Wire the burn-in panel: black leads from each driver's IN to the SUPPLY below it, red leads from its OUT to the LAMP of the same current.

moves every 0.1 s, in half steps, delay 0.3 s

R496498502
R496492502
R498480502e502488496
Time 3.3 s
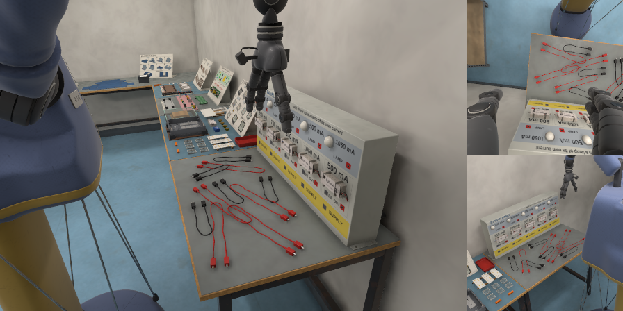C526 R519555425500600500466500594152t500408677i515590678m485590678e474442329

R498464502e504472496
R496452502e502460496
R496446502e498456496
R496446502e498458498
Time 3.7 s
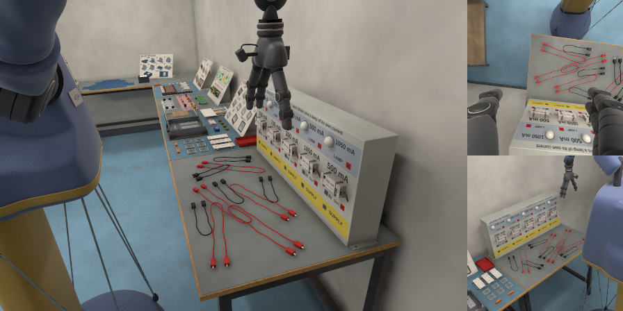C526 R519552425500600501466500594152t500408677i515590678m485590678e473441329

R496452500e500462498
R498460500e504466496
R498458502e504464496
R496454502e502462498
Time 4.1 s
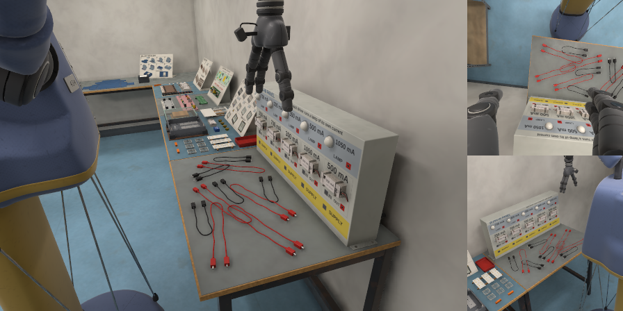C526 R519541425500600501466500594152t500408677i515590678m485590678e473430329

R496458502e504464498
R496472502e508472496
hold
hold
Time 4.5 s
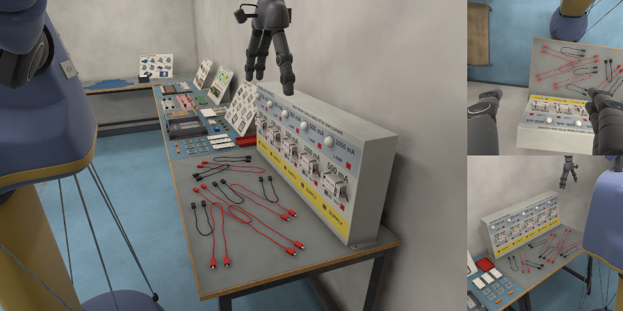C526 R519532425500600500466500594152t500408677i515590678m485590678e473421329

hold
hold
R496494502
hold
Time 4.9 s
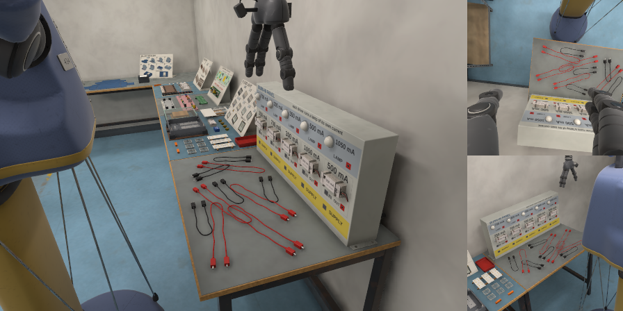C526 R519530425500600500466500594152t500408677i515590678m485590678e474417329

hold
R498496500 B499501500
R500498498 B499502500
R500496496 B499503500
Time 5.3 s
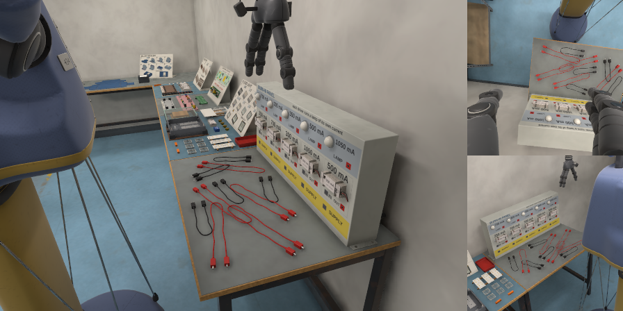C526 R519530425500600500466500594152t500408677i515590678m485590678e474417329

R502496496 B498503501
R504496496 B498504501
R504498494 B498505501
R506498492 B497506500
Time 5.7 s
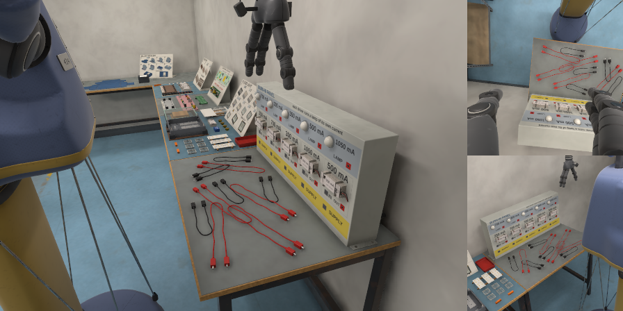C526 R519530425500600501466500594152t500408677i515590678m485590678e473417329

R508496490 B497506501
R506496488 B497507501
R508498488 B496507501
R510498488 B496508501
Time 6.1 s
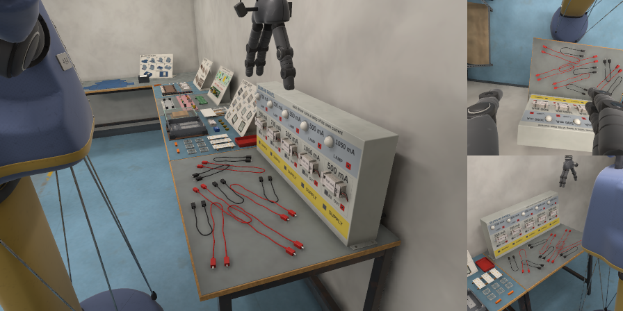C526 R519530425500600501465499594152t500408677i515590678m485590678e471418330

R510496486 B496509501
R512496486 B495509501
R512496486500502498500 B495510501
R512496482 B495511501
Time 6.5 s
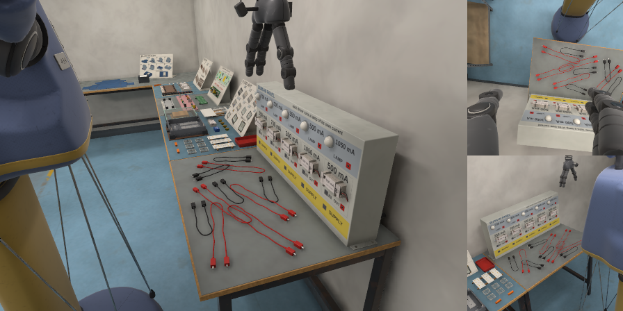C526 R520530425500600501465499594152t500408677i515590678m485590678e468418331

R514496482 B495511502
R516496482e504514490 B494511502
R516498480 B494512501
R516498478500502500500 B494513502
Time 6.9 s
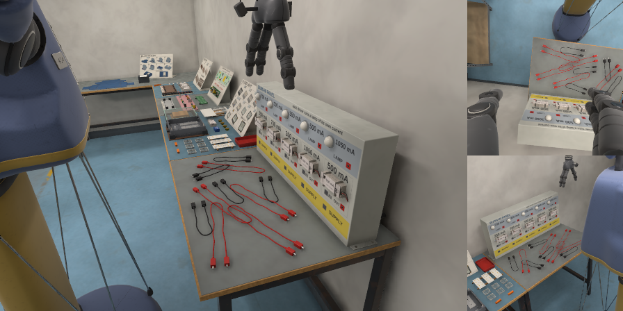C526 R520530425501600501465499594152t500408677i515590678m485590678e464419333

R516496480 B494513502
R518496480 B493513502
R520496478 B493514502
R518496476 B493514502
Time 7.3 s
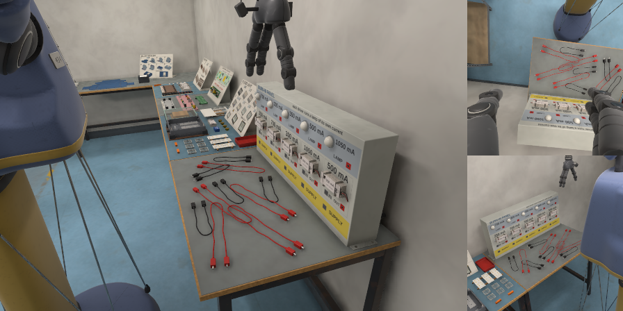C526 R520530426500600501466499594152t500408677i515590678m485590678e461421335

R518496476 B493514501
R519498474 B493515502
R522498476498502500500 B493515502
R522496478e506512494 B492515502
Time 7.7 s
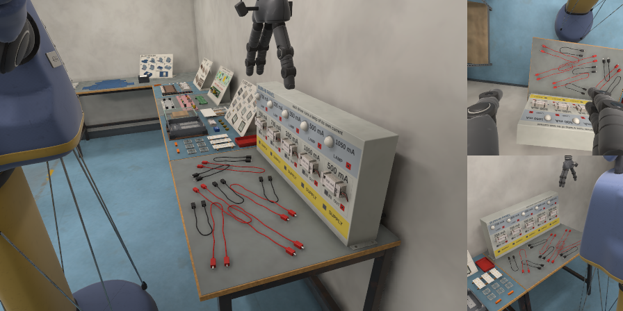C526 R520530426500600501465499594152t500408677i515590678m485590678e456422339

R522496476 B492515502
R519498472 B492515502
R519496474 B492516502
R519496474500502498500 B493516502
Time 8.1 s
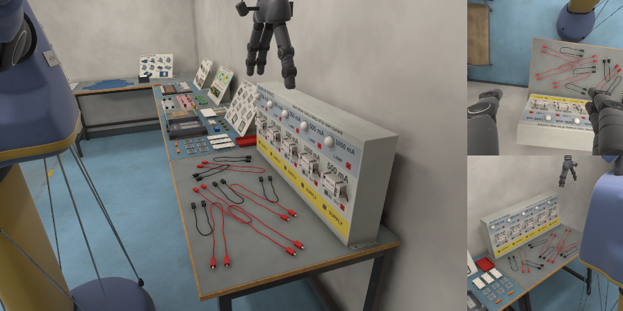C526 R520530426500600501465499594152t500408677i515590678m485590678e451423343

R522496476 B493515502
R521498474 B492516502
R521498472 B492516502
R519496474 B492515502
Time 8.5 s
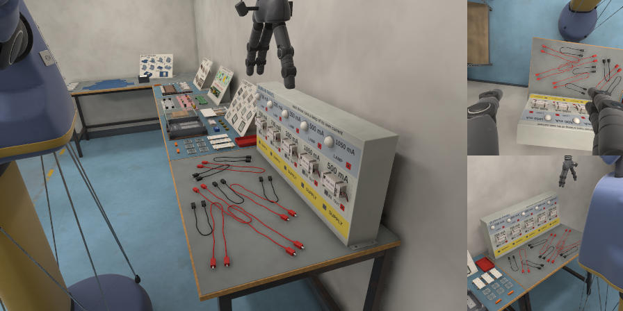C526 R520530426500600501466499594152t500408677i515590678m485590678e446424347

R522496476 B492515502
R521498474 B493515502
R522498476 B493515502
R522496476500502500500 B492515502
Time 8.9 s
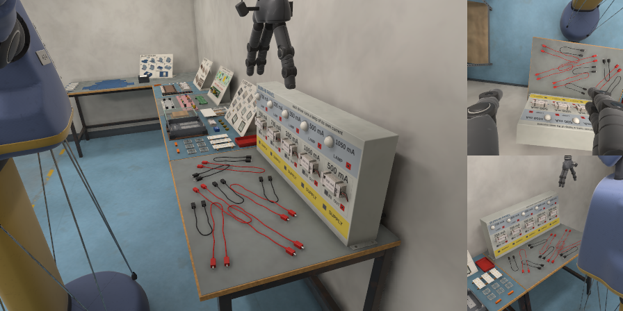C526 R520530426500600501465499594152t500408677i515590678m485590678e441425352

R520496476e508512498 B492515502
R518496476e508512498 B493515502
R518496476e508510500 B493514502
R518496478498502498500 B493514502
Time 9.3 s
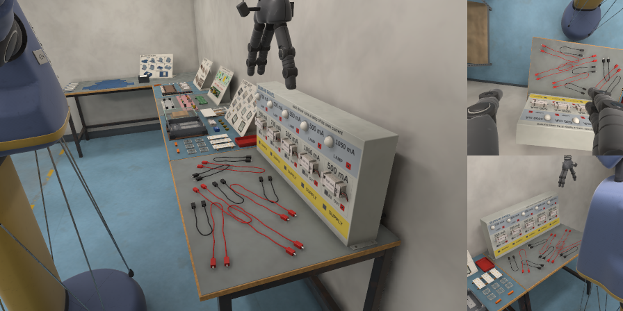C526 R521530427500600501465499594152t500408677i515590678m485590678e436425357

R518498478 B494514502
R518496480 B494513501
R518496480 B494512501
R516496478 B494512502
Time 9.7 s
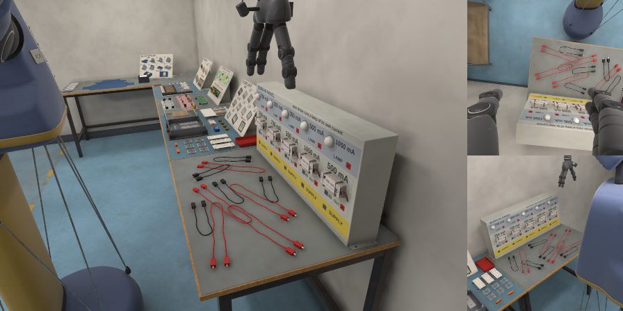C526 R520530427500600501465499594152t500408677i515590678m485590678e432427362

R514496480 B494512502
R514496482 B494511501
R512496484 B495511501
R512496484 B495510502
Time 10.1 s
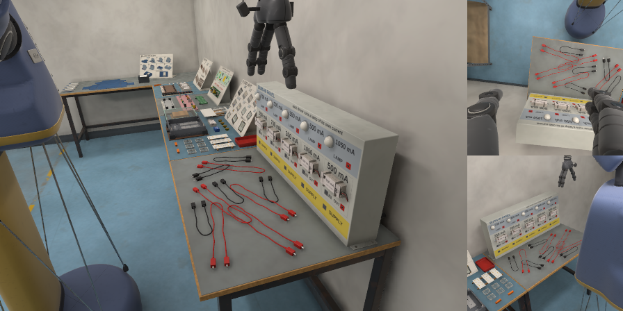C526 R521530427500600501465499594152t500408677i515590678m485590678e429427367

R512498486 B495509501
R510498486500502500500 B495509501
R510496486 B496509501
R508496488 B496508501
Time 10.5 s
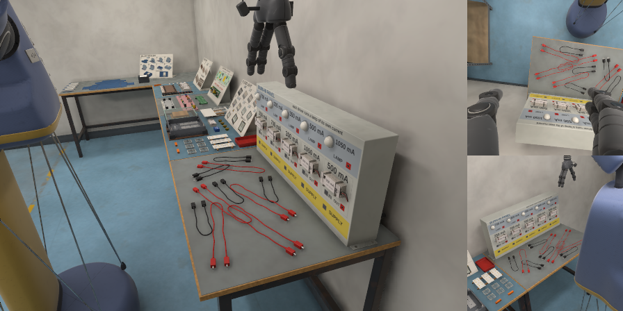C526 R521530428500600501465500594152t500408677i515590678m485590678e426427372

R508496490 B497507501
R506496490 B497506501
R506496492 B497505501
R504496492 B497505501
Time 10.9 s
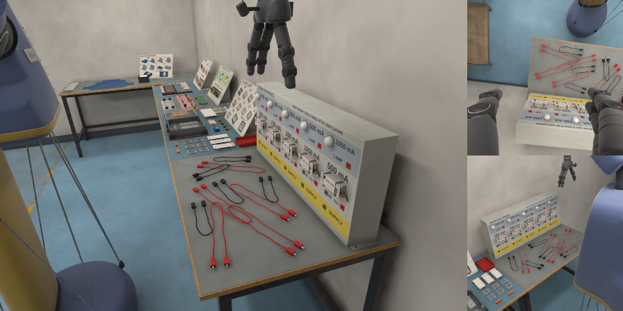C526 R520530428500600501465499594152t500408677i515590678m485590678e424427375

R504496494 B498505500
R502496496 B499504500
R500496498 B499503501
R500496498
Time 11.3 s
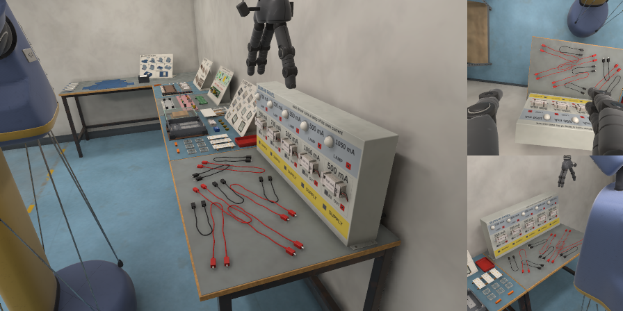C526 R521530428500600501465499594152t500408677i515590678m485590678e422427378

B499501500
R498496498
hold
R496496502
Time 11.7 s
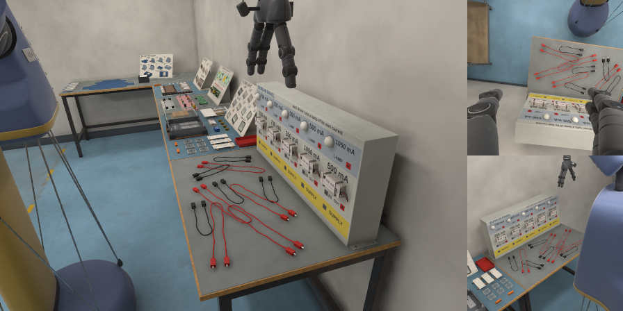C526 R521530428500600501465500594152t500408677i515590678m485590678e422427380

hold
hold
hold
hold
hold
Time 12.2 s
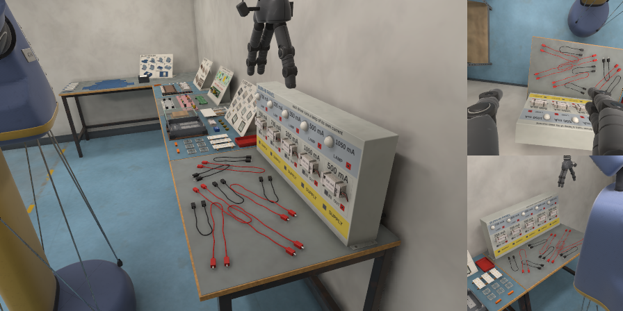C526 R521530428500600501465500594152t500408677i515590678m485590678e421427380

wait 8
R496492502t500506500i500494500m500494500
R496490502t500512500i500488500m500488500e502490512
R496490502t500511500i500489500m500489500e502490514
Rt500509499i500490499m500490499
Rt500507499i500490499m500490499
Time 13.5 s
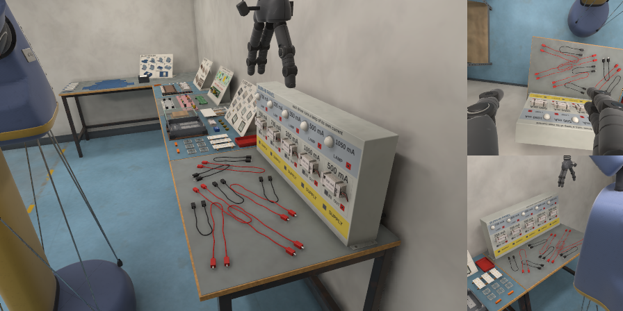C526 R521530428500600501465499594151t500412677i515586679m485586679e421427380

Rt500506500i500489500m500489500
Rt500506500i500488500m500488500
R496498500t500507500i500488500m500488500
R494496502t500508500i500488500m500488500
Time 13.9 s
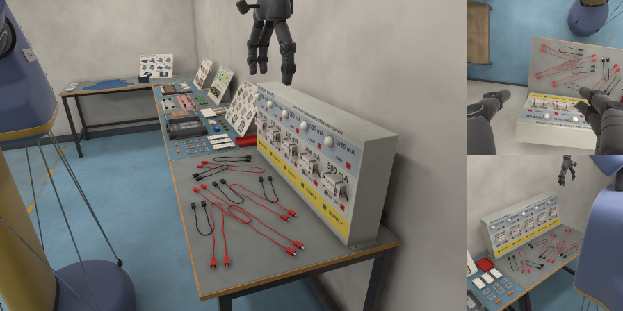C526 R521529428500600501465500594124t500425676i515571678m485571678e421425381

R492494502t500508500i500488500m500488500
Rt500509500i500488499m500488499
Rt500509500i500488494m500488494
Rt500509500i500488489m500488489
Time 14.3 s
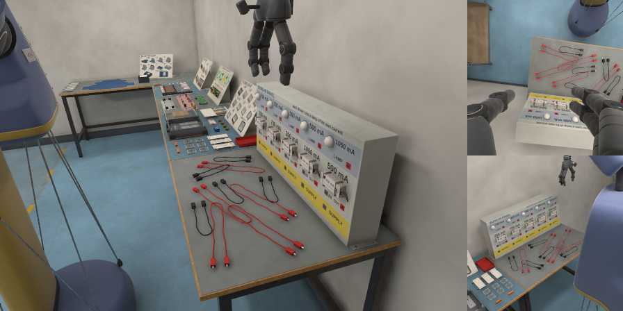C526 R520529428500600501465500594101t500433677i515557678m485557678e421425381

Rt500509500i500487484m500487484
Rt500510499i500489488m500489488
Rt500512492i500490493m500490493
Rt500512487i500490498m500490498
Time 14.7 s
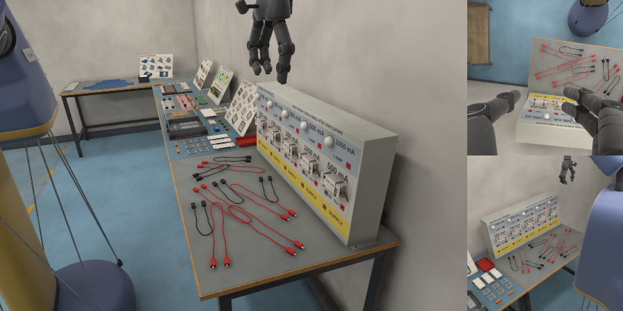C526 R520529428500600501465500594073t500444677i515540669m485540669e420425380

R496496500t500512484i500495500m500495500
R496496496t500511489i500495500m500495500
R494496494500502500500t500508495
R494494490502504498500t500506499
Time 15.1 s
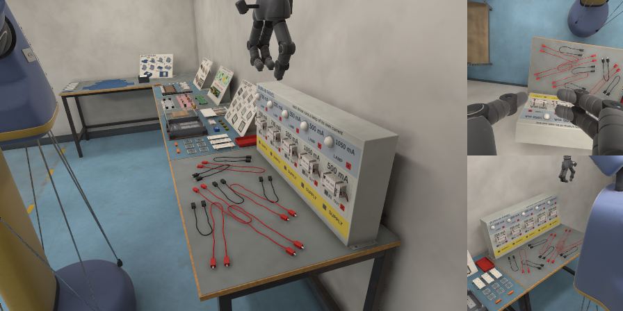C526 R520529428500600501465500594044t500460667i515527660m485527660e420425380

R496494488502504498500t500505500
R494494484502504498500t500505500
R494496482502504498500t500504499i500499499m500499499
R494496480502506498500t500501500i500500501m500500501e496506488
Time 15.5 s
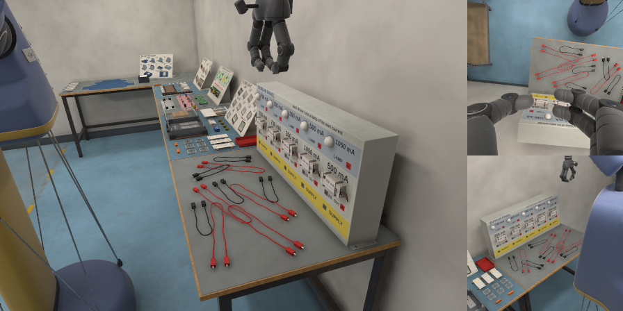C526 R520529426501600501467499594030t500470659i515523660m485523660e419426379

R492496478502506498500t500501500i500501500m500501500
R492494476502506498500i500501500m500501500
R489496472504508498500
R489496470504508498500
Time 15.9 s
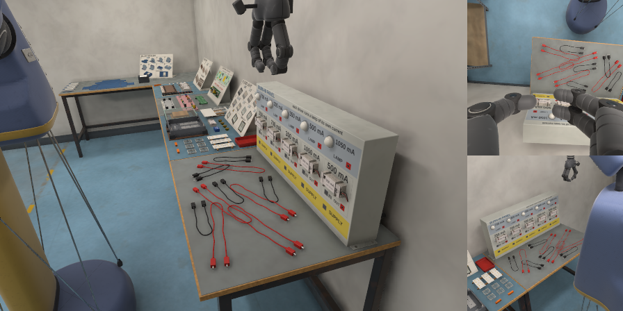C526 R520528421502600503470498595026t500474658i515523660m485523660e417427375

R489498470504508498500e490510480
R489500470504508498500e488510480
R489500468504510498500e485516474
R489500466506510498500e485520470
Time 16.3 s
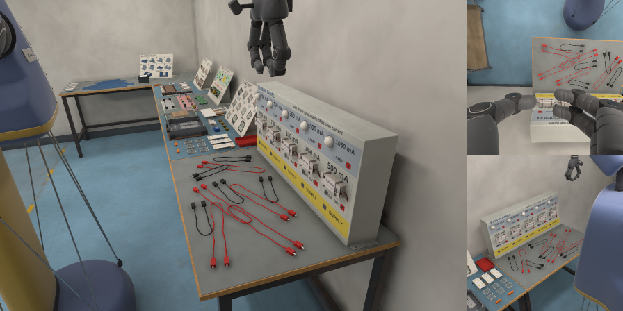C526 R518528415504600506475495597027t500475658i515524660m485524660e413429369

R487502464506510498500
R485506464506510498500
R485508466506510498500e483526466
R485510468506512498500e481526468
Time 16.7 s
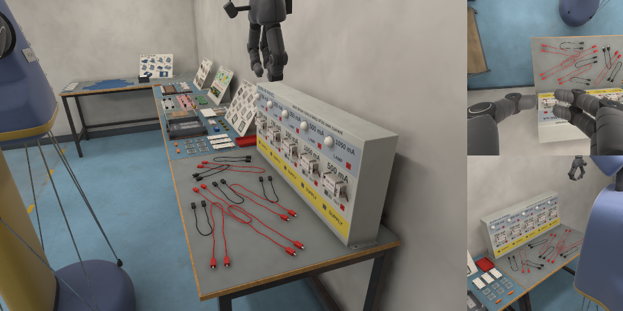C526 R517529407506599510482491598027t500475658i515524660m485524660e409431362

R485510470508512498500e481530466
R483516470508512500500e481536464
R483518470508512500500e481538464
R483520472510510500500e479540464
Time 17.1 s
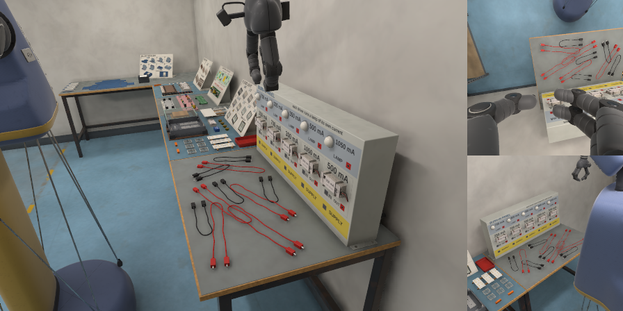C526 R515532400508599514491487599027t500475658i515524660m485524660e403436354

R484522476510510498500e479544464
R484524480510512500500e481546466
R484528484510512500500e483548468
R486530488512512500500e485552468
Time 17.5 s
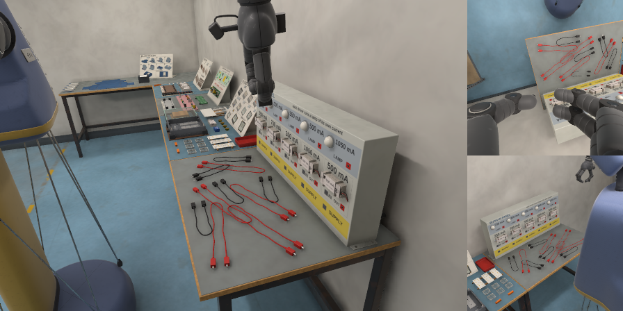C526 R512537393510597521499479598027t500475658i515524660m485524660e398444345

R486534492512510500500e485558468
R486534496512510500500e487558472
R486536502512510502500e489562474
R488538508512510502500e494560478
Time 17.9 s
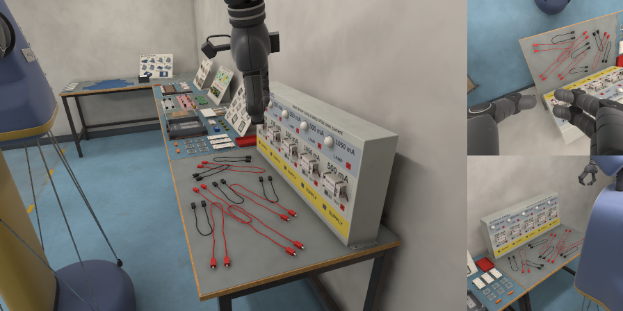C526 R510544390512595528507471595027t500475658i515524660m485524660e393455337

R490542512512508502500e494562480
R490542518514508502500e496566482
R490544524514508502500
R493546530514508502500
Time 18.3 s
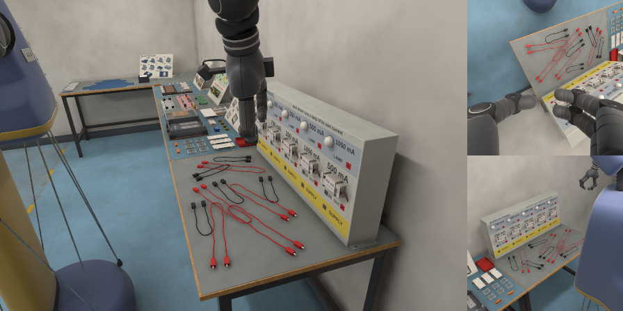C526 R508553391513592536515462591027t500475658i515524660m485524660e390468331

R493548538514508504500
R493548544512506504500e508568496
R493548550512504504500e512574500
R495548556512504504500e514580506
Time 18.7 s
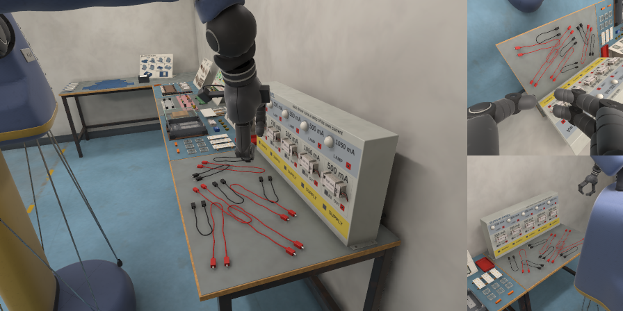C526 R507563397514588545521453586027t500475658i515524660m485524660e389483327

R495550562512504506500e516584508
R493552568512504506500e520584512
R494556588514504508500e530596519
R494564596512502508500e537594525
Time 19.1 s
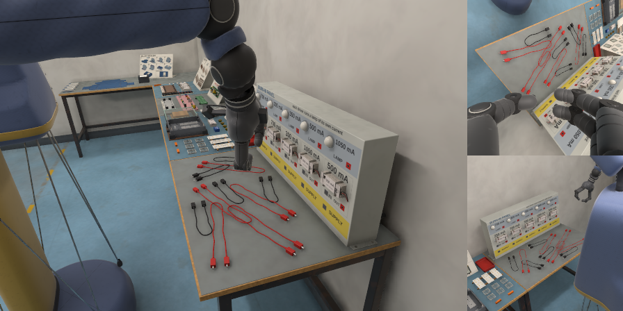C526 R506574408512585552526447581027t500475658i515524660m485524660e391497327

R494556590510500508500e535576527
R488556590508500508500e535570529
R486556594504498508500e537568535
R482558600504498510500e543566541
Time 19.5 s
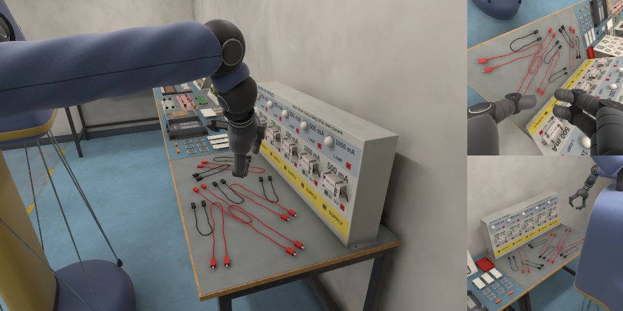C526 R505587425509581559530442575027t500475658i515524660m485524660e396514331

R480560604502496510500e545560545
R476562606500494510500e547556549
R474556609498494508500e547554553
R470552611498494508500e549552557
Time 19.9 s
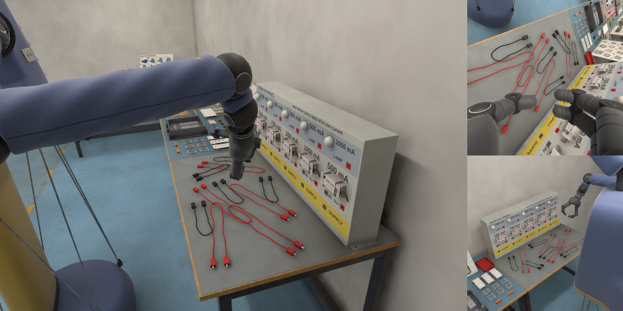C526 R502600446501579562534442574027t500475658i515524660m485524660e404528338

R468548611496492508500e549544559
R466544611496492506500e553538563
R464538611494492506500e551534565
R464534609494490504500e551528567
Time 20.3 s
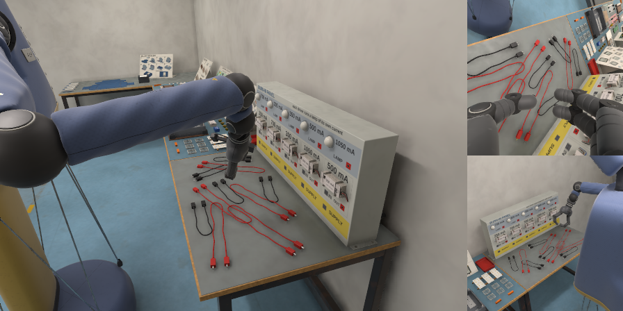C526 R496613470493579560534445576027t500475658i515524660m485524660e414540350

R464528607494490502500e551522569
R462524605492490502500e551516571
R460520601492488500500e551512573
R462516597492488500500e549508573
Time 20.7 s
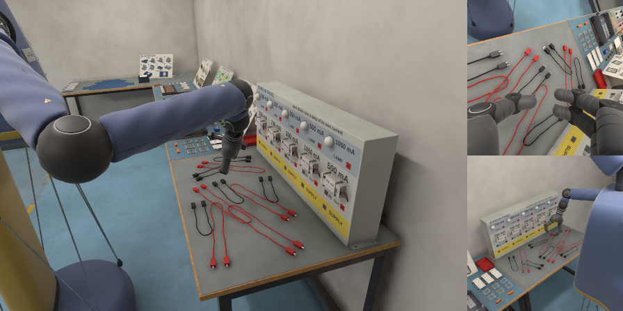C526 R488622494485581556530450581027t500475658i515524660m485524660e426547364

R462514591490488498500e547502573
R462510587490488498500e545498573
R462508583490490496500e543494573
R463508577490490494500e541490571
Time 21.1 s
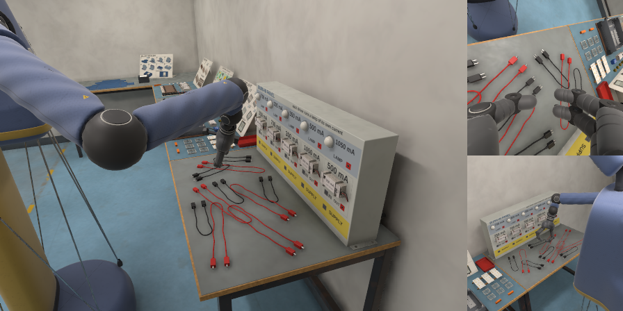C526 R480627515480585550524455586027t500475658i515524660m485524660e436550380

R465506571490488494500e539486571
R465504567490488494500e539482573
R467502561488490492500e535480569
R469500555488490492500e533476567
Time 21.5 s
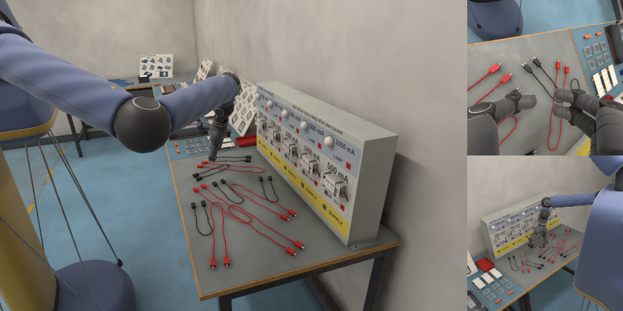C526 R472630532479589541515461591027t500475658i515524660m485524660e446549396

R471500551490490492500e529476565
R475500546490490490500e527474563
R477500542490490490500e525474564
R479498538490492490500e523472562
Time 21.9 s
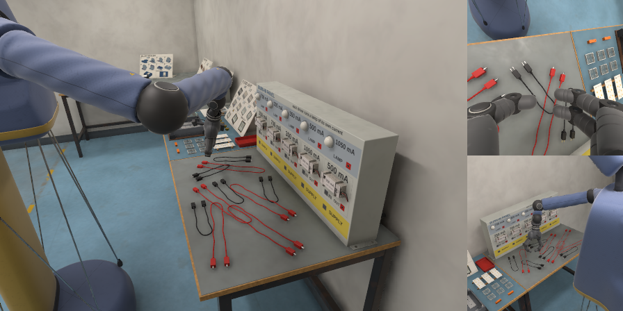C526 R465631545481593532506469595027t500475658i515524660m485524660e454544412

R481496534490492490500e521470560
R483496530490492490500e517474556
R487496526490492490500e515472552
R488496524492494488500e515468552
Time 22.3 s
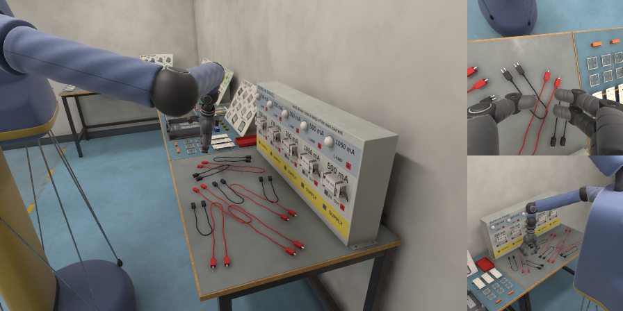C526 R461632553485596524497476597027t500475658i515524660m485524660e459538425

R490496522492494490500e513470548
R490496520492494490500e511472546
R492494516492494490500e509474542
R494494514492494490500e507478538
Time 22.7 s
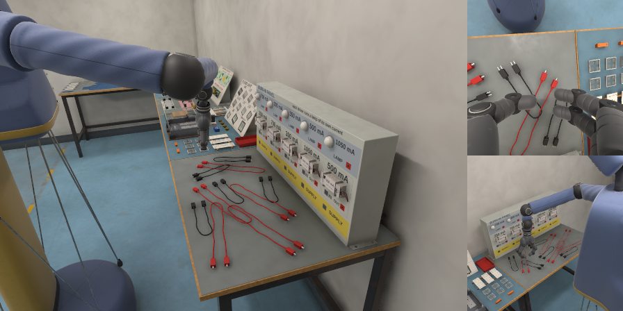C526 R458632559492598517490482598027t500475658i515524660m485524660e462531437

R494494512494494490500e505480534
R496496512494496492500e505478532
R496496510494496492500e505478530
R498494510496496492500e504478524
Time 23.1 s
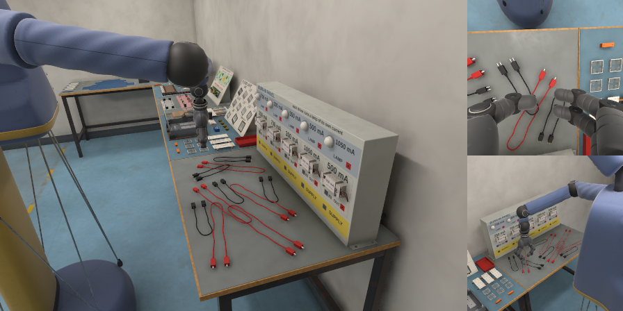C526 R458631562498599511484489598027t500475658i515524660m485524660e464525446

R498494506496498494500
R498494506496498494500
R498496504496498494500e500490522
R498496504496498494500
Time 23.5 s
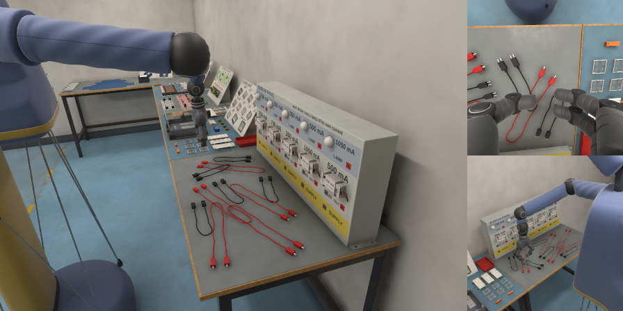C526 R458631564503600508481493598027t500475658i515524660m485524660e465520453

R498494504498498496500
Re500494508
R498496502498500498500
hold
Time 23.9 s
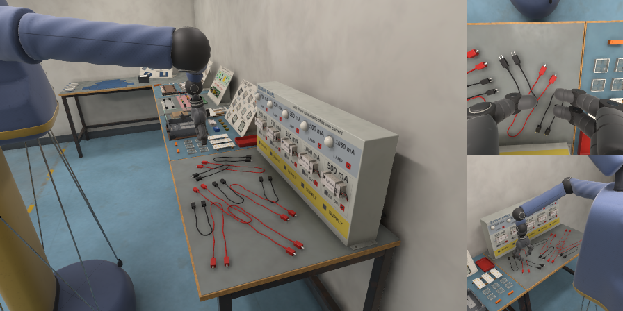C526 R458630564507600505480497598027t500475658i515524660m485524660e465517457

hold
hold
hold
hold
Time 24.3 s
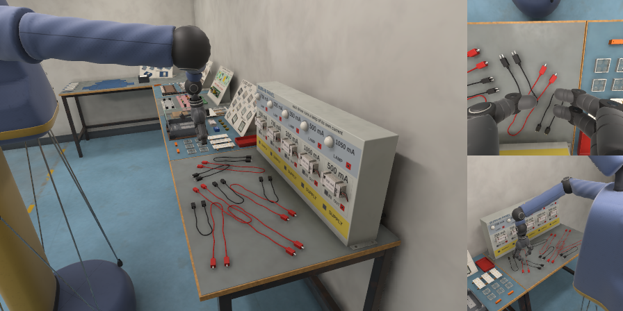C526 R458630565508600504479498598027t500475658i515524660m485524660e465516458

R498496502
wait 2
R500498502e500498502
R516500508500504500500e502478508
R536502515500512500500e502470518
R564506525500520500500e501482528
R587510534500526500500e497506538
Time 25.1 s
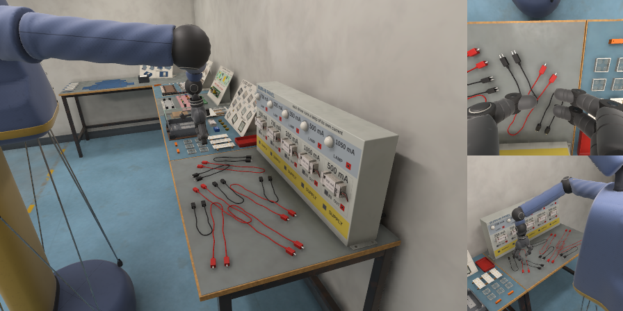C526 R459630565508600504480498598027t500475658i515524660m485524660e465516459

R599512538500530498500e495514546
R599514538502532498500e493520548
R591528536502528498500e491528552
R583542530500522498500
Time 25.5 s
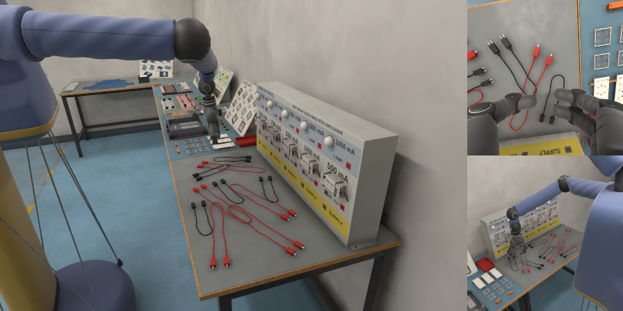C526 R475632571508600503496498600027t500475658i515524660m485524660e465512465

R566564525500514496500
R552574521502508496500
R536566515502504496500
R524546510500504498500
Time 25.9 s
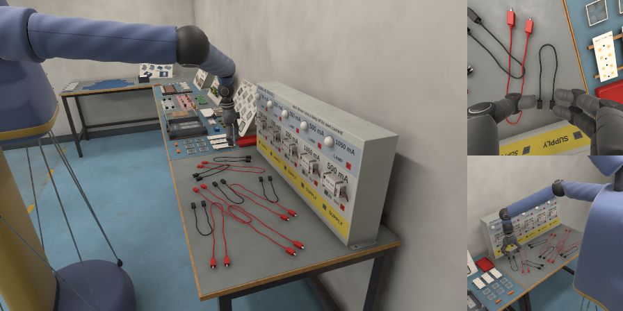C526 R494640579508600501515498599027t500475658i515524660m485524660e463517477

R510520506
hold
R498498500
hold
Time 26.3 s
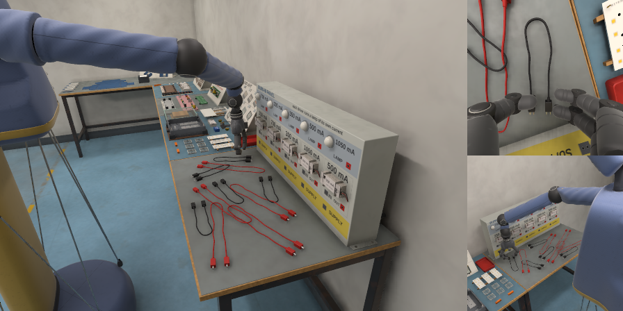C526 R502653582508600500519498598027t500475658i515524660m485524660e460526486

hold
hold
R494508504500486498500
R490520508500474498500e496506514
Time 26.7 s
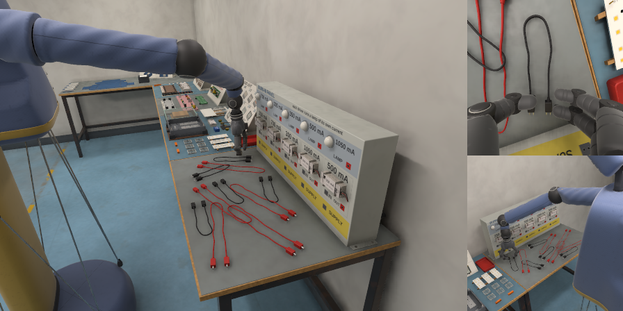C526 R502654582509600501519498598027t500475658i515524660m485524660e460527486

R488526508500470500500e494508514
R490526508502472500500e496512514
R492524504502482500500
R498518502
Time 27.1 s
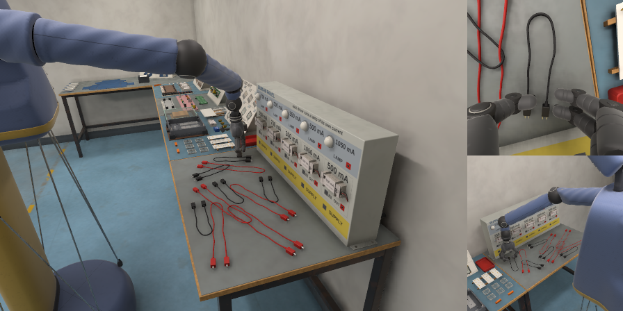C526 R501657583510600502506498600027t500475658i515524660m485524660e459527487

R510508500
R520502498
R524498498
R524498496
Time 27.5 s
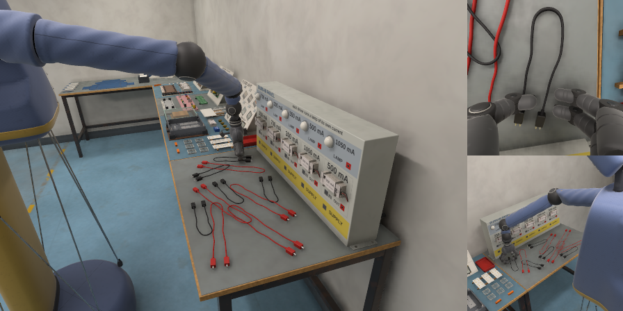C526 R501662584509600504495497600027t500475658i515524660m485524660e459529488

R524502496
R524504496
R512502500
R502500500i500500501
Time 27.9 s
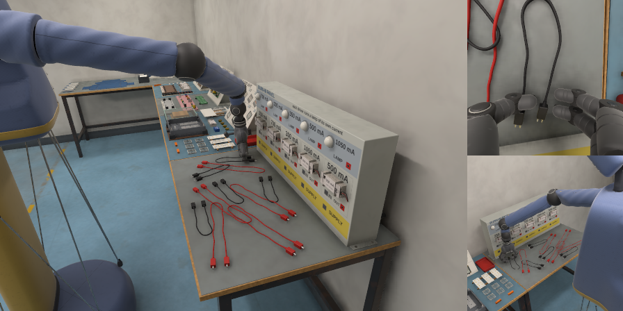C526 R507662583509600504495497600027t500475658i515524660m485524660e458529490

Rt500500501
hold
Rt500504500i500497501m500496500
Rt500505500i500496500m500495500
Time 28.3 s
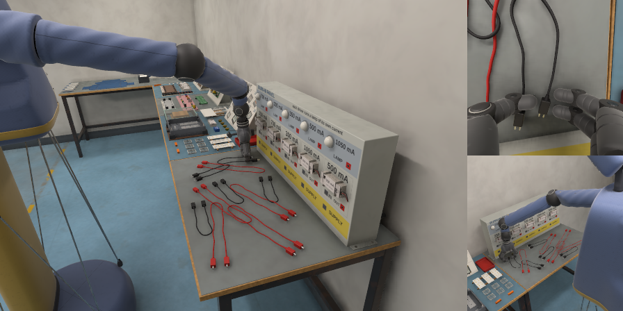C526 R510663583509600504495497600026t500475658i515523659m485524660e458530491

Ri500495500
Rt500503500i500496500m500495500
Rt500503500i500496501m500495500
Rt500503500i500496501m500495500
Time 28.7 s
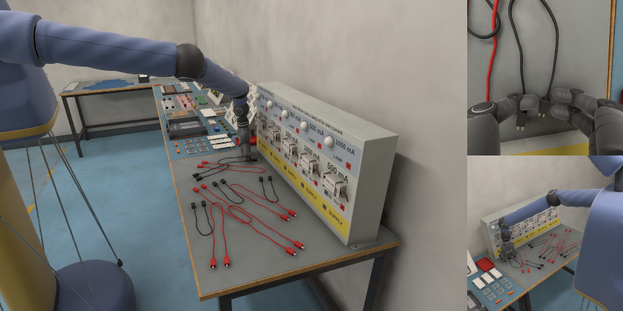C526 R510663583509600504495497600019t500479658i515521659m485520660e458530491

Rt500504500i500496501m500495500
Rt500499500i500495500m500500501
Ri500495500m500501500
R496502500i500495500
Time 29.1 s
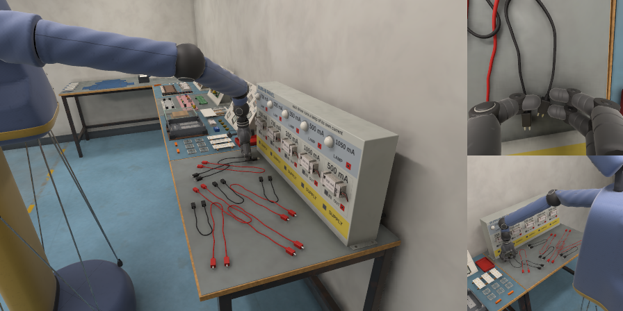C526 R510663583509600504495497600012t500481659i515516660m485515660e458530491

Ri500495500
hold
Rt500504498i500499499m500496498
Rt500511495i500494497m500491496
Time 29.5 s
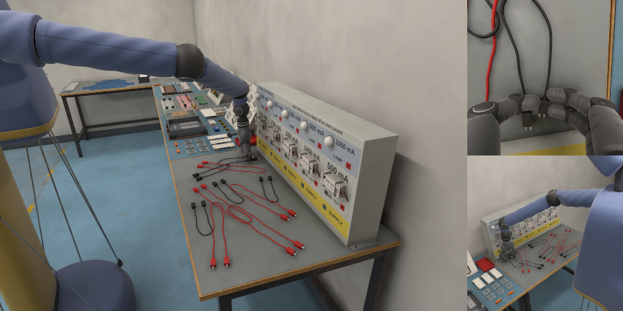C526 R510663583509600504495497600011t500480658i515511660m485516660e458530491

Rt500517491i500489494m500486493
Rt500518490i500487493m500485492
hold
R496492502
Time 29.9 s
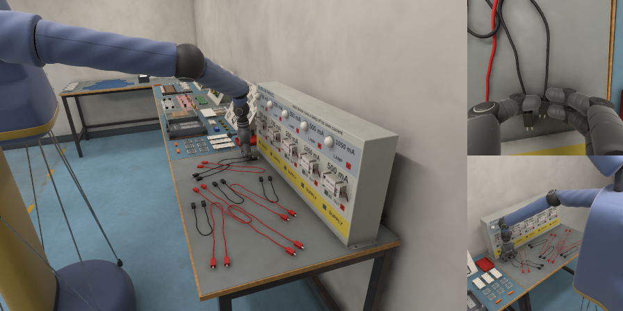C526 R510663583509600504495497600008t500482658i515510659m485515660e458530491

R496482502t500517490i500487493
R496472500t500516491i500488494m500486493
R496464500t500513493i500491496m500489495
R496458500
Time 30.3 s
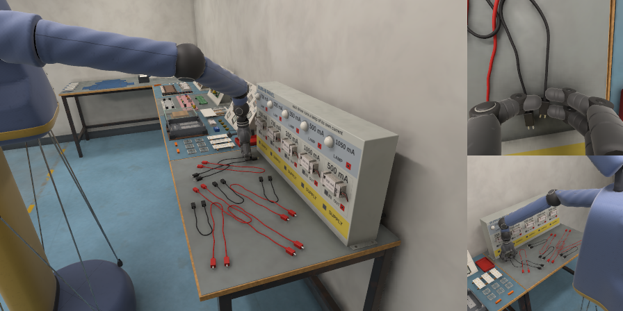C526 R510662583509600504495497600007t500483658i515509659m485514660e458530491

R498458500i500490495
R498474500
hold
R498496502
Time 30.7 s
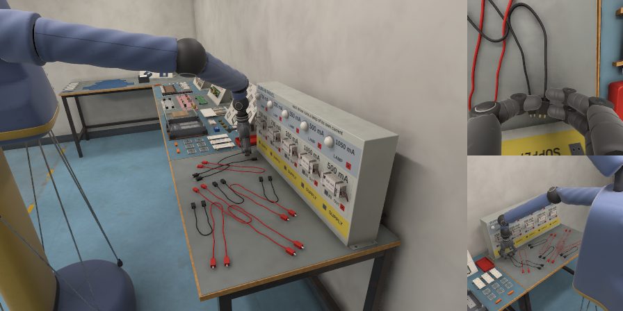C526 R509655583509599504495497600007t500483658i515510660m485515660e459526489

hold
hold
hold
R486496506500488496500
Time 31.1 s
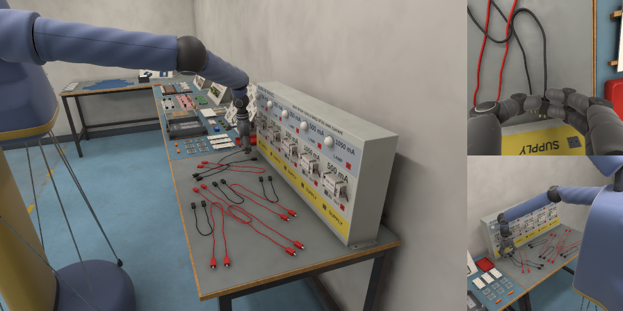C526 R510653583509600504495497600007t500483658i515510660m485515660e460524488

R476494512500476492500e500488496
R472490523504464484500e506480488
R479488530506456478500t500514492m500488494e508478486
R505492532506468476500
R535496531508484476500t500515491i500488493m500486493
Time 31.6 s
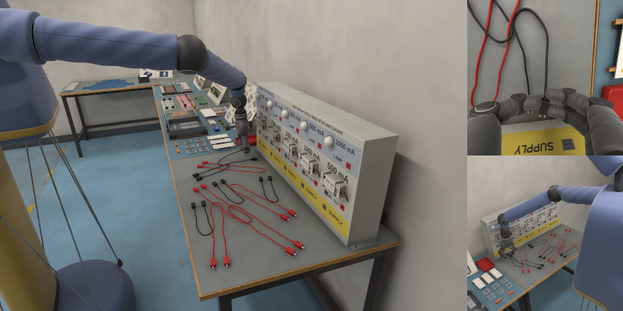C526 R507653584511599505486497599007t500483658i515510660m485515660e460523487

R542500525508494484500t500517490i500487493m500485492
R534502515504500492500t500518489i500486492m500484492
R520498508
Rt500516490i500487493m500485493
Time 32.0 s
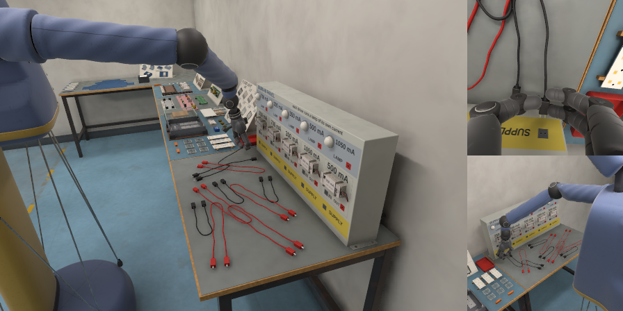C526 R509651591526596513464497593007t500483658i515510659m485515660e461519486

Rt500513493i500490495m500488495
hold
R500498500500500498500m500488494
R506498504
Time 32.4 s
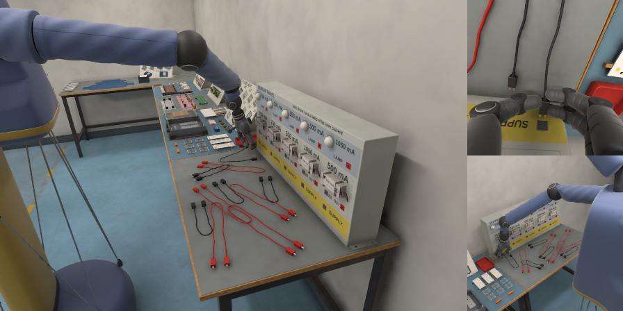C526 R514652593529595515464497593006t500483658i515510659m485514660e461520487

R512496508
R516494510498500498500
R514494510
R508494506
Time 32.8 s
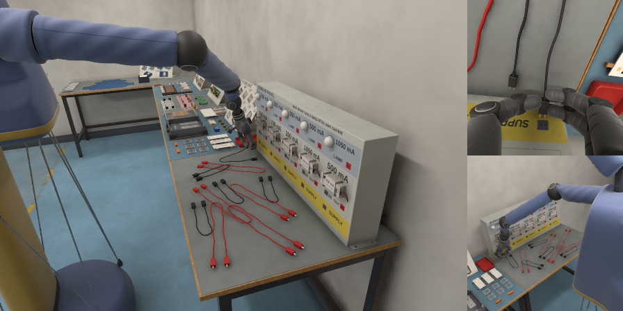C526 R515652593530594515463497593007t500483659i515510660m485514661e460521488

R502496500
hold
hold
hold
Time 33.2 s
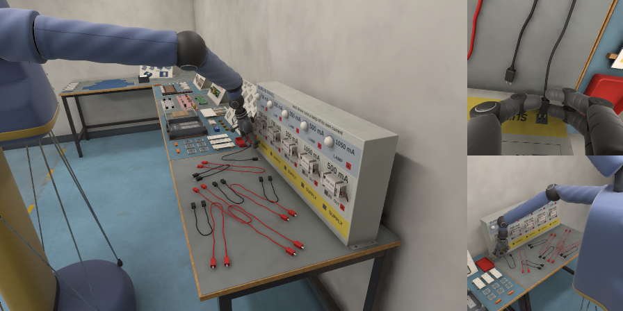C526 R518651595531594514463498593007t500483659i515510660m485514661e459521491

hold
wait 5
R500496502498500502500t500512494i500491496m500489495
R502498504t500510494i500492496m500490495
R504498504t500509495i500493497m500491496
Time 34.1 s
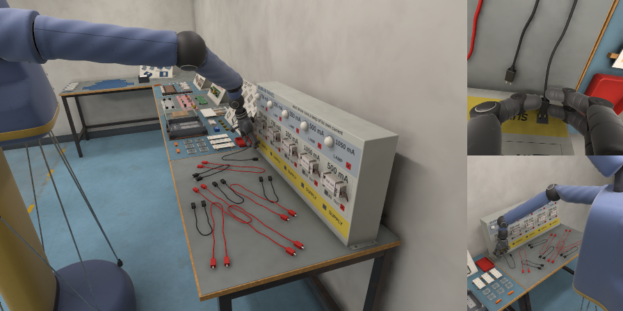C526 R519651595531594514463498593007t500483659i515510660m485514661e460521491

R504498504m500492496
R504494504498500496500
R504492502498500494500m500491496
R504488502496500490500t500510495i500492496
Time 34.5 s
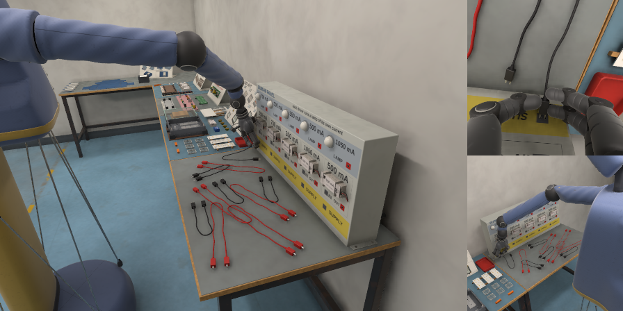C526 R519651595530595513463499593007t500483659i515510660m485514660e459521492

R504484502494500486500
R506482504494500482500e494488524
R508482504492500478500
R508484504491498474500
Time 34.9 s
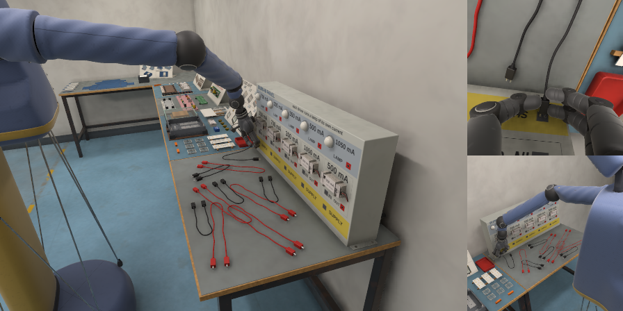C526 R520651595534593512463502593007t500483659i515510660m485515661e459521493

R508488506493498472500
R508492504496498480500
hold
hold
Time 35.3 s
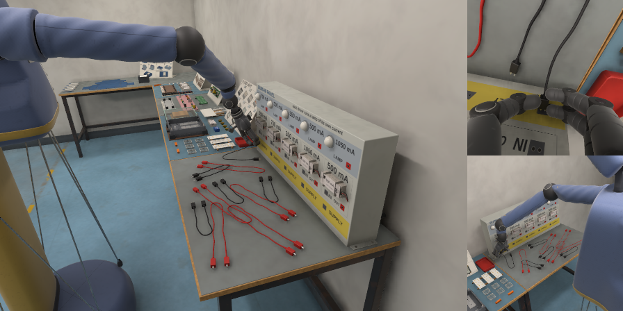C526 R520649595547588507463512592007t500482660i515509659m485513661e458518497

R506492504496504502500t500513492i500491496m500491495
R506492506494506506500t500518488i500487493m500486492
R512492508494506504500t500520487i500486493m500485491
R520492508
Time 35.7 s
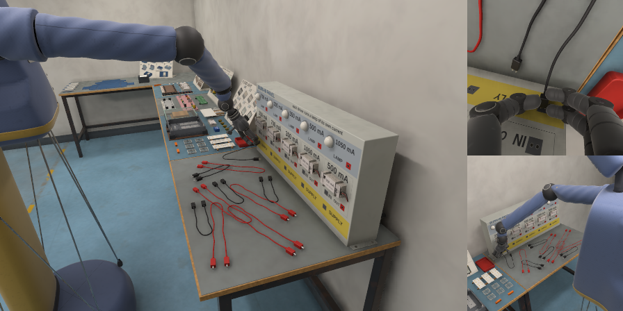C526 R521649596554584507464516592007t500482660i515510659m485513661e458518498

R522492508510500500500
R522494506520500502500
R520494504500500498500
R518494504478500494500e471504575
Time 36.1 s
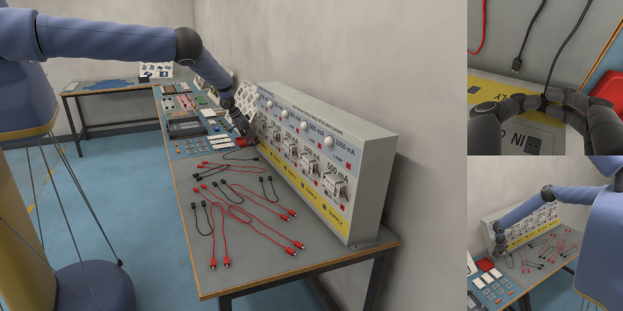C526 R521648596551586502466518592007t500482660i515510659m485513660e456519502

R510496510488500496500e481502550
R510494506508500500500
R512494500510500500500
hold
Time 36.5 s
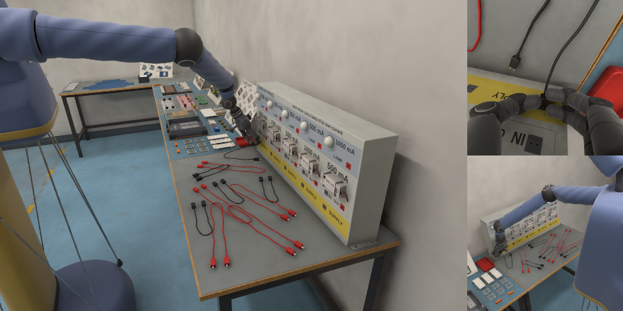C526 R522648597551586502466518592007t500482660i515510659m485513660e455519503

hold
R504496504m500486492
R498496502t500514491i500492496m500492494
R490490500500500500500t500502497i500504500m500502498
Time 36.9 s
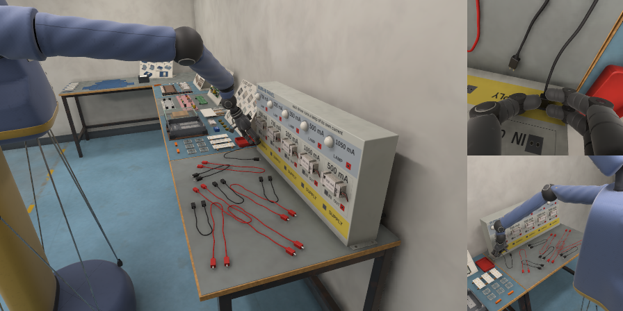C526 R522648597550586506466514593007t500482660i515510659m485513660e457518500

R480484498500500504500t500494500i500513501m500510500
R466472495498502510500t500492501i500514501m500511501
R456464491496502516500t500493500m500509501
R454462491496502518500t500497499i500504500m500504500
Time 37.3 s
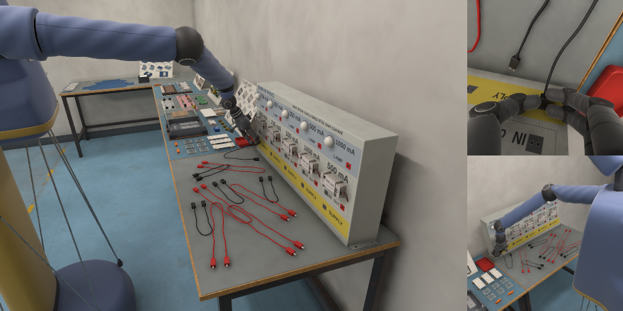C526 R522648597550586506466514593007t500482659i515511659m485513660e457518499

R458468493496502518500t500500499m500501500
R466476495494502518500
R476482496494502516500
R486488498496502510500
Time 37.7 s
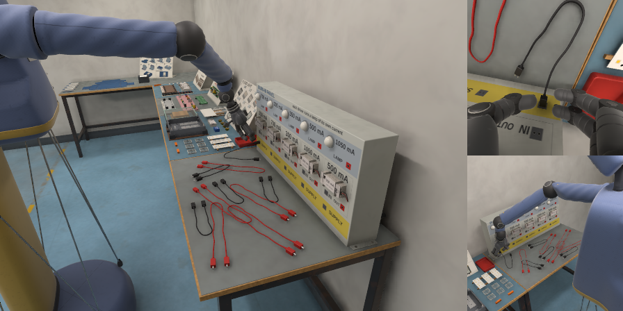C526 R514642595542591504465512593026t500475659i515524660m485523660e459513496

hold
R496496500500500502500
hold
R496496498502502502500
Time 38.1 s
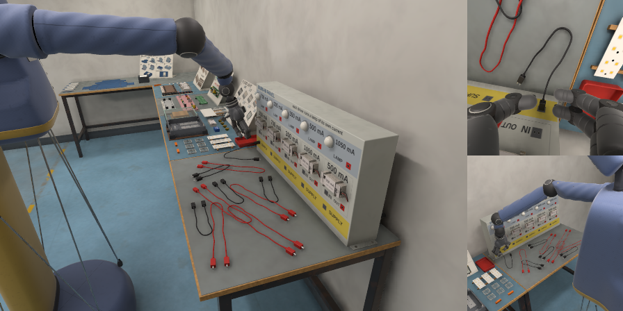C526 R509638593532595501465511593026t500475659i515524660m485524660e459512496

R488490490506514506500e504498488
R480480476512528514500e511502462
R469468457522544524500e520512412
R467468443531556527500e524524376
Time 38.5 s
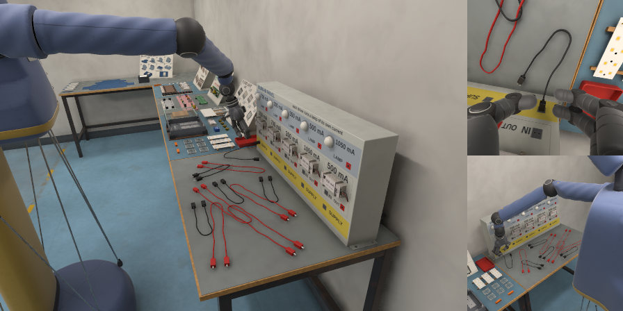C526 R508638593531595501466510593026t500475659i515524660m485524660e459512495

R489494444526548521500
R517528456518532514500
R545552471510518508500
R560566479504510504500
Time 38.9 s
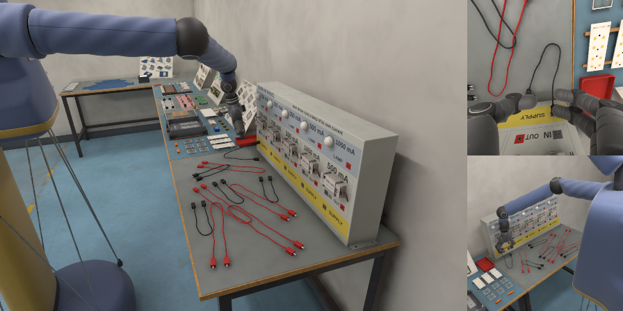C526 R503633585518598509496492600026t500475659i515524660m485524660e463512477

R556556485
R542538489500502498500
R520516494500502498500
R504502498
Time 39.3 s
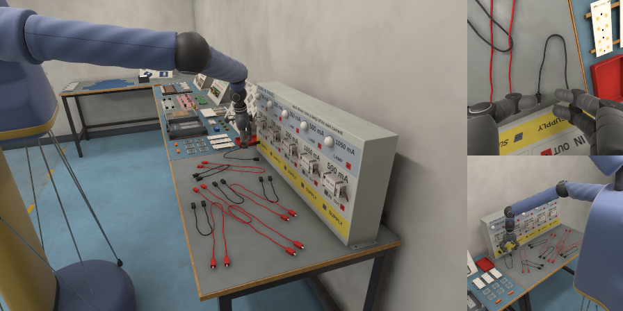C526 R511643578513598515513484598026t500475659i515524660m485524660e464522470

hold
hold
hold
hold
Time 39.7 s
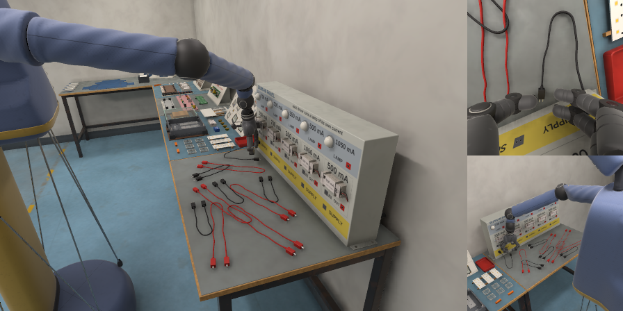C526 R517649576513598514515484598026t500475659i515524660m485524660e463525471

R500508500496486498500e498498522
R502518498492474498500
R502522498490470496500
R502522498490468496500
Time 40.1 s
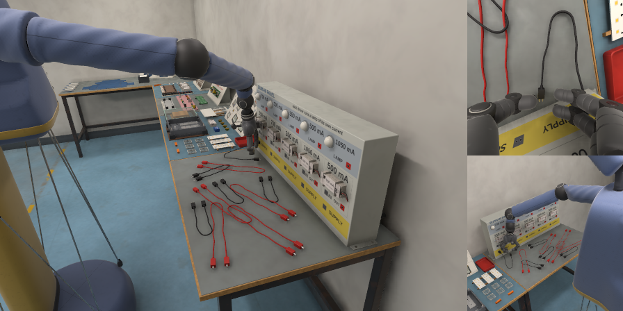C526 R517649576513598514515484598026t500475659i515524660m485524660e463525471

R502522500490468496500
R502522498490468496500
R502524498490468494500
R502522498492470494500
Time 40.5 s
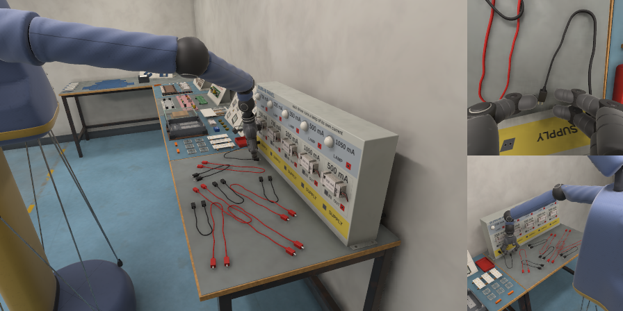C526 R518654576513599511493490599026t500475659i515524660m485524660e462524477

R500520500496482496500
R498518502
R496514500
R496510500
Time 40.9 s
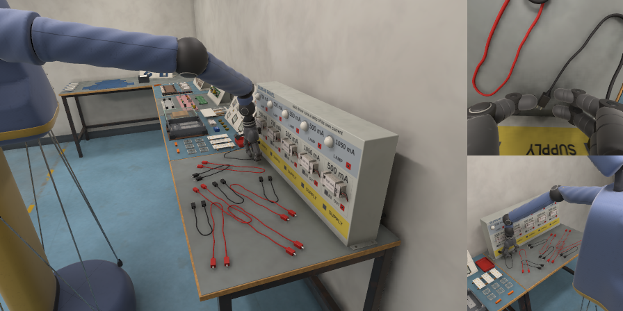C526 R519660575514599507469498595026t500475659i515524660m485524660e461525483

R496506500
Ri500500501m500499500
hold
hold
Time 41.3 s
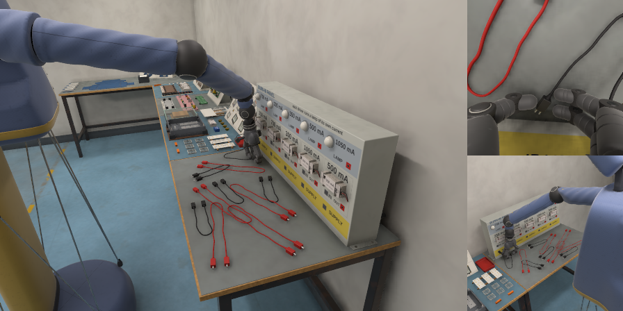C526 R520663576514599508467497594026t500475659i515523659m485524660e460527484

Rt500505500i500496501m500495500
hold
Rm500495500
Rt500503500i500496501m500495500
Rt500503500m500495499
Rt500503500i500497502m500494500
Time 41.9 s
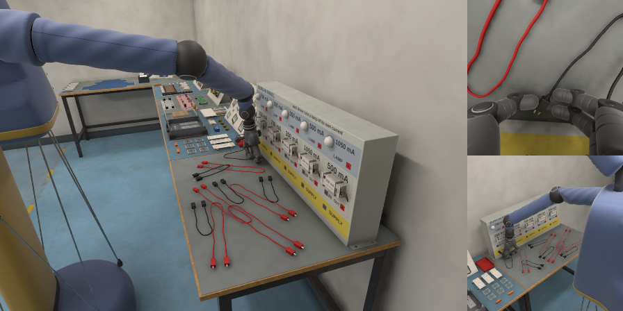C526 R519663576514599508467497594020t500479659i515521659m485521660e460527484

Rt500503500i500497502m500495500
Rt500498500i500497502m500499500
Ri500496501m500501499
Ri500496501
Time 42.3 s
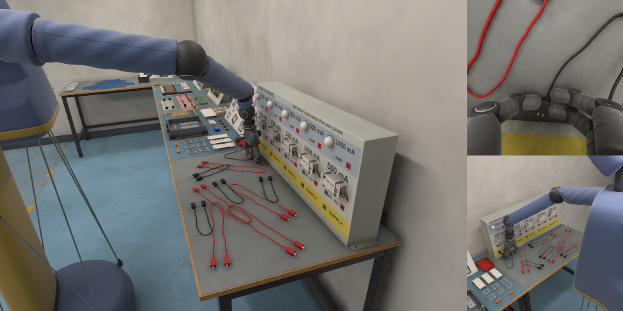C526 R519663576514599508467497594012t500482659i515517659m485516660e460527484

Ri500496501
Ri500497501
Ri500497501
Ri500497501
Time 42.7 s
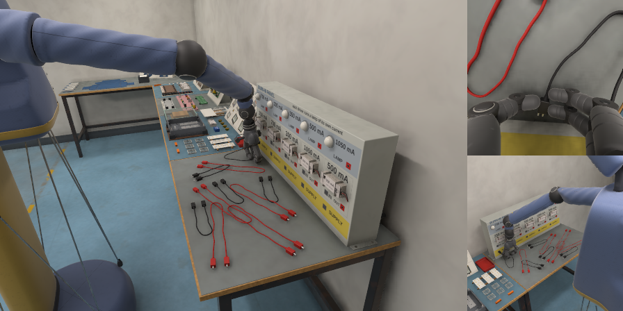C526 R519663576514599508467498594012t500480658i515514659m485516660e460527484

hold
Ri500497501
Ri500497501
Ri500497501
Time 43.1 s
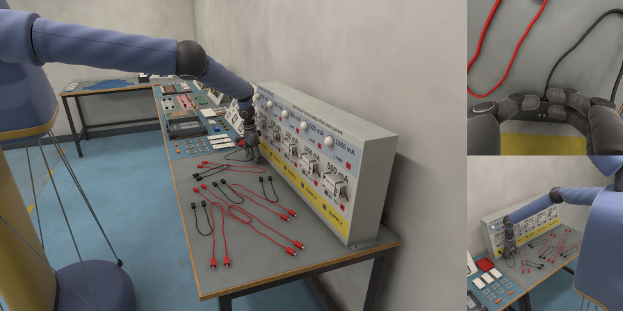C526 R519663576514599508467498594011t500480658i515511659m485516660e460527484

Rt500505499i500499500m500497499
Rt500511495i500494497m500492496
Rt500517490i500489494m500487493
Rt500517490i500487494m500486493
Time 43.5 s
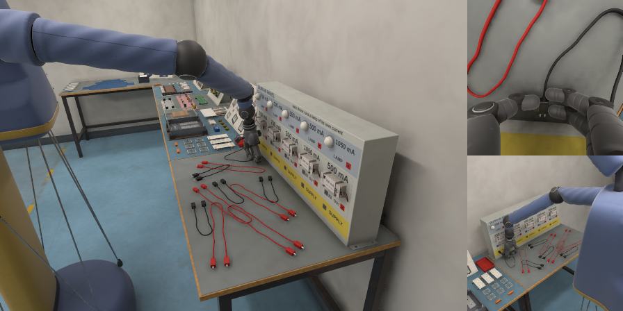C526 R519663576514599508467498594010t500480658i515509659m485516660e460527484

R498498498t500517490
R498490496m500486493e500494512
R498478498e500488504
R498466500m500486494e502484500
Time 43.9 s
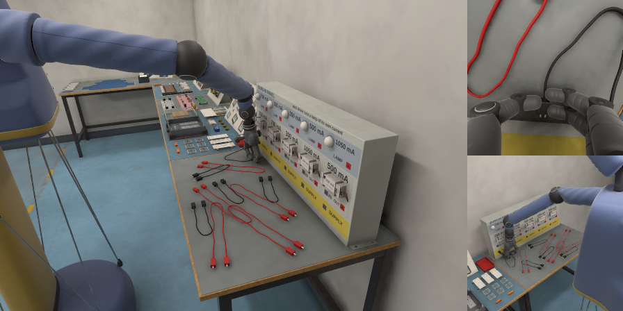C526 R519663576514599507467498594007t500483658i515509658m485515659e460527484

R498460500t500513492i500490495m500489495
R498456500t500513493m500489495
R498464502
R496482500
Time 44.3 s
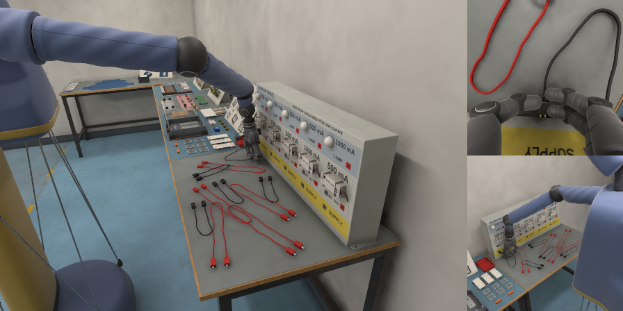C526 R519659575515599507467498594006t500483658i515509659m485515659e461524483

hold
hold
hold
R486482504
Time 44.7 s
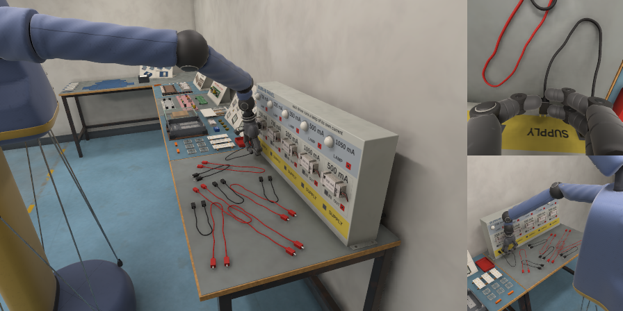C526 R519653576515599507467498594006t500483659i515509659m485515660e462520482

R474466511502498498500
R456442517506498498500
R444430523508498496500t500514492m500488495
R451432535510498492500e508470478
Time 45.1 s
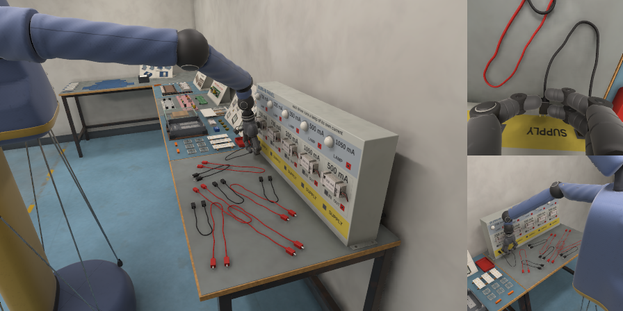C526 R518651576515599507467498594006t500483659i515509659m485515660e462519481

R469446547512498486500t500516491i500488494m500487494e504478496
R501474560512498478500e498496514
R531496565511500474500t500514492i500490495m500488494
R539508551508500482500i500489494
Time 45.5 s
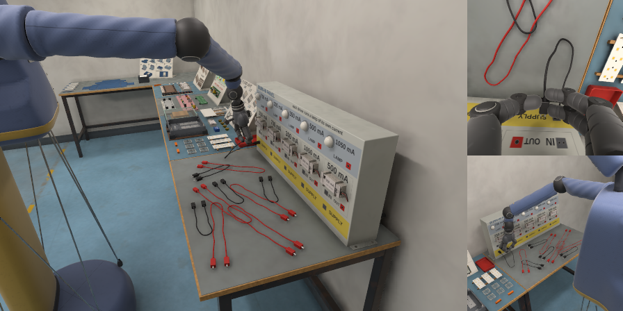C526 R508638582520597514465493593006t500483659i515509659m485515660e464512474

R535504529504500490500t500516490i500488493m500486493
R520502510t500518489i500486492m500485492
Rm500484492
Rt500517489m500485492
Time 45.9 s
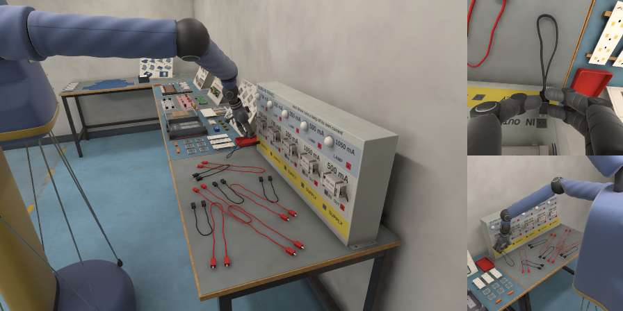C526 R515636594533592520464493593006t500483659i515509660m485515660e463512478

R496496500502500498500t500514491i500489494m500488494
Rt500514492i500490495
hold
hold
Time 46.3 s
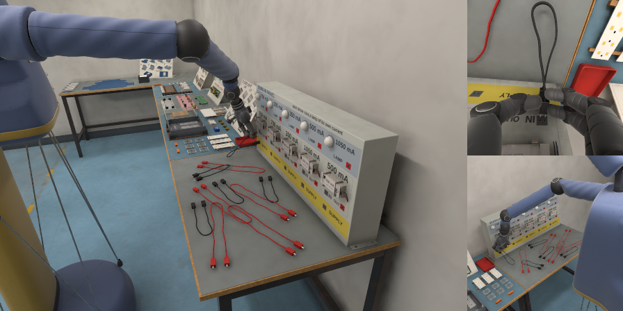C526 R516637595535591521464492593006t500483659i515508660m485515660e463513479

R506498502498498498500
R512498504498498496500
R508498504
R500498502
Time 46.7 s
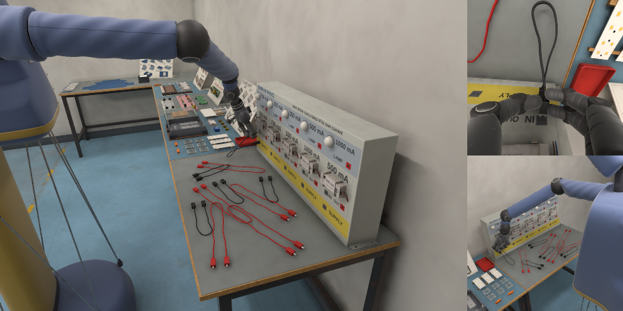C526 R516637595535591521464492593006t500483659i515509660m485515660e463513479

hold
hold
hold
R500496500t500512493i500491495m500490495
R502496502498500500500t500511494i500492496m500491496
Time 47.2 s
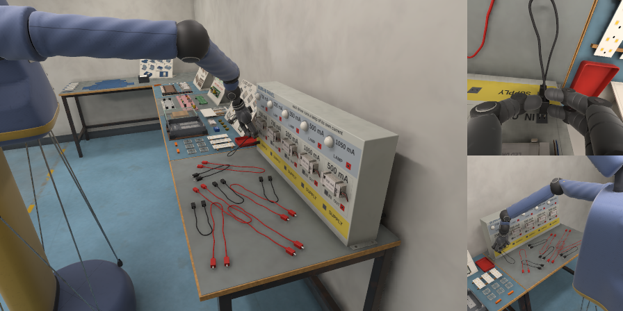C526 R518637595536591521463493593006t500483659i515509660m485515660e463513480

R504496502t500510494i500493496
R506496504t500509495m500492496
R504494502500502496500
R504490502498502492500
R506486502496500490500t500510494m500491496
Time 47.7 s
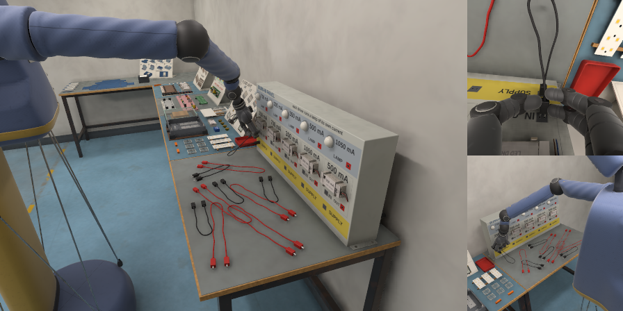C526 R519637595536591520463494593006t500483659i515509660m485515661e463513481

R506484504496500486500t500511494i500492497
R506482504496502480500i500492497e496490518
R508482504496502476500e496488520
R512484506495500470500e495494526
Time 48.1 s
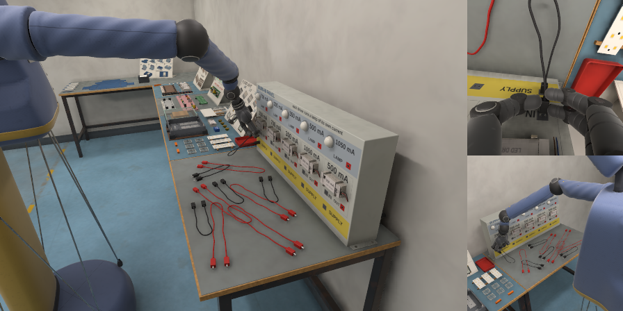C526 R519636595540590519463497593007t500483659i515509659m485515661e463513482

R514488506495500468500
R514486504498500478500
hold
hold
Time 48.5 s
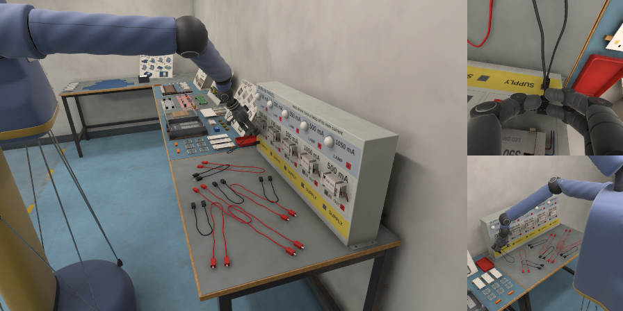C526 R520635596554582516463506593006t500482660i515509659m485513660e462510485

hold
hold
hold
hold
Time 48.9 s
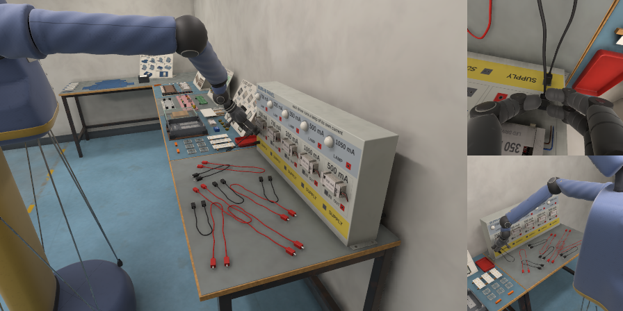C526 R521634595561577516464509593007t500482660i515509659m485513661e462510486

hold
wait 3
R506494506498506502500t500513492i500491496m500491495
R506494506494508504500t500518488i500486493m500487492
R512494508494506502500t500520487i500485493m500486492
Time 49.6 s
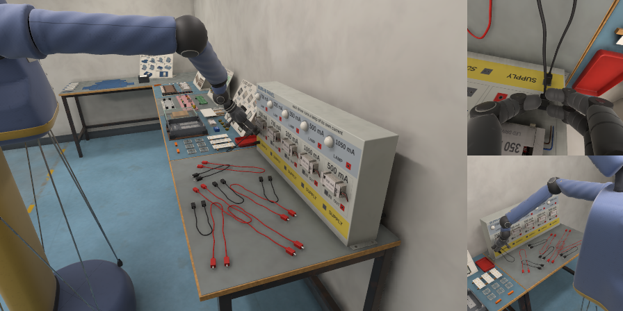C526 R521634595561577516464510593007t500482660i515509659m485513661e462510487

R520492510
R522494508510502500500
R522494506518500502500m500486492
R520494504500500498500
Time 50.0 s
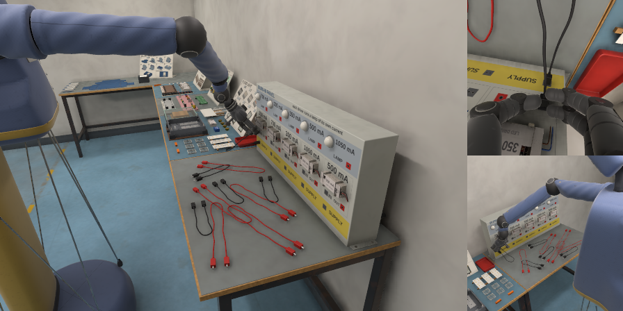C526 R521634596560579511467511594007t500482660i515509659m485513660e461511490

R512496504480500494500
R510494508488500496500
R510494506506500500500e504498488
R512494500510500500500
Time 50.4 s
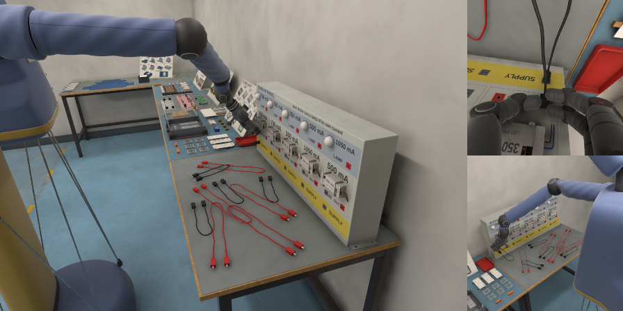C526 R522633597560579513467509594007t500482660i515509658m485513660e461512488

hold
hold
R504496504
R498496502t500514491i500492496m500492494
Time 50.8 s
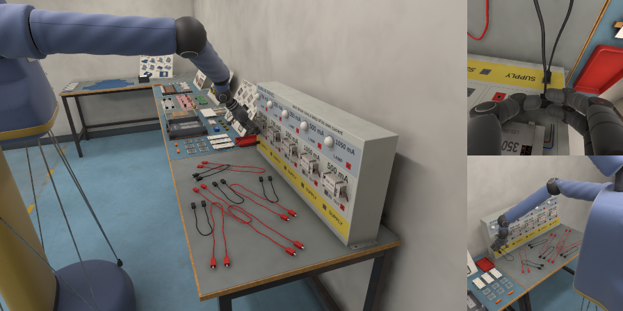C526 R522633597559579514467507594007t500482660i515509658m485513660e461511488

R490492500500500500500t500502496i500504500m500502498
R482484496498500504500t500494499i500513501m500509499
R466470493496500516500t500492500i500514501m500510500
R456460491495500528500t500492501
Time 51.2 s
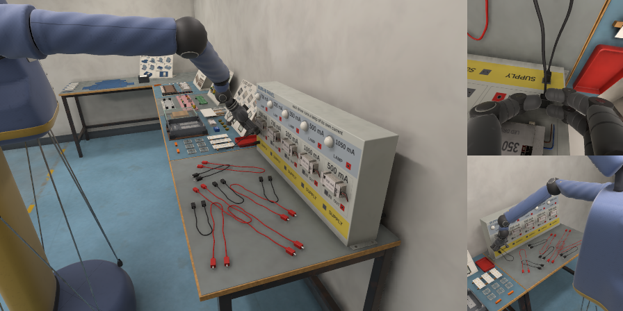C526 R522633596560579514468508594007t500482660i515510659m485513660e461511488

R456460489495500532500t500497501i500504501e502474496
R460466491495502534500e500484502
R468472495495502532500e498490510
R474480495495500528500e496498514
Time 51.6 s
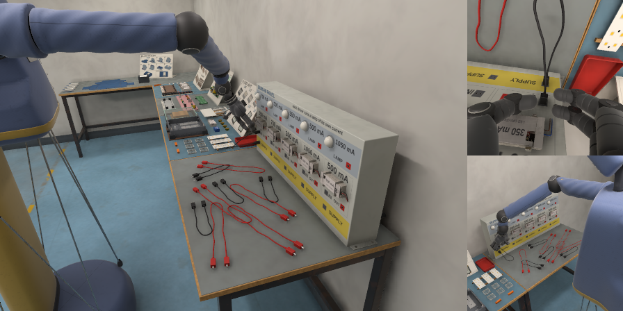C526 R515628595548587512467505594026t500475658i515523660m485523660e462508485

R484488498496500516500
hold
R496500500498500502500
hold
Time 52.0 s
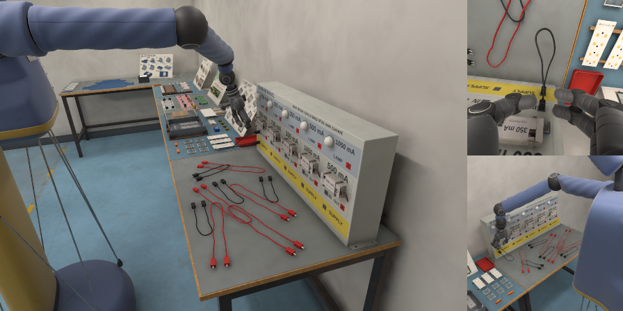C526 R509623593529595509466502594026t500475659i515524660m485524660e462504485

hold
R488500492500484500500
R478504482500464502500
R467506471498442504500
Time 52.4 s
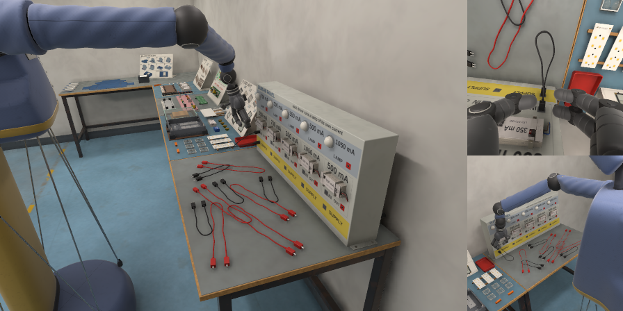C526 R508623593528596508466502594026t500475659i515524660m485524660e462504486

R457506465498424506500e511484432
R453510461498414506500e511480436
R453512461498412506500e507484444
R455516459496412506500e505484458
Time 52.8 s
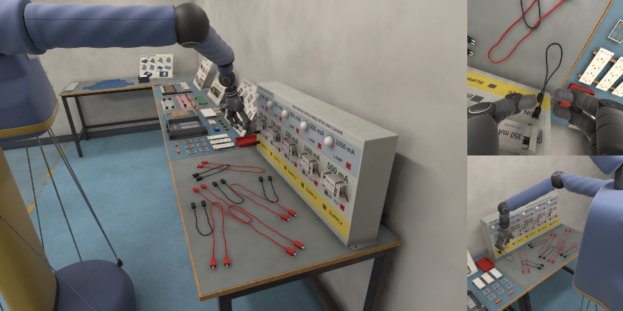C526 R503624588522596515438502578026t500475659i515524660m485524660e464502478

R461514457496412504500
R465518455496410504500
R467520453494410504500
R467520453494410502500e498474514
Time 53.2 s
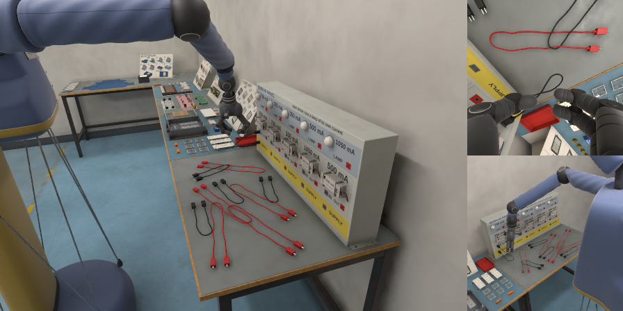C526 R494628579507597522403501524026t500475659i515524660m485524660e466497465

R467520457494412500500e497470526
R467520457494412498500e495474536
R465522457494412498500e493472544
R467518459494412498500e495480536
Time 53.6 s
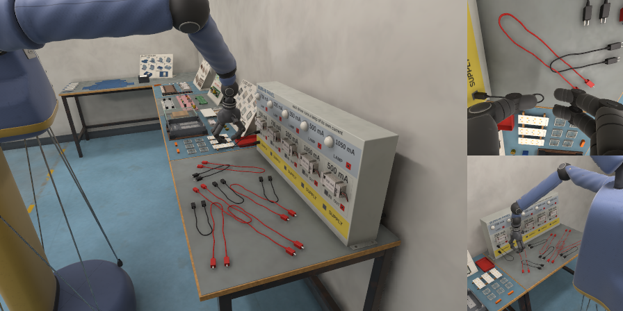C526 R487633569492598517410500457026t500475659i515524660m485524660e466491464

R465520459496412496500e500514512
R461522459496412496500e504542494
R463522457496412496500e506556482
R461522459498412496500e506554476
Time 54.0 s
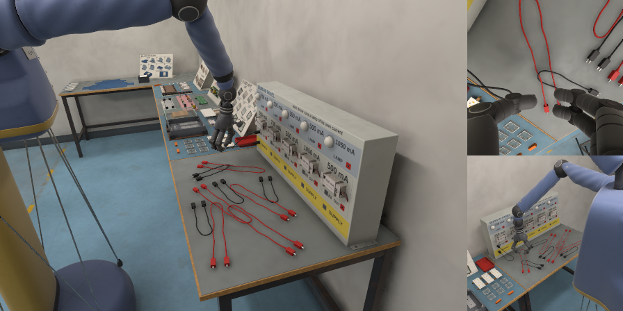C526 R480638559487599506456499410026t500475659i515524660m485524660e464484470

R459524459498412494500e504524488
R453536453500414496500e502522488
R453542451500422498500e504528480
R459540455500438498500
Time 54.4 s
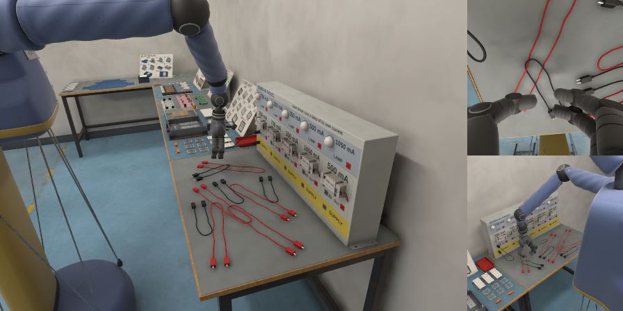C526 R472644549490599496521498402026t500475659i515524660m485524660e466493465

R469528469500458500500e502538476
R482516484498480500500
R494504494498494500500
hold
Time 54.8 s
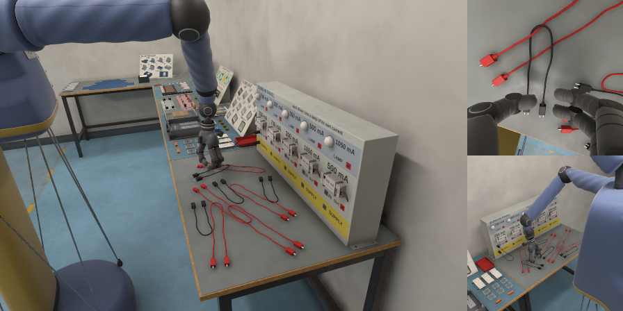C526 R464652539495600492568497426026t500475659i515524660m485524660e466497462

hold
R496522504500498500500
R496546508500496500500e498558506
R496544506500496500500e498566498
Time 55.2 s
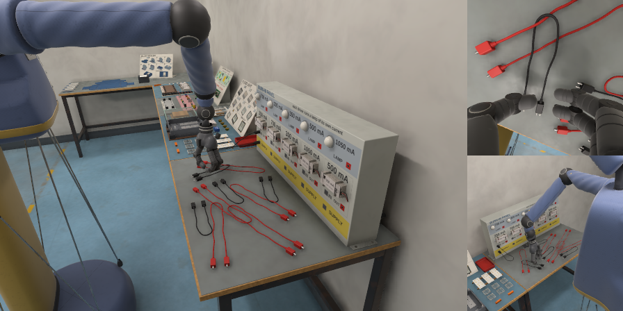C526 R463654538495600491572497430026t500475659i515524660m485524660e466500460

R496526500e498544490
R490508494e498524484
R480500486e500508486
R476498484t500500499e500504482
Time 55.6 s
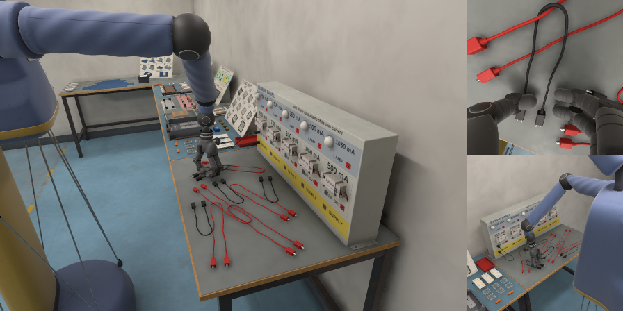C526 R463662538495599491573497432026t500475659i515524660m485524660e466509460

R476498484e500506484
R476500484e500502486
R476508484
R486504490t500500501
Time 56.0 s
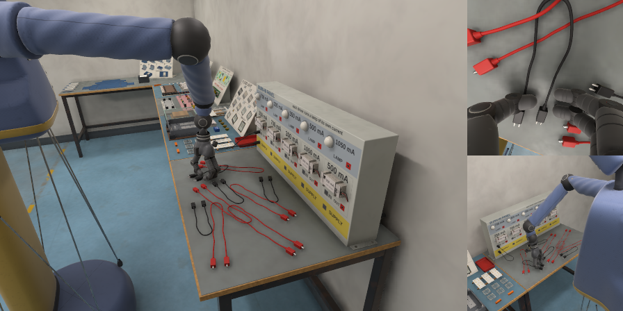C526 R459662536496600491573497432026t500475658i515524660m485524660e466512457

hold
hold
hold
R496488500t500499501
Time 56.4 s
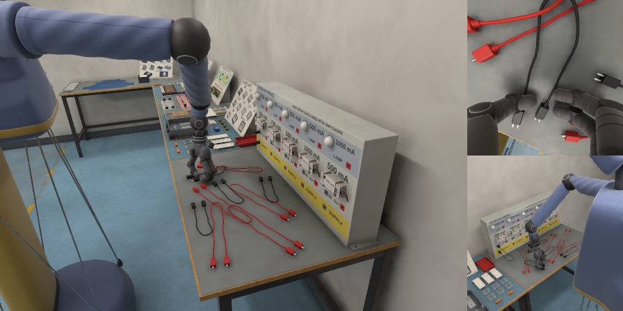C526 R456663533496600491573497432025t500475658i515522659m485524660e466512455

R496478498i500502502
R498480500
Ri500500499
Rt500500499i500499499
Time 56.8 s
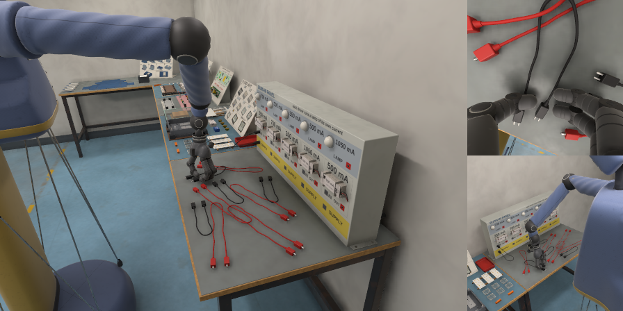C526 R455662533496600491573497432026t500475659i515523660m485524660e466511454

hold
R498498500500502500500
R500498500500514500500
R504496500500528500500
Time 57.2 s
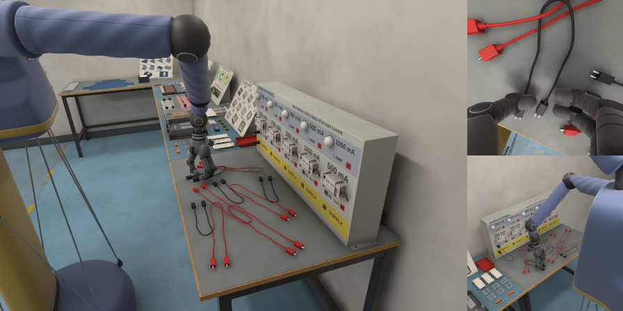C526 R455660533496600491573497432026t500475659i515523660m485524660e466510454

R504496502500534500500
R504498502500536498500
R502498500500536498500
R502498500500534500500
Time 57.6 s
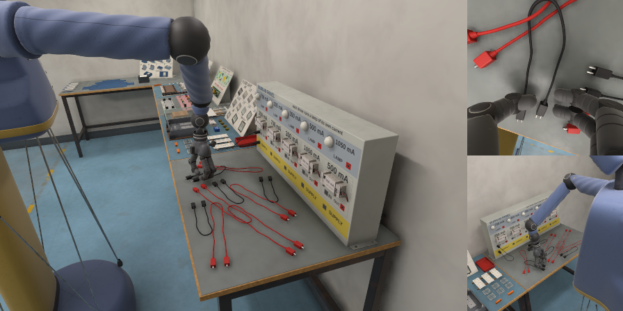C526 R456660533494600492563497423026t500475658i515523660m485524660e466511452

R504498500500534500500
R504498502500536500500
R502496502500536500500
R502498500500534500500
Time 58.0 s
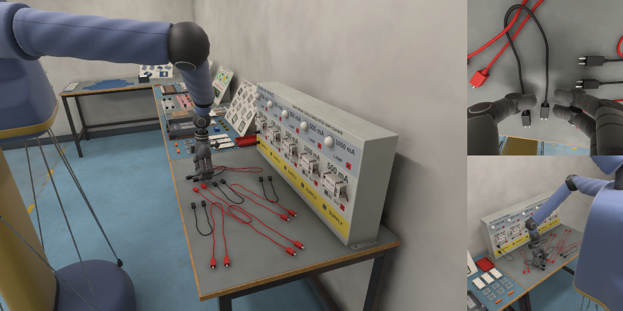C526 R457660533493600494540497409026t500475658i515523660m485524660e466514449

R502498500500534500500
R502498500500532500500
R500506500500520498500
R498514502500504498500e500506510
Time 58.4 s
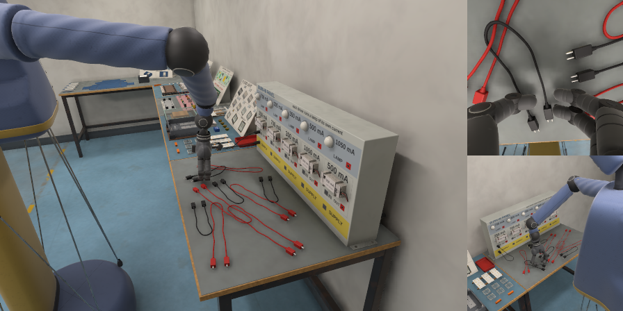C526 R458660533491600496515497401026t500475658i515523660m485524660e465517445

R492510500500484500500e500502512
R488500498500468500500e502492516
R484498496500464500500e502490514
R484496498500462500500
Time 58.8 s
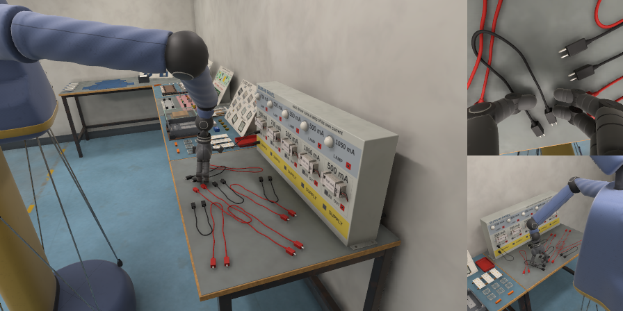C526 R459663533491600497505497400026t500475658i515523660m485524660e465519444

R486496496500462500500
R486498496500462500500
R484502498500462500500
R484504498500464500500
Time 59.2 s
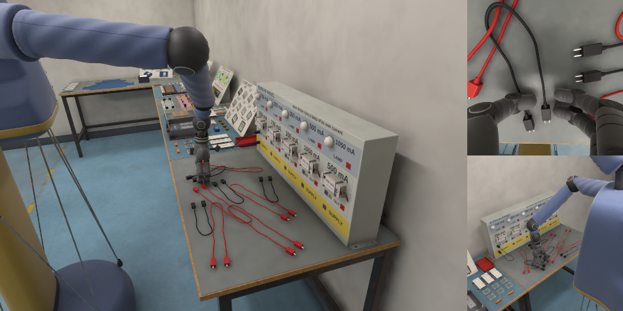C526 R456663532492600495532497405026t500475658i515523660m485524660e465517446

R488504500500478500500
R494502500t500500501i500501501
hold
Ri500501502
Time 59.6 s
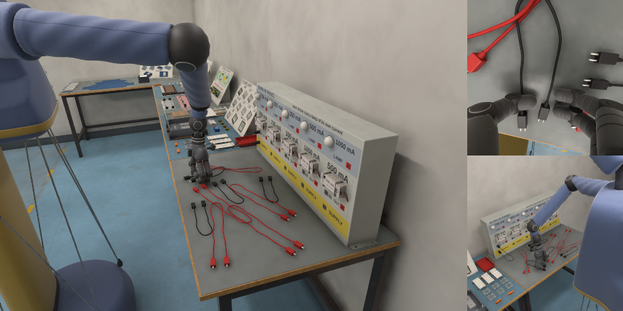C526 R453663531494600493556497417026t500475658i515523659m485524660e466514449

R496500498
R496488498
R496478498i500501502
R498480500
R498490502i500500499
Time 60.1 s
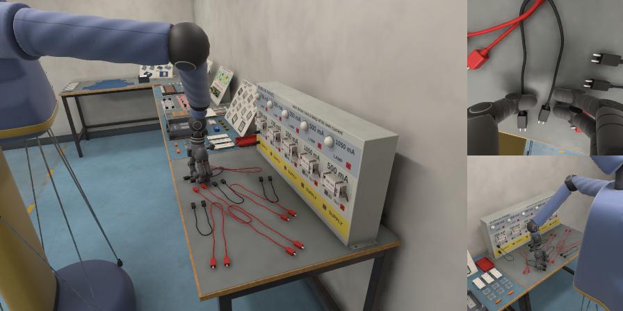C526 R453663531494600493557498418025t500476658i515523659m485524660e466514450

R498496502
hold
R500498502
R508498506
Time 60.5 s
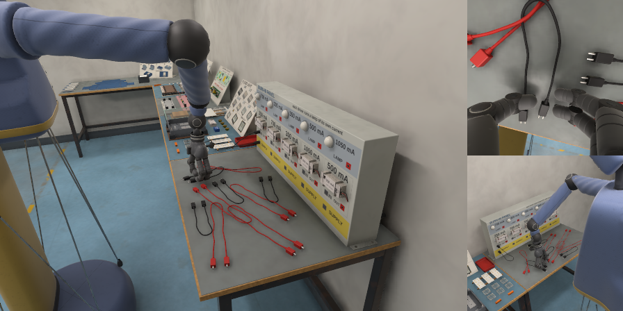C526 R453660531494600493557498418026t500475659i515524661m485524660e466512449

R518496510500502500500
R524496512
R524498510500502498500
R524498510500502498500
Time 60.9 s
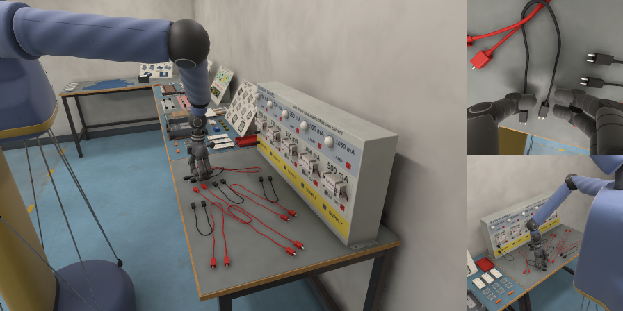C526 R454660532494600493557498418026t500475659i515524660m485524660e466513449

R522498510500502500500
R512506508500502500500
R500514502
R488510496
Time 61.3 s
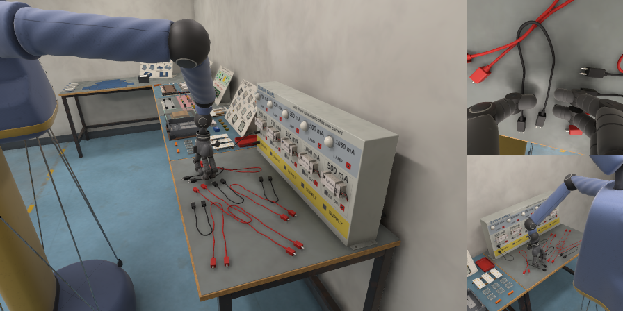C526 R460660534494600493555497417026t500475659i515524660m485524660e466512451

R478500492
R474496491
R472498491
R472498491
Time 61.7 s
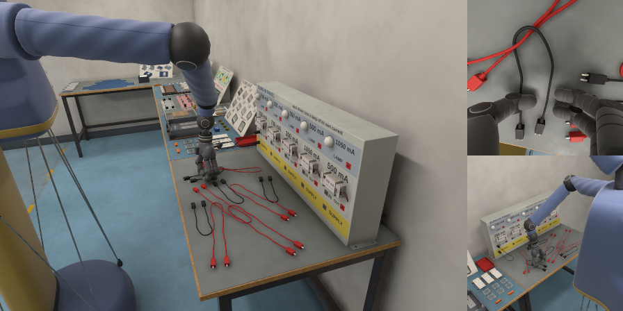C526 R461663534493600493554497416026t500475659i515524660m485524660e466514452

R472498489
R474502489
R474506491
R484504496t500500499
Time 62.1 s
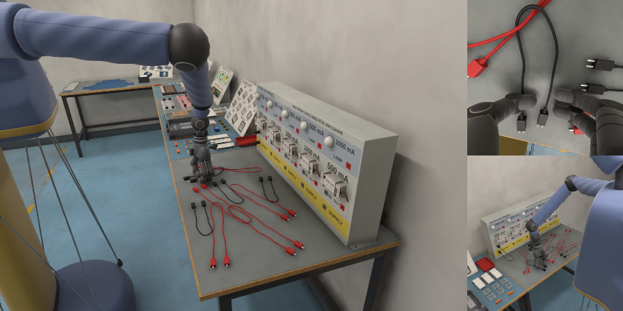C526 R455663532494600493554497416026t500475659i515524660m485524660e466515449

R492502498i500500501
Rt500499500
hold
Ri500501502
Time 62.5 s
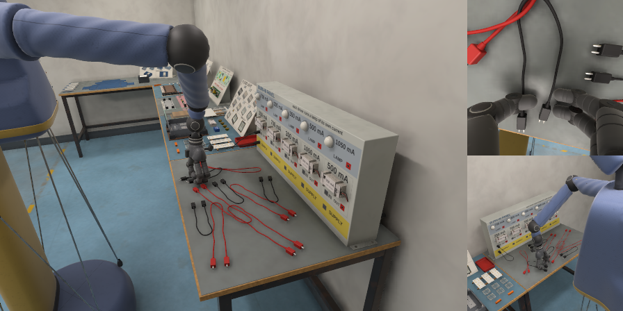C526 R451663530494600493554498416025t500476658i515523659m485524660e465515448

R494502498t500500501
R486502492
R478502486i500502503
R482502488t500499501
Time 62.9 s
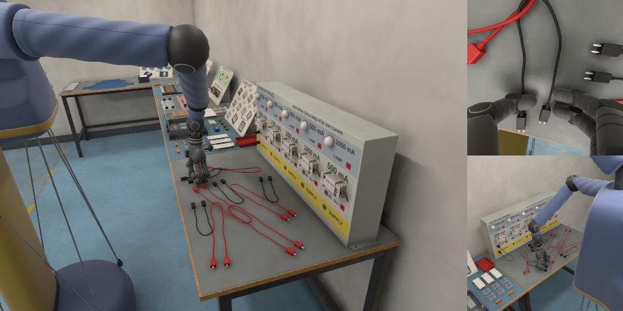C526 R451663530494600493554497416025t500475658i515523659m485524660e465515447

hold
Ri500503503
hold
Ri500504503
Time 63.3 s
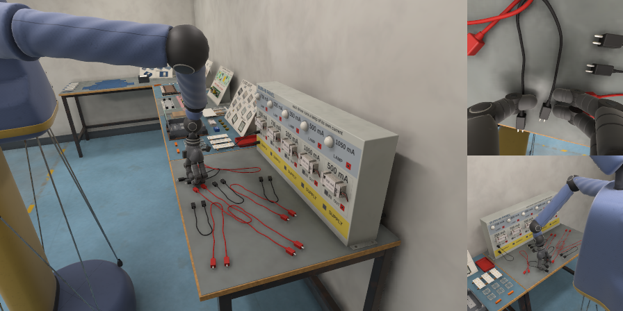C526 R449663528494600493554498416025t500475658i515522659m485524660e465516446

Rt500504501i500498502m500496500
Rt500505500i500496501m500495500
Rm500495500
Rt500504500i500495500m500495500
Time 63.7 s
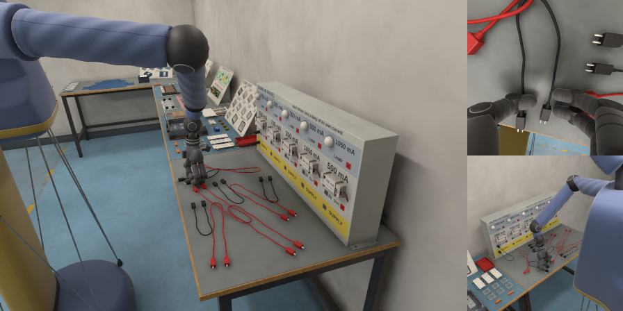C526 R448663528494600493554497416025t500475659i515522660m485524660e465515446

Ri500496501m500495500
R496502500t500503500i500496501m500495500
Rt500503500i500496501m500495500
Rt500504500i500496501m500495500
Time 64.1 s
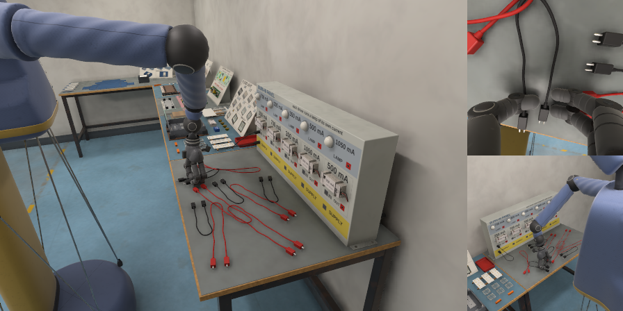C526 R448663528494600493554497416016t500480659i515518659m485518660e465516446

Rt500504500i500496501m500495500
Rt500504500i500496501m500495500
Rt500499500i500496501m500500499
Ri500496500m500501499
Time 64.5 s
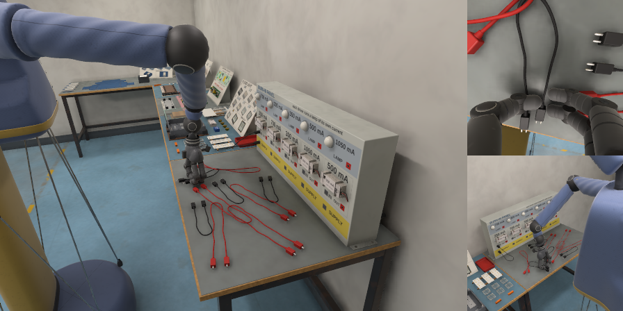C526 R448663528494600493554498416007t500483659i515513659m485512660e465516446

Ri500495500
hold
Ri500496501
Rt500503499i500499500m500497499
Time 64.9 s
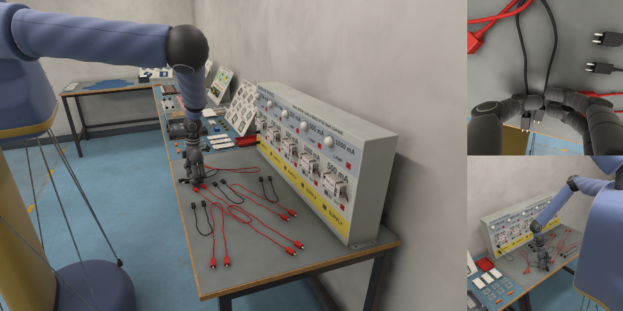C526 R448663528494600493554498416004t500484659i515508659m485512660e465516446

Rt500510495i500495497m500492496
Rt500516491i500490494m500487493
Rt500517490i500488493m500486492
R498492500t500516490
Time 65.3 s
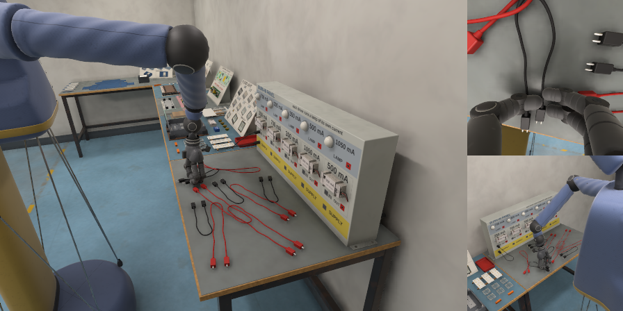C526 R448663528494600493554498416002t500484658i515505659m485512660e465516446

R498484500i500488493m500487493
R498472502t500515491i500489494m500488494
R498464502t500511494i500491496m500491496
R498458502t500508496i500493497m500494497
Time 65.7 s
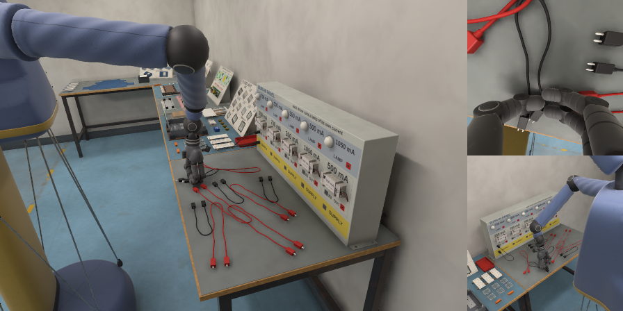C526 R448663528494600493554498416000t500488657i515504658m485508659e465515446

R498460500i500494497m500494497
R496474500i500494497
hold
hold
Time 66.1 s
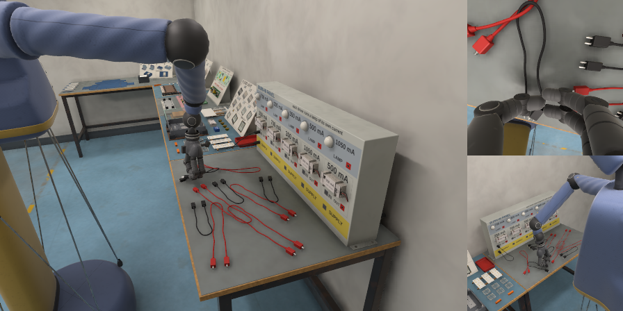C526 R448656528494600493554498416000t500488658i515504659m485508660e466511444

hold
hold
Rt500508496
Rt500503497i500500498m500499498
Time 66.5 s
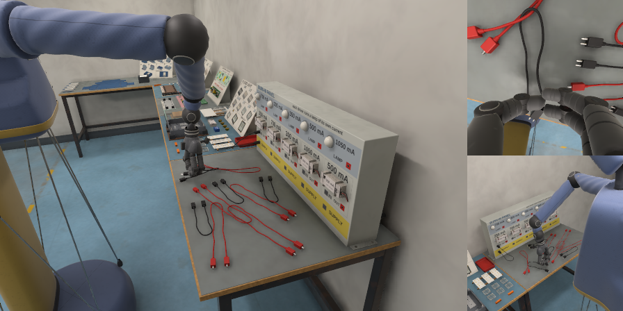C526 R448653528494600493554498416000t500488658i515504659m485508660e466509443

Rt500494500i500511500m500508499
Rt500488501i500518501m500513500
Rt500487501i500518501m500514501
Rt500492500i500511501m500509501
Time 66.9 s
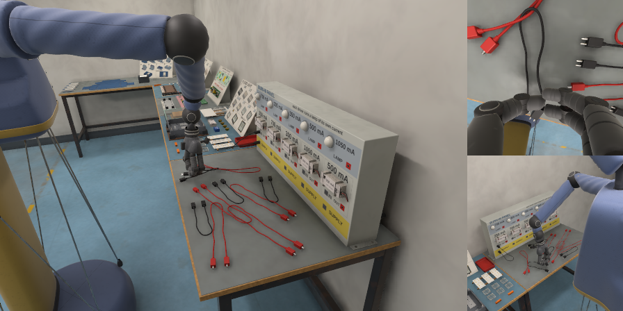C526 R448653528494600493554497416000t500488658i515505659m485510660e466509443

Ri500504500
Rm500501500
hold
Rt500501500
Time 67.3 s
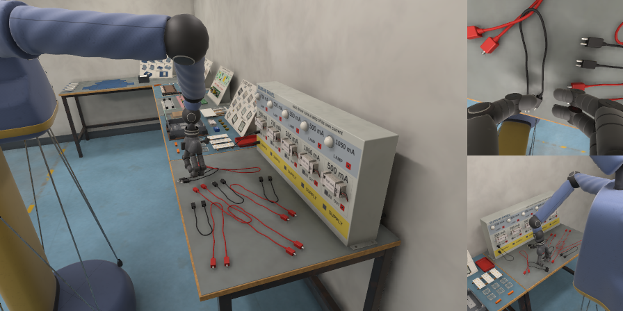C526 R448653528494600493554498416026t500475658i515523660m485523660e466509443

R498496502
R498490502
R498484500
R498486500
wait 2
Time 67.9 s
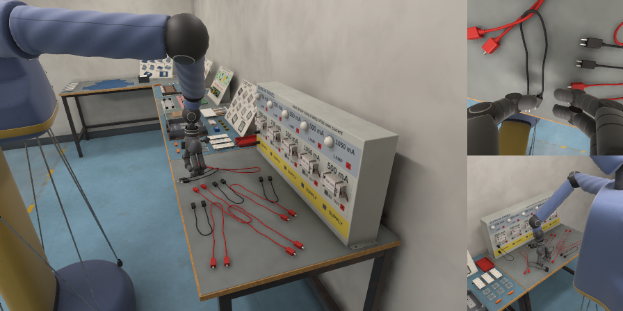C526 R448652528494600493554498416026t500475658i515523660m485524660e466509443

hold
R486514500504514504500
R474532501508530508500
R468538499512534508500
R470536501512532506500
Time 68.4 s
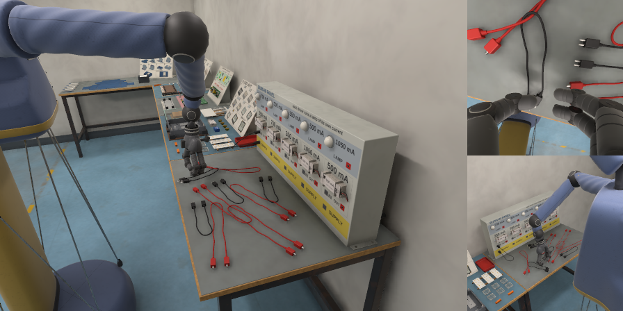C526 R448651528494600493554497416026t500475658i515523660m485524660e466508443

R480530500508520504500
R492522502
R498514502
R498514500t500499502
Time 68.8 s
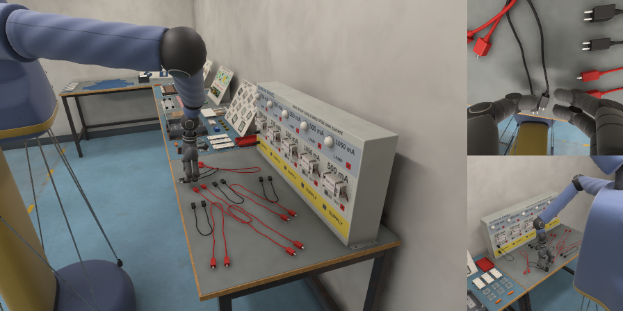C526 R442659528488599502534506406026t500475658i515523660m485524660e464517434

Rt500497504
hold
Rt500496506
Rt500496507
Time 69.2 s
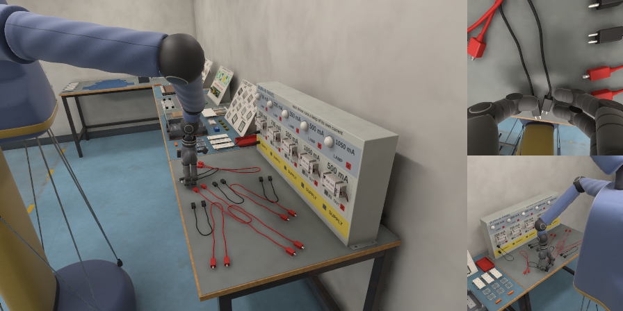C526 R442662529487599504531508405023t500478655i515523660m485524660e464520433

R498510496t500495507
R500510494t500495508
R500512490t500494508
Rt500494508
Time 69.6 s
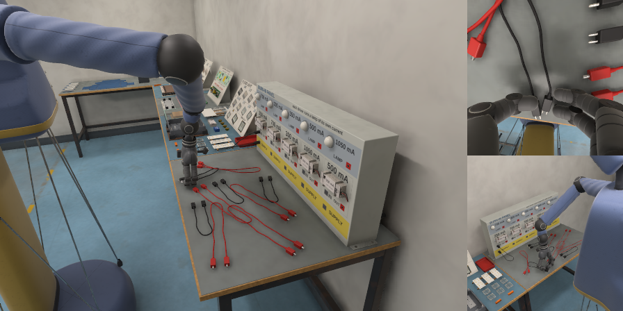C526 R442662529486599505531509405024t500477655i515523660m485524660e463520433

Rt500494508
Rt500494508
hold
Rt500494508
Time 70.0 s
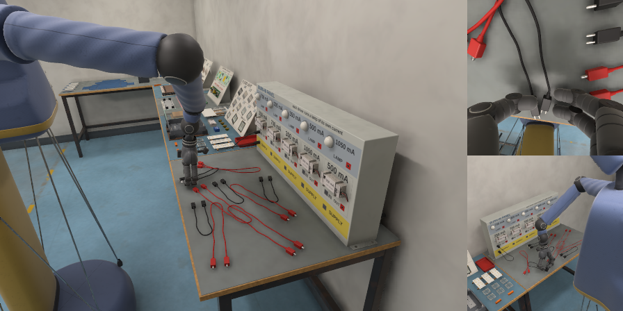C526 R442661528486599505531509405025t500476657i515523660m485524660e463520432

Rt500498505i500496500m500496500
Rt500501502i500495500m500495500
Ri500495500m500495500
Rt500501502i500495500m500495500
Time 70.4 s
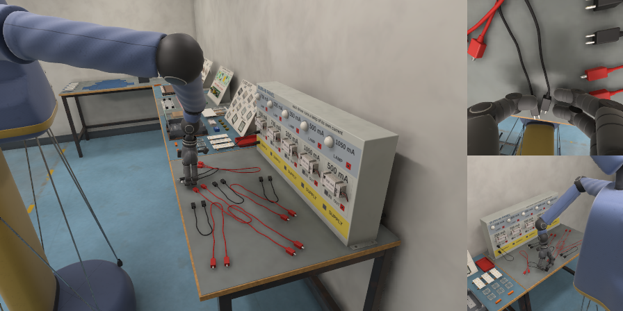C526 R442661528486599505531509405025t500476657i515523660m485524660e463520431

Rt500502502i500495500m500495500
R496506498498500498500i500495500m500495500
Rt500503501i500496501m500495500
Rt500504501i500497502m500495500
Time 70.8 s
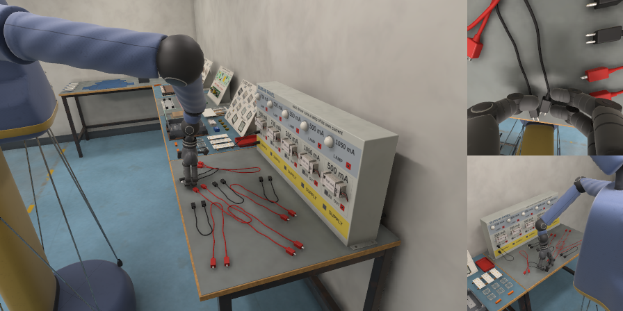C526 R442662528486599505531509405017t500479656i515518660m485518660e463521432

Rt500499500i500497501m500500499
Rt500501500i500501501m500499499
Rt500507496i500496498m500493496
Rt500514493i500491496m500488494
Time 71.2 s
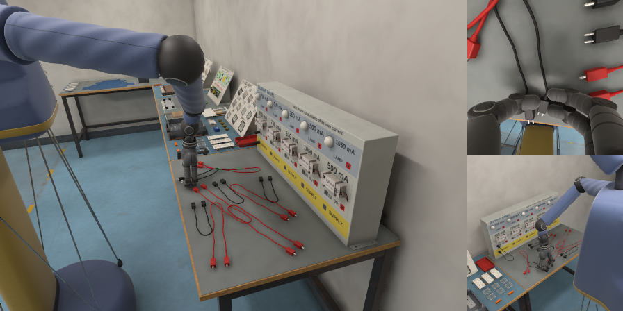C526 R442663527487599504531508405010t500481659i515513659m485513661e463521432

R496500500t500518490i500487494m500484492
R496494500
R498486500
R498472502t500517490i500487494m500483491
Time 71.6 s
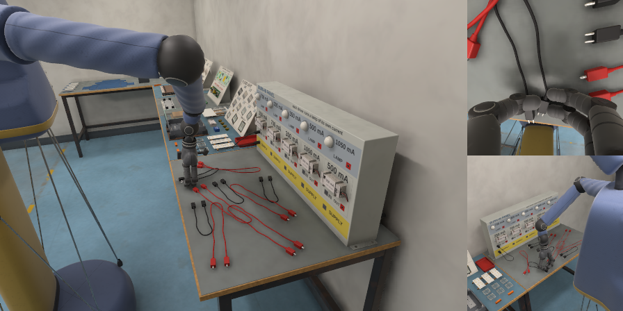C526 R442663527487599504531508405008t500482658i515512658m485513660e463521432

R498462502i500487493
R496458500i500488494
R498462500t500514493i500491496m500486493
R498474502t500513493
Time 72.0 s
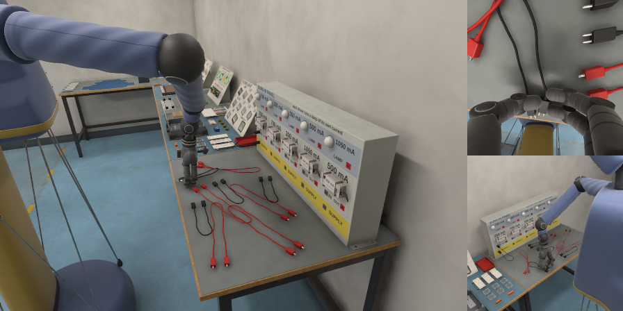C526 R442660527487599504531508405007t500483658i515511659m485514661e464519431

hold
Ri500490495
hold
hold
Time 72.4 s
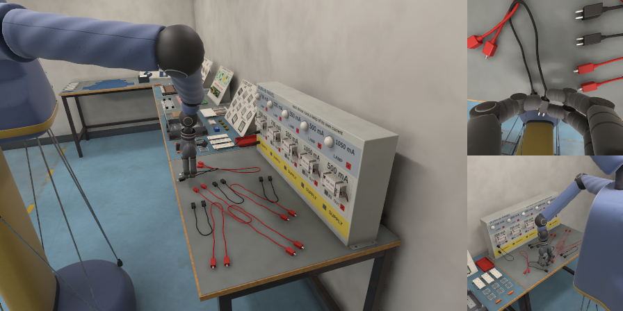C526 R442653527487599504531508405007t500483659i515511660m485513661e464515430

hold
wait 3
R508480512498510500500
R519460526498522498500
R533436541496534498500t500515491i500489494m500485492
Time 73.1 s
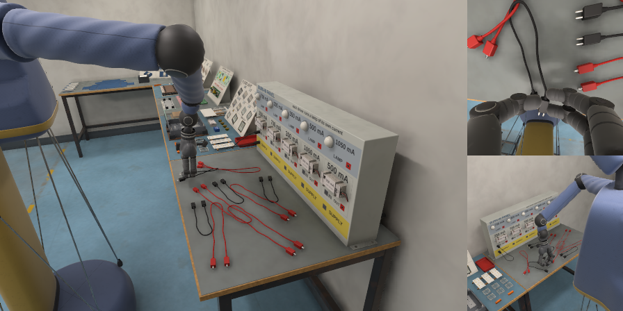C526 R442653527487599504531508405007t500483659i515511660m485513661e464515430

R541418551494544498500t500517490i500488493m500483491e509458530
R547408559494552498500t500519489i500486492m500482490
R547408559494556500500
R545408563496560504500
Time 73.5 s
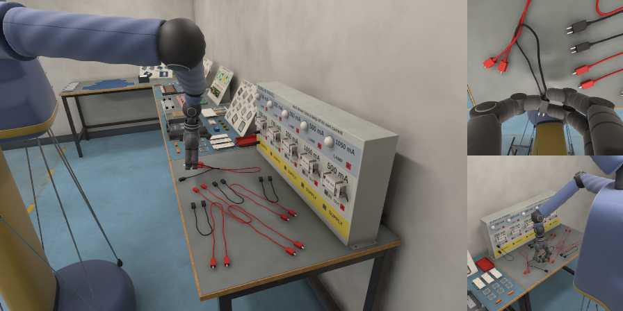C526 R448643534489599505512506401007t500483659i515511660m485513661e464512432

R543410565498566508500t500519488m500481489
R541412565500570508500
R541410565502572508500e502478522
R539410565504574508500
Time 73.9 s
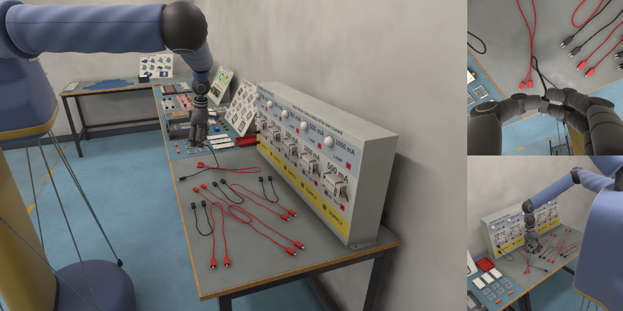C526 R458623547489599506468503405007t500483659i515511660m485514662e466503439

R539408561506576508500e500454508
R539412543508580506500e498456486
R543402527512584504500e495470458
R544402513516586502500
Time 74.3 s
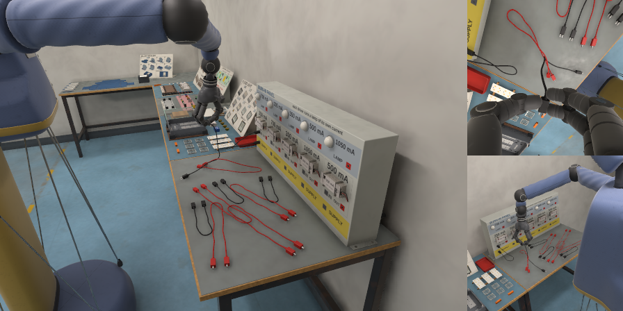C526 R467604561488598515423500436007t500483659i515511660m485514662e466497443

R544402509518588498500
R538406505516588496500
R530410503514586494500e496476482
R516418496512582492500e496466494
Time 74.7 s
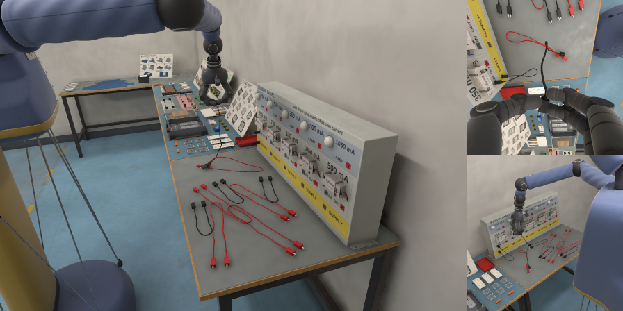C526 R477583567500596529400501495007t500483659i515511660m485514662e465490437

R502426486510578490500e496460504
R481440472508570490500e492440510
R459454461506558492500e486414510
R435476449502542494500e480404504
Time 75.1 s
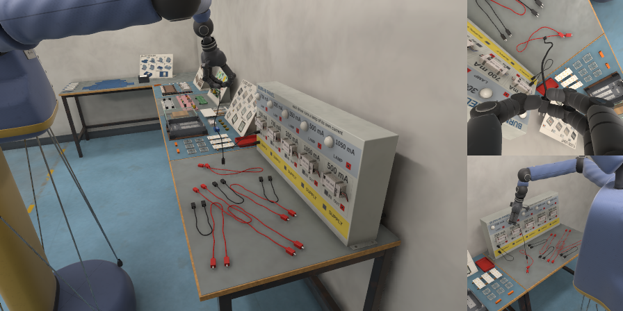C526 R484565566524592532417502556007t500483659i515511660m485514662e464484432

R419494442498526498500e484436494
R407508438496514500500e492476482
R403514434498510502500e492488480
R401514432498512502500e494490484
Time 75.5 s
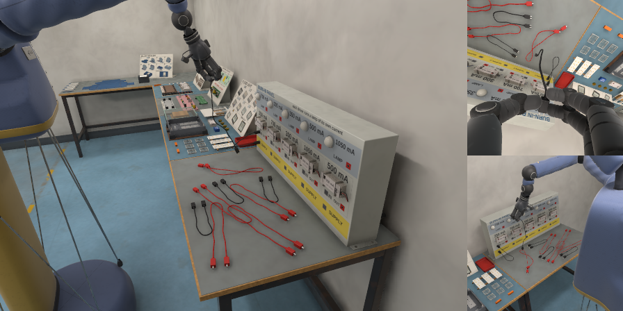C526 R475557557540589524445503583007t500483659i515511660m485514662e461467433

R399512432496512502500e496490492
R407510442496510502500e494480500
R429508457496508502500e488458506
R455504473e486460504
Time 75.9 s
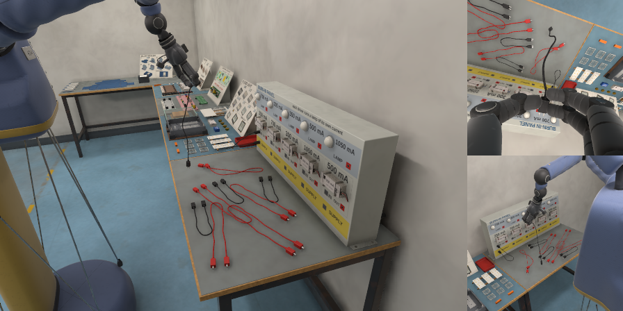C526 R455560542542588520453502588007t500483659i515511660m485514662e459461429

R478504488e494484494
R492502496
hold
hold
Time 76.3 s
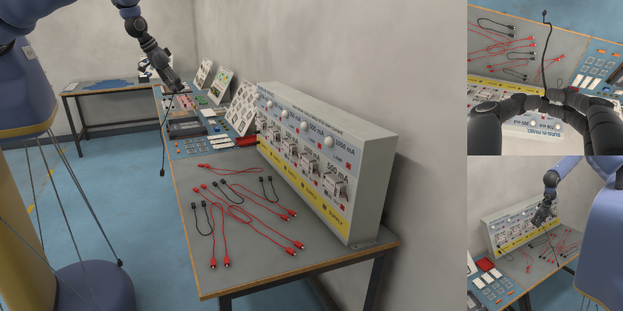C526 R442561533543589518457503590007t500483659i515510660m485514662e457453431

hold
hold
R492498504
hold
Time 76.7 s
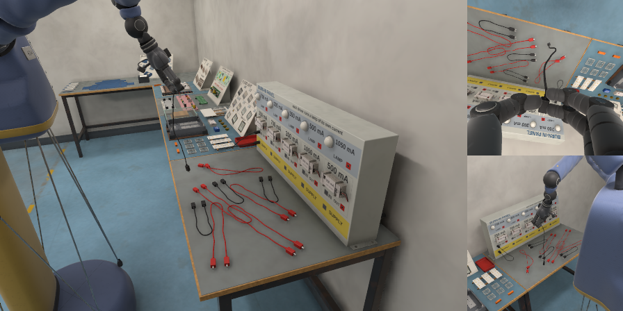C526 R442562533542589517457503590007t500483659i515511660m485514662e457453431

hold
hold
hold
hold
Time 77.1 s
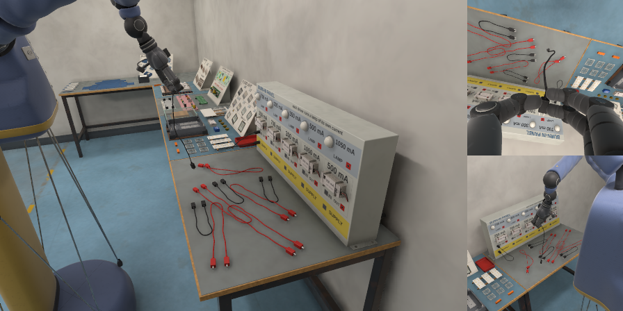C526 R442562533542589517457503590007t500483659i515511660m485514662e457452432

R496496502
hold
hold
hold
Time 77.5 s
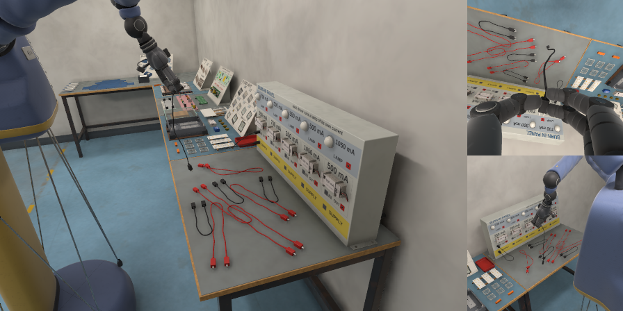C526 R442562533542589517457503590007t500483659i515511660m485514662e457453432

hold
hold
hold
hold
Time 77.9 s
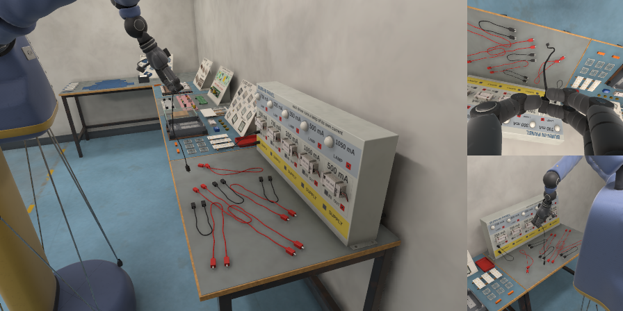C526 R442562533542589517457503590007t500483659i515511660m485514662e457452432

hold
hold
hold
hold
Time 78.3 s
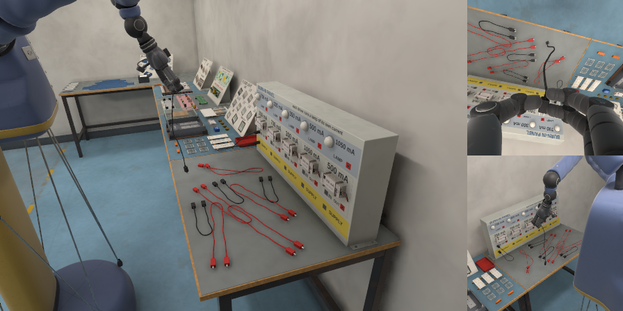C526 R442562533542589517457503590007t500483659i515511660m485514662e457452432

hold
hold
hold
hold
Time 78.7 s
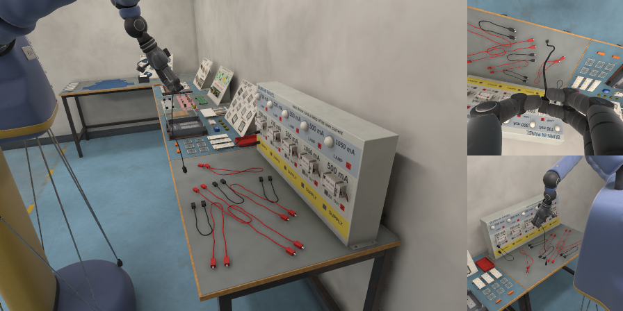C526 R442562533542589517457503590007t500483659i515511660m485514662e457452432

R512514506e500502492
R530532509e504516490
R552552515498500502500e514548486
R570568521498500504500e518568482
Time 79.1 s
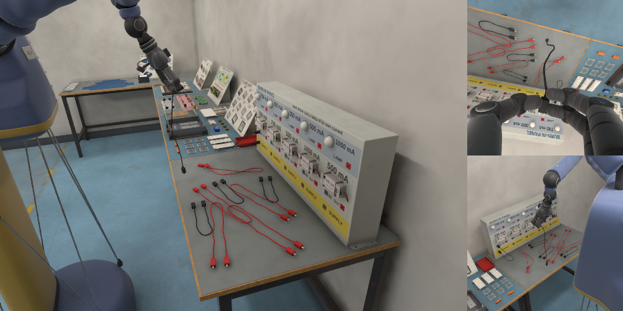C526 R442562533542589517457503590007t500483659i515511660m485514662e457452432

R580576522498500504500
R580578522
R578578522500500502500
R578578522500500502500e514568494
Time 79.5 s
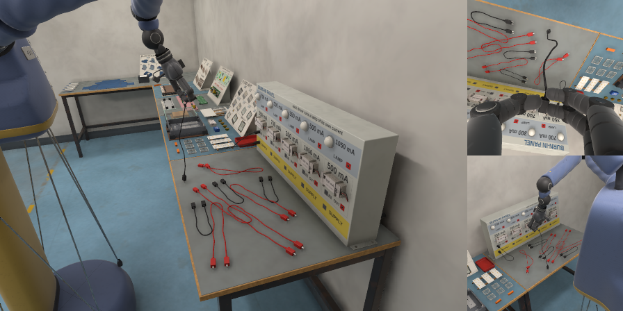C526 R455575537540590515457504590007t500483659i515510660m485514662e459459432

R578578522500500502500e512562502
R580576522500500502500e510558508
R582578522500500502500e510562514
R582578522500498502500e508558514
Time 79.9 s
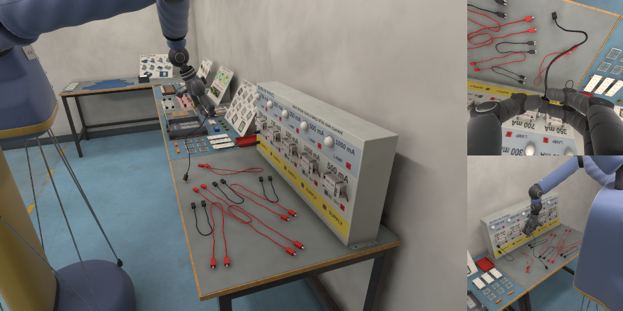C526 R473593542537592514457504590006t500483659i515510660m485514662e463474432

R580578522500498502500
R578578522
R574580523500500500500
R570586521498500502500
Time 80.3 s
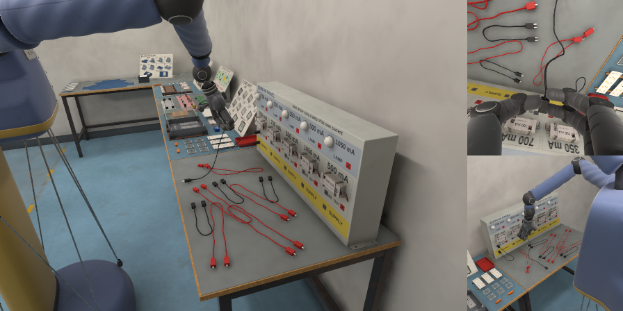C526 R491611547534593512456504590006t500483659i515510660m485514662e465485437

R568590519
R566590519500500502500e501558550
R566586519e499554556
R566574521500498500500
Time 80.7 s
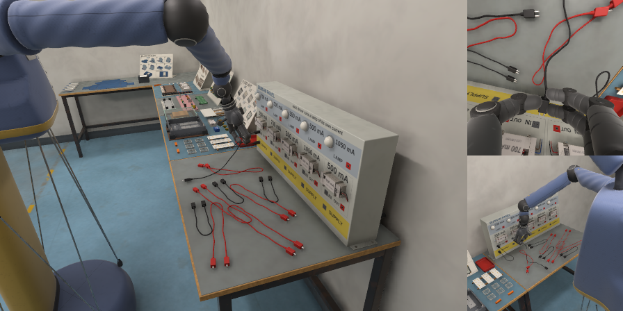C526 R508629552532594510456505590006t500483659i515510660m485514662e466498445

R558550517
R546524511
R522508508
hold
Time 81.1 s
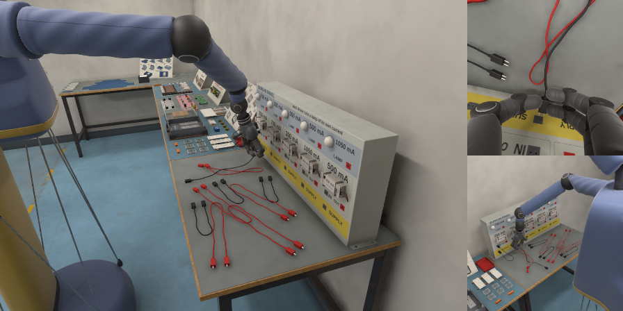C526 R522648556530595509456505589006t500483659i515510660m485514662e466510457

R498496502
hold
hold
hold
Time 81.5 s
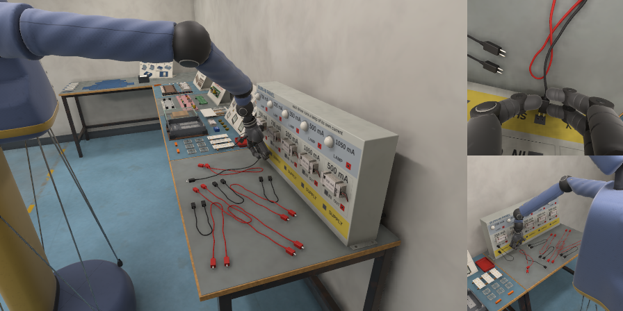C526 R527650558530595510456505589006t500483659i515510660m485514662e465513461

R498496500
hold
hold
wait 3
R504498504502502502500
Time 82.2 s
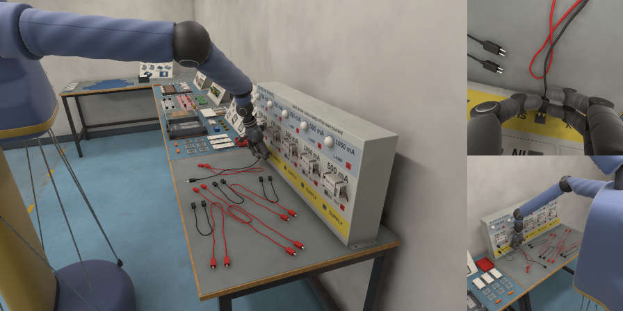C526 R527650558531595510456505589006t500483659i515510660m485514662e465514461

R510500506504504502500
R508500504504502502500
hold
hold
hold
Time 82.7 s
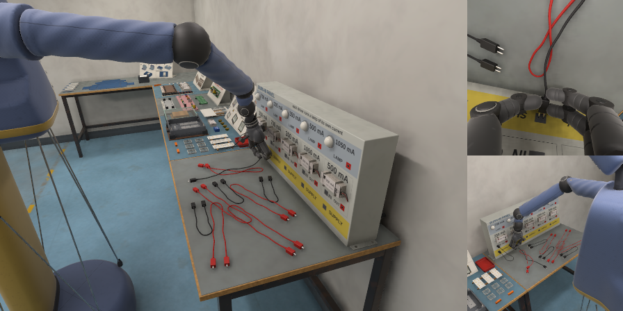C526 R529650558530595511457503590007t500483659i515510660m485514662e465514461

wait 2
R500496500
hold
R500496500
hold
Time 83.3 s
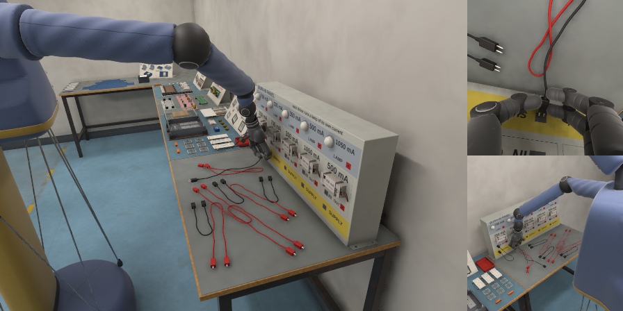C526 R529650558529595512457502590007t500483659i515510660m485514662e465515460

hold
hold
hold
hold
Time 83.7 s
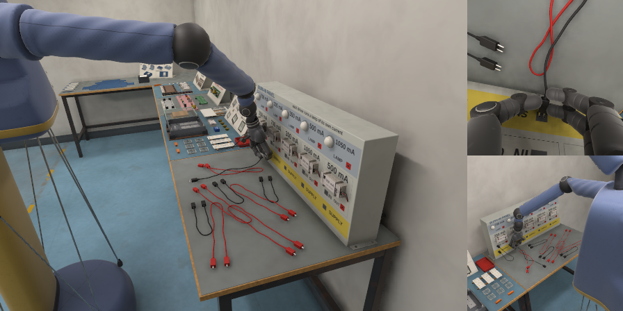C526 R530650558529595512457502590007t500483659i515510660m485514662e465515460

hold
R498498502
R498498504t500516490i500488493m500483491
R502498504t500515491i500489494m500485492
R506496504500500498500t500513492i500490494
R504494504498500496500t500512493i500491495m500486493
R504492502498500494500m500487493
R504488502496500490500t500511494i500492496m500487494
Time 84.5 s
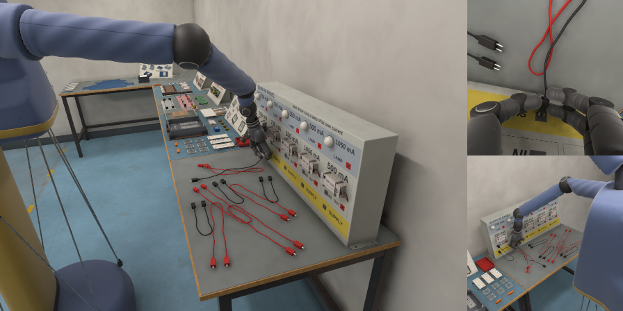C526 R530651559529595512457502590007t500483659i515510660m485514662e465515461

R506484502494500486500m500488494e500490520
R506482504494500482500
R508480504494500478500
R510482502493498472500
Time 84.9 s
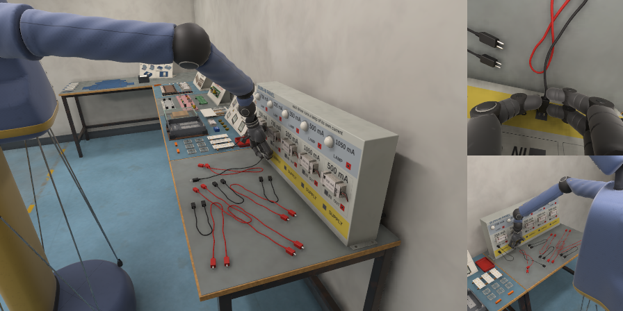C526 R531650559533594510457505590007t500483659i515511660m485513662e465515462

R510488502495496470500
R506494504498498480500
hold
R506492502
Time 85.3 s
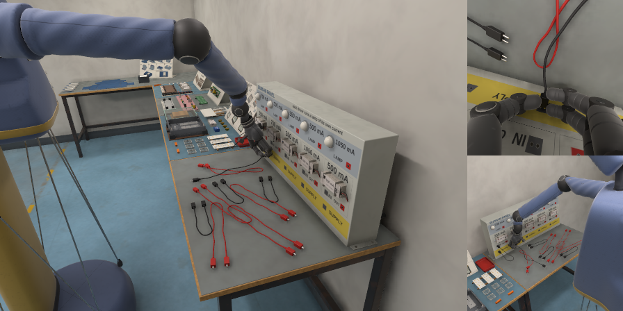C526 R532648559547588507458516589007t500482660i515511660m485513662e465512464

hold
R506492504t500513492i500491495m500488493
R504492506496508504500t500518488i500487493m500483490
R504490508494516508500t500520487i500486492m500482489
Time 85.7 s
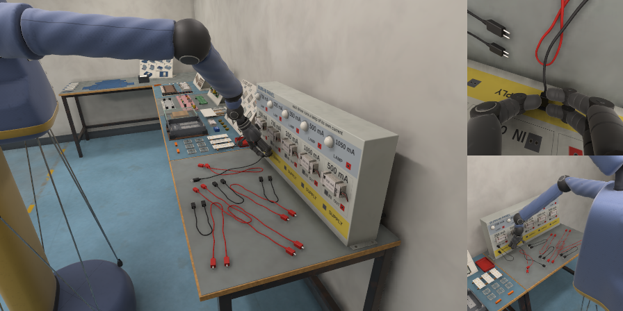C526 R532648559554584506458520589007t500482660i515511660m485512662e465512465

R508492510492512506500
R512492508496506502500i500485492
R514492506504502500500
R514494504512500500500
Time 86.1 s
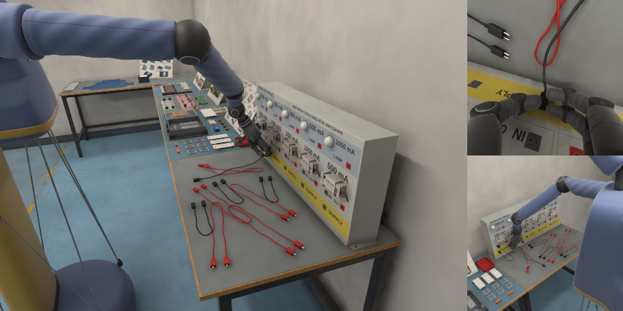C526 R532647559551586502462520590007t500482660i515511660m485512662e465513469

R508494504510498500500
R508494504
hold
hold
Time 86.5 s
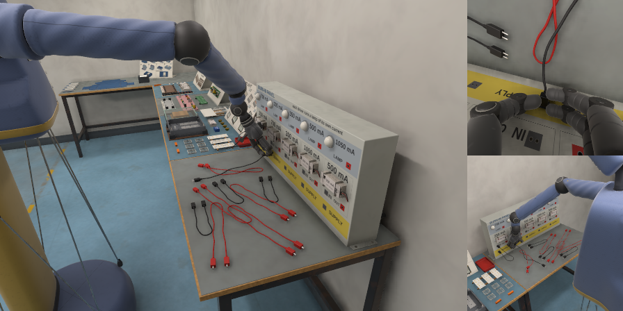C526 R533647560549587502464518592007t500482660i515510660m485512662e465514468

R502496504t500518488i500487492m500484490
R498496500t500509493i500497496m500495494e500498500
R490492498500500502500t500497497i500509499m500507497
R480484496500500504500t500493500i500513500m500511498
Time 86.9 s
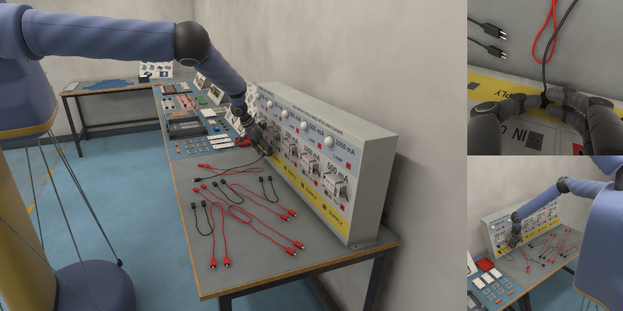C526 R533647560549587504463516592007t500482660i515510660m485512662e465514467

R464472495498502510500t500491501i500513501m500512500
R456462493496502514500t500494501i500507501m500507501
R456460493494502518500t500498499m500502500
R462466493494504518500t500500499
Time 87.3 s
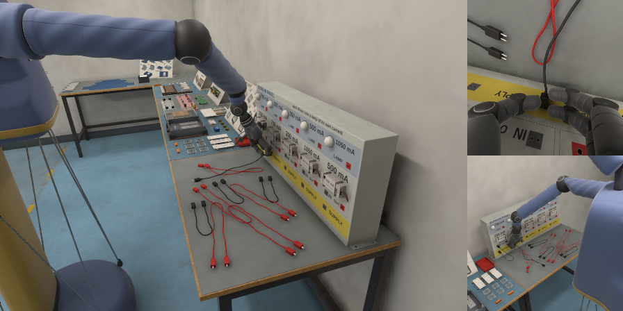C526 R532646560547588504463515592015t500480658i515517659m485517659e465512466

R468476495496504518500
R476482496496502516500
R486488496
R494494500498500504500e498498510
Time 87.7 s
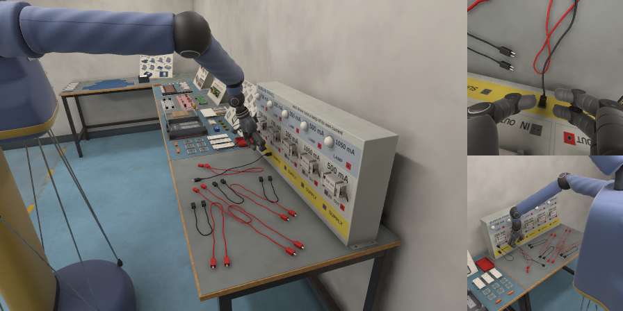C526 R523639558537593501463514592027t500475658i515524660m485524660e466507464

hold
hold
hold
hold
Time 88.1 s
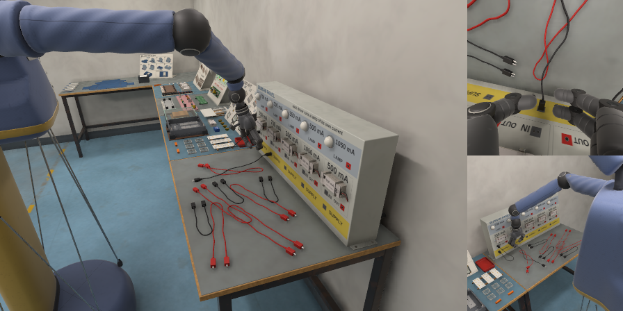C526 R519637557530595499463513592027t500475658i515524660m485524660e466506464

R510510500506496488500
R522526502514492478500
R526532499517492474500
R526530501519492472500
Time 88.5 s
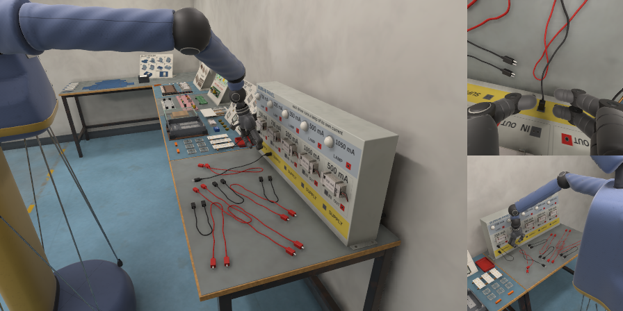C526 R519637557530595499463513592027t500475658i515524660m485524660e466506465

R528532503519490470500
R526532503519492472500
R526526503514496482500
R522520506
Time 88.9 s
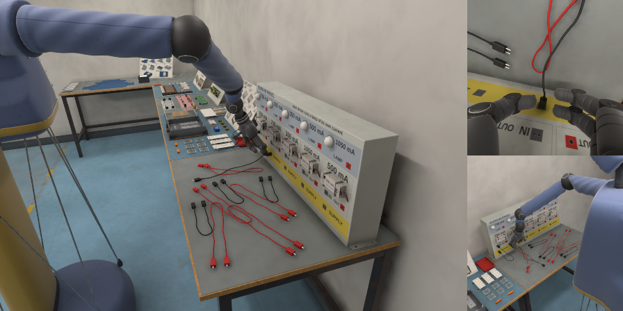C526 R526644558546588511460509591027t500475658i515524660m485524660e466511455

R512510506
R502502502
hold
hold
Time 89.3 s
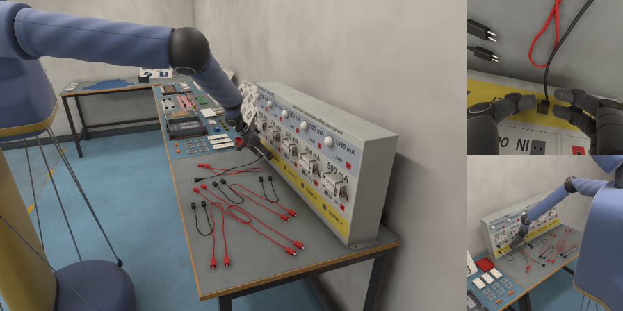C526 R532650559556581520458507590027t500475658i515524660m485524660e465517451

Rt500504500i500496500m500496500
Rt500505500i500495500m500495500
Ri500495500
Rt500503500i500495500m500495500
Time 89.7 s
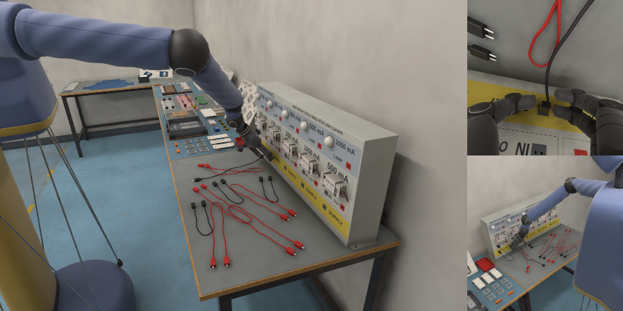C526 R533651559556580521457506590027t500475658i515524660m485524660e465518451

Rt500503500i500495500m500495500
Rt500503500i500495500m500495500
Rt500503500i500495500m500501500
Rt500504500i500495500
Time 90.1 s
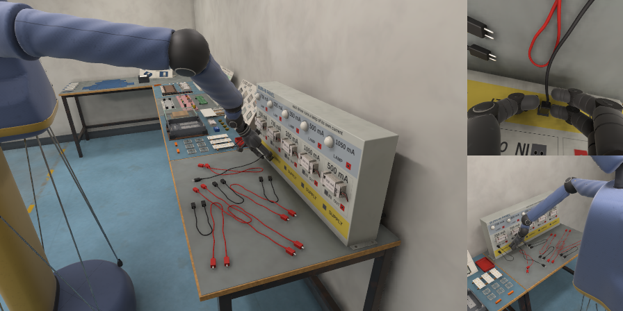C526 R533651559556580521457506590016t500480658i515518660m485519660e465518451

Rt500499500i500495500
Ri500495500
Rt500502499i500498499m500497499
Rt500510495i500495496m500492496
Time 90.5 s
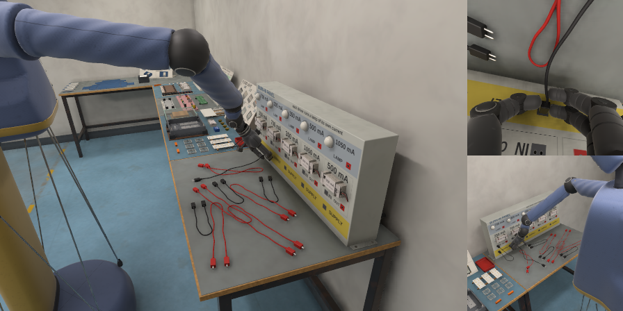C526 R533651559556580521457506590010t500483659i515512660m485518660e465518451

Rt500516491i500491493m500487493
Rt500517490i500489493m500485493
hold
Ri500493497m500484493
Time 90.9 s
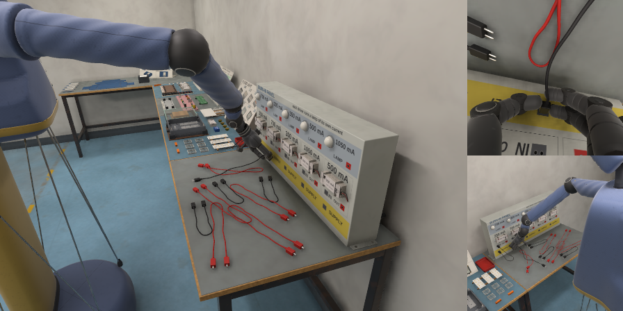C526 R533651559556580521457506590005t500485658i515508659m485517660e465518451

hold
Rt500515491m500483492
Ri500494497
hold
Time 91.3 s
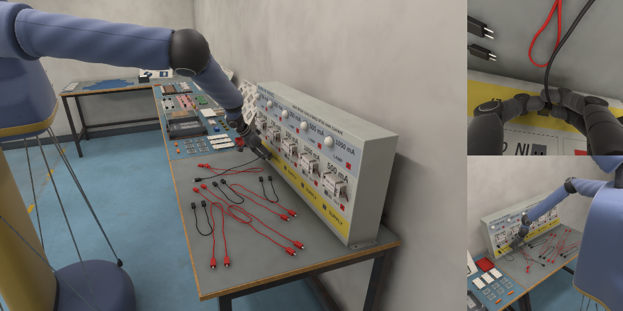C526 R533651559556580521457506590000t500488657i515501655m485518660e465518451

R500498498
R506498496
R510498496
R512496498
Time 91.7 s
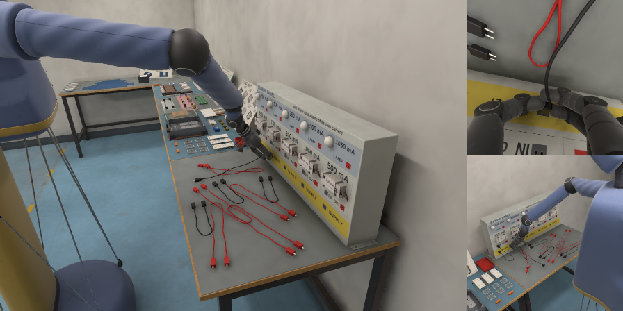C526 R533651559556580521457506590000t500489657i515501656m485518660e465518451

R512496500
R512496500
R512496500506502502500
R512496500510502502500
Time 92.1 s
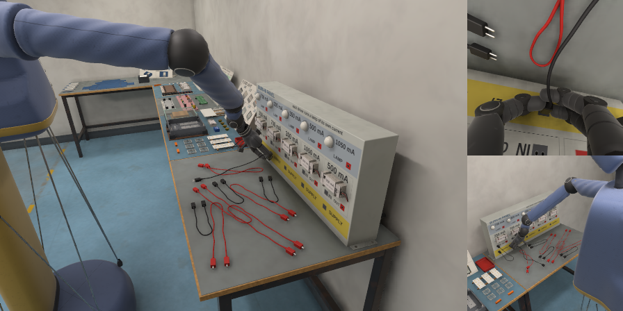C526 R533651559556580521457506590000t500490656i515501656m485519660e465518451

R512496500500502500500
R510496500490502498500
R510494502492502498500
hold
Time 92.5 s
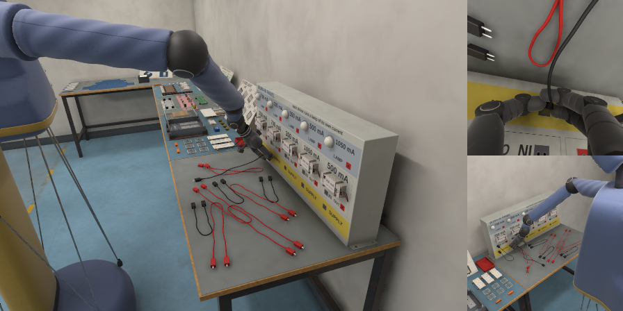C526 R534651559556580524457503590000t500490656i515501656m485520660e465519448

hold
R504496500t500513492m500482493
R498494500t500507495i500501499m500486495
R492490498498504502500t500495501i500513503m500496499
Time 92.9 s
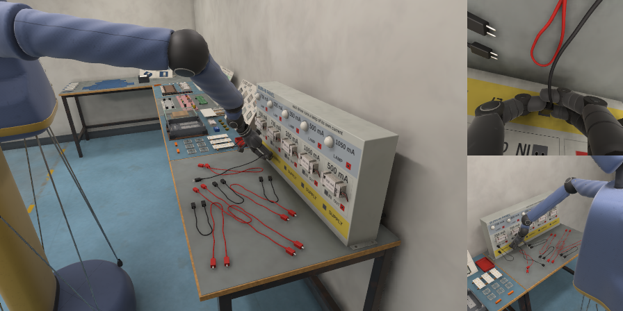C526 R534651559556580521456508590000t500490656i515501656m485519659e465518451

R482484496496502506500t500486503i500517503m500503500
R468470493494502516500t500485504i500521504m500505500
R458458489493502526500t500489501i500518503
R456458489493502530500t500496499i500510501
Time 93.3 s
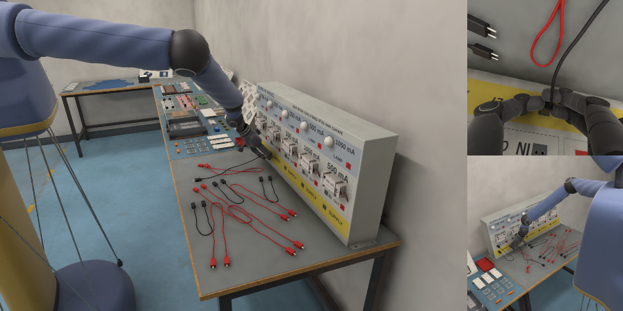C526 R533650558556581519457508590004t500486657i515507657m485519660e465518451

R460464491491502530500t500500499i500502500e502476514
R468474495491502528500i500498500m500499500e502478524
R476478498493500526500m500499500
R486488498494500516500
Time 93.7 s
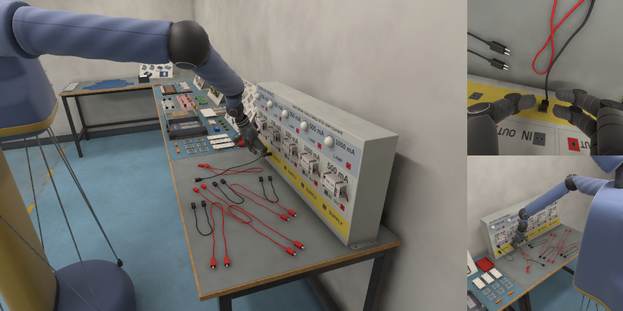C526 R524644555541590515457505590029t500474659i515526660m485524660e466513449

Ri500499500
hold
hold
R488496498500484502500
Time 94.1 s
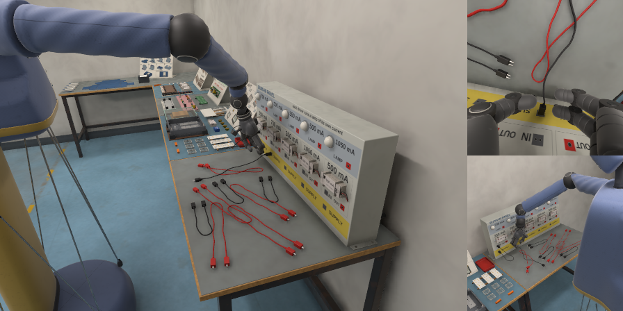C526 R520641554528595511456503590026t500475659i515524660m485523660e466509452

R478496492498466502500
R466496483498442504500
R456496479498424506500e499478456
R452496479498414506500e499472466
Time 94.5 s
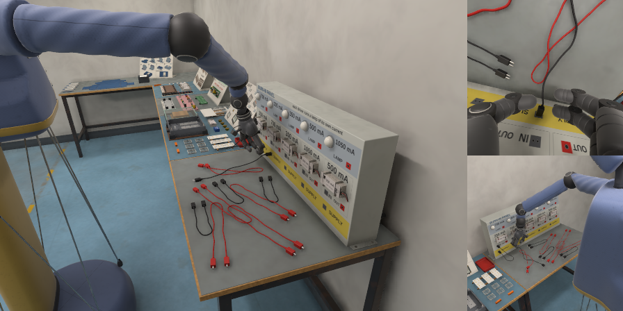C526 R518641554526596512449503586026t500475659i515524660m485523660e466509451

R450496479498410504500e502470478
R452494481498410504500e502466490
R452496481496412504500
R454496483494410504500
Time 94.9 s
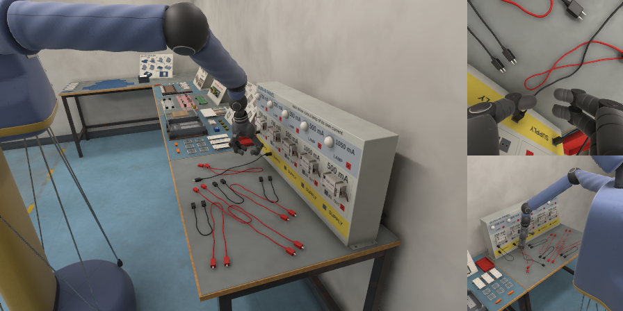C526 R509641550513597521411502545026t500475659i515523660m485523660e466503443

R452498483494410502500
R452496483494412502500
R450494483494412500500e500502524
R450494485494410498500e502528508
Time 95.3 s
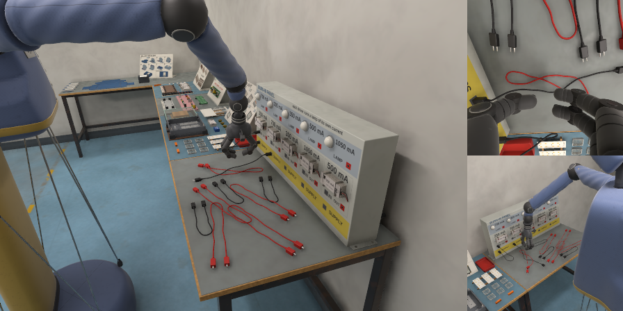C526 R498641545497598521402501479026t500475659i515523660m485523660e466495443

R450498485494412498500e502524516
R450498487494412498500e503514526
R448498489496412496500e501500530
R446496491496412496500e503500526
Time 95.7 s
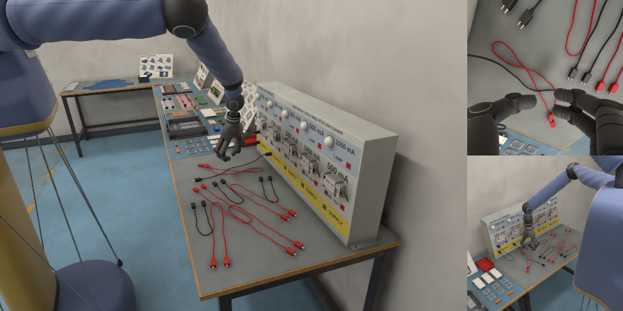C526 R488640541487599511437500422026t500475659i515523660m485523660e466494446

R444496489496410494500
R444498487498412494500e500484524
R442502487500412496500e500500512
R434520483500416498500e500512512
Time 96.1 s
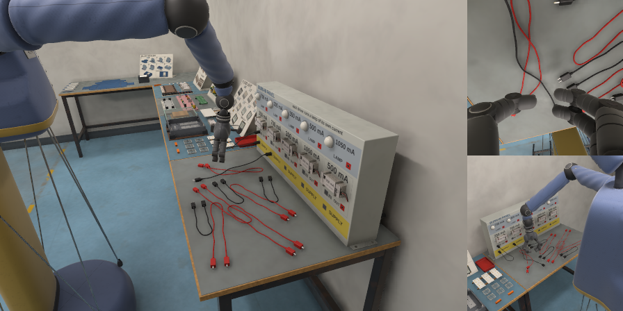C526 R477641538487599499499499400026t500475659i515523660m485523660e466494450

R430536479500420498500e502536498
R440536483500438498500e502558486
R456528487500458500500e500558480
R474514495500478500500e500538492
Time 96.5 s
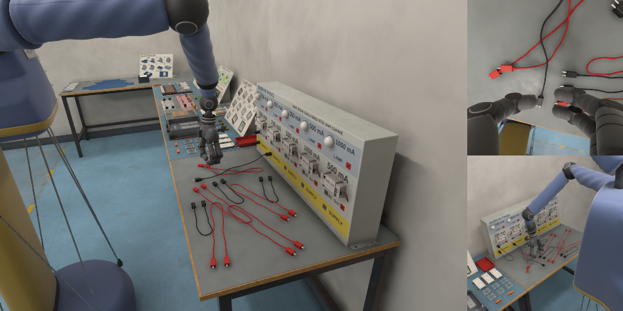C526 R464644534494600492560498420026t500475659i515523660m485523660e466492453

hold
R498496502
hold
R498502500
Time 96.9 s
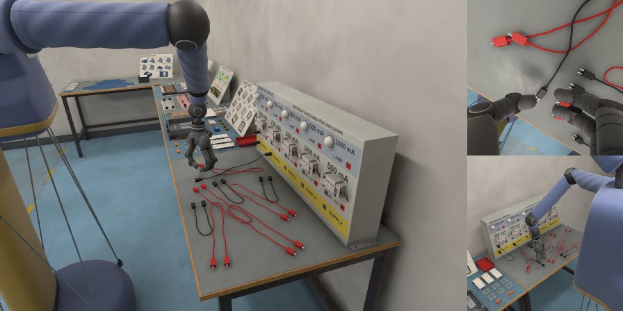C526 R456649531497600491580497440026t500475659i515523660m485523660e466502450

R494518500
R490538500
R490548500500502500500
R490548500
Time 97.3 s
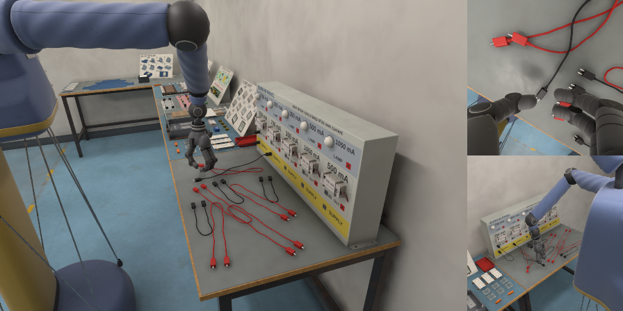C526 R456650531497600491579497439026t500475659i515523660m485523660e466502450

R492536500
R496522500500502500500
R498508500500514500500
R498502500500528500500
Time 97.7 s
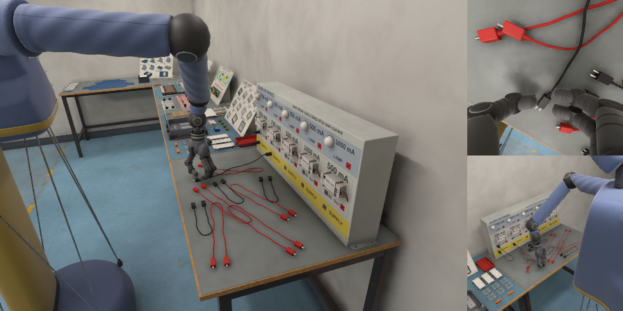C526 R455659531496600491579498438026t500475659i515523660m485523660e466509452

R498502498500532500500
R500498500500534500500
R500502498500534500500
R498506498500532500500
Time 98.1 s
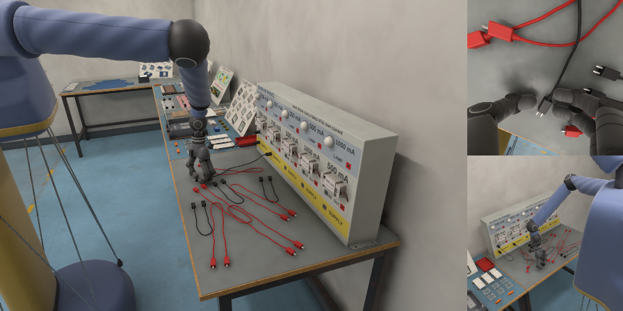C526 R455663531495600492570498428026t500475659i515523660m485523660e466513451

R498504498500520500500
R498504500
Ri500503502
hold
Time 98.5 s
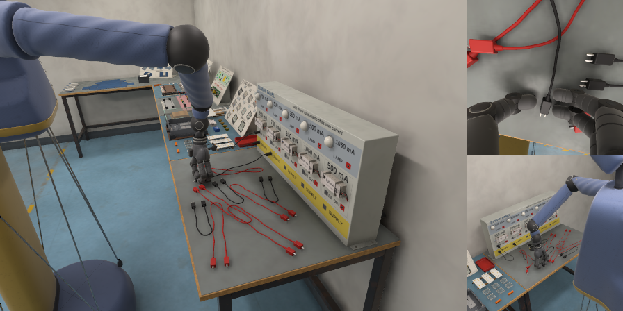C526 R455663531493600493551498414025t500475658i515522659m485523660e465516448

Rt500503501i500498502m500496500
Rt500504501i500497502m500495500
Rm500495500
Rt500504500i500496501m500495500
Ri500496501m500495500
Rt500503500m500495500
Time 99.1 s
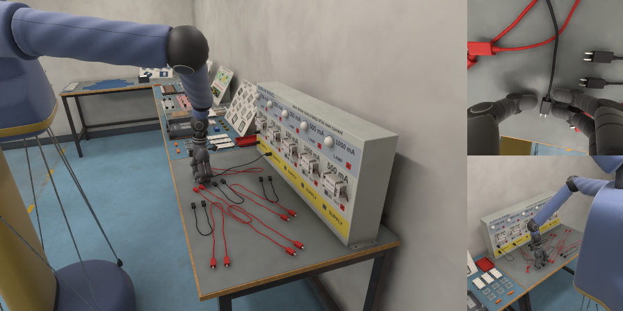C526 R455663531493600494550498413020t500478658i515520659m485520660e465516447

Rt500503501i500497502m500498500
Rt500498501i500497502m500501500
Ri500496501
Ri500496501
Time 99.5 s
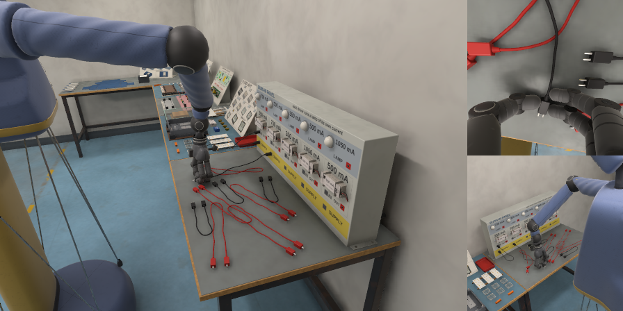C526 R455663531493600494550498413012t500481658i515516659m485515660e465516447

Ri500496501
hold
Ri500497502
Rt500503499i500499500m500497498
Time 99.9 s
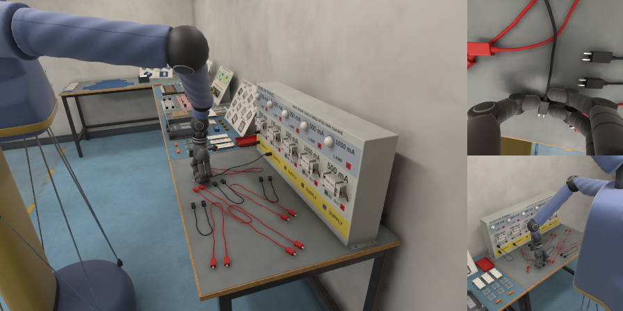C526 R455663530493600494549498413011t500481658i515513659m485516660e465516447

Rt500510496i500494498m500491496
Rt500516491i500490494m500487493
R496500502t500517491i500488494m500486493
R496494500m500486493
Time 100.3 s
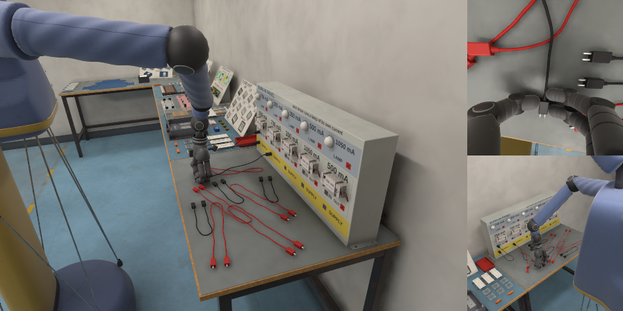C526 R455663530493600494549498413011t500480658i515511659m485516660e465516447

R496484500i500488494
R498472502t500517490i500487494m500485492
R498464502t500514492i500489495m500487494
R496458500t500512493i500491496m500489495
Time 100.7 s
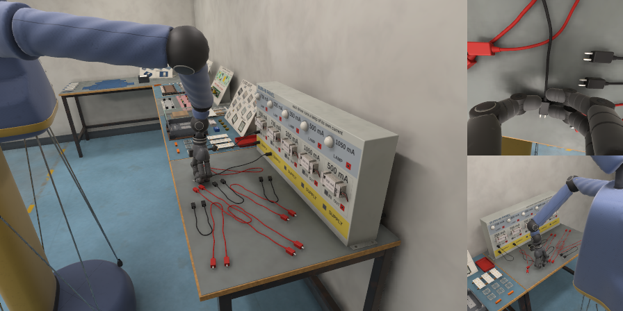C526 R455663530493600493550498413007t500483658i515510658m485515660e465516447

R498458500m500488495
R500474502
R498492502498500500500
hold
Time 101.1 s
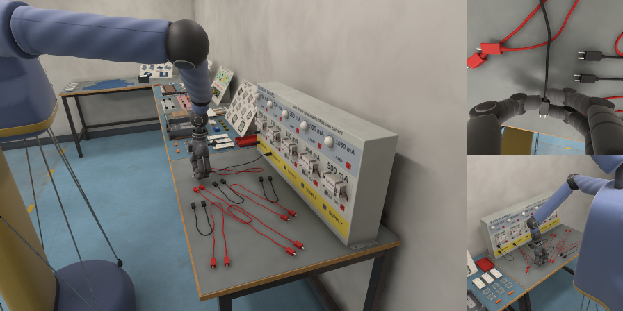C526 R455657530493600494550498413007t500483658i515510659m485515660e466512445

hold
R504484502500518500500
R510468504498540500500
R520450504498564502500t500513493i500490495
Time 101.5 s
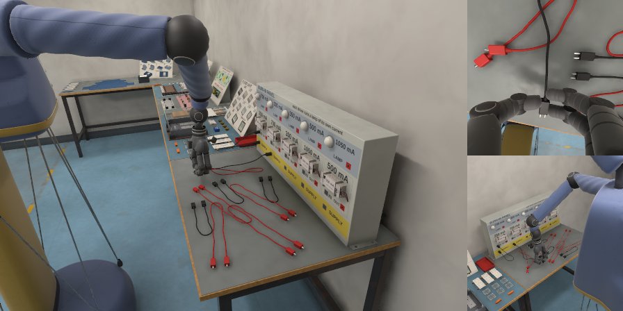C526 R455654531493600493550497413007t500483658i515510659m485515660e466510445

R526438507498584504500t500515491i500488494m500486493e497492462
R532438507498594506500t500517490i500487493m500485492e495494456
R538446511500596506500i500486493m500484492e493502454
R548462515500594504500
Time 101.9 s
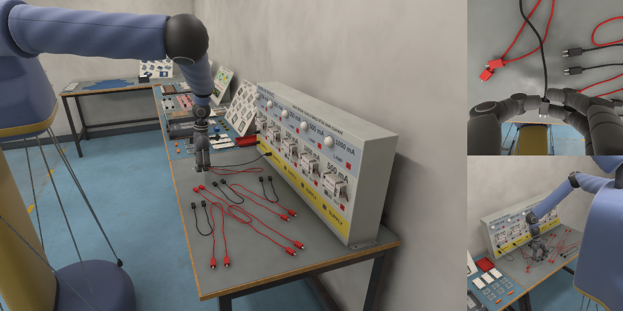C526 R458648531491599495524497403007t500483658i515510659m485515660e466509441

R556480519500594504500
R562488523502596502500
R564488525504596500500t500518489
R562490523504596500500e494526478
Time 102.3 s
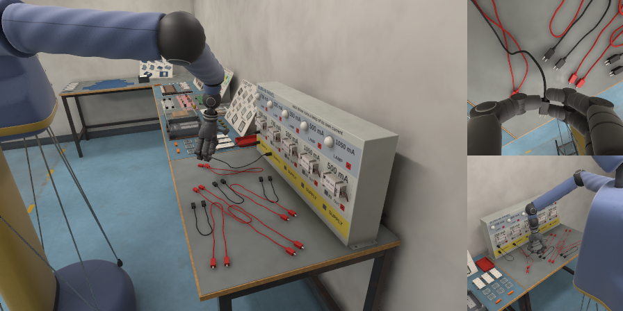C526 R466636534486599504454497411006t500483658i515510659m485514660e465509432

R560490525506596500500e494524480
R561490529506594498500
R563488529504596496500
R563490531504596494500
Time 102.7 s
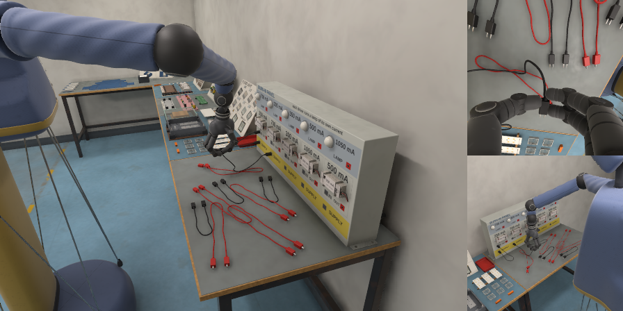C526 R481635539490598515407496465006t500483659i515510659m485514660e463515427

R563492531506594494500
R571498533508590490500e501526530
R581508534510584484500e503524542
R593514538512574478500
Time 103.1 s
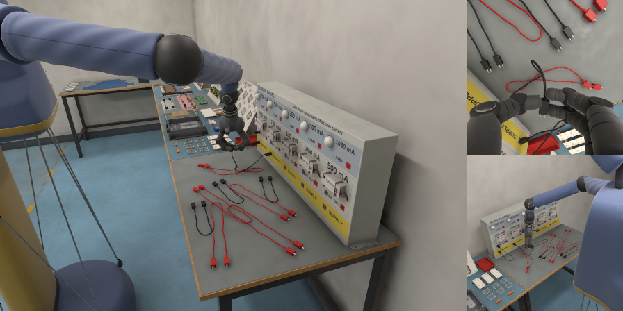C526 R495633545505598520406497535006t500483659i515510659m485514660e463520427

R597522538510562476500
R581520530506540482500
R558510521504518488500
R528502509502506492500
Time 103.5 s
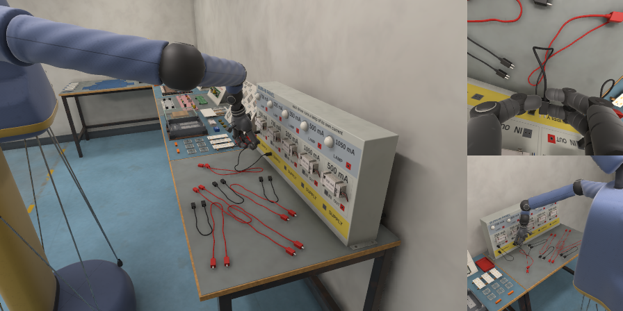C526 R514634553526595518445499584006t500483659i515510659m485514660e463526436

R504498504
Rt500517490i500487493m500485492
Rt500514492i500490495m500488494
hold
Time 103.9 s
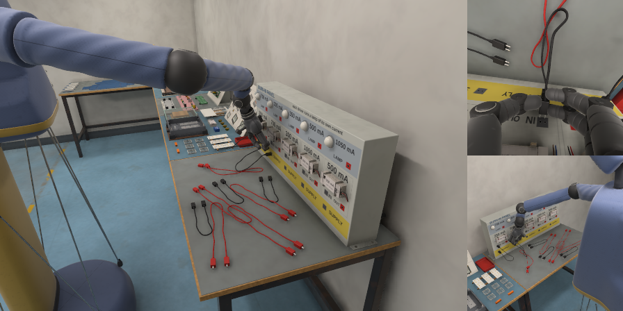C526 R528638558536592515463500593006t500483659i515510659m485514660e463530444

hold
hold
R498496500
hold
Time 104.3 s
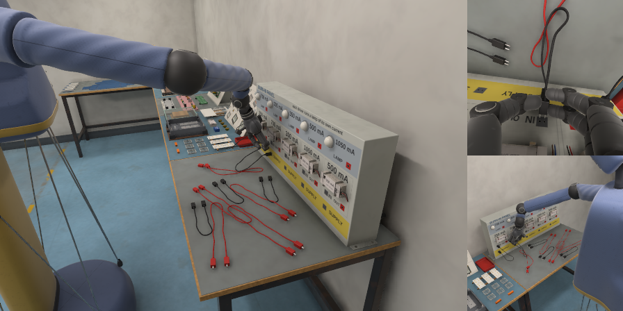C526 R528638558537592515463500593007t500483659i515510660m485514660e463530444

hold
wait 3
R504496504e502510508
R510496506500498498500
R508496504
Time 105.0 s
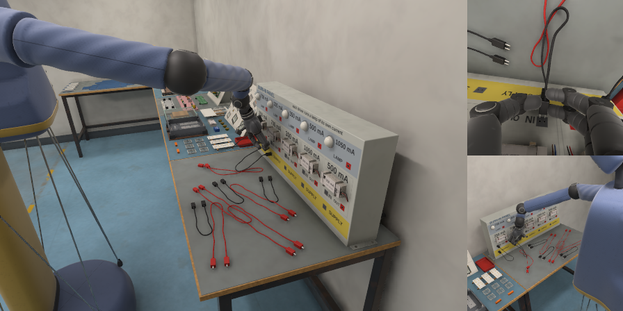C526 R528638558537592515463500593007t500483659i515510660m485514660e463530444

hold
hold
hold
hold
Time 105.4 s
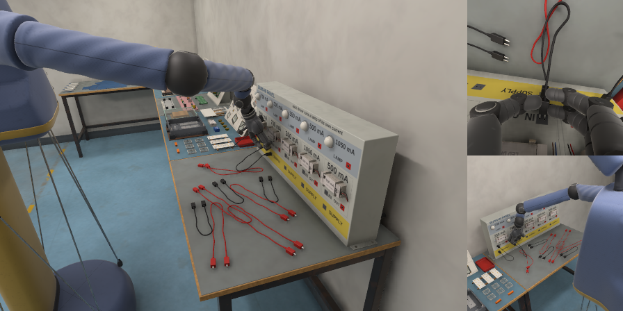C526 R530638558538591515462500592007t500483659i515510660m485514660e463531445

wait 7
R500496504t500513493i500491495
R504498504t500511494i500492496m500490495
R506498504t500510495i500493497m500491496
R506496504t500509495
R504492504498502498500i500494497m500492497
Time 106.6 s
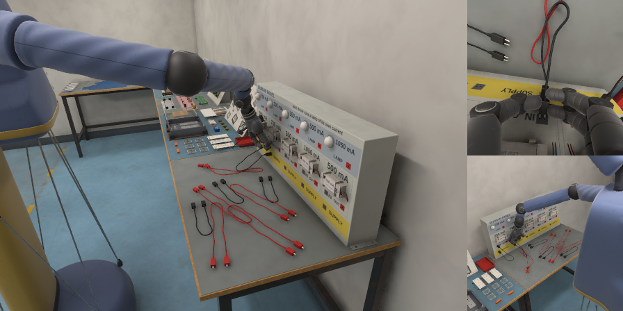C526 R530638559538591515462500592007t500483659i515510660m485514660e463531445

R504490502498502494500m500492496
R504486502496500490500t500510495i500493496m500491496
R504482502496500486500t500511494m500490495
R506478504494500482500
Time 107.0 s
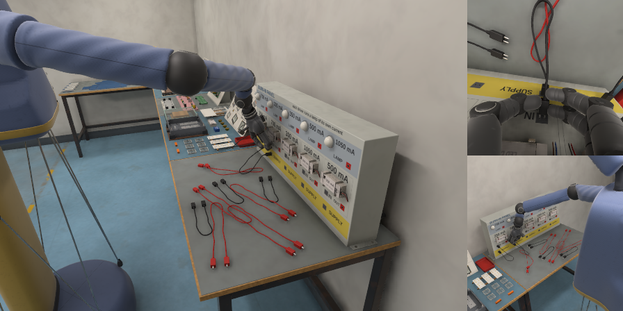C526 R531638559538591515462501593007t500483659i515510660m485514661e463531446

R508478504494500476500
R510480506495498470500t500511494m500491495
R510486506495498468500
R510488504498500478500
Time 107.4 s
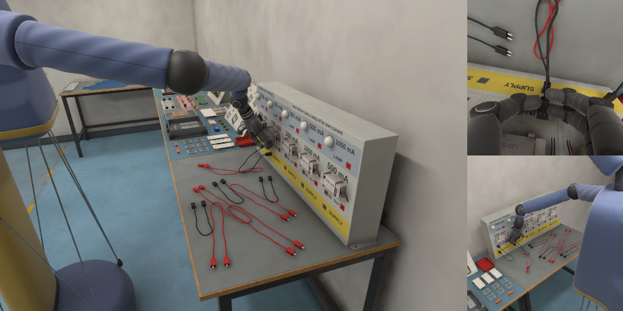C526 R531636559546588512462508592007t500482659i515510658m485514661e463530447

R510488504500500490500
hold
hold
R508488506496504506500t500513493i500491498m500491495
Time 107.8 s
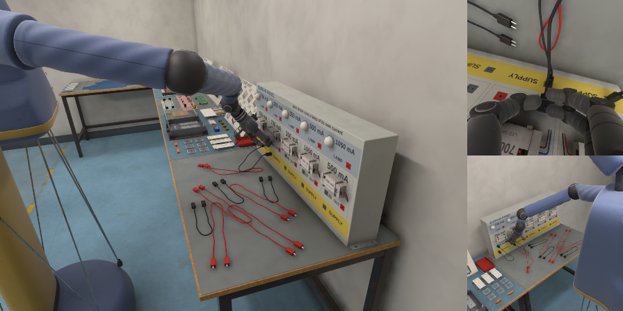C526 R532635559562578510463517592008t500482660i515511658m485513661e463530446

R506486506492508516500t500518489i500487495m500486492
R512488508492508512500t500519487i500486494m500485491
R518488510496504504500t500519487
R520490508510502502500i500485493
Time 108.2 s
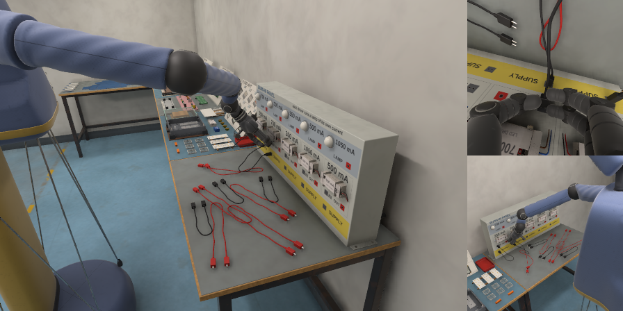C526 R532634559561579509464517591007t500482660i515511658m485513661e463530447

R522492506518500502500
R520492502500500496500e502492508
R518492504480500492500
R516492510488500496500
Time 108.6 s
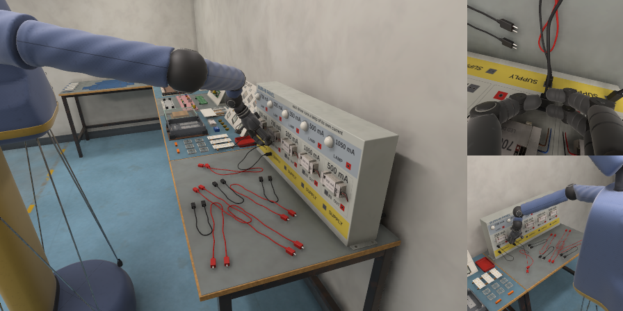C526 R532634560555583507465515593007t500482660i515510658m485513660e463530450

R516492508506502500500
R518492502510502500500
hold
hold
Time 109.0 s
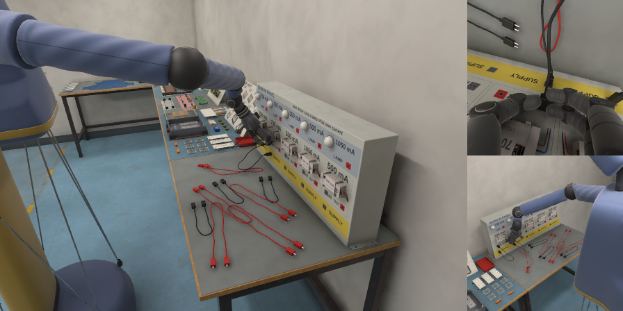C526 R532634560556583504464519592007t500482660i515510658m485513660e463529452

hold
hold
R512492504498500502500
R510492502496500506500
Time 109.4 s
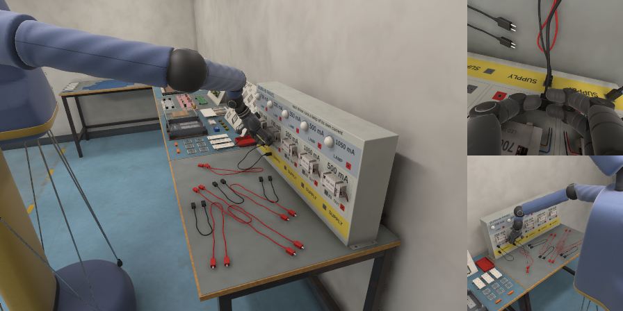C526 R533634560555583508465515592007t500482660i515510658m485513660e463530450

R512492504494500504500
R516492506
R514494506510500500500
R514494504520500502500
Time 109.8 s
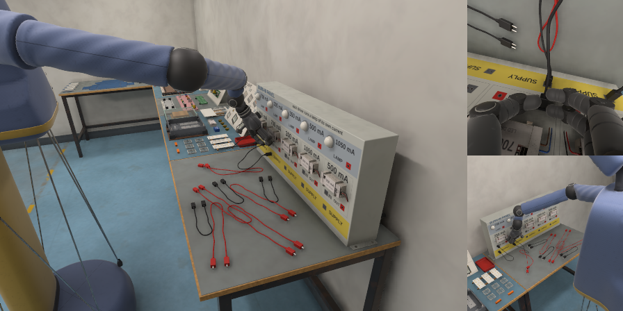C526 R533634560553585507464515592007t500482660i515510658m485513660e463529451

R514494502500500500500
R514492504480500494500
R512492510488500496500
R512492506506500500500
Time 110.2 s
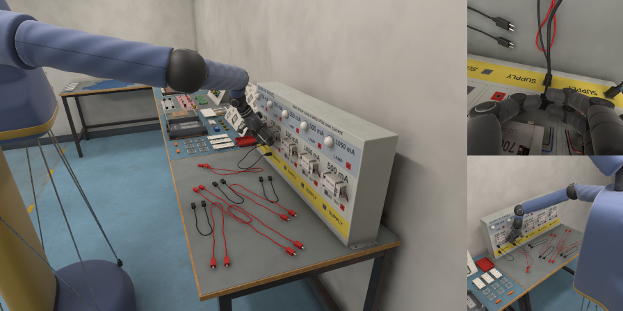C526 R533634560551585512464509593007t500482659i515510658m485513660e463530447

R514492502508500502500
R514492502504500500500
hold
hold
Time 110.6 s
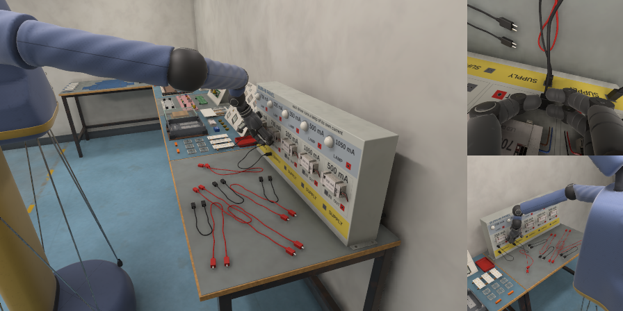C526 R533634560552585507464514592007t500482659i515510658m485513660e463530450

R506494504i500486494
R498494500t500514491i500492496m500491494
R490490498500500502500t500502497i500504500m500502498
R480484496498500504500t500494500i500512501m500510499
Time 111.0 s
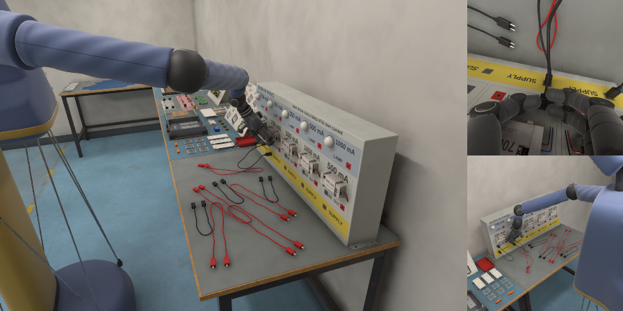C526 R533634560552585509464512592007t500482659i515510658m485513660e463530449

R464470495496500512500t500492501i500513502m500511500e504480504
R454462493496502518500t500492501
R454460493494502522500t500497500i500504501m500503501
R460468493492502524500
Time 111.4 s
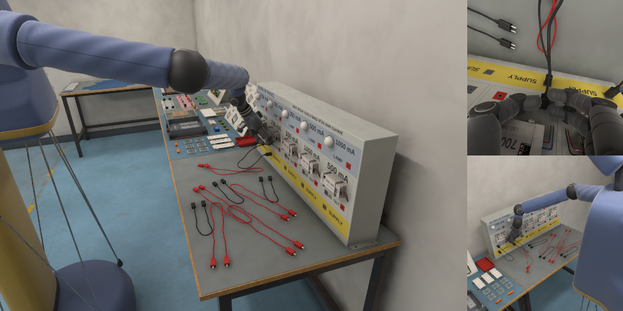C526 R532633560551586509464512593011t500482658i515514659m485515659e463530448

R468474495494502522500e507468528
R474482497494502520500e507460526
R486486498496502512500e504472522
Re500496510
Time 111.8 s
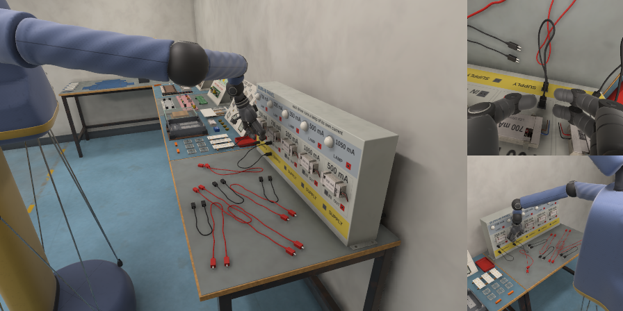C526 R523626557538592506463510592026t500475659i515523660m485523660e464525449

hold
hold
R480502486500484504500
R459506471500464508500
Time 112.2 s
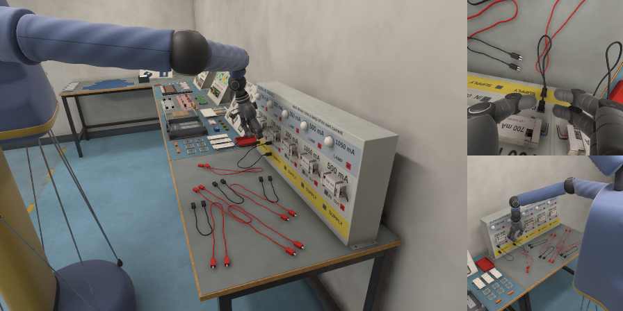C526 R519624557530595503463508593026t500475659i515523660m485523660e465519452

R445512449500444514500
R443520435498426518500e492492412
R474530420496416518500e497456432
R514536412494416518500e503428470
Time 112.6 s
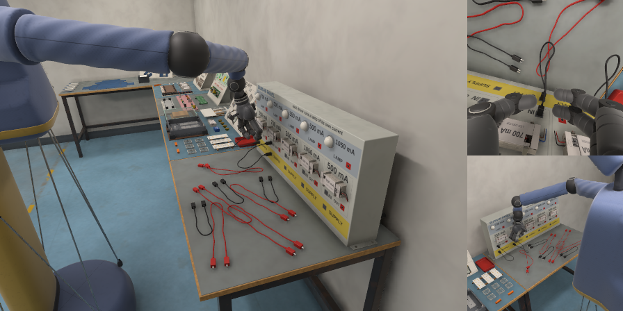C526 R516625554526596506452507587026t500475659i515523660m485523660e465519446

R540544411492424516500e506446502
R546554417492434512500
R543570429494454506500
R535582441498472502500
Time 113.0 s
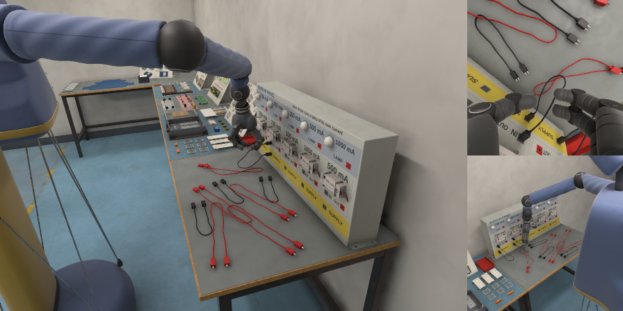C526 R511632537508599513411501546026t500475659i515523660m485523660e465510432

R525570458500484500500
R515548472500490498500
R506522488
hold
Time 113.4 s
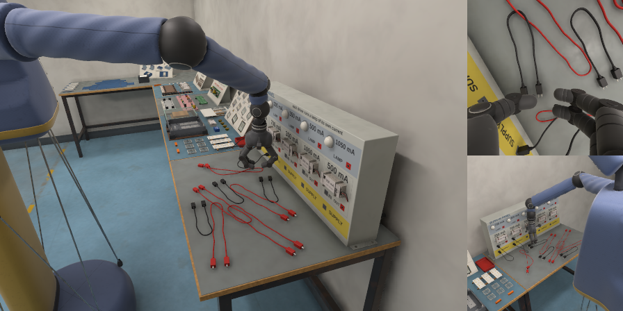C526 R520647522498600510401497510026t500475659i515523660m485523660e465512434

hold
hold
R500522506498498500500
R500546510498496500500
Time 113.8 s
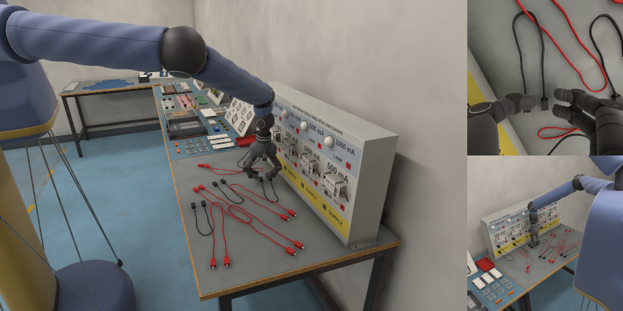C526 R523654518498600510400497506026t500475659i515523660m485523660e464516434

R498544508500496500500
R498524504500496498500e500516520
R498508508500486498500
R498498518500474500500
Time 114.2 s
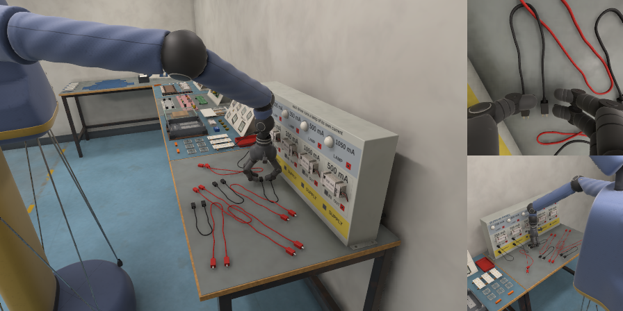C526 R523659519497600509400497504026t500475659i515523660m485523660e464519438

R498502522500470500500
R498506520500470500500
R498506514502480500500
hold
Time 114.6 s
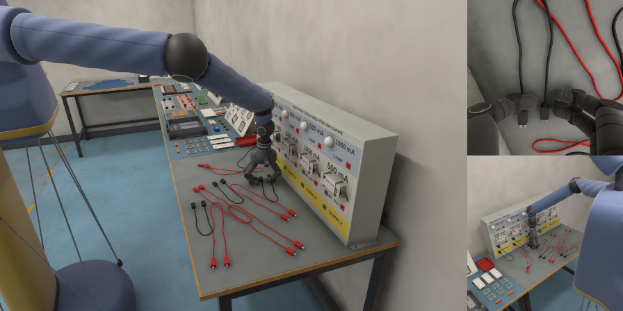C526 R523663521496600509400497493026t500475659i515523660m485523660e465520442

R496504500500500500500
Rt500498501
Ri500501502
R496504502500502500500
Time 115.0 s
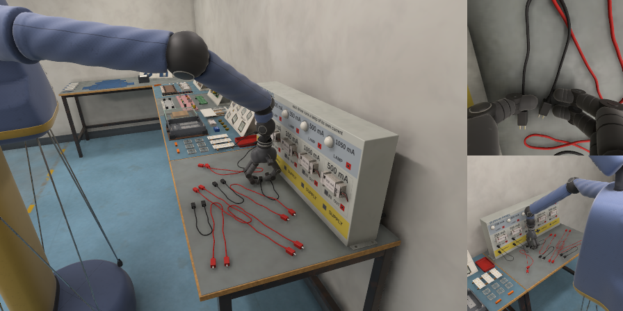C526 R523663524495600508402497479024t500476658i515523659m485523660e465519446

R494504504500514500500t500498502
R494504508500524500500i500501503
R494504506500520500500i500502503
R494504502t500498502i500503503
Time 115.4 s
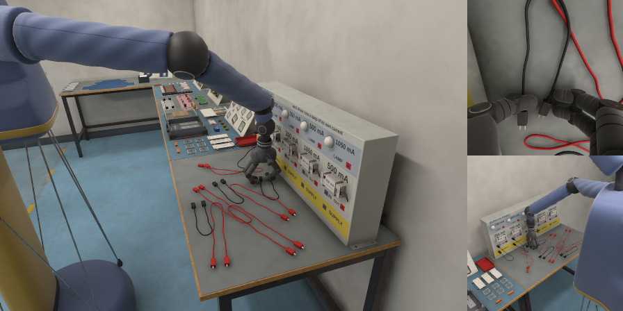C526 R523663524496600508402497480025t500476658i515523659m485523660e465519446

Ri500504503
Rt500498502
Rt500503501i500498502m500495499
Rt500504501i500496502m500495500
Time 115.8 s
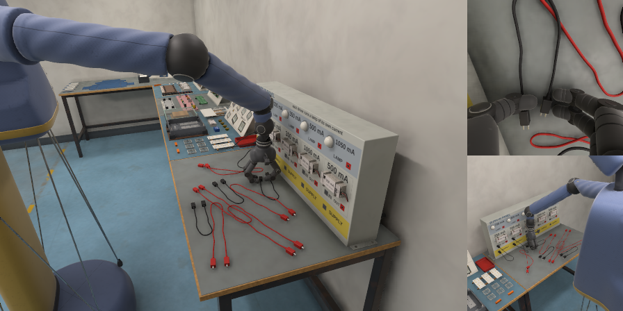C526 R523663525497600508400498492024t500475658i515521659m485523660e465521445

Rt500505500i500496501m500495500
Rt500504500i500495500m500495500
Rt500503500i500496501m500495500
Rt500503500i500496501m500495500
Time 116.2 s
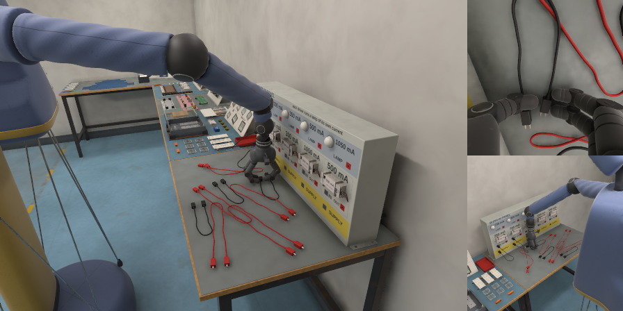C526 R523663525497600508400498492019t500478659i515519660m485519660e465520445

Rt500503500i500496501m500495500
Rt500499501i500496501m500500499
Ri500499500m500501499
Rt500506497i500496498m500494497
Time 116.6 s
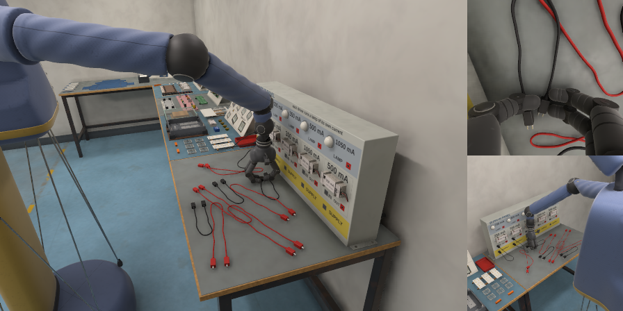C526 R523663525497600508400498492011t500481658i515515659m485514661e465521445

Rt500513493i500491495m500488494
Rt500518490i500487493m500484492
Ri500488494
R494496498
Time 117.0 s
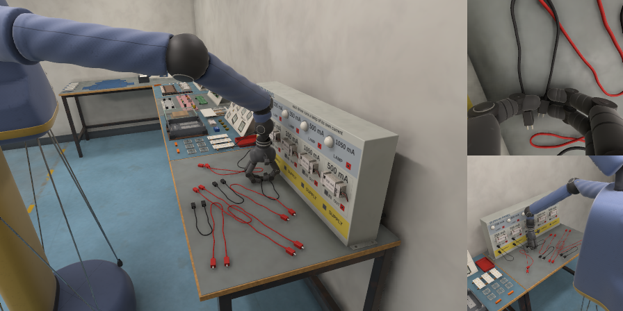C526 R523663525497600508400498492009t500481658i515513659m485514660e465521445

R494486498
R496474500t500517490i500489494m500484492
R498462500i500488494
R498456500
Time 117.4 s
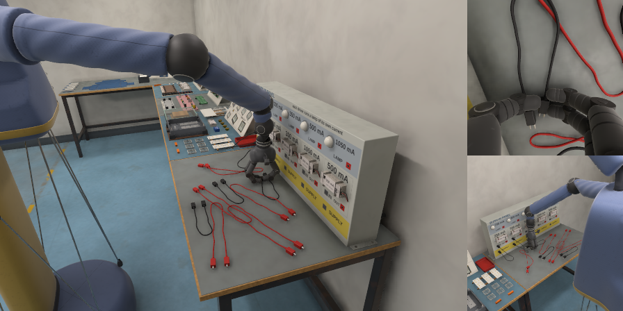C526 R523663525497600508400497492008t500482658i515511658m485514660e465520445

R498458502
R498472502
hold
hold
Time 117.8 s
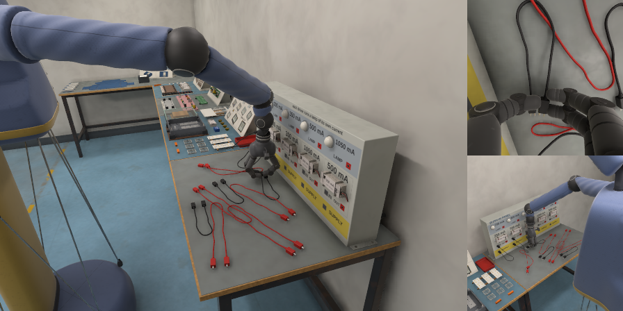C526 R523655525497600509400498492007t500482658i515511658m485514660e465517442

hold
R494480484500508500500e498490484
R491458464502516500500
R489430442502526500500
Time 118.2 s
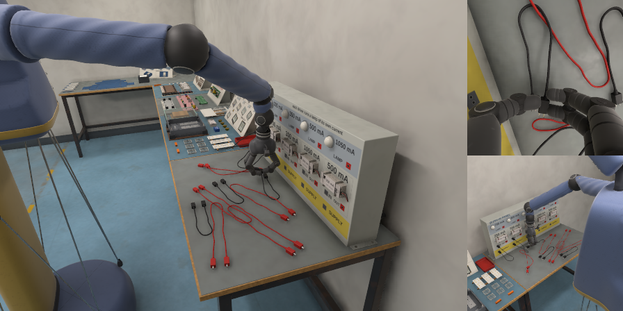C526 R523654525497600509400497492007t500482658i515511658m485514660e465515442

R485414428502534500500
R486406422502540500500
R490404422502542500500e476462404
R501404424504546500500
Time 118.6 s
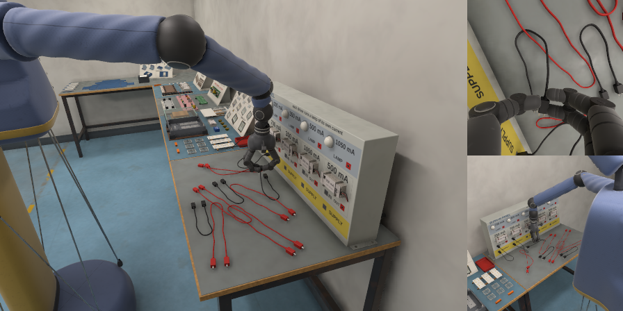C526 R521643515498599510400498507007t500482658i515511658m485514660e464510430

R509402426506548498500
R515402426506550496500
R515402428506552496500e462468419
R515400434506550494500e463468427
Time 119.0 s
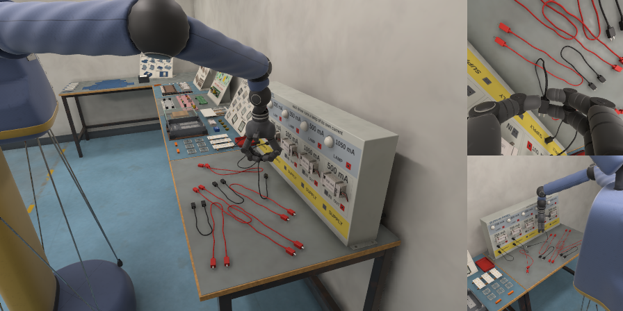C526 R521623498504599513408498539007t500482658i515511658m485514660e459501407

R515396442506548492500e463474433
R515388460508542488500e465470443
R510384476508534484500e465474447
R508378488508530480500e469472457
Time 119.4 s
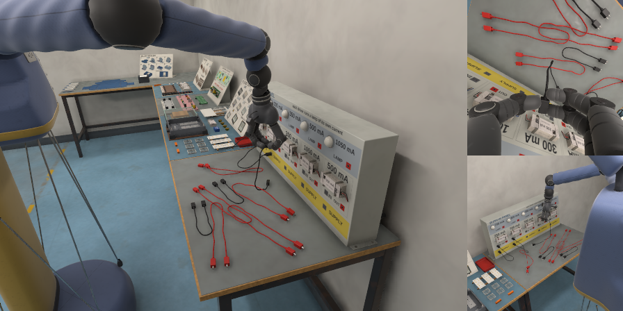C526 R525601483514598515429499571007t500482658i515511658m485514660e450494387

R502378492508528480500e473468467
R486382502506526482500
R466392517504524484500
R443420535500520490500
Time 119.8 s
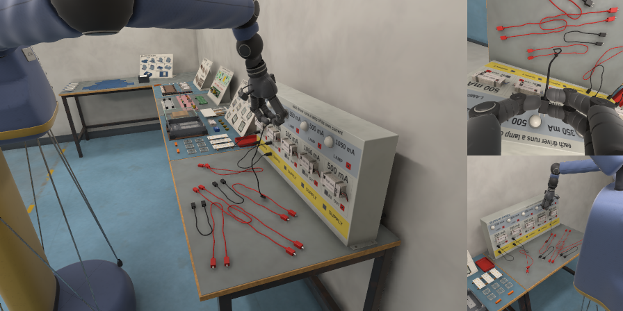C526 R529576477531594516450501587007t500482658i515511658m485513660e443487375

R425450553500516494500
R413478572498514498500e523474538
R404494580498512500500e531472555
R400502584498512502500e537478567
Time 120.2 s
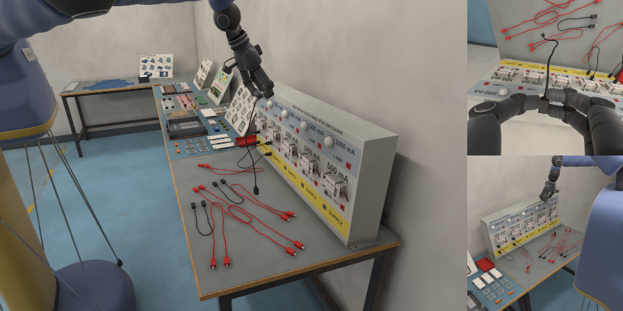C526 R520556482543589513466503594007t500482658i515511658m485513660e440480372

R400506584498512502500e539476575
R400506584498512502500e538458587
R402506582498512502500e530432595
R406508582500512502500e520410606
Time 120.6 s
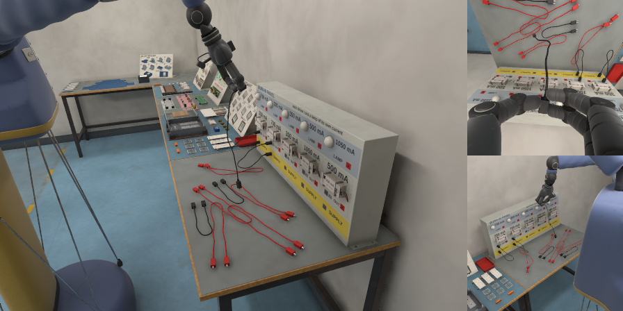C526 R500555498545589509475503597007t500482658i515511658m485513660e446474383

R412508578500510504500e508400612
R412510578498510504500e512426618
R408510580498512502500e518460628
R408512584500512502500e519476632
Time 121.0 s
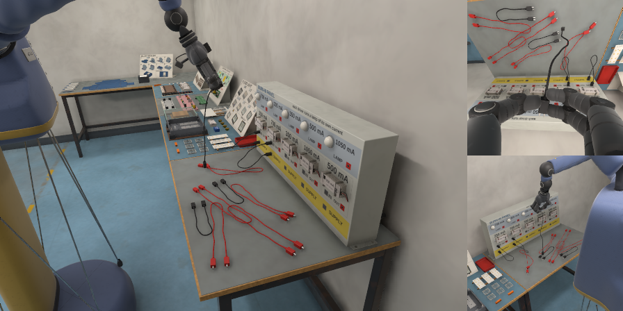C526 R480557515546588505484503599007t500482658i515511658m485513660e452459405

R410512584500510502500e511480634
R421510572500508502500e498472618
R441508551500506502500e484460590
R465500527500504500500e485468550
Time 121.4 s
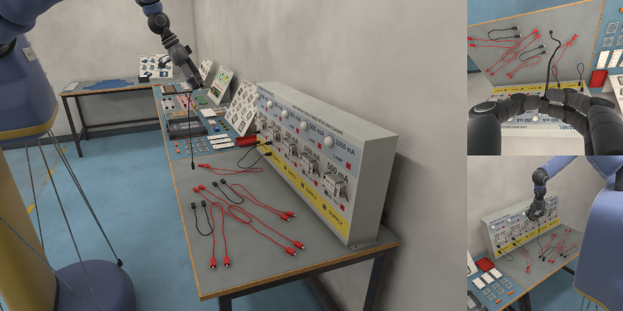C526 R460560532546589500493503600007t500482658i515510658m485514660e454446434

R484498508e496492514
R496498500500500502500
R500498500
hold
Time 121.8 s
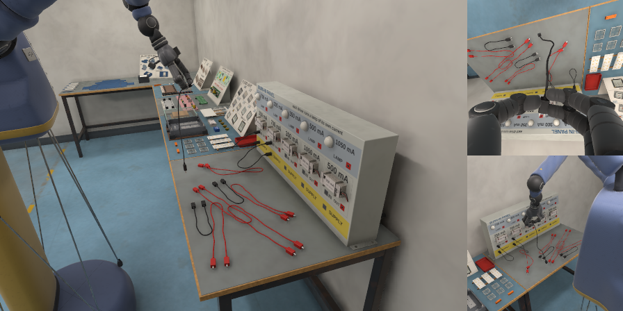C526 R449561541546589498497504600007t500482658i515510658m485514660e451438456

hold
hold
hold
hold
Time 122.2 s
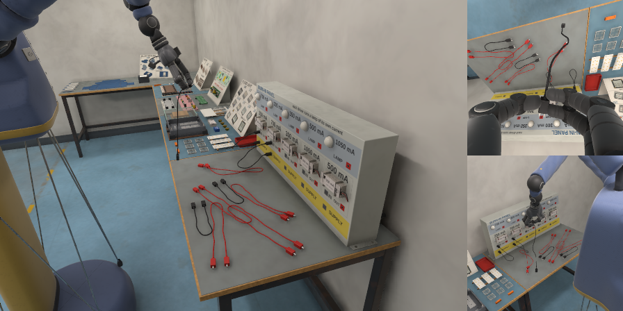C526 R450562541545589498497503600007t500482658i515510658m485514660e452438456

hold
hold
hold
hold
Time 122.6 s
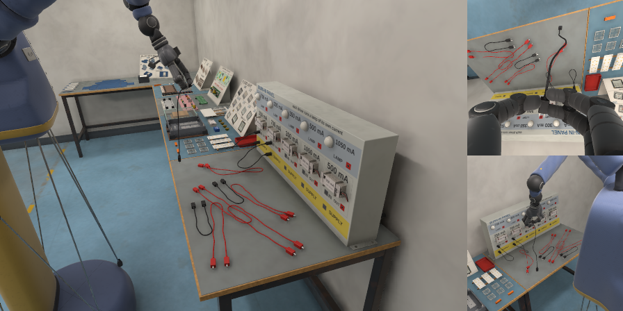C526 R450561541545589498497503600007t500482658i515510658m485514660e452438456

hold
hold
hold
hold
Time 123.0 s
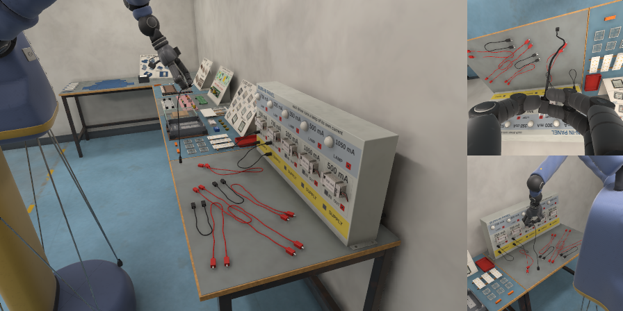C526 R450562541545589498497503600007t500482658i515510658m485514660e452438456

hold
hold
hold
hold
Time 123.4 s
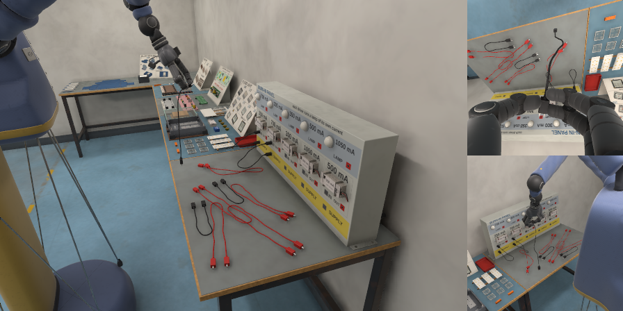C526 R450562541545589498497503600007t500482658i515510658m485514660e452438456

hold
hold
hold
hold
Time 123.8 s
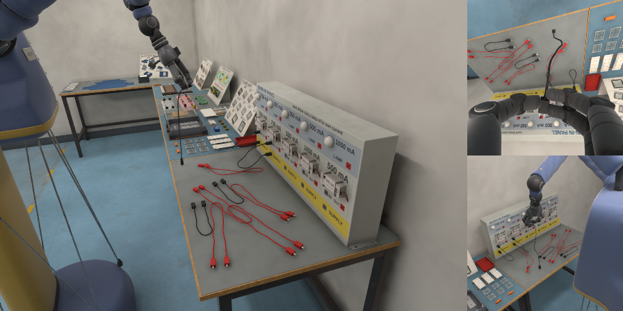C526 R450562541545589498497503600007t500482658i515510658m485514660e452438456

R514514498e502502488
R532532493500500502500e508514478
R556552487502500502500e521544462
R572570483502500504500e531568447
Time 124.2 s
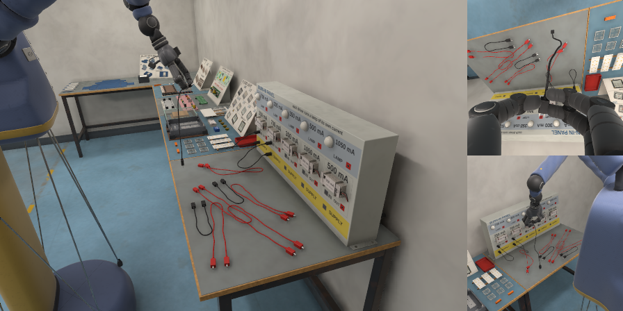C526 R450562541545589498497503600007t500482658i515510658m485514660e452438456

R582580480502500504500e531578445
R582580480504498502500e527578445
R580578480504496502500e523574446
R580578480504494502500e519572446
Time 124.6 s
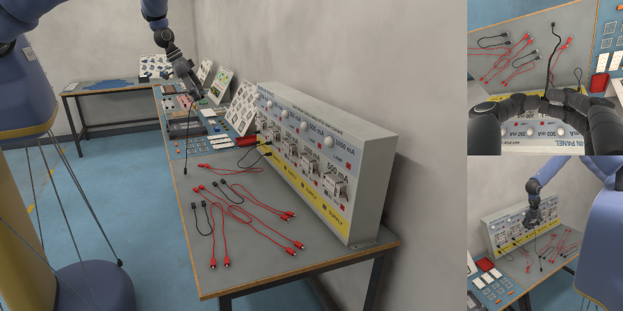C526 R464575538543590499497503600007t500482658i515510658m485514660e455445451

R580580480504492502500e515570448
R582580480504490502500
R584580480504490504500
R584580480504492504500e509566464
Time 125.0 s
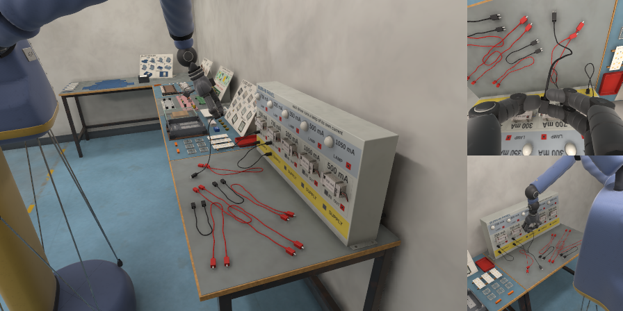C526 R483593534540592501495501600007t500482658i515510658m485513660e460460441

R582580478504492502500e507560474
R580580480504490502500
R576584479504484502500
R574586475504478502500e504564476
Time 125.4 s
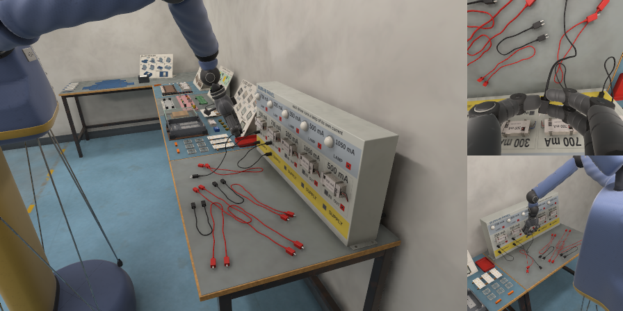C526 R501611530537593505488499599007t500482658i515510658m485513660e463474434

R569590471504474502500e504562484
R568590475504472502500e504566492
R568586477502472502500e502592484
R570576483502476502500
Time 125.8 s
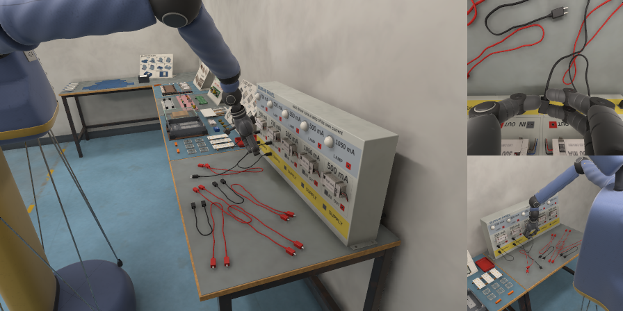C526 R518631526533594510476498597007t500482658i515510658m485514660e464486430

R560552491502484502500e496594492
R546524503
R522510502502498498500
hold
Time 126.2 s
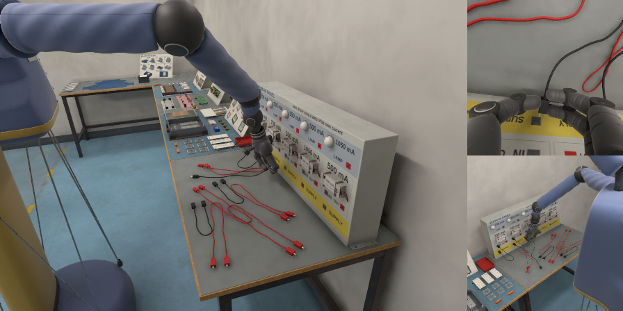C526 R534649522527595517458496591007t500482658i515510658m485513660e465502429

hold
hold
hold
hold
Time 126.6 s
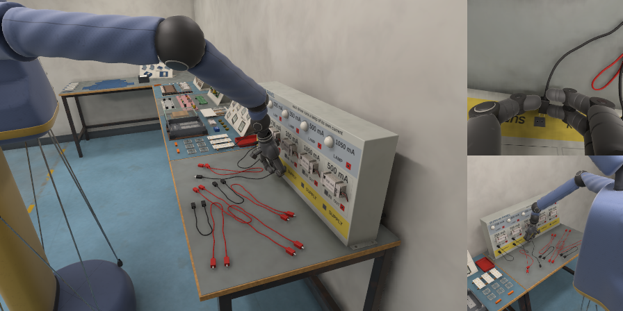C526 R538651522527595518457495590007t500482658i515510658m485514660e464510429

hold
hold
hold
hold
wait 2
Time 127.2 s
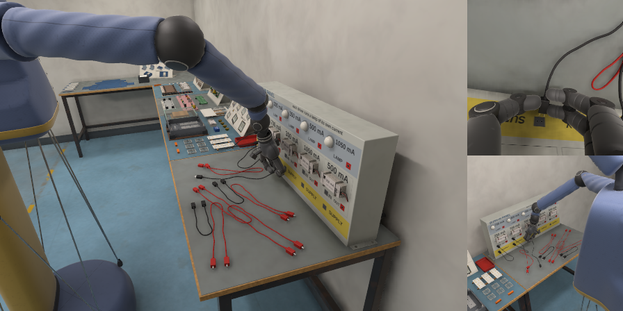C526 R538651522527594518457495590007t500482658i515510658m485514660e464510429

R508496504498502498500
R516496506498504496500
R510498506
R502498502
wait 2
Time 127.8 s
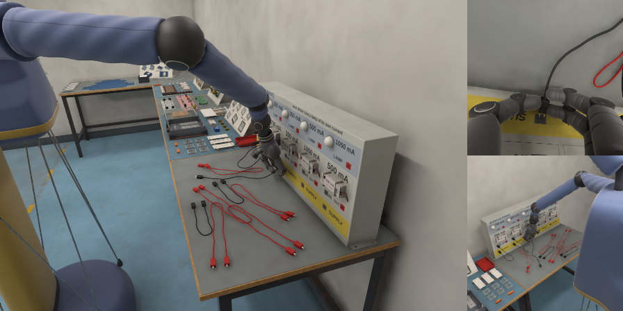C526 R541651522529594517458497591007t500482658i515510658m485514660e464511430

hold
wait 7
R498496502498500498500t500516491i500490495m500485492
R500496502t500514493i500492496m500486494
R504496504t500512494i500493497m500488495
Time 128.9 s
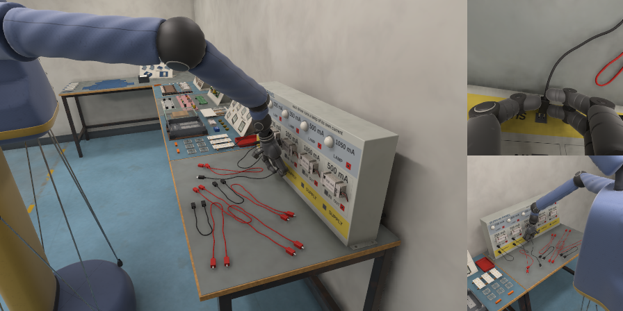C526 R541651523529594517458497591007t500482658i515510658m485514660e464511431

R506496504
R506494502498500498500t500511494
R506492502498500496500i500494497m500489495
R506488504496502492500
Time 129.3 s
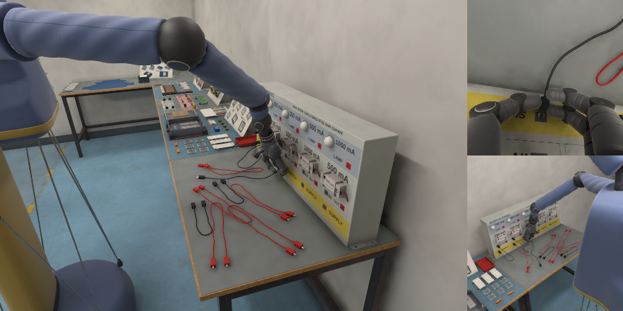C526 R542651523530594516458498591007t500482659i515511659m485513661e465511432

R506484504496502486500t500510495
R506482504494500482500
R508482504494498478500
R510484506493498472500
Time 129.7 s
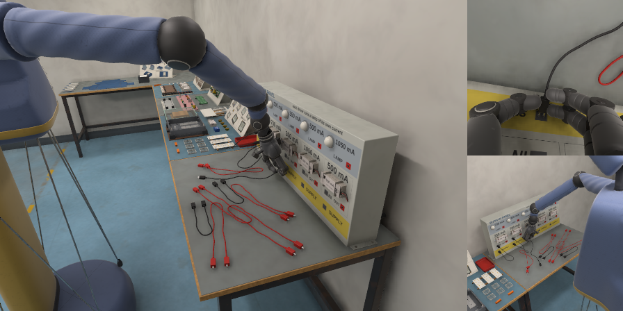C526 R542651523534593514459502591007t500482659i515510659m485513661e465511433

R510484506495498470500i500495499
R508488504498500480500m500490495e500502504
R510488504e502498512
Re502498510
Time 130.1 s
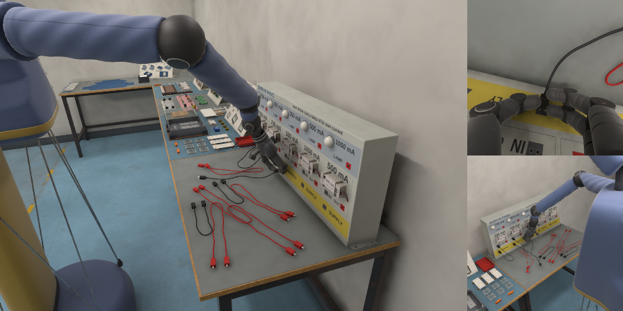C526 R543650523549587510459513590008t500482660i515511658m485513661e465510432

hold
R510488504500500500500t500512493i500492498m500489494
R508488506496504508500t500518489i500488495m500484491
R506488506492506514500t500519488i500487494m500483490
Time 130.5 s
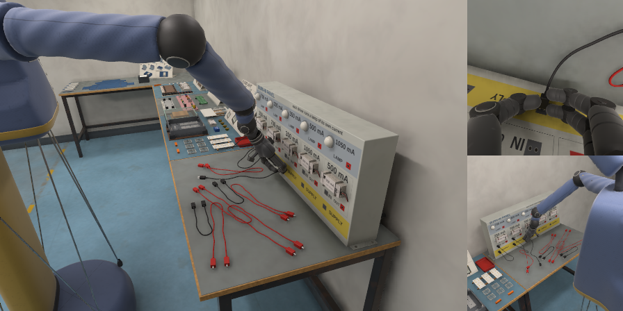C526 R543649523553584510459515590008t500482660i515511658m485513662e465509432

R512488508492504510500t500519487i500486493
R520490510496502504500
R522490510510502502500
R524490508518502502500
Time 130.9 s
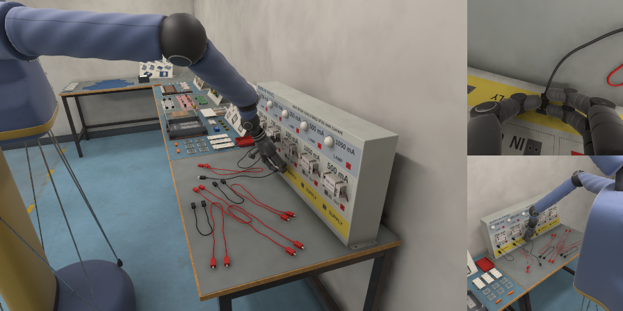C526 R543649523547588506460515590007t500482660i515511659m485513662e465509436

R522492506500500498500
R522492508480500492500
R520490512488500494500
R520490512506502500500
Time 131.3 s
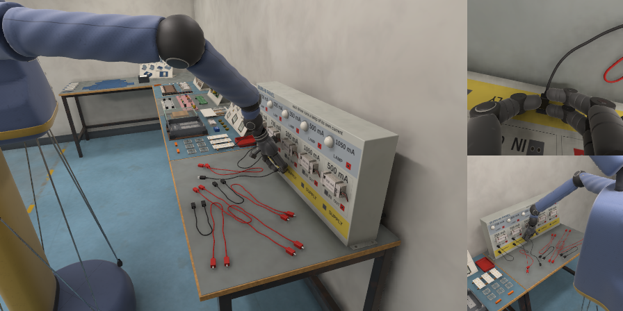C526 R543649523544589511460509591007t500483659i515511658m485513662e465510433

R522490506510502500500
hold
R522490508502500498500
hold
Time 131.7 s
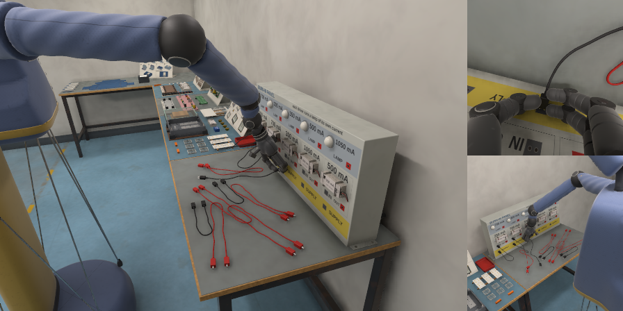C526 R543649523545589507460513591007t500482659i515511658m485513661e465510436

hold
R514490508496502504500
R510490506492502510500e505494538
R516490508492502508500e505496542
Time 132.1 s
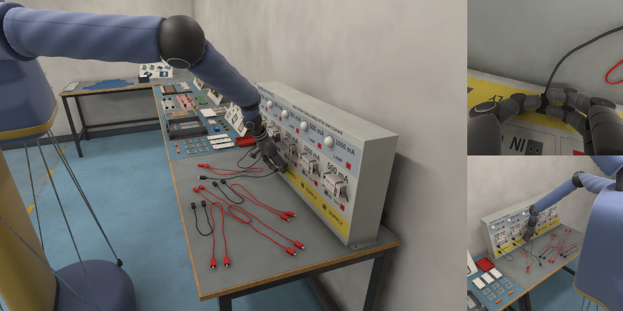C526 R543649523545589508460512591007t500482659i515511658m485513661e465510435

R522490510496500502500e503504528
R526492509510500502500e498512492
R526492507520500502500e495510470
R526492505502500498500
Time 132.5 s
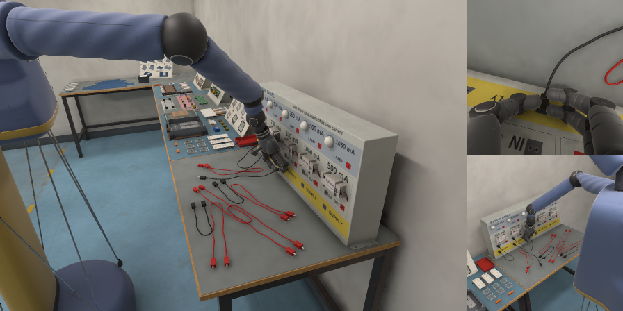C526 R543649523540592504460513591007t500482659i515511658m485513661e466509439

R524492508480502492500
R524490514488502494500
R524492512506502500500
R524492506510500500500
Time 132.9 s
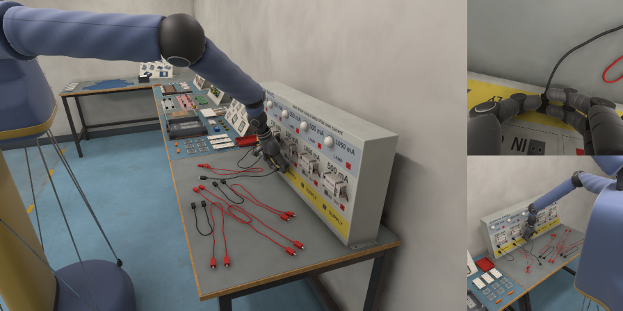C526 R544649523539592507459510591007t500482659i515511658m485513661e465509437

hold
hold
hold
R510494506t500517490i500489496m500485492
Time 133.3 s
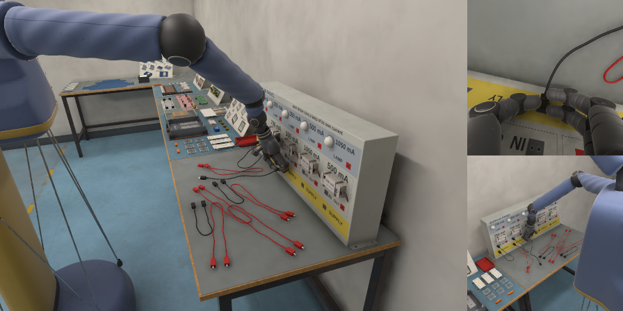C526 R544649523539592508459510591007t500482659i515511658m485513661e465510437

R498496502502502500500t500508495i500498499m500495495
R490492498500502502500t500497499i500508502m500506498
R480484498498500504500t500493500i500512502m500510499
R464472497498500504500t500492500i500513503m500511500
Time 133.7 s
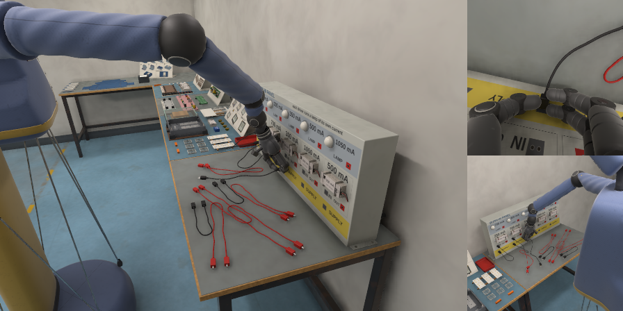C526 R544649523540591508460510591007t500482659i515511658m485513661e465510437

R456460491498500506500i500507501m500507500e500476484
R454460489498500508500t500498500m500502500e498476488
R460466491496502510500
R470474495498502510500t500501500i500499500
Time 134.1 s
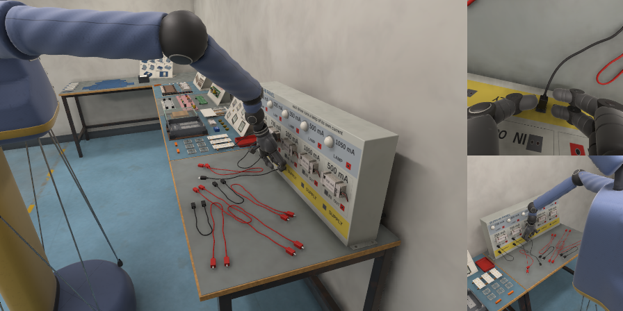C526 R539645522537593507460509591025t500475659i515523660m485522660e465507434

R474488497498500510500
R486488498498500506500
hold
hold
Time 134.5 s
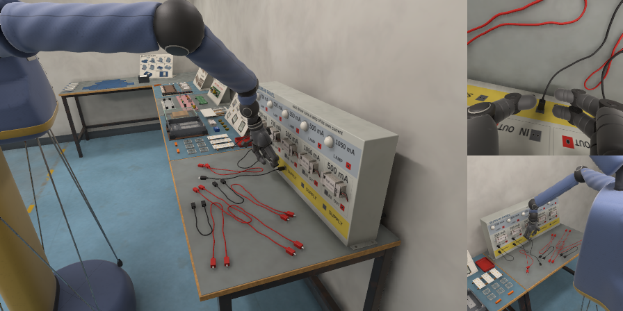C526 R531640520531595506460508591026t500475659i515524660m485523660e465502430

hold
R510510502504498488500
R520522504510496478500
R524528502513496472500
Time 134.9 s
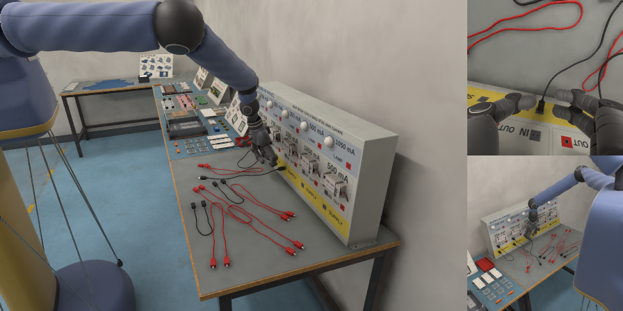C526 R530639520529595505460507591026t500475659i515523660m485523660e465501430

R524524504515496472500e491532464
R522526504513498472500e493532472
R526522503513498472500
R524524506510498482500
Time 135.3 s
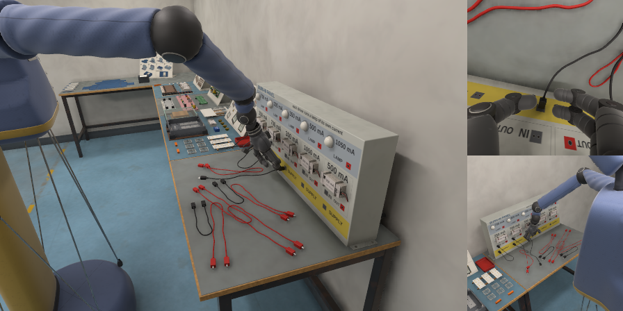C526 R535644521543589513459507591026t500475659i515523660m485523660e464505425

R522520506
R512510506
hold
hold
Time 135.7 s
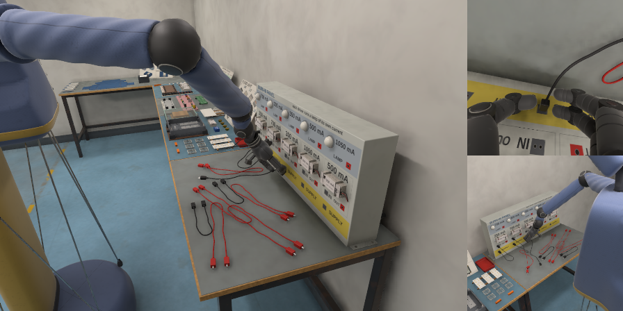C526 R541650522555581519458507591026t500475659i515523660m485523660e463512422

R496496500500500498500
hold
hold
Rt500504500i500496500m500496500
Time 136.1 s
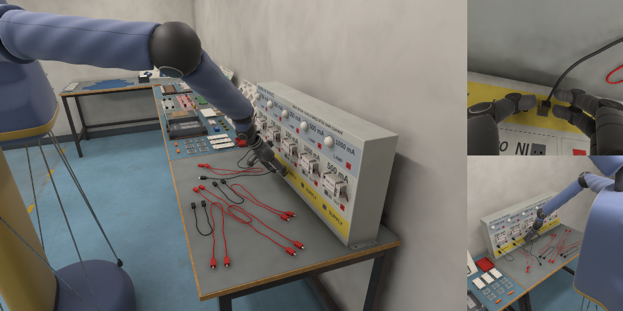C526 R543650522556581520458506591026t500475659i515523660m485523660e463513422

Rt500505500i500495500
Ri500495500m500495500
Rt500503500i500495500m500495500
Rt500503500i500495500m500495500
Rt500503500i500495500m500499500
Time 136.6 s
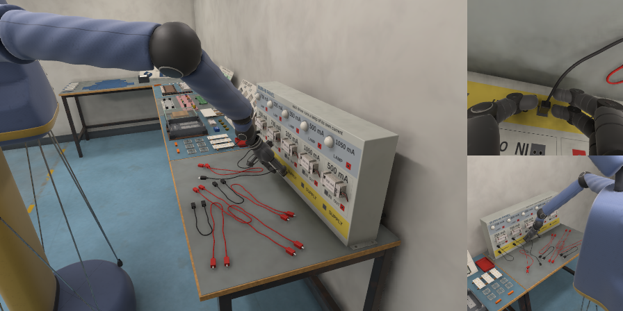C526 R543651522556580520458507591020t500478659i515520660m485521660e463513422

Rt500504500i500495500m500501500
Rt500499500i500495500
Ri500495500
Rt500500499i500498500
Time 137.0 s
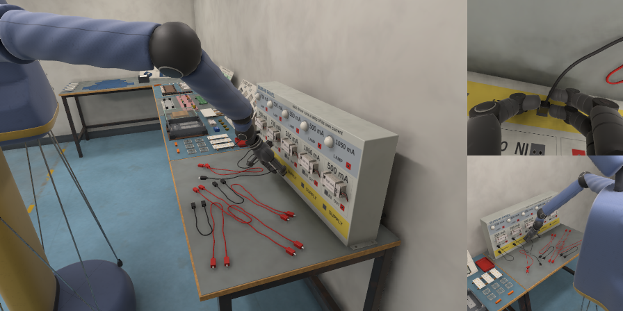C526 R542651522556580520458507591011t500482659i515514660m485516660e463513422

Rt500507496i500496497m500495497
Rt500514493i500492495m500489495
Rt500517490i500488492m500485493
Rt500516491i500490494
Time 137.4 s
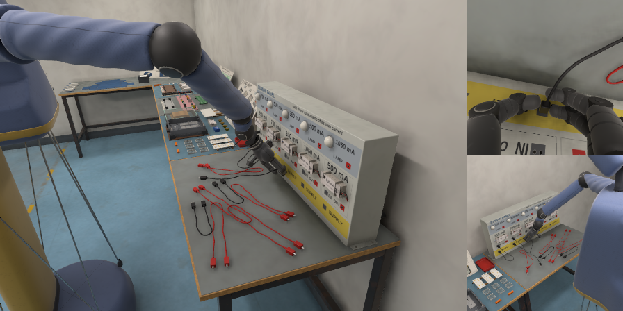C526 R543651522556580520458507591010t500481659i515509660m485518660e463513422

Rm500484493
Rt500516491i500494497
Rt500516490i500494497m500483492
Ri500493497
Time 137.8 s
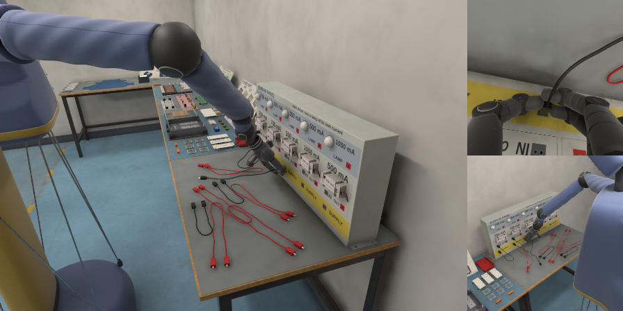C526 R543651522556580520459507591001t500486657i515502656m485518660e463513422

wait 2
R498498502
R502496498
R506496496500498500500
R508496498
R512496500
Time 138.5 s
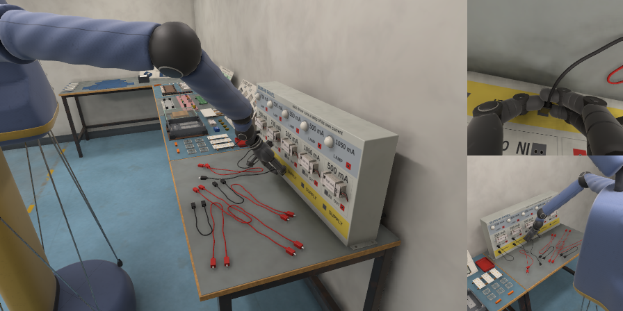C526 R543650522556580520459507591000t500487658i515501656m485518660e463513422

R516496504
R518494504502500500500
R516494504506500502500
R510496502510502504500
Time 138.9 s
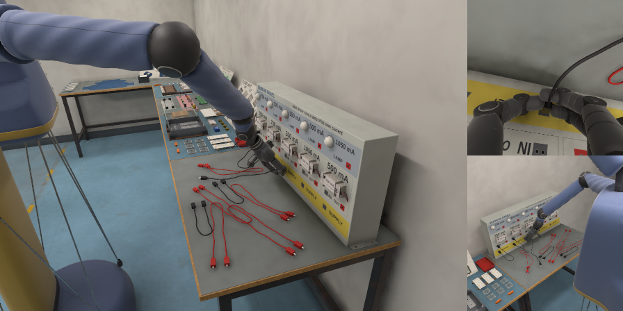C526 R543650522556580520458507590000t500488657i515500656m485519660e463513422

R508494502502502500500e502500512
R508494502490500498500e507494528
R508494504492500498500e507498528
Re502506512
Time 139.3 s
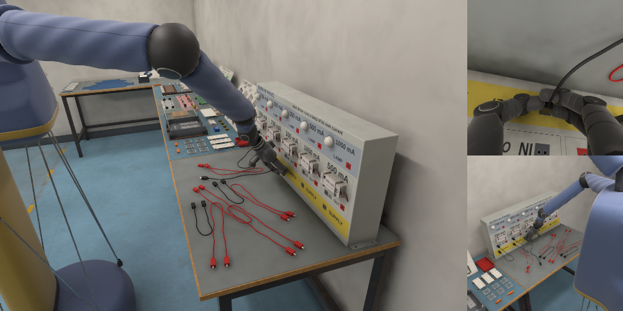C526 R544650522555580522457504590000t500488657i515500656m485519660e462514420

R508494500500502500500
hold
Rt500515491m500482493
R504496502t500509494i500501499m500486494
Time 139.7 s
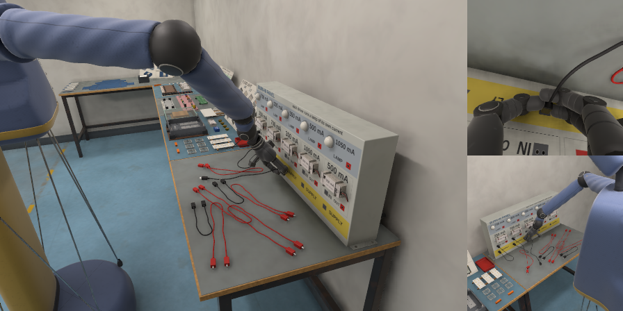C526 R544650522556580520457508590000t500488657i515500656m485519660e463513423

R498496500t500496500i500514503m500496498
R490490498498502502500t500488501i500521504m500503500
R482484494498502506500t500487502i500520504m500505500
R468470491496500516500t500490502i500517502m500505500
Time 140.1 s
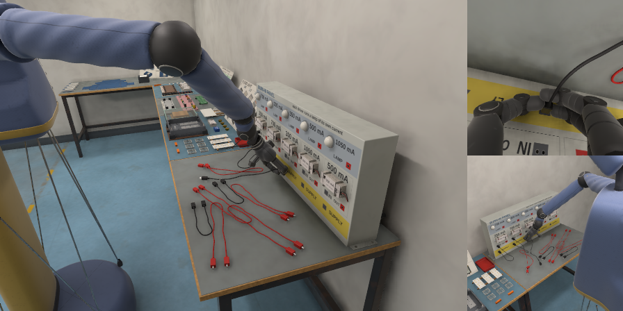C526 R544650522556580520457508590000t500488657i515501656m485519660e463513423

R458460491493500526500t500496501i500508501m500503500
R458458491491502530500t500499500i500503500m500501500e506462518
R460466493491502532500i500499500m500499500
R468472495491500530500t500501500i500498500m500499500
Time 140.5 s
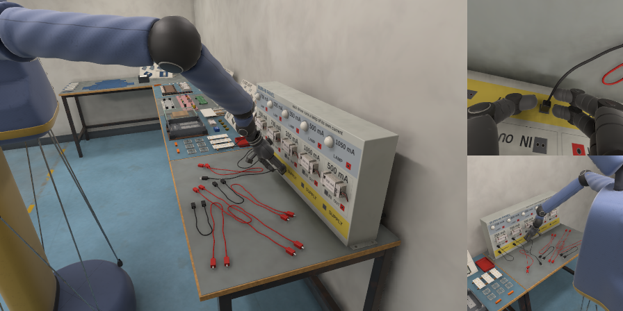C526 R540647520550585518457507590027t500475659i515524660m485524660e463510421

R476478496491500526500
R486486498
R494492500498502506500
hold
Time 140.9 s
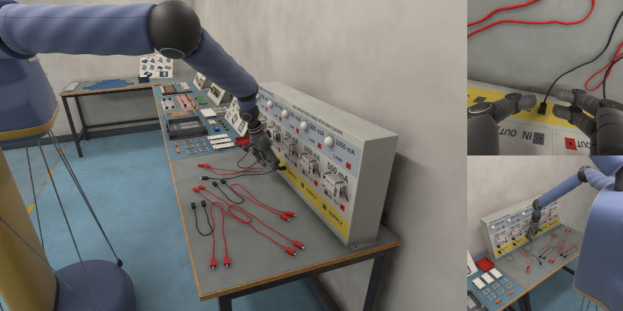C526 R531641518531594512456503590027t500475659i515524660m485523660e463503423

R498496500
R496498500498496500500
R484492500498482502500
R468484501498466504500
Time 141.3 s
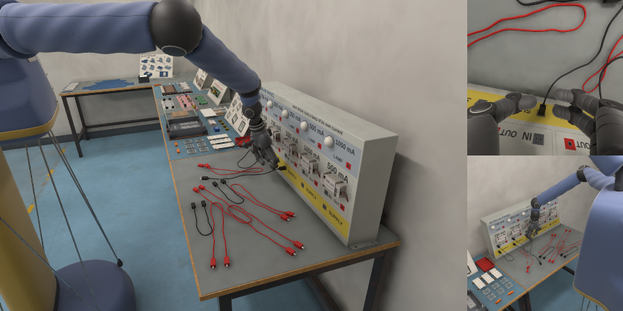C526 R530640518527596510457502590026t500475659i515524660m485523660e464501425

R450472499498444504500e493474472
R436466499498424506500e491460468
R426472503496414508500e494462480
R424482507496410508500e496482488
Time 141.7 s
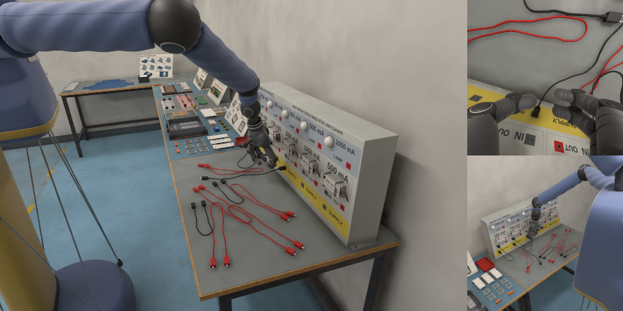C526 R526638518523596513441503580026t500475659i515524660m485523660e463500423

R424494515494410508500e502500506
R424508519492410506500e506516518
R422512526492410504500e509518532
R420514524492410502500e511502550
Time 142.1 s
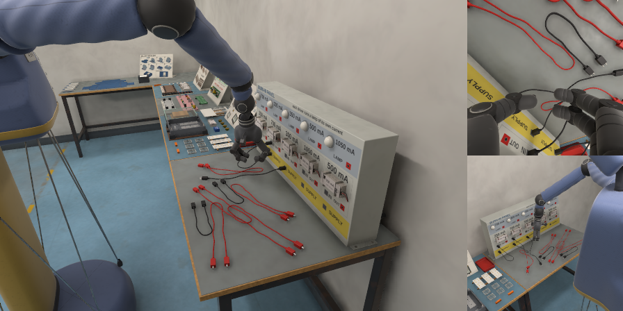C526 R510634518508598520404502529026t500475659i515524660m485523660e462492418

R422510526492410500500e511504554
R425510529492410500500e513502558
R418518526492412500500e511504570
R425514527494416498500e509512562
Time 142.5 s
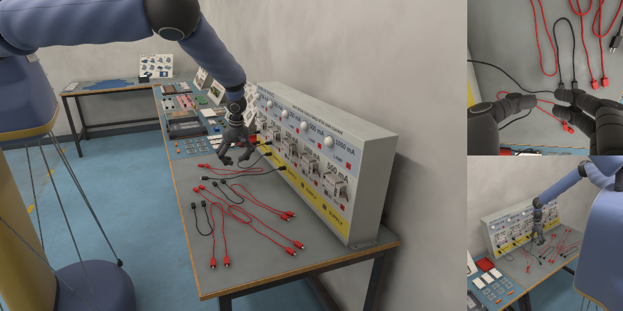C526 R494637523494599514408500462026t500475659i515524660m485523660e463493423

R418532526494422498500e509526556
R422540526498432498500
R434540521498450498500
R454530515500470500500e502532524
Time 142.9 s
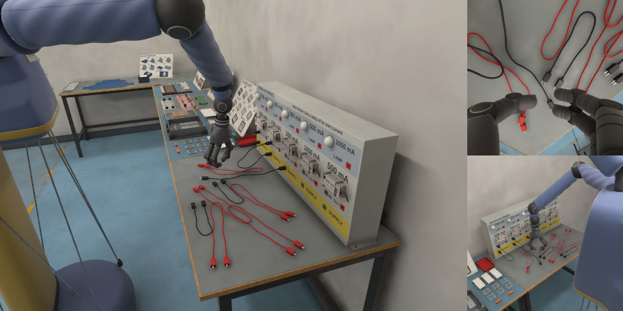C526 R477641528490599503450498413026t500475659i515524660m485523660e465493436

R476512508500486500500e502528504
Re502514498
hold
hold
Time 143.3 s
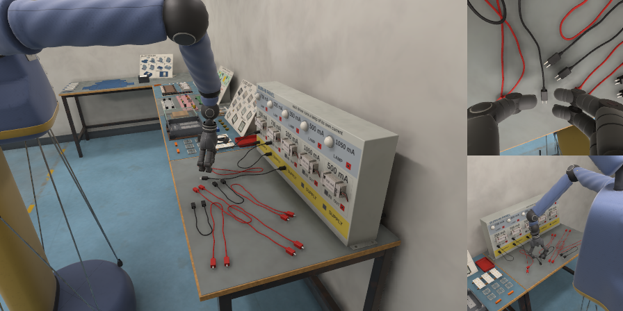C526 R465649531490600499481497402026t500475659i515524660m485523660e466498445

R494518502500510500500
R490540502500520500500
R488550502500524500500
R488546502500524500500
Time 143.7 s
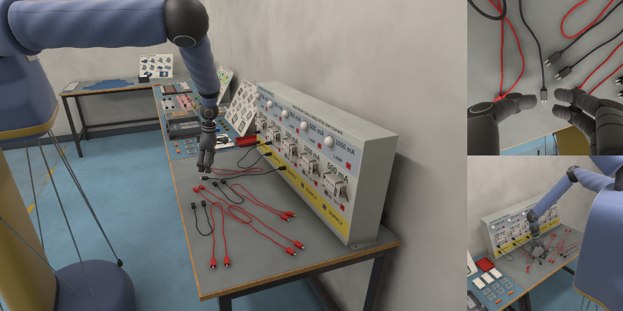C526 R465650531490600499480497402026t500475659i515524660m485523660e466499445

R490534500
R496522500
R498510502502486498500
R498500504502470498500e502488524
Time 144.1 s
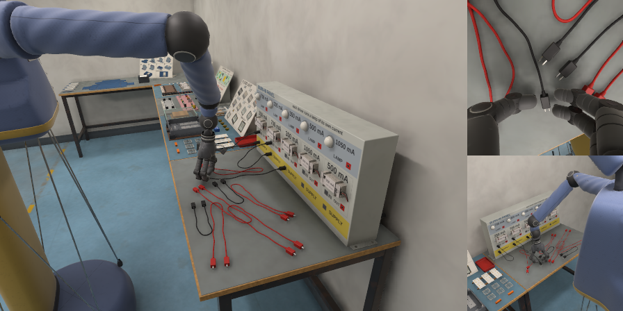C526 R462661532489599500464496407026t500475659i515524660m485523660e466508445

R498498504500464500500
R498500504500464500500e500506514
R500502504500464500500e498524498
R500506500500466500500
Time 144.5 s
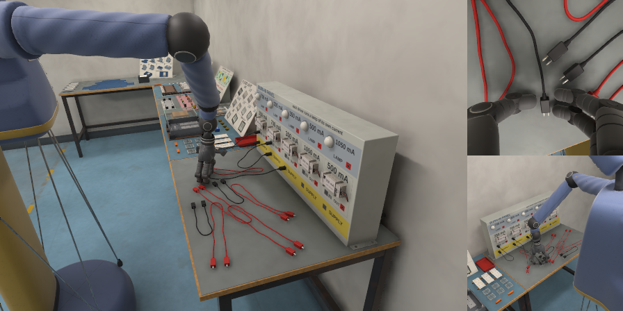C526 R462663532490600499478497403026t500475659i515524660m485523660e466509447

R498506500500478500500
hold
hold
Rt500499501
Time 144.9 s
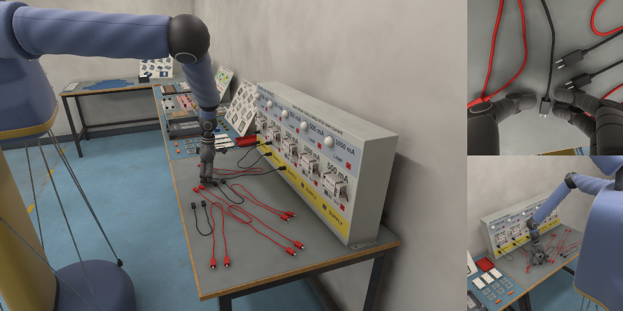C526 R463663532491600497503497400025t500476658i515523659m485523660e466510450

Rt500502501i500497502m500496500
Rt500503500i500496501m500495500
Rt500504500m500495500
Ri500496501m500495500
Rt500503501i500496501m500495500
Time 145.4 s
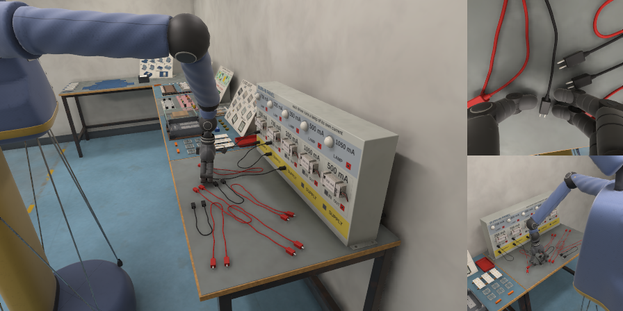C526 R463663532491600497504497400023t500477658i515522659m485521660e466509450

Rt500503501m500495500
Rt500503501i500496502m500495500
Rt500498500i500496501m500500499
Ri500496501
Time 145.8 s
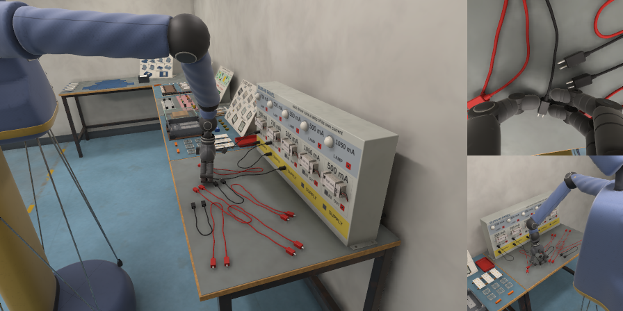C526 R463663533491600497504497400013t500481658i515518659m485515660e466509450

Ri500496501
Ri500496501
Ri500496501
hold
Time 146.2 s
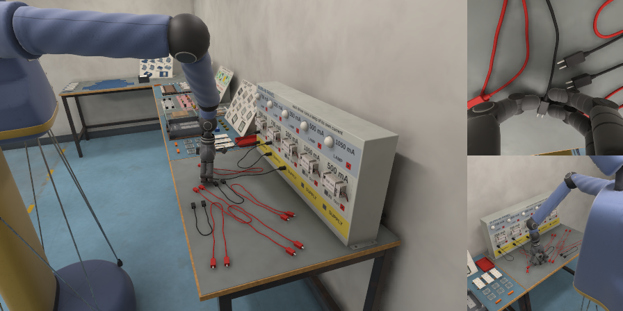C526 R463663532491600497504497400012t500480658i515514659m485515660e466509450

Ri500497501
Rt500503500i500500501m500498500
Rt500510497i500495498m500493497
Rt500516492i500490495m500488494
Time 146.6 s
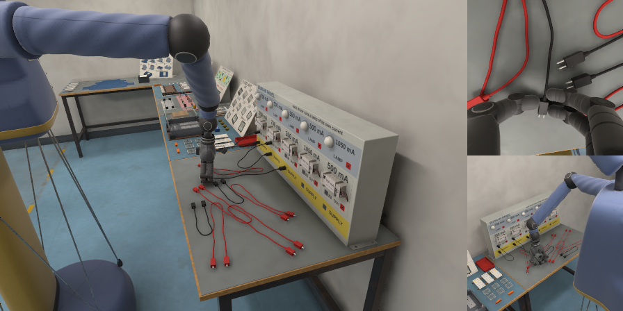C526 R463663532491600497504497400011t500480658i515511659m485515660e466509450

Rt500517490i500487493m500486492
R496502500t500516491i500487494
R496494500t500516491
R496486500m500485493
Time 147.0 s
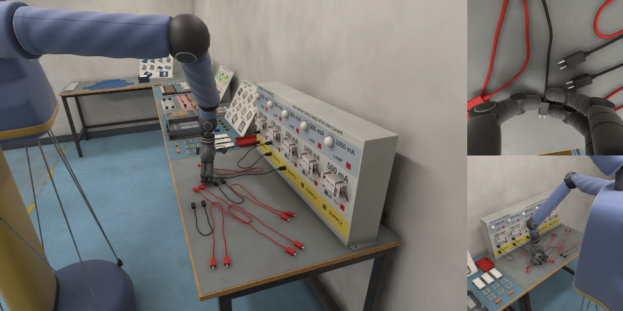C526 R463663533491600497504497400007t500483657i515510658m485514659e466509450

R496474500t500515491m500486493
R498462500t500512494i500490496m500489495
R498456500
R498458502
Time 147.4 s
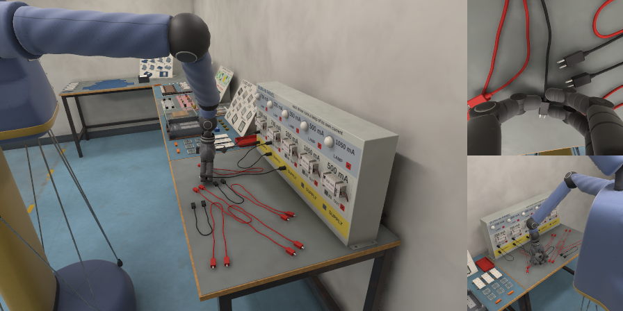C526 R462662532491600497504497400007t500483658i515510659m485514660e466509450

R496474502t500513493
R498490502
hold
hold
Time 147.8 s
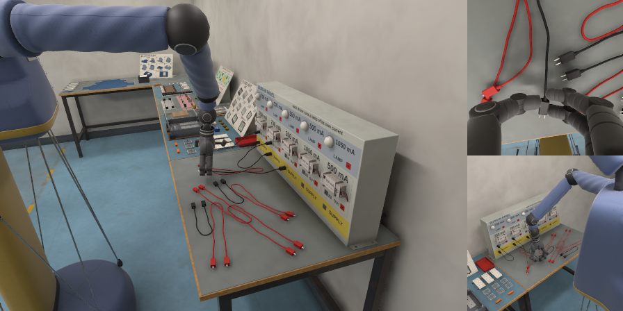C526 R462654532491600497504497400007t500483658i515510660m485514660e466504447

R506482500500518500500
R514464496500540502500
R522444492500562504500t500514492i500489494m500488494
R530432489500582506500t500515491i500488493m500486493
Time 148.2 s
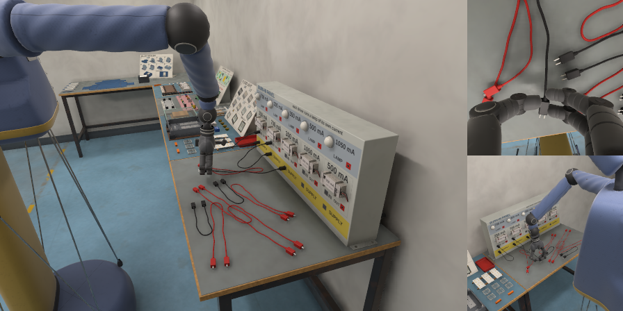C526 R463653532491600497503497400007t500483658i515510660m485514660e466503447

R542436487502592506500t500517490i500486492m500485492e493496428
R550450483502594506500t500518489m500484492
R562468479502594504500
R570482477504594502500
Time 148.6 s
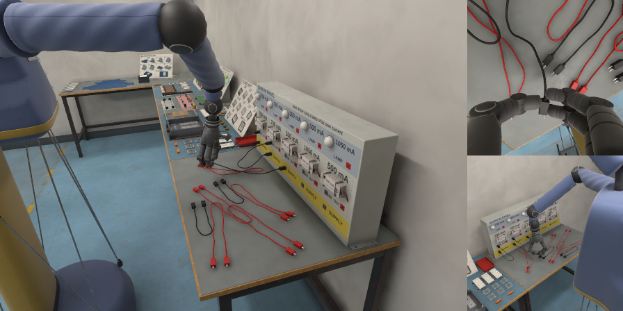C526 R469641531487599504453497412007t500483658i515510660m485514660e465502436

R576488477506594502500e485528438
R576488475506594500500e485524446
R576488477504594498500e485524454
R574488479504594496500e487524464
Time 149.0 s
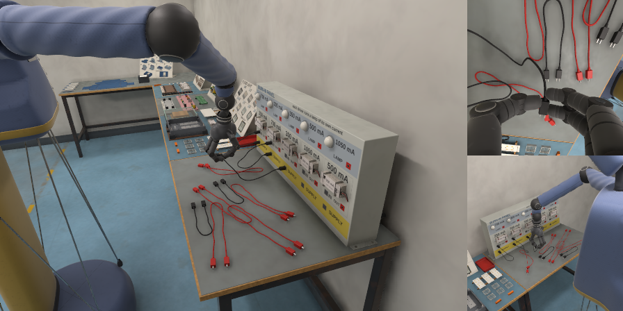C526 R483635526491599515407497465006t500483658i515509660m485514660e463504421

R574490481506594496500e489524472
R578488482506594494500e494522486
R584500486508586490500e498528500
R594508494510576484500e500530508
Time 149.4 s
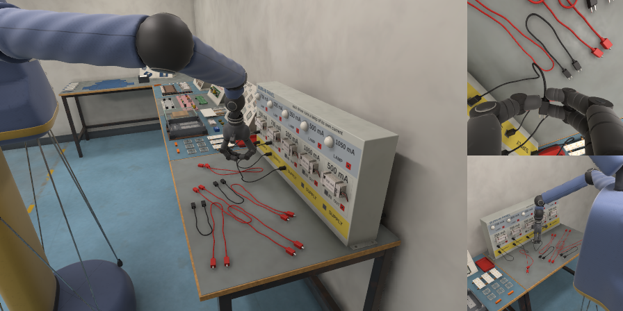C526 R498634522502598520404497526006t500483658i515509660m485514660e460509411

R600516502510564480500e504534524
R602520508508552478500e507536534
R584518512504534482500e509528540
R556512511502516488500
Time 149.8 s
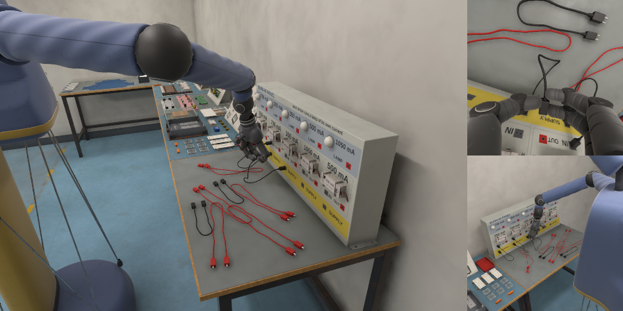C526 R521634519523596518444498583006t500483658i515509660m485514660e459513409

R526502509
hold
R496496502t500517490i500487493m500485492
Rt500513492i500490494m500488494
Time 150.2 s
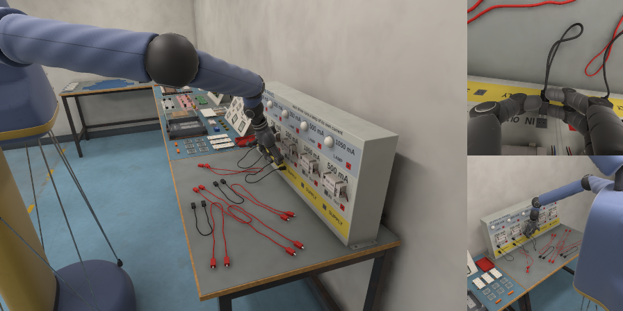C526 R538638521536592515463500593006t500483658i515509660m485514660e461519417

R498498500500500498500t500513493i500490495
hold
hold
hold
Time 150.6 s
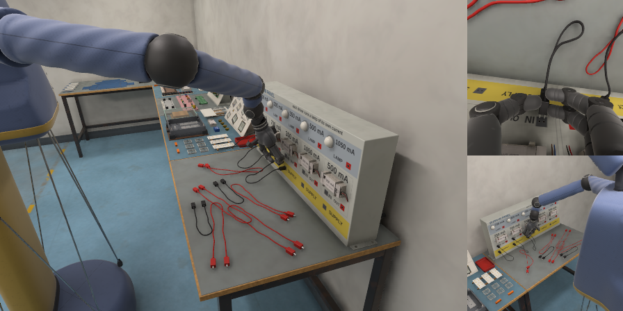C526 R538638522537592515463500593007t500483659i515509660m485514660e461519417

hold
hold
R498496502
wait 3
R504496504500498500500
R512496506498496500500
hold
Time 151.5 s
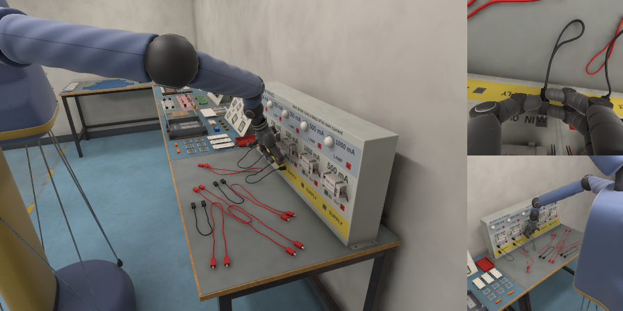C526 R539638522537592515463500593007t500483659i515509660m485514660e461519417

R500496502
hold
hold
hold
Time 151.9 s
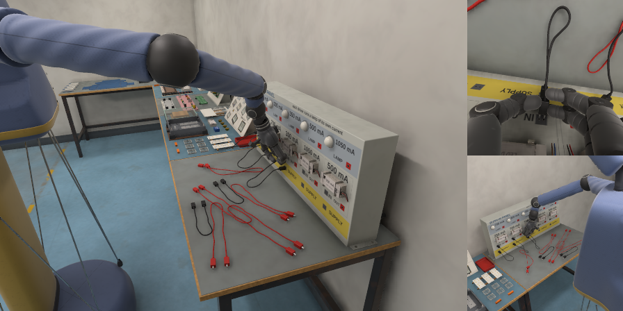C526 R541638522537592515461501592007t500483659i515509660m485514660e461519419

R498496502
hold
hold
hold
hold
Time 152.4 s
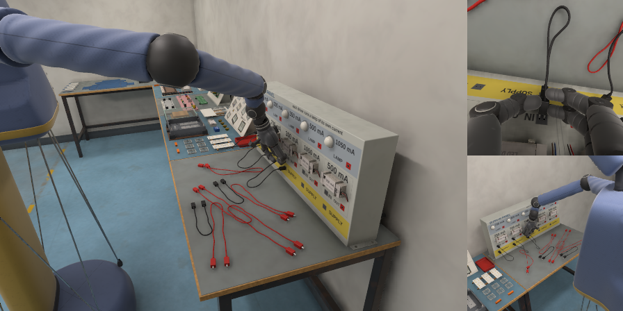C526 R541638522537592515461501592007t500483659i515509660m485514660e461519419

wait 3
R500496502
R502496504t500512493i500491495m500490495
R504496504502500498500t500510495i500492496m500491496
R504496502t500509495i500493496
R504494502498500498500i500493497m500492497
R504490504496500494500
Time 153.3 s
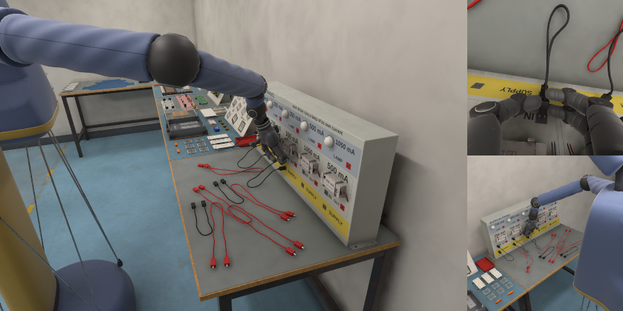C526 R541638523537592515461500592007t500483659i515509660m485514660e461519419

R504486504496500490500m500491496
R504482504496500486500t500510495i500492496
R506478504494500482500
R508478504494500476500
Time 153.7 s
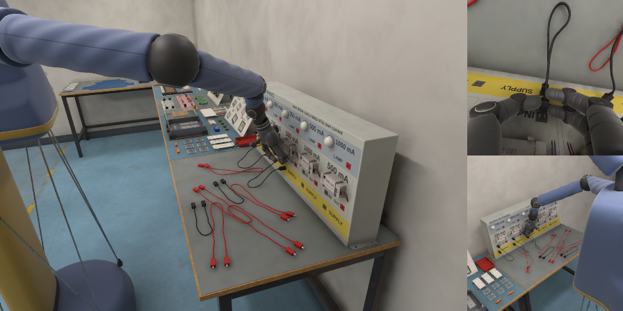C526 R542637523540591514461503592007t500482659i515510660m485514661e461519420

R508478506495498468500
R508484506495498466500e498502494
R508488506498498478500
R508488506500500490500
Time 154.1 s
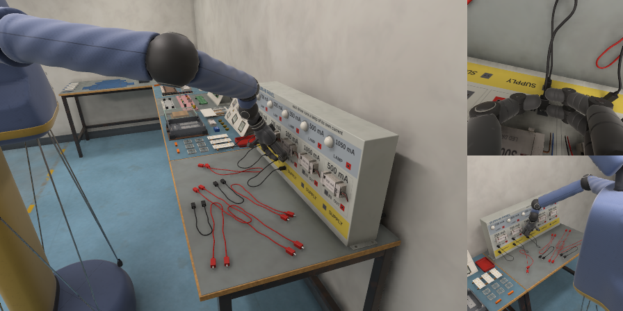C526 R543635522552585511462512592007t500482660i515509659m485513661e461518418

hold
hold
hold
R506486508496508508500t500513492i500491497m500491495
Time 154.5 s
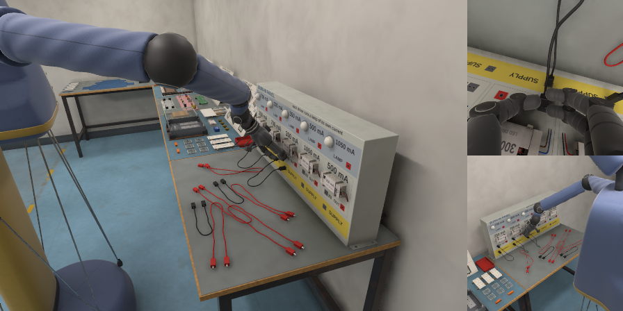C526 R543634522562578510463518591007t500481660i515510659m485513661e461519417

R506486510492514516500t500518488i500487494m500486492
R512488512492512512500t500520487i500486493m500485491
R516488510
R518490508510502502500i500485493
R518492506518500502500
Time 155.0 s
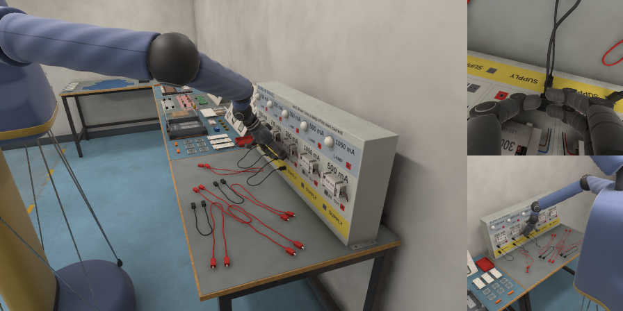C526 R543634523558582505466518592007t500482660i515509659m485513661e462518422

R518492502500500496500
R516492504480500492500
R516490510488500496500
R514492508508500500500
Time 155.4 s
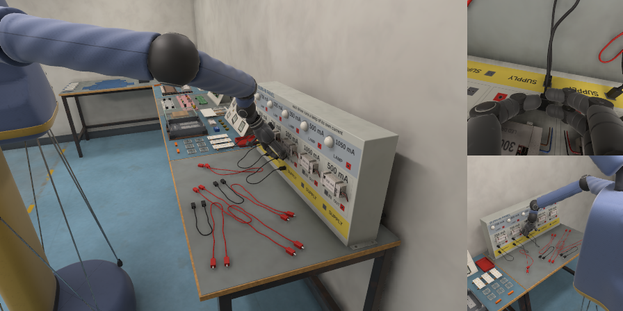C526 R543634524554584508467512594007t500482660i515510659m485512660e461519420

R510492502
hold
R508492506502502498500
hold
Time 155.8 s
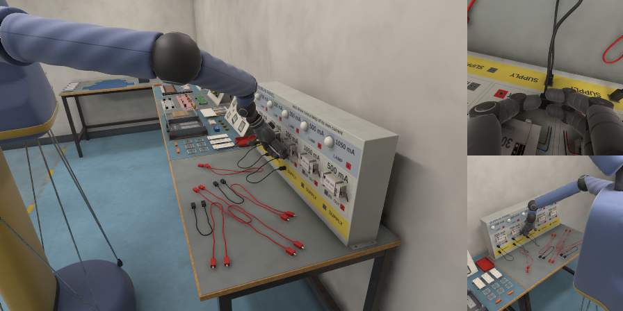C526 R544634524555583505467517593007t500482660i515510659m485512660e462519423

hold
R504494504500500498500i500486493e502496506
R496494502t500514491i500492496m500491494
R490490500500500500500t500502497i500504500m500502498
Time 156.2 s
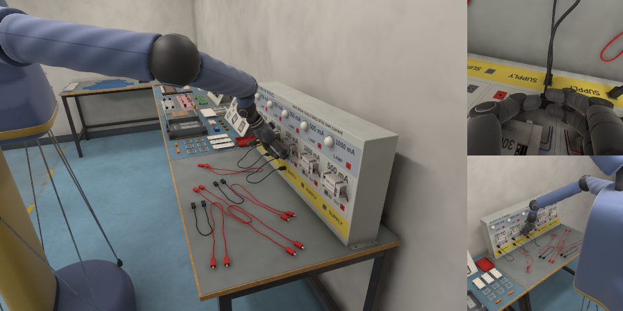C526 R544634524555583506467515593007t500482660i515510659m485512661e462519422

R480482498498500504500t500494500i500513501m500510499
R464470497498502512500t500492501i500514501m500511500
R454462495496504522500t500492500
R456462493495504526500t500497499i500504500
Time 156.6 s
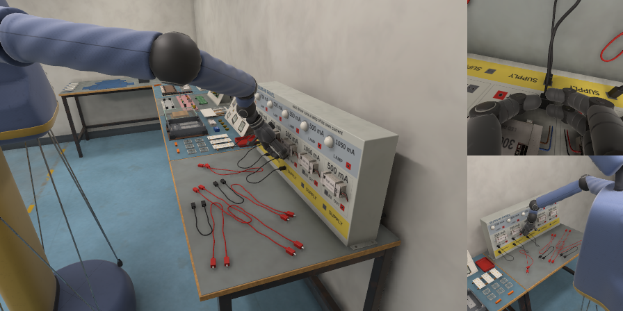C526 R544633524555583506467515593007t500482659i515511659m485513660e462518422

R460466493495502526500t500500499m500501500
R468472495495502526500
R474480497494504524500
R484488500
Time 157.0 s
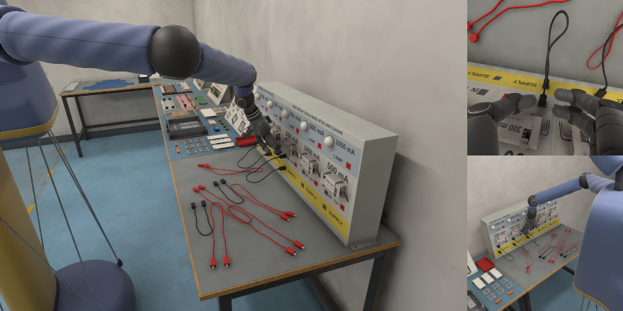C526 R535627522544590504467512594027t500474659i515524660m485523660e462514422

R492492500498500506500
hold
R498496500
R496498502500498500500
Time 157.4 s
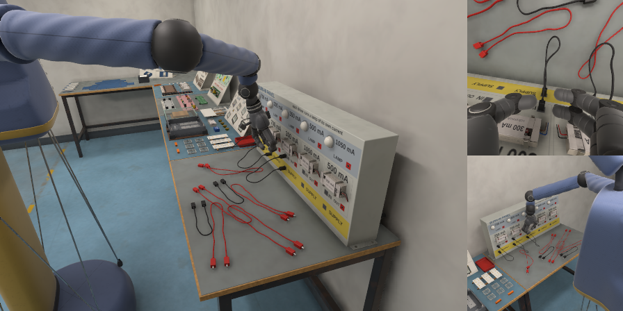C526 R530623521530595500467510594026t500475659i515524660m485523660e463512424

R488504500500484502500e498500490
R476512496500466504500e493500472
R462518493500442506500e489504456
R450526491500424510500e487508452
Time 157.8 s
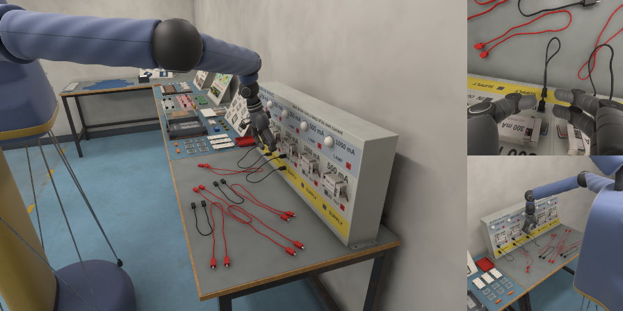C526 R530623521529596500466510593026t500475659i515524660m485523660e463512425

R448530491500414510500e487506456
R448532493498412510500e494504478
R448532495496410510500e498498494
R448532497494410510500e504496512
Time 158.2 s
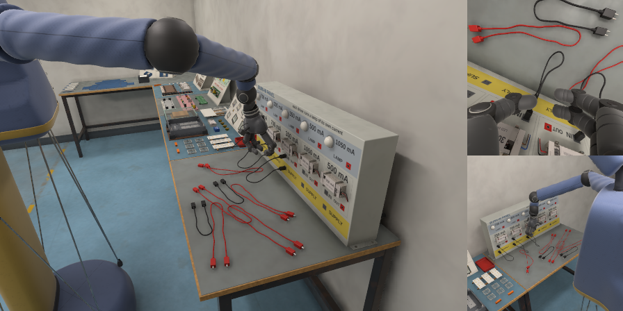C526 R523628519523597510432509572026t500475659i515524660m485523660e461511416

R448532495492412510500e506494524
R448532495492412508500e511496536
R448530497492412504500e513490544
R444534497490414502500
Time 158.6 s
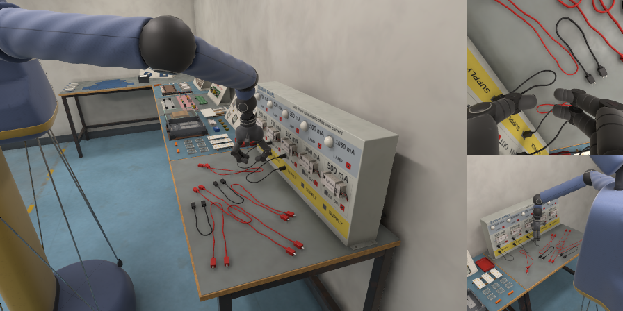C526 R511636518506598516401504513026t500475659i515524660m485523660e461510414

R436540497492424502500
R430548495494438502500
R438544495498456500500
R454530497500472500500
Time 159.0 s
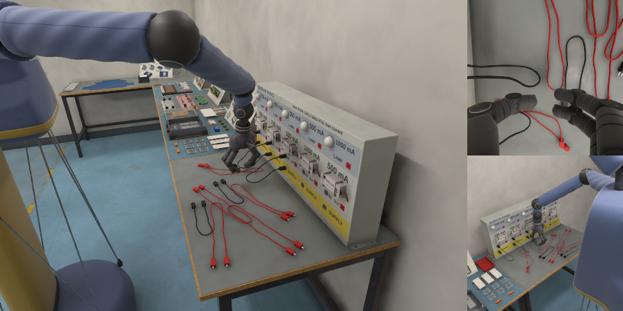C526 R500644517494599509414499449026t500475659i515524660m485523660e463507422

R476514500500486500500
R492502502
hold
R498496500
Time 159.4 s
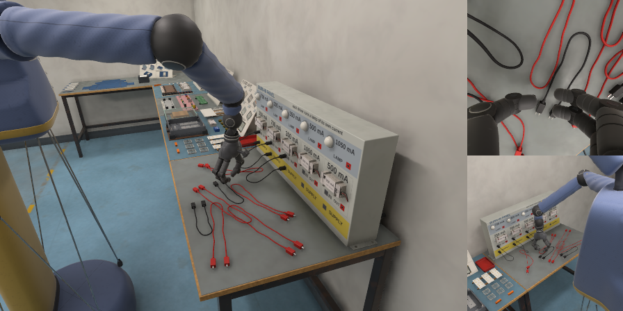C526 R488653515491600504437498422026t500475659i515524660m485523660e463510425

R496500502
R494520508500498500500
R494542512500496500500
R494540510
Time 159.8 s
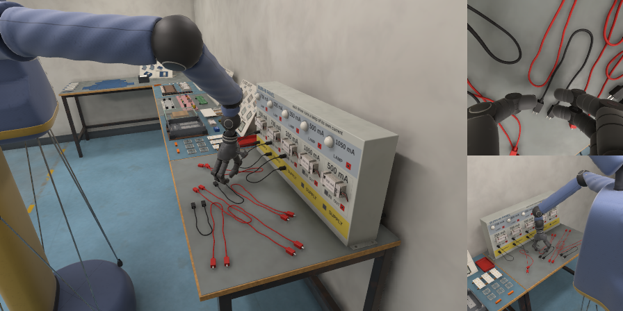C526 R487654515491600504439497421026t500475659i515524660m485523660e464510425

R496526506
R490508510500512498500
R484502516500526498500
R482500522500532500500e498516502
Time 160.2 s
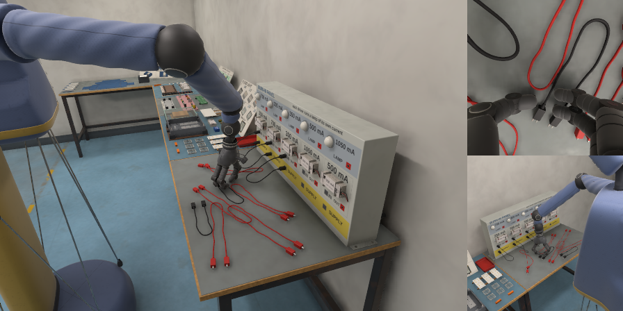C526 R486662517491600503440497420026t500475659i515524660m485523660e464515429

R484504522500530500500e500518510
R488504514500518500500i500500501e500516508
R494502506500508500500e500508504
R496502502e500508504
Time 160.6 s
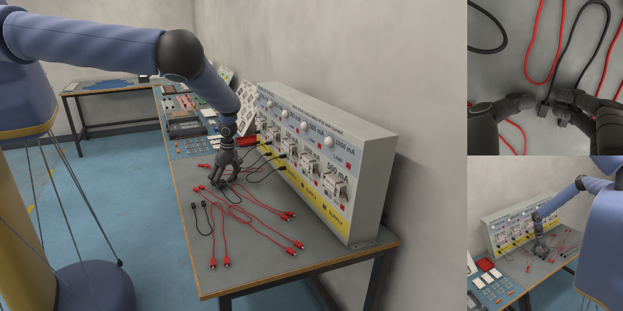C526 R483663521492600505427497432025t500475658i515523659m485523660e464517429

Rt500499501i500501502
hold
Rt500503501i500498502m500496500
Rt500504501i500496501m500495500
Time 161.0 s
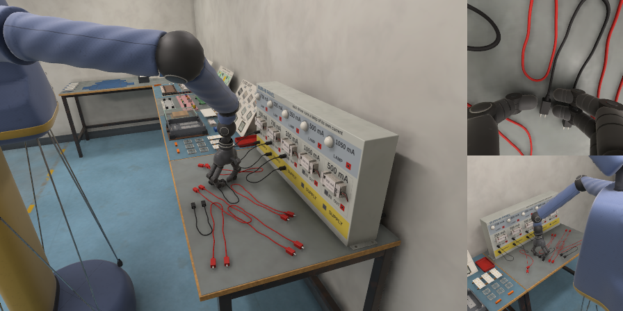C526 R483663522492600505422497437024t500476658i515522659m485523660e464518430

Rm500495500
Rt500503500i500496501m500495500
Rt500503500i500496501m500495500
Ri500496501m500495500
Rt500503500i500496501m500495500
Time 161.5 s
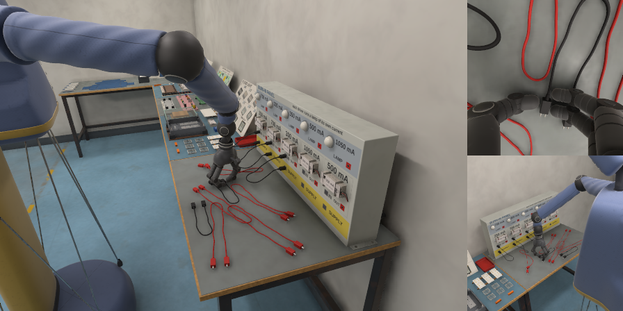C526 R483663522492600505422497437017t500479658i515519659m485519660e464518430

Rt500498501i500496501m500501500
Ri500496501
Ri500496501
Ri500496501
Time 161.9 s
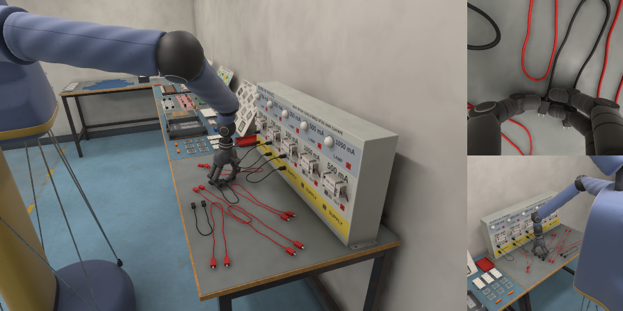C526 R483663522492600505422497437011t500482658i515515659m485515660e464518430

Ri500496501
Rt500506497i500497498m500495497
Rt500513494i500492496m500489495
Rt500518490i500488493m500485492
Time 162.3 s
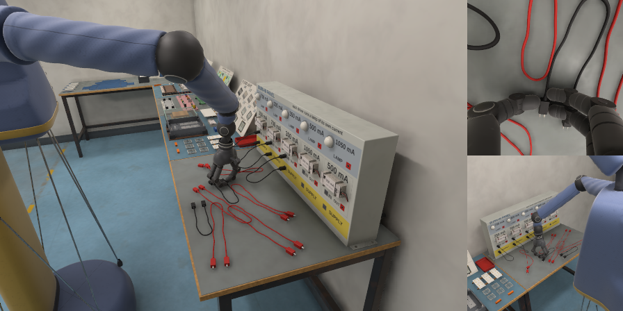C526 R482663522492600505422497437011t500481658i515512659m485516660e464518430

R498494500
R496484500
R498472500t500517490i500488494
R498462500t500515491i500489495m500486494
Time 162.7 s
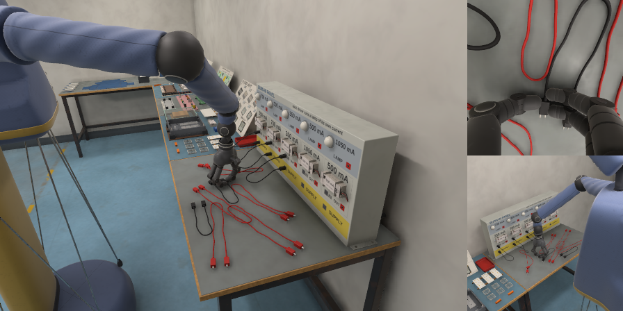C526 R483663522492600505422497437007t500483657i515510658m485515659e464518430

R498458502t500512493i500491496m500489495
R498460502m500489495
R498474500t500512493
hold
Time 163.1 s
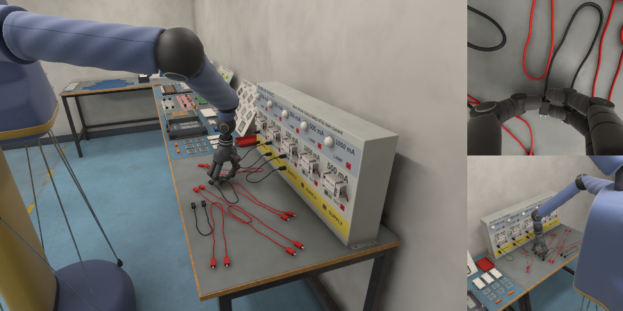C526 R483659522492600506423497437007t500483658i515510659m485515659e464516428

hold
R498498502
R498496498
R502490480500512500500
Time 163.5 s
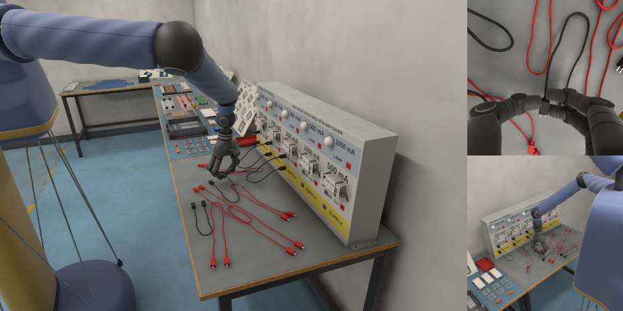C526 R483653522492600506423497437007t500483658i515510659m485515660e464513427

R509486456500530500500
R519486426502550502500e478502416
R528486403504564502500t500513493i500490495m500488495e468504395
R534488393504572502500t500515492i500489494m500487494e460510387
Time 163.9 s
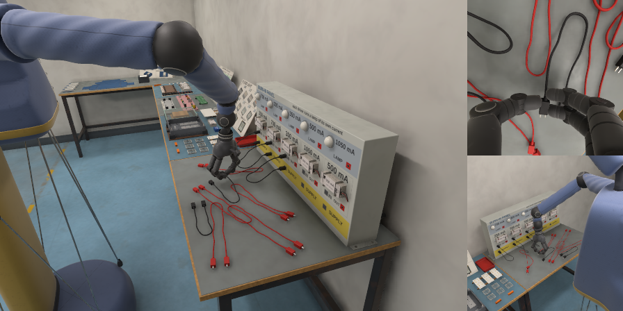C526 R483653520492600506420497440007t500483658i515510659m485515660e463513425

R536494393504574502500t500517490i500487493m500485492e456514393
R536500395504574500500m500484492e456514403
R542496399504572498500t500517489i500486493e456510413
R556496421504572498500e465510437
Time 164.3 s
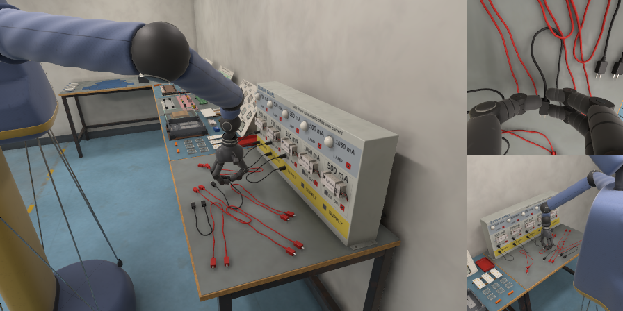C526 R490650501495599511402497480007t500483658i515510659m485515660e457513403

R575496445504574498500
R593496472504574498500
R606494492504570494500
R608494508506564490500
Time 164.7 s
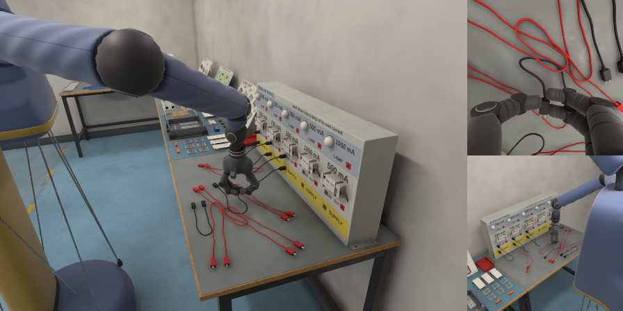C526 R500650481502599516406497535006t500483658i515510659m485515660e448515385

R608494520508556486500e519520540
R607498528508546484500e525520554
R603498534506536482500
R581500528504522486500
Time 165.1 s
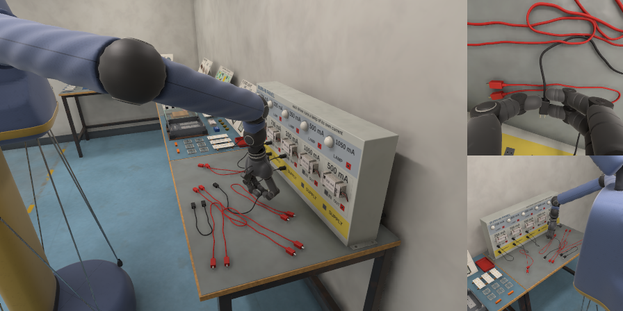C526 R523650478513598516437496577006t500483658i515510659m485515660e449519387

R554502521502510492500
R526498511
Rt500517490i500487493m500485492
Rt500515491i500489494m500487493
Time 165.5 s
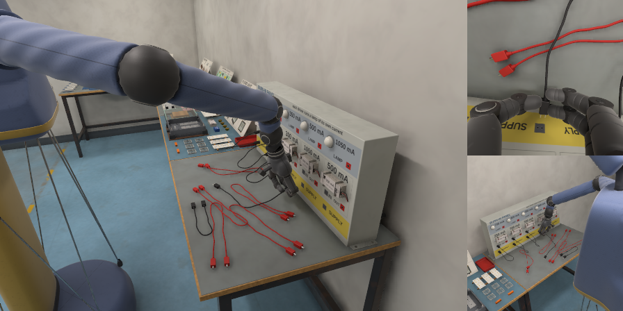C526 R545651483526595515460496592006t500483658i515510659m485515660e454523398

Rt500513492i500490495m500488494
R498498502500500498500
Rt500513493
hold
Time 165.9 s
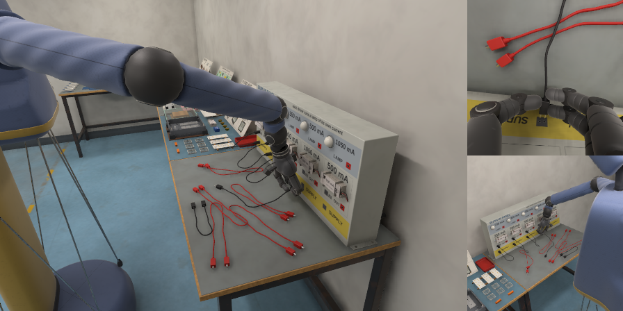C526 R549651485528595515461497592006t500483659i515510659m485515660e454524400

hold
hold
hold
hold
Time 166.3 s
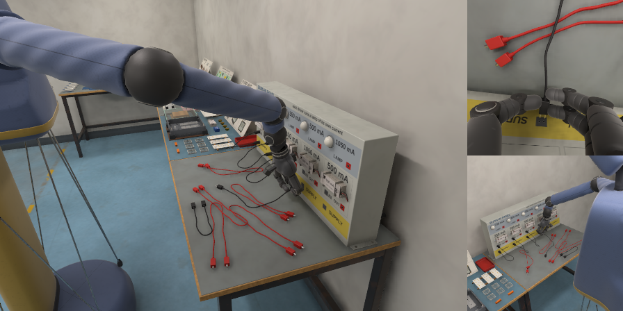C526 R549651485528595515461497592007t500483659i515510660m485515660e454524400

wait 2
R498496502
R506496506500502498500
R514498508
R510498506
hold
R498496500500502498500
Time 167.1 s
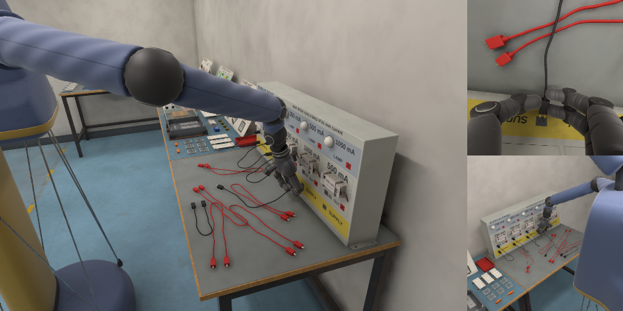C526 R550651485529595515462497592007t500483659i515510660m485515660e455524401

hold
R496496500
hold
hold
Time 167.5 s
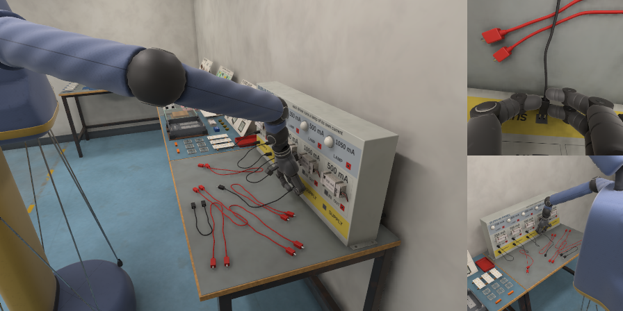C526 R551651486530594515463497593007t500483659i515510660m485515660e455525402

hold
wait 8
R500496500498500502500t500512493i500491495m500489495
R502496502t500511494i500492496m500490496
R504496504t500510495i500493497m500491496
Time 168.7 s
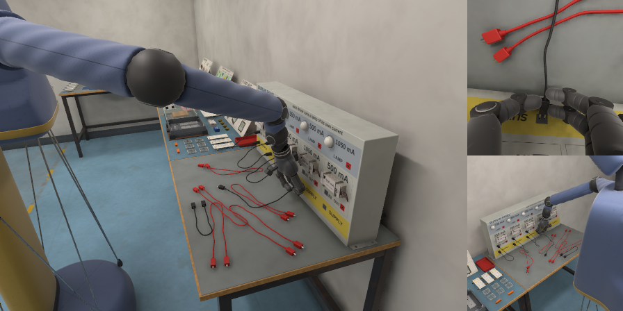C526 R551651486530594515463497593007t500483659i515510660m485515660e455525402

R506496502t500509495i500494497
R506494502500500498500m500492496
R504490502498500494500
R504488504496500490500m500491496
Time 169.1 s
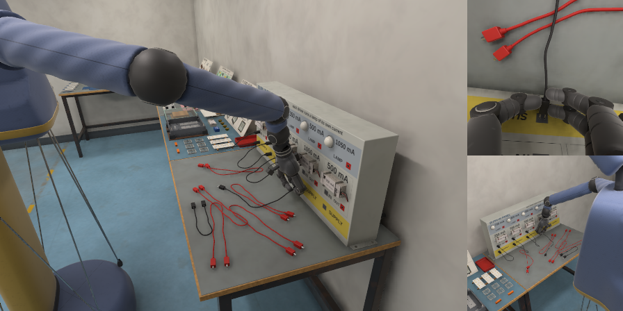C526 R552651486529595514463498593007t500483659i515510660m485515661e456525404

R504484504494500486500t500510495i500493497
R504482504494500482500m500490495
R506482504494500478500i500493497
R508484506493498472500e496496488
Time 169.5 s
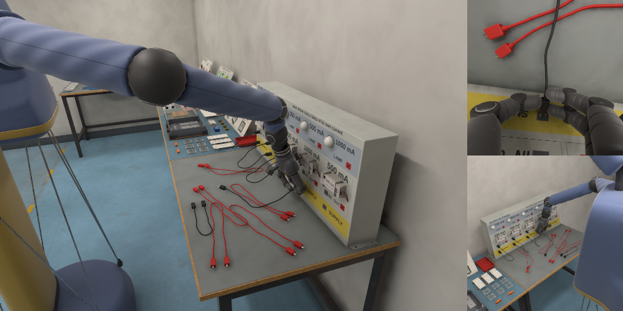C526 R553651486533594512463501593007t500483659i515510660m485515661e455525403

R508486506493498470500e496500490
R506488506496498480500e496508494
Re500506502
hold
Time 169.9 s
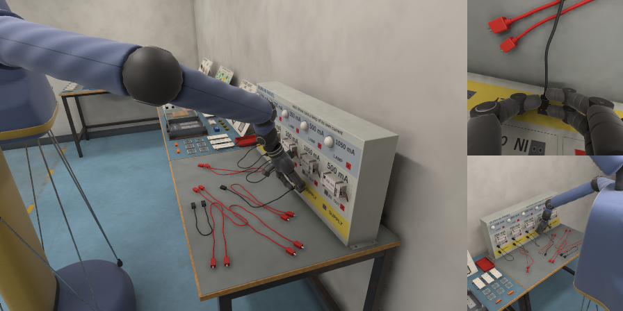C526 R553649486548587508463512592007t500482660i515510659m485514661e454523399

hold
hold
hold
hold
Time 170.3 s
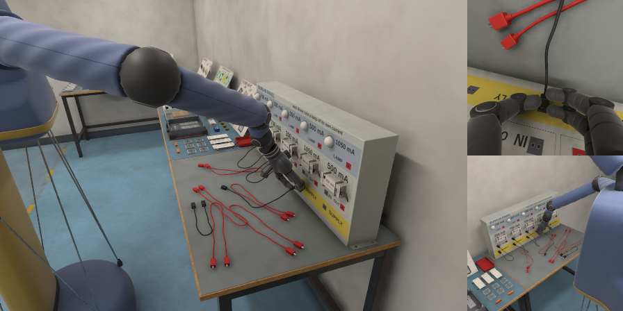C526 R554649486553585507463515592007t500482660i515510659m485514661e454524398

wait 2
R506492506498506502500
R506494508494510504500t500515491i500490496m500488494
R512492512494508502500t500519487i500486493m500485491
R518492512t500520487
R522492510510502500500
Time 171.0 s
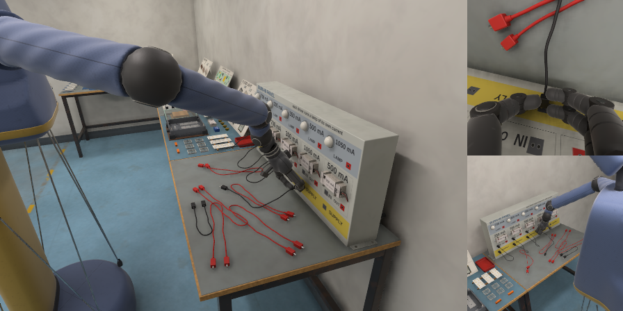C526 R554649486552585505465515592007t500482660i515510659m485514660e454524399

R522492510518502502500
R520492506500500498500
R520492508480500494500
R520492512488502494500
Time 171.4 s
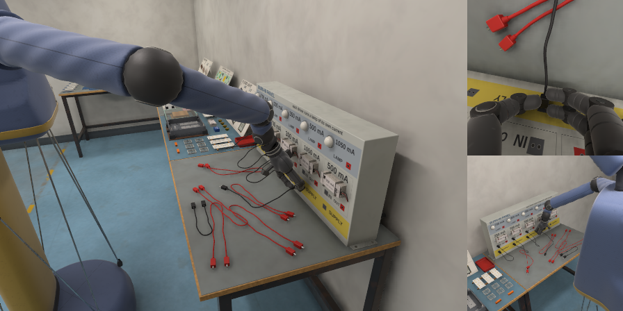C526 R554649486550586506467512594007t500482660i515510659m485514660e455524401

R518492510506502498500
R518492506510500500500
hold
hold
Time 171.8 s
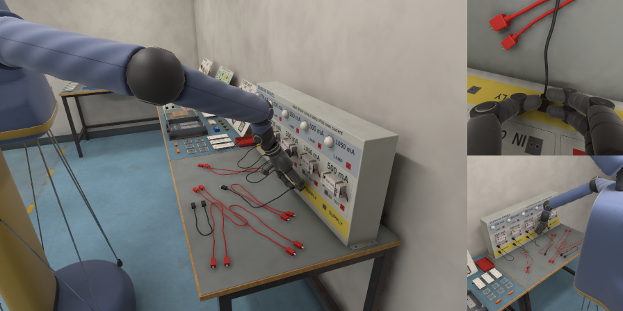C526 R554649487551586502467517593007t500482660i515510658m485514660e455525403

hold
R514492508498502500500
R510492506496502502500
R514494506
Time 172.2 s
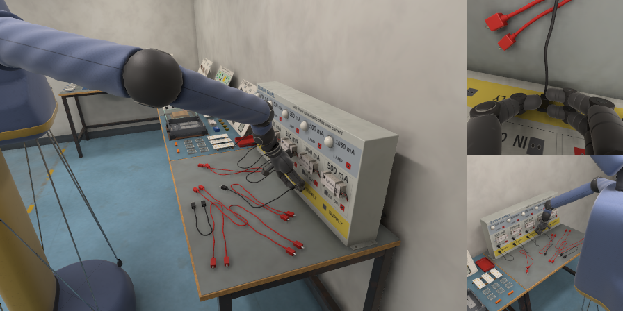C526 R554649487550586506467513593007t500482659i515510658m485514660e455525401

R520494508498500500500
R524492510508500500500
R524494510518502502500
R520496508500500498500
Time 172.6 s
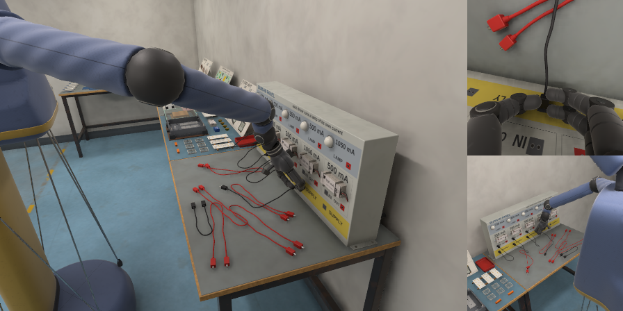C526 R554649487549587504467514593007t500482659i515510658m485514659e455525402

R516494506480500494500e521492550
R516492510488500496500
R518492510506502500500
R516492504510502500500
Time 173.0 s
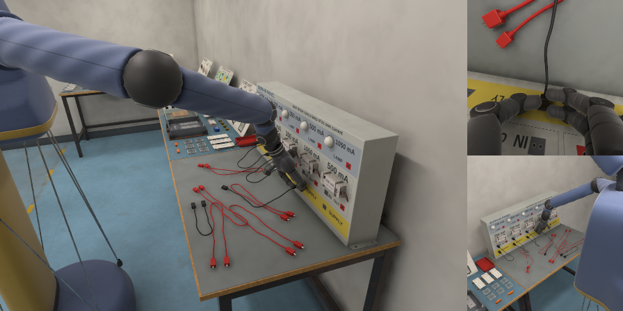C526 R555649487549587506466512593007t500483659i515510658m485514659e455525401

hold
hold
hold
R508494506t500517490i500488495m500487494
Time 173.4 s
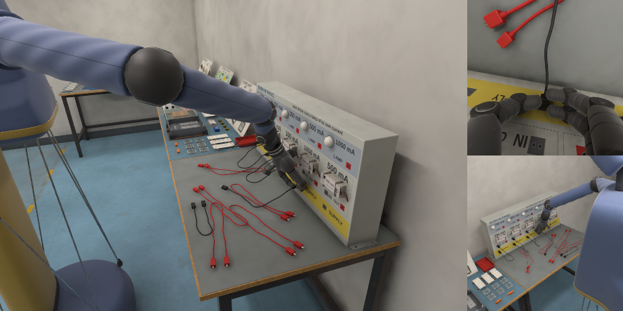C526 R555649487549587507467511594007t500483659i515510658m485514659e455524402

R498494502t500507494i500498498m500496497
R490490500500500502500t500496500i500509501m500506500
R482484498498500504500t500492501i500513502m500509501
R466472497498502510500t500491501i500513502m500510501
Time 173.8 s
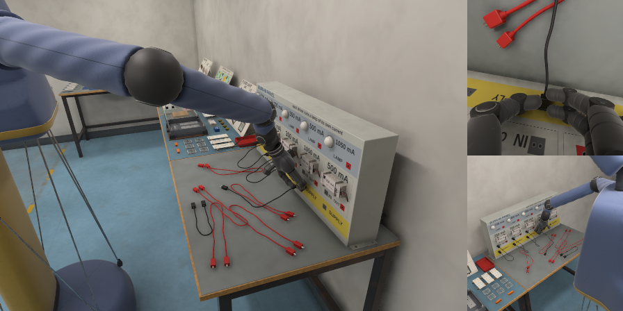C526 R555648487549587507467511594007t500483659i515510659m485514660e455524401

R456460493498502516500t500495500i500507501m500506501
R454460491496502518500t500499499i500502500m500502500
R460466491494502518500
R468474495496502518500
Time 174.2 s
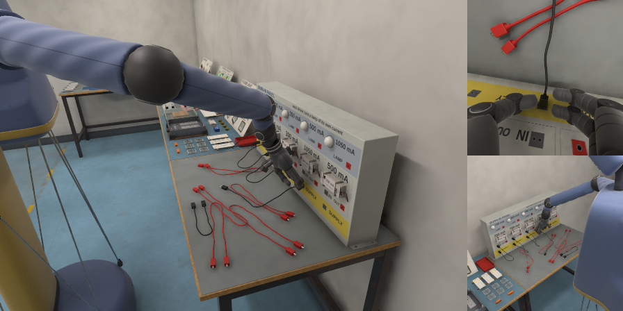C526 R551645486544589506467510594025t500475660i515523660m485523660e454523399

R476480496496502518500
R486488498
hold
hold
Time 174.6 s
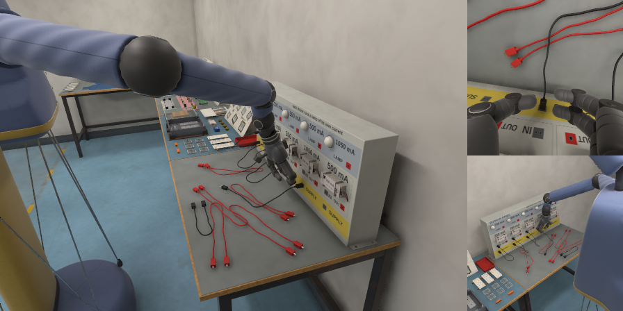C526 R543639484533594503467508594026t500475659i515524660m485524660e454519398

hold
R482490500500482502500e498490492
R464484501498460504500
R444476499496436504500
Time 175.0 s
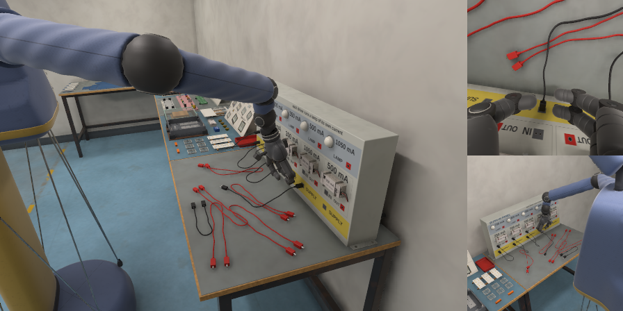C526 R542638484530595502467508594026t500475659i515524660m485524660e455518399

R428474503496418506500
R422478508496410508500e483474462
R426486519494408506500e494476484
R431500533492406504500e506484510
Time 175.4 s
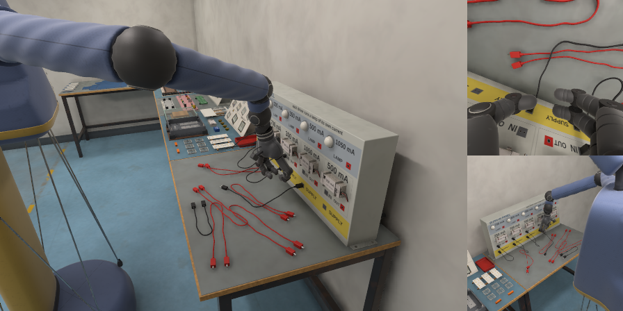C526 R533635484525596510436509576026t500475659i515524660m485524660e453514393

R431510541492406504500e512490524
R433514545492406502500e519494536
R431516547492406500500e523492546
R431516547492408500500e523486552
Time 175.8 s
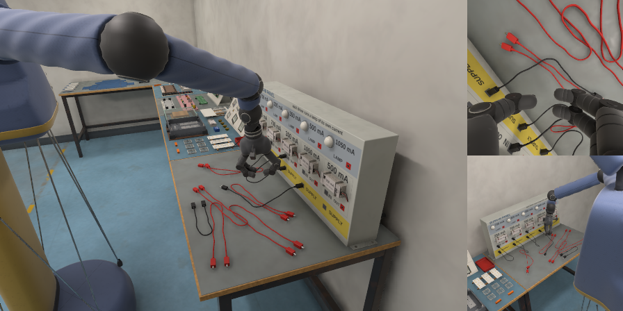C526 R517634489512598518402509516026t500475659i515524660m485524660e451508389

R431518549494410498500
R429530549496418498500
R429542547498430498500
R443540541500450500500
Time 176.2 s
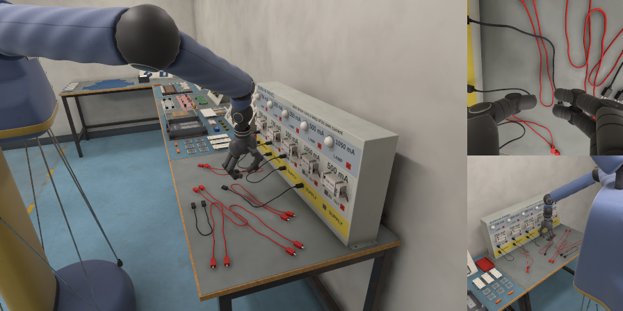C526 R502639498500599515415508448026t500475659i515524660m485524660e455505397

R457532527500468500500
R476514514500484500500
hold
hold
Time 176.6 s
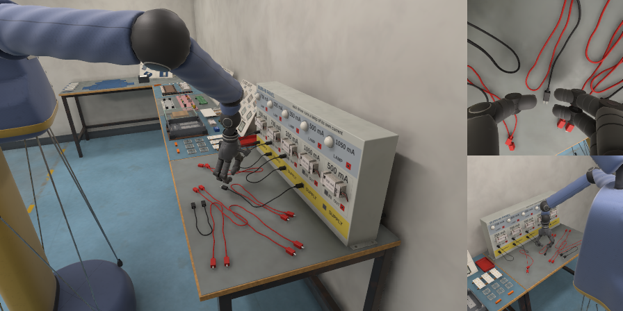C526 R489648507495599513448508415026t500475659i515524660m485524660e459507407

hold
R496520504496502504500
R492542508492504508500
R490552510490504510500
R492546508490502510500
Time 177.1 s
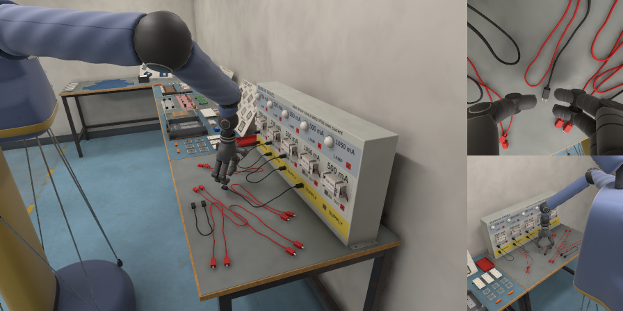C526 R487649508494599512452508413026t500475659i515524660m485524660e460508409

R494534504
R494522502
R496512498
R498508500
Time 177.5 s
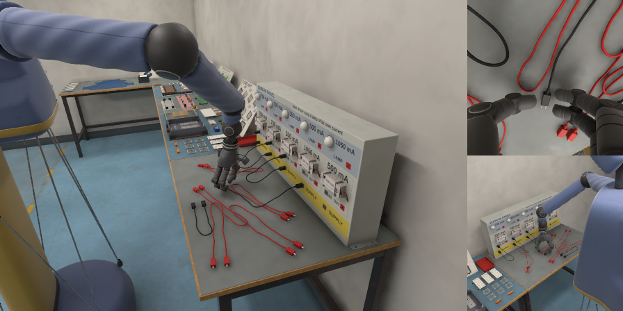C526 R485659510487599506450499414026t500475659i515524660m485524660e462514420

R498508500
hold
hold
Rt500505501i500496501m500495500
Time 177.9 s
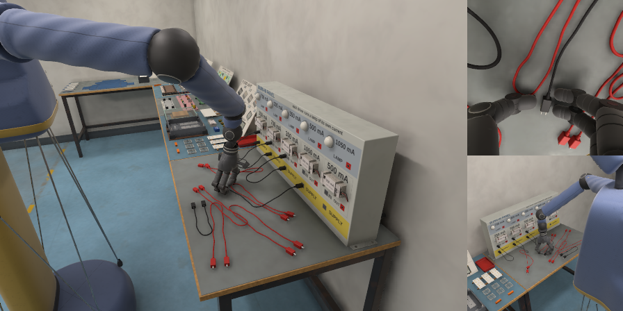C526 R485663510487599506450498414026t500475658i515524660m485524660e462516421

hold
Rt500499501i500496501m500495500
Ri500496501m500495500
Ri500496501m500495500
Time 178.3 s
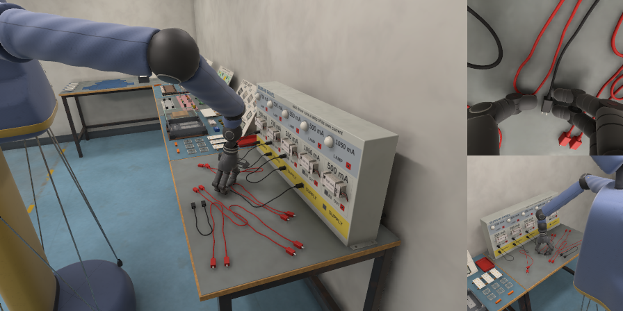C526 R485663511487599506450499414022t500477658i515522659m485521660e462517421

Ri500496501m500495500
Ri500496501m500495500
Ri500496501m500495500
Ri500496501m500495500
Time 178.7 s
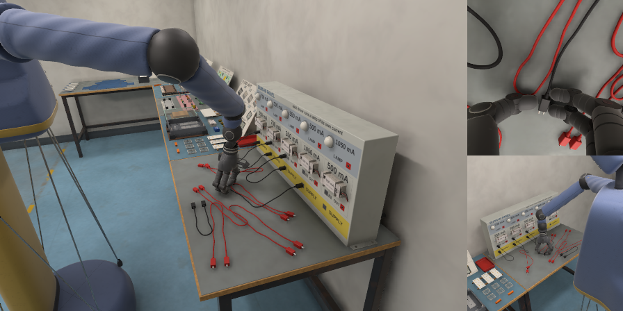C526 R485663510487599506450499414018t500476657i515517659m485515660e462517421

Ri500496501m500494500
Ri500496501m500499500
Ri500496501
Rt500508498i500496498m500494496
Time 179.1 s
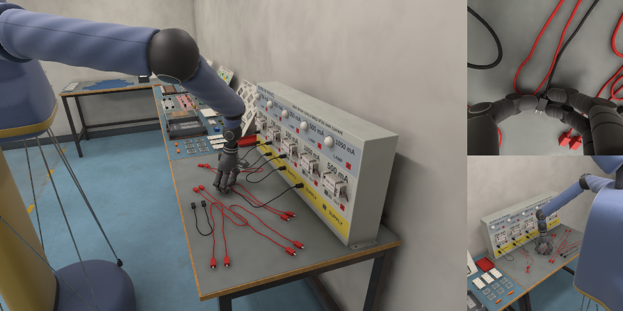C526 R485663510487599506450499414012t500476657i515512659m485510661e462517421

Rt500515495i500492495m500488493
Rt500520491i500488492m500484490
Ri500488493m500484491
R494500496m500483491
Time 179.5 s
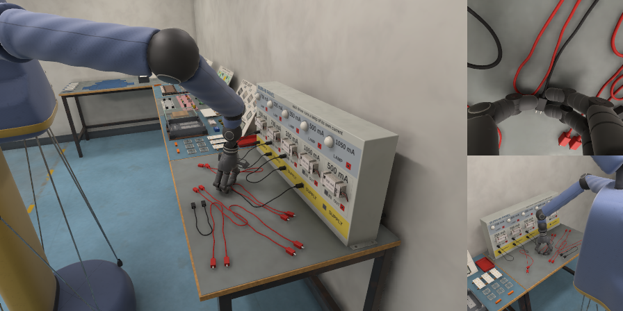C526 R485663510487599506450499414010t500477657i515509659m485509660e462517421

R494494496t500519491i500488494
R496482498m500482490
R496468500
R498458502t500516492i500489495m500483491
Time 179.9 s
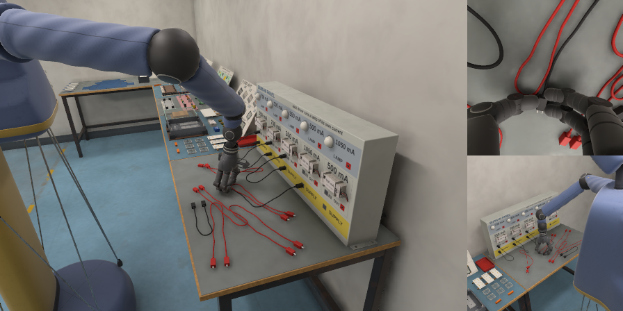C526 R485663510487599506450499414008t500479658i515508658m485509661e462517421

R498456500t500514493i500491495m500485492
R496466500t500515493
Ri500490495m500484492
R500494502
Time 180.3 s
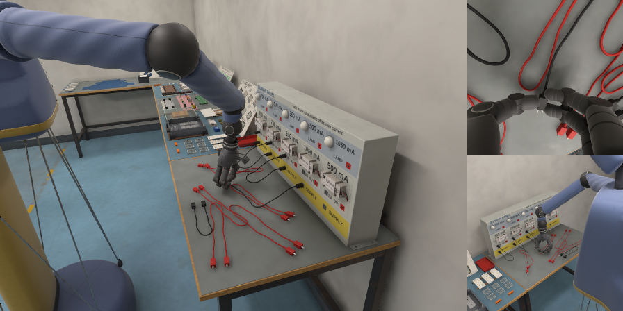C526 R485656510487599506449499414007t500479659i515508660m485510662e462514419

hold
hold
hold
R502480498500516500500
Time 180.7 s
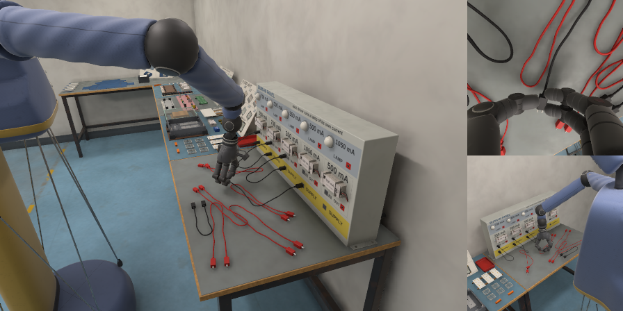C526 R485653510487599506449498414007t500479660i515508660m485509663e462511418

R510460494500536502500
R518436490502558502500
R526422483502576502500t500518490i500488493m500482490e483484440
R537428473502586504500t500519489i500487492m500481489e477486434
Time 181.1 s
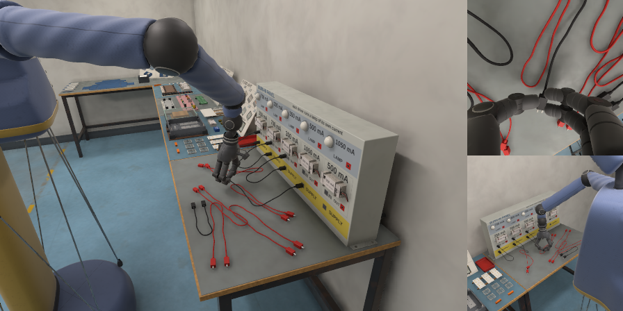C526 R486651510487599507442498418007t500479660i515508660m485509663e461511417

R547446465504588504500t500521487i500486491m500480487e475500434
R559466455504588502500e473510437
R567480449504588500500e473514443
R571484447504588498500e475514450
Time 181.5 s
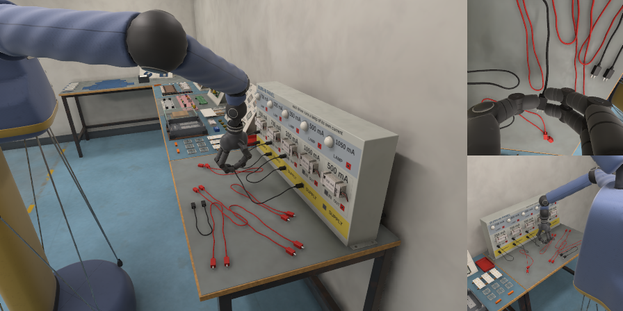C526 R494636505492598515407498463007t500479660i515508660m485509663e458508404

R571484447504588498500e479514460
R573486447504588496500e481512466
R575488453506582494500
R583498466508570488500
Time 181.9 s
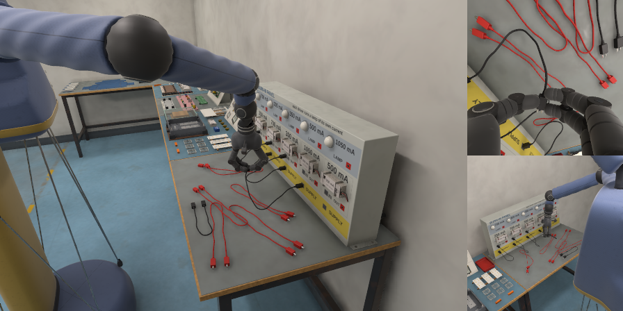C526 R509632494504598520404498529007t500479660i515508660m485509663e452509391

R594508480510558484500
R598518494510546480500
R598518504508534480500e511528528
R578516508504520486500e513520532
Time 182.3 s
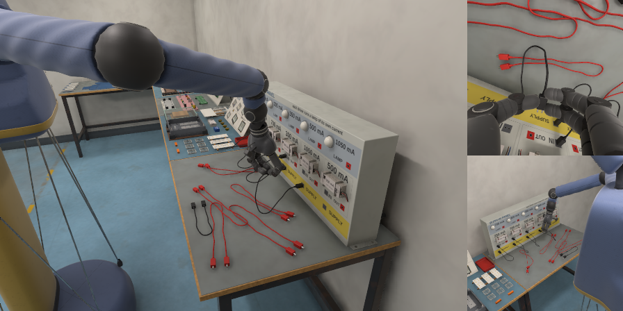C526 R528631485520596519436498577007t500479660i515508660m485509663e449512386

R552506511502508490500e513516530
R524502508e504512514
R504496504500500496500e504506510
R496496502t500520488i500487492m500481488
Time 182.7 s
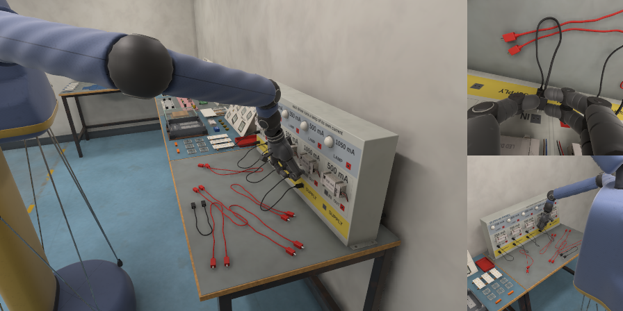C526 R548635486533592518454499589007t500479660i515508660m485509663e451517391

Rt500516491i500489494m500483490
hold
hold
hold
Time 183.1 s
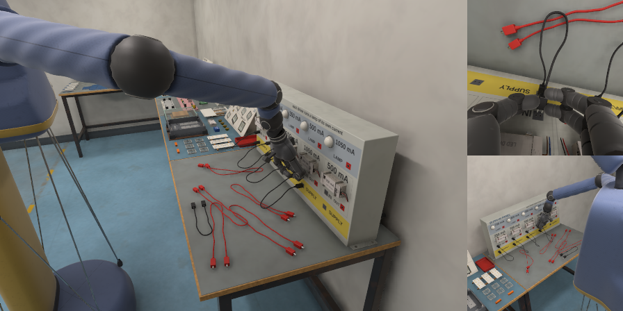C526 R550635486535592518455500589007t500479660i515508660m485509663e452518393

R498496502
hold
R496496502
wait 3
R506498502500502498500e504516508
R512498504498502496500
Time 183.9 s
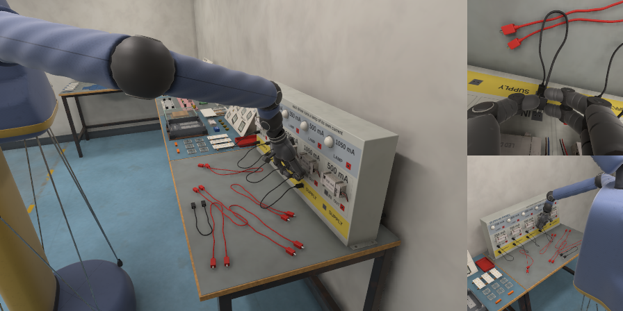C526 R550636487536592518454500589007t500479660i515508660m485509663e452518393

R508498504498502498500
hold
hold
hold
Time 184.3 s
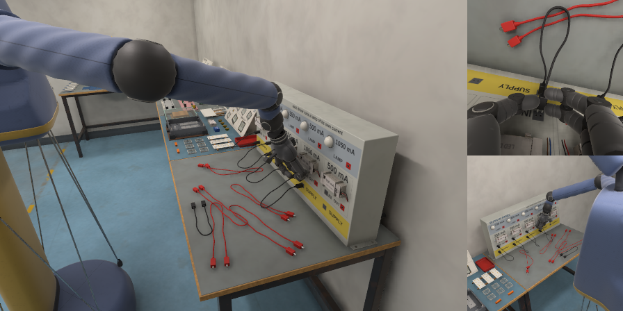C526 R552636487537591517455501589007t500479660i515508660m485509663e452520393

hold
hold
R498496500
hold
hold
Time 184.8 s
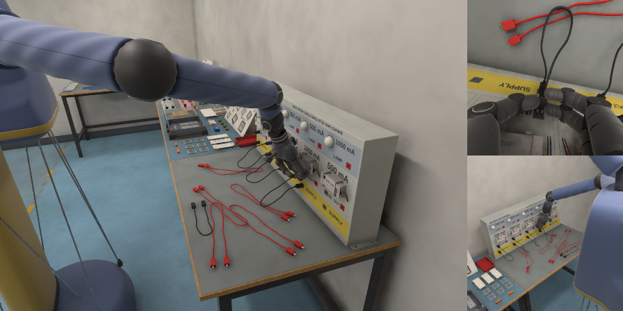C526 R552636487537591517456501590007t500479660i515508660m485509663e453519394

hold
R500496500t500514493i500491495m500485492
R502496502t500513493i500492495m500486492
R506496504500498498500t500512494i500493496m500487493
R506496504
R504494502500500498500t500511494i500494496m500488493
R506490502498502494500t500512494i500493496m500487493
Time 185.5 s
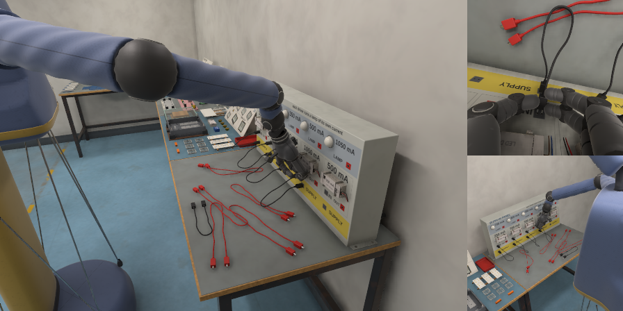C526 R553636487537591517455501589007t500479660i515508661m485509663e453519394

R506486502496500490500
R506482502498500486500t500513493i500492495m500486492
R508480504498500480500
R510480504498500476500i500492496
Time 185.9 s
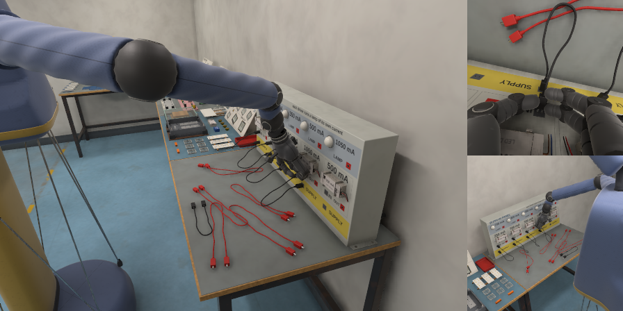C526 R553636487540590516456504590007t500479660i515508660m485509663e453520394

R512480506497498470500
R514480506499498466500
R514482506502498476500
hold
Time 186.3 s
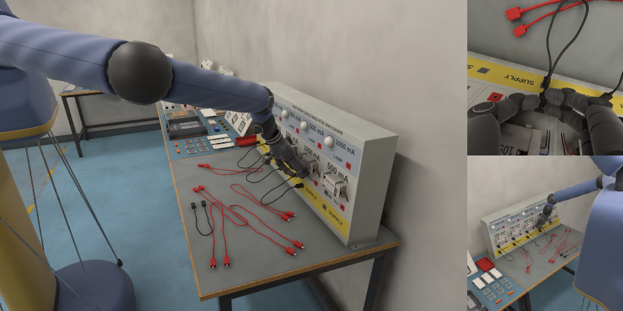C526 R554634487552584514456512589007t500479660i515509659m485509663e451520391

hold
R508492504500500498500
hold
hold
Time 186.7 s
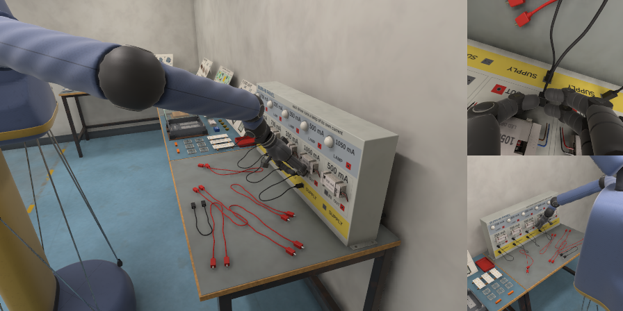C526 R555633487562577515457517589007t500479661i515508658m485509663e449522387

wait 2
R506492504498502500500t500514492i500491498m500486492
R506494504496504500500t500520488i500487495m500482488
R510494506494504498500t500521486i500486493m500480487
R512494506t500522486
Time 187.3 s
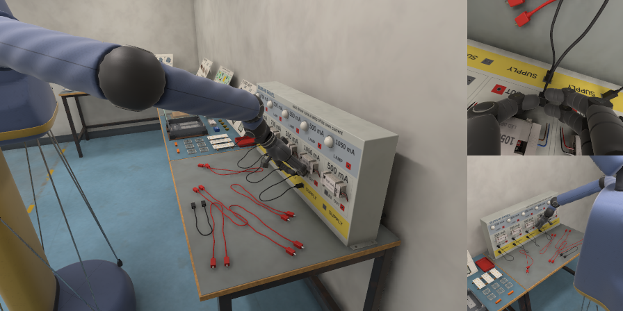C526 R555633487562577515457517589007t500479661i515508658m485509663e448522386

R514494506504500500500i500486493
R516494506512500502500
R516494504510498502500
hold
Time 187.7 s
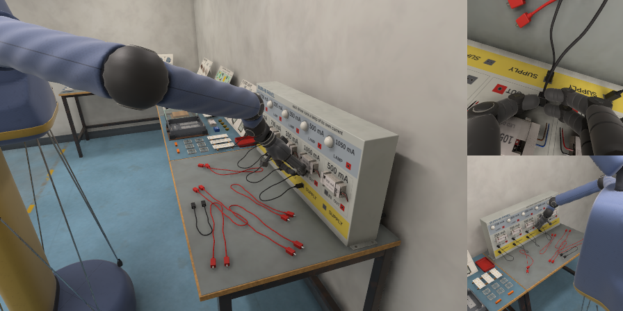C526 R555633488563577511460520589007t500479661i515508658m485509663e450522389

hold
R510496506498502498500e508496514
R508496506
R512494506496502498500
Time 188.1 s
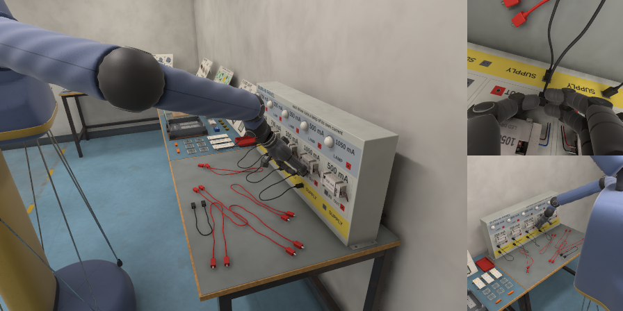C526 R555633488562577516459514590007t500479661i515508658m485509663e449523387

R516494506
R518496508510500502500
R520494508520498504500
R520494506502498500500
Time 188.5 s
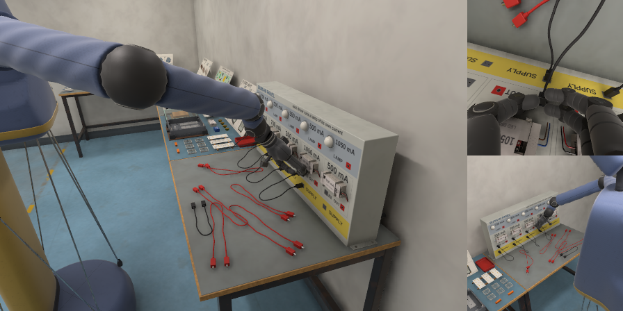C526 R555633488562577513461517591007t500479661i515508658m485509663e450522388

R520496506482500494500
R520494510490500496500
R520494508508500500500
hold
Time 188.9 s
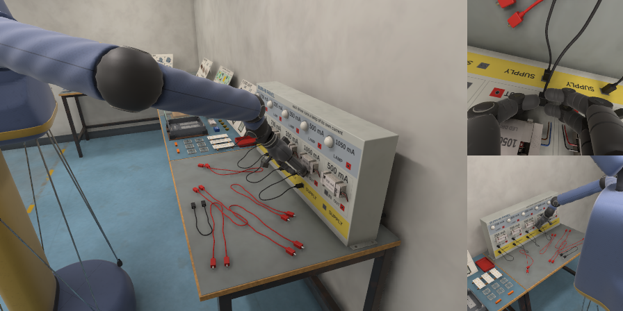C526 R555633488561577516460512591007t500479660i515508658m485509663e449522387

R520494504506498500500
R520494508
hold
R518494508t500521487i500486494m500481487
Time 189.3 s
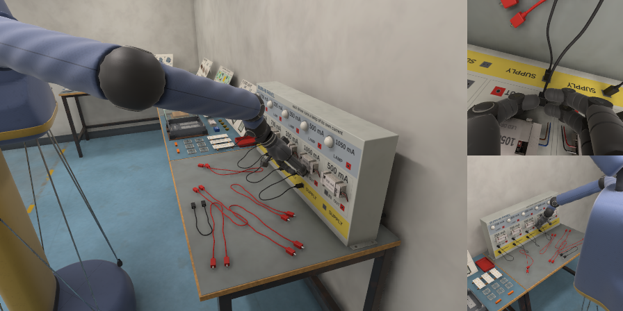C526 R555633488562577515461514591007t500479660i515508658m485509663e449523387

R508494504t500516490i500492497m500488491
R498494500500500500500t500505495i500505500m500504496
R490490498500500502500t500497499i500514502m500512498
R480482498500500506500t500495499i500515502m500513497
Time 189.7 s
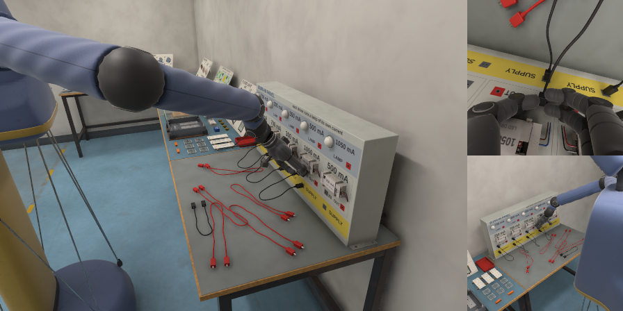C526 R555633488562577516461513591007t500479660i515508658m485509663e449523387

R464468497496500518500t500494500i500512502m500512500e506476504
R456458493493500528500t500497500i500505501m500506500e514464516
R456460491491502534500i500501500
R460466491489502536500
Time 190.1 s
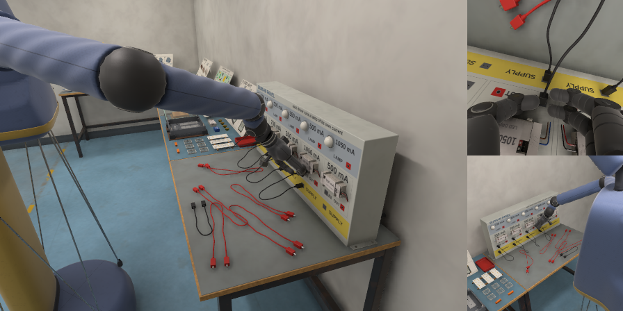C526 R554632488560578516461512591018t500478659i515519659m485518660e448522385

R468472493489502534500t500501500
R476478496491504530500
R486486498494504520500
hold
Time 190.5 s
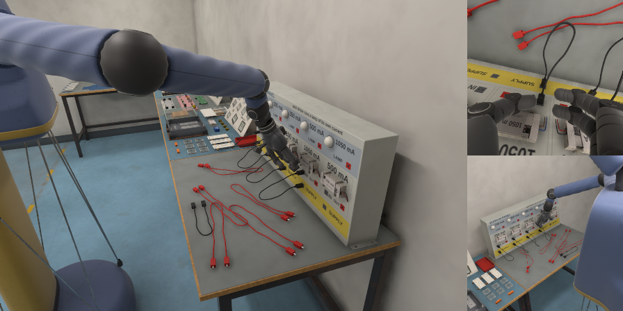C526 R544625485542590510459509591027t500474659i515524660m485523660e451514389

R496496500
hold
R496498500500502500500
R490506492500518504500
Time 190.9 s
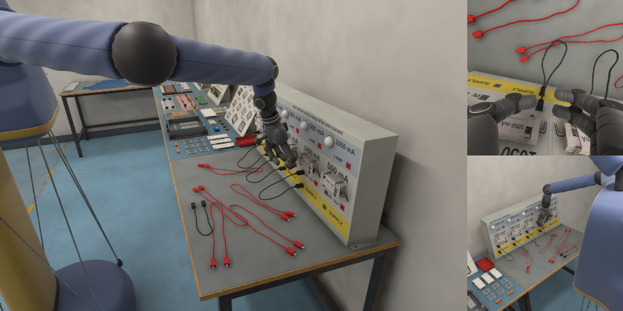C526 R541622484529596506459506591026t500475659i515524660m485523660e453512394

R484518480500538510500
R475532466504560518500
R469544455506578522500e504532518
R471556449508580520500e500534510
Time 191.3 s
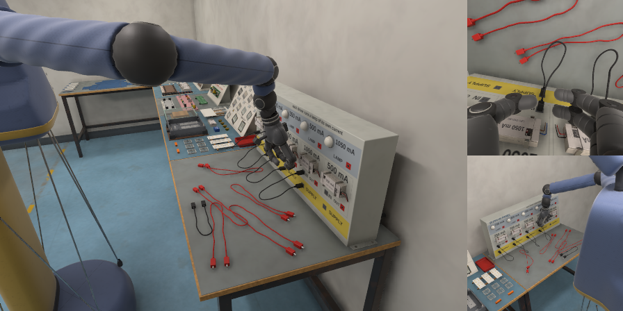C526 R540623483528596505464506593026t500475659i515524660m485523660e454512395

R481562450508570516500
R503576450506548510500
R521584454502526504500
R527572465500512500500
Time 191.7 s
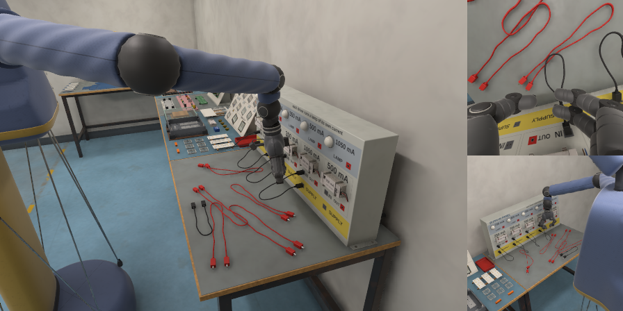C526 R535633474514599498516499599026t500475659i515524660m485523660e454518396

R526548479500506498500
R514522490
hold
R498494500500500498500
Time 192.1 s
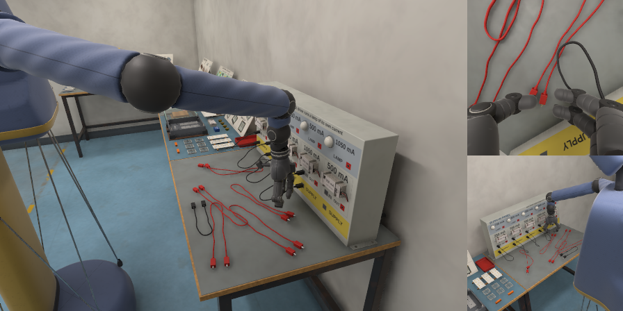C526 R538651464509600498540498592026t500475659i515524660m485523660e453527399

hold
hold
R498498502
hold
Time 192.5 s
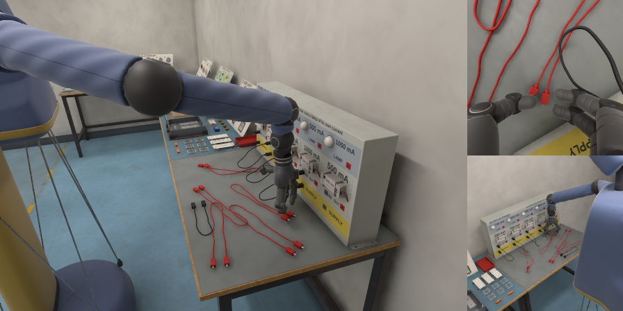C526 R540654463509600498541498591026t500475659i515524660m485523660e453529399

hold
R498496502
hold
hold
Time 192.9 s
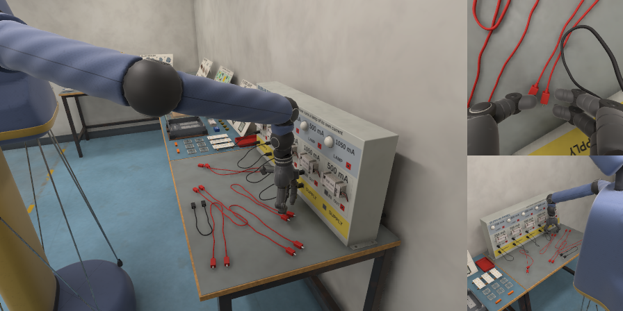C526 R541654463509600498541498591026t500475659i515524660m485523660e453529400

R496496502
R502500498
R516508490
R524514486
R526516483
R528516481
R528514481
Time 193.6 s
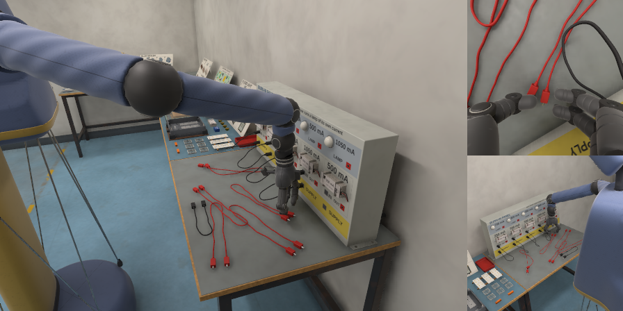C526 R542655462509600498541498591026t500475659i515524660m485523660e454530401

R520514488
R506516496
R492514502e502506512
R480504510e500502502
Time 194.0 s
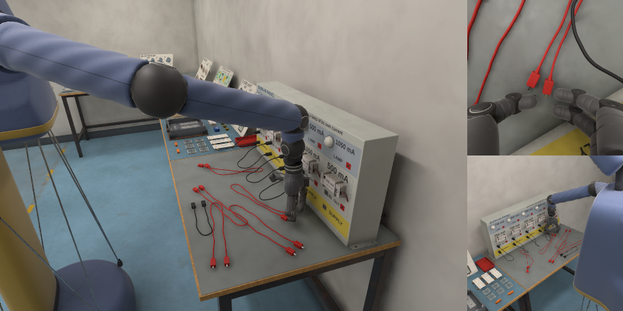C526 R549660458509600499541498591026t500475659i515524660m485523660e455532406

R476496516
R474496517
R472500517
R472504519
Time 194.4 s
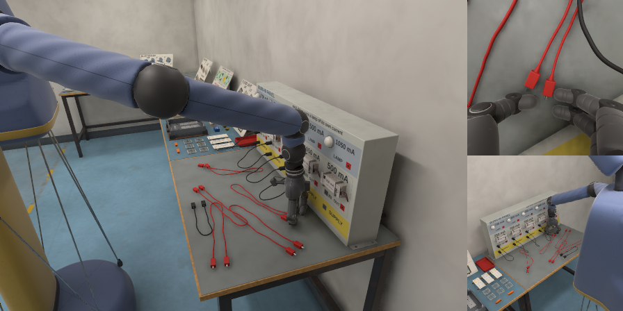C526 R549663458509600499541498591026t500475658i515523660m485523660e455533406

R478504514
R488504508
Rt500499501i500501502
hold
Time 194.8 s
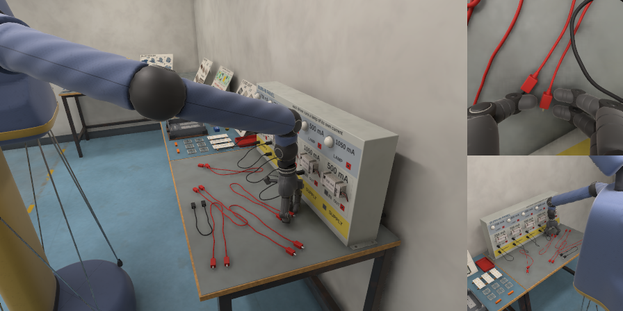C526 R543663462510600498541497591025t500476658i515523659m485523660e454533404

hold
Ri500502503
R494504504500506500500
R492504506500516500500i500503503
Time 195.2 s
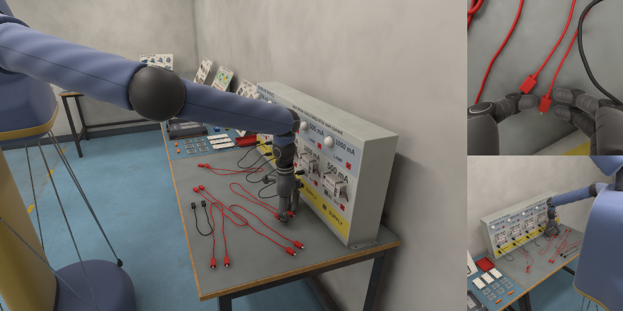C526 R542663462509600498541498591025t500476658i515522659m485523660e454533404

R492504506500518500500
Rt500499502
Rt500498502i500505504
Ri500506504
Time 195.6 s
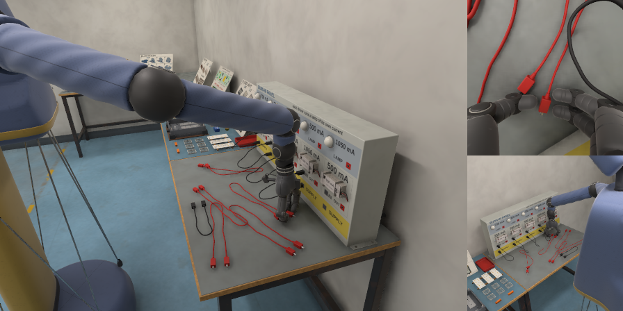C526 R542663463509600498548497588024t500476658i515521659m485523660e454534404

hold
Ri500507504
Rt500504501i500497502m500495500
Ri500496501
Rt500504500m500495500
Rt500504500i500496501m500495500
Ri500496501m500495500
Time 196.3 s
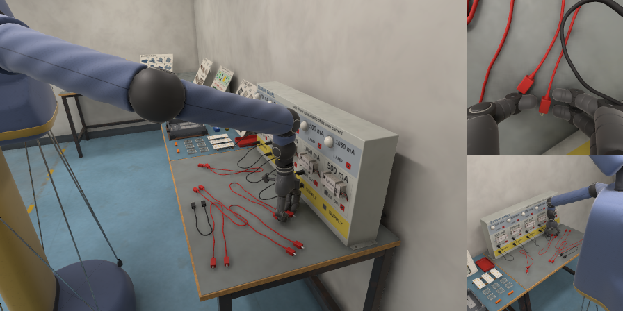C526 R542663463509600498550497587023t500476658i515521659m485523660e454534404

Ri500496501m500495500
Rt500498501i500496501m500495500
Ri500496501m500501500
Rt500503499i500499500m500497498
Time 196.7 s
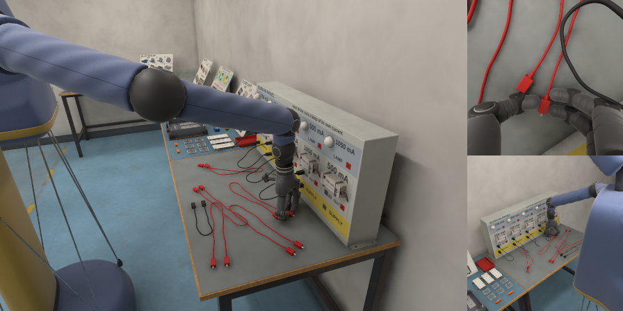C526 R542663463509600498550497587012t500481658i515516659m485516660e454534405

Rt500510495i500494497m500492495
Rt500516492i500489495m500486493
Rt500517491i500488494m500485492
R496498500
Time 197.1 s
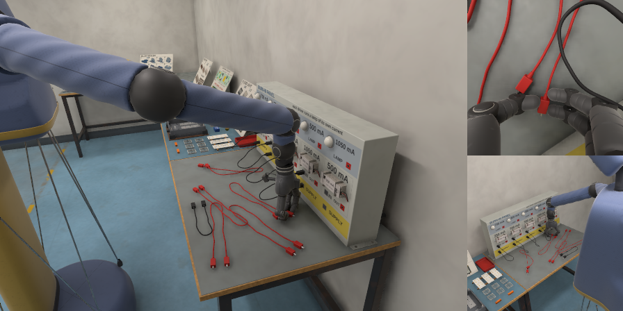C526 R542663463509600498550497587010t500481658i515513659m485514660e454534405

R496490500i500488494
R496478500t500517490m500484492
R498466502
R498458502
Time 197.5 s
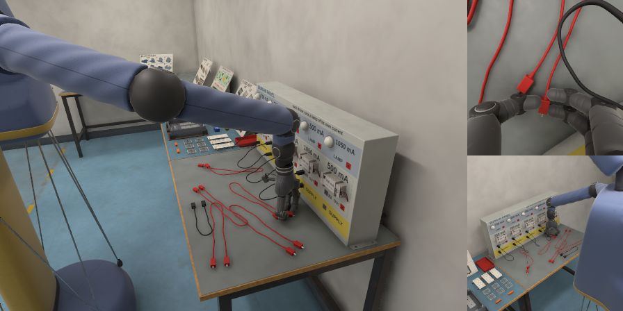C526 R542663463509600498550498587008t500483658i515512658m485514660e454534404

R498456500
R498464500
hold
hold
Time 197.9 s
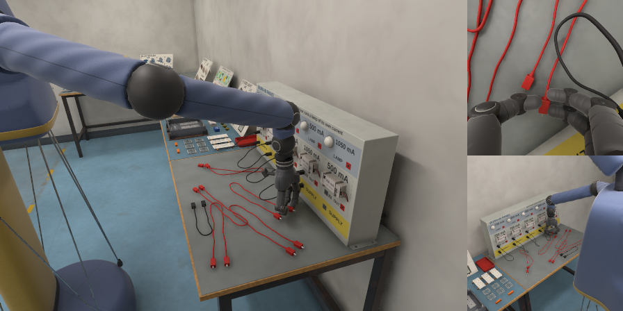C526 R542657463509600498550497587007t500483658i515512658m485514660e454532402

hold
hold
hold
R496494500
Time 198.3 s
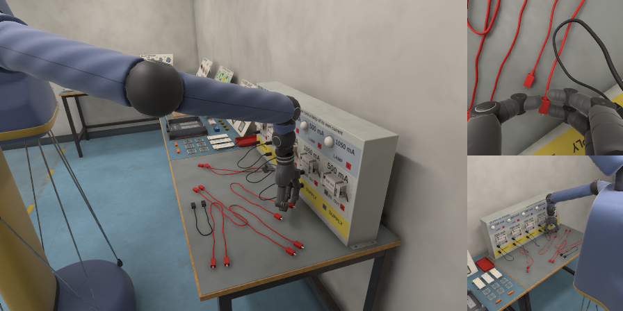C526 R542654463509600498550497587007t500483658i515512658m485514660e454530401

R496494498
R496494498
hold
hold
hold
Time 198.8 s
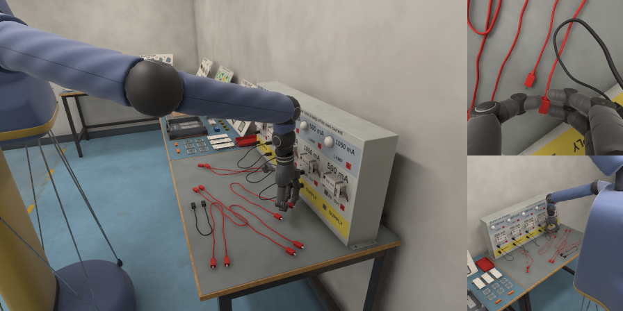C526 R542653463509600498550497587007t500483658i515512658m485514660e454530401

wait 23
R478490496498496498500
R454484489494492498500e489488470
R424476479492486500500e481478450
R402470476490480500500
R394468478488478500500
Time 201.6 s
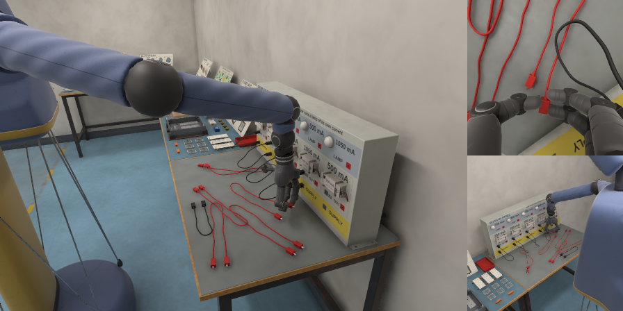C526 R540653462509600497549498587007t500483658i515512658m485514660e453529399

R398468488488478500500
R412466522488478500500e494482484
R427466555488478500500e521466526
R438466583488478498500e541440557
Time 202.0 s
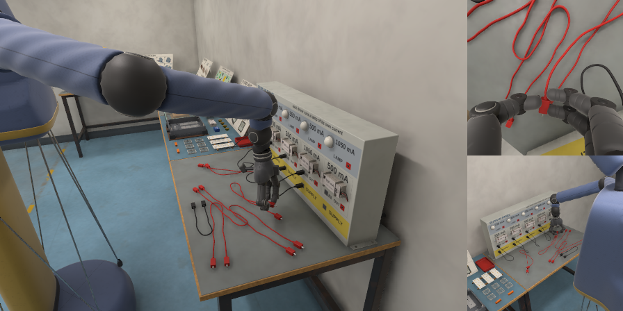C526 R521648457512599491537504593007t500483658i515512658m485514660e447524385

R444464595488476498500e552428583
R450462599488476498500e554424601
R458466601488478498500e552430611
R470472605488478496500e546450621
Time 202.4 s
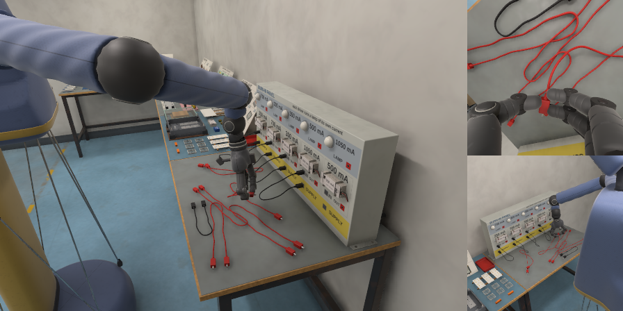C526 R505641466516598486521511597007t500483658i515512658m485514660e450516388

R482478610490476496500e540472621
R486484614490476496500e532492619
R492484612490476496500
R504484606490476494500
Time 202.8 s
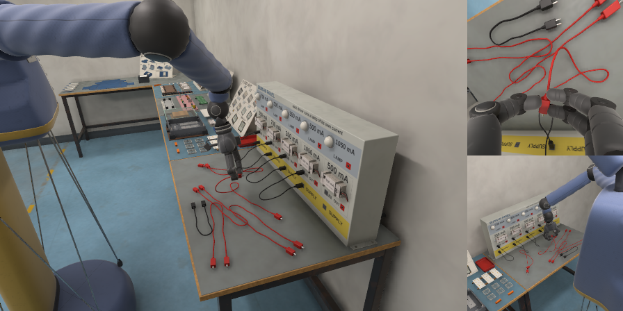C526 R496634487522596481504519598007t500483658i515511658m485514660e460501411

R522486598492476492500e514512594
R550490581492476492500
R575496565492476492500
R595504552492476490500
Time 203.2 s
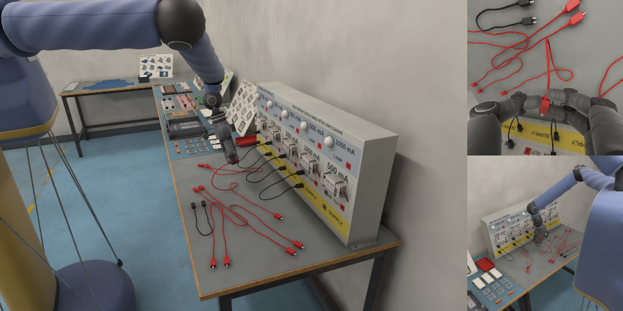C526 R495632511529593478487526596007t500483658i515511658m485514660e465499436

R601516542494476490500
R601522536494476490500e501514546
R597522528496478490500e499514540
R578514522498486492500e499520530
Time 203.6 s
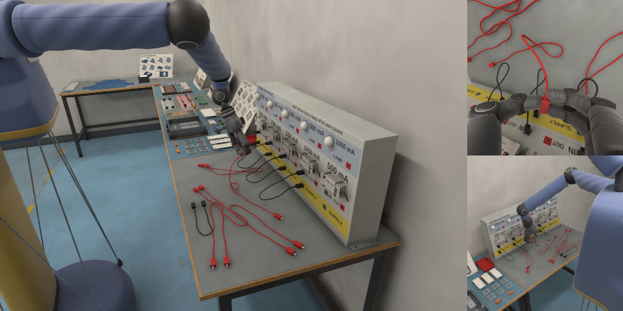C526 R510631527538590478472534590007t500483658i515511658m485514660e466501452

R554510513e500520516
R526500507502496496500e498512510
R506498500
hold
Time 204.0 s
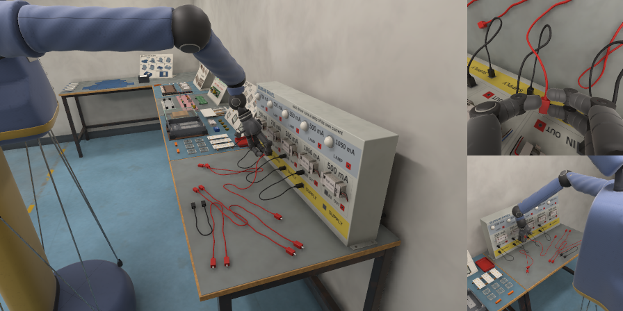C526 R531636534545587480461539584007t500483658i515511658m485514660e466505462

hold
hold
hold
hold
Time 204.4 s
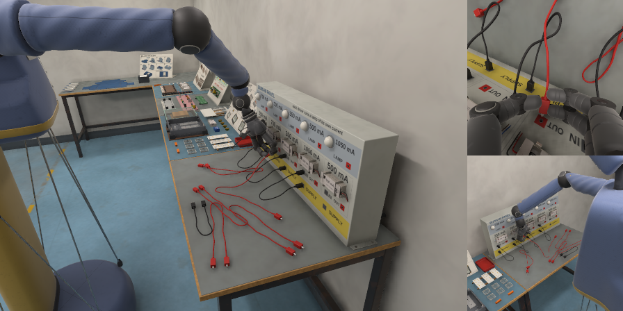C526 R534637535546587481461539583007t500483658i515511658m485514660e466505463

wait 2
R508496506502502498500
R516498510502502496500
R510498508
R502496502
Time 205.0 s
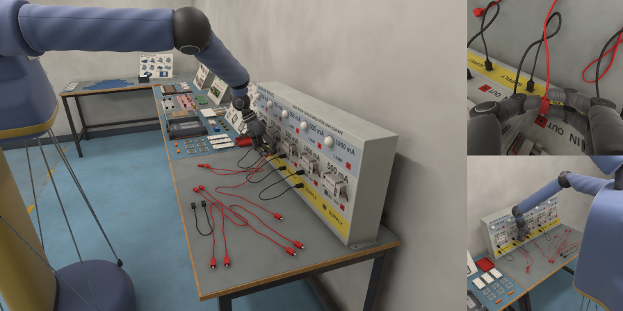C526 R534637535547586482461539583007t500483658i515511658m485514660e466505462

hold
hold
hold
hold
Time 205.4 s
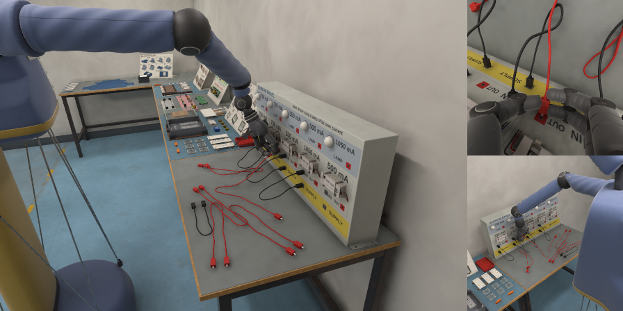C526 R537637537548586482462539584007t500483658i515511658m485514660e466506464

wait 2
R498496502t500515491i500490495m500485492
R502496502t500513493i500491496m500486494
R504496504t500512494i500492497m500488495
R506496504t500511494i500493497
R504494504500498498500t500511494
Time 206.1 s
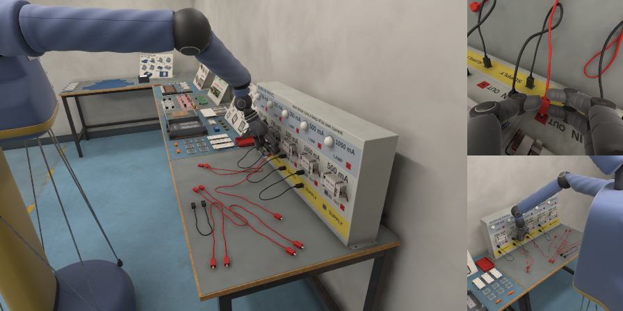C526 R537637536548586482462539584007t500483658i515511658m485514660e466506464

R502490504500498496500m500489495
R502486506502498494500t500510495
R502484508502496490500i500494497
R502484508504494486500
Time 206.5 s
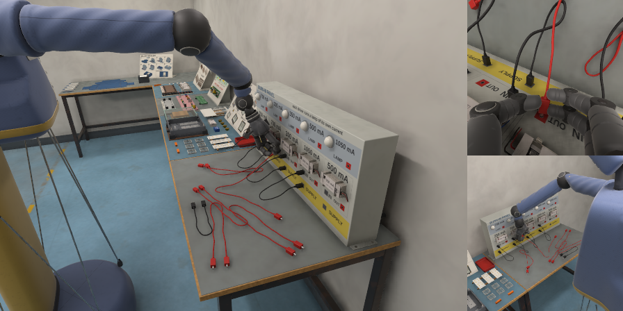C526 R538637537548586482462539584007t500483659i515512659m485514661e466506464

R504484508506494482500i500494498
R504484510506492478500
R506488508506490476500m500490495
R506490508506492484500
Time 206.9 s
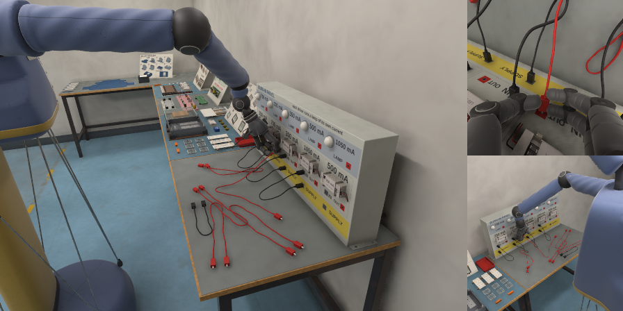C526 R539636537554583485462540583008t500482659i515511658m485514662e466505462

hold
hold
R506490508500500498500
Rt500512493i500493498m500489494
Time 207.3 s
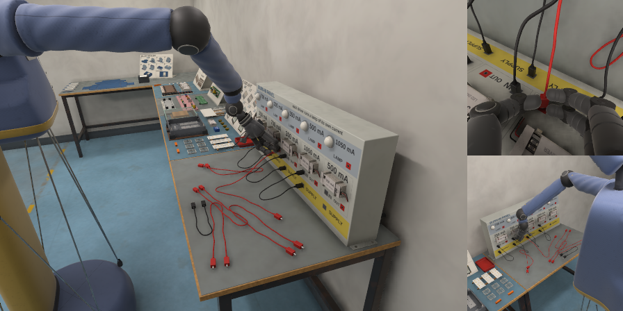C526 R539634538566575491463542583007t500482660i515511658m485513662e466505457

R504488508496506506500t500518489i500489496m500485491e499500528
R504488508492510514500t500519488i500488495m500483490e499498544
R510488510492508512500t500520487i500487494e499502540
R516490512
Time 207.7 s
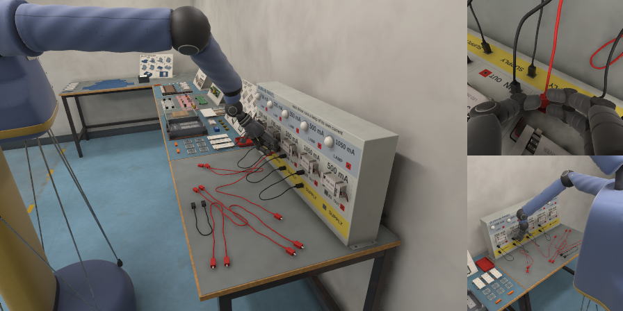C526 R539634538566575491463542583007t500482660i515511658m485513662e466505457

R518492510510500502500
R514494508520500502500
R514492504502500498500
R512492506482500492500
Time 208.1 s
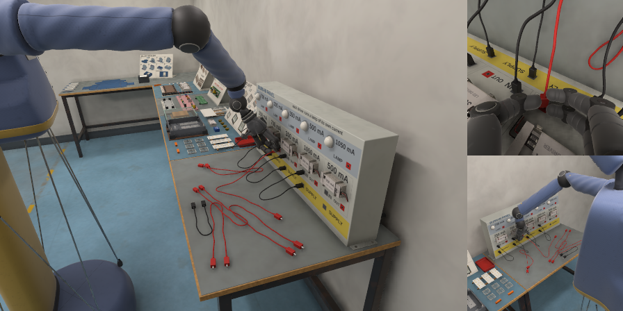C526 R540634539559579484464543583007t500483660i515511658m485513662e466504464

R512492514490500494500
R512492512508500500500
hold
hold
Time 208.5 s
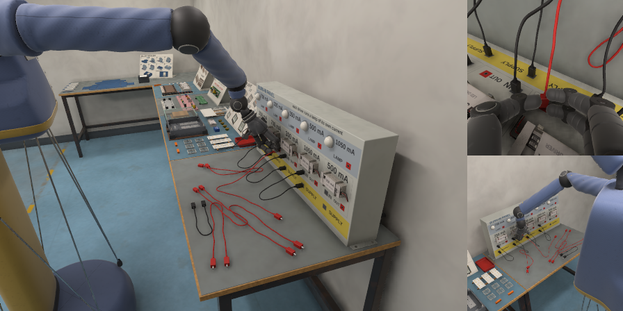C526 R540634539560579485463543583007t500483660i515511658m485513662e466505464

R512490510502500500500
hold
R512492508i500487494
R504494506t500514491i500493496m500489492
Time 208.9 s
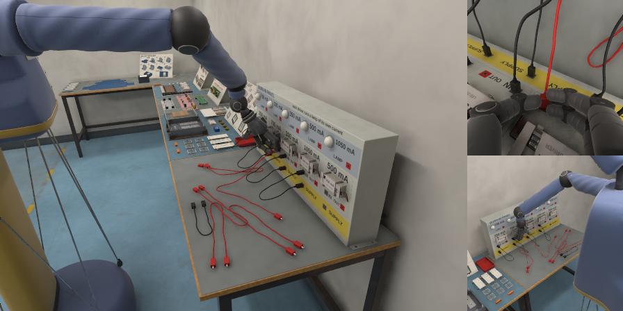C526 R540634539559580488463540584007t500483660i515511658m485513662e466505461

R498494502t500502496i500504500m500501496
R490490502500502502500t500494499i500512502m500509498
R478484502500502504500t500492500i500513502m500511499
R462472501498506512500t500491502i500511502e500484508
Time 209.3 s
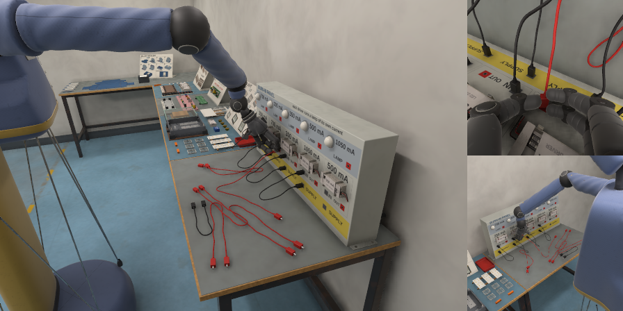C526 R540634539559580488463540584007t500483660i515511658m485513662e466505460

R454464499494508518500t500496500i500504501m500504501
R452462501494508522500t500500499m500501500
R456466501494510524500
R466476499492510522500
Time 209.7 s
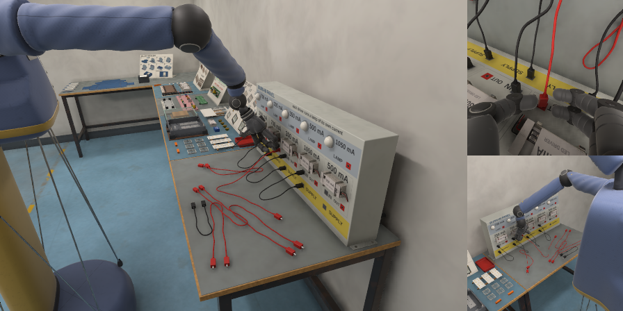C526 R536632539555582487463538585025t500475659i515523660m485523660e466502460

R474482503494508520500
R484490502496506512500
hold
hold
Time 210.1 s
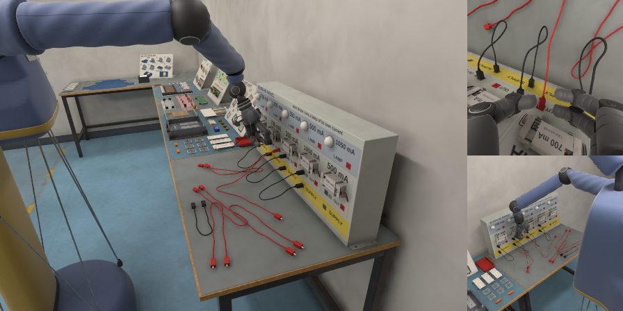C526 R527625538541589480462536585026t500475658i515524660m485524660e466499462

hold
R476500500502482504500
R452506501506462508500
R426512499510442512500e502492408
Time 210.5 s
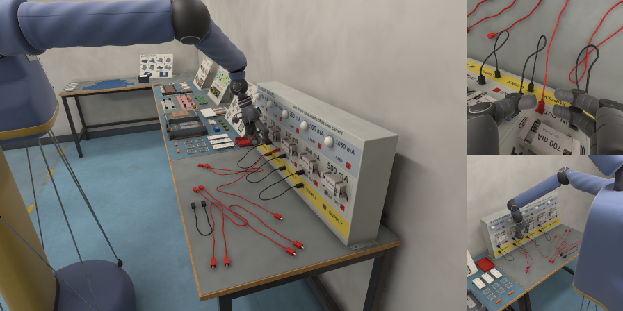C526 R525624538536591478463535586026t500475658i515524660m485524660e466499464

R406520504510424518500
R400530514508414522500
R400540526507410526500e495516438
R405542536503408526500
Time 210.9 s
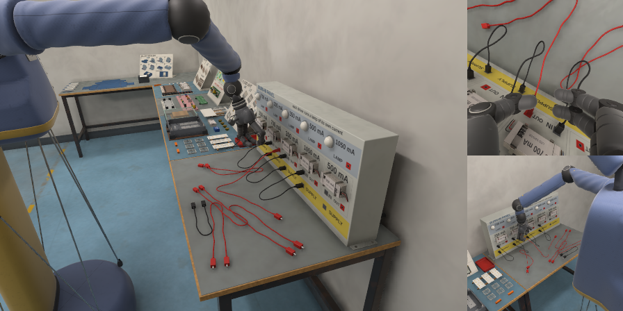C526 R516626538535593490440530574026t500475658i515524660m485524660e466497452

R407544540499410526500e502510512
R405546542494410524500e505508546
R407544540492412522500e503512568
R409548540492422516500e504516580
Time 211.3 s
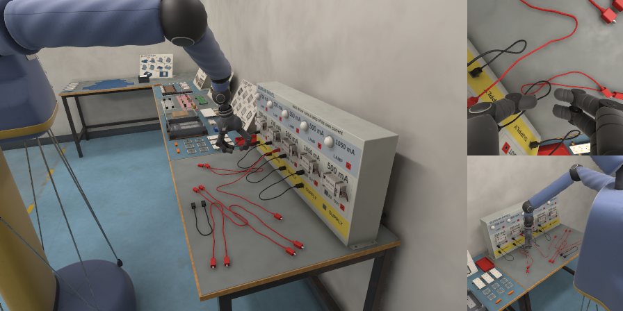C526 R495635543518598510404515521026t500475658i515524660m485524660e466498440

R415554538494436510500
R431548529496454506500
R452534519500472502500
R474518509500488500500
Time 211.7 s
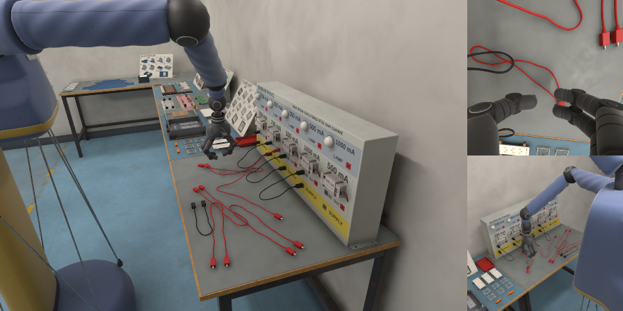C526 R475645552496600509409500459026t500475658i515524660m485524660e466499454

hold
hold
hold
hold
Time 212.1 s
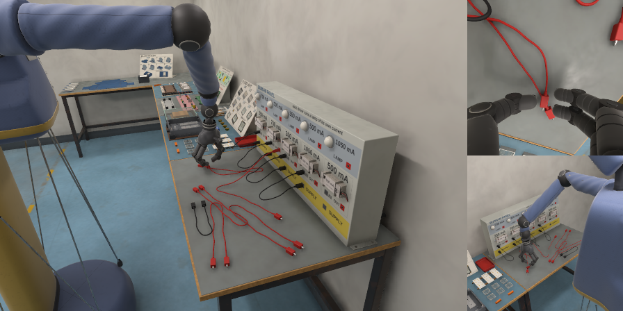C526 R464654556492600505421497438026t500475658i515524660m485524660e466503463

hold
hold
R498498502
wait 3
R492516508500494500500
R488532514500490500500
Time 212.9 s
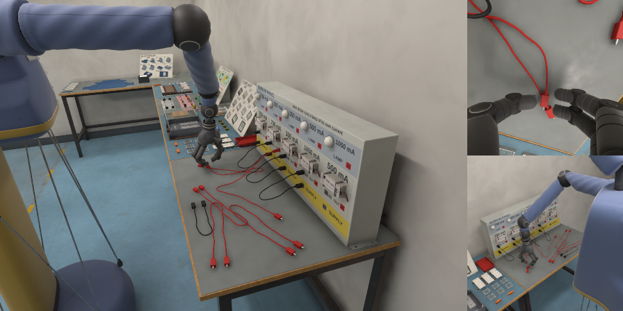C526 R464654556492600505421497438026t500475658i515524660m485524660e466503463

R490532512
R494520504
R498514500
R498510500
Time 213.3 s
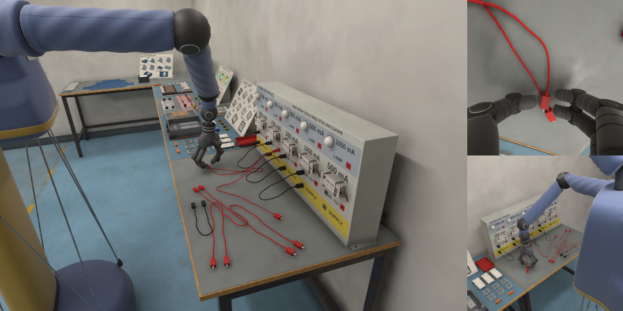C526 R463659558492600505424497435026t500475658i515524660m485524660e466506466

R498504500
hold
hold
hold
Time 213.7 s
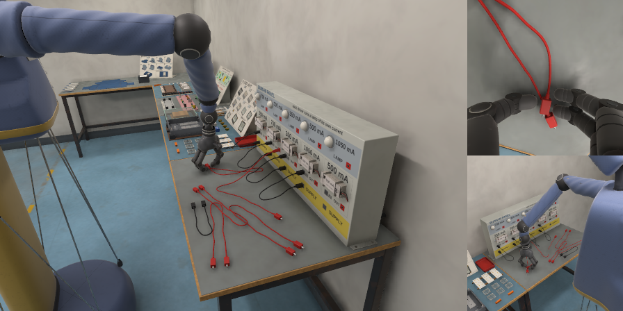C526 R462662558492600505424497435026t500475658i515524660m485524660e465509467

Rt500505500i500495500m500495500
hold
Ri500495500m500495500
Rt500503500i500495500m500495500
Ri500495500m500495500
Rt500503500i500495500m500495500
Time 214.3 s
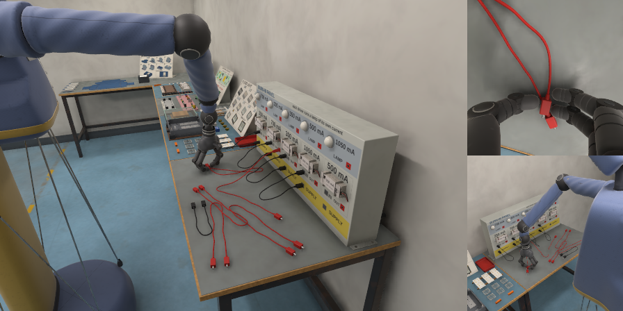C526 R462662558492600505424497435018t500480658i515520660m485520660e465509467

Rt500499500i500495500m500499500
Ri500494500m500501500
Ri500494499
Rt500504498i500497498m500496498
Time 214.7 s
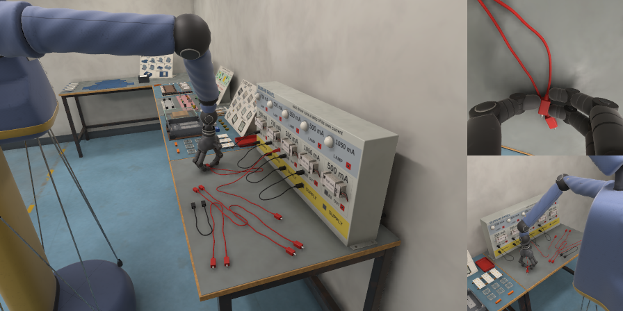C526 R462662558492600505424497435011t500482659i515515661m485515661e465509467

Rt500511494i500493495m500490495
Rt500517491i500489492m500485493
R498494500t500518490i500487492m500485492
R498486500
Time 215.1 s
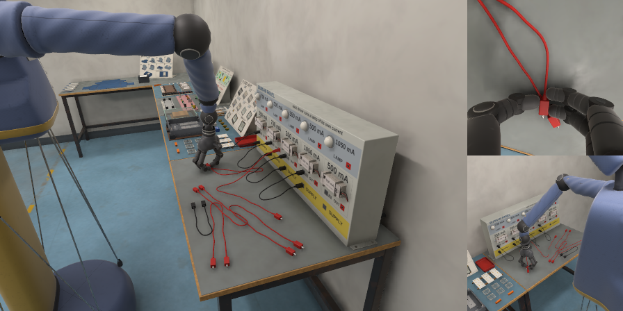C526 R462662558492600505424497435010t500481658i515511660m485515660e465509467

R498476502m500485492e500482500
R498466502
R498460502
R498458500
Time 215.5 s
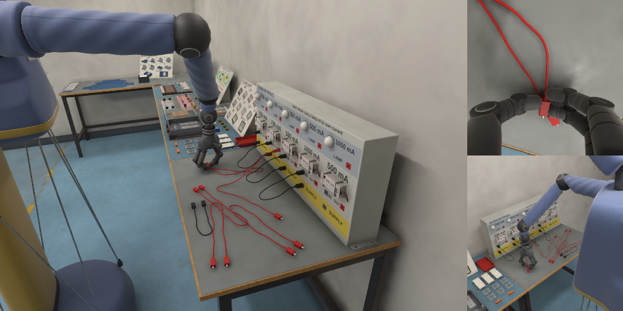C526 R462661558492600505424497435006t500484657i515510660m485514660e465508467

R498466500
R498482502
hold
hold
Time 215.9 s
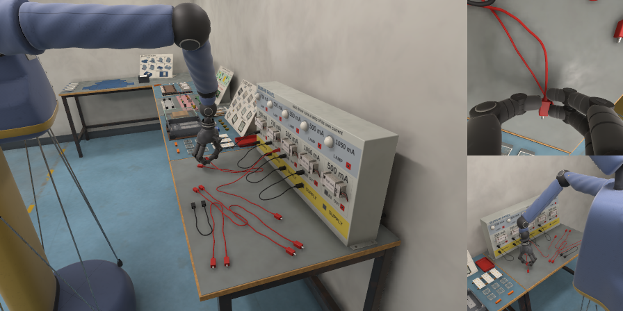C526 R463653558492600505424498435006t500484657i515510660m485514660e466503466

hold
R504480502502516498500
R512462502506538496500
R522446504508562494500
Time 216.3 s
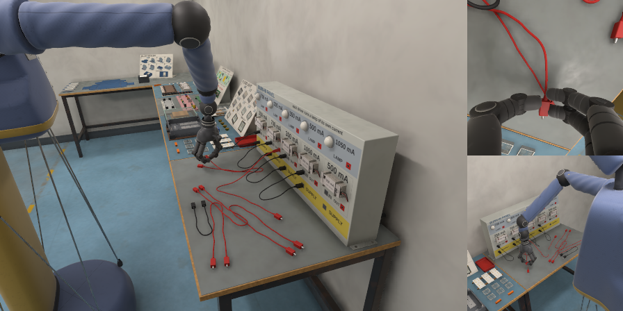C526 R463652558492600505424497435006t500484657i515510660m485514660e466502465

R534438505510580492500e503496446
R550446509508588490500
R564462515508590488500
R572478519506590486500
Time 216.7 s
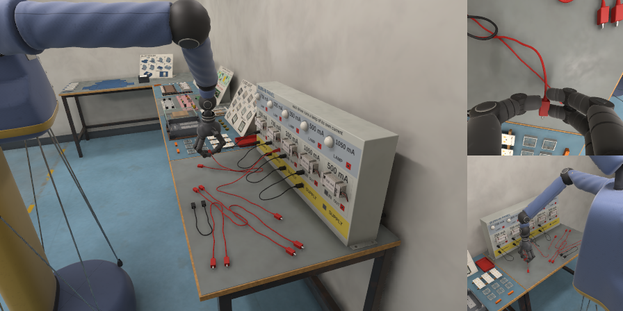C526 R467643559498599512406502465006t500484657i515510660m485514660e466501458

R578482518502590484500e501512538
R582484518498590482500e499508566
R584486520496586480500e496512586
R588494524496574476500e490522602
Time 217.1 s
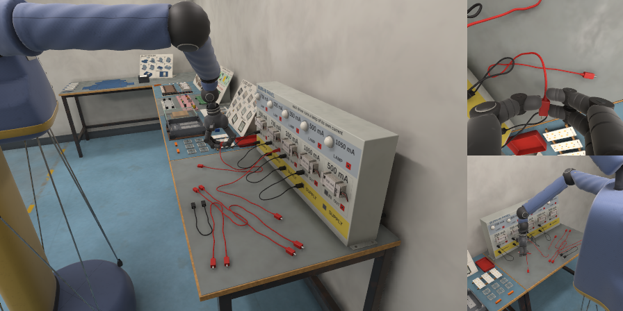C526 R482636562516598512406511532006t500484657i515510660m485514660e466502453

R595506526491560472500e484530616
R603516526489542470500e478534622
R601522528487528470500e472540621
R582514522490516478500
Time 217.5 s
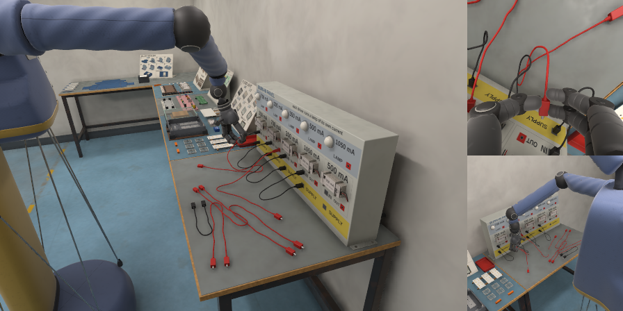C526 R502634566532595496443523579006t500484657i515510660m485514660e465504470

R556508517494506486500
R528500507
hold
hold
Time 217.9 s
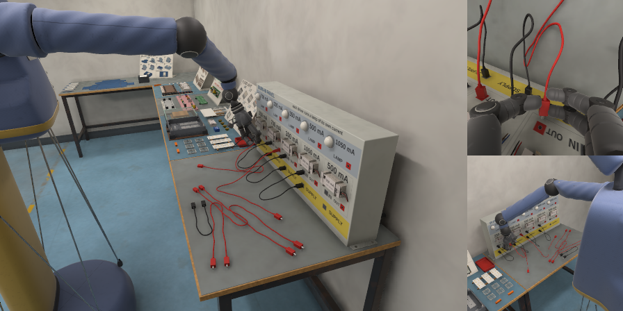C526 R522638571545588482464536586006t500484657i515510660m485514660e460511492

R498498500500500498500
hold
hold
hold
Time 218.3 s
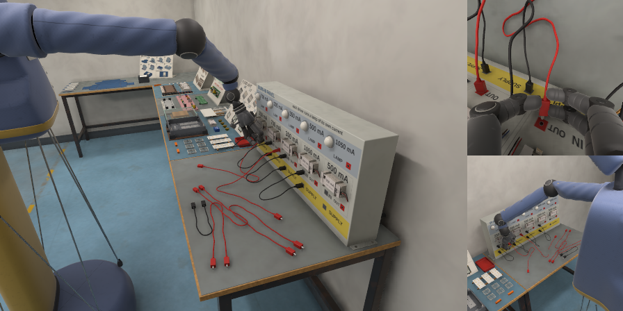C526 R524639572547587482464537586006t500484657i515510660m485514660e459512495

R504496504
R512496506500500498500
hold
R500498502
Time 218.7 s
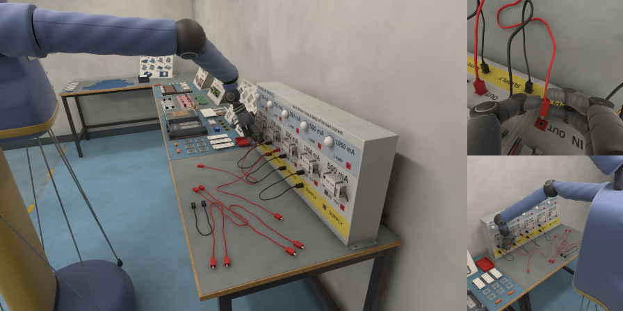C526 R525639572547586482465537586006t500484657i515510660m485514660e459512495

hold
hold
R500496502502498500500t500515492m500486493
R502494502t500513493i500489494m500487494
R504496502t500511494i500490495m500488495
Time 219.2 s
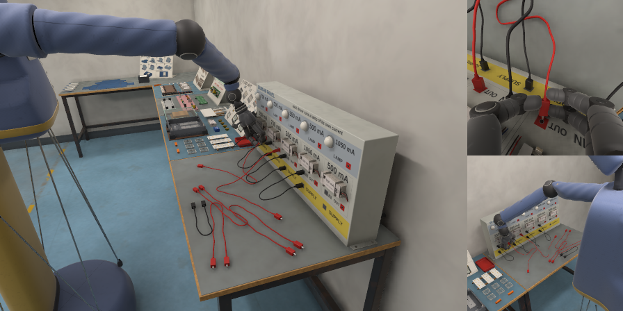C526 R527639572548586482465537586006t500484657i515510660m485514660e459513496

R506496504t500511495i500491495m500489495
R504494504500500498500t500510495m500490495
R502488506500500496500t500509496i500492496
R500484506500498494500m500491496
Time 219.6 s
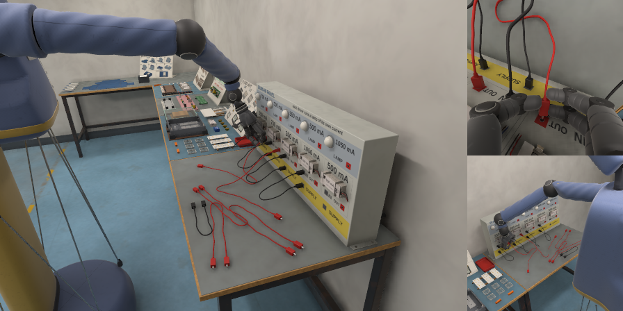C526 R527639573548586483464537586006t500484657i515510660m485515660e459513495

R500482508502496492500i500493496
R500480510504496486500
R502478510504494482500
R506480510506492476500
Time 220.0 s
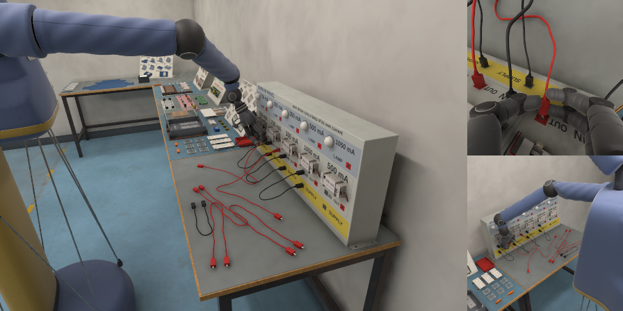C526 R528638573550585483464537586007t500483658i515510660m485515661e459512495

R506480512505490474500e504492490
R504486510504492482500t500509495i500495499e500490502
Rt500510494i500494499e500496502
R506484510t500511493
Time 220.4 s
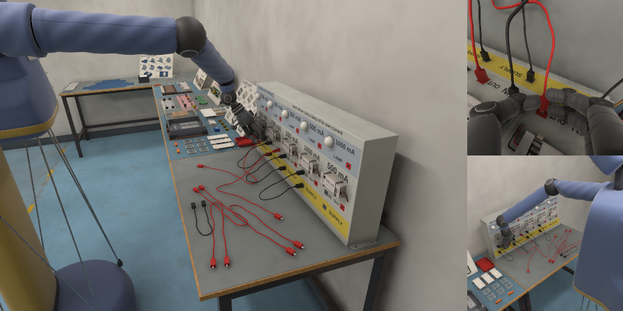C526 R528636574560579488465539585007t500482660i515509658m485514660e460511492

Rm500491495
R506484508
R502490506
R500496502
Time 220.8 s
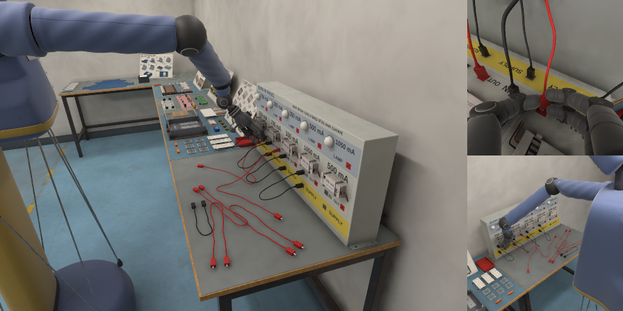C526 R528636574566575491465540585007t500481660i515509658m485513661e460510491

R500496502500500500500
R502492504500500502500
R502488506500500502500
R502484508
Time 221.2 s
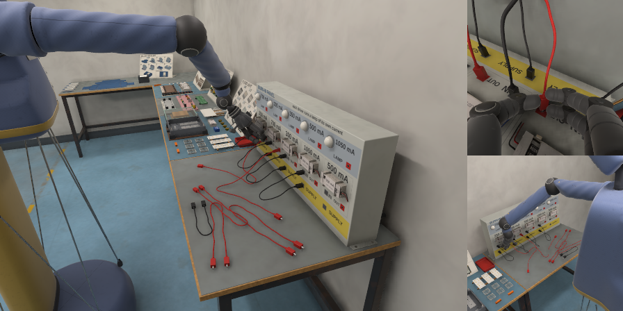C526 R528636574566574492466540585007t500482660i515509659m485513661e460510491

R504482510500500500500
R506480510
R506480510502498494500
R508480512502498492500
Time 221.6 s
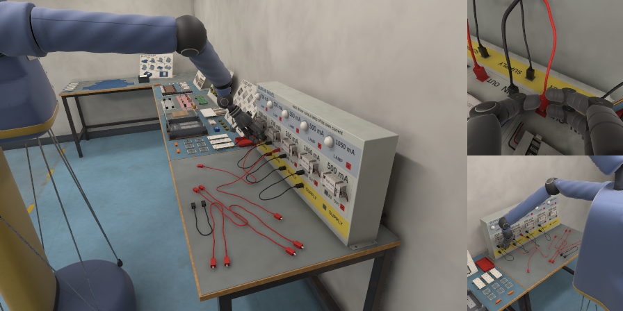C526 R528636574565576491465540585007t500482660i515509659m485513661e460510491

R508480512502498492500
hold
hold
R504488506t500514492i500492497m500490494
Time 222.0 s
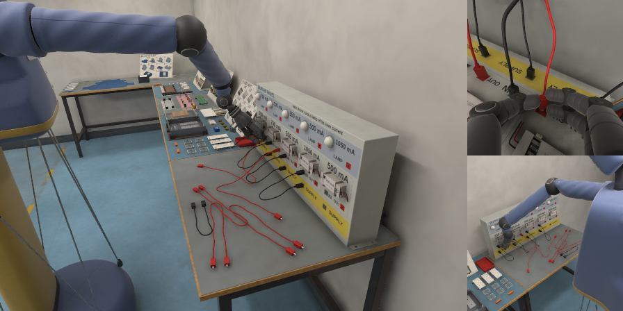C526 R528636574566575492465540585007t500481661i515509659m485513661e460510491

R496496500t500519487i500488494m500485491
R482498496t500520487i500487494m500484491
R462500493502500502500t500521486i500486493e504496490
R442508485508500508500m500484490
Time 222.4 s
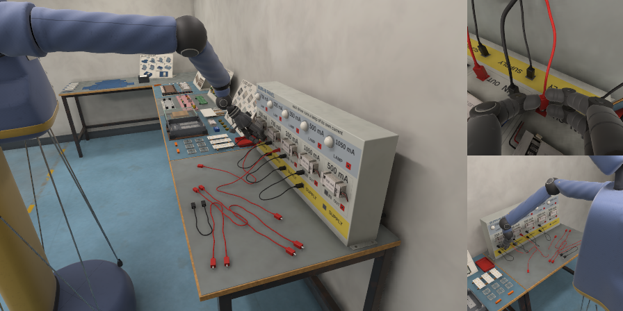C526 R528636574567574492465540585007t500482661i515509659m485513661e460510490

R430522477514500512500t500518488i500486492m500484491
R430538475520500518500t500517490i500487492m500485492
R442548481522498522500t500518488i500486491m500484491
R470562491525498526500t500520487i500485490m500482490e507536426
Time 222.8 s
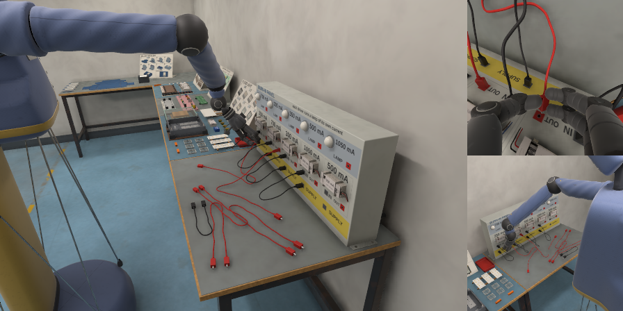C526 R519638572565576496464536586005t500483660i515509661m485513661e462509487

R496570500525496526500e503542434
R510558504520496520500e499542452
R510540504514496514500e497536468
R506518504e498522480
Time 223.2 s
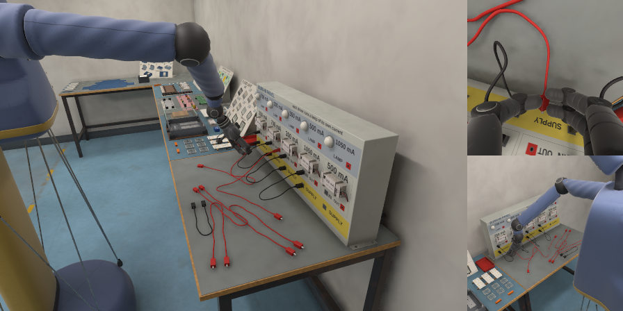C526 R509651569552585509460515590005t500484660i515509661m485513661e464515471

R500504500504498502500e500508490
Rt500519488i500486491m500483491
R498496500502500500500t500515491i500488493m500486493
hold
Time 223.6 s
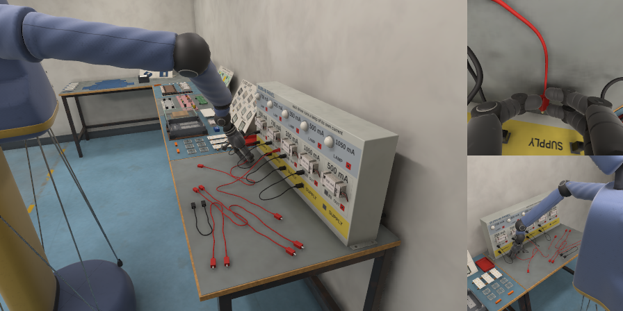C526 R511659570544588516457505590005t500484660i515509661m485513662e464521464

Ri500489493
R494508500496500512500t500512493i500491494m500488494
R488518498491500528500t500511494i500492495m500490495
R486520498489500538500t500510494
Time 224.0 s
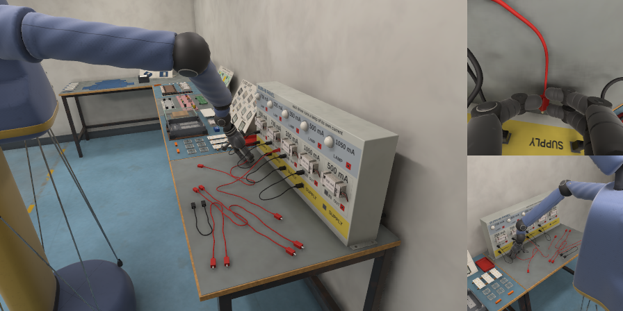C526 R511658569544588518457503590005t500484660i515509661m485513662e464521463

R486518496489500540500t500510495i500493496m500491496
R482522496489500538500m500491496
R486522496489500536500
R486522496490500524500t500510495
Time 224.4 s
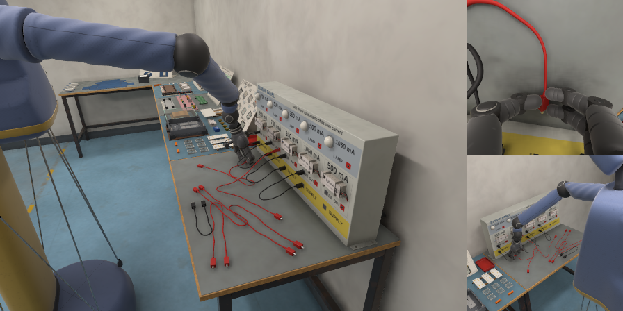C526 R510661569525596512456500590006t500483660i515509660m485513661e464522467

R486520496494500510500
Rt500508497i500495499m500494498
Rt500507498i500496499m500495499
hold
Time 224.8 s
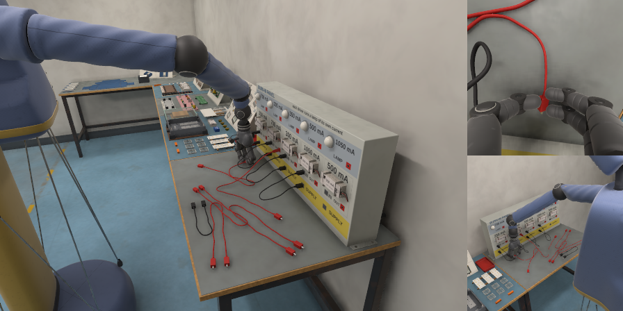C526 R509661569505600507457496590006t500482659i515509660m485513660e462524476

R486520496
hold
R486514496e498508512
R486506496
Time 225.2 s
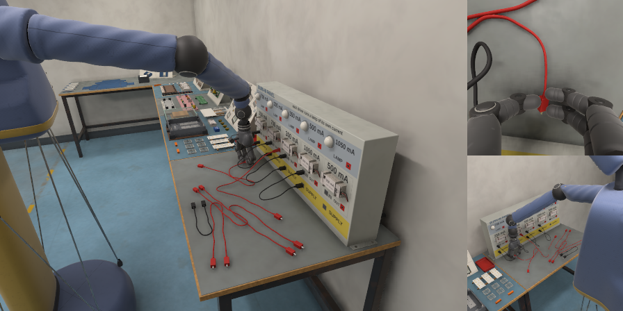C526 R509661569505600506457497590007t500482659i515509660m485513660e462524477

R488492498
R492478498
R496462498500500500500
R498454500t500507496m500493497
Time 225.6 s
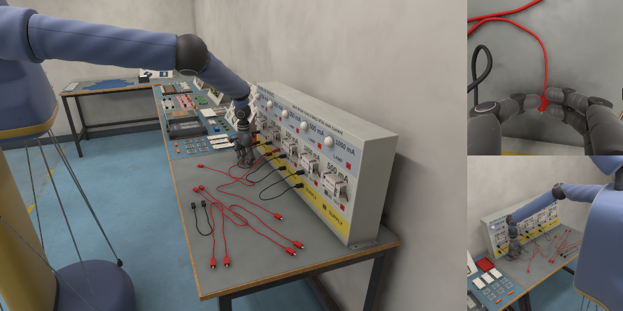C526 R508661568504600505457497590007t500482660i515509660m485513660e462523477

R498466502t500508496
Ri500494497
Rt500509495m500492496
hold
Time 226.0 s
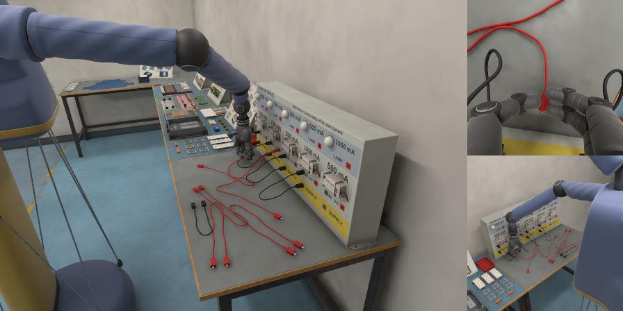C526 R507654568504600506457497590006t500483660i515510661m485513662e463519475

Ri500493496
R496496500
R496480500496500494500t500510494i500492495m500491495
R498458502490502488500
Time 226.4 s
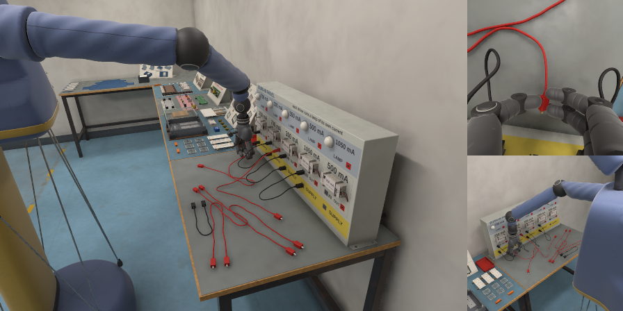C526 R507654568504600505457497590006t500483660i515510661m485513662e463518475

R500430504482502478500t500511494i500491495m500490495e499448546
R504410506473502467500
R528424513471498457500t500512493m500489494
R556460521473494451500t500513492i500490494
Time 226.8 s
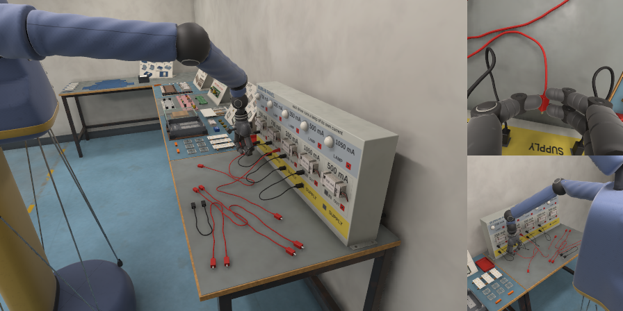C526 R508648568510599501458504591006t500483660i515510661m485513662e464515476

R568488523481494458500m500488494
R560500521489496474500t500514492
R536504509i500489494
R512500504
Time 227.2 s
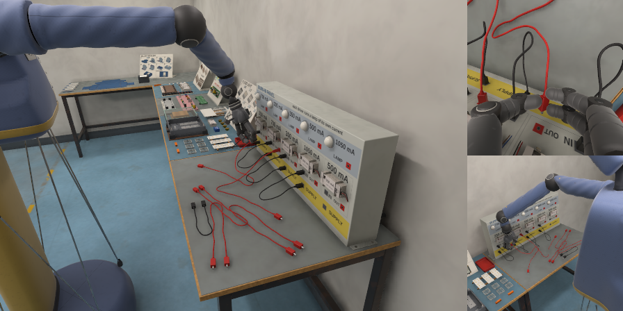C526 R517635571541590484461532586006t500483660i515510661m485513662e461503490

Rt500515491i500488493m500487493
Rm500486492
R496498502500500498500
R502498502498500496500
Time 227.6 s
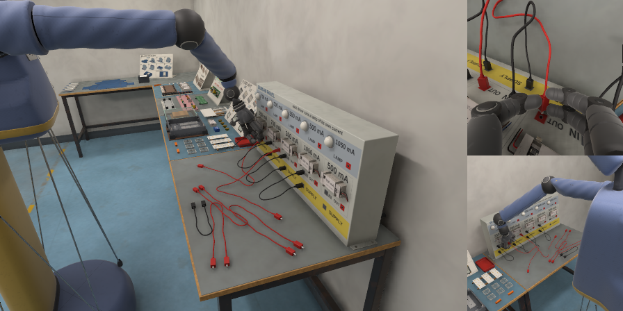C526 R524636573547587482463537585006t500483660i515510662m485513662e458505498

R510498504e494508514
R510498504500498498500e494502516
Re496502510
Rt500516490i500487492
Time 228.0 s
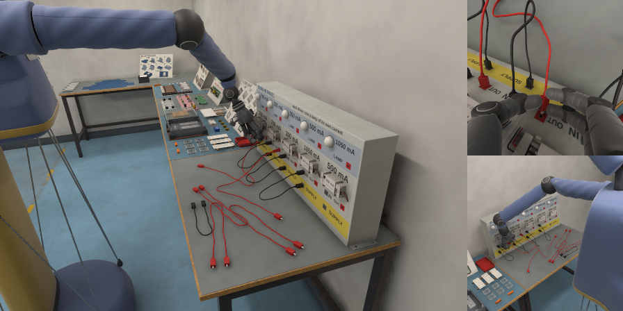C526 R524636573548586482464539585006t500483660i515510662m485513662e458505499

Ri500488492
hold
hold
R500496502500502500500t500514491i500488493m500487493
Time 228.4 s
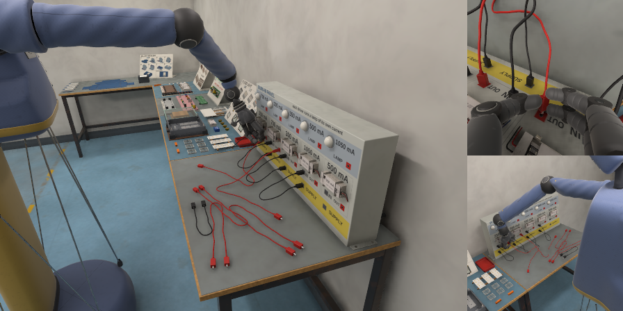C526 R526636574549585482463539585006t500483660i515510662m485513662e458505500

R502496502500504502500t500513493i500490494m500488494
R504496502t500512493i500491494m500489494
R506496502t500511494i500491495
R502494504502498498500i500492495m500490495
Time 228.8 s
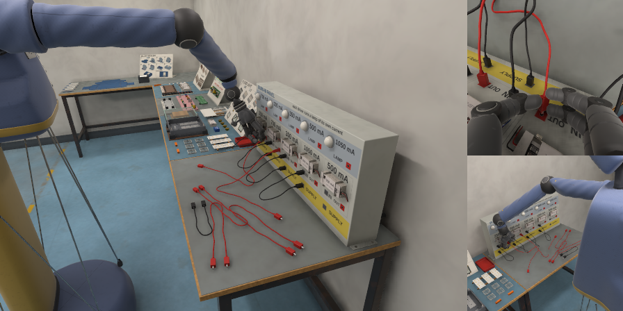C526 R526636574549586482464538585006t500483660i515510662m485513662e458505500

R502490504502498496500t500510494
R500486506502498492500t500511494
R500482510502496490500t500511493i500491494m500489494
R502480510504494486500t500512492
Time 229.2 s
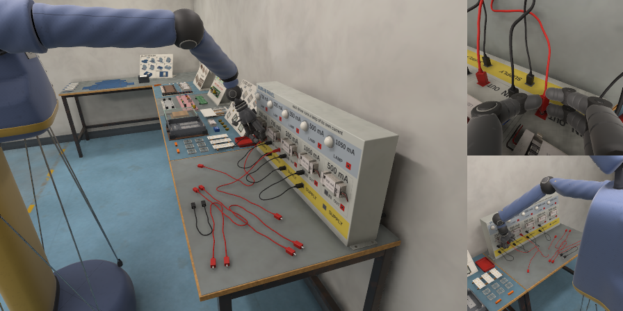C526 R527636574548586483464538585006t500483660i515510662m485514662e458505500

R504478512506492482500t500512492i500491495
R506478514506490476500
R508478514505490472500t500513492m500488492e506504486
R510478514506494480500
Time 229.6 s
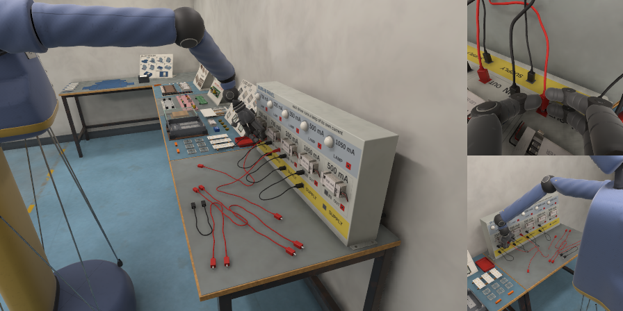C526 R527635574555582485464539585007t500482661i515509661m485514664e458504499

hold
hold
hold
hold
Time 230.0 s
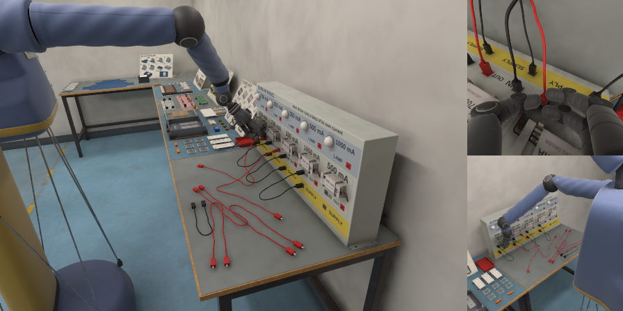C526 R528632576567574491466541584003t500482662i515510660m485504657e459504495

R502496504m500501501
R496496502t500509494i500495498m500505502
R488490502500498500500t500499497i500505499m500514503
R480482502498500504500t500494497i500512499m500519503
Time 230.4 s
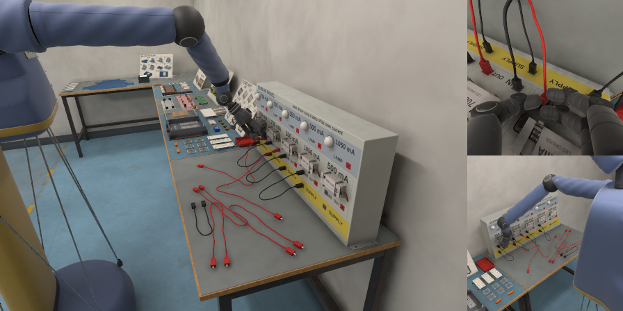C526 R528632576567574491466541584002t500482661i515511660m485503656e459503496

R464472501496506516500t500492498i500512499
R454464499495512528500m500509501
R452462501493512532500t500498500
R456468501491512532500
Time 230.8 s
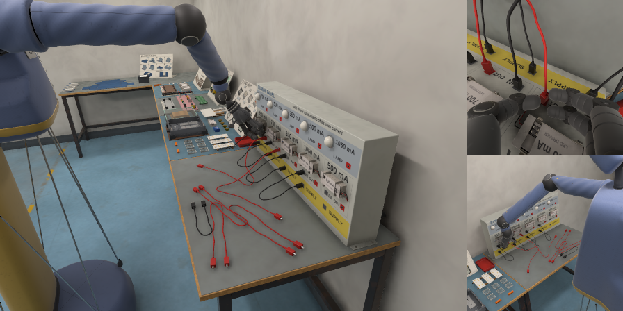C526 R525630576565576490465541584016t500479659i515518659m485518659e460502495

R464476501493512530500
R474482501493512526500
R486488500494508516500
R492494500
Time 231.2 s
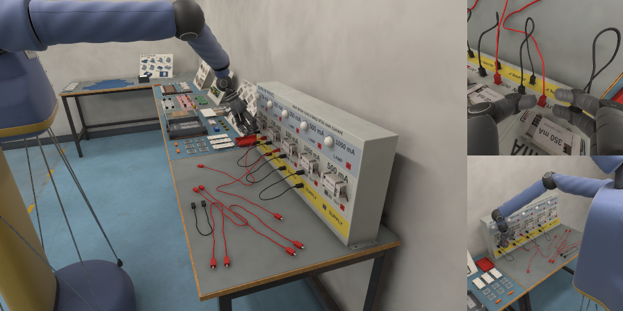C526 R516624575545587482463537585026t500475658i515524660m485523660e459499496

hold
hold
R512512498502494490500
R526526495504486478500
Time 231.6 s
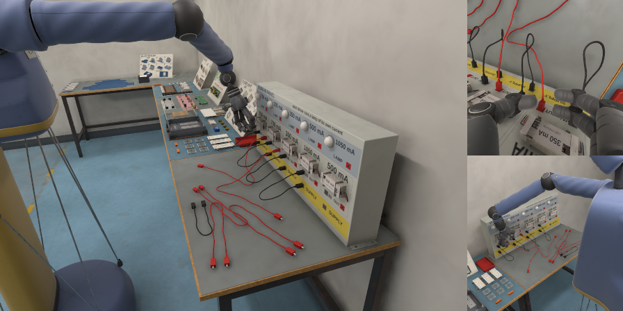C526 R513622575536591477464536586026t500475659i515524660m485523660e458499499

R532532491503484472500
R532530493505484472500
R532532495505482472500
R530530495505484472500
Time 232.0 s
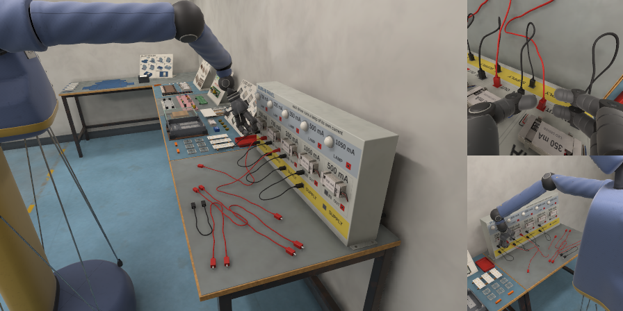C526 R517626574546587481462538584026t500475659i515524660m485523660e459500497

R528526495504490482500
R524520496
R514510498
hold
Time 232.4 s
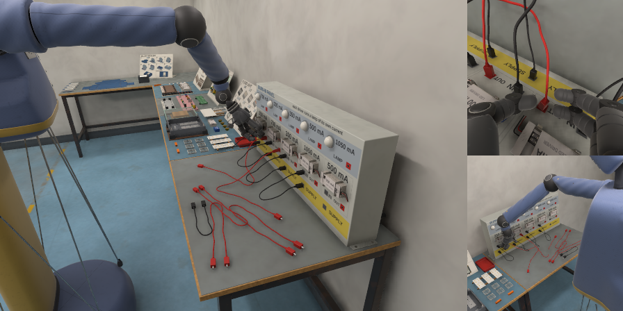C526 R525633574563577490461543581026t500475659i515524660m485523660e460503493

hold
hold
hold
R498498502t500506500i500496500m500496500
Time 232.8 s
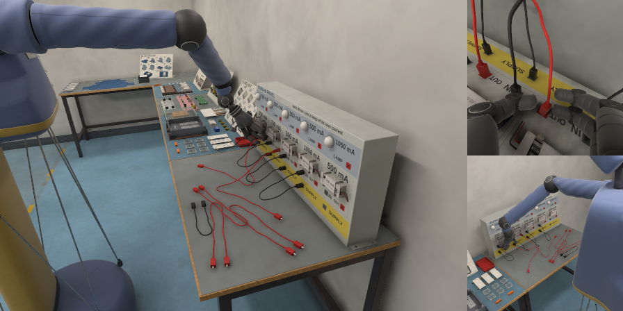C526 R528636573564576491460543581026t500475659i515524660m485523660e460506493

Rt500507500m500495500
Ri500496500m500495500
Rt500503500i500496500m500495500
Rt500502500i500496500m500495500
Rt500502500i500496501m500501500
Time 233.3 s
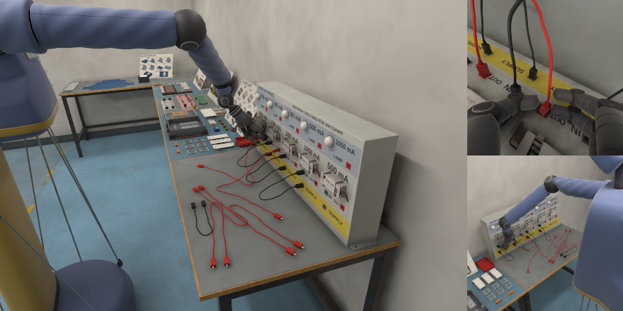C526 R528636573564576491460543581019t500480659i515521660m485521660e460506493

Rt500498500i500496501m500501500
Ri500495500
Ri500495500
Ri500495500
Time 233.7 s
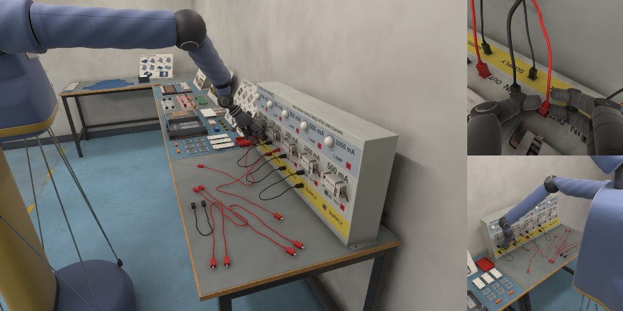C526 R528636573564576491460543581012t500482659i515517660m485518661e460506493

Ri500495500
Rt500504498i500498498m500497498
Rt500510495i500494496m500492496
Rt500515492i500491494m500487494
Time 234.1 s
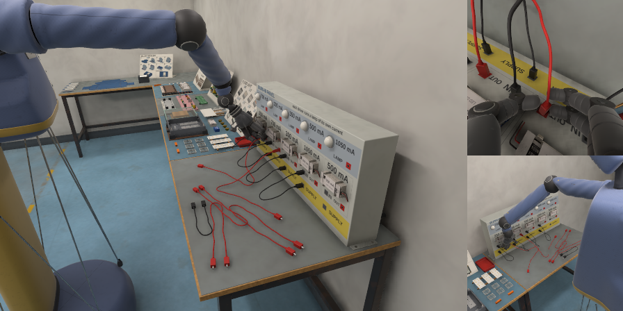C526 R528636573564576491460543581012t500480659i515511660m485519661e460506492

hold
Rt500509495i500494497
Rt500510495i500495498m500486494
Rt500511494i500494497m500484493
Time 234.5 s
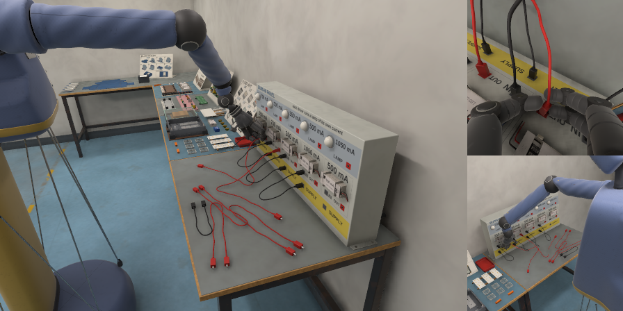C526 R528636573564576491460543581002t500487656i515505657m485517660e460506493

Rt500512494i500493497m500483492
Rt500512493
R500496496t500513493i500493496m500482491
R506496494i500493496m500481491
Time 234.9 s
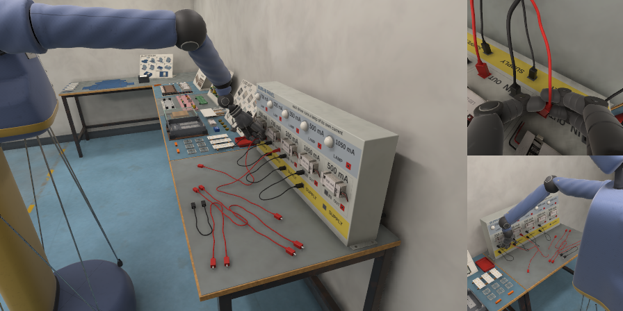C526 R528636573564576491460543581000t500489655i515502656m485517660e460506492

R508496496
R512496498
R512496500
R512496500502502500500
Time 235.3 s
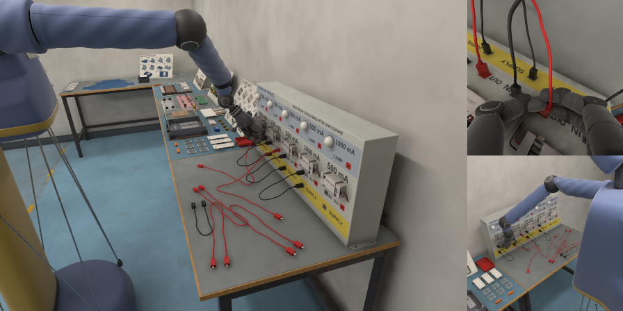C526 R528636573564576491460543581000t500491655i515501656m485518661e460506492

R512496500506502500500
R512496500510502502500
R512496498502502500500
R512494498490504496500
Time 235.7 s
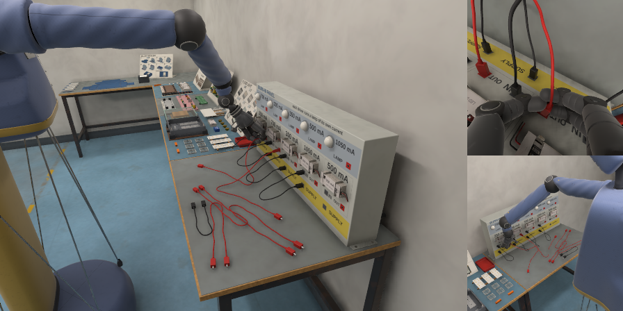C526 R529636573564576492459543581000t500491655i515501656m485518661e460506492

hold
hold
hold
R504496498m500481491
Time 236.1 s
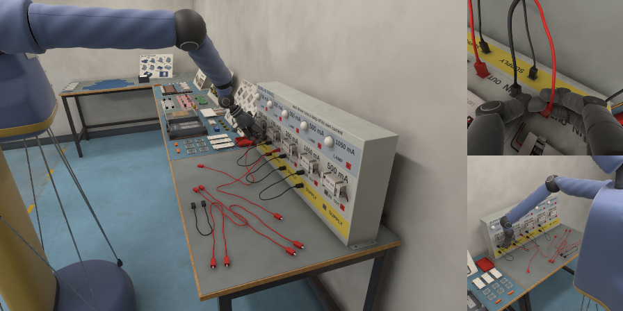C526 R529636573564576492459543581000t500491655i515501656m485518661e460506492

R496496500t500505496i500500499m500486493
R490492500498502502500t500494502i500513503m500497497
R480484500498504504500t500485505i500517503m500504499
R464472503496508514500t500484505i500516503m500506499
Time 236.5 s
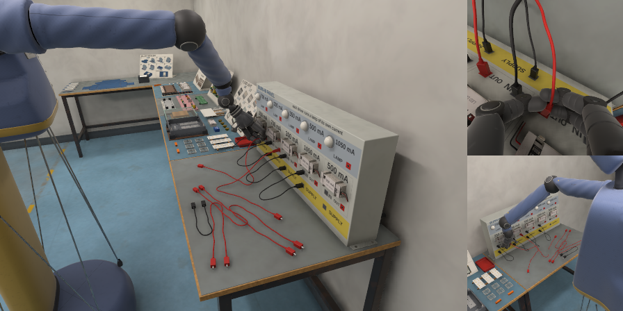C526 R529636573565576491460544580000t500491655i515501656m485518661e460506492

R452462503492512524500t500489501i500515502
R452462503491514528500t500496499i500508501
R456470505491514528500t500500499m500501500
R466476503493512526500e489496538
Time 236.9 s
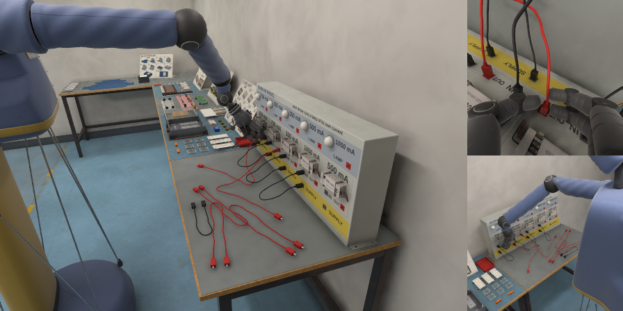C526 R525633573561579488460543581017t500478660i515515659m485521660e460505493

R474482503492510522500t500501500e487490540
R484488500494508514500e489496530
hold
hold
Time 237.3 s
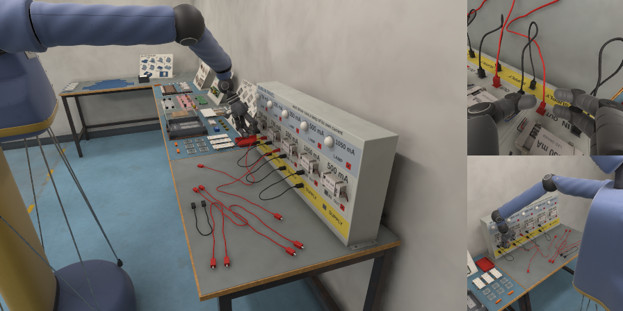C526 R516627573543588479459540582026t500475659i515523660m485524660e459502497

R496498502500500500500
R500498502500498498500
R512506502504494488500
R522512500508490478500
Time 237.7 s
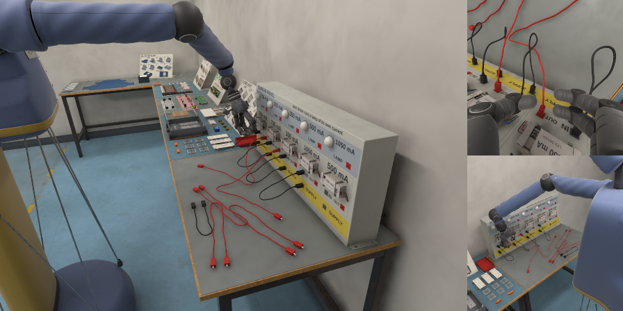C526 R514626573536590475459539582026t500475659i515523660m485524660e458500500

R528516499509486474500
R530516499509486472500
R528516501511486472500
R528516501511486474500
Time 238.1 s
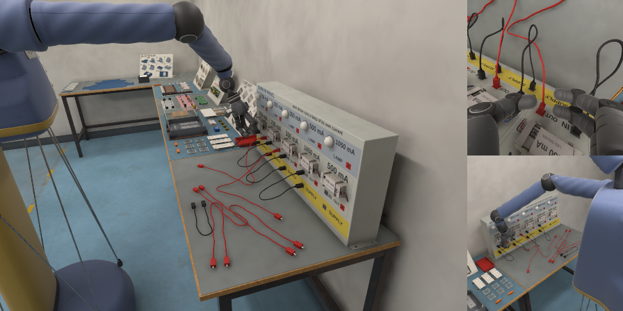C526 R517628573544587479459540582026t500475659i515523660m485524660e459500498

R528518497506492482500
R524518498502496492500
R514510502
hold
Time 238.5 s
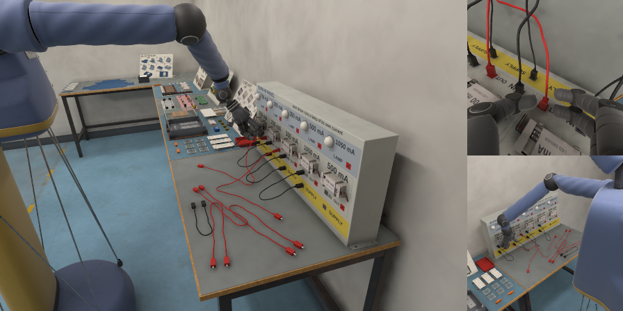C526 R524632573562578491459542581026t500475659i515523660m485524660e460502492

hold
hold
hold
R498498500
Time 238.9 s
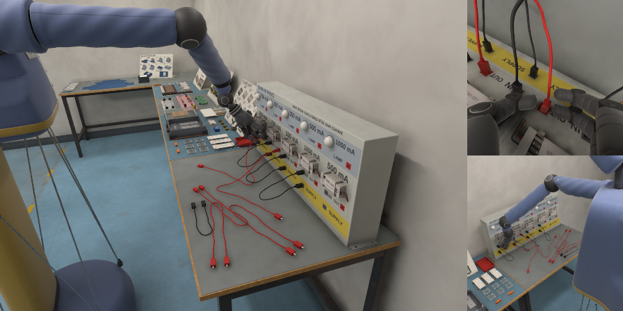C526 R528635573564576492459543580026t500475659i515523660m485524660e460504492

Rt500505500i500495500m500495500
hold
Ri500495500m500495500
Rt500503500i500495500m500495500
Rt500503500i500495500m500495500
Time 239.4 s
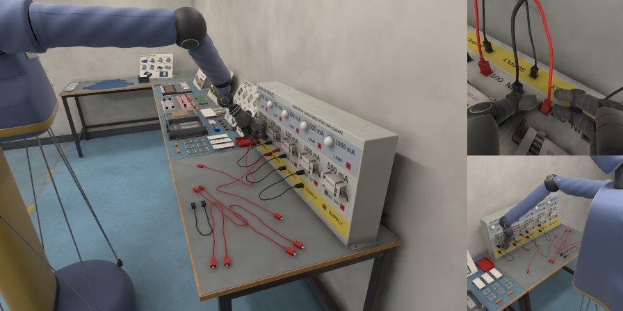C526 R528635573565576492459543580024t500476659i515522660m485523660e461504492

Rt500503500i500495500m500498500
Rt500504500i500495500m500500499
Rt500504500i500495500
Rt500504500i500495500
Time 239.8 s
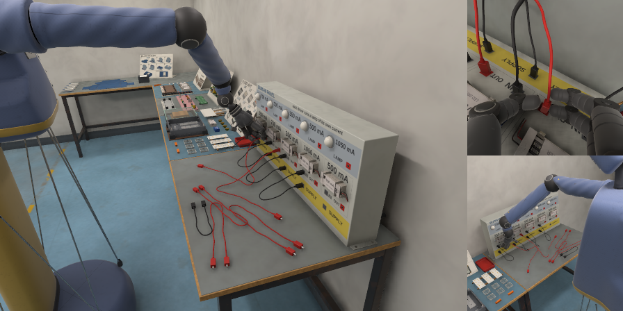C526 R528635573565576492459543580013t500481659i515516660m485517661e461504491

Rt500499500i500495500
Ri500494499
Ri500494499
Rt500501499i500497499
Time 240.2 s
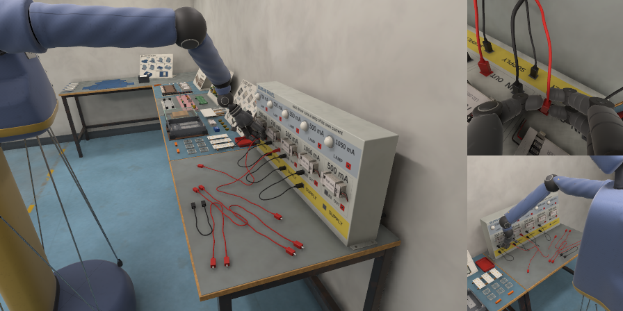C526 R528635573565576492459543580006t500486659i515511660m485517660e461504491

Rt500506497i500496497m500496499
Rt500510495i500494495m500493497
hold
Rt500509495i500493496m500492497
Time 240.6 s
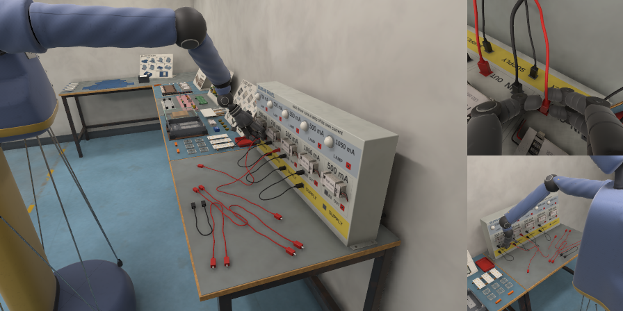C526 R528635573565576492459543580006t500484659i515507661m485517660e461504492

Rt500510495i500492496m500490496
Rt500510494i500492496m500489495
Rt500510494i500492496
Rt500510494
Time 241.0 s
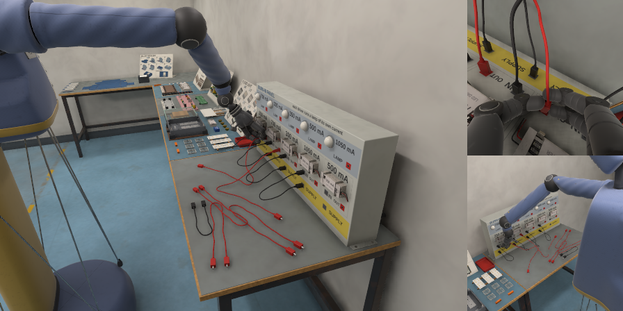C526 R528635573565576492459543580000t500488657i515504658m485517660e461504491

Rm500488495
R500498498500502500500
R504498494500504500500
R508498496500504500500t500511493i500493496m500487494
R514498498t500513492i500491495m500485493
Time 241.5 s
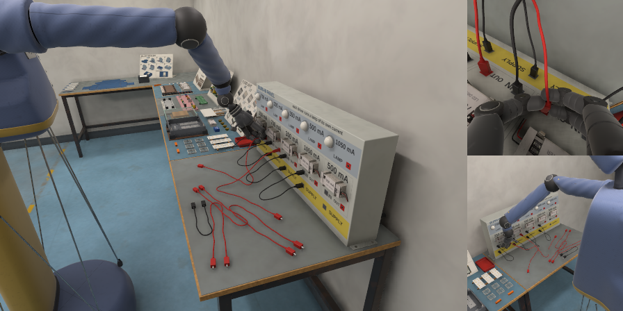C526 R528635573565576492459543580000t500489657i515502658m485517660e461504491

R516498500t500514491i500490494m500484492
R518496502t500514491m500483492
R518496504504502500500i500490494
R516496502508502502500
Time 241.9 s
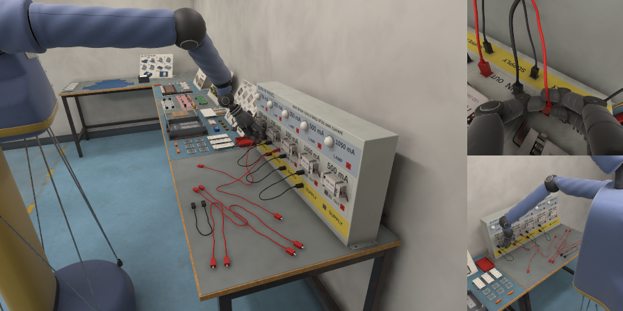C526 R529635573564576492460543581000t500490656i515502658m485518660e460505492

hold
R514494500494502498500
R514494502490502498500
hold
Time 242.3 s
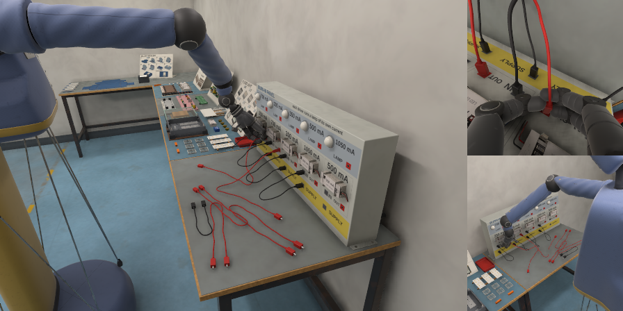C526 R529635573564577494460540582000t500490656i515501658m485519660e461505490

R514494502498502500500
hold
hold
R506496502t500511494i500494496m500484493
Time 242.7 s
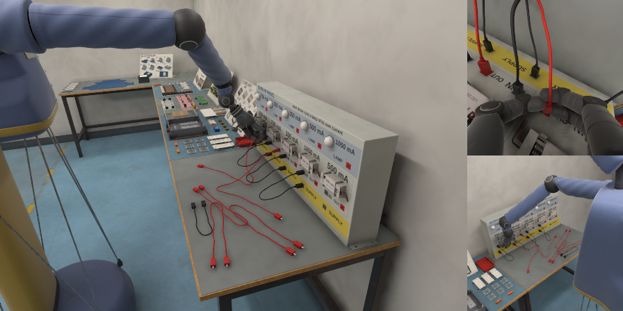C526 R530635573565576491460544580000t500490656i515501657m485519660e460506492

R498496502t500501498i500505499m500492496
R490492502498504502500t500490502i500517502m500501499
R480484502498504506500t500485504i500515502m500505500
R464472503494508514500t500484504i500517502m500506500
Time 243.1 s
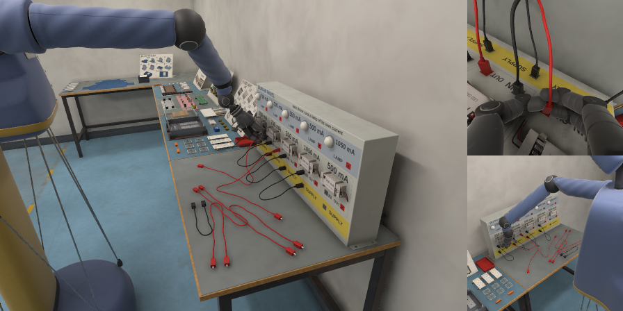C526 R529635573565575491460544580000t500490656i515501658m485519660e460506492

R452460503492512524500t500492501i500516501
R450462503493514528500t500498499i500513500m500501500
R458468501491514528500t500501499i500504500
R466476501491512526500t500501500i500498500e489500536
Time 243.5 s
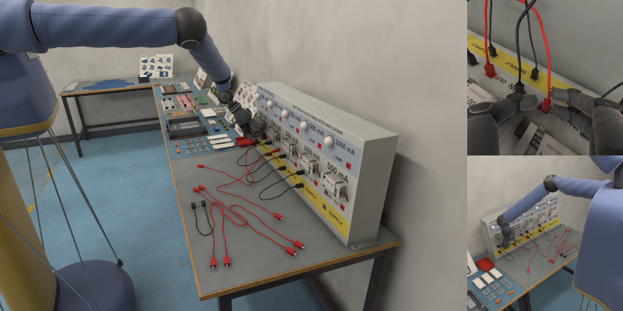C526 R524632573559580487460543581024t500475659i515519660m485523660e460504493

R472482503492510524500i500496500e487490542
R482488502496508514500
hold
hold
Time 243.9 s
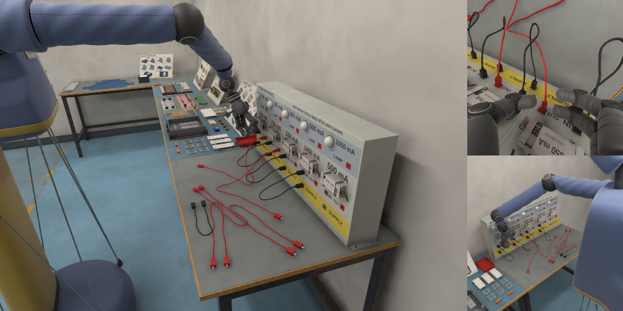C526 R516626573541588478459540582027t500475658i515526660m485523660e459501497

hold
R482502488500506502500e500502500
R463506473502512504500
R445510453506520506500e513494458
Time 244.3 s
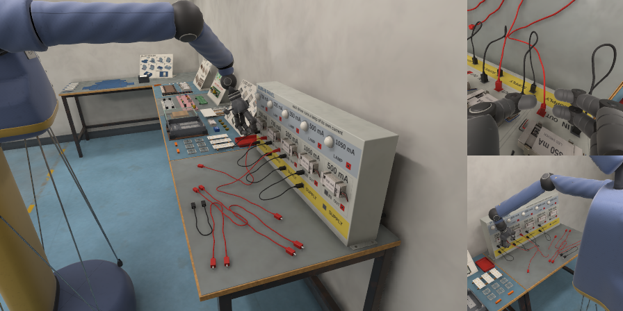C526 R514625573537590476459539583026t500475659i515524660m485523660e458500500

R441510435510528506500
R460510417510532508500
R490508404510532508500
R514502398512532508500
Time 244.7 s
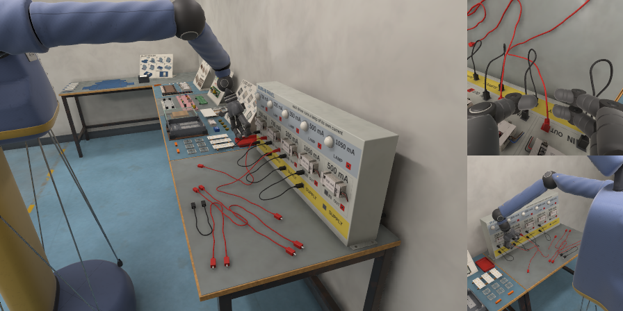C526 R506628565532592475468535588026t500475659i515524660m485523660e460498495

R524500394512532506500
R528500391512532506500
R528498391512532506500
R526498393512530504500
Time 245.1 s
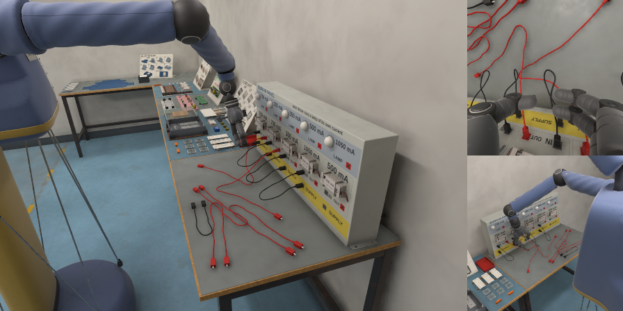C526 R505630544521595477489526596026t500475659i515524660m485523660e465499473

R528498393512530502500
R530498391512530502500
R530498393514530502500
R528498393514530500500
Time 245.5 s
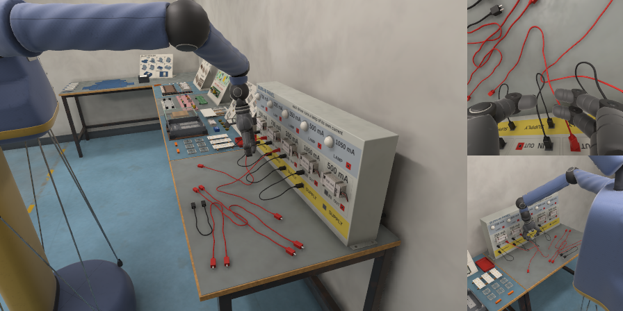C526 R512630521514597482511517598026t500475659i515524660m485523660e466501447

R526498393512530500500
R528498393512530500500e478468420
R528500395512530498500e478468422
R528510403512528496500e474504422
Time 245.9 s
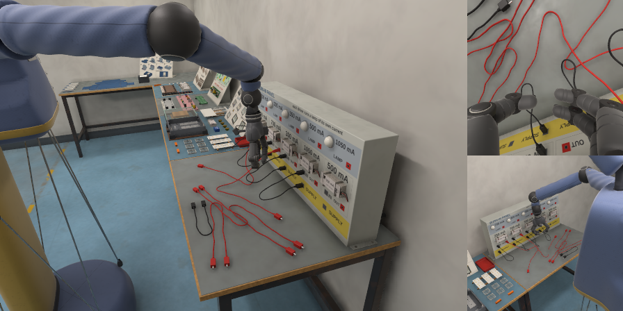C526 R519630497509599489533507594026t500475659i515524660m485523660e463504422

R522532410508524498500e477532438
R519558424504520498500e485538466
R515574440502518498500
R511564460500514498500
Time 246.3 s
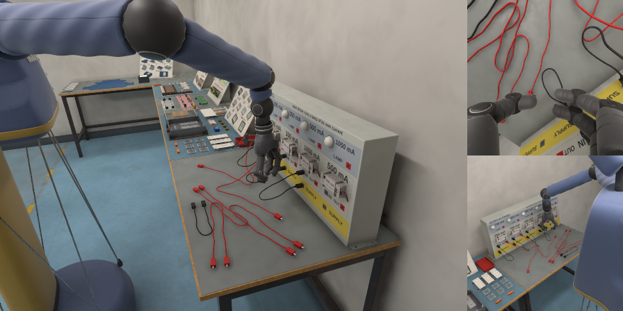C526 R526633475509600496553499585026t500475659i515524660m485523660e458501403

R503548474500508500500
R500520488500504498500
hold
R496496502
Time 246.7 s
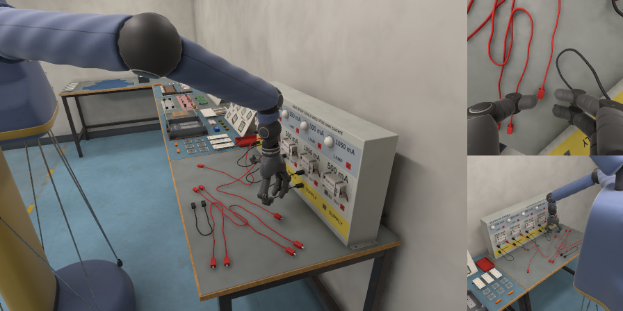C526 R530648463508600496562498578026t500475659i515524660m485523660e456508398

hold
hold
hold
R500518496500502500500
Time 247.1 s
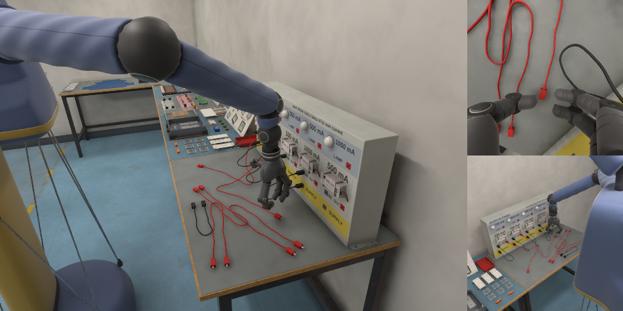C526 R530649462509600496563497577026t500475659i515524660m485523660e455510397

R502540494500504500500
R502550492500504500500
R502544492500504500500e506528522
R498532496
R498520500500502498500
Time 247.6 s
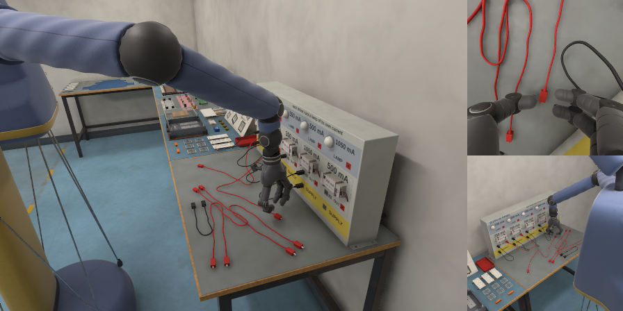C526 R531654461508600496564498576026t500475659i515524660m485523660e455513399

R496512500
R496508500
R496506500i500500501
Rt500499500i500501501
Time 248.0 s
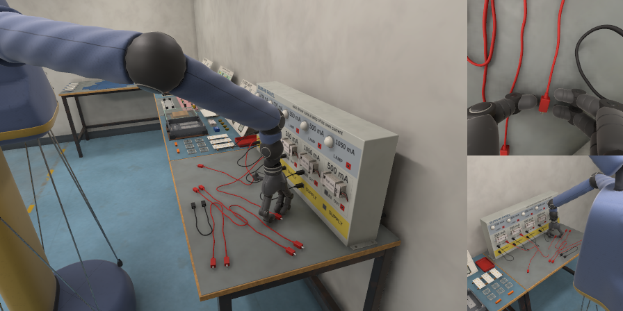C526 R531663460508600496566498575026t500475659i515524660m485523660e456517401

Rt500501500i500499501m500498500
Rt500503499i500498500m500497499
Rt500505499i500496500m500495498
Rt500510496i500492498m500492496
Rt500514493i500488496m500488494
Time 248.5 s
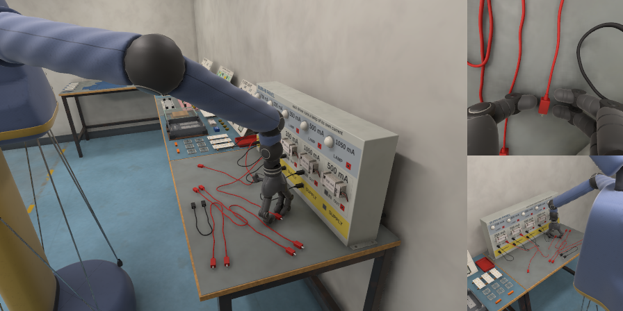C526 R531663460508600496566497575026t500475658i515524658m485523660e456518401

Rt500513494i500488497m500489496
R498496500t500511495i500491498m500489496
R498490500t500512495i500491498m500488496
R498484500t500513494i500491497m500487495
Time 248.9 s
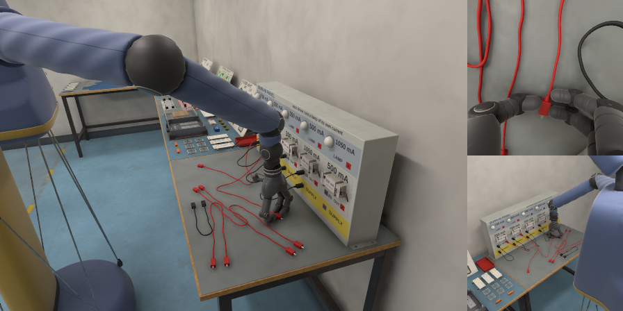C526 R531664461508600496566497575011t500483655i515516656m485517657e456518402

R498470500m500487495
R496460500t500510495i500493498m500489496
R496456502t500510495
R498460500m500489496
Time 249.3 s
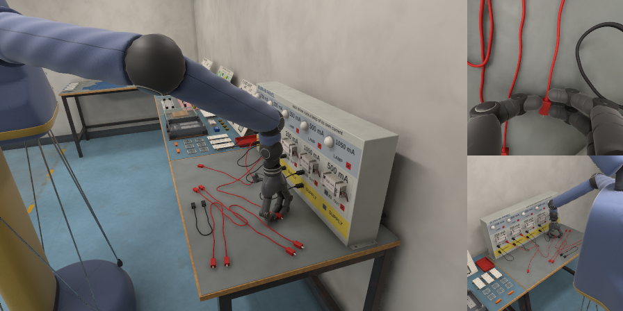C526 R531663460509600496566498575008t500484656i515513657m485516659e456518401

R498472500m500488495
hold
R498498502
R498498502
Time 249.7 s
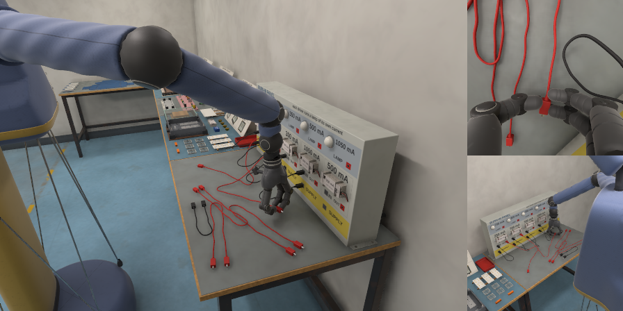C526 R531655460509600496566497575008t500484657i515513658m485516660e455514398

hold
R496494500
R486482504500496498500e500490498
R470466509500490498500
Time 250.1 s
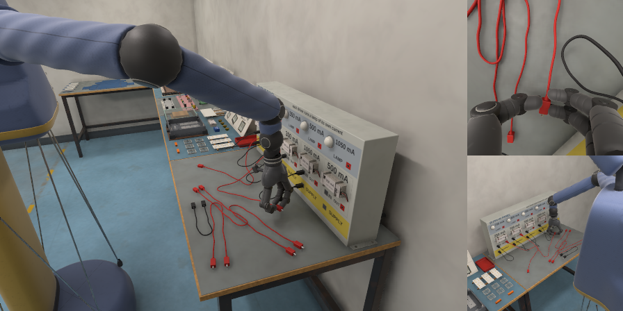C526 R531654460509600496566498575008t500484658i515513658m485516660e455513398

R450442515500484496500
R430424519502480494500t500512493i500492496m500488494
R427416531502476492500
R433422547502476492500t500514492i500490495m500486493e485464470
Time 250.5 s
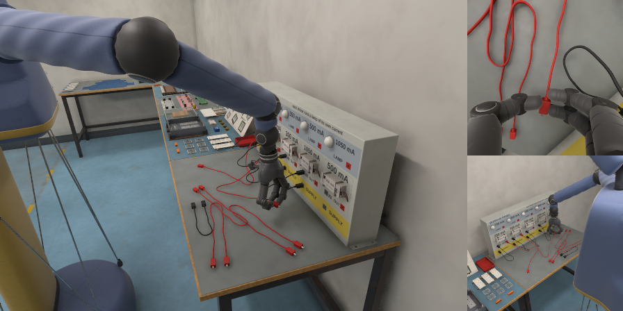C526 R527649461510599496562497578008t500484658i515513658m485516660e454510396

R443432571502476494500t500516491i500489495m500485493e502468500
R454442589502476496500i500488494m500484492e510476520
R460446599502474494500t500517490
R458448601502474494500t500516490
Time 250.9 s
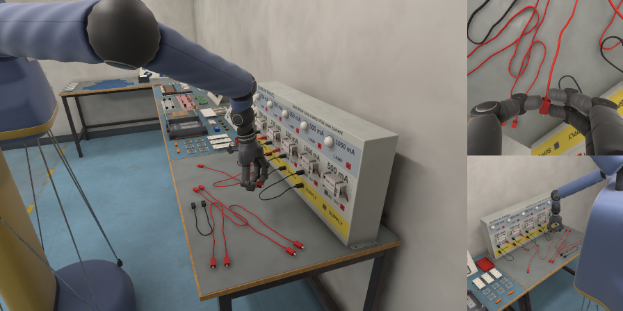C526 R512632469517598500547491588007t500484658i515513658m485516660e449502384

R458446599504476494500t500513493i500491496m500486494e517484534
R458446599506476494500t500512493i500492496m500487494e519480540
R462448601504476494500e519484542
R466450603504476494500e521484550
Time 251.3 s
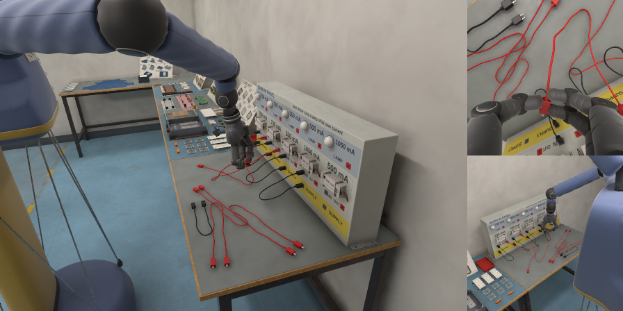C526 R503621491522597505529488595007t500485658i515512659m485516660e452497390

R476454604506476494500e521486554
R484456608506476494500e521486558
R490458610506476496500e521488562
R494458612508476496500e519490562
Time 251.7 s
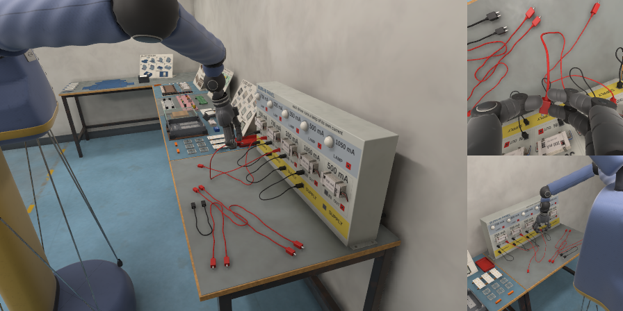C526 R496610512525596513511484598007t500484658i515513659m485515661e456492400

R494458610508476494500e517490562
R494458610508476494500t500514492i500490495m500486493e515492560
R502464606508476496500t500513492i500491495e513496556
R516472598508476496500e511500552
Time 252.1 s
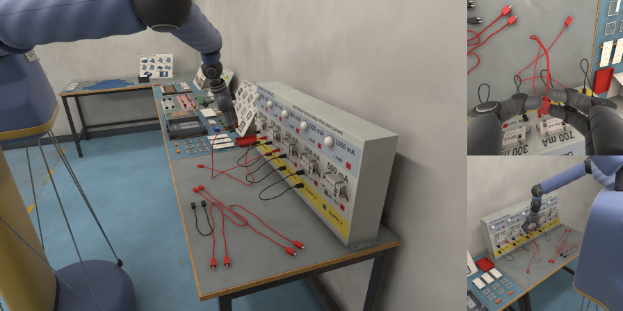C526 R494602537525594521493480598007t500484658i515513659m485515661e461488414

R546486583508478496500t500515491i500490495m500485492
R575504565508478496500t500517490i500488494m500484492
R593516552510478496500t500517489m500483491e509530536
R599518546510480496500e507526536
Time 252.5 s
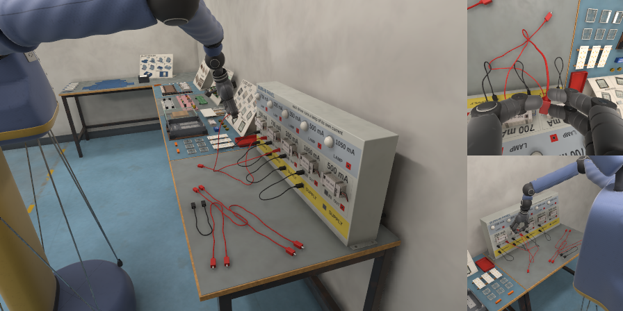C526 R496595559524592530475476594007t500484658i515513659m485515661e464486428

R585516534506486496500t500517489
R560510521504492498500
R532500509
R510498500
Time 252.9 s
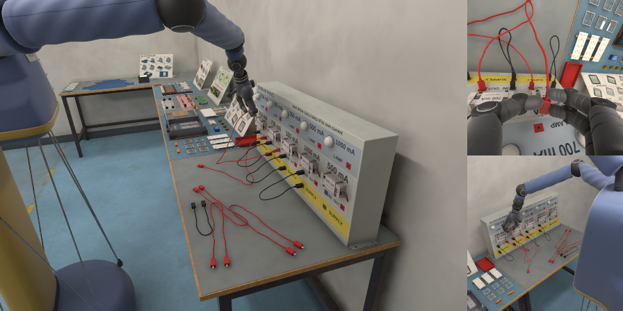C526 R516599572519590538460472587007t500485658i515512659m485516661e465490438

Rt500515491i500489495m500484492
Rt500513493i500492496m500487494
R498500502500502498500
hold
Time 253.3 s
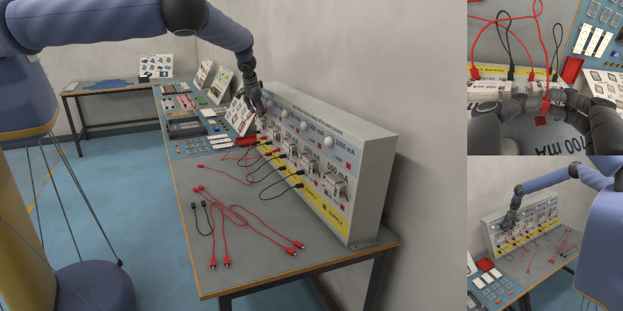C526 R522600574519590540458471586007t500485658i515512659m485516661e466492442

hold
hold
hold
hold
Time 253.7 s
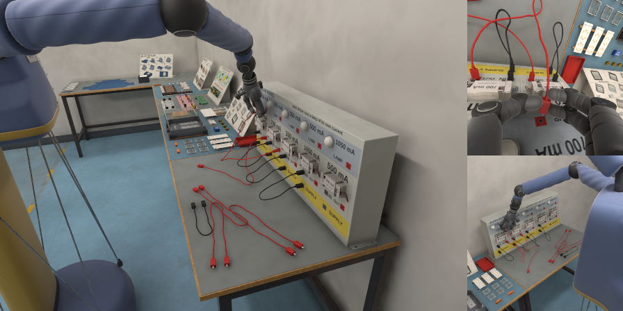C526 R522600574520590540458471586007t500485659i515513659m485516661e466492442

R496496500
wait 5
R506496504
R514494506500502500500
hold
hold
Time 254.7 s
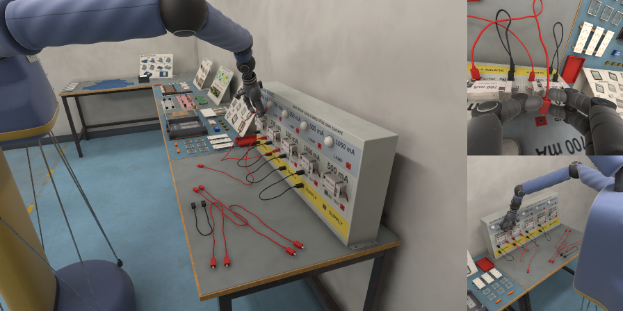C526 R523600574520589540459471586007t500485659i515513659m485516661e466492442

hold
R498496500
Rt500512493
R500498502t500510494i500493497m500489495
R504498502t500509495i500494497
R506498504i500495497m500490495
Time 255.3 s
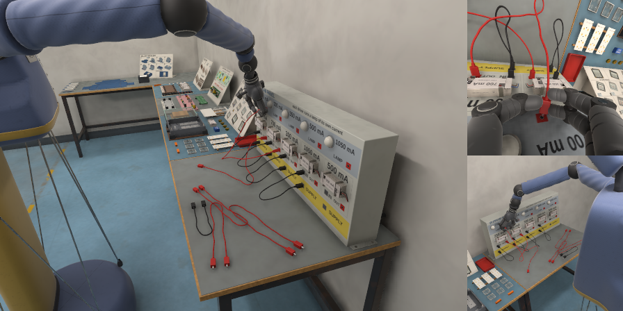C526 R525600574520589540459471587007t500485659i515513659m485516661e466492443

R506498504t500508496m500491496
R504496502500500498500i500495498
R502492500500502494500i500495497
R502490500502504488500t500509495i500494497m500490495
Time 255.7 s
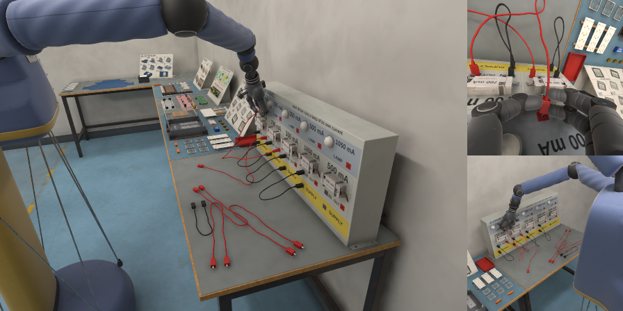C526 R526600574520590540459471587007t500485659i515513660m485516661e466493444

R504488500504504484500m500489495
R504488500506506480500
R506486500508508478500e498502476
R508486502509510474500
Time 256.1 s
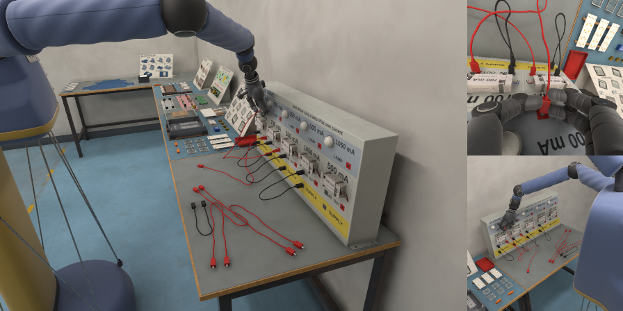C526 R526600575524588540459472587008t500484659i515513659m485516662e466493443

R508488504507510472500
R504494504506506480500
hold
hold
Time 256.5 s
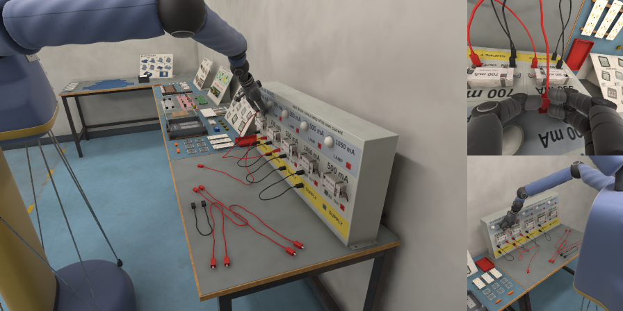C526 R528598574540581542459474588007t500484659i515512659m485515662e465493438

hold
R506490504496502508500t500512493i500493497m500489493
R506488504492502516500t500517489i500488495m500484490
R512488506492502512500t500518488i500487494m500483490
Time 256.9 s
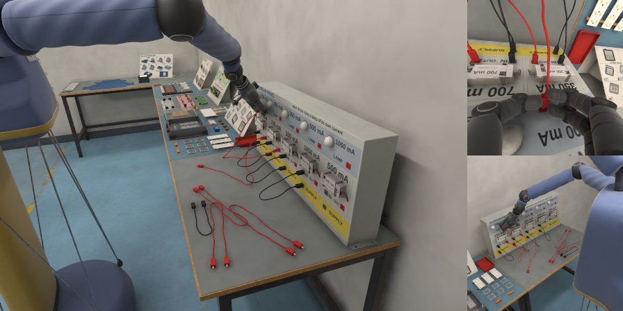C526 R528598574547577543459475588007t500484659i515512658m485515662e465495436

R518490508t500519488
R520492508510502502500
R520492506520502502500
R520492504502500498500e500502504
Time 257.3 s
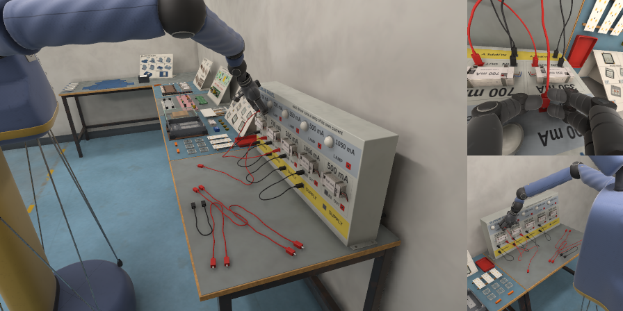C526 R528598575541582539462476589007t500484659i515513659m485515662e466493440

R514494504480500492500e505474556
R512492510488502494500e503484536
R514492508508502500500e500510488
R516492502512500502500
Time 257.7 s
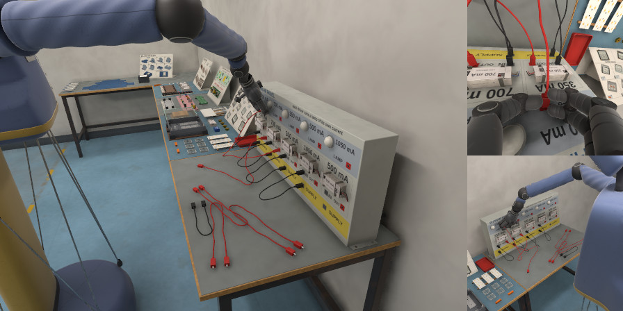C526 R529598575540581543462472588007t500485660i515513659m485515662e466495438

hold
hold
R506494504
R498496502t500512491i500492496m500488492
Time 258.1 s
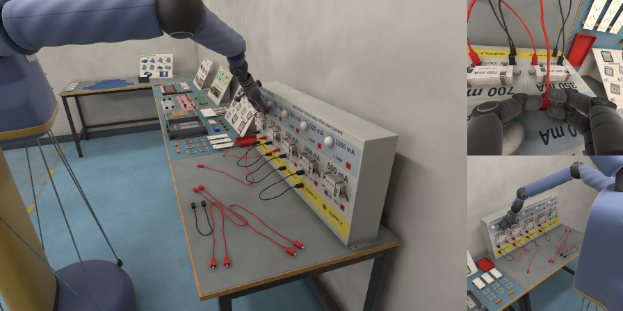C526 R529598575541581542462473589007t500485660i515513659m485515662e466494439

R490492496500502502500t500500496i500503499m500500496
R482484492500500504500t500492499i500510501m500508498
R468472485498496510500t500489500i500511501m500508498
R458460479496494516500m500508500
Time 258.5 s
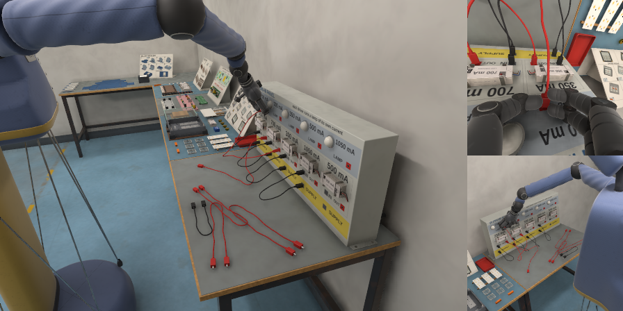C526 R529598575541581542462473588007t500484660i515513659m485515662e466494438

R456462479496494518500t500496501m500503500
R460470481494494518500i500501500e498480494
R472476487494494518500t500501500e498478500
R478482492496494516500t500501500
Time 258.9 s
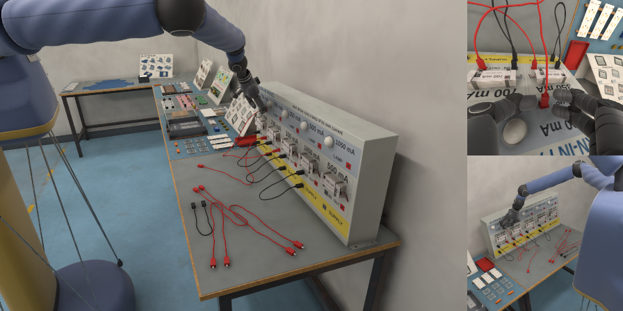C526 R524593571534584542462471588025t500475658i515523660m485523660e465491434

R486490496
hold
R496494500498500502500
hold
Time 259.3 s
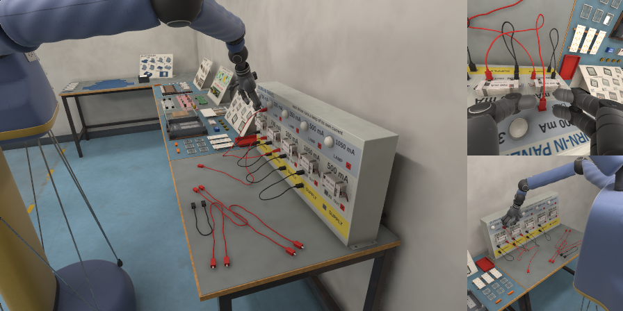C526 R517589568522589541462469587026t500475659i515524660m485524660e464486432

hold
R480498488498506500500
R459498471498514500500
R433496449496522502500
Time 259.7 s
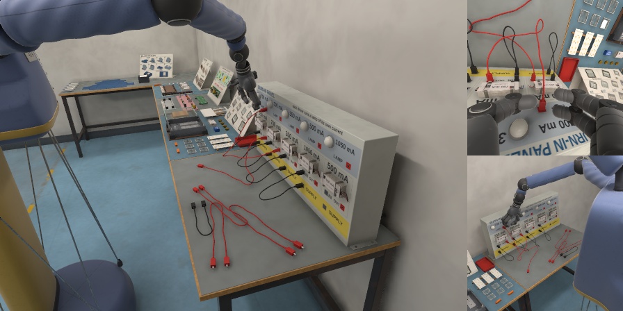C526 R516588567520589540462469587026t500475659i515524660m485524660e464486432

R415496434492528504500e489488452
R411498426492530504500e489488458
R416504422492532504500e489492460
R434514411492532506500e487496454
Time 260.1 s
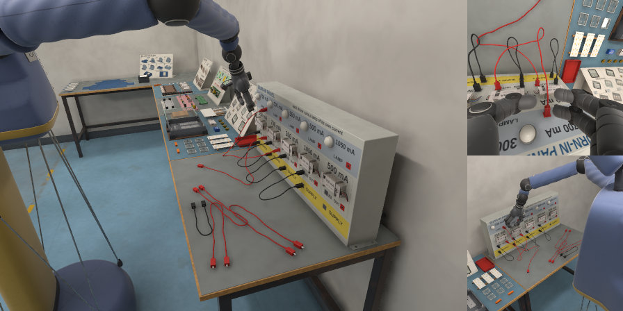C526 R509588561524590537471470591026t500475659i515524660m485524660e463486426

R452522401492532506500
R464528393492532508500
R468530391492532508500
R470532391492532508500e481514444
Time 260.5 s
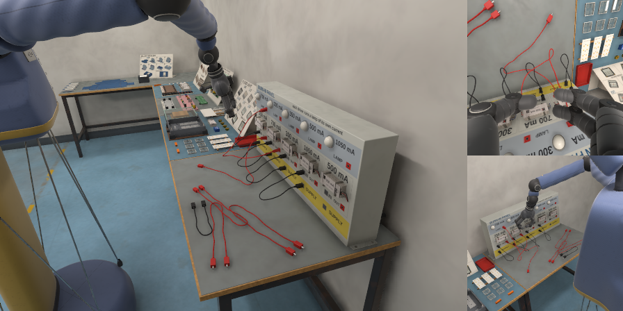C526 R492590543529592526494474596026t500475659i515524660m485524660e460483416

R470532391492534508500e479512444
R472534393494534508500e475514440
R476540392494532508500
R482544394494532508500
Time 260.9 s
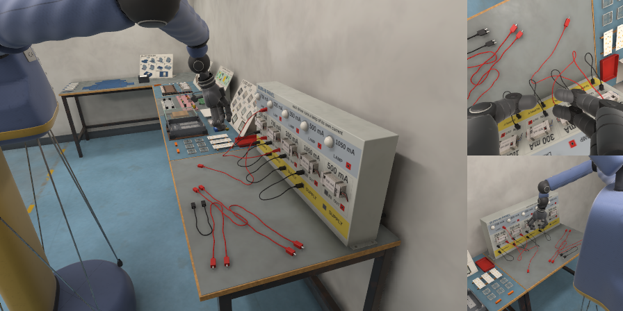C526 R486596519529594516519478596026t500475659i515524660m485524660e456486402

R482552398494534508500
R484556400496532508500e469530441
R484554400496532508500e467526443
R486552398498534508500e463524441
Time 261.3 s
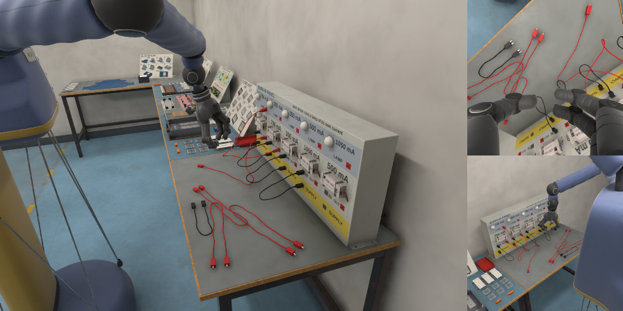C526 R482605495526596506543483589026t500475659i515524660m485524660e451490388

R484554398498534508500
R486552398498532508500
R484556398498532508500
R486554398500532508500
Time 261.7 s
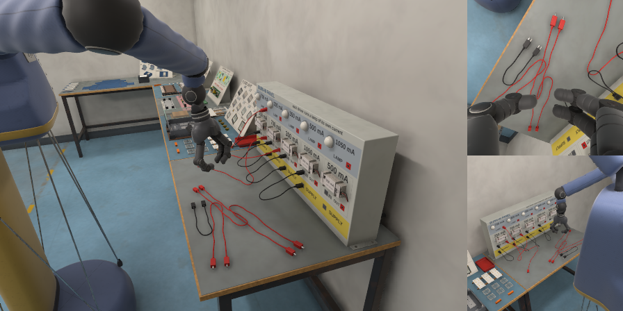C526 R479618472520598498565488575026t500475659i515524660m485524660e444495375

R486552400500532508500e453520443
R486554400502534506500e451514447
R490554402502534506500
R496562406500534504500
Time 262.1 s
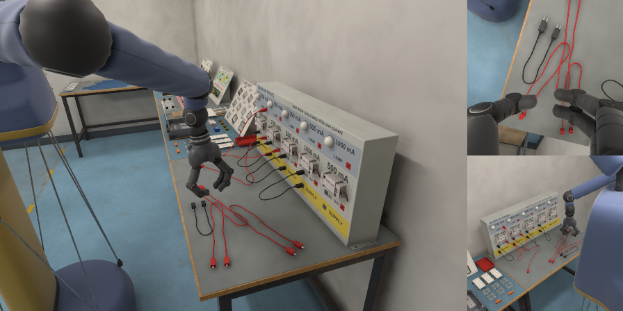C526 R477631449513599493582493557026t500475659i515524660m485524660e434502362

R506566418500534502500
R509558440500528500500
R509540460500522500500
R504518482
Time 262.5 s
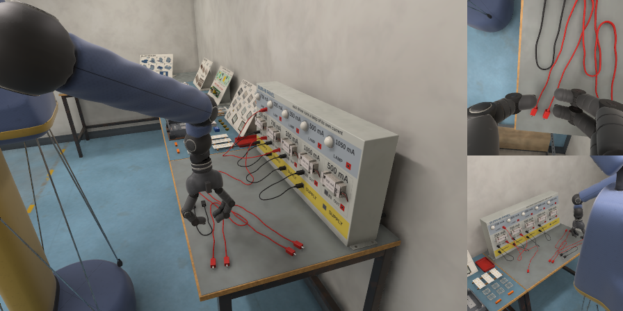C526 R475644428506599492594497534026t500475659i515524660m485524660e425505352

R500502496500502498500
R498496500500500498500
hold
R496498502500498500500
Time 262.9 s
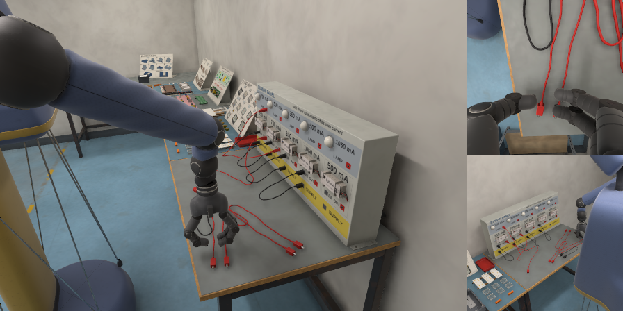C526 R478654418503600491598498519026t500475659i515524660m485524660e423509350

R496508498500484500500
R494520494500470500500
R492526490500466498500e496504496
R492524490500466498500e496502496
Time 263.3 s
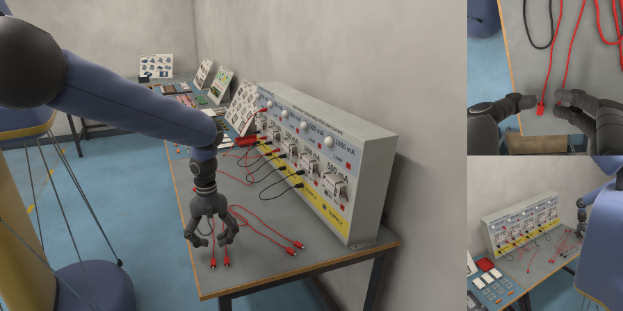C526 R477654418504600491598498519026t500475659i515524660m485524660e423509350

R494520494500478500500
R496518496500494500500
R498510492500508500500
R500500484500518500500
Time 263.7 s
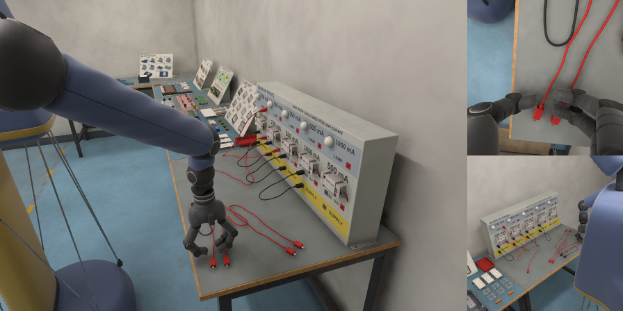C526 R477660416506600492591497542026t500475659i515524660m485524660e422509349

R502496478500522498500
R500498478500522498500
R500500478500522500500
R500504480500520500500
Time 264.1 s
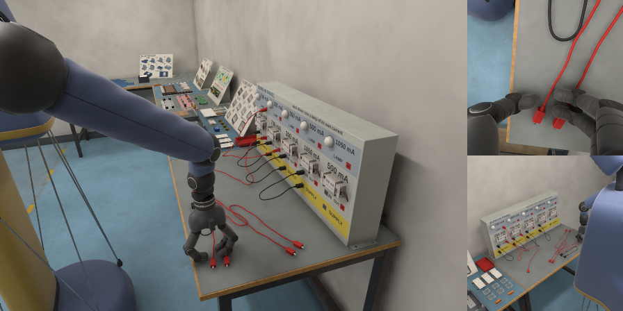C526 R477663413506600492592498539026t500475659i515524660m485524660e422510350

R500504488500512500500
Ri500500501m500500501
Rm500500501
Ri500501502
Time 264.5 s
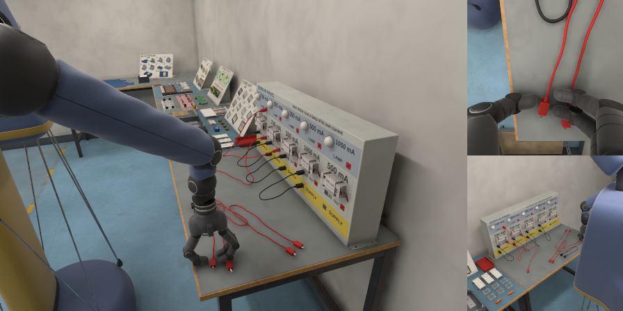C526 R477663409505600492597497524025t500476658i515523659m485523660e420511348

hold
R496502496t500499501
R496502494
R496502494i500502502
hold
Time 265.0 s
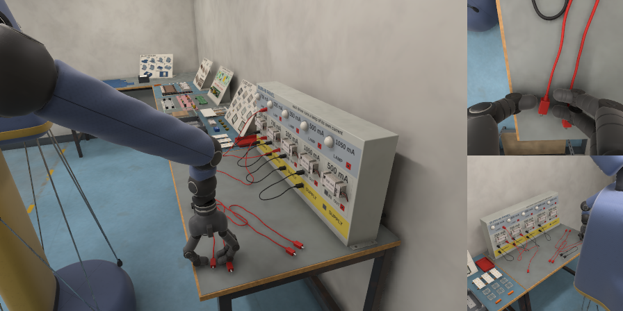C526 R478663409505600492598497522025t500476658i515522659m485523660e420511348

Rm500501501
hold
Rt500504501i500497502m500496501
Rt500505500i500496501m500495500
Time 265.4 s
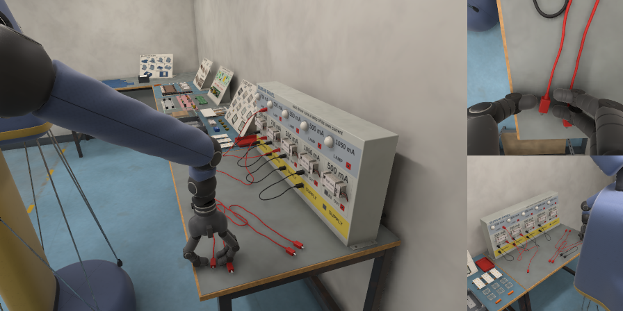C526 R478663408505600492598497522025t500476658i515523659m485523660e419511347

Ri500495501m500495500
Rt500504500i500495501m500494500
Ri500496501m500495500
Rt500503500i500496501m500494500
Rt500503500i500495501m500494500
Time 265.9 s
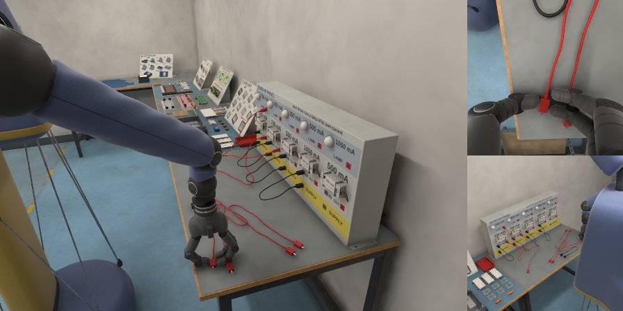C526 R478663408505600492598497522016t500480659i515519659m485519660e419511347

Rt500499499i500495500m500499499
Rt500503498i500498499m500496498
Rt500510494i500493496m500491495
Rt500517491i500488494m500486493
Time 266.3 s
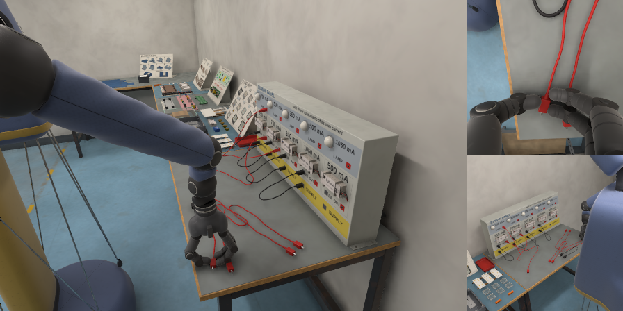C526 R478663408505600492598497522010t500482659i515515660m485515661e419511347

Rt500518490i500487493m500485492
hold
R496494500m500484492
R496486500i500488494
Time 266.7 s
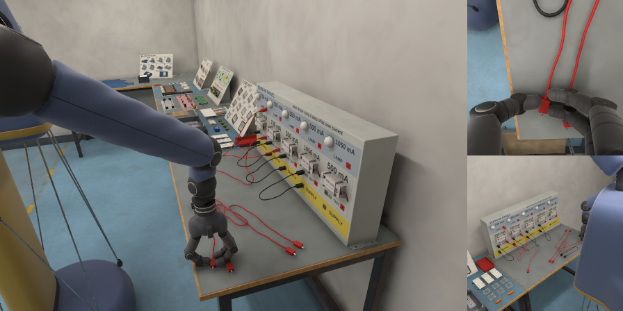C526 R478663408505599491598497522008t500483658i515512659m485514660e419511347

R496474502t500517489
R496462502
R498458502
R498458500e494486494
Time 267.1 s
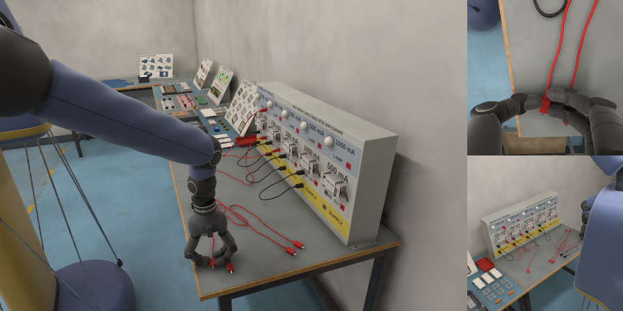C526 R477662407505600491598497522007t500483659i515512659m485514660e419510347

R498474502
R498490502
hold
hold
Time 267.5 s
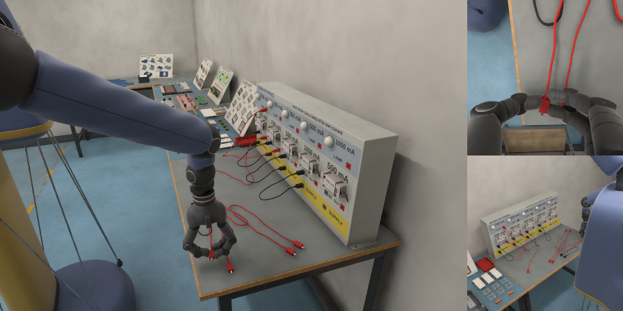C526 R477653407505600492598497522007t500483659i515512659m485514660e416508344

R494476510500496500500
R488452522498490500500
R485424536496484500500
R481404548496478500500
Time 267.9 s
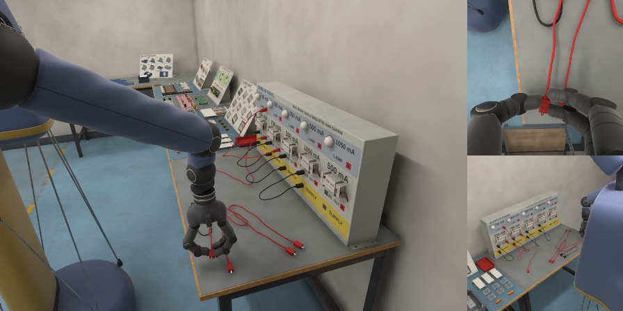C526 R477653407504600491597498522007t500483659i515512659m485514660e416507344

R477396552494474500500
R477394552494474502500e512474508
R481396556494474502500e522472518
R485400562492472500500e528472523
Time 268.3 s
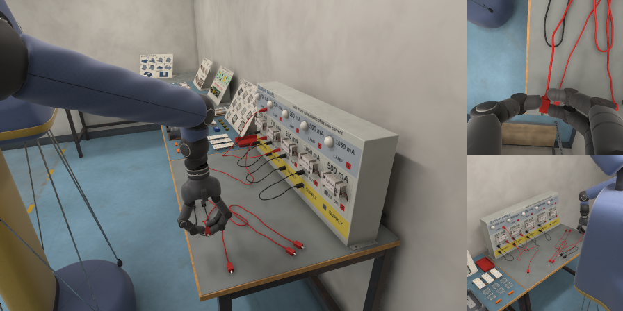C526 R474636416507599490594497535007t500483659i515512659m485514660e415504343

R487408572490470498500e543472537
R492416582490470498500e557462553
R494426578490472498500e557448557
R495434570492474498500e551436559
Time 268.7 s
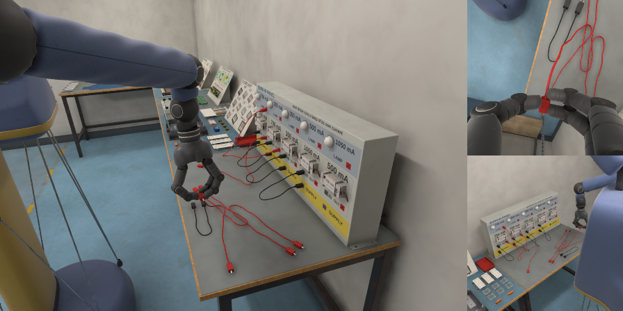C526 R470614428510599487584498554007t500484659i515512659m485514660e418499345

R495438568492474498500e545436555
R495430576492472496500e547426569
R496424584492468494500e546420577
R502426588492466494500e540418577
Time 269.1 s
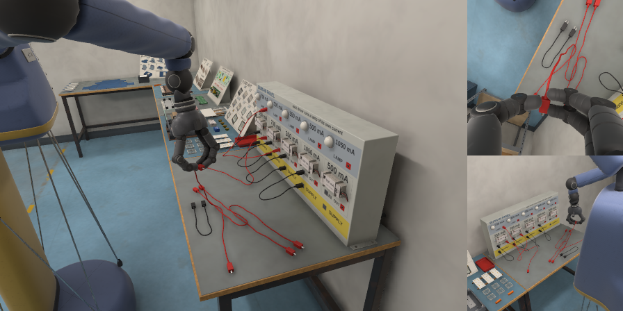C526 R469599444516597484571500570007t500484659i515512659m485514660e429488357

R514436588492462494500e533426573
R538456585492458496500e531452565
R558474585494452498500e529476561
R570486583494450500500
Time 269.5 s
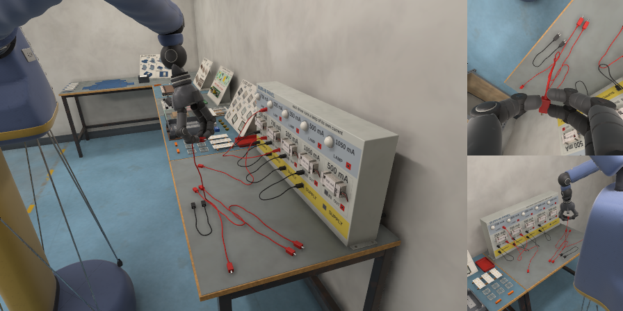C526 R470584462525595483551502586007t500484659i515512659m485514660e439470374

R576488583494448498500
R578490583494448496500e525502546
R576496579494450496500e523504544
R575516561494454496500e521516536
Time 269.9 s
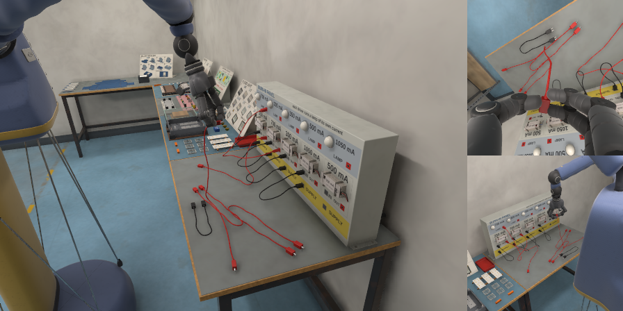C526 R483579481531594487518507598007t500484659i515512659m485514660e446461390

R575540537492462496500e521530528
R570566511490470496500e523544526
R568586493488476496500e522550524
R568592487488480496500e523552526
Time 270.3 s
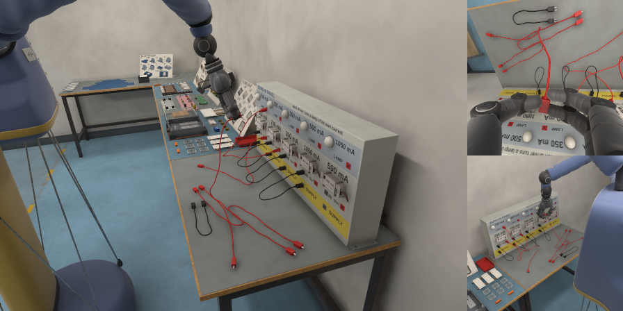C526 R500581496535593493483514598007t500484659i515512659m485514660e451461402

R568592489488482494500e525558534
R566594493488486492500e525558540
R564596499488490492500e527562553
R564596503488492492500e525562560
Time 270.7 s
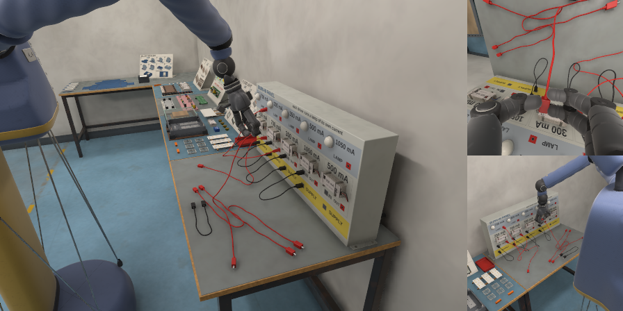C526 R516600496538592491466523591007t500484659i515512659m485514660e456469410

R566596505490494490500e523564564
R566590507492496490500e521574562
R564574509492496492500e515594540
R554548509496498494500e510588520
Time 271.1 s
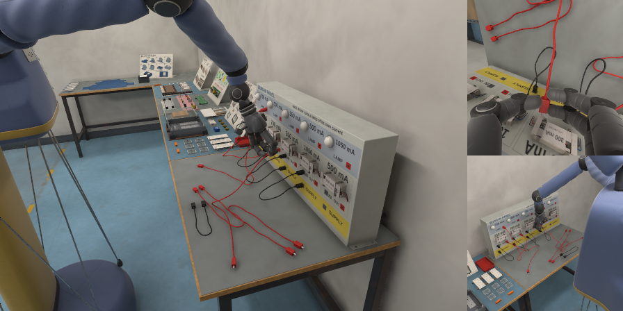C526 R531621496542589485461533586007t500484659i515512659m485514660e462481423

R540526503e506556512
R518508500500500496500
hold
hold
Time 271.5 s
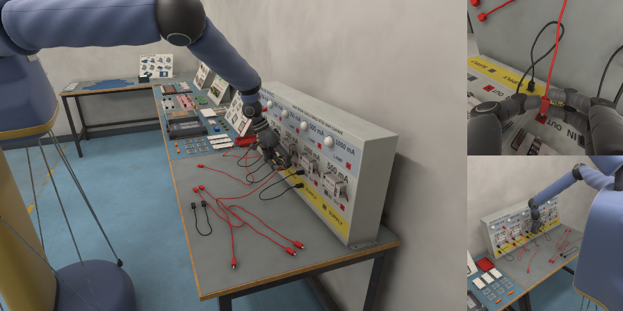C526 R544635499546587481460539583007t500484659i515512659m485514660e465497433

R498498500
hold
R502498500
R508502504502500498500
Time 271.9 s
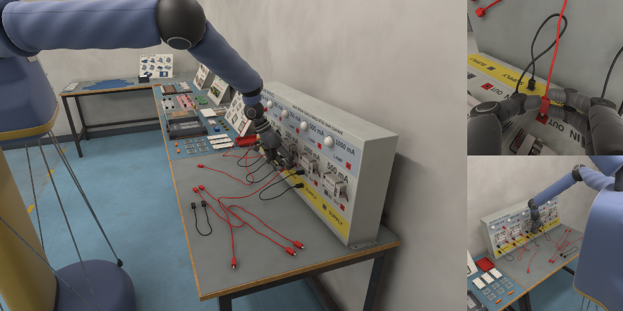C526 R546635499547586481461539583007t500484659i515512659m485514660e465499434

R512504506502500496500
R506500504
R500496504
hold
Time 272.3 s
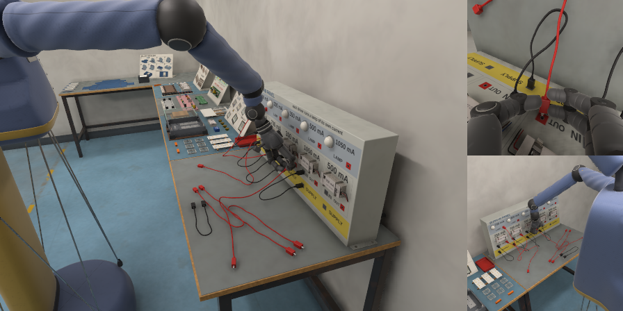C526 R547637499548586482461539583007t500484659i515512659m485514660e465500434

hold
R500494502
R504494504t500514491i500490495m500486493
R506494504t500513493i500491496m500487494
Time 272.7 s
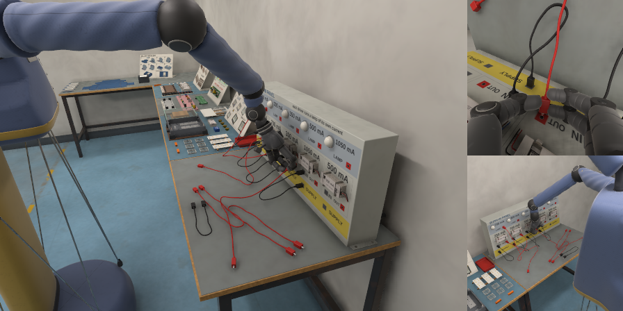C526 R548637500548586482461539583007t500484659i515512659m485514660e465500435

R506496504t500512493i500492496m500488494
R504494504t500511494i500493497m500489495
R502490506502500496500
R502486508502498494500t500510494
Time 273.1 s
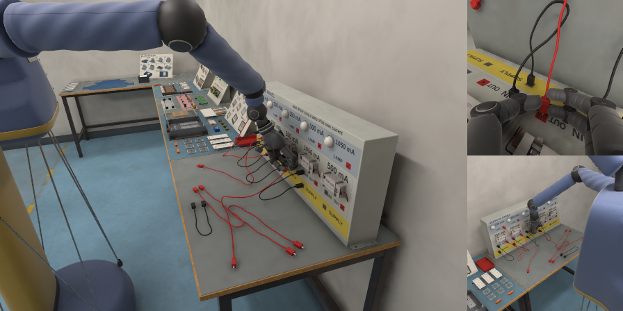C526 R549637500548586482461539583007t500483659i515512659m485515661e465500435

R502484508502496490500i500493497m500490495e498512484
R502482510504494486500e495522466
R504482508506494482500t500510495i500494498e493520462
R506486508506492478500e495512468
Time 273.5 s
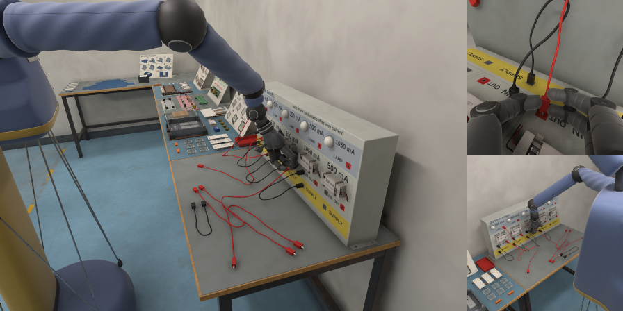C526 R550636501551584483461540583008t500483659i515512659m485515661e465500435

R508488510506490476500e495508470
R508488510506492482500t500510494e496504478
hold
R508488508m500491495
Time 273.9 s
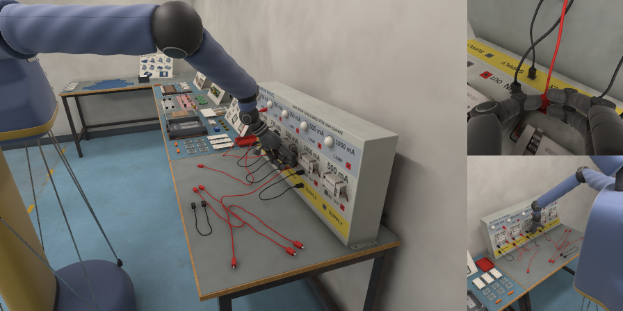C526 R550634502562577489462542583007t500483660i515511658m485514661e464503427

hold
hold
R506490506496504506500t500512492i500493498m500489494
R504490506494508510500t500517489i500489496m500485492
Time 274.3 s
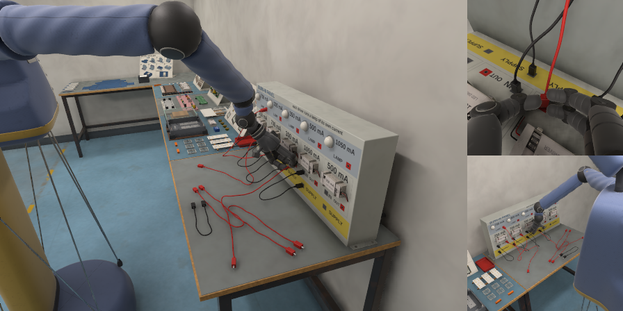C526 R550634502566574492463542582007t500483660i515511657m485514661e464503424

R510490508494508508500t500519488i500488495m500484491
R516490510m500483490
R516492508504500500500t500519487
R512492506512498500500i500487495
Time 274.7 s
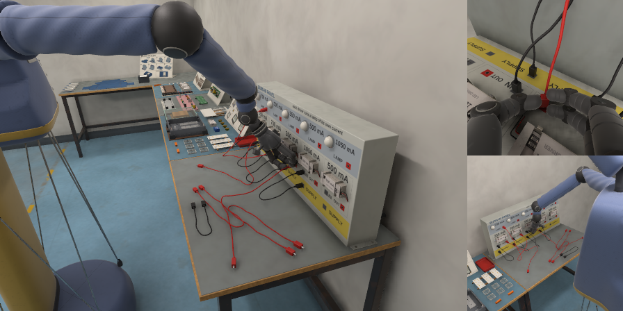C526 R550634502562577487463543583007t500483660i515511658m485514661e464503427

R512492504510500500500
hold
hold
R506494504
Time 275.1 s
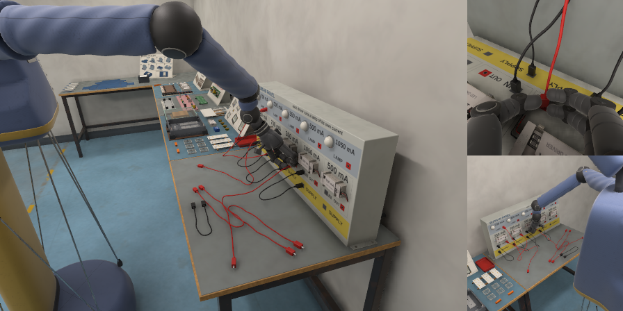C526 R551634502561579490463539584007t500483660i515511658m485514661e464503427

R498494502t500513491i500493497m500489493
R490490500502502502500t500501497i500504500m500501496
R480484500500502506500t500493500i500511502m500509498
R464470501496504512500t500491501i500513502m500510499
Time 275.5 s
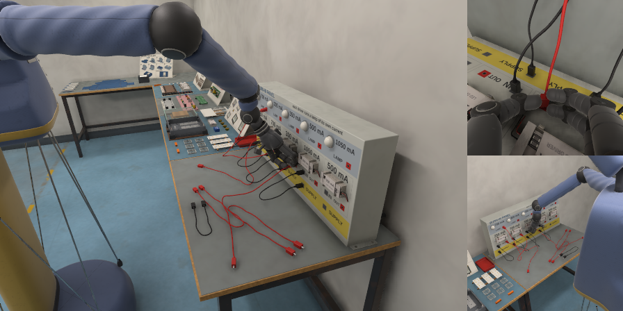C526 R551634502561579490463539584007t500483660i515511658m485514662e464504426

R452462499494508520500t500492500e504480516
R452462499494510524500t500497499i500504501e506478524
R458468501493510526500m500501500
R466476501492510524500
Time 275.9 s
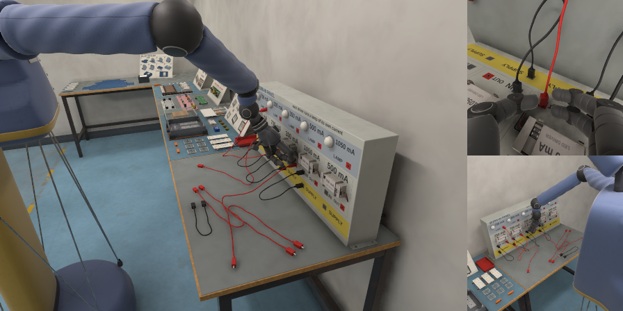C526 R546630502555583488462537585023t500476660i515522660m485521660e464502425

R474482501494508520500
R484488498496506514500i500499500
hold
hold
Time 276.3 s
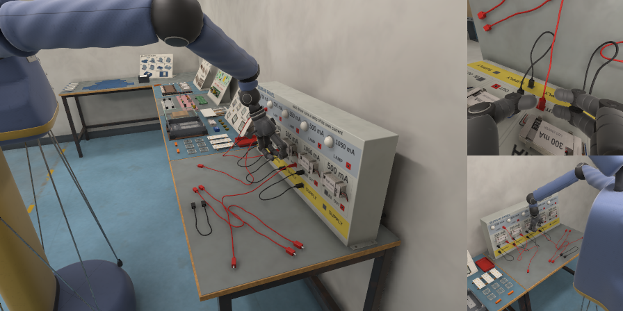C526 R537625502540590482462534586027t500475658i515524660m485523660e464497429

hold
R476504494502488502500
R450512483504474506500
R421518468508458510500e478500400
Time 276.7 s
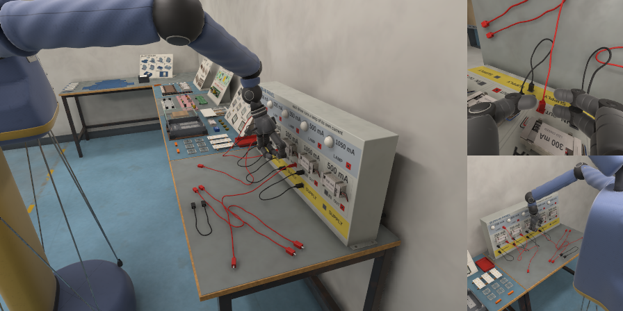C526 R536624501535591480462534586026t500475658i515523660m485523660e465496431

R399524462510446514500e466500377
R389528456510440516500e460510373
R387532458508438518500e456514383
R387532460506436520500e458512401
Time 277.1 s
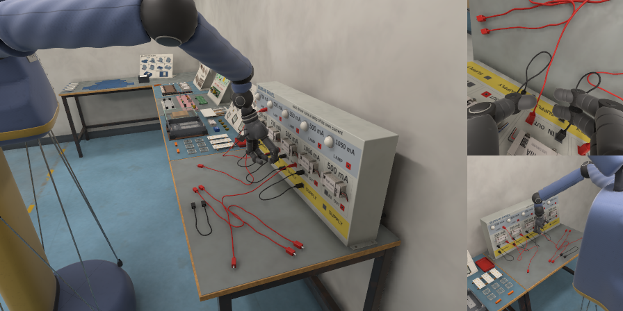C526 R524628497534594491441528576026t500475658i515523660m485523660e462495418

R387532460504436520500e460514415
R389530460502436520500
R389532458498438520500e467534435
R389532458496438520500e473534453
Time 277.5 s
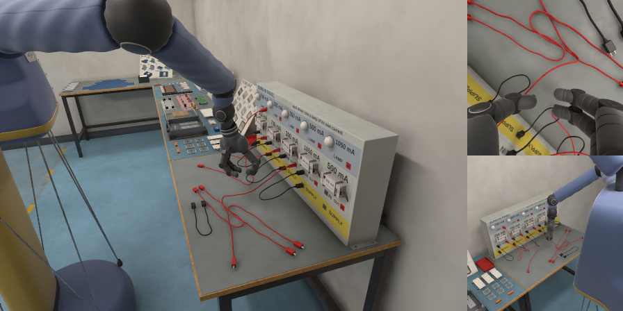C526 R500635488522597508410517541026t500475658i515523660m485523660e454496394

R389534460494438520500
R395542464494442514500
R401550466494450510500
R421546474496464506500
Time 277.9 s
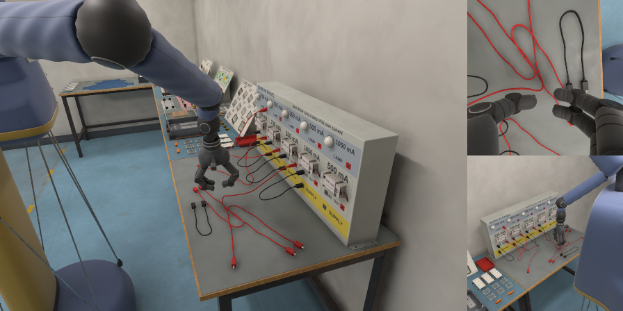C526 R477642479504599511400504496026t500475658i515523660m485523660e447501380

R448534483500476502500e486534480
R472516493500488502500e488528482
R490504496e496512494
Re498508498
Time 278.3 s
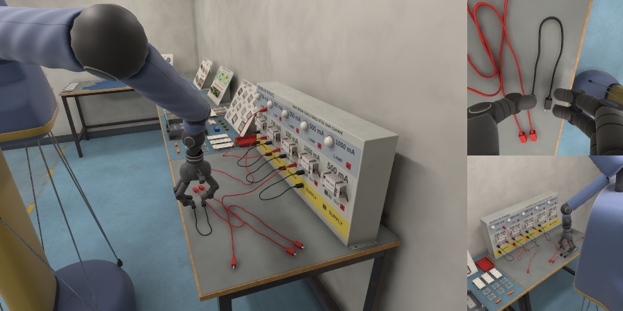C526 R458652472495600507407498463026t500475658i515523660m485523660e445505377

hold
hold
R500522500
R502544500
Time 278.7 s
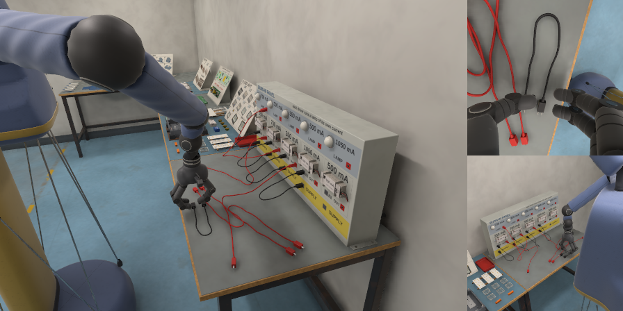C526 R456654471494600507408497461026t500475658i515523660m485523660e444509375

R500542500500498500500
R498522502
R494508510e506504510
R492500518e510500516
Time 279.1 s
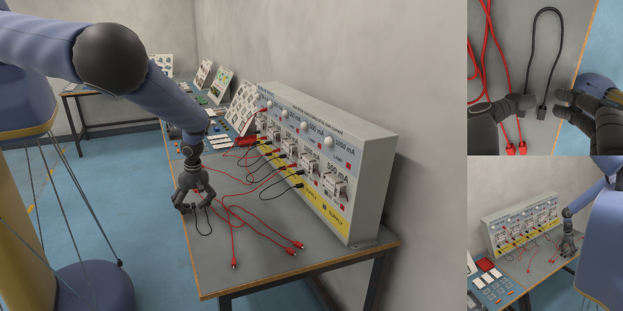C526 R457661471493600507408497460026t500475658i515523660m485523660e444512377

R492498522
R492500522
R492502522
R492504522
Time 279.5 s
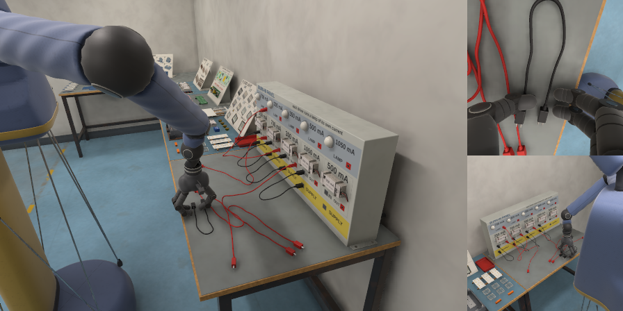C526 R456663473494600507408497460026t500475658i515523660m485523660e446513380

R492504514
Rt500500501i500501501
hold
Ri500502501
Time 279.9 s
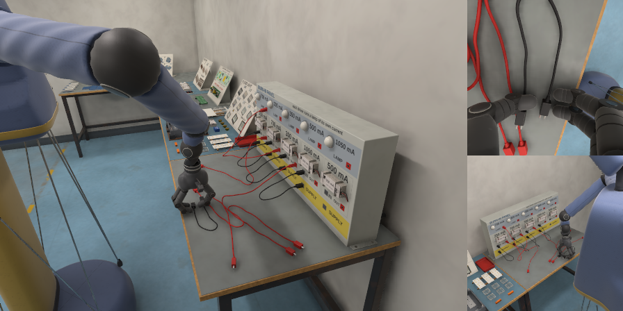C526 R455663478494600507408497460025t500475658i515522659m485523660e448514383

Ri500503502
R494502504500500500500
R492502506
hold
Rt500499502i500503503
Ri500504503
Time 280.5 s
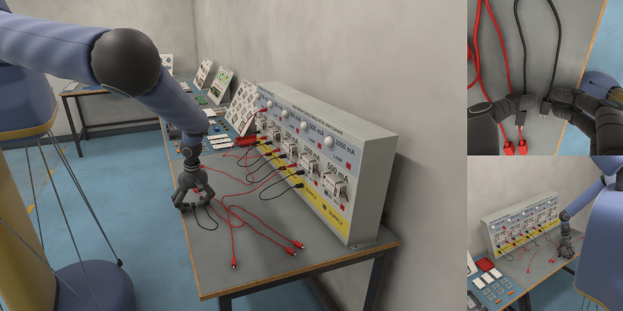C526 R455663478494600507408498460025t500476658i515522659m485523660e448515384

hold
R496504502t500503501i500498502m500496500
Rt500504500i500496501m500495500
Rt500504500
Rt500504500i500496501m500495500
Ri500496501m500495500
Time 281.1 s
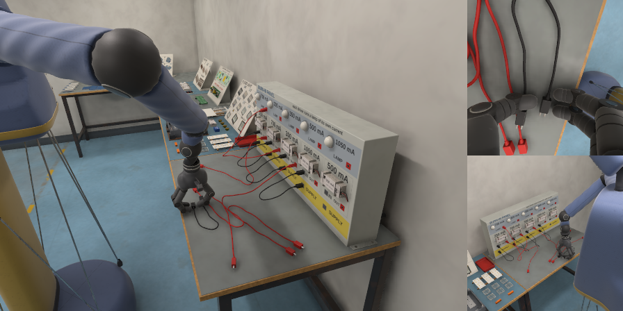C526 R455663478494600507408498460024t500476659i515522659m485523660e448515384

Rt500503500i500496501m500495500
Rt500503500i500496501m500495500
Rt500499500i500496501m500499500
Ri500496501m500501500
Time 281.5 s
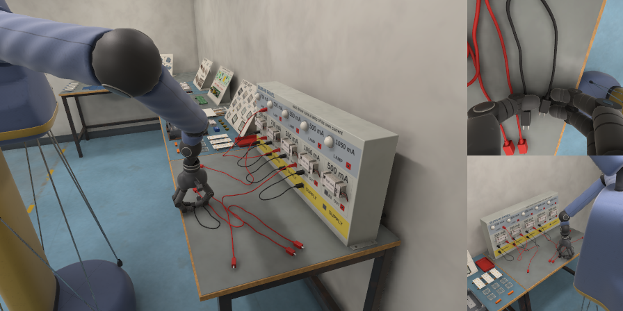C526 R455663478494600507408498460014t500480658i515518659m485517660e448515384

Rt500501500i500501501m500499500
Rt500507497i500497498m500494497
Rt500514494i500492496m500488494
R498500500t500517491i500487494m500485492
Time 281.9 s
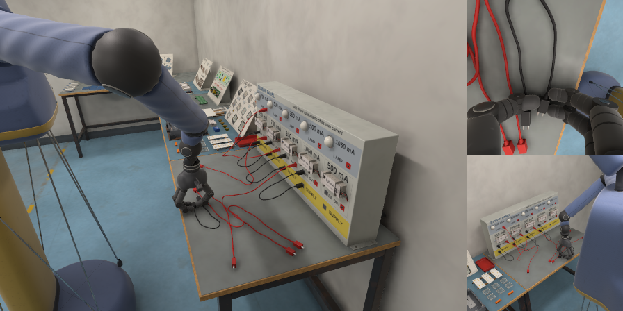C526 R454663478494600507408498460012t500480658i515514659m485515660e448515384

R496494500
R496486500t500517490m500484492
R496472500i500489494
R498462500t500517490i500488494
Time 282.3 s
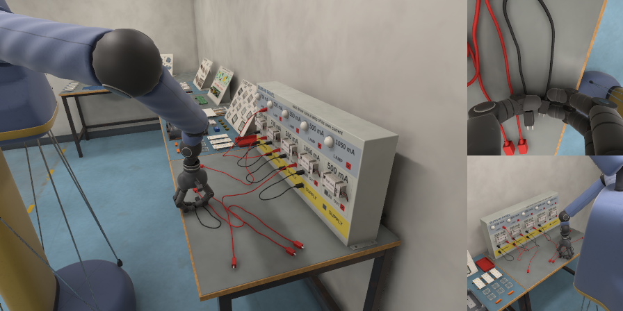C526 R455663479494600507408498460008t500482658i515512658m485514660e448515384

R498458502
R498460502
R498474500
hold
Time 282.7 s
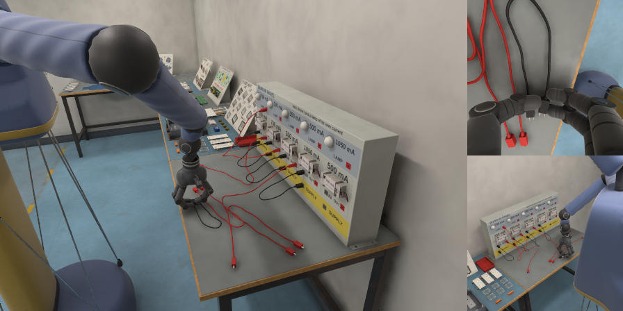C526 R454659478494600507408498460008t500483658i515511658m485514660e447513382

hold
R498498502
R498494502500502500500
R500476498502508500500e492486484
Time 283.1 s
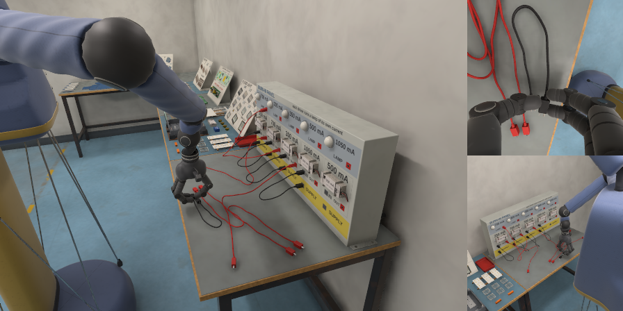C526 R454653478494600507408498460007t500483658i515511658m485514660e447510381

R502454492504516500500
R504426486506528500500
R506404480506538502500
R508392480508542502500e451464433
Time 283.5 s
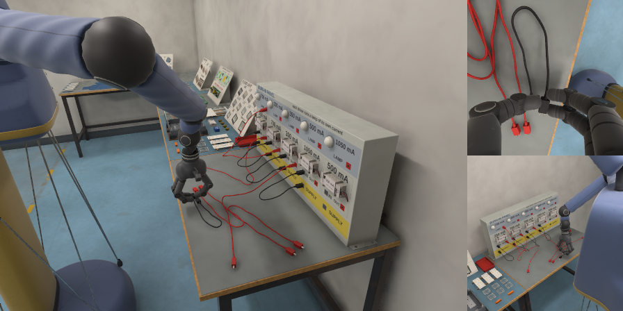C526 R455652478494599508407497462007t500483658i515511658m485514660e446509380

R508392482508544500500
R512390484510546498500
R514390482510546498500
R516390482512546498500e437476437
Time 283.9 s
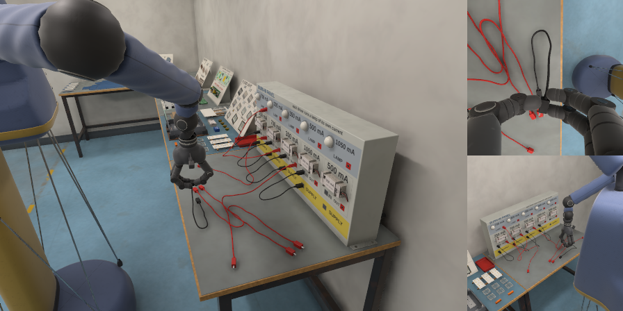C526 R456633474497599515401499487007t500483658i515511658m485514660e437502366

R518392484512546496500
R518392484512546494500
R518392484510546494500
R516392480510546492500
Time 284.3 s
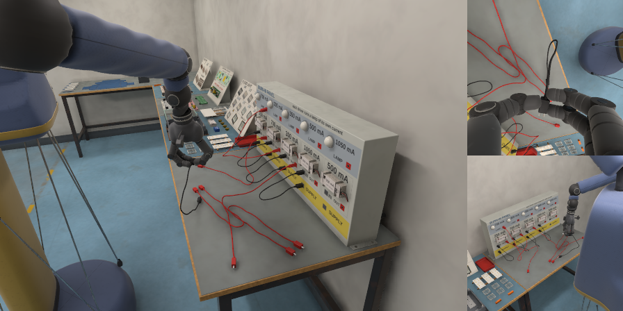C526 R460609470505597523402500522007t500483658i515511658m485514660e424496352

R515398474510546492500
R511406456508548490500
R509414440506548490500
R505422428506546490500
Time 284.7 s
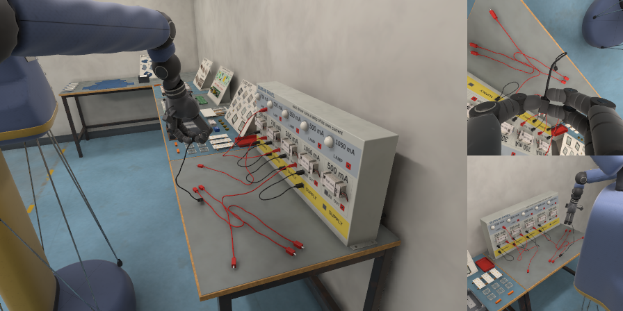C526 R464586466519594527416501554007t500483658i515511658m485514660e413494342

R504432422504544490500
R502454414502538492500
R502476410500532496500
R501492424498524498500
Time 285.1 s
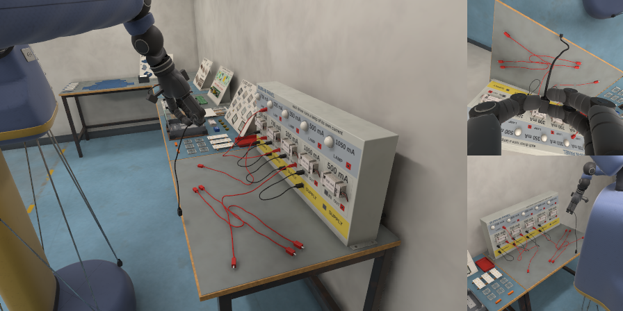C526 R467567453535591524440502580007t500483658i515511658m485514660e401495333

R499498446498516500500
R497500472
R498498494498502500500
R496496502
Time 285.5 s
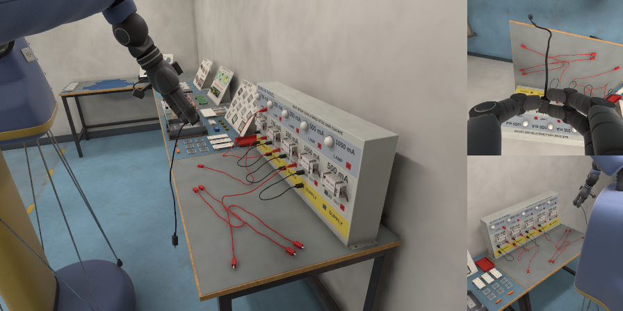C526 R469561435543589516461502592007t500483658i515511658m485514660e388500326

hold
hold
hold
hold
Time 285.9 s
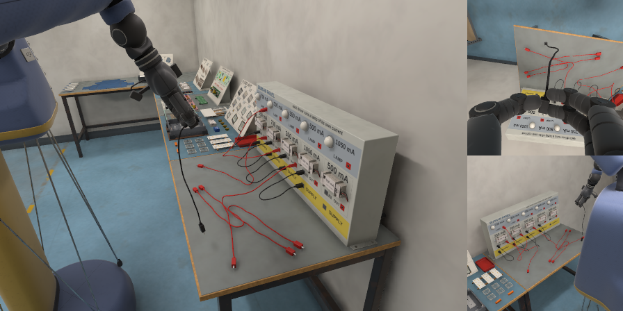C526 R469562431543589514465503593007t500483658i515511658m485514660e386501325

hold
hold
hold
hold
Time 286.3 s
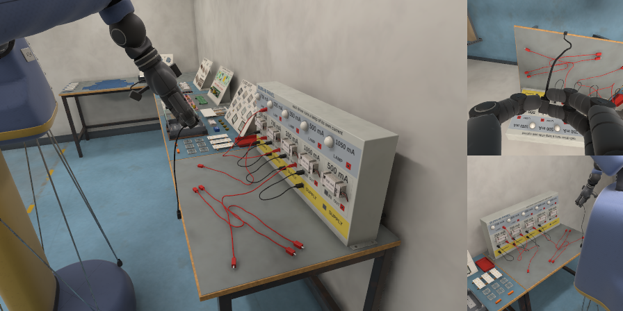C526 R469562431543589514465503593007t500483658i515511658m485514660e386501325

hold
hold
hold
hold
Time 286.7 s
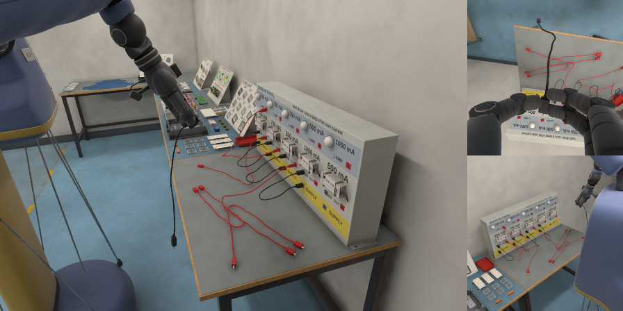C526 R469562431543589514465503593007t500483658i515511658m485514660e386501325

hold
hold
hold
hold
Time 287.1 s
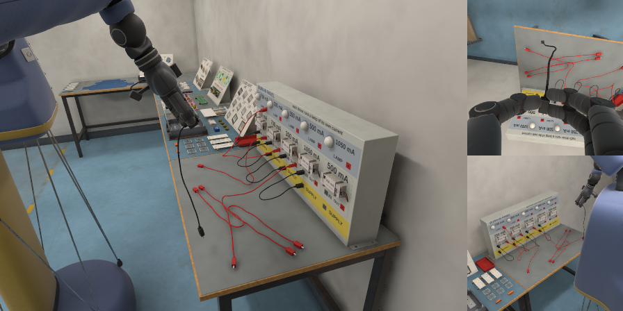C526 R469562431543589514465503593007t500483658i515511658m485514660e386501325

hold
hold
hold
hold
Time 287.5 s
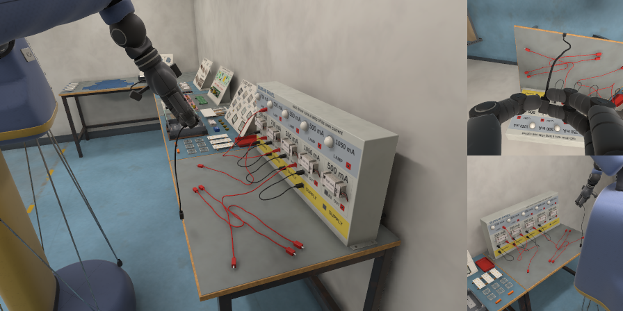C526 R469562431543589514465503593007t500483658i515511658m485514660e386501325

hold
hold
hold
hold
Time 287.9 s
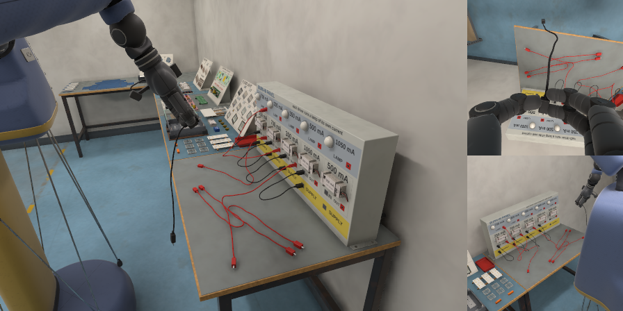C526 R469562431543589514465503593007t500483658i515511658m485514660e386501325

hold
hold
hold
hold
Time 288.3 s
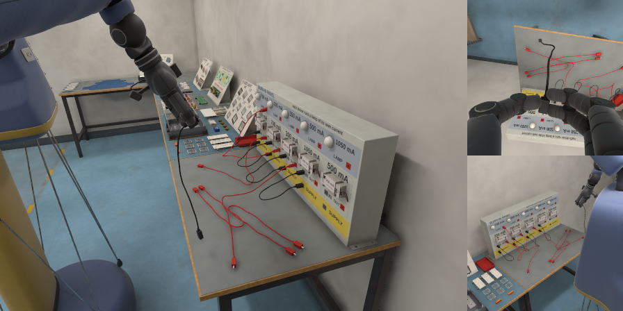C526 R469562431543589514465503593007t500483658i515511658m485514660e386501325

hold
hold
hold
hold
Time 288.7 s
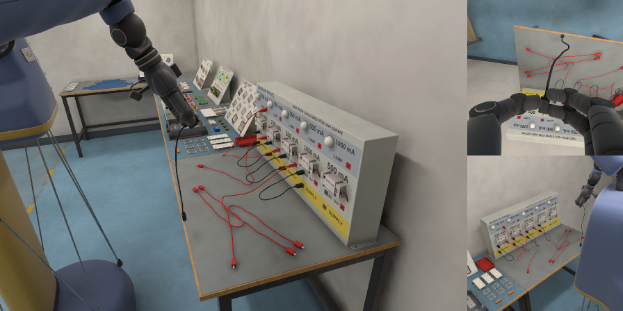C526 R469562431543589514465503593007t500483658i515511658m485514660e386501325

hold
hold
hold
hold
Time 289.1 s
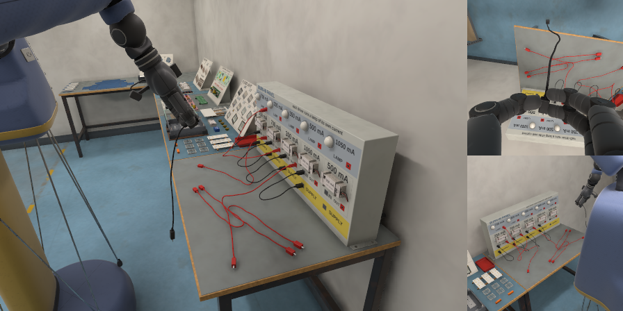C526 R469562431543589514465503593007t500483658i515511658m485514660e386501325

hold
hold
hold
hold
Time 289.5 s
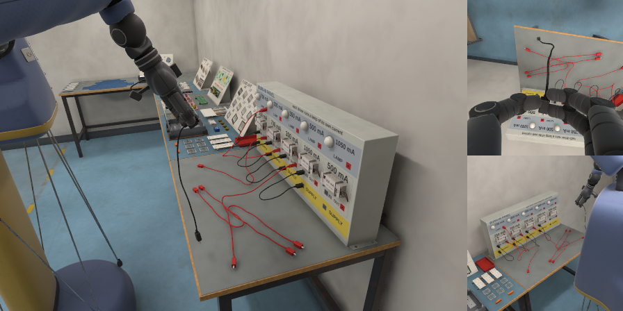C526 R469562431543589514465503593007t500483658i515511658m485514660e386501325

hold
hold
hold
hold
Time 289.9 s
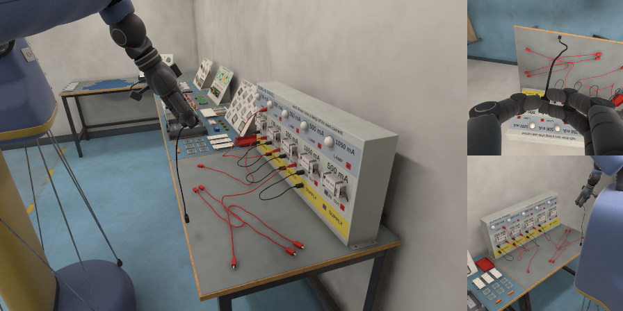C526 R469562431543589514465503593007t500483658i515511658m485514660e386501325

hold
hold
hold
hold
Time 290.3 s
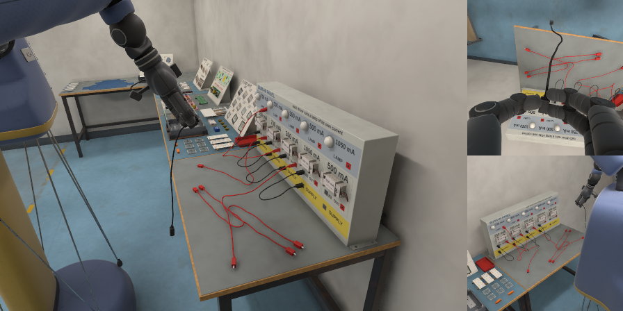C526 R469562431543589514465503593007t500483658i515511658m485514660e386501325

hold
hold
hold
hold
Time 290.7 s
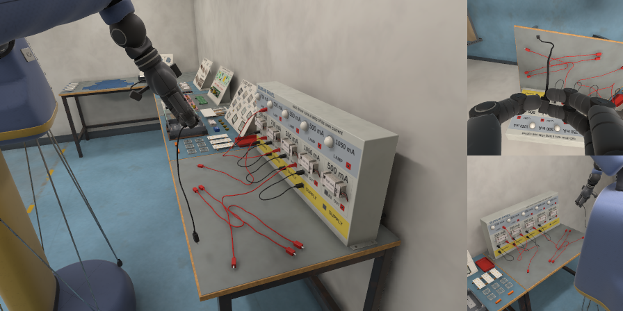C526 R469562431543589514465503593007t500483658i515511658m485514660e386501325

R514512504
R534530507
R556552513498500502500
R574568517498500504500
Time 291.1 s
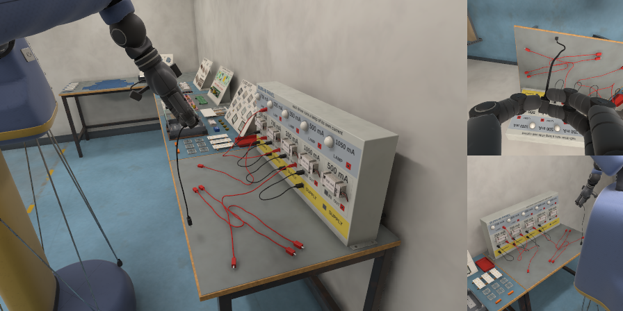C526 R469562431543589514465503593007t500483658i515511658m485514660e386501325

R584576516500500504500
R582578516500500502500
R582576514500500502500
R582576516500500502500
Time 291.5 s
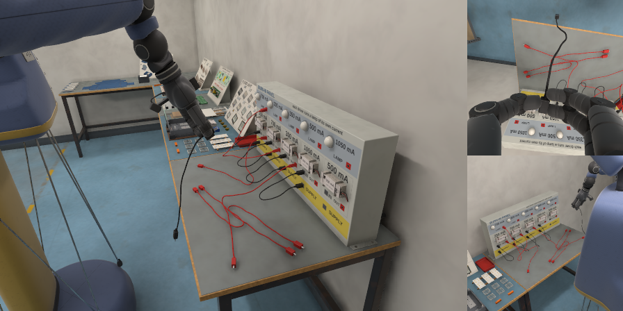C526 R481573433541590513465503593007t500483658i515511658m485514660e394499329

R586576516500500502500
R586576516498498500500
R586576516498498500500
R584576516500500502500
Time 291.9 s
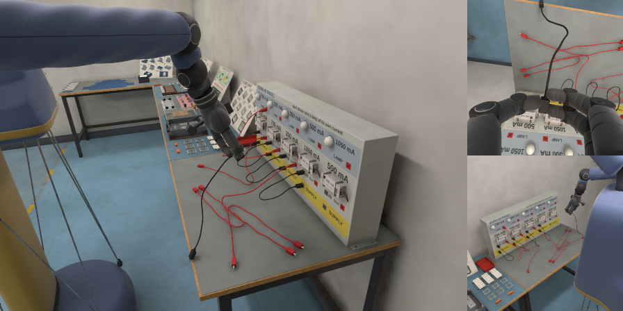C526 R500591437538592512464502593007t500483658i515511658m485514660e407499337

R584576516500500502500
R584578516500498502500
R580580516498498500500
R576584515498498500500e574482583
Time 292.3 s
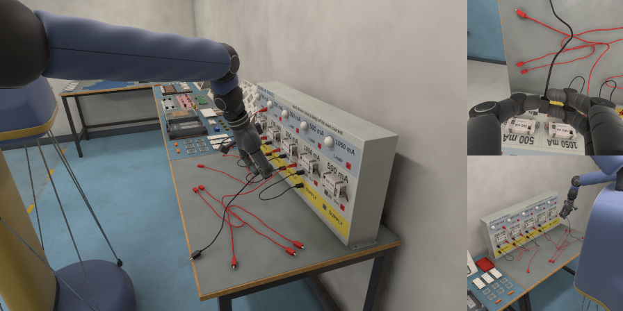C526 R519608440535593512464502593007t500483658i515511658m485514660e422501349

R572588513500496502500e572482589
R580588510500496502500e568512593
R574590511498496502500
R570578511
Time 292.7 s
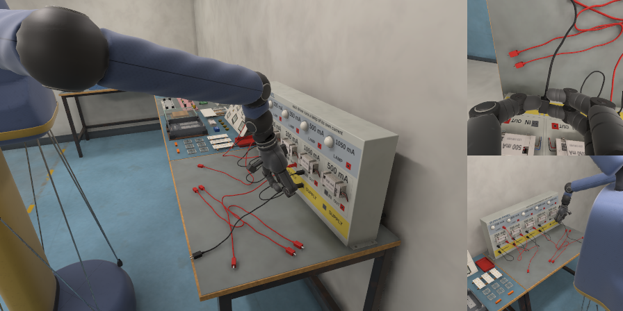C526 R536627444531594511462501593007t500483658i515511658m485514660e436504364

R562552513500498498500
R546526513
R524506510
hold
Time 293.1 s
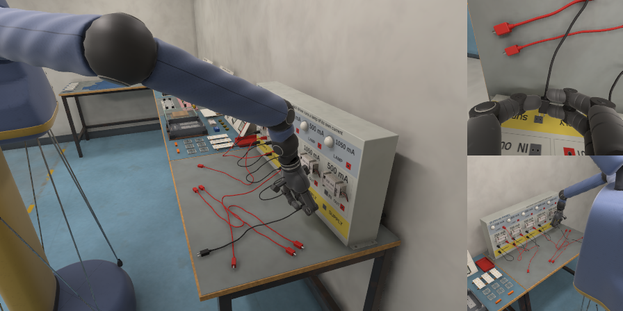C526 R553646446528595512460501591007t500483658i515511658m485514660e448510383

hold
hold
hold
hold
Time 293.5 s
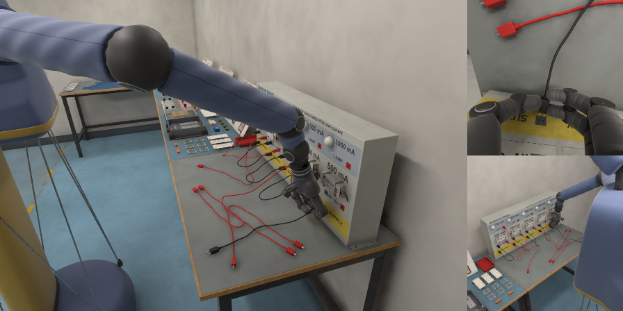C526 R560650448529595512459501591007t500483658i515511658m485514660e451513390

hold
R498496500
hold
hold
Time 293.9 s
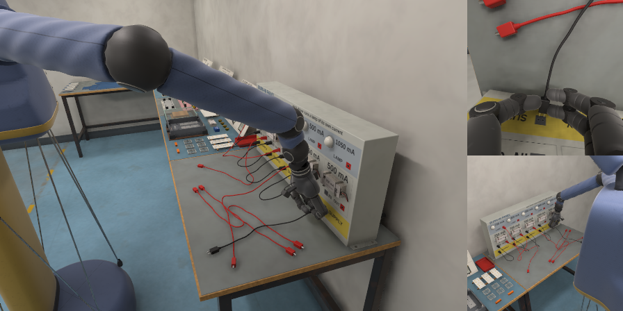C526 R560650448529595512459501591007t500483658i515511658m485514660e451513390

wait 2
R504496504
R510498506
R510500506502500500500
R508498506
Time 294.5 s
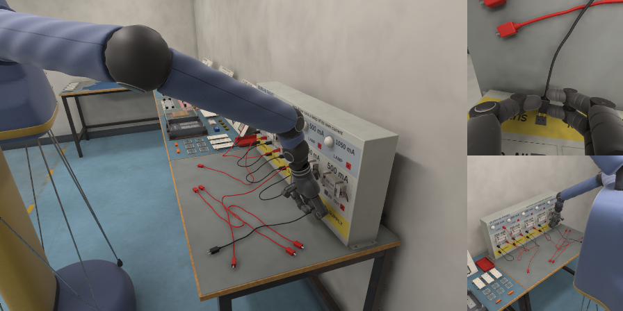C526 R560650448529595512459501591007t500483658i515511658m485514660e451513390

R506496504
hold
hold
hold
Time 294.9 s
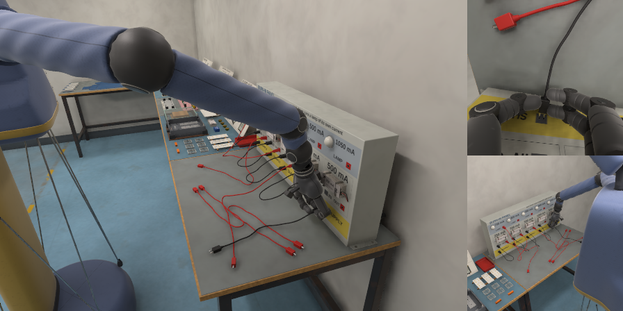C526 R563651449529595513459500591007t500483658i515511658m485514660e452515392

hold
hold
hold
R496496502
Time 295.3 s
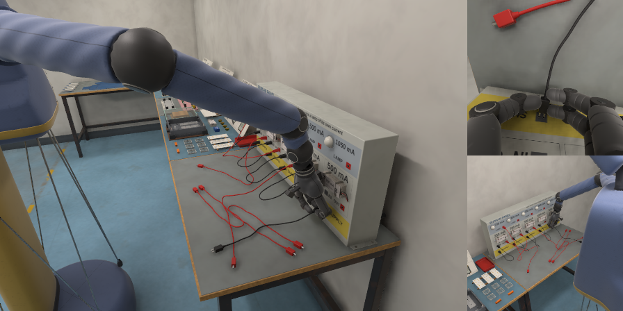C526 R563651450529595513459500591007t500483658i515511658m485514660e453515393

hold
R496494500
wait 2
R500496502500498500500t500515492i500491496m500486493
Rt500513493i500492496m500487494
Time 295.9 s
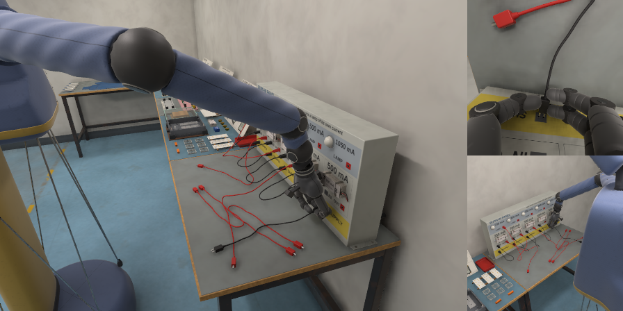C526 R563651450529595513459500591007t500483658i515511658m485514660e453515393

R502496502t500512494i500493497m500488495
R506496502t500511494
R504494504500500498500i500493497m500489495
R504492504498500494500
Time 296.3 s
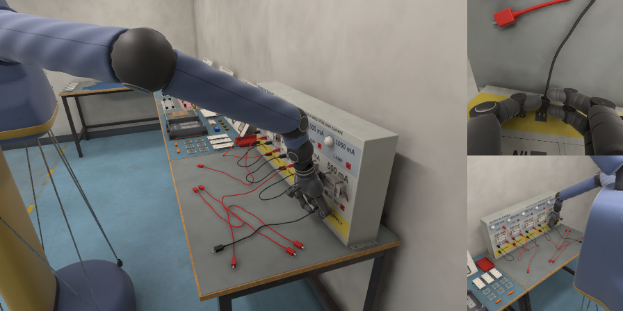C526 R563651450529595513458500591007t500483659i515511659m485514661e453515393

R504488502496500490500t500510495i500494497e502500502
R504486502496500486500e500496496
R504484504496500482500
R504482504494500478500
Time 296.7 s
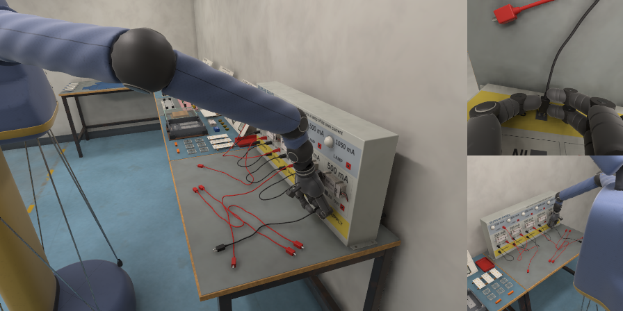C526 R564651450531594512458502591008t500483659i515512659m485514661e453515393

R506484504493498472500
R508486506495496472500
R506488506500498480500m500490495
hold
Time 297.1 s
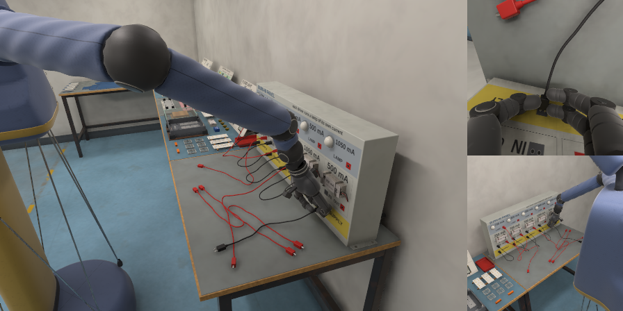C526 R565649450544590509459511590008t500482660i515511658m485513662e451513389

R508488506
R508488506500500498500
hold
Rt500512492i500493498m500489493
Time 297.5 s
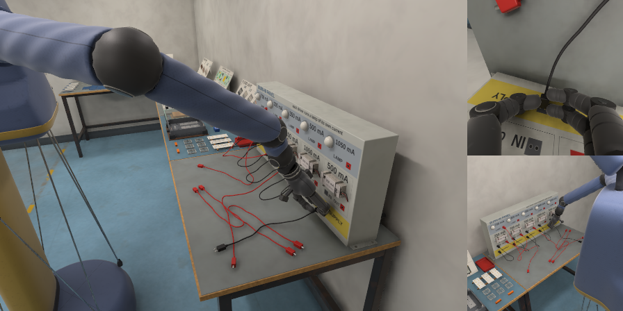C526 R565649450553585508459517590008t500482660i515511658m485513662e448514384

R506488506496504504500t500518489i500489496m500484491
R506488506492506510500t500519488i500488495m500483490
R512488508492506508500
R518488510t500519487i500488494
R520490508510502500500
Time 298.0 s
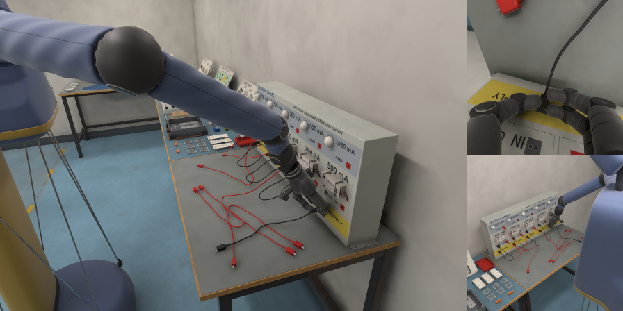C526 R565649450550586506460517590008t500482660i515511658m485513662e449514386

R522490506520500502500
R518492504500500498500
R518490506478500492500
R516490510488500494500e517496532
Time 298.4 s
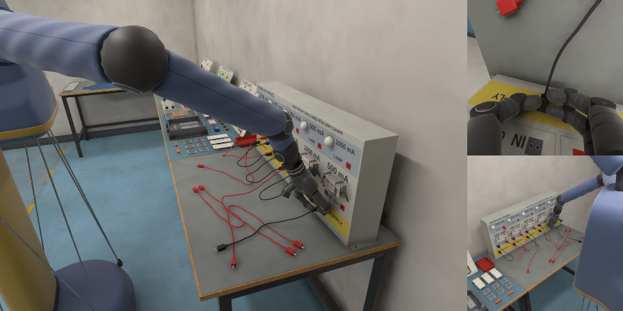C526 R565649450546588507461513591007t500483659i515511657m485513661e451514388

R516490510506500498500
R516490504510502500500
hold
hold
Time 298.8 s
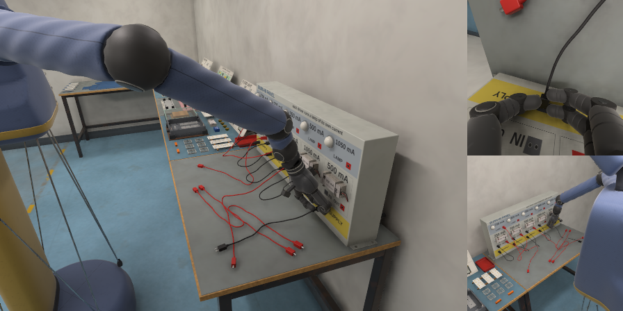C526 R566649450548588504461518590008t500482659i515511657m485513661e452513390

hold
R512490508500500498500
hold
hold
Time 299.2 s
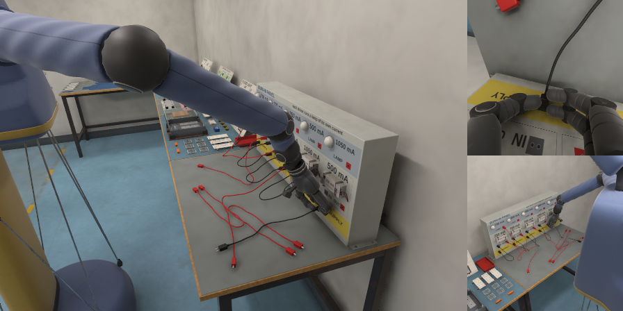C526 R566649450547588507461514591007t500483659i515511657m485514661e451513389

hold
R504494504t500518489i500489497m500484491
R498494500t500510493i500496499m500492494
R490490498498500500500t500499497i500507502m500504497
R482482498498500504500t500493500i500512503m500510499
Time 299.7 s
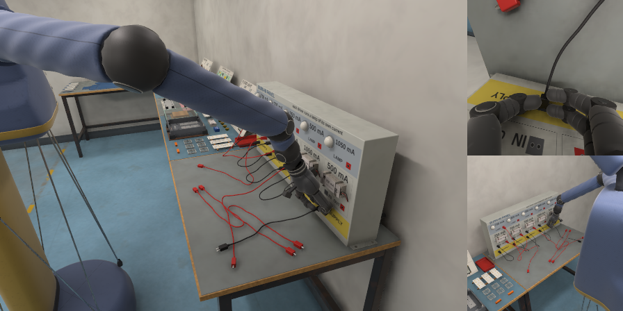C526 R566649450547588507461514591007t500483659i515511657m485513661e451513389

R466470497496502510500t500492500i500512503m500511500
R456460493496502514500m500507501
R456460491496502518500t500498500i500503500
R458466491494502520500
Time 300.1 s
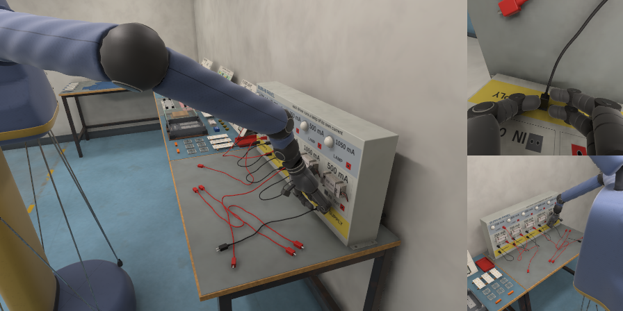C526 R564647450545589506460514591018t500479658i515519659m485519660e450512387

R468472497494502518500i500499500
R478480498496502516500
R488488500496502510500
hold
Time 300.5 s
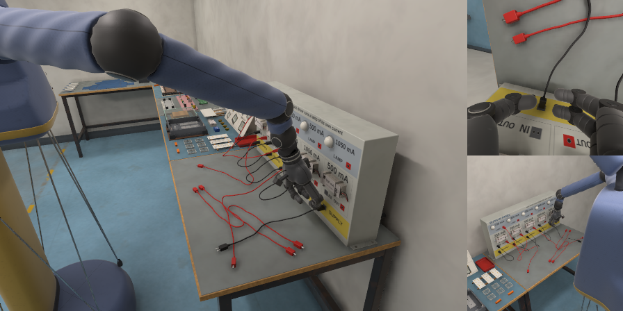C526 R555640448534594503460512591026t500475658i515524660m485523660e449507385

hold
hold
R508510502508498490500e494510490
R520524502514494478500e479524466
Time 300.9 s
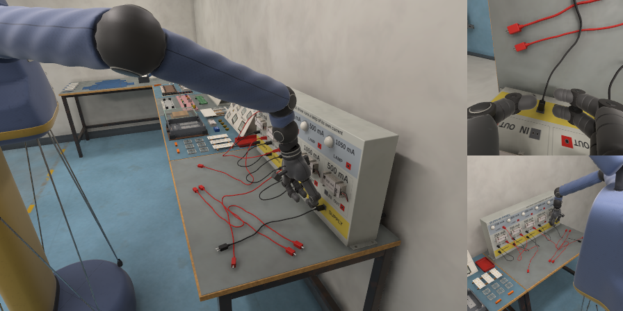C526 R553638447529596501460511591026t500475658i515523660m485523660e450505387

R524530500515494472500e473536459
R526528501517494470500e471542459
R526526503517494470500e475544466
R524530502517496472500e480544476
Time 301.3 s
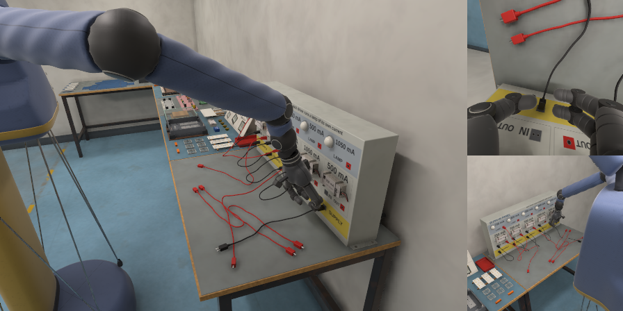C526 R556642448538592507459510591026t500475658i515523660m485523660e448507383

R524524504512498480500
R522520506
R512512508
hold
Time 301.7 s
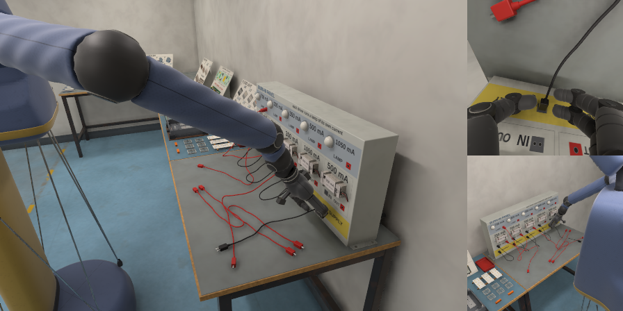C526 R563649449554582519458507590026t500475658i515523660m485523660e444515377

hold
hold
Rt500504500i500496500m500496500
Rt500505500i500495500m500495500
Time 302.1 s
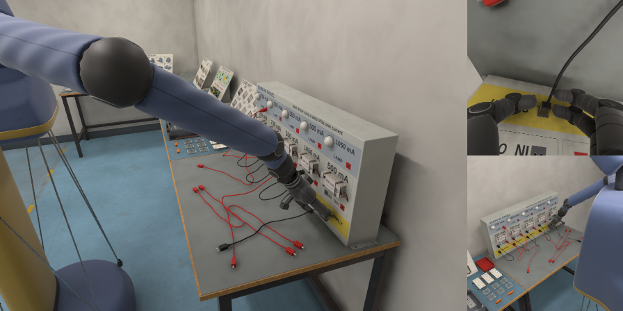C526 R566651449555581520458507590026t500475658i515523660m485523660e444517378

Ri500495500m500495500
Rt500503500i500495500m500495500
Rt500503500i500495500m500495500
Rt500503500i500495500m500499500
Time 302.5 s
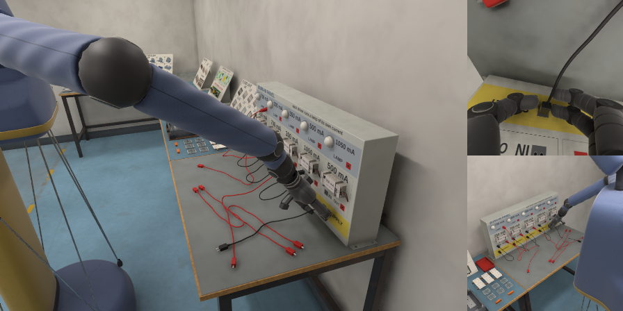C526 R565651449556581520458507590018t500479658i515519660m485520660e444517378

Rt500504500i500495500m500501500
Rt500504500i500495500
Rt500501500i500495500
Ri500500499m500498499
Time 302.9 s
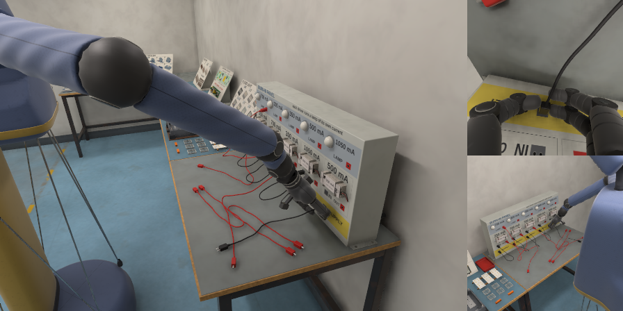C526 R565651450556581520458507590011t500482659i515514660m485517661e444517378

Rt500505496i500496497m500493497
Rt500512492i500492494m500488494
Rt500516490i500488493m500485492
hold
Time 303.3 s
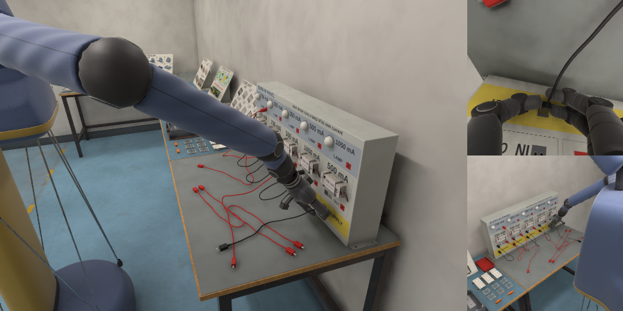C526 R565651449556581520458507590008t500484659i515510660m485518660e444517378

Rt500514491i500493497m500484492
Rt500514492m500483492
hold
Rt500514491
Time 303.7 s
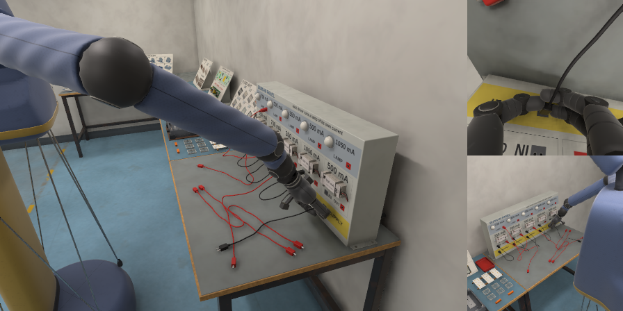C526 R566651450556581520458507590000t500488656i515501655m485518660e444517378

R500494496
R506494494
R510494496
R512494498
R512494498
R512494498502502500500
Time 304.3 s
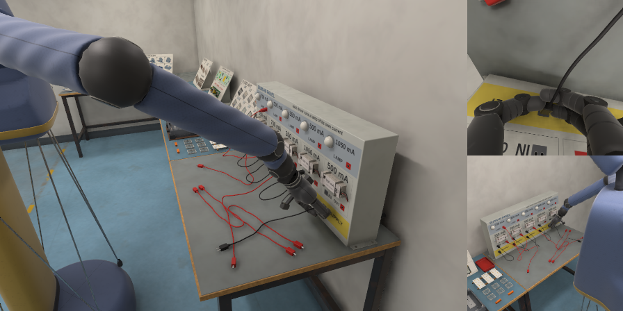C526 R566651449555581520457507590000t500489656i515501655m485519660e444517378

R510494498506502502500
R508492498510502502500
R508492498502502500500
R508494498490502496500
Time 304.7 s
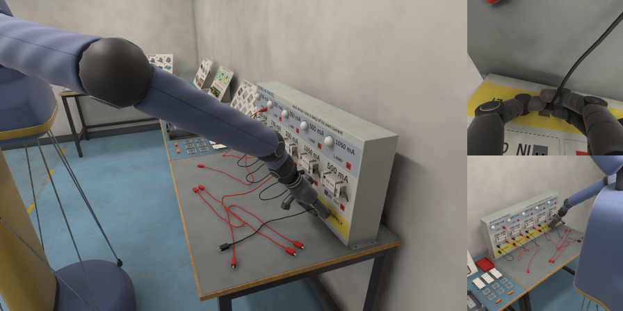C526 R566651449555581521457507590000t500490656i515501655m485519660e445518379

hold
hold
hold
hold
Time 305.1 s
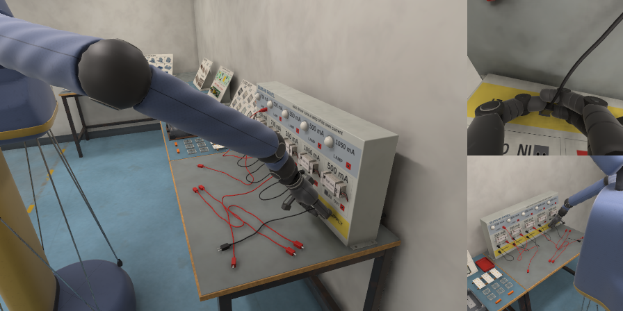C526 R567651449556580521456507590000t500490656i515501655m485519660e444518378

R502494500t500512493m500482493
R498494500t500506496i500501500m500486495
R492490498498502502500t500494501i500513503m500496498
R482482496496502506500t500486504i500517504m500503500
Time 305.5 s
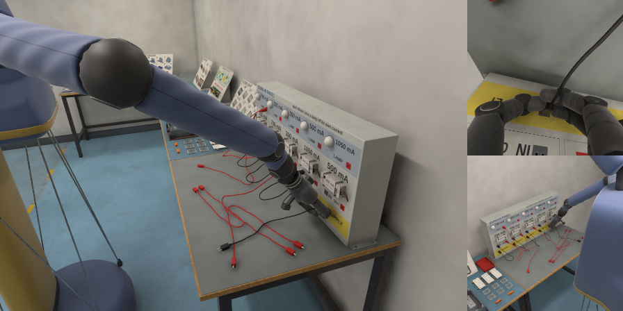C526 R567651449556580520457508590000t500490656i515501655m485519660e445518379

R468468491494502516500t500486502i500521504m500505500
R458458489493502526500t500490501i500518503e510462510
R456458491493502532500t500496500i500513501
R460462495491502532500t500499500i500506500
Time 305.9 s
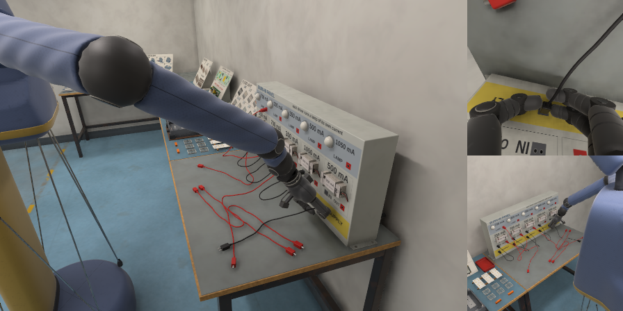C526 R564650449554582518457508590014t500481659i515514659m485521660e444517378

R468472495491500530500t500501500i500498500
R476480496493500526500i500495500m500499500
R486488498494502516500
R494492502
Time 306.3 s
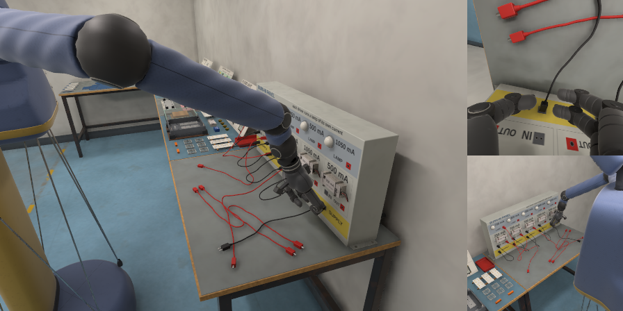C526 R555642446536593512457505590030t500474659i515529661m485524660e446509379

hold
hold
R488496496500482502500
R476496490500462504500
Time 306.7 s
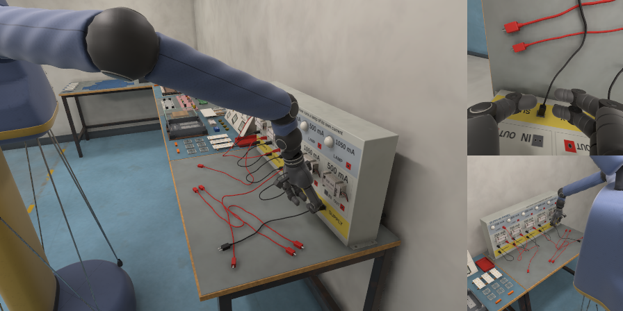C526 R553641445527596510457503590026t500475659i515524661m485523660e448506383

R460496483498440504500
R450494483498420504500e492480486
R448494481498412504500e496478494
R446496481498410506500e504482506
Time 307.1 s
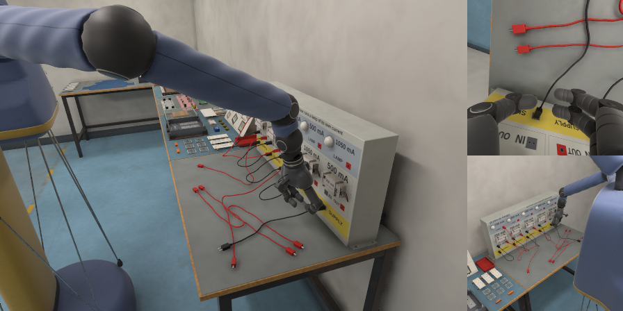C526 R549641444523596514440503580025t500475659i515524660m485523660e447506381

R446496481496408506500e512480518
R448496483494408504500e519474528
R448496483494408502500e521470536
R446494485494408502500
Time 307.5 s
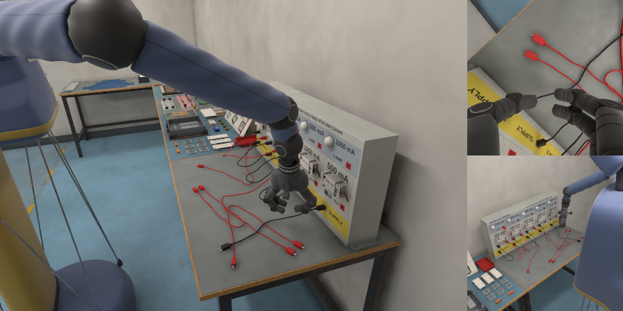C526 R538641439508597522403502526025t500475659i515524660m485523660e445500377

R448494487494410502500
R448496485494412500500e510500518
R448496485494414498500e500522498
R446498487494414498500e496530488
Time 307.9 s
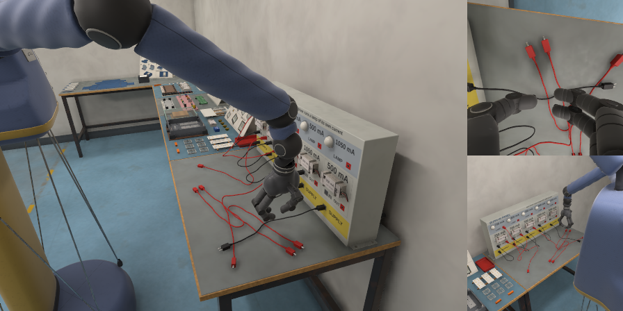C526 R526641435493598517409501458025t500475659i515524660m485523660e447493381

R446496489494412498500e492538480
R442498489496410496500e481544470
R440498489496408496500
R440498489498408496500
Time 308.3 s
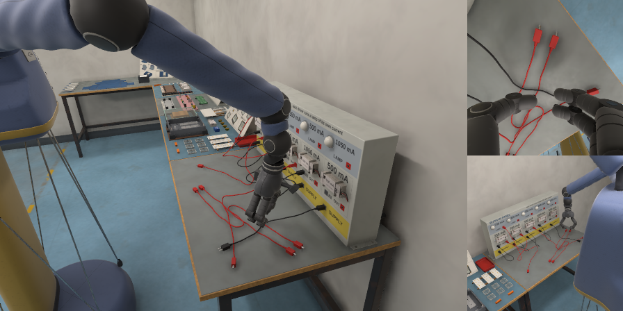C526 R515641431487599506454500411025t500475659i515524660m485523660e446493380

R434512487498412496500e479512470
R426530483500418498500e469540457
R432538483500436500500
R450532489500456500500
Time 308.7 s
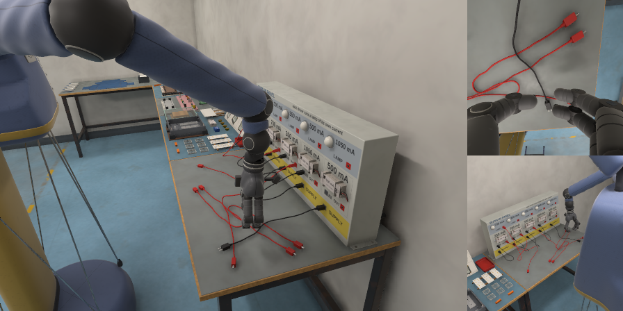C526 R503641428491599496521498402025t500475659i515524660m485523660e442496373

R472516497502474500500
hold
R496498500500500500500
hold
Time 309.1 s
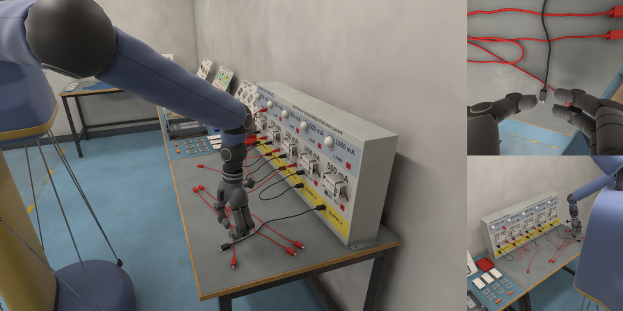C526 R491649425494599492561497421025t500475659i515524660m485523660e436501365

hold
R490508496
R480522490
R474530489500502500500
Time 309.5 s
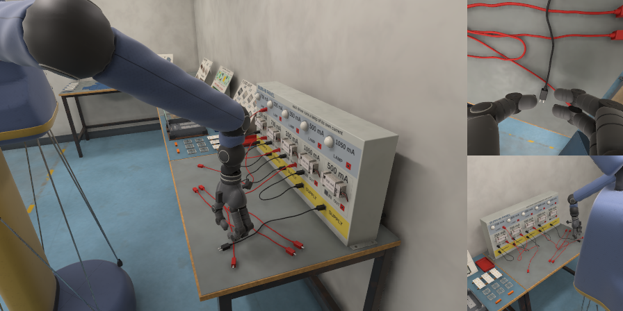C526 R490649425494600492562497421025t500475659i515524660m485523660e436502364

R474530489
R474530489
R474530489
R482526494500502498500
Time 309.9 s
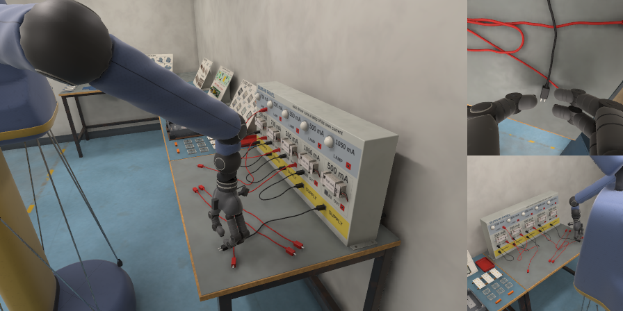C526 R487655423494599492561498421025t500475659i515524660m485523660e435504363

R492520500
R506510506
R518502512
R524502514
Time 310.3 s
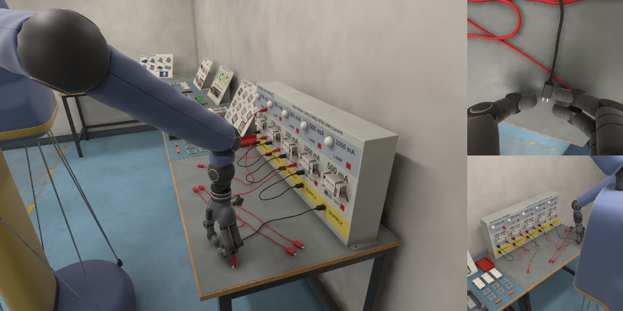C526 R482662420494600492560497420025t500475659i515524660m485523660e434507362

R524504514
R514504510i500501501
hold
Rt500499501i500502502
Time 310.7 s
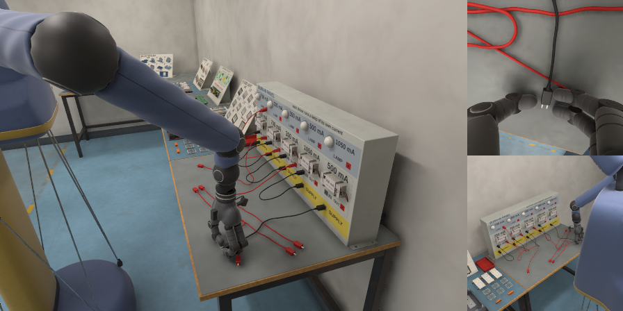C526 R487663423494600492560497420025t500476658i515522659m485523660e436508365

Ri500503502
hold
R498492500t500498501i500503503
R498480502i500504503e502488502
R496480502t500499500i500502501e502488502
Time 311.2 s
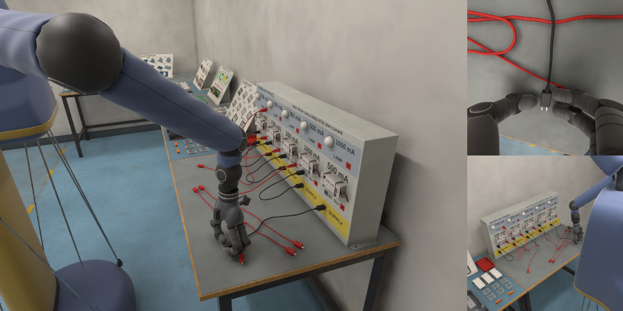C526 R488663423495600492560497420024t500476658i515522659m485523660e437508367

R498486502i500500499e502500502
Rt500501500i500499499e504504506
Ri500499499
R498496500
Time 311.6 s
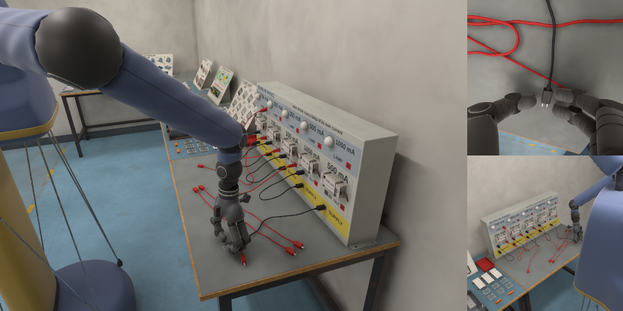C526 R488661424495600492560497420027t500474659i515525661m485523660e437506366

hold
hold
R508494508488492498500
R516494514478486496500
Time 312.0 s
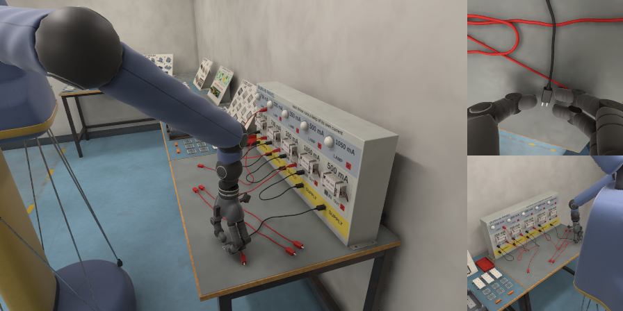C526 R488661423494600492560497420026t500475659i515524660m485523660e437506366

R514502514484488496500
R504512506494496498500
R496512500
R496508500
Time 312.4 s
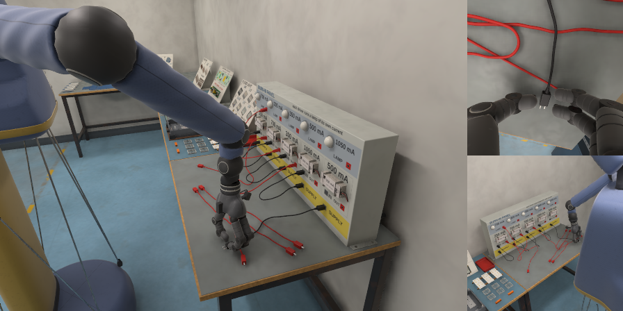C526 R491660425497598483565489425026t500475659i515524660m485523660e442506372

Ri500499500
hold
R498504500t500499501
hold
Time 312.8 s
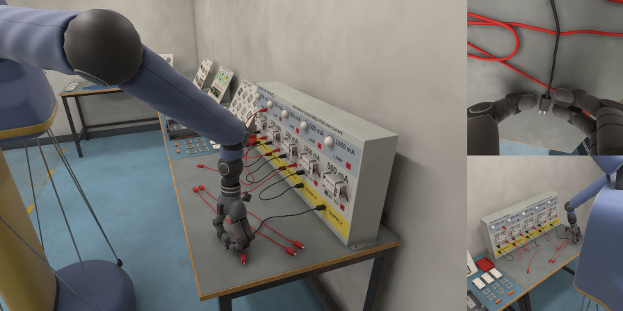C526 R491663425497598482566488425025t500476658i515524660m485523660e443507375

Ri500498501
R500504502
R502504502
Rt500499502
hold
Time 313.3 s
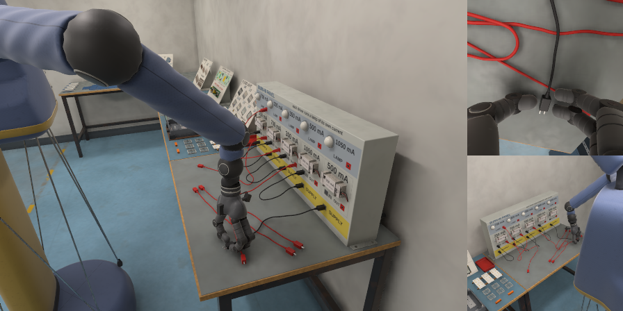C526 R491663425497598482566488425026t500476658i515524660m485523660e443507375

hold
Rt500504501i500495501m500495500
hold
Ri500500501m500495499
Rt500503500i500501500m500495499
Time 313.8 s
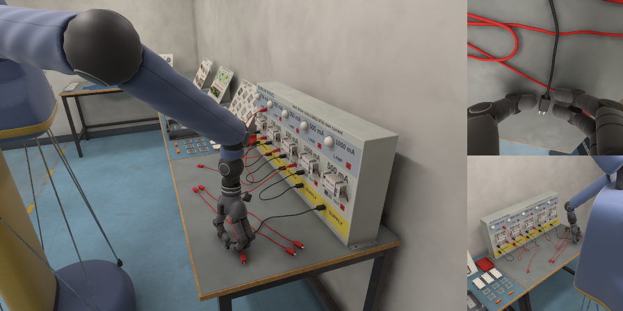C526 R491663425497598482566488425025t500476658i515523660m485523660e443507375

Rt500503500m500495500
Rm500495500
Rt500503501m500500501
Rt500504498i500495499m500495498
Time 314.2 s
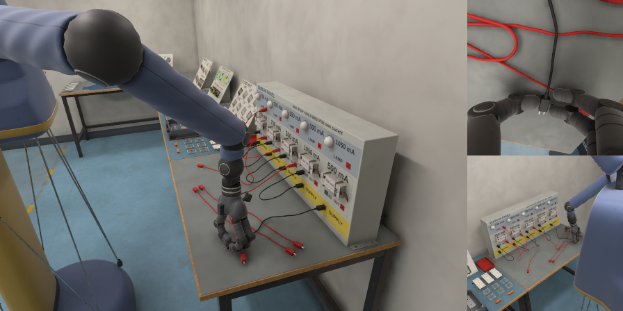C526 R492663425498598482565488425017t500480658i515522659m485516660e443507375

Rt500510494i500490496m500490494
Rt500516490i500485494m500485491
R498498500
R498490500i500492497m500484493
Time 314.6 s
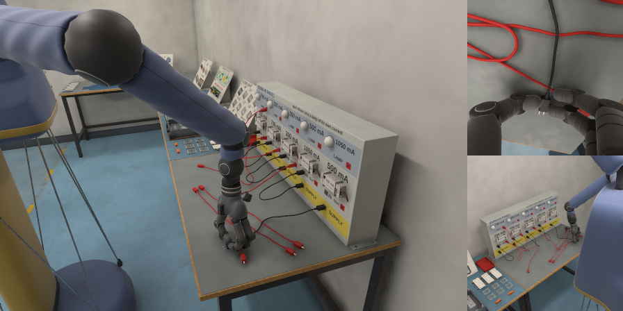C526 R492663425498598482565488425014t500482658i515522659m485515660e443507375

R498478500t500516491
R496466502t500513492i500495498m500486494
R496458502t500512493i500496499m500487494
R498456502i500495499
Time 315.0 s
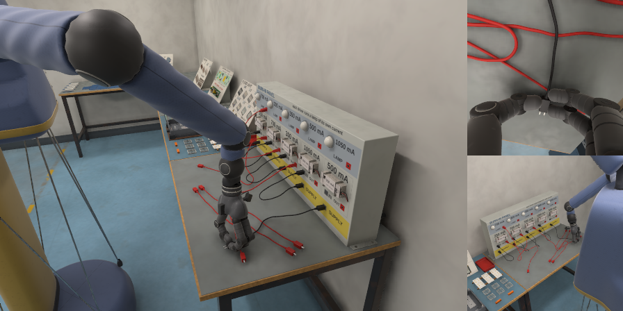C526 R492662425497598482566488426009t500483658i515514656m485515660e443507375

R498466502
R498482502
hold
R498498500
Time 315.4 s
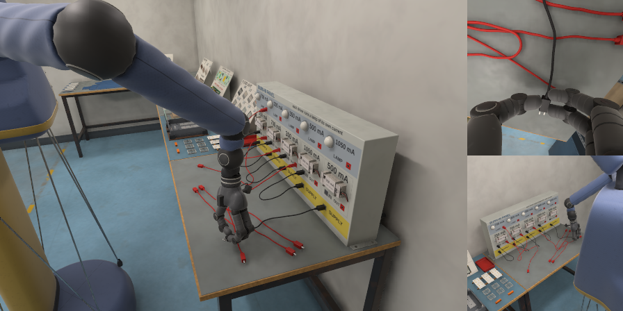C526 R492654425498598482566488425008t500484658i515514657m485515660e441504372

hold
hold
hold
hold
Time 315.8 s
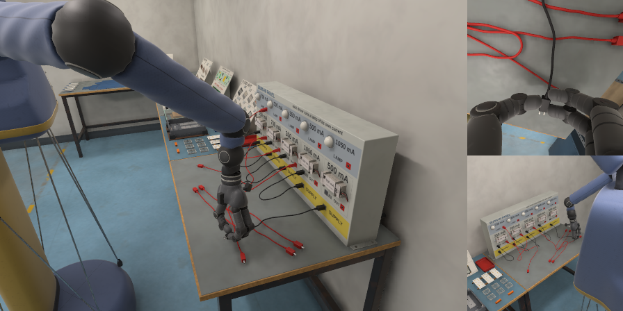C526 R492653425497598482566488425008t500484658i515514658m485514660e441503372

hold
hold
hold
hold
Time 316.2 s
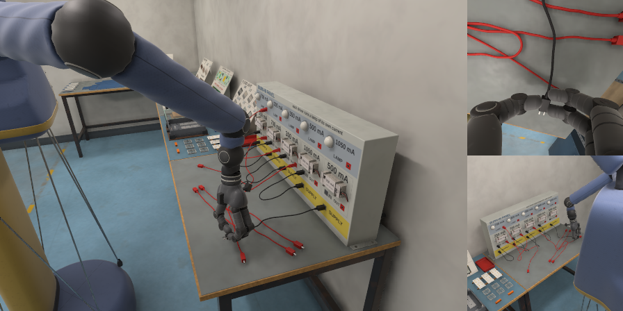C526 R492653425497598482566488425008t500484658i515514658m485514660e441503372

hold
hold
hold
hold
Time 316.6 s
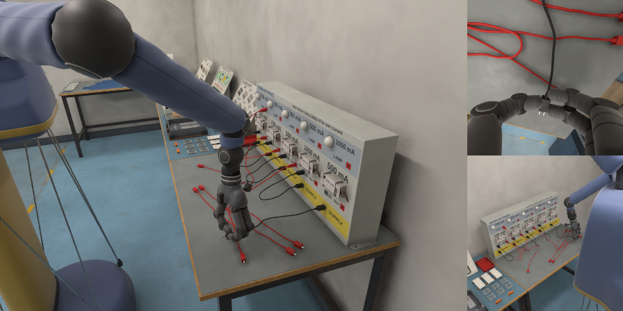C526 R492653425497598482566488425008t500484658i515514658m485514660e441503372

hold
hold
hold
hold
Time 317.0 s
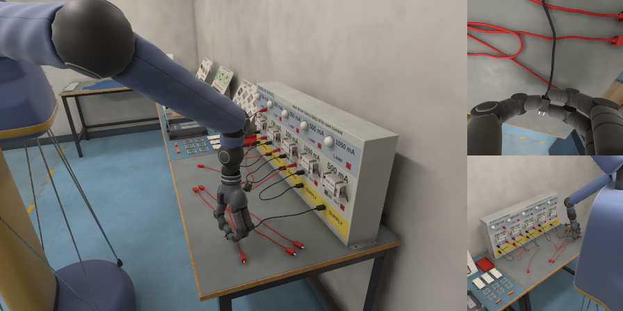C526 R492653425497598482566488425008t500484658i515514658m485514660e441503372

hold
hold
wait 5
R502486502498516500500
R510472502498536502500e508498512
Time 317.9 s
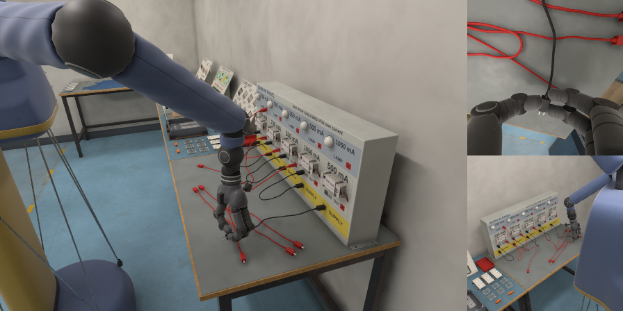C526 R492653425497598482566488425008t500484658i515514658m485514660e441503372

R518456504500560502500t500513492i500494497m500486493e510494512
R522446504500578504500t500515491i500492496m500484492e506492510
R524438506500586504500t500516490i500491496m500483492
R524442506502590504500t500517489i500490495m500482491
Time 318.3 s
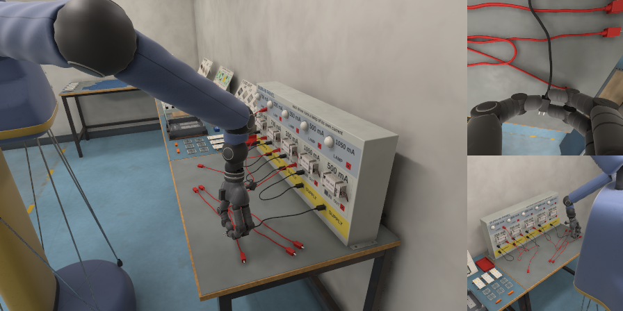C526 R493650425493598482551488415008t500484658i515514658m485514660e442502372

R532452507502590502500
R542466509502590502500t500518489
R550478513504590502500e508514508
R552488515504590500500
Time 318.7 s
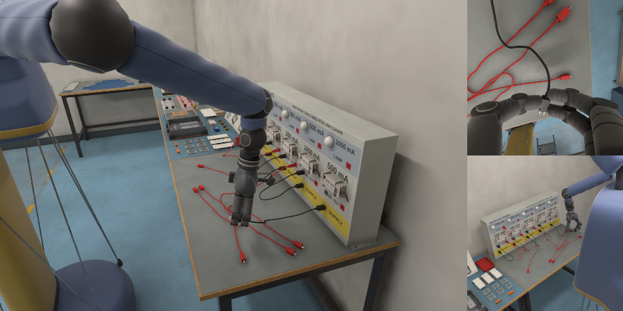C526 R499638427482598492488490401007t500484658i515513658m485514661e441501372

R554490517504590498500
R552490517504588498500
R552488519504588496500
R552488521504590494500
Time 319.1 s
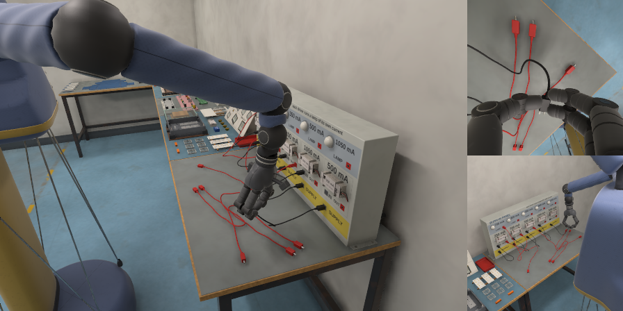C526 R510634430481598508428492431007t500485659i515514658m485514661e441503371

R552488521504590494500e488518486
R552490521502590494500e492516492
R552492523502590492500e498516496
R557492527504588490500
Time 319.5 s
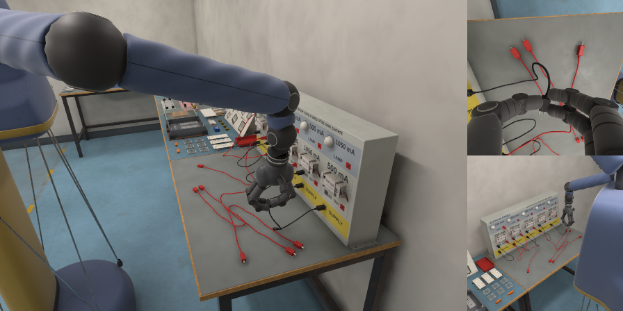C526 R523632435493598520401495491007t500485658i515514658m485514661e439508369

R569498529506582488500
R579510532510576484500
R591518534510566480500
R593520532508554478500
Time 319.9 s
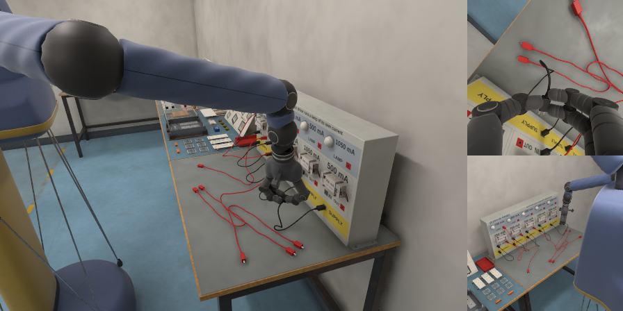C526 R536631440512597521416498555007t500485658i515514658m485514661e438510367

R577516529506534482500
R550508519502516488500
R524500510500506494500
hold
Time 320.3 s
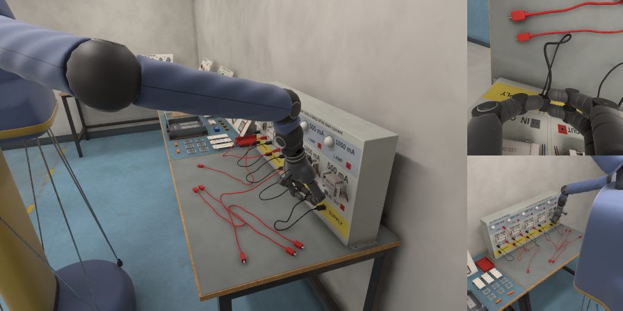C526 R556636447532593518449501586007t500485658i515514658m485514661e441518374

Rt500516490i500491495m500482491
Rt500513493i500493497m500485493
R498496502502498498500
R506498504512494500500
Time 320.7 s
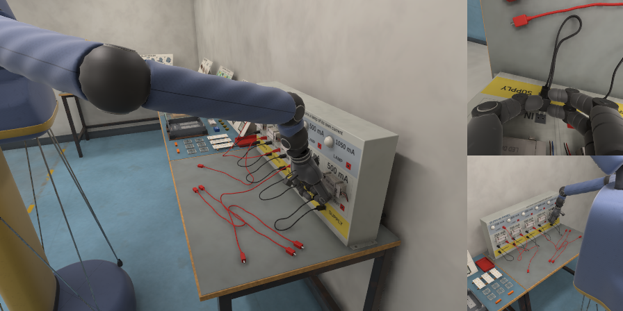C526 R561637448535592517453502588007t500485658i515514658m485514661e444520378

R512496504520490500500t500513492e500508500
R508494502514492500500t500514491m500484492
R502492502506496500500t500515490i500491495m500482491
Rm500483491
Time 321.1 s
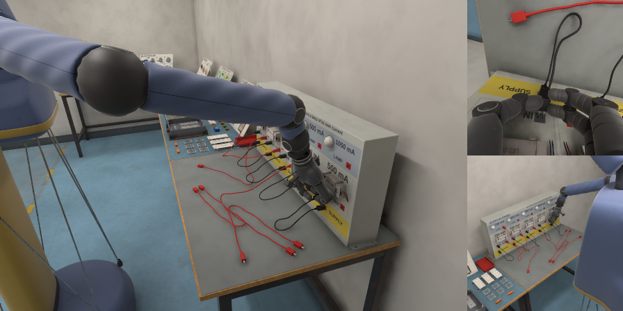C526 R562637449535591523451497587007t500485659i515514659m485515662e443521377

Rt500513492i500493496m500484492
Rt500512493i500494497m500485493
R498496502t500511494i500495498m500486494
R502496502502498502500t500510494i500496498m500487494
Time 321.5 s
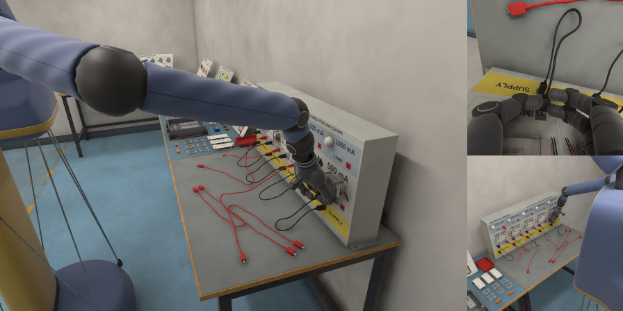C526 R563637449534590528448493585007t500485659i515514659m485515662e443520377

R504494504t500509494m500488494
R506494504t500509495
R508490504498500496500m500487494
R508488504498500492500t500510494
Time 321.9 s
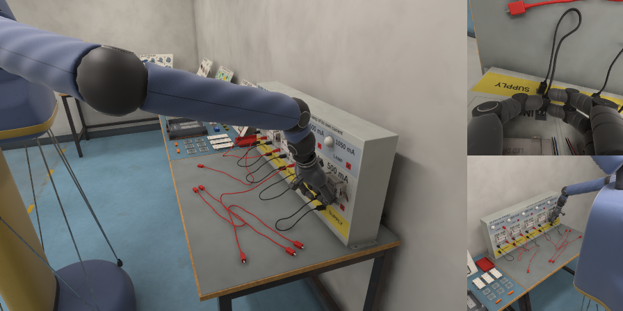C526 R564637449533590529448491585007t500485659i515514659m485515662e443521377

R510484506498500490500
R510480506498500486500
R512478506498500480500
R512476506498500476500
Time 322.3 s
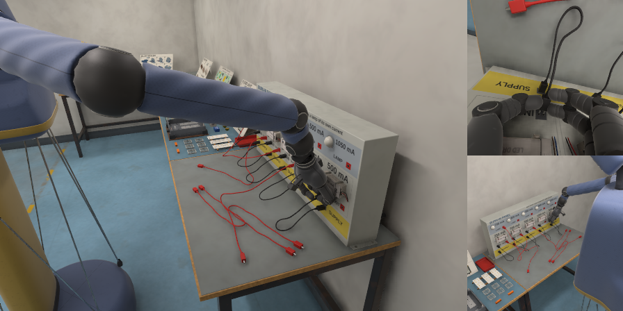C526 R564637449536589528448494585007t500485659i515514659m485515662e442521376

R512474508497498470500
R512476508497498468500
R512480508500498478500
R512484510
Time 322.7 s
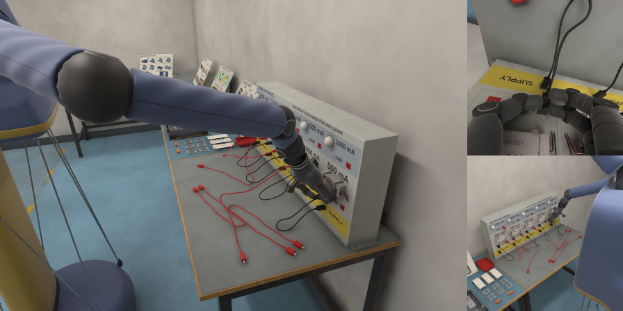C526 R565635449549583527449501586008t500485660i515515659m485515663e438522370

hold
hold
hold
R506490508496506502500t500515490i500492499m500485491
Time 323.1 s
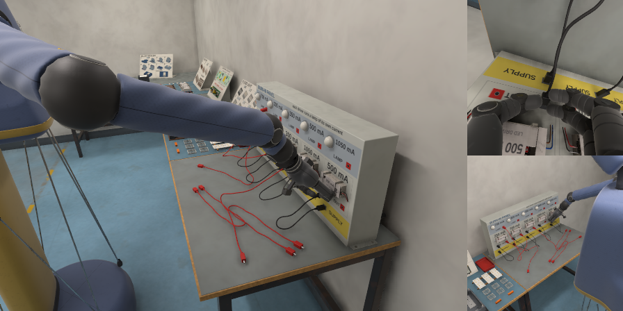C526 R566634449558577527449508586008t500484660i515515656m485514663e434523366

R504490508492510506500t500519487i500489497m500481488
R510490510492508506500
R518490512496504502500
R520492512510502502500i500489497
R518492510520500504500
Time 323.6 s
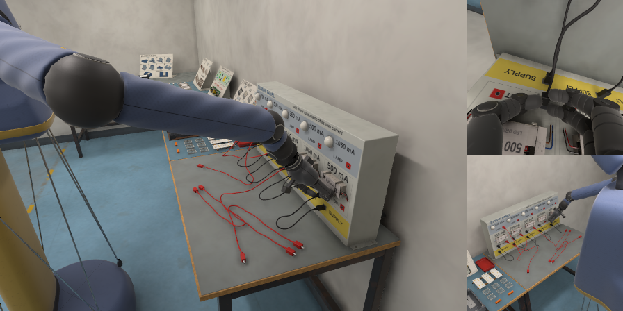C526 R565633450557579523452509587008t500484660i515514656m485514663e436522367

R516492506502498498500
R514494506480496492500
R514492508490496498500
R514492510506496504500e510498514
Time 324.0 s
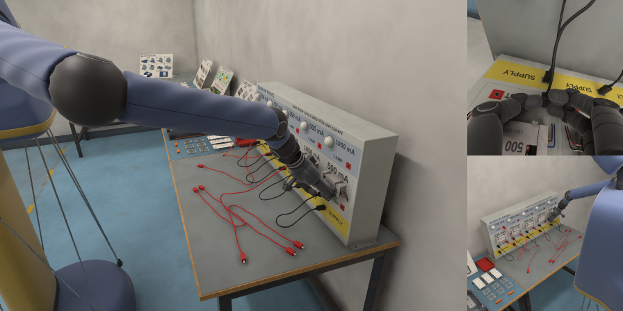C526 R566633450555580525454503589007t500484661i515514656m485513663e436523368

R514490506506496504500
hold
R514492508
hold
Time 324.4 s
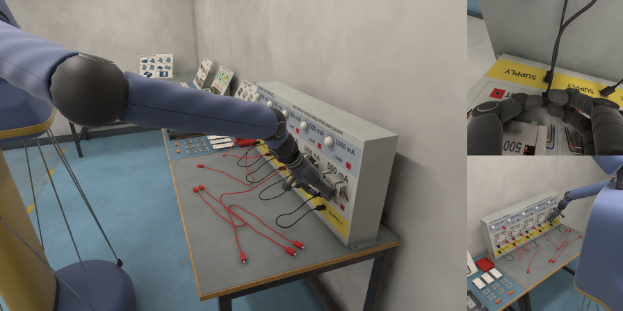C526 R567633450557579522455507589007t500484661i515514656m485514663e437523369

R512492508
R510492508498498502500
R508492506496502504500
R512492508494502504500
R516492510
R518492510510498504500
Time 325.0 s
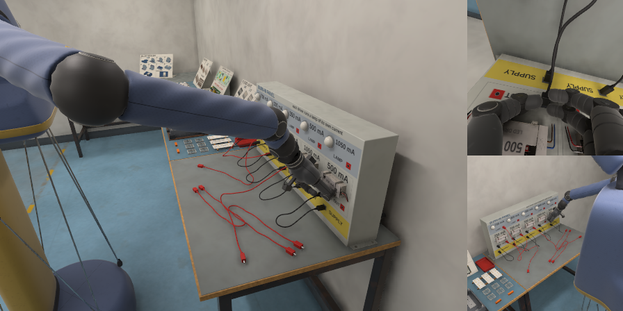C526 R567633450556580522455507589007t500484661i515514657m485514663e437522369

R518492508518498506500
R518492508498498500500
R520492508480496494500
R520492512490498498500
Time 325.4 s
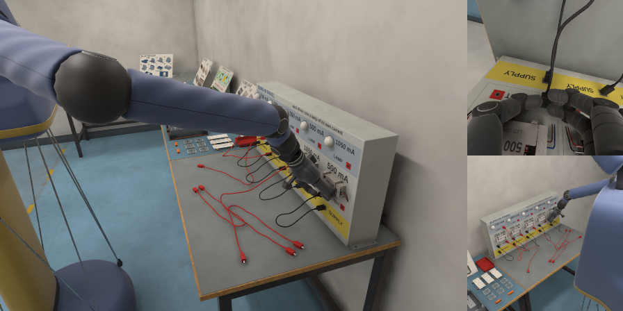C526 R567633450554581523456504590007t500484660i515514657m485514662e438523370

R518492510506498502500
R518492508508496504500
hold
hold
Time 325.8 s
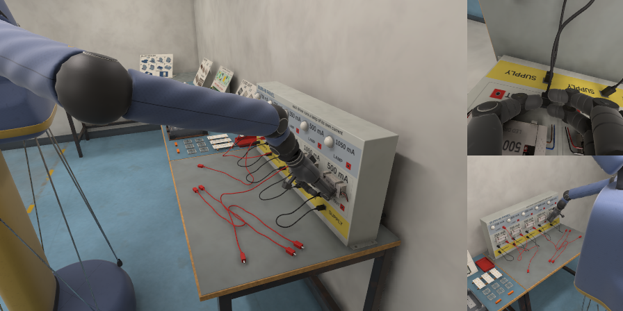C526 R567633450555581520457507590007t500484660i515514656m485514662e438523370

R508494506m500481489
R498494502t500513490i500494498m500487492
R490490498500498502500t500501497i500503502m500500496
R480482496498498506500t500492498i500509503m500508498
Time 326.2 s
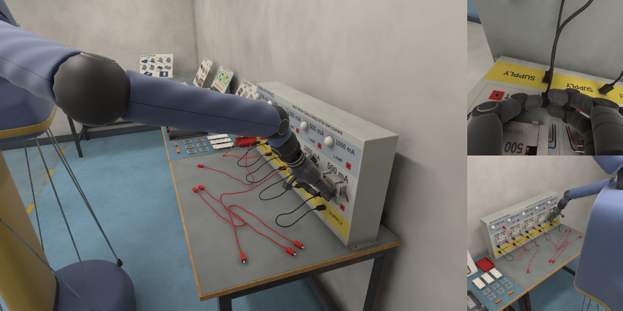C526 R567633450554581522457504590007t500484660i515514657m485514662e438523370

R466468493496498516500t500491498i500511503m500510498
R456458489492498524500t500491500i500508502e514466510
R454460489491498528500t500497500i500503501m500504500e522468522
R460466489491498530500
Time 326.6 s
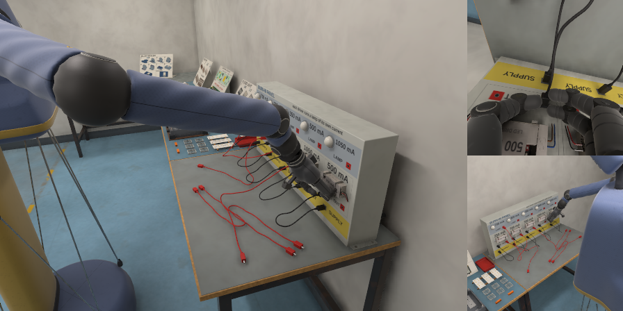C526 R565633450553582522456504590011t500482659i515516658m485515659e437522368

R468474491491500528500
R476480494492500524500
R486486498494500516500
hold
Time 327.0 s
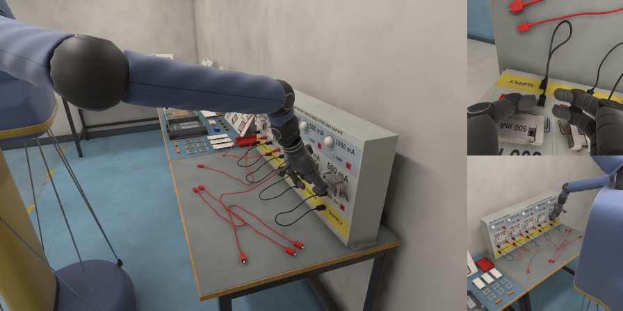C526 R556625447537591518455501589026t500475658i515524660m485523660e439515370

hold
R508510504502500488500
R518526508506500476500
R520532508507502470500
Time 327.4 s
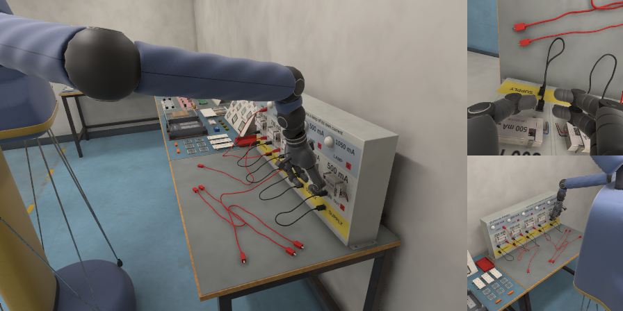C526 R553623446526595515455499589026t500475658i515524660m485523660e442513374

R522530508509502468500
R520530508509500468500
R520530508507500470500
R522526508506500480500
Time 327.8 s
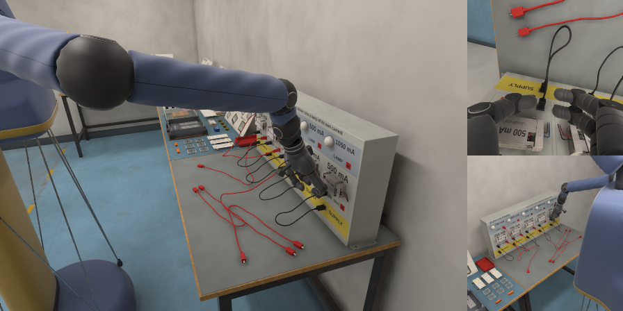C526 R557628447539590517455502589026t500475658i515523660m485523660e439517370

R520522508
R512512506
hold
hold
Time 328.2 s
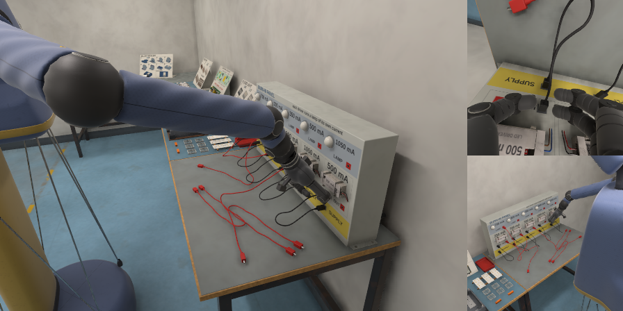C526 R563635449555581522456506590026t500475658i515523660m485523660e435522367

hold
Rt500506500i500496500m500496500
Rt500507500i500495500
Ri500495500m500496500
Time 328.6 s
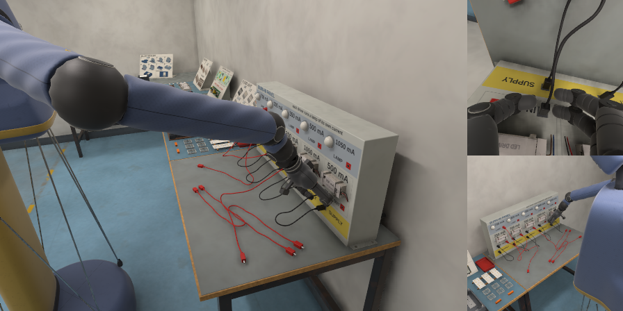C526 R564637449555580522456506590026t500475658i515523660m485523660e436524368

Rt500503500i500495500m500496500
Rt500502500i500495500m500496500
Rt500502500i500495500m500496500
Rt500503500i500495500m500501500
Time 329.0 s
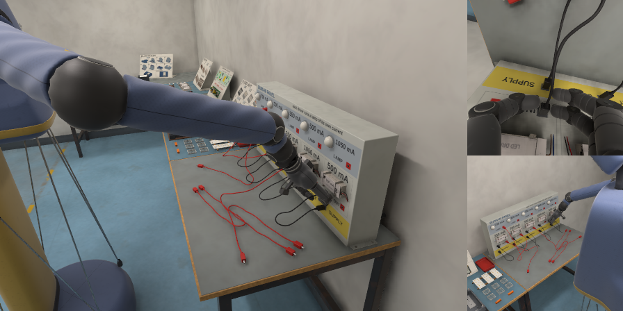C526 R564637449556580522456506590016t500481658i515519660m485520660e436524368

Rt500501500i500495500m500501500
Rt500498500i500495500
Ri500495500
Rt500506497i500496498m500495498
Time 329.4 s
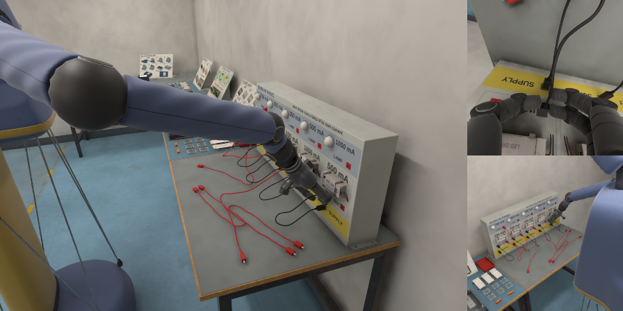C526 R564637449556580522456506590010t500483659i515513660m485517660e436524368

Rt500514493i500492494m500489495
Rt500518490i500489492m500485493
Rt500516491m500485493
Ri500493497
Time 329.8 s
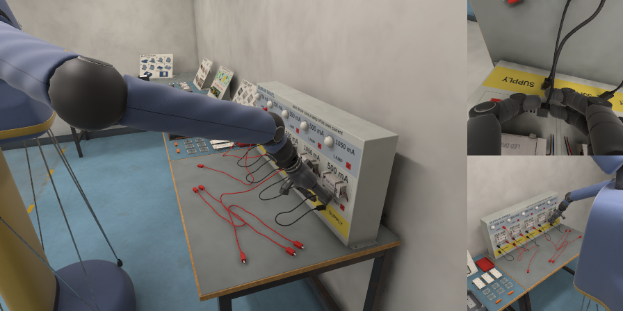C526 R564637449556580522456506590007t500483658i515508660m485518660e436524368

Rt500514491m500484492
Rt500515491i500494497m500483492
hold
hold
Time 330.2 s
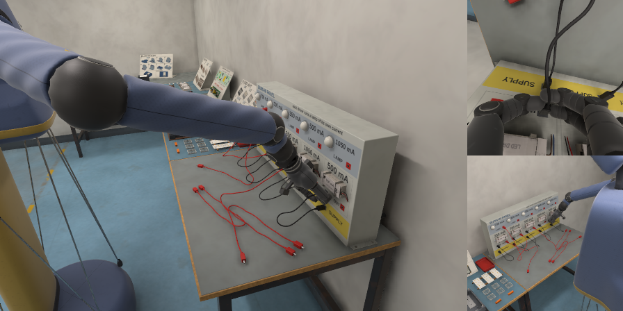C526 R565637449556580522456506590000t500489657i515501655m485518660e436524368

R500496498500502500500
R504494496
R508494498
R512494500
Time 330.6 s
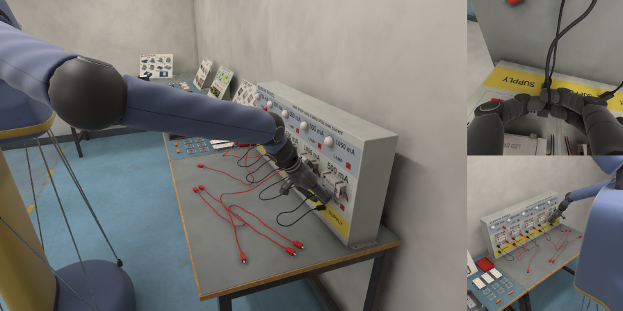C526 R565637449556580522456506590000t500489657i515501656m485518660e436524368

R516494502
R520494504
R518494504506502500500
R516492504510502502500
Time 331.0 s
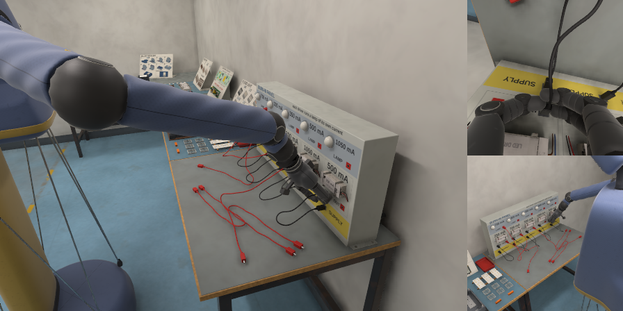C526 R565636449556580522456506590000t500490657i515501656m485519660e436524368

R516492504500502500500
R516492504490502498500
hold
hold
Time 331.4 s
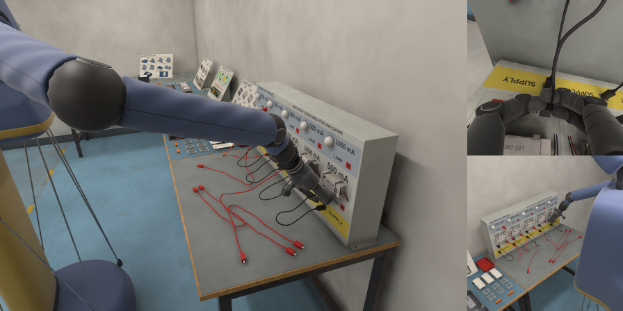C526 R566637449555580525456503590000t500491656i515501655m485520660e436525368

R506494504i500494497m500482493
R498494500t500506496i500501500m500485495
R490490498498502502500t500494500i500513503m500496498
R484482496496502506500t500486503i500517504m500503500
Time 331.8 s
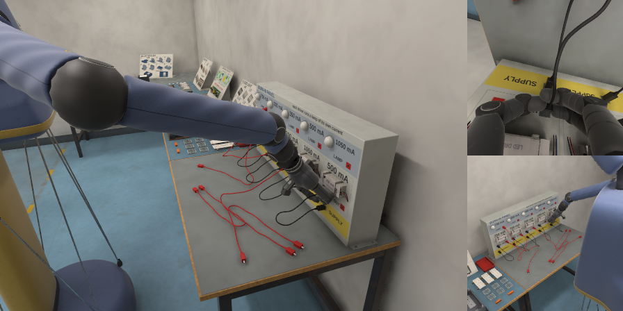C526 R566637448556580521456507589000t500491656i515501655m485520660e436525369

R470470493494502516500t500485503i500521504m500505500
R456458489493502526500t500489502i500518502
R454458489491502530500t500496500i500513501
R460464491491500532500i500503500
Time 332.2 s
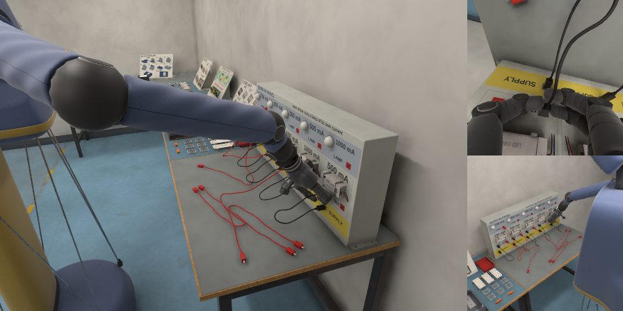C526 R564636449555581520456507590008t500484657i515510658m485519660e436524368

R470474493491500530500t500501500i500497500
R478480494491502526500m500499500
R486488498494502518500
R492492500
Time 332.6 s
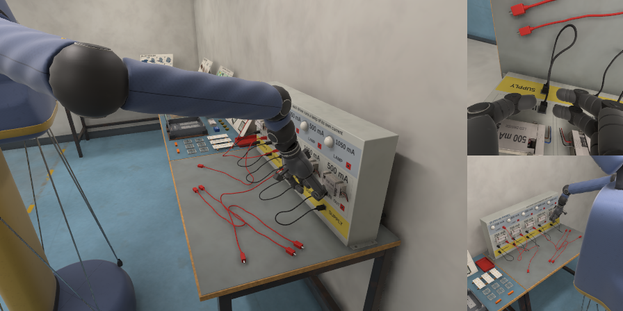C526 R555629445539591515456504590029t500474658i515528660m485524660e438518369

hold
hold
R494502498498514502500
R488510494498532506500
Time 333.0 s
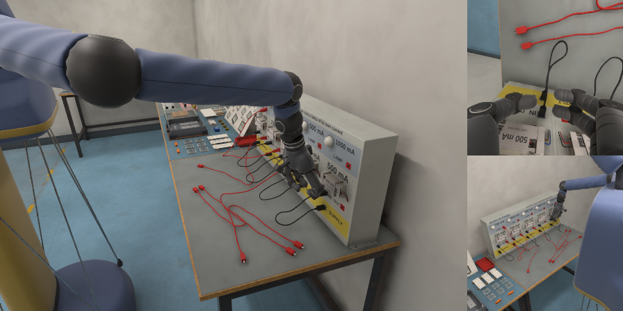C526 R552627444527596511456502590026t500475659i515524660m485523660e441516374

R482522490500552512500e519512530
R478528486500570514500
R476530482500580516500
R474534483504582516500
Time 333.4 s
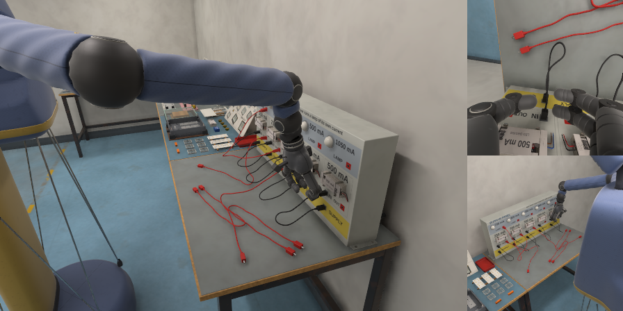C526 R551628443526596508467502594026t500475659i515524660m485523660e442517375

R474538479506576514500
R471546475506568512500
R469556467504552508500
R467564461502534502500
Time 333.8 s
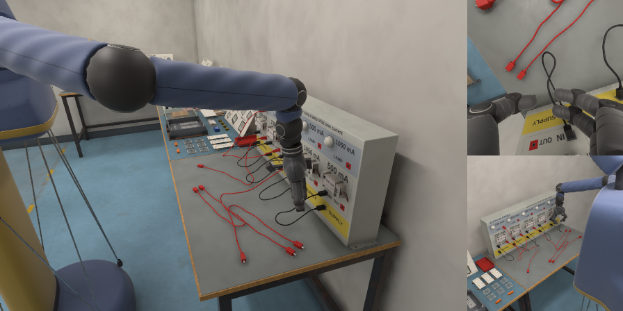C526 R546636439516599498523498597026t500475659i515524660m485523660e446521381

R471554467500520500500e488520490
R478536476500512500500e494512496
R488516492e498512502
hold
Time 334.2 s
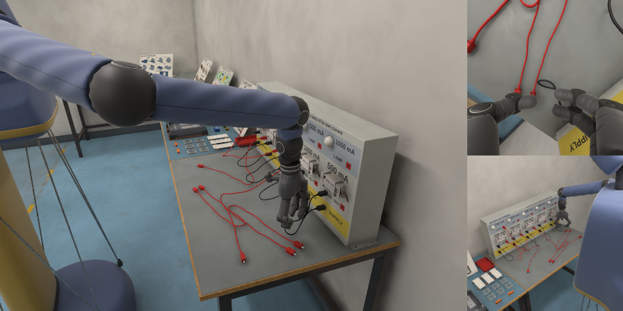C526 R540648432509600497559497581026t500475659i515524660m485523660e444529381

hold
hold
hold
R500508496500510500500
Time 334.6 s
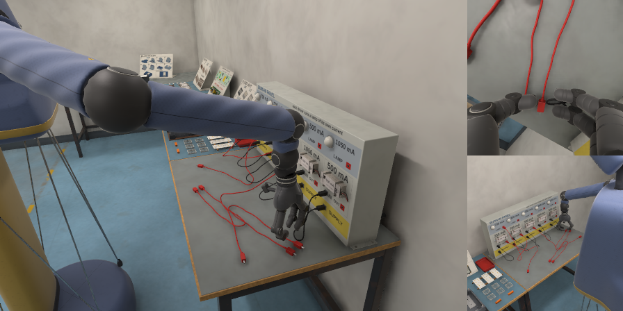C526 R537654429509600496563497577026t500475659i515523660m485523660e442530379

R504520492500522500500
R504526492500526500500
R504524494500524500500
R502522494498516498500
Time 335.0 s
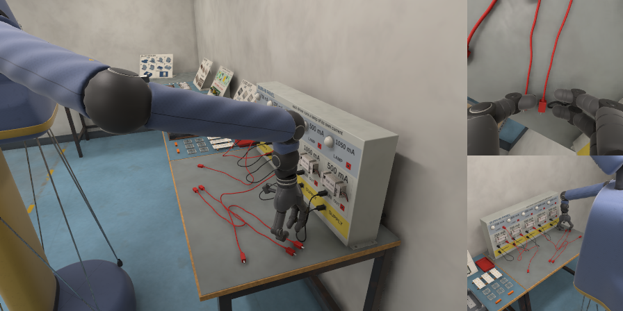C526 R538656428508600496567498574026t500475659i515523660m485523660e442530380

R500518498498504498500
R502508494500486500500m500501500
R506500488500474500500
R510502484500468500500
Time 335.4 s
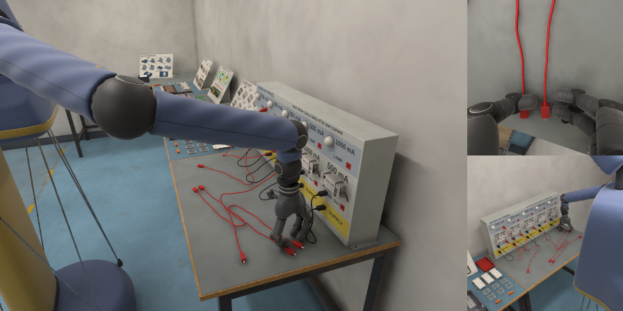C526 R539662427508600494577498563026t500475659i515523660m485523660e443534383

R510506486500470500500
R506504490500482498500
R502502494500492498500t500499501m500499500
R498502498
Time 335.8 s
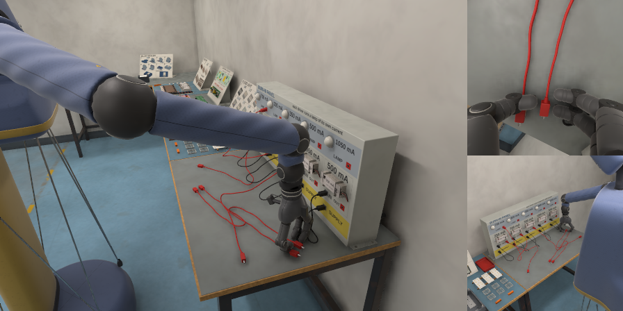C526 R541663425508600496564498577025t500476658i515523660m485524660e444534383

hold
Rt500498501
Rt500503501i500497501m500496500
Rt500504501i500496501m500495500
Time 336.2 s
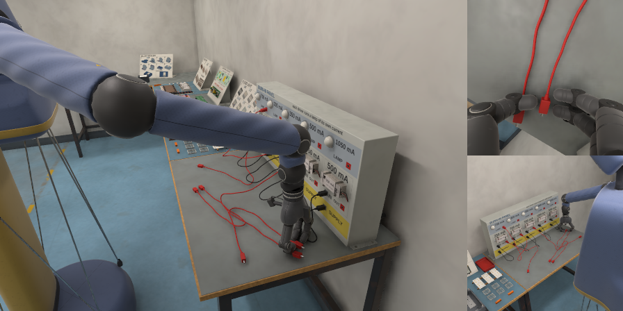C526 R542663424509600496560498580025t500476658i515523659m485523660e444534383

Ri500496501m500495500
Rt500504500i500496501m500495500
Rt500503500i500496501m500495500
Rt500503500i500496501m500495500
Rt500500501i500496501m500498500
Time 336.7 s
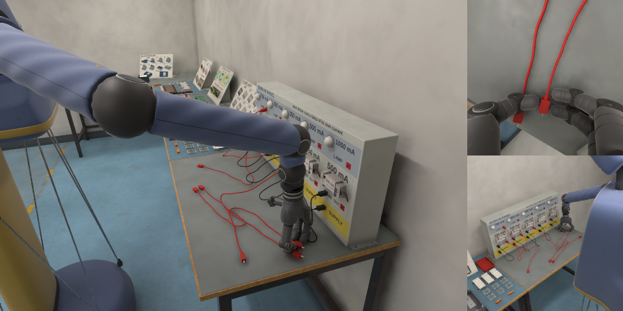C526 R542663424509600496560498580018t500479659i515520659m485519660e444534383

Rt500498500i500496501m500501500
Ri500496501
R496502498500500500500i500496501
Ri500496500
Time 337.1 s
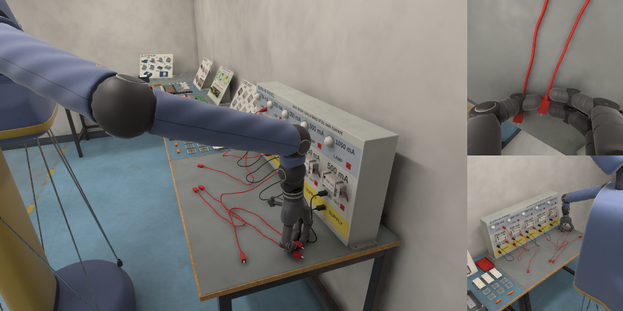C526 R542663424509600496560498580011t500482659i515515659m485515661e444534383

Ri500496501
Rt500501500i500501500m500499499
Rt500508497i500496498m500494497
Rt500514493i500491495m500488494
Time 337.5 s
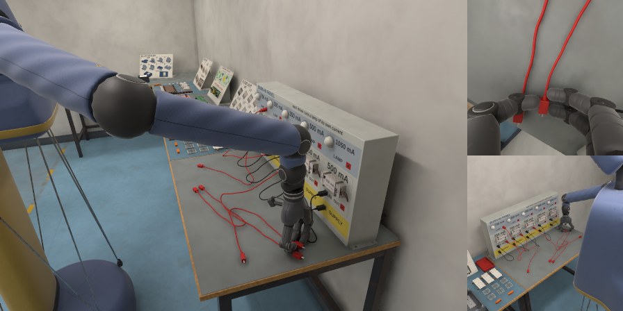C526 R542663424509600496560498580011t500480658i515511659m485516661e444534383

Rt500517490i500487493m500485492
R496498502t500517490
R496492502i500487494
R496482502
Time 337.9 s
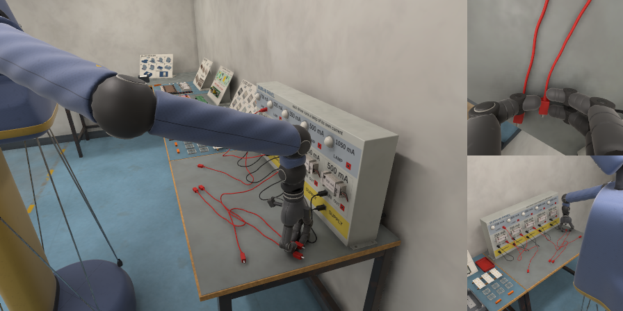C526 R542663423509600496560498580008t500483658i515511659m485515660e443534383

R496470502t500517490m500485493
R498462500
R498458500
R496458502
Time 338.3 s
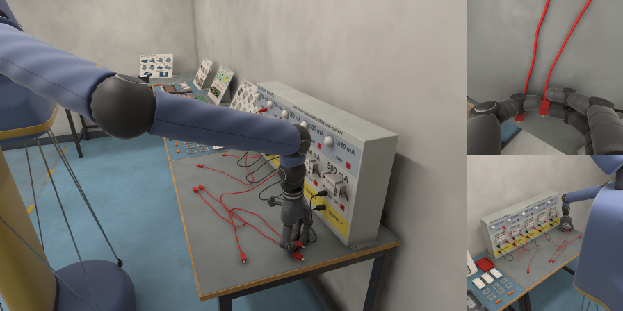C526 R542662423509600496560498580007t500483658i515510659m485514659e443534382

R498472502
hold
hold
hold
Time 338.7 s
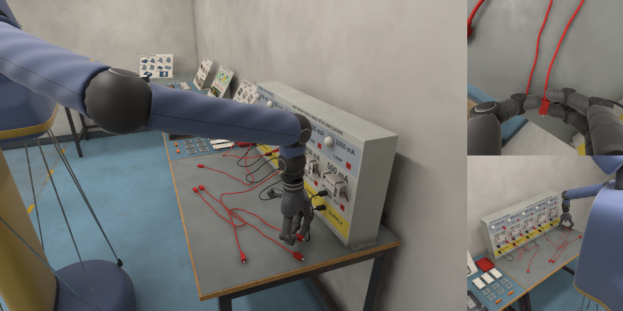C526 R542654423509600496560498580007t500483658i515510659m485514660e443530380

R480482490496492500500e496488490
R460464483492482500500e487476472
R444442481486472498500e479468458
R438428493482464498500e477466458
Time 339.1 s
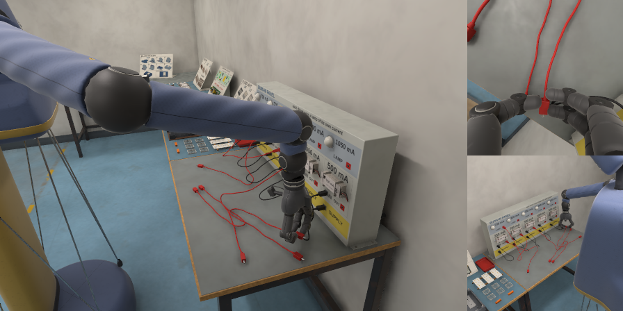C526 R542653424509600496560498580007t500483658i515510659m485514660e443530380

R444420523480460498500e492464478
R459420555480458498500
R478438584480456496500t500518490i500486493
R492462602480456494500
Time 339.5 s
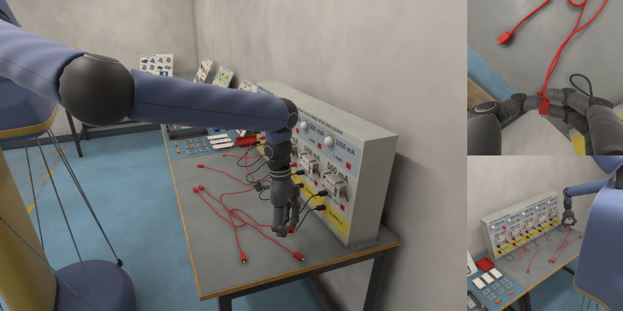C526 R532643420512599489543505590007t500483658i515510659m485514660e438522370

R508484608480456492500e549486569
R524494604482456490500e552484577
R552506591484456488500t500518489m500484492e543498571
R573520573484456486500e535518567
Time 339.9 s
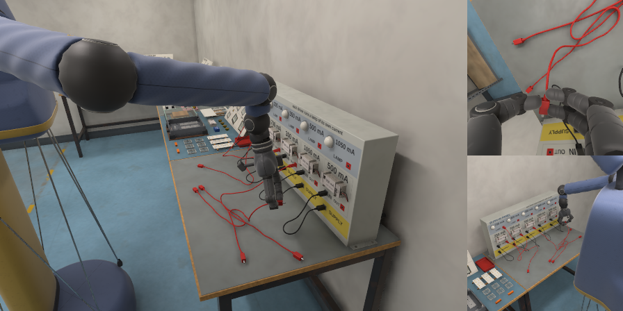C526 R526630436522596480512518598006t500483659i515510660m485515660e441518373

R591526554486456486500e525524554
R595528538490462486500e515530538
R580522524496474490500
R556512517498486492500
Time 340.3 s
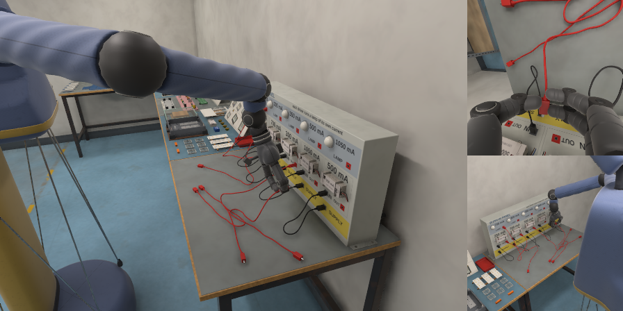C526 R537632455536590477482531593006t500483659i515510660m485515660e450516389

R528500507
hold
hold
hold
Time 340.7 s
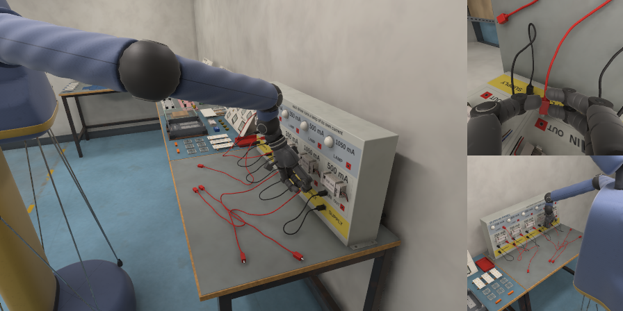C526 R555637462546587480466538586006t500483659i515510660m485515660e454520398

R508496504502498496500
R516496506504498496500
R510496504
hold
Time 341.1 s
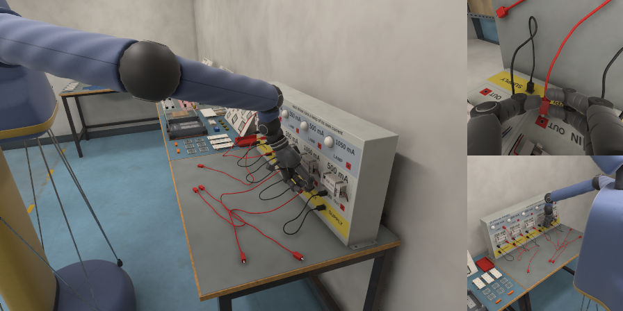C526 R556637462547586481466538586006t500483659i515510660m485515660e454521397

R498494500500500498500
hold
hold
R498496502498500500500t500517490
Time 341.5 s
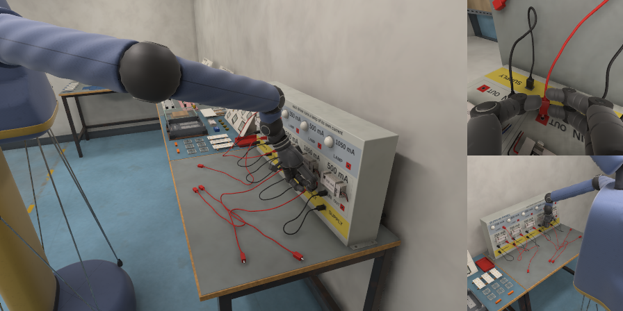C526 R559637463548586483466537586006t500483659i515510660m485515660e454521397

R500496504t500515491i500488494m500486493
R504496504t500513492i500489494m500488494
R506496502t500512493i500490495
R504492504i500491496m500489495
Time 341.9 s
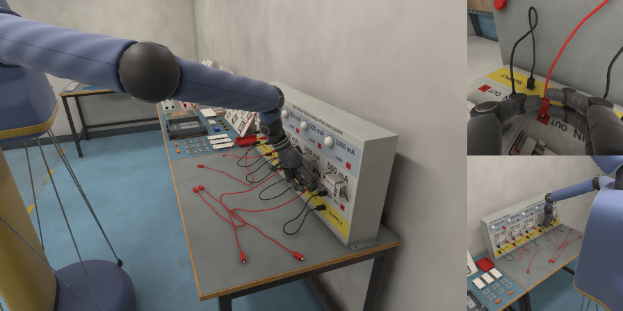C526 R559637463549585482466538586006t500483659i515510660m485515660e454521397

R500488506500498498500t500511494m500489495
R500484506502496494500
R500482508502496490500i500492496m500490495
R500480508504496486500t500510494
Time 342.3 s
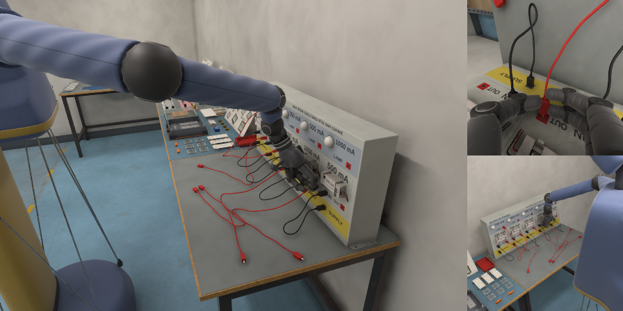C526 R560637464549585482466538586007t500483659i515510660m485515661e454521399

R502482510504494482500
R504486508506490476500
R506488508505490474500
R506488506504494482500t500510494
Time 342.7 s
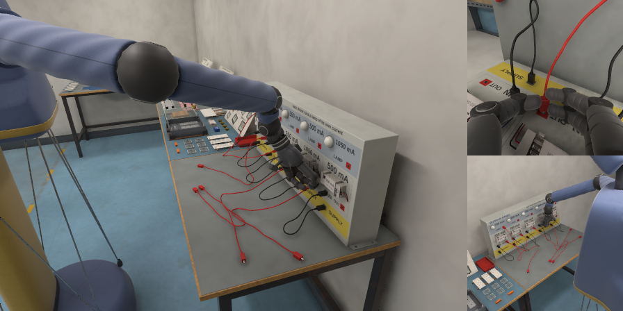C526 R560635464554583484466539586007t500483659i515509660m485515661e453521395

hold
hold
R504490510498506506500t500512493i500491496m500489494
R504488510496514514500t500517489i500487493m500485491
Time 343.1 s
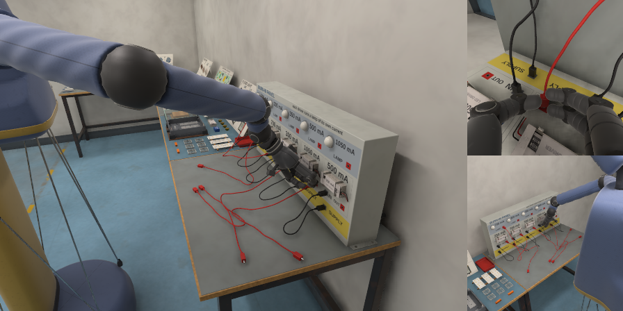C526 R560634465566574490467542585007t500483659i515510659m485514661e449521387

R508488512494512510500t500519488i500486493m500484491e527498553
R514490510496506504500
R514490508504500502500i500485492m500484490
R512492504512498500500
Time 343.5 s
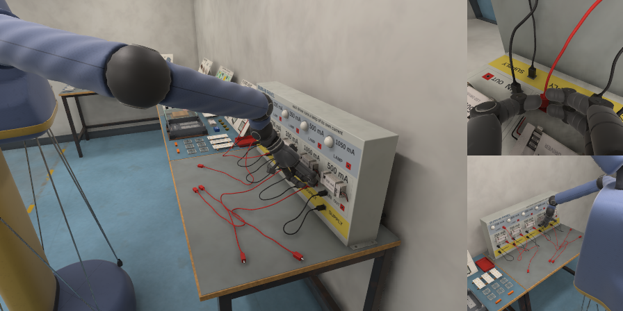C526 R560634465562577486468541586007t500483659i515510659m485514661e451522392

hold
R508492504506500498500
hold
hold
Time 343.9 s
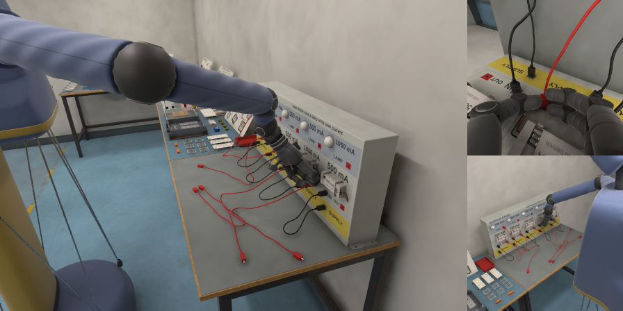C526 R561633466559579486469538587006t500483659i515510659m485514661e452521393

R504494504i500485493m500484490
R496494500500500500500t500513492i500492496m500490493
R490490500t500502496i500504499m500501496
R480484500500502504500t500493499i500513500m500509498
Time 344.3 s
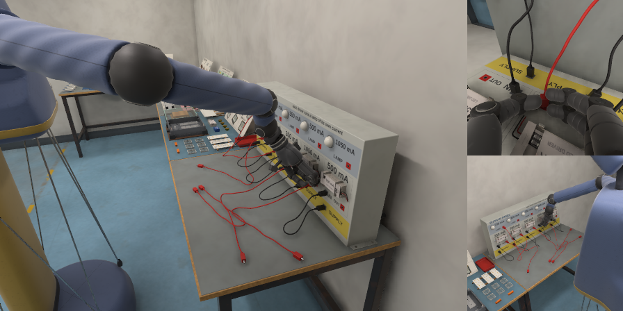C526 R561633466560579488469537588006t500483659i515510659m485514661e451521392

R462470499498504512500t500491500i500514501m500510499
R452462499496508520500
R452462499494508524500t500497501i500504501m500503501
R458470501495508526500
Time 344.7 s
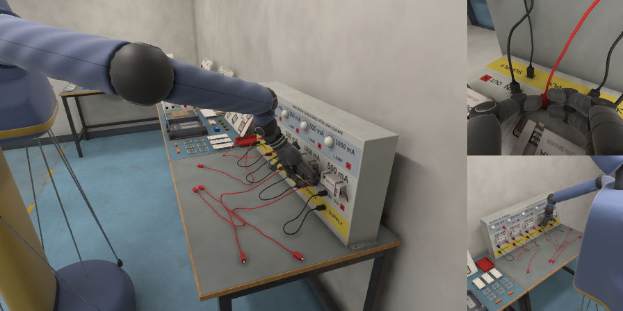C526 R560633466558580488469536588010t500482657i515514659m485515659e451520391

R466476501494510524500
R474480501494508520500
R484486500496506514500
hold
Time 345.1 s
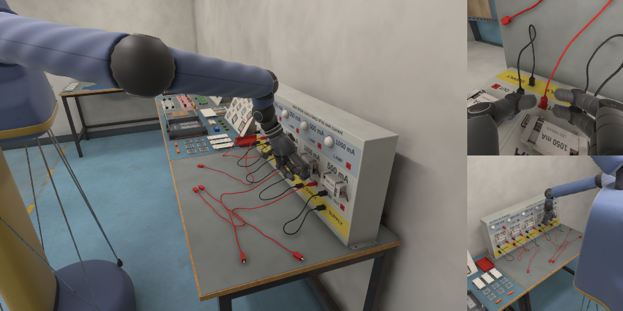C526 R550626465545588483467534588026t500475659i515524660m485523660e453517394

R496496500t500500499
hold
R494496502500498500500
R478500504502490502500
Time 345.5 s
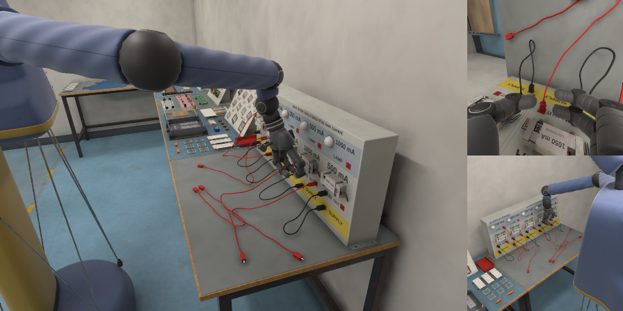C526 R547624465535591480468532589026t500475659i515524660m485523660e455515398

R456506507504478504500e483500464
R428512509506462506500e469498437
R408514516508450510500
R398520524508442512500
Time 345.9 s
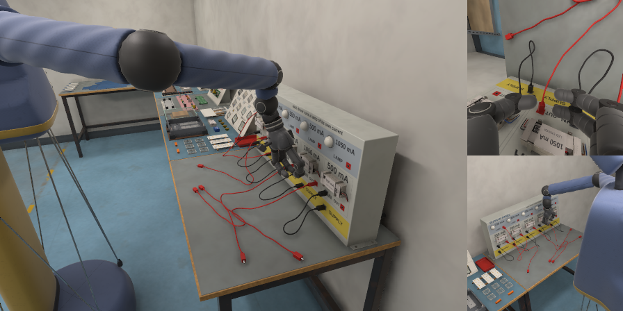C526 R545624465535592481465532588026t500475658i515524660m485523660e454516396

R399522538506440512500
R401524544504440514500
R403524548504440516500
R405524550502440516500e492506488
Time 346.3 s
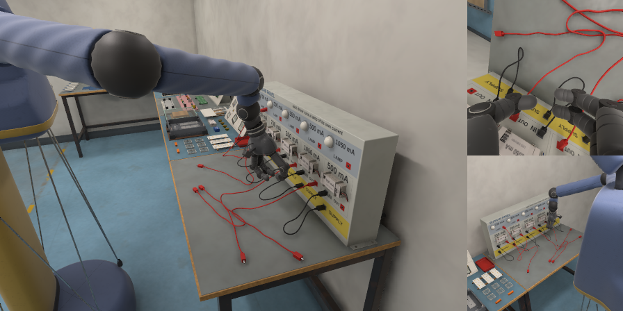C526 R527628469533594496435525572026t500475658i515524660m485523660e447515382

R403522550500440516500e500504500
R403522552500440516500e506504510
R403522552498440516500
R405522552496440514500
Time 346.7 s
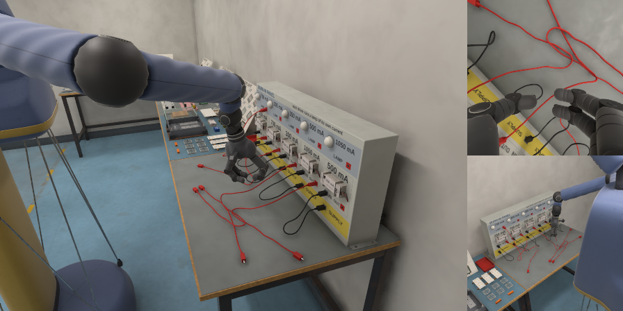C526 R506634479522597510408517536026t500475658i515524660m485523660e443517377

R405524552494440514500
R405524552492440512500
R407526552492442510500
R411536548492446508500e529518563
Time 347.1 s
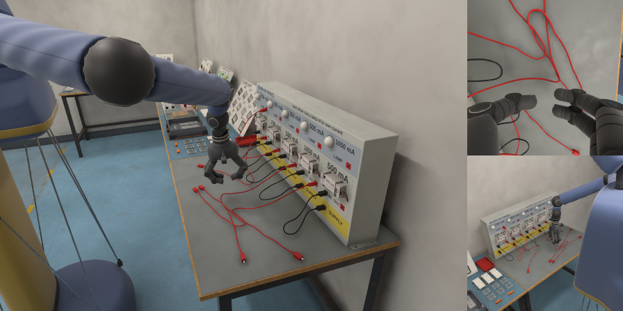C526 R485640489506599514401507492026t500475658i515524660m485523660e446518381

R419546544494452504500e525522560
R439540533498464502500
R458528521500478502500
R478512510500490500500
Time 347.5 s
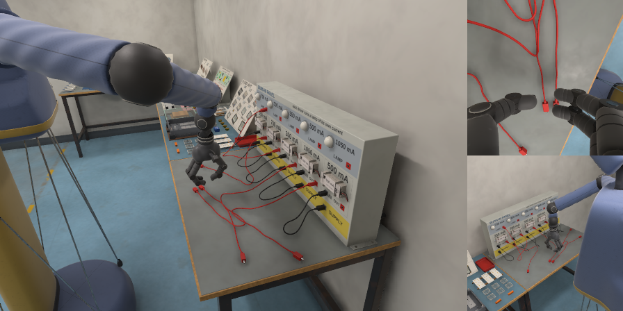C526 R465647499494600508413499451026t500475658i515524660m485523660e452521394

R492502504500496500500
hold
hold
hold
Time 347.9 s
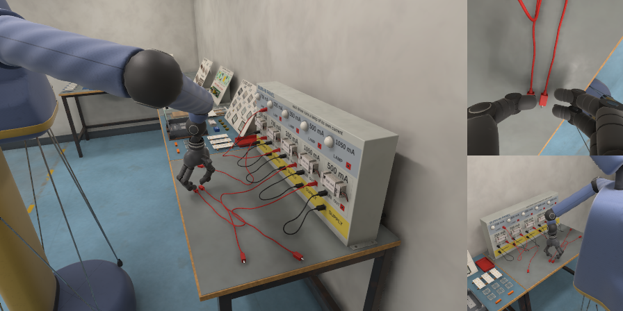C526 R455654504492600505424497435026t500475658i515524660m485523660e454525401

hold
R490504512
R484510524
R483514528
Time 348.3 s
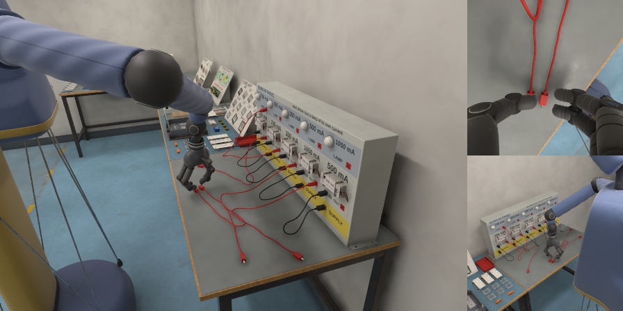C526 R455654504492600505424497435026t500475658i515524660m485523660e454525401

R483512526
R481512526500498500500
R483512526
R483512526
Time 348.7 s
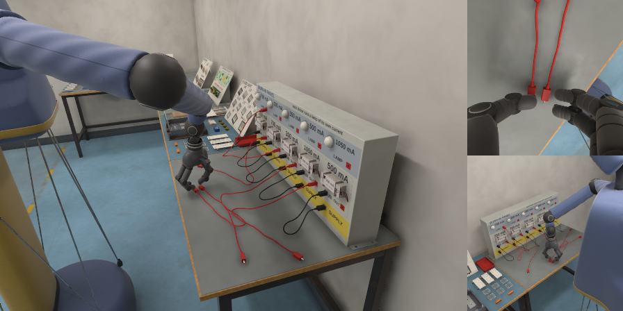C526 R453657509492600505424497435026t500475658i515524660m485523660e455528405

R482512524
R488516514
R496516504
R506510490
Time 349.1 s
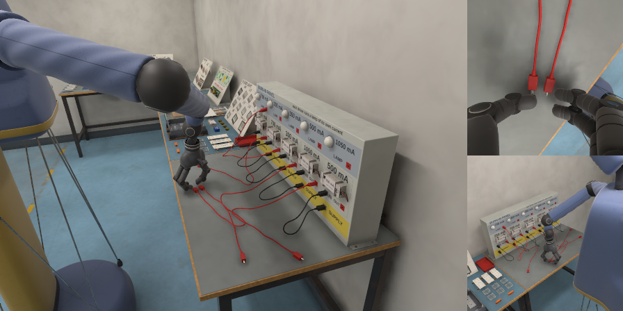C526 R449660514492600505425497434026t500475658i515524660m485523660e456531410

R512500478e496492480
R513498474
R515498474
R515502474
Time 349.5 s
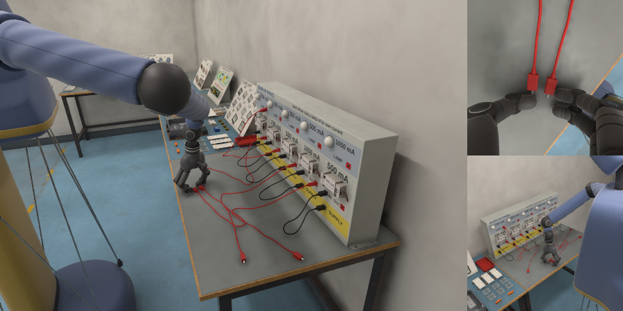C526 R450663514492600505425497434026t500475658i515523660m485523660e456533412

R514506476
R508504484
Rt500500501
R498504498i500502502
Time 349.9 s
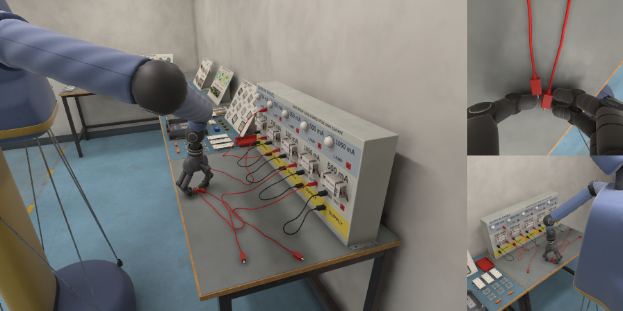C526 R453663508492600505425497434025t500475658i515523659m485523660e455531407

hold
Rt500499502i500502503
R498504496
R500504494i500503503
R500504494i500503503
Ri500504503
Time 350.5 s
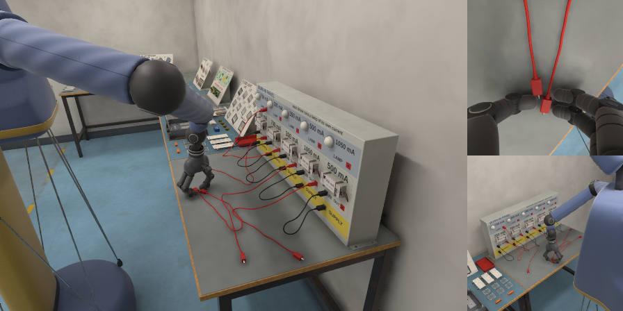C526 R454663507492600505425497434025t500476658i515522659m485523660e455531405

hold
hold
Rt500504501i500497502m500495500
Ri500496501
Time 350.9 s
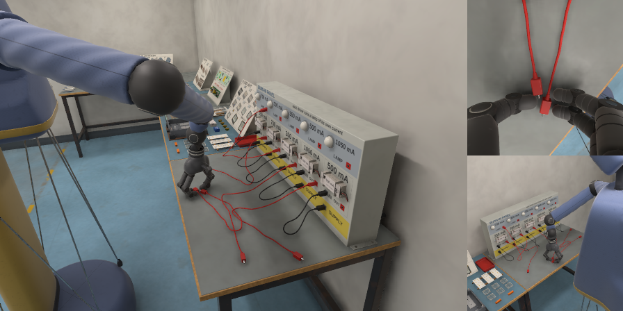C526 R455663506492600505425497434024t500476658i515522659m485523660e455531405

Rt500504500m500495500
Rt500503500i500496501m500495500
Rt500503500i500496501m500495500
Ri500496501m500495500
R496504500t500500501i500496501m500499500
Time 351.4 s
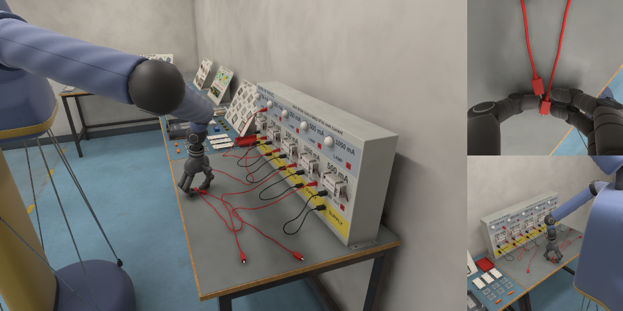C526 R455663506492600505425497434017t500479658i515519659m485519660e455531405

Rt500498500i500496501
Ri500496501
Ri500496501
Rt500499501
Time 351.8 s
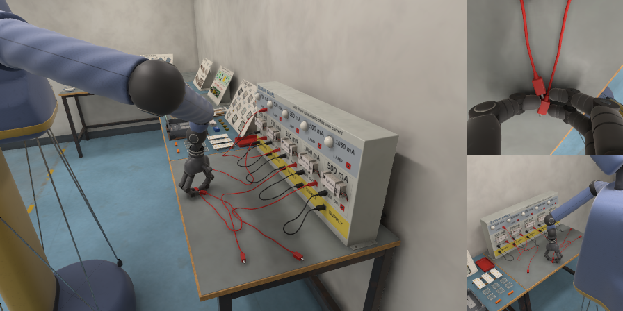C526 R455663506492600505425497434011t500481658i515515659m485515661e454531404

Ri500497501
Ri500500501
Rt500507498i500497499m500494497
Rt500513494i500492496m500489494
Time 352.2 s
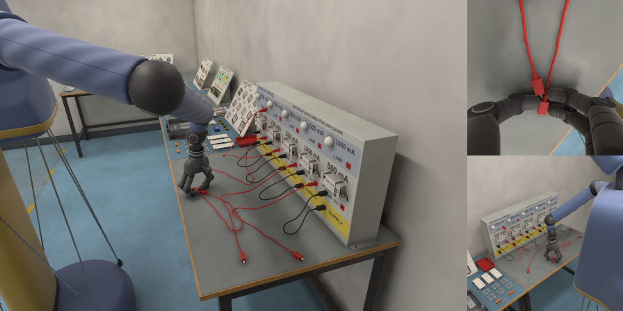C526 R454663506492600505425497434011t500480658i515511659m485515660e454531404

Rt500518491i500487494m500485492
R496498500i500487494
R496490500
R496480502t500517490m500484492
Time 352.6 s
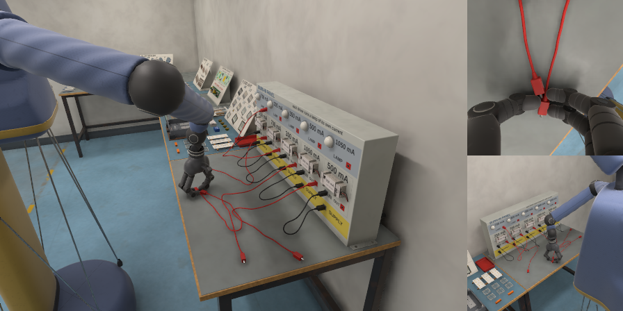C526 R455663506492600505425497434008t500482657i515511658m485514660e455531405

R498468502t500514492i500489495m500486493
R498460502t500512494i500491496m500488495
R498456502m500488494
R498466500t500513493
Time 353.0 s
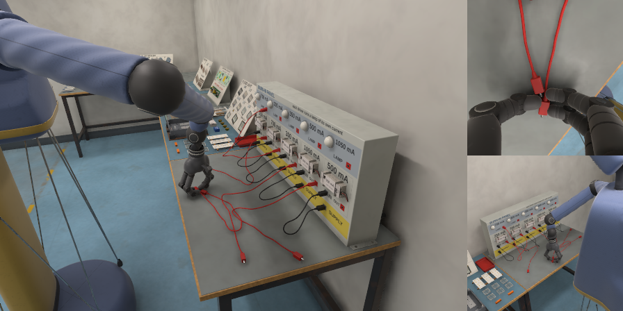C526 R455662506492600505425497434007t500483658i515510659m485514660e454530404

R498484500
Ri500490495
R498498502
hold
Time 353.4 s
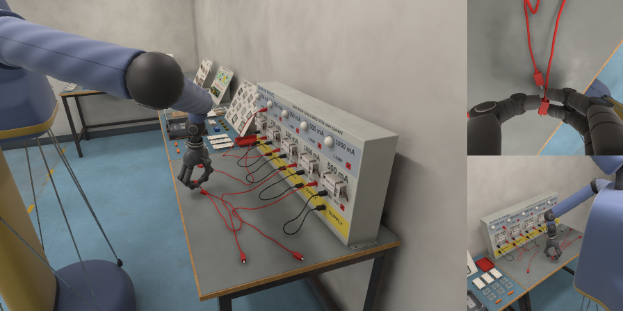C526 R454654506492600505425498434007t500483658i515510659m485514660e455526402

hold
R500476488500504500500e496484482
R503452474502510500500e489468462
R505426458504518502500t500514492m500487493
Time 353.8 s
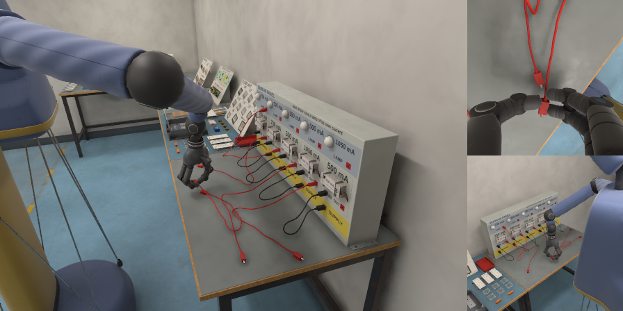C526 R455654506492600505425497434007t500483658i515510659m485514660e455526402

R505408446504524504500t500513493m500488494
R509396440504526504500m500487494
R511394440504526504500t500515491i500488494m500486493
R511394442504526502500t500517490i500487493m500484492
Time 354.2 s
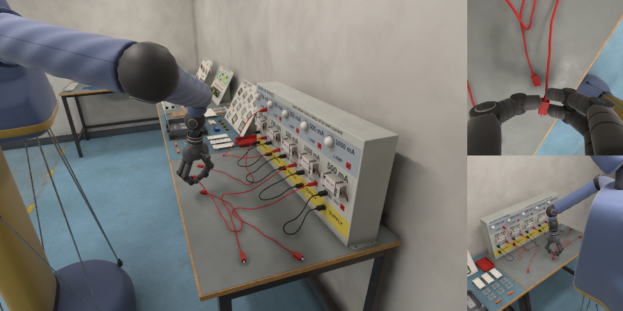C526 R456645500492599507420498440007t500483658i515510659m485514660e452520394

R513396440504528502500t500518489i500486492m500483491e448452419
R517400436506530504500e444454421
R523404432508532504500
R529406427508536502500
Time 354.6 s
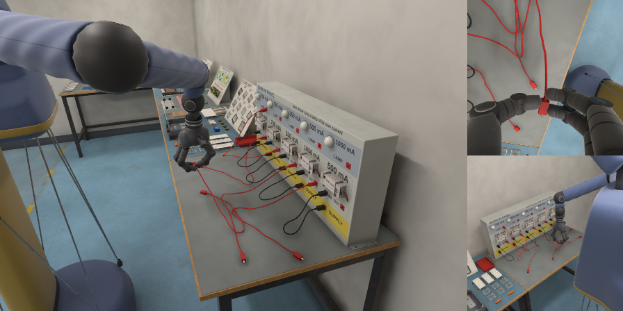C526 R458622487492599513410499457006t500483658i515509659m485514661e443510375

R531408425510536502500
R531410427510536502500
R533410427510536500500
R531410427510536498500
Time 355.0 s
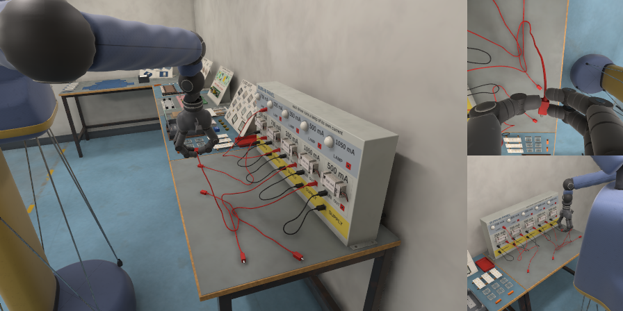C526 R464602472495598520402499480006t500483659i515509659m485514661e429502356

R533412427510536496500
R541430427508538496500
R551452427506538496500
R565484427502540494500
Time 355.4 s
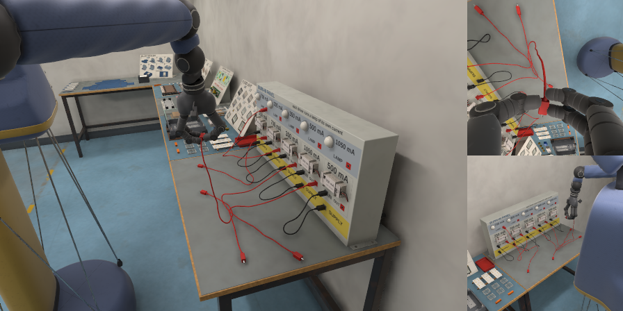C526 R472582456502596529400500507006t500483659i515509659m485514661e412498341

R577508424498542492500
R583522424498544492500
R585524424496544492500
R583524426494544492500
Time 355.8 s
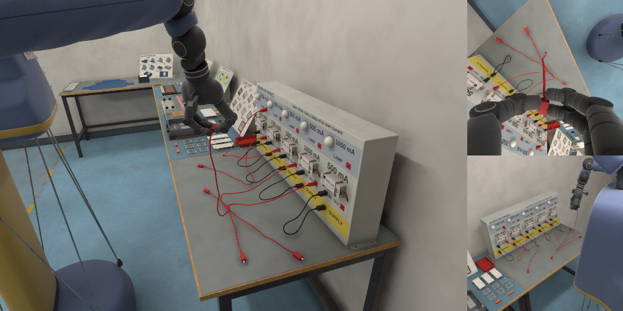C526 R484572440514594531407502536006t500483659i515509659m485514661e401498333

R583526432494542490500
R583540450492536490500
R585556472490530490500
R586570492488524492500
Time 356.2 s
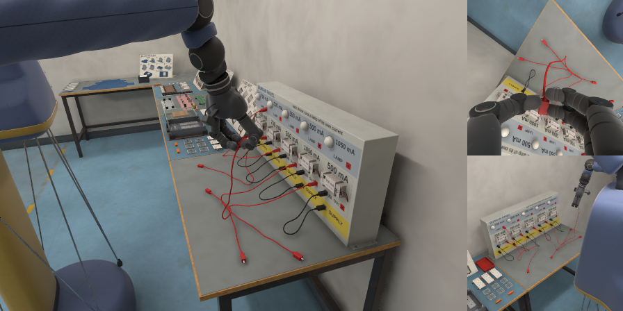C526 R503578423527594523423506564006t500483659i515509659m485514661e399499332

R586578504486520492500
R584580508486518490500e577502559
R582580508486516490500
R584582510486516490500
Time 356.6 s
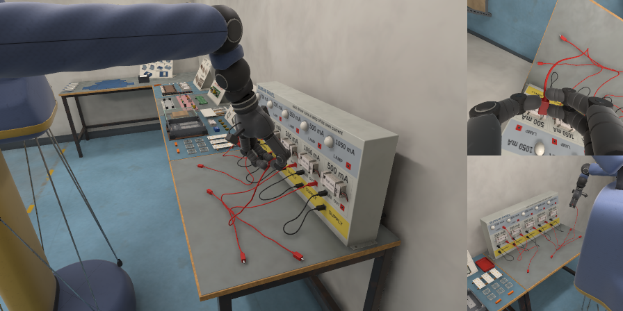C526 R523589416535593511440514579006t500483659i515509659m485514661e409501338

R576592519486512490500
R566594525486510490500
R563596529486508488500
R561592533486506488500
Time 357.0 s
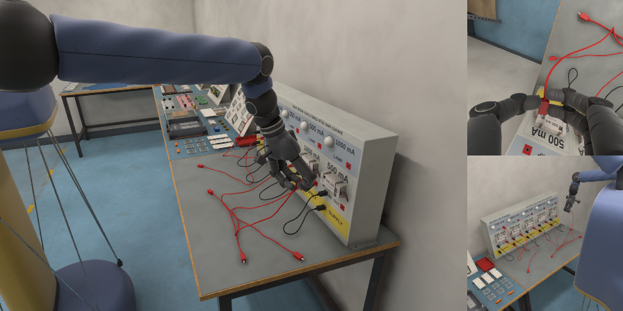C526 R541607417540592497451523584006t500483659i515509659m485514661e425503352

R561584531488504490500e560544587
R555556527492502492500
R542526521
R520510512
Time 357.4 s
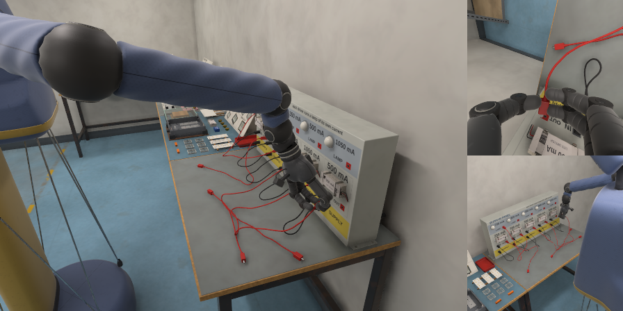C526 R557628422544588486459534584006t500483659i515509659m485514661e438512369

hold
Rt500517490i500487493m500484492
Rt500514492i500490495m500487493
hold
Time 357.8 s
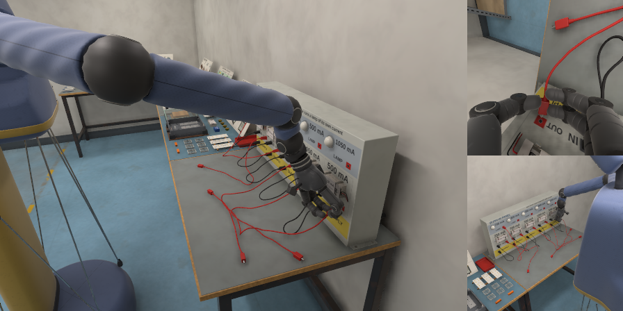C526 R566637426547587482461538584006t500483659i515509659m485514661e445517380

hold
hold
R504496502e510516516
R510498504500502500500
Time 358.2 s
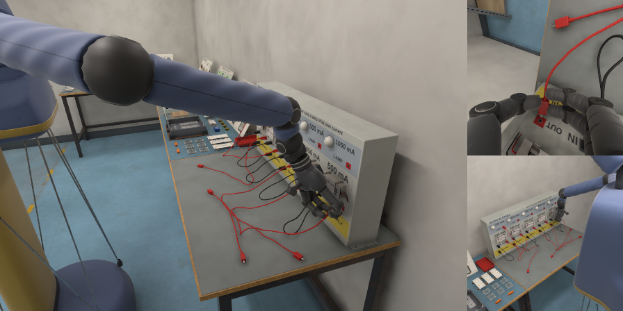C526 R566637426547586483461538584007t500483659i515509660m485513661e445517380

R512498506
R512496506
R506498504498500500500
hold
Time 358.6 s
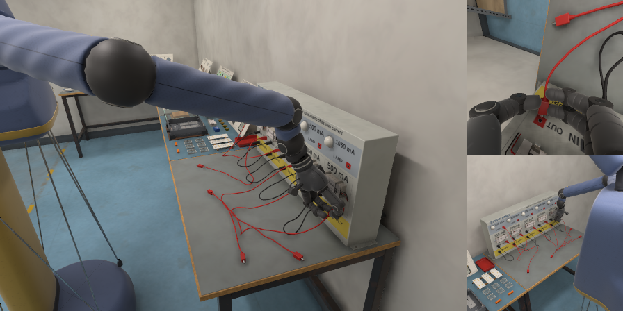C526 R568638426547586482461538584007t500483659i515509660m485513661e446518381

hold
hold
hold
R498496502502502498500t500513493i500491495m500488494
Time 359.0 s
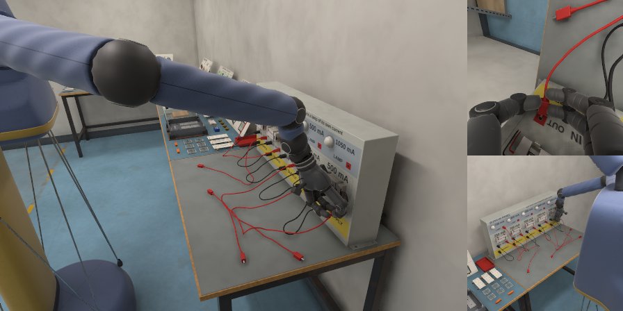C526 R570638427547586482461539584007t500483659i515509660m485513661e447519383

R500496502t500511494i500492496m500489495
R504496502i500493496m500490495
R506494504500500498500t500509495i500493497m500491496
R504492504i500494497
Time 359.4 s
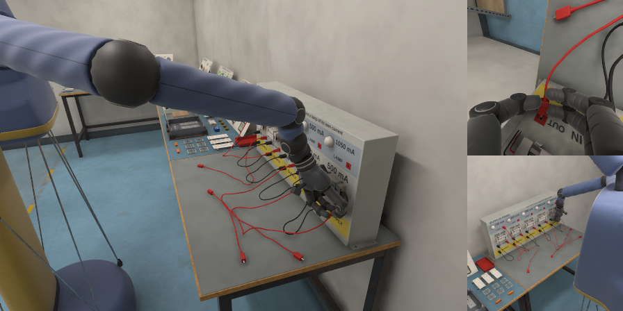C526 R570638427547586482462538584007t500482659i515509660m485513661e447519383

R502488504500498496500
R502484506502496492500t500510495i500493496m500490495
R502482508504496490500t500511494
R502482510504494486500
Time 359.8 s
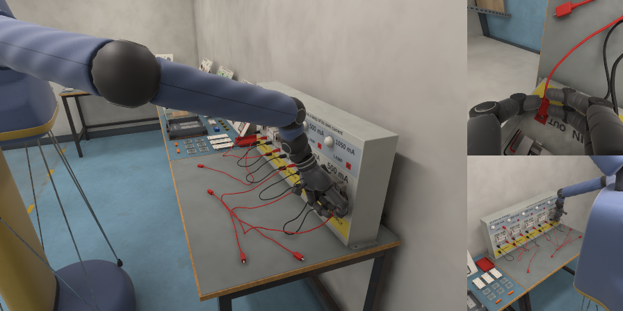C526 R571637427548586482463539584007t500482659i515510660m485514661e447519383

R504480512504494482500
R506480512506492478500
R506482512508490476500
R506490508506492482500
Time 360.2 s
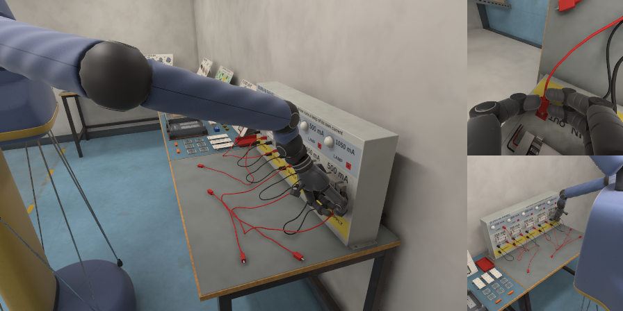C526 R571636428555582485463540584007t500482659i515509659m485514662e444519378

hold
R506488510
hold
hold
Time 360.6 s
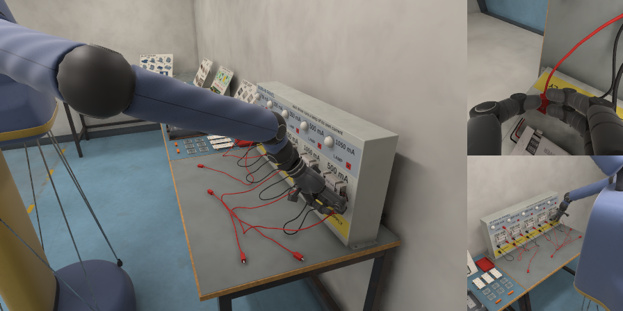C526 R571635428566575491464542583007t500482659i515510659m485513662e439519371

R502492506
R500496502500500500500
hold
R502492504
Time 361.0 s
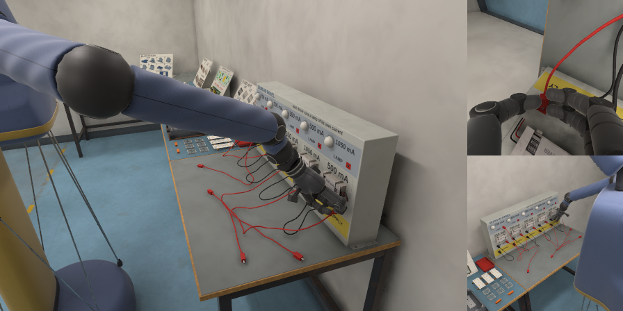C526 R571635428566575491464542583007t500482659i515510659m485513662e439519370

R504490506500500500500
R504488508500500502500
R506486508
R506484510500500498500
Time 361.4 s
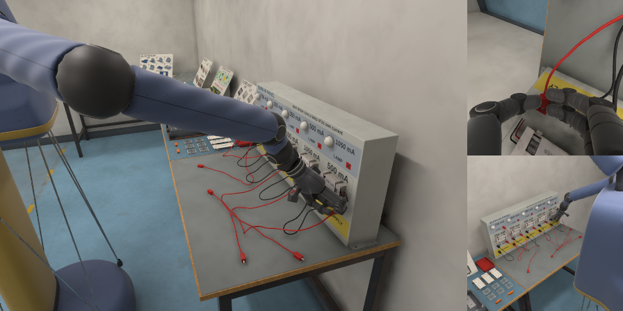C526 R571635428566575491464542583007t500482659i515510659m485513662e439520370

R508484510502500494500
R508484510502498492500
hold
hold
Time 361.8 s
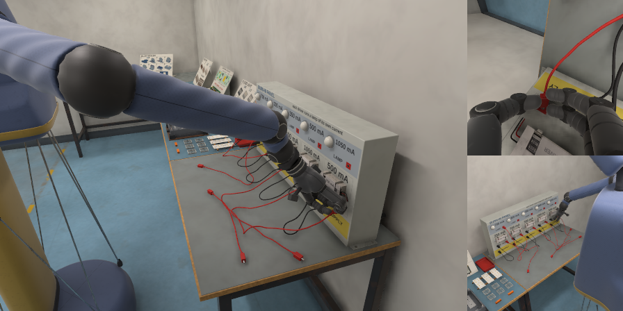C526 R571635428565575490463542583007t500483659i515510659m485513662e439519371

hold
R504490506
R500494502500500500500
hold
R502492504
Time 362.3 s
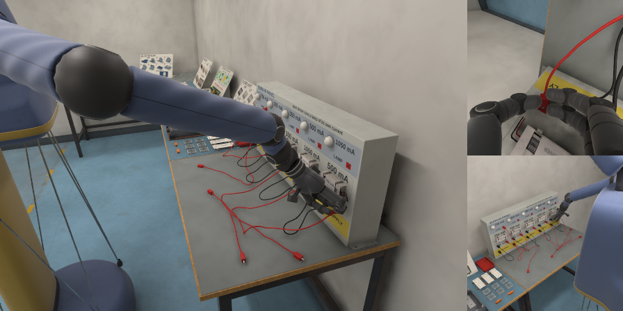C526 R571634428567574491464543583007t500483659i515510659m485513662e438520370

R504490506500502500500
R504488508500502502500
R506486508
R508484508
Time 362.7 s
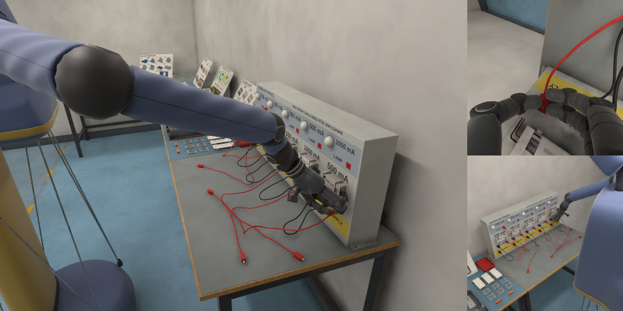C526 R571635428566574491463543583007t500483659i515510659m485513662e439520370

R508484510500498496500
R510482510502498494500
hold
R508484510502500496500
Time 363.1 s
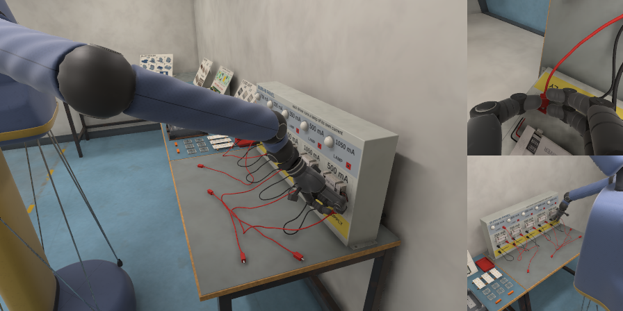C526 R571634428565575490463543583007t500483659i515510659m485513662e439519371

hold
hold
R506488510498510506500t500511493i500491497m500489493
R504488510494518514500t500517489i500486494m500484490
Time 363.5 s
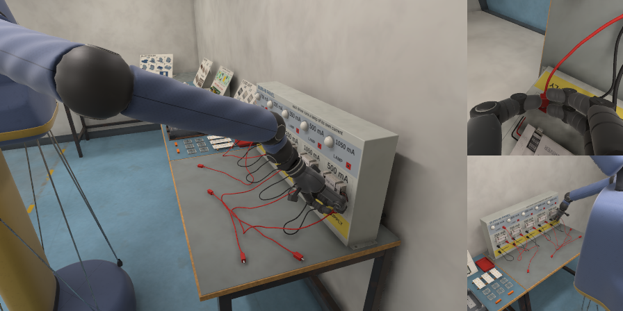C526 R571634428566574491463543582007t500483659i515510659m485514662e439520370

R510488512492514510500t500518488i500485493m500483489e539500557
R516490512496506504500t500519488
R518490510510502502500
R516492508520500502500
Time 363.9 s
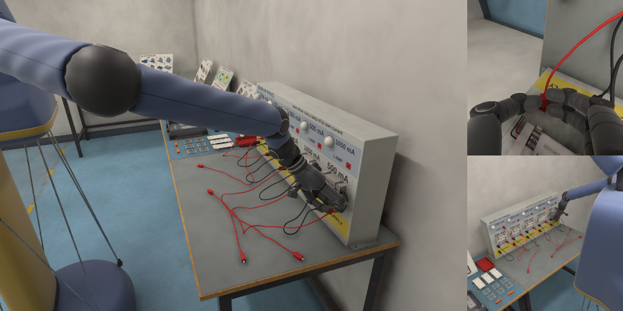C526 R571634429562577485466543584007t500483659i515510659m485513662e442520375

R510492504502498498500
R510492506480498494500
R512492510488500496500
R512492510508500500500
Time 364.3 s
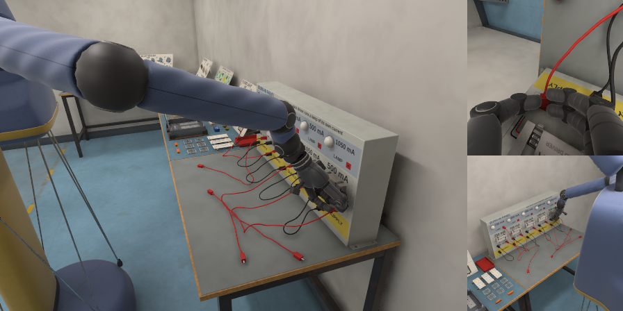C526 R572634430559580487467538587007t500483659i515510659m485513662e443519376

R510492506512500500500
hold
hold
R504494504
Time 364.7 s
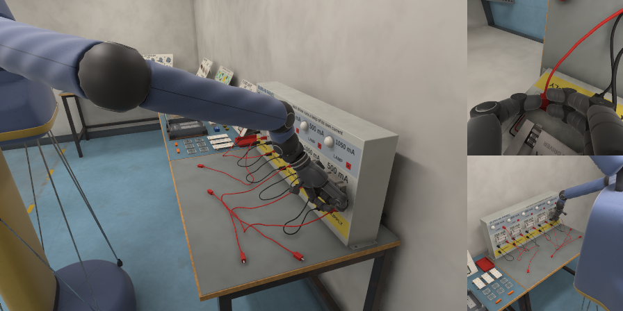C526 R572634430559579484467542584007t500483659i515510659m485513662e444519377

R498494502t500513491i500491495m500489492
R490490500500502502500t500501497i500503499m500501496
R480482502500502504500t500493501i500512501m500509498
R462470503498504512500t500491501i500514501m500510499
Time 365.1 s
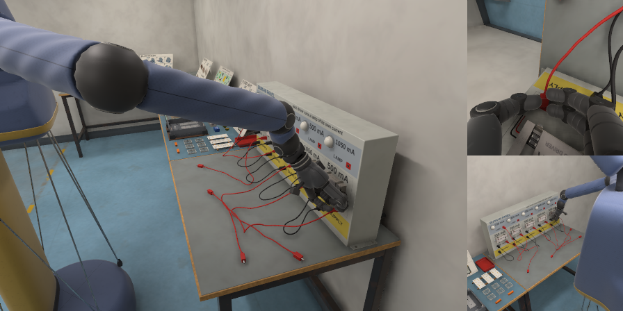C526 R572634430559579486467541585007t500483659i515510659m485513662e443520377

R452462501496508520500t500492500
R454462501496510524500t500497499i500504500e521480528
R458468501494510524500t500500499m500501500
R466474501494510524500
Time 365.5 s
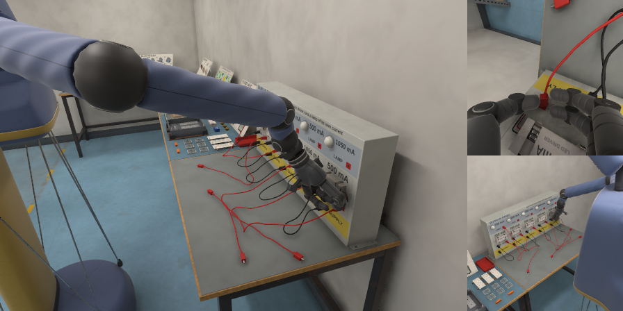C526 R569631430556581484466540585019t500478660i515519660m485520660e443518375

R474482503494508522500
R486486502496506512500
hold
hold
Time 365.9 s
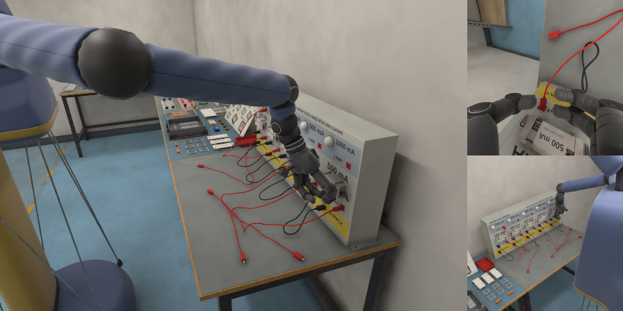C526 R559625429541589479466537587026t500475658i515524660m485523660e446514379

hold
R492504498504514504500
R486512492510530508500
R478522486518550512500
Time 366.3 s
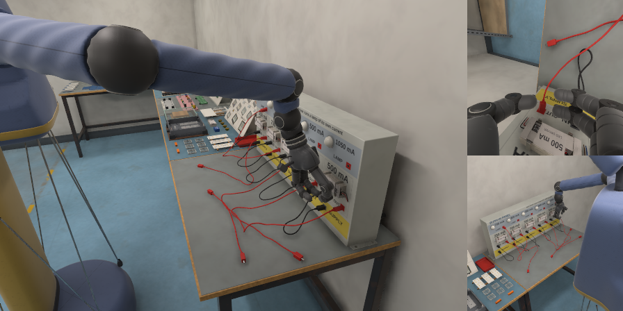C526 R558624429536590476466536587026t500475659i515524660m485523660e447513382

R474528481524566514500
R468532479528574511500
R468534479532576507500e498528500
R467536475530574503500e482530480
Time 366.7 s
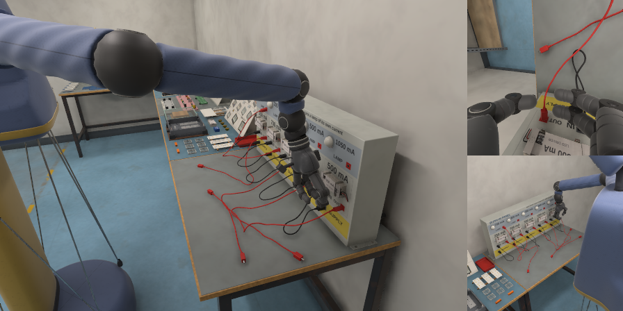C526 R555627427526594477484527595026t500475659i515524660m485523660e449515385

R465538473528566499500e473536465
R457548465518548498500
R453554461510532498500
R461544469504520498500
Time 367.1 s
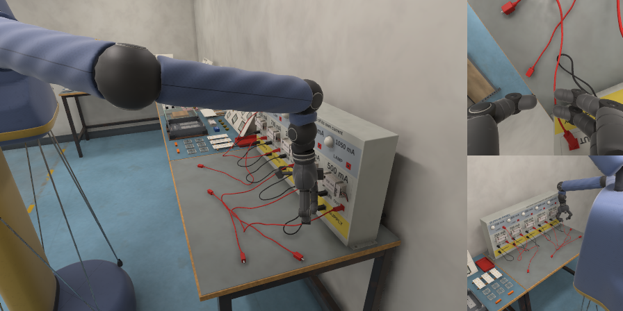C526 R549636422510599489538506592026t500475659i515524660m485523660e447521383

R474530479502512500500
R486514490
hold
R496496500
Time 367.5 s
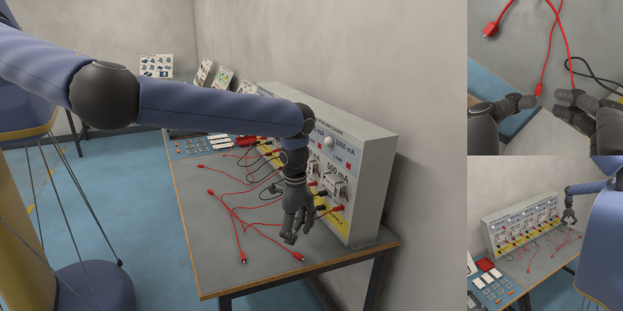C526 R540647415509600496562498578026t500475659i515524660m485523660e440527373

hold
hold
hold
R498518498
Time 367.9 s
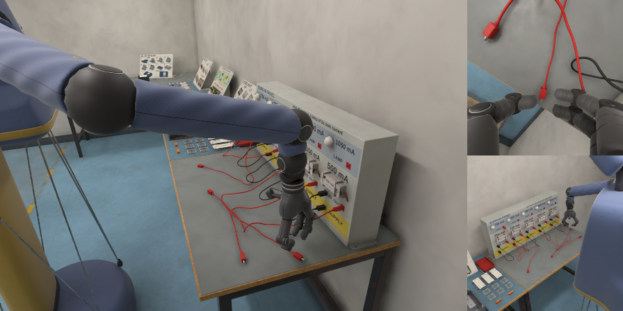C526 R539650413508600496564498577026t500475659i515524660m485523660e438528372

R500538496
R500548494
R500542494
R496532496
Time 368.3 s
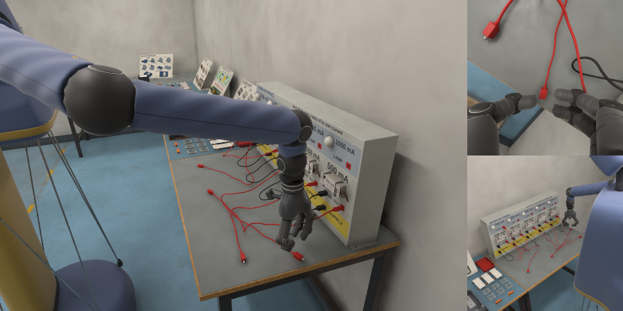C526 R539651413508600496564498577026t500475659i515524660m485523660e439528372

R496520500
R498512502
R498508502
hold
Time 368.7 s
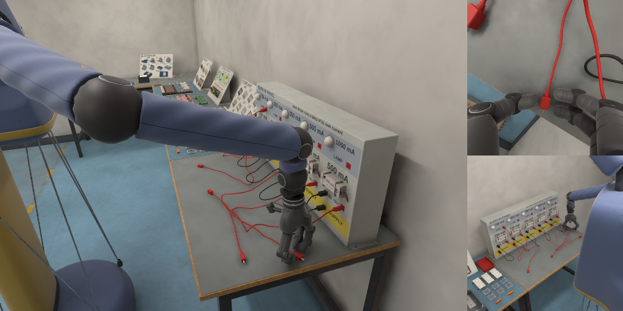C526 R539661411508600496564498577026t500475659i515524660m485523660e439533375

R496502500i500500501
hold
Ri500500502
Rt500500501
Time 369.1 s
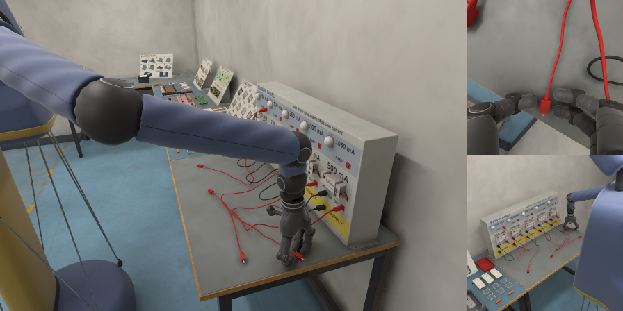C526 R539663412508600496564498577026t500475658i515523659m485523660e439534376

Ri500501502
hold
Rt500501501i500500502m500498500
Rt500505500i500496501m500495500
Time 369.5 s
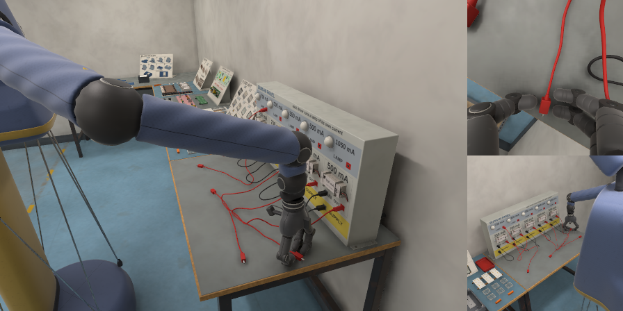C526 R539663412508600496564497577025t500475658i515523659m485523660e439534376

hold
Rt500504500i500496501m500495500
Rt500503500i500496501m500495500
Ri500496501m500495500
Rt500503500i500496501m500495500
Rt500498500i500496501m500500499
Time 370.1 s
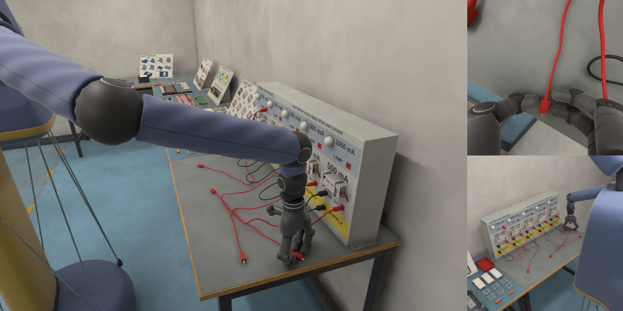C526 R539663412508600497564497577017t500480658i515519659m485518660e439534376

Ri500496501m500501500
Ri500496501
Ri500496501
Ri500496501
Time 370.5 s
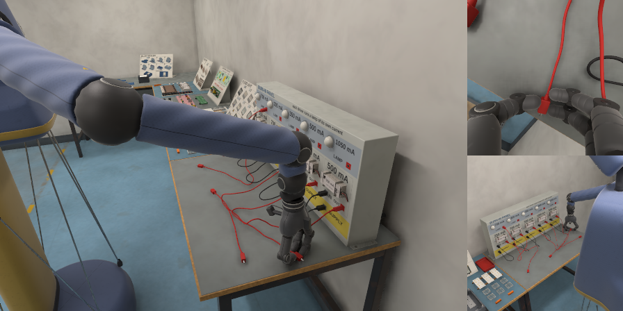C526 R539663412508600496564497577011t500481658i515515659m485515660e439534376

Ri500496501
Rt500502500i500500501m500499499
Rt500509497i500496498m500493497
Rt500515493i500491495m500488494
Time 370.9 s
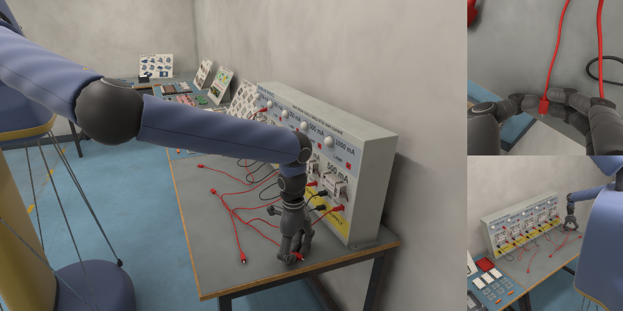C526 R540663412508600496564497577011t500480658i515511659m485516660e439534376

Rt500518490i500487493m500485492
R496496500
R496488500
R496474500
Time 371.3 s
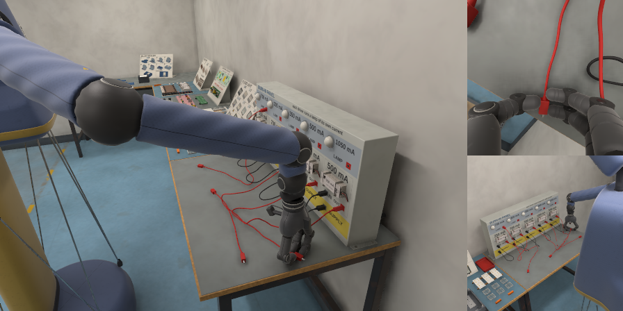C526 R539663412508600496564498577008t500482658i515510659m485515660e439534376

R496462500t500517490m500485492e502484498
R496456502e502482498
R498456500e500488498
R498470500e504492504
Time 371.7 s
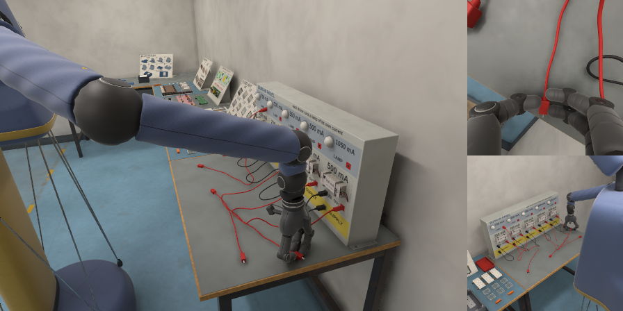C526 R539661411508600496564498577007t500483658i515510659m485514659e439533375

R498484502e504502508
Re504506510
hold
hold
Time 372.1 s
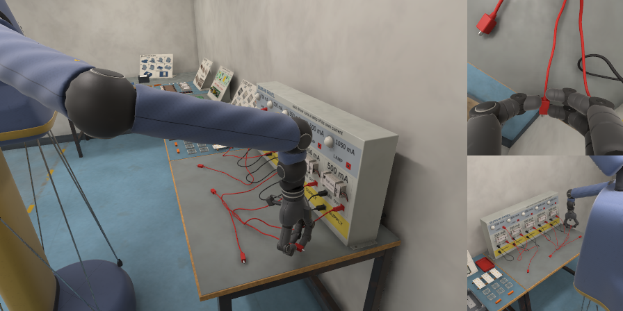C526 R539654411509600496563498577007t500483658i515510659m485514660e438529372

R498496500
hold
R490494498500502500500
R470488493
R444482483500504498500
R413476474500506498500
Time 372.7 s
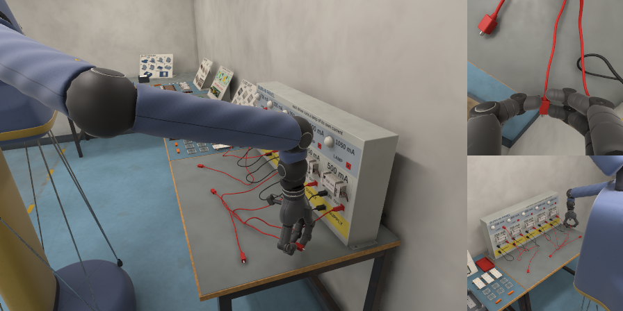C526 R539654411508600496564498577007t500483658i515510659m485515660e439529373

R393472468500508500500
R387468466500508502500e435468425
R389462474e433462429
R396448484500494500500e433464435
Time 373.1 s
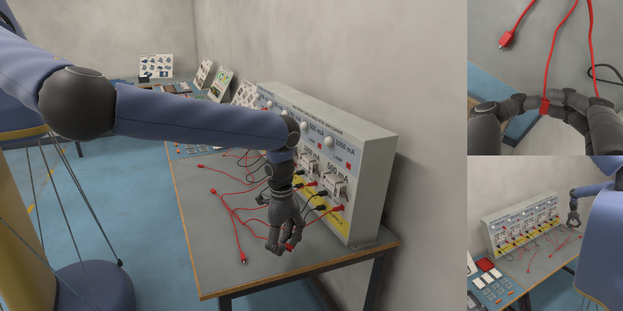C526 R528651408509599495566497575007t500483658i515510659m485515660e431526362

R404434494498484500500e437462443
R416422504498478498500e445458453
R440412511498468494500
R476400520500454490500
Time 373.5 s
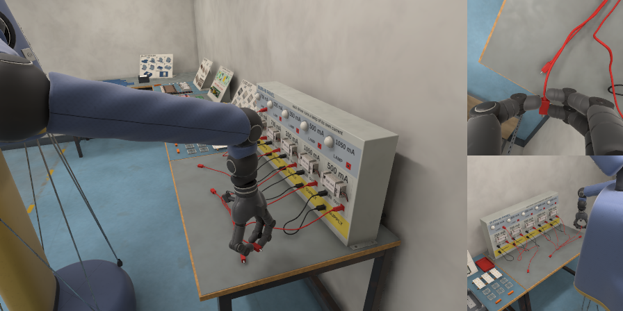C526 R505642402510599495567497574007t500483658i515510659m485514660e415518345

R502404524500448488500
R512422520500456490500
R510448514502470494500
R504474506502486498500
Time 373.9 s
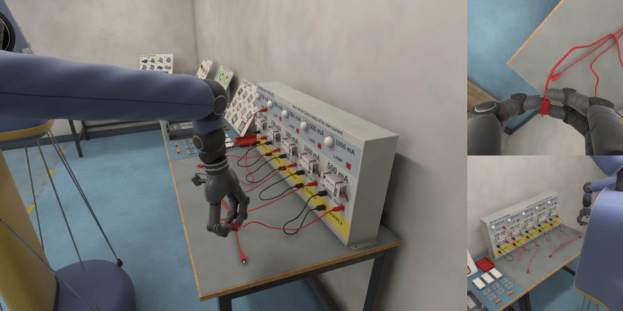C526 R493624403518598496547495588007t500483658i515510659m485514660e403509334

R500490502
hold
hold
R510482504502494498500
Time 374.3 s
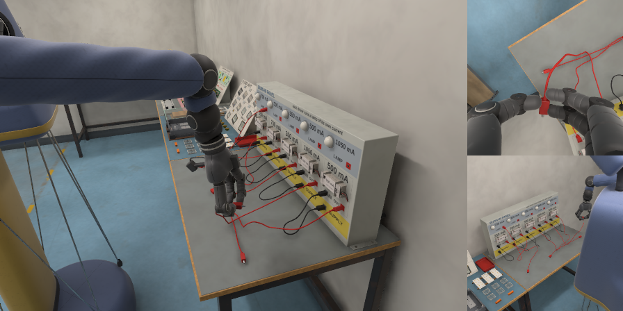C526 R495613406523597502525493597007t500483658i515510659m485514660e399506332

R526466507504486498500
R548452515506476500500
R568448521508468500500
R586454524510466500500
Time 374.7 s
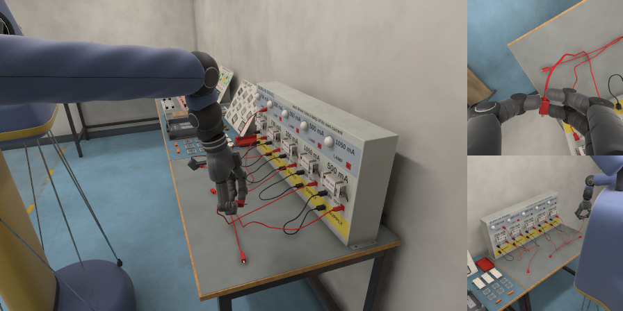C526 R497610407524597503521491597007t500483658i515510659m485514660e399506332

R595464526510464502500
R599470526510464502500
R601472526508466500500e575510561
R599478528510472496500e577504563
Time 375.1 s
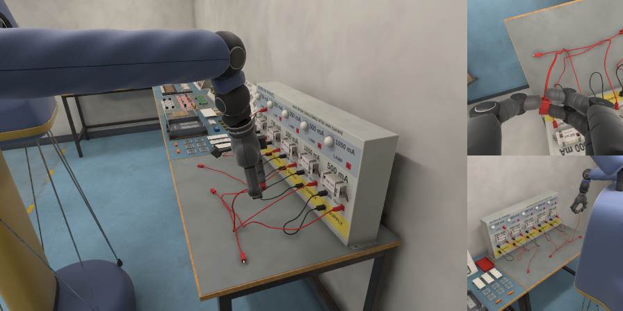C526 R513601412521597515498485599007t500483658i515510659m485514660e406507336

R599488530512478494500
R599500530512486492500
R599510530514494490500
R599514528514498488500
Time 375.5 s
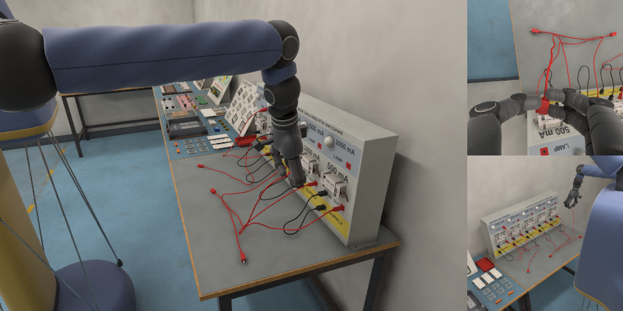C526 R536597418515595527475477594007t500483658i515510659m485514660e421509349

R595514526512498490500
R572510523506500492500
R546506517502502494500
R520500508
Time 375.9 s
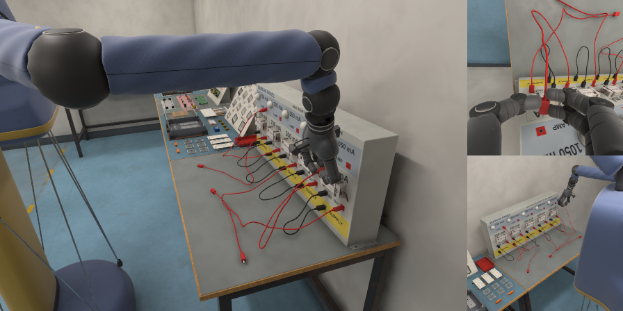C526 R558599425518590539467469589007t500483658i515510659m485514660e434513363

hold
hold
R496498500
R498498502
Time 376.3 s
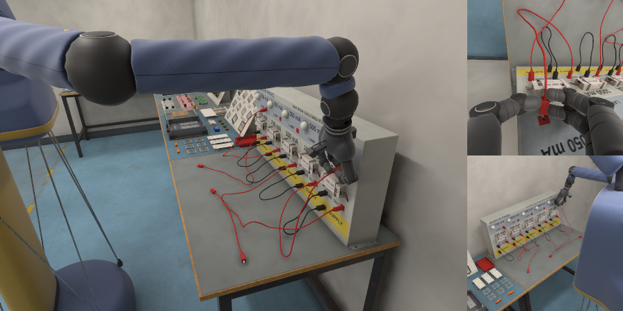C526 R568601428520589541466467588007t500483658i515510659m485514660e442515373

R500498506
R502496510498500500500
R502496508
hold
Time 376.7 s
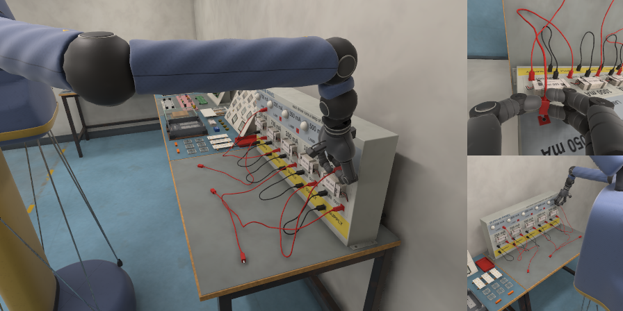C526 R568601428521589540467468589007t500483658i515510659m485514660e441515373

hold
hold
hold
R498496502500498498500t500516491i500488494m500486493
R500494504t500514492i500489495m500487494
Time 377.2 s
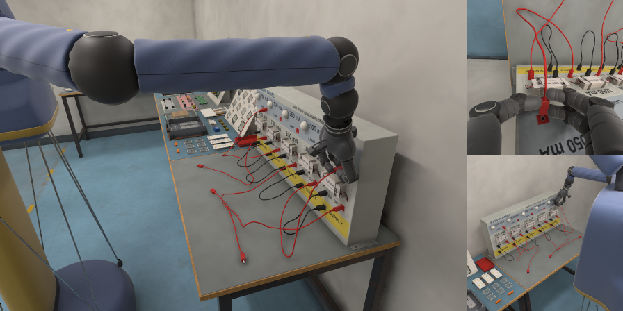C526 R569601429521589540467468589007t500483658i515510659m485514660e442515375

R502494504t500512493i500490496m500488495
R504494504t500511494i500491496m500489495
R504494502500500496500m500490495
R502492500502502494500t500510495i500492496m500490496
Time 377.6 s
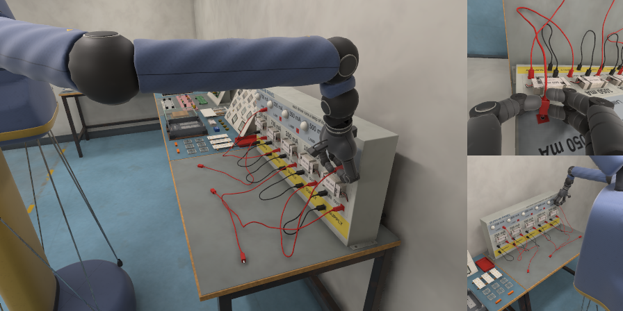C526 R569601429521589540465469588007t500483658i515510659m485515660e443515375

R502488498504504490500
R502486500504506486500
R504486500504508480500m500490495
R504484500506508476500i500493497
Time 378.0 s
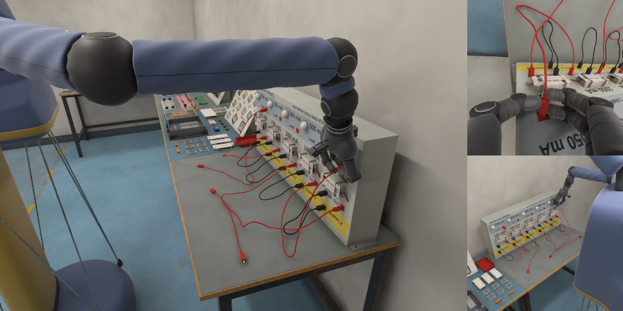C526 R570600429524588540465469588007t500483659i515510660m485515661e442515374

R506484500505510470500
R506488502505510470500
R504490504506506480500
hold
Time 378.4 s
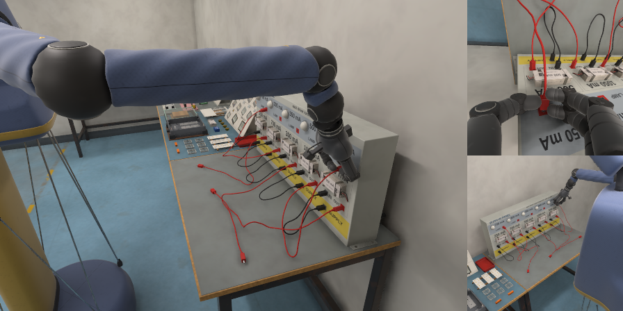C526 R571599429538583541466471590007t500482659i515509659m485514661e434517364

hold
R506488504
Rt500512493i500492497m500490494
R506488502498500506500t500517489i500487494m500485491
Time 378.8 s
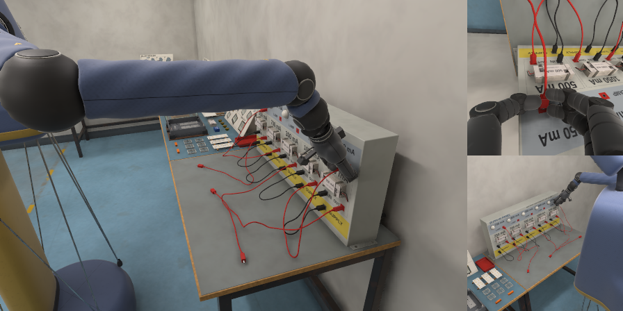C526 R571599429548577541466473590007t500482659i515510659m485514661e427519356

R506488504494500514500t500518488i500486493m500484490
R512488506492502510500t500519488
R518488508496502504500e533492533
R518490506510500502500
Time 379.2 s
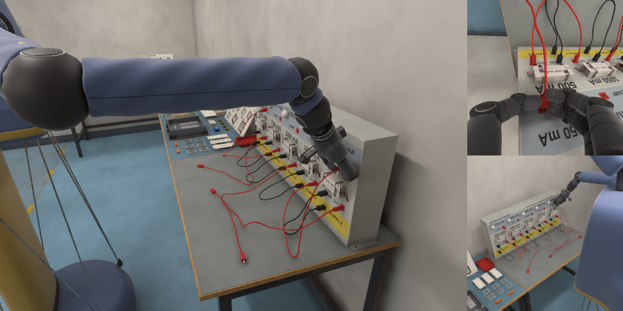C526 R571599429545579541467473590007t500483659i515510659m485514661e428519357

R520490504520500500500
R512492502502500496500
R512492504480502494500
R512492506488502496500
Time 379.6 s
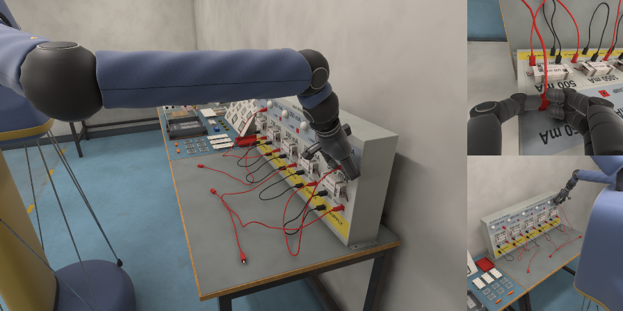C526 R572598430541580543468469590007t500483659i515510659m485514661e432518361

R512492506508502500500
R512492504
hold
R512492506502500498500
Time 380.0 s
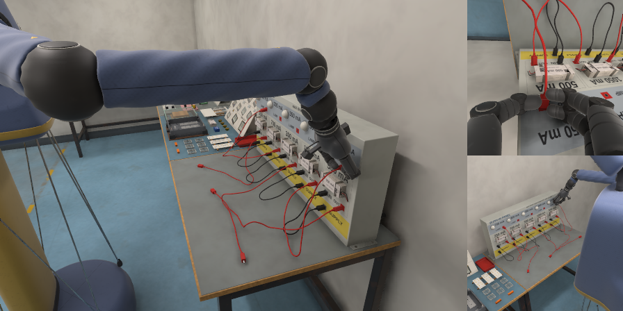C526 R572598430543582539468474591007t500483659i515510659m485514661e432517361

hold
hold
R504494504m500484491
R496494502t500513492i500492496m500490494
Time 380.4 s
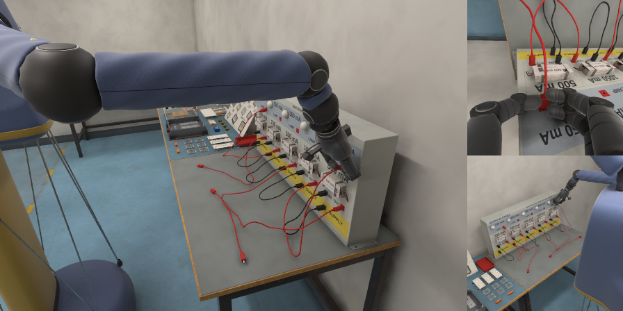C526 R572598430542581542468470590007t500483659i515510659m485514661e432518361

R490490498500500502500t500501497i500504500m500501498
R482484494500500504500t500493499i500513501m500509499
R468470487498498508500t500492500i500514502m500510500
R458460477498494514500t500492501m500509501
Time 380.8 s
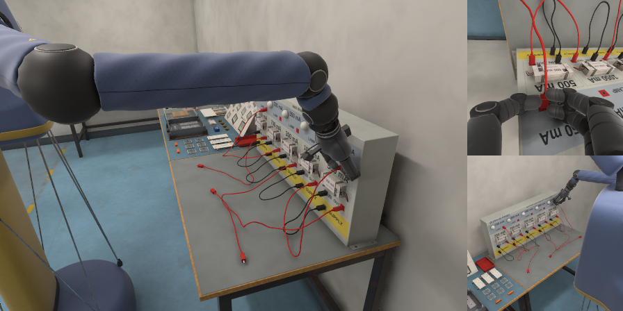C526 R572598430542580542468470590007t500483659i515510659m485514661e431518360

R456462477498492518500t500497500i500504500m500503500
R462468479496494518500i500501500
R472476485496494518500
R480482490496494516500
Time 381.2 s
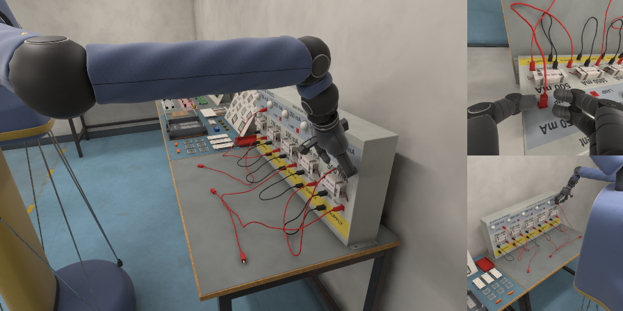C526 R566593426535584542468469589026t500475659i515523660m485523660e430515358

R488490498498496510500
R492494500
hold
hold
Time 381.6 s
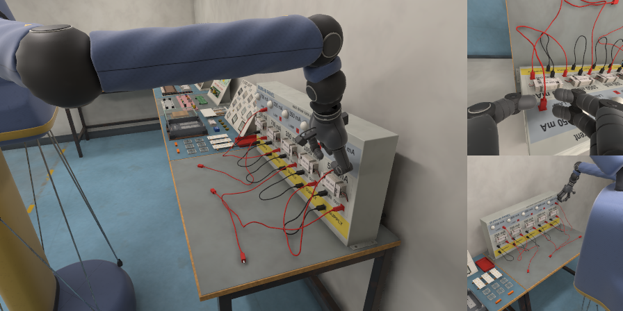C526 R561589422525588542468467589026t500475658i515524660m485523660e432511361

R474496497496510502500
R446496491494520504500
R414494482490532504500
R390494478488544506500
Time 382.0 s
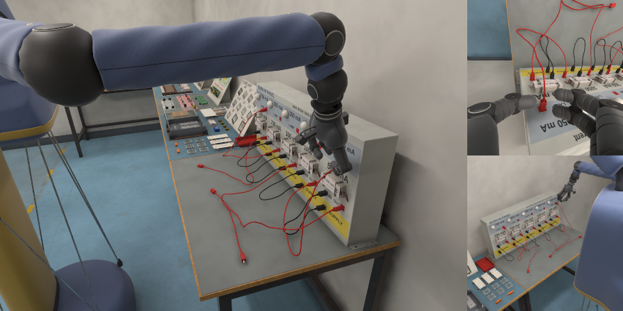C526 R560589422523588541469467589026t500475658i515524660m485523660e433511361

R382502478488548508500
R384514480490550510500e445486453
R390532484490550514500e457490467
R396548488492550514500e472496479
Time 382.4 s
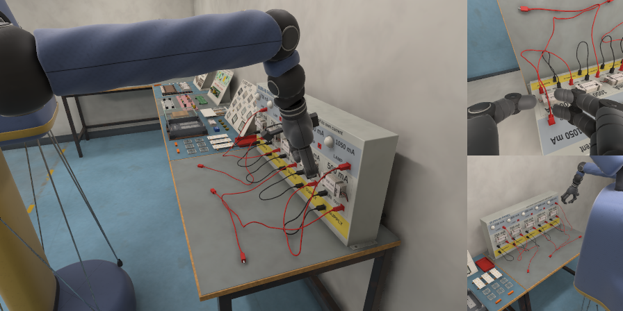C526 R540589417529592526496474596026t500475658i515524660m485523660e420510347

R406564490492550516500
R418576494494550516500
R436592499494550518500
R454606505496550518500
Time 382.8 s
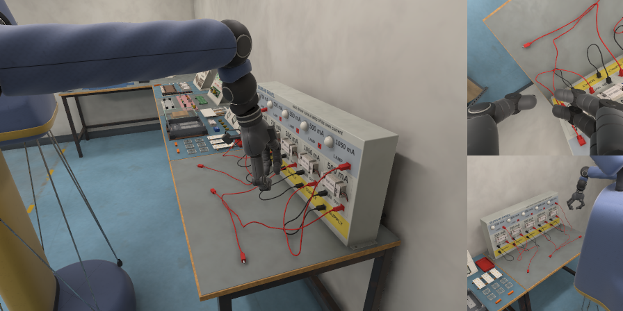C526 R517597413528595509534481592026t500475658i515524660m485523660e409507338

R464612509496550516500
R468612507498552516500
R472610509500550512500
R476606508500546508500
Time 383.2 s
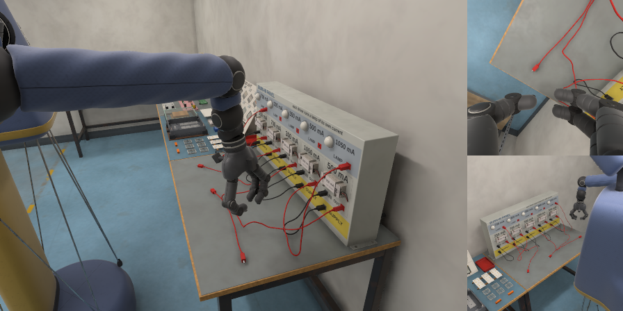C526 R505619412517598497568490572026t500475658i515524660m485523660e412512341

R484584508500536504500e525532528
R492558508500526502500
R498528506500514500500
hold
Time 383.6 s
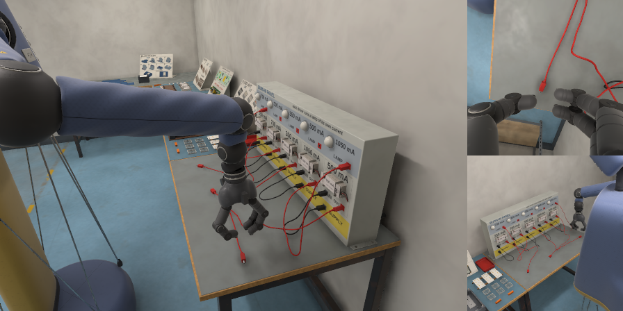C526 R499644413507599492590497543026t500475658i515524660m485523660e419522348

hold
hold
R496518498500502498500
R498538496500506500500
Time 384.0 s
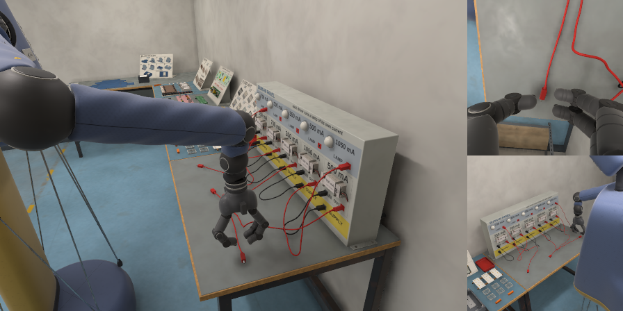C526 R499650414505600492594498535026t500475658i515524660m485523660e421525351

R498548496502508500500
R500544496502506498500
R498532496500504498500
R498518498
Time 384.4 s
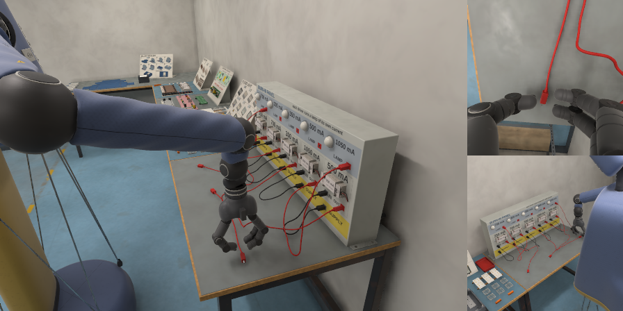C526 R499655413505600492595498532026t500475658i515524660m485523660e422527352

R496512500
R496510502
hold
hold
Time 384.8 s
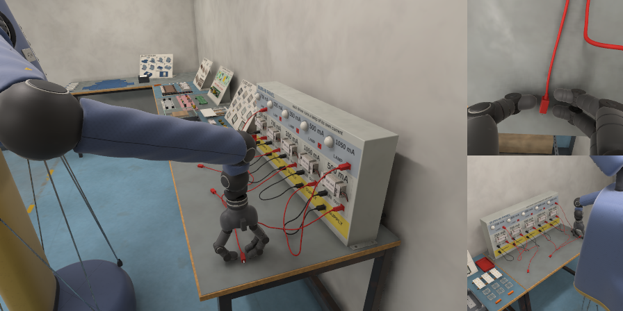C526 R499663412505600492595497530026t500475658i515524660m485523660e422530353

Rt500500501
Ri500500502
Rt500504501i500497502m500496500
Rt500505500i500496501m500495500
Ri500496501m500495500
R496502500t500503500i500496501m500495500
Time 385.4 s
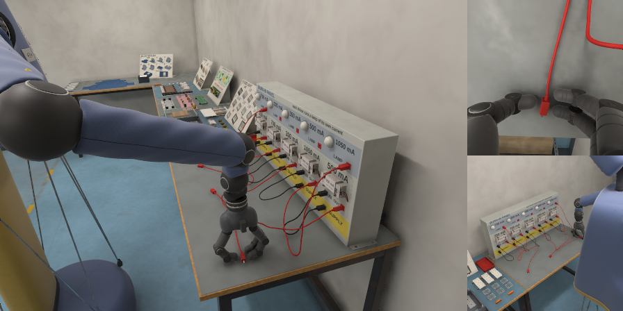C526 R499663412506600492595497530026t500475658i515523659m485523660e422530353

Rt500503500i500496501m500495500
Ri500496501m500495500
Rt500503500i500496501m500495500
Rt500503500i500496501m500495500
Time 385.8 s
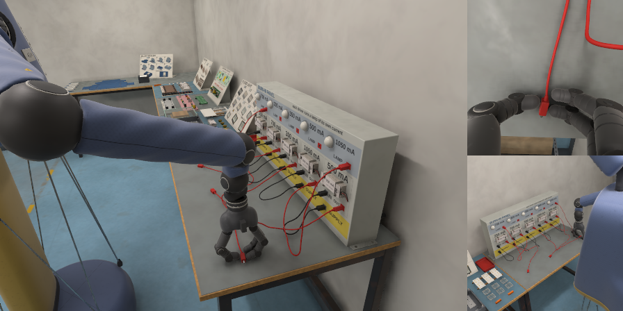C526 R499663413506600492595497530015t500480658i515518659m485517660e422530353

Rt500499501i500496501m500499500
Ri500496501m500501499
Ri500496501
Rt500503499i500499500m500496499
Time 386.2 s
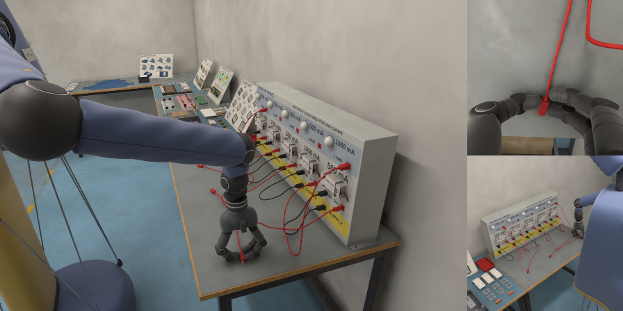C526 R499663413505600492595497530008t500483658i515514659m485512661e422530353

Rt500510495i500495497m500491496
Rt500516491i500490494m500486493
Rt500517490i500488494m500485492
R498492500
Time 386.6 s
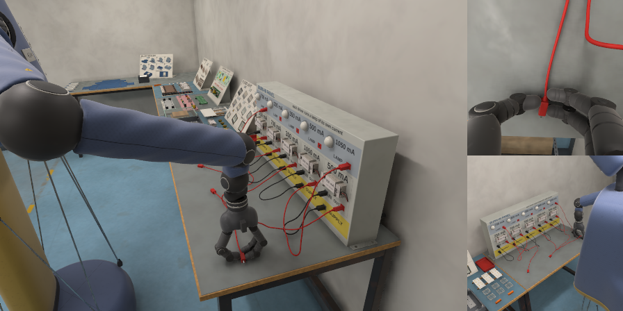C526 R499663413505600492595497530007t500483658i515512659m485513660e422530353

R498484500
R498470502t500516491
R496460502t500513493i500492496m500488494
R498456502m500487494
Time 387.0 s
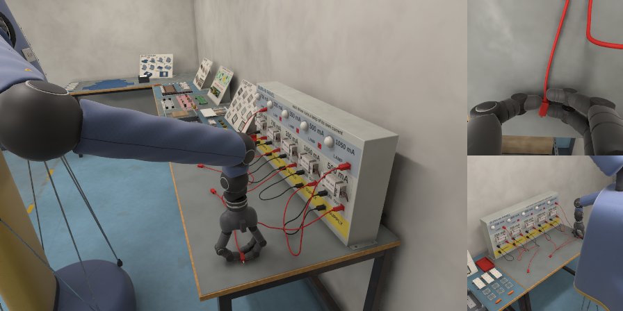C526 R499663412505600492595497530005t500484658i515510658m485512660e422530353

R498460500i500492496
R498474502
R498488502
hold
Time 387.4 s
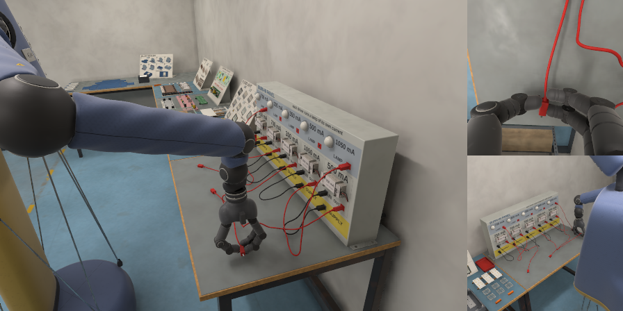C526 R499655412506600492595497530005t500484658i515511659m485512660e421528351

hold
hold
hold
hold
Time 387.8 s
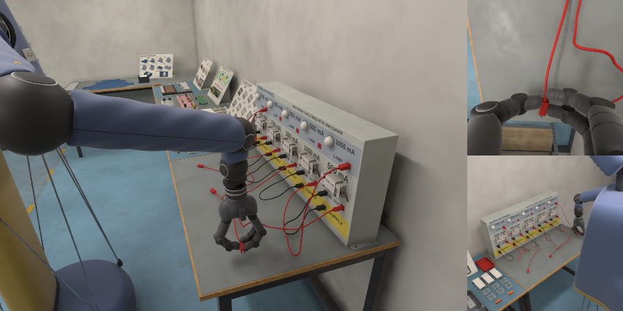C526 R499653413505600492595497530005t500484658i515511659m485512661e421527351

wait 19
R496494502500498500500
R492480516500492498500
R489460532500484498500
R483440556498472498500
R480426578498464496500t500514492i500491496e514484510
R480424590500460494500e518482514
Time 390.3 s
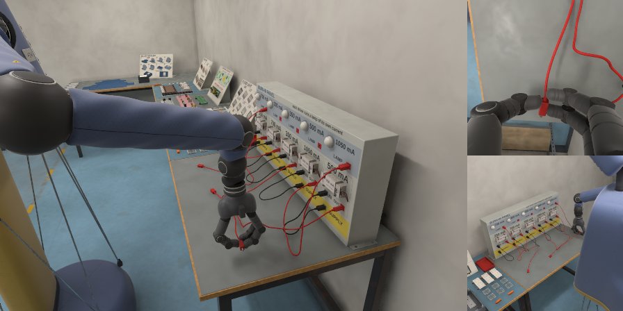C526 R498651415507599492594496534005t500484658i515511659m485512661e420526351

R480430596500460496500t500515491i500489495m500485492
R482432598500460496500t500517489i500488493m500484491
R482432598500460496500t500518489i500487493m500483491
R482430598502458496500
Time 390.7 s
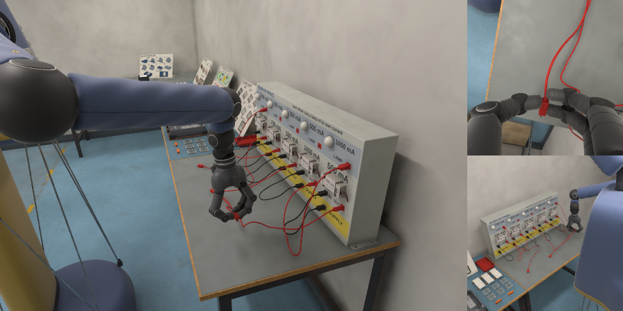C526 R494636431512599494581493558005t500484659i515511659m485512661e422522352

R482432598502458496500
R482430598502460496500e533490533
R484432598502460496500e537490541
R488434598502460496500e537490541
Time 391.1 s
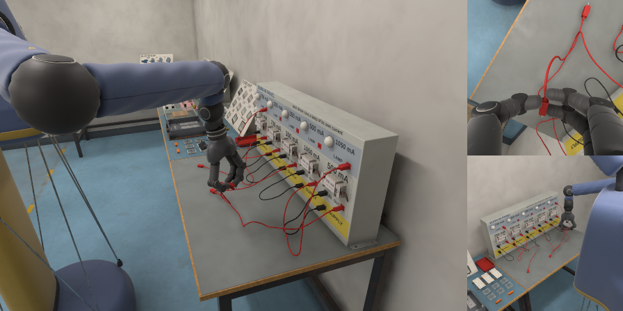C526 R491622453517599499559490580004t500484659i515510659m485512661e428522358

R494440602504460498500
R508450604504460498500
R522458608504460496500
R530464609504460496500t500517490i500489494
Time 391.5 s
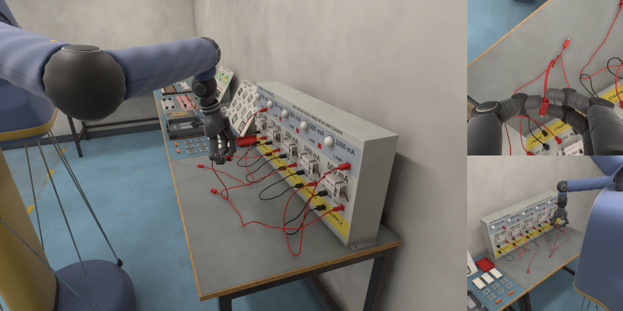C526 R488608474520598506532487594004t500484659i515510659m485512661e436519367

R532466609506460498500t500515491i500490495m500485492
R532466609506460498500t500514492m500486493e539496569
R534468605506460496500i500491495m500487493e537488569
R546476597508464494500t500515491i500490495m500485492e531468555
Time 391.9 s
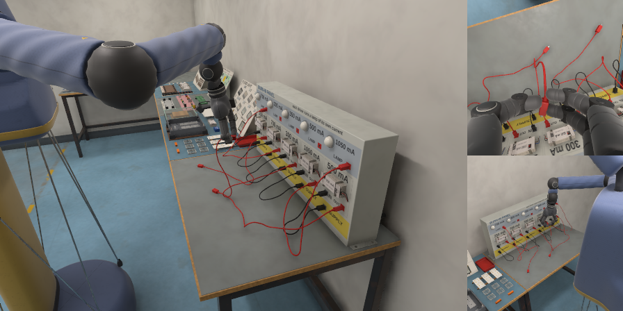C526 R493599498519597515501485599004t500484659i515510659m485512661e446519381

R560490587512472492500t500517489i500488493m500484491e525454544
R577506569514480490500t500519488i500487493m500483490e517478534
R593520556516486490500e511514530
R601528548518488490500e507534526
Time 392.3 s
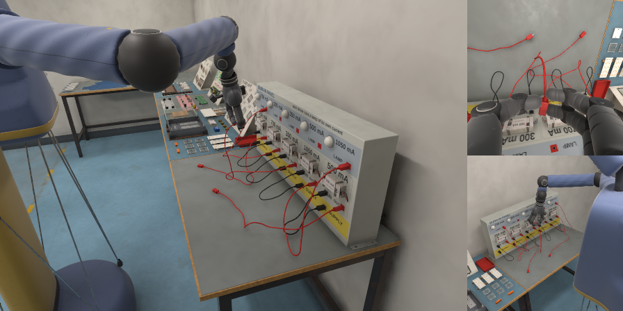C526 R502594521515596524473480594005t500484659i515510659m485512661e454515397

R599528542518492490500e507536528
R581520532512496492500e507534530
R556512521506498494500e507530530
R526504509e502518514
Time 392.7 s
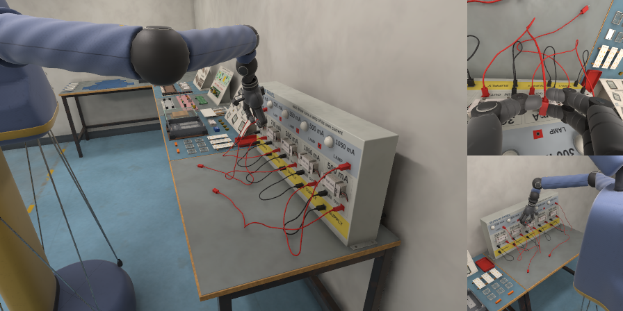C526 R522599534517592536461473588004t500484659i515510659m485512661e458514406

hold
Rt500517489i500488493m500483491
Rt500514492i500491495m500486493
hold
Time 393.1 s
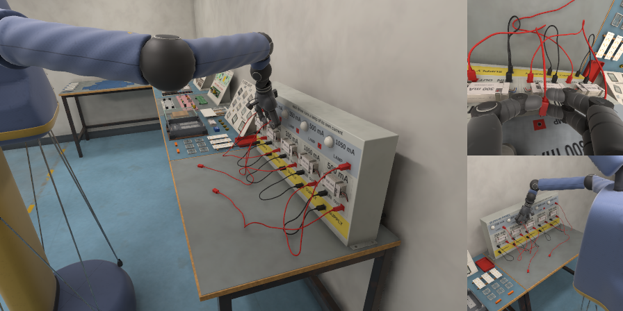C526 R533602538518590540459470586004t500484659i515510659m485512661e459519412

hold
R498498502
R498498502
hold
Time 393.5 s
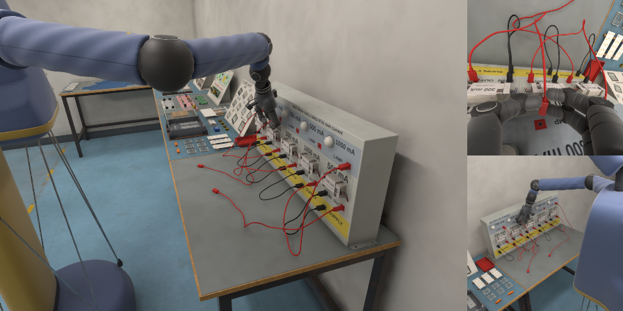C526 R533602538519590540459470586005t500484659i515510660m485512661e459519411

hold
hold
hold
hold
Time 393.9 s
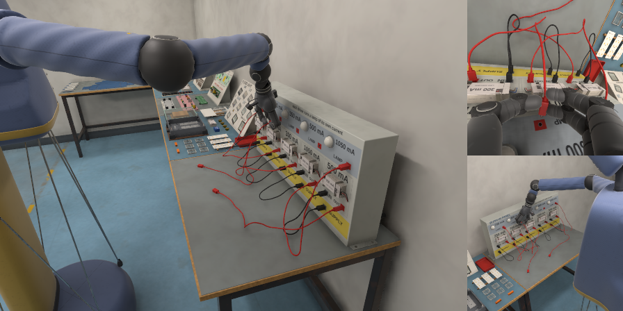C526 R533602538519590540459470586005t500484659i515510660m485512661e459519411

hold
hold
hold
hold
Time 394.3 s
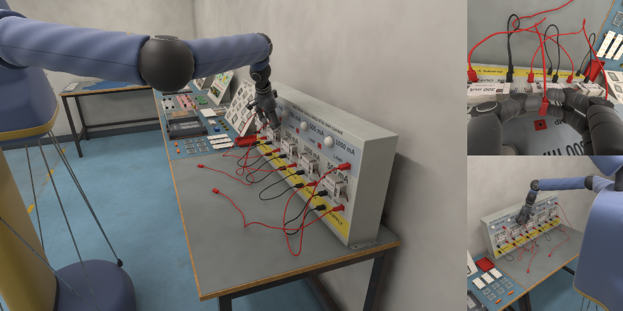C526 R533602538519590540459470586005t500484659i515510660m485512661e459519411

hold
hold
hold
hold
R502494504
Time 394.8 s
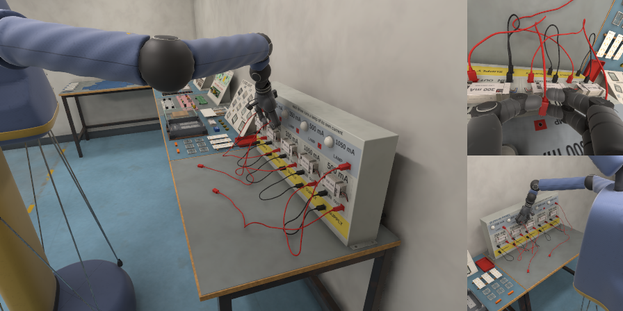C526 R533602538519590540459470586005t500484659i515510660m485512661e459519411

R508492506500502500500
R510490506
R510490504500502500500
hold
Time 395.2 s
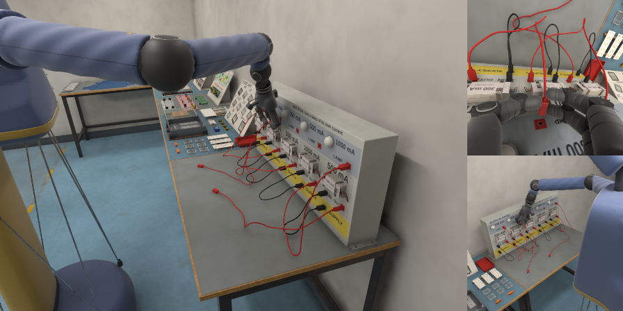C526 R534602538519590540459470586005t500484659i515510660m485512661e459519412

hold
R496496502500500498500
hold
hold
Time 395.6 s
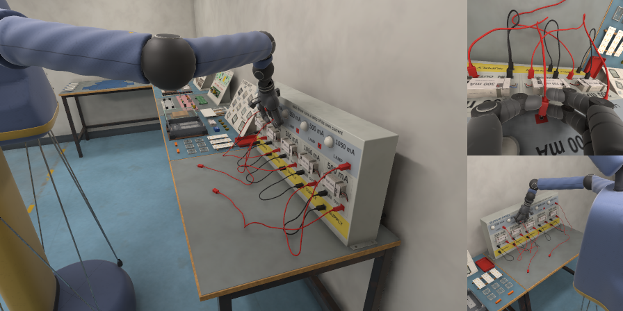C526 R536601539519590540460470587005t500484659i515510660m485512661e460519413

hold
hold
R498494500
hold
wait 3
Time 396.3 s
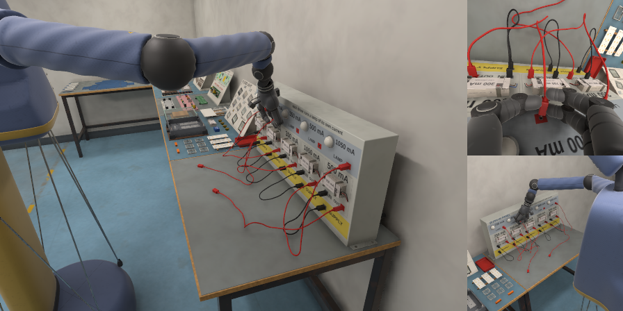C526 R536601539520589540460470587005t500484659i515510660m485512661e460519413

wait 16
R498496502500502500500
R502496504500504502500t500512493i500492496m500488494
R504496504t500511494i500494497m500489495
R506496504
R506494502500500496500i500493496m500489494
R506492502500502490500
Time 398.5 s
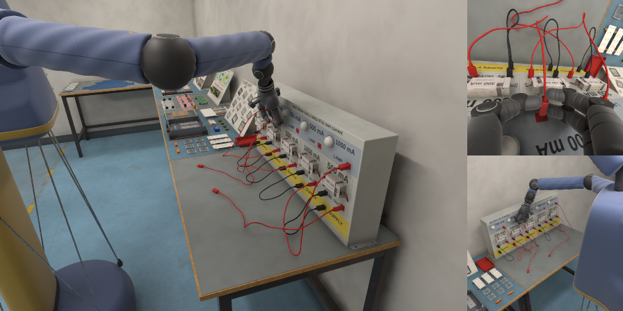C526 R536600539520590540462470587005t500484659i515510660m485512661e460519414

R506492502502504486500
R506492502504506484500
R508492502506508480500
R508492502508508476500
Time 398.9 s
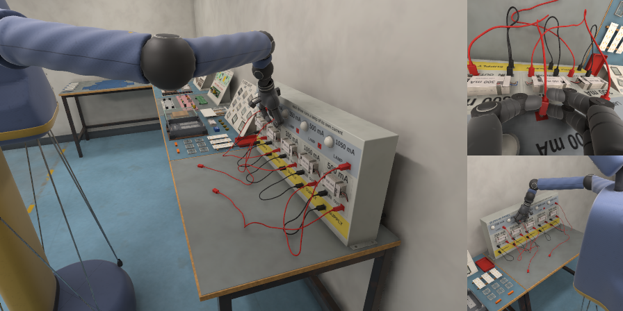C526 R537600539523589539461471588005t500484659i515511660m485512661e460519413

R510490504507508472500
R510490504507508474500
R508490504506506484500
hold
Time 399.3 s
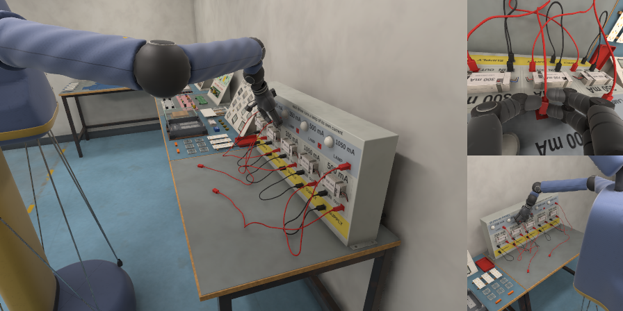C526 R538600539537583541462473589005t500484659i515511659m485512662e457522407

hold
R506490504500500498500
Rt500512493i500492497m500488494
R506488502496496508500t500517489i500488494m500484490
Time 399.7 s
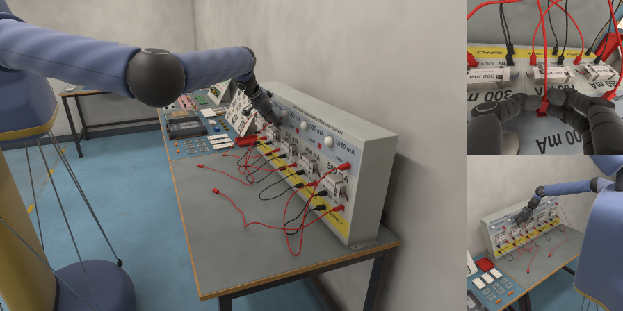C526 R538600539548577542463475589005t500484659i515511659m485512662e455525402

R506488500492492516500t500519488i500486493m500482489
R512488502492494512500e517474534
R520488506e513484528
R520490508510500504500m500482490
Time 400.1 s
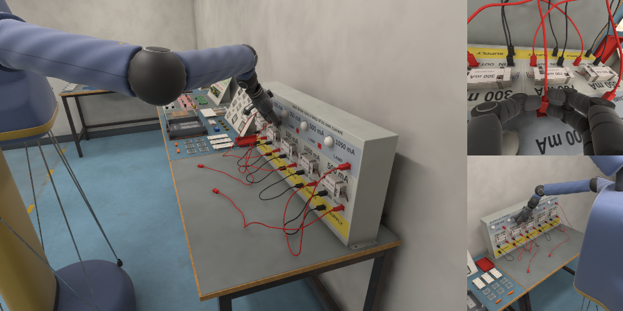C526 R538600539546579542462475589005t500484659i515511659m485512662e456524403

R520490506520500504500
R514494504502500498500
R514494506480500492500
R514492510488500496500
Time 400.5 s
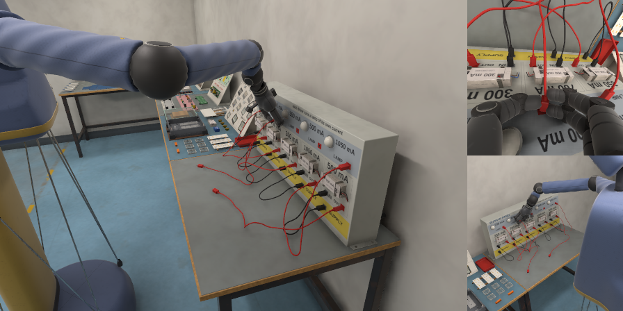C526 R540599539539581544462471588005t500484659i515510658m485512661e457522405

R514492510506502502500
R514492504510502504500
R514492504506500502500
R514492506
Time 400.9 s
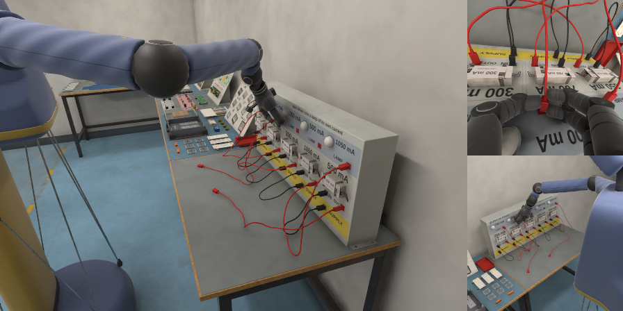C526 R540600539540582540461476589005t500484659i515510658m485512661e457522407

hold
hold
R510494506498504498500
R508496506498506496500
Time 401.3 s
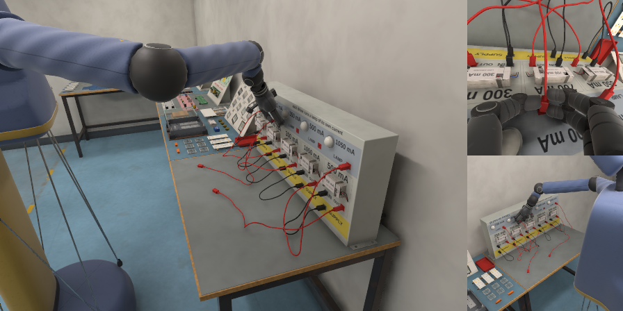C526 R540600539539581543461472588005t500484659i515510658m485512661e457523405

R514496508496506498500
R520494508498504500500
R522494510510502502500
R524494508520500504500
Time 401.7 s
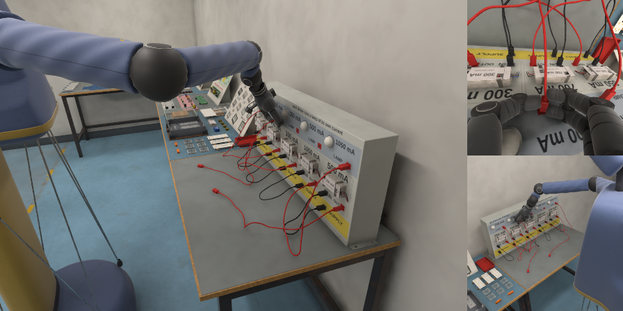C526 R540600539542581541463474589005t500484659i515510658m485512661e457523405

R524494506502500500500
R524492508480502496500
R522492512488502498500
R522492512508502502500e500500500
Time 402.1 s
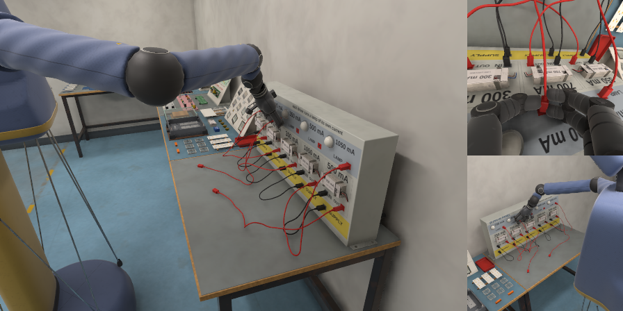C526 R540600539540579546463468587005t500484658i515510658m485513660e455525403

hold
hold
R524492508502502502500
hold
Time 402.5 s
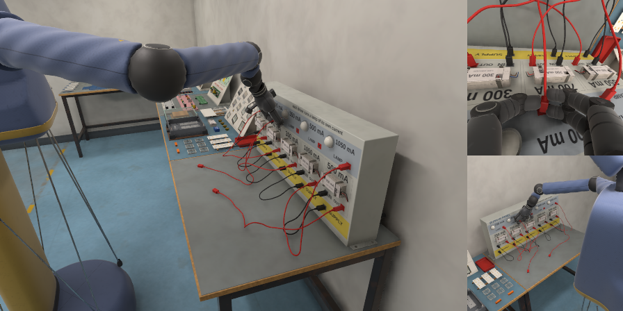C526 R540600539541580543463472588005t500484658i515510658m485512660e456523405

hold
R510494506i500488494m500483492
R498496502t500513493i500494497m500489495
R490492498500500502500t500501498i500505500m500501498
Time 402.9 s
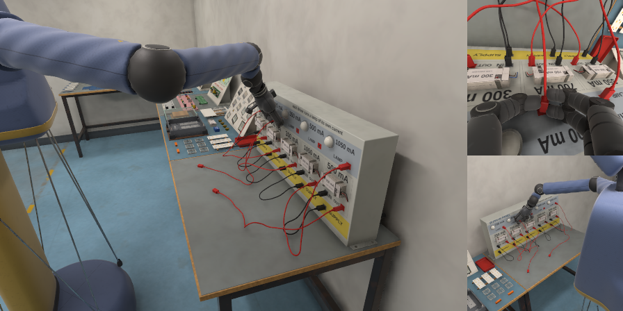C526 R540600540541580544463471588005t500484658i515510658m485512660e456524405

R482484492498498506500t500492501i500512502m500510500
R468472485498496512500t500490502i500513502m500511500
R456460479496494516500t500490502m500510500
R456460477496494518500t500497500i500504501m500504500
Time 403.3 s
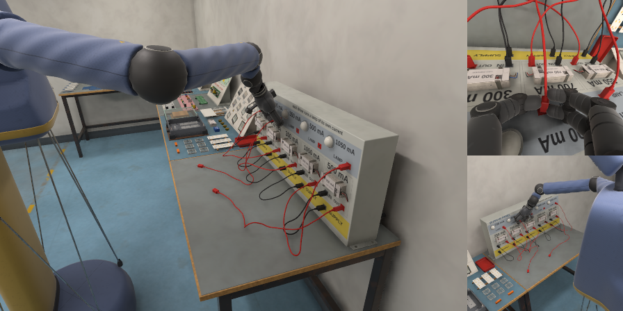C526 R539600539540580544464470588008t500483658i515513658m485514660e456524404

R462468481494494520500t500500499i500501500
R470476485494492518500
R478482492496494516500
R486490496496496512500
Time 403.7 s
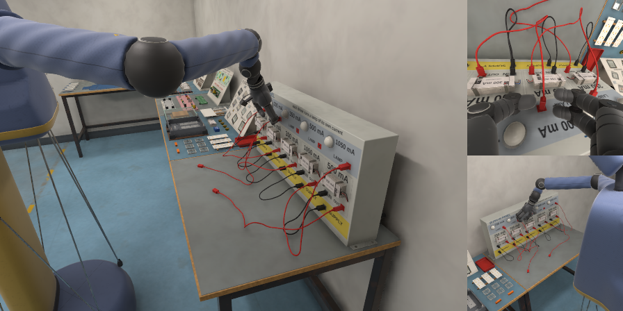C526 R531593534530585543464468588027t500474659i515524660m485524660e456519401

hold
hold
R498496500500500500500
R500498502500500498500e498498496
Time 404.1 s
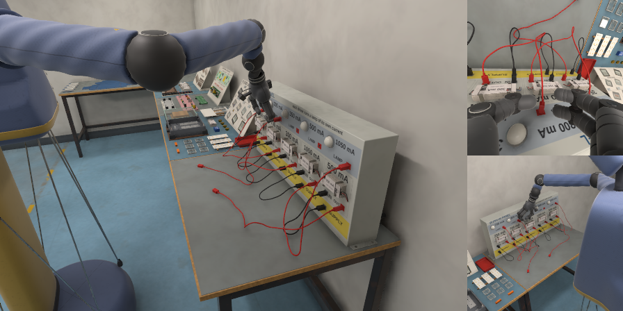C526 R527590532520589542463467587027t500475659i515524660m485524660e456516402

R506506506502502488500
R514514512502502476500
R518520514503504472500
R520520514505504470500
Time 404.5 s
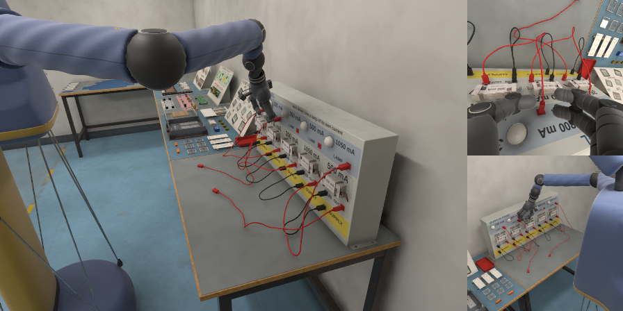C526 R528591532521588542463467587027t500475659i515524660m485524660e456516402

R518522514505502470500
R518520514505502472500
R520522514504502480500
R518520514
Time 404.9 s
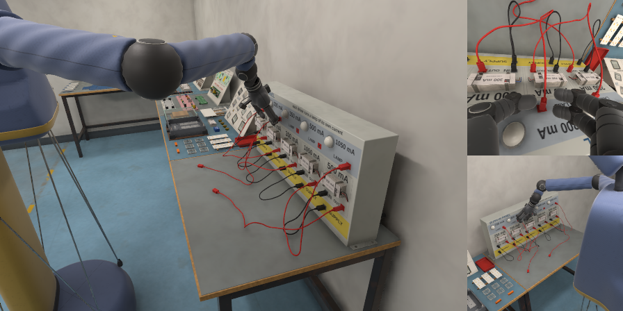C526 R533595535539581544459473587027t500475659i515524660m485524660e455520399

R510512510
hold
hold
hold
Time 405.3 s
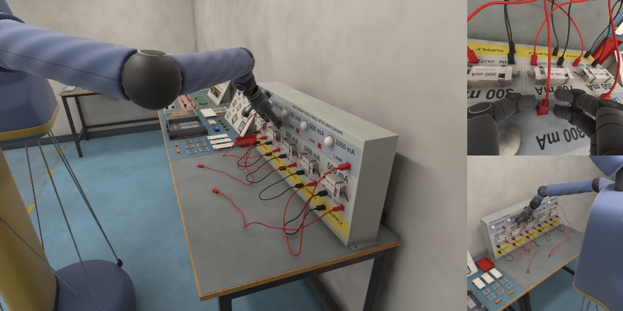C526 R537600538547576545457476587027t500475659i515524660m485524660e454525399

Rt500505500i500496500m500496500
Rt500506500i500495500m500495500
Ri500495500m500495500
Rt500503500i500495500m500495500
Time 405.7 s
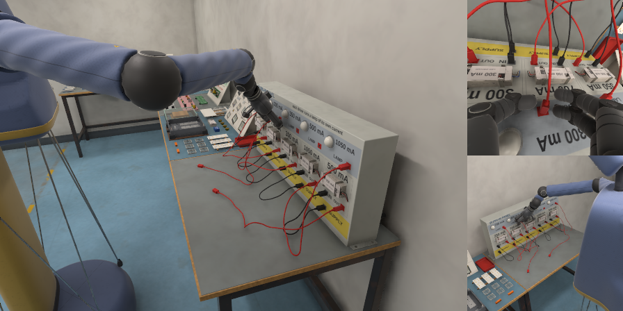C526 R538600538548575545457476587026t500475659i515524660m485524660e454525399

Rt500503500i500495500m500495500
Rt500503500i500495500m500495500
Rt500503500i500495500m500495500
Rt500504500i500495500m500500499
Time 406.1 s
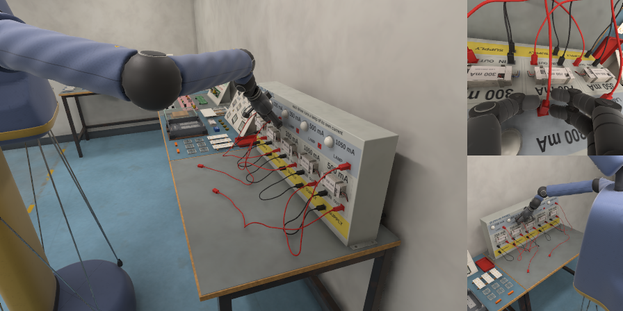C526 R538600538548575545457476587014t500481659i515517660m485517660e454526399

Rt500504500i500495500m500501500
Rt500499500i500495500
Rt500503498i500498499m500496499
Rt500510493i500493495m500490495
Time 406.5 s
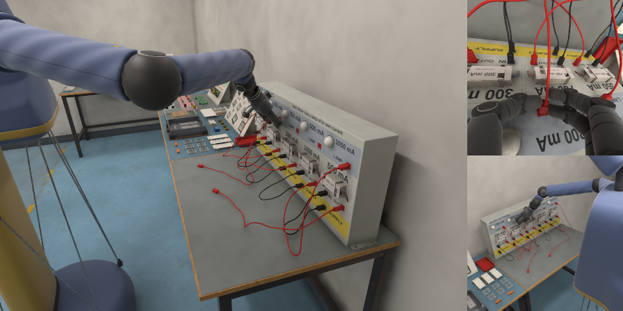C526 R538600538548575545457476587007t500484659i515511660m485515660e454526399

Rt500516489i500489492m500485492
Rt500517489i500488492m500484492
Ri500490494
Ri500491495
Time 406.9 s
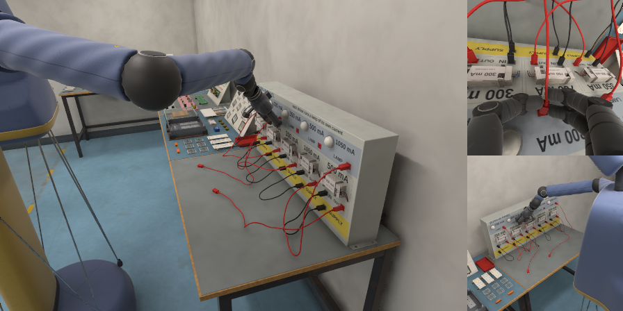C526 R538600538548575545457476587003t500486658i515508659m485515660e454526399

Rt500517489
Ri500491495
hold
hold
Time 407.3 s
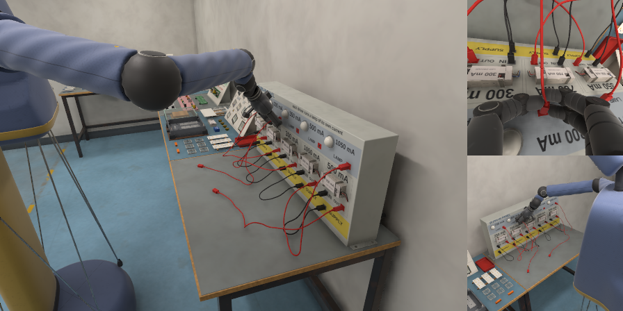C526 R538600538548575545457476587000t500487658i515504657m485515660e454526399

R500498500500502500500
R504498498t500517489m500482491
R508498500
R512498502
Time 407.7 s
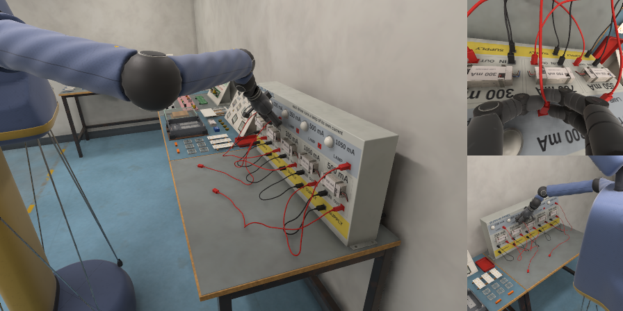C526 R538600538548575545457476587000t500487658i515503657m485515660e454526399

R514498504
R514498504
R514498504506502502500e500500500
R514498504508502504500
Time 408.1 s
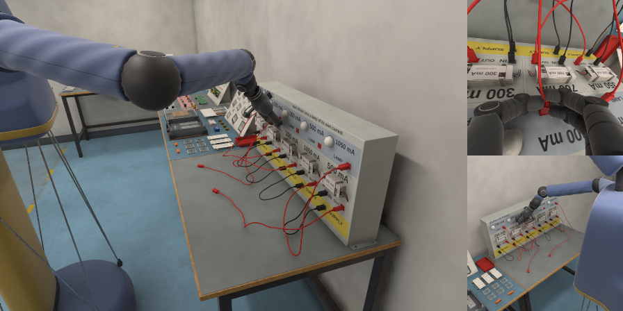C526 R539600538548575545457476587000t500488658i515503657m485516661e454526399

R512498502500500500500
R512496504490500498500
R512496504490500498500
hold
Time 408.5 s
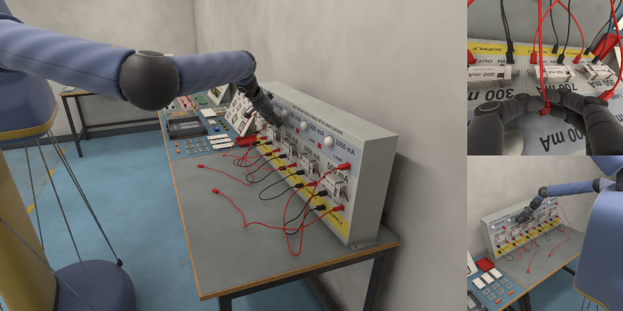C526 R539600538548574547458472587000t500489657i515502656m485517661e453526398

hold
hold
R504496502m500482491
R498496500t500512493i500497498m500484493
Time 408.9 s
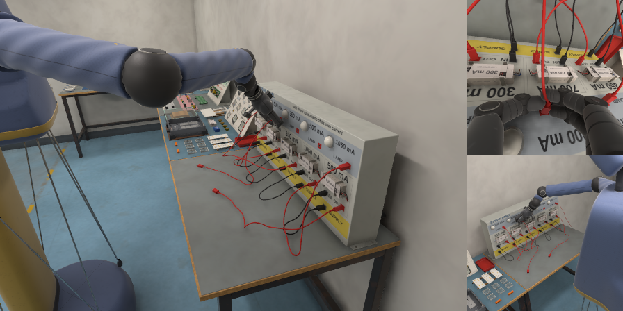C526 R539600538549576543457477588000t500489657i515502656m485517661e454525400

R490490498t500500497i500508501m500494496
R482484492498498506500t500489501i500518503m500504498
R468470485494496516500t500486503i500516503m500507499
R458458477493492526500t500487503i500518503m500508500
R458460479491490530500t500495500i500509501m500505500
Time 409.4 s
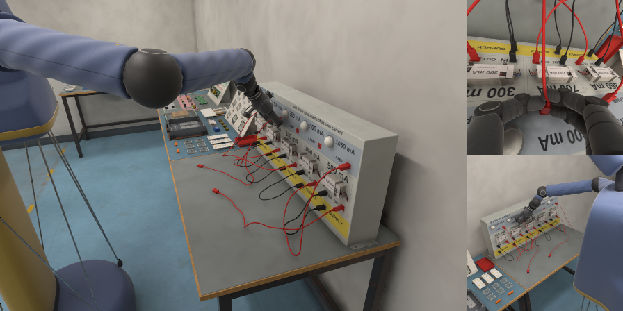C526 R539600538549576543458477588000t500488657i515504657m485516661e454524399

R464468481491492530500t500499499i500504500m500501500
R472474487491492528500
R478480490492492524500i500499500
R486486496494496516500
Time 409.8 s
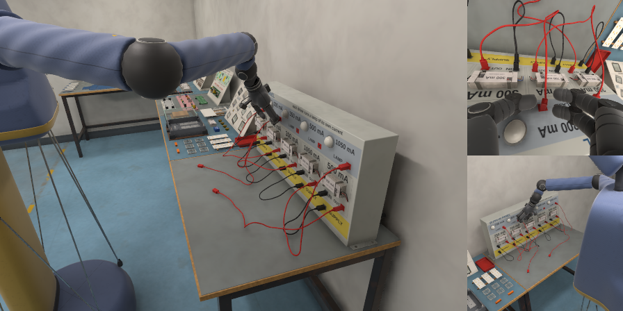C526 R531594533534584542457475587027t500475659i515524660m485524660e455519399

hold
hold
hold
hold
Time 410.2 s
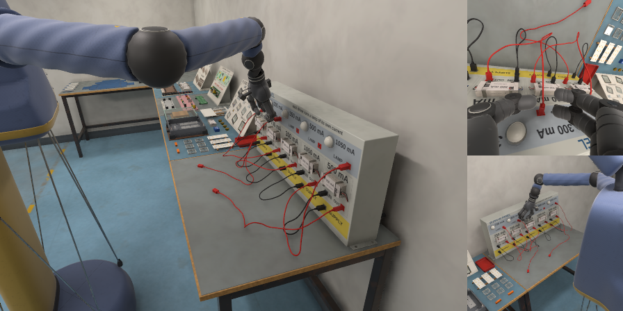C526 R526590531519590539457472586026t500475658i515524660m485523660e457514403

hold
R508508508504502488500
R520516516508506476500e487520474
R524520518509510470500
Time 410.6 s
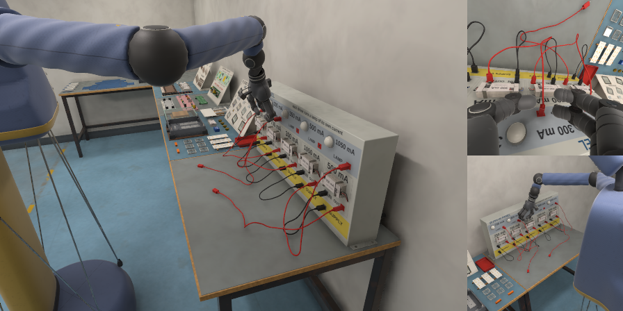C526 R526590531518591538458472586026t500475658i515523660m485523660e457514404

R524518520511510470500
R522520518513510470500
R524520516511508472500
R522520516508506480500
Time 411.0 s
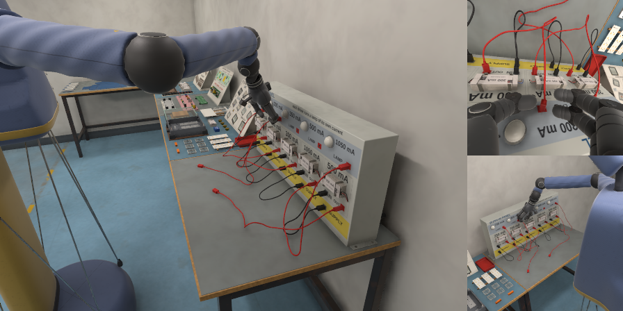C526 R531594534534584542457474587026t500475658i515523660m485523660e456517401

R518518518
R510512512
hold
hold
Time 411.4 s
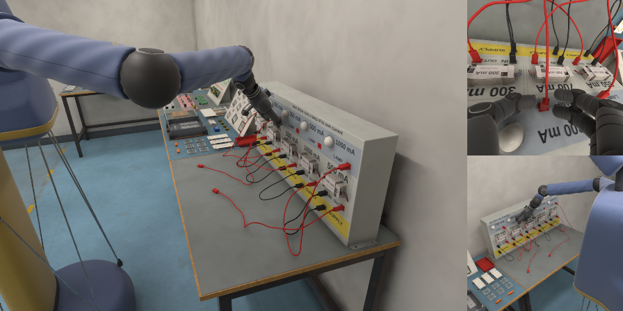C526 R537598538548575545458475587026t500475658i515523660m485523660e454524398

hold
Rt500504500i500496500m500496500
Rt500505500i500495500m500495500
Ri500495500
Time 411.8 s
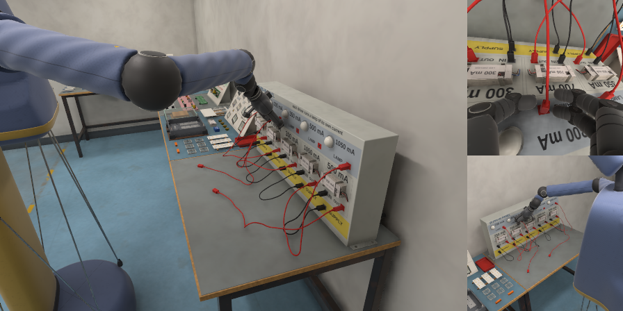C526 R539600538549575545458475587026t500475658i515523660m485523660e454526398

Rt500503500i500495500m500495500
Rt500503500i500495500m500495500
Rt500503500i500495500m500495500
Rt500504500i500495500m500495500
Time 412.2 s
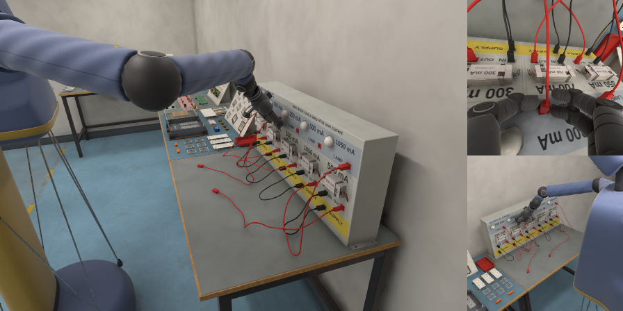C526 R539600538549575545458475587017t500479658i515519660m485519660e454526398

Rt500504500i500495500m500501500
Rt500504500i500495500
Rt500499500i500495500
Rt500502498i500498499m500495498
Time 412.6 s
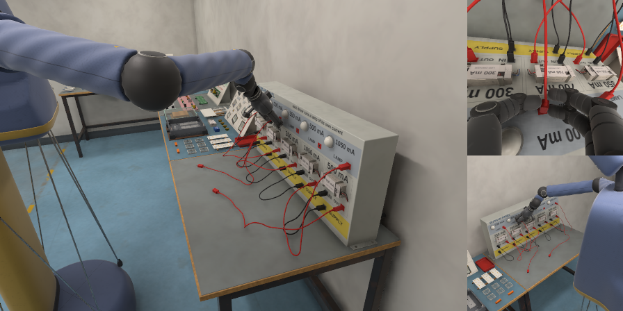C526 R539600538549575545458475587008t500483659i515513660m485514660e454526398

Rt500509494i500494496m500489496
Rt500516491i500490493m500485493
Rt500516490i500489493m500484492
Rt500516490
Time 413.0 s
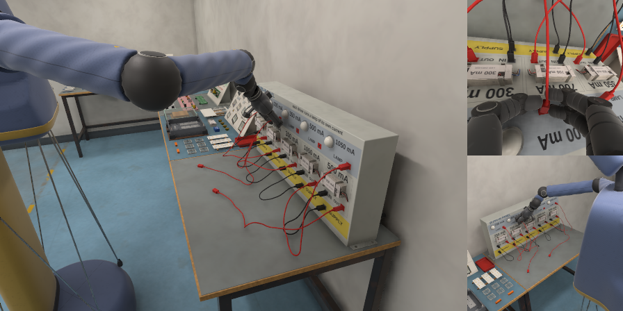C526 R539600538549575545458475587004t500485658i515508660m485515660e454526398

Rt500516490m500483492
Ri500492496
Rt500516489m500482491
hold
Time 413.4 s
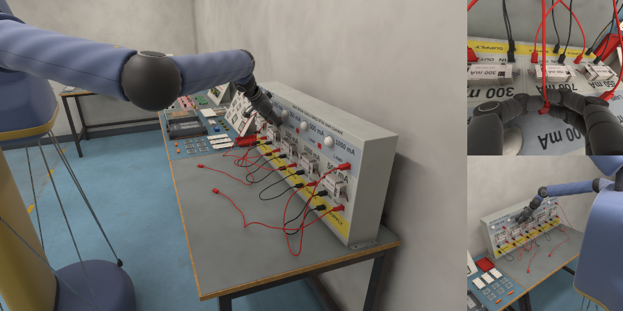C526 R539600538549574545458475587000t500487658i515503656m485515660e453526398

hold
hold
R500500502
R504502502
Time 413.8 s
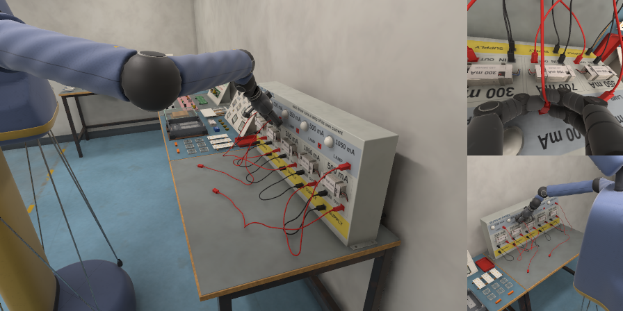C526 R539600538549574545458475587000t500487658i515501657m485515661e453526398

R508500502
R514500504
R516498506
R516498506
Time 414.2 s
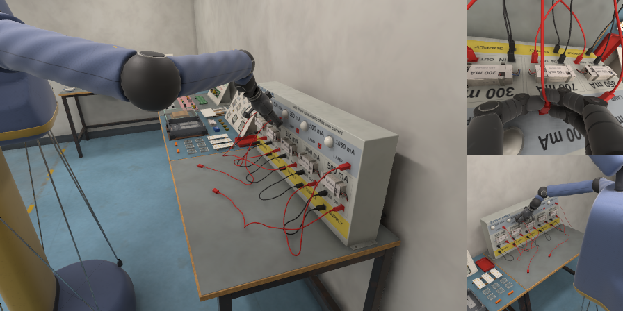C526 R539600538549574545458475587000t500488658i515501657m485516661e453526398

R516496506506502502500
R516496506508502504500
R514496504500500502500
R514496506490500498500
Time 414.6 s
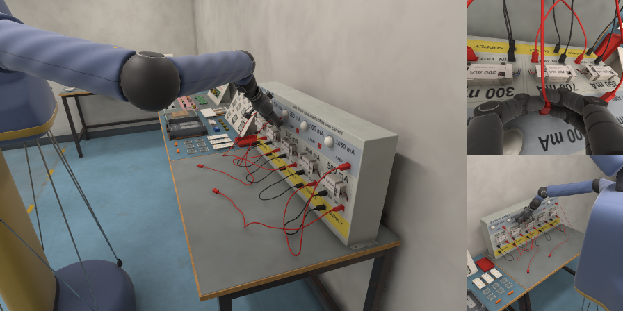C526 R539600538549574545458475587000t500488657i515501656m485516661e454526399

R514496506
hold
hold
hold
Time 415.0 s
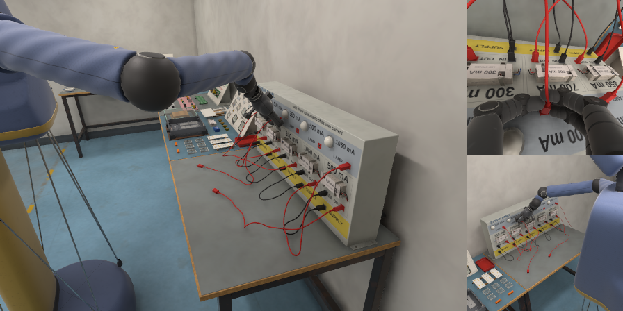C526 R540600538550574544458476587000t500488657i515501656m485517661e454526399

Rt500516491m500482491
R506496504t500512493i500497498m500483492
R498494502t500502498i500508501m500493496
R490490498498500504500t500490503i500518504m500503499
R482484494496498506500t500487502i500515503m500507499e502482496
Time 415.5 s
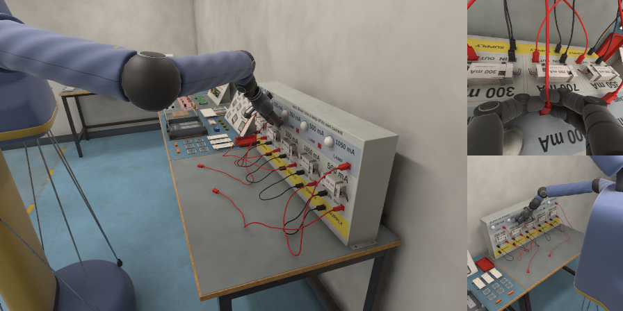C526 R540600538550574544458477587000t500488656i515501656m485517661e454526400

R468470487494496516500t500486502i500518503m500507499
R458460479493492526500t500493500m500505500
R458462479491490530500t500498500i500506501m500502500
R464468481491490530500i500501500
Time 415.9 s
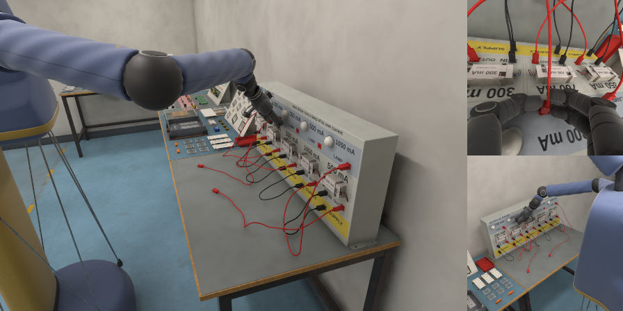C526 R538600538548576544458477588013t500481658i515514659m485519660e454525399

R470474487491492528500t500501500
R478480490492494524500m500499500
R486486496494496516500
hold
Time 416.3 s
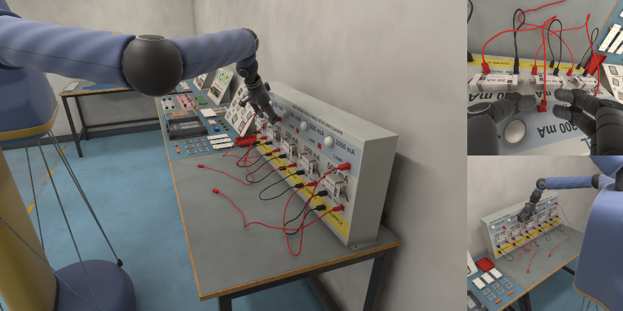C526 R529593533530586542457474586027t500474659i515524660m485524660e455517400

hold
hold
hold
R476496494498486500500
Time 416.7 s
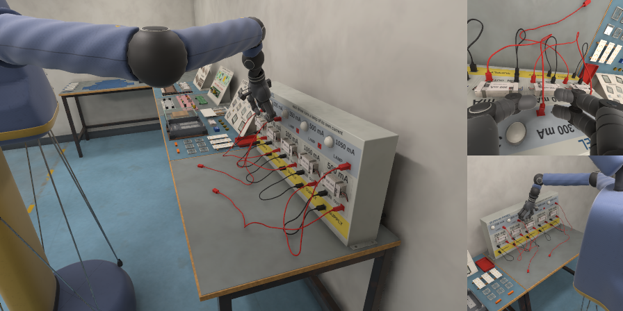C526 R527590531519590539457472586026t500475658i515524660m485523660e457514403

R450496485494470500500
R421496472490452502500e492484476
R399496464488436502500e489480472
R391502460488430500500e489482472
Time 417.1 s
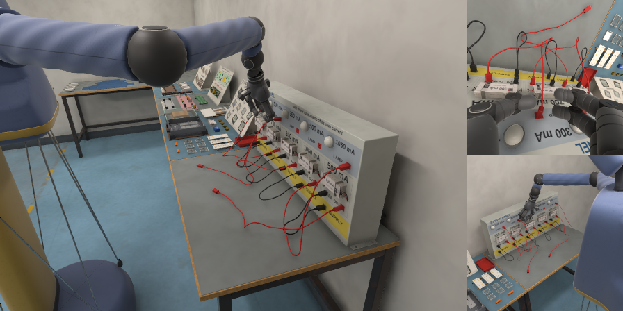C526 R523591530516591539451473583026t500475658i515524660m485523660e457514403

R389512458486428500500e494482482
R395526456486428498500e498466486
R403540456486428498500e498468492
R415556458486428496500
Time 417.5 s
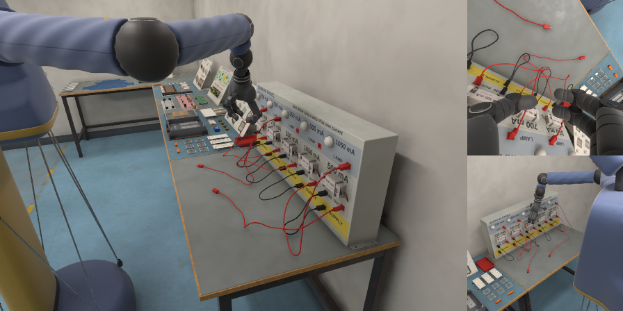C526 R502591521500594534419480554026t500475658i515524660m485523660e454510396

R431570463488428494500e508456514
R453592469490428492500
R473602475490426490500
R482614478492430488500
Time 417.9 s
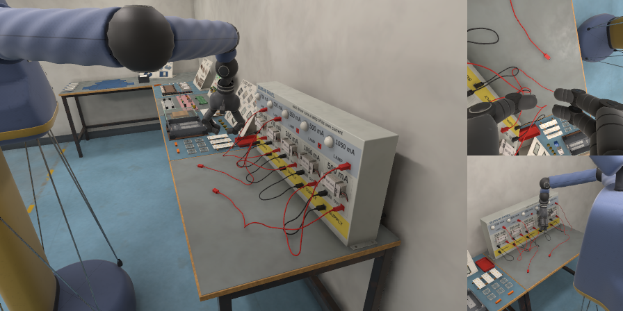C526 R483602511489597522401487507026t500475658i515524660m485523660e453505393

R486614480496432488500e513526532
R488614480498432488500e511528530
R494604482498436490500
R496584486500452494500e504548520
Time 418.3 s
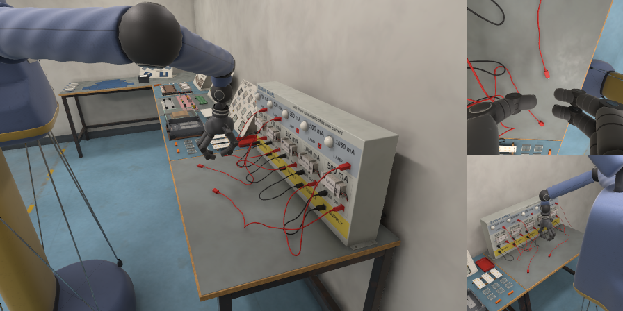C526 R478626505488599509411493456026t500475658i515524660m485523660e456505399

R500558492502468496500e500538508
R498528496500484498500e500524506
R498506500500496498500
hold
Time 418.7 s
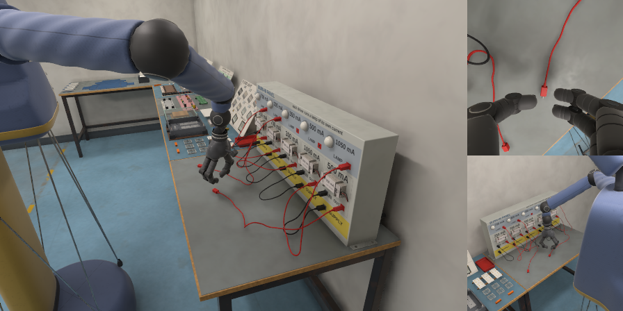C526 R477647502490599504437496423026t500475658i515524660m485523660e458512406

hold
R494518506
R492540510
R490550510500498500500
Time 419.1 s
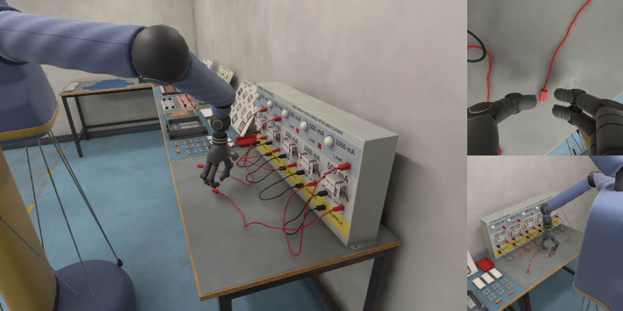C526 R477650501491600503440497420026t500475658i515524660m485523660e458514406

R492544510
R492534508
R496522502
R498514498
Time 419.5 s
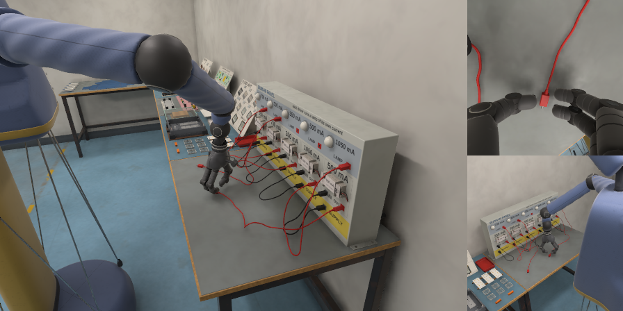C526 R476659503490599503441497420026t500475658i515524660m485523660e459519409

R498508500
Ri500500501
hold
Rt500500501i500500502
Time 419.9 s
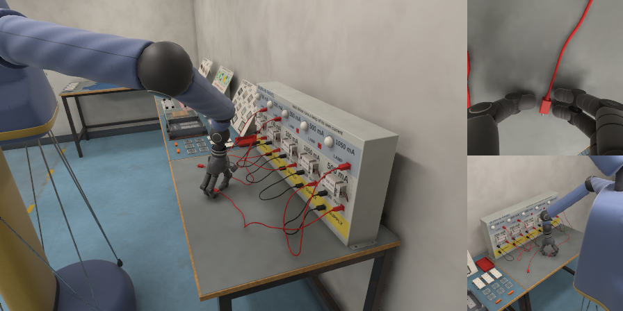C526 R476663504491600503441497420025t500475658i515523659m485523660e459522411

hold
Rt500503501i500497502m500496500
Rt500504501
Ri500496501m500495500
Rt500503500i500496501m500495500
Rt500503500i500496501
Ri500496501m500495500
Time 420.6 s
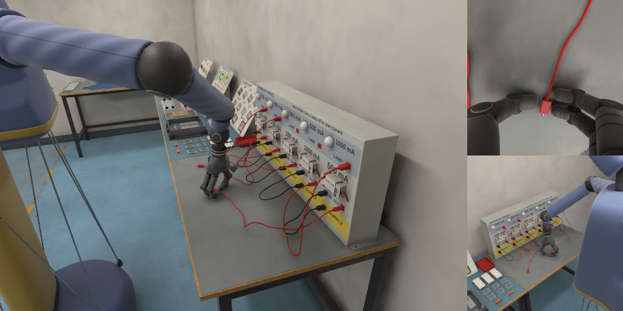C526 R476663504491600503441497420021t500478658i515522659m485520660e459523411

Rt500503501m500495501
Rt500498501i500497502m500500501
Ri500497502m500501500
Ri500496501
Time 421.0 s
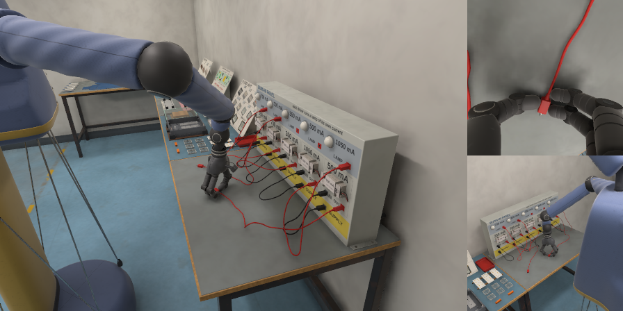C526 R476663504491600503441497420013t500481658i515518659m485515660e459523411

Ri500496501
R498504502
Ri500497502
Ri500497502
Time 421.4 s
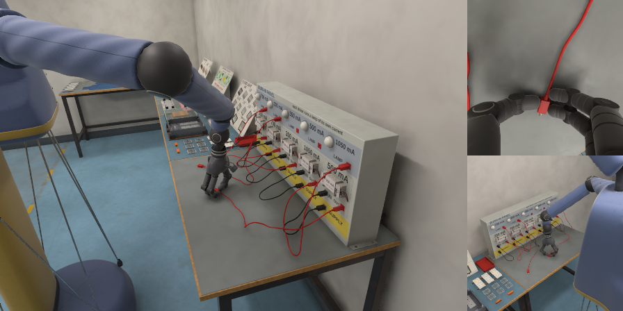C526 R476663504491600503441497420012t500480658i515514659m485515661e458523411

Ri500497502
Ri500496502
Rt500504499i500499500m500497498
Rt500510496i500494498m500491496
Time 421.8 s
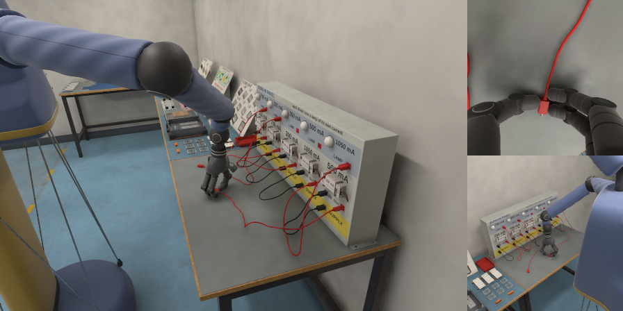C526 R476663504491600503441497420011t500480658i515512659m485516660e458523411

Rt500516492i500490494m500486493
Rt500517491i500488494m500485492
Ri500488494
R496494500
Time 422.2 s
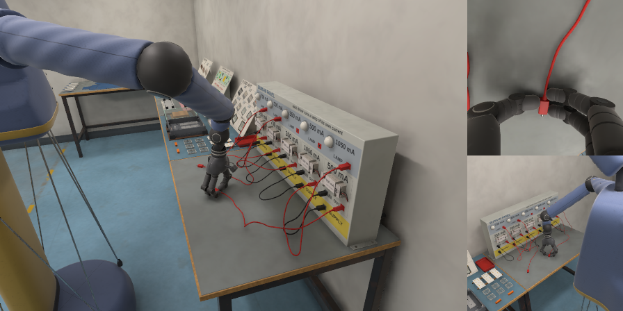C526 R476663504491600503441497420009t500482657i515511658m485515660e459523411

R496486500i500488494
R498472502t500515491i500488494m500486493e502484498
R498462502t500512494i500491496m500489495e502478496
R498458502
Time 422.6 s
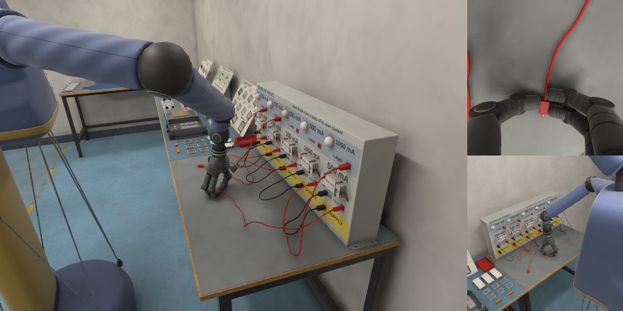C526 R476663504491600503441497420007t500483658i515510658m485514660e458523410

R498458502
R498472500
hold
hold
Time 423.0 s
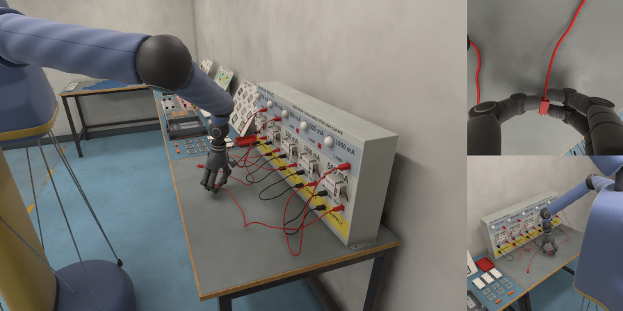C526 R476657504491600504441498420007t500483658i515510659m485514660e459518409

R498498502
R498494500500502500500
R500478492500512500500
R504458480498526502500
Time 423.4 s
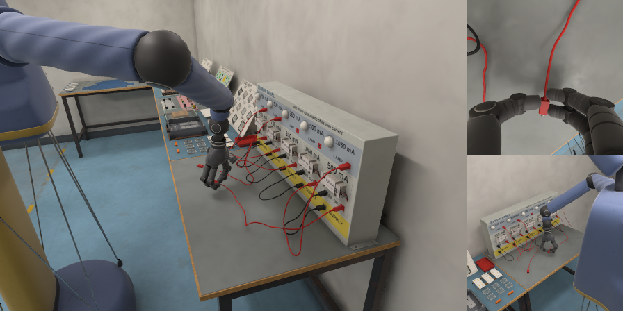C526 R476654504491600504441497420007t500483658i515510659m485514660e459517408

R509434462498544504500
R515414450498558506500t500513493i500490495m500488494
R519408438500564508500t500515492i500488494m500486493e471464427
R525410436500564508500t500516490i500487493m500485492
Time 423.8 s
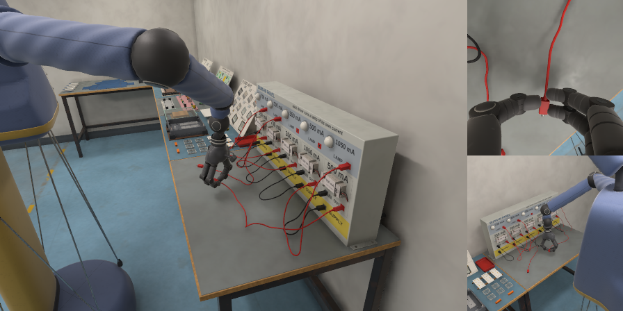C526 R476649501491599504433497426007t500483658i515510659m485514660e458515405

R527410435500564508500t500517490i500486493m500484492
R525410436502566508500
R527410435502566508500
R529414435502566508500
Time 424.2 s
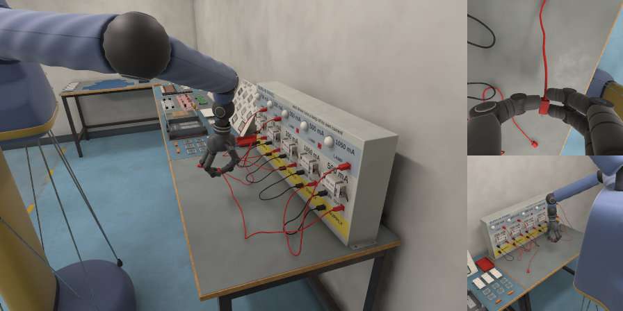C526 R481631489489599509407493463007t500483658i515510659m485514660e451507388

R539420441504566506500e457478441
R551428447504566506500
R569438457506564504500
R583450462506564504500
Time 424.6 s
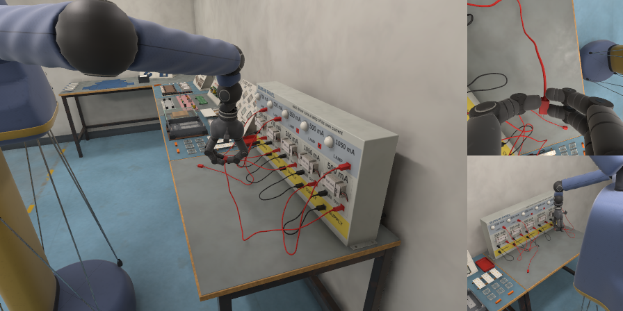C526 R488612475490598517401488512007t500483658i515510659m485514660e441503371

R591454466506564502500
R593458470506564500500
R594472478508556498500
R598488488512544496500
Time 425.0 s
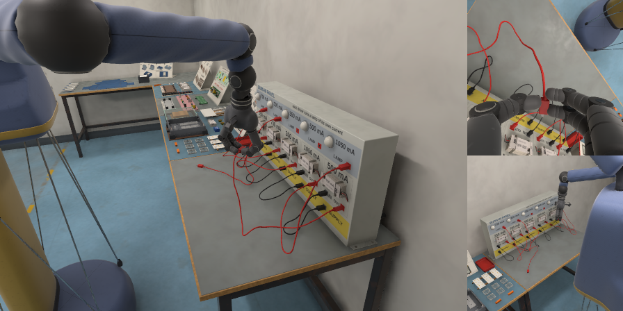C526 R503599465497597525420483557007t500483658i515510659m485514660e435500363

R602506502514534494500
R604520512516526492500
R604526516516520490500e529516533
R600524516514516490500e531514541
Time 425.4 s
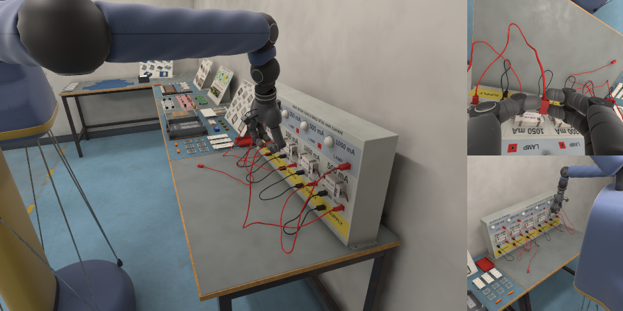C526 R525593460507595531450477583007t500483658i515510659m485514660e436501364

R576516517508510492500e529518541
R550510515504506492500e523516532
R522504508e512512516
R506494504
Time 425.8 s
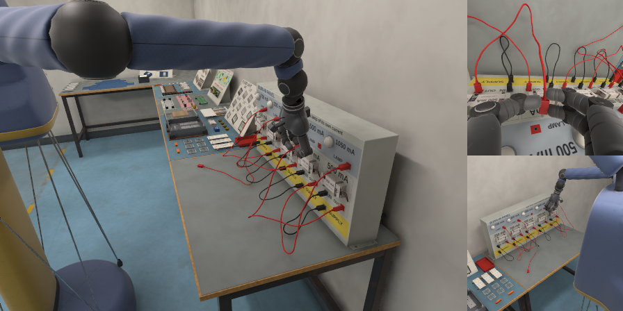C526 R548598463516591539463469588007t500483658i515510659m485514660e442504372

Rt500517490i500487493m500485492
Rt500513493i500490495m500488494
hold
hold
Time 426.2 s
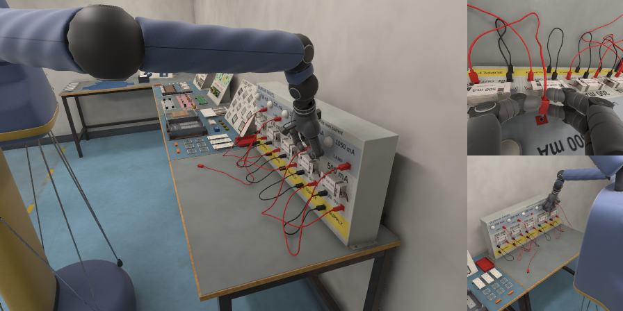C526 R556600465520589540465468588007t500483658i515510659m485514660e444505376

hold
hold
hold
hold
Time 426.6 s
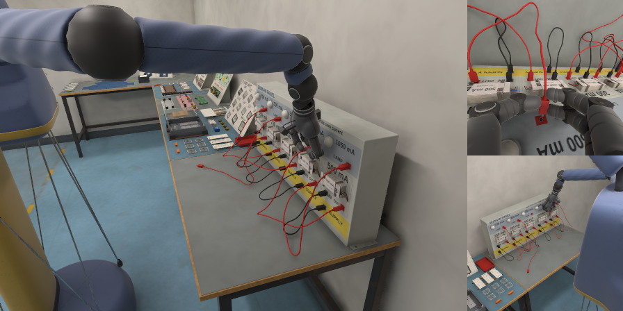C526 R556600465520589540464468588007t500483658i515510660m485514660e444505376

hold
hold
hold
hold
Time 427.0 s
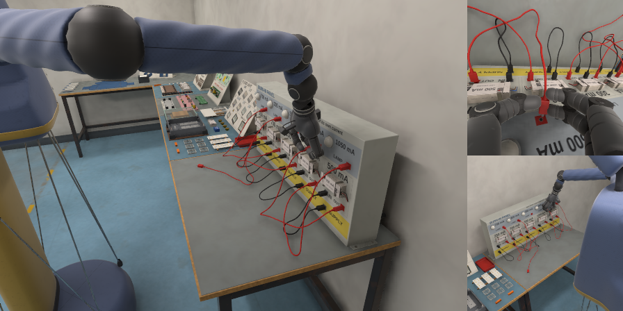C526 R556600465520589540464468588007t500483658i515510660m485514660e444505376

R504498504498502500500
R508500506498504500500
R506498506498504500500
hold
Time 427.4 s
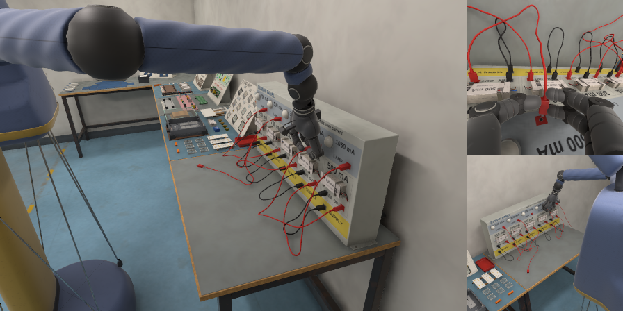C526 R556600465520589540464468588007t500483658i515510660m485514660e444505376

hold
hold
hold
hold
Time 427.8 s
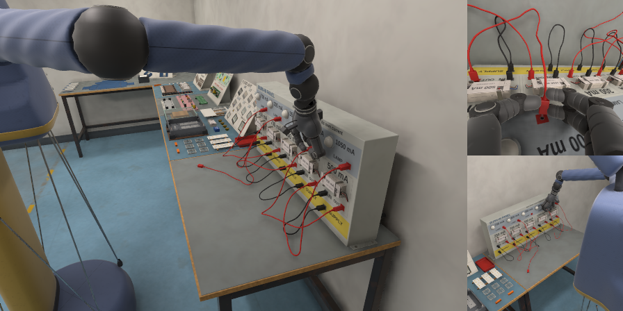C526 R558601466521590539467469589007t500483658i515510660m485514660e445505377

hold
hold
hold
hold
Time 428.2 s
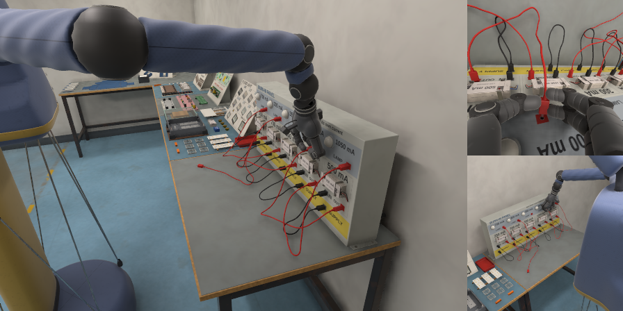C526 R558600466521590539467470589007t500483658i515510660m485514660e445505377

hold
hold
hold
hold
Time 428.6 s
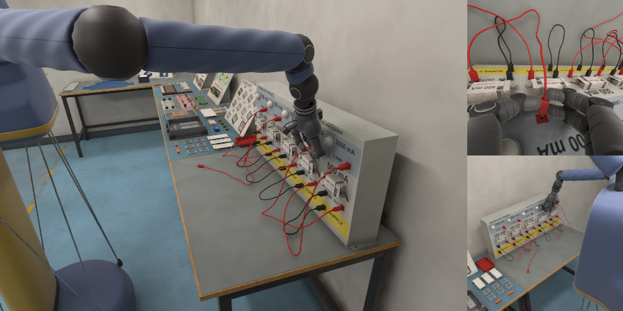C526 R558601466521590539467470589007t500483658i515510660m485514660e445505377

hold
R498496500500498500500
R500496500t500511494i500492496m500490495
R504496502t500510495i500493496m500491496
R506496504t500509496i500494497
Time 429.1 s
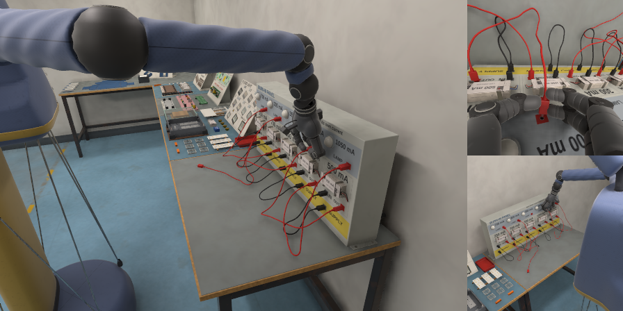C526 R558601466521590539467470589007t500483658i515510660m485514660e445505377

R504494504502500496500t500508496m500492496
R502490500502502492500
R502488498502504490500
R502486500502506486500t500510495i500493496m500491495
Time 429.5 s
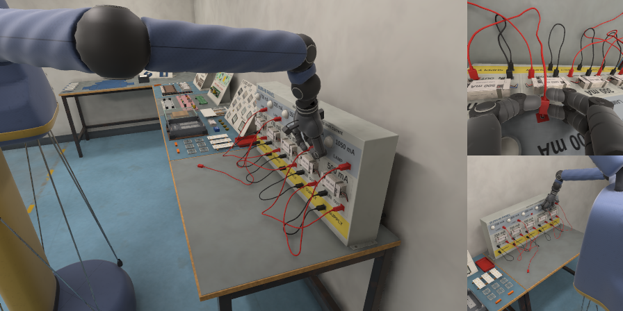C526 R559601466521590539466469589007t500482659i515510660m485514661e446505379

R504484500504506480500m500490495
R504484500506508476500
R504488502507510472500
R504492504507510470500
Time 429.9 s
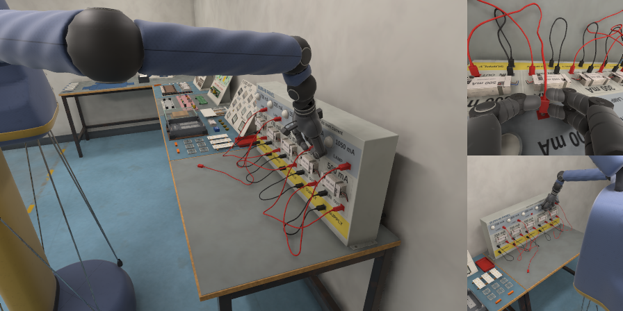C526 R559600466528588539466471589008t500482659i515510659m485515661e443506374

R504490502504506480500
hold
R506490504502500496500
hold
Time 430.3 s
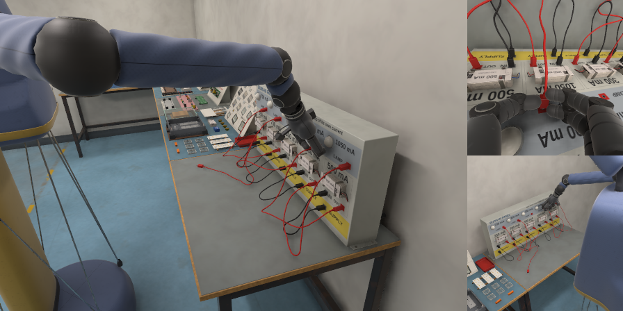C526 R560598466546579540466473590007t500482659i515509658m485513661e436510365

hold
hold
R506490502498500506500t500512493i500492497m500490494
R506490504494500512500t500517489i500488494m500485491
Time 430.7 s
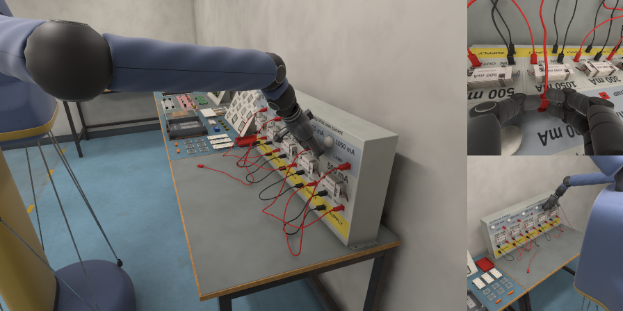C526 R560598466549577541466474590007t500482659i515509658m485513661e434510363

R512490506494500508500t500519488i500486494m500484490
R518490506
R520490506510500502500
R516492506520500502500
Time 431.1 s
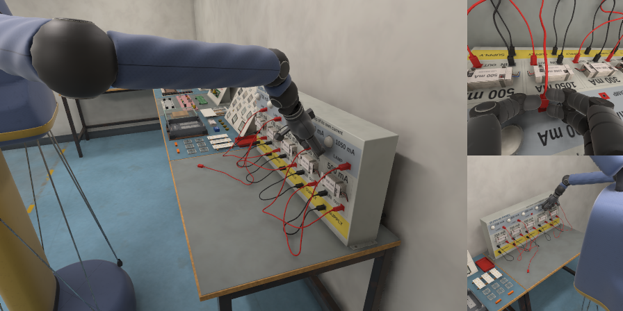C526 R560598466545580539467474591007t500482659i515509658m485513661e437509366

R514492504502502498500e510498512
R514492504480502494500
R514492508488500496500
R514492506508500500500
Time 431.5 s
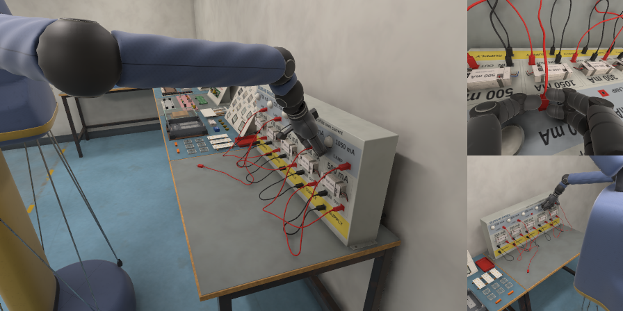C526 R562598466542579544467468589007t500482659i515510658m485513661e437510366

hold
hold
hold
R506494504502502500500
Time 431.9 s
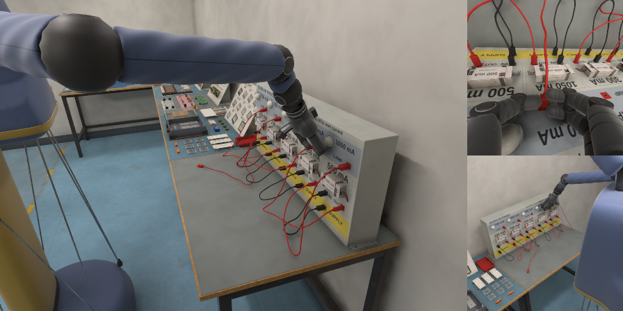C526 R562598466543581540467473590007t500483659i515510658m485514661e438509367

R498496502t500513491i500492496m500490493
R490492498t500501498i500504500m500501497
R482484492500498504500t500493501i500513502m500509499
R468472485498496510500t500492501i500514502m500510500
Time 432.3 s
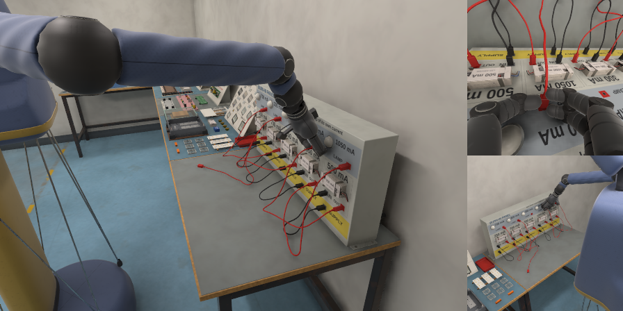C526 R562598466543580541467471590007t500483659i515510658m485514661e438509367

R458460479496494516500t500493500i500511501m500509501
R458460479496494518500t500497499i500504500m500504500
R462468483496494520500t500500499m500501500
R470476487496494520500
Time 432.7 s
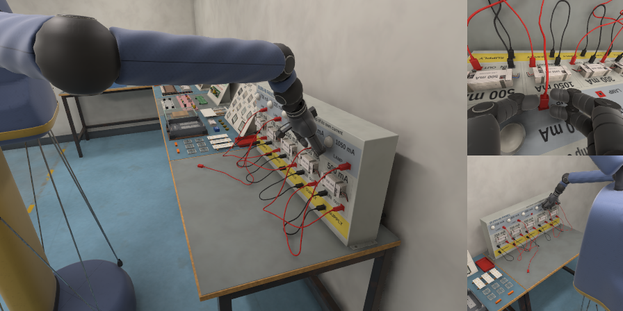C526 R559596464540582542467470590020t500478660i515520660m485520660e436508364

R478482490496494518500
R488488496
R494492500498498504500
hold
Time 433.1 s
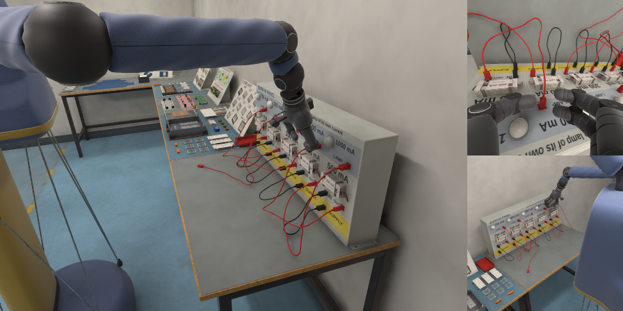C526 R550589459527587541467468589026t500475659i515524660m485524660e436504364

hold
R474496505498490502500
R448496507496478502500e496492494
R416496510494464500500e486490482
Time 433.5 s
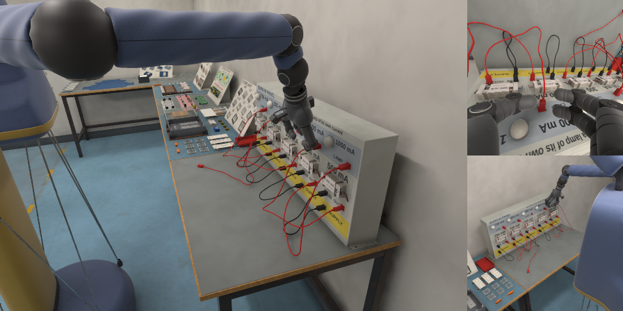C526 R549588459522589541467468589026t500475659i515524660m485524660e437503366

R392494512494454502500
R384498518492450502500
R388502526490448502500
R397512546490446502500e514490514
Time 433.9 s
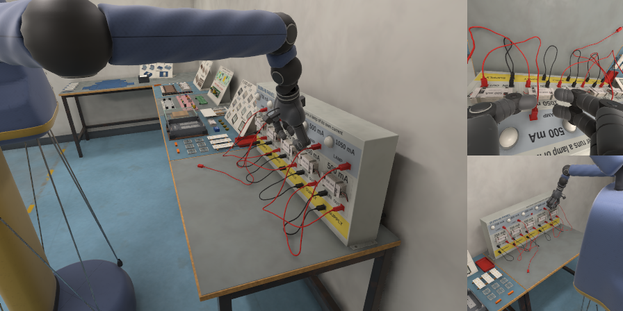C526 R539588460516590541454470583026t500475659i515524660m485524660e435501363

R407522562492446502500
R413528574492446500500
R415530578490446498500
R416530582492446498500
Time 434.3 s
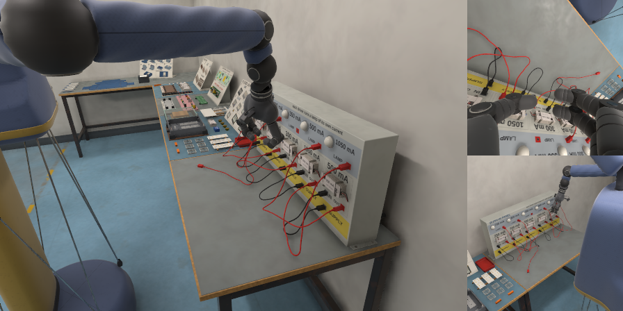C526 R515590465501593538425475562026t500475659i515524660m485524660e433499360

R418530582492448498500e545500561
R426536581492450496500e547502569
R436540587494448494500e552506577
R446548591494448494500e554512591
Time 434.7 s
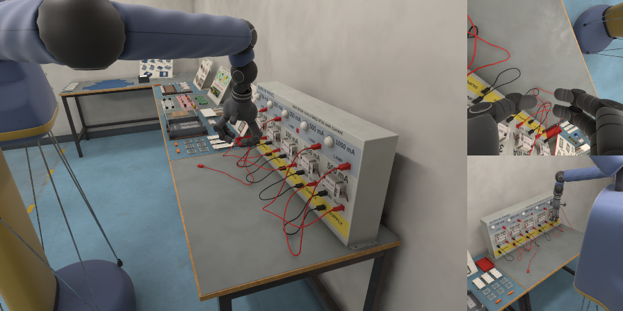C526 R496597481489595529406480529026t500475659i515524660m485524660e440500370

R454554593494450494500e556518599
R458554597496450494500
R458554597498450492500
R456554597498450490500e540520609
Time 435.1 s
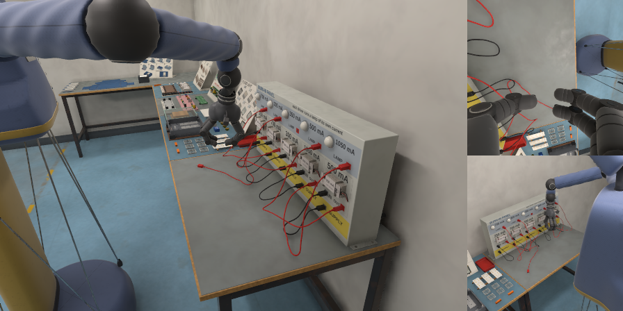C526 R482607499484597519401485492026t500475659i515524660m485524660e451500387

R456554597498450490500e534514613
R456554599500450490500
R458554597500450490500
R458556595502450490500
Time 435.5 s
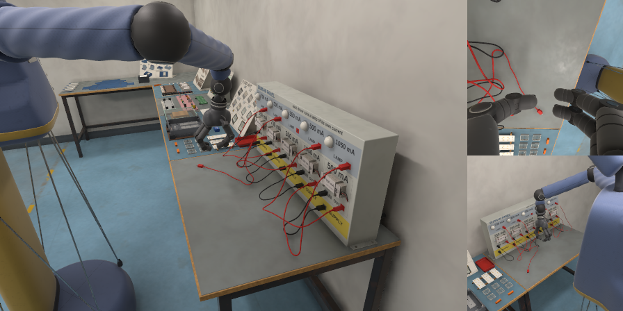C526 R473620519483598509411489456026t500475659i515524660m485524660e460504411

R458558595502450492500
R464564593504448492500e506530610
R470566585504448494500e502530608
R477558564502458498500
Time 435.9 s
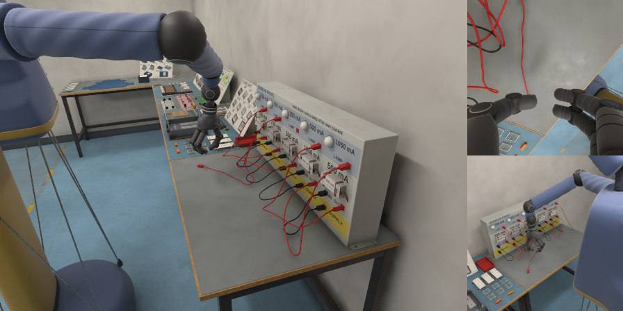C526 R464632540487599503434494425026t500475659i515524660m485524660e465509437

R485542540502472498500
R494518520502486498500
R496504506
hold
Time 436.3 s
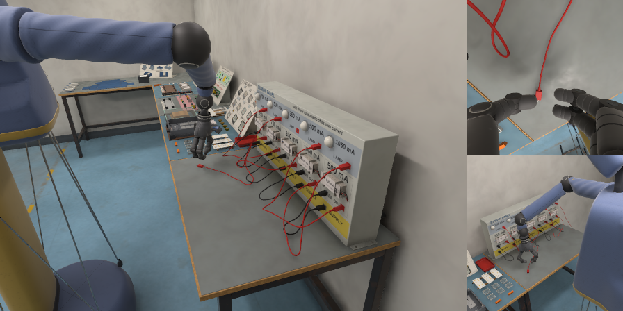C526 R457647558489599500465496406026t500475659i515524660m485524660e466515460

hold
R492518504
R488540508500498500500
R486550510
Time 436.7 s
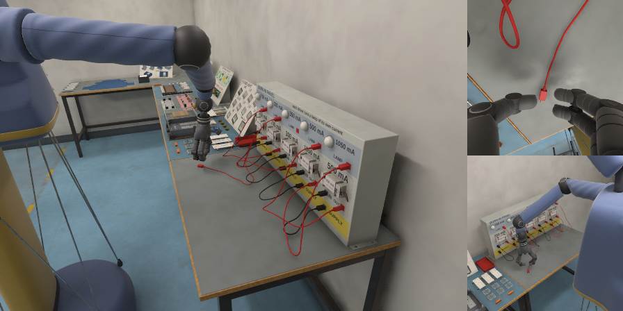C526 R456650561490600500471497404026t500475659i515524660m485524660e465516463

R488546510500498498500
R492534506
R496522502
R498514500
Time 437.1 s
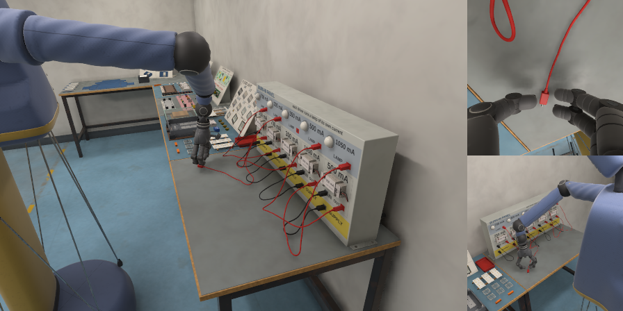C526 R455657562490599500472497404026t500475659i515524660m485524660e464521466

R498510500
R498506500
hold
hold
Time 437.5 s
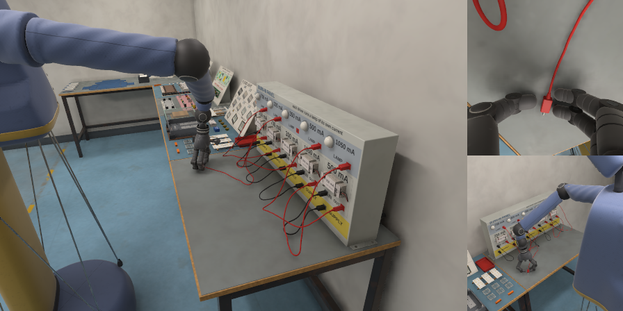C526 R454663563491600500473497404026t500476658i515524659m485524660e464525468

Rt500504501i500496501m500495500
hold
Rm500495500
Rt500503500i500496501m500495500
Rm500495500
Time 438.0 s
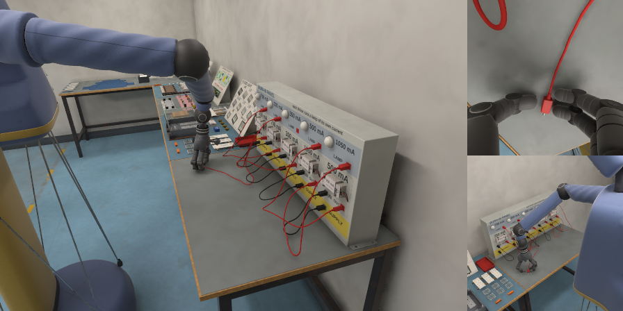C526 R454663563491600500473497404024t500476658i515523659m485523660e463525468

Rt500503500i500496501m500495500
Rt500503501m500495500
Rt500498501i500497502m500500499
Ri500497501m500500499
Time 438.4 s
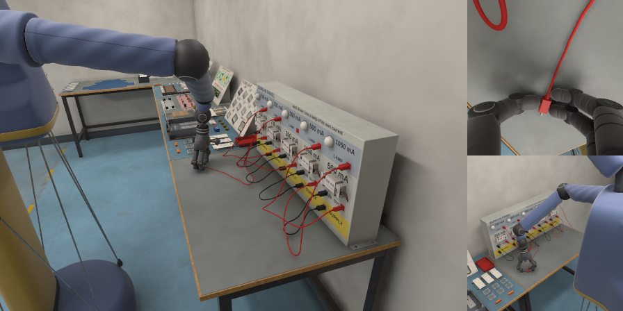C526 R454663563491600500473497404014t500481658i515518659m485516660e463525468

Ri500496501
Ri500496501
Ri500500501
Rt500506498i500497499m500495498
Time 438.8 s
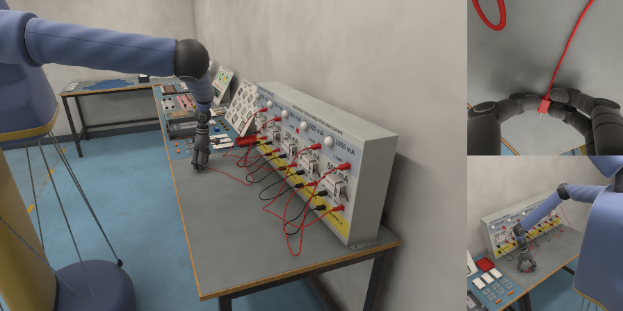C526 R454663563491600500473497404012t500481658i515516659m485515660e463525468

Rt500513494i500492496m500490495
Rt500517491i500488494m500486492
Rt500516491
R496498498t500516491i500489495m500485493
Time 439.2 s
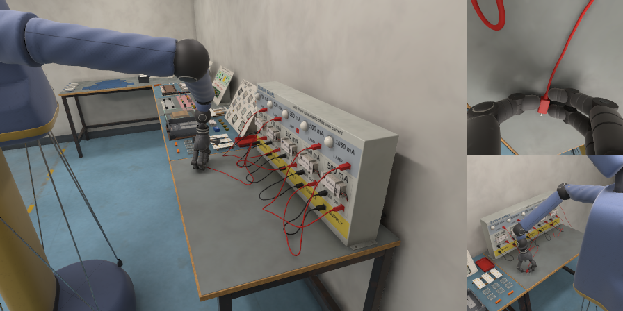C526 R454663563491600500473497404011t500481657i515514658m485515660e463526468

R496492498i500489495
R498480498t500517491m500485492
R498466500i500488494m500484492
R498460502
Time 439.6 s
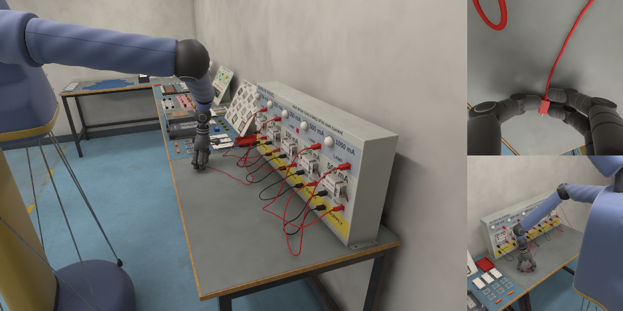C526 R454663563491600500473497404008t500483657i515512658m485514660e463526468

R498458502e502476498
R496466502e502478498
R496482502
hold
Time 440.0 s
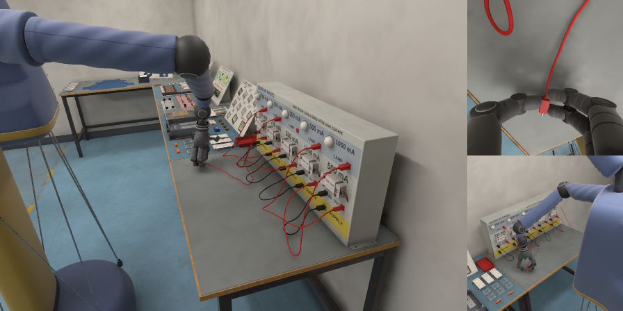C526 R454658562491600500473497404007t500483658i515512658m485514660e464522466

hold
hold
hold
R482486488500508502500
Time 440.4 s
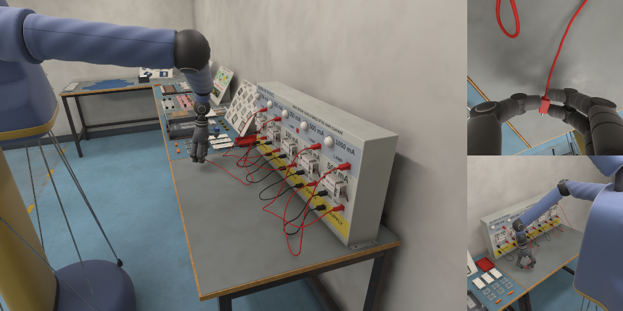C526 R454654563491600500473497404007t500483658i515512658m485514661e464519466

R461474475500518502500
R441458457500530502500
R423448445500538502500
R415442440500542504500e500490416
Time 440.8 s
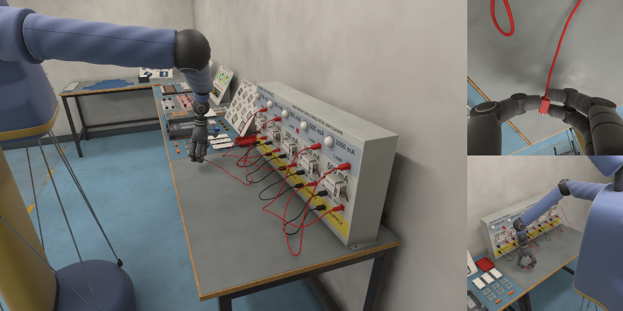C526 R452652561490599500468497405007t500483658i515512658m485514661e465519464

R417442438500544504500e498486414
R439436433500548506500
R465434429500550508500
R492428422502550508500
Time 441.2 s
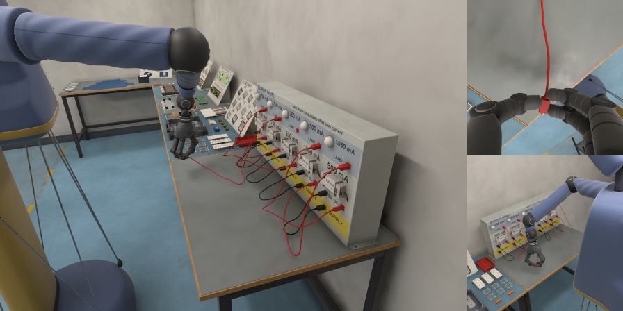C526 R436641549489599505443498418007t500483658i515512658m485514661e465517449

R512424416504552510500
R524420416504554510500e463460355
R526420415504554508500
R524420418504554506500
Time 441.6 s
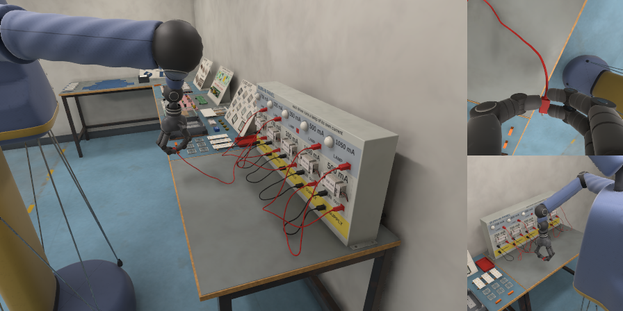C526 R431626532488599511417496445007t500483658i515512658m485514661e463513426

R524422418506554506500
R528424421506552506500
R535428425506552506500
R555444441506550504500
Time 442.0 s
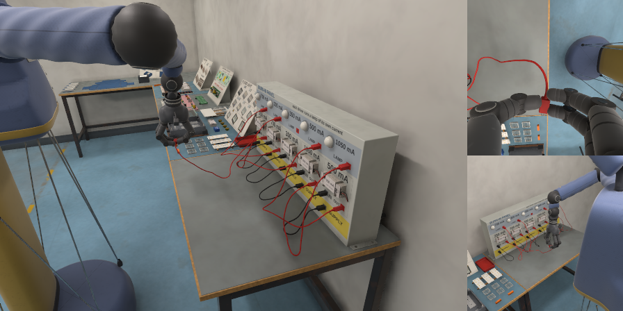C526 R437609514490597520402493482007t500483658i515512658m485514661e455505395

R579462458504548504500e457484439
R598476474504546504500
R608482484504544504500
R612484486504544502500
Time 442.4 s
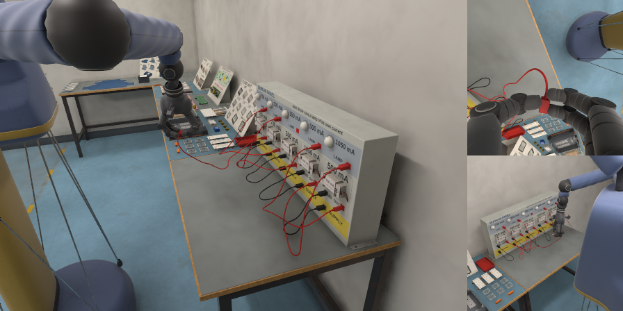C526 R448596499496596529403490521007t500483658i515512658m485514661e441500371

R612486484506544502500
R610484484506544500500e496500492
R610484484506544500500e500494498
R612486486506544498500
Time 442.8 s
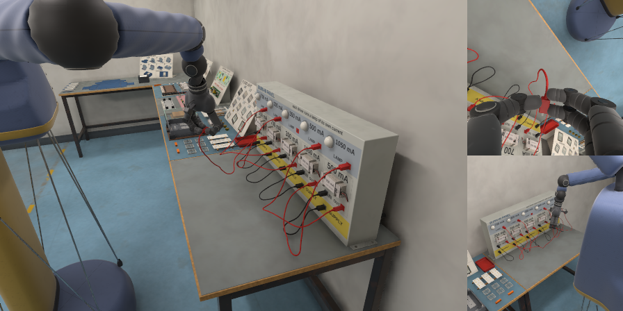C526 R472592496503595532415485551007t500483658i515512658m485514661e437499366

R612490490506542498500
R610502500506534500500
R610516512506526500500
R608526518508520500500e531516543
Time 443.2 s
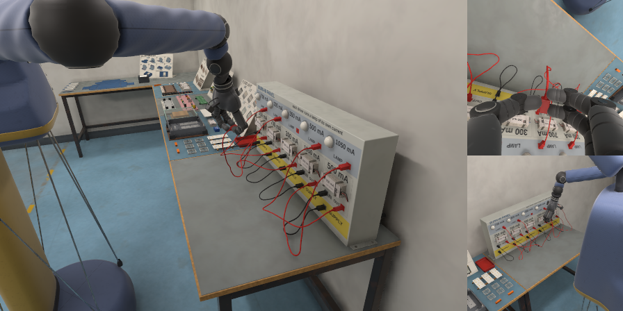C526 R497590492512593534437481575007t500483658i515512658m485514661e438499367

R606530524508518502500e533516551
R606530524508516502500e539520559
R600528524508514500500e535526559
R580518522506510498500e531516553
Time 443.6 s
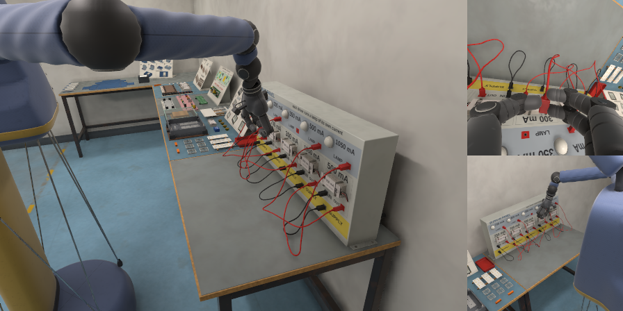C526 R522594495516592537452474584007t500483658i515512658m485514661e443501375

R552514517
R522506510
hold
R496496502
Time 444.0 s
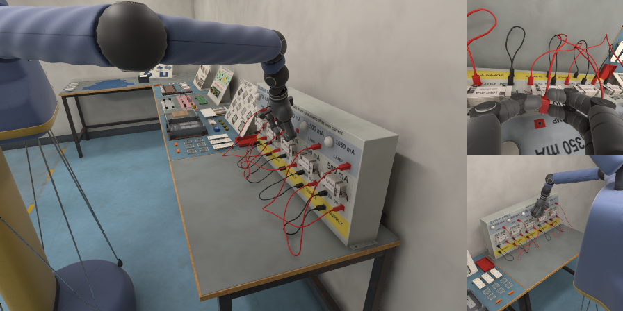C526 R542600500517590540461469587007t500483658i515511658m485514661e451504387

hold
R498498504500500498500
hold
hold
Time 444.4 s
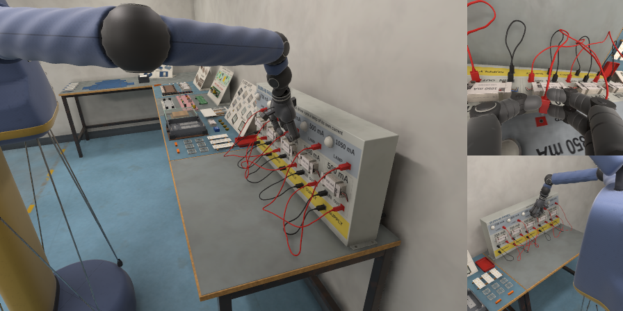C526 R544600501518590540460470587007t500483658i515511658m485514661e452505390

R496496500
hold
hold
R502496504500502500500
R508496506
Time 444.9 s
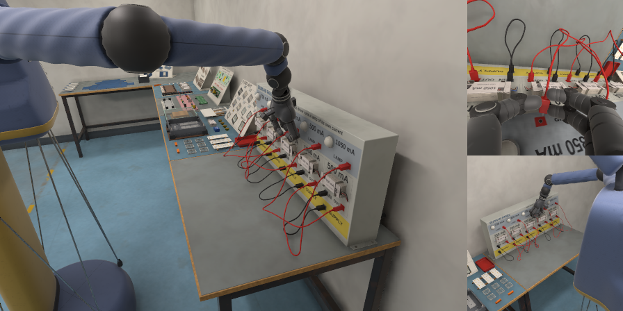C526 R544600501519590540460470587007t500483658i515511658m485514661e452505390

R510498506500502500500
R510498504
R504496502500502500500
hold
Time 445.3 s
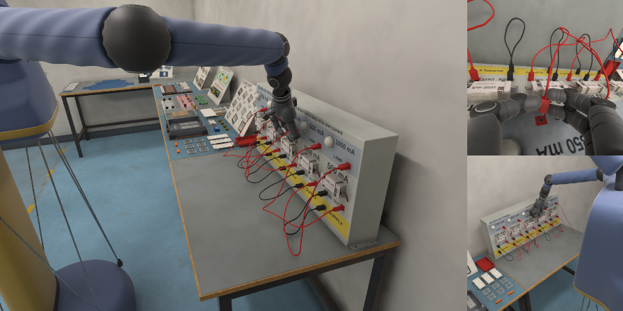C526 R545600501519590540461470587007t500483658i515511658m485514661e452505391

hold
hold
R502494502
R504494504t500514492i500490496m500486493
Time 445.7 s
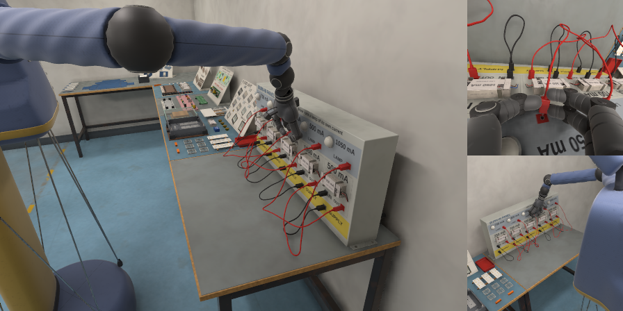C526 R547601502519590540462470587007t500483658i515511658m485514661e453505392

R506496504t500513493i500492497m500487494
R506496504502498498500t500512494m500488495
R504492502502500496500t500511494i500493497
R502490500502502494500m500489494
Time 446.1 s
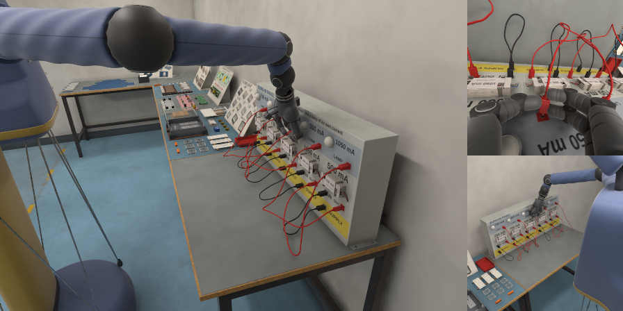C526 R548600502519590540462470587007t500483658i515512659m485514661e453505392

R504488500502504490500i500494497m500489494
R504486500502506486500t500510494
R504484500504508480500m500489494
R506484502508508476500i500494498m500489494
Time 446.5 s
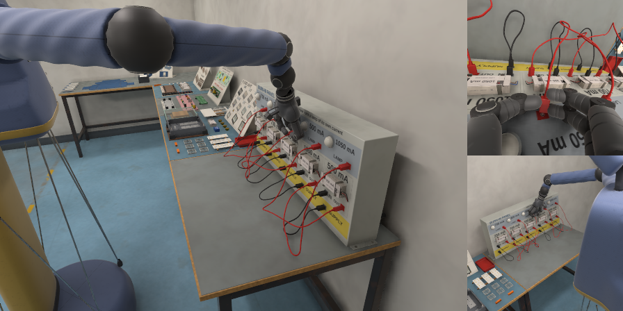C526 R549600502521589541461470587007t500483659i515511659m485515662e453506392

R508484502507508472500
R508486502507510470500
R508488504506508478500t500510494
hold
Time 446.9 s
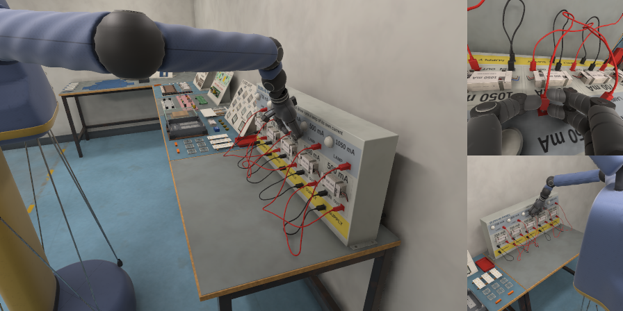C526 R549599502534584542462472588007t500483659i515511658m485514661e449508385

Ri500495499
hold
R508488502502500500500t500512493i500493498m500489494
R508488502498498506500t500517489i500489495m500485491
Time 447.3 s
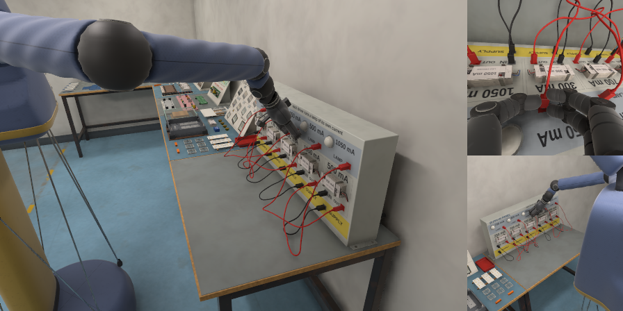C526 R550599502547577542462475589007t500483659i515511658m485514661e446511379

R506488504494498512500t500519488i500488494m500483490
R512488506494500508500i500487494e523484536
R518490508496500504500
R520490508510500502500
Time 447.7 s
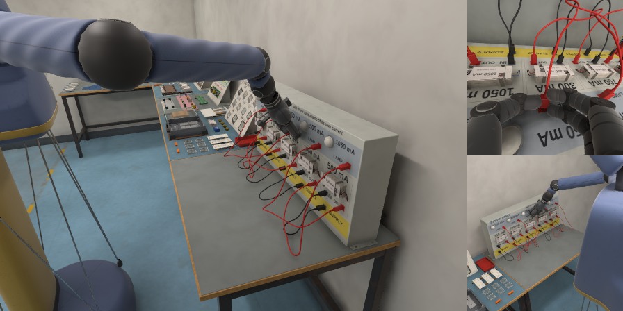C526 R550598502545579542462474589007t500483659i515511658m485514661e446510380

R520492508520502502500
R516492504502502496500
R516492506480500492500
R516490510488500496500
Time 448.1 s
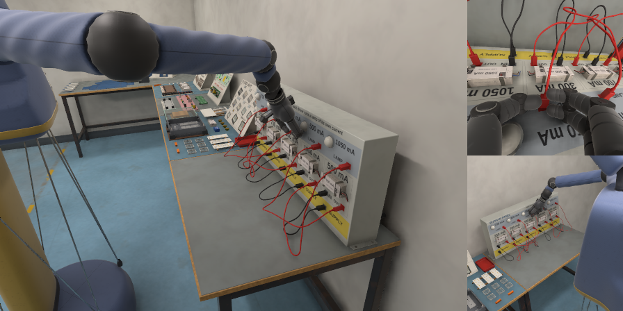C526 R551598502540581542463472589007t500483660i515511658m485514661e448508383

R516490508508502502500
R516490504512502502500
hold
hold
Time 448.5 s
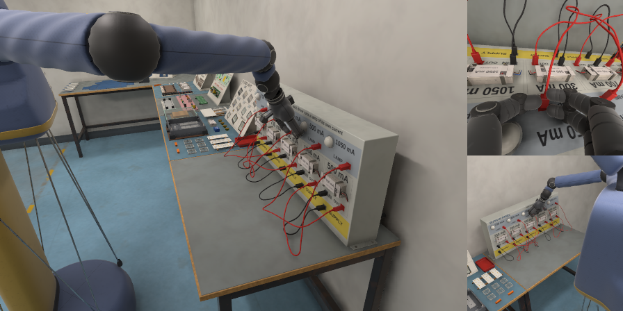C526 R551598502542582539462476590007t500483660i515511658m485514661e449508384

R506494506
R498494502t500513491i500493496m500489493
R492490498500500502500t500501498i500504500m500500497
R482484494500498504500t500492501i500511502m500509499
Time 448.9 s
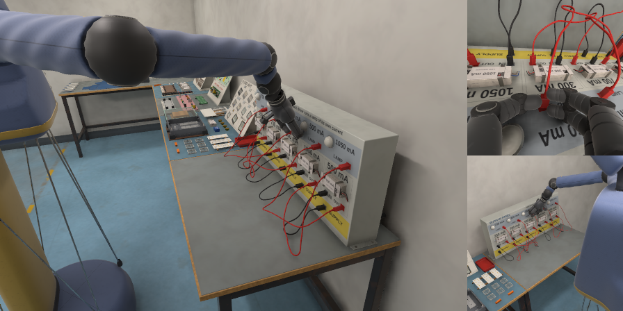C526 R551598502541581543463471588007t500483660i515511658m485514661e448509382

R468470487498496508500t500491501i500513502m500510499
R456460477496496514500t500492499m500509500
R456462477496494518500t500497498i500504500m500504500e500472496
R462470483496492518500t500500499m500501500
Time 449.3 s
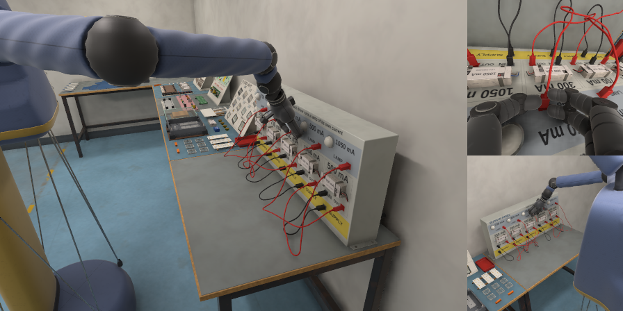C526 R550597502539581543463471588011t500482659i515515659m485516660e447509381

R472476487494494518500
R478482490494494516500
R486488498498496510500
hold
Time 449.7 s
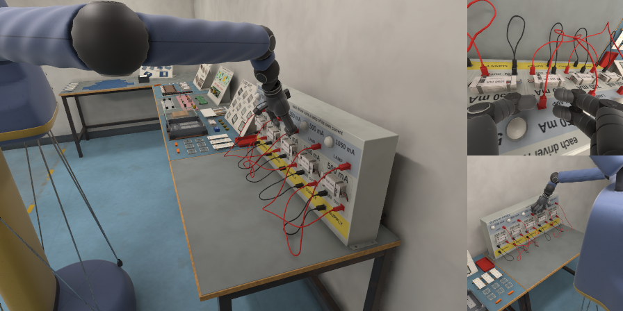C526 R541590497529586543462469587027t500475658i515524660m485524660e445503378

hold
hold
R508510508500502490500
R516522514502504478500
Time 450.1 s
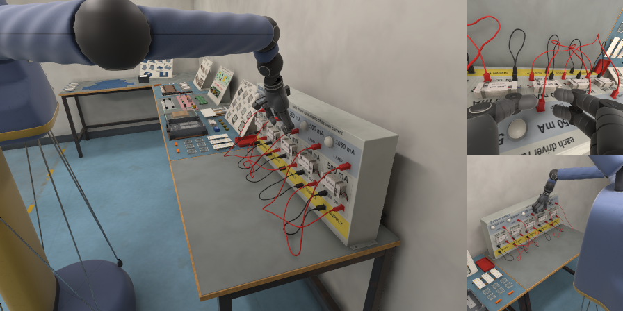C526 R538589495521588542463468587026t500475659i515524660m485524660e446501379

R520528516503504472500
R520524518505506470500
R518526518505506470500
R518526516505504472500
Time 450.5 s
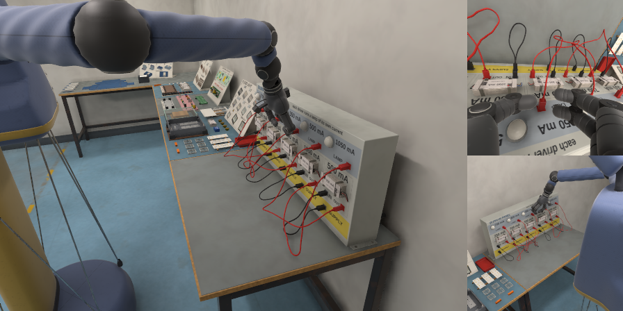C526 R540591497528586542462470587026t500475659i515524660m485524660e446503378

R520522516504502482500
R518520516
R512510512
hold
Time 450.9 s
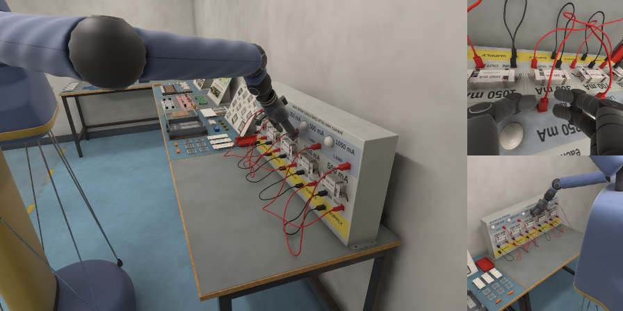C526 R546597500546578543459475588026t500475659i515524660m485524660e444510375

hold
hold
hold
hold
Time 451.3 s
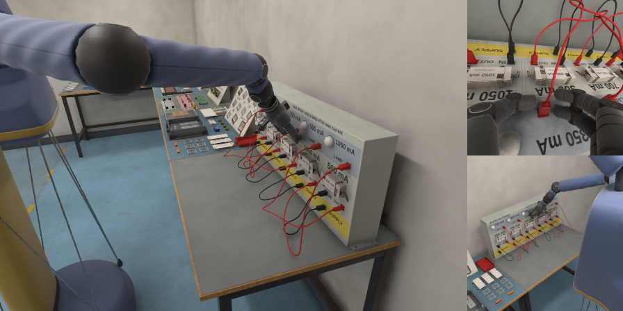C526 R549601502548576544459476588026t500475659i515524660m485524660e445512377

Rt500505500i500495500m500495500
hold
Rt500505500i500495500m500495500
Rt500503500i500495500m500495500
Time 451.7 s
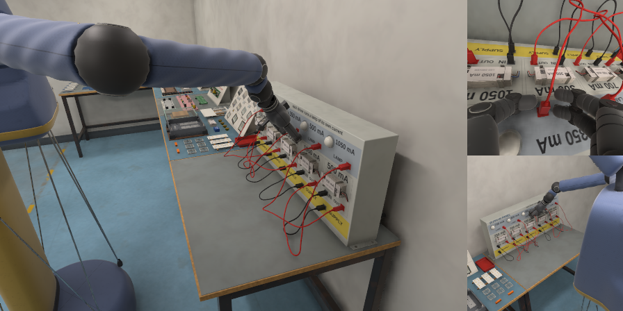C526 R549600502549576544459476588026t500475659i515524660m485524660e444512377

Rt500503500i500495500m500495500
Rt500503500i500495500m500501500
Rt500500499i500495500m500501500
Rt500498499i500495500
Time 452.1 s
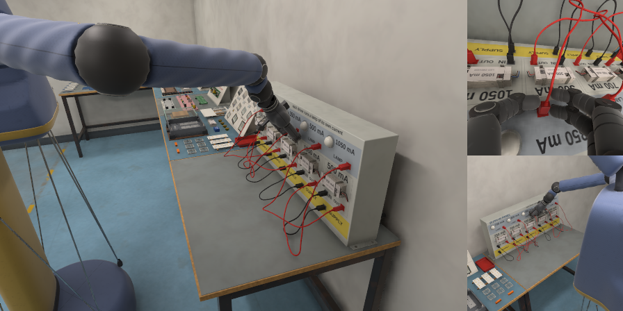C526 R549600502549576544459476588014t500481659i515517660m485518660e444512377

Rt500498500i500495500
Ri500495500
Ri500495500
Ri500495500
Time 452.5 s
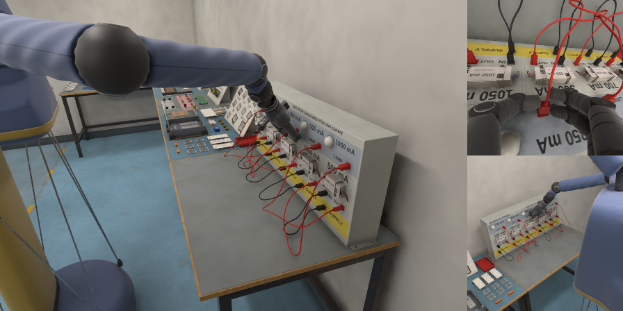C526 R549600502549576544459476588012t500481658i515512660m485519660e444512377

Ri500494500
Rt500504498i500497498m500497498
Rt500512495i500493495m500491496
Rt500518490i500488491m500486493
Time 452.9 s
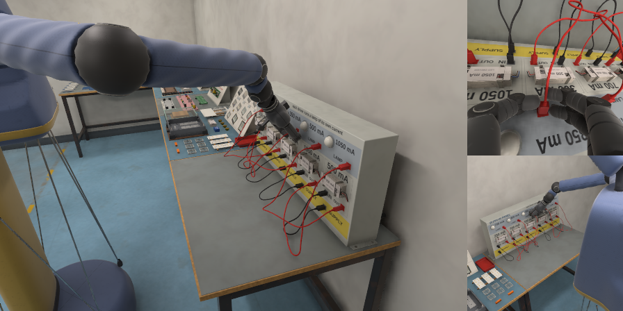C526 R549600502549576544459476588010t500480659i515507661m485519660e444512377

Rt500517490i500487492m500486494
Rt500516491m500486494
Rm500485493
hold
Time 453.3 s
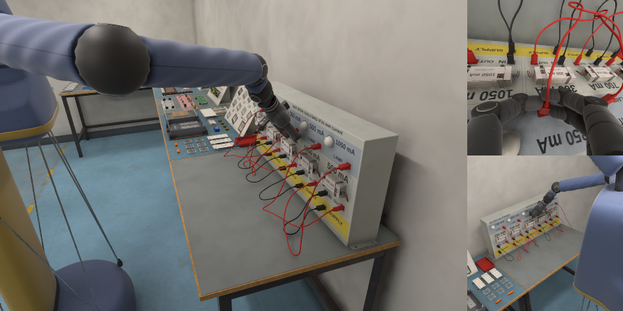C526 R549600502549576544459476588002t500485657i515503658m485516659e445512377

Rt500515491i500492495m500484493
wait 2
R500498498
R506498494
R510496496
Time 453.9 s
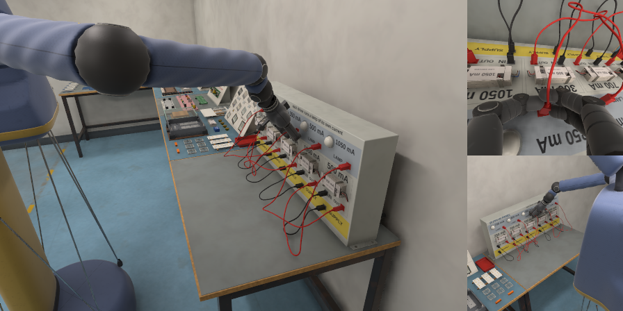C526 R549600502549576544459476588000t500487657i515499656m485517659e444512377

R512496498
R516498502e508494512
R518496502502502500500e508494512
R516494502506502502500e502504504
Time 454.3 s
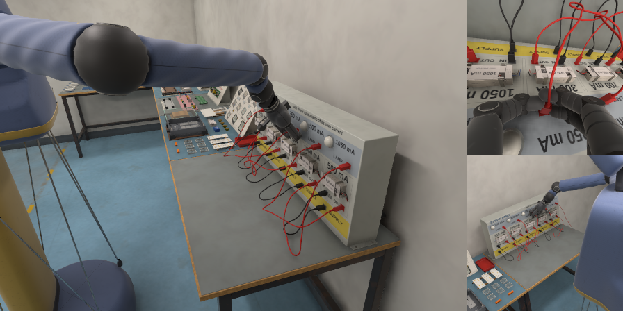C526 R550600502548576544458476587000t500488657i515499656m485518659e445512377

R516494502508502504500
R516494502500502502500
R514494502490502498500
hold
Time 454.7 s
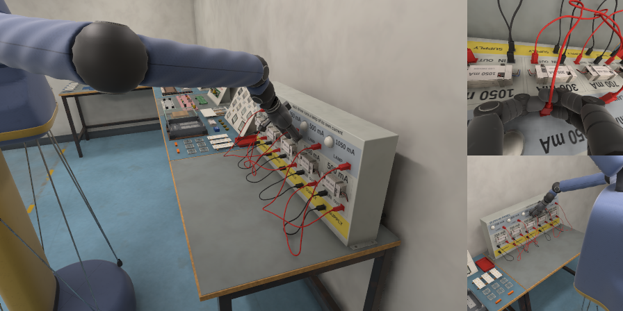C526 R550601502548575546458473587000t500489656i515499656m485519659e445512377

hold
hold
R506494500t500511494i500495497m500483494
R498494500t500501498i500507501m500492497
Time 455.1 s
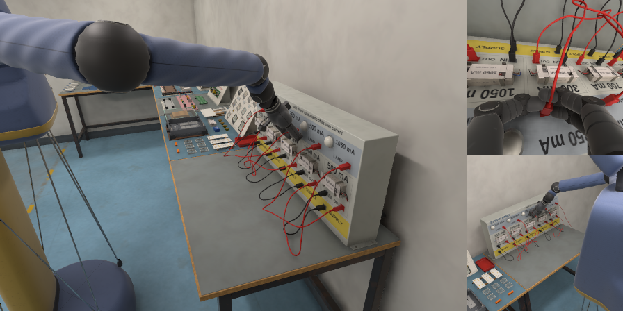C526 R551601502549576543458477588000t500489656i515499656m485519659e445511378

R492490498498500504500t500491502i500520504m500501500
R484484492498498506500t500487503i500518503m500505501
R470470485494496516500t500487503i500522503
R460458479493494526500t500493501i500516501m500504500
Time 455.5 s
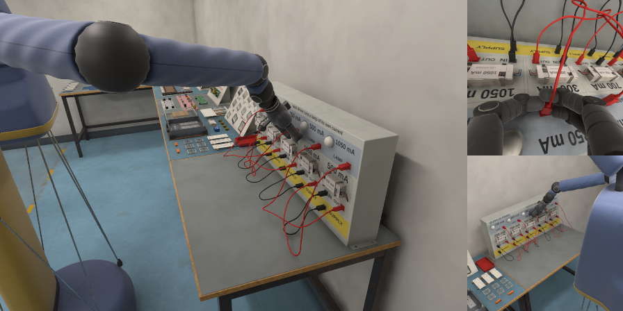C526 R550601502549576543458477588000t500487656i515501657m485519660e445511378

R458458481491492530500t500498500i500512500
R462466483491490530500i500502500m500500499
R470474489491492528500t500501500i500496500m500499500
R480480490492494524500
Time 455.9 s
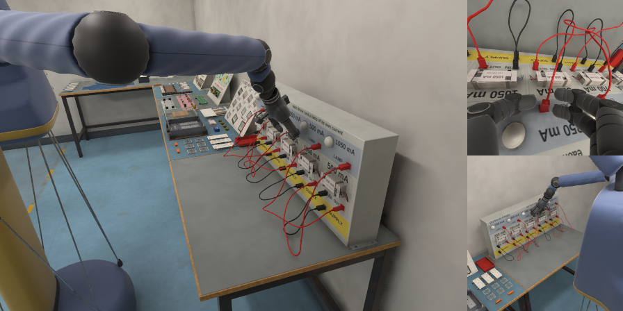C526 R544595498537583542458475587028t500474659i515526660m485524660e445507377

R486488496494496516500
hold
hold
hold
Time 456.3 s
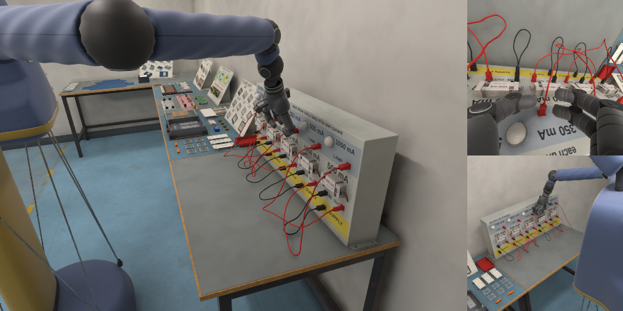C526 R538591495520590539458472586026t500475659i515524660m485524660e447502381

R508504508504502488500e496506490
R518514516508506476500
R520518518509510472500
R520518516511510472500
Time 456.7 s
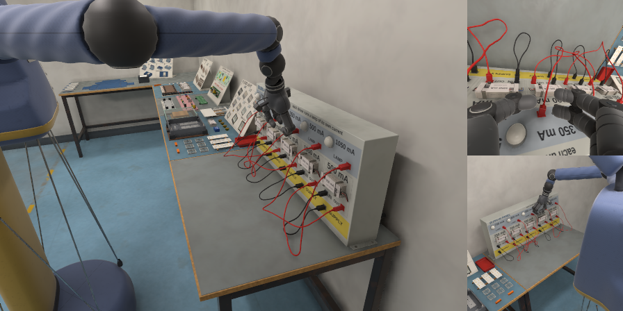C526 R538591495519590538458472586026t500475659i515524660m485523660e448501382

R520516518511508470500
R520516518509508470500
R522518516508506480500
R520518516
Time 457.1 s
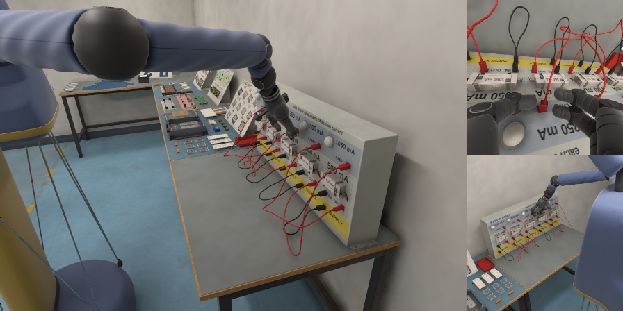C526 R544596499538582542458474587026t500475659i515524660m485523660e445506378

R512510510
R502500504
hold
hold
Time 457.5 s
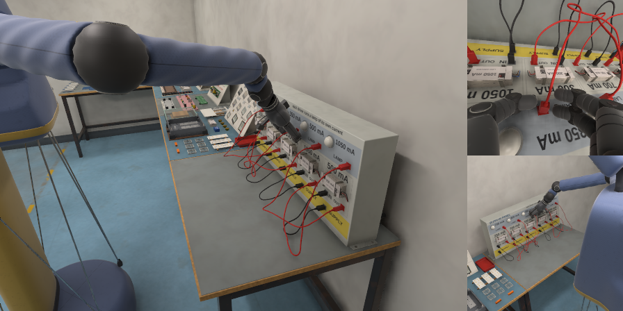C526 R549600502548576544458476587026t500475659i515524660m485523660e444511377

Rt500503500i500496500m500496500
Rt500504500i500495500m500495500
Ri500495500m500495500
Rt500503500i500495500m500495500
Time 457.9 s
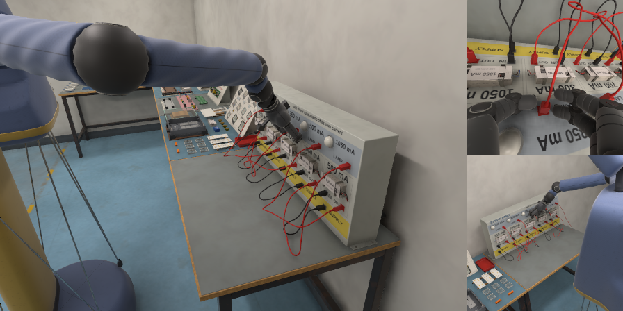C526 R549600502549575544458475587026t500475659i515524660m485523660e444512377

Rt500503500i500495500m500495500
Rt500503500i500495500m500498500
Rt500504500i500495500m500500499
Rt500504500i500495500
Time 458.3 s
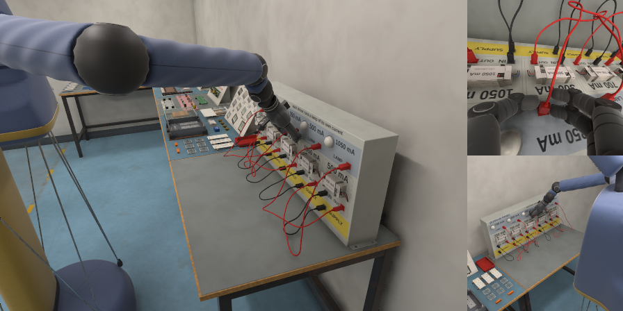C526 R549600502548575544458475587015t500480659i515517660m485517660e444512377

Rt500499500i500495500
Ri500495500
Rt500503498i500498499m500496499
Rt500511494i500494495m500491496
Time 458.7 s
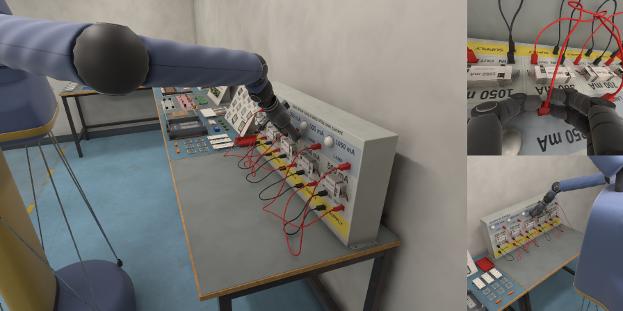C526 R549600502549575544458475587009t500483659i515511660m485518660e444512377

Rt500517490i500489492m500486493
Rt500517490i500488493m500485493
Rm500485493
Rt500517489m500484492
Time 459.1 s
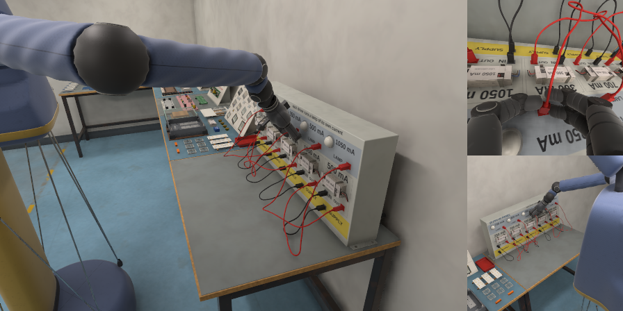C526 R549600502549575544458475587004t500485658i515507658m485516660e444512377

Rt500517489m500483492
Ri500494497
Rt500517489
hold
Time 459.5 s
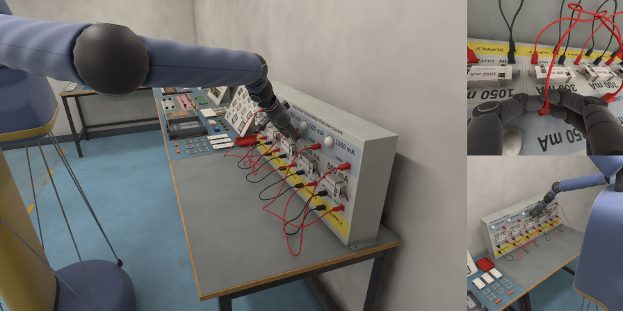C526 R549600502549575544458475588001t500486658i515501656m485517660e444512377

R500498500
R506500498
R510498500
R516498502
R518496504
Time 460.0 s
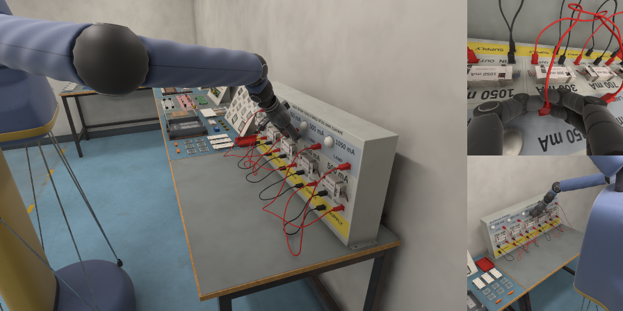C526 R549600502549575544458475587000t500487658i515501656m485518660e444512377

R520496506
R518494506506502502500
R516494504508502504500
R514492502500502502500
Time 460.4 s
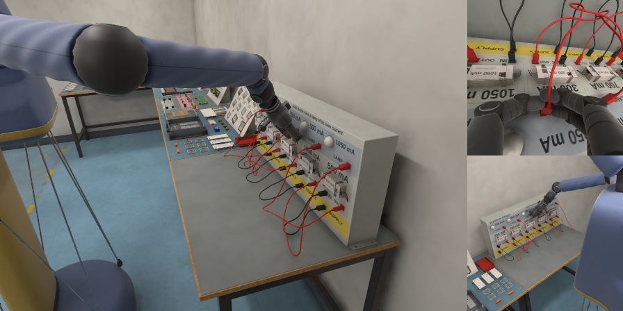C526 R550601501549575545458476587000t500489657i515501656m485519661e445512377

R514492504490500498500
Re514488522
R512492504496502500500
hold
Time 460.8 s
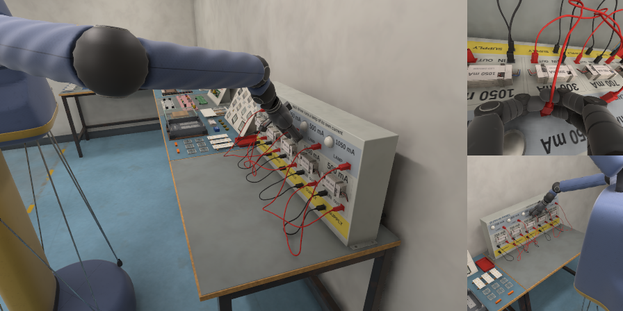C526 R551601502548575545458474587000t500489657i515501656m485519661e445513377

hold
R506494502t500514491i500494497m500482492
R498494500t500508495i500501500m500485494
R492490498500500504500t500496500i500513503m500496498
R484484492498498508500t500487502i500521504m500503499
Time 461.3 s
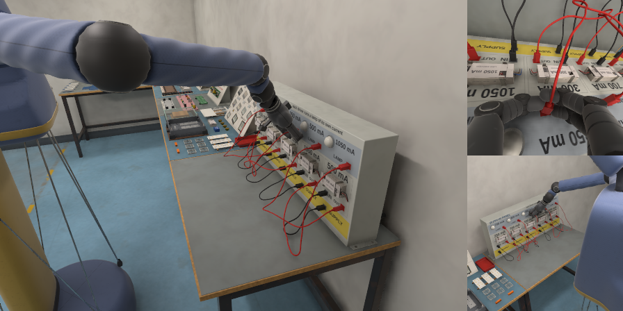C526 R551601502549576543458477588000t500489657i515501656m485519660e445511378

R470470485494496516500t500486503i500520503m500505499
R458460479492494524500t500490501i500517502
R458458479493492530500t500496500i500511501
R464466481491490530500t500500499i500503500
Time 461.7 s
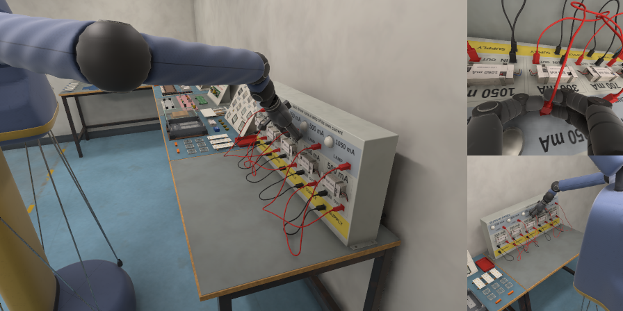C526 R550600501547577543458477588009t500484657i515511658m485520661e445510378

R470474489491490528500i500498500
R478480492493492526500
R486488496494496516500i500497500m500499500
hold
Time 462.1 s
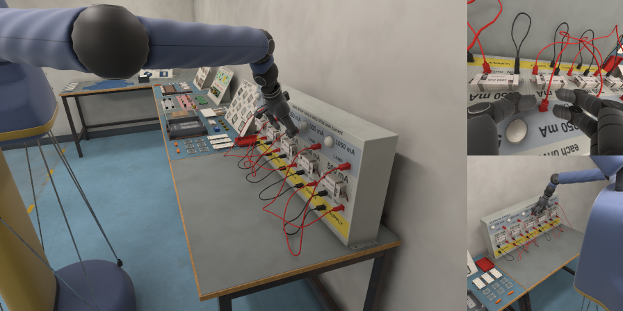C526 R541593496530586541457474587028t500475658i515527660m485524660e446504378

hold
hold
R480484496498500496500
R460470491494502492500e483484472
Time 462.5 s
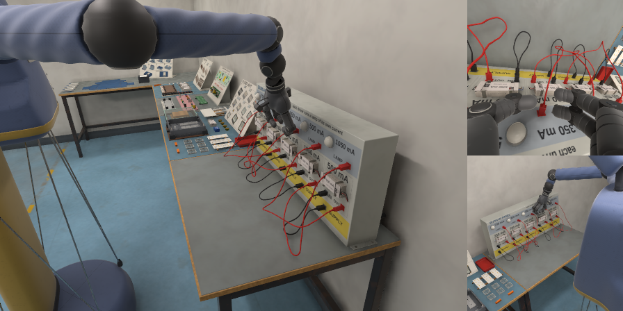C526 R538591495518590539458472586026t500475658i515524660m485523660e448502382

R434454483492504486500e469478451
R414448482490504482500
R398470482490504480500
R392498486490502480500
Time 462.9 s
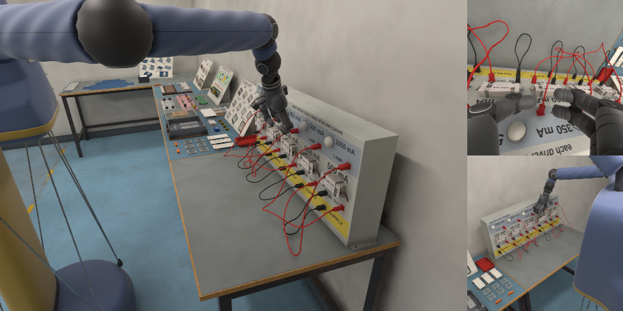C526 R535588493521591537457475587025t500475658i515523660m485523660e446500379

R388520488490502480500e463508455
R386528488490502480500
R386528488490500480500
R390528488490500482500
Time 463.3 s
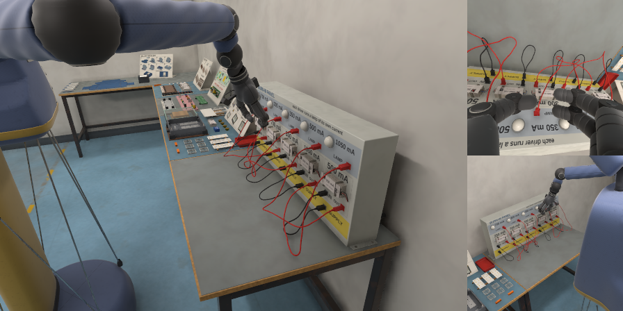C526 R514582489536589529457488589025t500475658i515523660m485523660e437498366

R412520492492500486500
R438514497494500490500
R468506499e498502494
Re496498494
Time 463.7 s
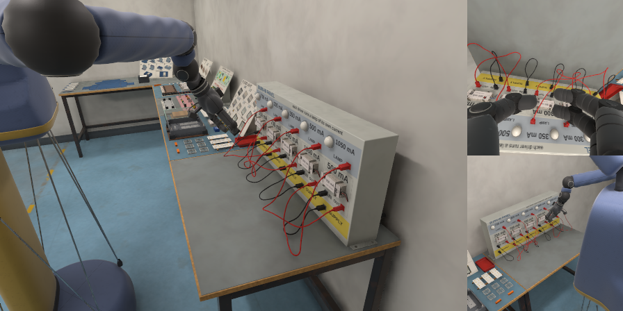C526 R491589485550584523457501590025t500475658i515523660m485523660e432501360

hold
hold
hold
R496496502
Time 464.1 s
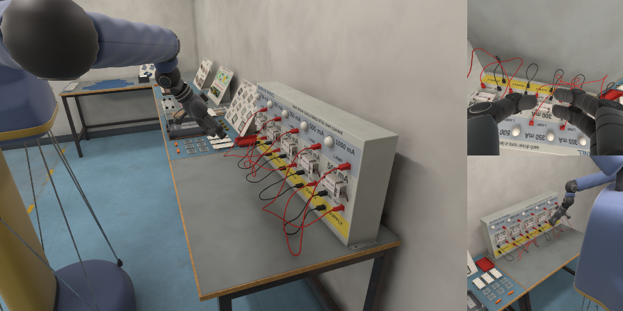C526 R483591484554582521457505590025t500475658i515523660m485523660e432501360

hold
hold
hold
hold
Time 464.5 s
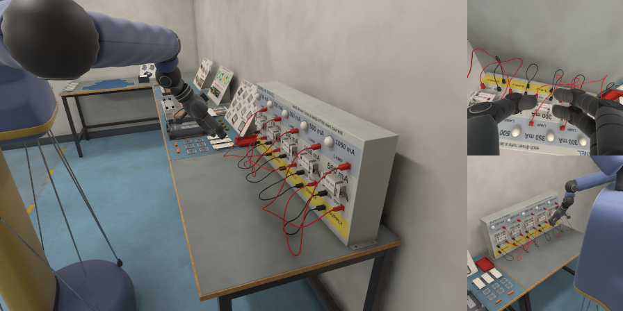C526 R483591484553582521457505590025t500475658i515523660m485523660e432501360

hold
hold
hold
hold
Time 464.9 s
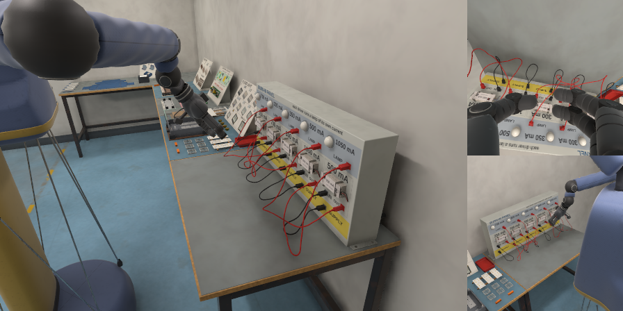C526 R483591484553582521457505590025t500475658i515523660m485523660e432501360

done
